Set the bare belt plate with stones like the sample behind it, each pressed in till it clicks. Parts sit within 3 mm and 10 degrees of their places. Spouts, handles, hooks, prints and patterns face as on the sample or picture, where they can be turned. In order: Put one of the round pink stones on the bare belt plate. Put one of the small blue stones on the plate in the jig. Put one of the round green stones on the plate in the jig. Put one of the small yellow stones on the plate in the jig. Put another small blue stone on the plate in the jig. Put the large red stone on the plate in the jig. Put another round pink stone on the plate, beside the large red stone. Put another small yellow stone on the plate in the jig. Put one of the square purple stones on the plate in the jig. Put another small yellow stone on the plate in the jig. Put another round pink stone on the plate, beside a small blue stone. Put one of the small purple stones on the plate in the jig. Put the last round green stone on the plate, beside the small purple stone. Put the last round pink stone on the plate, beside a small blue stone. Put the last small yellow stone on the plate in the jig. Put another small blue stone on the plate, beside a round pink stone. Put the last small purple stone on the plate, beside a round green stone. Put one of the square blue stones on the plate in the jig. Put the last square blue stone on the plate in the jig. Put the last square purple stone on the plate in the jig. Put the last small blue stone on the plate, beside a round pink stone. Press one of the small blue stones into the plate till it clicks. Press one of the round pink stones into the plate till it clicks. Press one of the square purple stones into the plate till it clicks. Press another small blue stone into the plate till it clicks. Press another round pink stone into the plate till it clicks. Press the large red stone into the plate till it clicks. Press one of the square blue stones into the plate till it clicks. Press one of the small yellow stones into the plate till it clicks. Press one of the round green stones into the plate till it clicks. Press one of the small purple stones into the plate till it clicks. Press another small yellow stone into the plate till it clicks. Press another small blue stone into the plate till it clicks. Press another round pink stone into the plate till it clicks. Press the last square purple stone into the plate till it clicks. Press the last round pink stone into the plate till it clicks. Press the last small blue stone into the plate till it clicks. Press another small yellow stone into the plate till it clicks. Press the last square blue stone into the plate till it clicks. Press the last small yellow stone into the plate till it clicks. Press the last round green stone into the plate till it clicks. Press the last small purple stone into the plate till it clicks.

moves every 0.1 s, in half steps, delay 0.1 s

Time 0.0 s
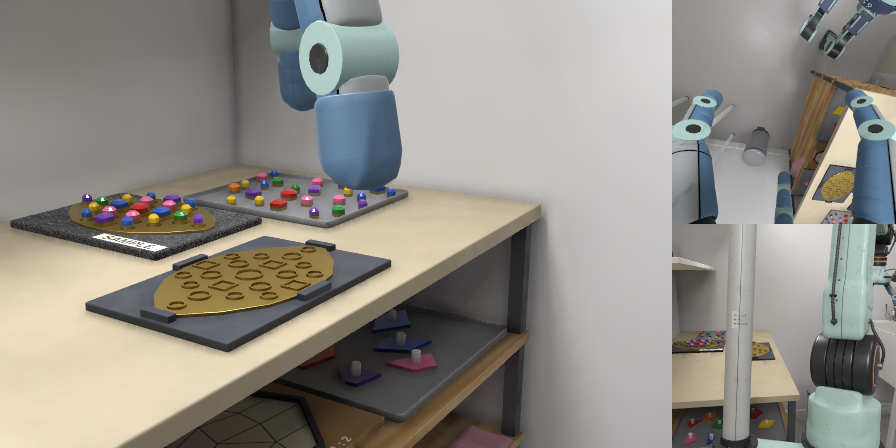C517 R486515311500600499440500580142t500418647i571541647m429541647e405437284

hold
R503504497500502500500
R506512490500506500500
R516528480500512500500
R526542469500516500500
R535560457500518500500
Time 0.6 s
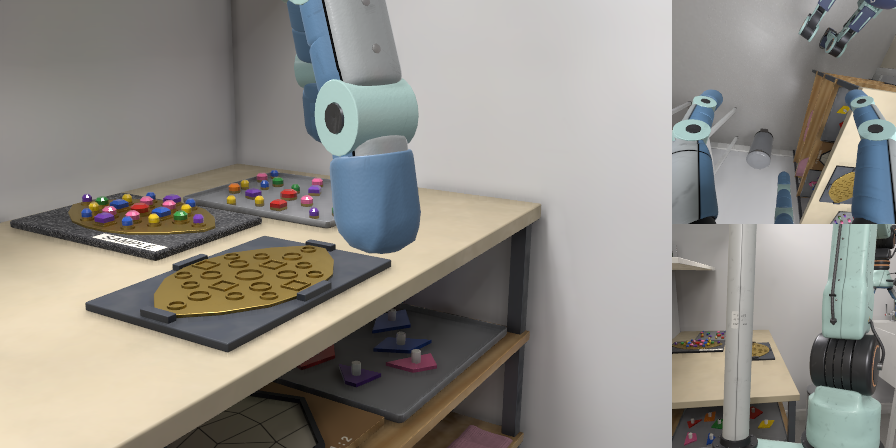C517 R488519308500600499445500584142t500418647i571541647m429541647e406437284

R543572447500520500500
R548580441500520498500
R548580441500518498500
R546580442500518498500
R547582439500520498500
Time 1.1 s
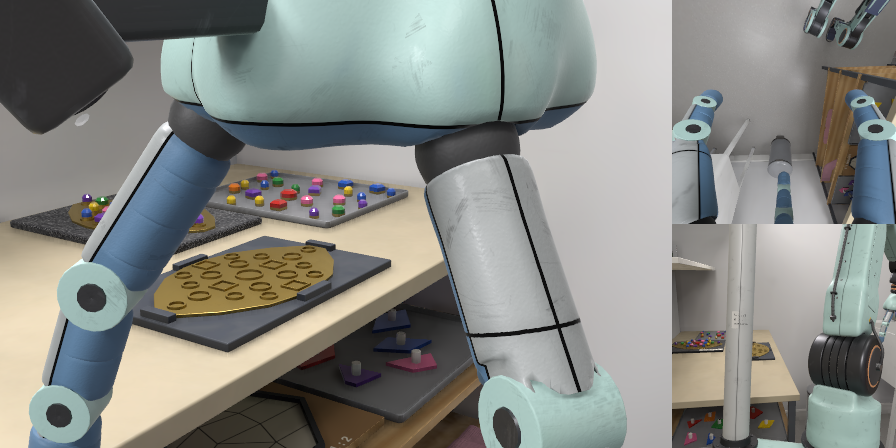C517 R500539294499600500461500592142t500418647i571541647m429541647e419441285

R547582439500520498500
R547580439500518498500
R546578442500518500500
R544576444500520500500
R539568450500518498500
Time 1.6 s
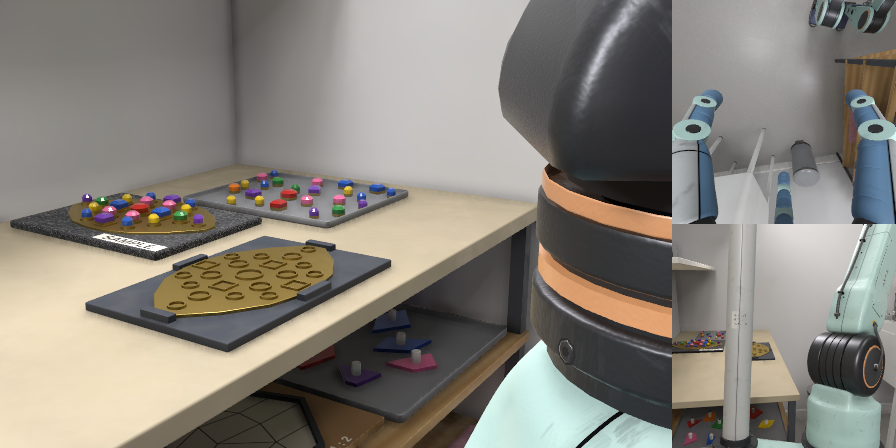C517 R513561278499600500478499598142t500418647i571541647m429541647e438450282

R532554460500516498500
R522538472500512498500
R514524482
R506510492498502499500
R503504497
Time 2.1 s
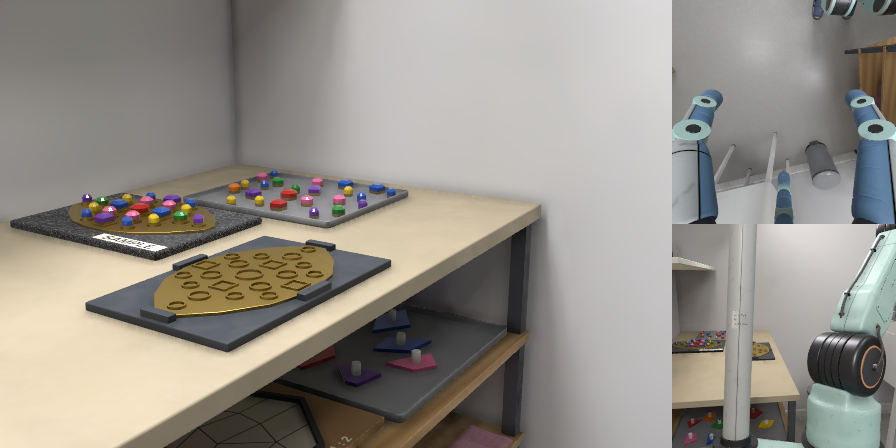C517 R520573269500600500488500599142t500418647i571541647m429541647e449459278

hold
hold
hold
R498494500
R500482500e500482498
R500466500e501466498
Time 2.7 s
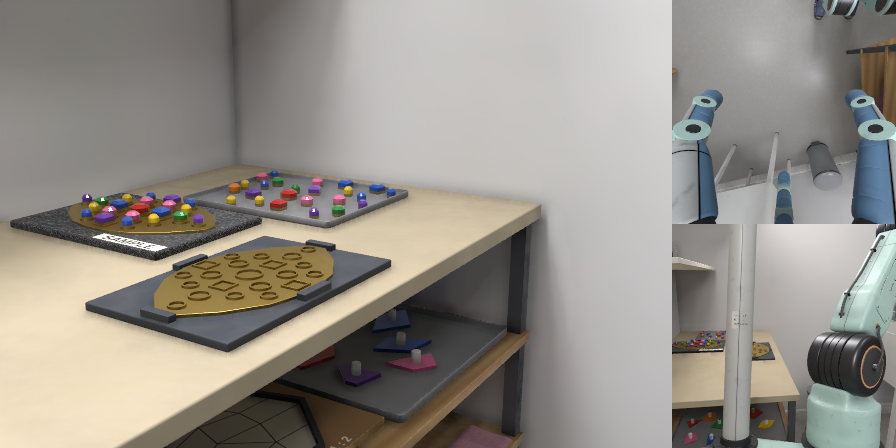C517 R520572269500600500489500599142t500418647i571541647m429541647e449459278

R502452501e500456498
R502448501502500500500e498454499
R500448502e498452499
R500456500e502454500
R500460500e504456499
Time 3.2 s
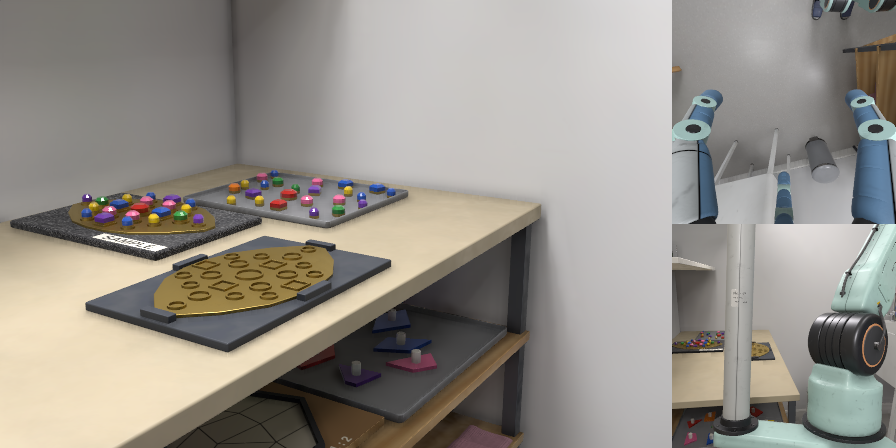C517 R520558270501600501489499599142t500418647i571541647m429541647e448447277

R500460500e504454499
R498472500e510458500
R498490499499500502500e512474499
hold
hold
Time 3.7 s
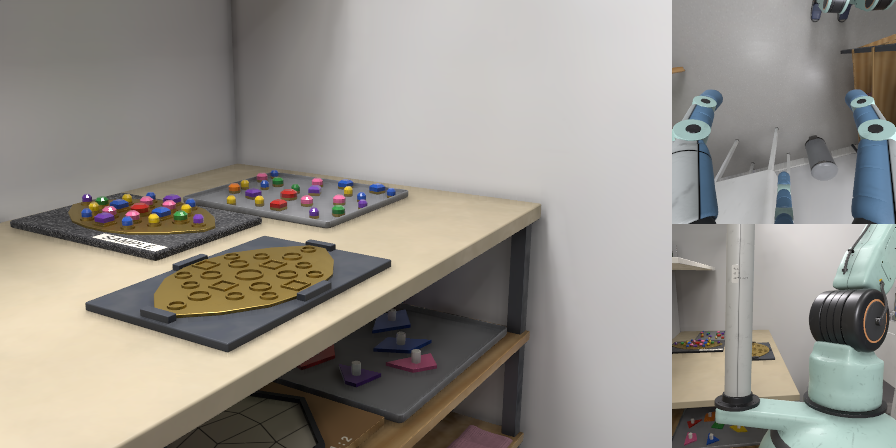C517 R520552270500600500489500599142t500418647i571541647m429541647e450436277

hold
hold
hold
B503496500
B508490500
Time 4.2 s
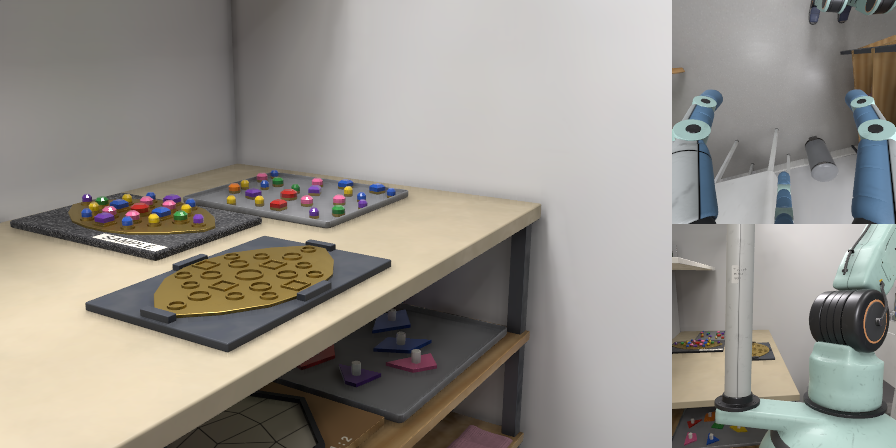C517 R520552270500600500489500599142t500418647i571541647m429541647e450437277

B514482500
R506504499500500500500 B519476500
R504502499 B522471500
B524468500
B524467500
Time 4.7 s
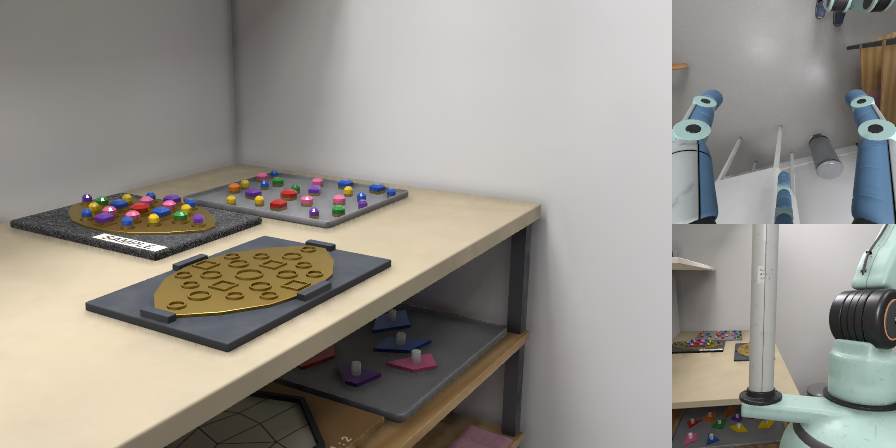C517 R534552265500600500489500599142t500418647i571541647m429541647e463437274

B523469500
B520474500
B516480500
B511487500
B505494500
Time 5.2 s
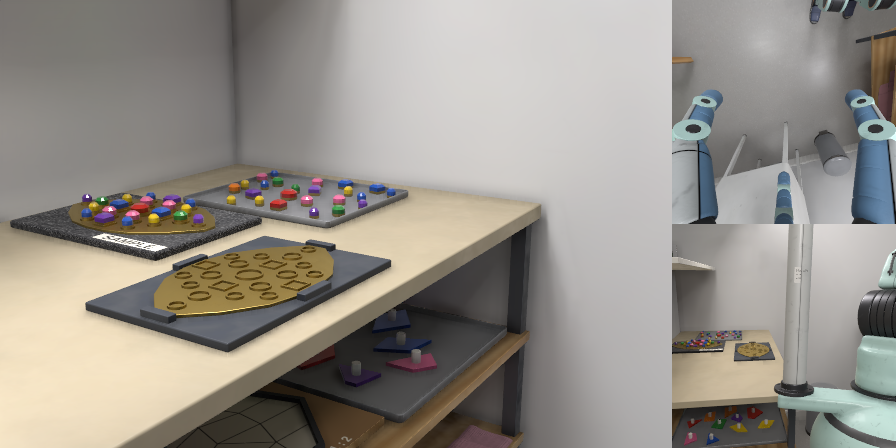C517 R552552260500600500489500599142t500418647i571541647m429541647e481437268

hold
hold
hold
hold
hold
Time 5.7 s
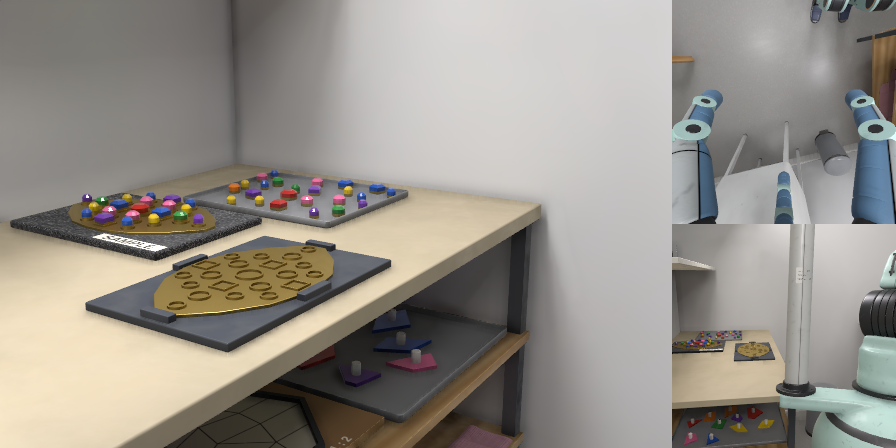C517 R552552260500600500489500599142t500418647i571541647m429541647e483437268

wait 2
B501500501
B503498504
B507495510
B512492517
B518489523
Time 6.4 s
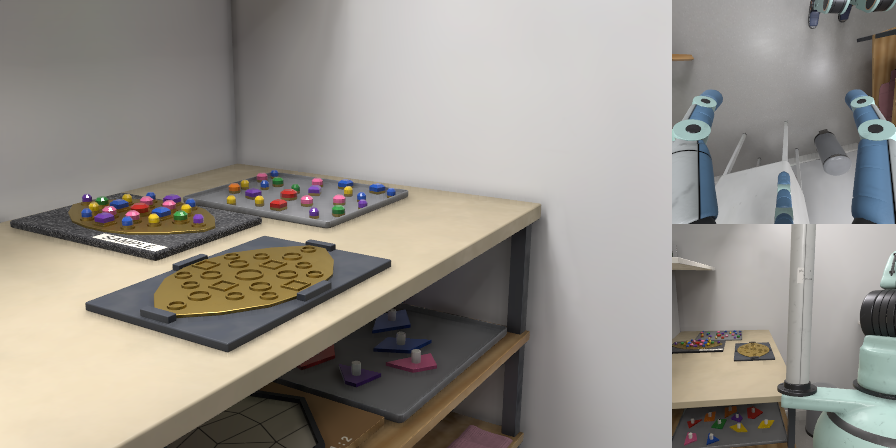C517 R554551262500600500487500599142t500418647i571541647m429541647e485436269

B523486529
B526483534
B530481539
B534478545
B538477550
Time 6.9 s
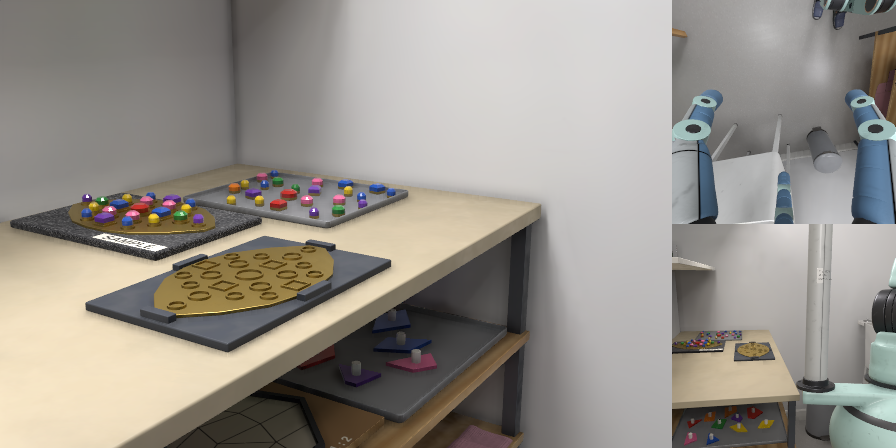C517 R568551278500600500476500597142t500418647i571541647m429541647e499436277

B542475554
B545473558
B549471563
B551470566
B554468570
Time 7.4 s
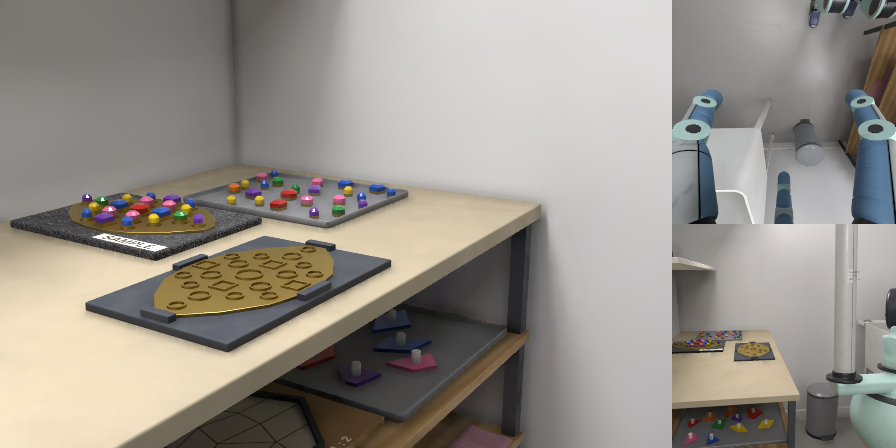C517 R590552312500600500456500590142t500418647i571541647m429541647e522436296

B557467573
B557467573
B560466577
B561465578
B561465578
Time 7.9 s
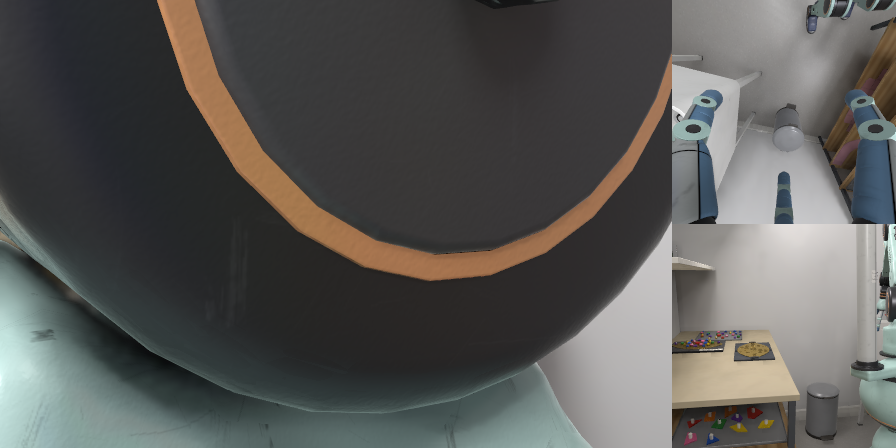C517 R607551362500600500433500574142t500418647i571541647m429541647e546436328

B560466578
B562465580
B561465579
B560465576
B558466574
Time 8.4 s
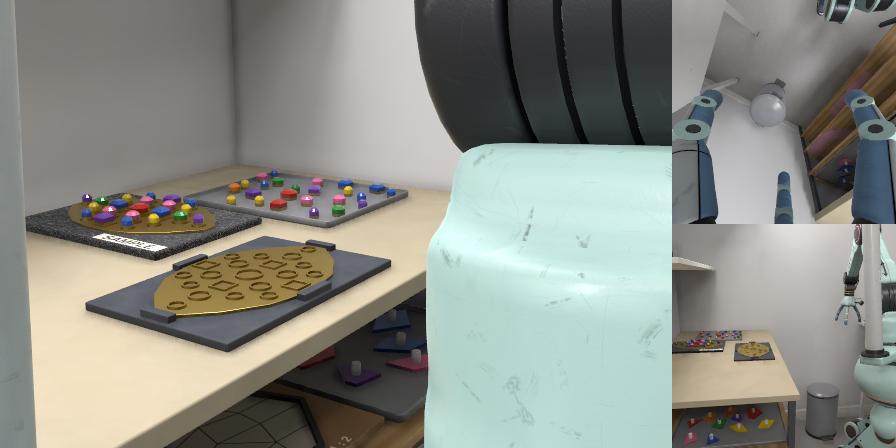C517 R609552419500600500414500551142t500418647i571541647m429541647e561436368

B557467573
B556468572
B553469569
B549471564
B546472560
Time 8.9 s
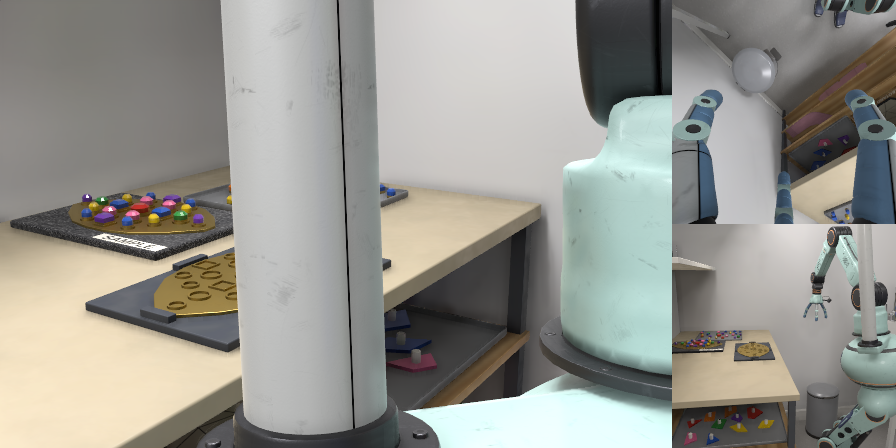C517 R596552470500600500404500526142t500418647i571541647m429541647e563436408

B543474556
B540476552
B537478548
B533480543
B528482537
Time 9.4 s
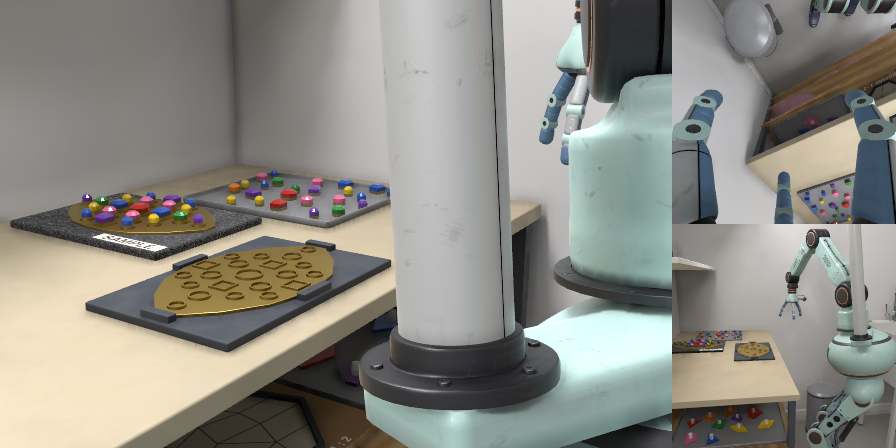C517 R577552505500600500400500506142t500418647i571541647m429541647e558437438

B524485532
B519488526
B515490520
B511493514
B506496508
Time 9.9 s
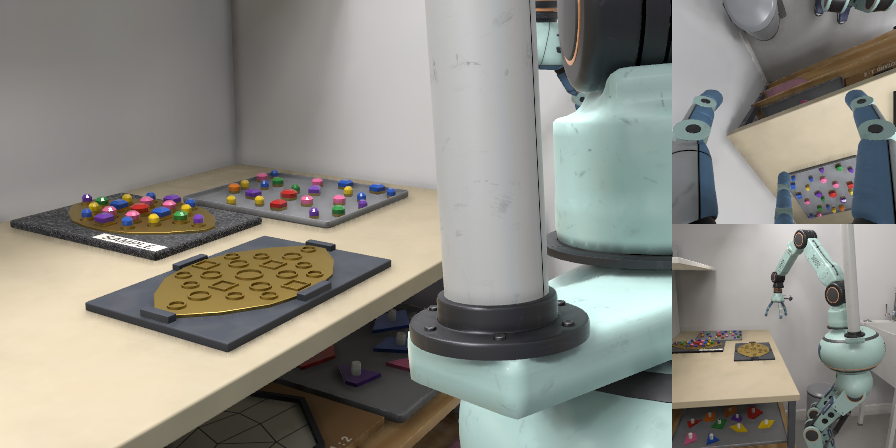C517 R564552522500600500400500494142t500418647i571541647m429541647e552437453

hold
B500499501
B501499502
B503498503
B504498504
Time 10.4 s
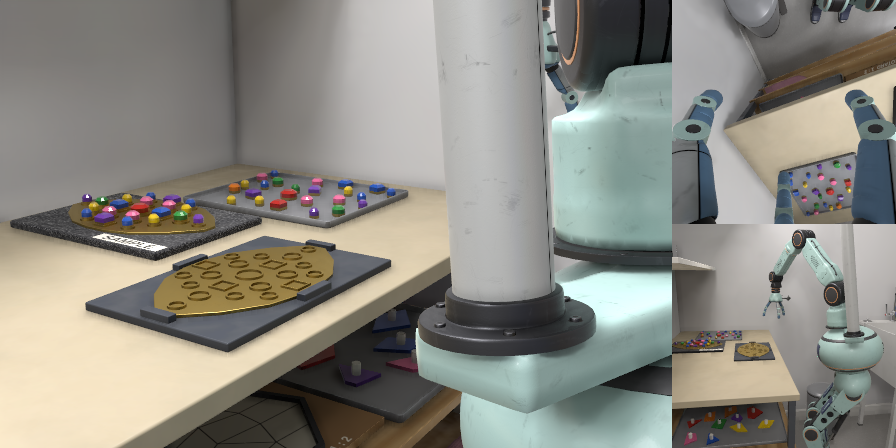C517 R562551524500600500400500493142t500418647i571541647m429541647e552437455

B504497505
B505497507
B506496508
B506496508
B507495509
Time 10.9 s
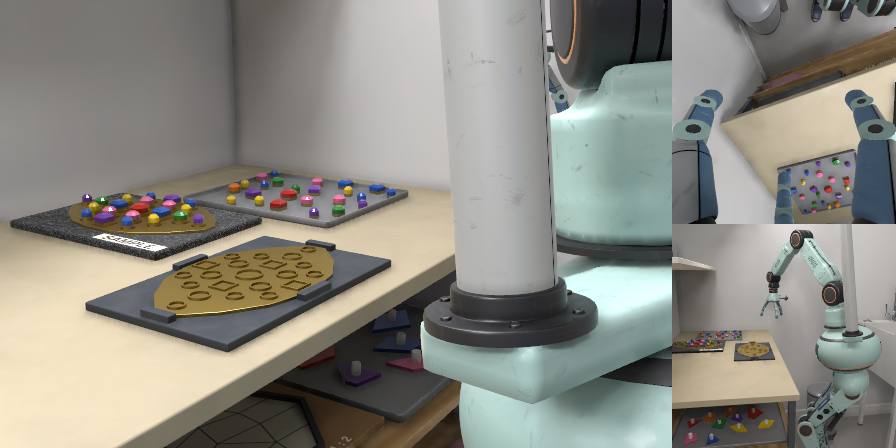C517 R559552527500600500400500490142t500418647i571541647m429541647e550436458

B507495510
B508495511
B508495511
B509494511
B509494511
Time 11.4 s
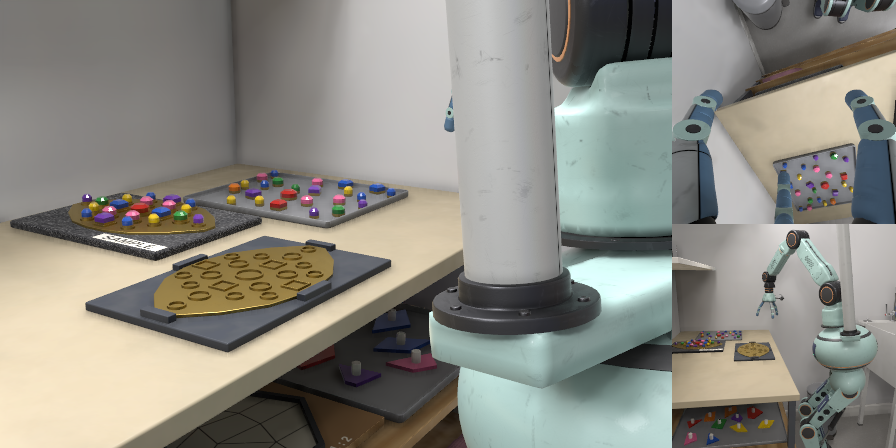C517 R554552532500600500401500487142t500418647i571541647m429541647e548436463

B509494512
B509494512
B509494512
B508495511
B508495511
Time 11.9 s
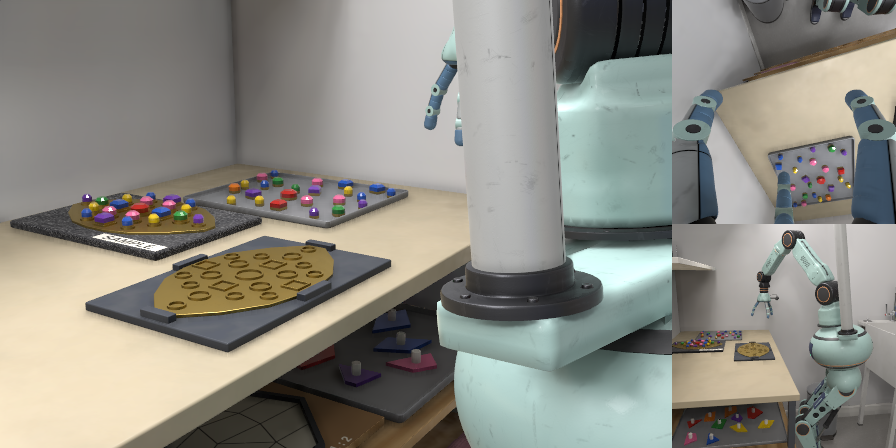C517 R548552538500600500402500482142t500418647i571541647m429541647e545436469

B508494511
B508494511
B508495510
B507496509
B506496509
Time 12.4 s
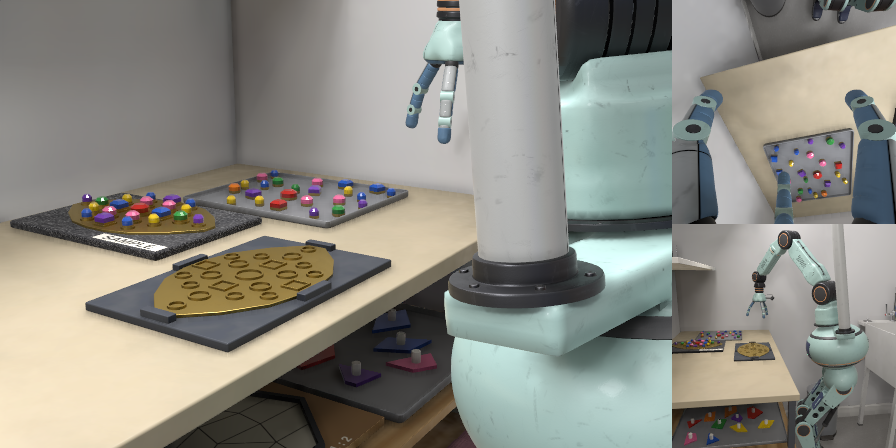C517 R542552544500600500402500478142t500418647i571541647m429541647e542436474

B506496508
B505497507
B505497506
B504497505
B503498503
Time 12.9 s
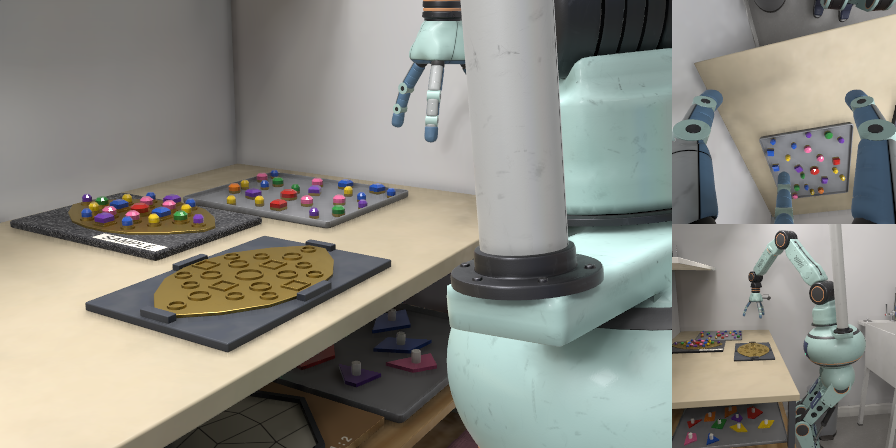C517 R538552547500600500403500475142t500418647i571541647m429541647e540436477

B501499502
hold
hold
B501500501
hold
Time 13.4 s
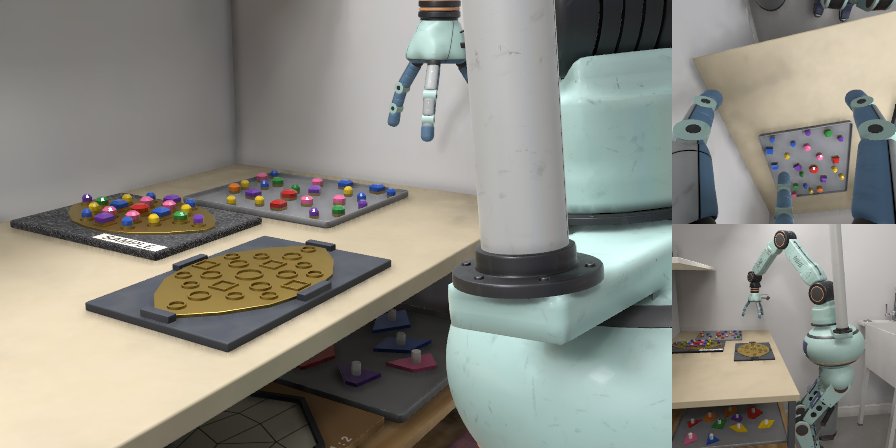C517 R537552547500600500403500475142t500418647i571541647m429541647e539437478

B501499501
B501499501
B502499502
B502499503
B502498503
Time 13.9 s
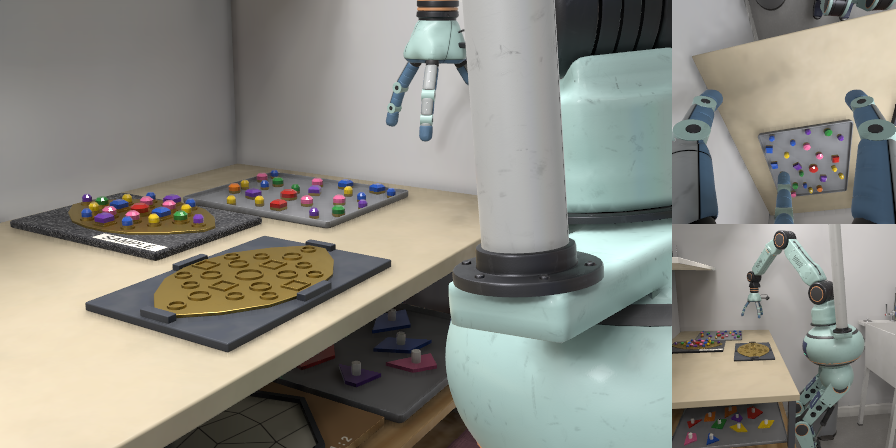C517 R536552548500600500403500474142t500418647i571541647m429541647e539437478

B502498503
B503498504
B503498504
B503498504
B503498504
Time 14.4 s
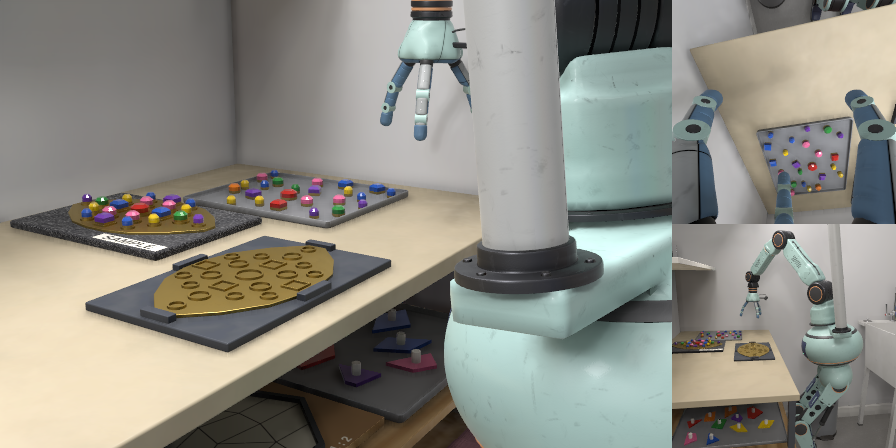C517 R534552550500600500404500473142t500418647i571541647m429541647e538436480

B504498505
B504498505
B504497505
B504497506
B504497506
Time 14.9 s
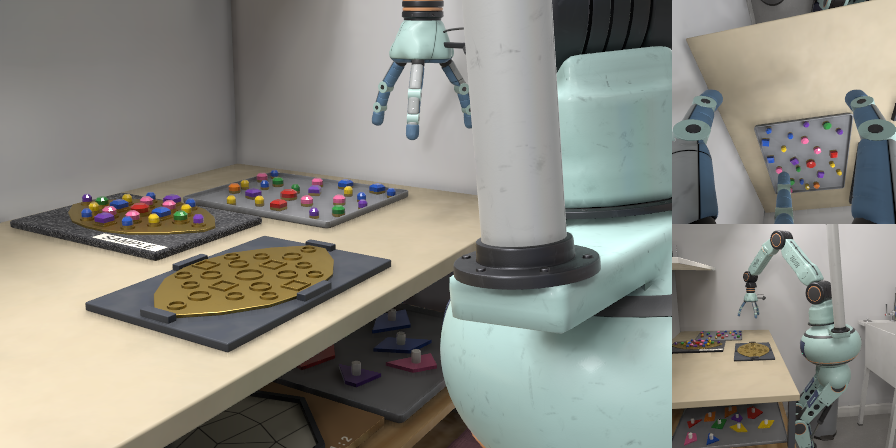C517 R531552552500600500404500471142t500418647i571541647m429541647e536436482

B504497506
B505497506
B505497506
B504497506
B504497506
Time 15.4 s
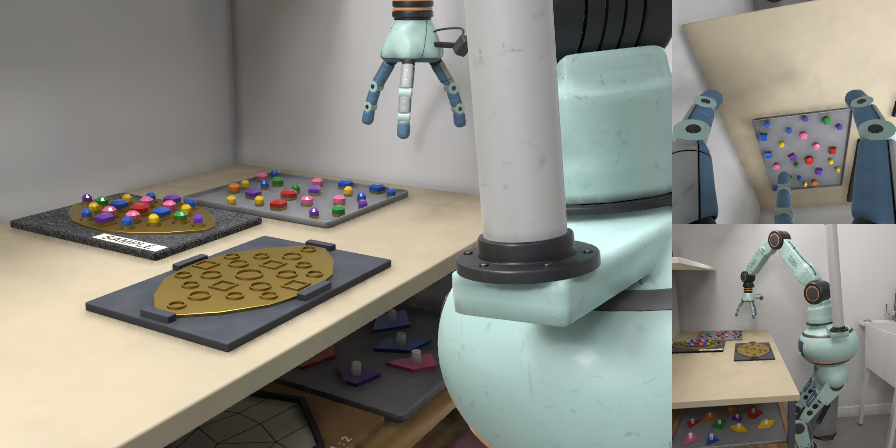C517 R527552554500600500405500469142t500418647i571541647m429541647e534436485

B505497506
B505497506
B504497506
B504497506
B504497506
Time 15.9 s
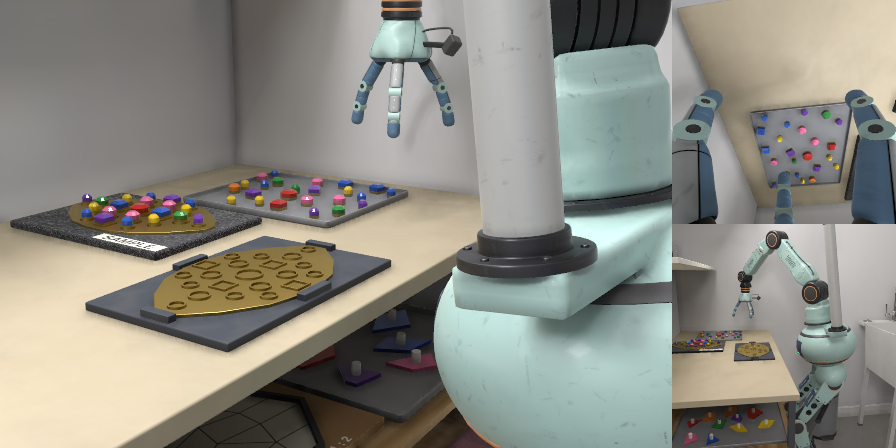C517 R524552557500600500406500467142t500418647i571541647m429541647e532436487

B504497505
B504498505
B504498505
B504498505
B504497505
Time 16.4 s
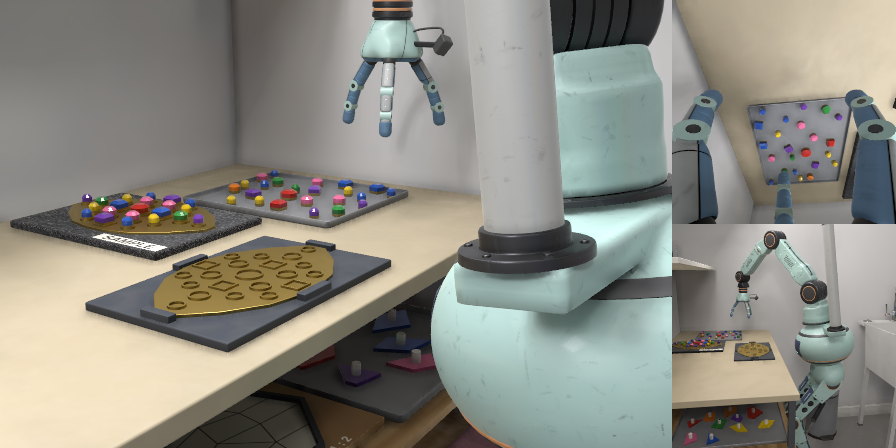C517 R521552559500600500406500465142t500418647i571541647m429541647e530436490

B503497505
B503498504
B503498504
B503498503
B502499503
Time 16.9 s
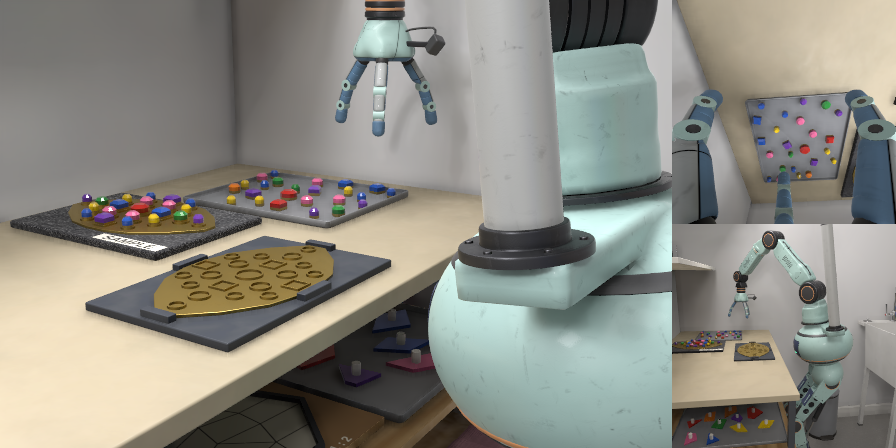C517 R518552560500600500407500463142t500418647i571541647m429541647e529437491

B502499503
hold
B501499502
B501499502
hold
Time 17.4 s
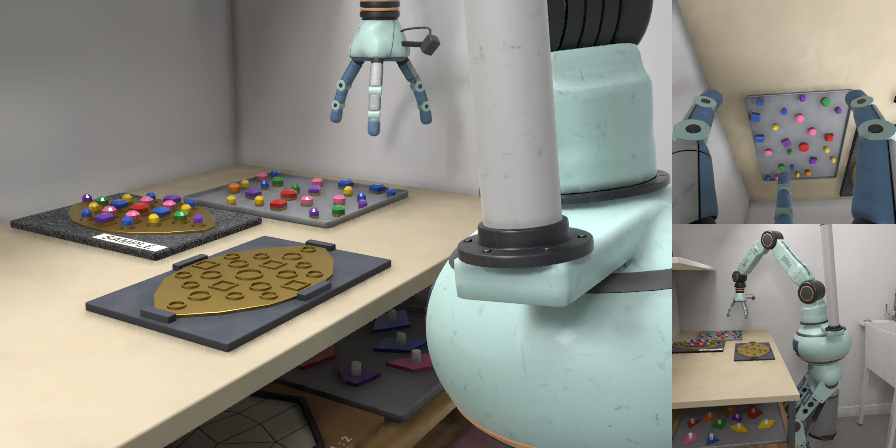C517 R516552561500600500407500462142t500418647i571541647m429541647e528436492

hold
hold
hold
hold
hold
hold
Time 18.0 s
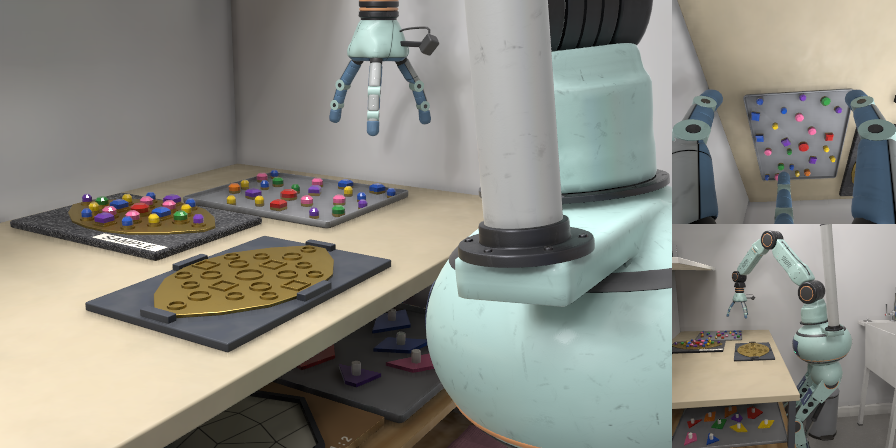C517 R516552561500600500407500462142t500418647i571541647m429541647e528436493

hold
R493502506502502501500t500512500i490494500m510494500
R487506513505504503500
R475514524505508505500t500511500i490495500m509495500
R461520536508510506500t500507499i491495499m509495499
R448524549510510506500t500506500i491495500m509495500
R438528558510510508500t500505500i491494500m509495500
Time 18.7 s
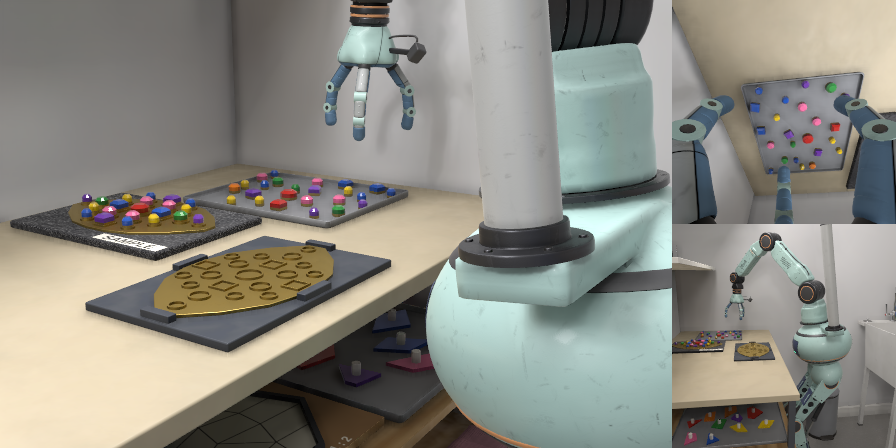C517 R512554565497600503406499466123t500431647i560535647m440535647e526440495

R431534566508510508500t500506500i490494500m510494500
R431534566508510508500t500507500i490494500m510494500
R429534566510510508500t500508500i490495500m510494500
R429532566511510510500t500508500i490494500m510494500
R429534566511510510500t500508500i490494500m510494500
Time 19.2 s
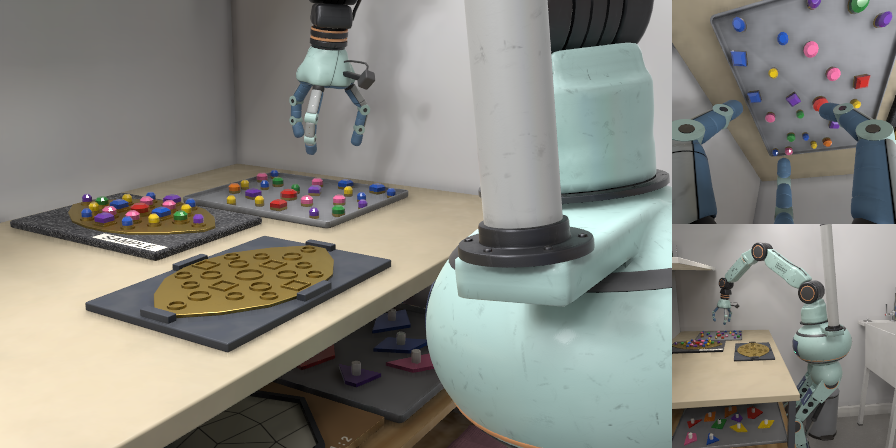C517 R492563584491599512403494476091t500442647i544526647m455526647e518454505

R431534566511510510500t500508500i490494500m510494500
R437530562509510510500t500508500i489494500m511494500
R442528557509510510500t500511500i489494500m511494500
R451524547508510508500t500512500i489494500m511494500
R461518536508508506500t500512500i495497500m505497500
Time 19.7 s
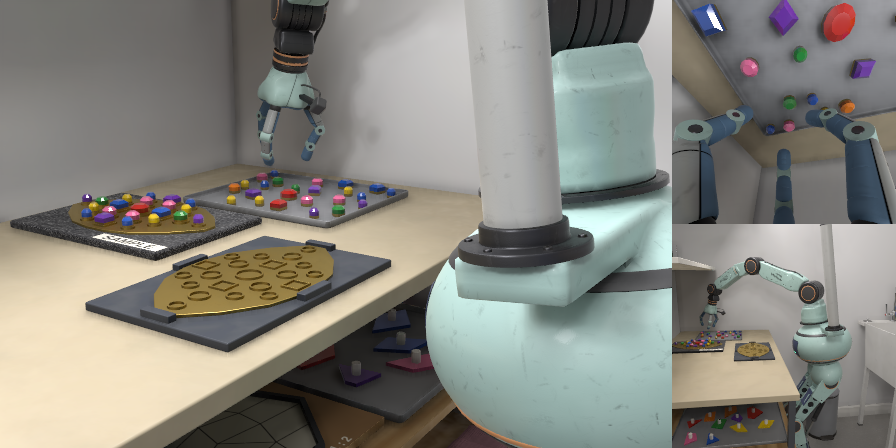C517 R474572600485597520402488485060t500454647i530517647m470517647e512474514

R475510524505504505500t500512500i495497500m505497500
R483508516503502503500t500513500i497498500m504498500
Rt500502499i496497499m504498499
Rt500504498i491495497m509495497
R500498500t500502499i498499499m502499499
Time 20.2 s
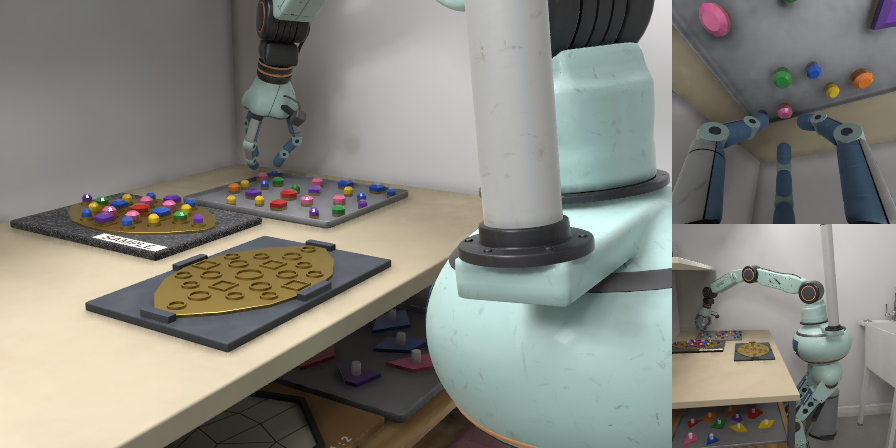C517 R467575607482595524402485488036t500472647i522513647m478513647e510484516

Rt500507499i495497498m505497498
Rt500509498i494497497m506496497
Rt500502501i503502501m497502501
Rt500499501i502501501m498501501
Rt500497502i506504503m494504503
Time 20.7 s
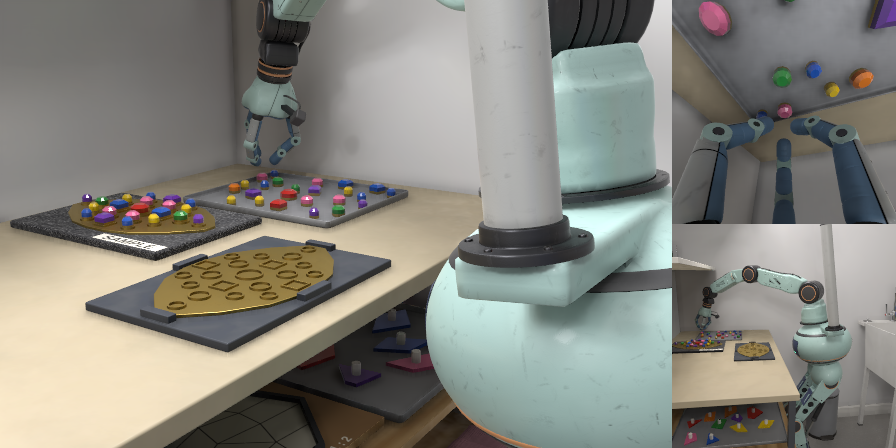C517 R467575607482595525402485488021t500479645i515509644m485508644e510484516

R500502500
R498508500
R496516501
R497524503i501500500
R499526502
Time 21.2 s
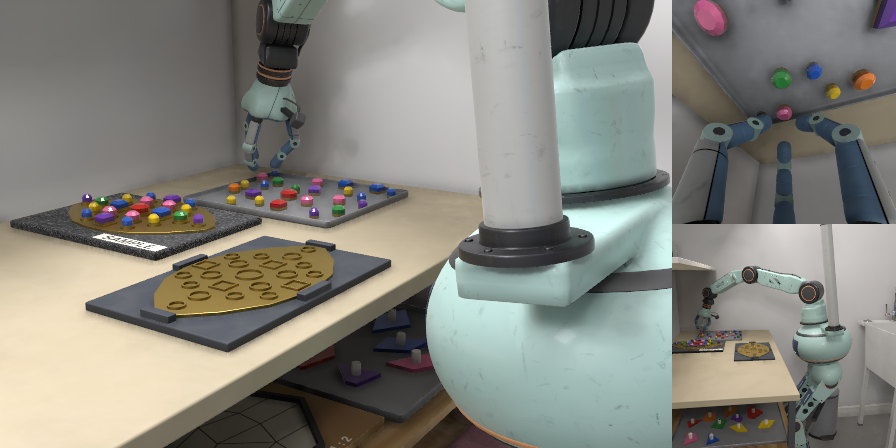C517 R467576607482595525402485488032t500476647i520512647m480512647e509485516

R498522500
R498516500
R500512500
R500508500
hold
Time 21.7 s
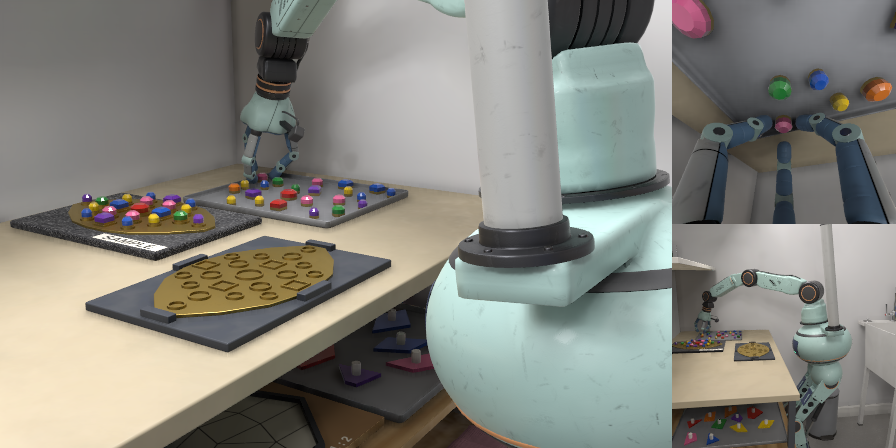C517 R466581607482595525402485488032t500476646i521512647m480512647e509489517

hold
R500502500t500504500i496498500m504497500
R500500500
R500498500i496497500m505497500
Rt500504501i496498500
Rt500502499i496497498m504498498
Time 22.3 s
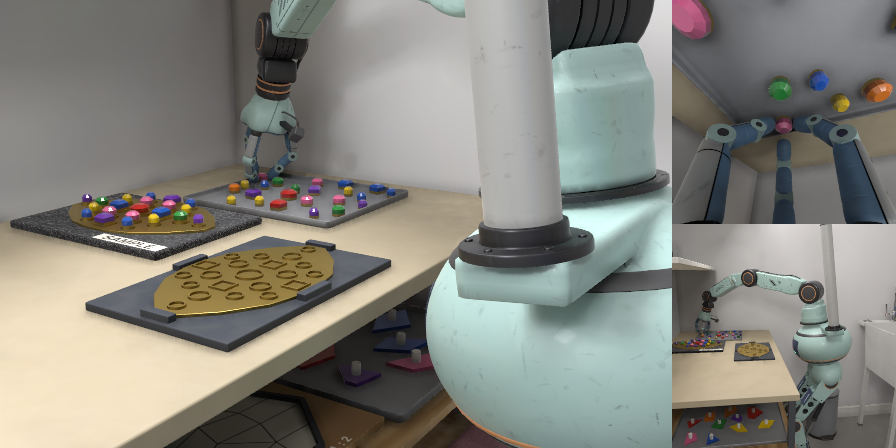C517 R466581607482595525402485488024t500480646i518510647m483510647e509489517

Rt500506498i492495496m509495496
Rt500507496i491494495m509495495
Rt500505498i494496498m505497498
R500498500t500505498i496495498m503499499
R500490500t500505498i496494498m501499500
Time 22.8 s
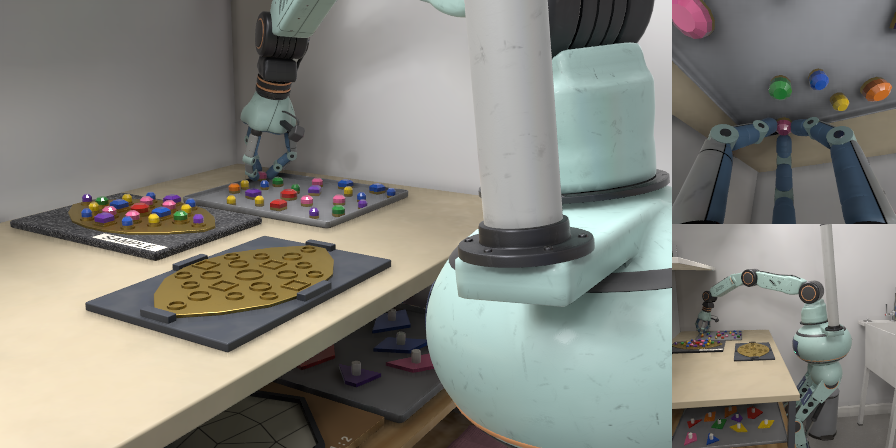C517 R466581607482595525402485488013t500483646i513510645m491505643e509489517

R500482498m502499499
R499474488502502500500
R500474473502504500500
R498478447500506500500
R496488423498506500500i496493497
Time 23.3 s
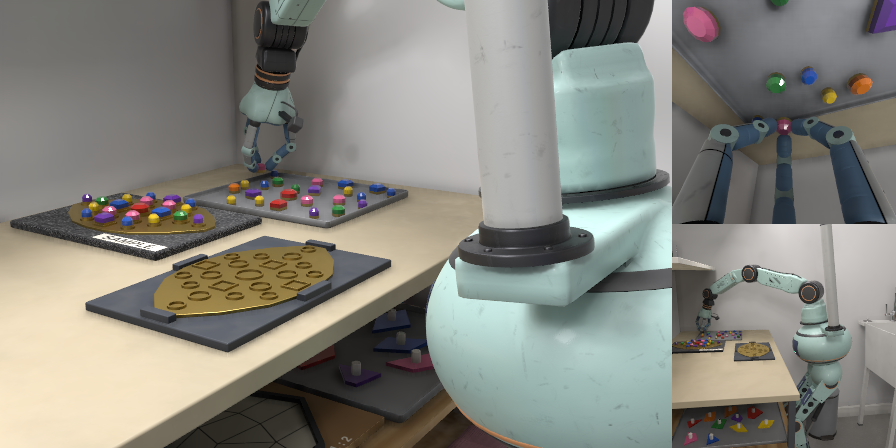C517 R466576604482595526402485489013t500483646i513510646m491505644e509481515

R494494405498506500500
R493498395500508500500
R494498390500508498500t500506498i495492497m502498499
R494498388498508499500t500507497i494492496m503497498
R495498392498506499500i494491496m504497498
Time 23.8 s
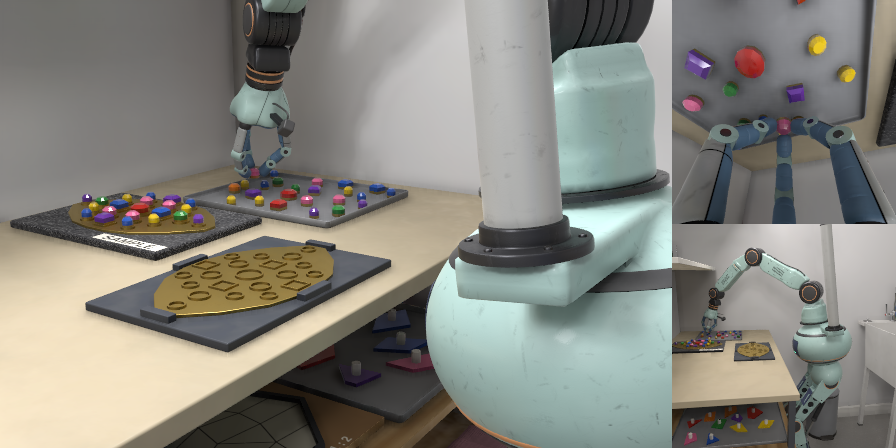C517 R465574579484595527401484496013t500482646i514509646m492505643e506458502

R495500392498506499500t500508497m503498498
R495500392498508500500
R494498390498508500500t500506497i495493496m501499499
R495498392500506498500i496493497m499500500
R493498393500508498500t500505498m499500501
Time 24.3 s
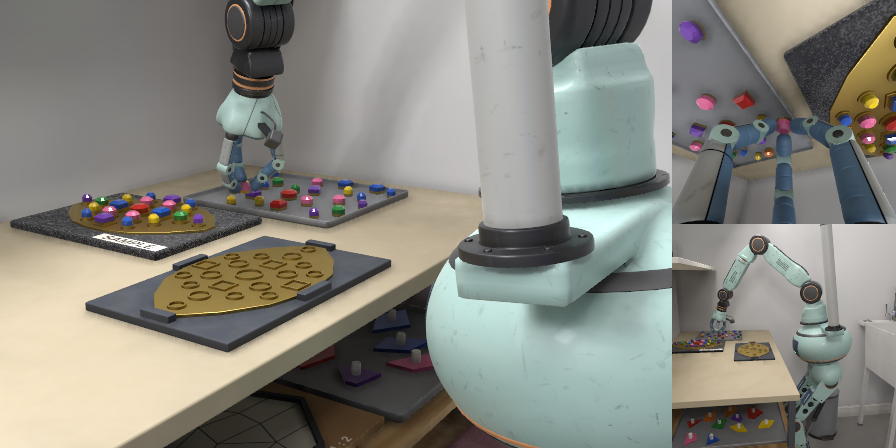C517 R464573550485595528401484503012t500482646i514508646m492504643e504444488

R493498393498508500500t500506498m500499500
R495498392498508500500t500507497i495492496m502498499
R495500392500508500500t500508497i494491496m503498498
R493500391500508500500t500508496
R493500391500508500500
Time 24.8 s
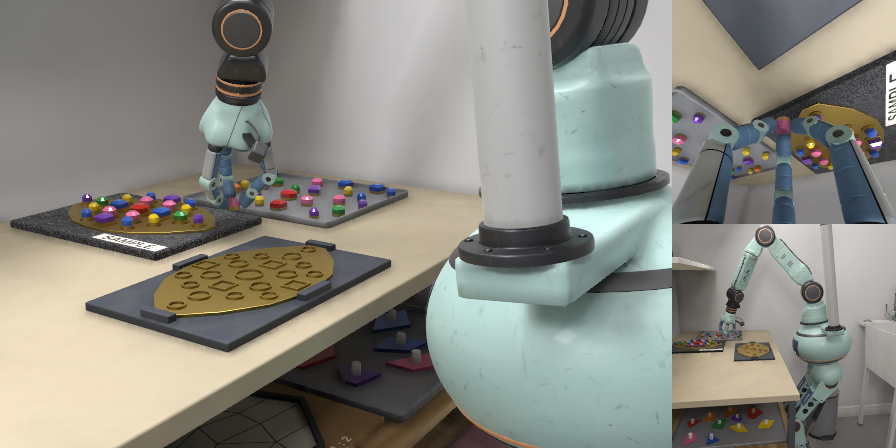C517 R463572520487595529402484509013t500482646i514508646m492504643e501436474

R494500390500508500500
R495502392498508500500
R495502392498508500500
R493500395498508500500
R495500402498508500500
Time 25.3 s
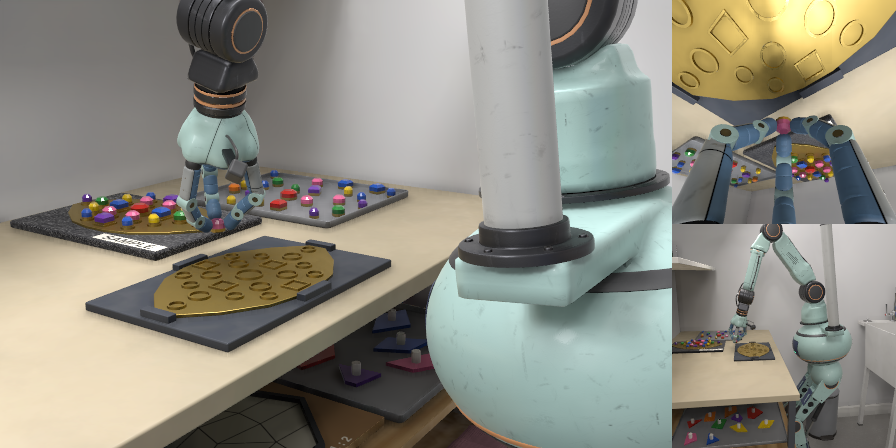C517 R462572491489595530402484515012t500482646i515508646m493504643e498431460

R497504418498506500500t500507497i494492496m500499500
R497508437498504500500i495493496m499500500
R497510460t500506498i496494497m498500501
R499510478500502500500
hold
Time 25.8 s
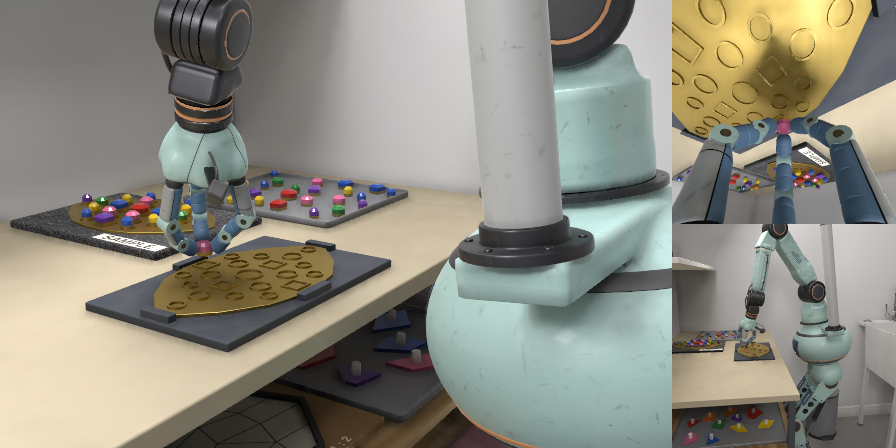C517 R461573471491595530403484520013t500482646i515508646m492504643e495431451

R500502498i494494497m501500500
R500500500498500500500
hold
Ri494492496
hold
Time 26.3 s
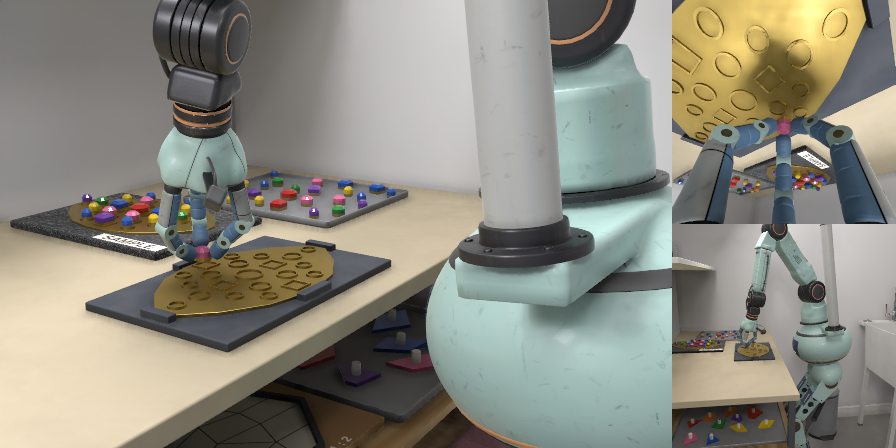C517 R461574470491595530404484521013t500483646i515509646m491504644e494431450

hold
R504500499m502500499
R508500498
R510500498
R510500498t500506497m502499499
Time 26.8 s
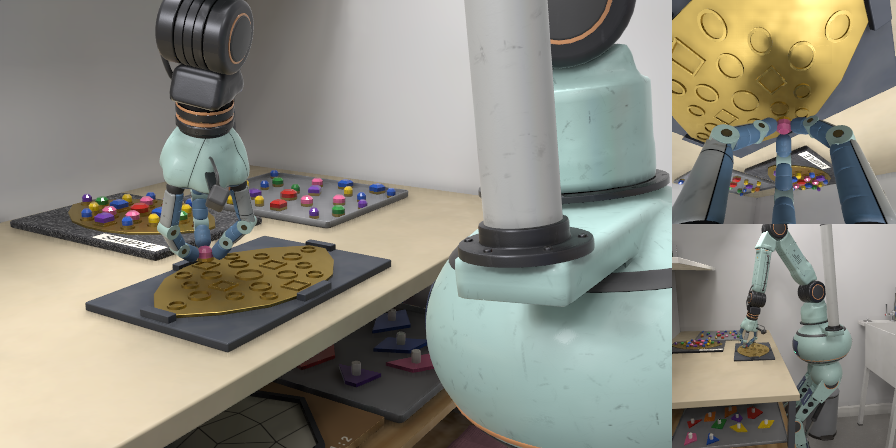C517 R462574470491595530404484521013t500483646i515508646m492505643e494431450

Rt500507497i493492496
Rm502498499
Ri493492495
hold
hold
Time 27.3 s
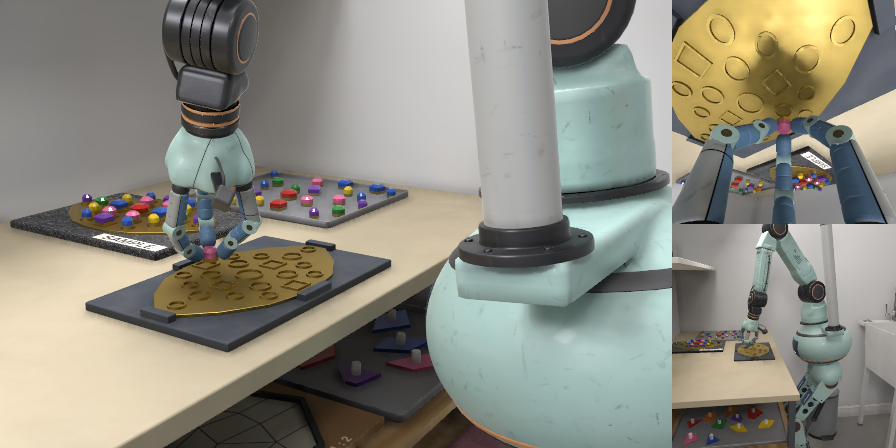C517 R464574469491595530404484521012t500483646i515508646m492504643e495431450

R500506500
R500512500
R500514500t500505498i496494497m499500500
R500514500
R500514500
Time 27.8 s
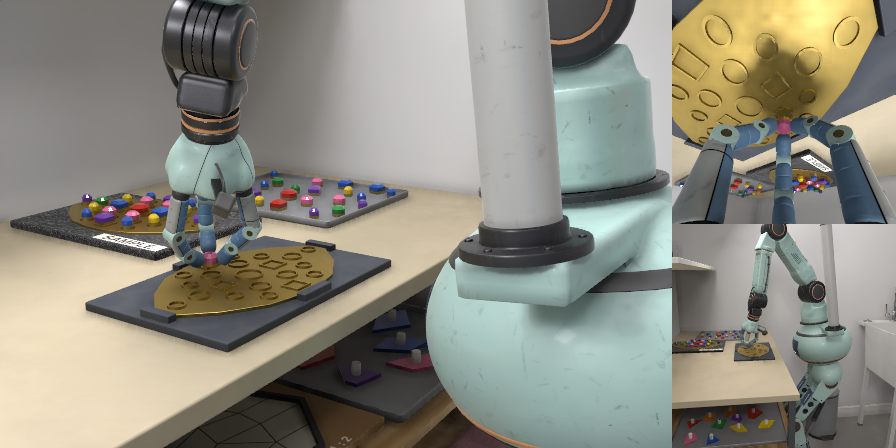C517 R464576469491595530404484521013t500483646i515508646m492504643e493432451

R500512500
R500508500i494494497m501500500
R500506502t500506497i493493496m502500499
hold
Rt500507497i493492496m503499498
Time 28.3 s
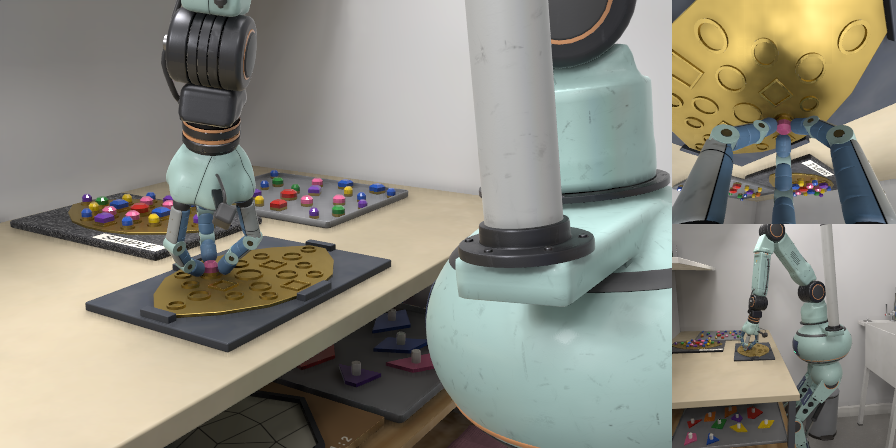C517 R464578469491595529404484521013t500483646i515509646m491504643e491434451

Ri493491496
hold
Rt500505498i495493497m502499499
Rt500502499i498498499m501500500
Rt500499500i501501500m499501500
Rt500497500i503502500m497502500
R498504500t500495500i504502500m496503500
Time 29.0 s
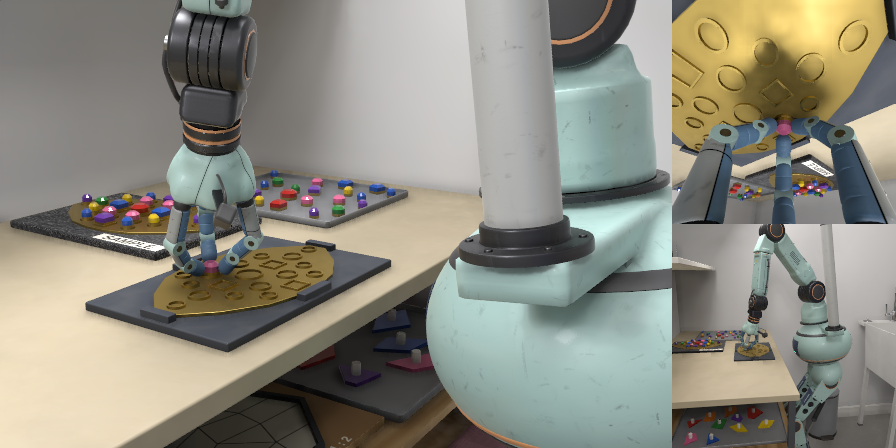C517 R464578469491595529404484521014t500482646i515510645m491504643e491434451

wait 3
Rt500497501
R500500500t500496501
hold
R500496500
R500494500
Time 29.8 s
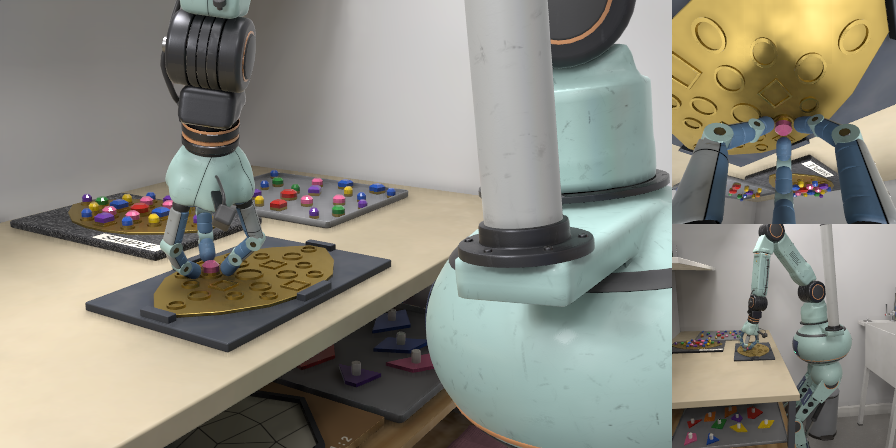C517 R464578469491595529403484521022t500478645i518511645m487507643e490434451

R500490500t500500501m497502501
R500484502i501500501m494503502
R502474510i502501501m494504503
R504468524498500499500m495503502
R506476552t500499500m496502502
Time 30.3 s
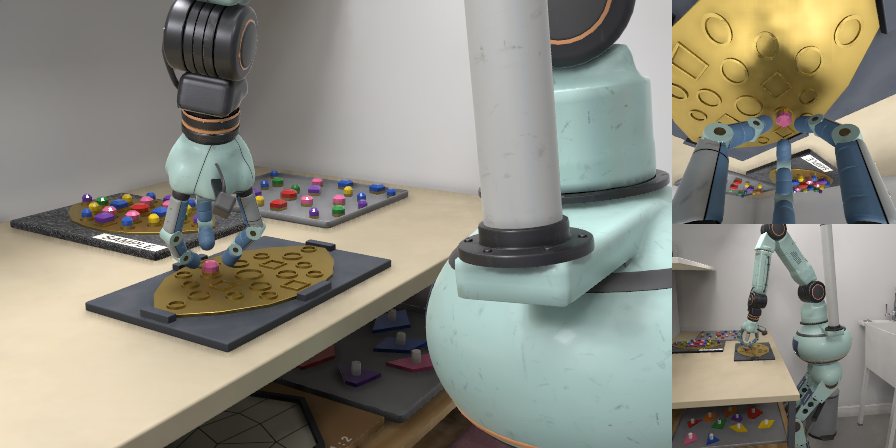C517 R464575470491595530403484521027t500477646i519511646m483510645e494431451

R506488577498500499500
R508496595498500499500
R509500605498500499500
R510502611498500499500
R509502609498500499500
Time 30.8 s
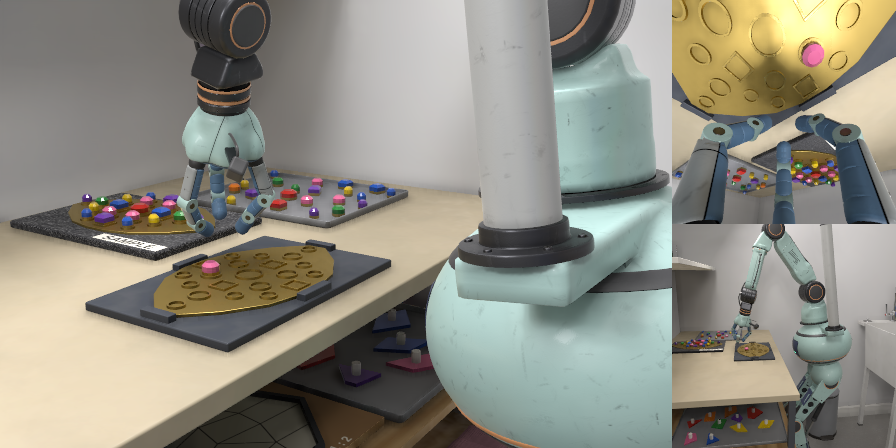C517 R465571491492596527403486521031t500476646i520512646m480511647e500430461

R509502609498500499500
R509502609496500501500
R509502609
R509502607498498499500
R509502607498498499500
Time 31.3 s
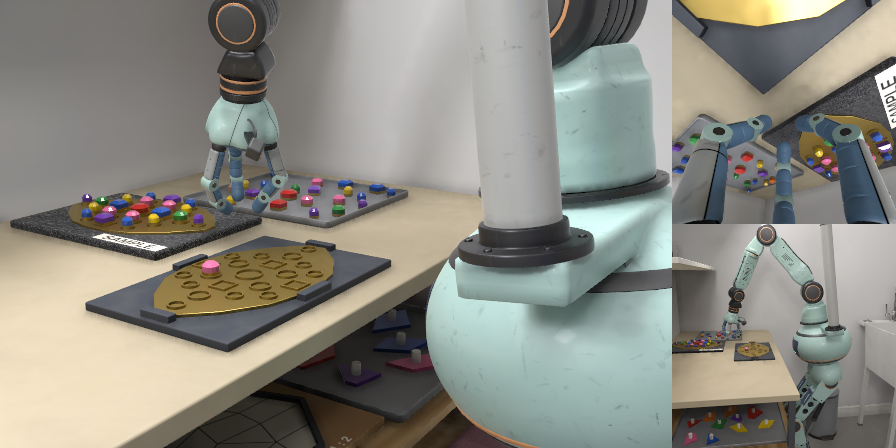C517 R467573521492597523404486523031t500476646i520512646m479511647e502436476

R509502607498500500500
R511502606498500500500
R509502609498500499500
R509504607498500499500
R509504607498500500500
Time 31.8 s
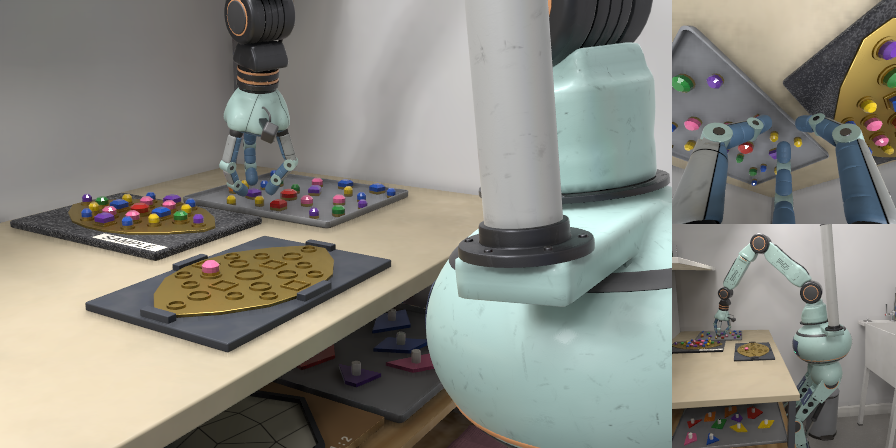C517 R469573550493598520403488523031t500476646i520512646m479511647e504445490

R511504606498500500500
R509502609498500500500
R509504607498500500500
R509504607498500500500
R510502602498500500500
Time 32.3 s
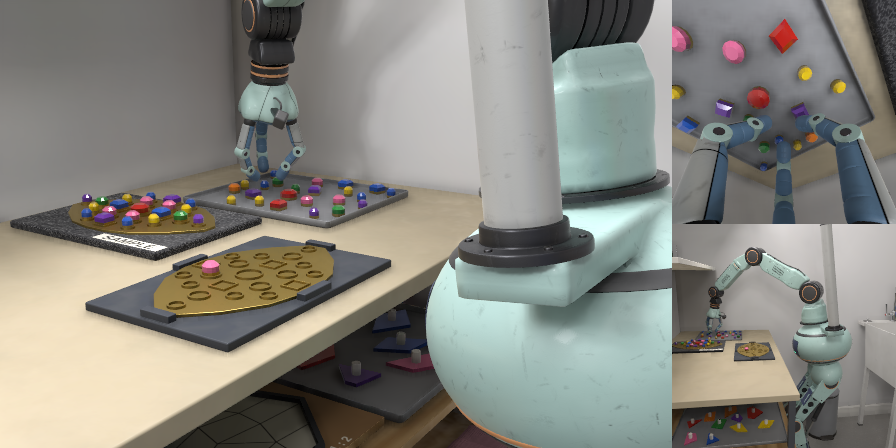C517 R472574579493598517403489523031t500476646i520512646m479511647e507462505

R508502595
R505502581500500500500
R503500563
R502498543500500500500
R502498526
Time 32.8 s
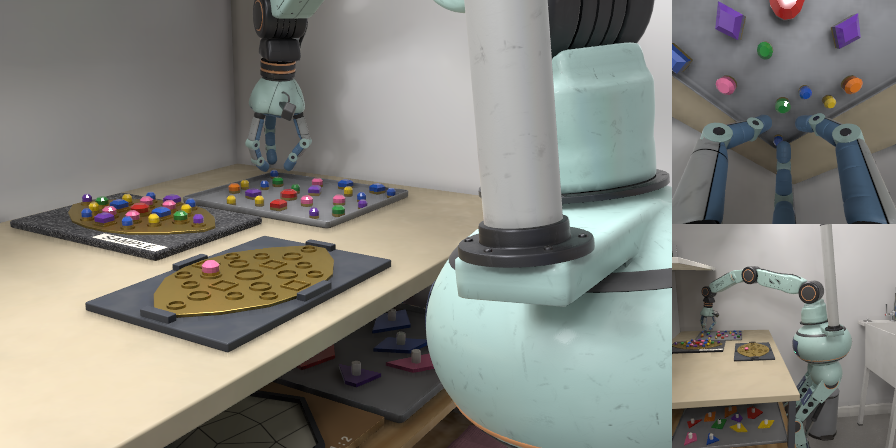C517 R473576601494599514403491524031t500476646i520512646m479511647e510487517

R501500512
R499500504
hold
hold
hold
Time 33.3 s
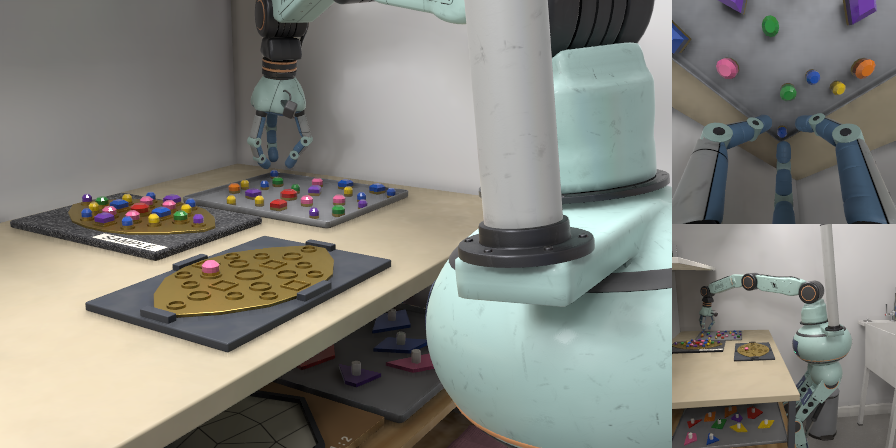C517 R474575606494599514403491524031t500476646i520512646m479511647e510495519

B503498500
B509493500
B515488500
B515487500
hold
hold
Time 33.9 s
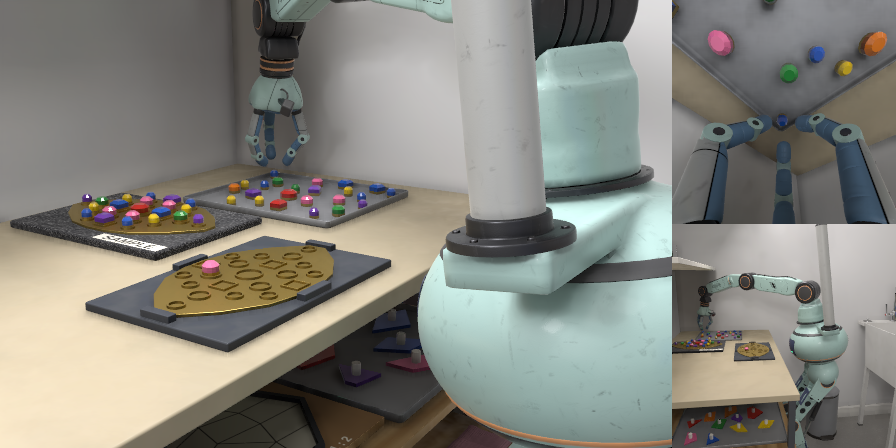C517 R472576613494599514403491524031t500476646i520512646m479511647e509494525

hold
hold
hold
hold
hold
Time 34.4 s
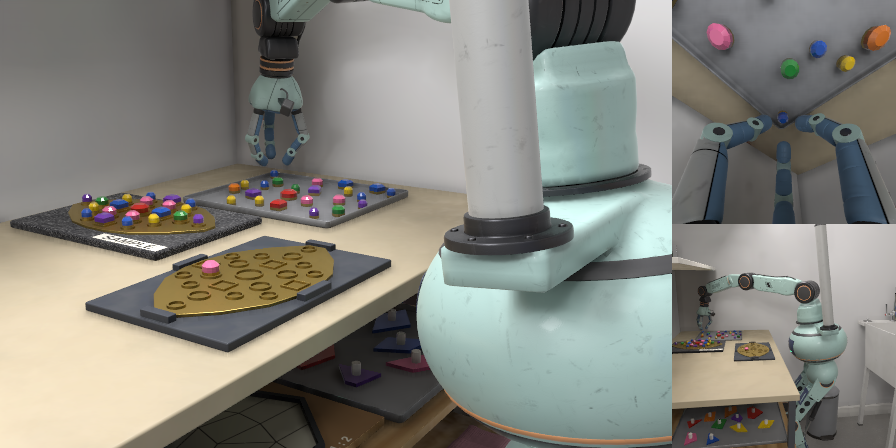C517 R472576613494599514403491524031t500476646i520512646m479511647e509494525

hold
hold
hold
hold
hold
R500504500t500505500i497498500m504498500
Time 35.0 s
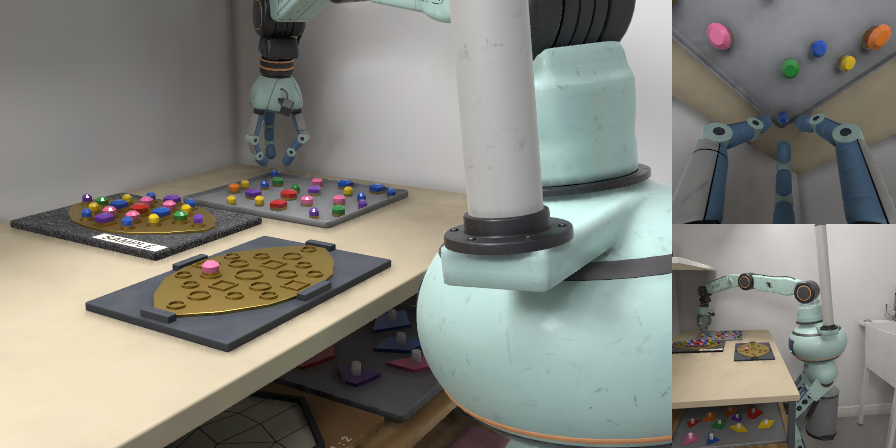C517 R472575613494599514403491524031t500476646i520512646m479511647e509494525

R500508500
R502510500t500502500i499499500m501500500
R502512500t500503499i496497499m505497498
R500516500t500499500i501500500m501500500
R500518500t500504499i496498499m505497498
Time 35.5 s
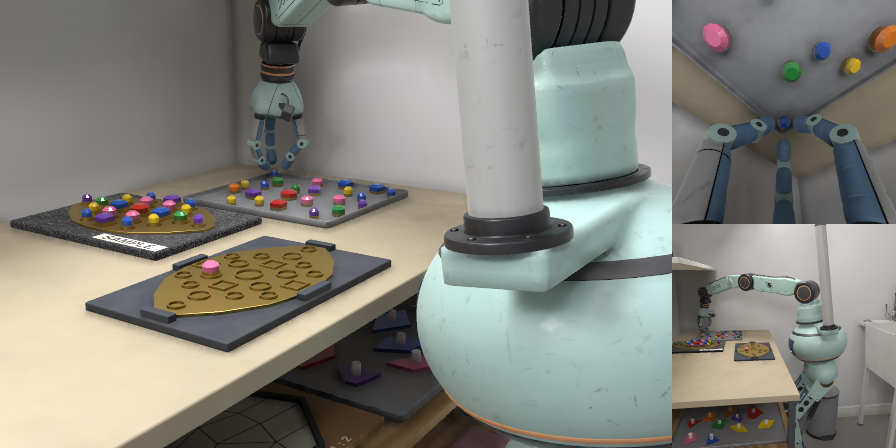C517 R472578612494599514403491524023t500480646i517510646m483509646e509495526

R500514500t500506498i493496497m507496497
R500510500t500508497i490494495m510494495
R501506496t500498501i502501501m497502501
R503502487i505503503m494504503
R506500480m492505505
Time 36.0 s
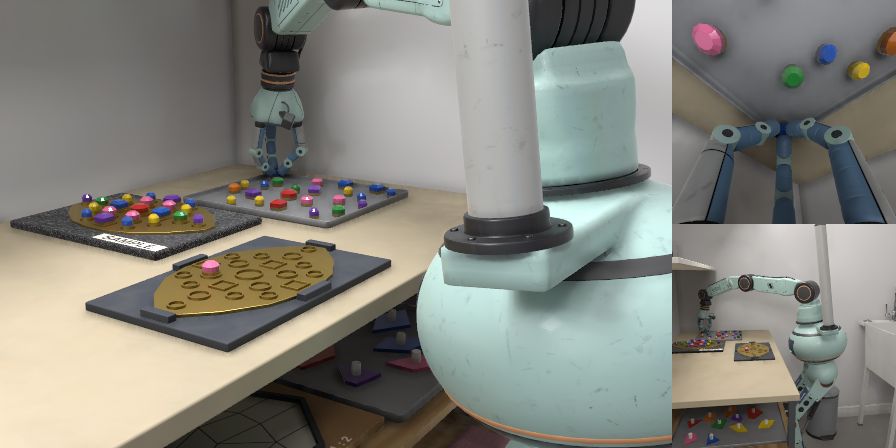C517 R473581612494599514403491524012t500485645i512507644m489506644e509496526

R505500478m496502502
R504500483
R504500489
R500500500
R498500509
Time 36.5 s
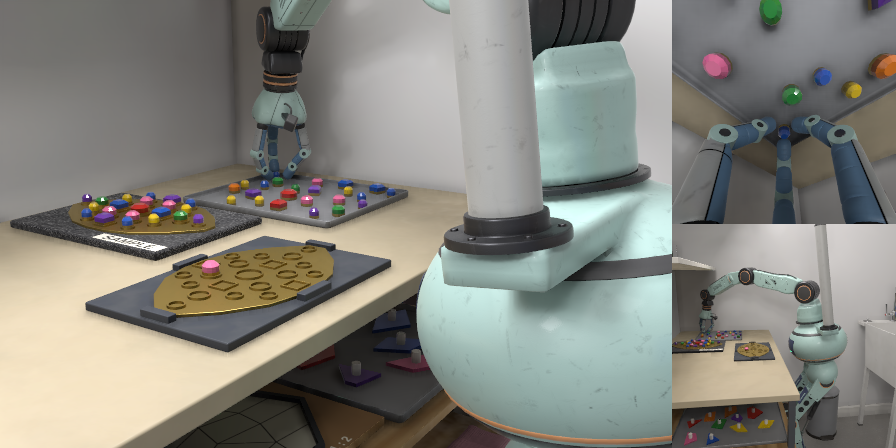C517 R474581608494599514403490524022t500481646i516509646m483510647e508487524

R498504509
R499506504
R499504502
R500504500
R500504500
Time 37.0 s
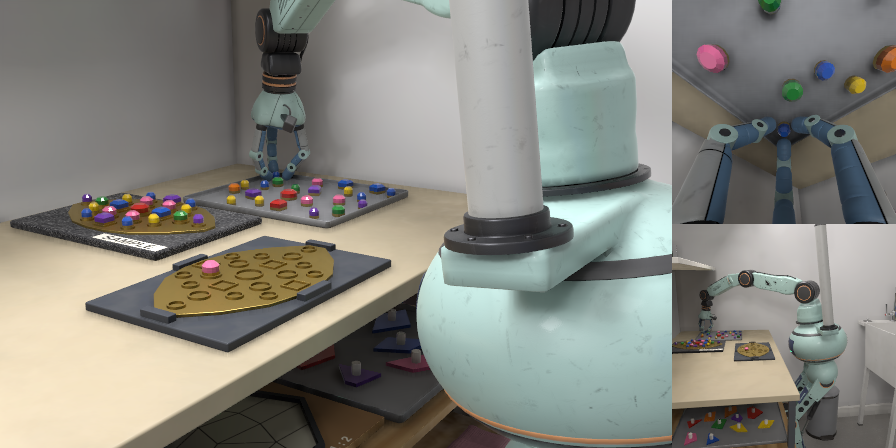C517 R473582609494599514403491524022t500481646i516509646m483510647e508490525

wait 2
R500500500t500504500i496498500m505498500
hold
Rt500504500i496497500m505497500
Rt500504500i496498500m504497500
Rt500502499i496498498m504497498
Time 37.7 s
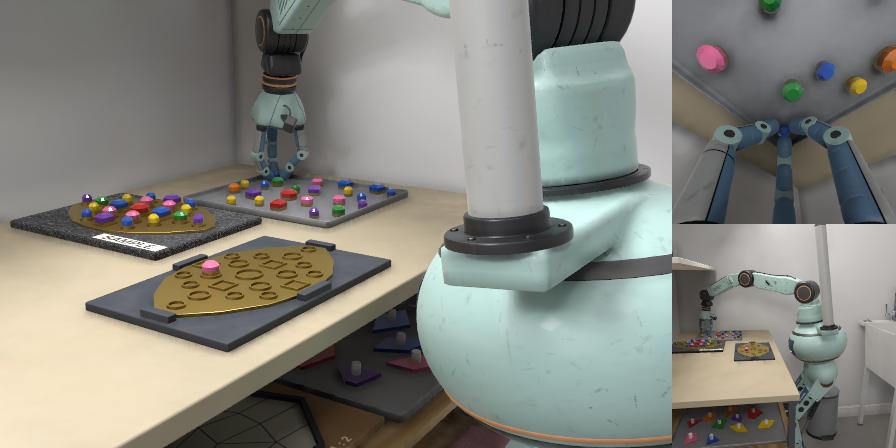C517 R473582609494599514403491524014t500485646i513507647m487508647e508490525

Rt500505497i492496495m508495495
Rt500507496i489494493m511494493
Ri490495494
R500498500t500507497m509495495
R500490500i491495496
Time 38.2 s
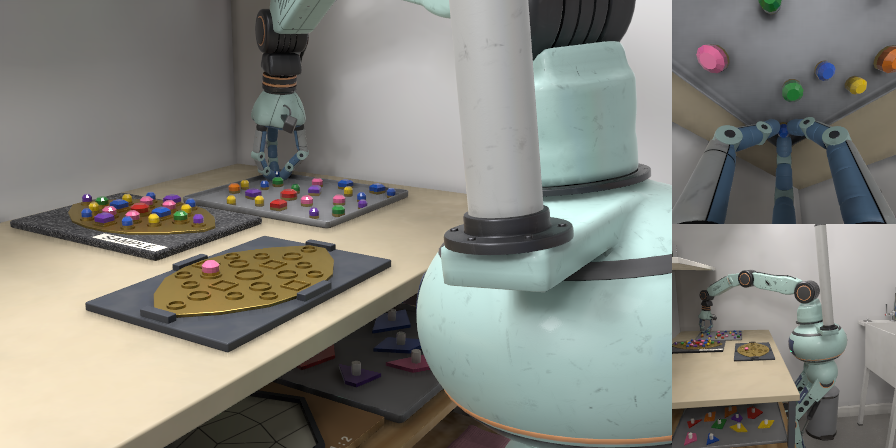C517 R473582609494599514403491524010t500486646i511506645m489506646e508490525

R500480498
R499472488
R498472476500502500500
R497478451500504498500
R495486425500504498500
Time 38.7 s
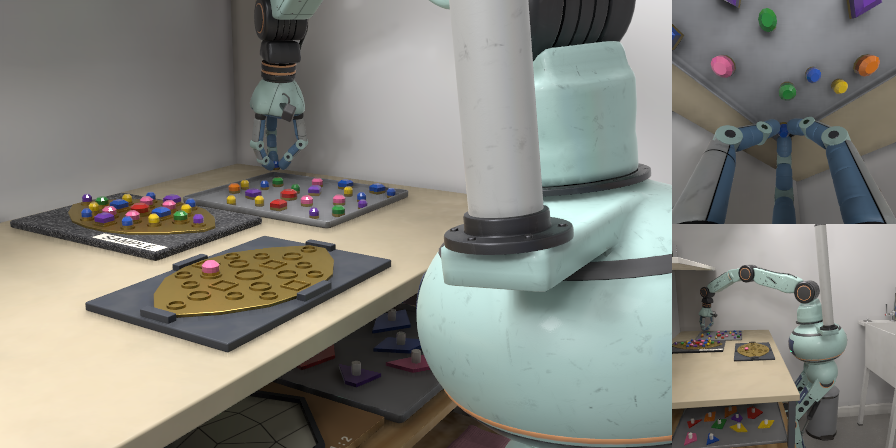C517 R473576605494599514404490525010t500486646i512506646m489506646e508483523

R494492407498504500500
R494496397498504500500
R493496393500504500500
R495496392500504498500
R494498390498504499500
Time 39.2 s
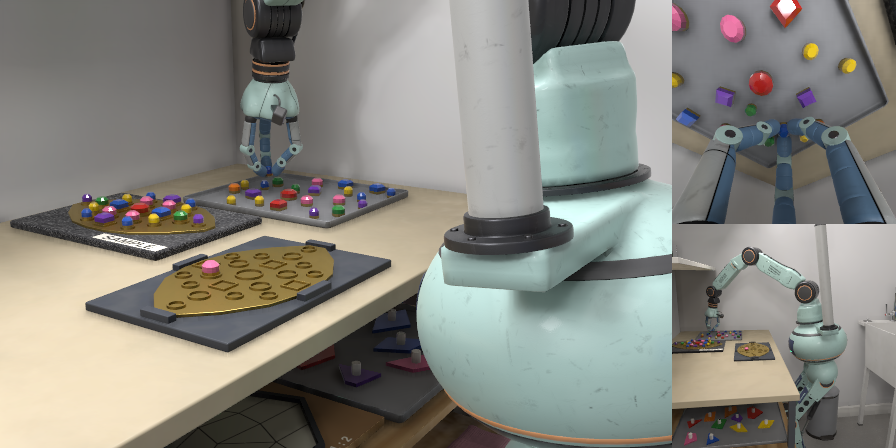C517 R472574579494599515405490528010t500486646i512506646m489506646e506459510

R493500393498504499500
R493498395498504499500
R493498395498504500500
R493498395498504500500
R494498390498504500500
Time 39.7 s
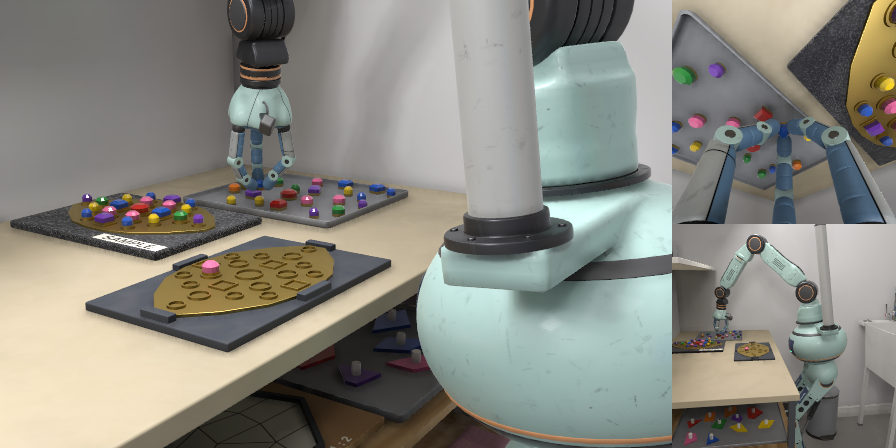C517 R471573553495599515406490532010t500486646i512506646m489506646e504444496

R493496393498504499500
R493496395498504499500i490496495m508494496
R493498391498504500500
R493498395500504500500
R493498393500506500500
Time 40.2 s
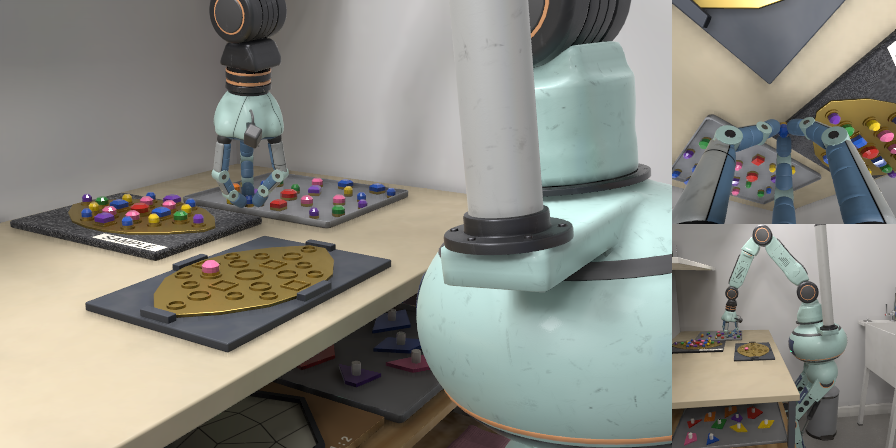C517 R469572520495599515407490535010t500486646i511506646m489506646e502435482

R493498393
R494498399498504499500
R494500405498506499500
R494504423
R496506439498504500500
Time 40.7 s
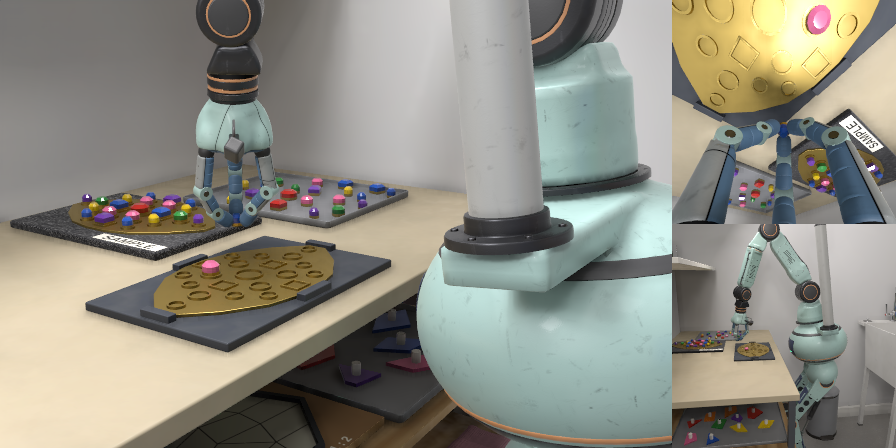C517 R468571493497599515408491539010t500486646i511506646m489506646e501429469

R499510461
R499512478
hold
R500502498
hold
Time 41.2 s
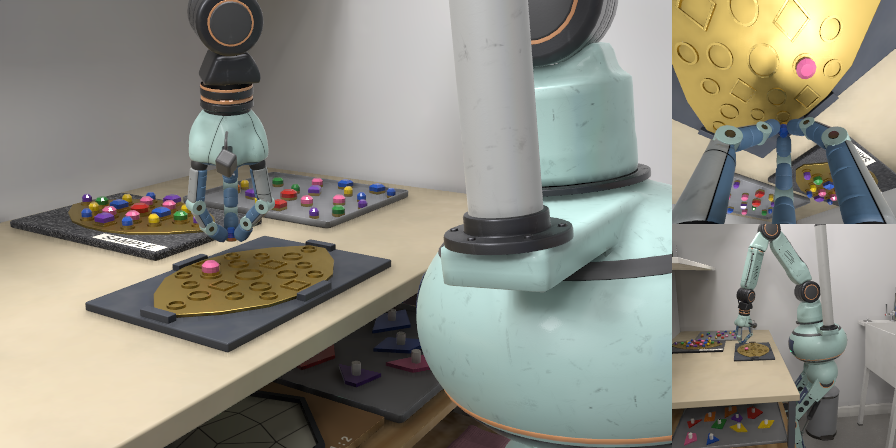C517 R468573486497599515409491540010t500486646i511506646m489506646e498430465

hold
hold
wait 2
R500506500
R498514500i491495495m508494495
R499518502
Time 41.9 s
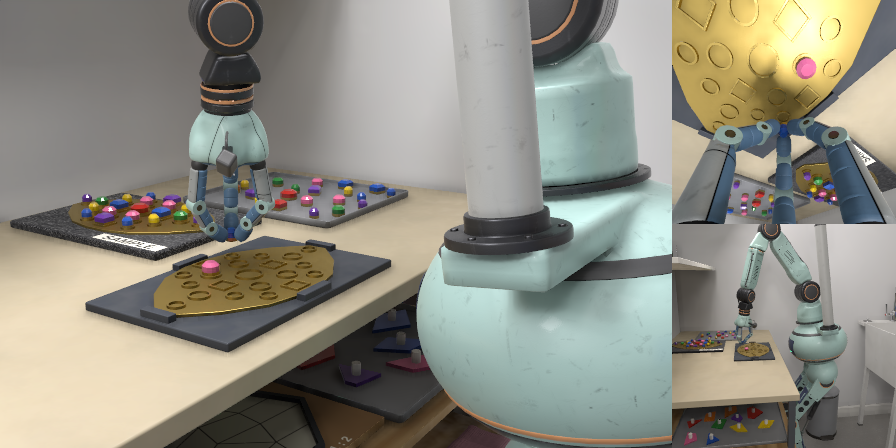C517 R468574486497599514409491541010t500486646i511506646m489506646e498430466

R500518502
R500516500500500502500
R500512500
R500510500
R500506500
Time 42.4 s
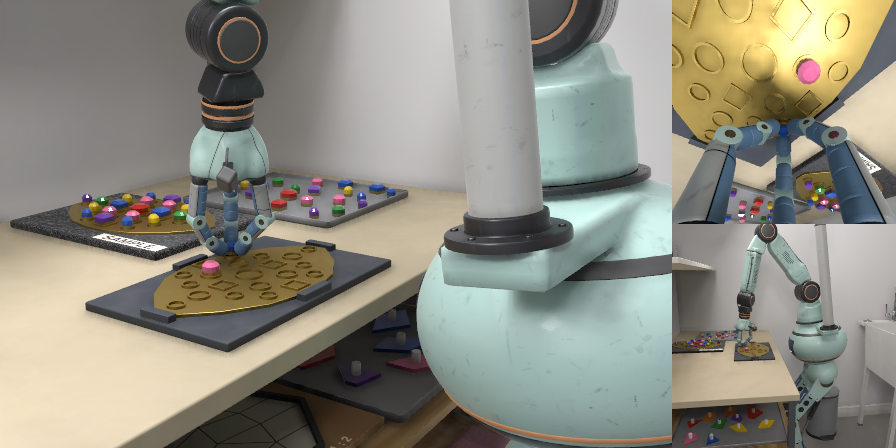C517 R468578486496599514409491540010t500486646i511506646m489506646e495433468

hold
R500502500
hold
hold
Rt500504498i496498498m504497498
Rt500499500i500499500m501500500
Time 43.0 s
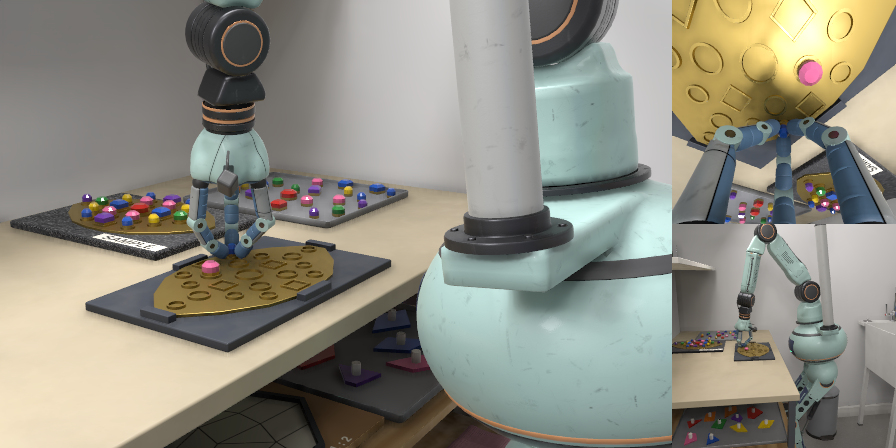C517 R468579486496599515409491541010t500486646i511506646m489506646e494433468

Rt500498500i502501500m498501500
Rt500496500i503502500m497502500
hold
hold
hold
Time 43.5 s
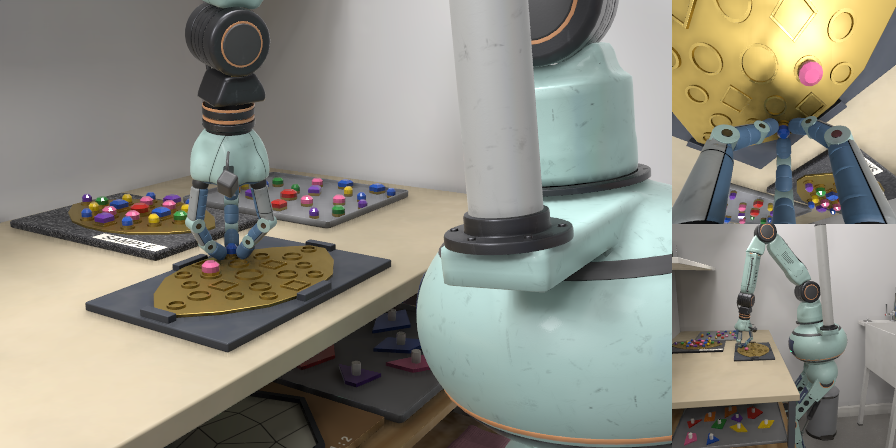C517 R468579486496599514409491541016t500483645i514508646m486508646e494433468

Rt500498501
hold
Rt500498501
R500498500
R500496500t500498501
R500492500i501500500m499500500
R500488500t500500501i501501500m498501500
R501480506500498498500i502501500
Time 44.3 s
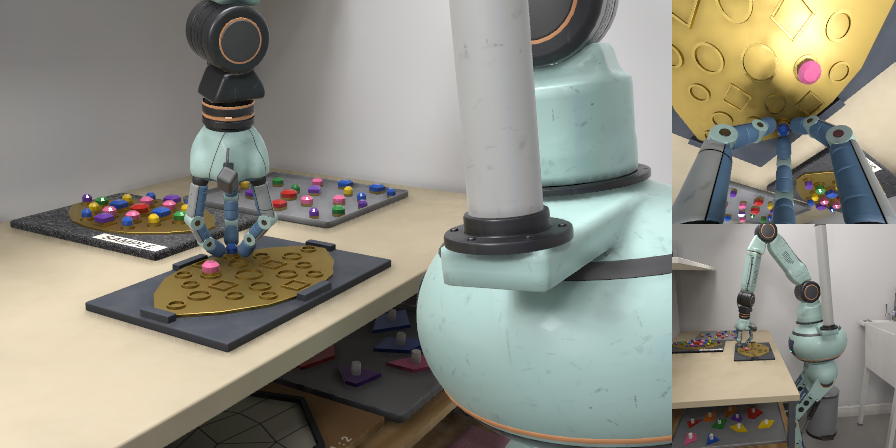C517 R468578486496599515409491540019t500481646i515508646m485508646e495433467

R501470514500494498500
R502470534500488498500i501501501
R506482560497482497500
R508494584497478495500
R508500601497476497500
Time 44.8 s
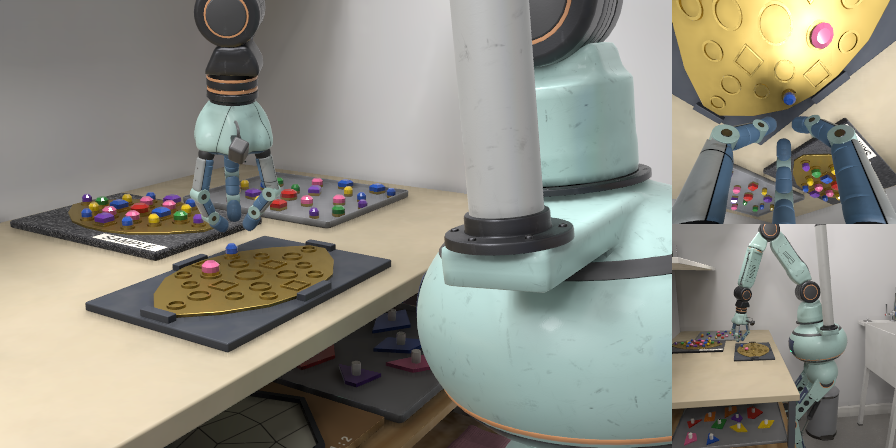C517 R468572496497599513405493531022t500481647i517510647m484509646e501430469

R509502605497476497500
R509504607497476497500
R509504605497478497500
R507504607497478497500
R509504607499476496500
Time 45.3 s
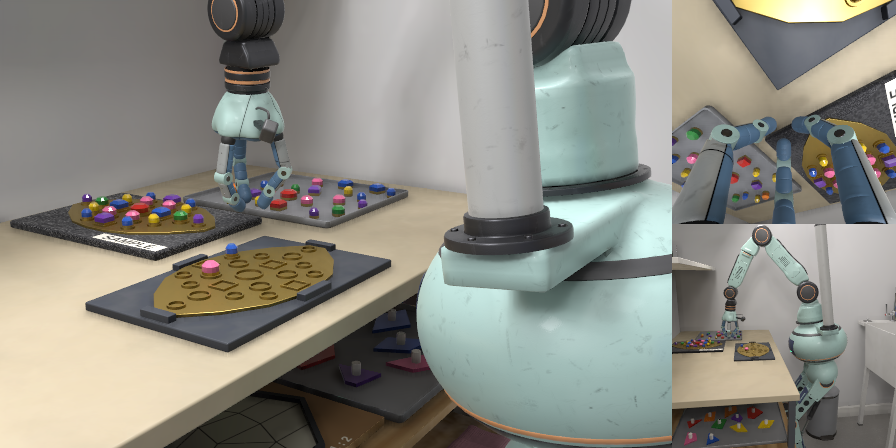C517 R470573524498600509401497511022t500481647i517510647m484509646e502435483

R509504607500476498500
R509504605498478499500
R509506607497478497500
R509506607499478496500
R509504609498478499500
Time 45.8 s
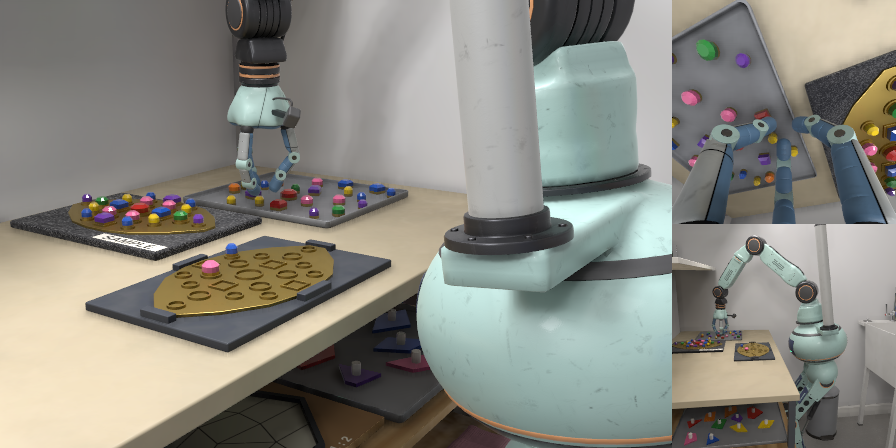C517 R472574553499600505401500490022t500481647i517510647m484509646e503446498

R509504605498478499500
R509504607498478499500
R508504603500478500500
R507504599498476500500
R506504585498478499500
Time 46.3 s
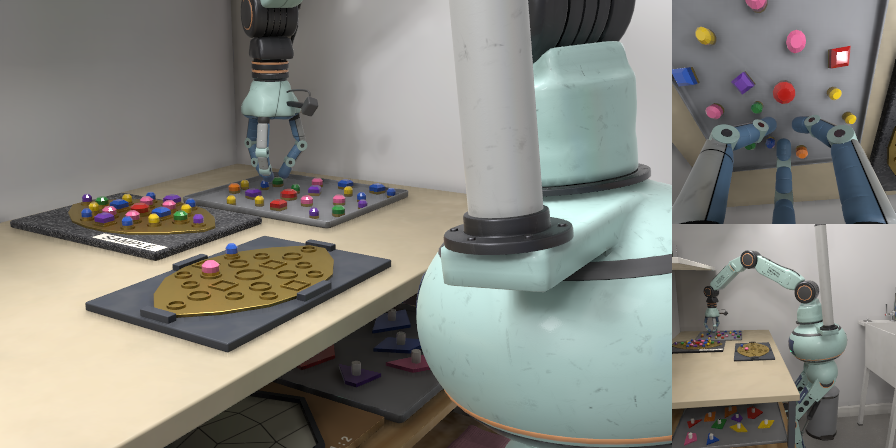C517 R474575581499600502405500469022t500481647i517510647m484509646e505463513

R505502571500482498500
R504500550500488500500
R501500531500492502500
R502502516
R501500506
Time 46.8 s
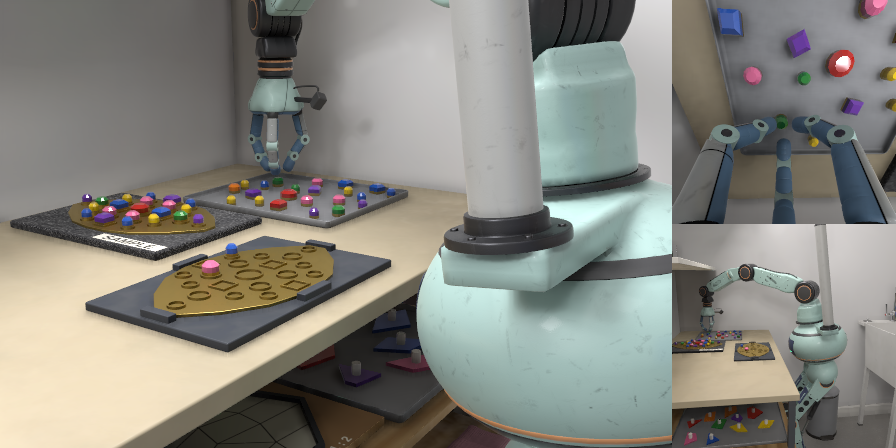C517 R475576596500600499410500457022t500481647i517510647m484509646e507481522

hold
hold
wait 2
R500508502t500497500i502501500m498502501
R500516502
R500522502m498501500
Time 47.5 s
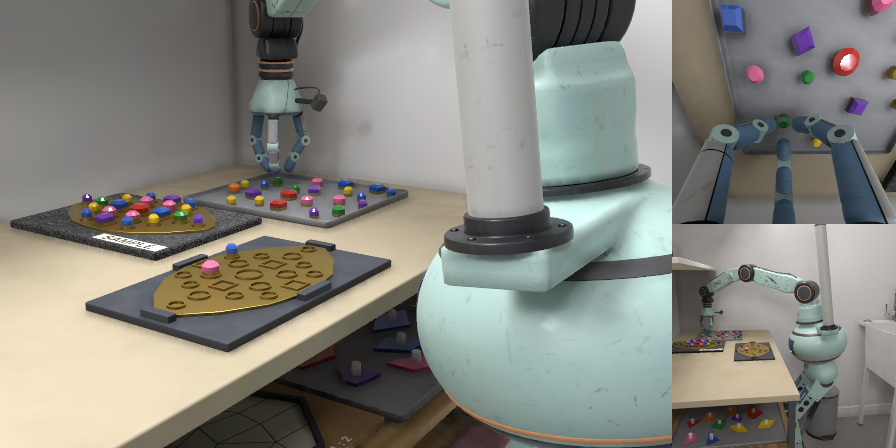C517 R475577597500600500410500457023t500480647i517510647m483510647e507482522

R500522500
R500520500
R500514500
R500510500
R498506500
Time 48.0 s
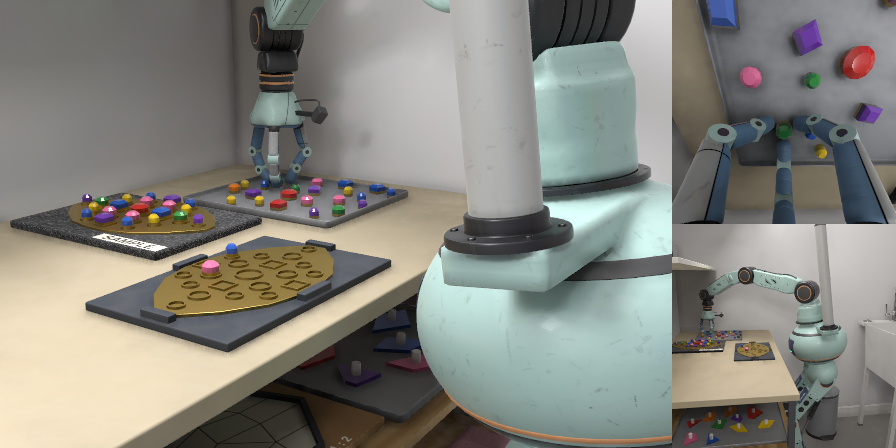C517 R475582597500600500410500457026t500478647i518511647m482510646e507486523

R498504500
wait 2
R500500500t500506500i495497500m504498500
R500498500
Rt500506500m504498500
Rt500502499i498499499m501499499
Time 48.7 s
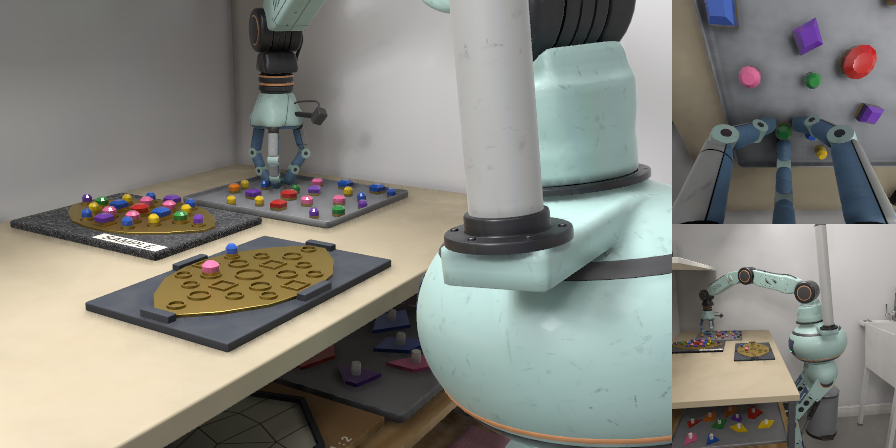C517 R475582597500600500410500457020t500482647i516509647m484509647e507486523

Rt500505498i494497497m505497498
Rt500508496i490494494m509495495
Rt500509496i489493494m511494495
hold
R500498500i490494495
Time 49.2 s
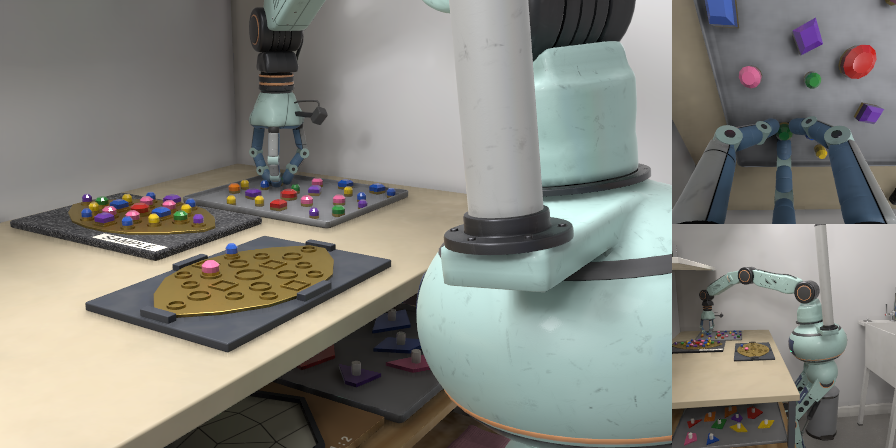C517 R475582597500600500410500457015t500485646i513508646m486508646e507486523

R500490500
R500480498
R502474489500504498500
R502472475500510498500
R503476450500514500500
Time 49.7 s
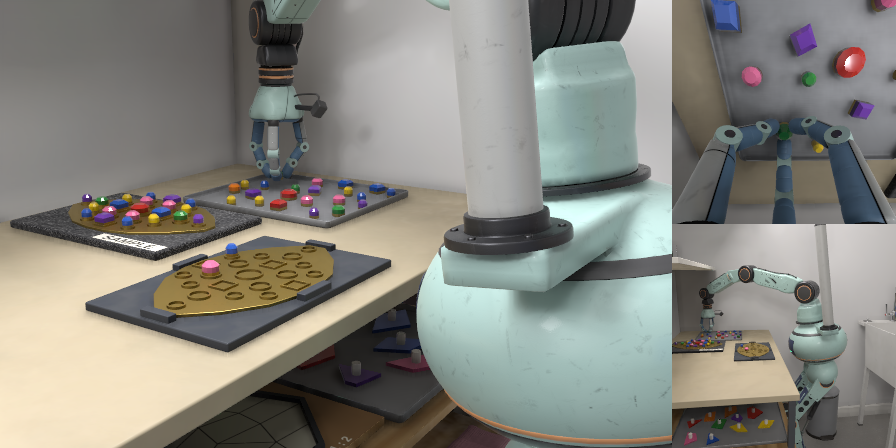C517 R475578596500600500409500458014t500485646i513507646m486508646e507482522

R507484424500518500500
R508490405500520500500
R508496397500520500500
R509498393498522499500
R509498391498522499500
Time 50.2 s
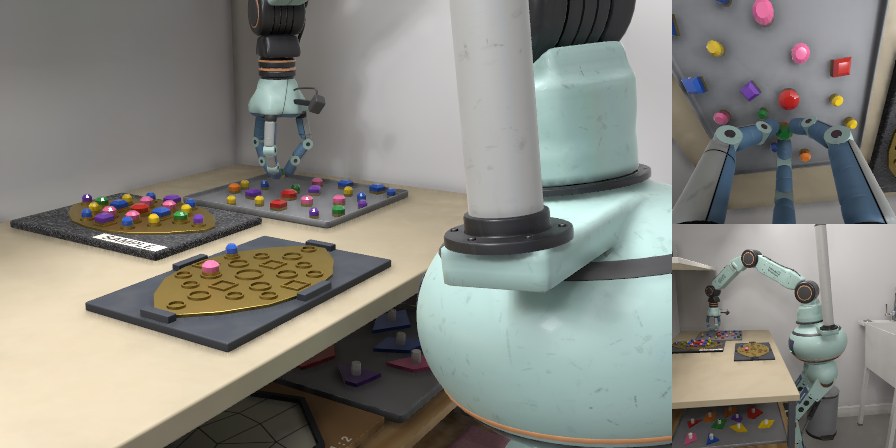C517 R477574576500600501404500473014t500485646i513507646m486508646e507460511

R509498391498520500500
R509498393498520500500
R509496393498520499500
R509496391498520499500
R509498393498520500500i489496495m509493495
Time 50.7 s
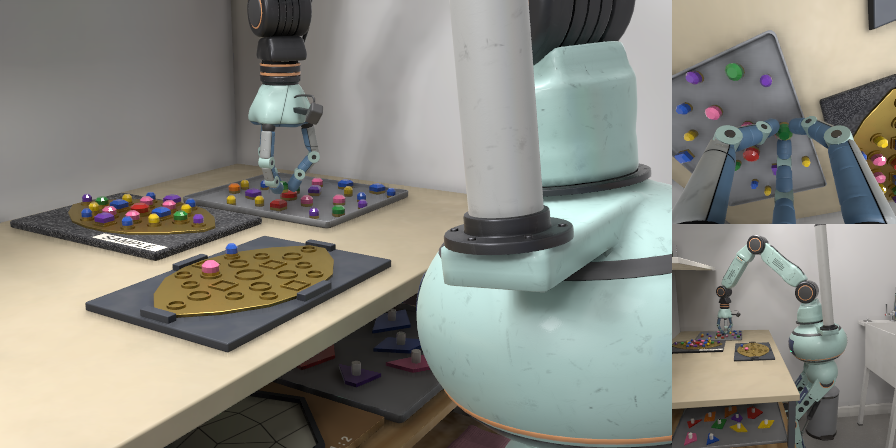C517 R480573546500600501400500493014t500485646i513507646m486508646e507443497

R509498393498520500500
R509496393498520499500
R508496395498520499500
R508498395498520500500
R508498395498520500500
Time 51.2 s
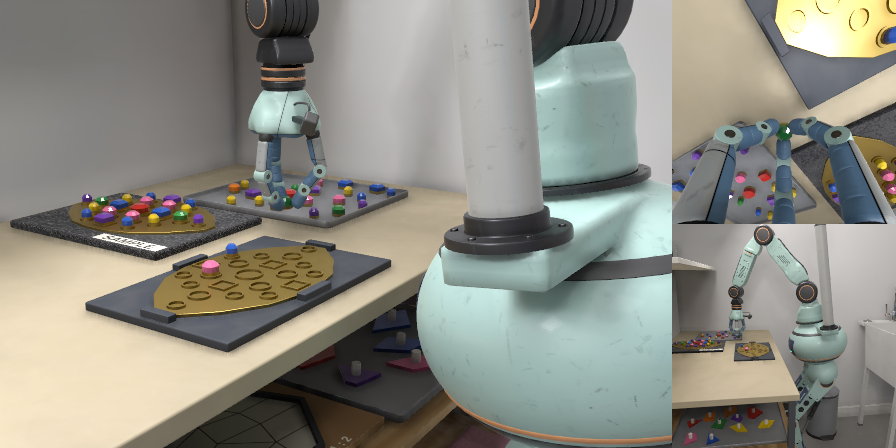C517 R483572517500600501401500512014t500485646i513508646m486508646e507433483

R509498399498520500500
R509498407498520500500i491495495m510494495
R506502422498518500500
R504504439500516500500
R503508462500510500500
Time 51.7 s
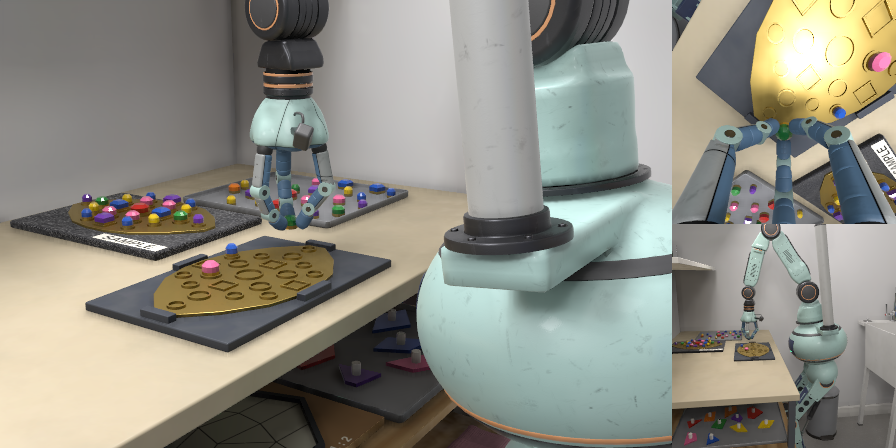C517 R486572491500600500405500530014t500485646i513508646m486508646e508427472

R501508479498504500500
R500506490498502499500
hold
hold
hold
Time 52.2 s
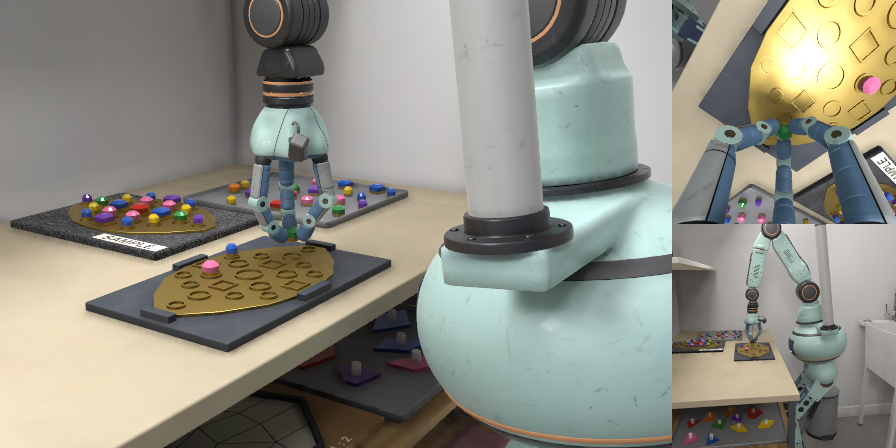C517 R486573485500600500406500535014t500485646i513508646m486508646e506427470

hold
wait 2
R500506500
R502514500
R502518500
R500518500
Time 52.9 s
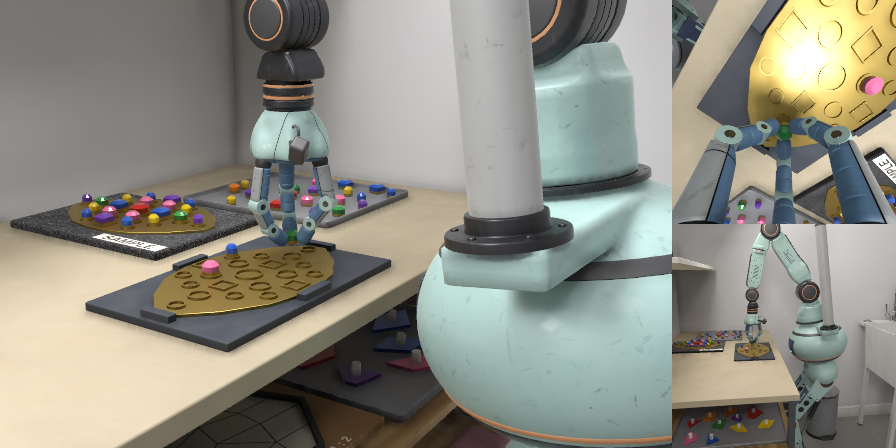C517 R486575485501600500406501535014t500485646i513508646m486508646e505428471

R500514500
R500512500
R500510500
R500508500
hold
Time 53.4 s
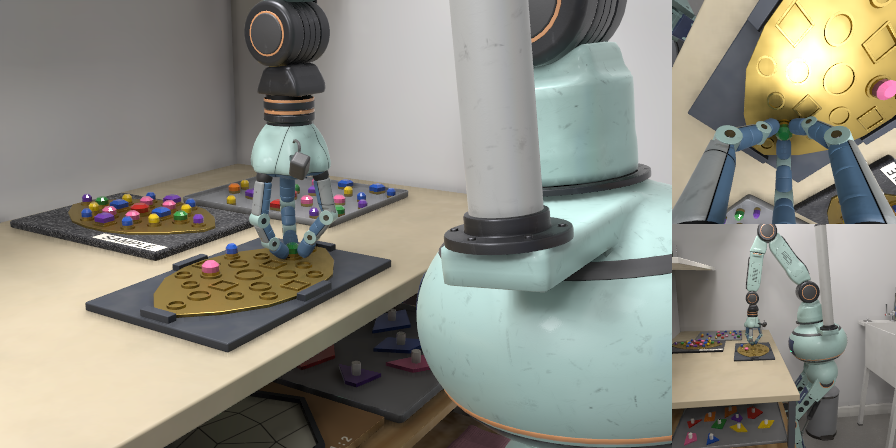C517 R486579485500600500406500535014t500485646i513508646m486508646e502431474

R500502500
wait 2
Rt500504498i495497498m505497497
Rt500501500i499500500m501500500
Rt500498500i502501500m498501500
Rt500496500i503502500m497502500
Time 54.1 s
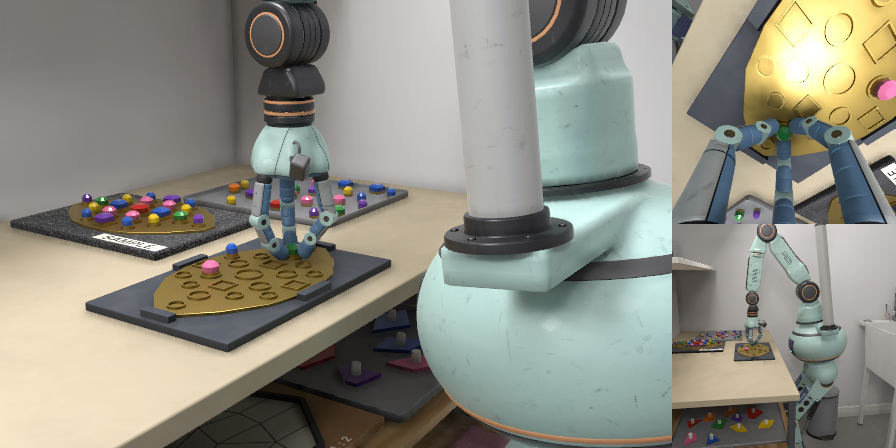C517 R486579485500600500406500535016t500485646i514508646m485508646e502431474

hold
Rm498501500
Rm499500500
Rt500499500
hold
Rm501500500
R500498500
R500494500
R500492500t500499500i501500500m499500500
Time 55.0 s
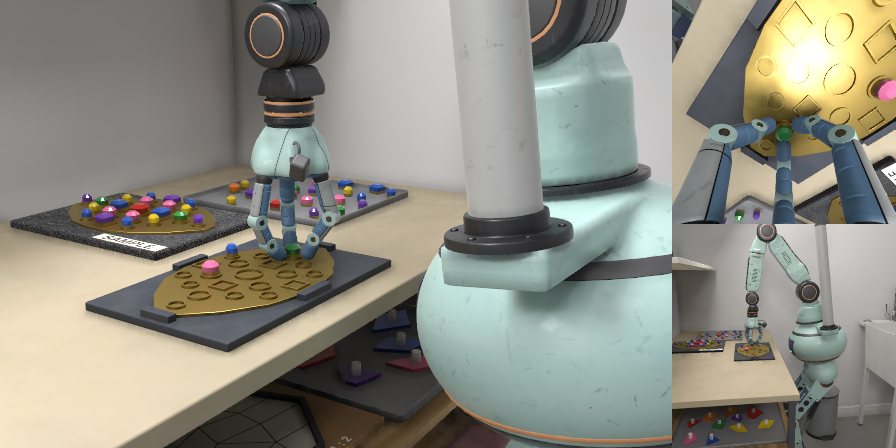C517 R486579485500600500406500535022t500481646i516510646m483510646e502431474

R500490500i501501500
R499482504
R497470513500504502500m499501501
R493470532500506500500t500499501i501500501
R487482559500508500500
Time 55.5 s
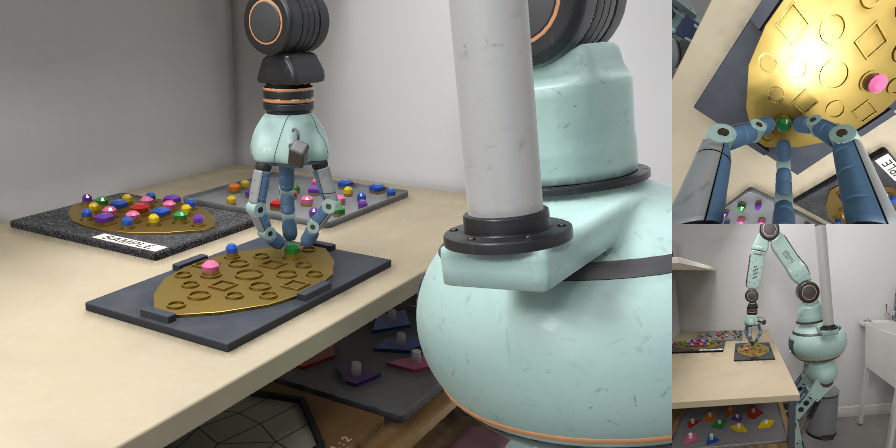C517 R486574486500600500407500536024t500480646i517510646m482510646e505428472

R481492583500510500500t500499500
R480500595500512500500
R479504602500512500500
R478504600500510500500
R477504604502510500500
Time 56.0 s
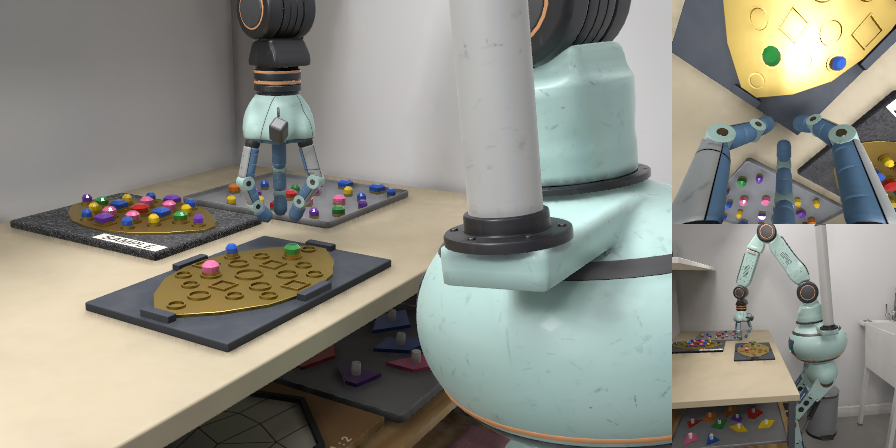C517 R481572508500600499411500545026t500479646i518510647m482511647e506431480

R477504604502510500500
R477504602502510500500
R477504602502510501500
R477504602502512501500
R477504602500512500500
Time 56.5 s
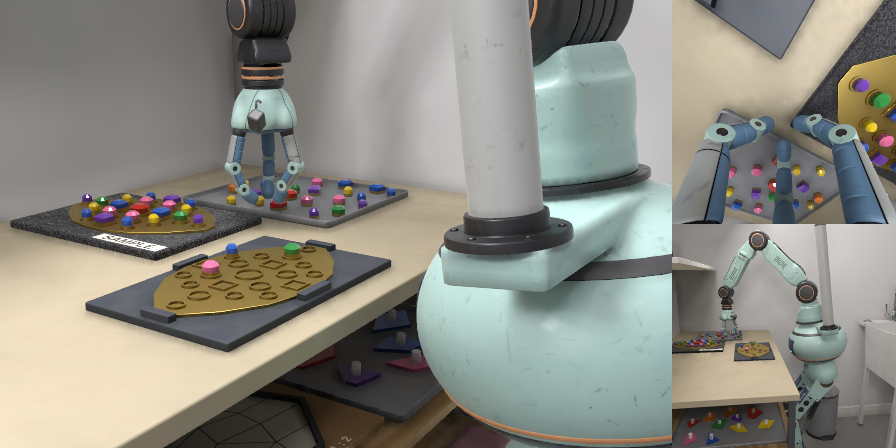C517 R474574536500600500415500553026t500479646i518510647m482511647e504441493

R477504602500510500500
R479502602502510501500
R477502602502510501500
R477504602502510500500
R478504600502510500500
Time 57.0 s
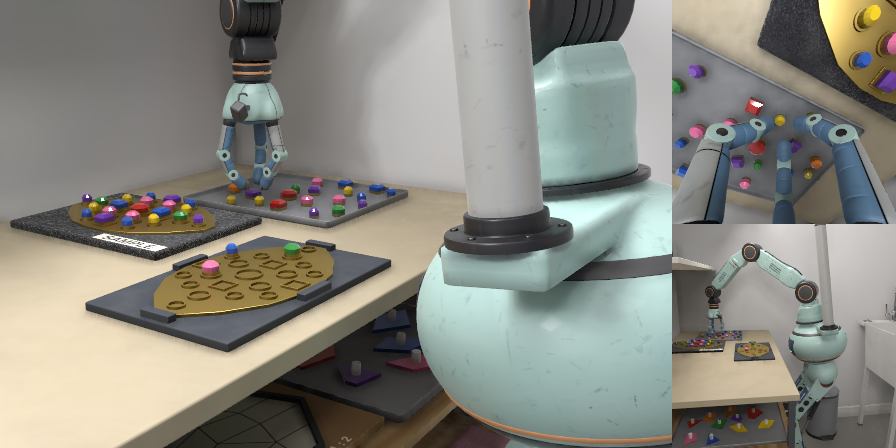C517 R468574564500600499421500562026t500479646i518510647m482511647e502456506

R479504593502512501500
R482502580502510501500
R485502565502508501500
R489502550502506501500
R493500530
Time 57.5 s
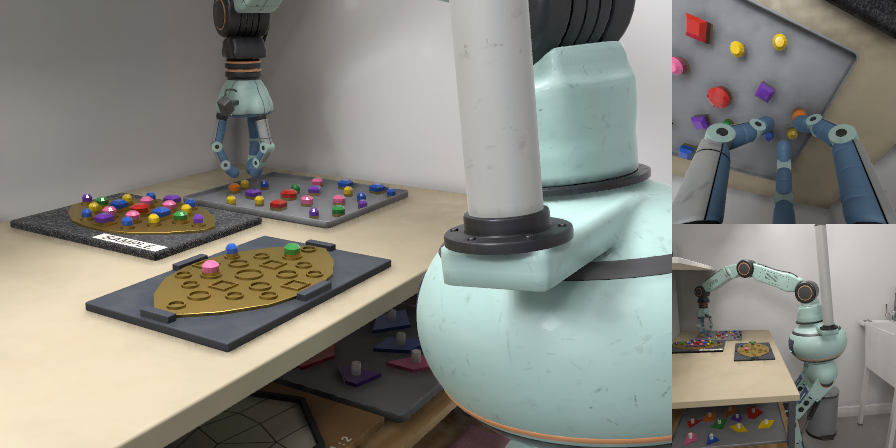C517 R462576587500600500427501569026t500479646i518510647m482511647e500478517

R495500515500502500500
hold
hold
hold
hold
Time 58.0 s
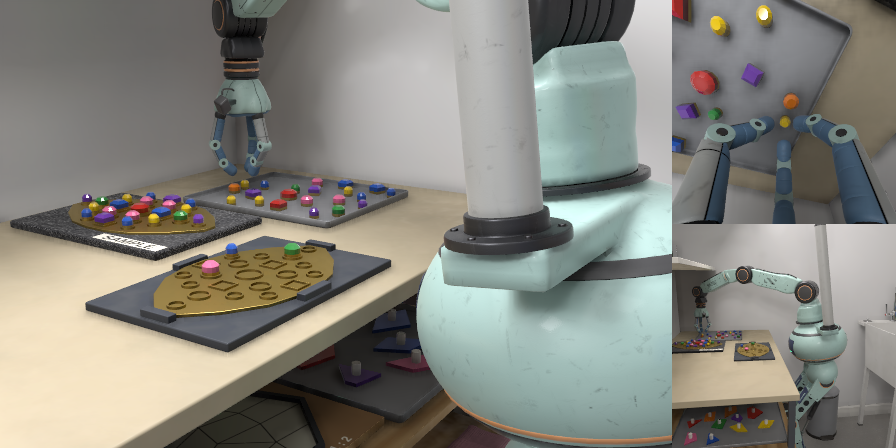C517 R461576591500600500429501570026t500479646i518510647m482511647e500485519

hold
R499506502
R499516502
R498522500
R500524498
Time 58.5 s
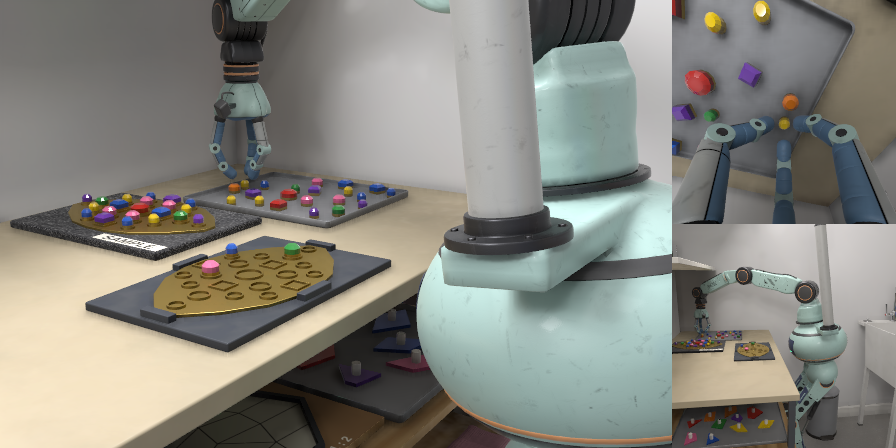C517 R461578591500600500429500570026t500479646i518510647m482511647e500486519

R500520500
R500514500
R500510500
R500506500
hold
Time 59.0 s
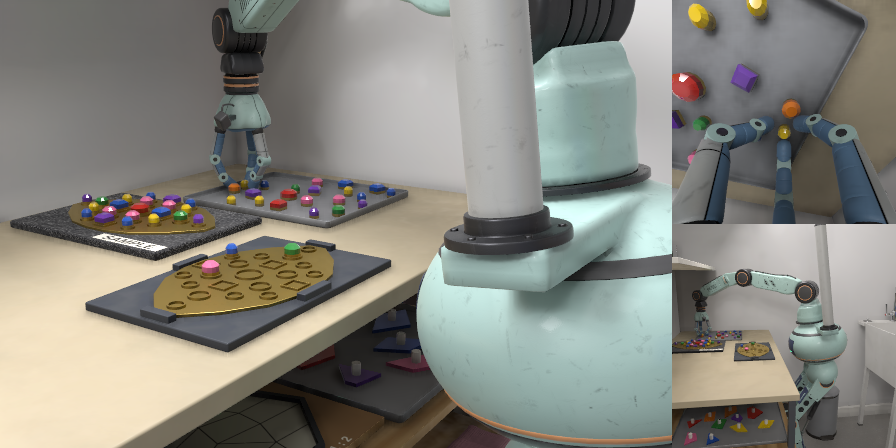C517 R461582591500600500429500570026t500479646i518510647m482511647e500489520

hold
R500500500t500505501i495497500m505497500
R500496500t500509501
Rt500505500i494497500m505497500
Rt500505499i495498499m505497499
Rt500504498i494497498m505497498
Rt500507497i491495495m508495495
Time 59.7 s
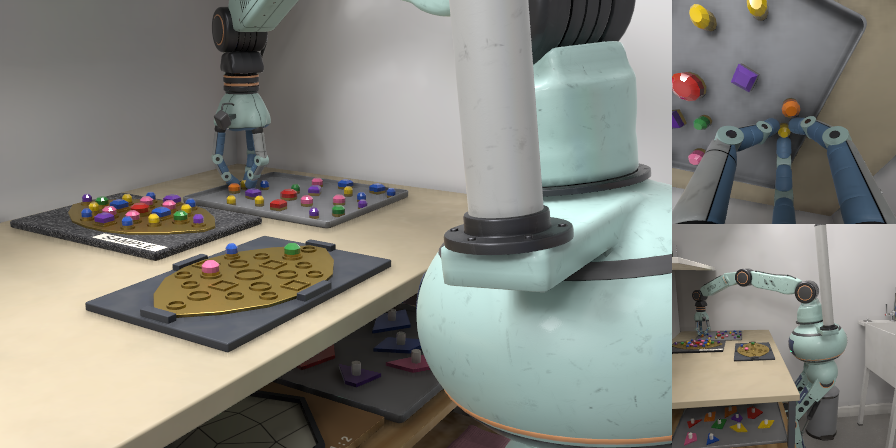C517 R461582591500600500429500570014t500485647i513507647m487508647e500488520

Rt500509496i488493493m511494494
Ri489494494
hold
hold
R500490500
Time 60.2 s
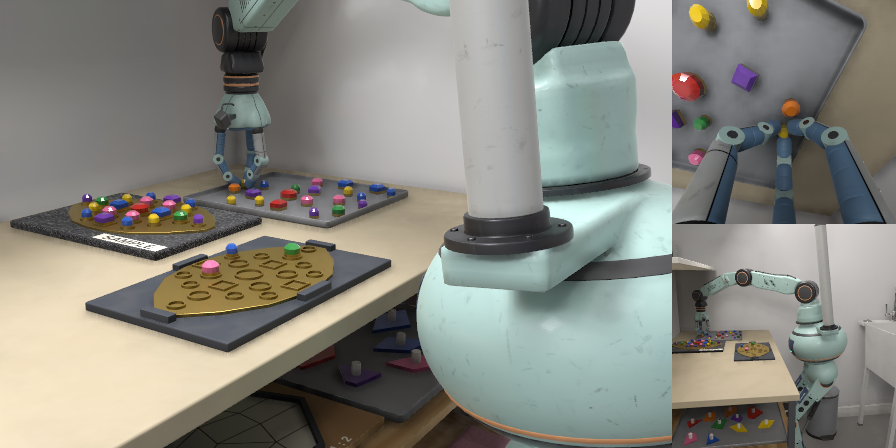C517 R461582591500600500429500570010t500488646i511506646m488507646e500489520

R501478498
R503472487
R501472471500498500500
R503478444500494500500
R507486418500494500500
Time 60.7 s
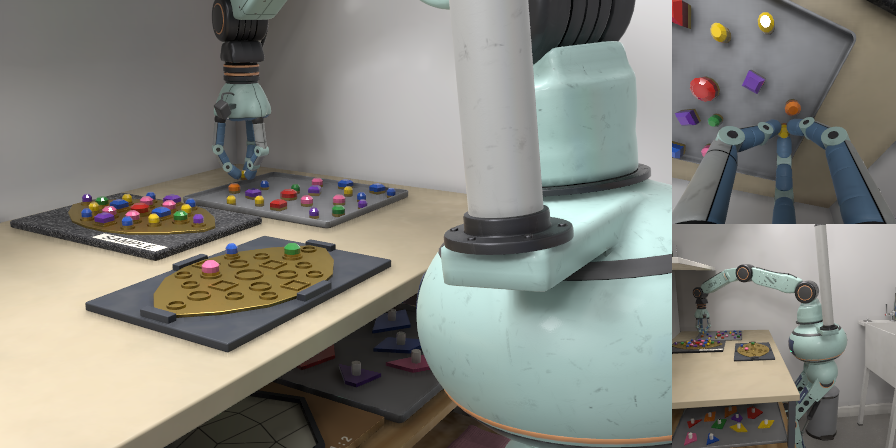C517 R461576588500600500428500570010t500488646i511506646m488507646e500480518

R508490397500494500500
R509494389500494500500
R510496387498494499500
R510498387498494499500
R509498389498494499500
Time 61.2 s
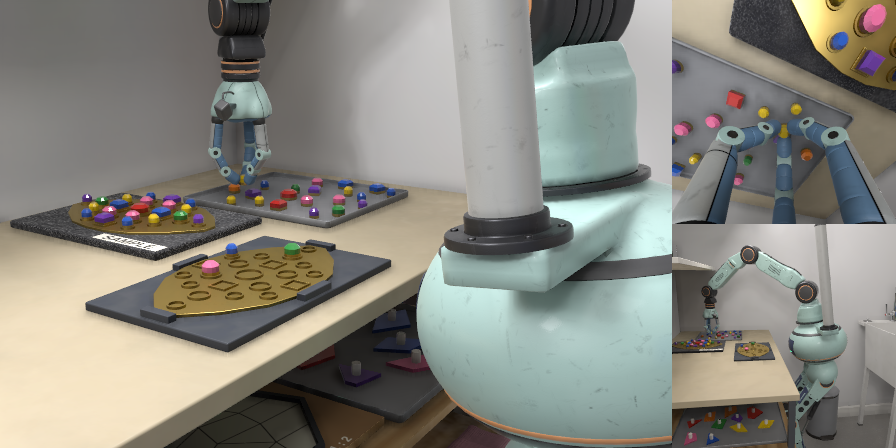C517 R464574562500600501424499565010t500488646i511506646m488507646e500456504

R508496387498494500500
R508496387498494500500
R510496387498494499500
R510496387498494499500
R509496391500494498500
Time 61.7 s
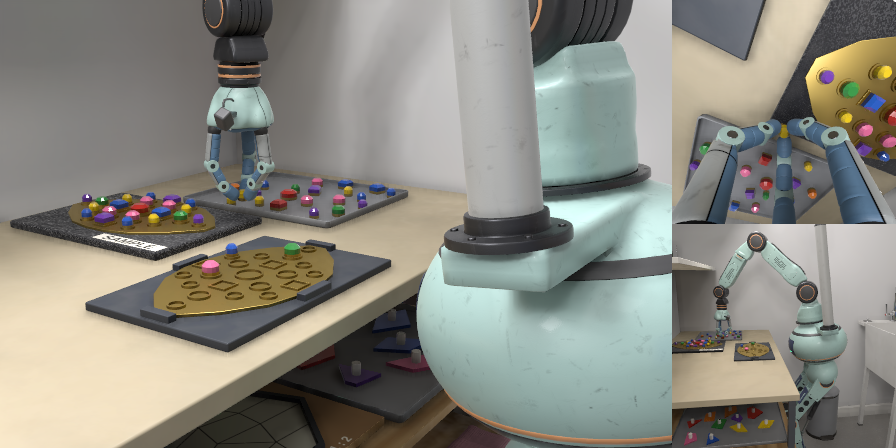C517 R467573531500600500421499561010t500488646i511506646m488507646e501441489

R509498393500494500500
R507500400498494500500
R507502416
R505504435498496499500
R504506458
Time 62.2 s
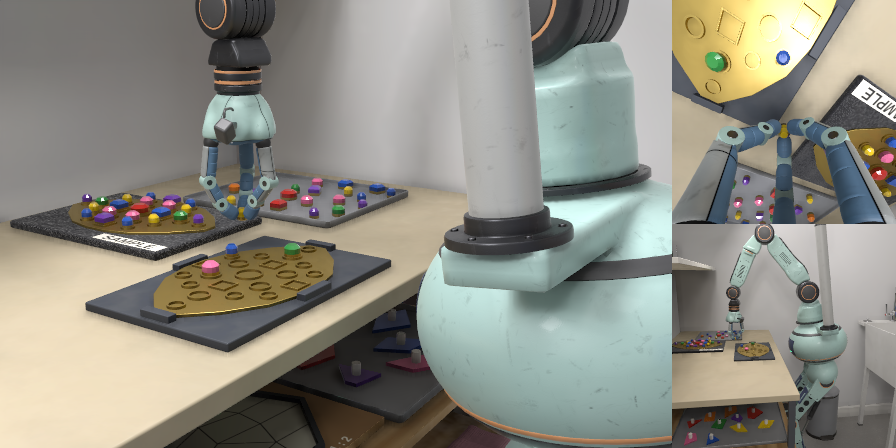C517 R469572504500600501418499557010t500488646i511506646m488507646e501433477

R502508475
R500506490
hold
Rt500508496i489495494m509493495
hold
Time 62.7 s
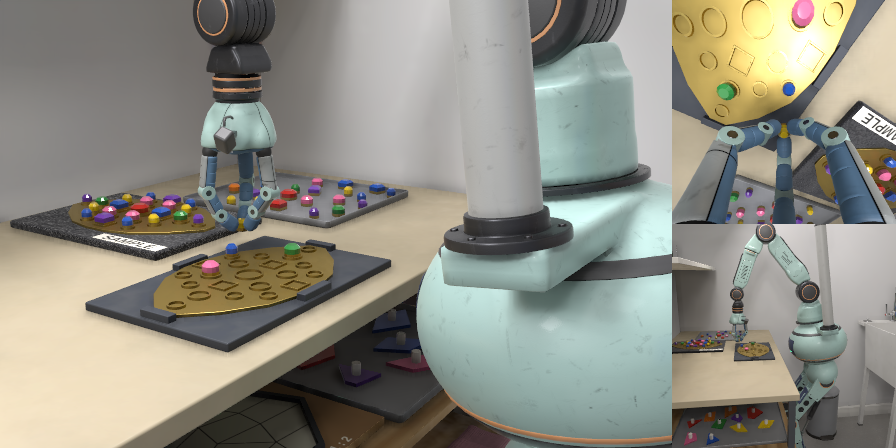C517 R470574497500600500417500555010t500488646i511506646m488507646e500432475

hold
hold
hold
B499501500
B498501500
B498501500
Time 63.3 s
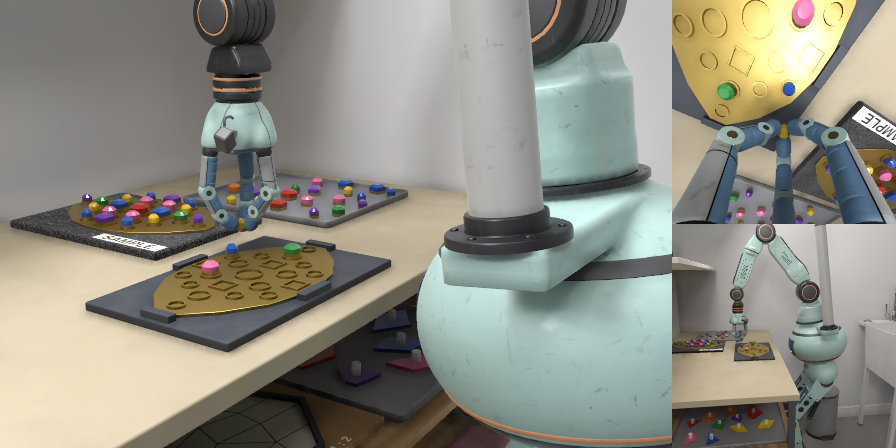C517 R470574497500600500417500556010t500488646i511506646m488507646e500432475

B498501500
B497501500
B497501500
B497501500
B496501500
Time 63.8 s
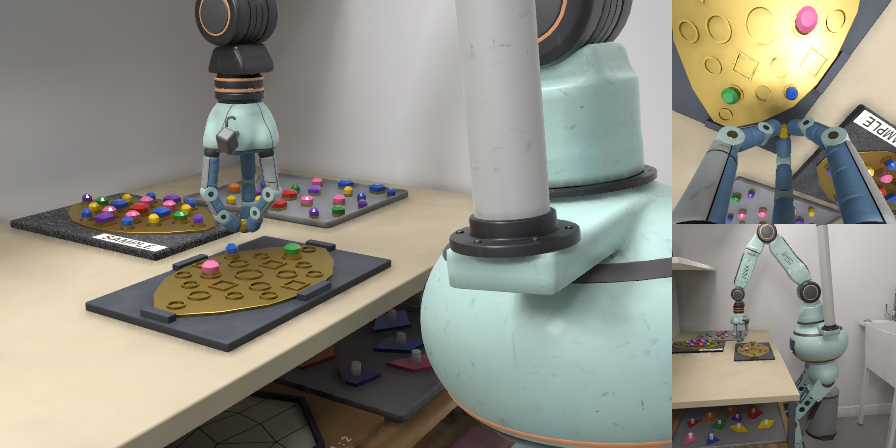C517 R471573496500600500417500556010t500488646i511506646m488507646e501432473

B496501500
B496502500
B496502500
B495502500
B495502500
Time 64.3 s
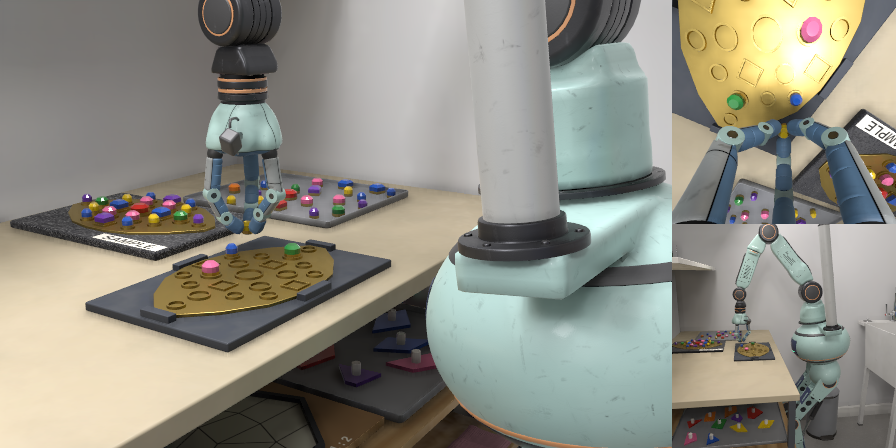C517 R472574494500600500417500556010t500488646i511506646m488507646e502432471

B495502500
Ri490495495m510495495 B495502500
B500500500
hold
hold
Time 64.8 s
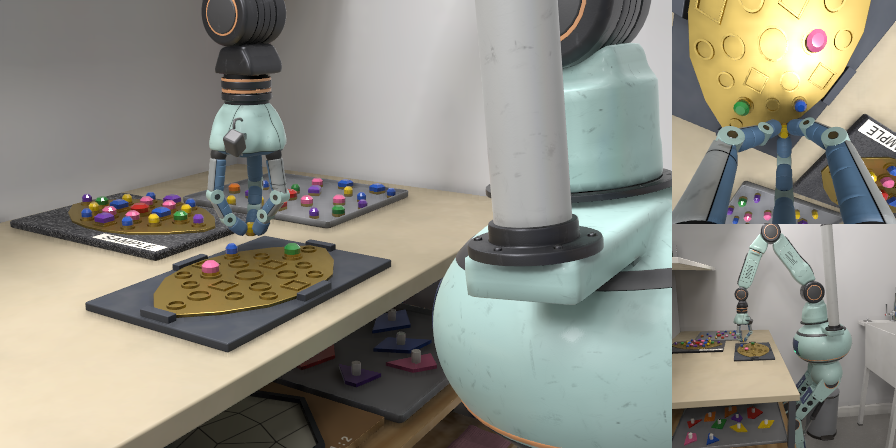C517 R473573492500600500417500556010t500488646i511507646m488507646e503432470

hold
hold
hold
hold
hold
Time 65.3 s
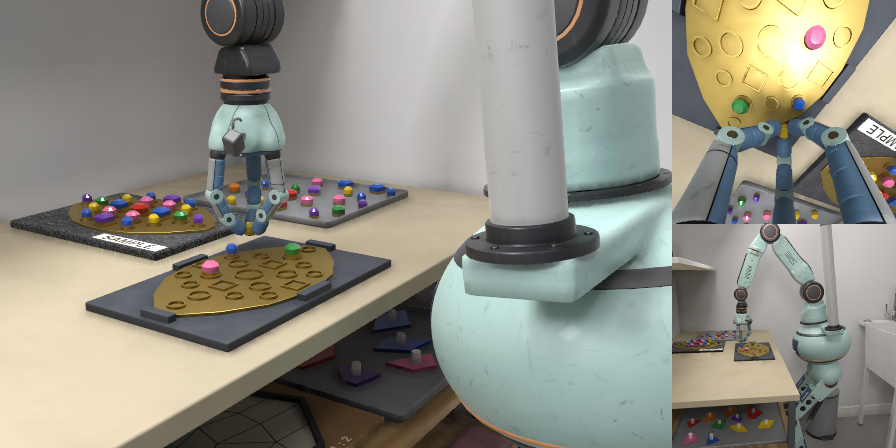C517 R473573492500600500417500556010t500488646i511507646m488507646e503432470

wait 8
B501500500
B503499500
B505498500
B505498500
B500500500
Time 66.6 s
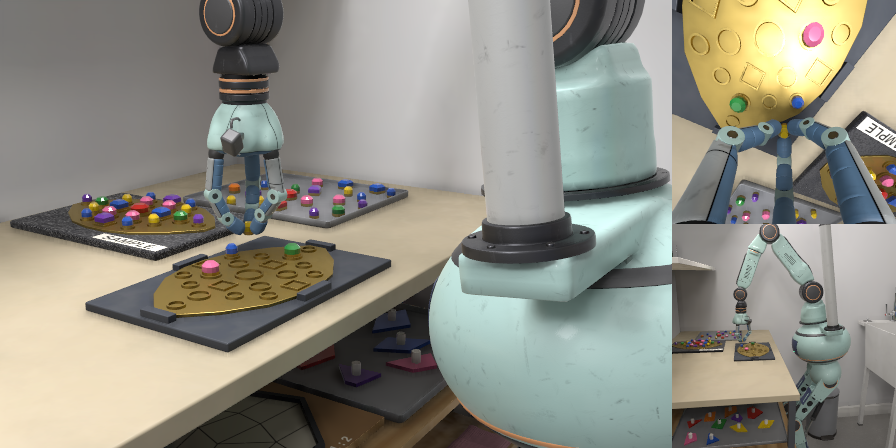C517 R472573493500600500417500556010t500488646i511507646m488507646e503432471

hold
hold
hold
hold
hold
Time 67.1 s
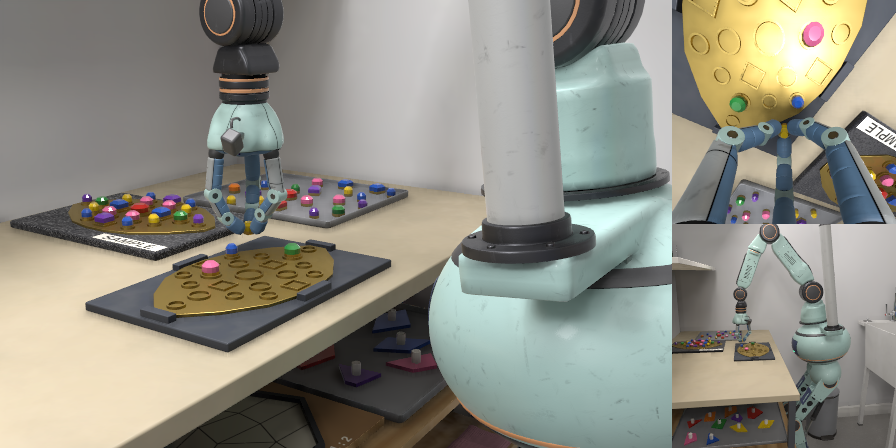C517 R472573493500600500417500556010t500488646i511507646m488507646e503432471

hold
R504500493
R509500486
R515500476
R517500469
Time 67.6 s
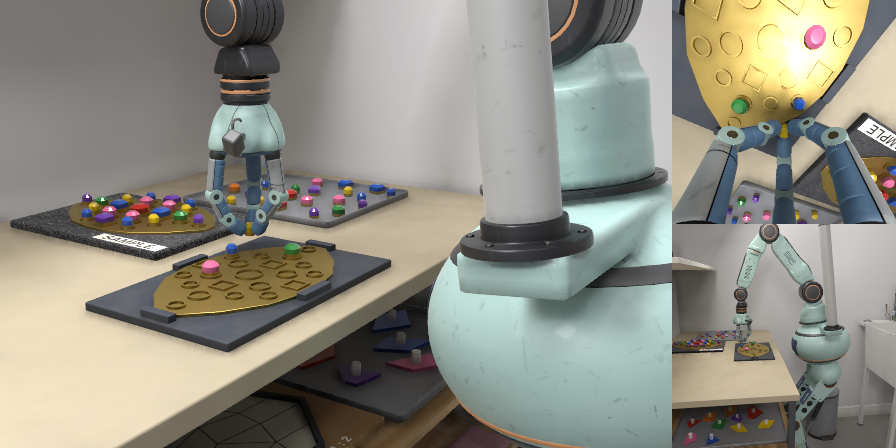C517 R473574492500600500417500556010t500488646i511507646m488507646e503432470

R514500474
R510500483
R504500493
hold
hold
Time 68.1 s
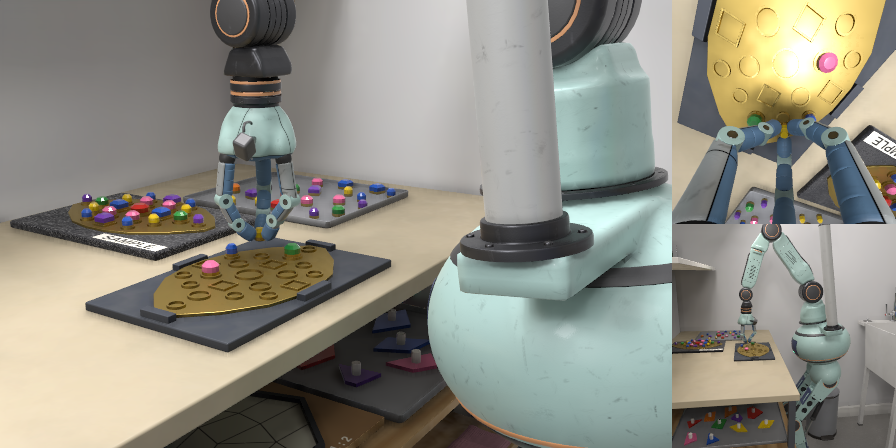C517 R476574486500600500417500556010t500488646i511507646m488507646e504430468

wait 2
R501506498
R503514497
R503518497
R501518498m509493495
R500516498
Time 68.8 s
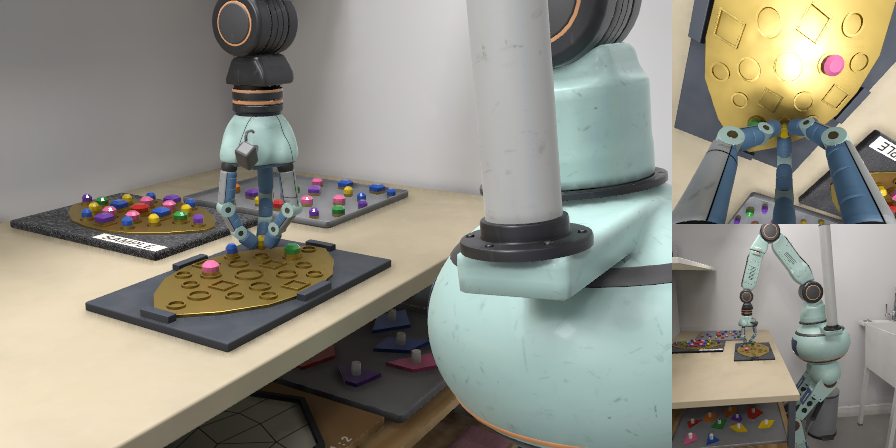C517 R477576486500600500417500556010t500488646i511507646m488507646e502431469

R500512500
R500508500
R500506500
hold
R500504500
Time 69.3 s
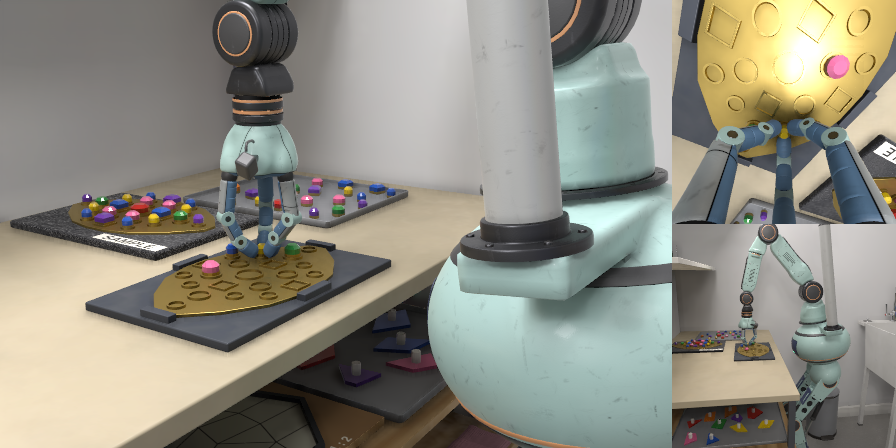C517 R477579486500600500417500556010t500488646i511507646m488507646e500433470

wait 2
Rt500504498i495497497m505497497
Rt500501500i499500500m501500500
Rt500498500i502501500m498501500
Rt500496500i504502500m496502500
Rt500496500
Rt500497500
Rt500497500i502501500
Ri502501500
hold
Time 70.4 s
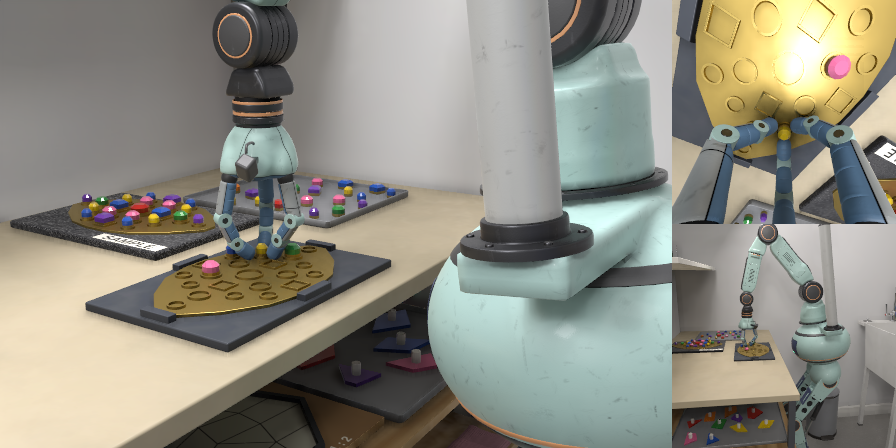C517 R477579486500600500417500556020t500482646i515509646m484509646e500434471

Rt500499501
R500498500m500500501
R500494500
R500490500
R500488500
R499482506
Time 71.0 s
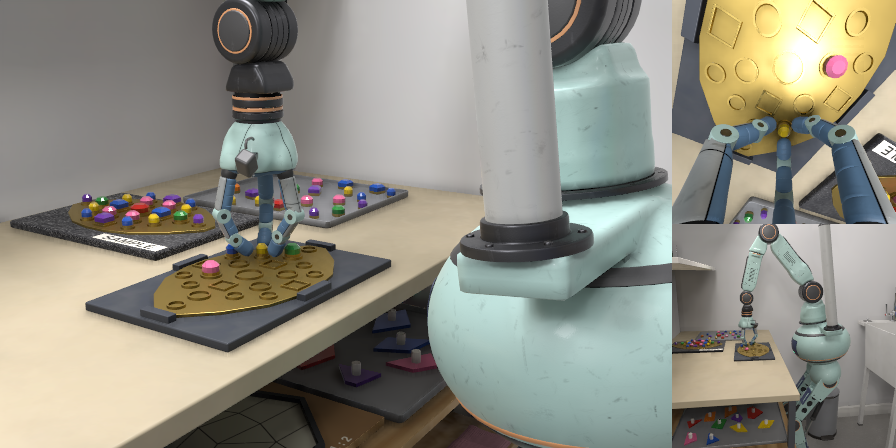C517 R477577486500600500417500556022t500481647i516510646m484509647e501433470

R500472516500498500500
R499472539
R498482568500496500500
R493494592500496500500
R492500607500496500500
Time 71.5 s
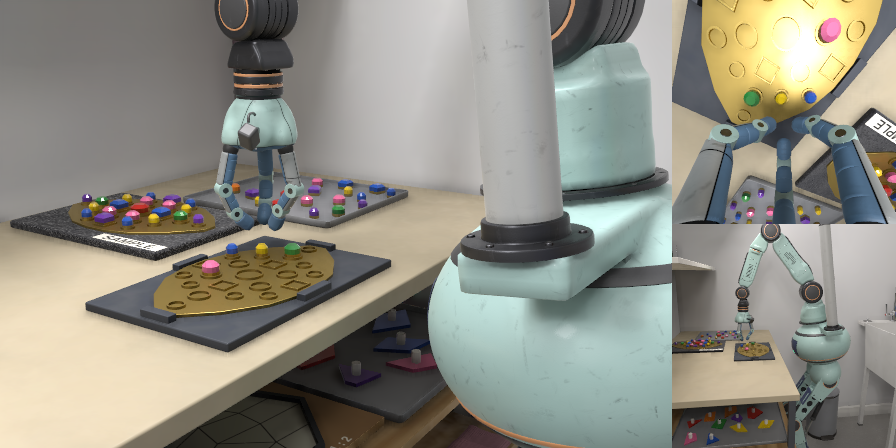C517 R476572497500600500416500554022t500481647i516510646m484509647e505431471

R495504610500494500500
R495504610502494500500
R495504608502496500500
R493504609502496500500
R493504611502496500500
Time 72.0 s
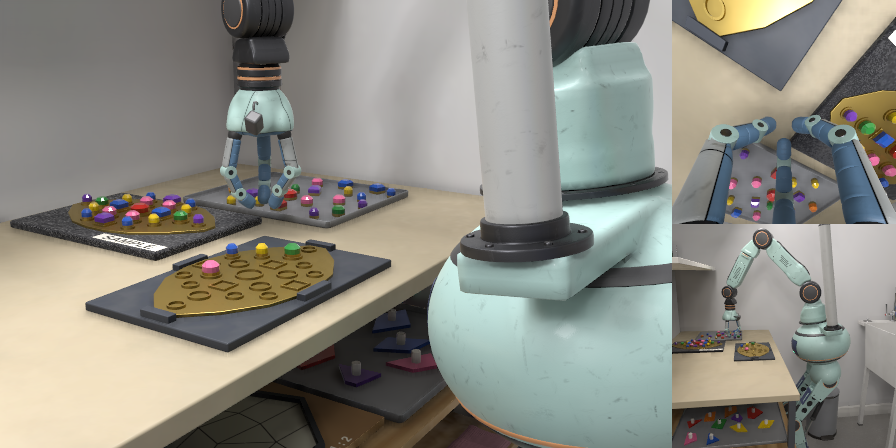C517 R474573526500600499413501550022t500481647i516510646m484509647e505439484

R496504612502496500500
R495504610502496501500
R493504609502494501500
R493504609
R493504611502496500500
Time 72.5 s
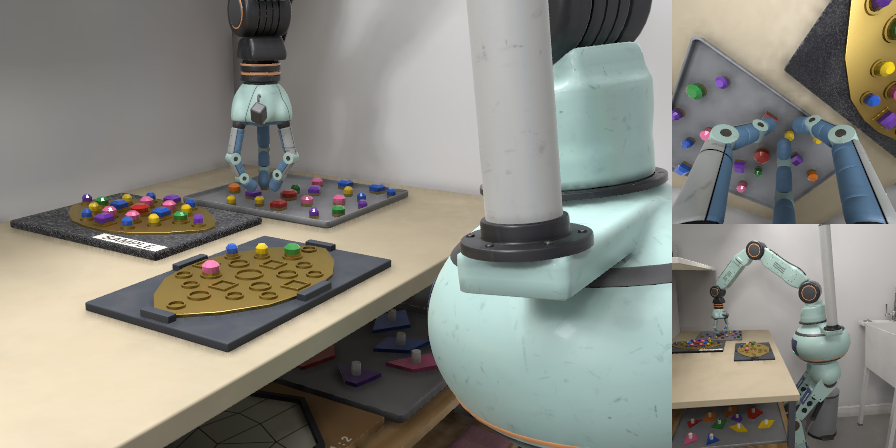C517 R472574556500600500411500546022t500481647i516510646m484509647e505452499

R493504609502494500500
R494504602
R495504590502496501500
R495502573502496501500
R496502554
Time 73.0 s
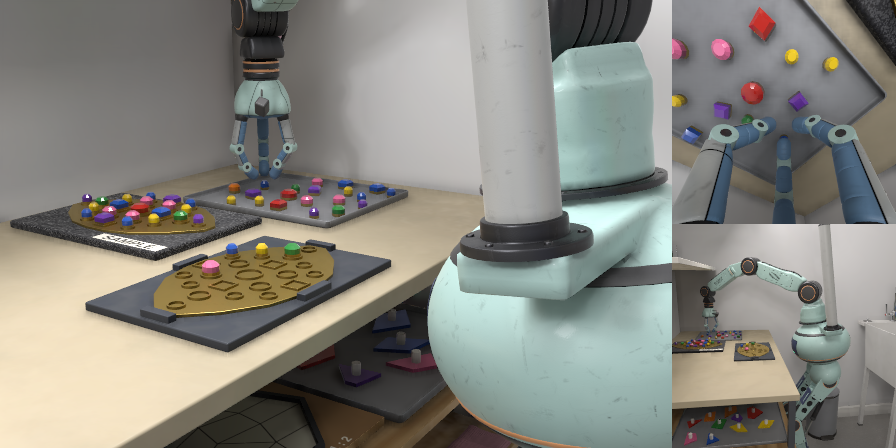C517 R470575583500600499409501542022t500481647i516510646m484509647e505473512

R498502535500498502500
R498500519
R498500509502500500500
hold
hold
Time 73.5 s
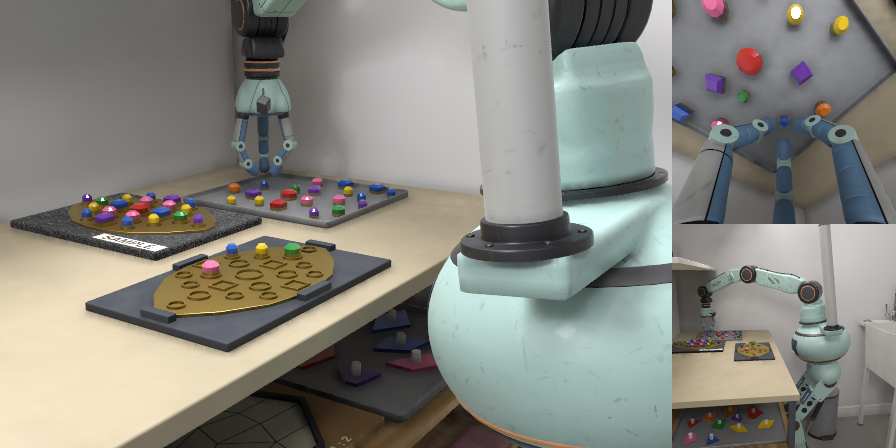C517 R470576590500600500409500542022t500481647i516510646m484509647e506484517

hold
hold
R500506500
R500516500
R500522500
R500524500
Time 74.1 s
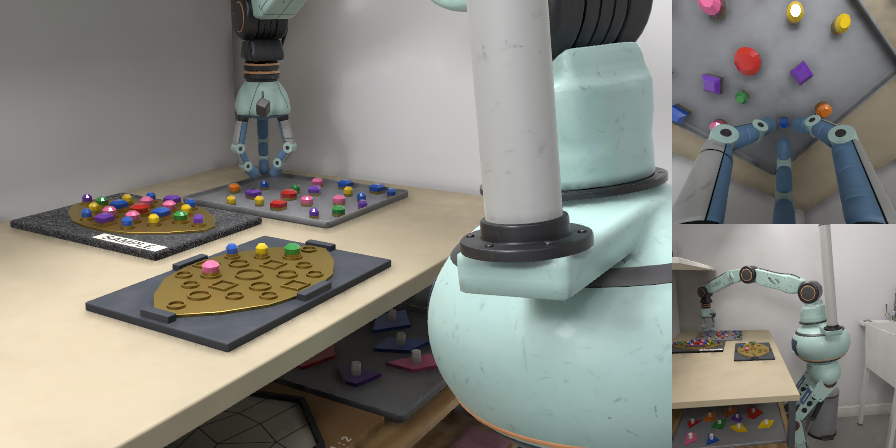C517 R469577590500600500409500542022t500481647i516510646m484509647e506485517

R500520500
R500516502
R499510502
R500506500
hold
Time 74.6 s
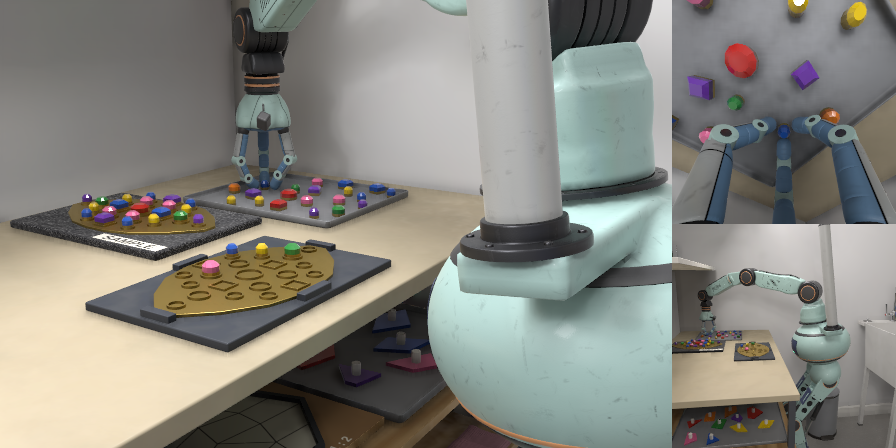C517 R469582590500600500409500542022t500481647i516510646m484509647e505488518

R500502500
Rm499500500
Rt500499500
Rt500505500i497498501m505497500
R500498500
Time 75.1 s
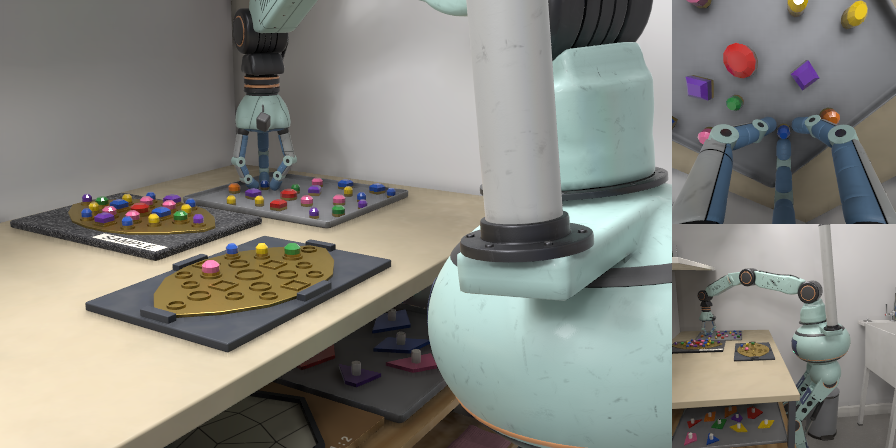C517 R469582590500600500409500542022t500481647i516510646m484509647e505488518

R500496500t500505500i496498500
Rt500501499i498499499m502499499
R500498500t500504498i494497497m506497497
Rt500508497i490494495m510495495
Rt500509496i489493494m511494494
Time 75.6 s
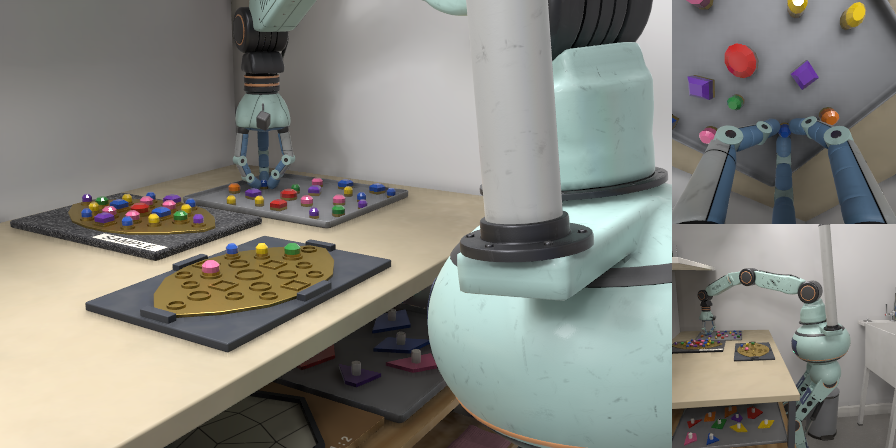C517 R469582590500600500409500542011t500486646i513508646m489506646e505488517

hold
hold
R500490500
R500478498
R501472485
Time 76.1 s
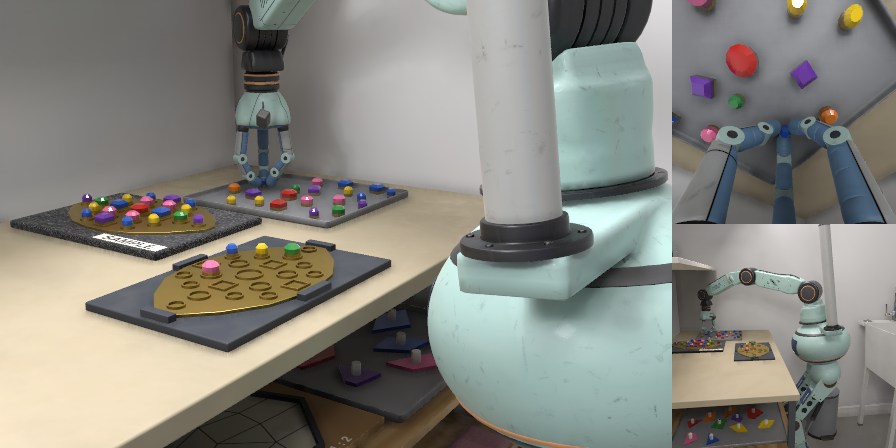C517 R469580590500600500409500542010t500488646i512507646m490506646e505487517

R501472469
R503478442
R503486417
R505492398498498500500
R505496392
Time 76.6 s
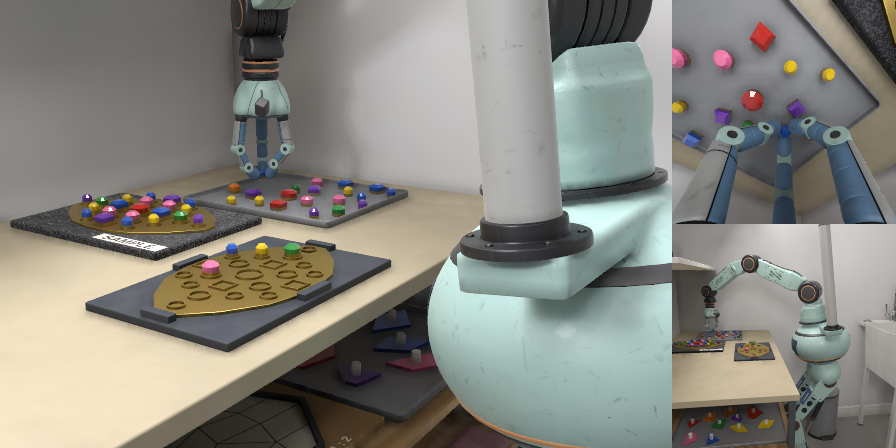C517 R470575576500600501409500541010t500488646i512507646m490506646e505469511

R506498388
R506498386
R506498388
R506498388i489495494
R506498388500498498500
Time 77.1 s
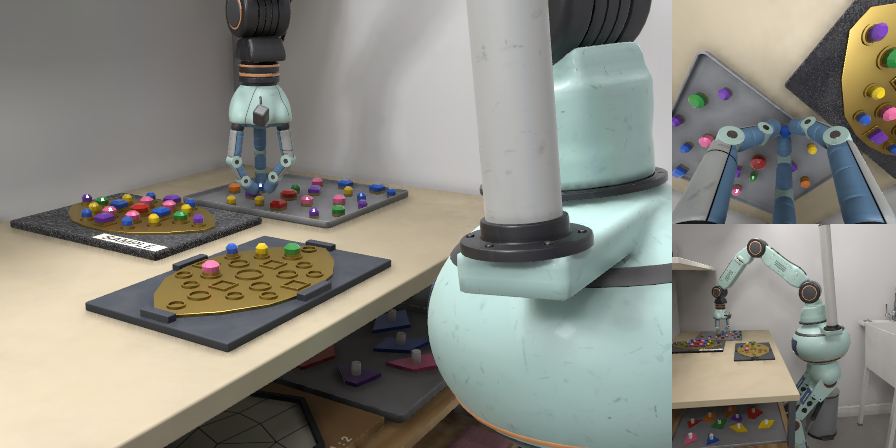C517 R472574545499600500409499541010t500488646i512507646m490506646e505449496

R504498388
R504498388
R505498390
R504498388
R505496390498498500500
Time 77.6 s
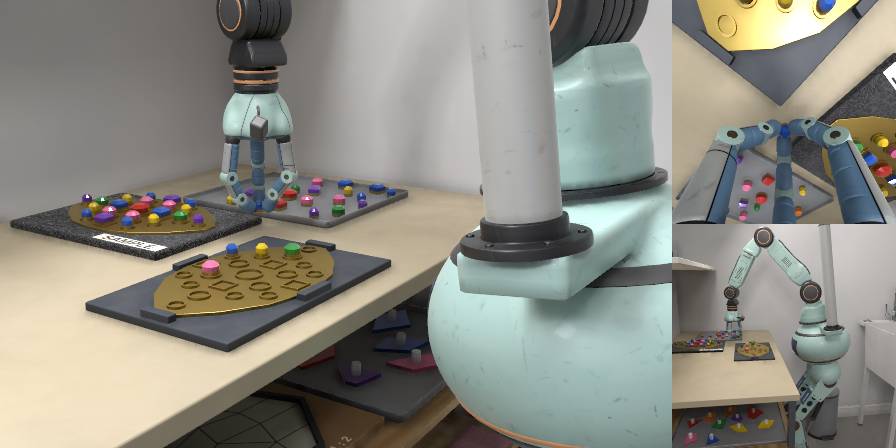C517 R474573515500600501408500540009t500488646i512507646m490506646e505437481

R504496388
R504498388
R504498386
R505498390
R505498392
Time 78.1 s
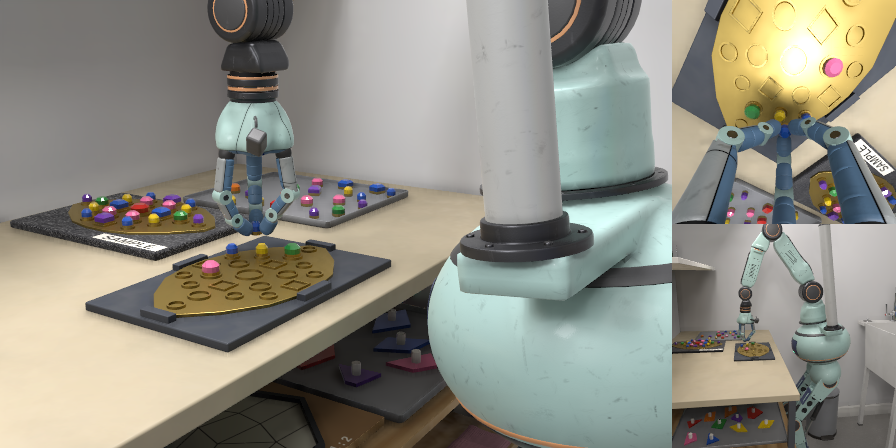C517 R476572484500600501408499539009t500488646i512507646m490506646e505429467

R505500400
R502502415498498499500
R500504432
R500506457
R502508475
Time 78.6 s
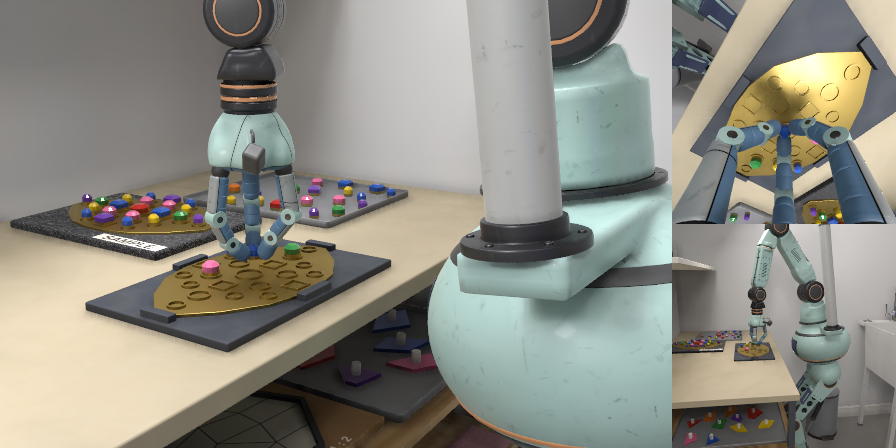C517 R477572462500600501408500538009t500488646i512507646m490506646e503427457

R502506489
hold
hold
hold
hold
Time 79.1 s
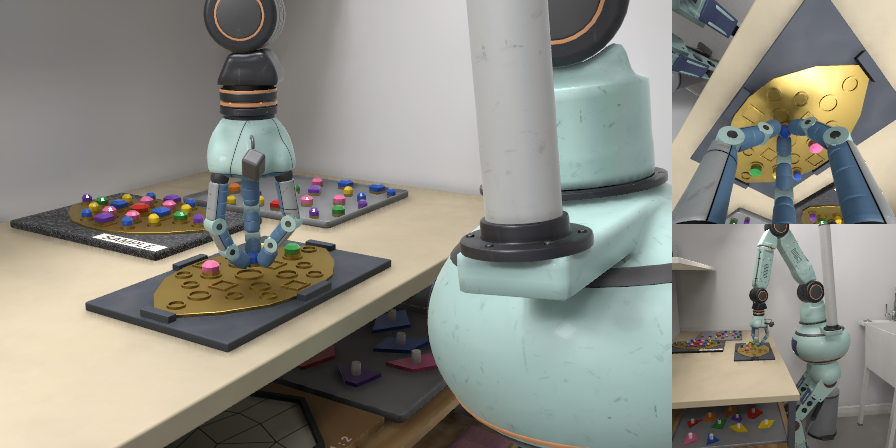C517 R477573460500600500408500538009t500488646i512507646m489506646e502427455

B498501500
B496502500
B494502500
B493503500
R500500500 B492504500
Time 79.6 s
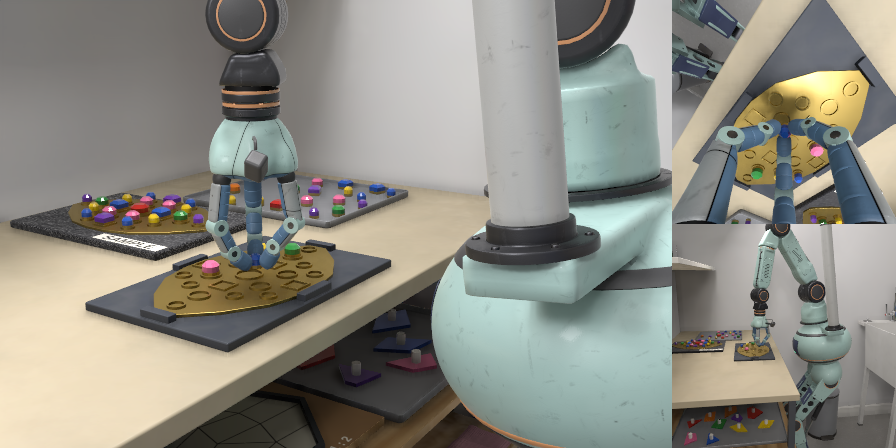C517 R478573458500600500408500538009t500488646i512507646m489506646e503427454

B492504500
B491504500
B491504500
B492503500
B493503500
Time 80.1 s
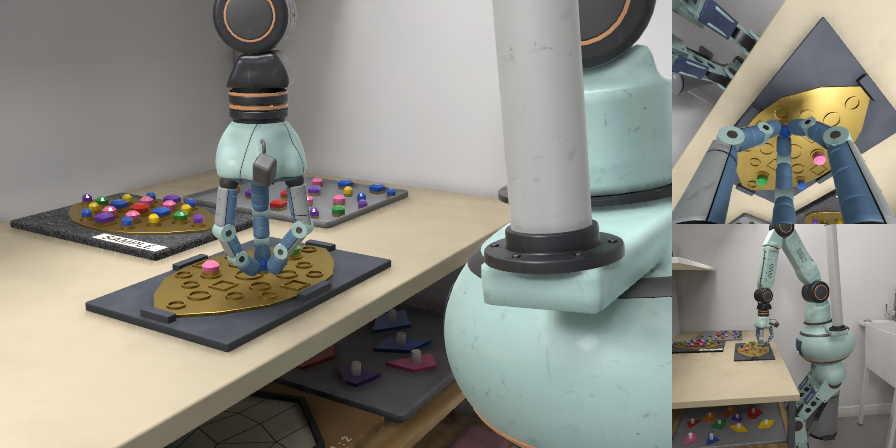C517 R480573453500600500408500538009t500488646i512507646m489506646e505427450

B494502500
B496501500
hold
hold
hold
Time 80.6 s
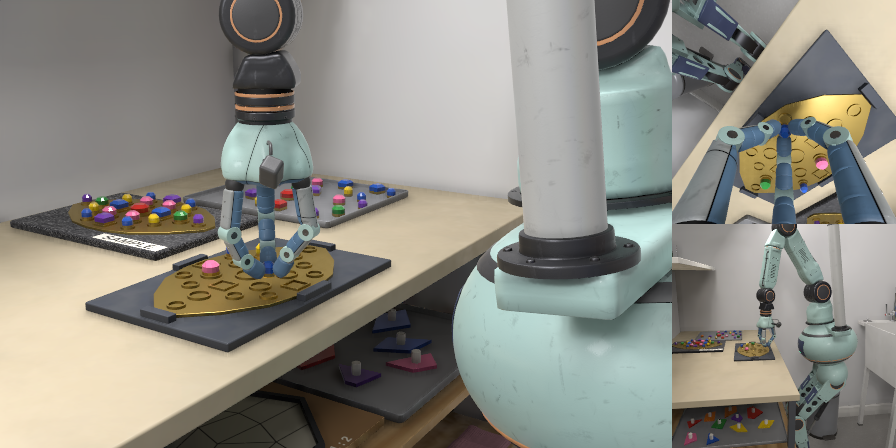C517 R482573451500600500408500538009t500488646i512507646m489506646e507427447

hold
hold
hold
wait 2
R500506500
R502514500
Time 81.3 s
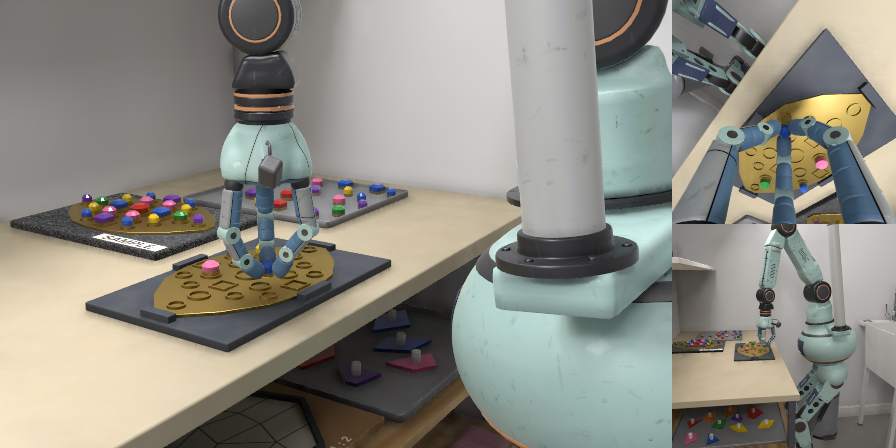C517 R482573451500600500408500538009t500488646i512507646m489506646e507427447

R502518500
R500518500
R500516500
R500512500
R500510500
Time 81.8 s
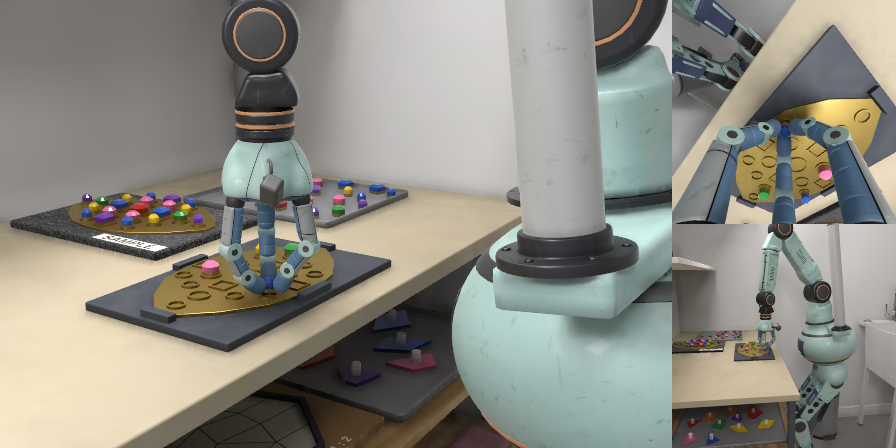C517 R482578451500600500408500538009t500488646i512507646m489506646e502430449

R500508500
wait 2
Rt500506497i493496496m507495496
Rt500502499i497498499m503498499
Rt500499500i501501500m499501500
Rt500497500i503502500m497502500
Rt500497500
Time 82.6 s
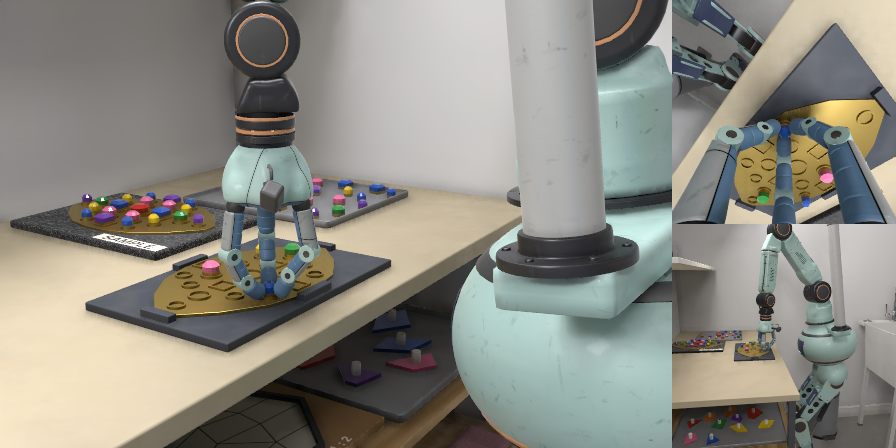C517 R482579451500600500408500538012t500487646i513508646m488507646e501431449

Rm498501500
Rt500498500m498501500
Rm498501500
Rm498501500
hold
R500498500m498501501
R500496500
R500494500t500499500
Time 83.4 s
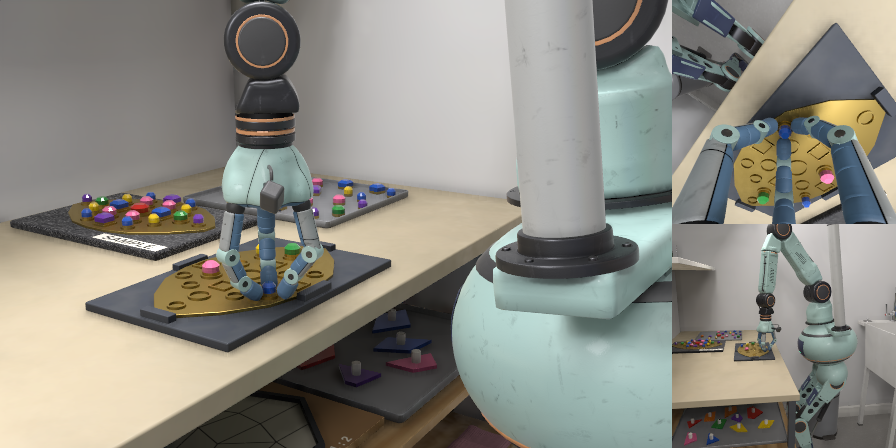C517 R482579451500600500408500538018t500483646i515509646m485508646e501431449

R500490500
R500486500t500499501i501500501
R500478508t500499501
R501472522500498500500
R501476547
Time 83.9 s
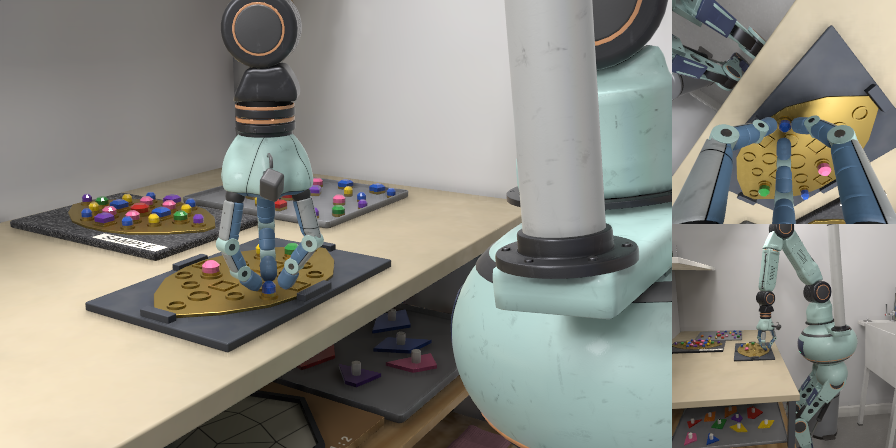C517 R482575452500600500408500538020t500482647i516510647m484509647e505428448

R501486572500498500500
R499496591500496500500
R499502601
R501504607502496500500
R500504605502496500500
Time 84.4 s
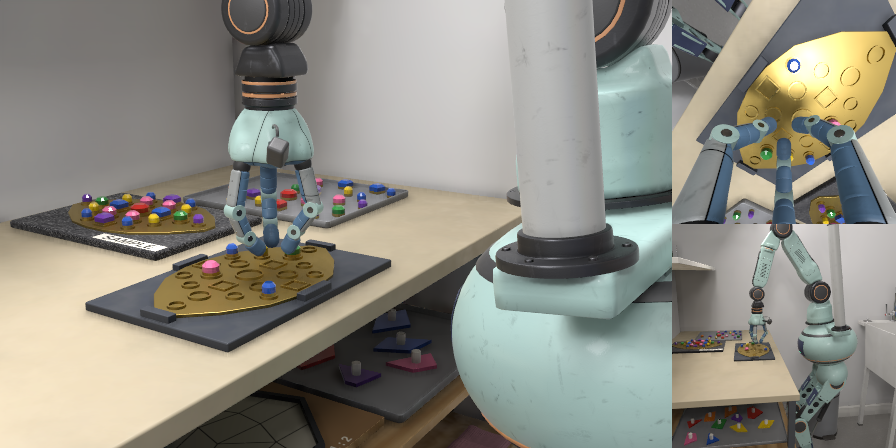C517 R481572472500600499407500536021t500482647i516510647m484509647e509428457

R500504605502496500500
R501502607502496500500
R503502608
R503504606502496500500
R500504605
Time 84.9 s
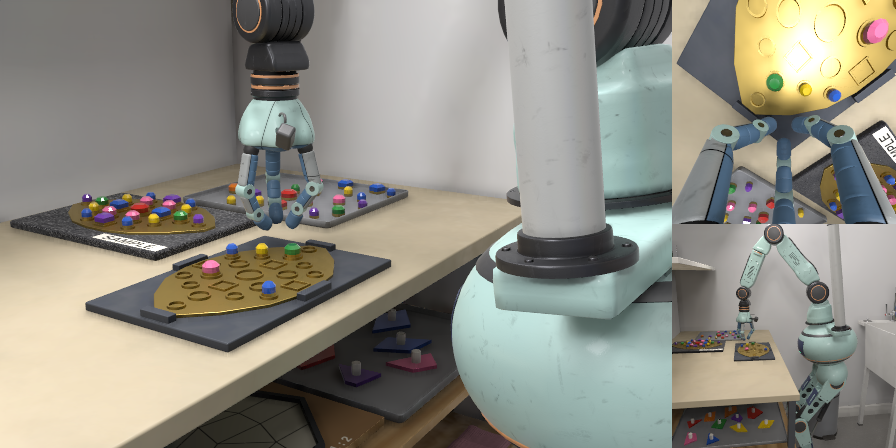C517 R481573501500600499406500533021t500482647i516510647m484509647e510434470

R501504607502496500500
R500502605
R500502605502498500500
R501504607502496500500
R501504607
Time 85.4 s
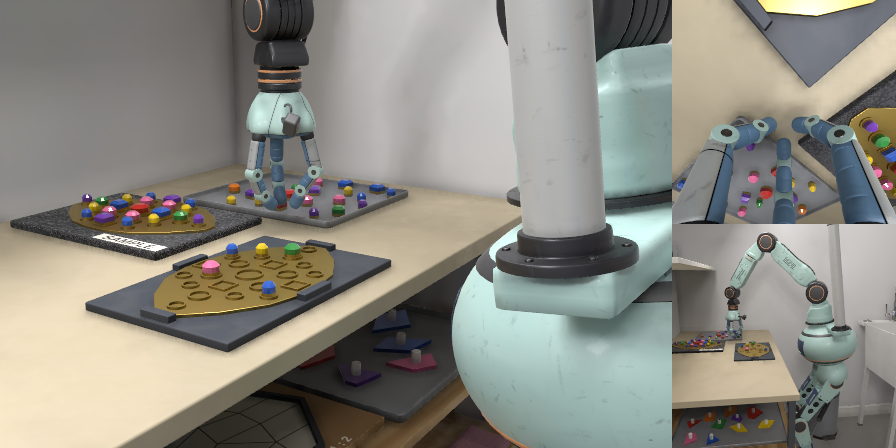C517 R481574529500600500405501530021t500482647i516510647m484509647e511443483

R500502605500496502500
R500502605
R500504597502498500500
R500504588502498500500
R500502576502496501500
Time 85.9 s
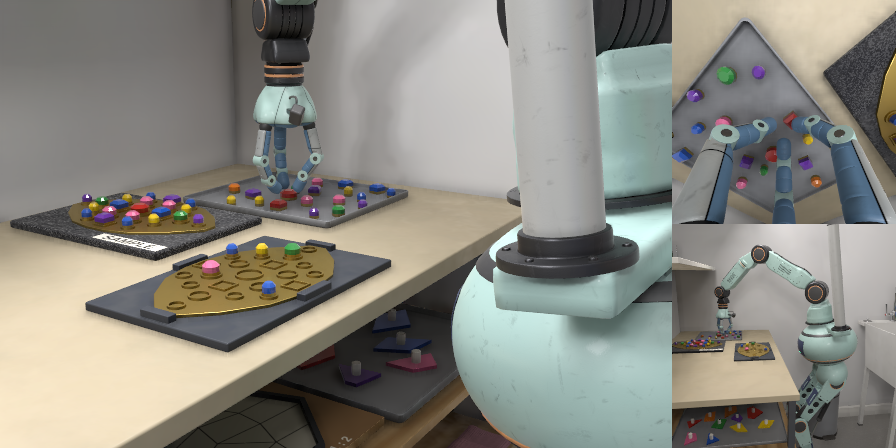C517 R481575557500600499404501527021t500482647i516510647m484509647e511458497

R500502560
R499502539
R499500523
R500500510
hold
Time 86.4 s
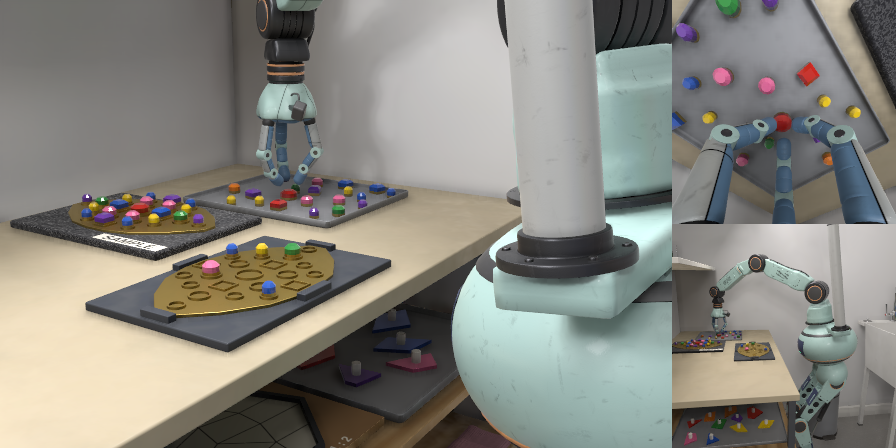C517 R480576572500600500403500525021t500482647i516510647m484509647e512469504

R500500500
hold
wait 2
R500504500t500493500i506503500m494504500
R500508500
R502510500
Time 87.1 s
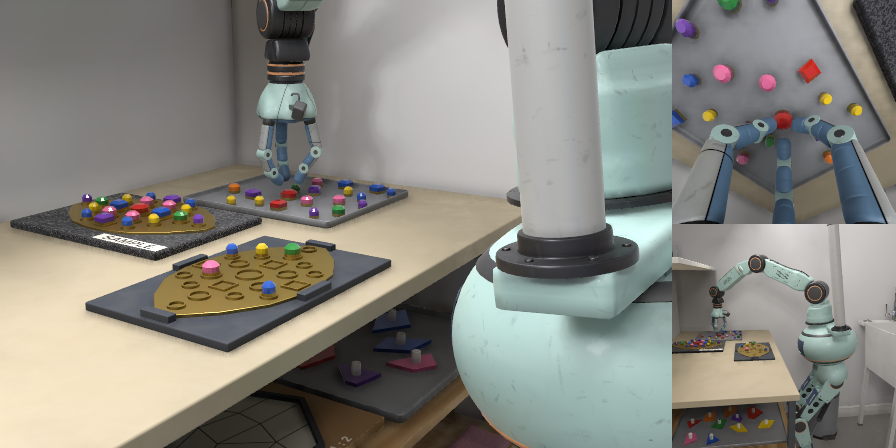C517 R480576572500600500403500525022t500481647i517510647m483509647e512469504

R502512500
R502518500t500499500
R500520502m499500500
R500518502
R500516500
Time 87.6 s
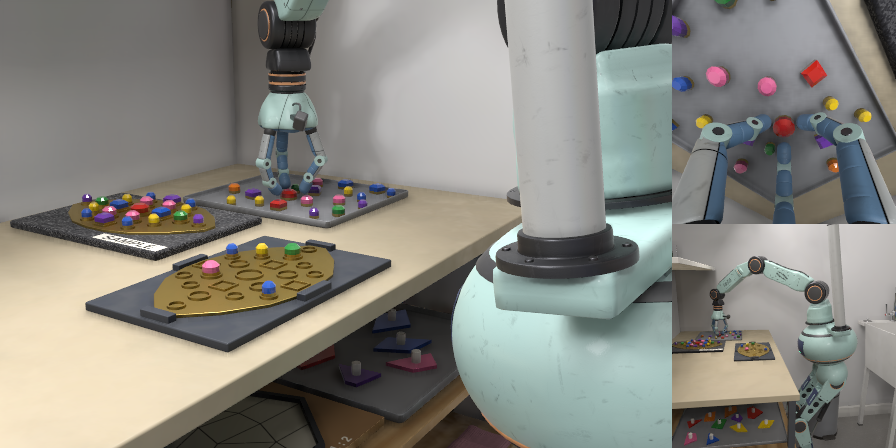C517 R481580572500600500403500525035t500475647i522513647m478513647e512471505

R500510500
R500506500
hold
hold
R500500500t500505500i495497500m505498500
R500498500
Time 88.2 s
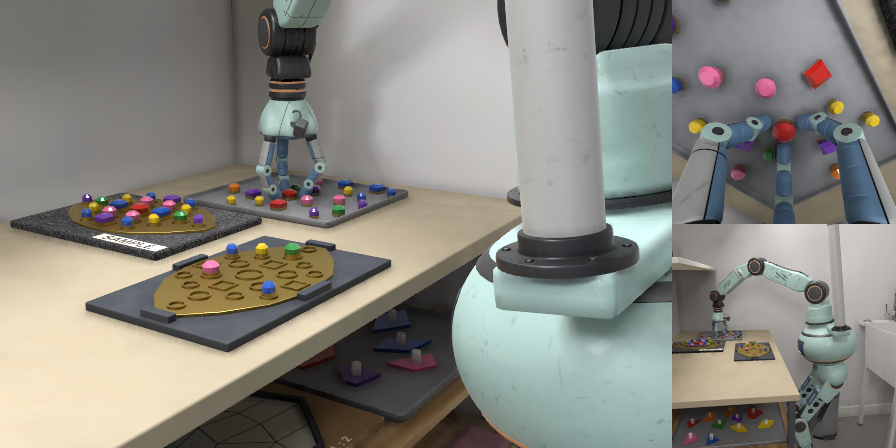C517 R481582572500600500403500525035t500475647i522513647m478513647e512473505

Rt500505500
Rt500502499i498499499m502499499
Rt500505498i494497497m506496497
Rt500508497i490494495m510494495
Rt500509497i489494495m511493495
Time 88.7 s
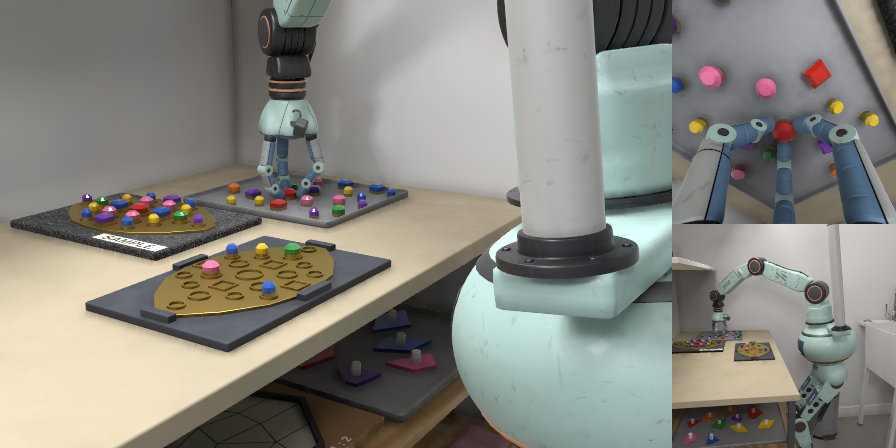C517 R481582572500600500403500525024t500480646i517510646m482510646e512473505

Rt500508497m510494495
R500498500
R500488500
R499478496
R499472486
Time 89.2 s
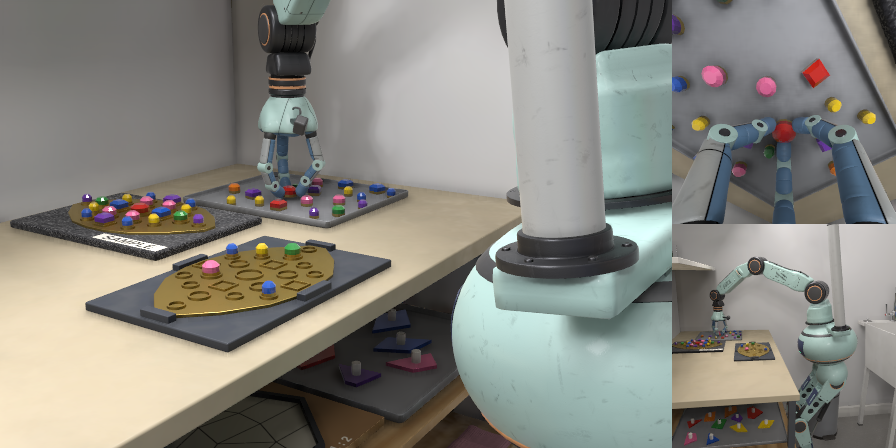C517 R481580572500600500403500525022t500481646i516510646m483510646e512472505

R497472472500498498500
R496478448
R494486421
R493492403
R491496393
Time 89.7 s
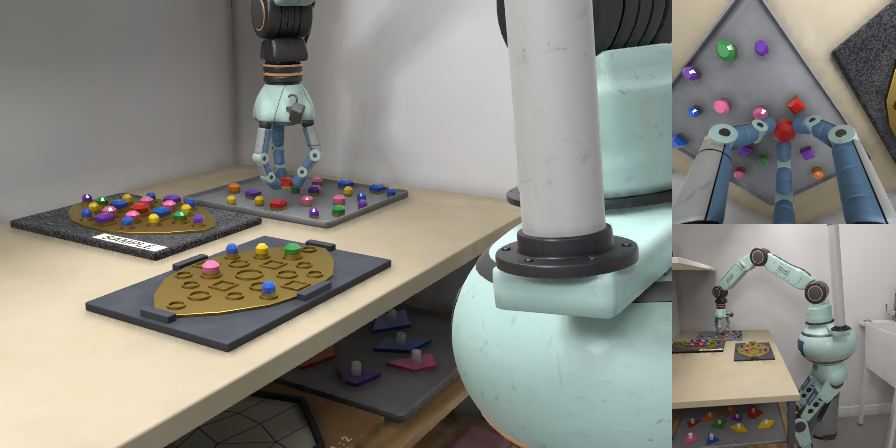C517 R480575558500600501403500525022t500481646i516510646m483510646e511460498

R492496389
R493496391498498500500
R492496389i491493496m510495496
R491498391
R491498391
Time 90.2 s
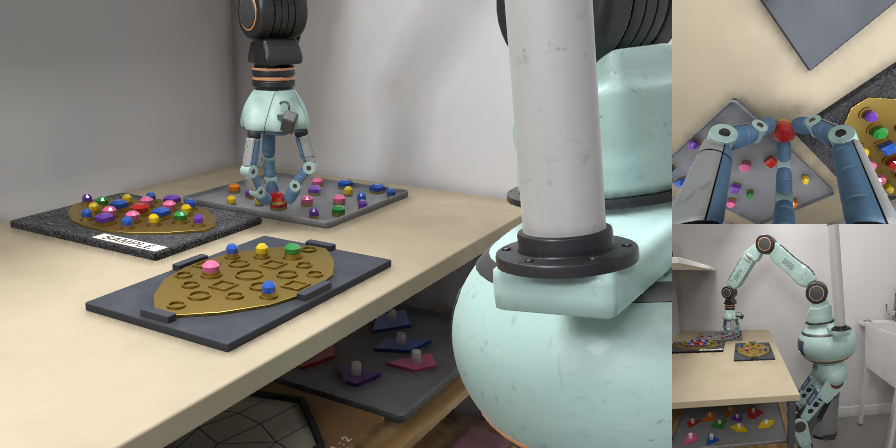C517 R478573529500600501403500524022t500481646i516509646m483510646e510445484

R492496389
R493496391
R493496391498498500500
R491496391
R491496391
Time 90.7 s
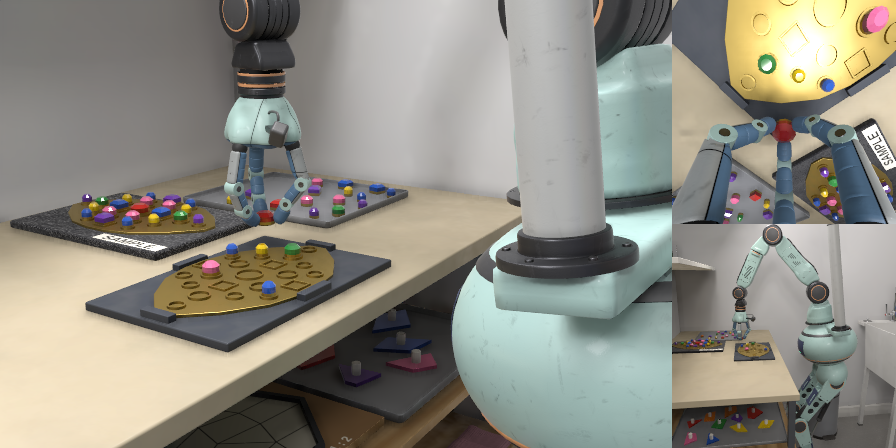C517 R477572498500600501403500523022t500481646i517509646m483510646e508435469

R491498395500498498500
R493500401
R495502417
R495504437
R497506460
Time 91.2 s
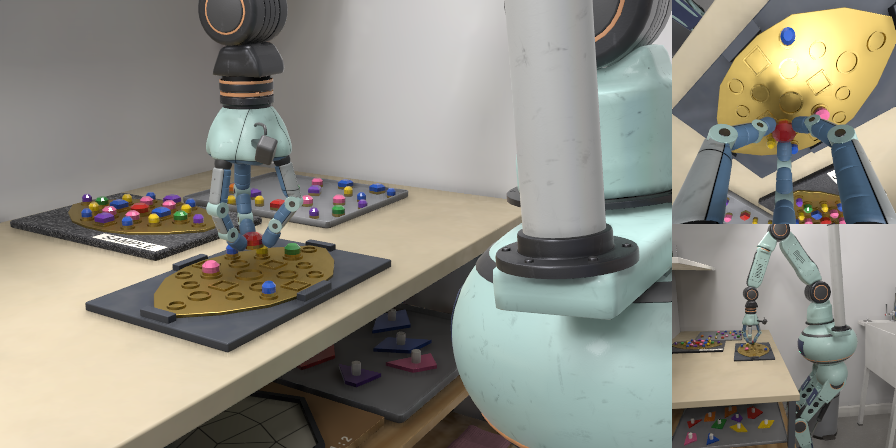C517 R475572473501600501402500522022t500481646i517509646m483510646e507430457

R498508476
R500506490498500500500
hold
hold
hold
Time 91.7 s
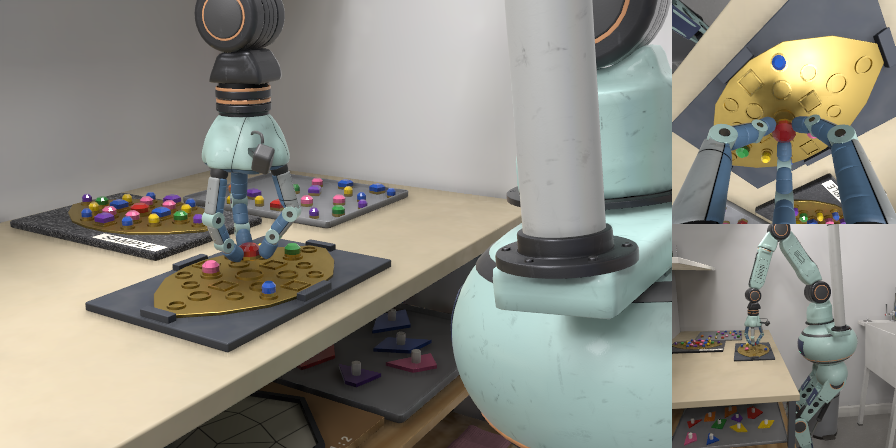C517 R475574468500600500402500522022t500481646i517509646m483510646e505430455

hold
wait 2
R500506500
R498514500
R498518500
R500518500
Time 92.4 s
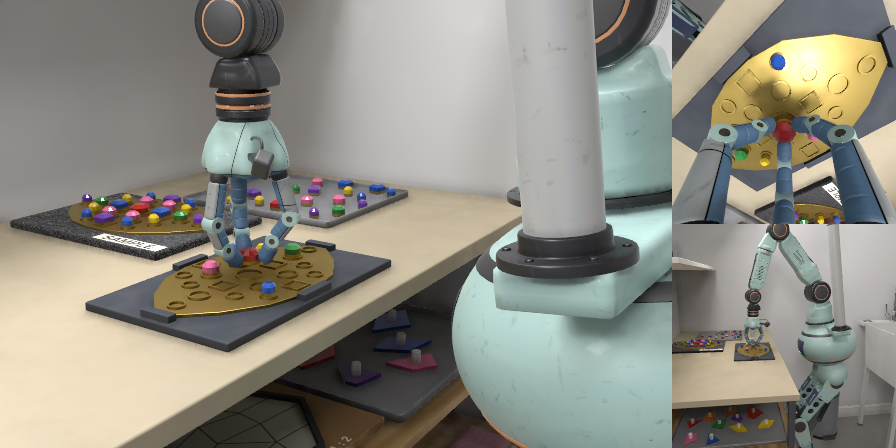C517 R475575468500600500402500522022t500481646i517509646m483510646e504431456

R500514500
R500512500
R500508500
R500506500
hold
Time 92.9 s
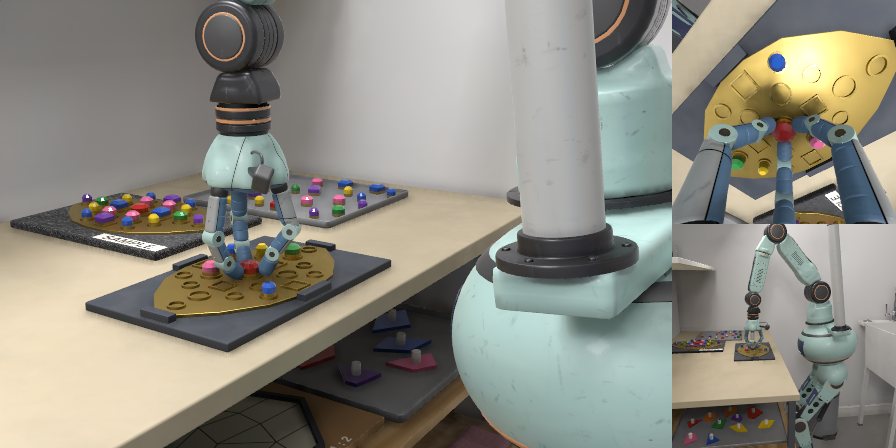C517 R475579468500600500402500522022t500481646i517509646m483510646e501434457

hold
Rt500506497i492496496m507496497
Rt500502499i497499499m502499499
Rt500499500i501500500m499501500
Rt500497500i503501500m497502500
Rt500496500i504502500m497502500
R500502500
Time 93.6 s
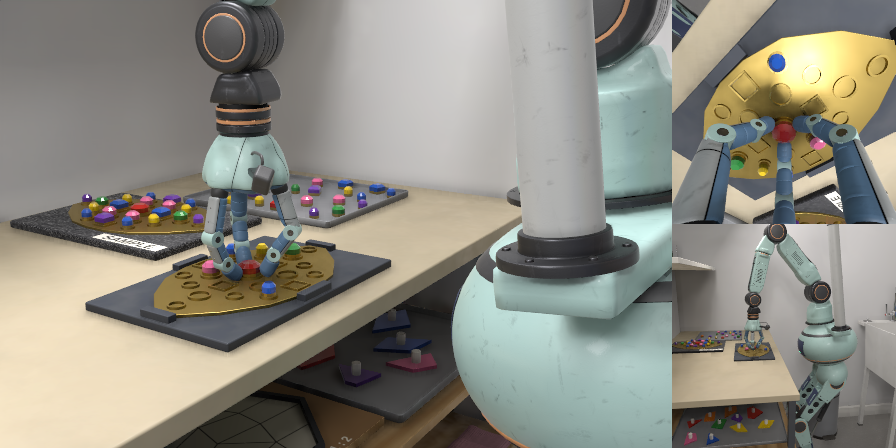C517 R475579468500600500402500522027t500479646i518510646m481511646e501434457

hold
Rt500499500m499500500
Ri501501500
hold
R500498500
R500496500
R500494500t500499500
R500490500m499500500
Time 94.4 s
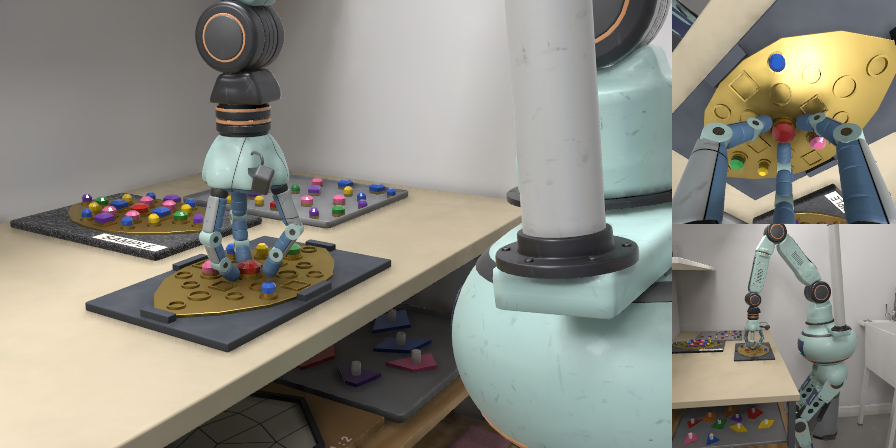C517 R475579468500600500402500522032t500476646i521512646m479512646e501434457

R500484502
R503474512500498500500
R504470526
R509478555500498500500
R513490581500496500500
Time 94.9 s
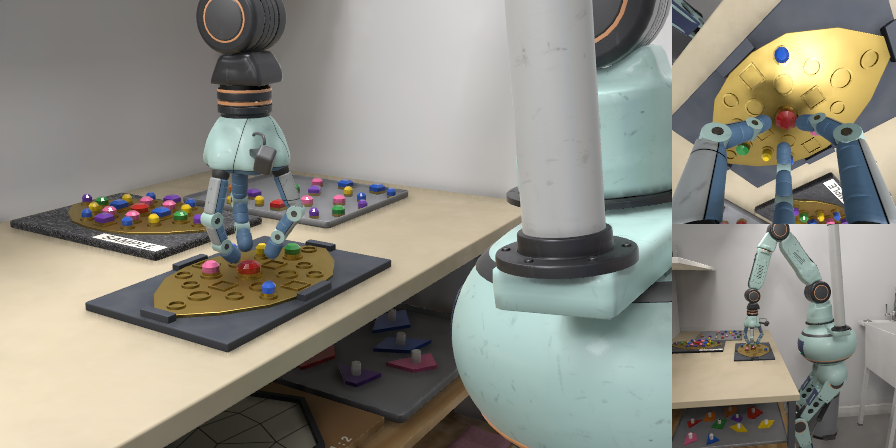C517 R475573471500600500402500521033t500475646i521512646m478512646e506430456

R517498599500494500500
R517502607
R518504611502496500500
R518504611502494500500
R518506611
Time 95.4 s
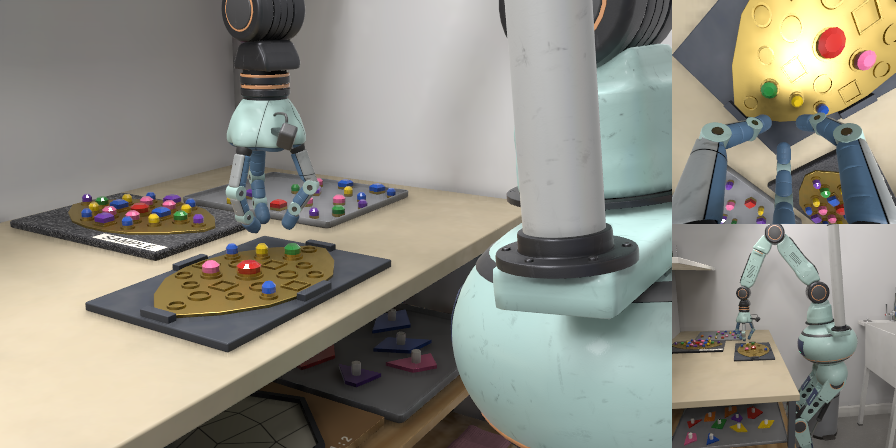C517 R479573497500600500401500517033t500475646i521512646m478512646e509434468

R518506609502496500500
R520504608502494500500
R520504608
R518504611502496500500
R518504609502496500500
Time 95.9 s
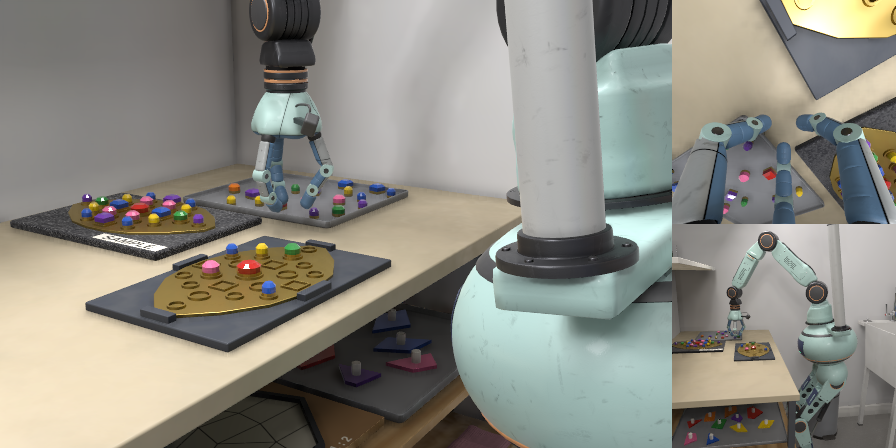C517 R483574527500600499401500513033t500475646i521512646m478512646e512442482

R517504607502496500500
R515504597502496500500
R514504583502496500500
R511502565500496502500
R508502543
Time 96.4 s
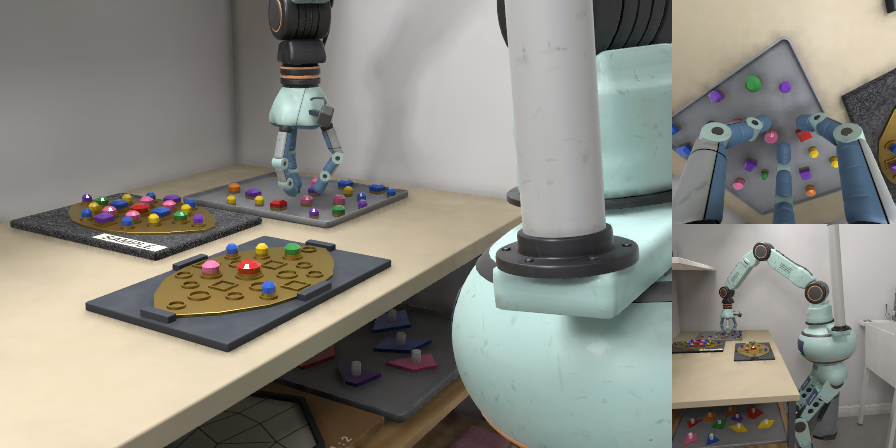C517 R487575554501600500400501509033t500475646i521512646m478512646e514454496

R504502526502498500500
R500500510
hold
hold
R500500500
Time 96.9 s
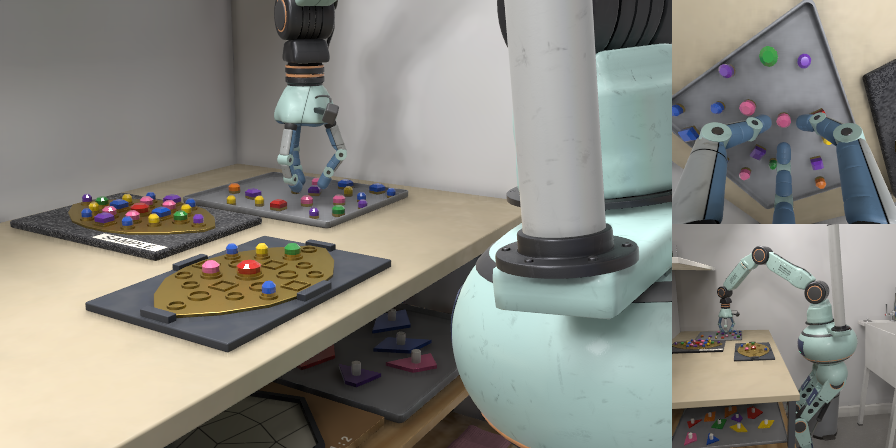C517 R488575561500600500400500507033t500475646i521512646m478512646e515458499

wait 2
R500508500
R500518500
R500524500
R500524500
R500520500
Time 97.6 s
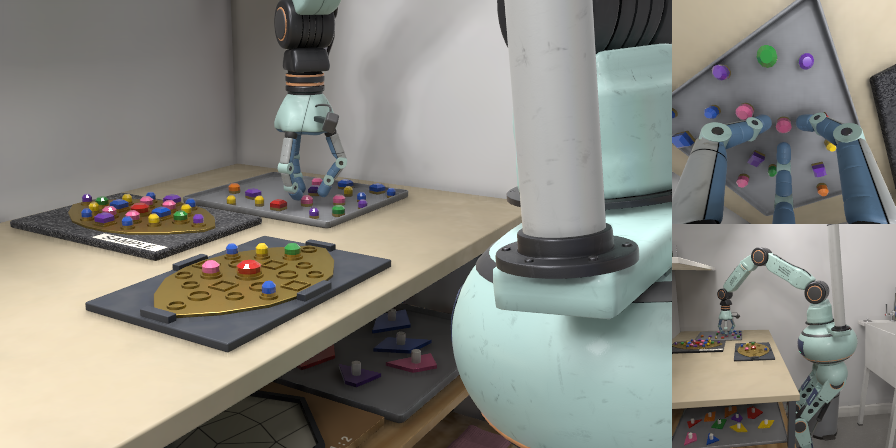C517 R488579561500600500400500507033t500475646i521512646m478512646e515459500

R500516500
R500512500
R500506500
hold
Rt500500501
hold
Ri500501501
Rt500505500i496498500m505498500
R500500500i491495500m509495500
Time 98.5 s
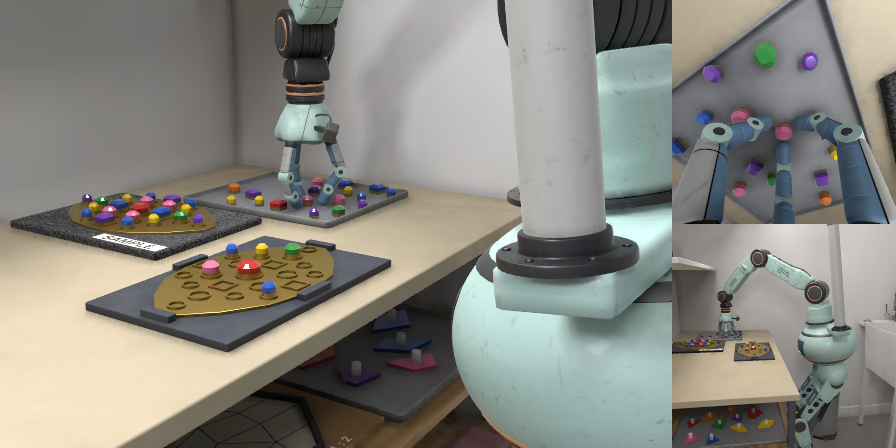C517 R488582561500600500400500507033t500476647i521512646m478512646e514462501

R500498500t500506500i494496500
Rt500505500m504498500
Rt500505500i497498500m503498500
Rt500502499i496498499m503499499
Rt500504497i492496496m507496496
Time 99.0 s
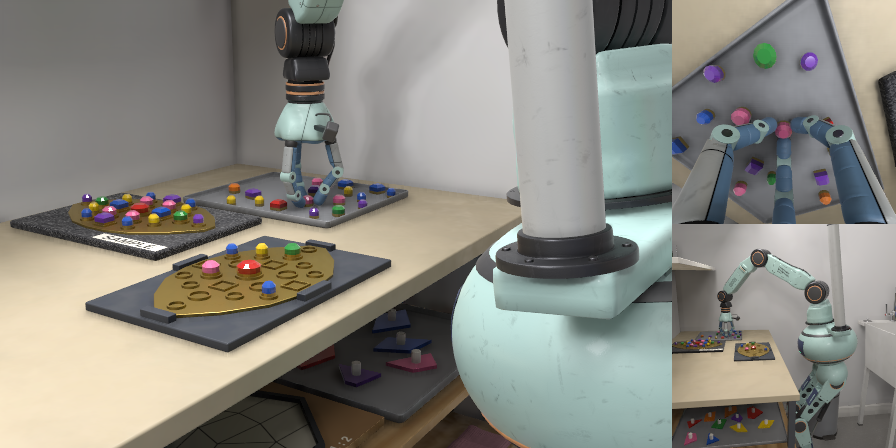C517 R488582561500600500400500507018t500483647i515509647m486508647e514461501

Rt500507496i489494494m511494494
hold
hold
R500488500
R500478498
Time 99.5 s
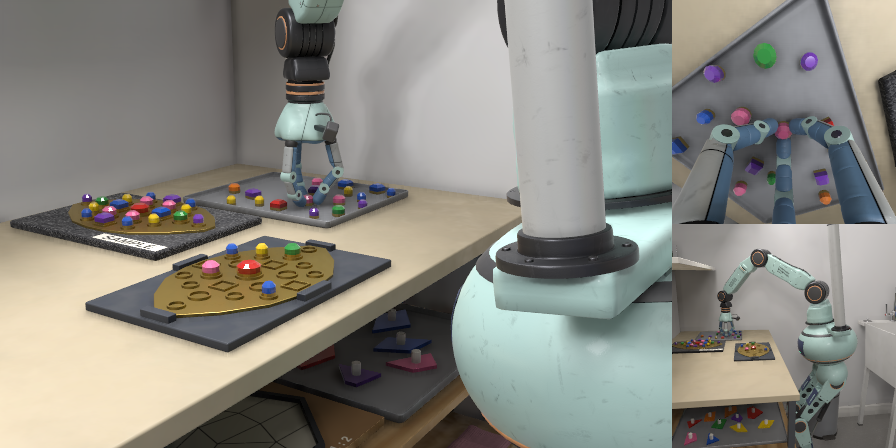C517 R488582561500600500400500507015t500483646i513508646m487507646e514461501

R501474487
R499474471
R497478443
R495486419
R493492401
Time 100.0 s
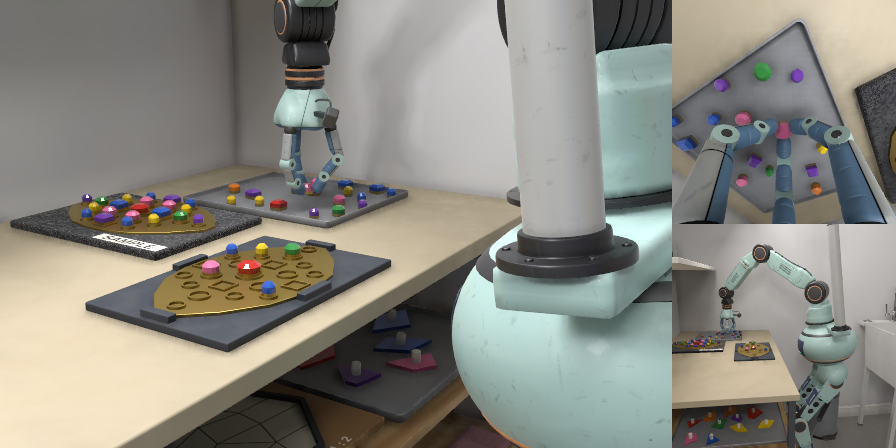C517 R488576554500600500400500507015t500483646i513508646m487507646e515454496

R493494395498502500500
R494496388
R494496390
R494496390
R494496388
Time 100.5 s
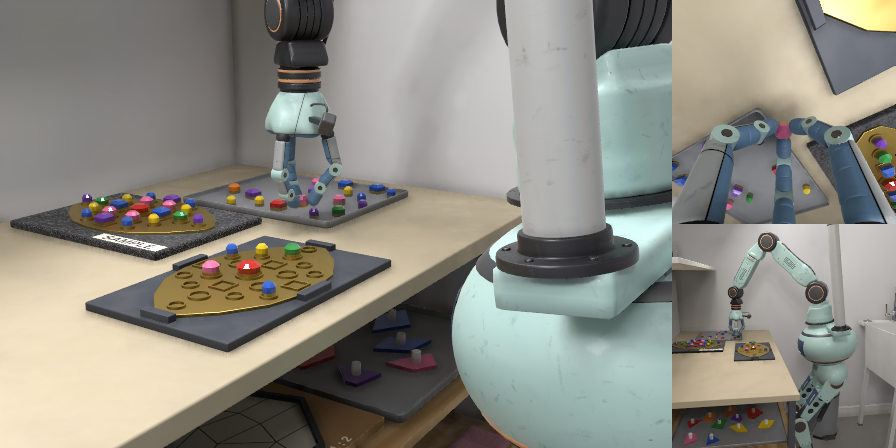C517 R487574526500600500400500508015t500483646i513508646m487507646e513440482

R494496388
R494496388
R495496392500502500500
R495496392
R495496394
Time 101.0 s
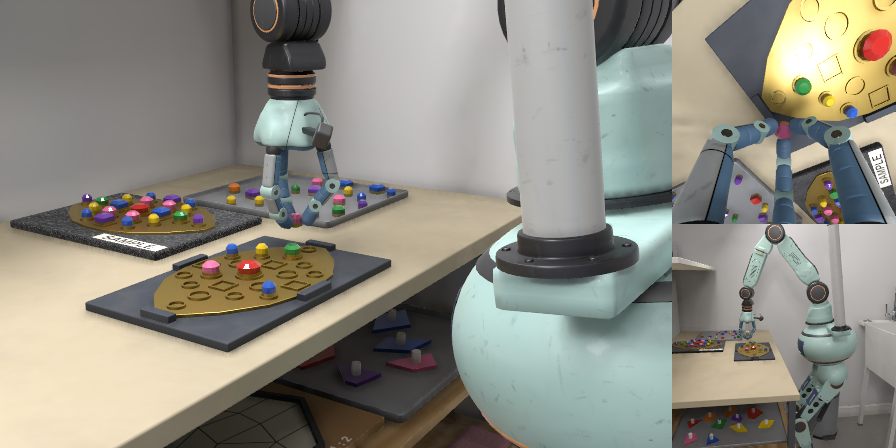C517 R486573495500600501400500509015t500483646i513508646m487507646e512431467

R495498400
R495502417i491494495
R495504437
R499506459
R499508478
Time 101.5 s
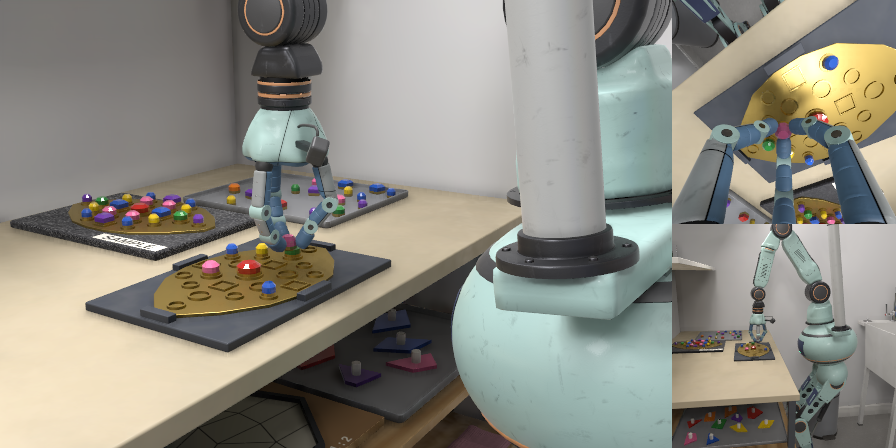C517 R485572471500600501400500509015t500483646i513507646m487507646e511428456

R500506490498500499500
R499502496
hold
hold
hold
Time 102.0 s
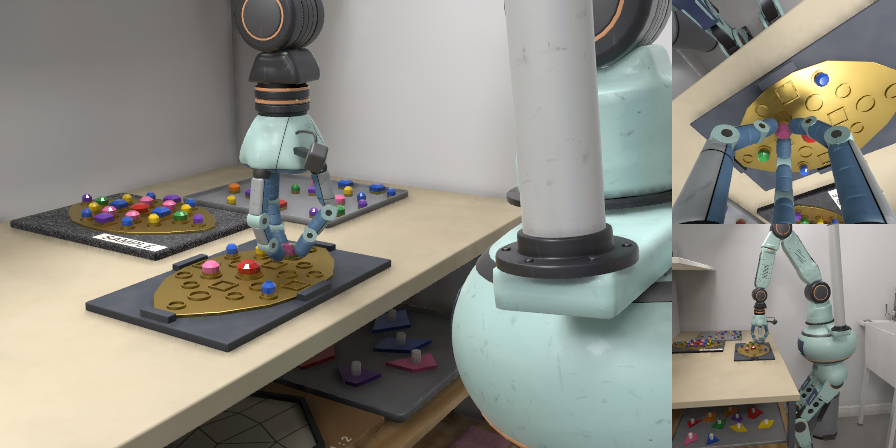C517 R485573468500600500400500509015t500483646i513507646m487507646e509428456

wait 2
R500506500
R500514500
R500518500
R498518500
R498514500m509494495
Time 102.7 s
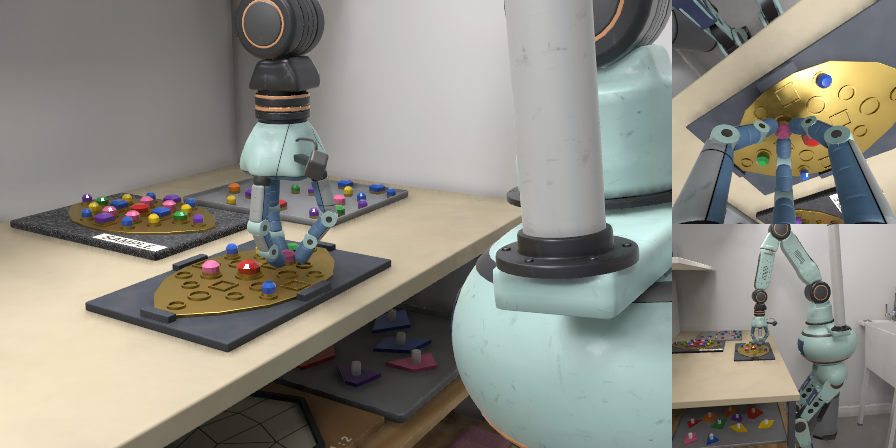C517 R485576468500600500400500509015t500483646i513507646m487507646e507430457

R500510500
R502508500
R500508500
hold
hold
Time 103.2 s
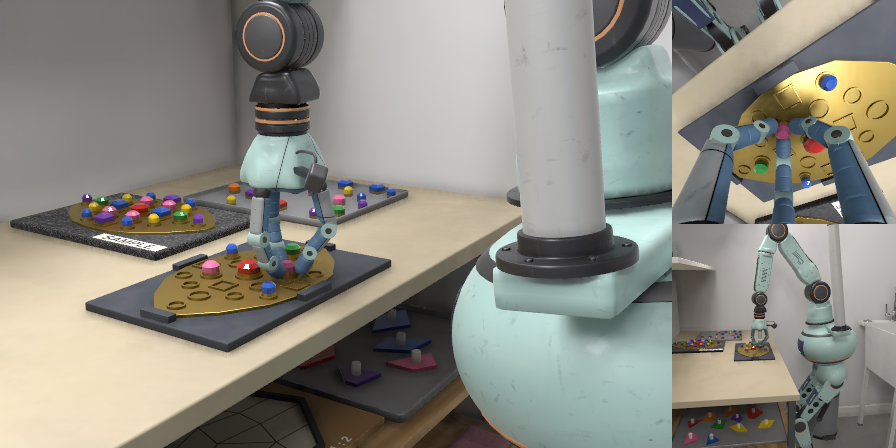C517 R485579468500600500400500509014t500483646i513507646m487506646e505432458

Rt500505498i493495497m507496497
Rt500502499i498498499m503499499
Rt500499500i501501500m499501500
Rt500497500i503502500m497502500
Rt500497500i503502500
Rm498501500
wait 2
Rt500498500
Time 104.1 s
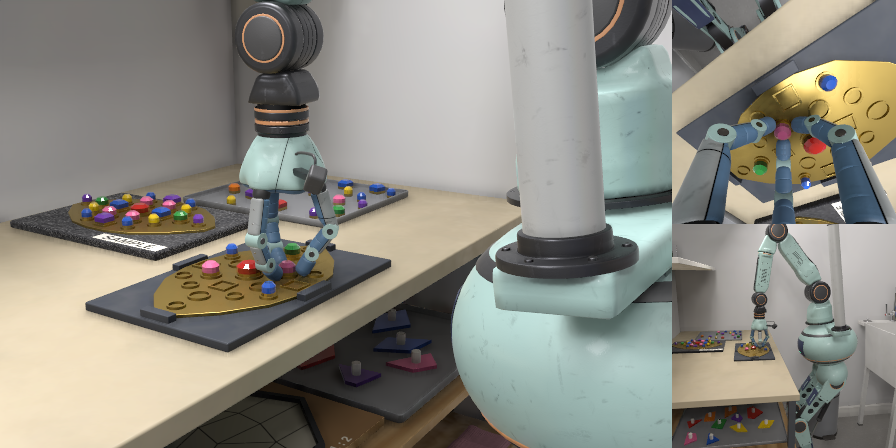C517 R485579468500600500400500509022t500480645i517509646m484508646e505432458

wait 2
R502496500
R502492500t500498501
R500488500
R499484502t500500501i501501500m498501500
R497476513i502501500m498502500
R496470528
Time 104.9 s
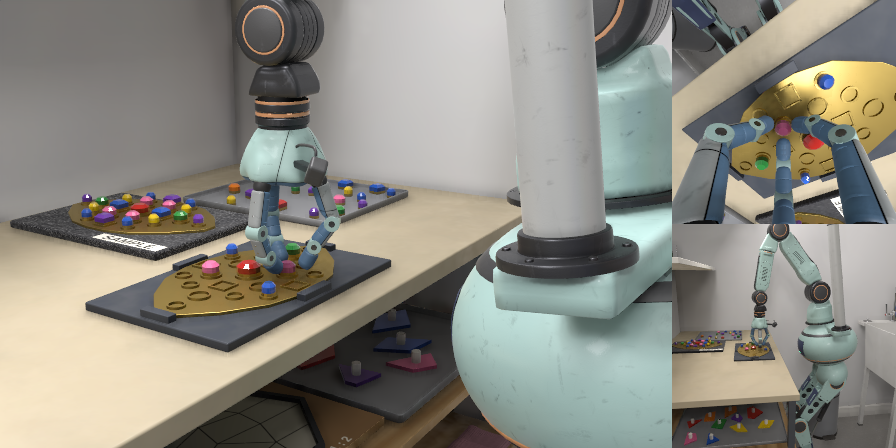C517 R485577468500600500400500509024t500478646i517509646m484509646e507430457

R493480555i502501501m498502501
R488492581
R484500598t500499500
R485502608
R483504611
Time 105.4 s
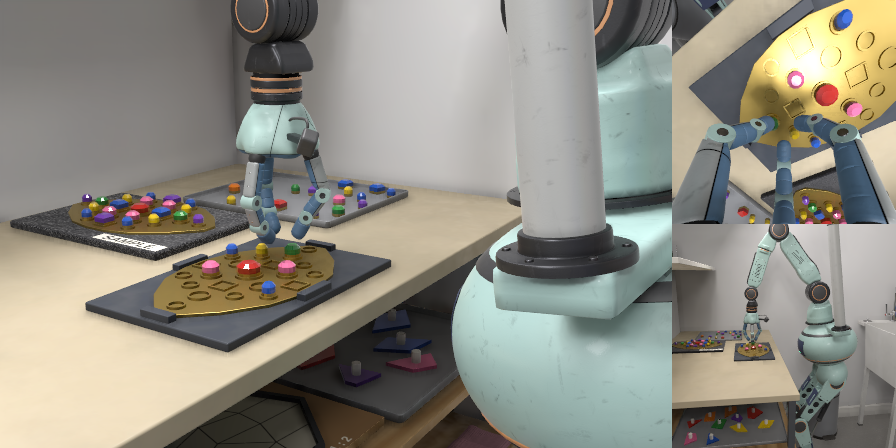C517 R482572485500600499400500509027t500479647i519511647m481511647e510430462

R483506609
R483506611
R484504613502498501500
R485504610
R485504608
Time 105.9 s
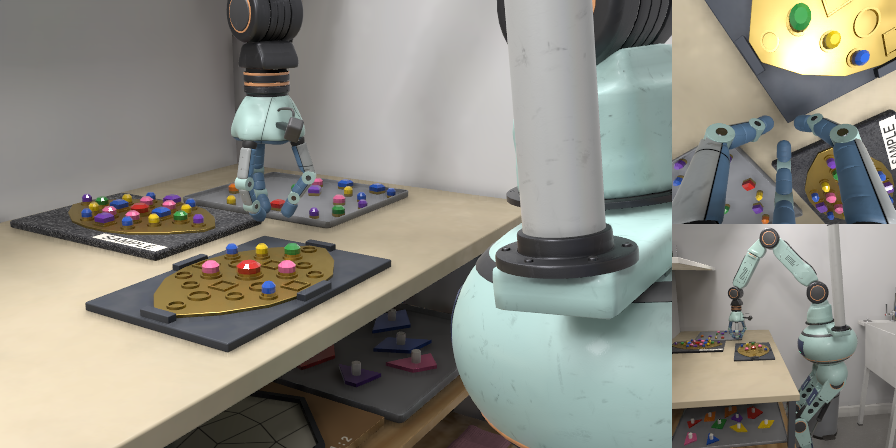C517 R477574515500600499400500508028t500478647i519511647m481511647e509439477

R483506611
R483506611
R484504605
R485504600
R487504583
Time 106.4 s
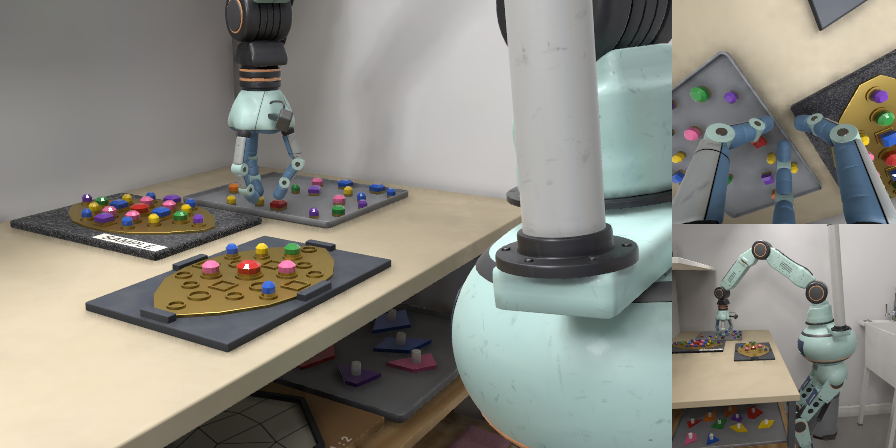C517 R472575545500600500400500508028t500478647i519511647m481511647e507454491

R489504564
R494502543
R496502526
R498500511
hold
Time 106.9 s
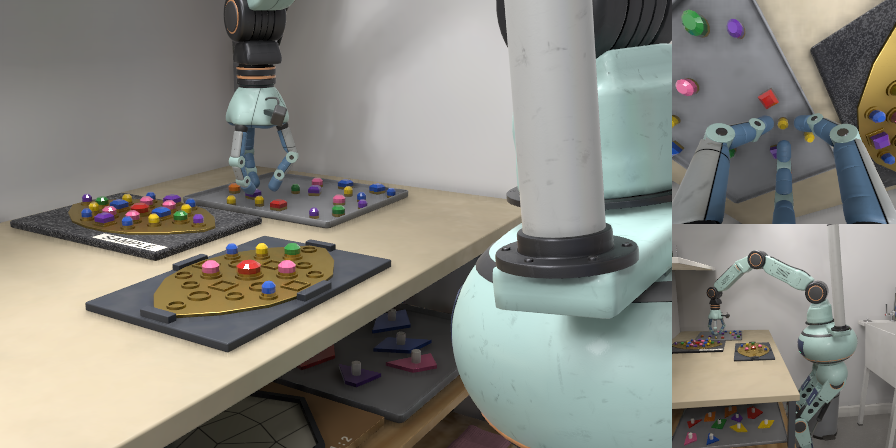C517 R470576560500600500400500508028t500478647i519511647m481511647e507465498

hold
hold
hold
R499508502500492500500
R499516502500484500500
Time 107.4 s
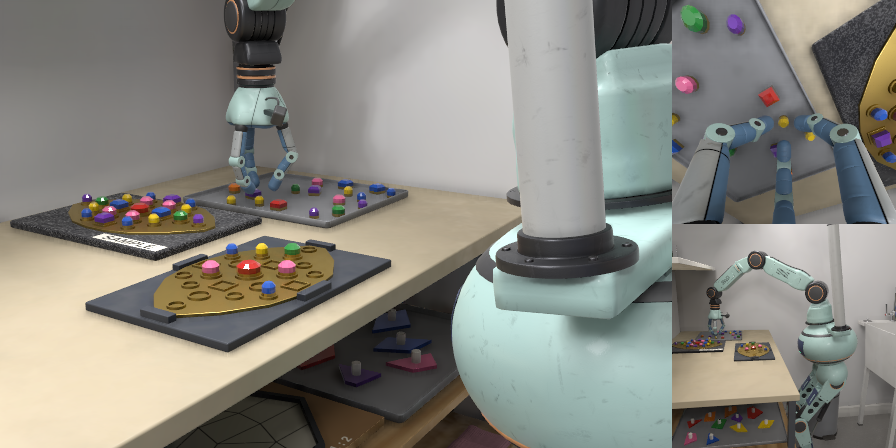C517 R470576561500600500400500508028t500478647i519511647m481511647e507465498

R500520502500486500500
R500522500500492500500
R500520500
R500514500
R500510500
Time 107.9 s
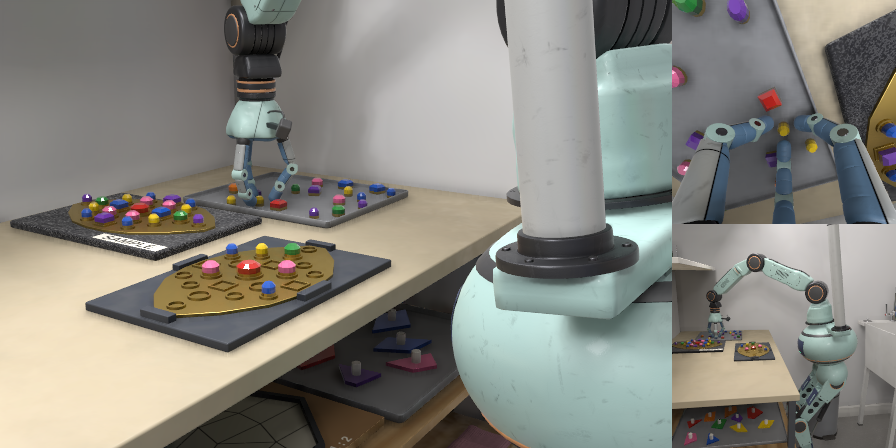C517 R470581561500600500400500499028t500478647i519511647m481511647e506468500

R500506500
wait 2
R500500500t500510500i495498500m505498500
R500498500
Rt500505500i495498500m505497500
R500498500t500504500i495497500m505497500
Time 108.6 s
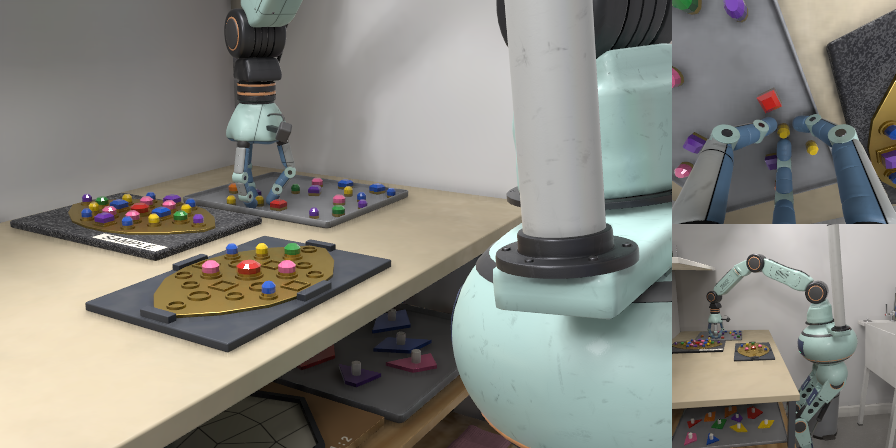C517 R470582561500600500400500499020t500484647i517509647m484510647e506469500

Rt500502500i495497500m504497500
Rt500504499i496497498m504497498
Rt500507496i492495495m508495495
Rt500509495i490494493m510494493
hold
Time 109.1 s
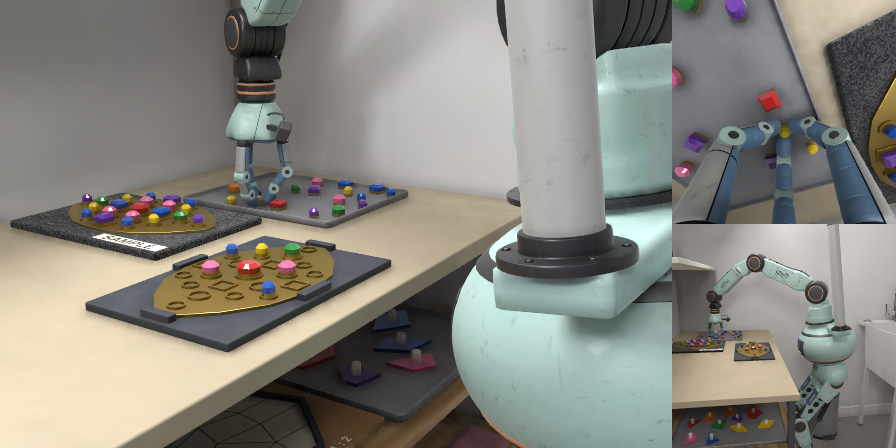C517 R470582561500600500400500499011t500488647i512507647m488507646e506468500

Rm509495495
R500498500
R500490500
R501480498
R500474490
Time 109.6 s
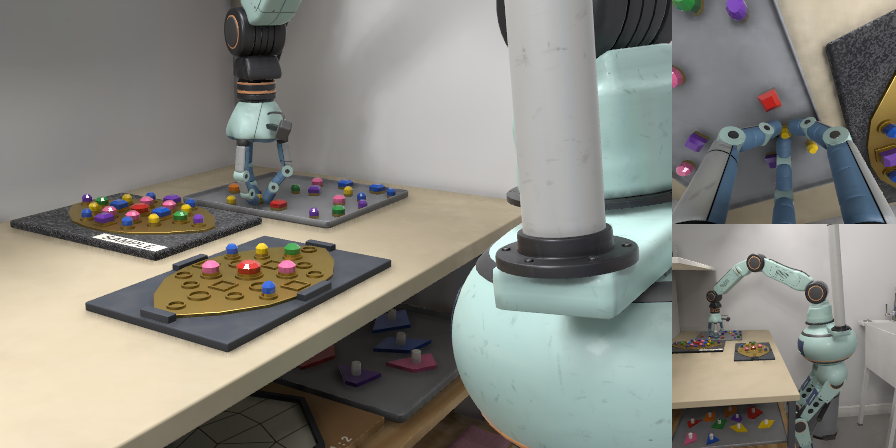C517 R470581561500600500400500499010t500488646i512507646m488507646e506468500

R496472474
R494478448
R490486424
R488492406
R488496396
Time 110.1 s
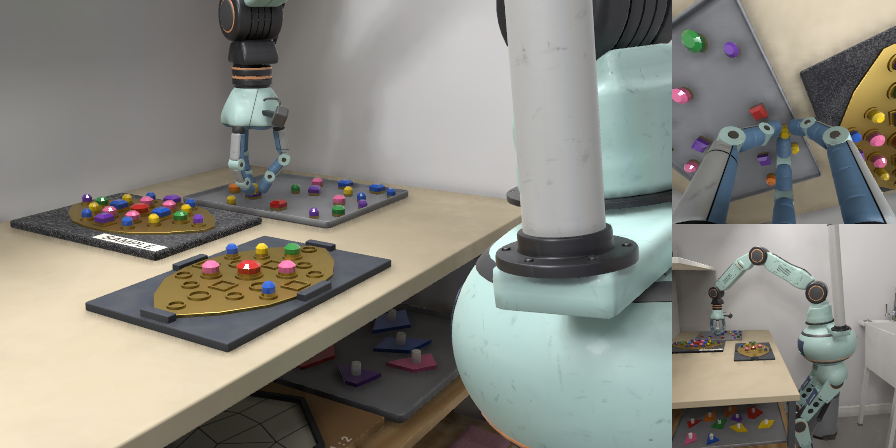C517 R469575550500600501400500499010t500488646i512507646m488507646e506458493

R489496392
R487496394
R487496392
R487496392
R487496392498502500500
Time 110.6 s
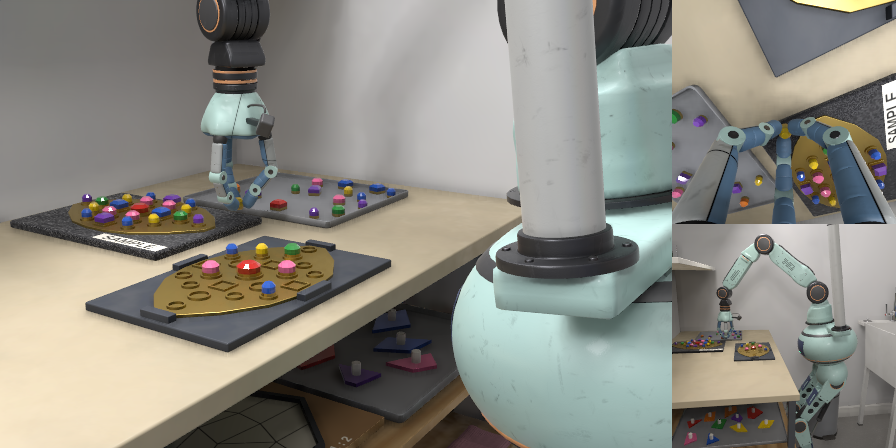C517 R466574525500600501400500499010t500488646i512507646m488507646e504445479

R487496392m510496495
R487496392
R487498394
R487498392
R487496394498500499500
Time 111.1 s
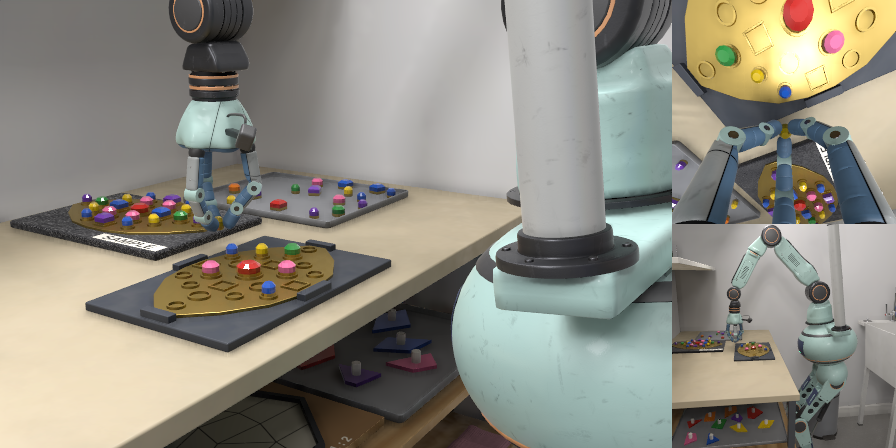C517 R463573492499600501400499499010t500489646i512507646m488507646e502437465

R489496400
R488498406
R490502422
R491504438498502500500
R495508460
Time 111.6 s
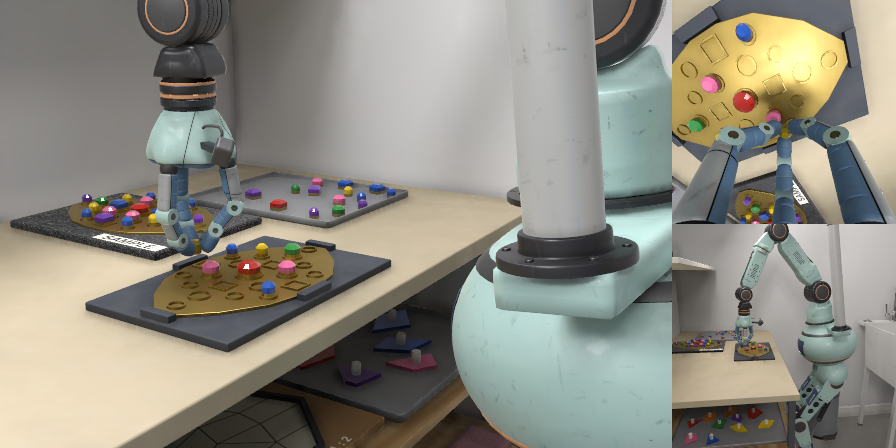C517 R460572466500600501400500499010t500489646i512507646m488507646e500433453

R497508480
R500506490
hold
R500500500
hold
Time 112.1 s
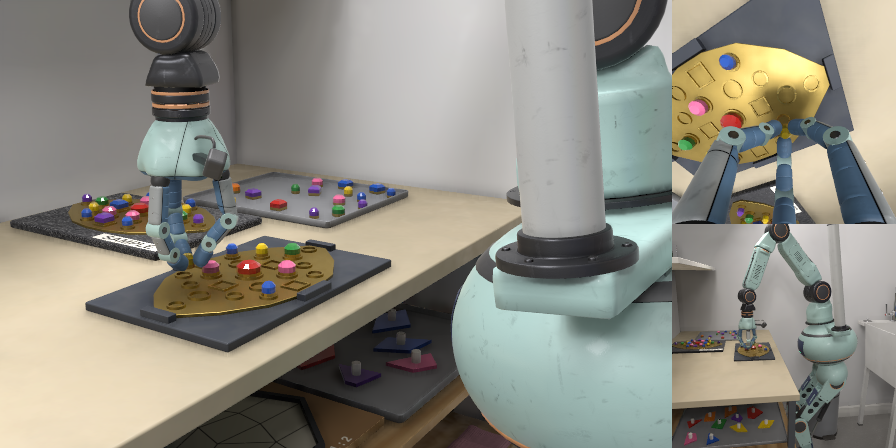C517 R459574460500600500400500500010t500489646i512507646m488507646e498433450

hold
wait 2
R500506502
R501514504
R501518504
R500518502
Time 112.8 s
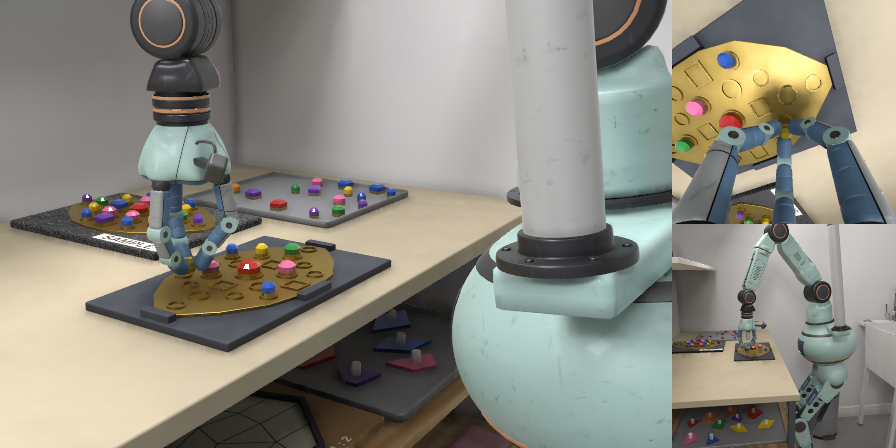C517 R459575461500600500400500500010t500489646i512507646m488507646e498434451

R500516500
R500512500
R500510500
R500508500
hold
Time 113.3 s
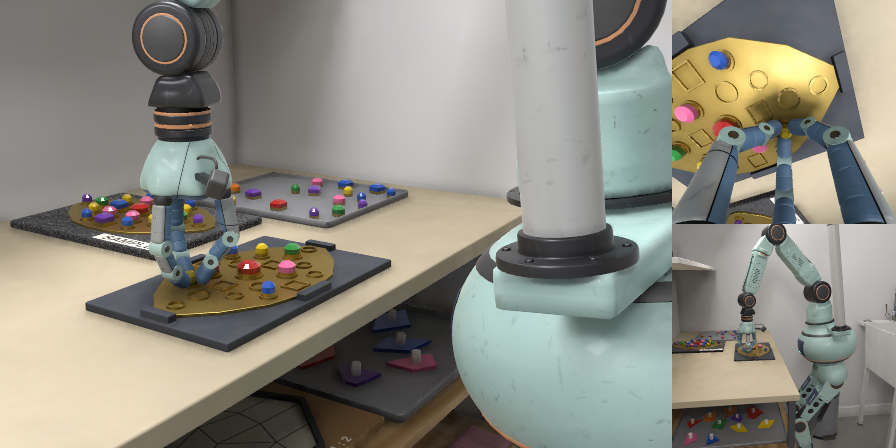C517 R460579461500600500400500500009t500489646i512507646m489507646e495437452

hold
Rt500504498i495497498m504498498
Rt500499500i499500500m500499500
Rt500498500i502501500m498501500
Rt500496500i503502500m497502500
hold
Rt500498500
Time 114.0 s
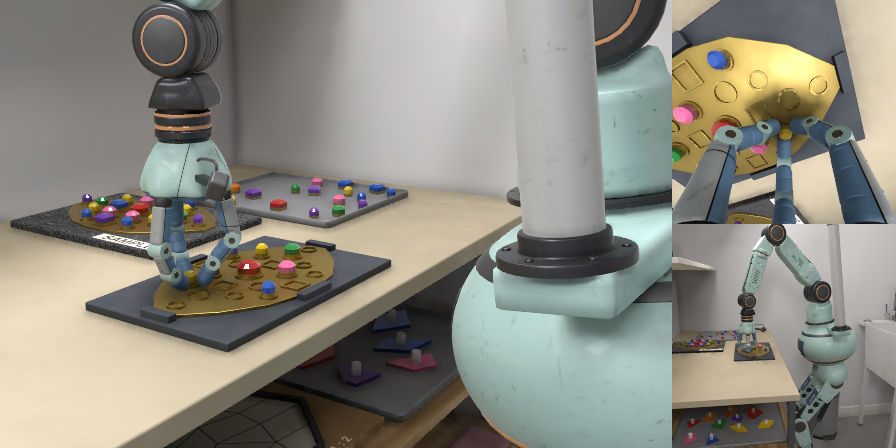C517 R460579461500600500400500500015t500486646i514508646m486508646e495437452

Rt500498500
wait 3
R500498500
R500494500i499500500
R500490500t500499500i500500501
R500488500t500498501m499500501
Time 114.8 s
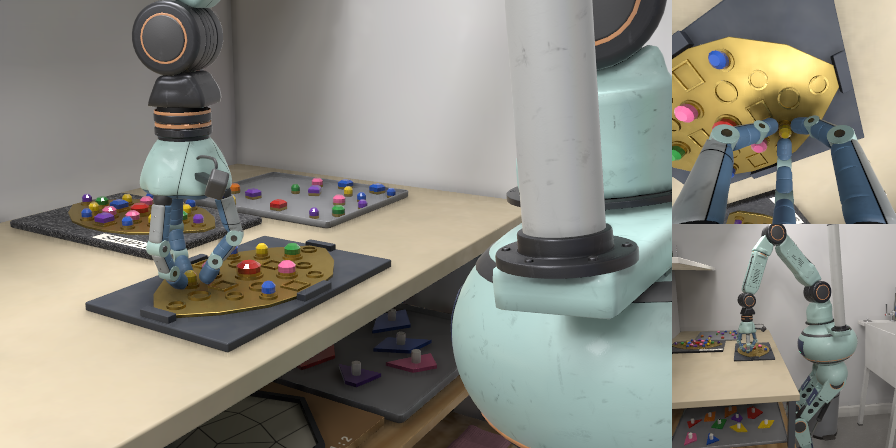C517 R459578461500600500400500500018t500483646i515509646m485509646e495437452

R501482504
R505472513i501500500
R510472535500502500500
R518482559500504500500
R523492581500504500500
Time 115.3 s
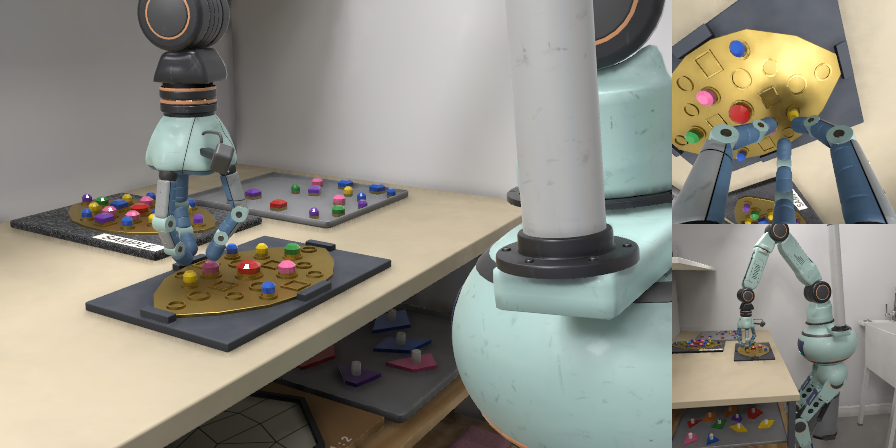C517 R461573466500600500400500501021t500482647i516509647m484509647e500433452

R527500594502504500500
R530504600502504500500
R531502606500504500500
R531502604500504500500
R531504606502504500500
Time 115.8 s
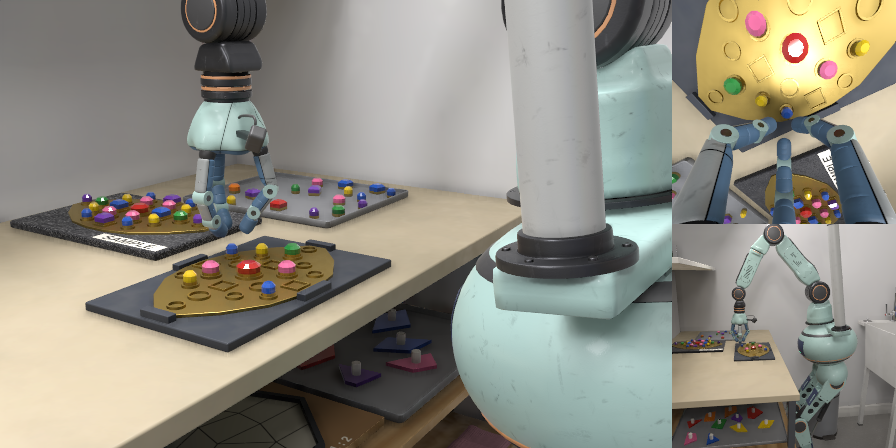C517 R468573492499600499400500505021t500482647i516509647m484509647e504435464

R528504602502504500500
R530504600501504498500
R531502604502504500500
R531504604502504500500
R531504604502504500500
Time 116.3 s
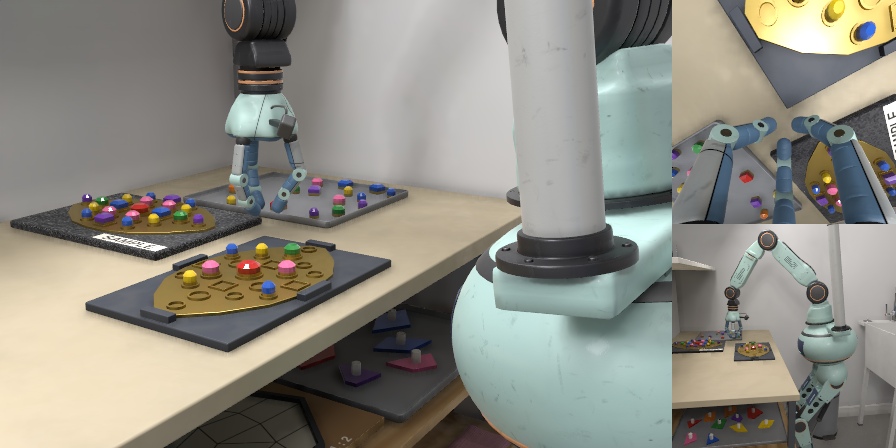C517 R476573520500600499400500509021t500482647i516509647m484509647e508441477

R528502602502504500500
R528502600502504500500
R530504600502504500500
R530504600500504500500
R528502602500504500500
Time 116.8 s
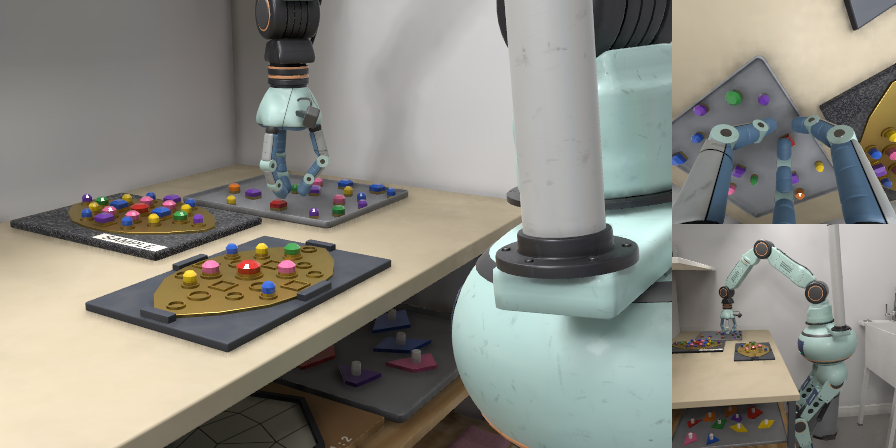C517 R484575548500600499401500512021t500482647i516509647m484509647e512450491

R528502600502504500500
R529504594502504500500
R525504580502504501500
R520502565502504501500
R514500548
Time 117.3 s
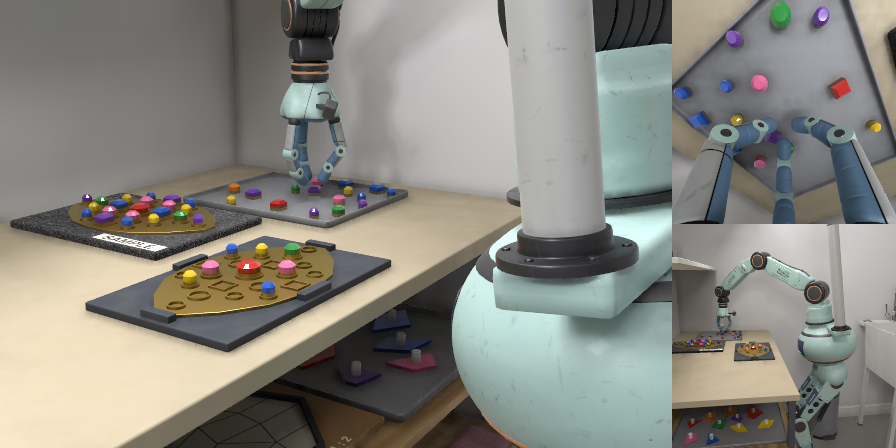C517 R490575573500600500401500516021t500482647i516509647m484509647e517465504

R507502531502502500500
R504502516
R501500506
hold
hold
hold
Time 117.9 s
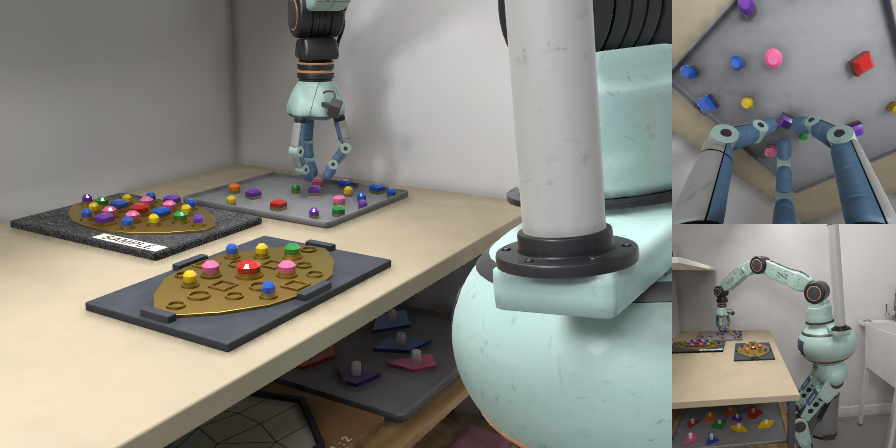C517 R492576579500600500402500518021t500482647i516509647m484509647e518470507

hold
R500502500500498500500t500495500i504502500m496502500
R500506500
R500512500500498500500i504502500m496502500
R498516500500498500500
R498518500500498500500
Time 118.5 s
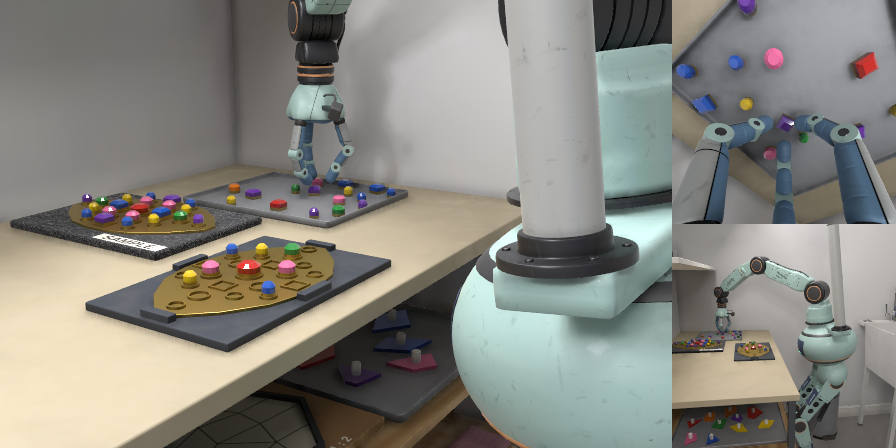C517 R492577579500600500401500516029t500477647i520511647m480511647e518471508

R500520500
R500518500
R500516500
R500510500
R500506500
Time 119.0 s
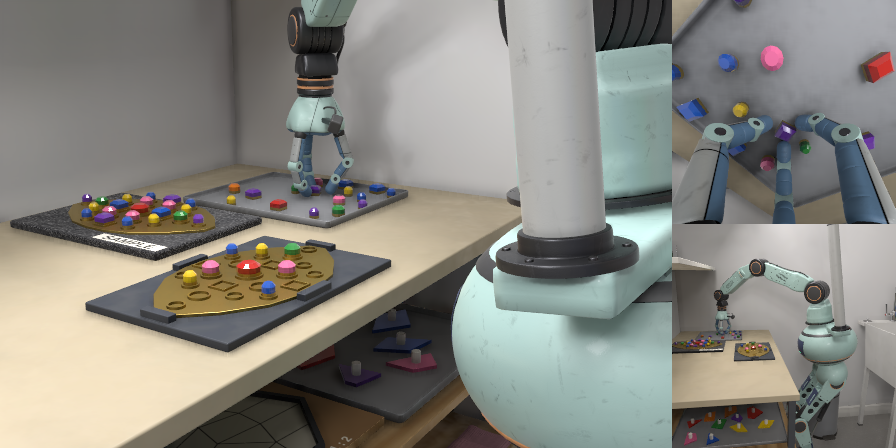C517 R492582579500600500401500515030t500477647i520512647m480512647e518474509

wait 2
R500500500t500505500i496498500m505498500
R500498500
Rt500505500i495498500m505497500
R500498500t500505500i495498500m505497500
Rt500501500i499500500m501499500
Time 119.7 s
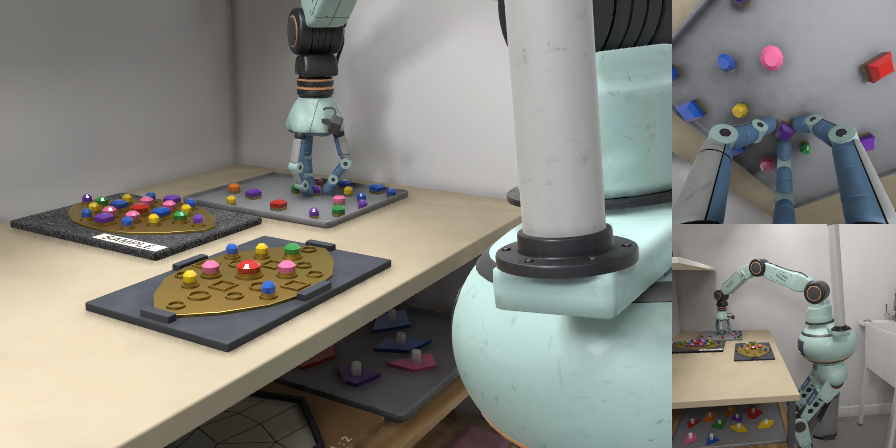C517 R492582579500600500401500515022t500481646i517510647m484510647e518474509

Rt500503498i495497497m505497497
Rt500505497i491495495m509495495
Rt500507497i489494494m511494494
R500498500
R500490500
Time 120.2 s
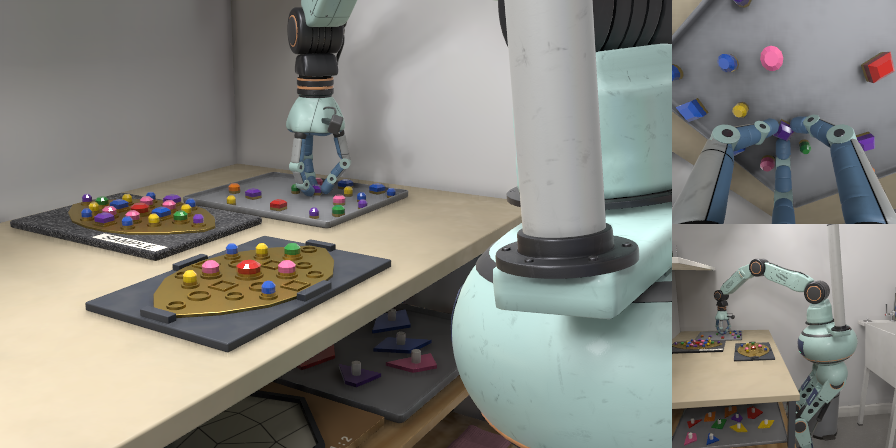C517 R492582579500600500401500515017t500485645i516508646m485507646e518474509

R500480498
R497474486500502500500
R491472471500506500500
R483476446500508500500
R475486422498512500500
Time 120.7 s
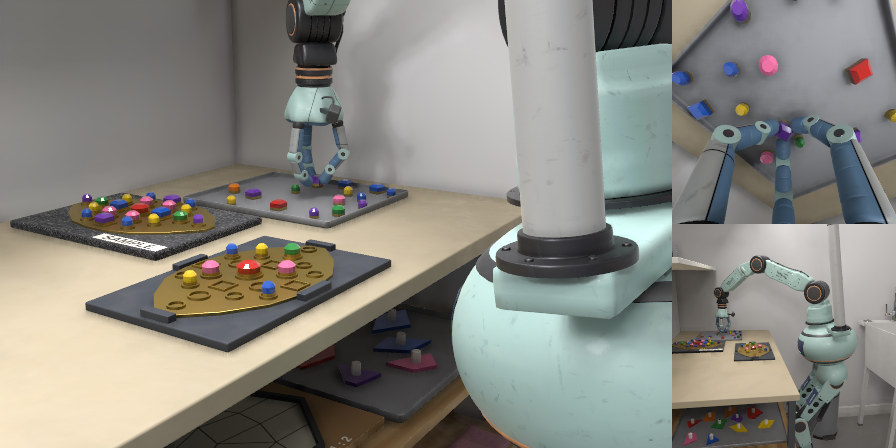C517 R491577576500600500402500517017t500485645i516508646m485507646e517468506

R469492405498512500500
R467496397500512498500
R467496395500512498500
R464496393498514500500
R466496393498514500500
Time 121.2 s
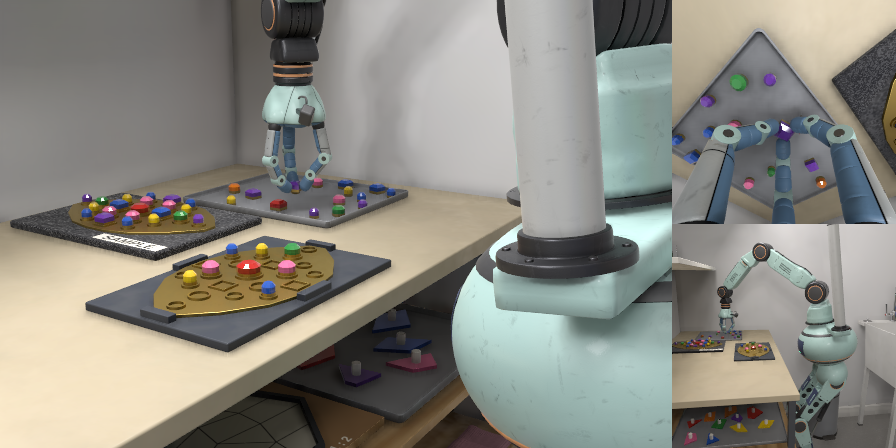C517 R483574551500600501404500528017t500485645i516508646m485507646e512452493

R466496393498512500500
R467496395498512500500
R464498393498512500500t500505497i490496495m511496495
R467498395498512500500
R466496393498512500500
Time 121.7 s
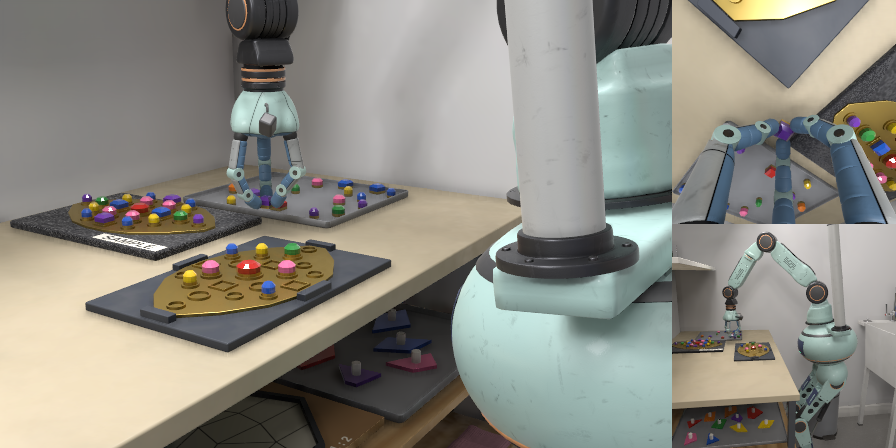C517 R474573522500600501408499540017t500485645i516508646m485507646e508442479

R467496395498512500500
R465496395498514500500
R465498397498514499500
R469498405498512499500
R475502422498510500500
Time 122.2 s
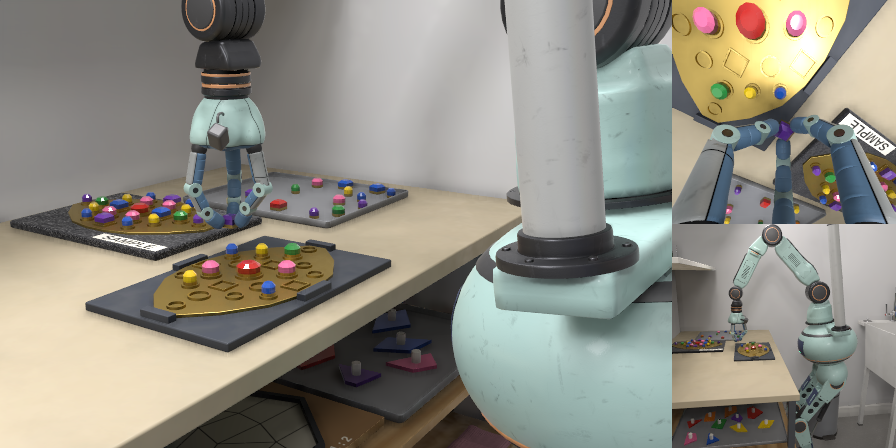C517 R466572493500600500414500550016t500485645i516508646m485507646e503436465

R481504437500510502500
R486506458
R492508477498502500500
hold
R500502498
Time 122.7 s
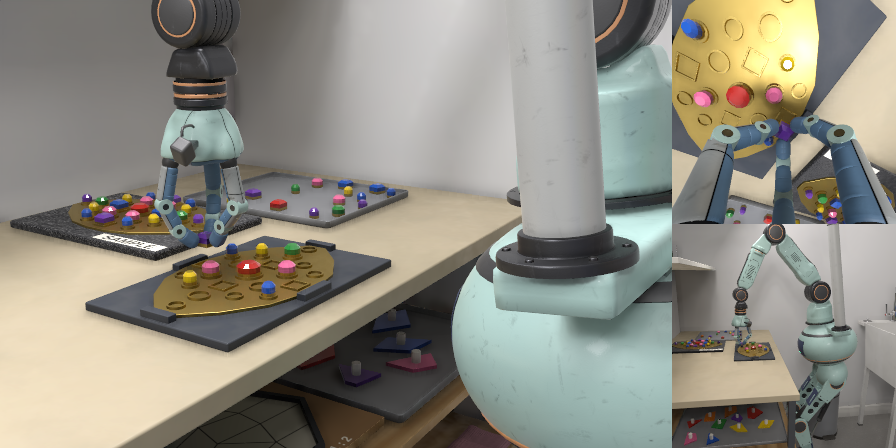C517 R461573478500600501417500556016t500485645i516508646m485507646e500435459

hold
Ri489497496m511496495
hold
hold
hold
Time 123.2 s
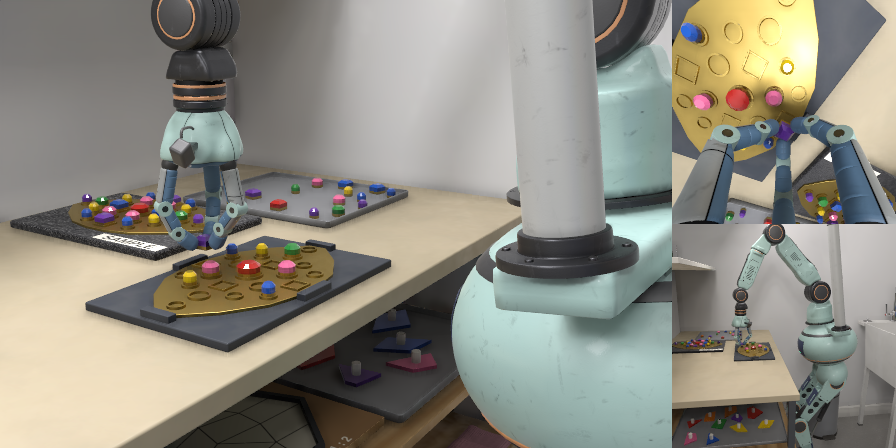C517 R461574478500600500417500556016t500485645i515509646m485508646e500435459

R498508500500502500500
R498514500
R500516500500502500500
R500518500500502500500
R500516500
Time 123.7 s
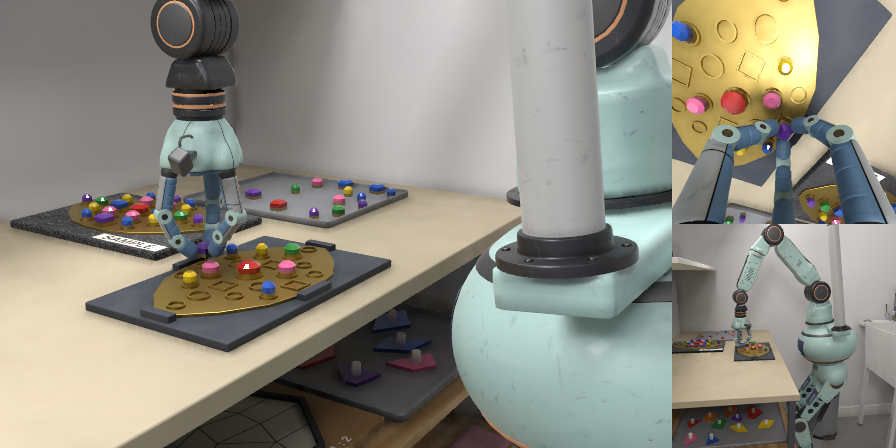C517 R461577478500600500418500558016t500485645i515509646m485508646e499437460

R500512500
R500510500
R500508500
hold
hold
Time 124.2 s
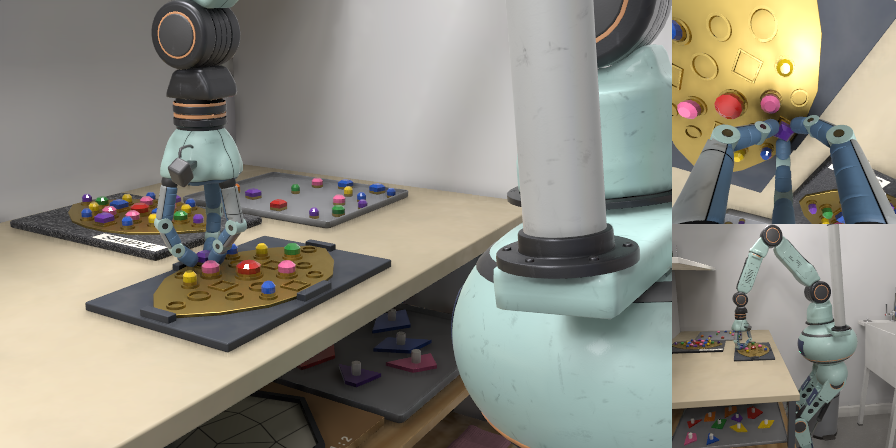C517 R461579478499600500418499558016t500485645i515508646m485507646e497438460

Rt500502499i495498498m506499498
Rt500501500i499500500m501500500
Rt500498500i502501500m498501500
Rt500496500i503502500m497502500
Rm497502500
Rt500498500
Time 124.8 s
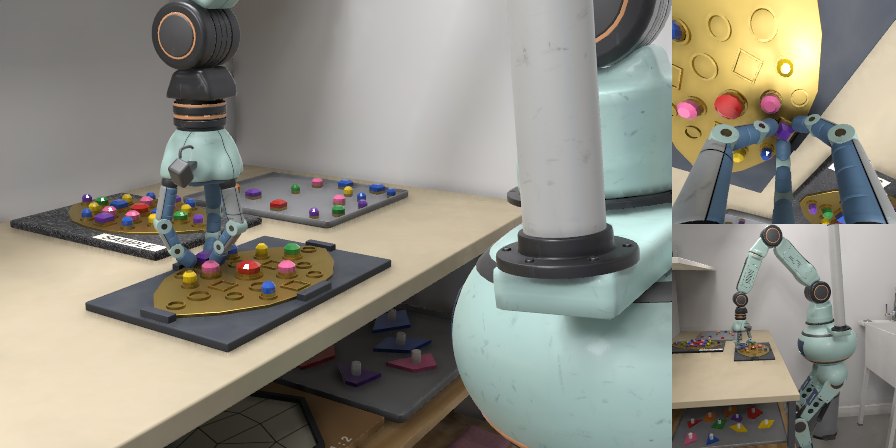C517 R461579478500600500418500558020t500483645i518509646m485508645e497438460

Rm496502502
hold
Rm495503502
Rm495503503
R500500500m494503503
R500498500
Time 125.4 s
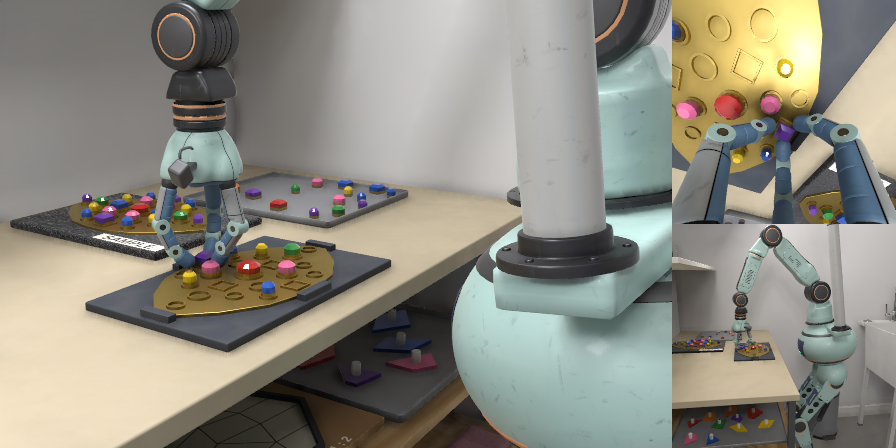C517 R461579478500600500418500558022t500481645i519510646m484508644e497439461

R500494500
R502488500t500498501m500501500
R503480503i501501500
R505472511t500497501
R513472530
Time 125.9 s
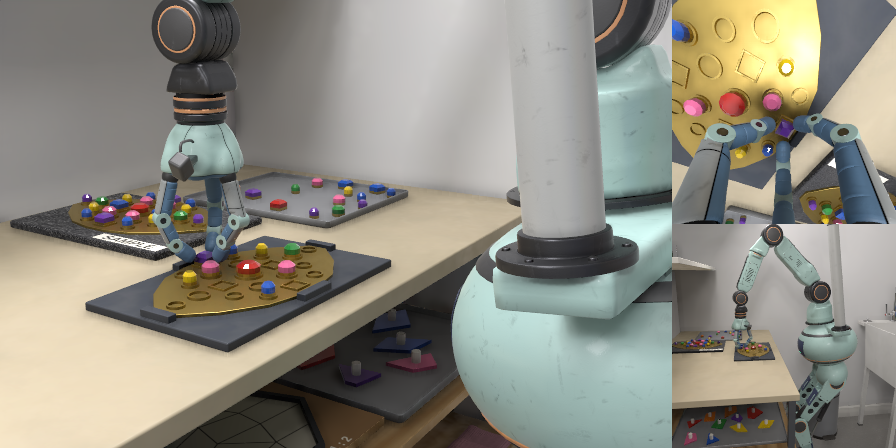C517 R461576478500600500418500558027t500480646i519510646m479511647e499437460

R525480554
R534490574
R541500587i500500501
R545504592
R545504594
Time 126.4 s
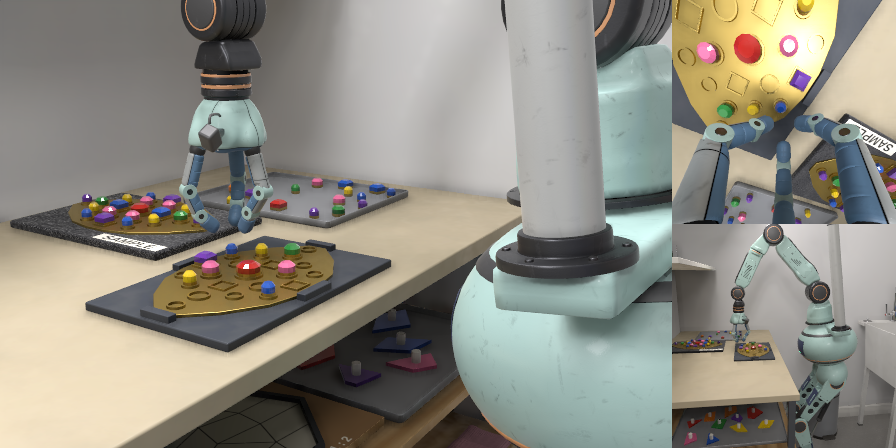C517 R468572494500600499418500558029t500478646i520511646m480511647e505435466

R544504597502498500500
R544504597
R543504595
R545504594
R545504594
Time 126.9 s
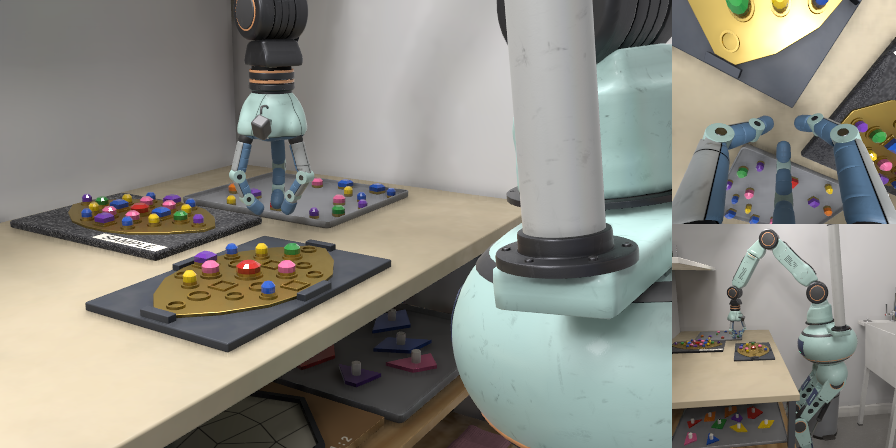C517 R480573520500600499418500557029t500478646i520511647m480511647e510440479

R543504595
R545504594
R545504594502498500500
R545504596
R544504597
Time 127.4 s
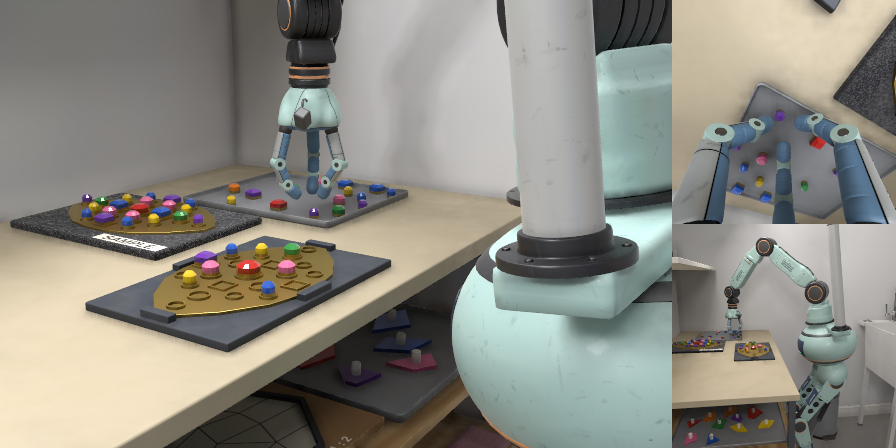C517 R491574545500600499418500557029t500478646i520511647m480511647e516448491

R542504591
R541504585
R534502572
R527502561
R521502544
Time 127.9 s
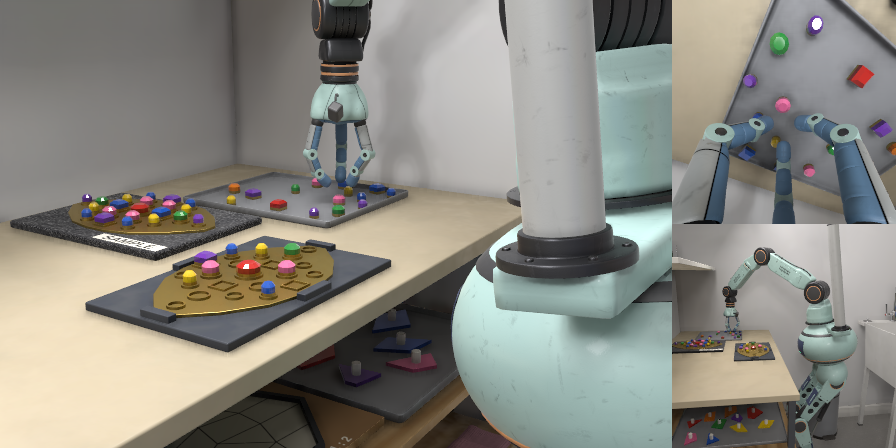C517 R502576569500600500417500556029t500478646i520511647m480511647e522460503

R515502527
R505500513
hold
R500500502
hold
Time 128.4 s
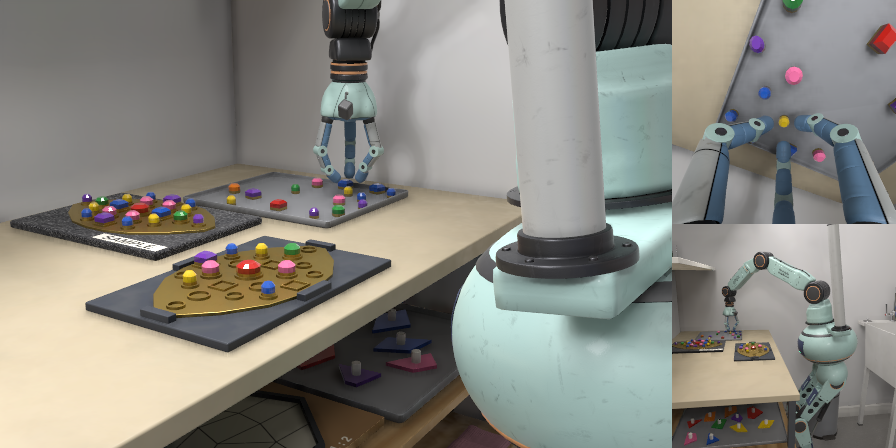C517 R505576577500600500417500556029t500478646i520511647m480511647e524464507

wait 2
R500502500t500501500i497498499m503499499
R500506500t500504499i493496497m508496497
R500512500t500501500i498499499m503499499
R500514500t500503499i495497498m505497498
R500518502t500499500i500500501m499500500
R500520502t500503499i496498499m504498499
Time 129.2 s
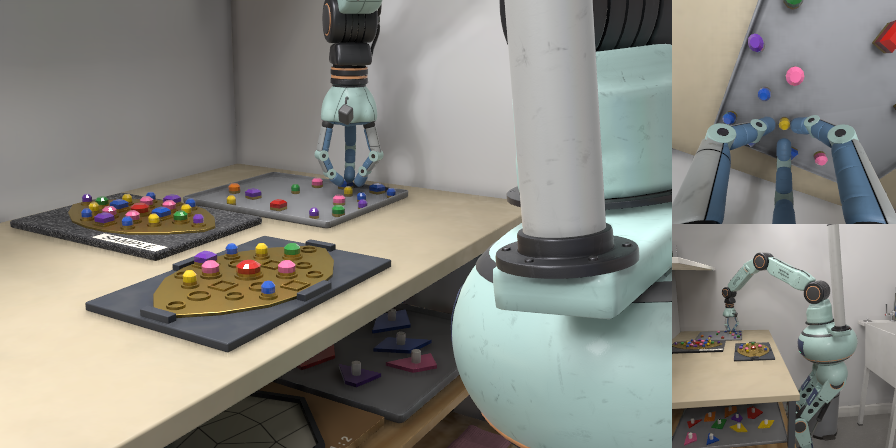C517 R505578577500600500417500556021t500480646i515509645m484509645e524465507

R500518500t500500501i502502502m498501502
R498514500t500501500i498499499m501499500
R500510500t500498501i503502501m498502501
R500508500t500500501m498501501
hold
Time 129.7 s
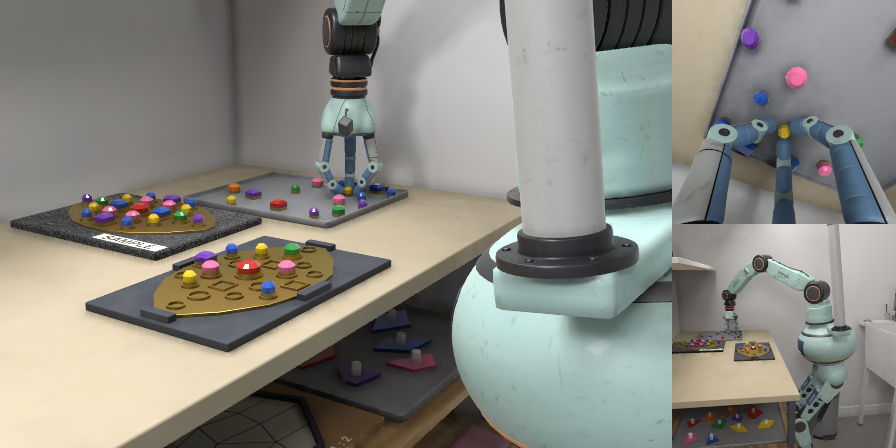C517 R505582577500600500417500556018t500481646i514508645m485508646e524468509

hold
R500502500t500504500i497498500m504498500
R500500500
Rt500505500
Rt500504500i496498500m504498500
Rt500501499i498499499m502499499
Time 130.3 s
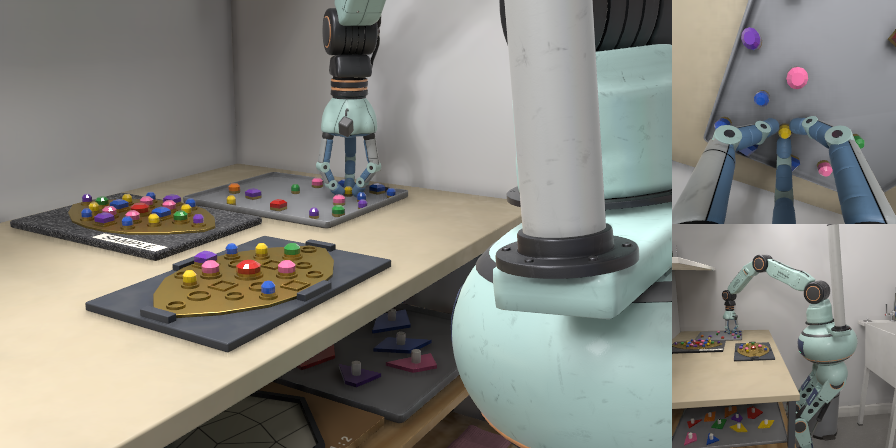C517 R505582577500600500417500556014t500485646i514508646m487508646e524468508

Rt500504498i494497497m506496497
R498500500t500507496i491494494m510494494
Ri491494495
hold
Ri492495496
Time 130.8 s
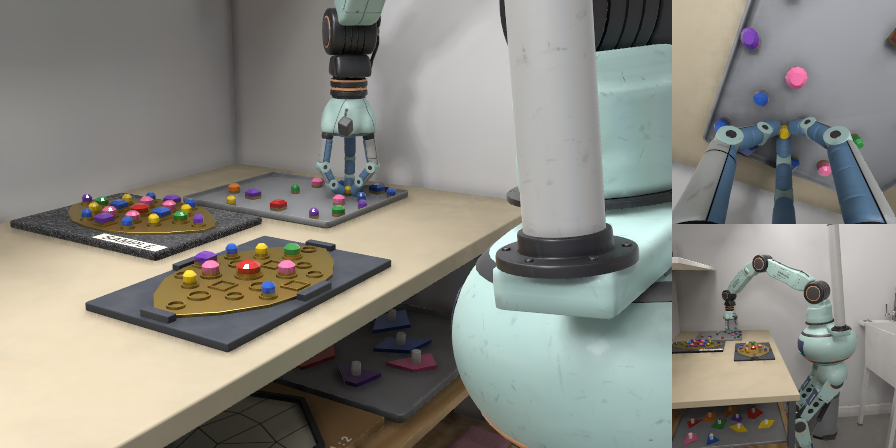C517 R505582577500600500417500556010t500487646i512507645m489506646e524468508

R500494500
R500486500
R501478494
R498472484
R493474463
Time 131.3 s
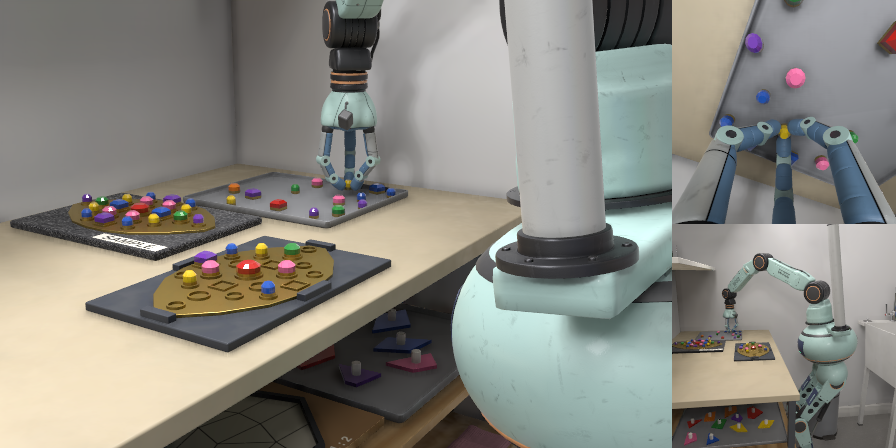C517 R505579576500600500417500556010t500487646i512506645m489506646e524466508

R489482437
R486488415500502500500
R485494403
R481496395498502499500
R481496394498502499500
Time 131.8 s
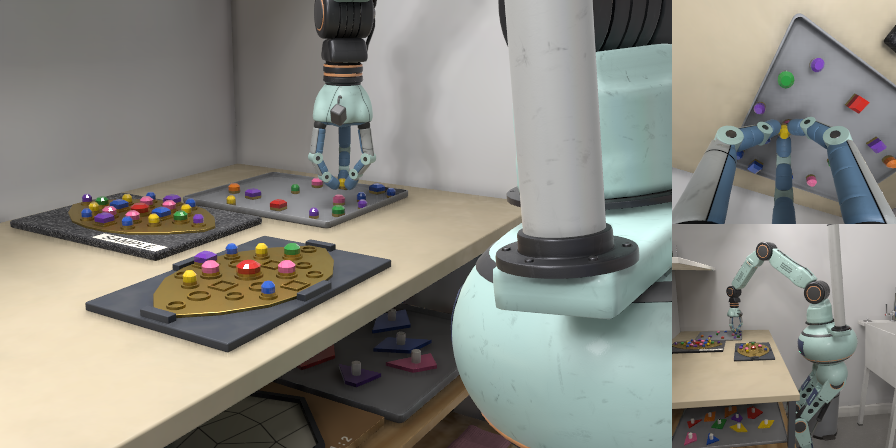C517 R502575555500600501418499557010t500487646i512506645m489506646e522452498

R480496392498502500500
R483496393498502500500
R483496393
R483498393498502500500
R483498393
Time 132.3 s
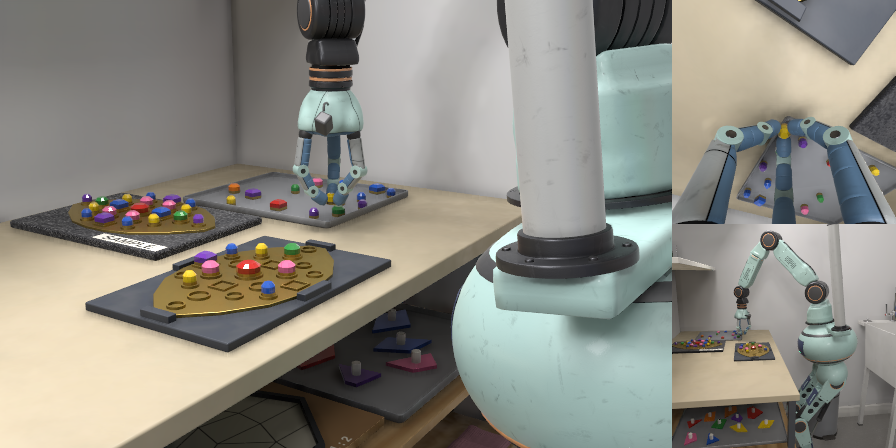C517 R498574526500600500419500559010t500487646i512506645m489506646e518439483

R483496393498502500500
R481496394500504498500
R481496394
R482498397498502500500
R485498401
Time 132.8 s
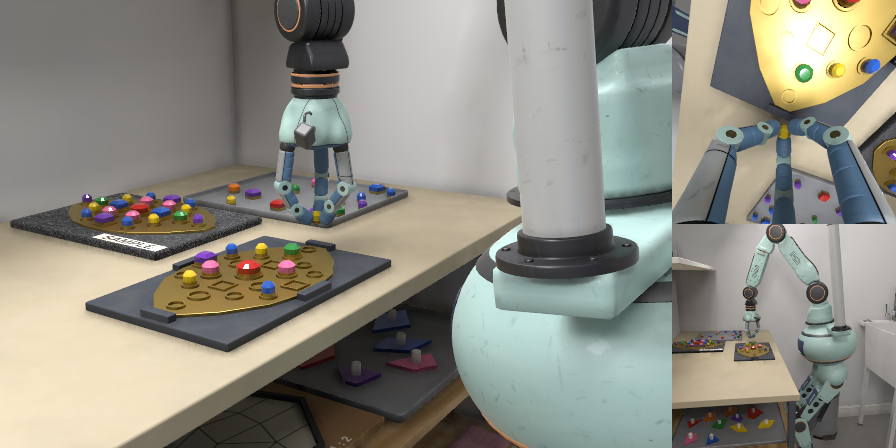C517 R493572497501600501420500561010t500487646i512506645m489506646e515431469

R486500415498502500500
R488502433
R490504451
R495508468
R496508484
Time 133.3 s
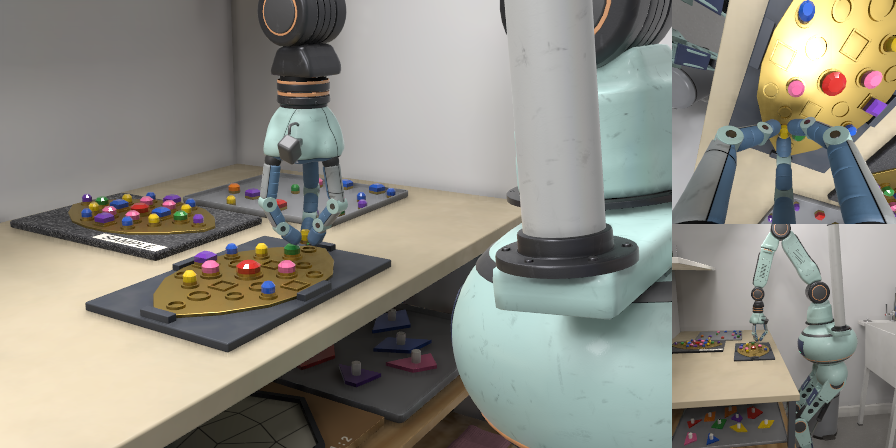C517 R490573478500600501421500561010t500487646i512506645m489506646e513428460

hold
R500500500
hold
hold
hold
hold
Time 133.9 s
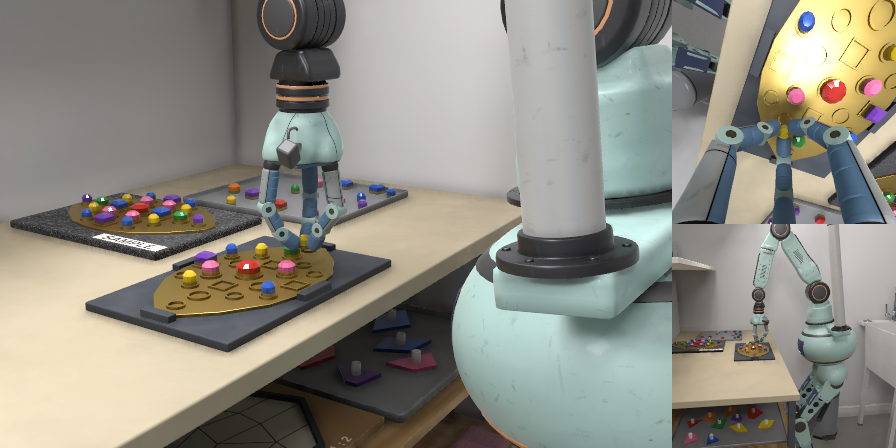C517 R490574477500600500421500561010t500487646i512506645m489506646e512428460

hold
R500506498
R498514499
R498518499
R500518498
R500514498
R500512500
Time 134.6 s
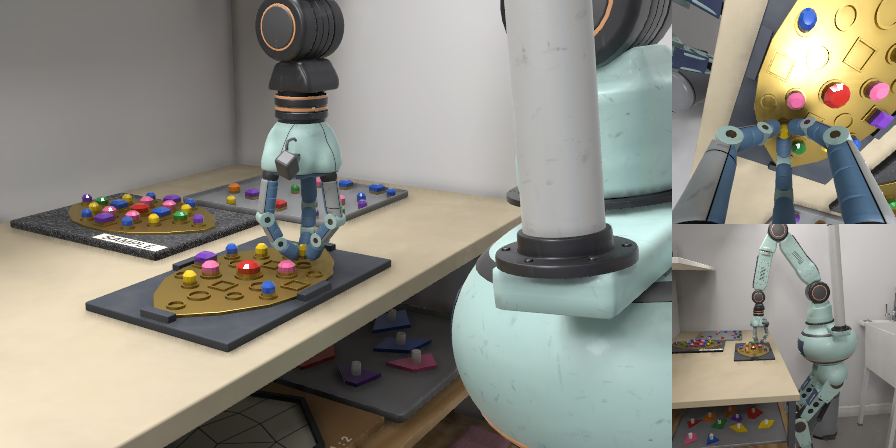C517 R490577477500600500421500561010t500487646i512506645m489506646e509431462

R500508500
R500506500
R500504500
hold
hold
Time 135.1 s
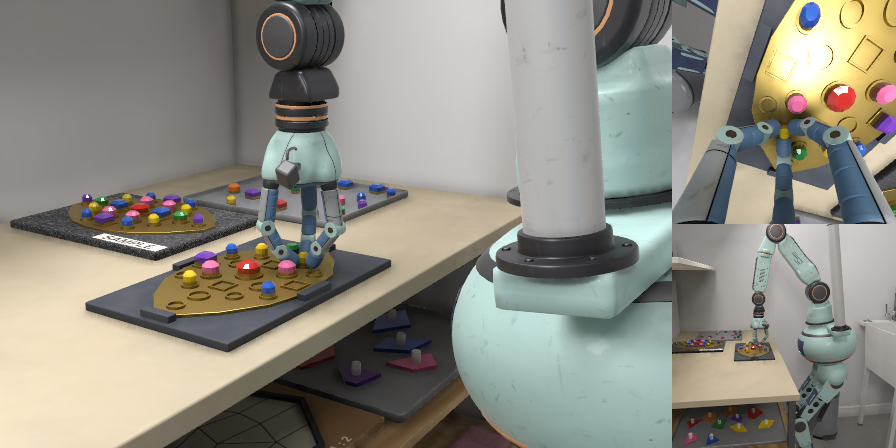C517 R490579477500600500421500561010t500487646i512506645m489506645e508432463

Rt500503499i496497498m505498498
Rt500501500i499500500m501500500
Rt500498500i502501500m498501500
Rt500496500i503502500m497502500
hold
Rm498501500
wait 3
Rt500499500
R500498500
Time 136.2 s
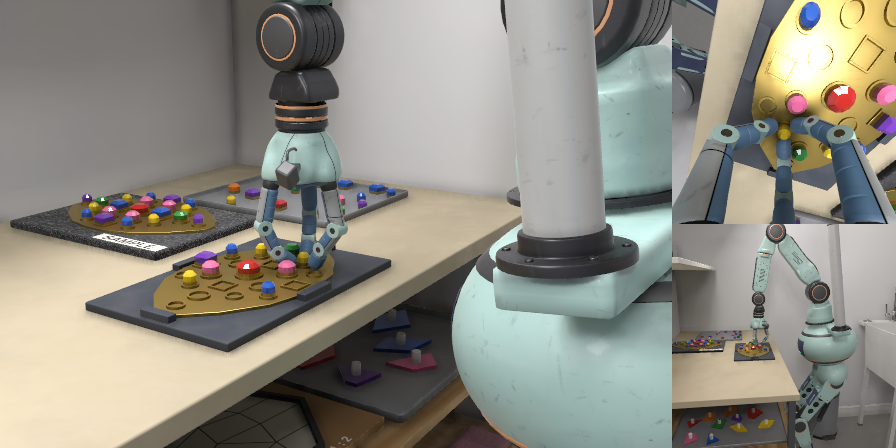C517 R490579477500600500421500561017t500483646i515508646m485508646e508432463

R500494500
R500492500t500499500m499501500
R500490500t500499501i501501501m498501501
R501482504t500498501
R503472512i502501501
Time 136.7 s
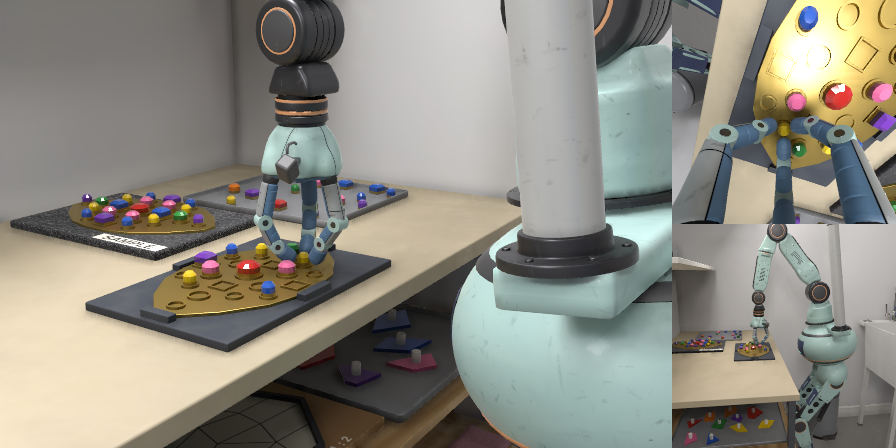C517 R490577477500600500421500561020t500482646i515509646m484509646e509431462

R505472532500498500500m499501500
R508482560500496500500
R511492582500494500500
R515500597
R516504601500496500500
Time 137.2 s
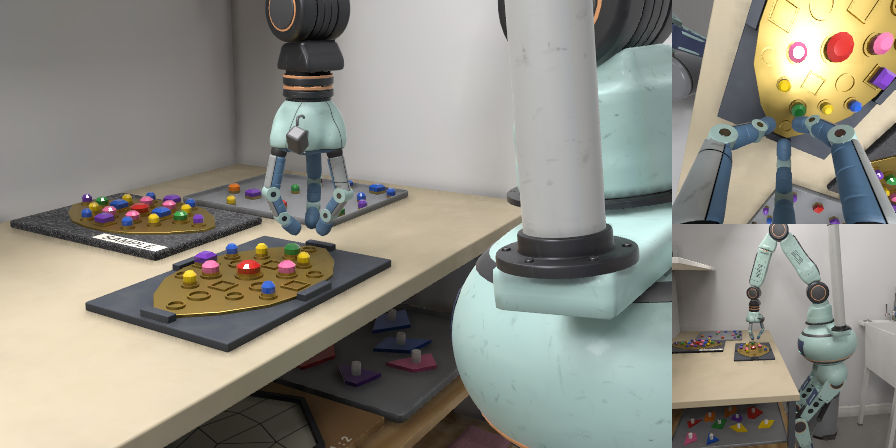C517 R492572491500600500419500559022t500481647i517509647m483510646e514429464

R516506603500494500500
R517506605502494500500
R515506605502496500500
R514504603502496500500
R516504603502496500500
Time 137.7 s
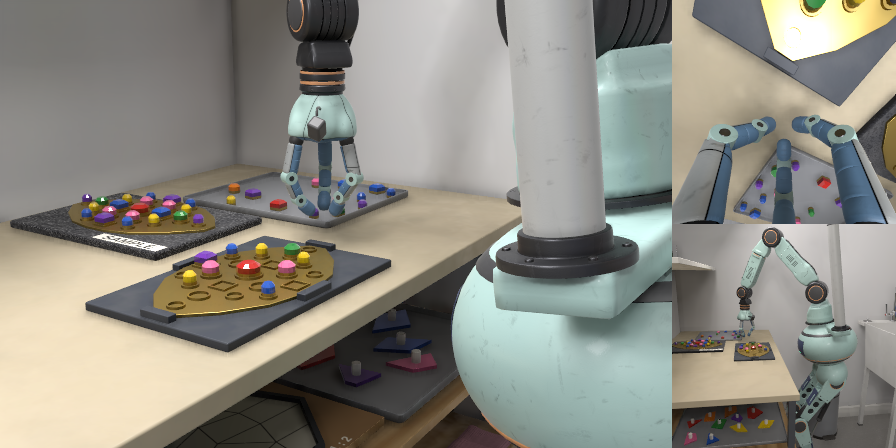C517 R495574519500600499417500555022t500481647i517509647m483510646e517436478

R516504603502494500500
R516506603
R515504599502496500500
R514504593502494500500
R511504580
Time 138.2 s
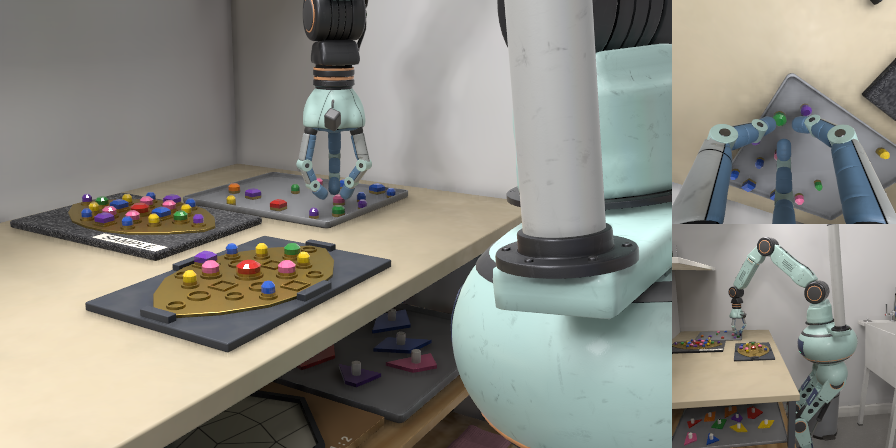C517 R499575547500600499414500551023t500481647i517509647m483510646e519446492

R509504566502496500500
R507502548
R505500532
R502500516
R499500506
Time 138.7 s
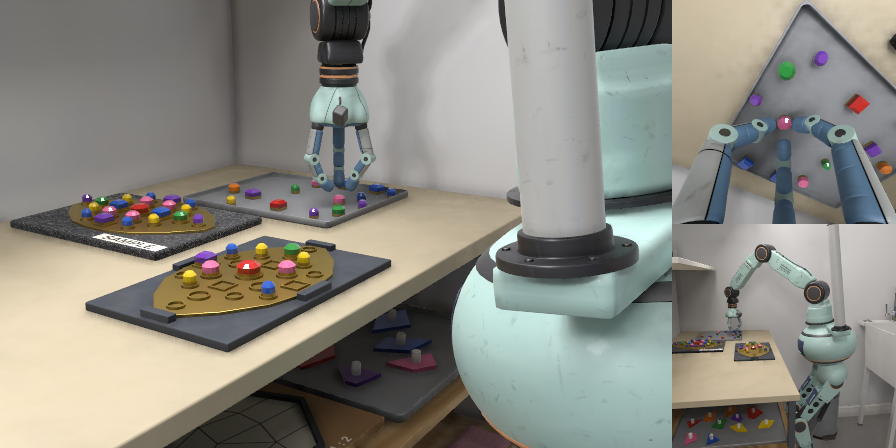C517 R501576561500600500413500549023t500481647i517509647m483510646e521455499

hold
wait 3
R500508500t500498500i502501500m498501500
R500518500
R500522500t500498500
R500522500i501501500
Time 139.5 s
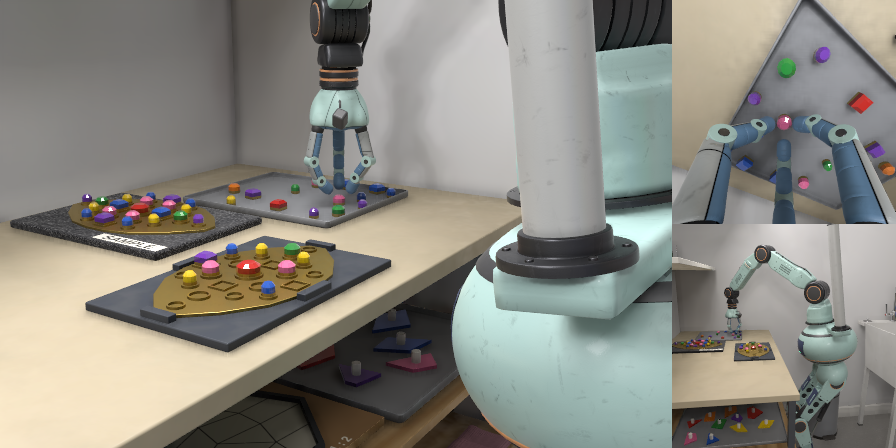C517 R501578562500600500413500549025t500479647i518510647m482510646e521456500

R500520500
R500516500
R500510500
R500506500
hold
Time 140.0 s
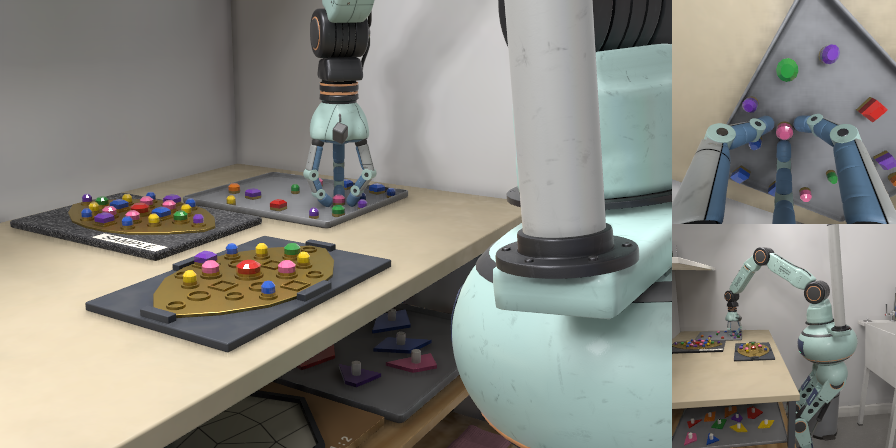C517 R501582562500600500413500549027t500478646i519511646m481511646e520459502

hold
R500502500t500504500i496498500m504498500
R500498500
Rt500505500m504498500
Rt500504500i496497500m504498500
Rt500503499i496497498m504498498
Rt500505497i492495496m508495496
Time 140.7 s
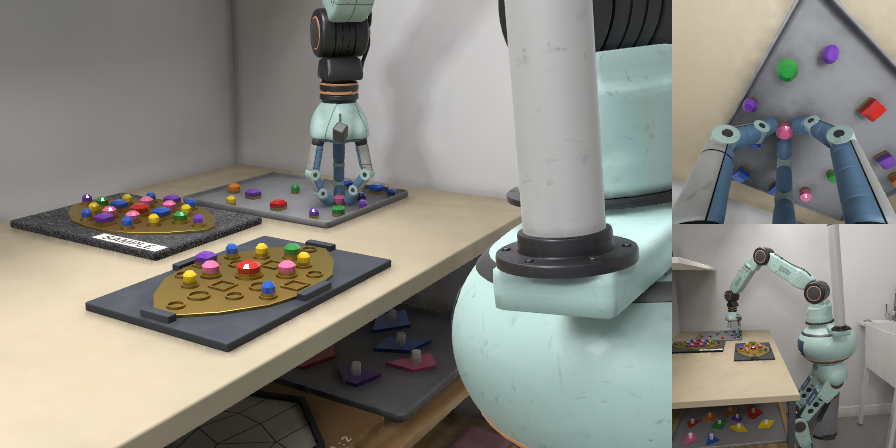C517 R501582562500600500413500549018t500483647i515509647m485509647e520459502

Rt500508496i490494494m511494494
Rm510495495
R500498500t500507497
R500490500
R500480498
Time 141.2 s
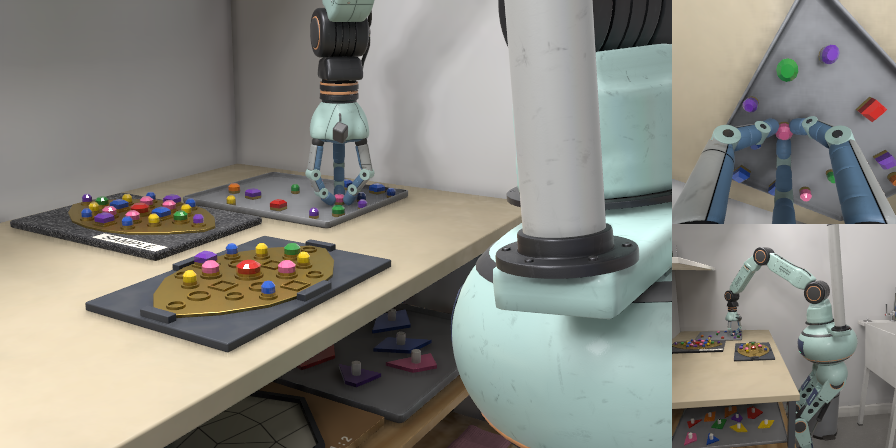C517 R501582562500600500413500549015t500485646i513508646m487508646e520458502

R497474486
R493474469
R485478444500502500500
R479486421498504500500
R477492403498504500500
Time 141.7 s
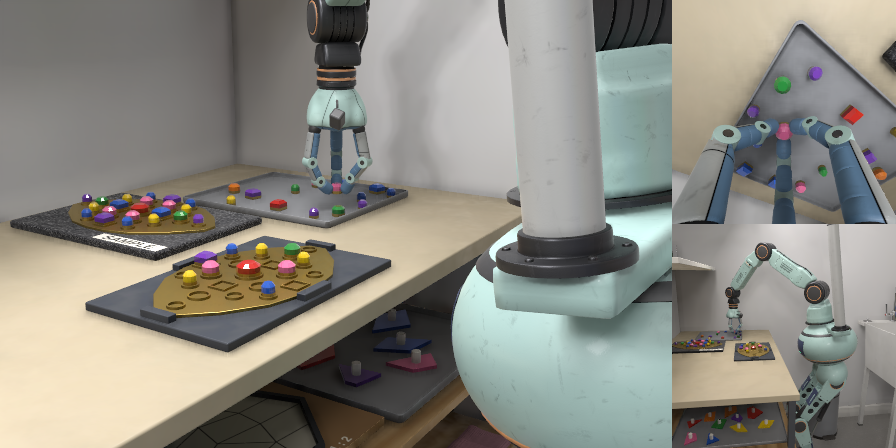C517 R500576555500600501413500550015t500485646i513508646m487508646e520451496

R477496394
R476496389500504500500
R474496389
R475498393498504500500
R474498391
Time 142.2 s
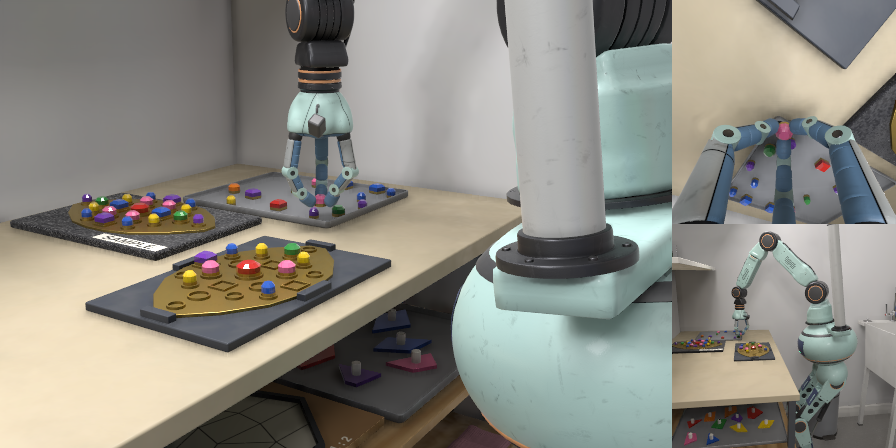C517 R493574527500600501415499553015t500485646i513508646m487508646e516439482

R474496391498504499500
R474496391
R475496393498504500500
R475496393
R474496391498504500500
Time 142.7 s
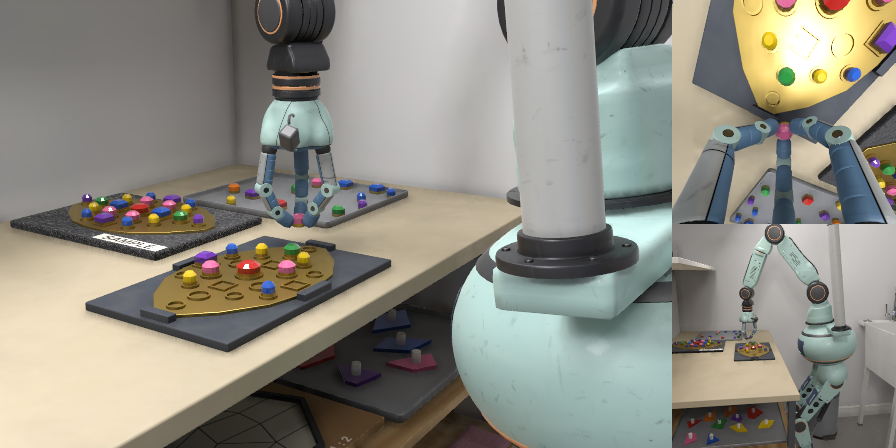C517 R487573497500600501417500556015t500485646i513508646m487508646e512432468

R474496391
R474498397498504500500
R475500405
R481500418498502500500
R485502436498502500500
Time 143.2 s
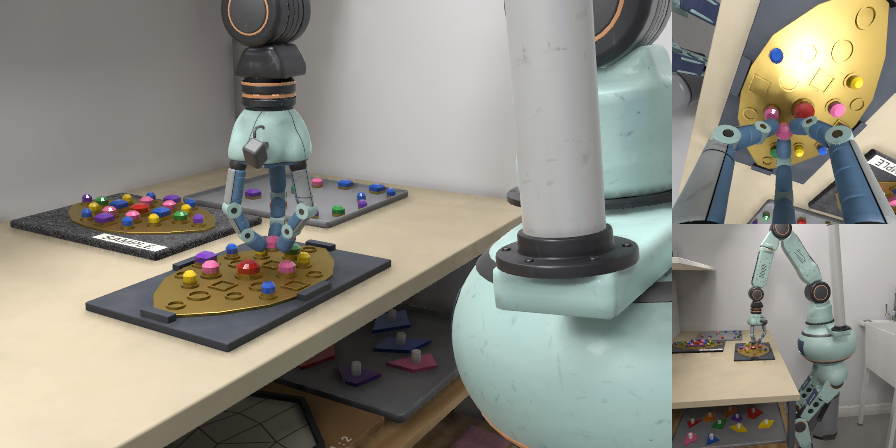C517 R481572469500600501419500558015t500485646i513508646m487508646e509428455

R488506460
R494510477
R497506488
R499502496
hold
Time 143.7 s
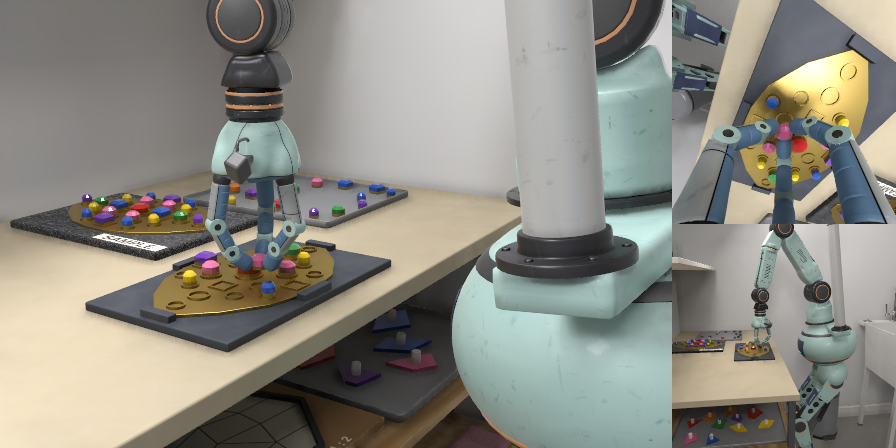C517 R479574458500600500419500559015t500485646i513508646m487508646e506428451

hold
hold
hold
hold
R500506500
R500514500
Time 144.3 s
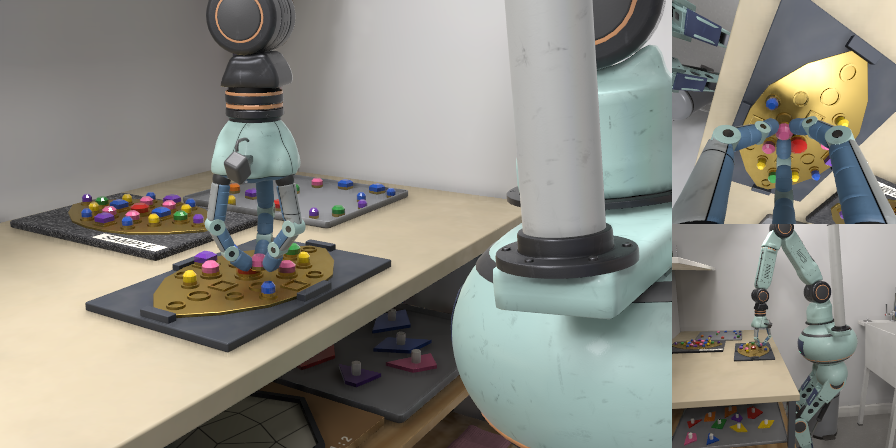C517 R479574458500600500419500559015t500485646i513508646m487508646e506428451

R498518500
R500518500500502500500
R500516500
R500514502
R500508502
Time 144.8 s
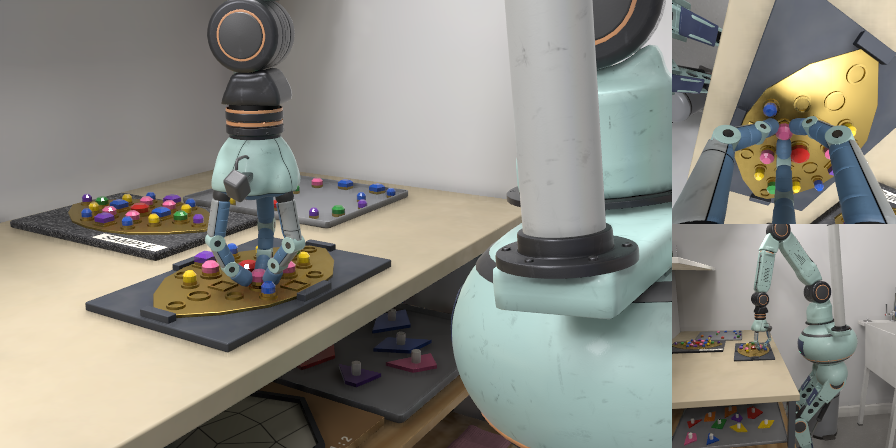C517 R478578458500600500420500559015t500485646i513508646m486508646e502431452

R500506500
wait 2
Rt500505498i494496498m507496497
Rt500502499i498499499m502499499
Rt500499500i501501500m499501500
Rt500497500i503502500m497502500
R500504500t500496500
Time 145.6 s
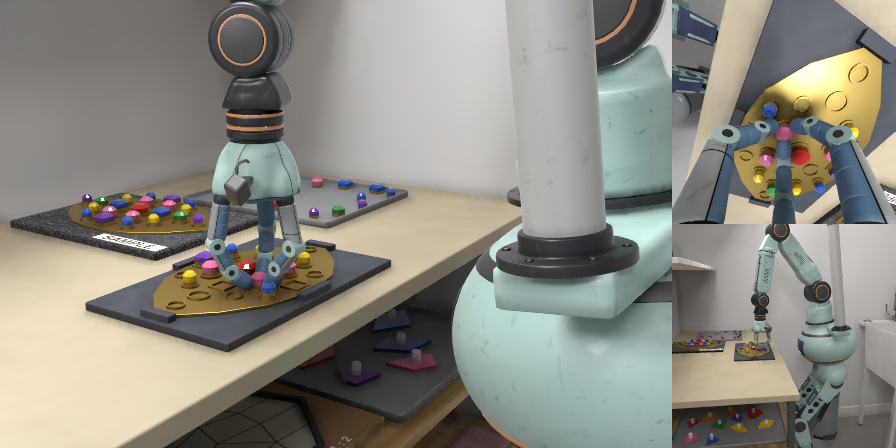C517 R478579458500600500420500560017t500484646i514509646m485508646e501432453

Rt500497500m498501500
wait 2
Rt500498500m498501500
R500500500i502501500m498501501
Rt500498501m498501501
R500498500t500500501i501500500
R500494500t500501500
R500490500t500501500
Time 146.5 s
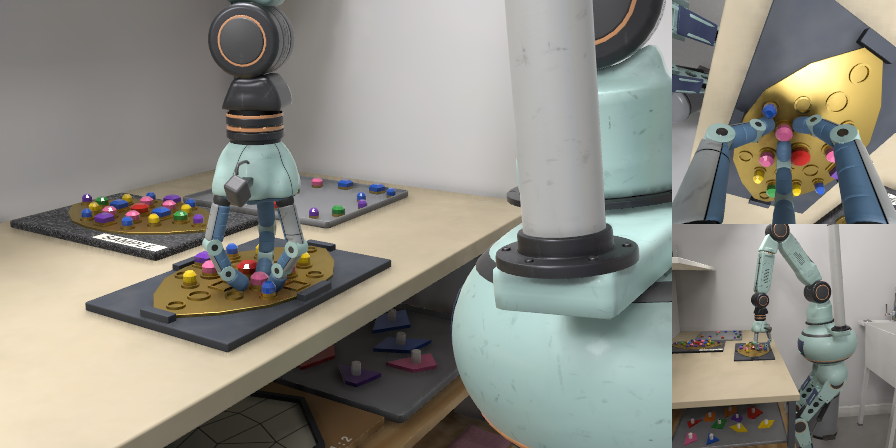C517 R478579458500600500420500559024t500479646i517510645m483510646e501432453

R500484500t500499500i501500501
R502476508i501501501m499501500
R507470521i501501501
R517476547500498500500
R525488572t500499500
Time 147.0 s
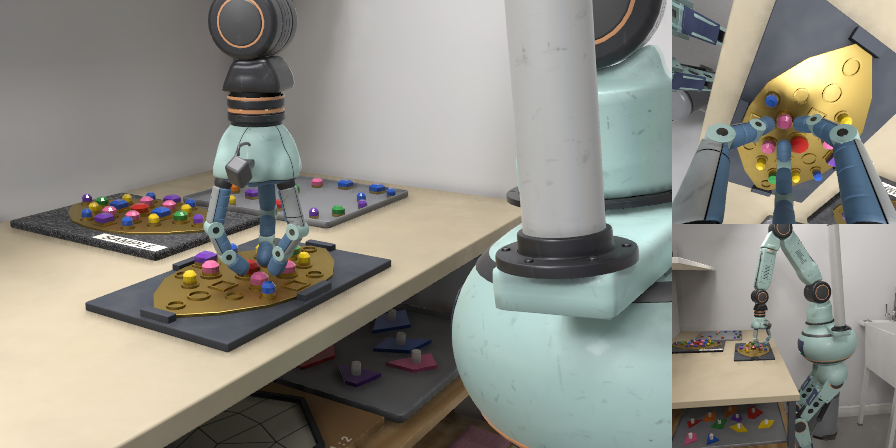C517 R479574460500600500420500559026t500479646i518510646m482510646e506429452

R530498590i501500500
R533502597
R537504602502498500500
R537504602
R537504602
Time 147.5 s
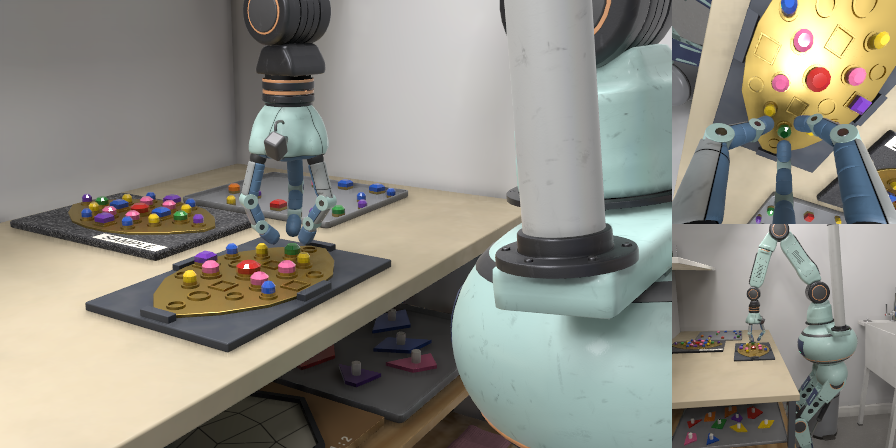C517 R487573484500600499419500558027t500478646i519511647m481511646e512429463

R534504601
R534506601502498500500
R537506602
R537504602
R537504602
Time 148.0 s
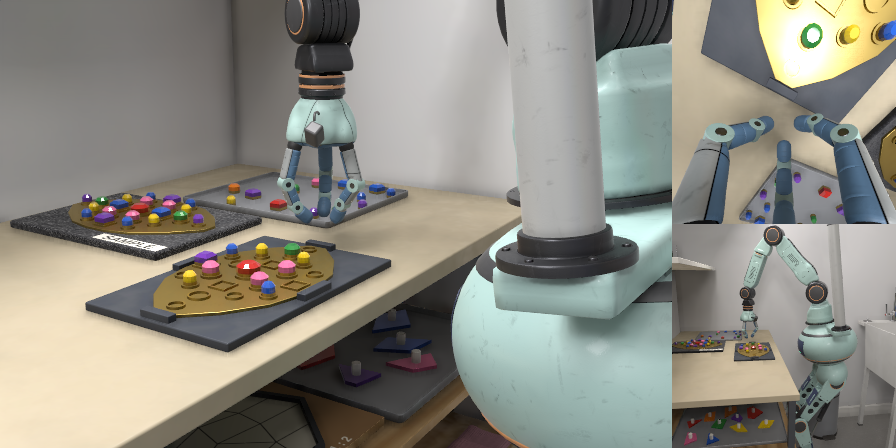C517 R496574511500600499418500557027t500478646i519511647m481511646e517435476

R534504601502498500500
R534504601
R533504595
R531504587
R526502574
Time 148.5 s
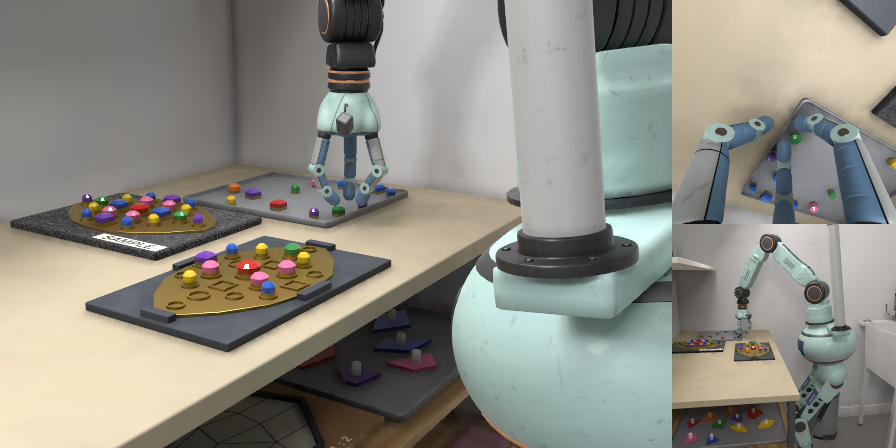C517 R505575539500600499418500557027t500478646i519511647m481511646e522443490

R520502559502498500500
R513502538
R508500523
hold
R501500504
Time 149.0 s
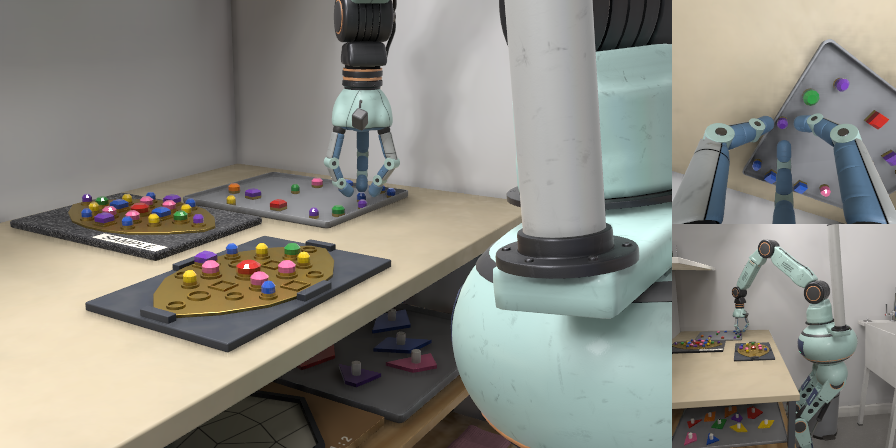C517 R510576553500600500417500556027t500478646i519511647m481511646e525449496

R500500500
hold
hold
R501502504
R499506506
R500508508
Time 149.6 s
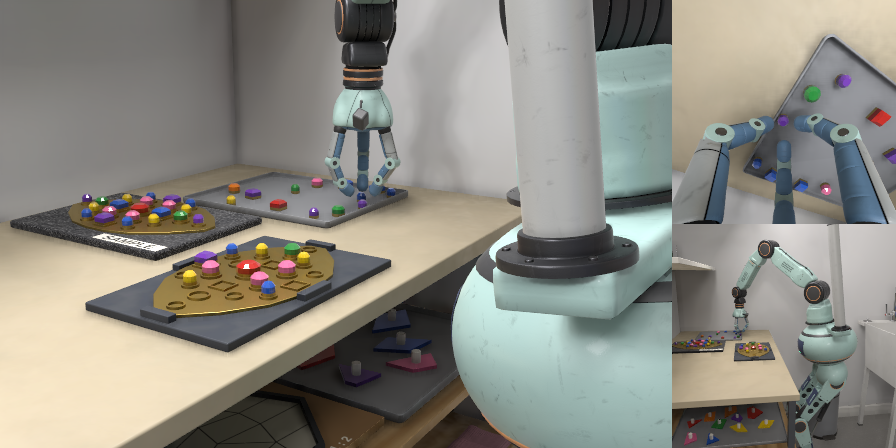C517 R510576554500600500417500556027t500478646i519511647m481511646e525449496

R500510508
R501514506
R501514504
R500510502
R500508500
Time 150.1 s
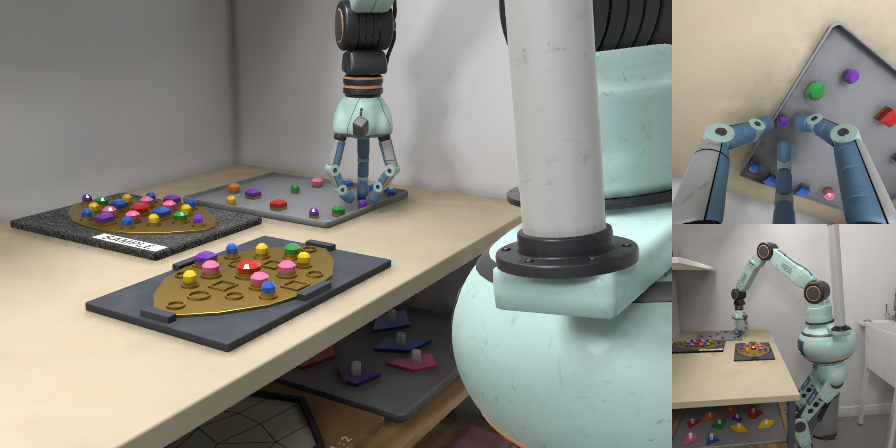C517 R510579555500600500417500556027t500478646i519511647m481511646e524452499

R492504500
R484500504
R477500506
R475500506
R479500505
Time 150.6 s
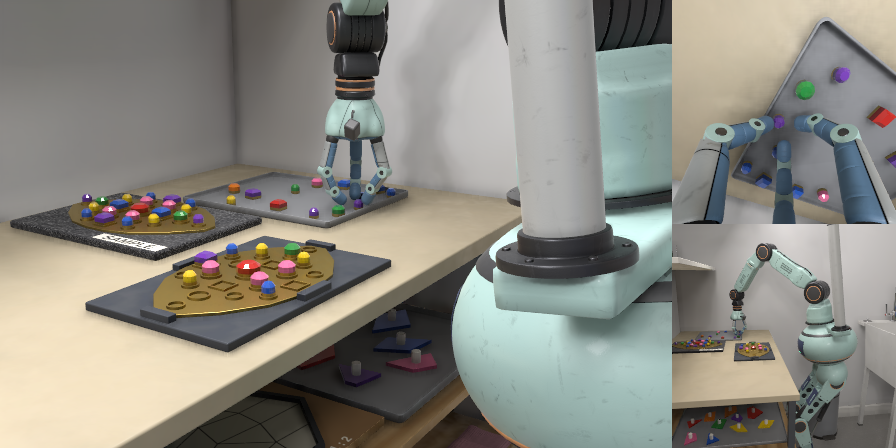C517 R506580556500600500417500556027t500478646i519511647m481511646e523453499

R486500503
R498502500
R506504499
R508508498
R506512499
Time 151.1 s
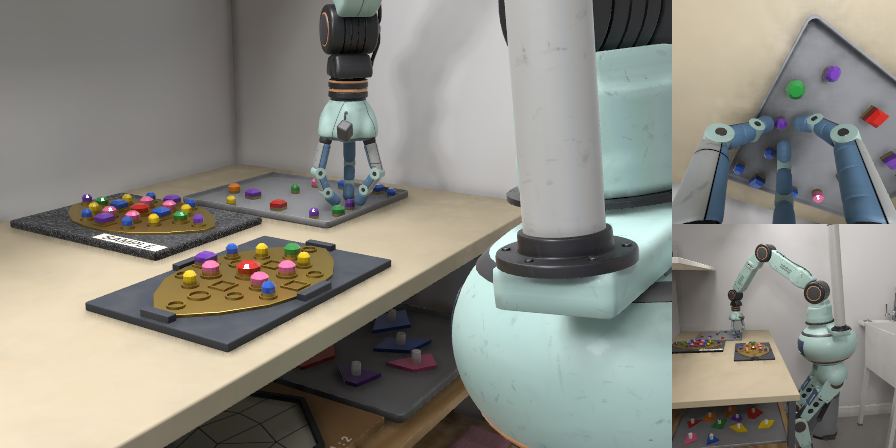C517 R505581556500600500417500556027t500478646i519511647m481511646e522454499

R502510500
R500506500
R500504500
Rt500500501
Ri500501501
Rm499500501
Rt500504500i496498500m503498500
R498502500t500505500m504498500
R500500500i495497500m505497500
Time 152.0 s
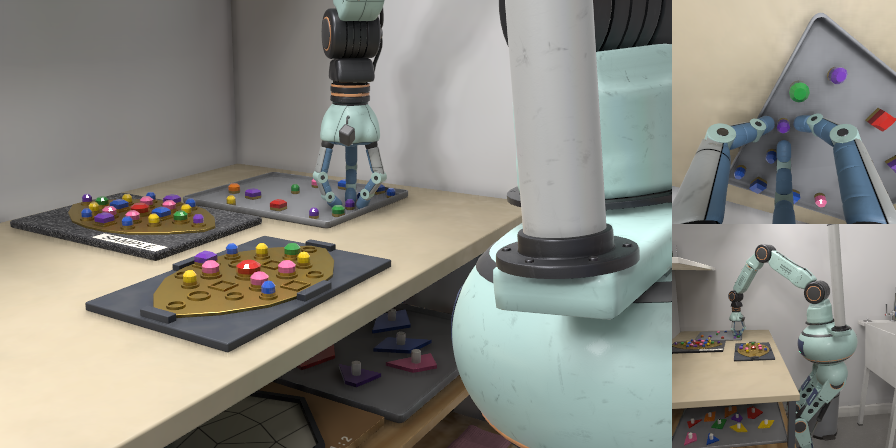C517 R505582556500600500417500556027t500479647i519511647m481511647e522455500

Rt500504500i496498500m504498500
Rt500501499i498499499m502499499
Rt500505498i494497497m506497497
Rt500508497i490494495m509495495
Rt500508496i490493494m509495495
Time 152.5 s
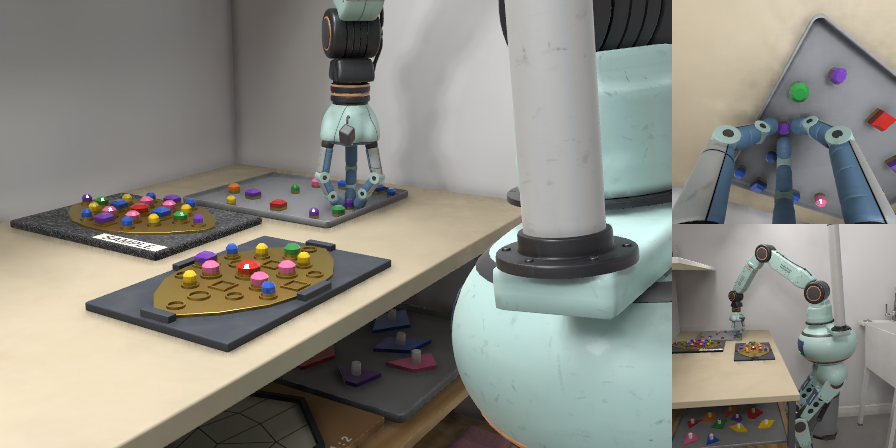C517 R505582556500600500417500556015t500484646i514508646m487508646e522455500

Rt500505498i495494497m503498498
R500498500t500504498i497494498m500499500
R500490500t500505498m501500500
R498480499i496493497
R496474491m502499499
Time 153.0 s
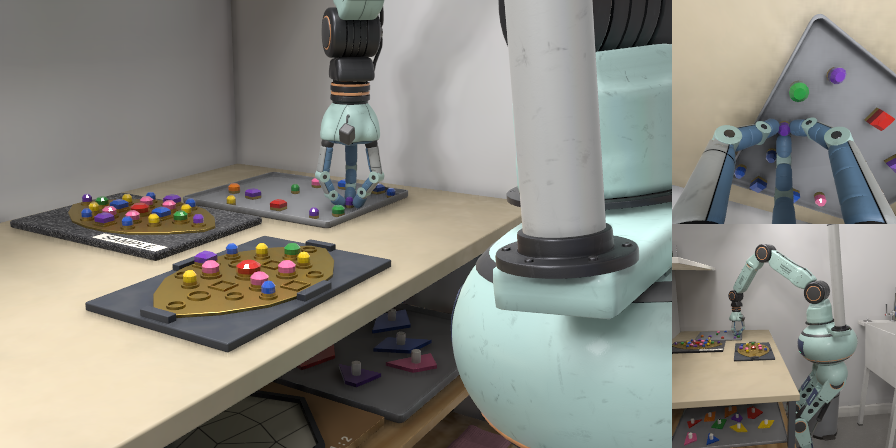C517 R505581556500600500417500556010t500485646i512509646m491505644e522454499

R491474480
R481480455m502498499
R470486435i495493497
R462492419t500506497i495492496
R457496407m503499498
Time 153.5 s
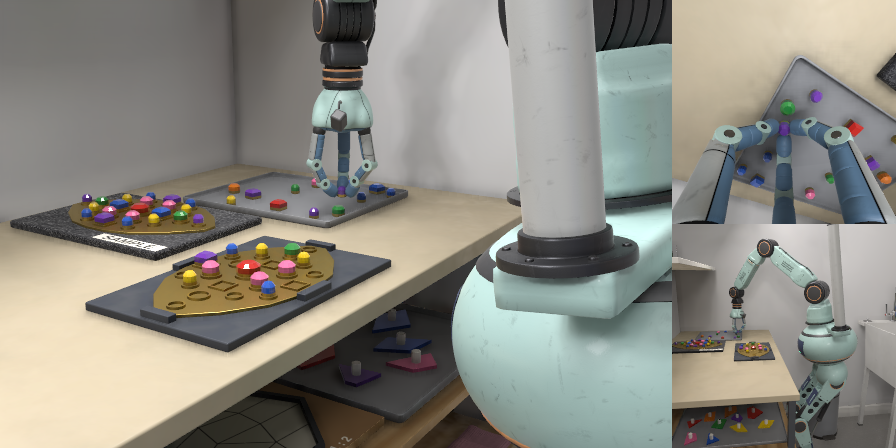C517 R501575547500600501417500556010t500485646i512508646m492505644e520447493

R456498403498498499500
R456498403t500507497
R458498403i494492496m503498499
R459498405i493491495m503498498
R457498405
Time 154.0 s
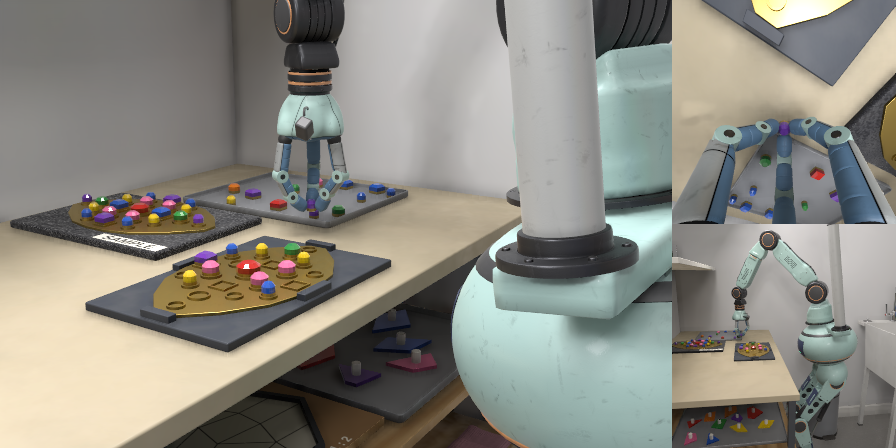C517 R490574521501600500417500555009t500485646i513508646m492505643e514439480

R457496405t500508496
R456496403498498500500
R457498405
R457498405
R457496407
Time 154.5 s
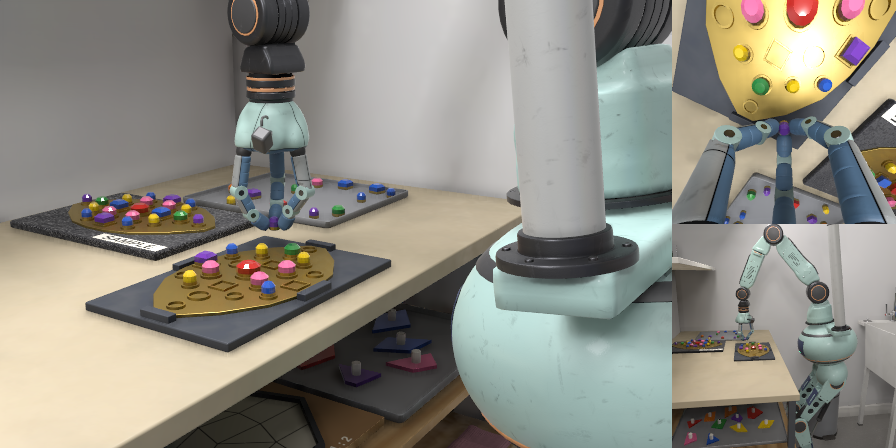C517 R479574495501600500416500554009t500485646i513507646m492505643e508434467

R459496405
R458498403
R457498405499498502500
R457498405
R460498411
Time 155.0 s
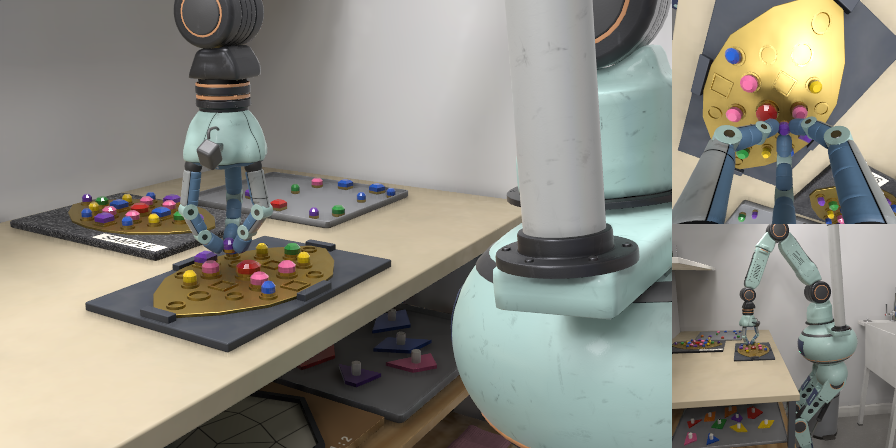C517 R468573469500600500416500554009t500485646i513507646m492505643e503431455

R464498416
R469502431
R475504446i494490495m502498499
R484508467
R491508481500498500500
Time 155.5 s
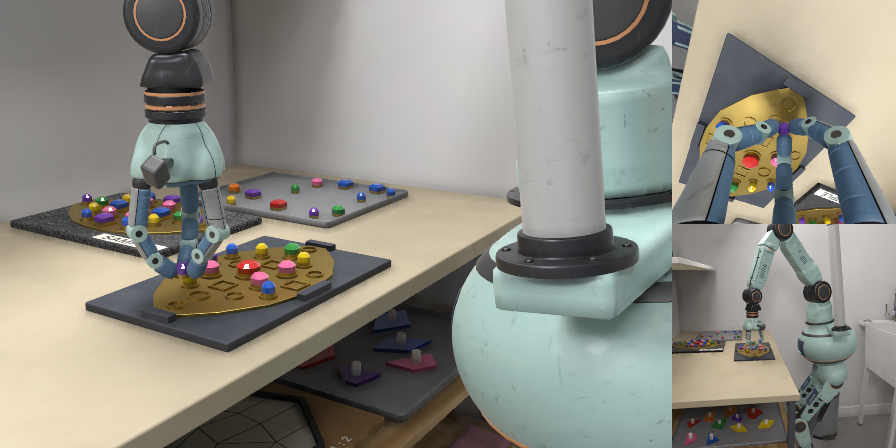C517 R459573449500600500416500554009t500485646i513507646m492505643e498432445

R496506493
hold
R500500500
hold
hold
hold
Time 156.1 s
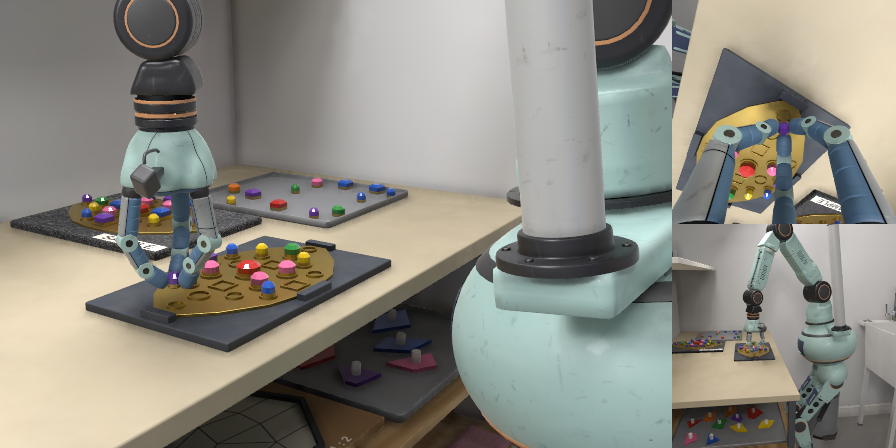C517 R458574446500600500415500553009t500485646i513507646m492505643e497433444

hold
R500506500
R500512500
R500516500
R502518500
R500516500
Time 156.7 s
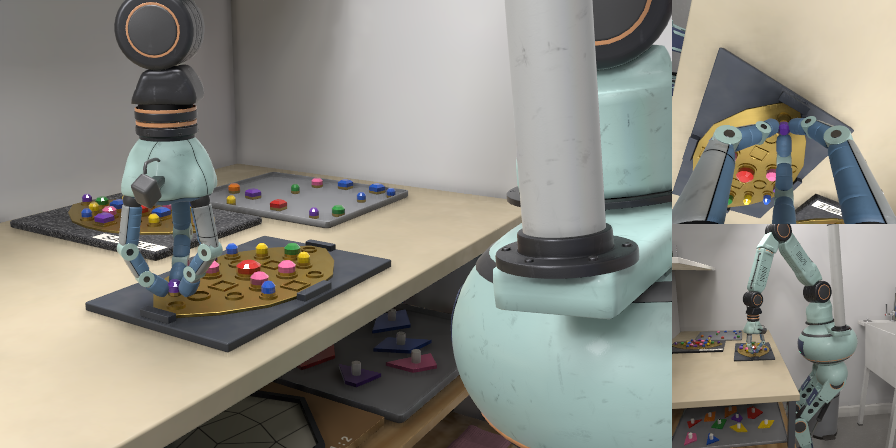C517 R458577446500600500415500553009t500485646i513507646m492505643e495434444

R500512500
R500510500
R500508500
hold
hold
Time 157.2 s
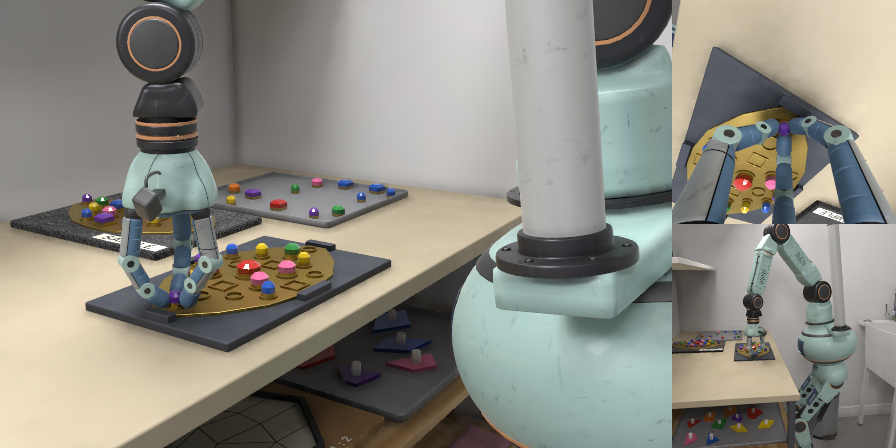C517 R458579446500600500415500553009t500485646i513507645m492504643e493436445

Rt500504498i497496498m501499499
Rt500499500i499500500m501500500
Rt500498500i502501500m498501500
Rt500496500i504502500m496502500
Rt500496500m496502500
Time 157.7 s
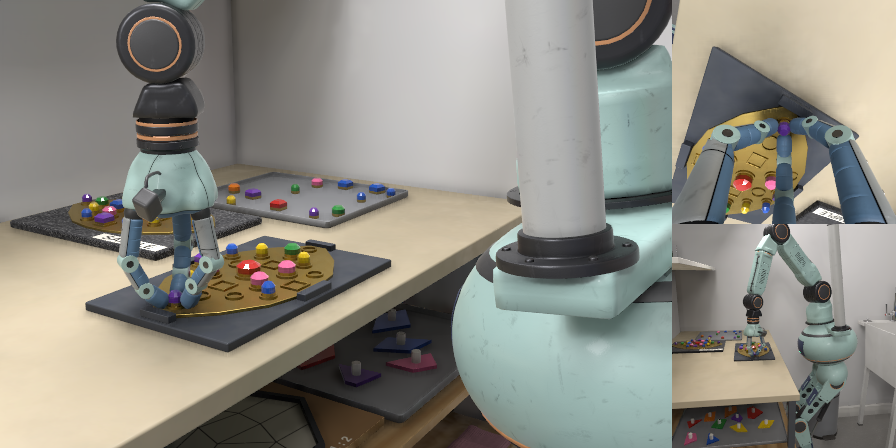C517 R458579446500600500415500553012t500484646i514508646m492505643e493436445

hold
Ri502501500
Rt500497500i502501500
Rt500497501
R500500500
R500498500i501500501
R500496500
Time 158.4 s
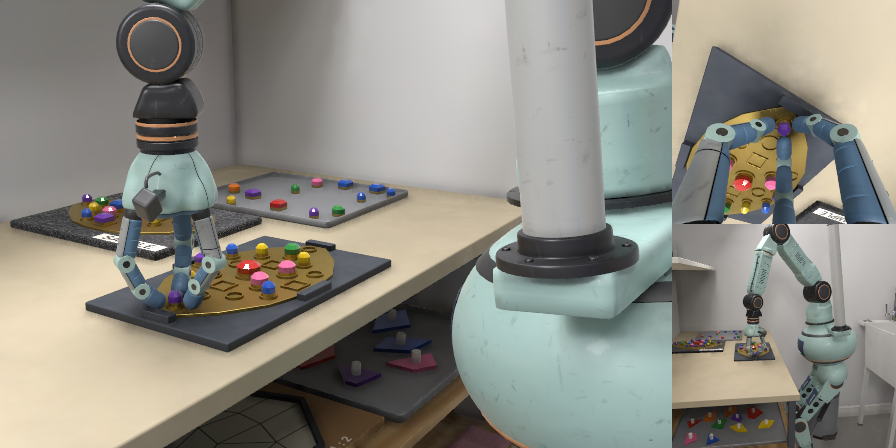C517 R458579446500600500415500553020t500480646i518509645m488507643e493436445

R500492500t500500501m499501500
R500486500t500501500m497502501
R503478505500496500500t500501500i500501500m495503502
R508472517500492500500t500499500m495503503
R518474539500484500500m496502502
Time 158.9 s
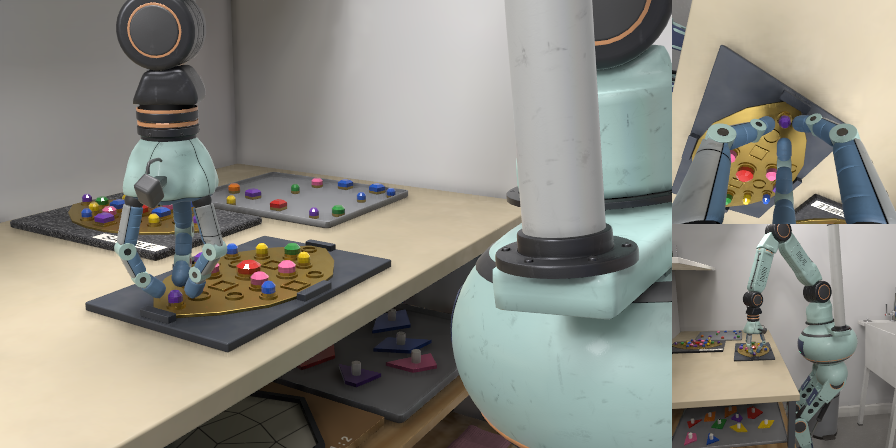C517 R459575447500600500414500551023t500479646i518510646m485509644e495434444

R530484565500476498500
R539494587500472498500m498501500
R542502597500472500500m499501500
R545504602502472500500
R547504604502472500500m499500501
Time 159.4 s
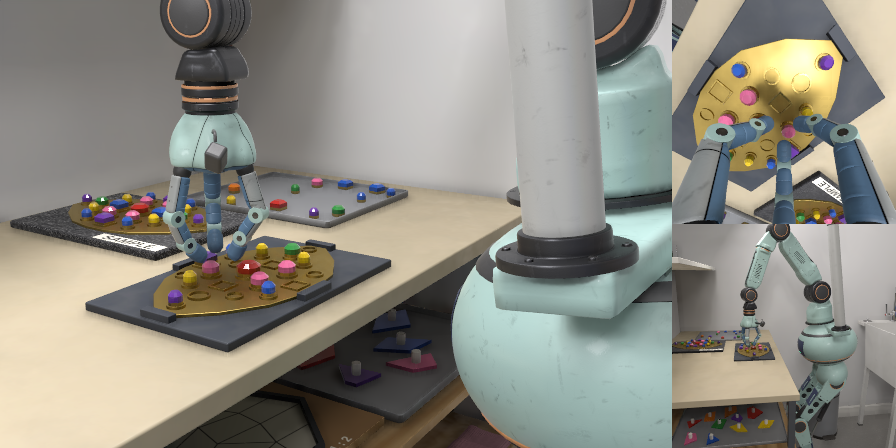C517 R467573468500600499405500531026t500478646i518510646m482511646e502431453

R545504602502472500500
R545504602502470500500
R545504602502470500500
R545504604502470500500
R548504606502470500500
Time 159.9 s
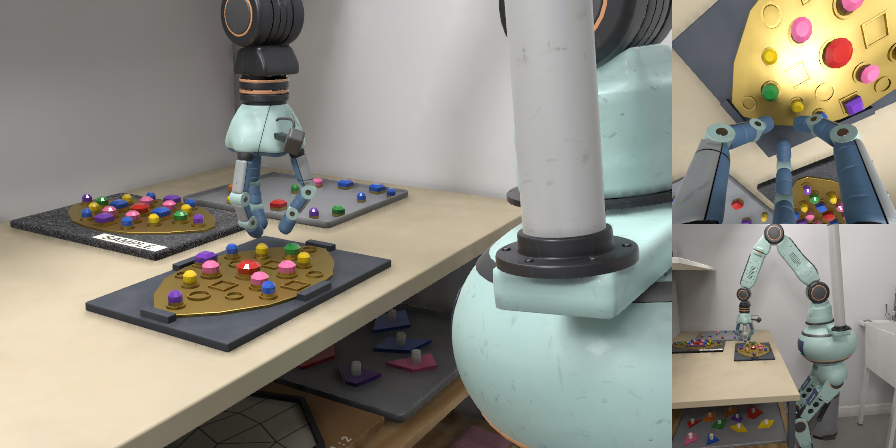C517 R479574496500600499400500504027t500478646i518510646m481511647e508434467

R547504602502472500500
R545504602502472500500
R545504604501470498500
R545504602501470498500
R543504595502472500500
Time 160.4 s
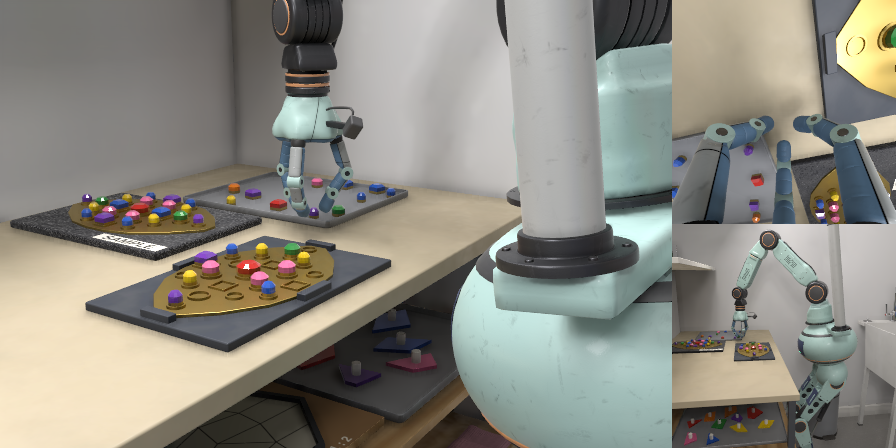C517 R491575524500600499403500477027t500478646i518510646m481511647e514439481

R539504585502474500500
R531502571502476500500
R522502550502482500500
R514502532502490500500
R506500515
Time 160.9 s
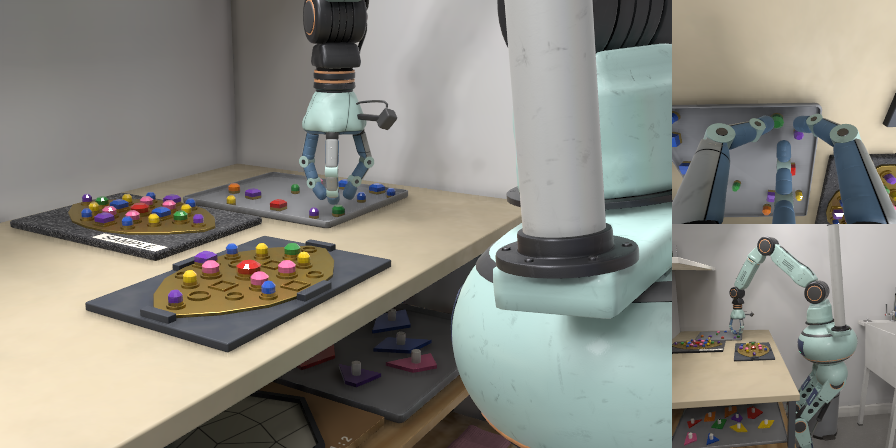C517 R500576543500600500410500457027t500478646i518510646m481511647e519446491

R504500507
hold
R500500500
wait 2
R500508500
R500516500
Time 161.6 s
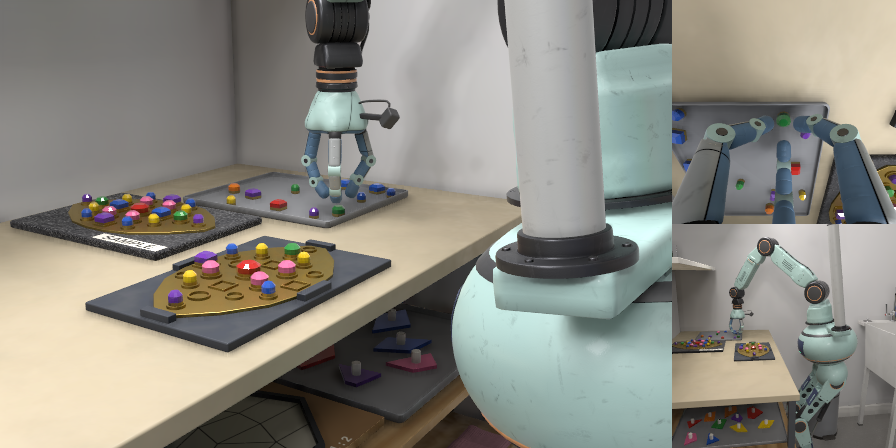C517 R500576545500600500410500457027t500478646i518510646m481511647e520446492

R500522500
R500522500
R500520500
R500516500
R500510500
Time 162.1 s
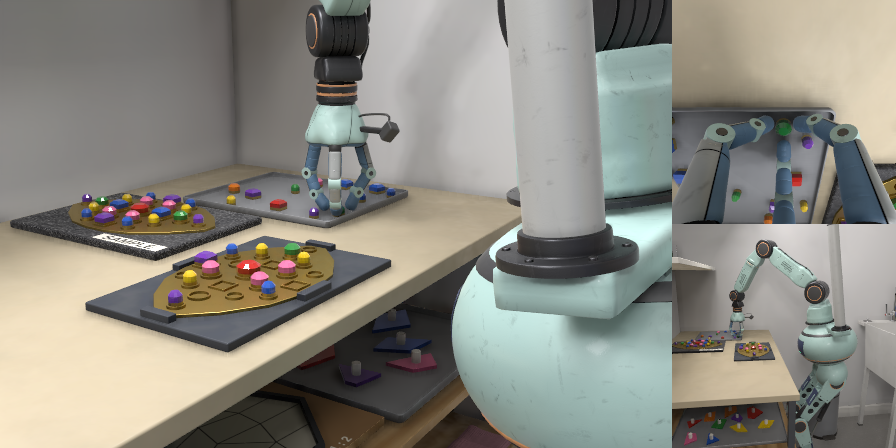C517 R500581545500600500410500457027t500478646i518510646m481511647e519449494

R500506500
hold
hold
R502500500t500504500i497498500m504498500
R502498500
Rt500505500m504498500
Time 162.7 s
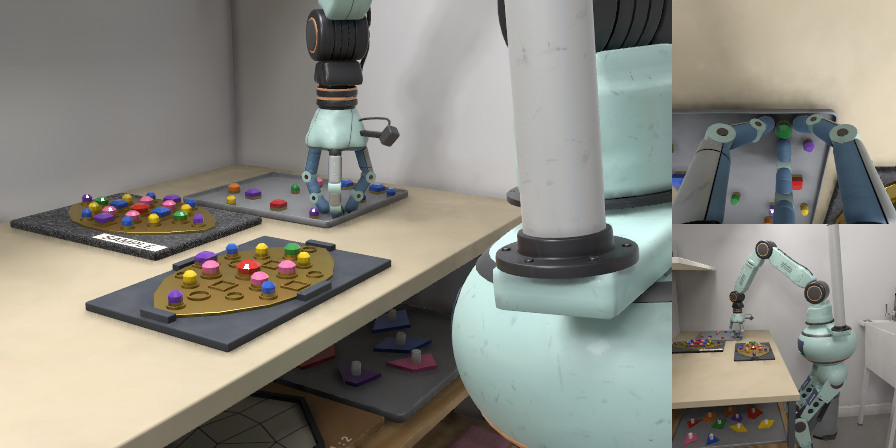C517 R500582545500600500410500457024t500480646i517510646m482510647e518450495

Rt500504500i496498500m504498500
Rt500501500i498499500m502499499
Rt500504498i494497497m506496497
Rt500505497i493496496m508496496
Rt500506497i492495496m508496496
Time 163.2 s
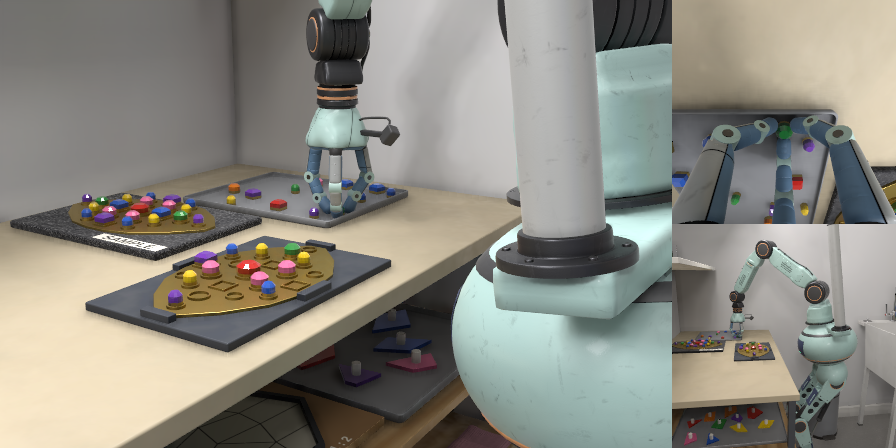C517 R500582545500600500410500457016t500483646i514508646m486508646e519450495

R500498500i493496497
R500490500
R500482498m507497497
R495474489500498500500
R488474476
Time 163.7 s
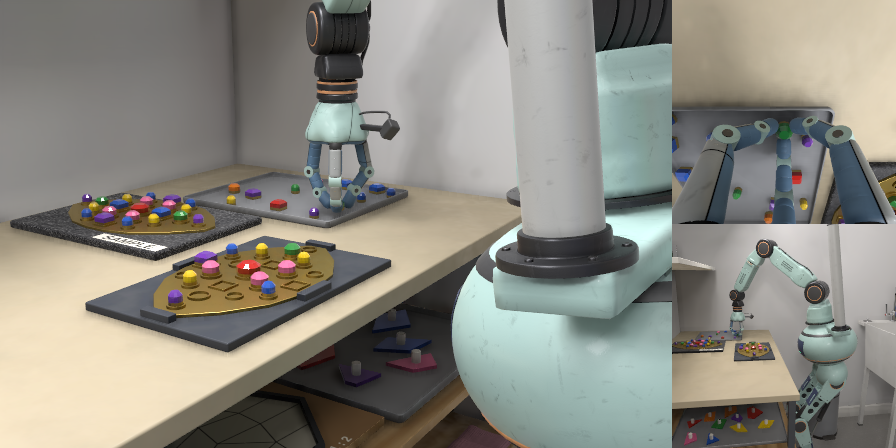C517 R500579544500600500410500457016t500484646i514508646m487508646e519449494

R479480454
R471488431500498500500
R463492412
R459494405498498500500
R457496399498496500500
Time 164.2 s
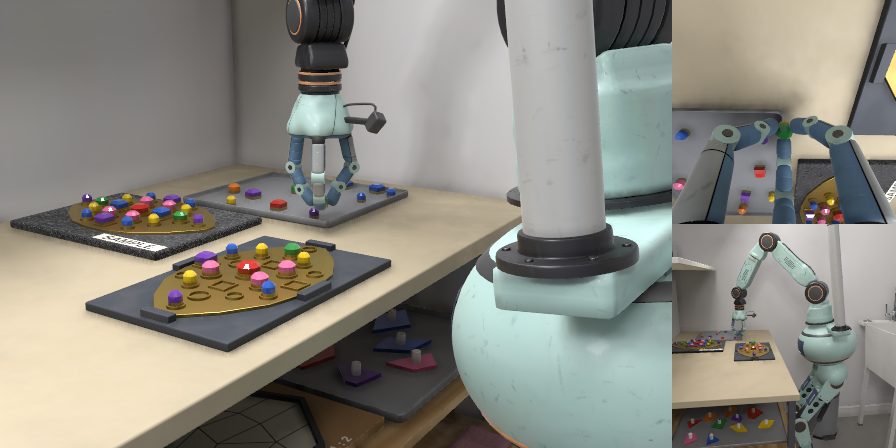C517 R493575527500600501411500455016t500484646i514508646m487508646e516441484

R460496401i493495496m507496497
R457496399498498500500t500506497i492494495m508495496
R458496401498498500500t500505498i493495497m507496497
R458498403t500506498i493495497
R458498401498498500500t500505498i494495497m507497497
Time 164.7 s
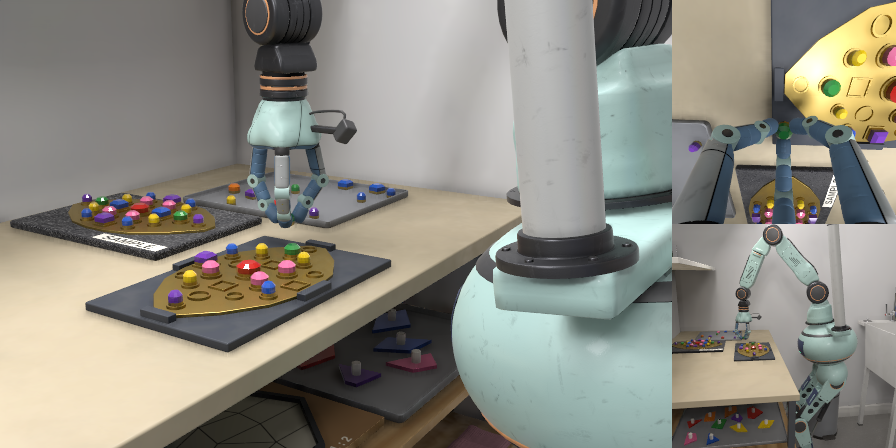C517 R482574500500600500412500453015t500484646i514508646m487507646e511434471

R458496401498496500500t500506498i492495496m508497497
R458496401t500507497i491494495m509496496
R457496399498498500500t500508496i490493494m510495495
R457496399
R461498404500498500500
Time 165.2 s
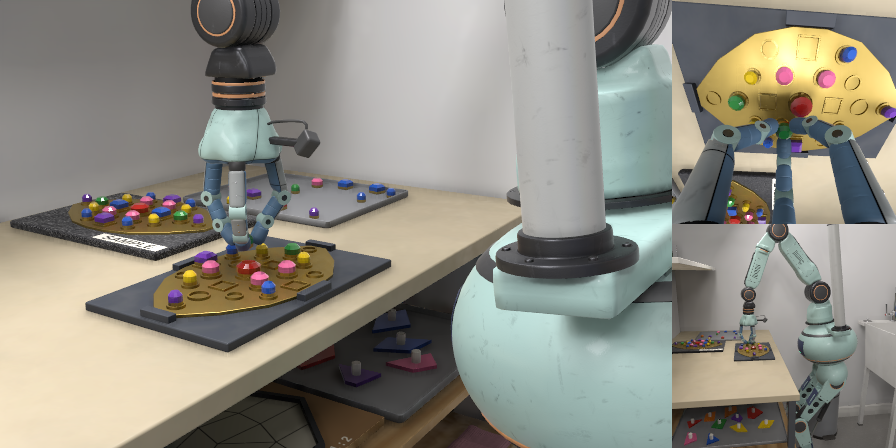C517 R472573473500600500413500451015t500484646i514507646m487507646e505431458

R465500412500496500500t500508497
R471502429
R476504444
R483506465
R491508480498498500500
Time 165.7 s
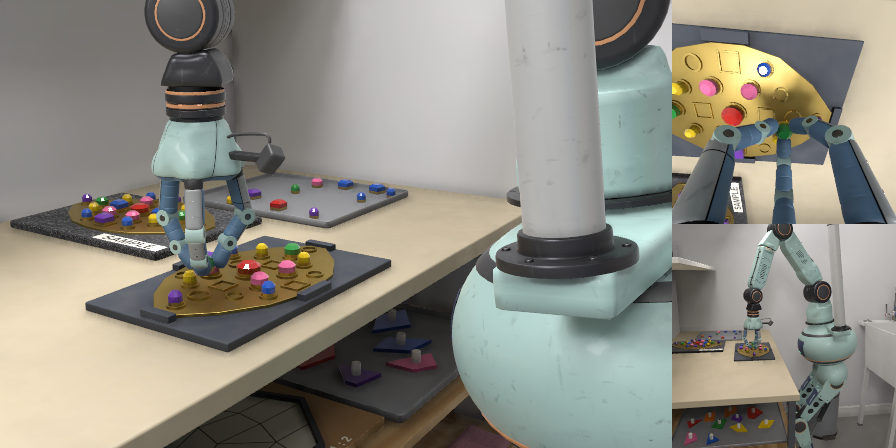C517 R464573454500600501414501449015t500484646i514507646m487507646e500431448

R496506493
R500502498498500500500
hold
hold
hold
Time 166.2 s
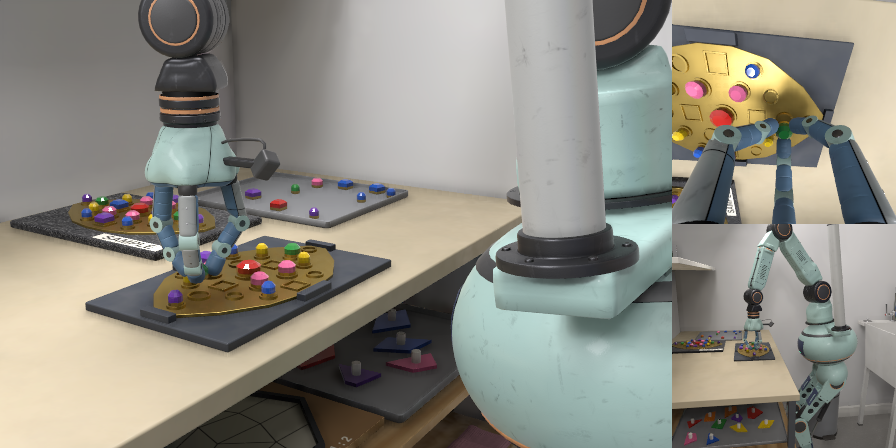C517 R463574452500600500414500449015t500484646i514507646m487507646e499432447

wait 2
R500506500
R498512500
R498516500
R500518500
R500514500
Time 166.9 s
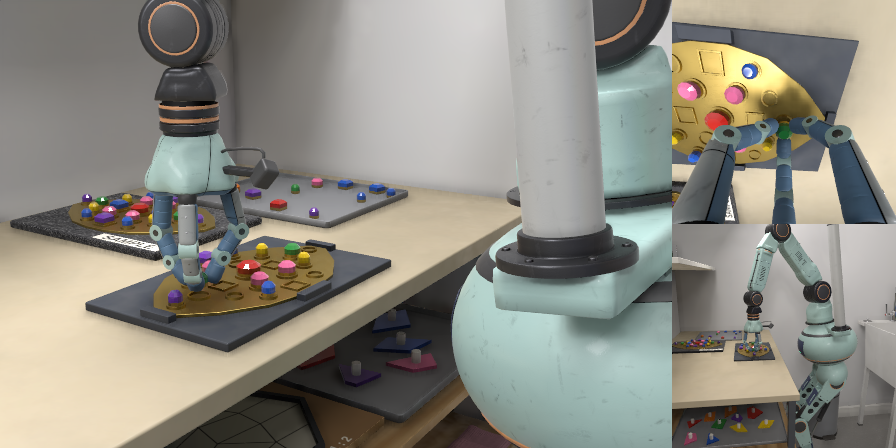C517 R463577452500600500414500449015t500484646i514507646m487507646e497433447

R500512500
R500510500
R500508500
hold
hold
Rt500504498i495497498m504497498
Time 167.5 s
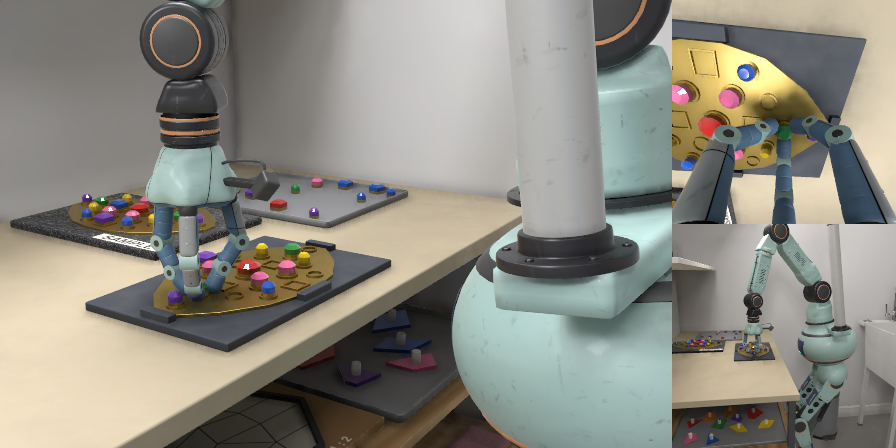C517 R463579452500600500414500449015t500484646i514507646m487507646e495435448

Rt500501500i499500500m501500500
Rt500498500i502501500m498501500
Rt500496500i504502500m497502500
Rt500496500m497502500
hold
Rt500497500i501500500m498501500
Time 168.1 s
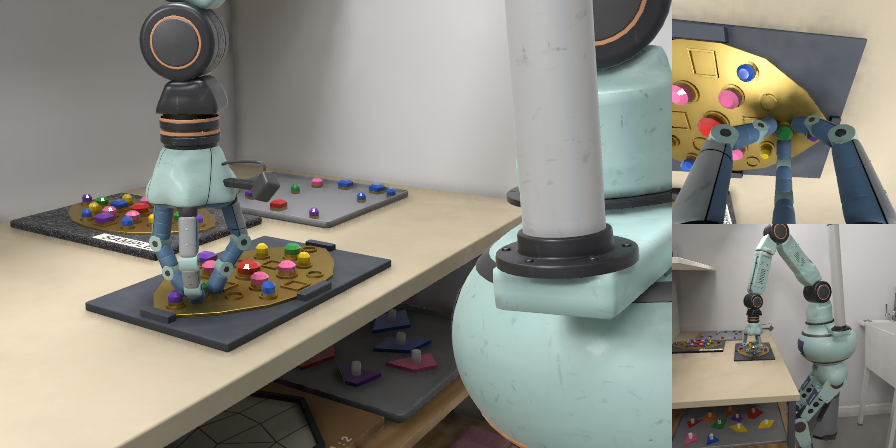C517 R463579452500600500414500449021t500482646i517509646m485509646e495435448

Ri499500500m498501500
hold
R500500500t500498501
R500498500
R500494500t500499501
R500492500i501500500
R500488500t500501500
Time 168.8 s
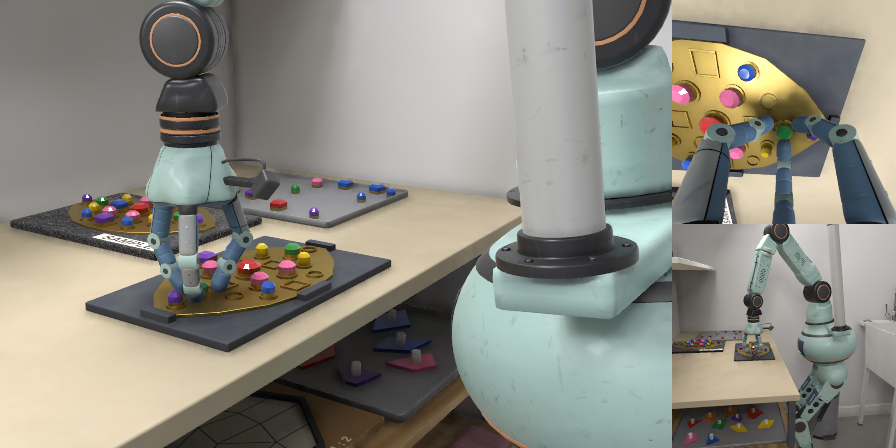C517 R463578452500600500414500449025t500478647i517510646m482510646e495435448

R501482504i501501501m499501501
R503472514i501501501
R508472533
R514480560
R517492582
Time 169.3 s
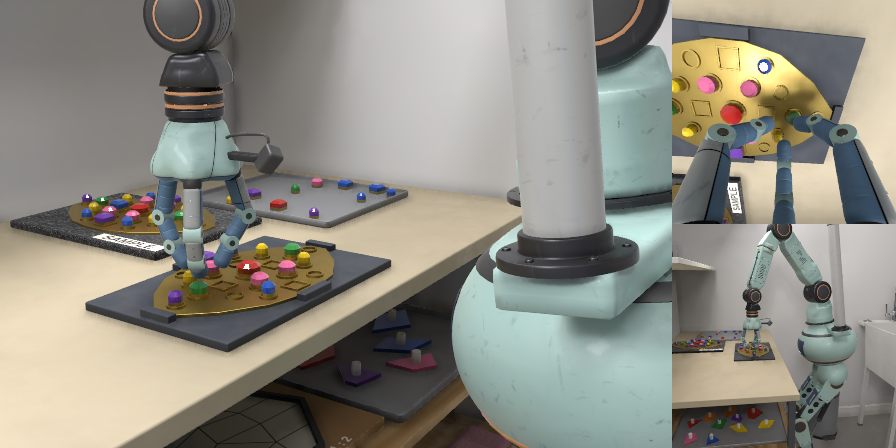C517 R464573457500600500414500449026t500479647i518510647m482511647e500431448

R519498598
R523502604
R524504601502500500500
R523504606
R523502606
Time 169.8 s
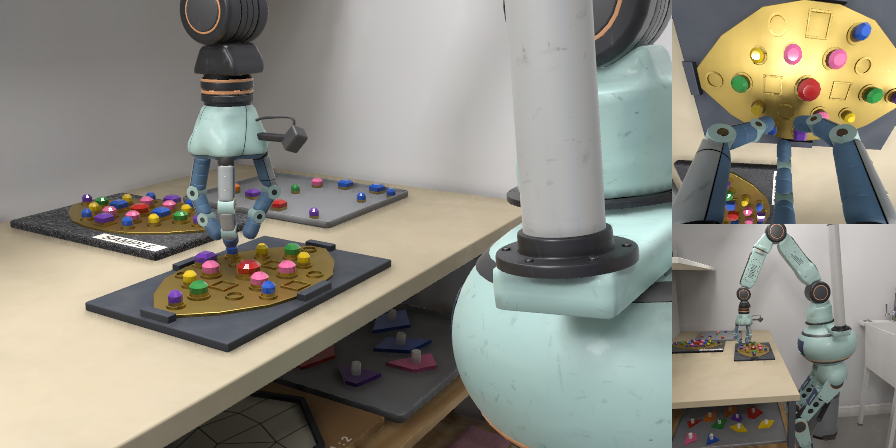C517 R469573483500600499414500449026t500479647i519510647m481511647e504433460

R523502606
R523504604
R523504606
R523502604
R523502604
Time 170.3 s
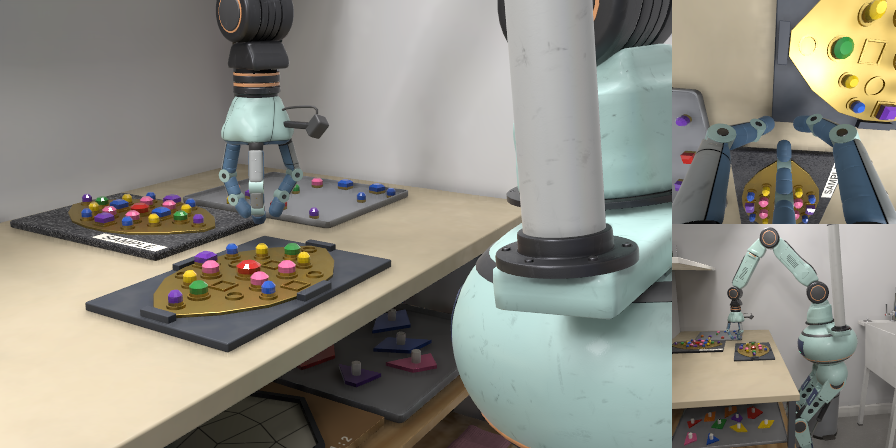C517 R475573512500600499414500449026t500479647i519510647m481511647e507438474

R523502604
R523502604
R522502602
R523504606
R523504606
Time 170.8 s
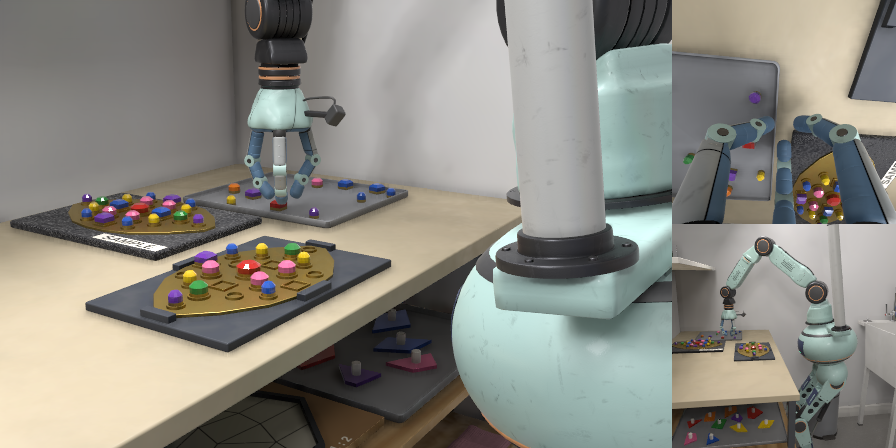C517 R481574540500600499414500449026t500479647i519510647m481511647e511447487

R523504604
R523502604
R523502604
R524502601
R524504599
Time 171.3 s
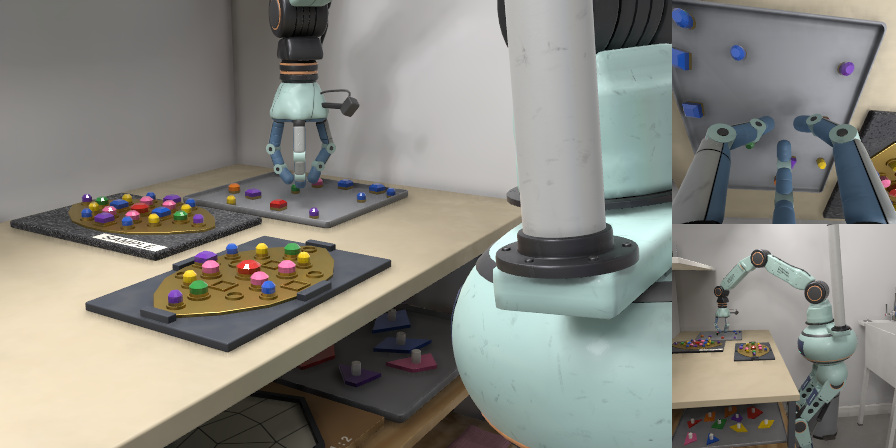C517 R487575569500600499414500449026t500479647i519510647m481511647e514462501

R520502594
R516502583
R514502569
R510502549
R505500532
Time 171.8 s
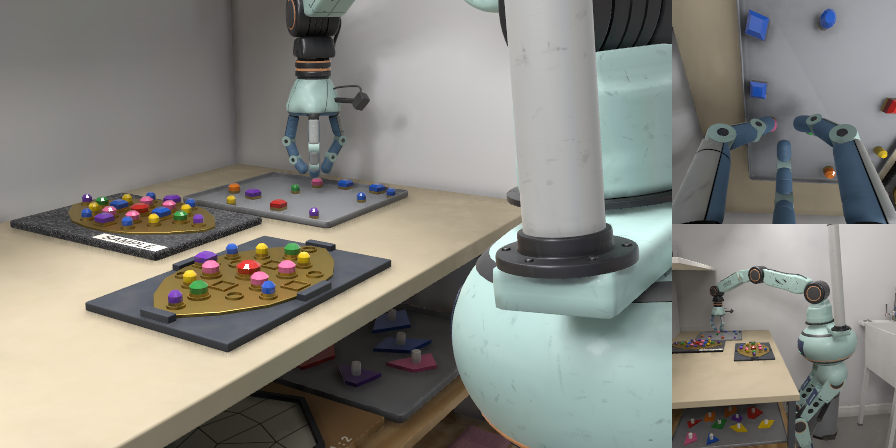C517 R491576591501600499414500449026t500479647i519510647m481511647e519484513

R502498518
hold
R500500502
hold
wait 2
R500508502
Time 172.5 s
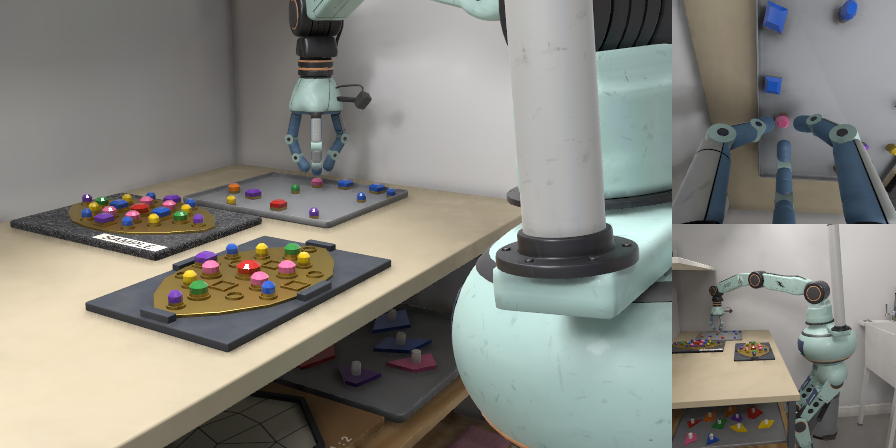C517 R492576594500600500414500449026t500479647i519510647m481511647e520491515

R500516502
R500524502
R500524502
R500520502
R500514502
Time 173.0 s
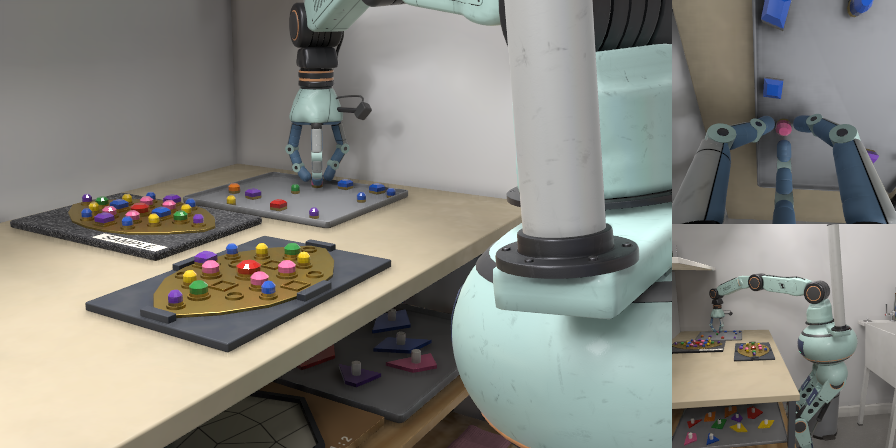C517 R492581594500600500414500449026t500479647i519510647m481511647e520495515

R500512500
hold
R500502500
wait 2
R500500500t500505500i495498500m505497500
R500498500
Rt500505500i495497500
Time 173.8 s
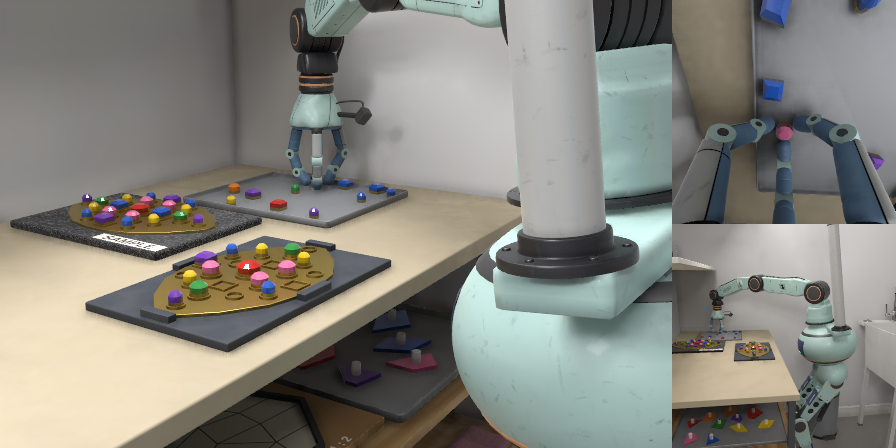C517 R492582594500600500414500449025t500480647i518510647m482510647e520497515

R500498500t500502499i497498498m503498498
Rt500505497i493496496m507496496
Rt500508496i490494494m511494494
Rt500508496i490494495
hold
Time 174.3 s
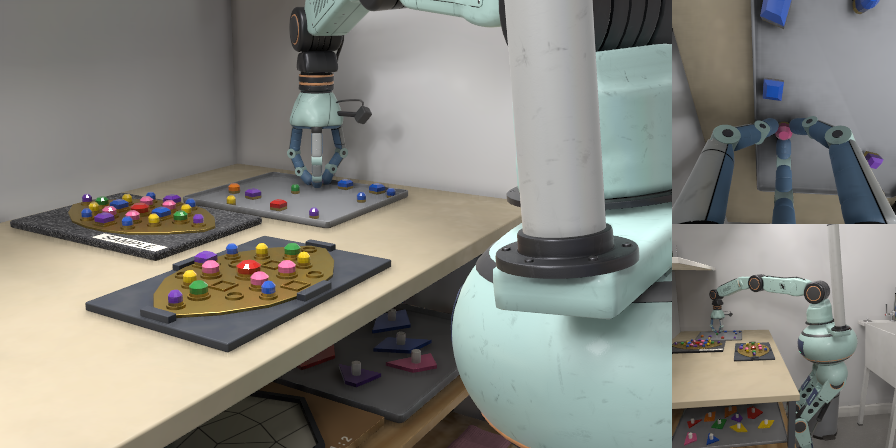C517 R492582594500600500414500449015t500484646i514508646m486508646e520497515

R500498500
R500490500
R500480498
R497474486
R494470473
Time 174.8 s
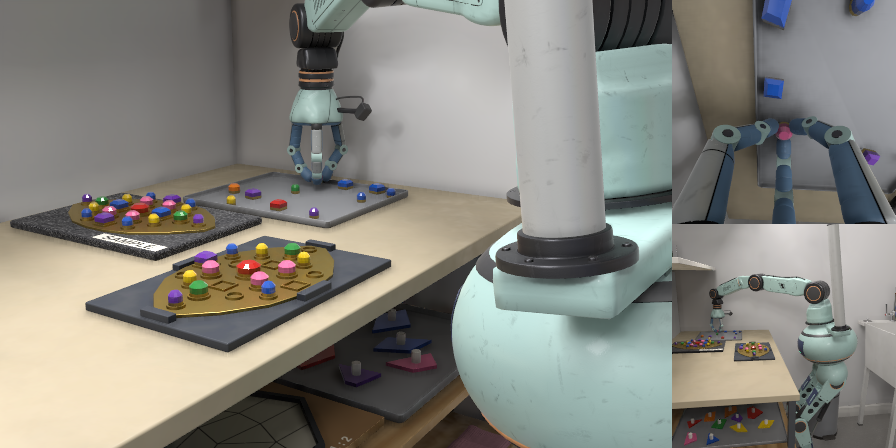C517 R492580594500600500414500449015t500484646i513508646m487507646e520495515

R489476445500502500500
R485486419
R481492402500504500500
R478496392
R478498390498504500500
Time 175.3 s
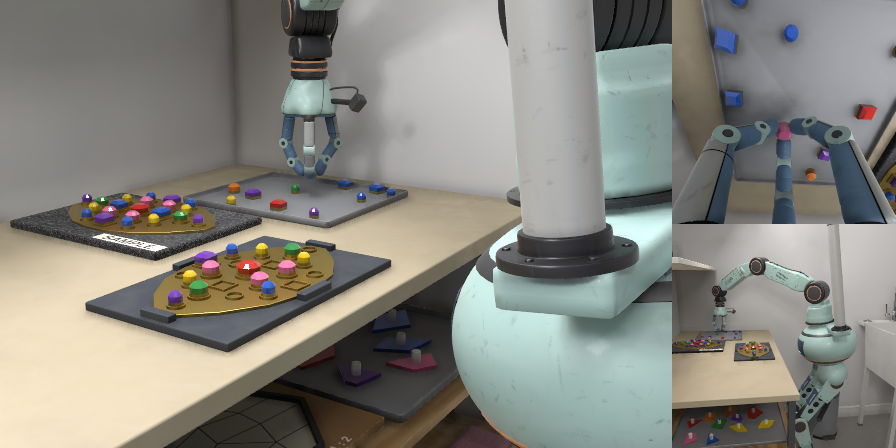C517 R489575578500600501413500451015t500484646i513508646m487507646e517469506

R478498390
R478498390498502499500
R478498390498504499500
R478498390
R478498390498502500500
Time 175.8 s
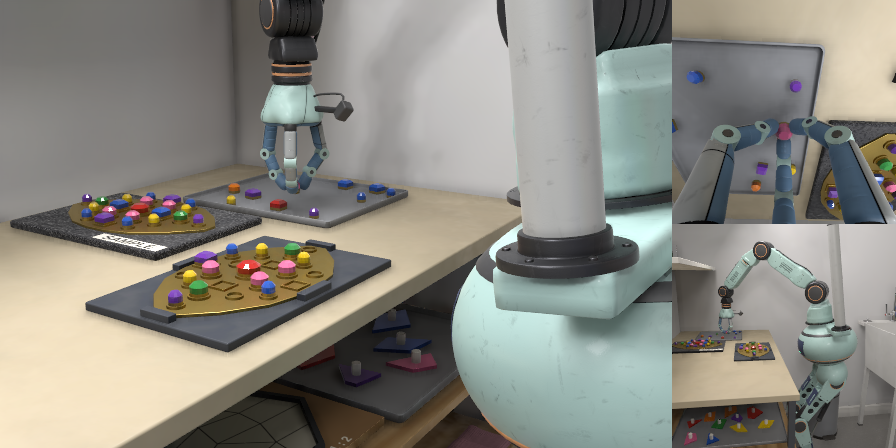C517 R483574548500600501412500453015t500484646i513508646m487507646e512451492

R478498390498504500500
R478496392
R479496394498502499500
R478498390498504499500
R478498388
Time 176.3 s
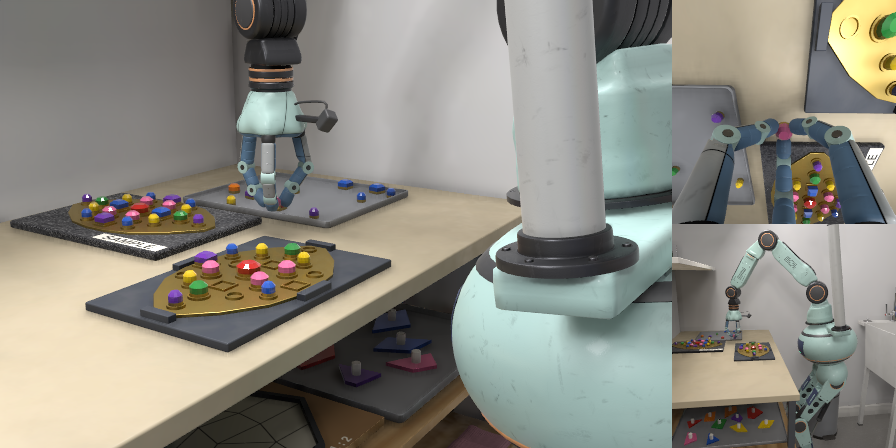C517 R478573518500600501410500456015t500484646i513508646m487507646e509440477

R478496390498502500500
R480498398498504500500
R481500402
R482502416500502500500
R487504435500502500500
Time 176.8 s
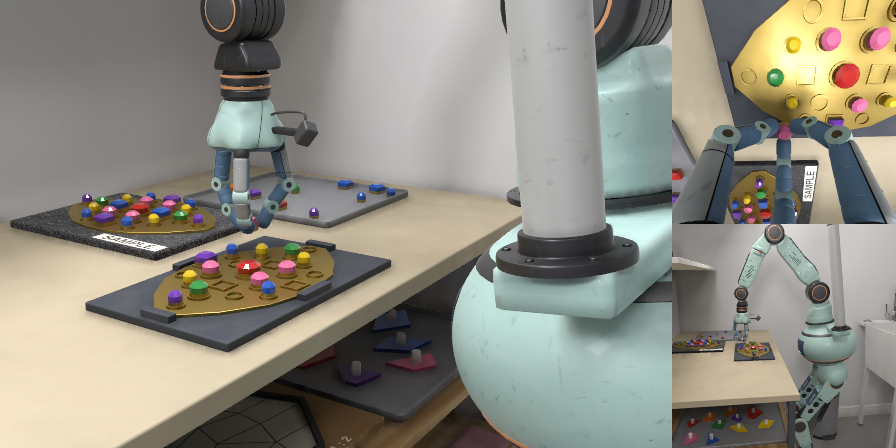C517 R472572489500600500409500458015t500484646i513508646m487507646e506433464

R493506461498502500500
R495508479
R498506490
hold
hold
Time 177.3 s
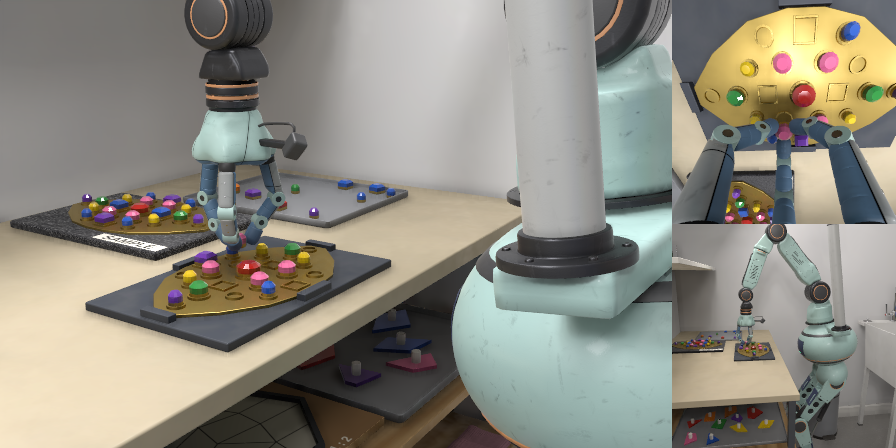C517 R471574479500600500409500460015t500484646i513508646m487507646e504433459

hold
hold
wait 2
R500506500
R500514498
R500518498
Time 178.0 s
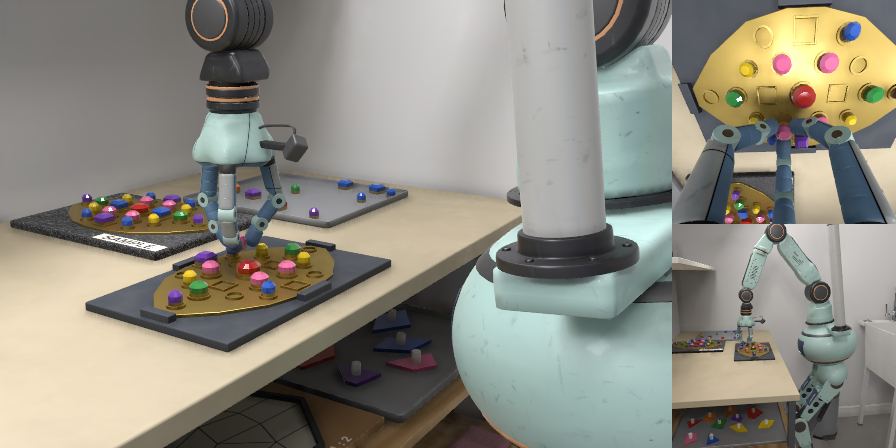C517 R471575479500600500409500460015t500484646i513508646m487507646e504433460

R500516500
R500514500
R500512500
R500510500
R500506500
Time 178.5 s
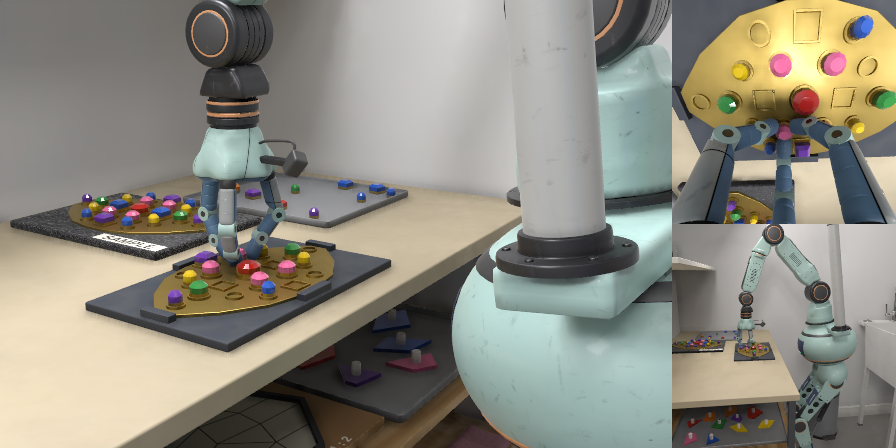C517 R470579478500600500409500460015t500484646i513508646m487507646e501436461

R500504500
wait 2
Rt500506498i493495497m508497497
Rt500502499i498498499m503499499
Rt500499500i501501500m499500500
Rt500497500i503502500m497501500
Rt500497500m497502500
hold
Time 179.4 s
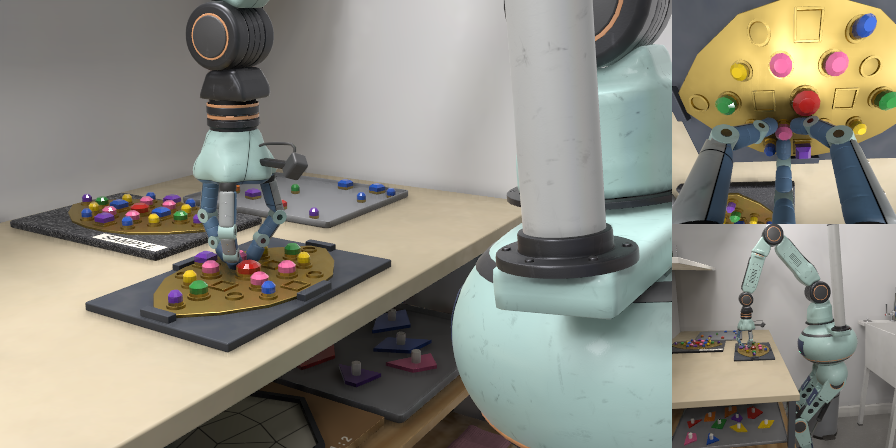C517 R470579478500600500409500460019t500482646i515509646m485508646e501436462

Ri502501500m498501500
Rt500499500
Rm499501500
hold
R500498500
R500496500
R500494500t500499500i501500500m499500500
R500490500
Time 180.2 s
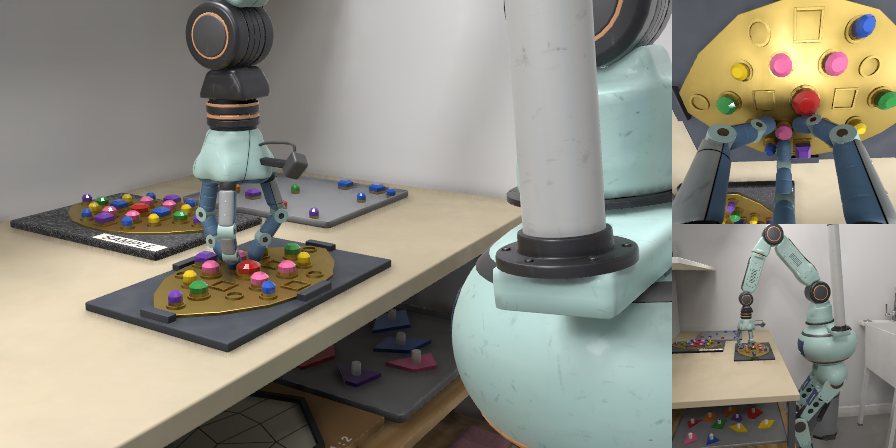C517 R470579478500600500409500460024t500480646i517510646m482510646e501436462

R500486502t500498501m499501501
R500476508500496500500i501501501
R497470521500492500500
R494476545500488500500
R491488568500484500500
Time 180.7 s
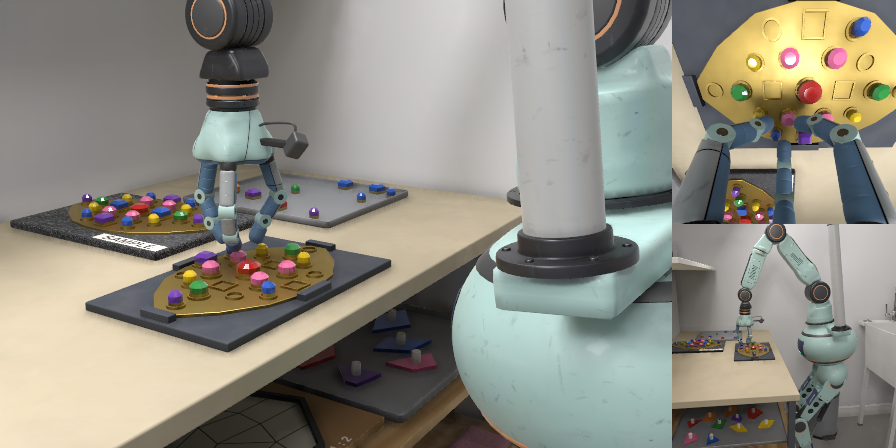C517 R470573482500600500410500456027t500478647i519511647m481511647e504433460

R490498587500482500500
R487502602500482500500
R488504604500482500500
R488506604502482500500
R487506602502484500500
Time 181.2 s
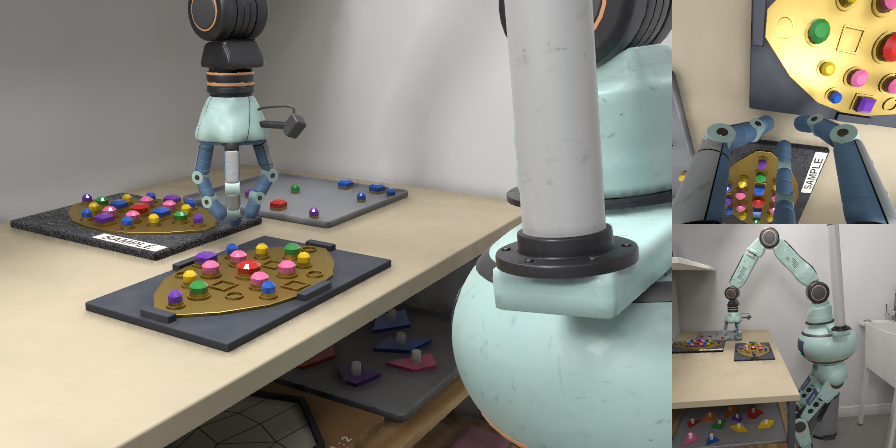C517 R467573507500600499419499442028t500478647i519511647m481511647e504439471

R487504602502484500500
R488504604502482501500
R488506604502482501500
R488506604500482500500
R487504600500482500500
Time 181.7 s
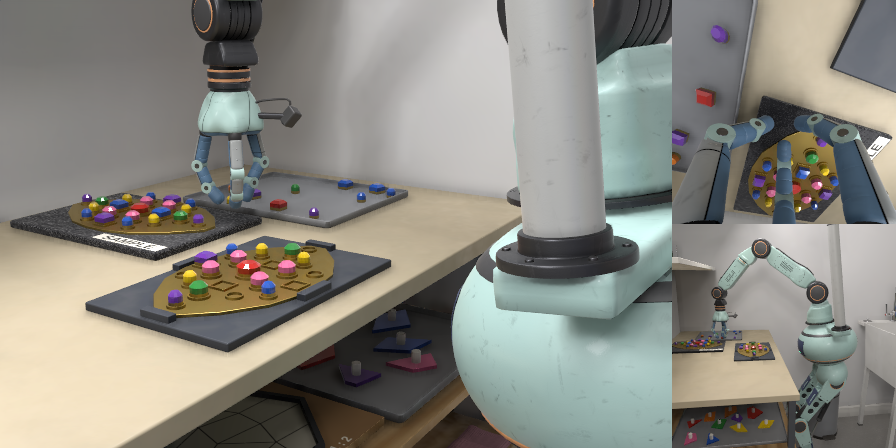C517 R463574535500600499430500429028t500478647i519511647m481511647e503451484

R488504595502482501500
R490506589502484501500
R491504574502486501500
R493502555502488500500
R495502538502490500500
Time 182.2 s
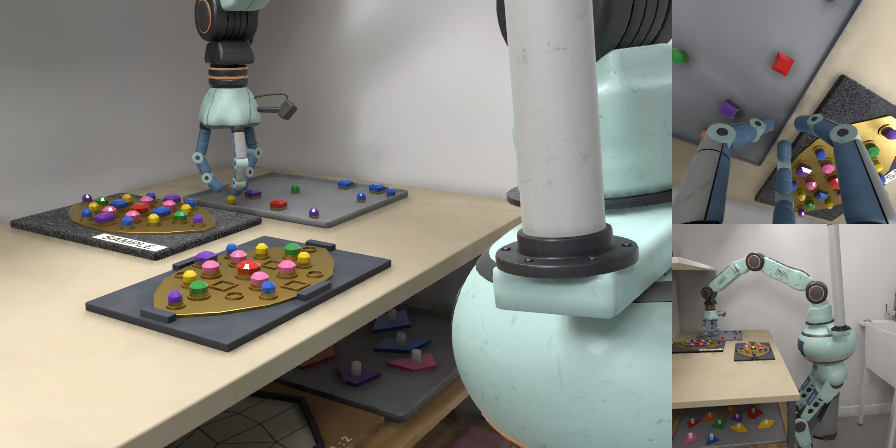C517 R459576558500600499441500419028t500478647i519511647m481511647e502467496

R497502523
R498500511
hold
hold
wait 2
R500502500t500503499i496498498m504498498
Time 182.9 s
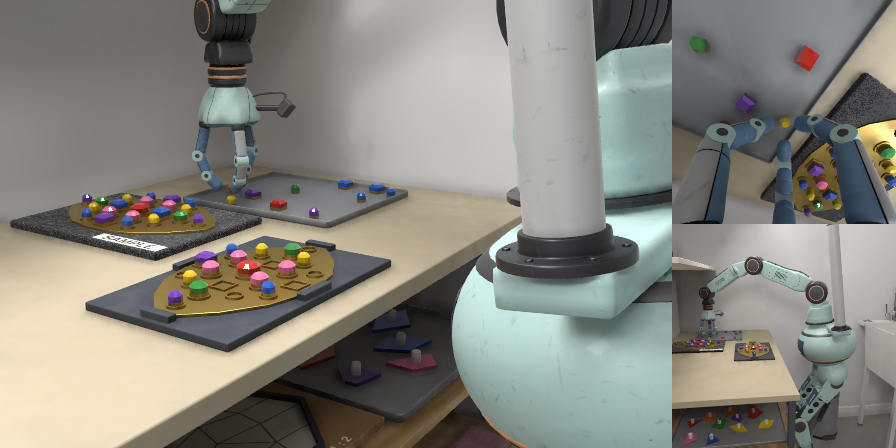C517 R459576563500600500444500417028t500478647i519511647m481511647e502472499

R500506500t500506498i492495497m508495497
R500510500t500502499i497498499m503498499
R500514500t500504499i495497498m505497498
R500516500t500499502i503502502m497502502
R500518500t500499501
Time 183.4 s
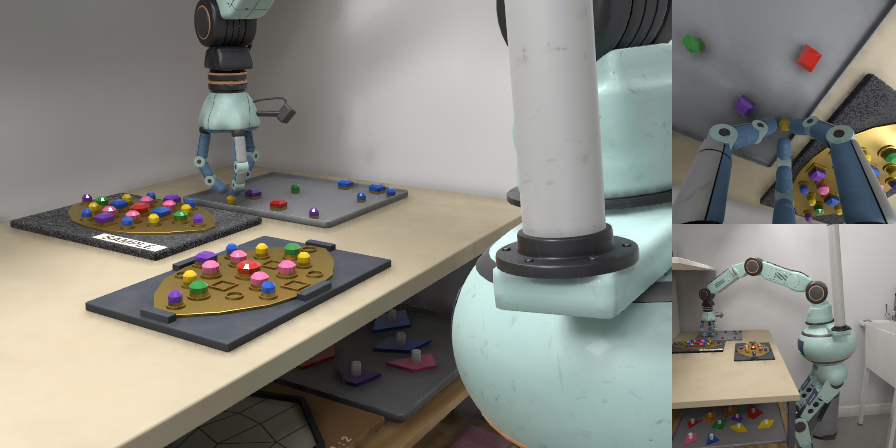C517 R459578563500600500444500417016t500483645i513508645m487508645e501473499

R500518500
R500514500
R500510500
R500506500
hold
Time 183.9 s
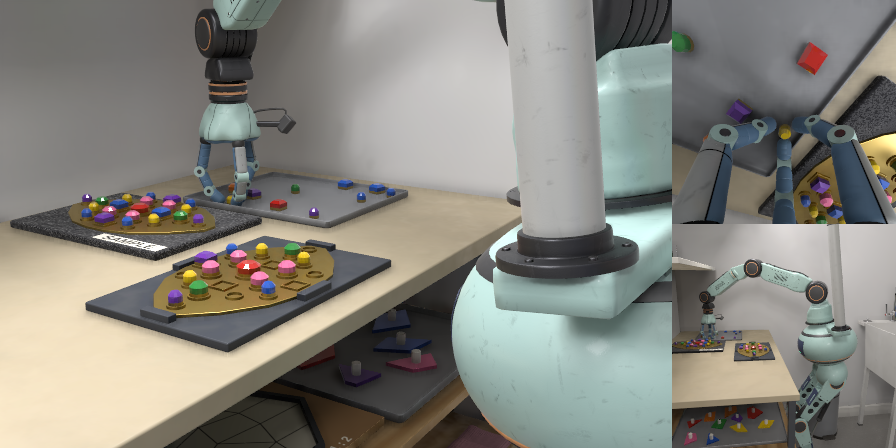C517 R459582562500600500444500417022t500481646i516510647m484510647e501476500

hold
R500500500t500505500i496497500m505497500
R500498500
Rt500505500i495497500
Rt500501500i498499499m502498499
Rt500504498i494497497m506496497
Rt500507496i490494494m510494494
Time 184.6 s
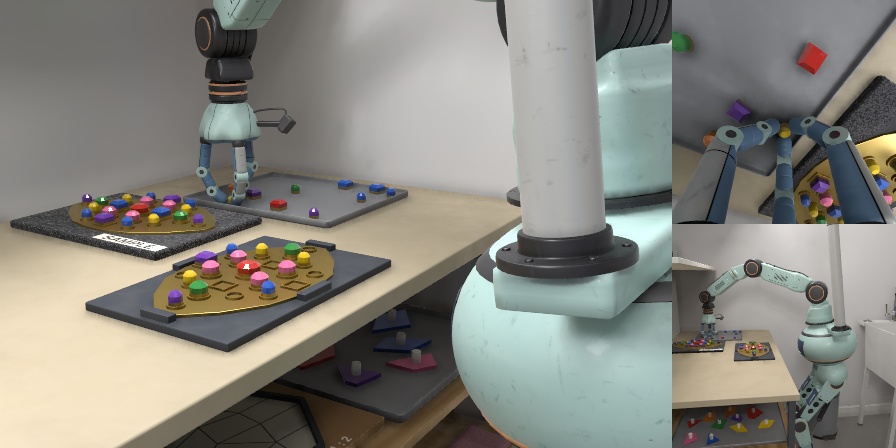C517 R459582562500600500444500417013t500486647i513507647m488507647e501476500

Rt500509496i489494494m511494494
hold
R500498500t500507497
R500490500
R500480500
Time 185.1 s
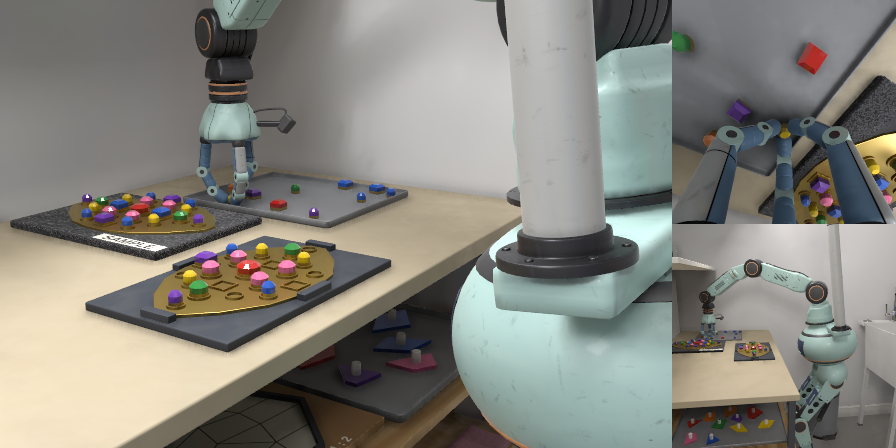C517 R459582562500600500444500417010t500487646i512506646m489507646e501476500

R502474489500502500500
R504470474500506500500
R504476450500510500500
R507486426500514500500
R509492407498516500500
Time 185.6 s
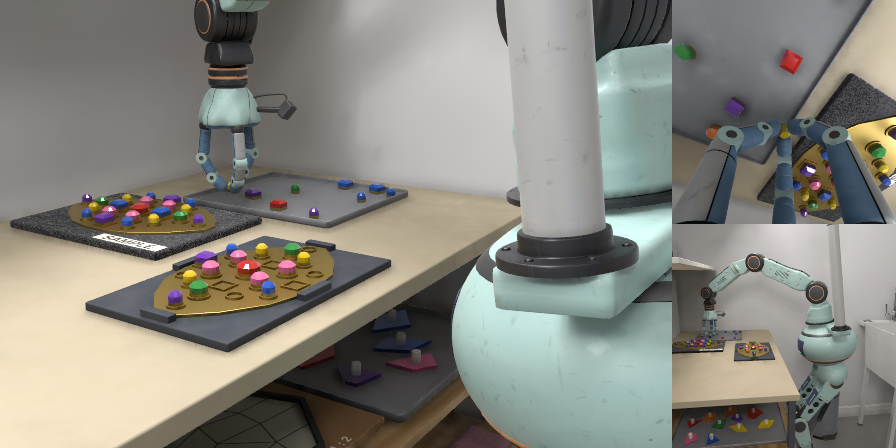C517 R460575557500600500440500420010t500487646i512506646m489507646e502466496

R510494397498516500500
R512498394500514498500
R512498394500514498500
R511498392498516500500
R510496395498516500500
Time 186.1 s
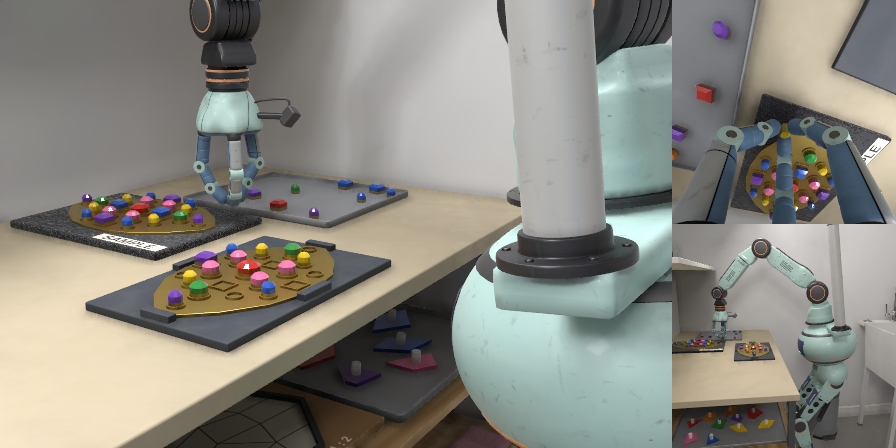C517 R463574529500600501429501429010t500487646i512506646m489507646e503449482

R511496392498516499500
R511498392498514499500
R512498394498514500500
R511498392498516500500
R511498390498516499500
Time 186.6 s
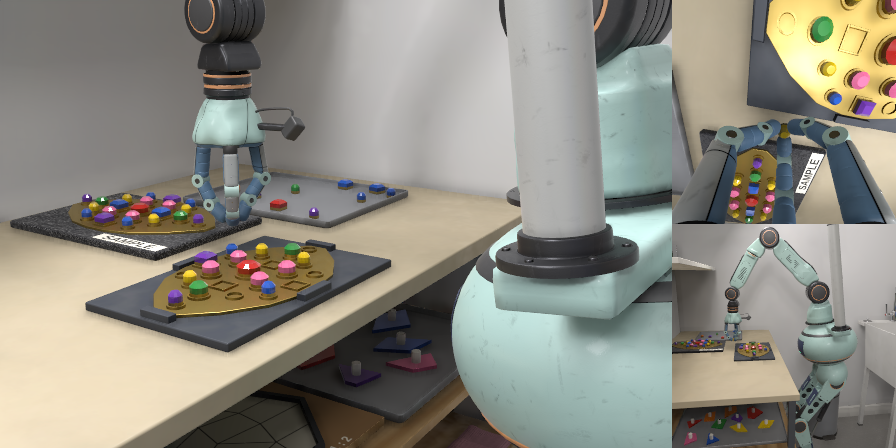C517 R466573501500600501420500440010t500487646i512506646m489506646e504438469

R509498393500514498500
R510496395500514500500
R510496397498516500500
R511498399498516500500
R511500407498514500500
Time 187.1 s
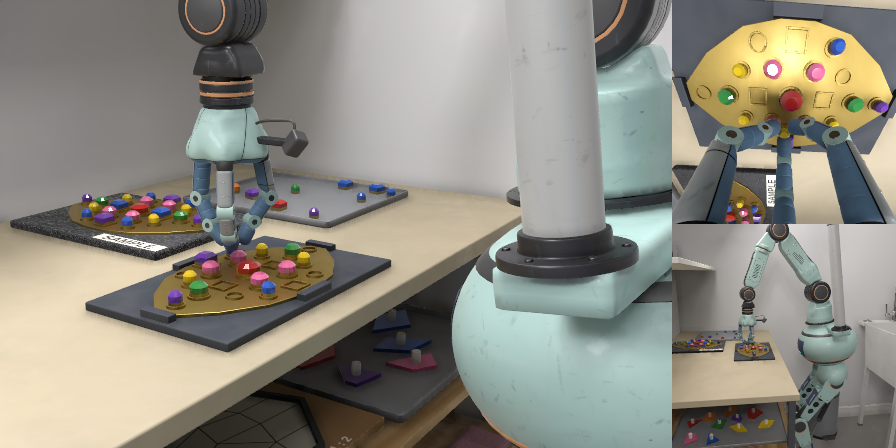C517 R470572471500600501412500452010t500487646i512506646m489506646e505431455

R508502422498514500500
R506504441498512499500
R503508460
R501510477498504500500
R500506490
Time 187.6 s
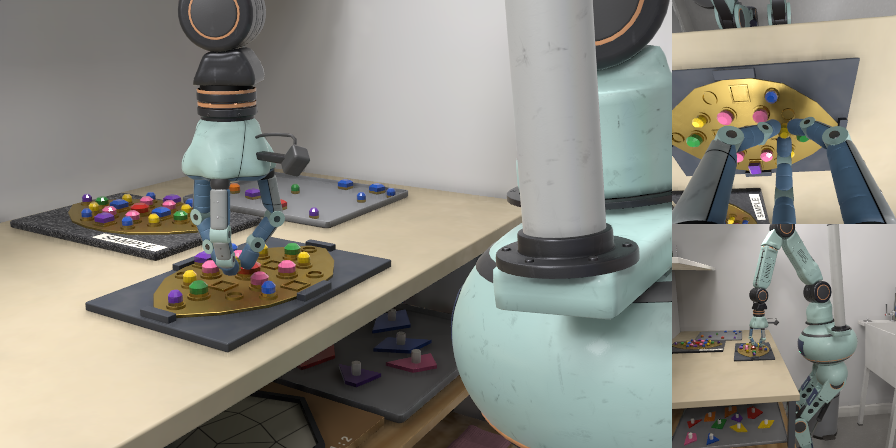C517 R472573453500600500408500462010t500487646i512506646m489506646e504429447

hold
hold
hold
hold
hold
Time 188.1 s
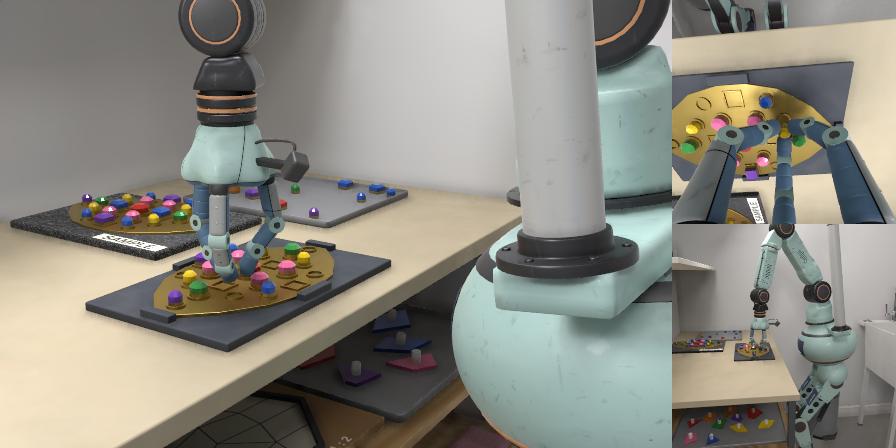C517 R472574451500600500407500463010t500487646i512506646m489506646e503429447

hold
R500506502
R500514502
R500518500
R500518500
R500516500
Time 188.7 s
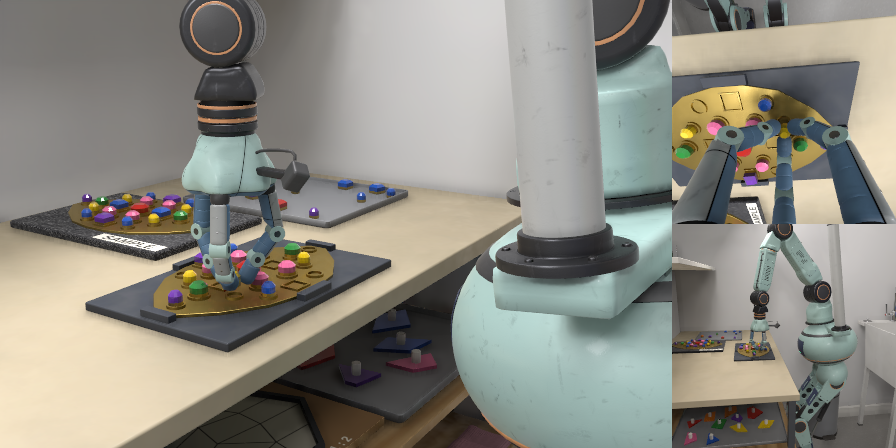C517 R472577451500600500407500463010t500487646i512506646m489506646e501431448

R500512500
R500508500
R500506500
R500504500
Rt500508496i491495495m508494495
hold
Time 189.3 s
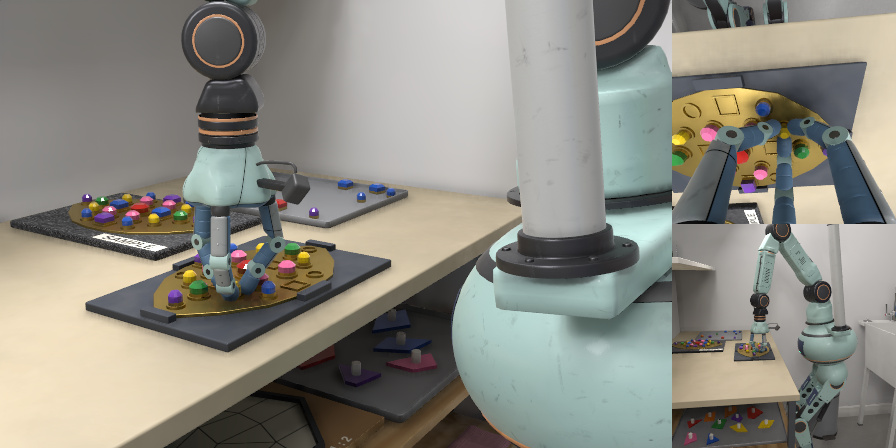C517 R472579451500600500407500463009t500487646i512506646m489506646e498433448

hold
Rt500504498i495498498m504497498
Rt500499500i500499500m501500500
Rt500498500i502501500m498501500
Rt500496500i504502500m497502500
Ri503502500
Rm498501500
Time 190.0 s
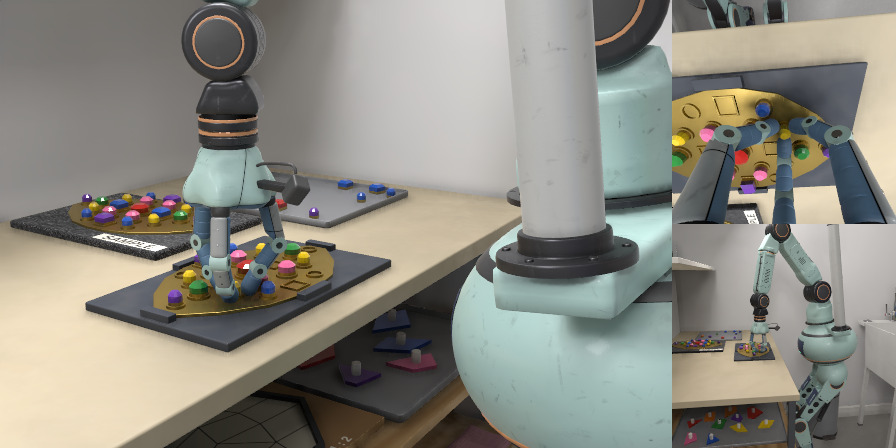C517 R472579451500600500407500463015t500485646i514508646m487508646e498433448

Rm498501500
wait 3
R500498500
R500496500
R500490500t500499500
R500486500t500499501m499500501
R503480505t500498501
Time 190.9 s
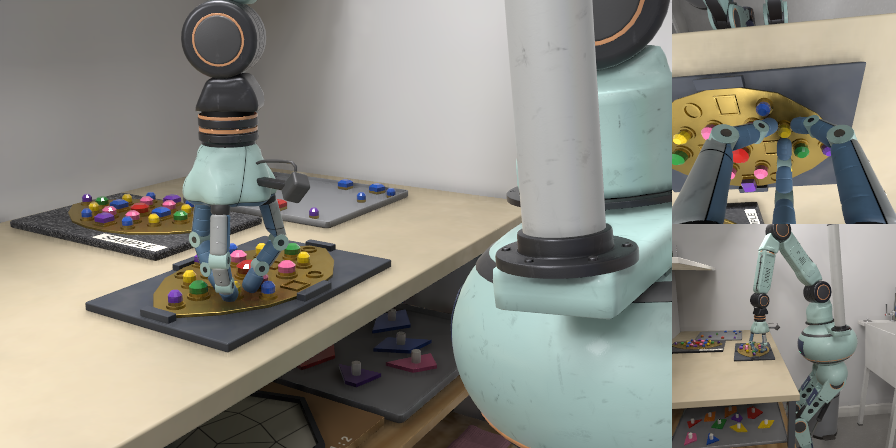C517 R472578451500600500407500463019t500483646i516509646m485509646e499432448

R508472517i501501501m499501501
R518472539
R528484565500498500500m499500500
R537494586m499500500
R542500599
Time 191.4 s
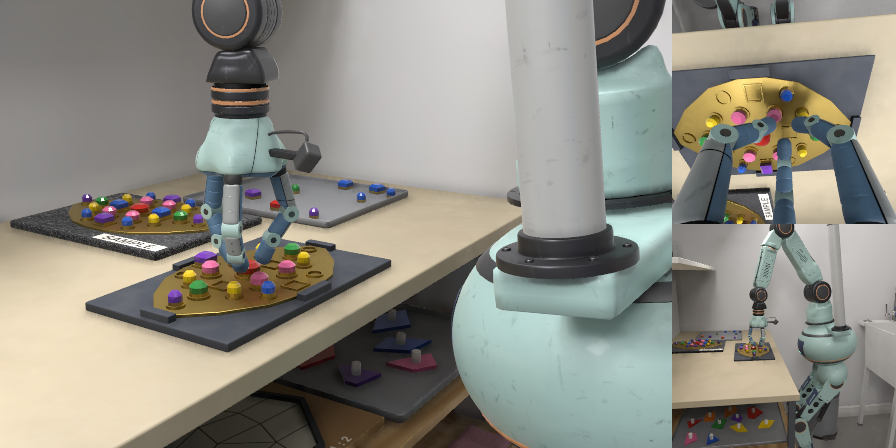C517 R476572460499600500407499462021t500481647i516509647m484510647e506428451

R545502602502498500500
R545504604
R545504602501498498500
R545504604
R545504604
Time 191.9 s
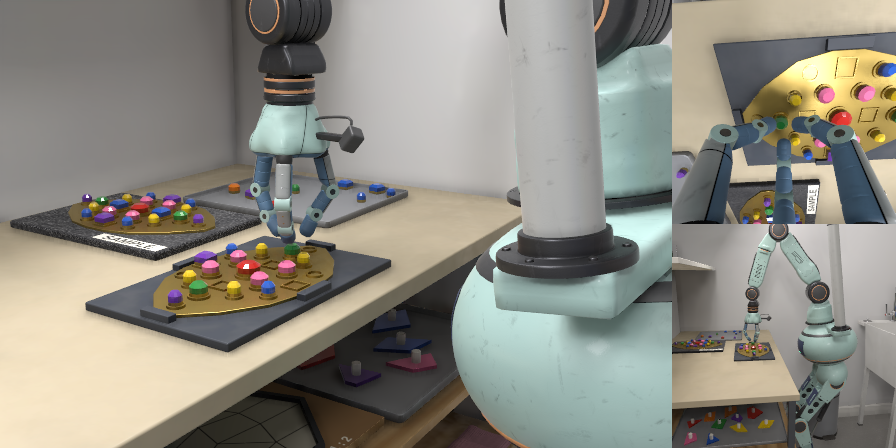C517 R487573487500600499408499461022t500481647i516509647m483510647e512430464

R545504604502498500500
R545504604
R548504606
R545502604
R545502604502498500500
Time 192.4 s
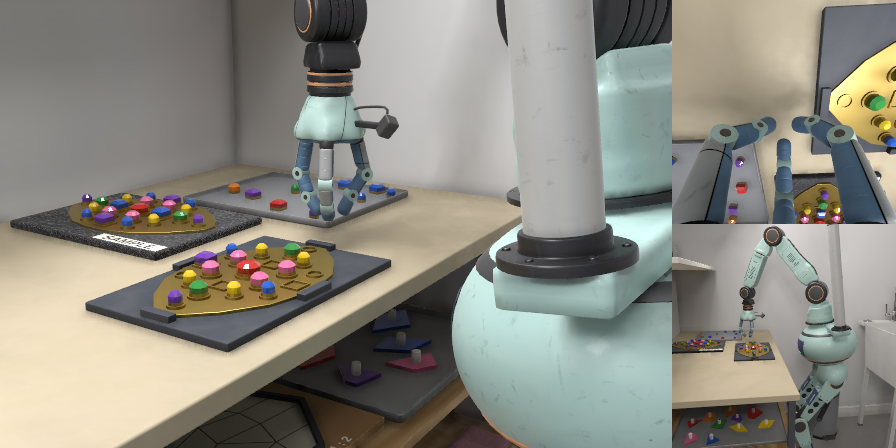C517 R499574515500600499408499460022t500481647i516509647m483510647e518435478

R545504602
R545504602
R544502600
R545502602502498500500
R544502600
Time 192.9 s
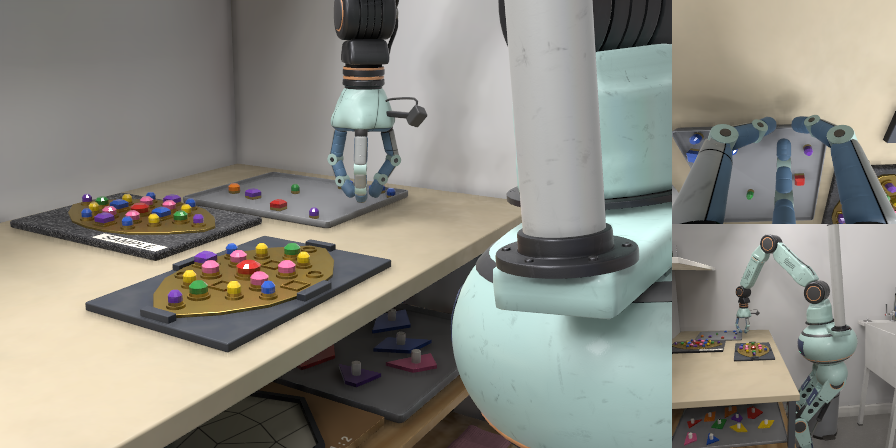C517 R511575544500600499409499459022t500481647i516509647m483510647e525443492

R541502595
R537502586502498500500
R531504571
R522502548
R514500532
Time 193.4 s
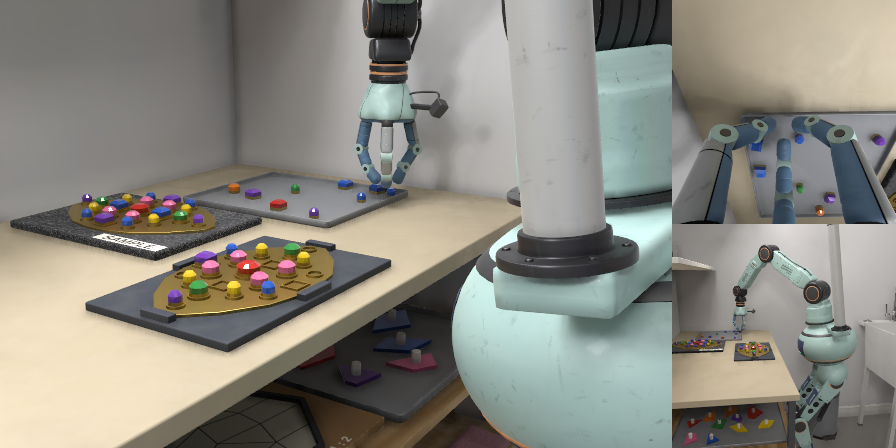C517 R521575568500600500409500458022t500481647i516509647m483510647e531455503

R506500517
R503502505
hold
hold
hold
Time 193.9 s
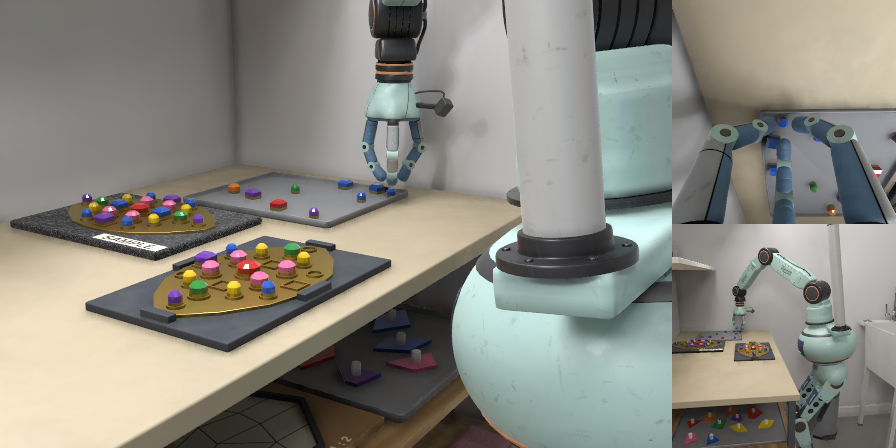C517 R523576572500600500409500458022t500481647i516509647m483510647e532458505

hold
R500506502
R501512504
R500518502
R500520502
R500514500
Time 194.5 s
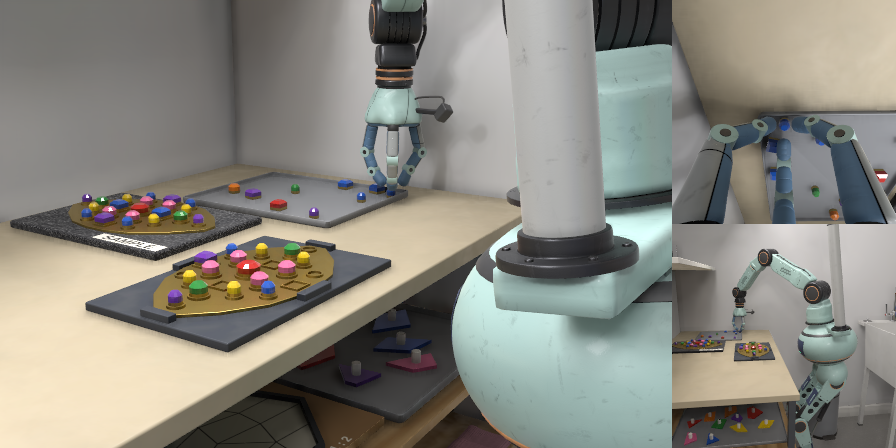C517 R523578573500600500409500458022t500481647i516509647m483510647e532459506

R498508500
R493504497
R486502493
R479500491
R477500489
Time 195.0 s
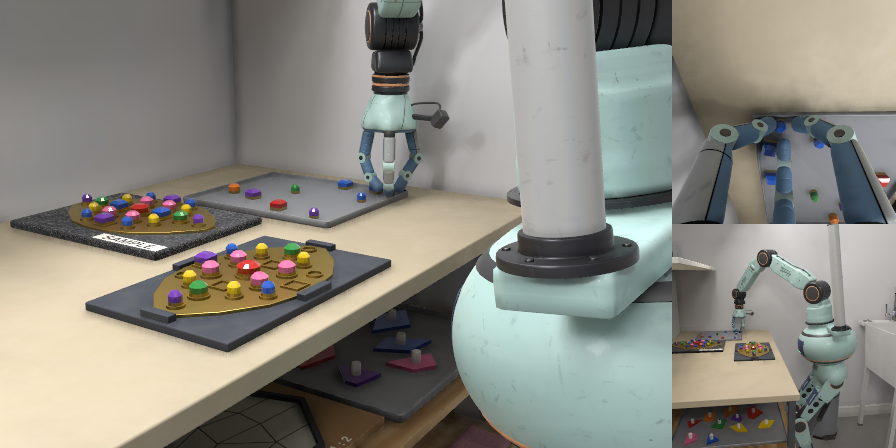C517 R521580572500600500409500458022t500481647i516509647m483510647e531460507

R479500491
R488500495
R500502500
R509504504
R509508504
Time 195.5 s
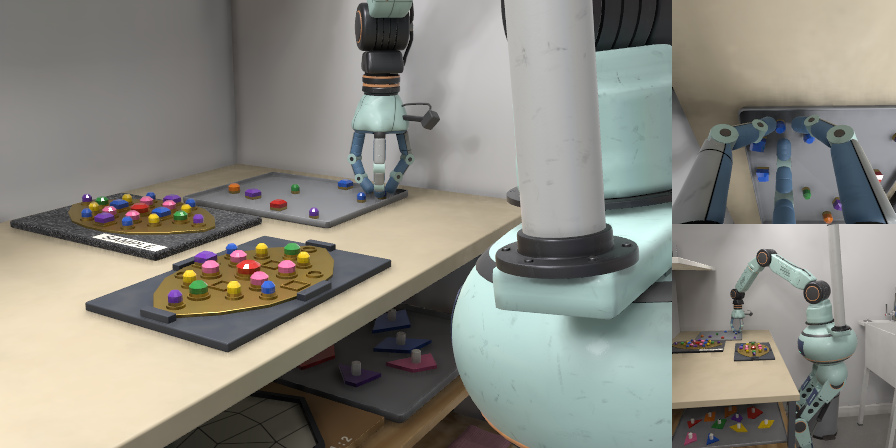C517 R518580571500600500409500458022t500481647i516509647m483510647e529460506

R505512503
R502510501
R500506502
R500504500
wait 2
R500502500t500505500i496497500m505498500
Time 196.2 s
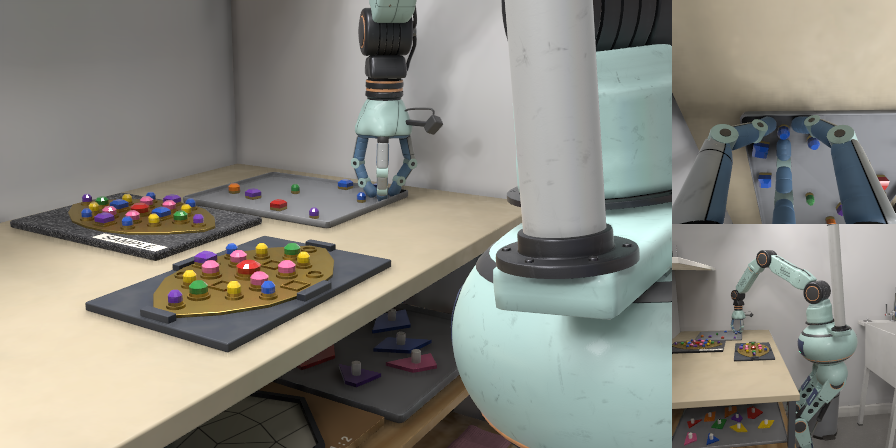C517 R519582571500600500409500458022t500481647i516509647m483509647e530461507

R500498500
Rt500505500i496497500m505497500
Rt500501499i498499499m502498499
Rt500504498i494497497m506496497
Rt500508496i490495494m510494494
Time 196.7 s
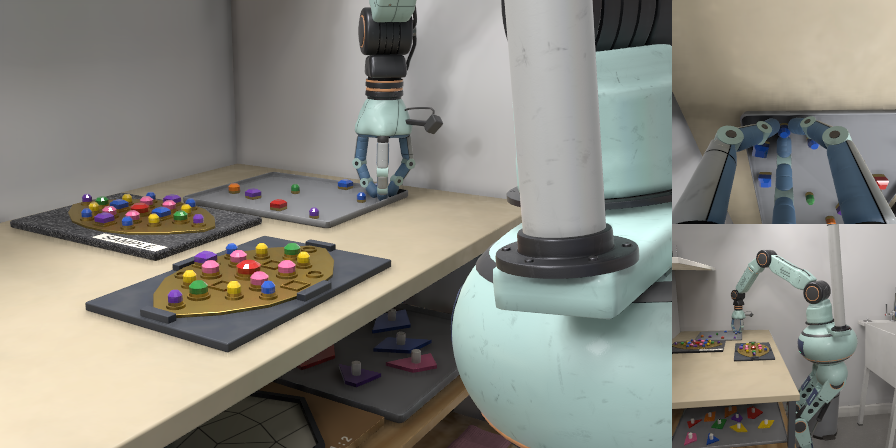C517 R519582571500600500409500458013t500485646i513507647m488507647e530461507

Rt500509496i489494494m511494494
Ri490495495
R500498500t500507497
R500490500
R500482498i491494495
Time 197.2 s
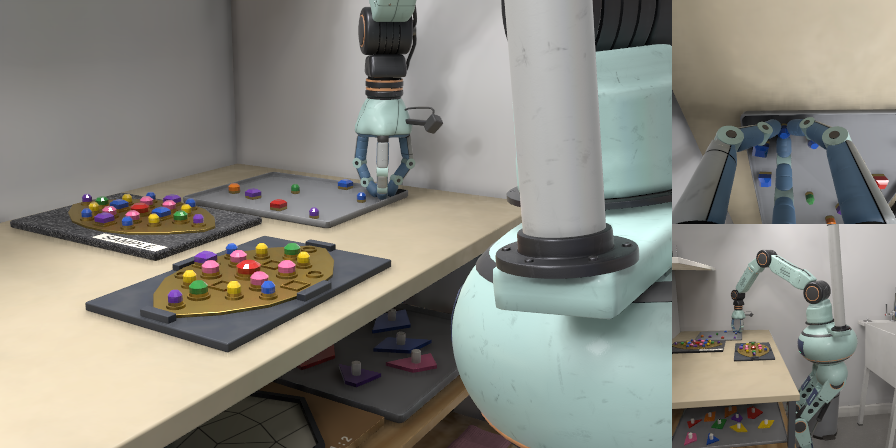C517 R519582571500600500409500458010t500487646i511506646m489506646e530461507

R496476491500496500500
R487474480500490500500
R474478459500484500500
R460486437500480498500
R448492422500478498500
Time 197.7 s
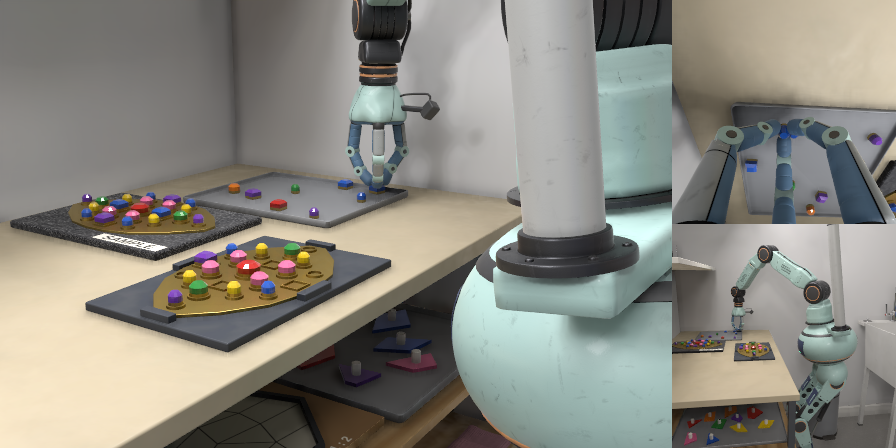C517 R515576565500600501413500450010t500487646i511506646m489506646e529455502

R443496415498478500500
R444498413498480500500
R444498411498478500500
R444496411498478500500
R442496411500478500500
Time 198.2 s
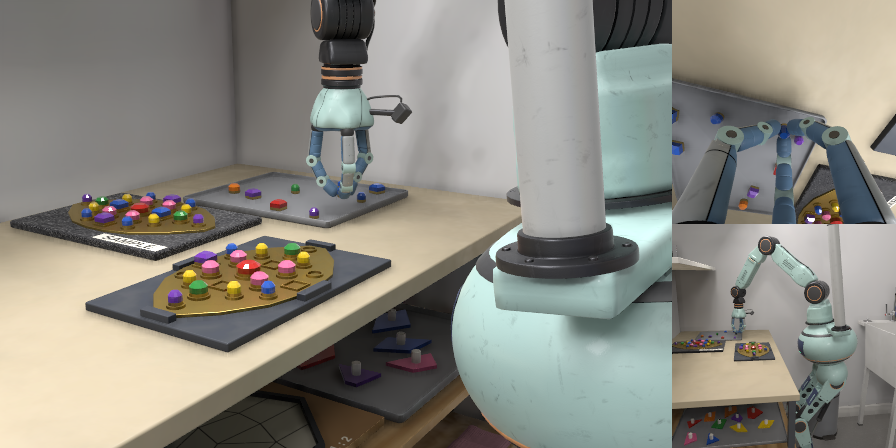C517 R500575541500600500426500433010t500487646i511506646m489506646e521445491

R442498413500480500500
R444498411498480500500
R444496411498478500500
R441496409498478500500
R445496414498478500500
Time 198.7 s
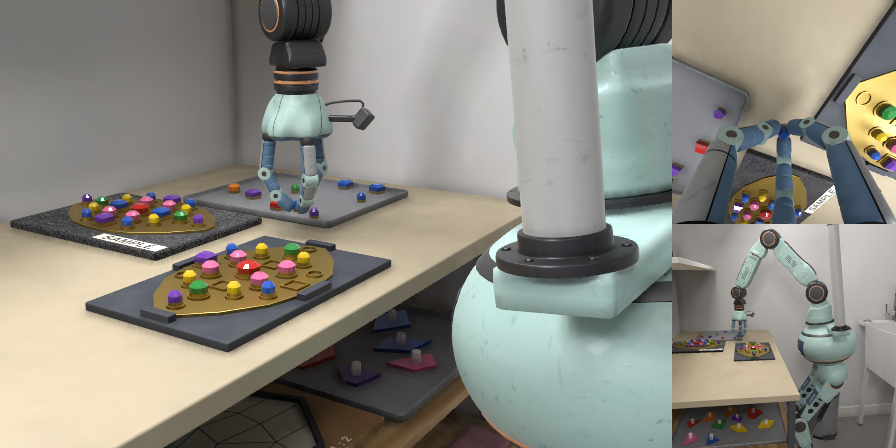C517 R485573517500600500440501420010t500487646i511506646m489506646e513438478

R444498413498478500500
R444498411500480500500
R442496411500480500500
R442496411498478500500
R444498413498478500500
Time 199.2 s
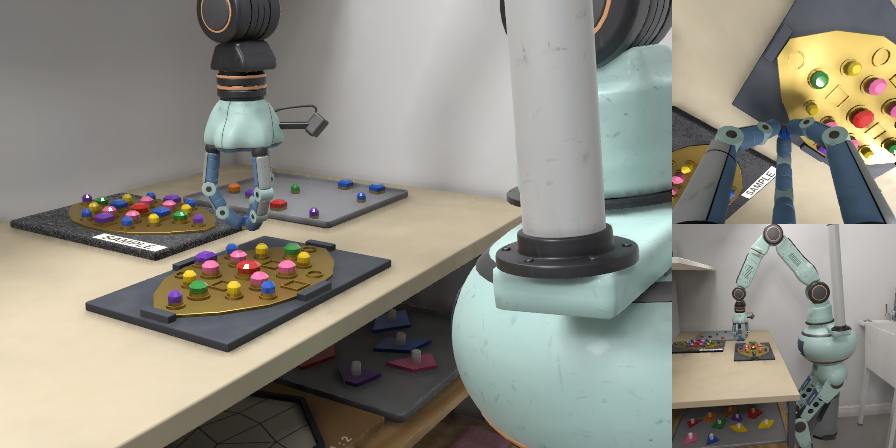C517 R470572492501600501458501409010t500487646i511506646m489506646e506435466

R447498416498478500500
R453500423499480502500
R460502437499482502500
R470504452498484500500
R479508470498490500500
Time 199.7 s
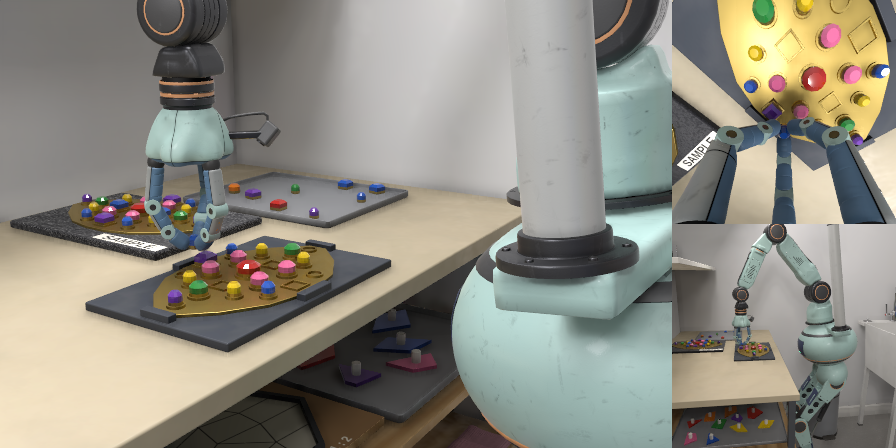C517 R458572472500600500476500403010t500487646i511506646m489506646e500434456

R488508484500494500500
R496504493
hold
hold
hold
hold
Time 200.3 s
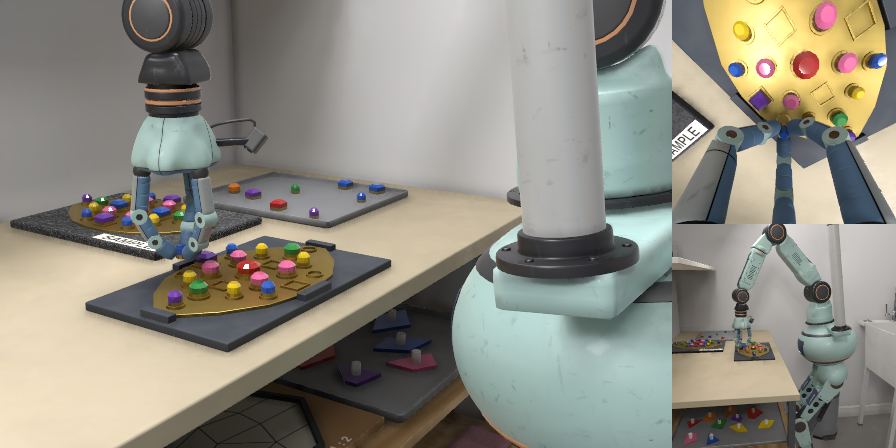C517 R456574469500600500480500402010t500487646i511506646m489506646e497436454

Ri492494496m510495495
hold
hold
R500508500
R500514502
R500518502
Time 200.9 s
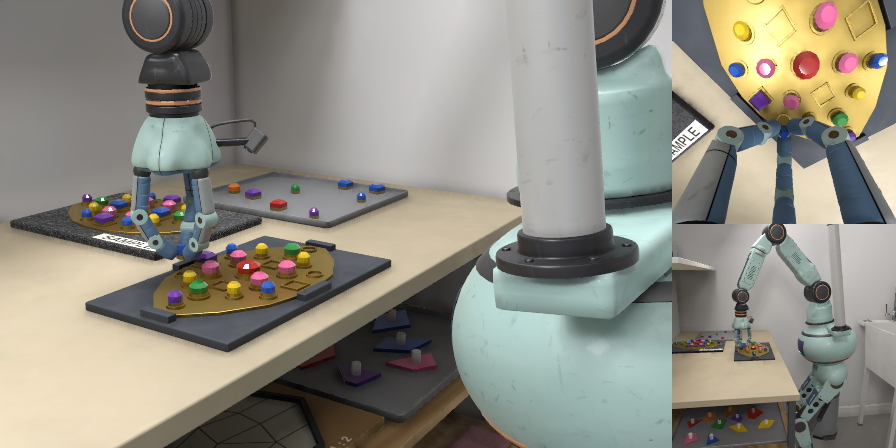C517 R456574469500600500480500402010t500487646i512506646m489507646e497436454

R500516502
R500514500
R500512500
R500510500
R500508500
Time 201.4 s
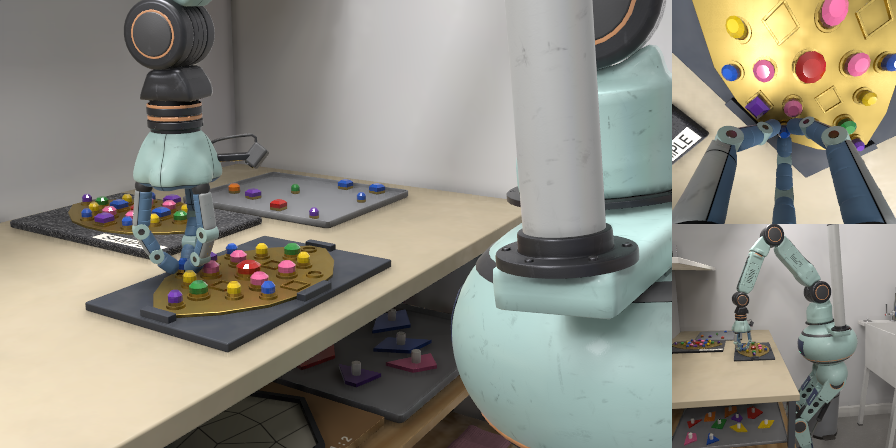C517 R456578469500600500480500402010t500487646i512506646m489507646e494438456

hold
R500502500
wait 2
Rt500504499i495497498m504497498
Rt500501500i499500500m500500501
Rt500498500i502501500m498501500
Rt500496500i504502500m496502500
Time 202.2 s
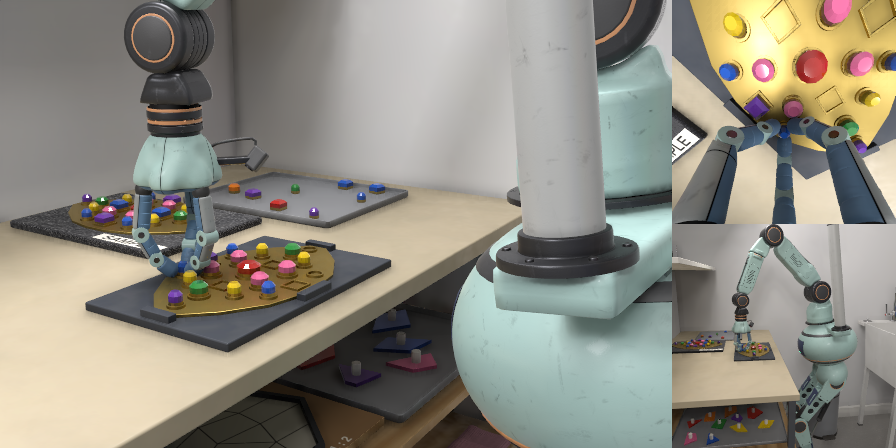C517 R456579469500600500480500402011t500486646i512506646m489507647e494439456

hold
hold
Ri502501500m499501500
Rt500499500
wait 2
R500498500
R500494500
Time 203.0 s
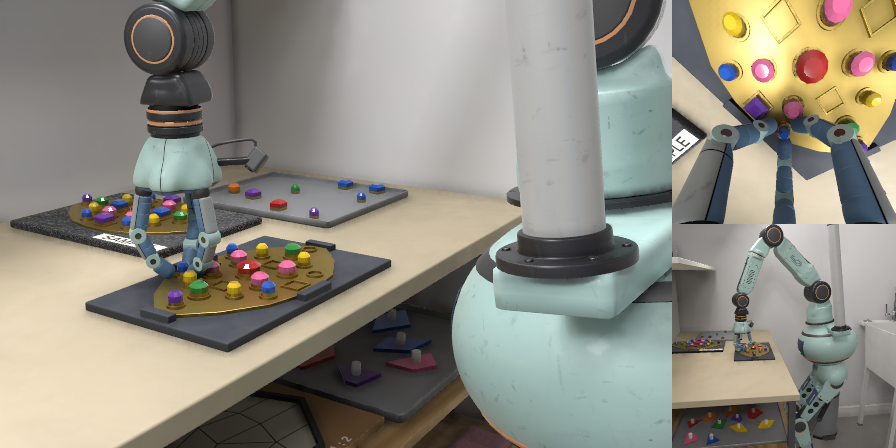C517 R456579469500600500480500402019t500482646i516508646m485509646e494439456

R500490500i500501500m499500500
R500488500t500499500m498500500
R503480505500502500500
R508472515500506500500
R519472535500512500500
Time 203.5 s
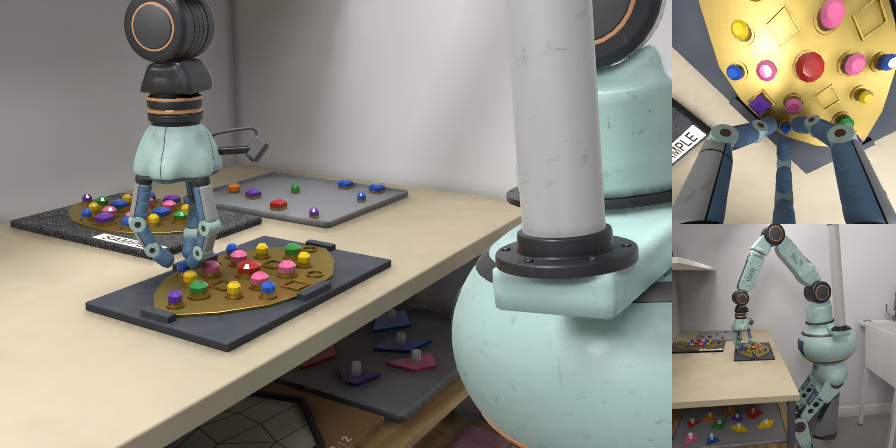C517 R456575470500600500478500402021t500482646i516509646m484509646e496437455

R533484560500518500500
R542496581500520500500
R547502596500520500500
R550506597500520500500t500499500
R550506599500520500500
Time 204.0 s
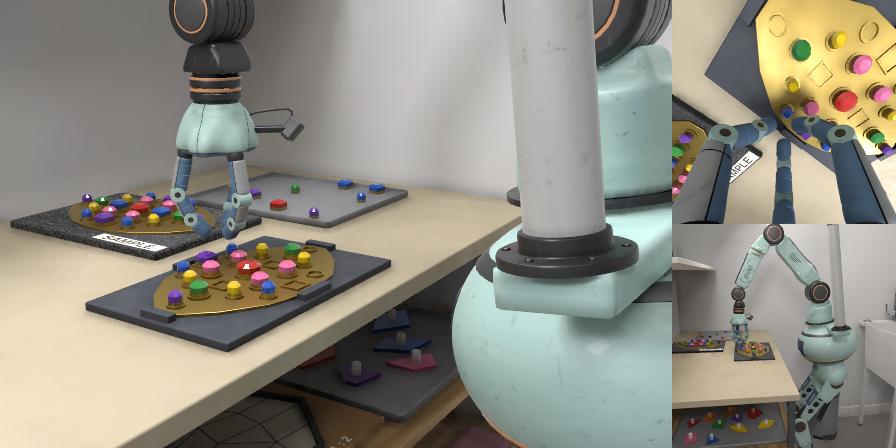C517 R466573489500600500462500407021t500481646i516509646m484509646e503435463

R550506599502520500500
R551506601502520500500
R553506601501520498500
R552504597501520498500
R550504597502522500500
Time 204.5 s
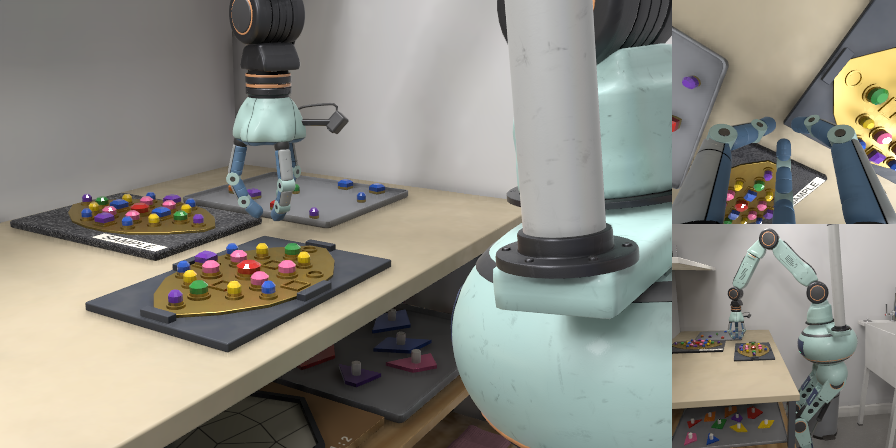C517 R479574516500600500446500416022t500481646i516509646m484509646e509439476

R547506594500522500500
R542506582500520500500
R534504566502516500500
R526502547502512500500
R516500531
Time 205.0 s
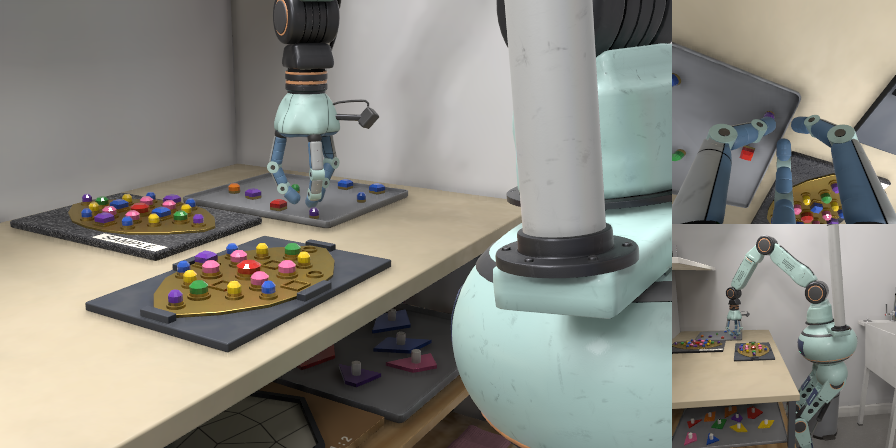C517 R490576538500600500432500427022t500481646i516509646m484509646e514445488

R508500517502502500500
R503502505
hold
hold
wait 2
R500508500
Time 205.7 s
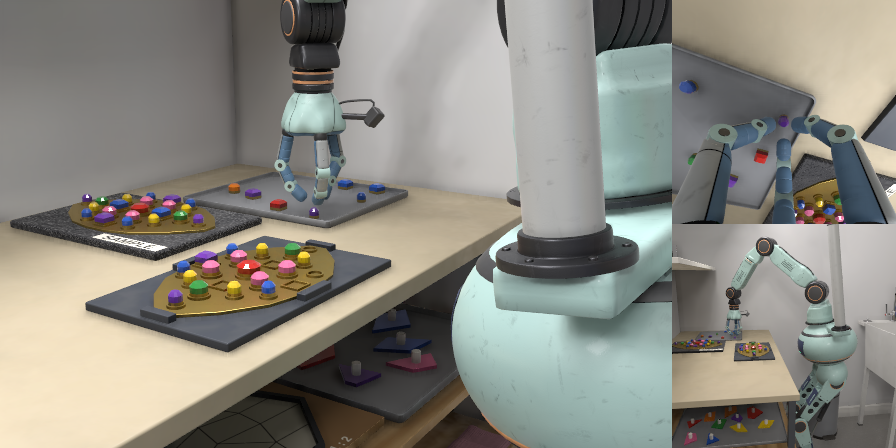C517 R492576541500600500430500428022t500481646i516509646m484509646e516447490

R500516502
R500522502
R500522500
R500520500
R500514500
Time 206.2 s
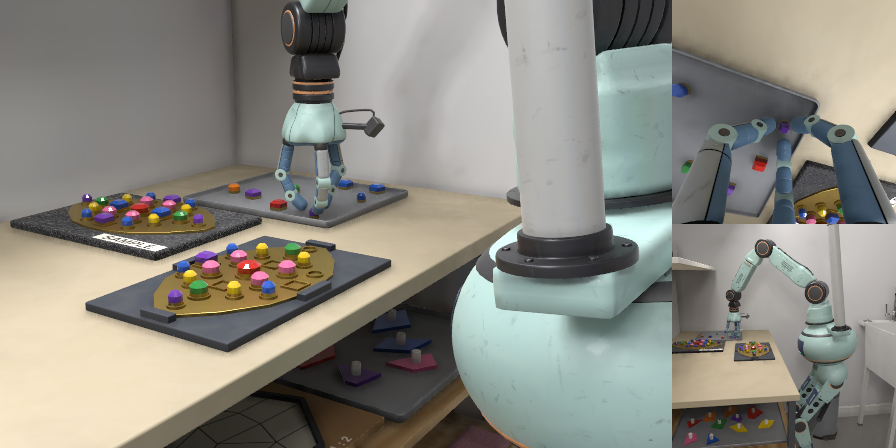C517 R492580541500600500430500428022t500481646i516509646m484509646e515449492

R500508500
R500506500
hold
Ri501501501m500501501
Rt500500501
hold
Rt500504501i497499501m504498501
R500500500t500505500i496498500m504498500
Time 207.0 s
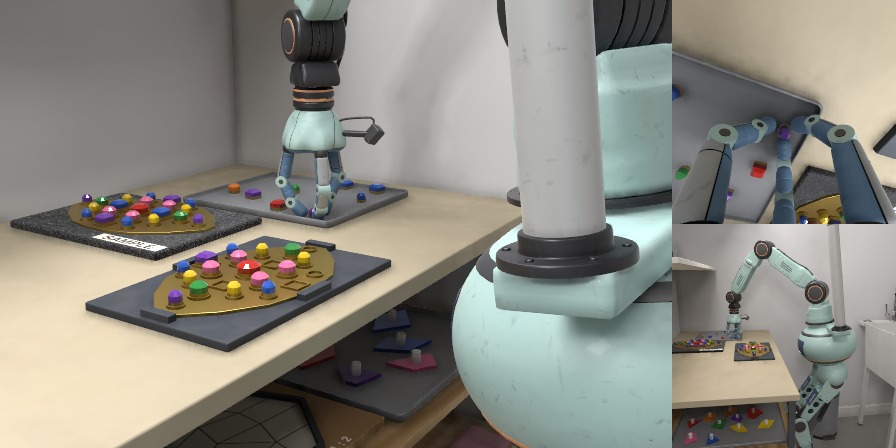C517 R492582542500600500430500428021t500481647i516509646m484509647e514450493

R500498500t500506500m505497500
Rt500502499i498499499m502499499
Rt500504498i495497497m506496497
Rt500507496i491495495m509494494
Rt500509496i489494495m511493494
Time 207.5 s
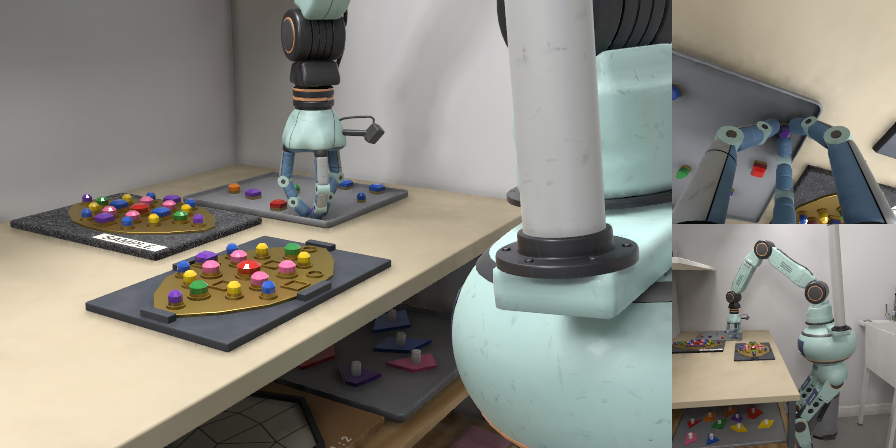C517 R492582542500600500430500428012t500486646i513507646m488507647e514450492

hold
Rm510495495
R500498500i491494495
R500492500
R501482498
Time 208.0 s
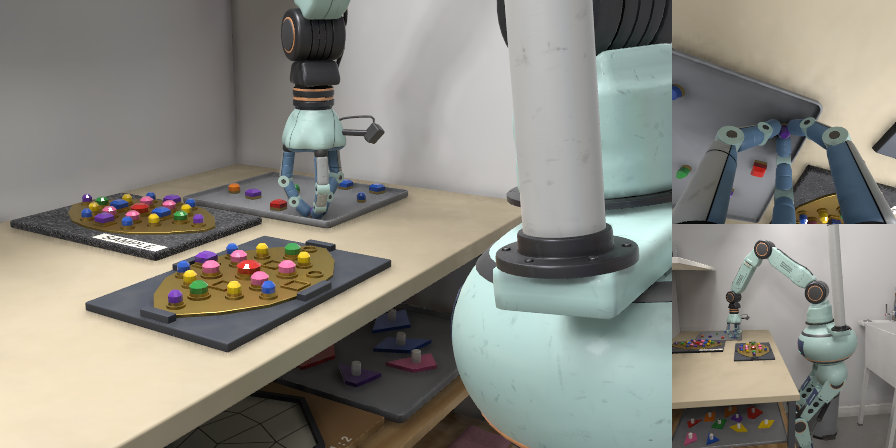C517 R492582542500600500430500428010t500487646i511507646m489506646e514450492

R500476490
R499472478500502500500
R500478455500504500500
R498484433500508500500
R496488415498512500500
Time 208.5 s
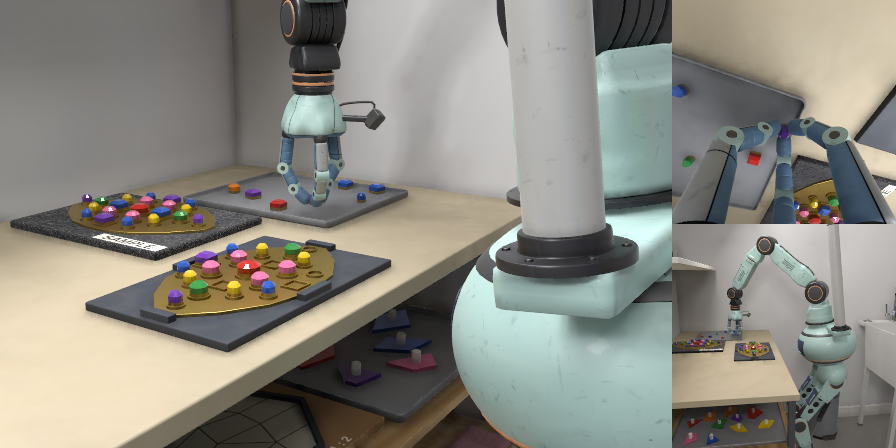C517 R492576536500600501429500429010t500487646i511507646m489506646e515444487

R496490404498516500500
R496492398500516500500
R497494400500516500500
R498494406498518499500
R498496412498518499500
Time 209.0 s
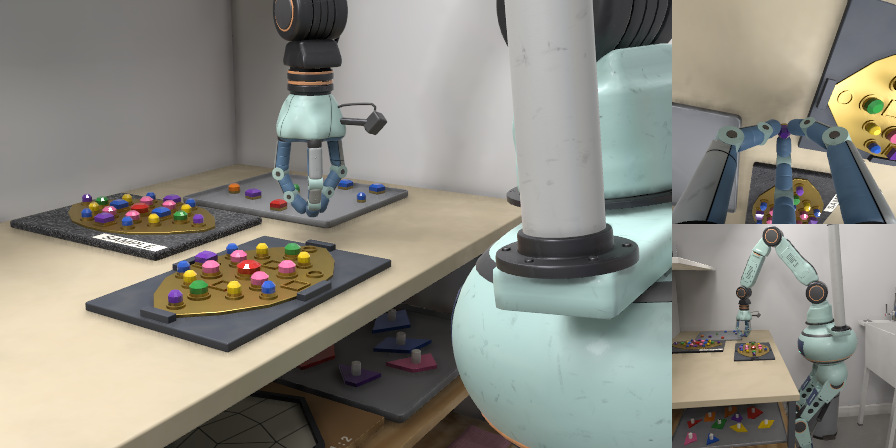C517 R491573511500600501420500439010t500487646i511507646m489506646e515434474

R497500429498514500500
R497502445498512500500
R498506466498508500500
R498508482
R500506492498502500500
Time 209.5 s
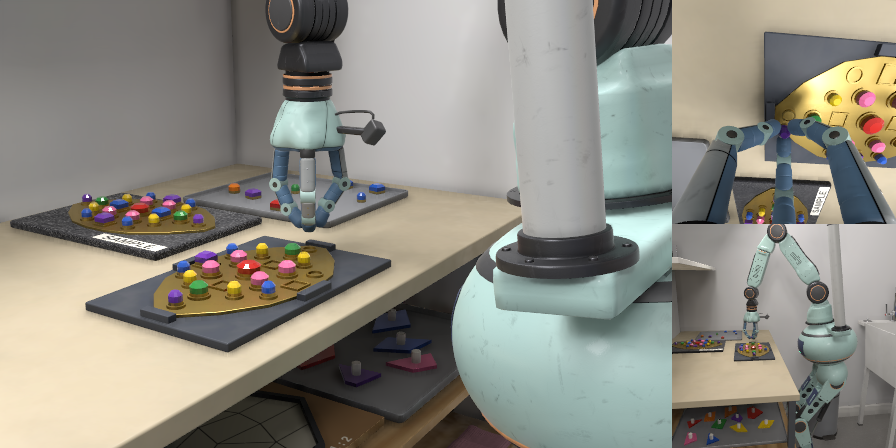C517 R491573494500600500413500450010t500487646i511507646m489506646e514430467

hold
hold
hold
hold
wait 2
R500506498
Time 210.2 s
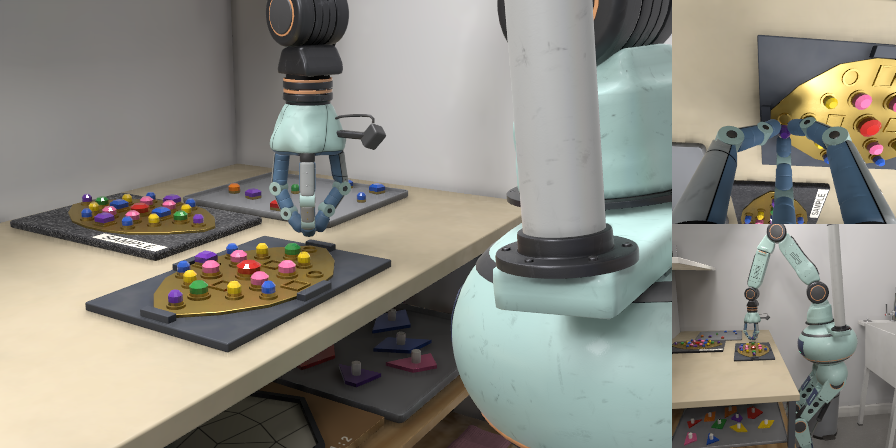C517 R491574493500600500413500451010t500487646i511507646m489506646e514431467

R500512498i491493495
R500518498
R500518498
R500516500
R500512500
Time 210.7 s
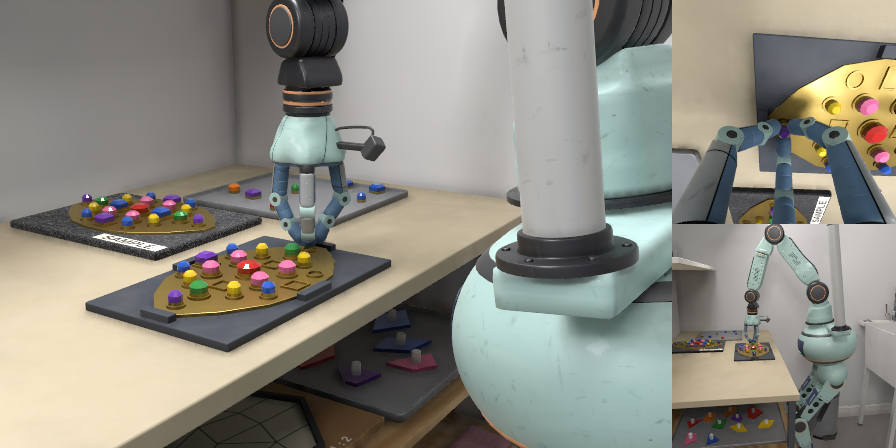C517 R491578492500600500413500451010t500487646i512506646m489506646e512433469

R500508500
R500506500
R500504500
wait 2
Rt500504499i495497498m505498498
Rt500499500i499500500m501500500
Rt500498500i502501500m498501500
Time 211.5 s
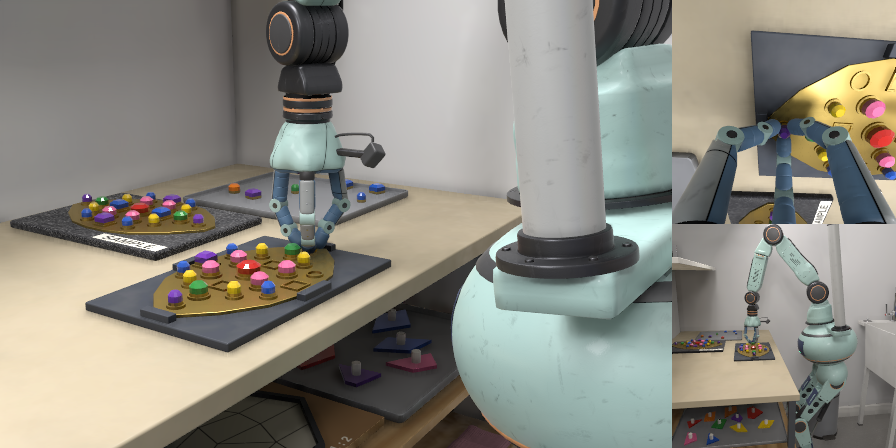C517 R491579492500600500413500451010t500487646i512507646m489506646e510434470

Rt500496500i503502500m497502500
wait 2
Rt500498500
hold
Rt500498500i501500500
R500500500
R500498500t500498501m499500500
R500496500t500498501
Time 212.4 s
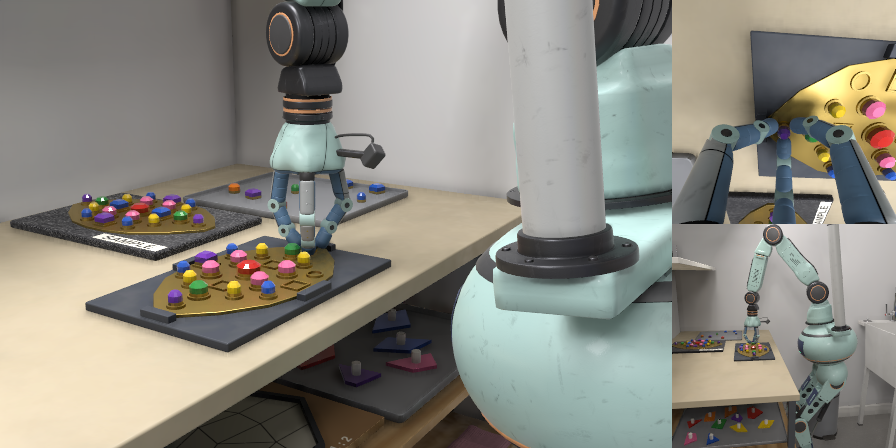C517 R491579492500600500413500451017t500483645i515508646m486508646e510434470

R500492500
R500486500
R503478505m499501500
R506470517502498500500i500501500
R512474540500496500500i501501500
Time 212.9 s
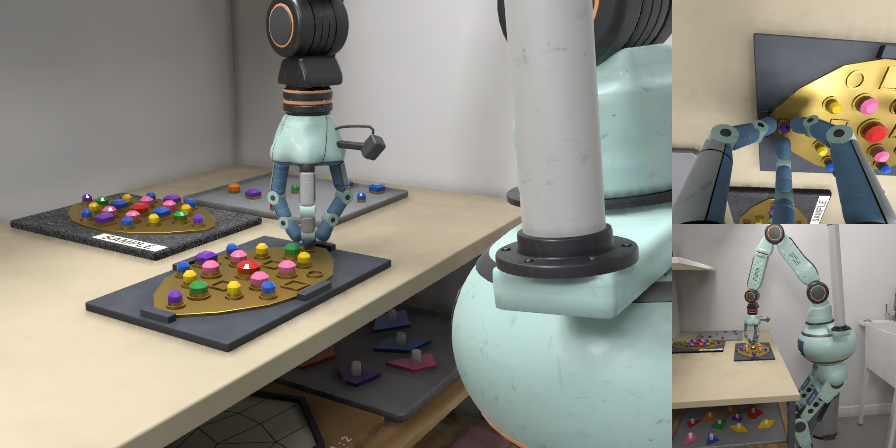C517 R491576493500600500413500451019t500482646i515508646m485508646e512432468

R520484567500494500500
R529496588500494500500
R532502599500494500500
R533504603500494500500
R533504605502492500500
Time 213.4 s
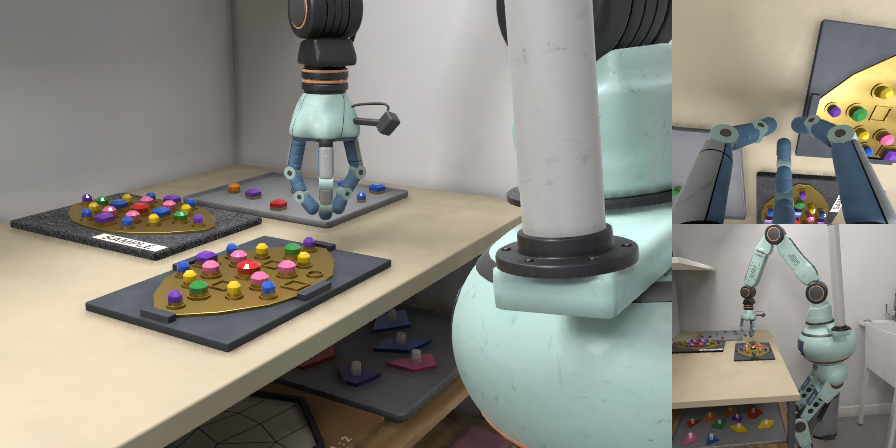C517 R497573512499600499415499447020t500482646i516509646m484509646e518433475

R534504607502492500500
R534504607501494498500
R534504607502494500500
R533504605502494500500
R536506607502494500500
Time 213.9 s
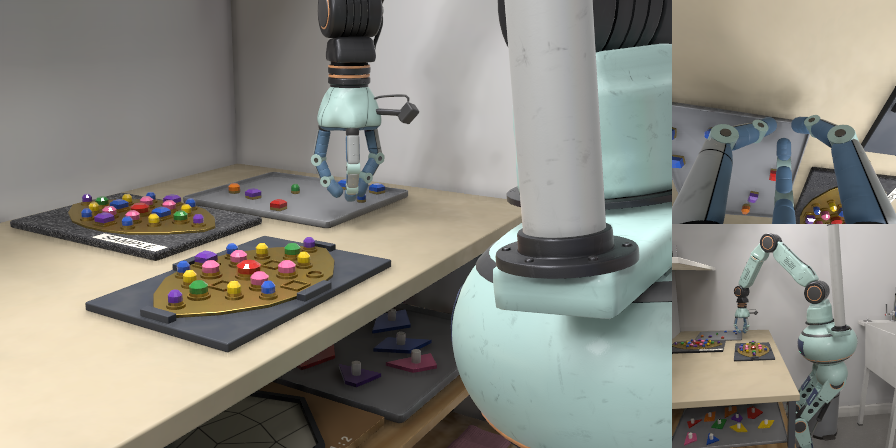C517 R505574540500600499419499441020t500482646i516509646m484509646e522442489

R533506605502494500500
R530504602502494500500
R531504597502494500500
R529504586502494500500
R523502571502494500500
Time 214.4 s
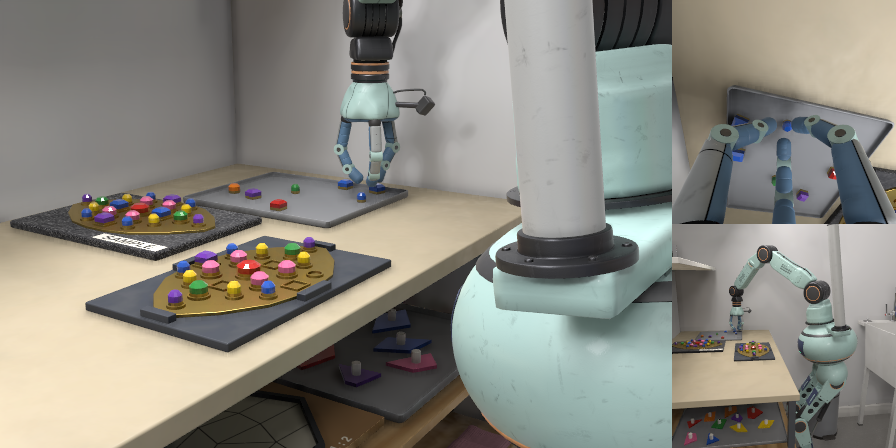C517 R514575569500600499423500437020t500482646i516509646m484509646e528457503

R514502550
R510502533502498500500
R506500517
R502500508
hold
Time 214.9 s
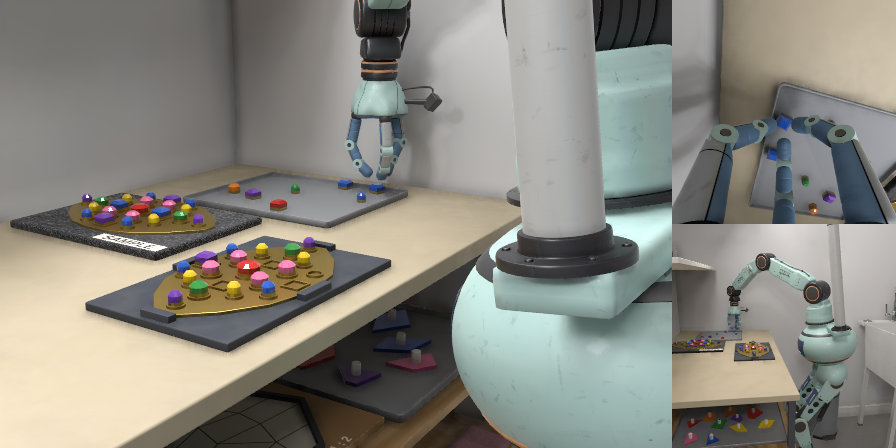C517 R518576582500600500425500434020t500482646i516509646m484509646e530466509

hold
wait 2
R500502500t500495500i504502500m495503500
R500506500
R500510500
R500512500500502500500
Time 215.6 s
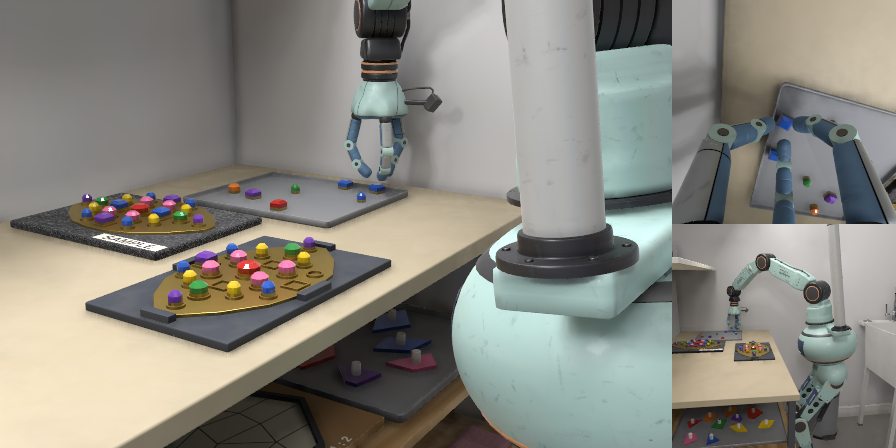C517 R518576582501600500425501434026t500478646i518510646m482510646e530466510

R500514500
R500516500
R500512500
R498506500
R493502496
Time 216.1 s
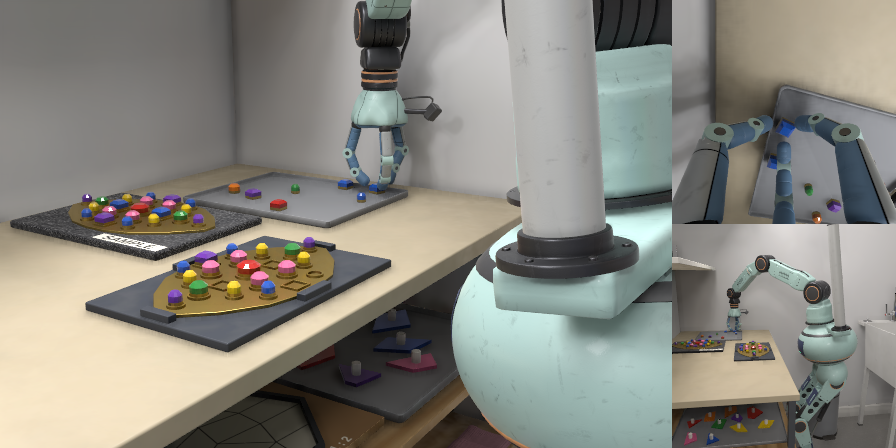C517 R518580582501600500424501435030t500477646i520511646m480512646e530468511

R487502487
R479500480
R475500479
R477500483
R487500489
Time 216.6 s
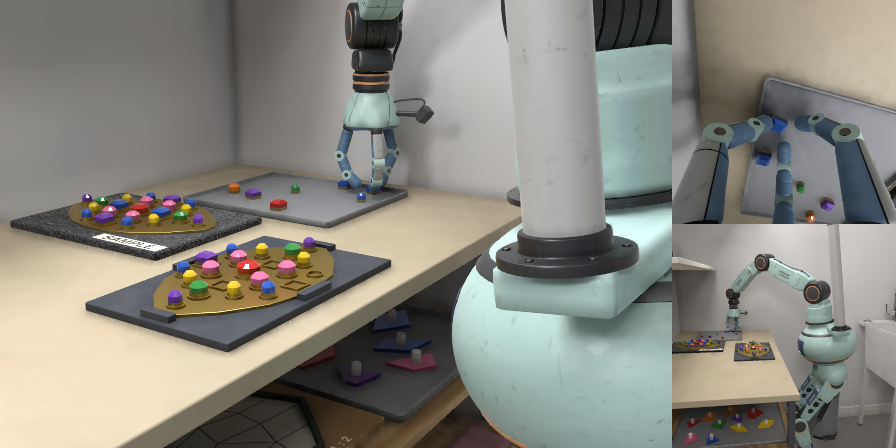C517 R514580578501600500424501435030t500477646i520511646m480512646e528466509

R502500501
R513504509
R513510509
R506512507
R500510502
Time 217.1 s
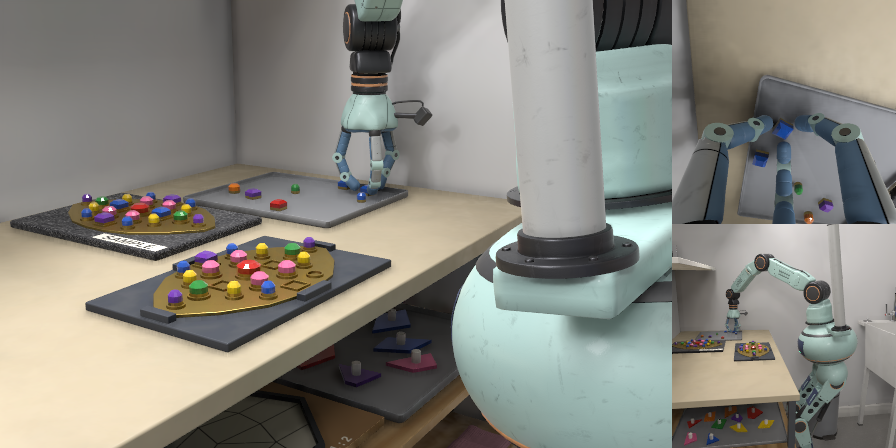C517 R514581578501600500424501435030t500477646i520511646m480512646e528467509

R500508500
hold
Ri500501501m500500501
hold
Ri501501501
Rt500504500i496498500m504498500
R500500500m504497500
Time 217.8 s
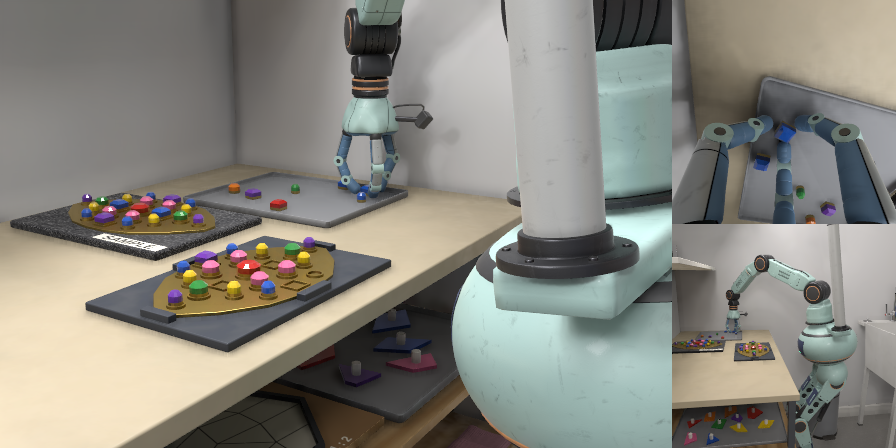C517 R514582579500600500424501435030t500477646i520511646m480512647e528468510

R500498500t500504500i496498500m504497500
Rt500504500i496498500m504497500
Rt500504500i496498500m504498500
Rt500500501i499500499m502500499
Rt500501499i495498497m506498497
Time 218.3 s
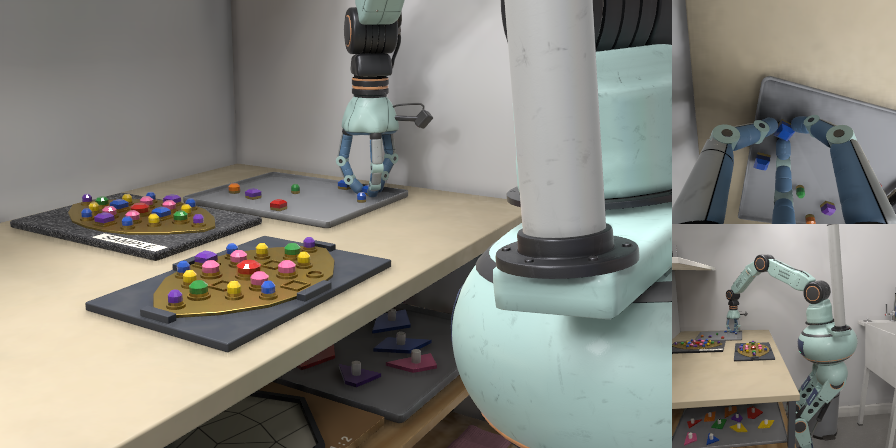C517 R514582579500600500424501435019t500483646i516509647m484508647e528468510

Rt500504497i491495495m510495495
Rt500507496i489494494m512494494
R500498500i489495495
R500490500t500505498
R499480496500502500500m510496495
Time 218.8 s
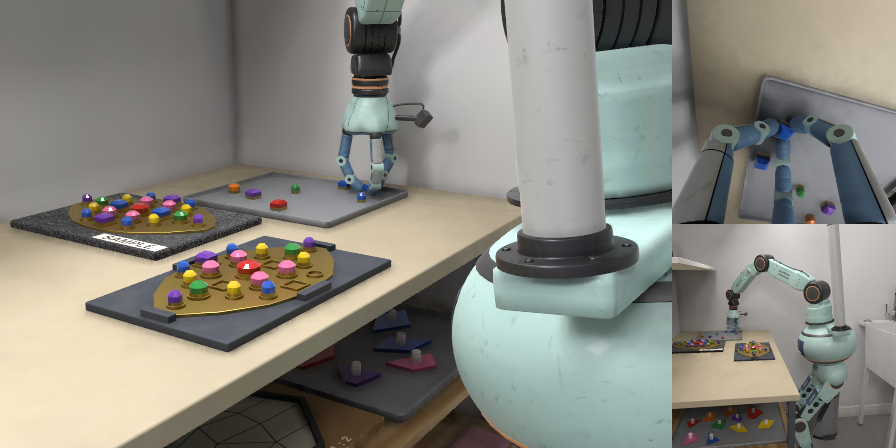C517 R514582579501600500424501435017t500484645i516507646m485507646e528468510

R496474484498508500500
R491472471498516500500
R481480445500526500500
R471486421500534500500
R467492405500536500500
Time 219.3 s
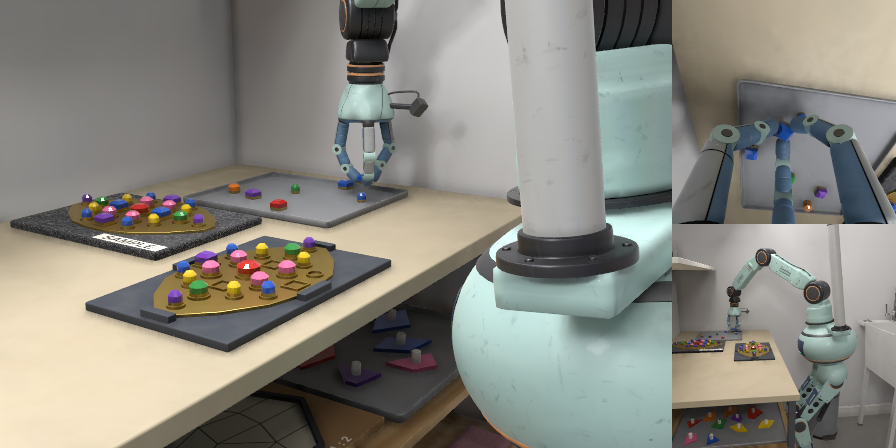C517 R511576570500600500415500447017t500484645i515507646m485507646e527459505

R466496399500536500500
R464496393498538500500
R464496393498538500500
R462496394498538500500
R462496394498536500500
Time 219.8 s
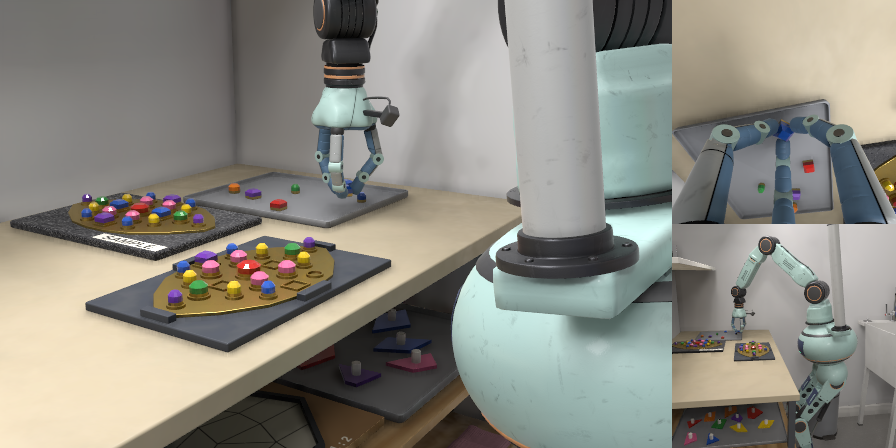C517 R502574541500600501402500480017t500484645i515507646m485507646e521445491

R462496394498538500500
R465496395498538500500
R465496395498536500500
R463496396498536500500
R463496396498538500500
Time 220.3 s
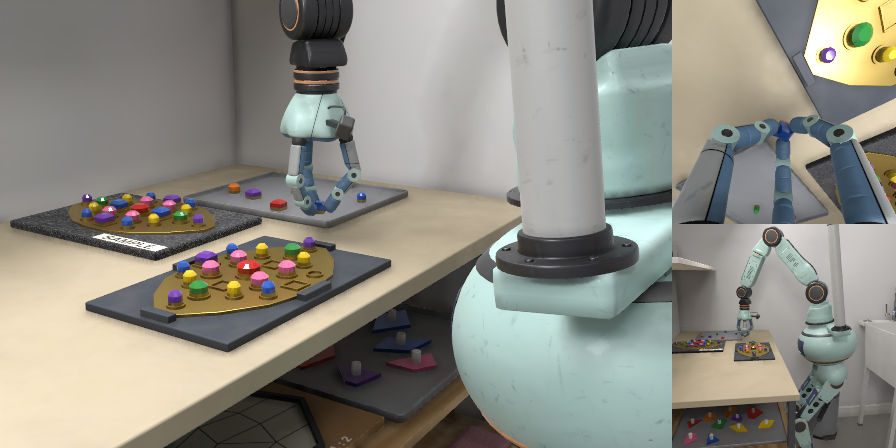C517 R492573512500600501401500514017t500484645i515507646m485507646e516435477

R465496397498538500500
R466498399498536500500
R467498403498536500500i489497495m511497495
R473502420498534500500
R477504438498528500500
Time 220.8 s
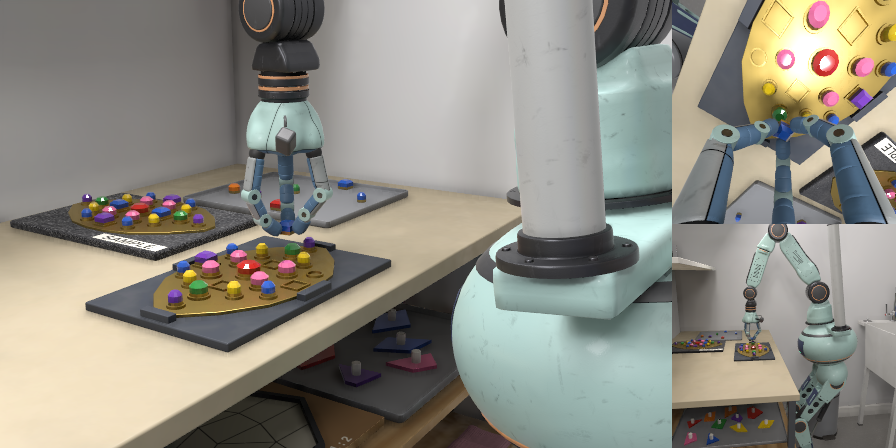C517 R484572485501600501412500547017t500484645i515508646m485507646e511430463

R484506461498518500500
R491508478499510502500
R496506491
R500502498
hold
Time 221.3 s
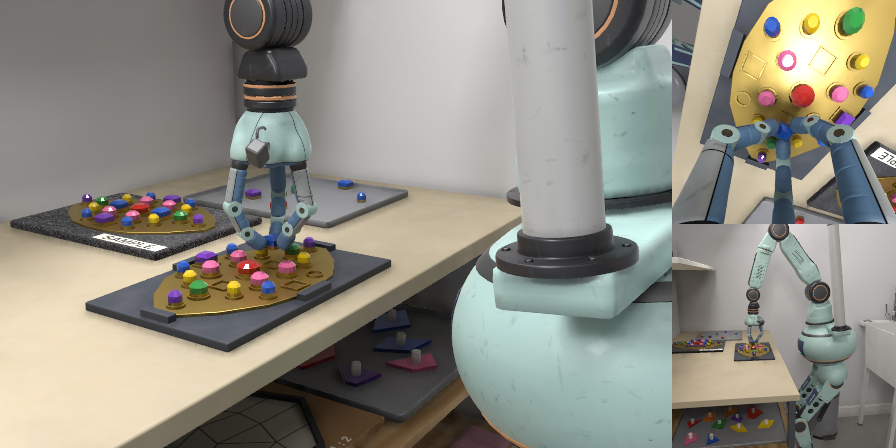C517 R481574477500600500418500557017t500484645i515508646m485507646e508430459

hold
hold
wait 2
R500506502
R500514502
R499518502
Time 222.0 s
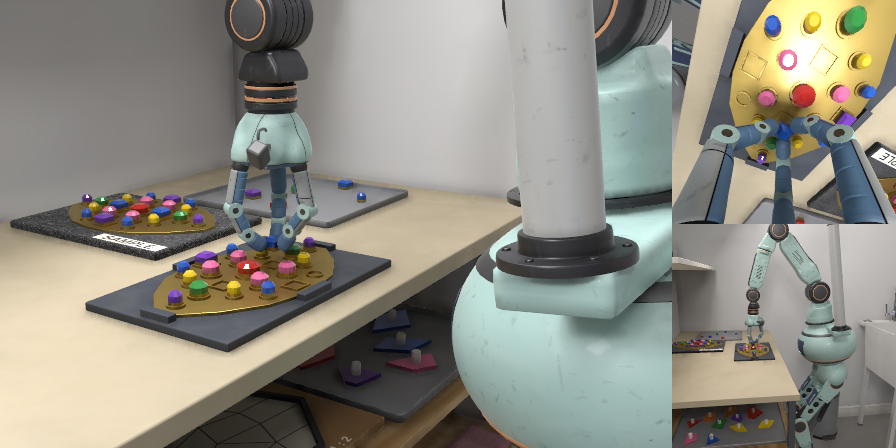C517 R481575477500600500418500557017t500484645i515508646m485507646e508430460

R498518500
R500516500
R500512500
R500508500
R500506500
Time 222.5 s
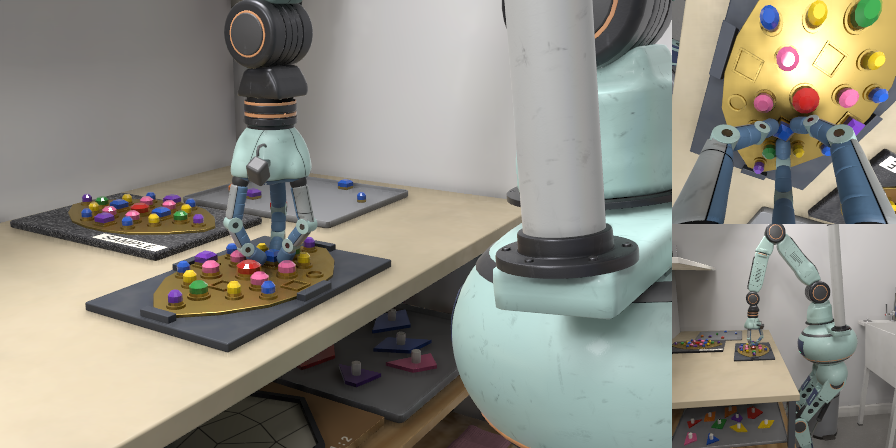C517 R481579478500600500418500557016t500484645i515508646m485507646e505433462

hold
hold
hold
R502506500500500498500t500503499i491498497m508498497
Rt500501500i497499499m502499499
Rt500499500i501501500m499501500
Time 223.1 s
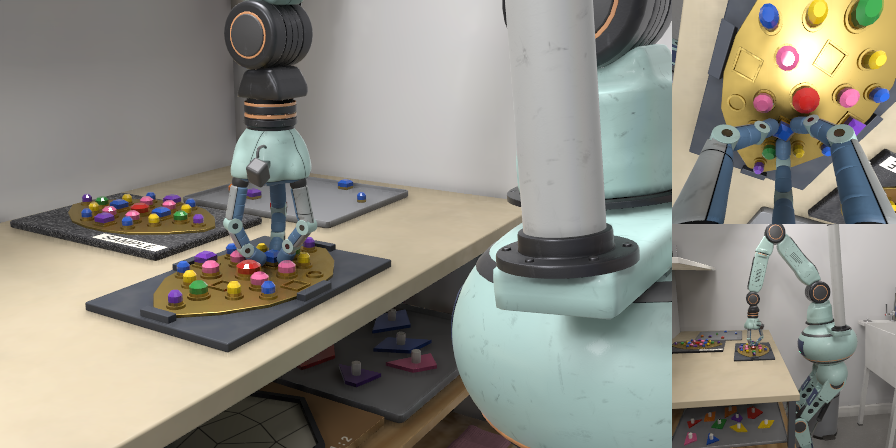C517 R481579478500600500418500557017t500484645i516508645m486507645e505433462

Rt500497500i503502500m497502500
Rt500497499
R500504500t500497500
Ri503502502m499501500
Ri504502502
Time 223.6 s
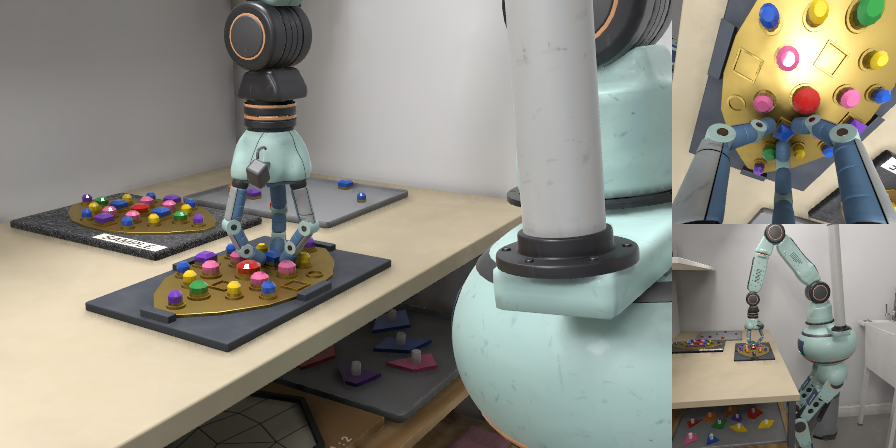C517 R481579478500600500418500557022t500481645i516508644m482509645e505434462

Ri505502502
R500502500i505503503
R500500500i506503503
R500498500i506503503
R500496500i504502502
R500490500t500498501i499500500m499501501
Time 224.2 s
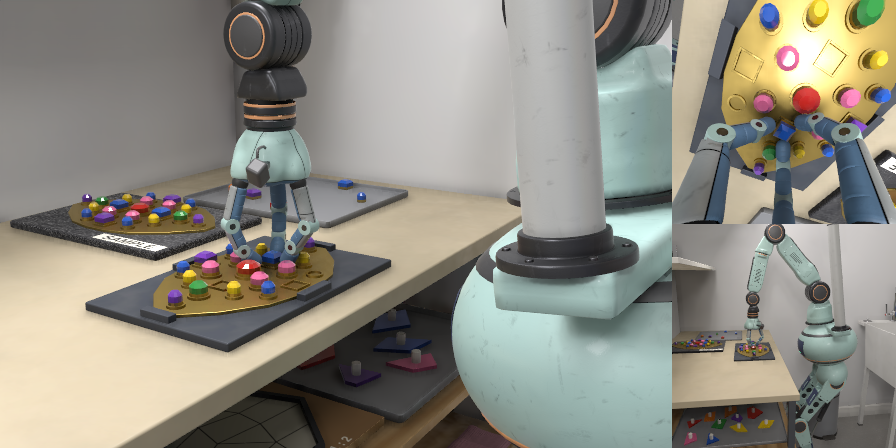C517 R481579478500600500418500557026t500480645i521511646m482509646e505434462

R500482502m499502501
R504474509500498500500t500497501i498500500
R508470525500494500500
R511478555500490500500i500501500m499501500
R517490578500490500500
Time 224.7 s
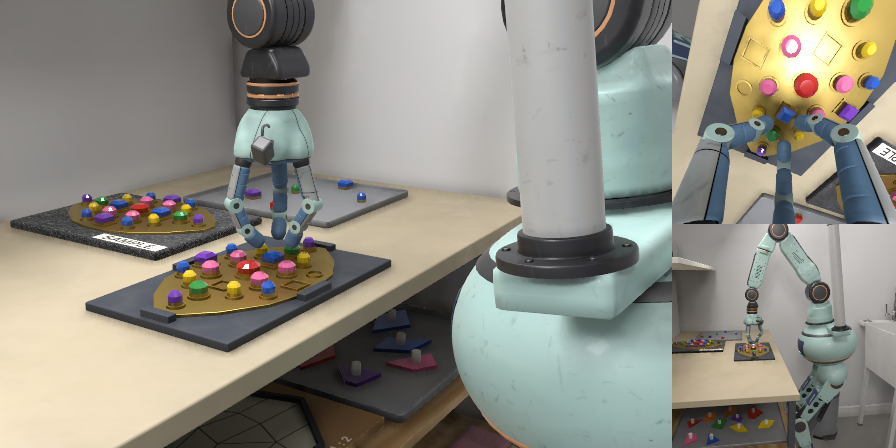C517 R482573482500600500416500554029t500477646i520511647m481511646e509430461

R521498596500488500500
R523502604502488500500
R524504607502488500500
R524504607502488500500
R523504606502490500500
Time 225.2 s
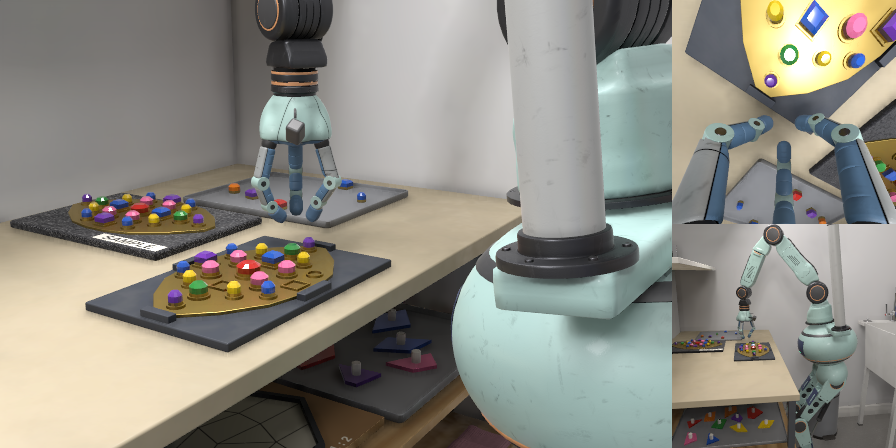C517 R487573508500600500411500545030t500477646i520512647m480511646e513434472

R525504607502488500500
R523504606500488500500
R524504607500488500500
R524504607502488500500
R523504606502490500500
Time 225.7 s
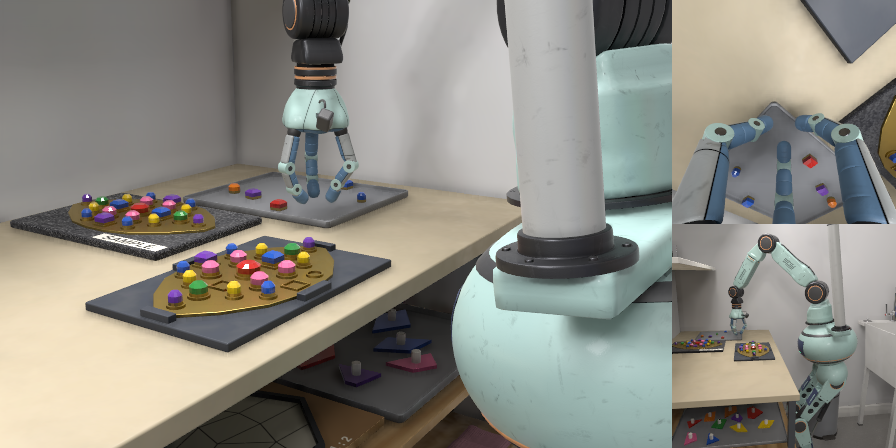C517 R493574538500600499406500535030t500477646i520512647m480511646e516443486

R523504606502490500500
R523504606502488500500
R523504604502488500500
R523504606502488500500
R522504600502488500500
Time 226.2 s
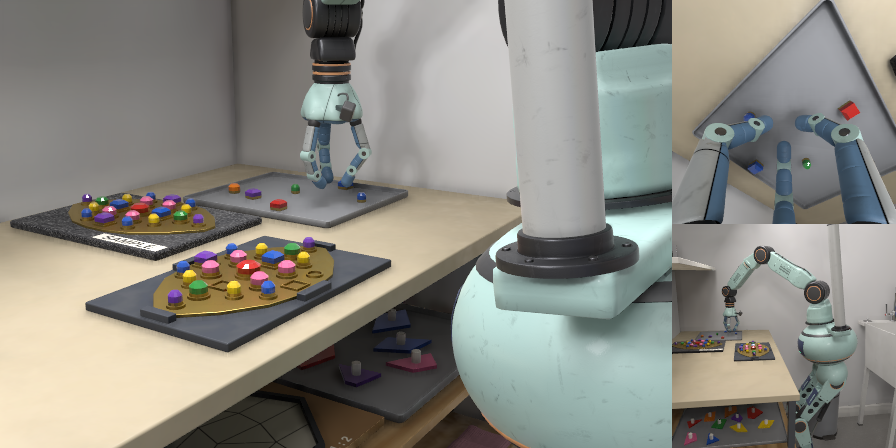C517 R498575564500600499403500526030t500477646i520512647m480511646e520457501

R520504594502488501500
R516504576502490501500
R514502560502492500500
R507502539
R506500523502498500500
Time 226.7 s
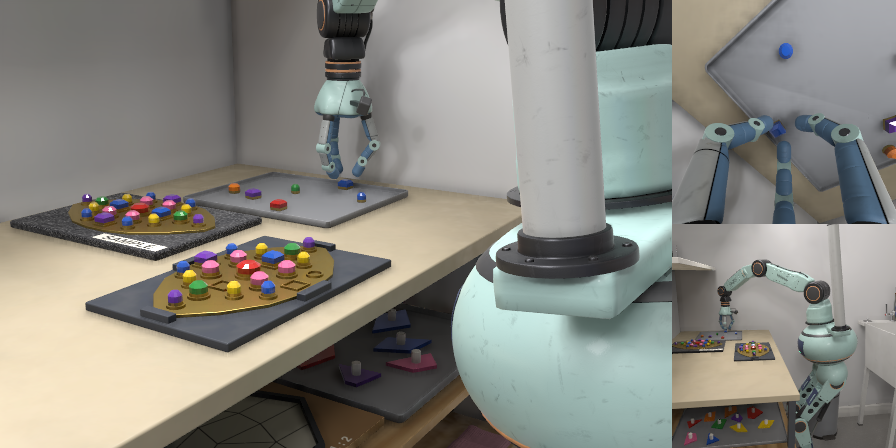C517 R503576587500600499401500515030t500477646i520512647m480511646e524475511

R502500510
hold
hold
hold
hold
R500508502
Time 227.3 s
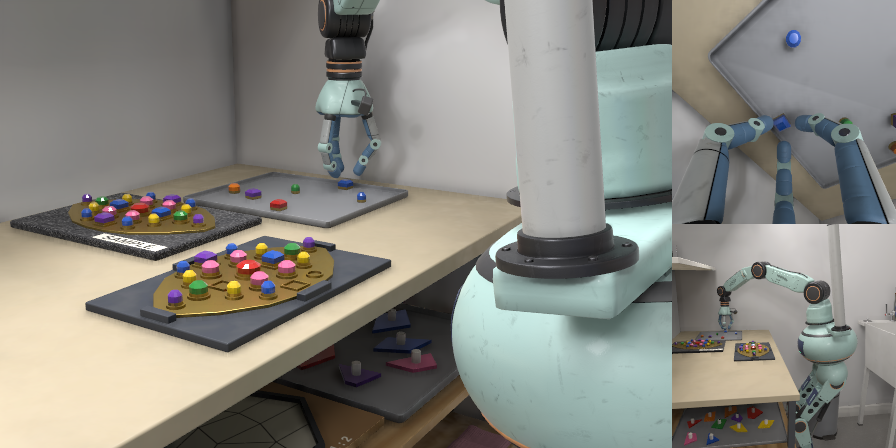C517 R504576589500600500401500515030t500477646i520512647m480511646e525478513

R502516501500498500500
R502522501
R500522500
R500520500
R500514500
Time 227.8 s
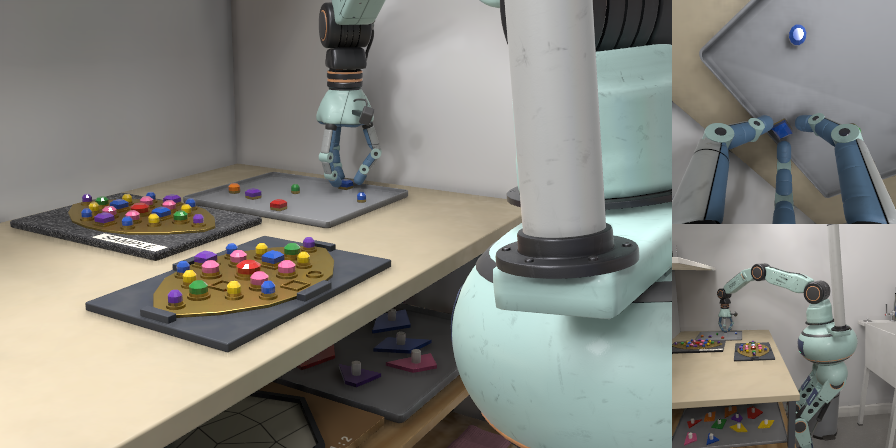C517 R504581590500600500401500514030t500477646i520512647m480511646e525480514

R500510500
R500506500
R500504500
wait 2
R500500500t500505500i496498500m503498500
R500498500
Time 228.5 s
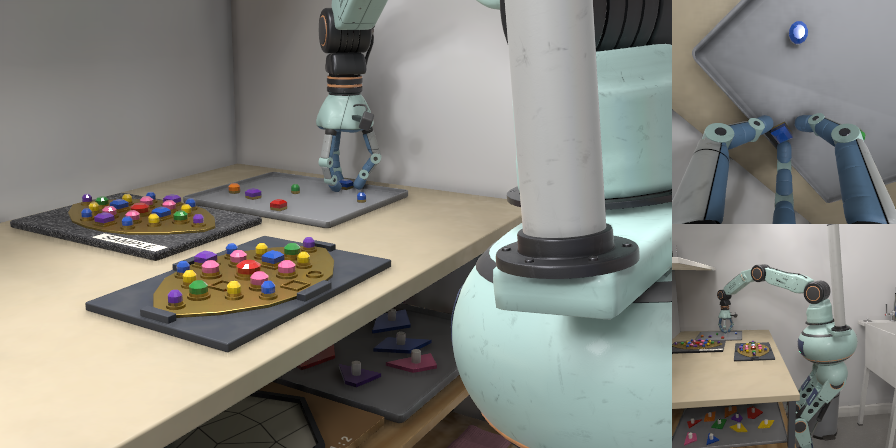C517 R504582590500600500401500514029t500477646i520512646m481512646e524482514

Rm504498500
Rt500505500i496497500m504498500
Rt500501500i500499500m500499500
Rt500503498i496497498m504497498
Rt500506497i493496496m508494496
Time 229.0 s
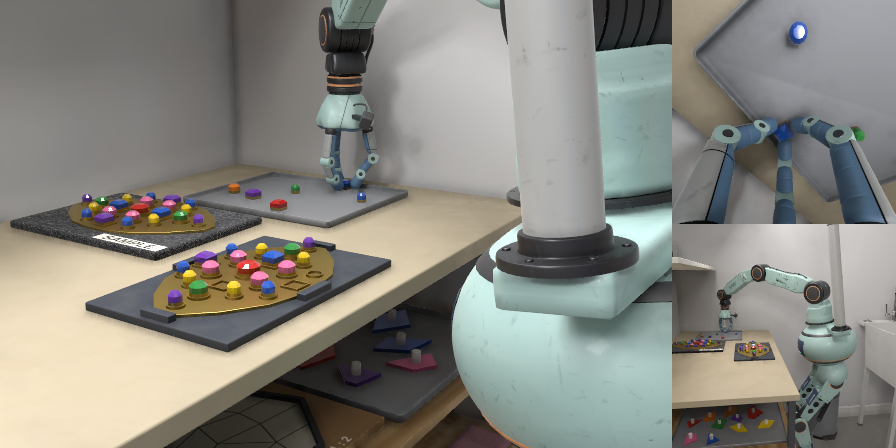C517 R504582590500600500401500514020t500482647i515509647m483511647e524482514

Rt500508496i490495495m510493494
R500498500i493496496
R500490500t500507497i495498498m508493496
R500480498500498500500t500505498i497499499m505494497
R497474488500492500500
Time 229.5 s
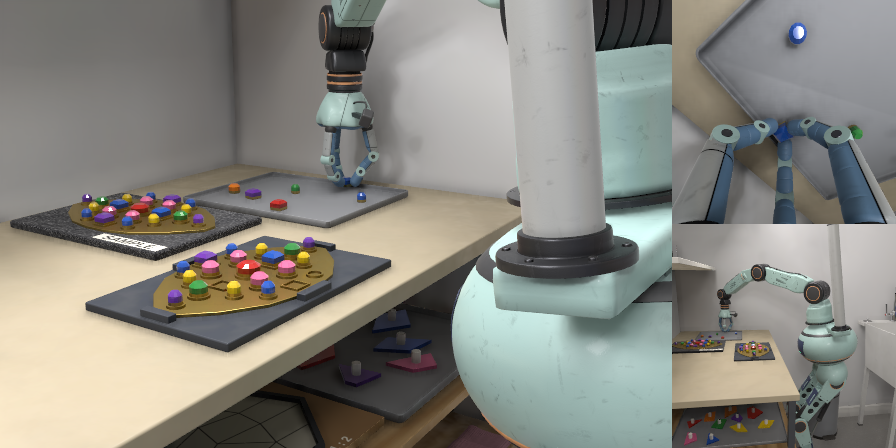C517 R504581590500600500401500514016t500483646i512506644m485510646e524481514

R494472475500486500500
R486480452500476500500
R479488429500468500500
R473492412500466500500
R470494400500466500500
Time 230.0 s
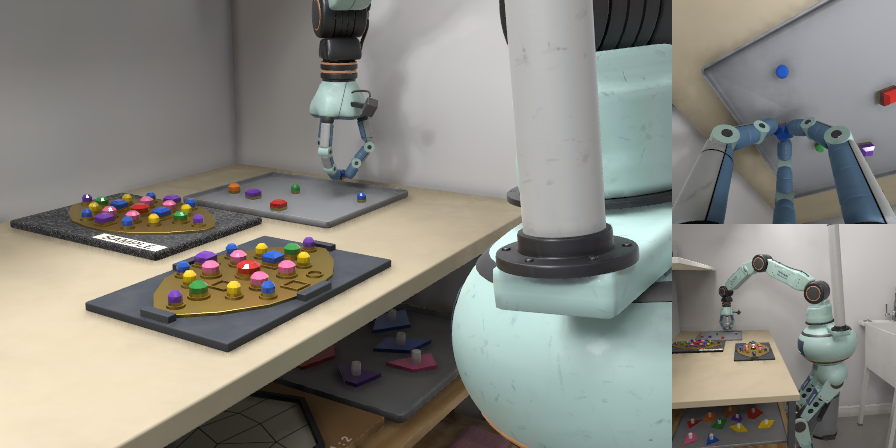C517 R500575577500600500400500493016t500483646i512507645m485510646e523468508

R472496398498466500500t500506497i496498498m507493496
R471498396498464499500t500505498i497498499m505494497
R469498396500464498500t500506497i496498498m507493496
R469498396500466500500t500505498i497498499m505493497
R471498396498466500500t500506498m506493497
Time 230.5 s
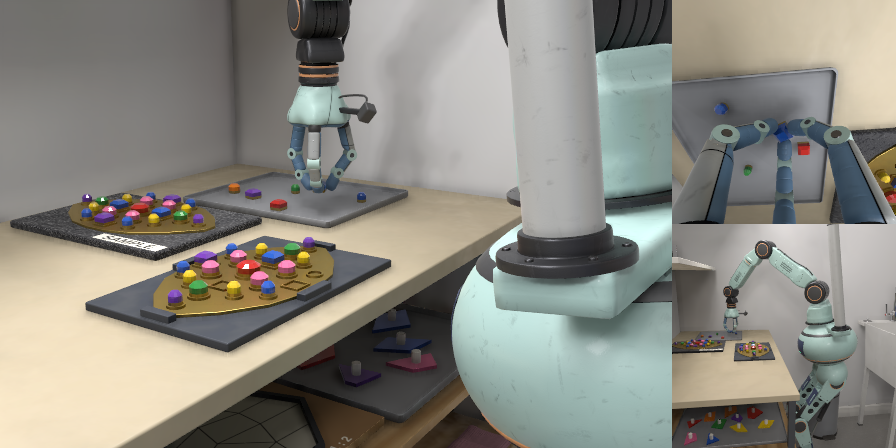C517 R493574549500600501408501461016t500483646i512507645m485510646e517450494

R472498398498466500500
R470498400498466500500i497498498
R470498398498466499500
R470498398498466499500
R469496396500464500500
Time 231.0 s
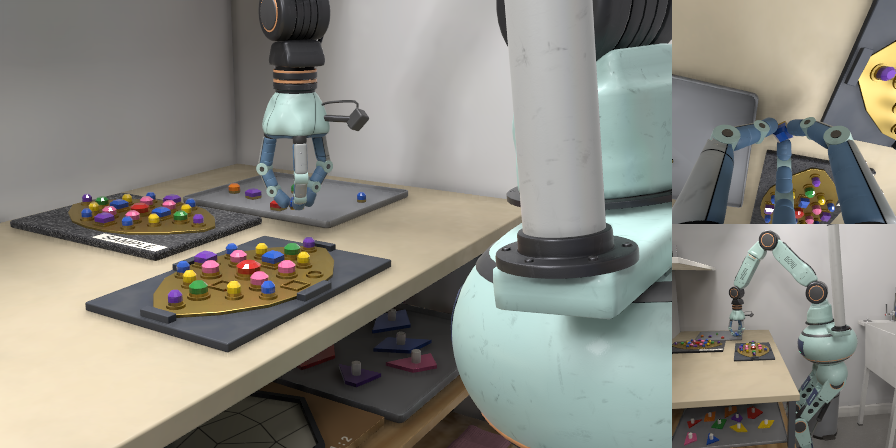C517 R485574521500600500425500434016t500483646i511506645m484509646e513440481

R472496398500466500500t500507497m507493496
R472498398498466500500t500506497i498499499m506493496
R471498396498466500500t500507497i497498499m507493496
R470498398498466500500t500506497i498499499m506493496
R469496396498464500500t500507497i497498498m507493496
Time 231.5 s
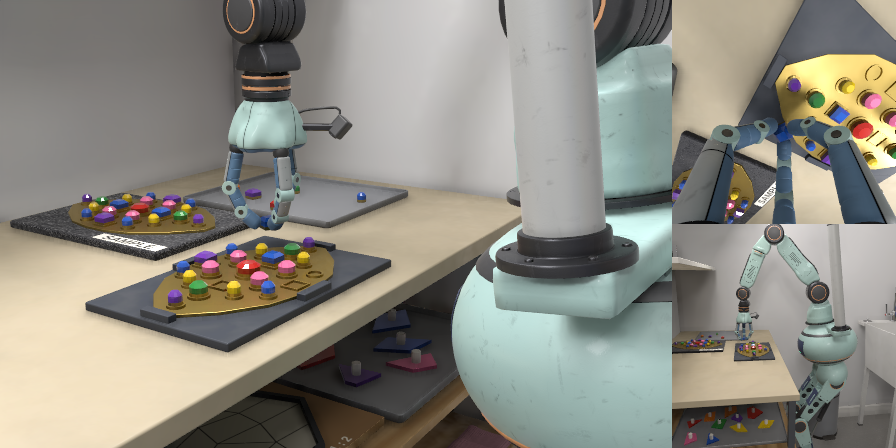C517 R478573493500600501450501413016t500483646i512506645m484509646e509433467

R472498398498466500500i496497498m508492496
R471498404500466500500i497498498m507493496
R472500410500466500500i496497498m508492495
R478502425498470500500t500508496i495497497m509491494
R484504442498474500500
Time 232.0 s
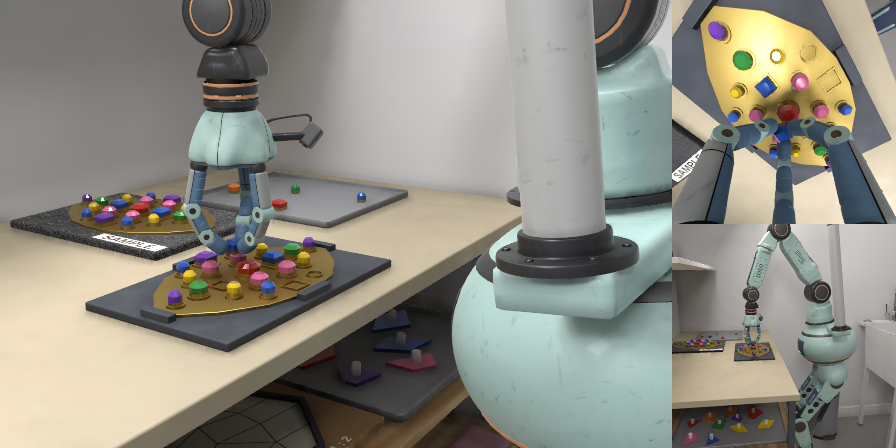C517 R471572467500600501481501402016t500483646i512506644m485509646e505430454

R489506463498484500500t500507497i497498499m507492496
R493508479498492500500t500506498i499499500m505493497
R498506490
hold
R500500500
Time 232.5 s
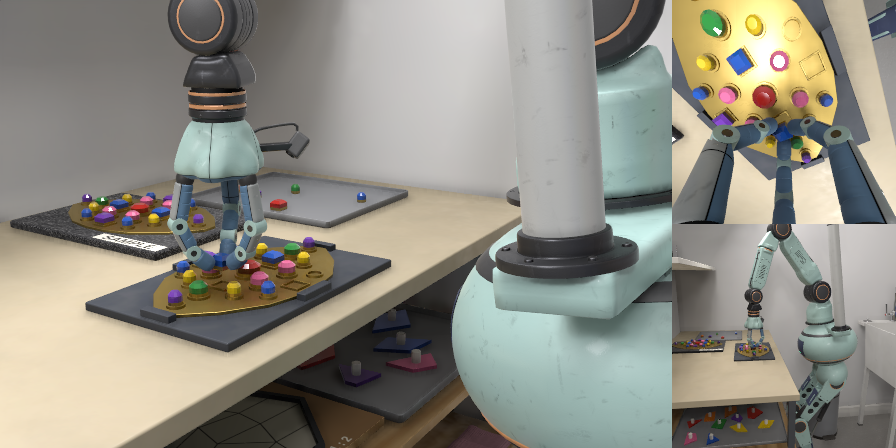C517 R469574459500600500491500400016t500483646i512506645m484509646e502431451

hold
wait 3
R500506500500498500500
R500514500500496500500
R500518500
R500518500500498500500
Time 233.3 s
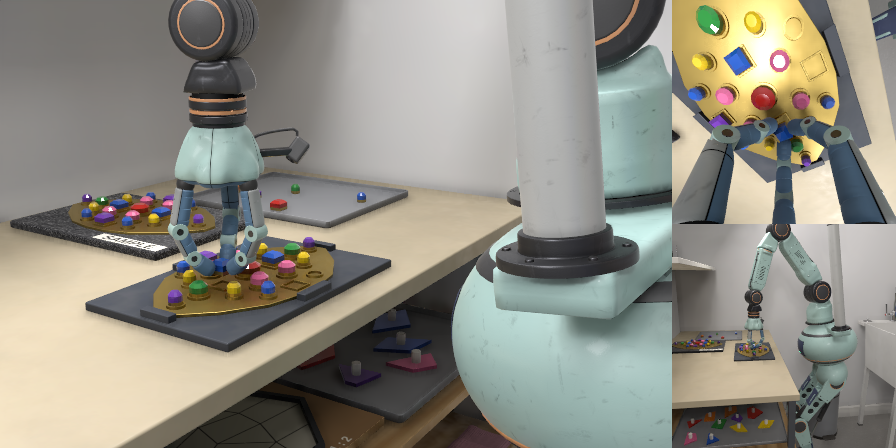C517 R469576459500600500493500400016t500483646i512506645m484509646e501432451

R500514500
R500512500
R500508500
R500506500
R500506500t500508496
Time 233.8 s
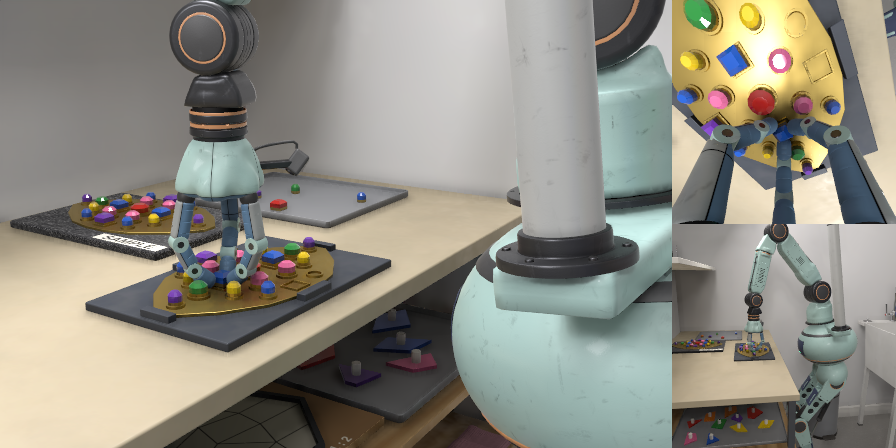C517 R469579459499600500493500400016t500483647i512506645m485509646e498434452

Rt500509496i496498498m507492496
Rt500510495i495497497m508491495
Rt500509496
Rt500507497i497498498m506493497
Rt500502499i499500500m502498499
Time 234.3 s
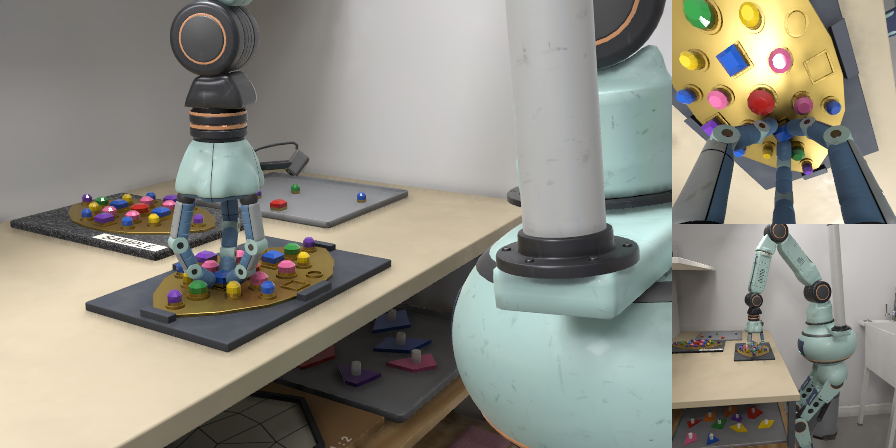C517 R469579459499600500493500400015t500483646i512506644m485509645e498434452

Rt500499500i501501500m499501500
Rt500497500i503502500m497502500
Rt500496500i504503501m496502501
Rm496502501
Rt500498500
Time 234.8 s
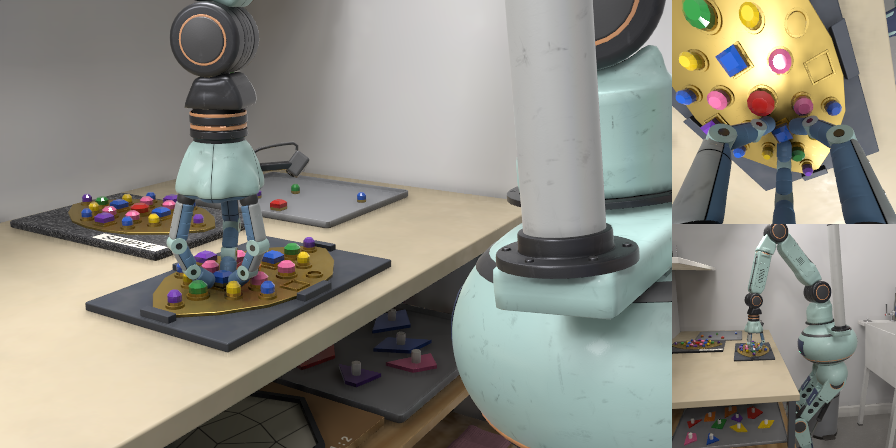C517 R469579459499600500493500400021t500479647i515508645m484509644e498434452

Ri501500500m495503502
Rm495503502
Rm494503503
Rm500500501
R502498500m502499500
R502494500m503498499
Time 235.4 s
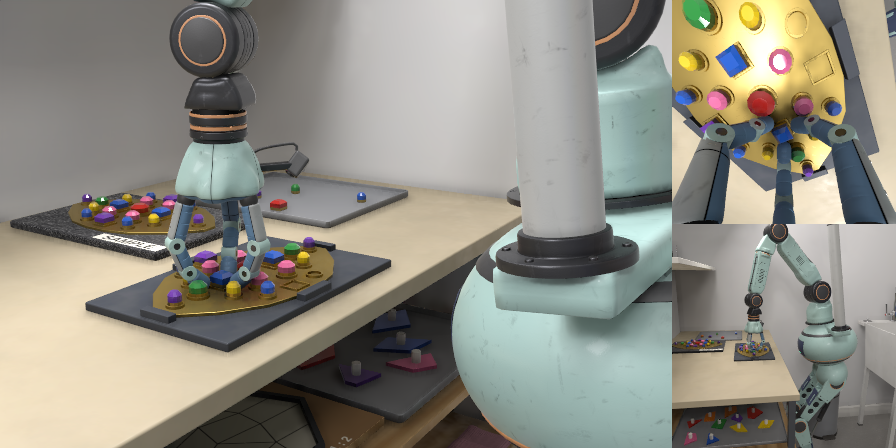C517 R469579459500600500493500400027t500478646i516508645m479512646e498434452

R500490500t500499500i502502500m501499499
R500484500i503503501m499500500
R498476511500506500500i503503501
R500470525500514500500i503502501m499501501
R500476551500524500500m499501501
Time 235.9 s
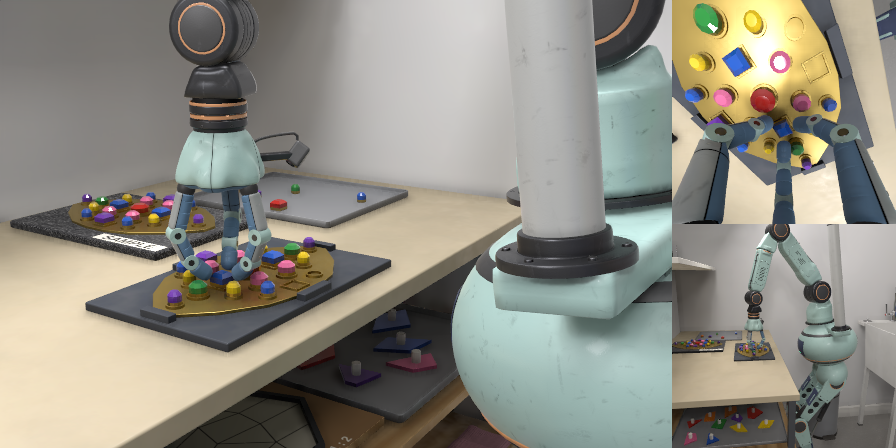C517 R469576460500600500491500400028t500477646i518510646m481511646e501432452

R500488578500530500500
R499498599500532500500
R499502607500532498500
R498504612502532500500
R500506611502532500500
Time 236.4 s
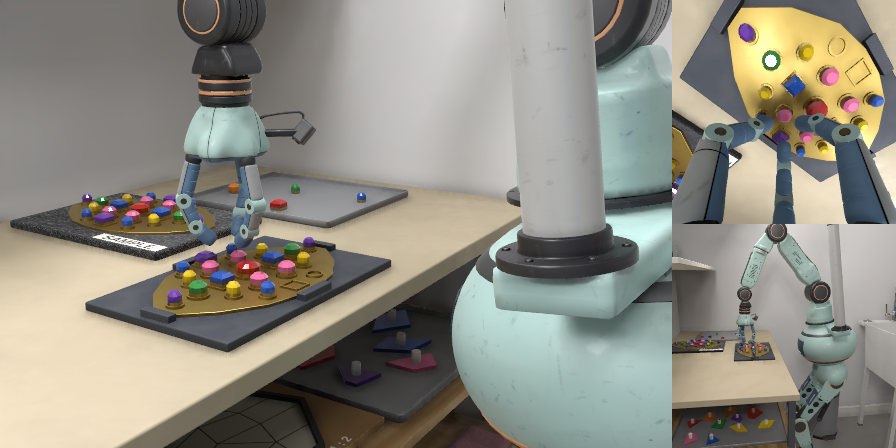C517 R468572481500600499466499406030t500477646i520511646m480512647e504433460

R500504611502532500500
R499504609502532500500
R498504612500532500500
R497504610500532500500
R499504609502532501500
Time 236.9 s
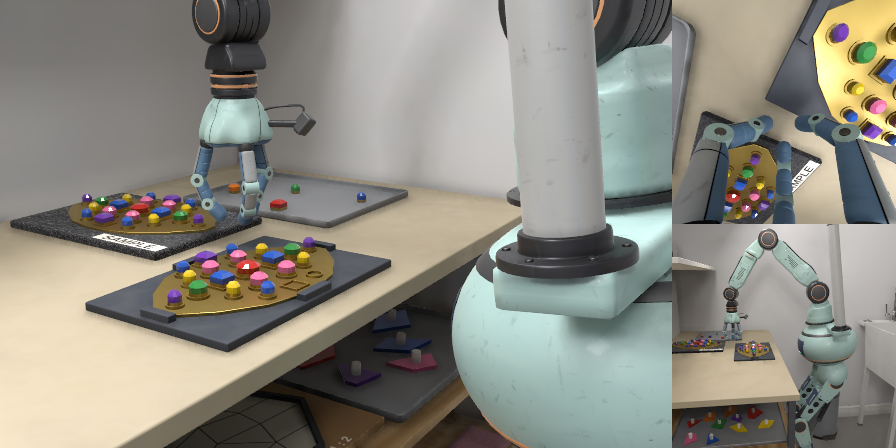C517 R467574511500600499439499421030t500477646i520511646m480512647e504441475

R499504607502532501500
R499504607502532500500
R499504609502532500500
R499504609502532500500
R499504607500532500500
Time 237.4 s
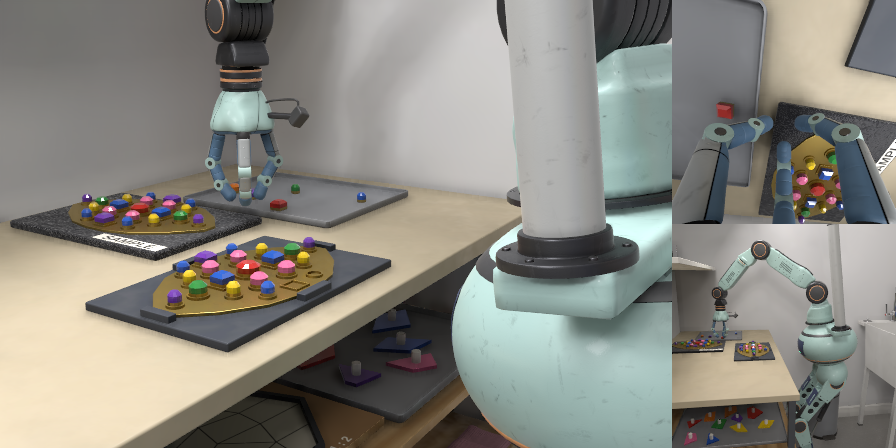C517 R467575541500600500418500443030t500477646i520511646m480512647e504454489

R498504605500532502500
R498504597502530501500
R499504582502528500500
R498502562502524500500
R498500542502514501500
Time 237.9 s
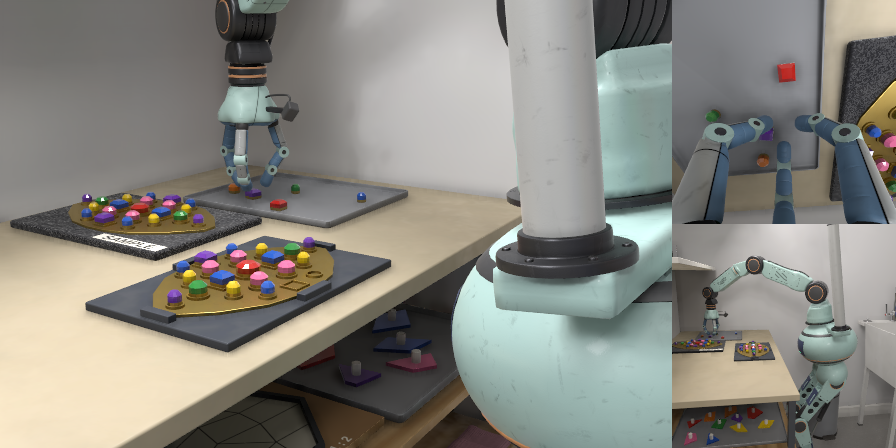C517 R466576568501600499405500468030t500477646i520511646m480512647e505473502

R500500527502508501500
hold
hold
hold
hold
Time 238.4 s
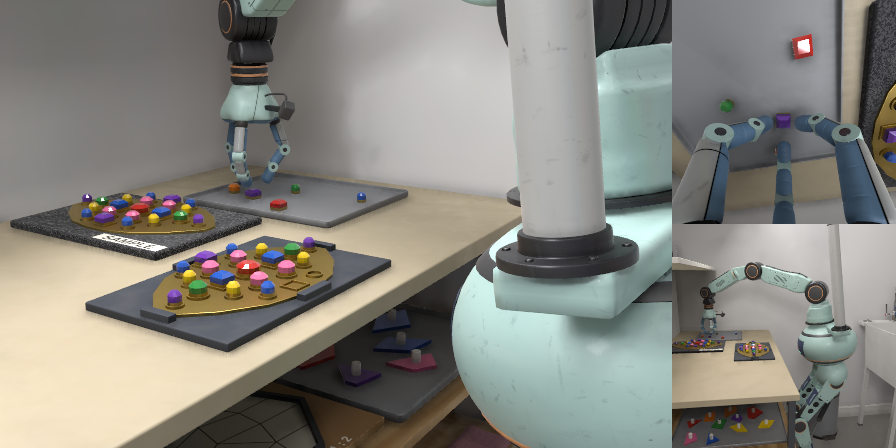C517 R466576574500600500403500476030t500477646i520511646m480512647e506479504

hold
R500508502
R500516502
R500520500
R500522500500502500500
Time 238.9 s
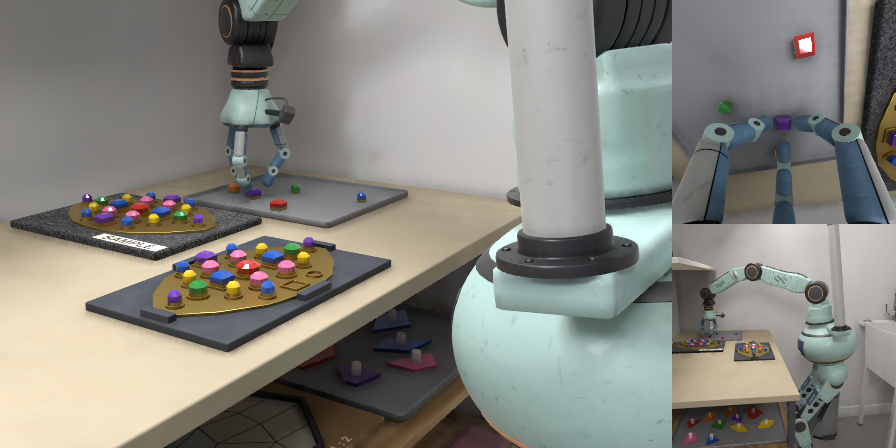C517 R466579574500600500403500476030t500477646i520511646m480512647e506480505

R500518500
R500514500
R500510500
R500508500
hold
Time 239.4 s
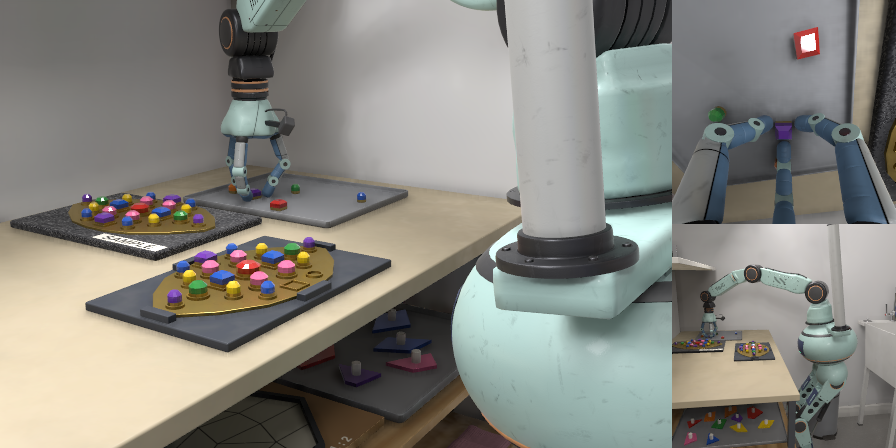C517 R466582574500600500403500477030t500477646i520511646m480512647e505483505

hold
R502500500t500504500i496498500m504497500
hold
R500500500t500504500m505497500
Rt500504500i496498500m505498500
Rt500505500i496498500m504498500
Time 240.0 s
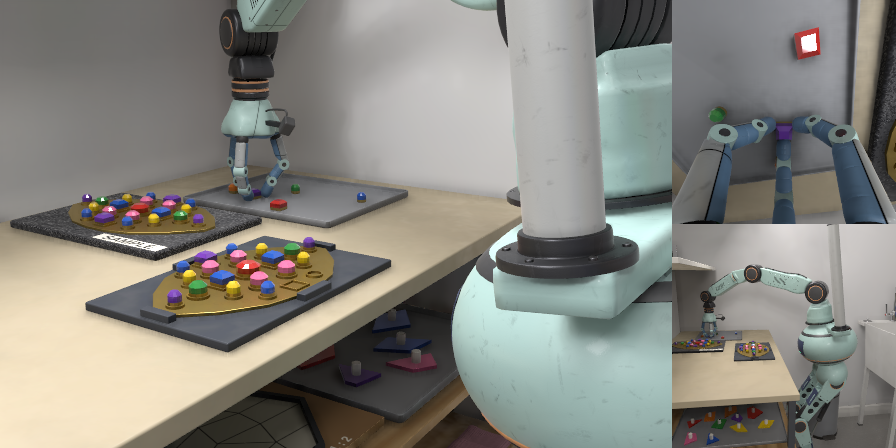C517 R466582574500600500403500477022t500481646i517510646m484509647e505483505

Rt500502499i498498499m503499499
R500500500t500504497i494496496m506496496
Rt500505497i493495496m507496496
R500498500m506496496
R500490500m505497497
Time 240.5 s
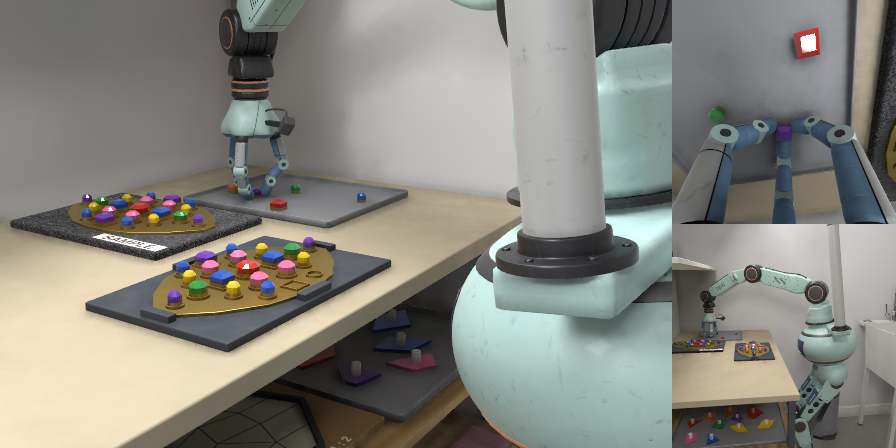C517 R466582574500600500403500477018t500482646i515509646m487507646e505483505

R501480498
R502474489500498500500
R503470479
R507476453498496500500
R512484429500496500500
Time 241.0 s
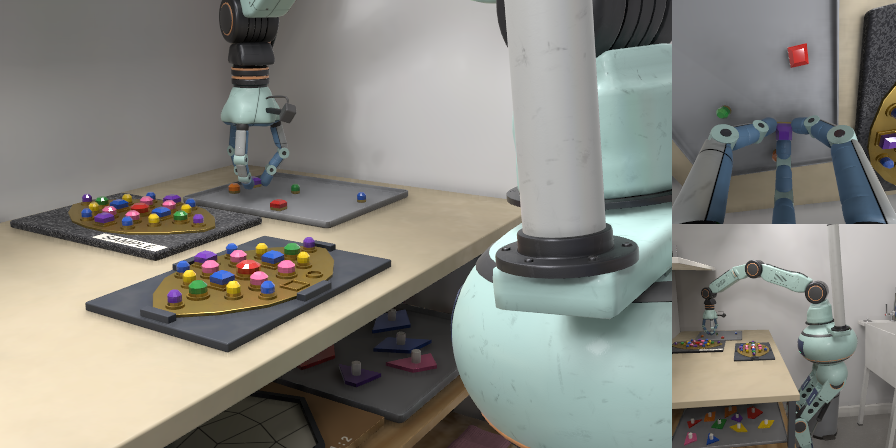C517 R467576571500600500403500476018t500482646i515509646m487507645e506477503

R516492412500494498500
R520496401500494498500t500506497i492494496m506497497
R519498397498494500500t500507497m507496497
R519496397498496500500i491493495m508496496
R520498394498496499500t500507497
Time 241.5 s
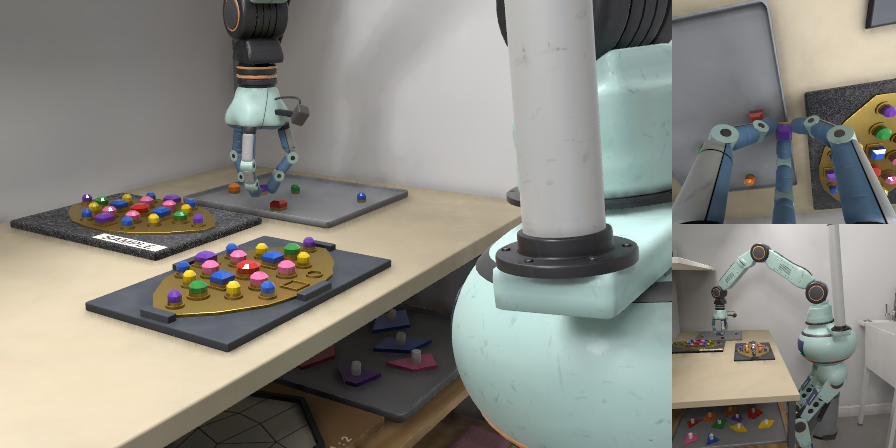C517 R472574545499600500404500471017t500482646i515509646m487507645e507455492

R520498394500494498500i492494496m506497497
R518498395500494498500i491493495m507496497
R518496395498496499500
R519498397498496500500t500506498i493494496m505497498
R520498394498494500500t500505498i494495497m504498498
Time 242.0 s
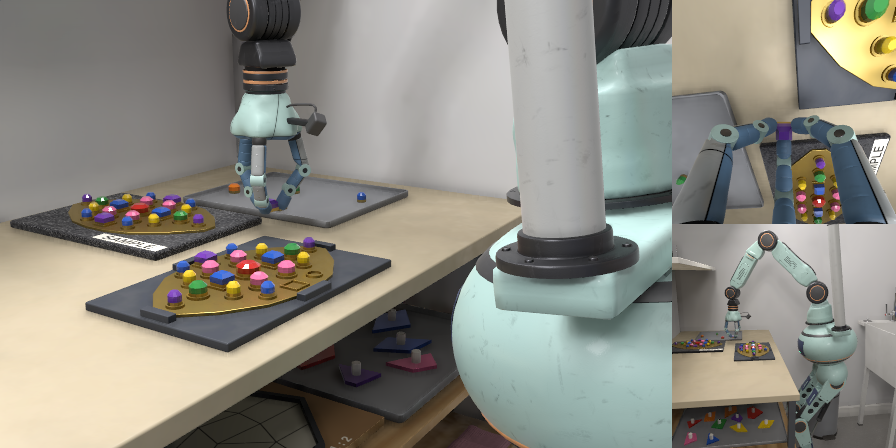C517 R477573517500600501406500466017t500482646i515509646m487507646e508441478

R518496395498494499500t500506497i493494496m505497497
R519496397498494499500t500505498i494495497m504498498
R518498395
R518498395500496500500
R516498404500494500500
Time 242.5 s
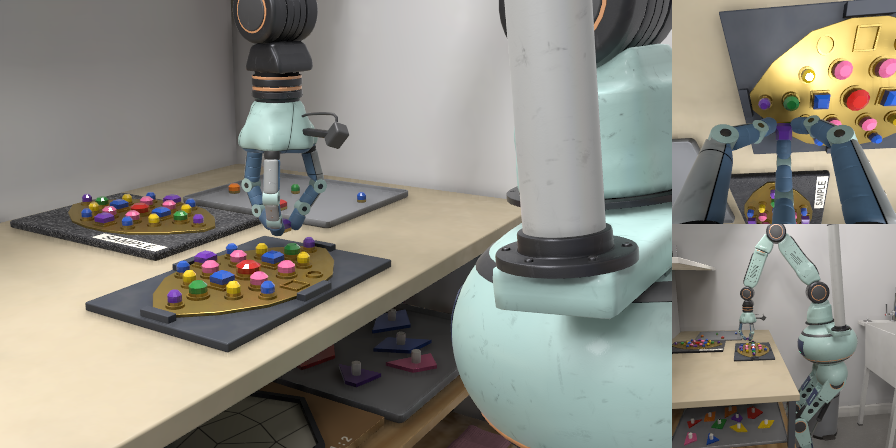C517 R483573488500600500408500462018t500482646i515509646m487507646e510431465

R516500410498494500500
R513502427498496500500
R511504442498496499500t500507497i493494496m505497498
R507506461t500506497i494494496m504497498
R503508479i494495497m503498499
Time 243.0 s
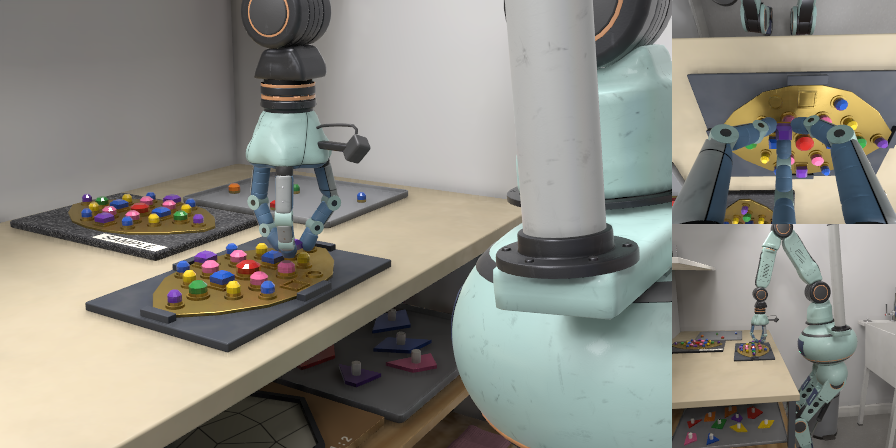C517 R487573468500600500409500458018t500482646i515509646m487507646e511427456

R500506492
R500502498
hold
hold
B498502500
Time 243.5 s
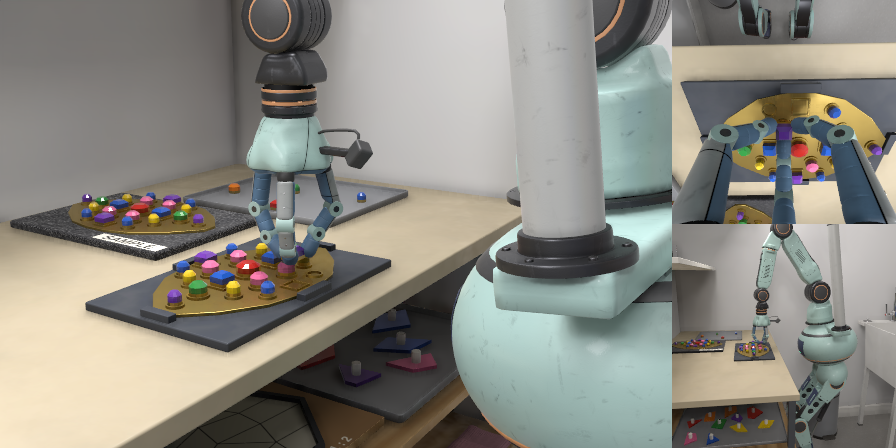C517 R487574466500600500409500458018t500482646i515509646m486508646e510428455

B493508500
B487513500
B486514500
B491508500
hold
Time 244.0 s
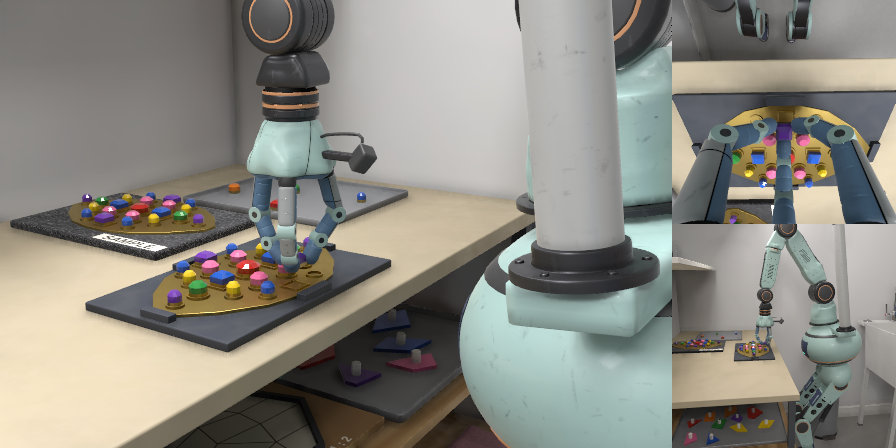C517 R488574459500600500409500458018t500482646i515509646m486508646e510428449

hold
hold
hold
hold
hold
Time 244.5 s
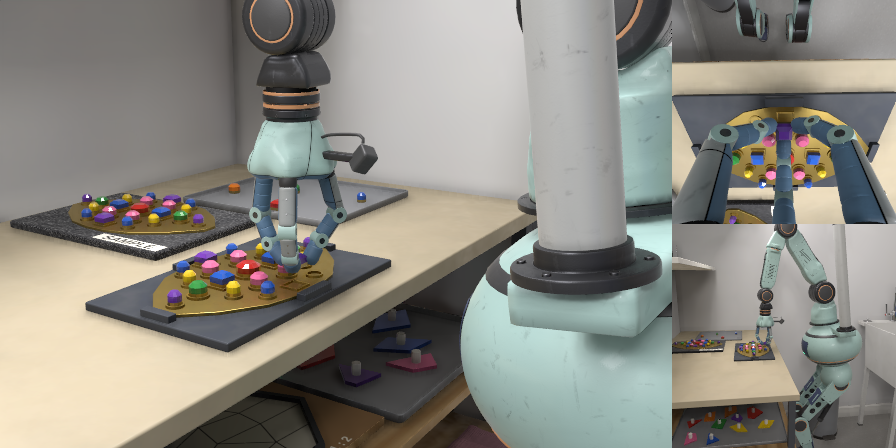C517 R488574460500600500409500458018t500482646i515509646m486508646e511428448

hold
hold
hold
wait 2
R500506498
R501512496
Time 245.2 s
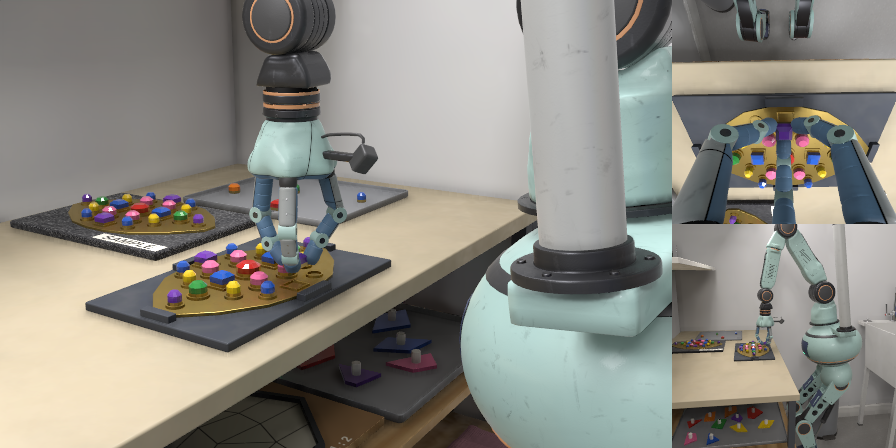C517 R488574460500600500409500458018t500482646i515509646m486508646e511428448

R501518496
R501518496i494494496
R500514498
R500510500
R500510502
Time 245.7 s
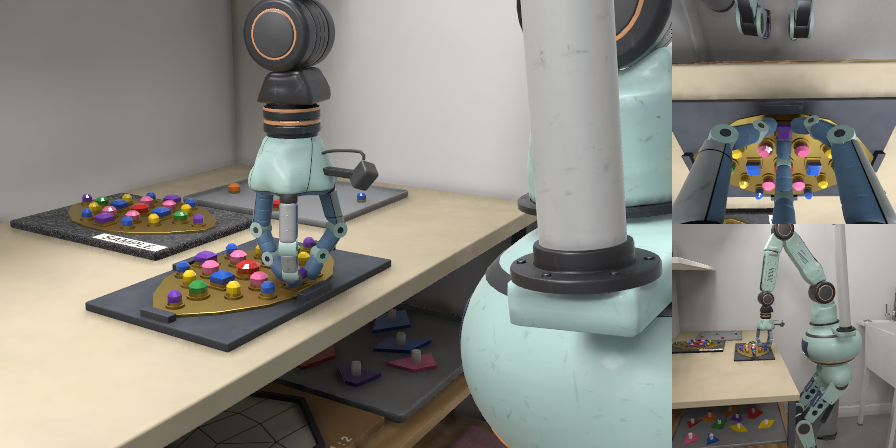C517 R488578459500600500410500457018t500482646i515509646m486508646e507430450

R500508500
R500504500
Rt500506498i493493496m505497497
Rt500507498i492492496m506496497
Rt500507497i491492495m507496496
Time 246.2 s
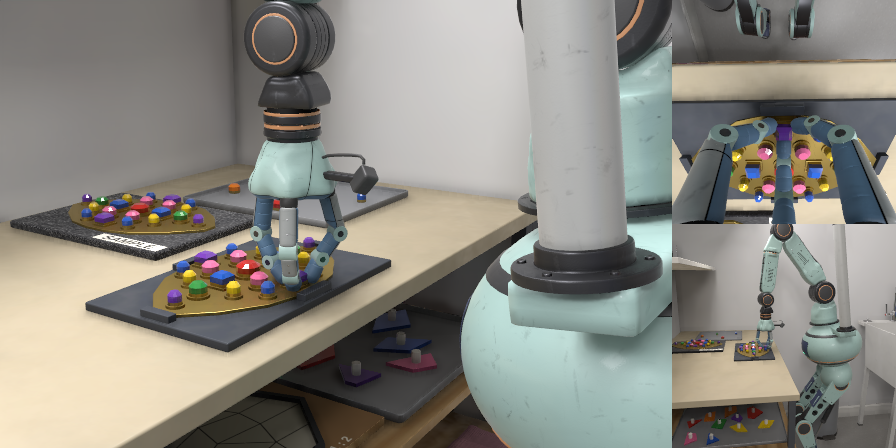C517 R488579459500600500409500457017t500483645i515509645m487507646e506431451

Rt500506498i493494497m505497498
Rt500502499i498498499m502499499
Rt500499500i501501500m499501500
Rt500496500i503502500m497502500
Rm497502500
hold
Ri501500500m498501500
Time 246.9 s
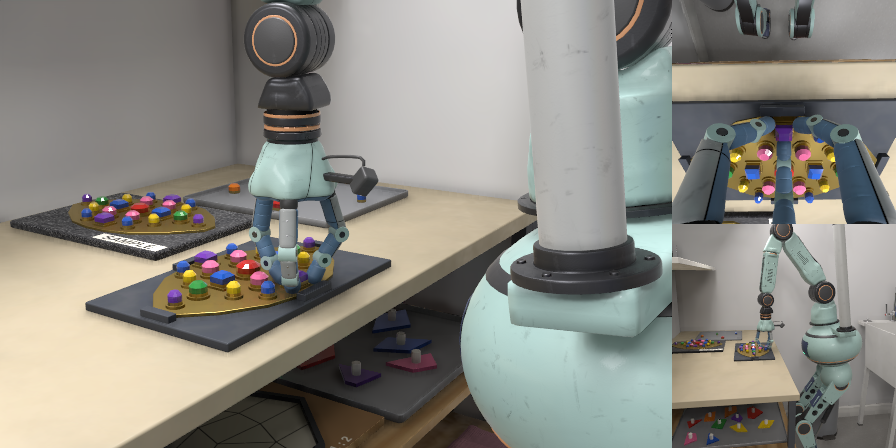C517 R488579459500600500409500458023t500479646i518511645m484509646e506431451

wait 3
R500498500
R500496500
R500494500t500499501i501500501m497501501
R500490500t500498501i502501501m497502501
R500486502
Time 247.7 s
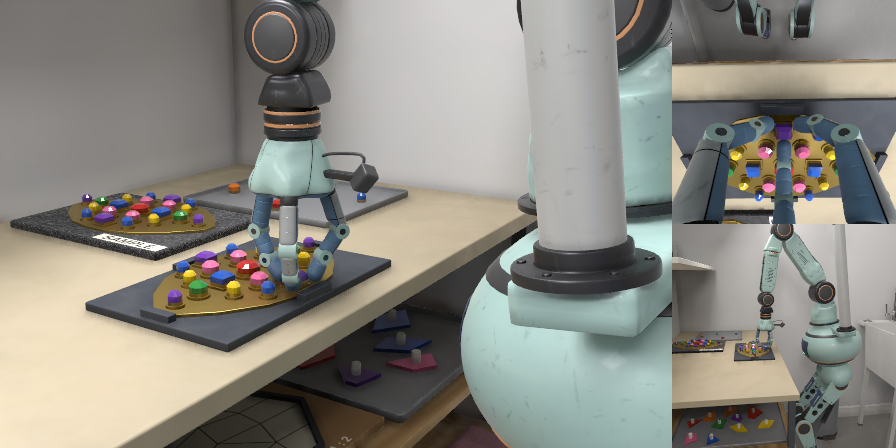C517 R488578459500600500409500457026t500478646i519511646m482510646e506431450

R502478508
R505470521
R511476545
R517486570500502500500
R519496590
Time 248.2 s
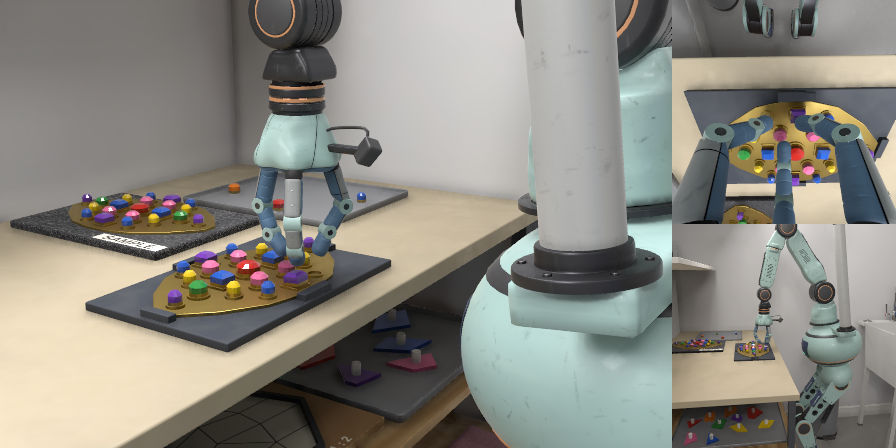C517 R490572466500600500409500458030t500477647i520511646m480511646e512427450

R522502602500502500500
R525504605
R525504605502502500500
R523504604
R523504604502502500500
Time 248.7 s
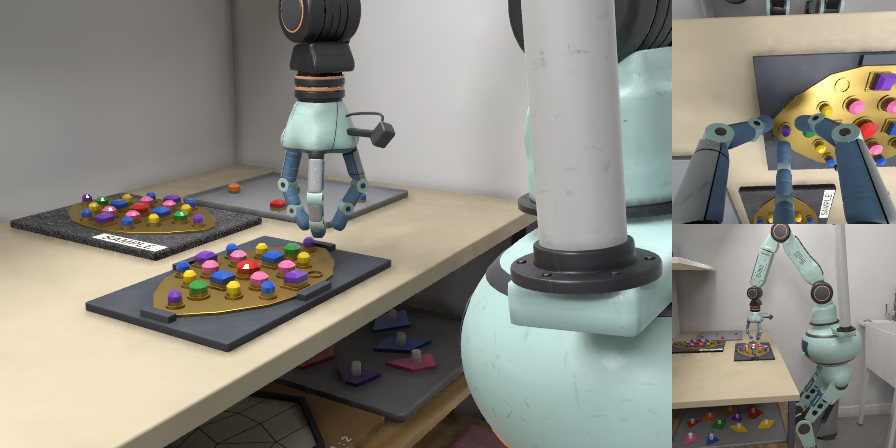C517 R495573493500600499409500459030t500477647i520511646m480511646e516431462

R523502604502502500500
R525502603502502500500
R524504601502502500500
R522504602502502500500
R523504604502502500500
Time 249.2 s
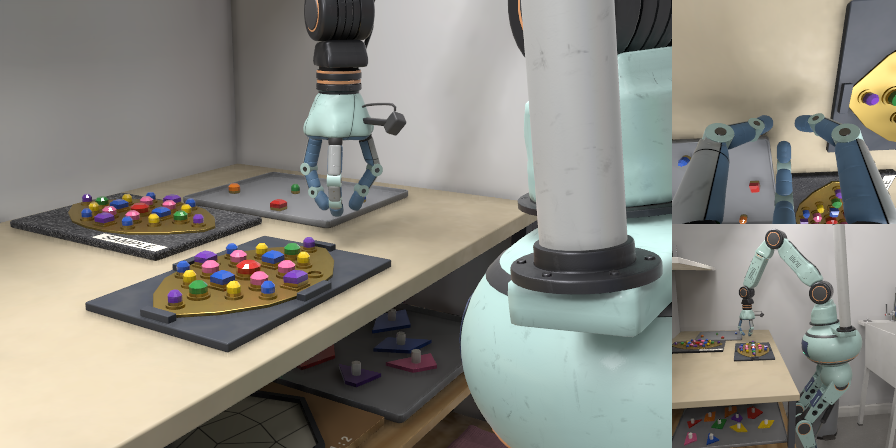C517 R501574521500600499408500461030t500477647i520511646m480511646e520438475

R523502604
R523502604502502500500
R522504602
R521504596502502500500
R519504590
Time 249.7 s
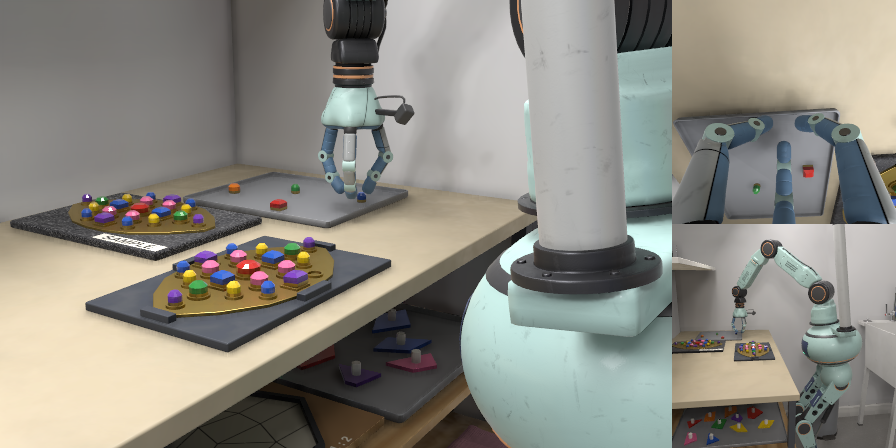C517 R507575549500600499407500463030t500477647i520511646m480511646e524449489

R516502574502502501500
R513502556
R509500537
R506500523
R502500510
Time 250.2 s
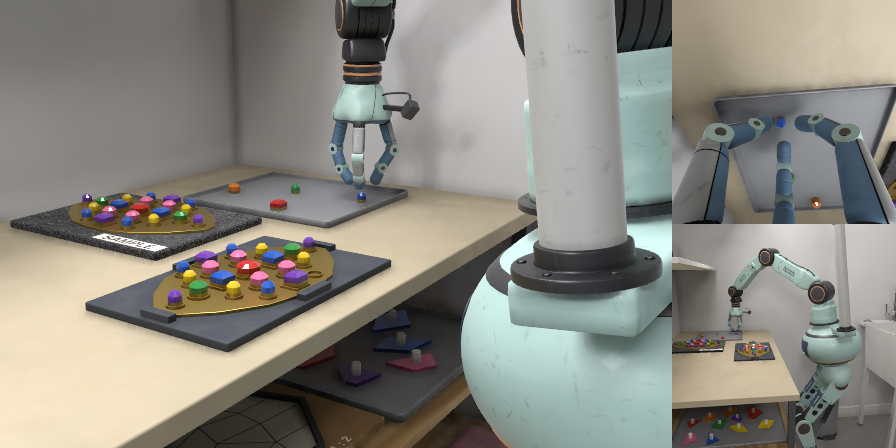C517 R510575565500600500407500464030t500477647i520511646m480511646e527459498

hold
hold
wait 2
R500504500t500502499i499499499m502499499
R500508500t500505498i494497498m506496497
R500512500t500501500i499500500m501499500
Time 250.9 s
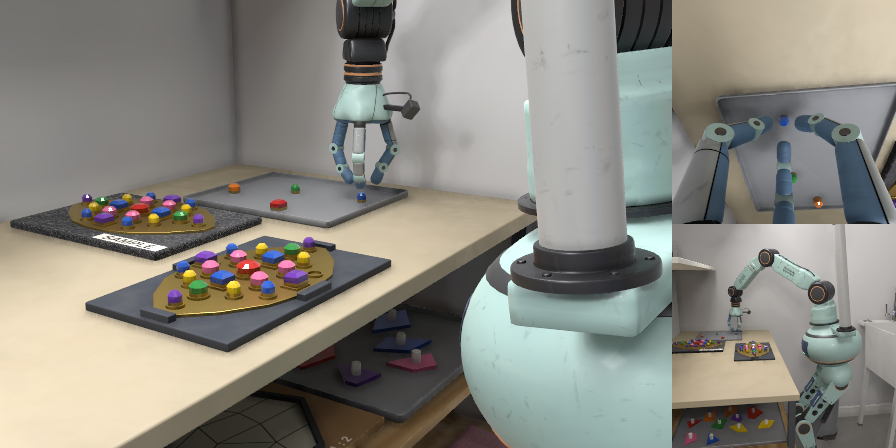C517 R510576566500600500407500464029t500477646i520511646m480511646e527460498

R500514500t500503499i496498499m504498499
R500518500t500505498i494496497m507496497
R502520500t500500501i500500501m500500501
R502518500t500502500i498498499m502499499
R500516500t500497502i503502502m497502502
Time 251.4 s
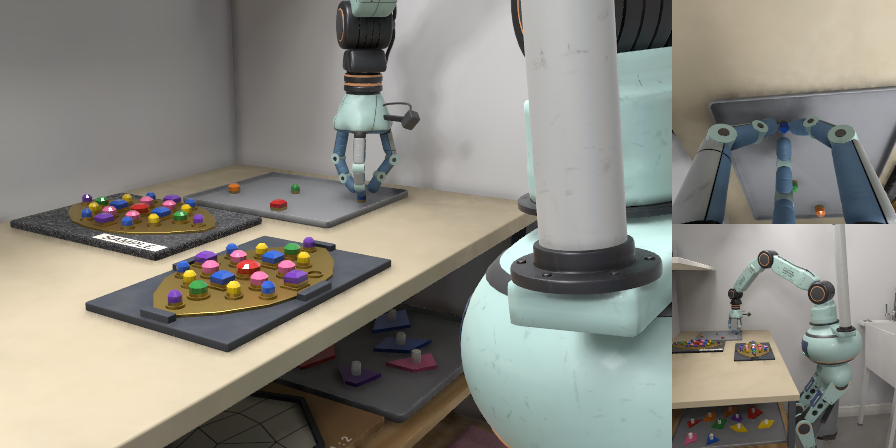C517 R510580566500600500407500464016t500483644i514508644m487507644e527463500

R498510500t500503499i497498499m503498499
R500506500t500499500i501501501m499501501
Rt500504499i496498499m504498499
Rt500498501i503502502m497502502
hold
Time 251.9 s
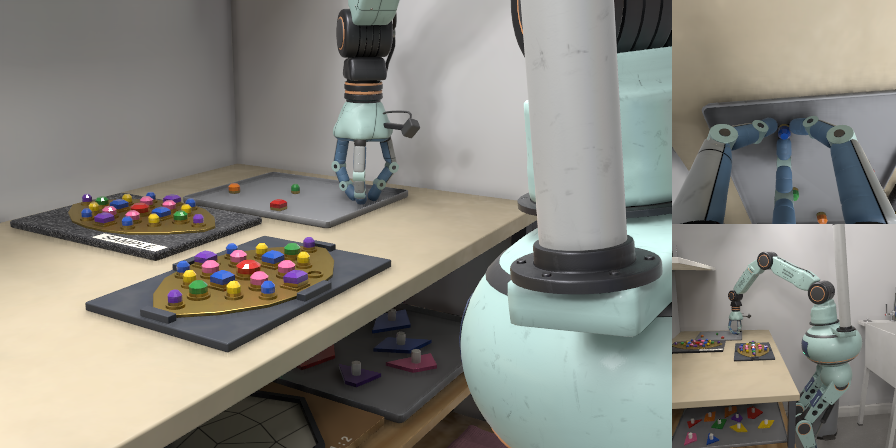C517 R510582566500600500407500464017t500483645i514508645m486508645e526464500

hold
Rt500503501i497499501m503498501
R500500500
Ri496498500
Rt500501500i499499500
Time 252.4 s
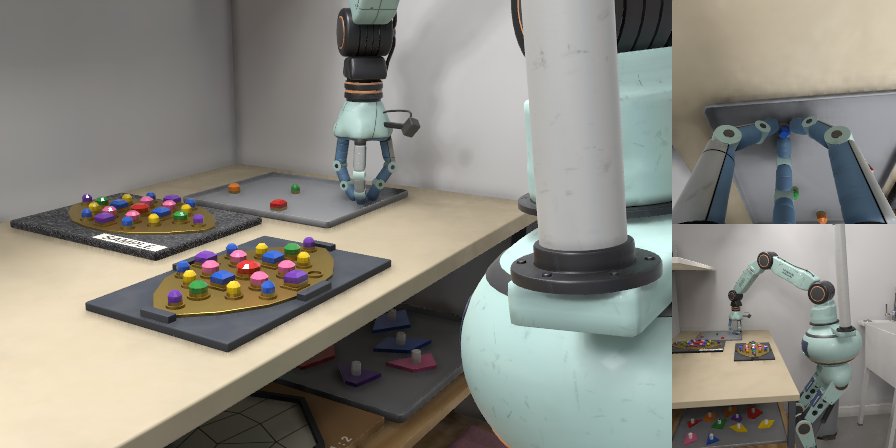C517 R510582566500600500407500464014t500485647i513508647m487507647e526464500

Rt500504498i495497497m506497497
Rt500507497i491495495m509495495
Rt500509496i489494494m511494494
hold
R500498500
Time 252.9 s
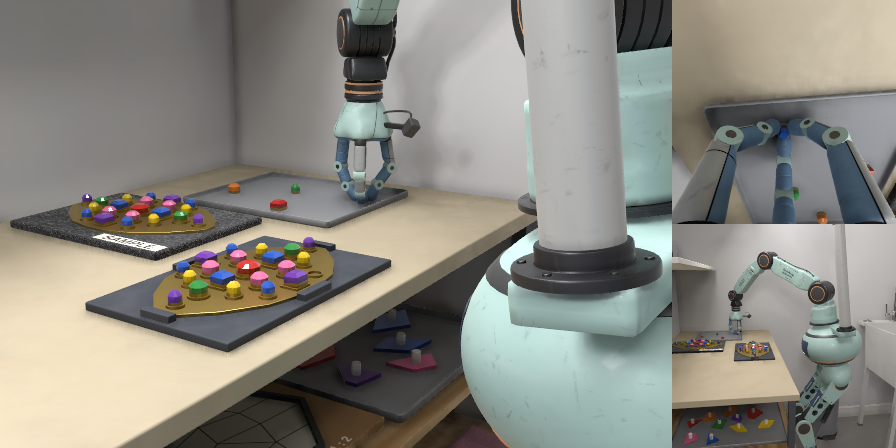C517 R511582566500600500407500464010t500487646i511507646m489506646e526464500

R500490500
R500480498
R497474488
R494472477
R491476453498502499500
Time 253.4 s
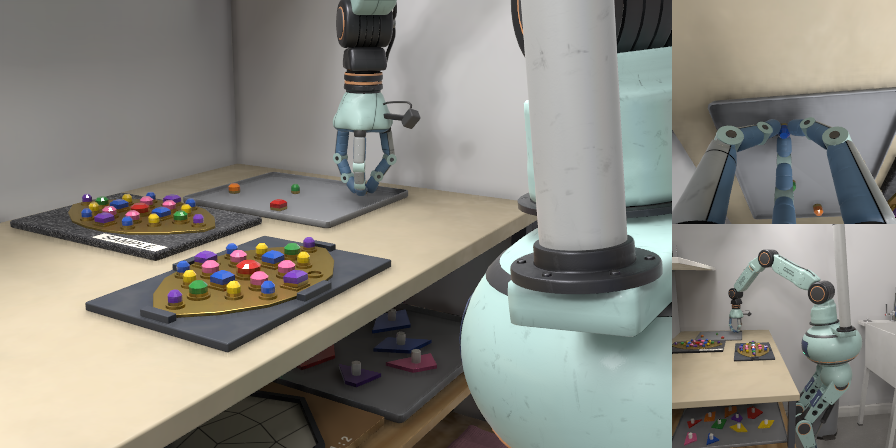C517 R510578564500600500407500464010t500487646i511507646m489506646e527461499

R487484427
R482492408
R480496398500500500500
R479496396
R479496394
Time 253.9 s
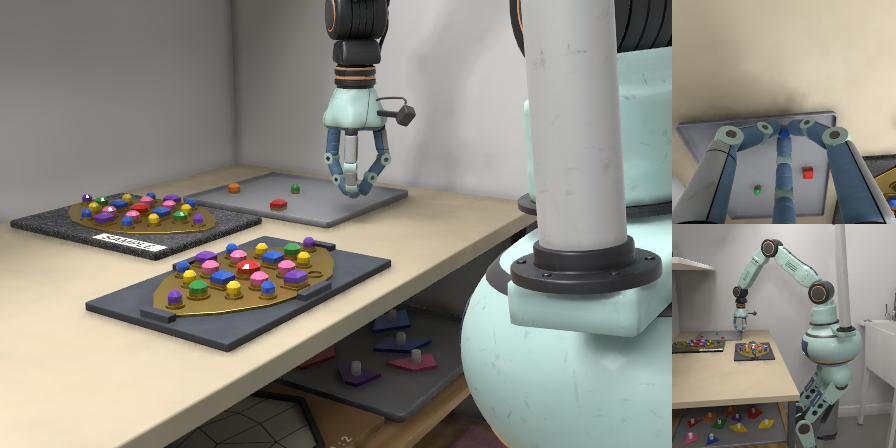C517 R506575542500600500406500465010t500487646i511507646m489506646e524448488

R479496394
R479496394
R481496394
R481496395
R479496396498502500500
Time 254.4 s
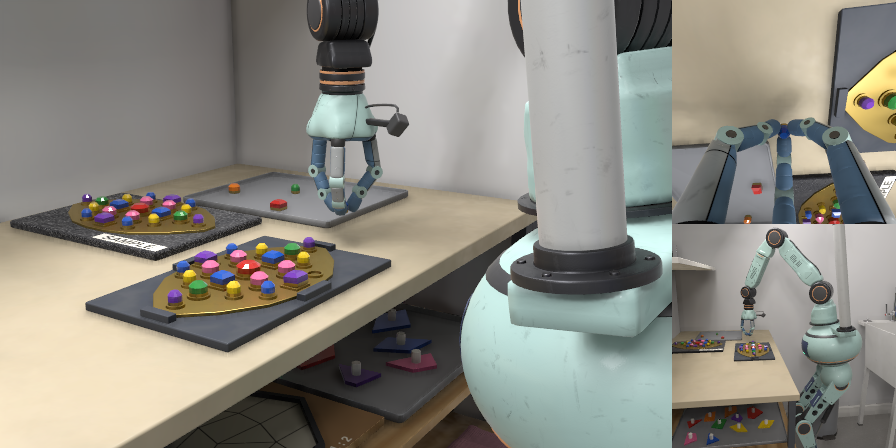C517 R501573513500600501406500465010t500487646i511507646m489506646e520437474

R480498398
R479498396
R479496396
R480496400
R482498408
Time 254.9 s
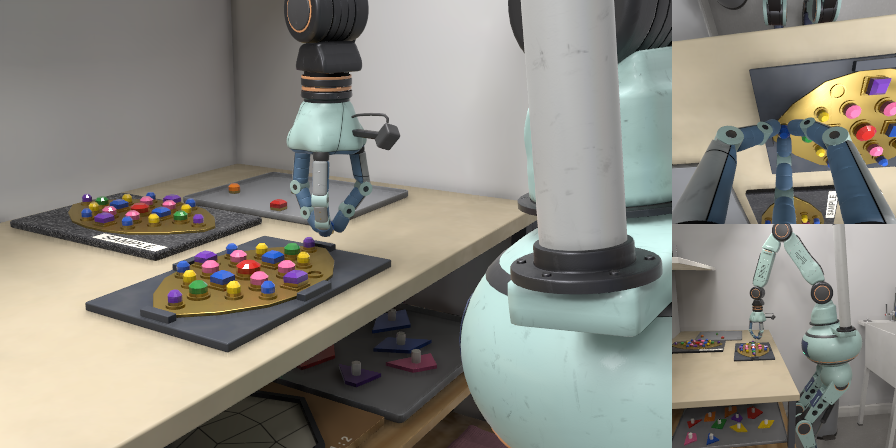C517 R496572485500600500406500465010t500487646i511507646m489506646e517429460

R486502425
R489504443
R491506463
R494508477
hold
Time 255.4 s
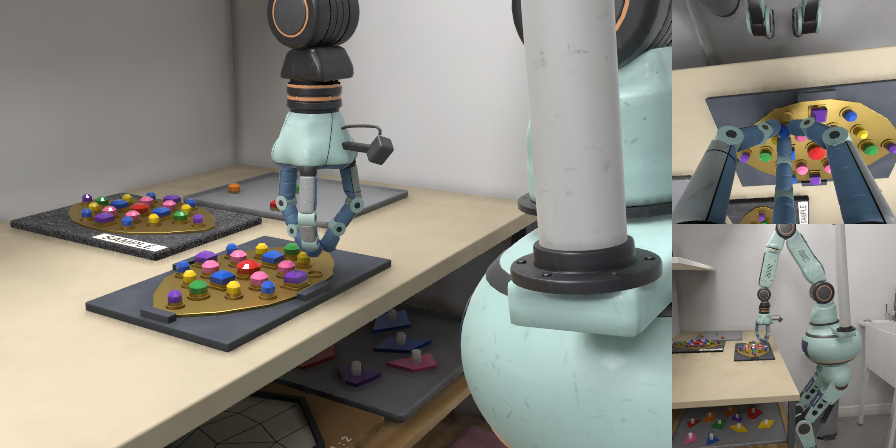C517 R494573469500600500406500465010t500487646i511507646m489506646e515427452

hold
R500500500
hold
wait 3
R500506500
R500514500
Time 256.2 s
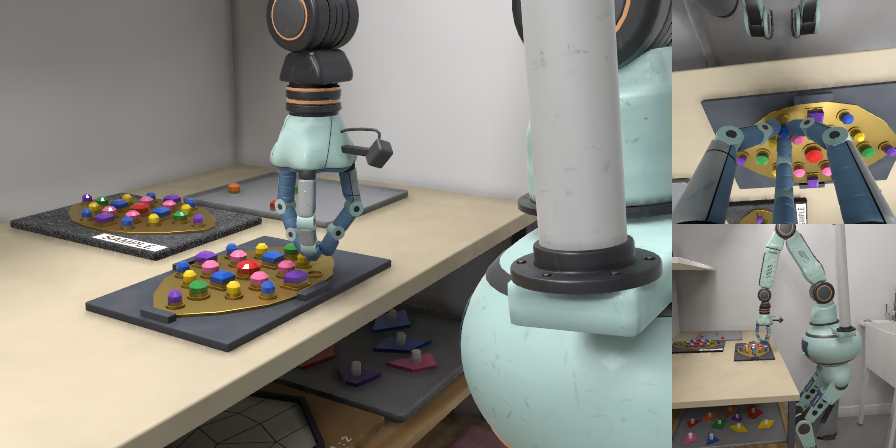C517 R493574468500600500406500465010t500487646i511507646m489506646e514428452

R500518500
R500516500
R500514500
R500512500
R500510500
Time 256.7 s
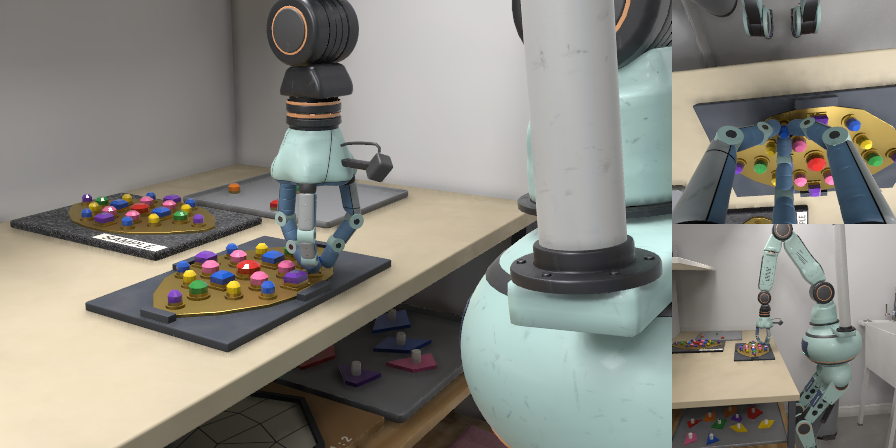C517 R493578468500600500406500465010t500487646i511507646m489506646e511430455

R500506500
R501504498
hold
hold
Rt500505498i494496497m508496496
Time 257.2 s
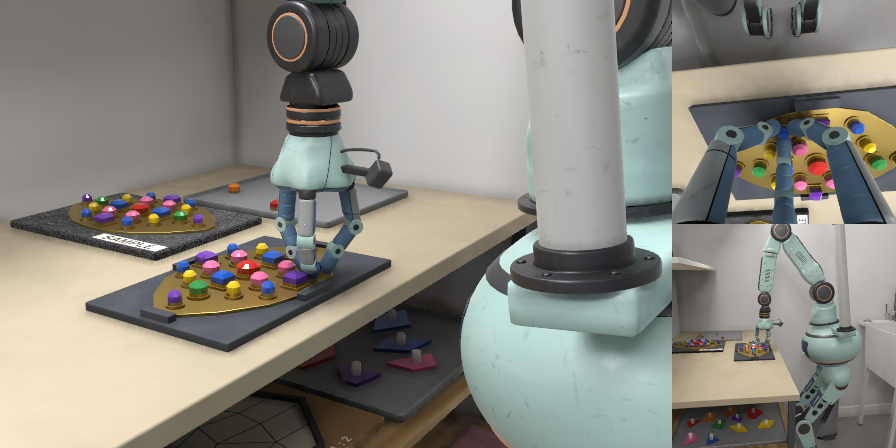C517 R493579468500600500406500465009t500487646i511507646m489506646e510431456

Rt500502499i498498499m503498499
Rt500499500i501501500m499501500
Rt500497500i503502500m497502500
Rt500497500
hold
hold
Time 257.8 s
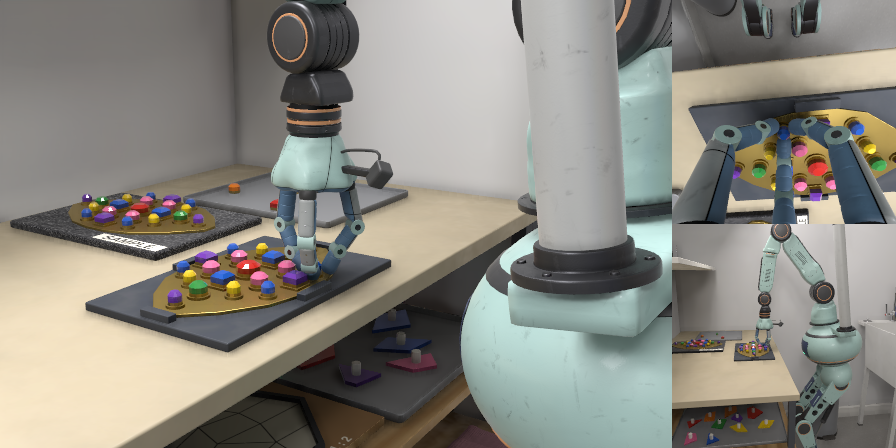C517 R493579468500600500406500465015t500484646i513508646m486508646e509431456

hold
hold
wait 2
R500496500m499501500
R500492500t500499500i501501500
R500488500m498501500
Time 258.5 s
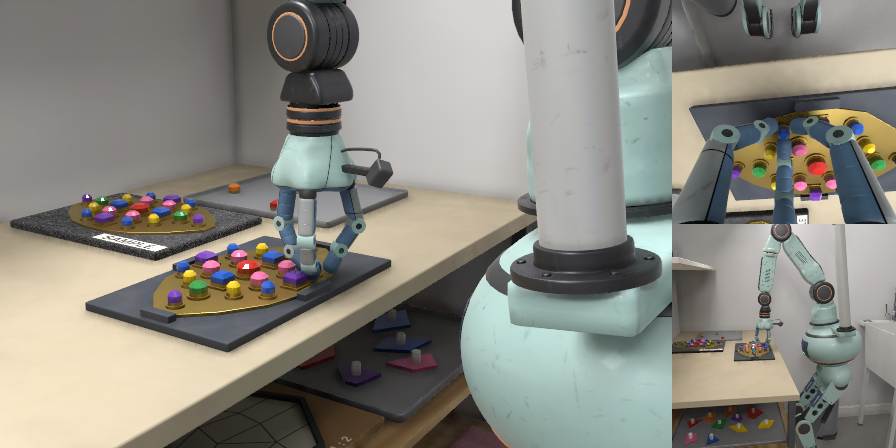C517 R493578468500600500406500465017t500483646i514509646m485509646e510431456

R500484500t500498500i502501500
R500478500i502500501
R500476500
R500484500
hold
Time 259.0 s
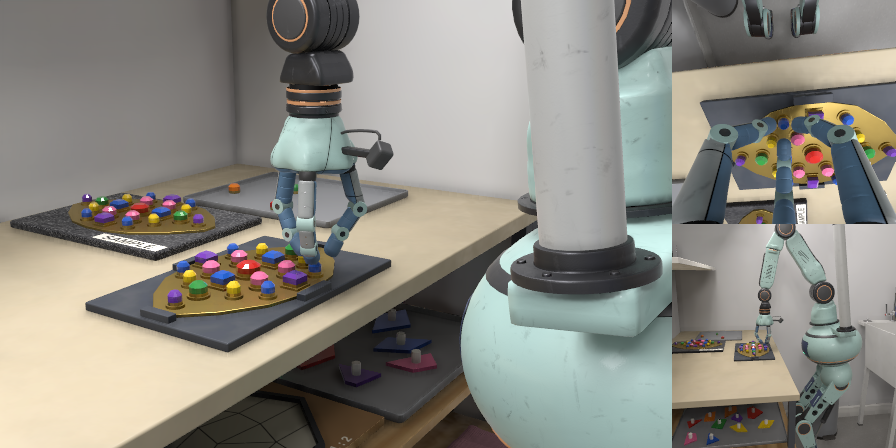C517 R493574468500600500406500465021t500481646i516509646m484509646e514428453

hold
R498502500t500504501i495498500m504498501
R498502500
Rt500504500i495498500m504498500
Rt500506500i495497500m505497500
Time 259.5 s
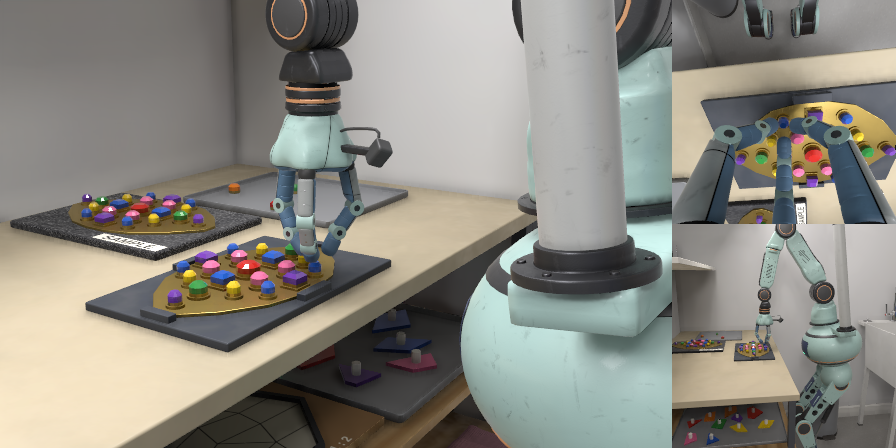C517 R493573468500600500406500465015t500484647i513508647m486508647e514427452

Rt500506500i495497500m505497500
Ri495497500m505497500
Rt500506500i495497500m505497500
Rt500506499i495497499m506497499
Rt500504498i495497497m505497497
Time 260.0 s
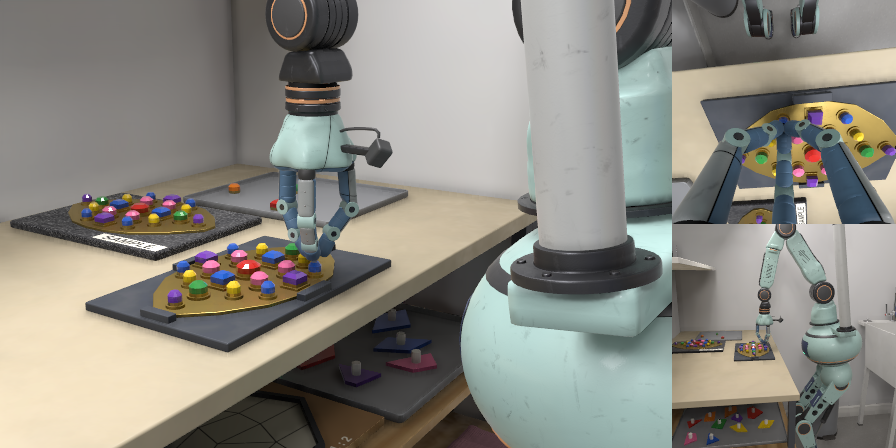C517 R493573468500600500406500465001t500492647i507504647m492505647e514427452

Rt500505497i493496496m507496496
R500502500
R500508500t500505498i494496497
R500516500
R500522500
R500524500
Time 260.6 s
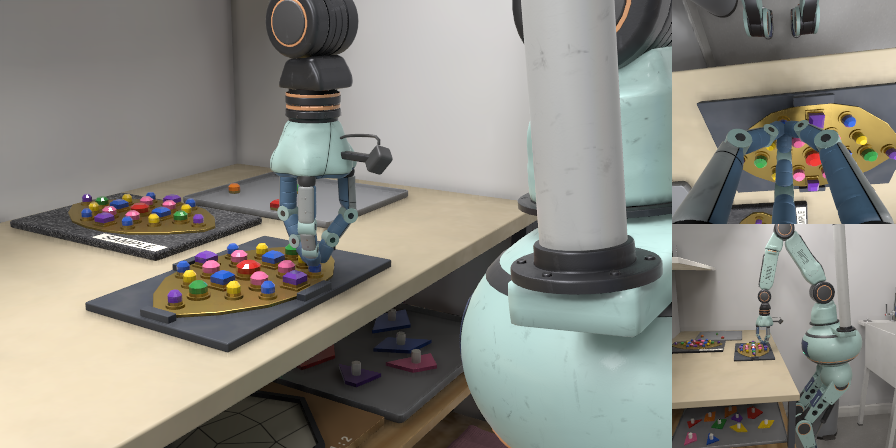C517 R493576468500600500406500465000t500493647i506504647m493504647e512429453

R502530500t500507497i491495495m509495495
R502536500500502498500
R501536498m509494496
R501532498
R500510498
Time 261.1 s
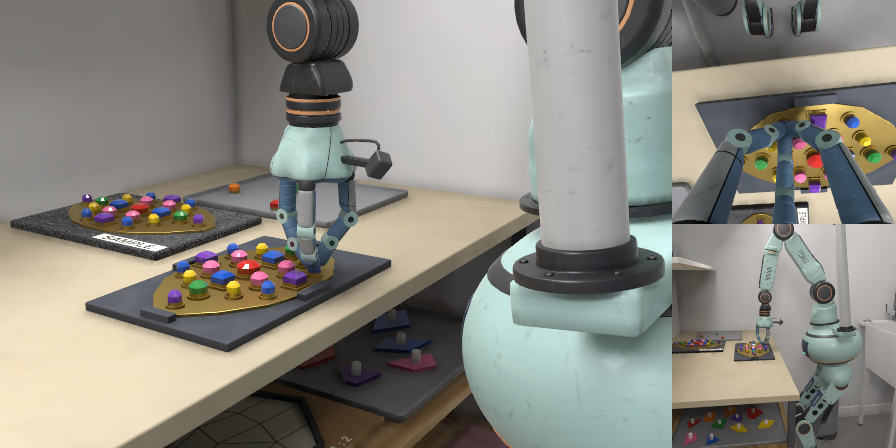C517 R493576468500600501406500466000t500494646i507505647m493505646e511429454

R498488499
R485480497
R471484499i491494495m509494495
R463494501t500508496i490493494m510494494
R466502502i489493493m511493493
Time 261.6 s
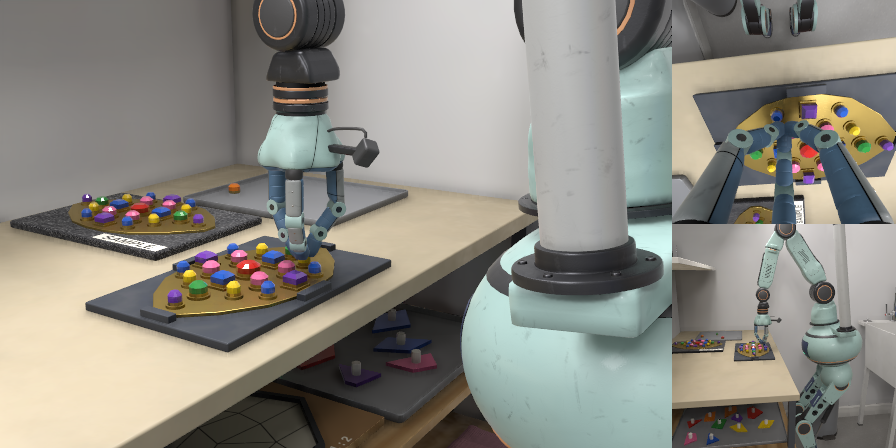C517 R489573468500600500406500466000t500493647i506504647m494504647e513428452

R480510501t500509495i488492492m512493492
R494516499t500510494i486492491m513492491
R500522500t500511494i485491491m514492491
R502526500t500509496i488493493m511493494
R502532500t500503498i495497497m505498498
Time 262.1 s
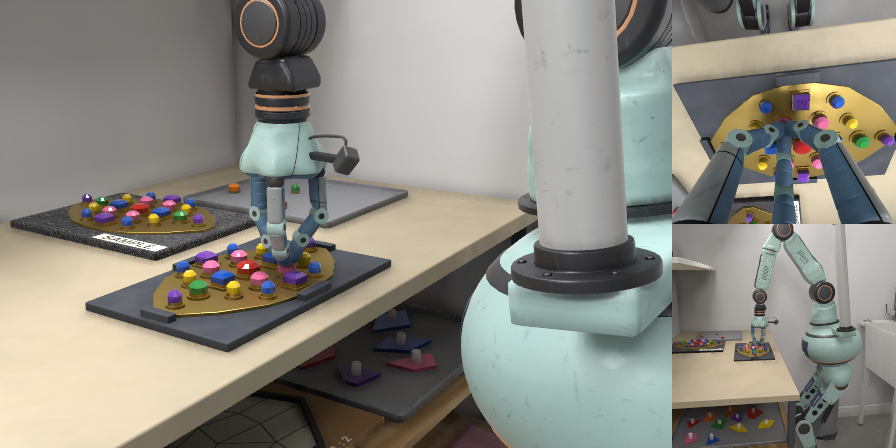C517 R485575468500600500406500466000t500493647i506503647m495503646e509430453

R502536500t500507497i491496496m508496497
R502538500
R502534500
R502514500
R501492496
R506486482i491495495
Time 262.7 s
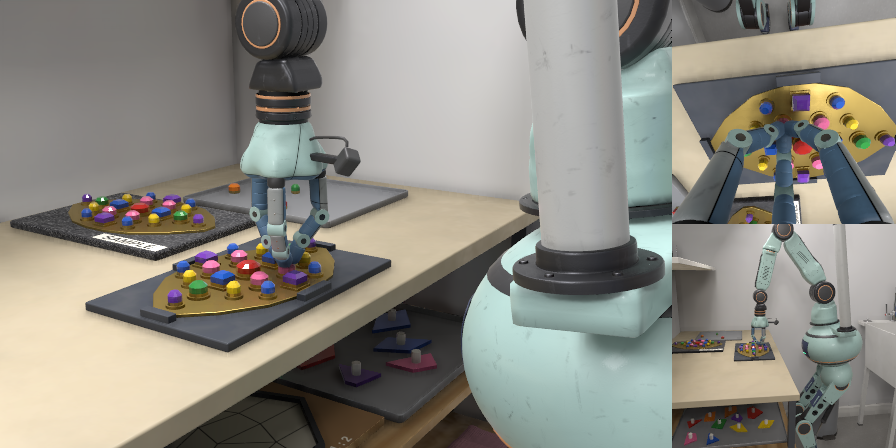C517 R485575468500600500406500466000t500493647i507504647m495503646e509430453

R510486465i490494494m509494495
R512494456t500508496i489493493m511494494
R511502460t500509495i488493492m512493493
R507512476t500510494i487492491m513493492
R502518491t500511494i486492491m514492491
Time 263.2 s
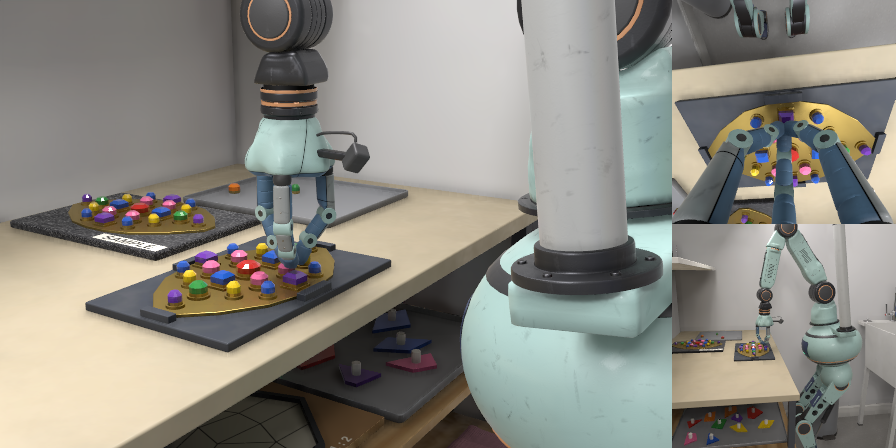C517 R488573460500600500406500466000t500493647i506504648m494503647e511427448

R500522500t500512494i485491490m515491490
R500526500t500509496i488493493m511494494
R500532500t500507497i491495495m508495496
R500536500
R500538500
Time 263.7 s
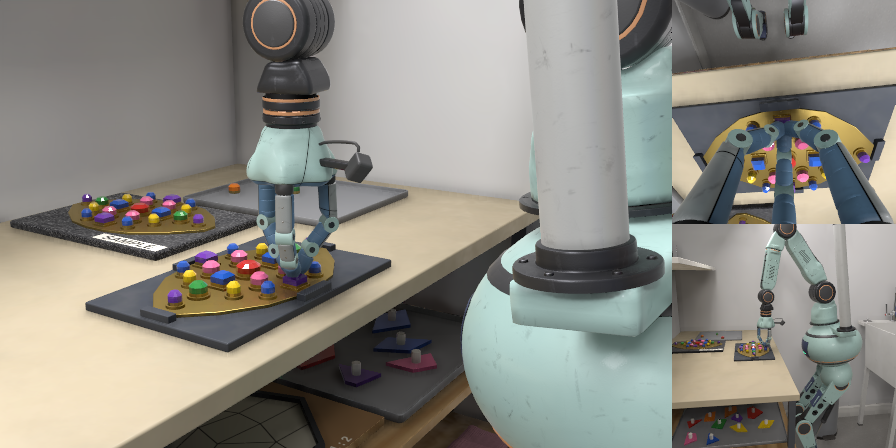C517 R488575458500600500406500466000t500494646i506503647m495503646e509429449

R500534502m508495496
R500514502
R498494499
R486488485t500506497
R475488471t500507496i490494494
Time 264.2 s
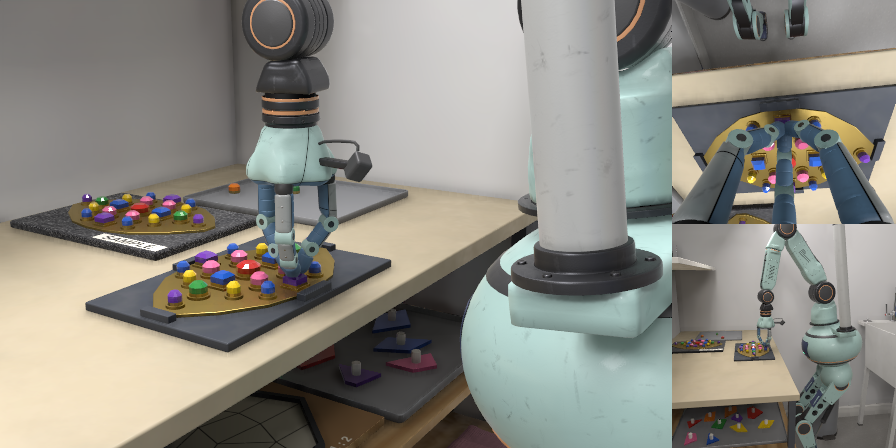C517 R488575458501600500406501466000t500493647i507504647m494504647e510428448

R468494462t500508496i489493494m510494494
R469502464t500509495i488493492m511493493
R480510478t500510495i487492492m512492492
R492516492t500511494i486492491m514492491
R500522500t500512494i485491490m515491491
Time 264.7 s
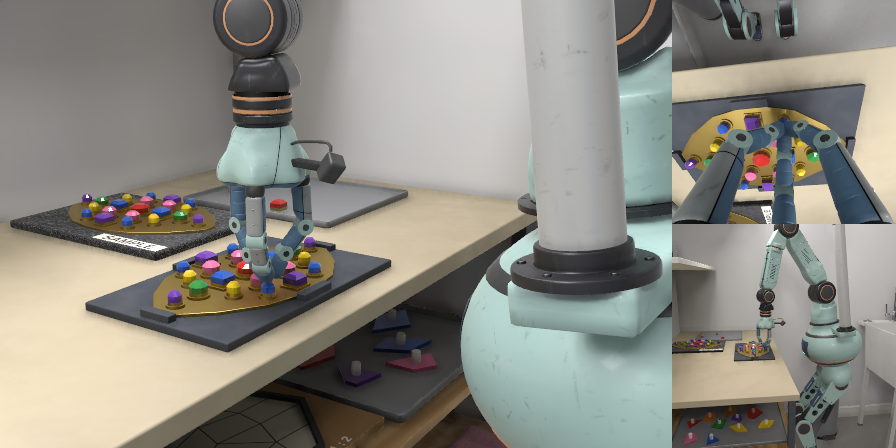C517 R481574451501600500406501466000t500493647i506504647m494503647e507428444

R502526501t500506497i492496495m507496496
R502532500t500506497i491495495m508495495
R501538498
R500538498
R500532498
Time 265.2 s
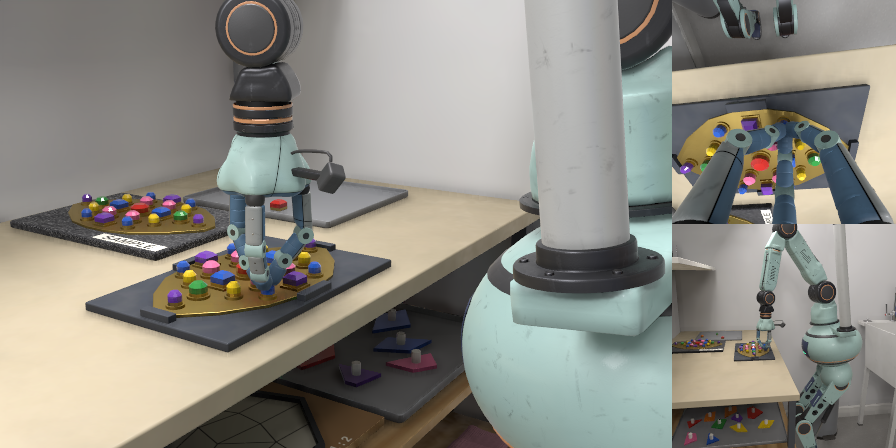C517 R481576451500600501406500466000t500495645i506505647m493506647e505430444

R498510499
R496488501
R495482514
R492484527m510494495
R490494535t500507497i490493494m511493494
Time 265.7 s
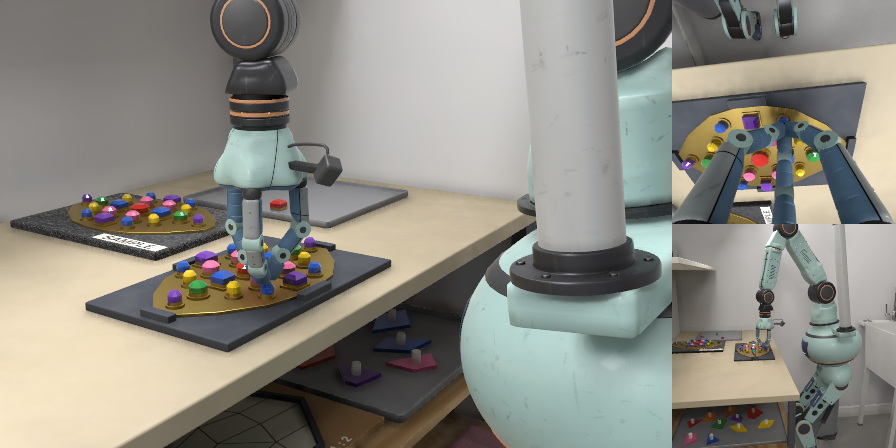C517 R481574452501600500406501466000t500494646i506505647m493504647e507429444

R487502534t500508496i489492493m512493493
R492510520t500509496i487492492m513492492
R497516507t500510495i486491491m514491491
R500522500t500510494i485491490m515491490
R502526500t500508495i488492492m512493493
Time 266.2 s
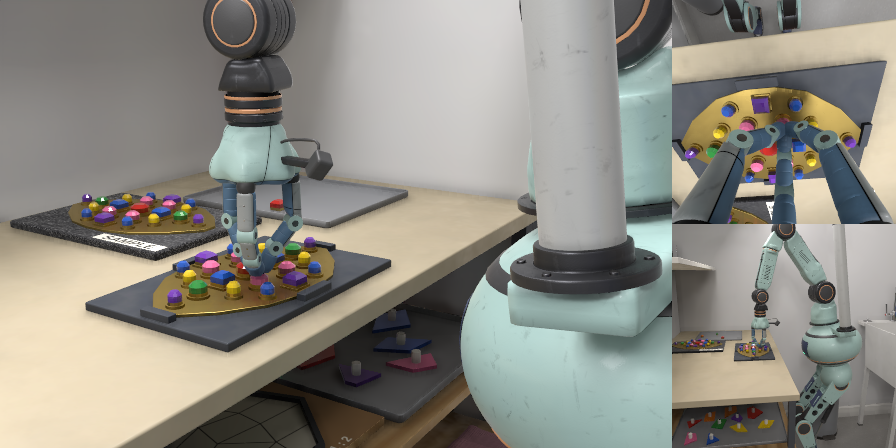C517 R478575458500600500406500466000t500494647i506504647m494504647e506430447

R501532498t500506497i491494495m508495496
R501538498
R502538500
R502534500
R502514500
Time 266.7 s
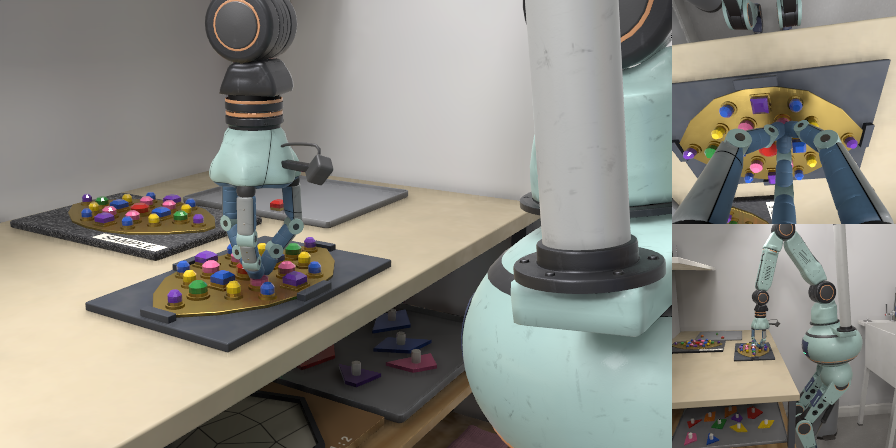C517 R478575458500600501406500466000t500494646i506504647m494504646e505431448

R500494502
R494486518
R486486538t500507497i490494494m510494495
R484494547t500508496i489493493m511493493
R484502543t500509495i488492492m512493492
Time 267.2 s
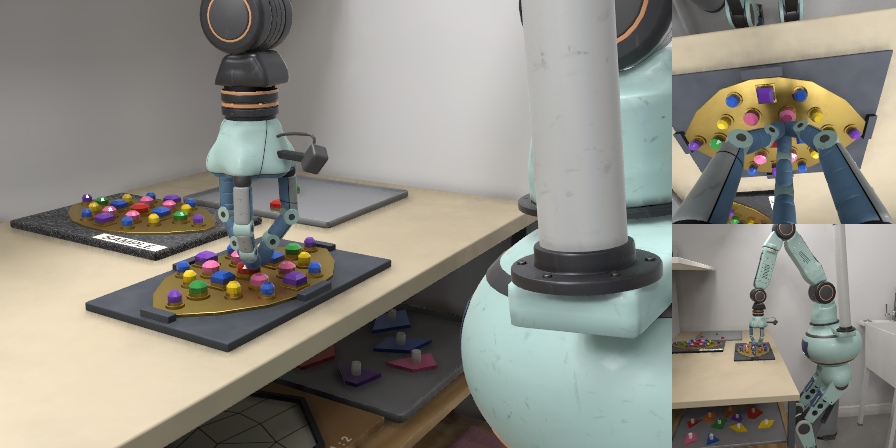C517 R477573462500600500406500466000t500494647i506504648m494504647e507430448

R490510527t500510495i487492491m513492491
R498518509t500510494i486491490m514492491
R500522500t500508496i488493493m511493493
R502526500t500503498i495497497m505497497
R502532500t500507497i490494495m510495495
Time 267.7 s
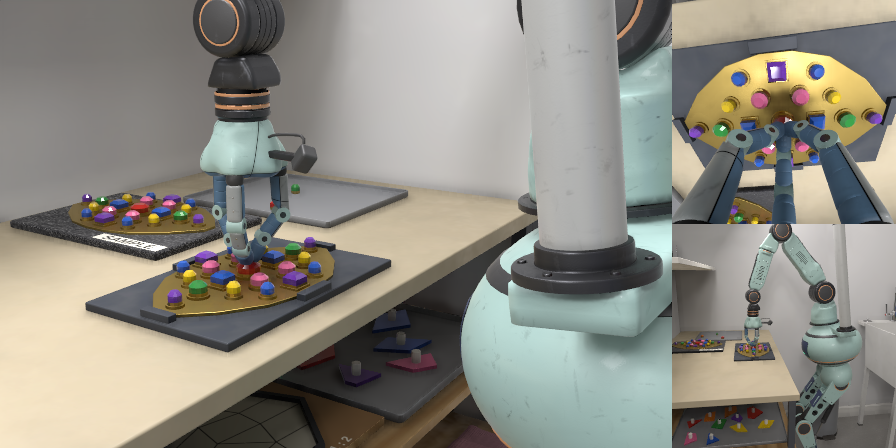C517 R474575468500600500406500466000t500494646i506503647m494503647e505432452

R500536500t500514492i482490488m518490488
Rt500515492i481489487m519489487
R500532500t500516492i480488487m520489487
R500514500t500516491i479488486m521488486
R500494500t500517491i478487485m521488485
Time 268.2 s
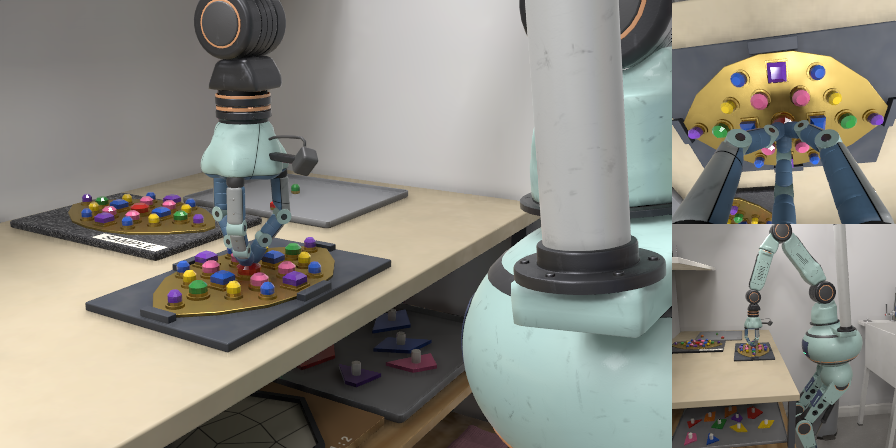C517 R474575468500600500406500466000t500494646i506503646m494503646e505433452

R500490500t500518490i477487484m522487484
Rt500518489i476486482m523486482
Rt500519488i476485480m524486481
Ri475485480m525485480
R499500496t500520487i474484478m526485479
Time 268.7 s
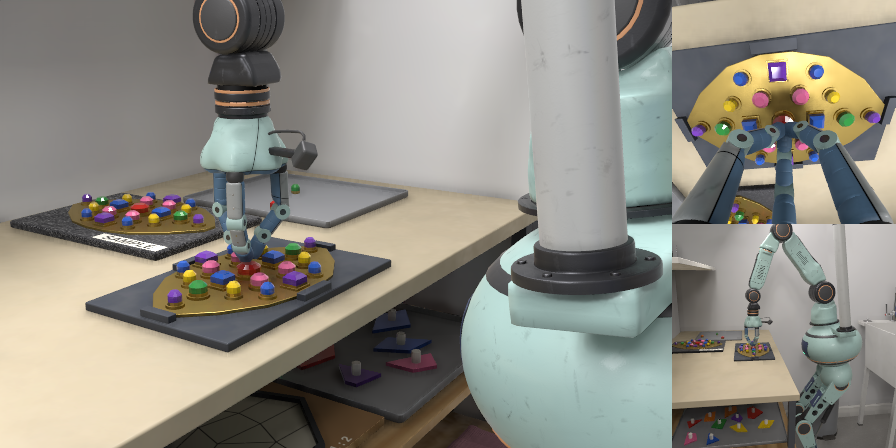C517 R474574468500600500406500466000t500495646i505504647m494504647e506432451

R488496482m527484478
R476492467
R470496460t500514491i480488485m520489485
R472504461t500508495i488493492m512493492
R484512475t500501499i496498498m504498498
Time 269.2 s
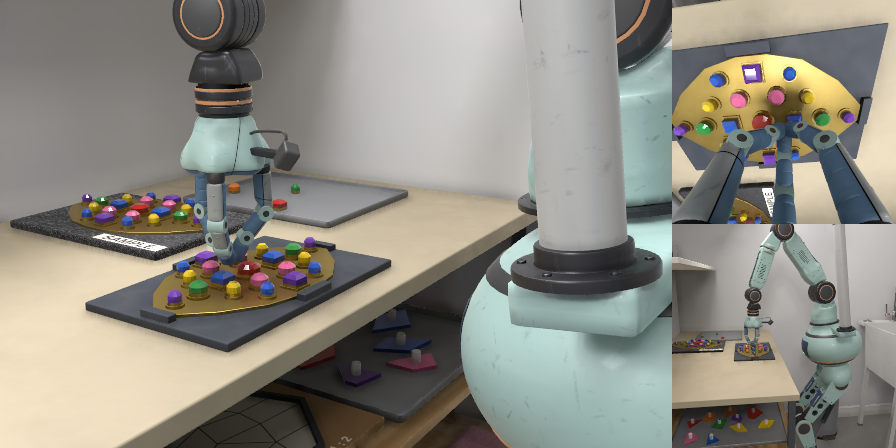C517 R469573461500600500406501466000t500495646i505504647m494504647e504431448

R494516491i496498497
R500522500t500502498m504499497
R500526500
R500532500t500505497i492496495m507497496
R500534500m508496497
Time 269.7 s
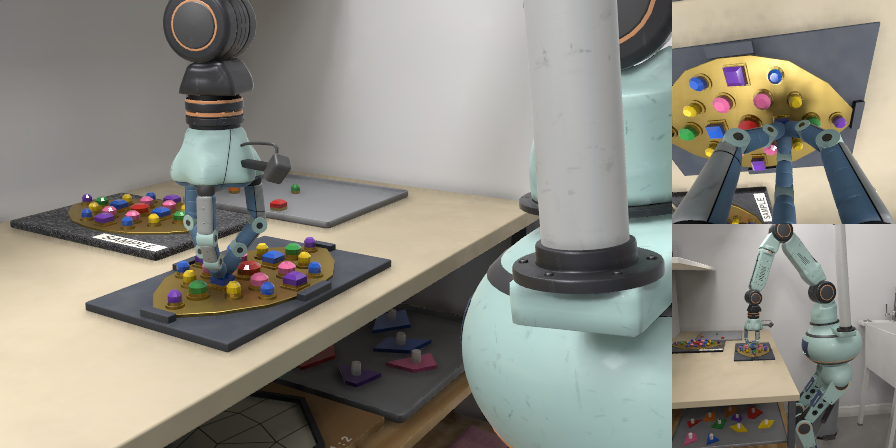C517 R468576459500600500406500466000t500493645i507504647m494504645e501433447

R500534500i491495496
R500530500t500506498
R502512500
R503492497t500506499i491495496m508496497
R508486484t500506498
R515486470t500507498i490494495m510494496
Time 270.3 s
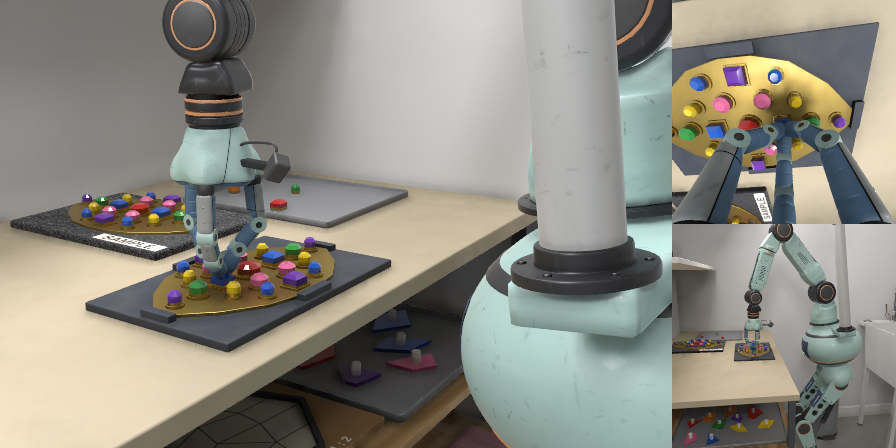C517 R468575459501600500406501466000t500493646i506504647m494504646e502433447

R518494463t500508497i489493494m511493495
R516502465t500509496i488492493m512493493
R509510477t500510495i487492492m513492492
R503516493t500511494i486491491m514492491
R500522500t500512494i485491490m515491490
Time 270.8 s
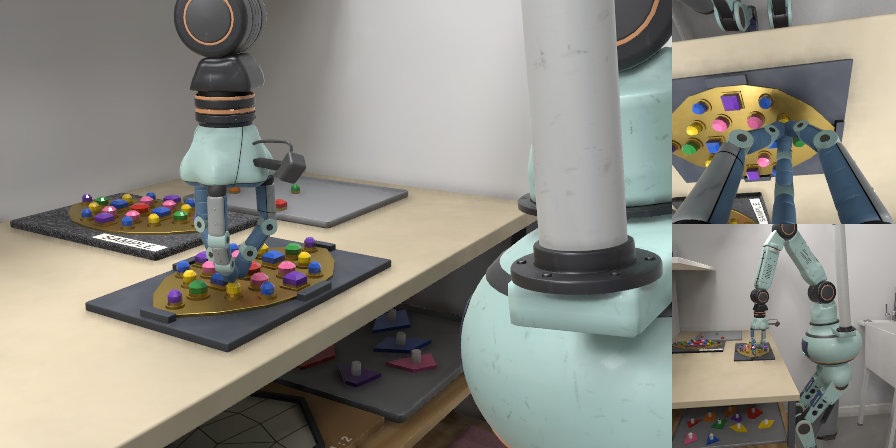C517 R472574451500600500406500466000t500494647i506504648m494504647e503430443

R500526500t500509495i487492492m512493492
R501532498t500506497i491494495m508494495
R501538498
R500538498
R500534498
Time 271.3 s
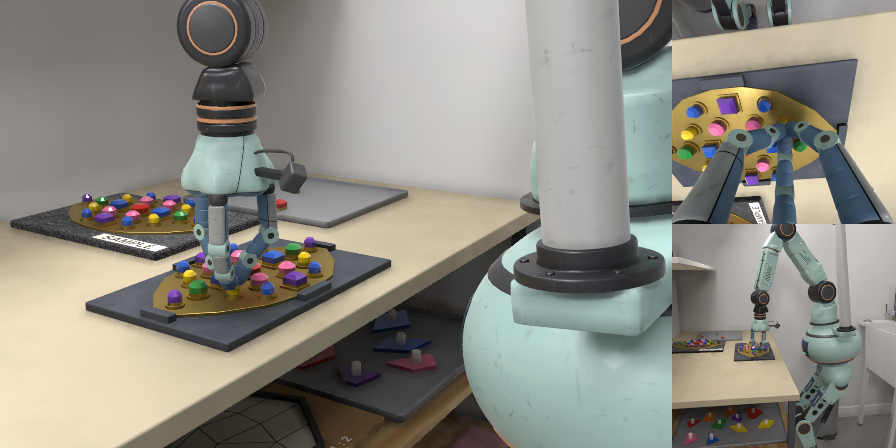C517 R472576451500600501406500466000t500495645i506505648m493505647e501432444

R500512498m510493495
R498490499
R481482498
R466484502t500507497i490493494m510494494
R458494504t500508496i489493493m511493493
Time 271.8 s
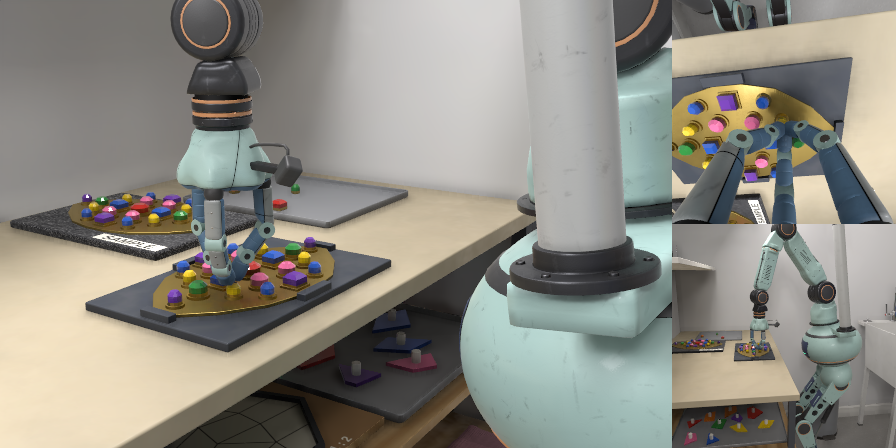C517 R470574451500600500406500466000t500494647i506504648m494504647e503431443

R460502503t500509495i488492492m512493492
R476510502t500510495i487492492m513492492
R492516500t500510494i486491490m514491491
R498522500t500511494i485491490m515491490
R500526500t500509495i487492492m512493493
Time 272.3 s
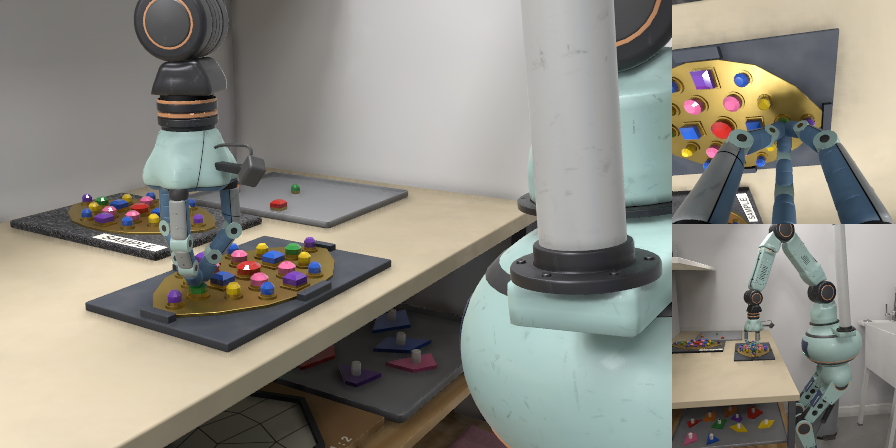C517 R463575451501600500406501466000t500494647i506504648m494504647e499433443

R502532500t500506497i491495495m508495496
R502536500
R502538500
R502534500
R501514498
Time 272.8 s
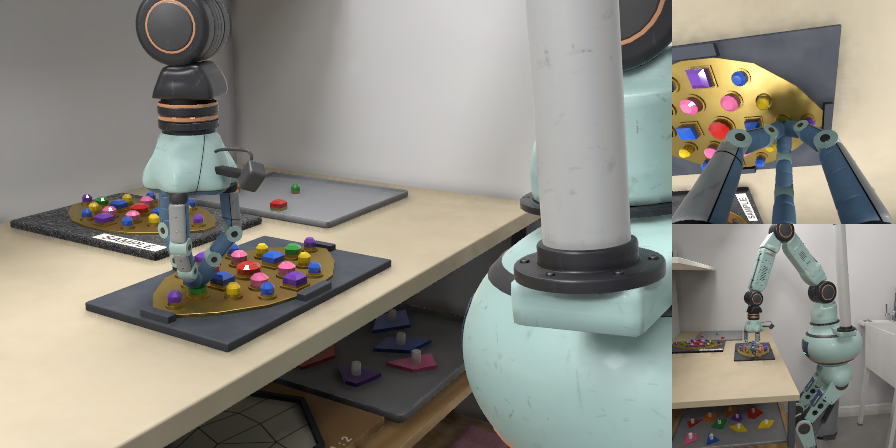C517 R462576452500600501406500466000t500493646i506504647m494503646e498434443

R501492496
R492486485t500507497
R483486473t500508497i490494494m510494495
R476494469t500509496i489493493m511494493
R479502470t500509495i488493492m512493492
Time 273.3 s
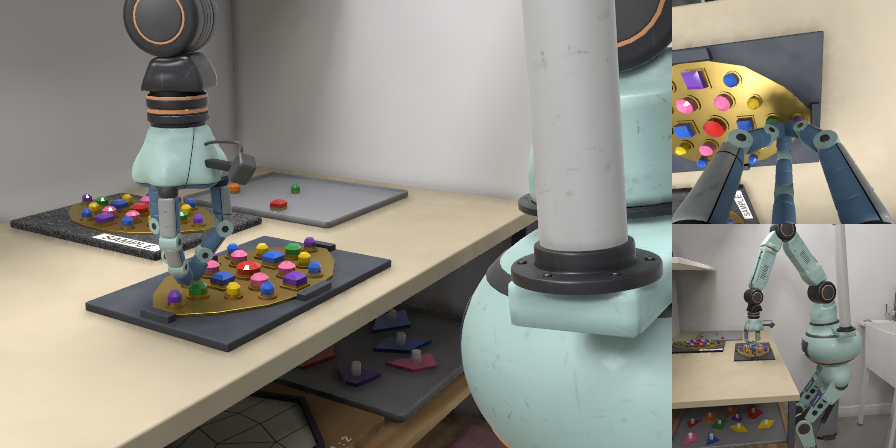C517 R460573448500600500406500466000t500494647i506504648m494504647e499433441

R488510482t500510494i486492491m513492491
R494516493t500511494i485491490m514491491
R500522500i485491490m515491490
R502524501t500509495i487492492m513492492
R502532500t500506497i491494495m509494495
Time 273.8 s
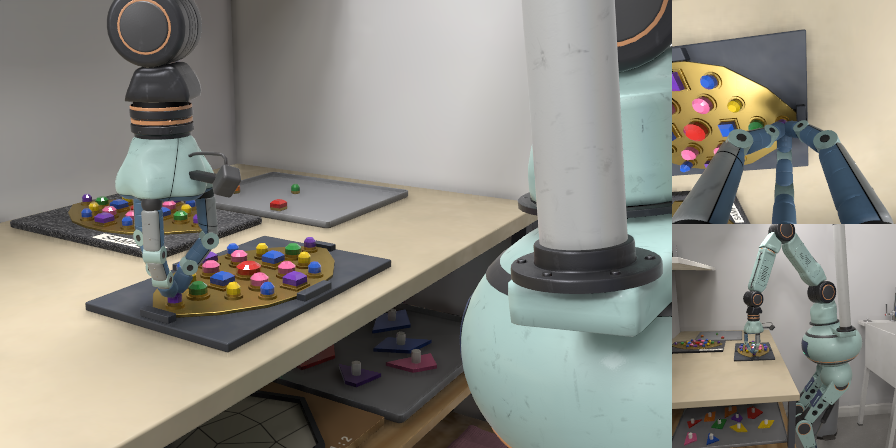C517 R458576445500600500406500466000t500494646i506504647m494504647e496435440

R501538498m509494495
R501538498
R500534498
R500510498
R500488502
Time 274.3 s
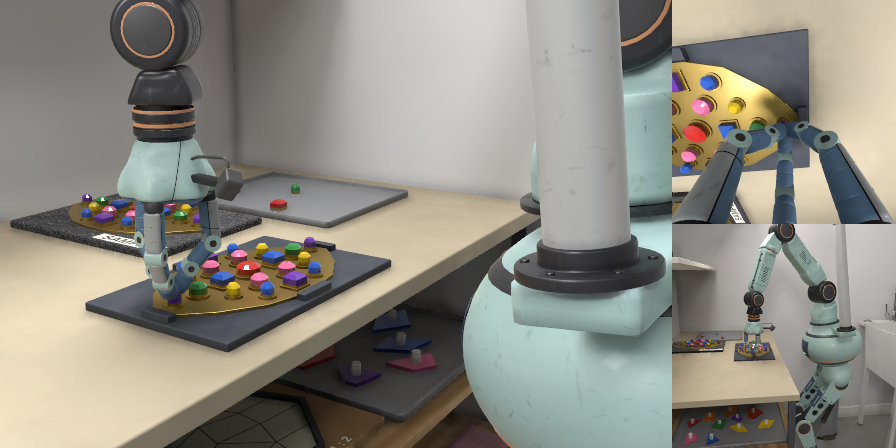C517 R458576445500600501406500466000t500495645i505505648m493506648e495435440

R503482528
R508484558t500507497i490494494m510494494
R509494572t500508496i489493493m511493493
R506502568t500509496i488492493m512493493
R504510542t500510495i487492491m513492492
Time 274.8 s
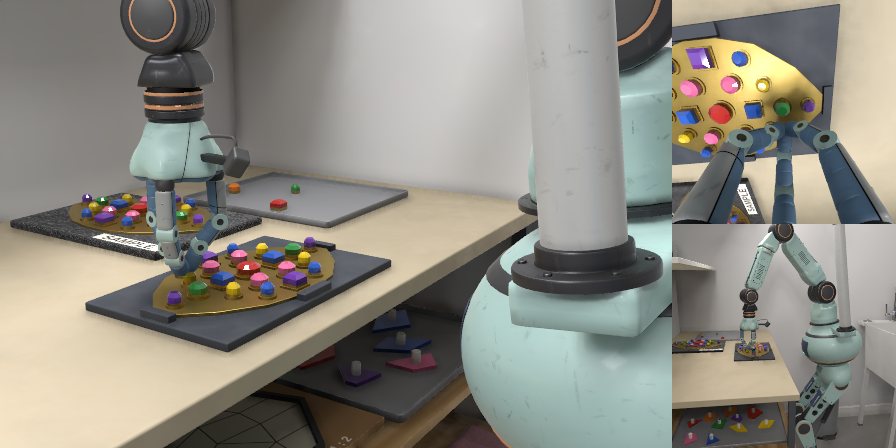C517 R459573457500600500406500466000t500494647i506504648m494504647e499434444

R501516514i486491491m514491491
R500522500t500511494i485491490m515491490
R500524498t500505497i492495495m508495495
R501530498t500506498i491494495m509494495
R501536498t500505498
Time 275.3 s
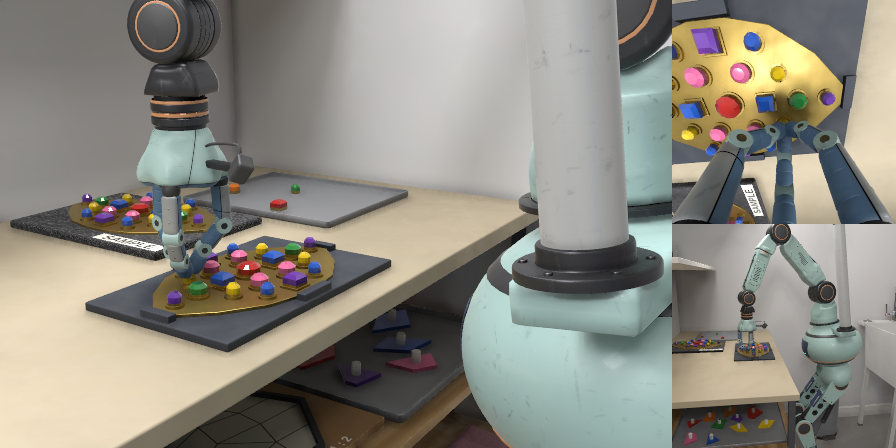C517 R459576460500600500406500466000t500495646i506505648m493505647e497436448

R501538498
R500534498
R500512498
R501490498
R501486498
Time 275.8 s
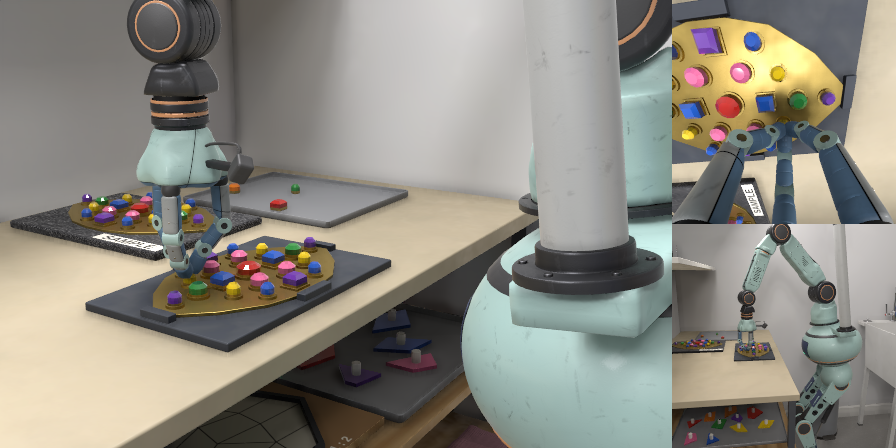C517 R459576460500600500406500466000t500494646i506505648m493504648e498436447

Rt500507497i490494494m510494494
Rt500508496i489493493m511493493
Rt500509495i488492492m512493492
R499500502t500510495i487492492m513492492
R494496516i486491491m514491491
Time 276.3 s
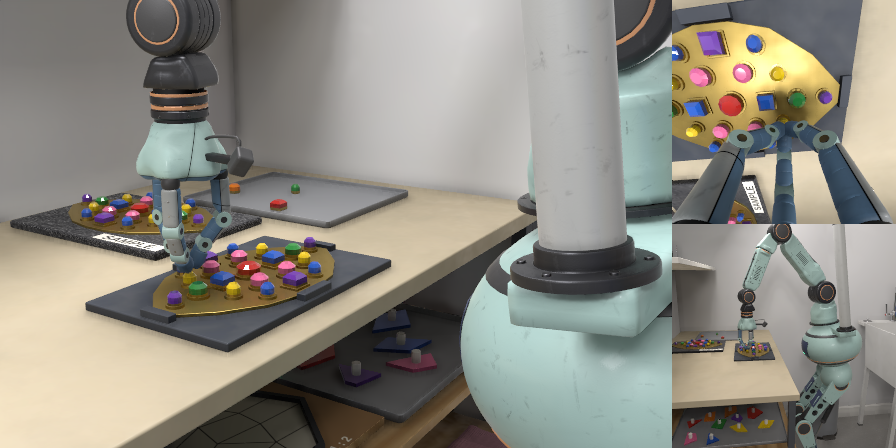C517 R459574460500600500406500466000t500494647i506504648m494504647e499435447

R489492529t500511494i485491490m515491490
R485496539t500505497i492495495m508495495
R488504536t500503498i494496496m506497497
R493512522i495497496
R496516507
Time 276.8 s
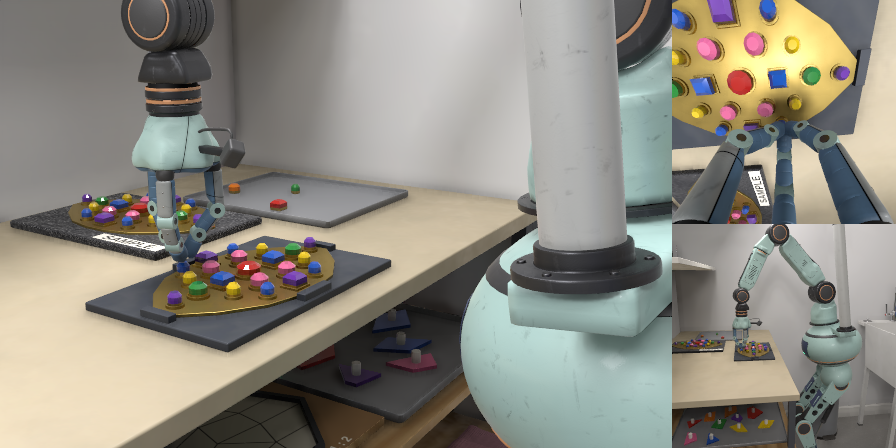C517 R456574468501600500406500466000t500493647i506504648m494504648e498436450

R498520500
R500524500
R502530500t500506497i491494495m509494494
R501536498m509494495
R501536498
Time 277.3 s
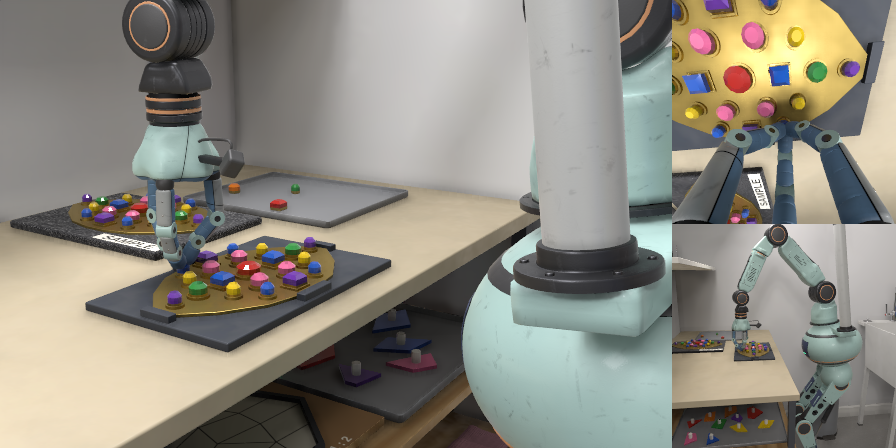C517 R456576469500600501406500466000t500495645i506505647m493506647e496439451

R500532498t500505499i491493495m510492495
R499508496
R501486498
R516482496
R531484499t500507497i490493494m510493494
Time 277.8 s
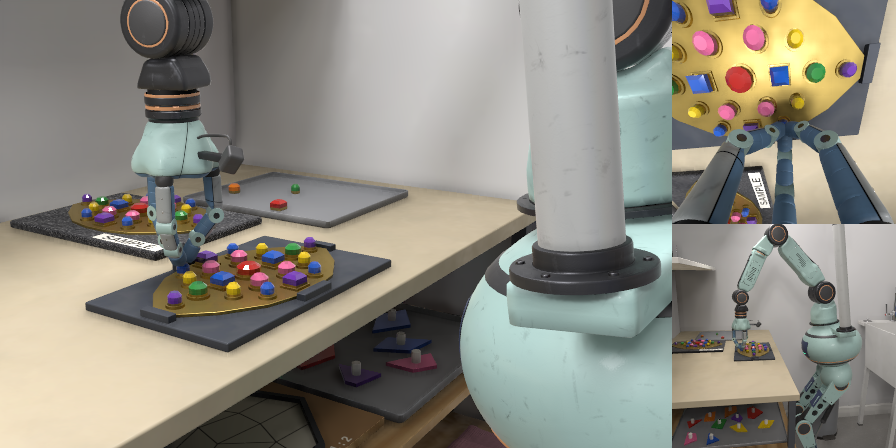C517 R456575469501600500406501466000t500494647i506504647m494505648e497438451

R537492499t500508496i489493493m511493493
R535502500i488492492m512492492
R520510499t500509495i487491491m513492491
R508516498t500510495i486491491m514491491
R502522500t500511494i485490490m515490490
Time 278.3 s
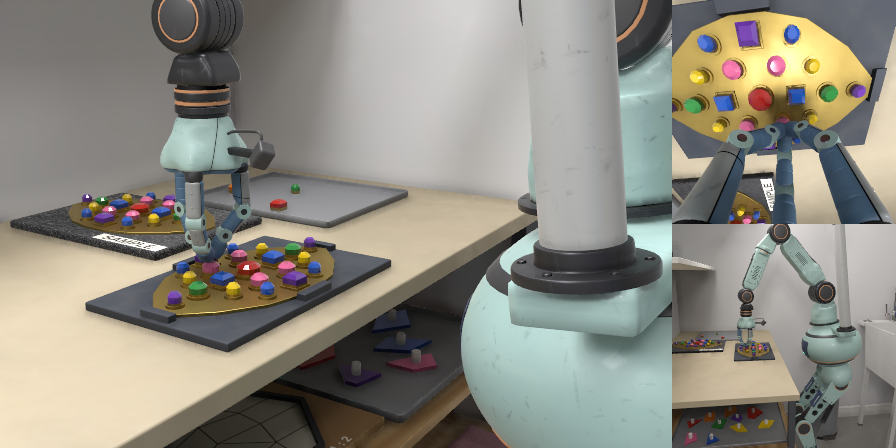C517 R464574468500600500406500466000t500494646i506504647m494504648e501435451

R500526500t500509495i487492492m512492492
R501532498t500506497i491494495m508495495
R501536498
R501538498
R502534500
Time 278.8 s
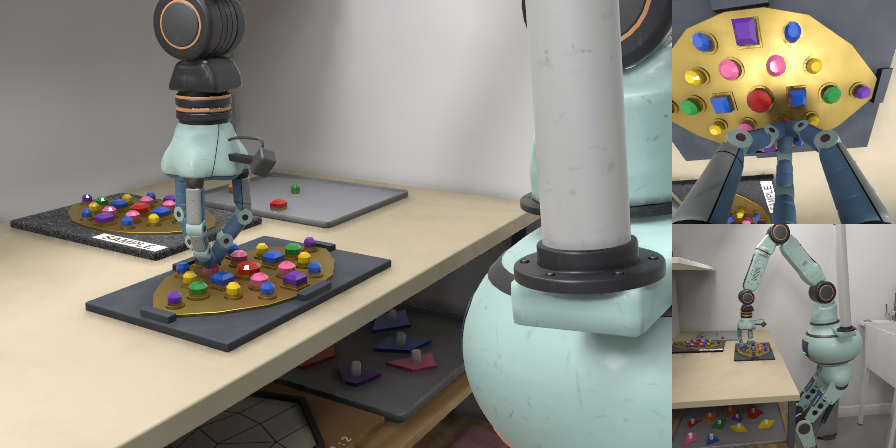C517 R464576469499600501406500466000t500494646i506504647m495504646e500436452

R501514498
R500492502
R496484517
R490486535t500507497i490494494m510493495
R489494542t500508496i489493493m511493494
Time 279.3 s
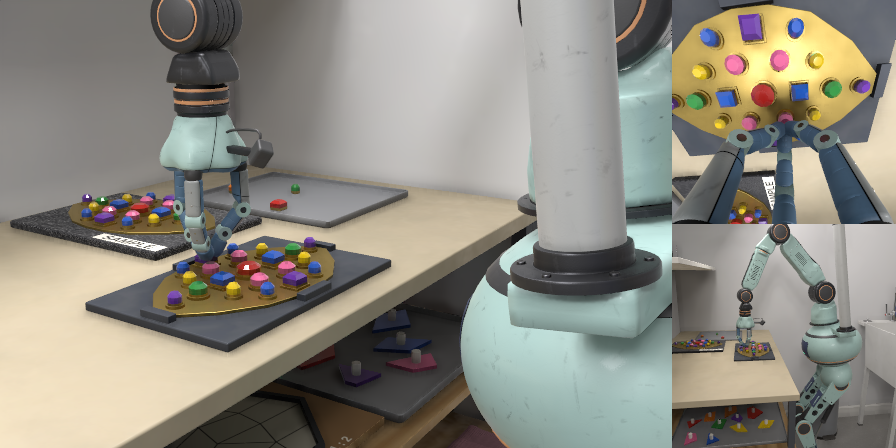C517 R463574471500600500406500466000t500494647i506504648m494504647e501435451

R489502540t500509496i487492492m512492493
R491510525t500510495i486492491m513492492
R497516507t500510494i485491490m514491491
R500520500t500511494i484490490m515490490
R502526500t500505497i492495495m507495496
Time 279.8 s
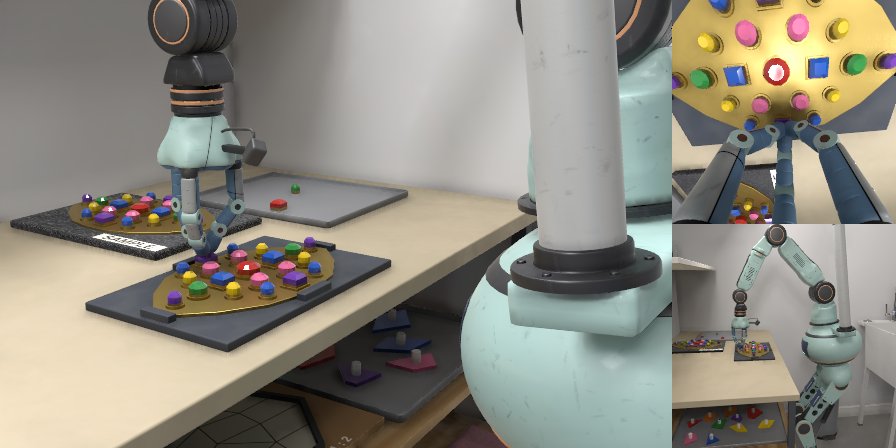C517 R461575478500600500406500466000t500494647i506504648m495504647e500438455

R502532500t500506497i491495494m508495495
R502536500
hold
R502532500i490494495m508494496
R502512500
R504492499
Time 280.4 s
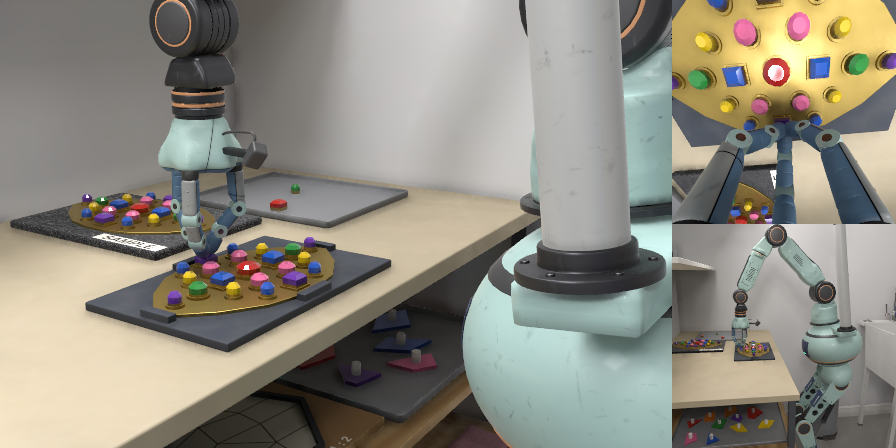C517 R461576478500600500406500466000t500495646i507504647m494504646e499438456

R519486502
R535486502t500507497i490493494m510494495
R546494501t500508496i489493493m511493494
R541502500t500509496i487492493m512492493
R525510502t500510495i486492492m513492492
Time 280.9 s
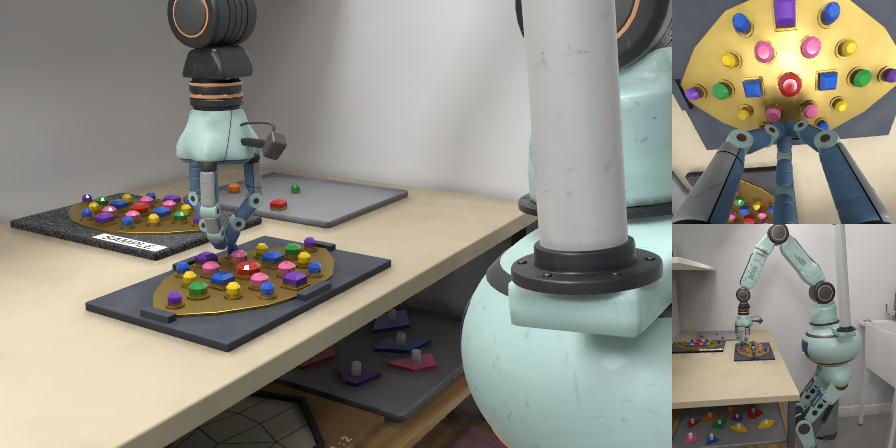C517 R466573478500600500406500466000t500494647i506504647m494504647e504435455

R510516500t500511494i485491491m514491491
R500522500i484491489m515491490
R500526500t500509495i487492491m512492492
R501532498t500506497i491495495m508495496
R502536500
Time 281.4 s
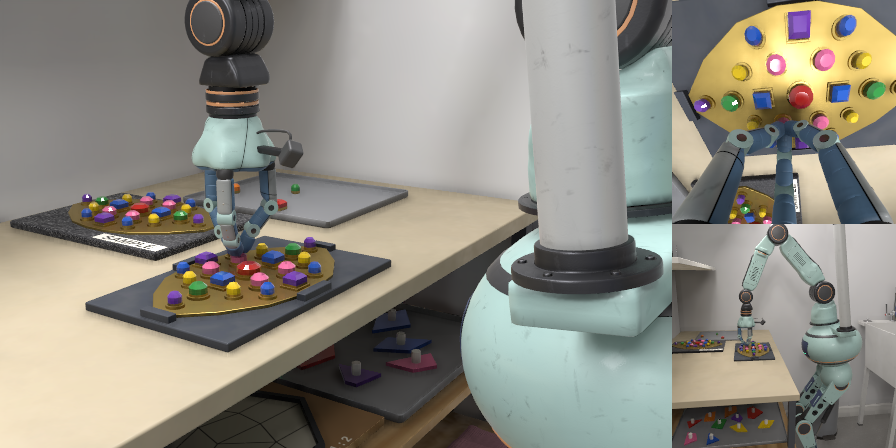C517 R470576478500600500406500466000t500494647i506503648m495503646e504435456

R502538500t500507497
R502534500i490495495
R502514500
R500492500
R497486513
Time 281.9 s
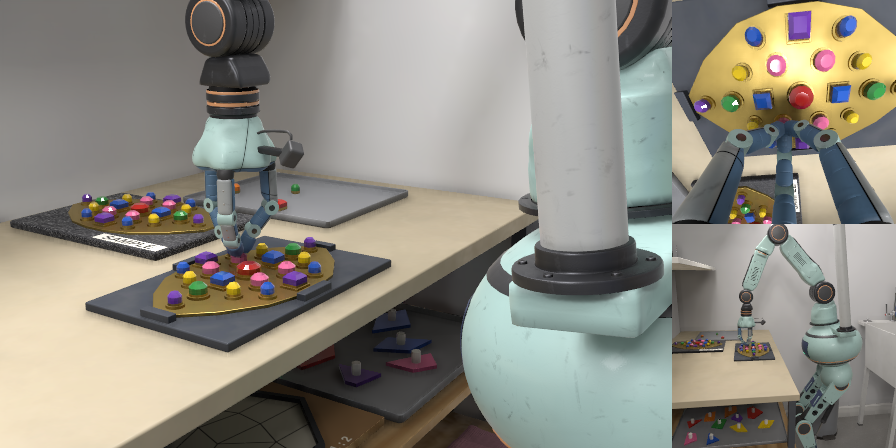C517 R471575478500600500406500466000t500493647i507504648m495504646e504435456

R490486527t500508496i489494493m510494494
R487494534i488493493m511493494
R487502534t500509495i487492492m512492492
R494510520t500510495i486492491m513492492
R499516506t500511494i485491490m514491491
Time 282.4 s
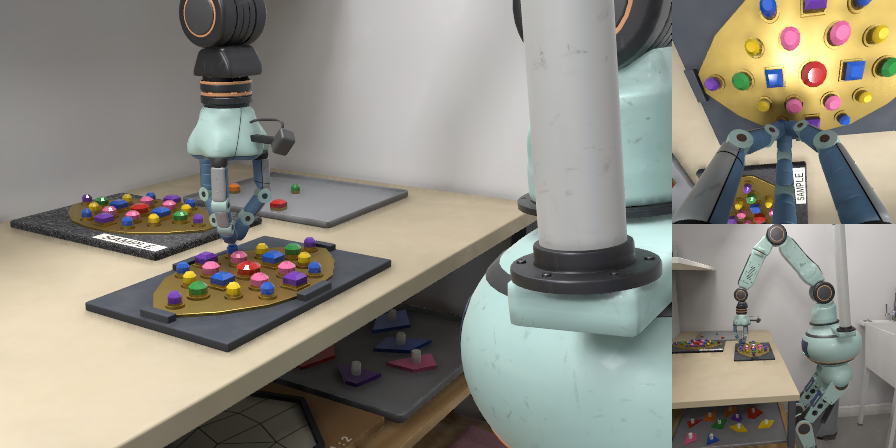C517 R468574485501600500406500466000t500494647i506504648m494504647e504436458

R500522500t500509496i488493493m511493493
R500524498t500504498i494496496m505497497
R501532498t500503498
R503538497t500506497i491495495m507496497
hold
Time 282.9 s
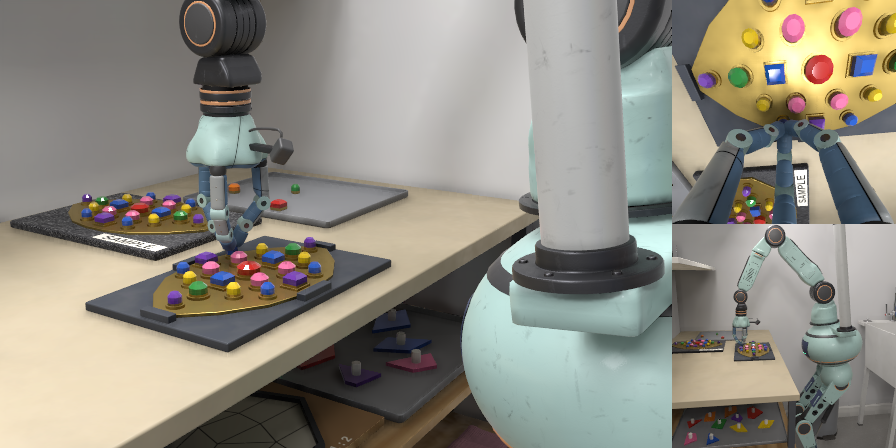C517 R467576486500600501406500466000t500493646i507504648m495504645e503438460

R503532497t500507498i490495495
R503510497
R503490495
R501488498t500507497i490494494m508494497
R502490500t500508496i489493494m510493495
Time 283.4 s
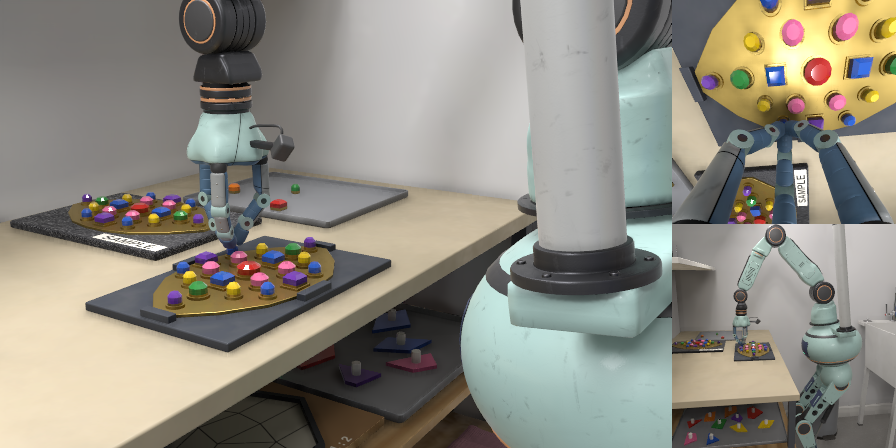C517 R468575486500600500406500466000t500494647i507504648m494504647e503437459

Rt500508495i488493492m511493493
R500500500t500510495i487492492m512492493
Rt500510494i485491490m513491491
R508498498t500511494m514491491
R526494498t500512493i483491489m515490490
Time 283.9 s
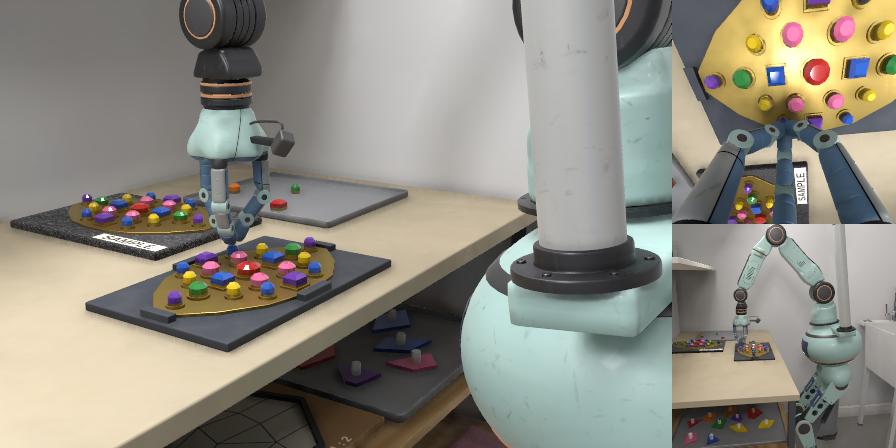C517 R468574486500600500406500466000t500494647i506504648m495504647e504437459

R539496499t500506497i491495495m508495496
R541500499t500504498i494496496m505497497
R533506498
R516514500t500504498
R504520501
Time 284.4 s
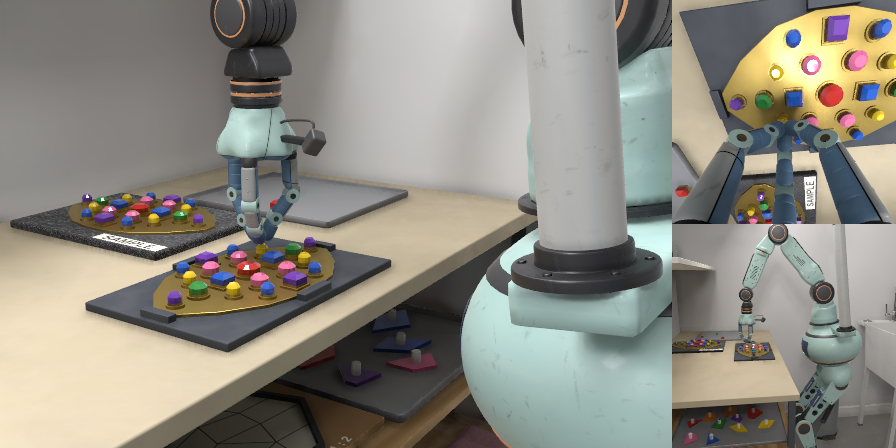C517 R477574485500600500406500466000t500493647i507504648m494504647e508434459

R500524500
R501526498t500506496i490494494m508495495
R501532498t500506497m509494495
R501536498
hold
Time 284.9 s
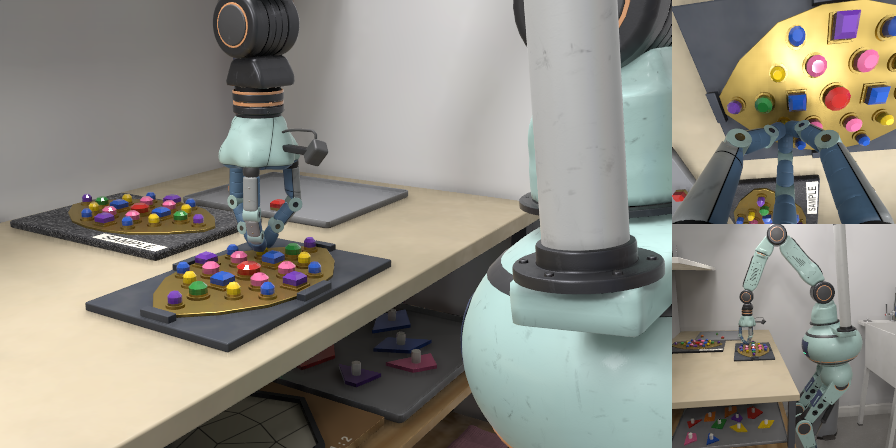C517 R477576486500600501406500466000t500495645i507505648m493506647e506436461

R500520498t500506499m510492495
R499494496
R504482489
R512482472t500506497
R516490463t500507496i489493494m510492494
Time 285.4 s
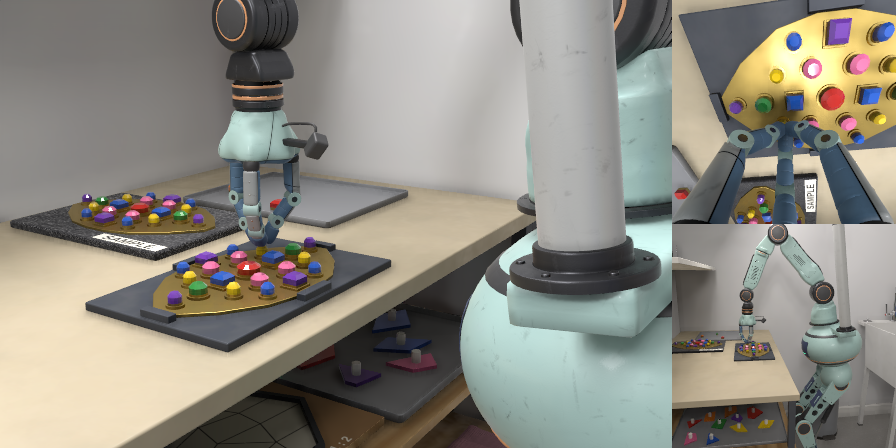C517 R478574484501600500406500466000t500494647i506504647m495505648e508434459

R516498463t500508496i488492493m511492493
R511506471t500509495i487492492m512491492
R507512486t500510495i486491491m513491491
R501518498t500511494i485491490m515490490
R500524500t500512493i484490489m516490489
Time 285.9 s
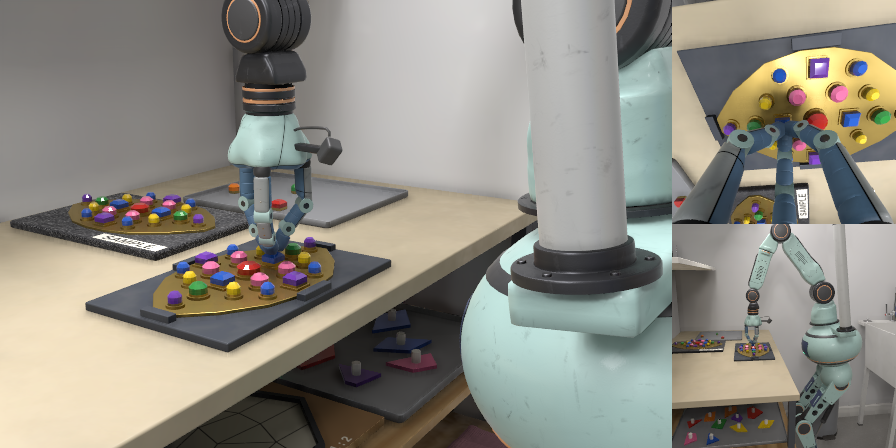C517 R481575477500600500406500466000t500494647i506504648m495504647e509432456

R502530500t500505497i491496495m507495496
R502534500t500506497i490495495m508495495
R502536500
hold
R500524500
R500502500
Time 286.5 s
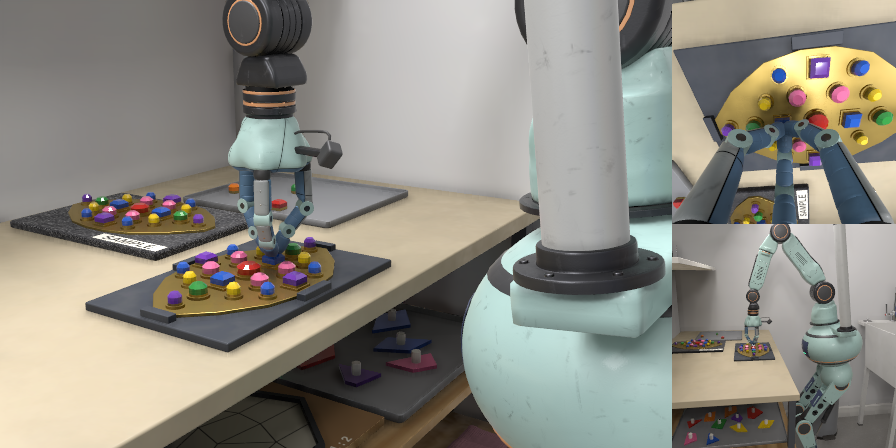C517 R481575477500600500406500466000t500494646i507503647m495504646e508433457

R510490500
R528486497t500507497m509494495
R540488495t500508496i489494493m510493494
R542498494t500509495i488493492m512492493
R533506498t500510495i487492492m513492492
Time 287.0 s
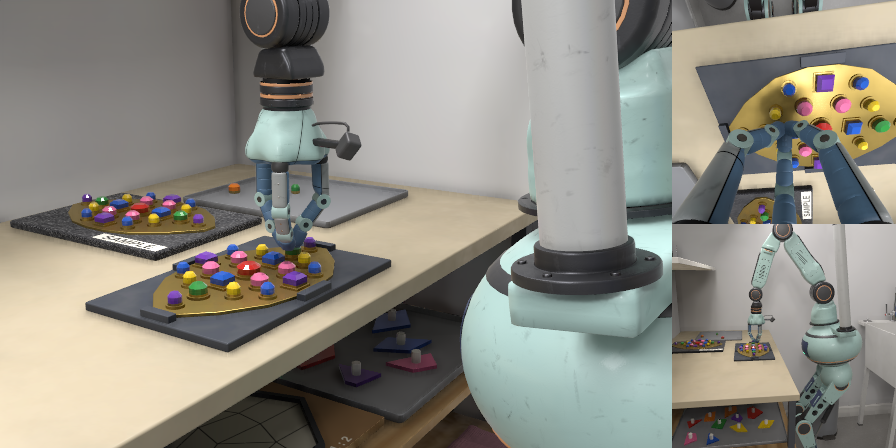C517 R487573476500600500406500466000t500494647i506504648m494504647e512430455

R516514500i486492491m514491491
R504520499t500511494i485491490m515491490
R500524500t500509495i487493492m512492492
R501526498t500506497i491494495m509494495
R501534498
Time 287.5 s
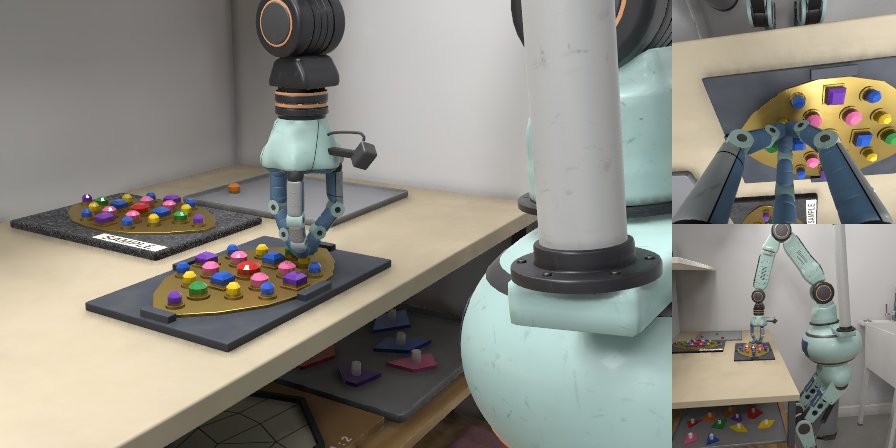C517 R490576476500600500406500466000t500495646i506504647m494505647e512431457

R501538498
hold
R500524498
R500498498
R497484507
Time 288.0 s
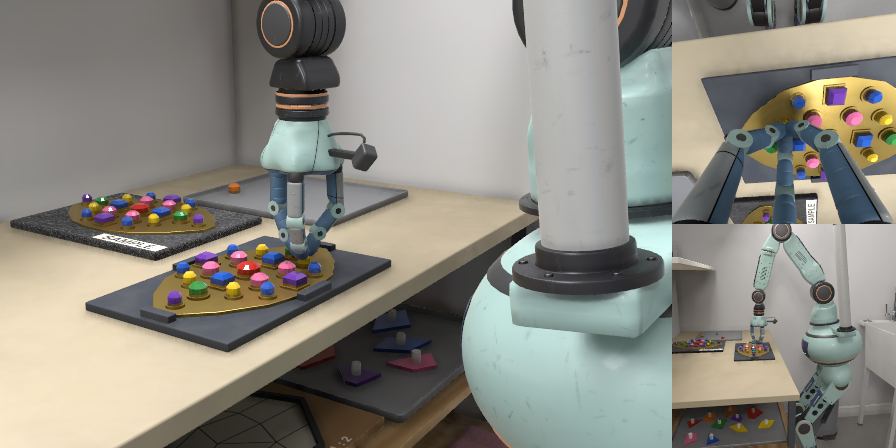C517 R490576476500600500406500466000t500494646i506504648m494505647e511431457

R491482525t500507497i490494494
R486490536t500508496i489494493m510493493
R483498541t500509496i488493493m511492493
R487506532t500510495i487492492m513492492
R494514516t500511494i486492491m513491491
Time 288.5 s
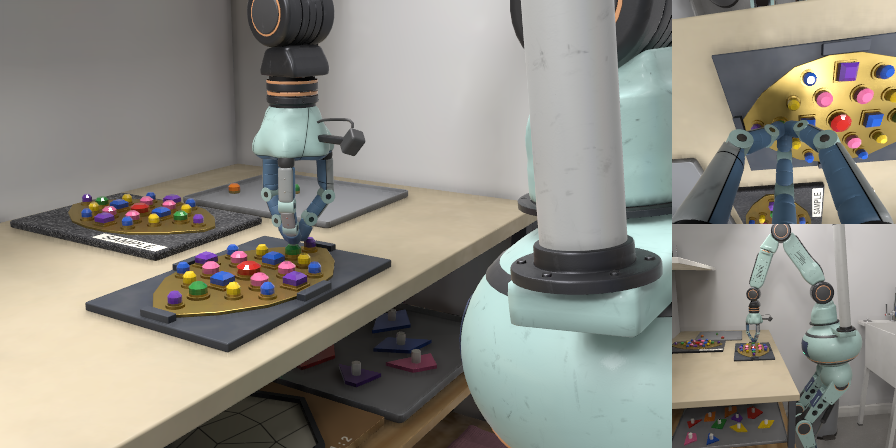C517 R487573484500600500406500466000t500494647i506504648m494504647e513431458

R499518502t500511494i485491490m515491490
R500522500t500509495i487493492m512492492
R501528498t500504498i493497497m505497498
R501534498t500507497i490495495m508495496
R502538500
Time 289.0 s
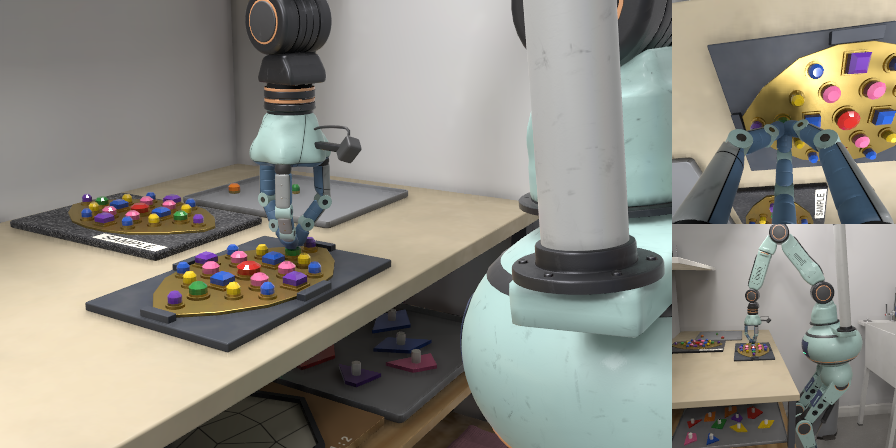C517 R486575485500600500406500466000t500493647i507503647m495503646e511433461

hold
R502524500
R502502500
R507488504
R515484519i489494494m509494495
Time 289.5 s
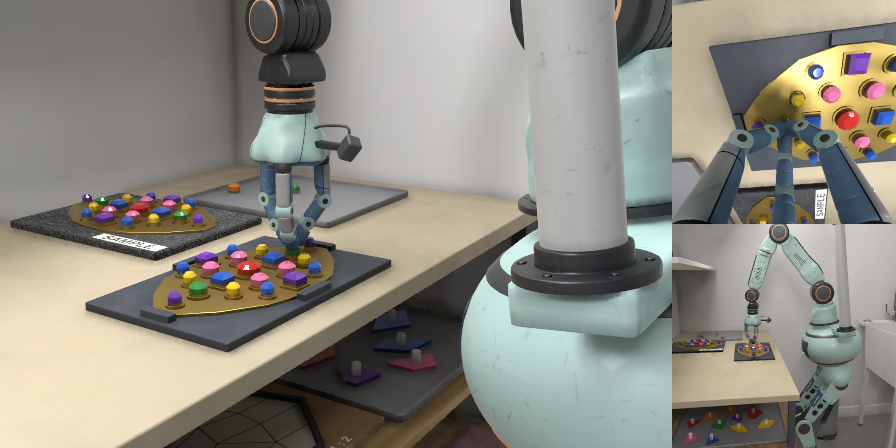C517 R486575485500600500406500466000t500494647i507504648m494504647e511433460

R521490530t500508496i488493493m510493494
R524498531t500509495i487493492m511492493
R518506524t500510494i487492491m512492492
R509512512t500511494i485492490m514491491
R502520501t500511494i484491490
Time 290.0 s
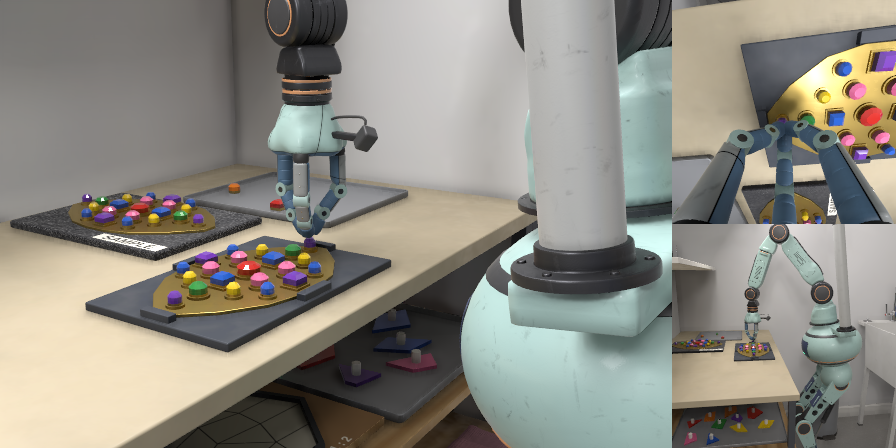C517 R491574492500600500406500466000t500494647i506504648m494504647e514432463

R500524498t500505497i492495495m507495496
R501526498t500506497i490494495m509494495
R502534500
R501538498
hold
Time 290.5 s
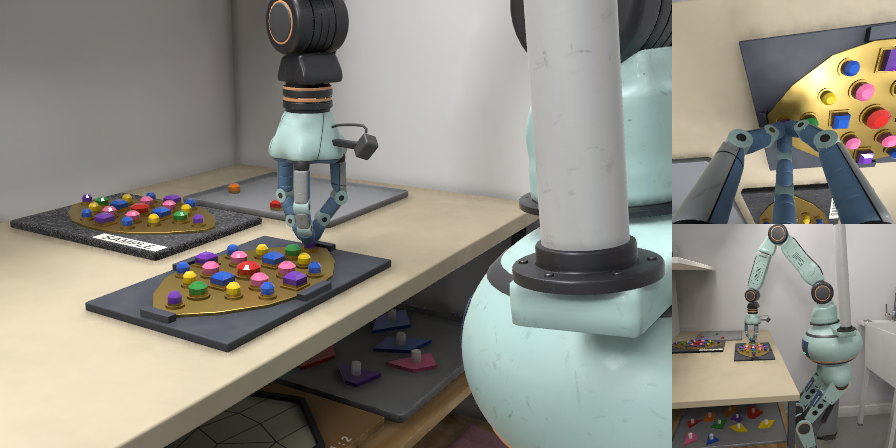C517 R491576492500600501406500466000t500494646i507504648m494504647e513434464

R501524498
R501500498
R501488498
R501488498t500507497i490494494
Rt500508496i489494493m510494494
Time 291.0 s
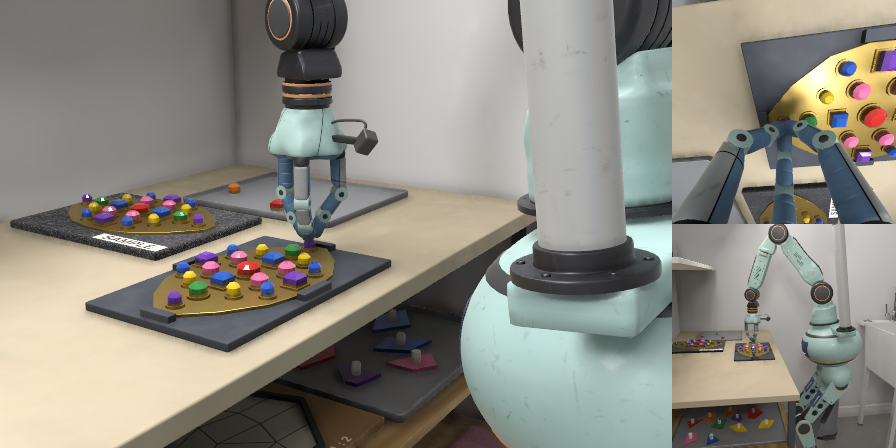C517 R491574492500600500406500466000t500493647i506503648m494504647e514433463

R500498500t500509495i488493492m511493493
Rt500510495i487493492m512492493
Rt500511495i486492491m513492492
R500498500t500510495
R500490500t500491503i503502501m496502501
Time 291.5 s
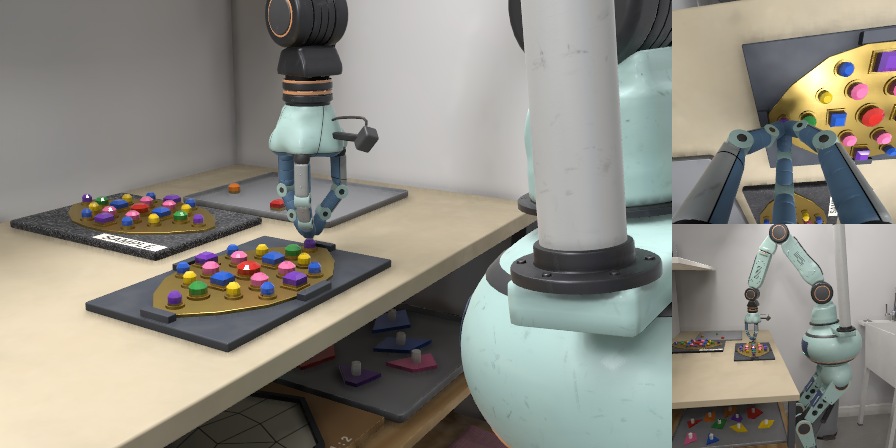C517 R491574492500600500406500466000t500494647i506503648m494504647e514432463

R500480498t500452507i539523506m461522507
R498468482500498500500t500432502i562536500m437536500
R493462463t500435496i559534497m441534497
R489460437500498500500t500463492
R484460415500496500500
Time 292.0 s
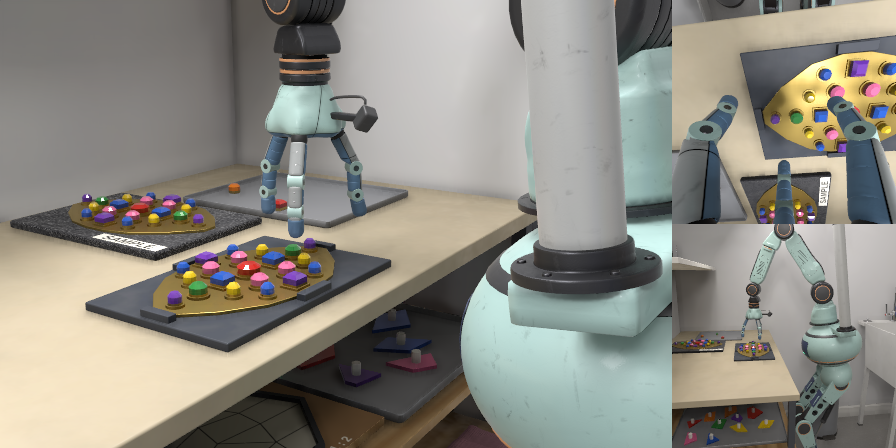C517 R490566486500600500406500465128t500426650i562536651m438536651e517428457

R485464409500496500500
R485466409498496500500
R488472423498496500500i501501499
R490478441
R493486461
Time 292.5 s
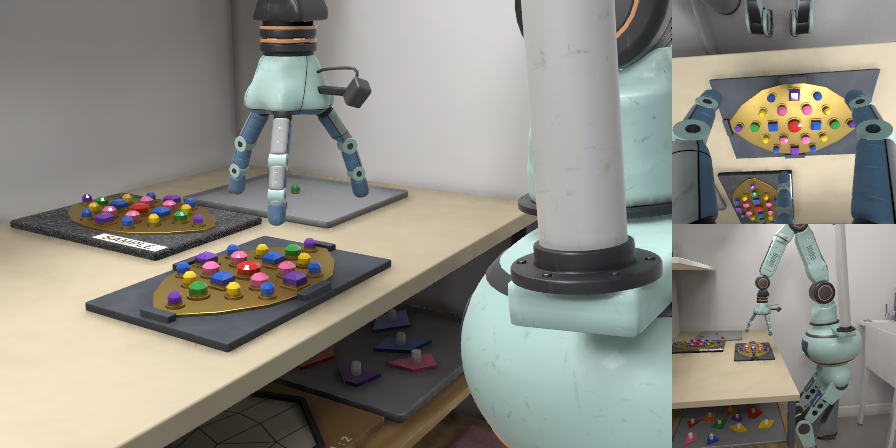C517 R487557464500600501408501462142t500418647i571541647m430541647e524420442

R496492474
R498496490
R500498498
R500500500
hold
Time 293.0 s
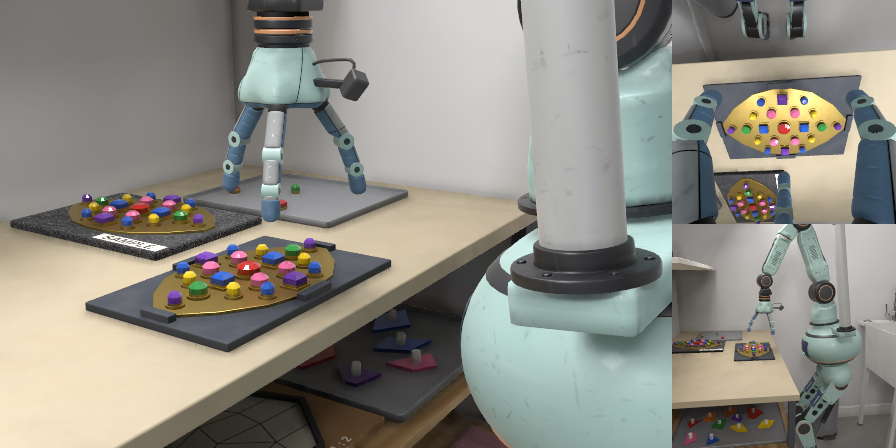C517 R486555459500600500408500462142t500418647i571541647m430541647e527418438

hold
hold
hold
hold
hold
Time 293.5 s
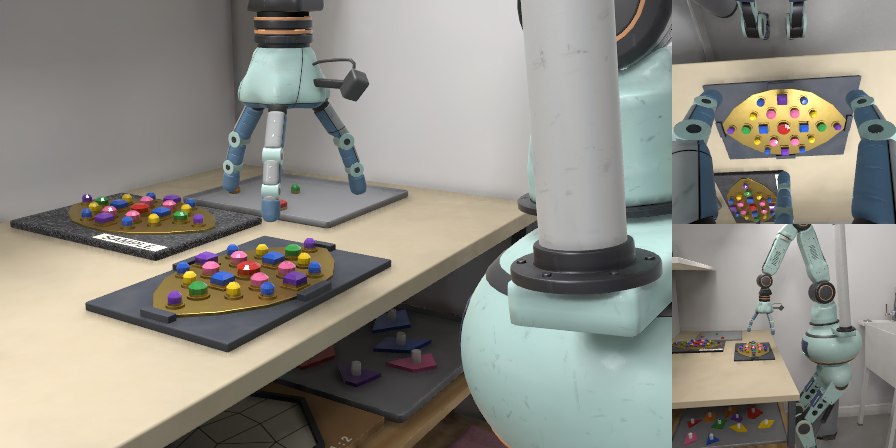C517 R486555459500600500408500462142t500418647i571541647m430541647e527418438

hold
hold
hold
hold
hold
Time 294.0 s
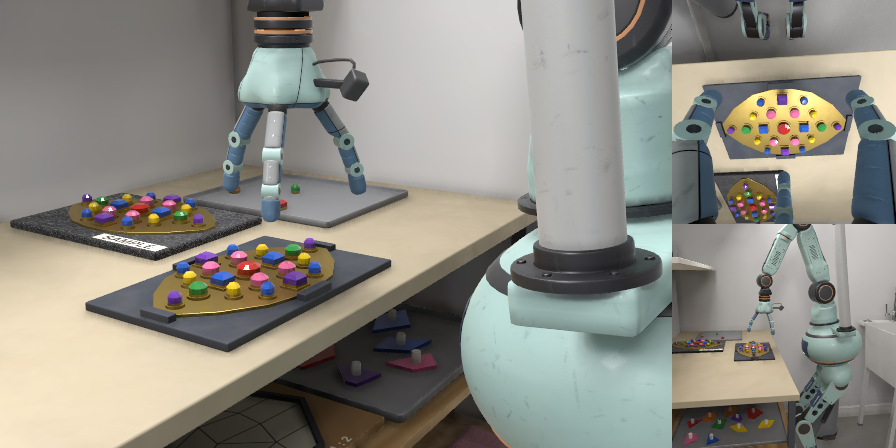C517 R486555459500600500408500462142t500418647i571541647m430541647e527418438

done
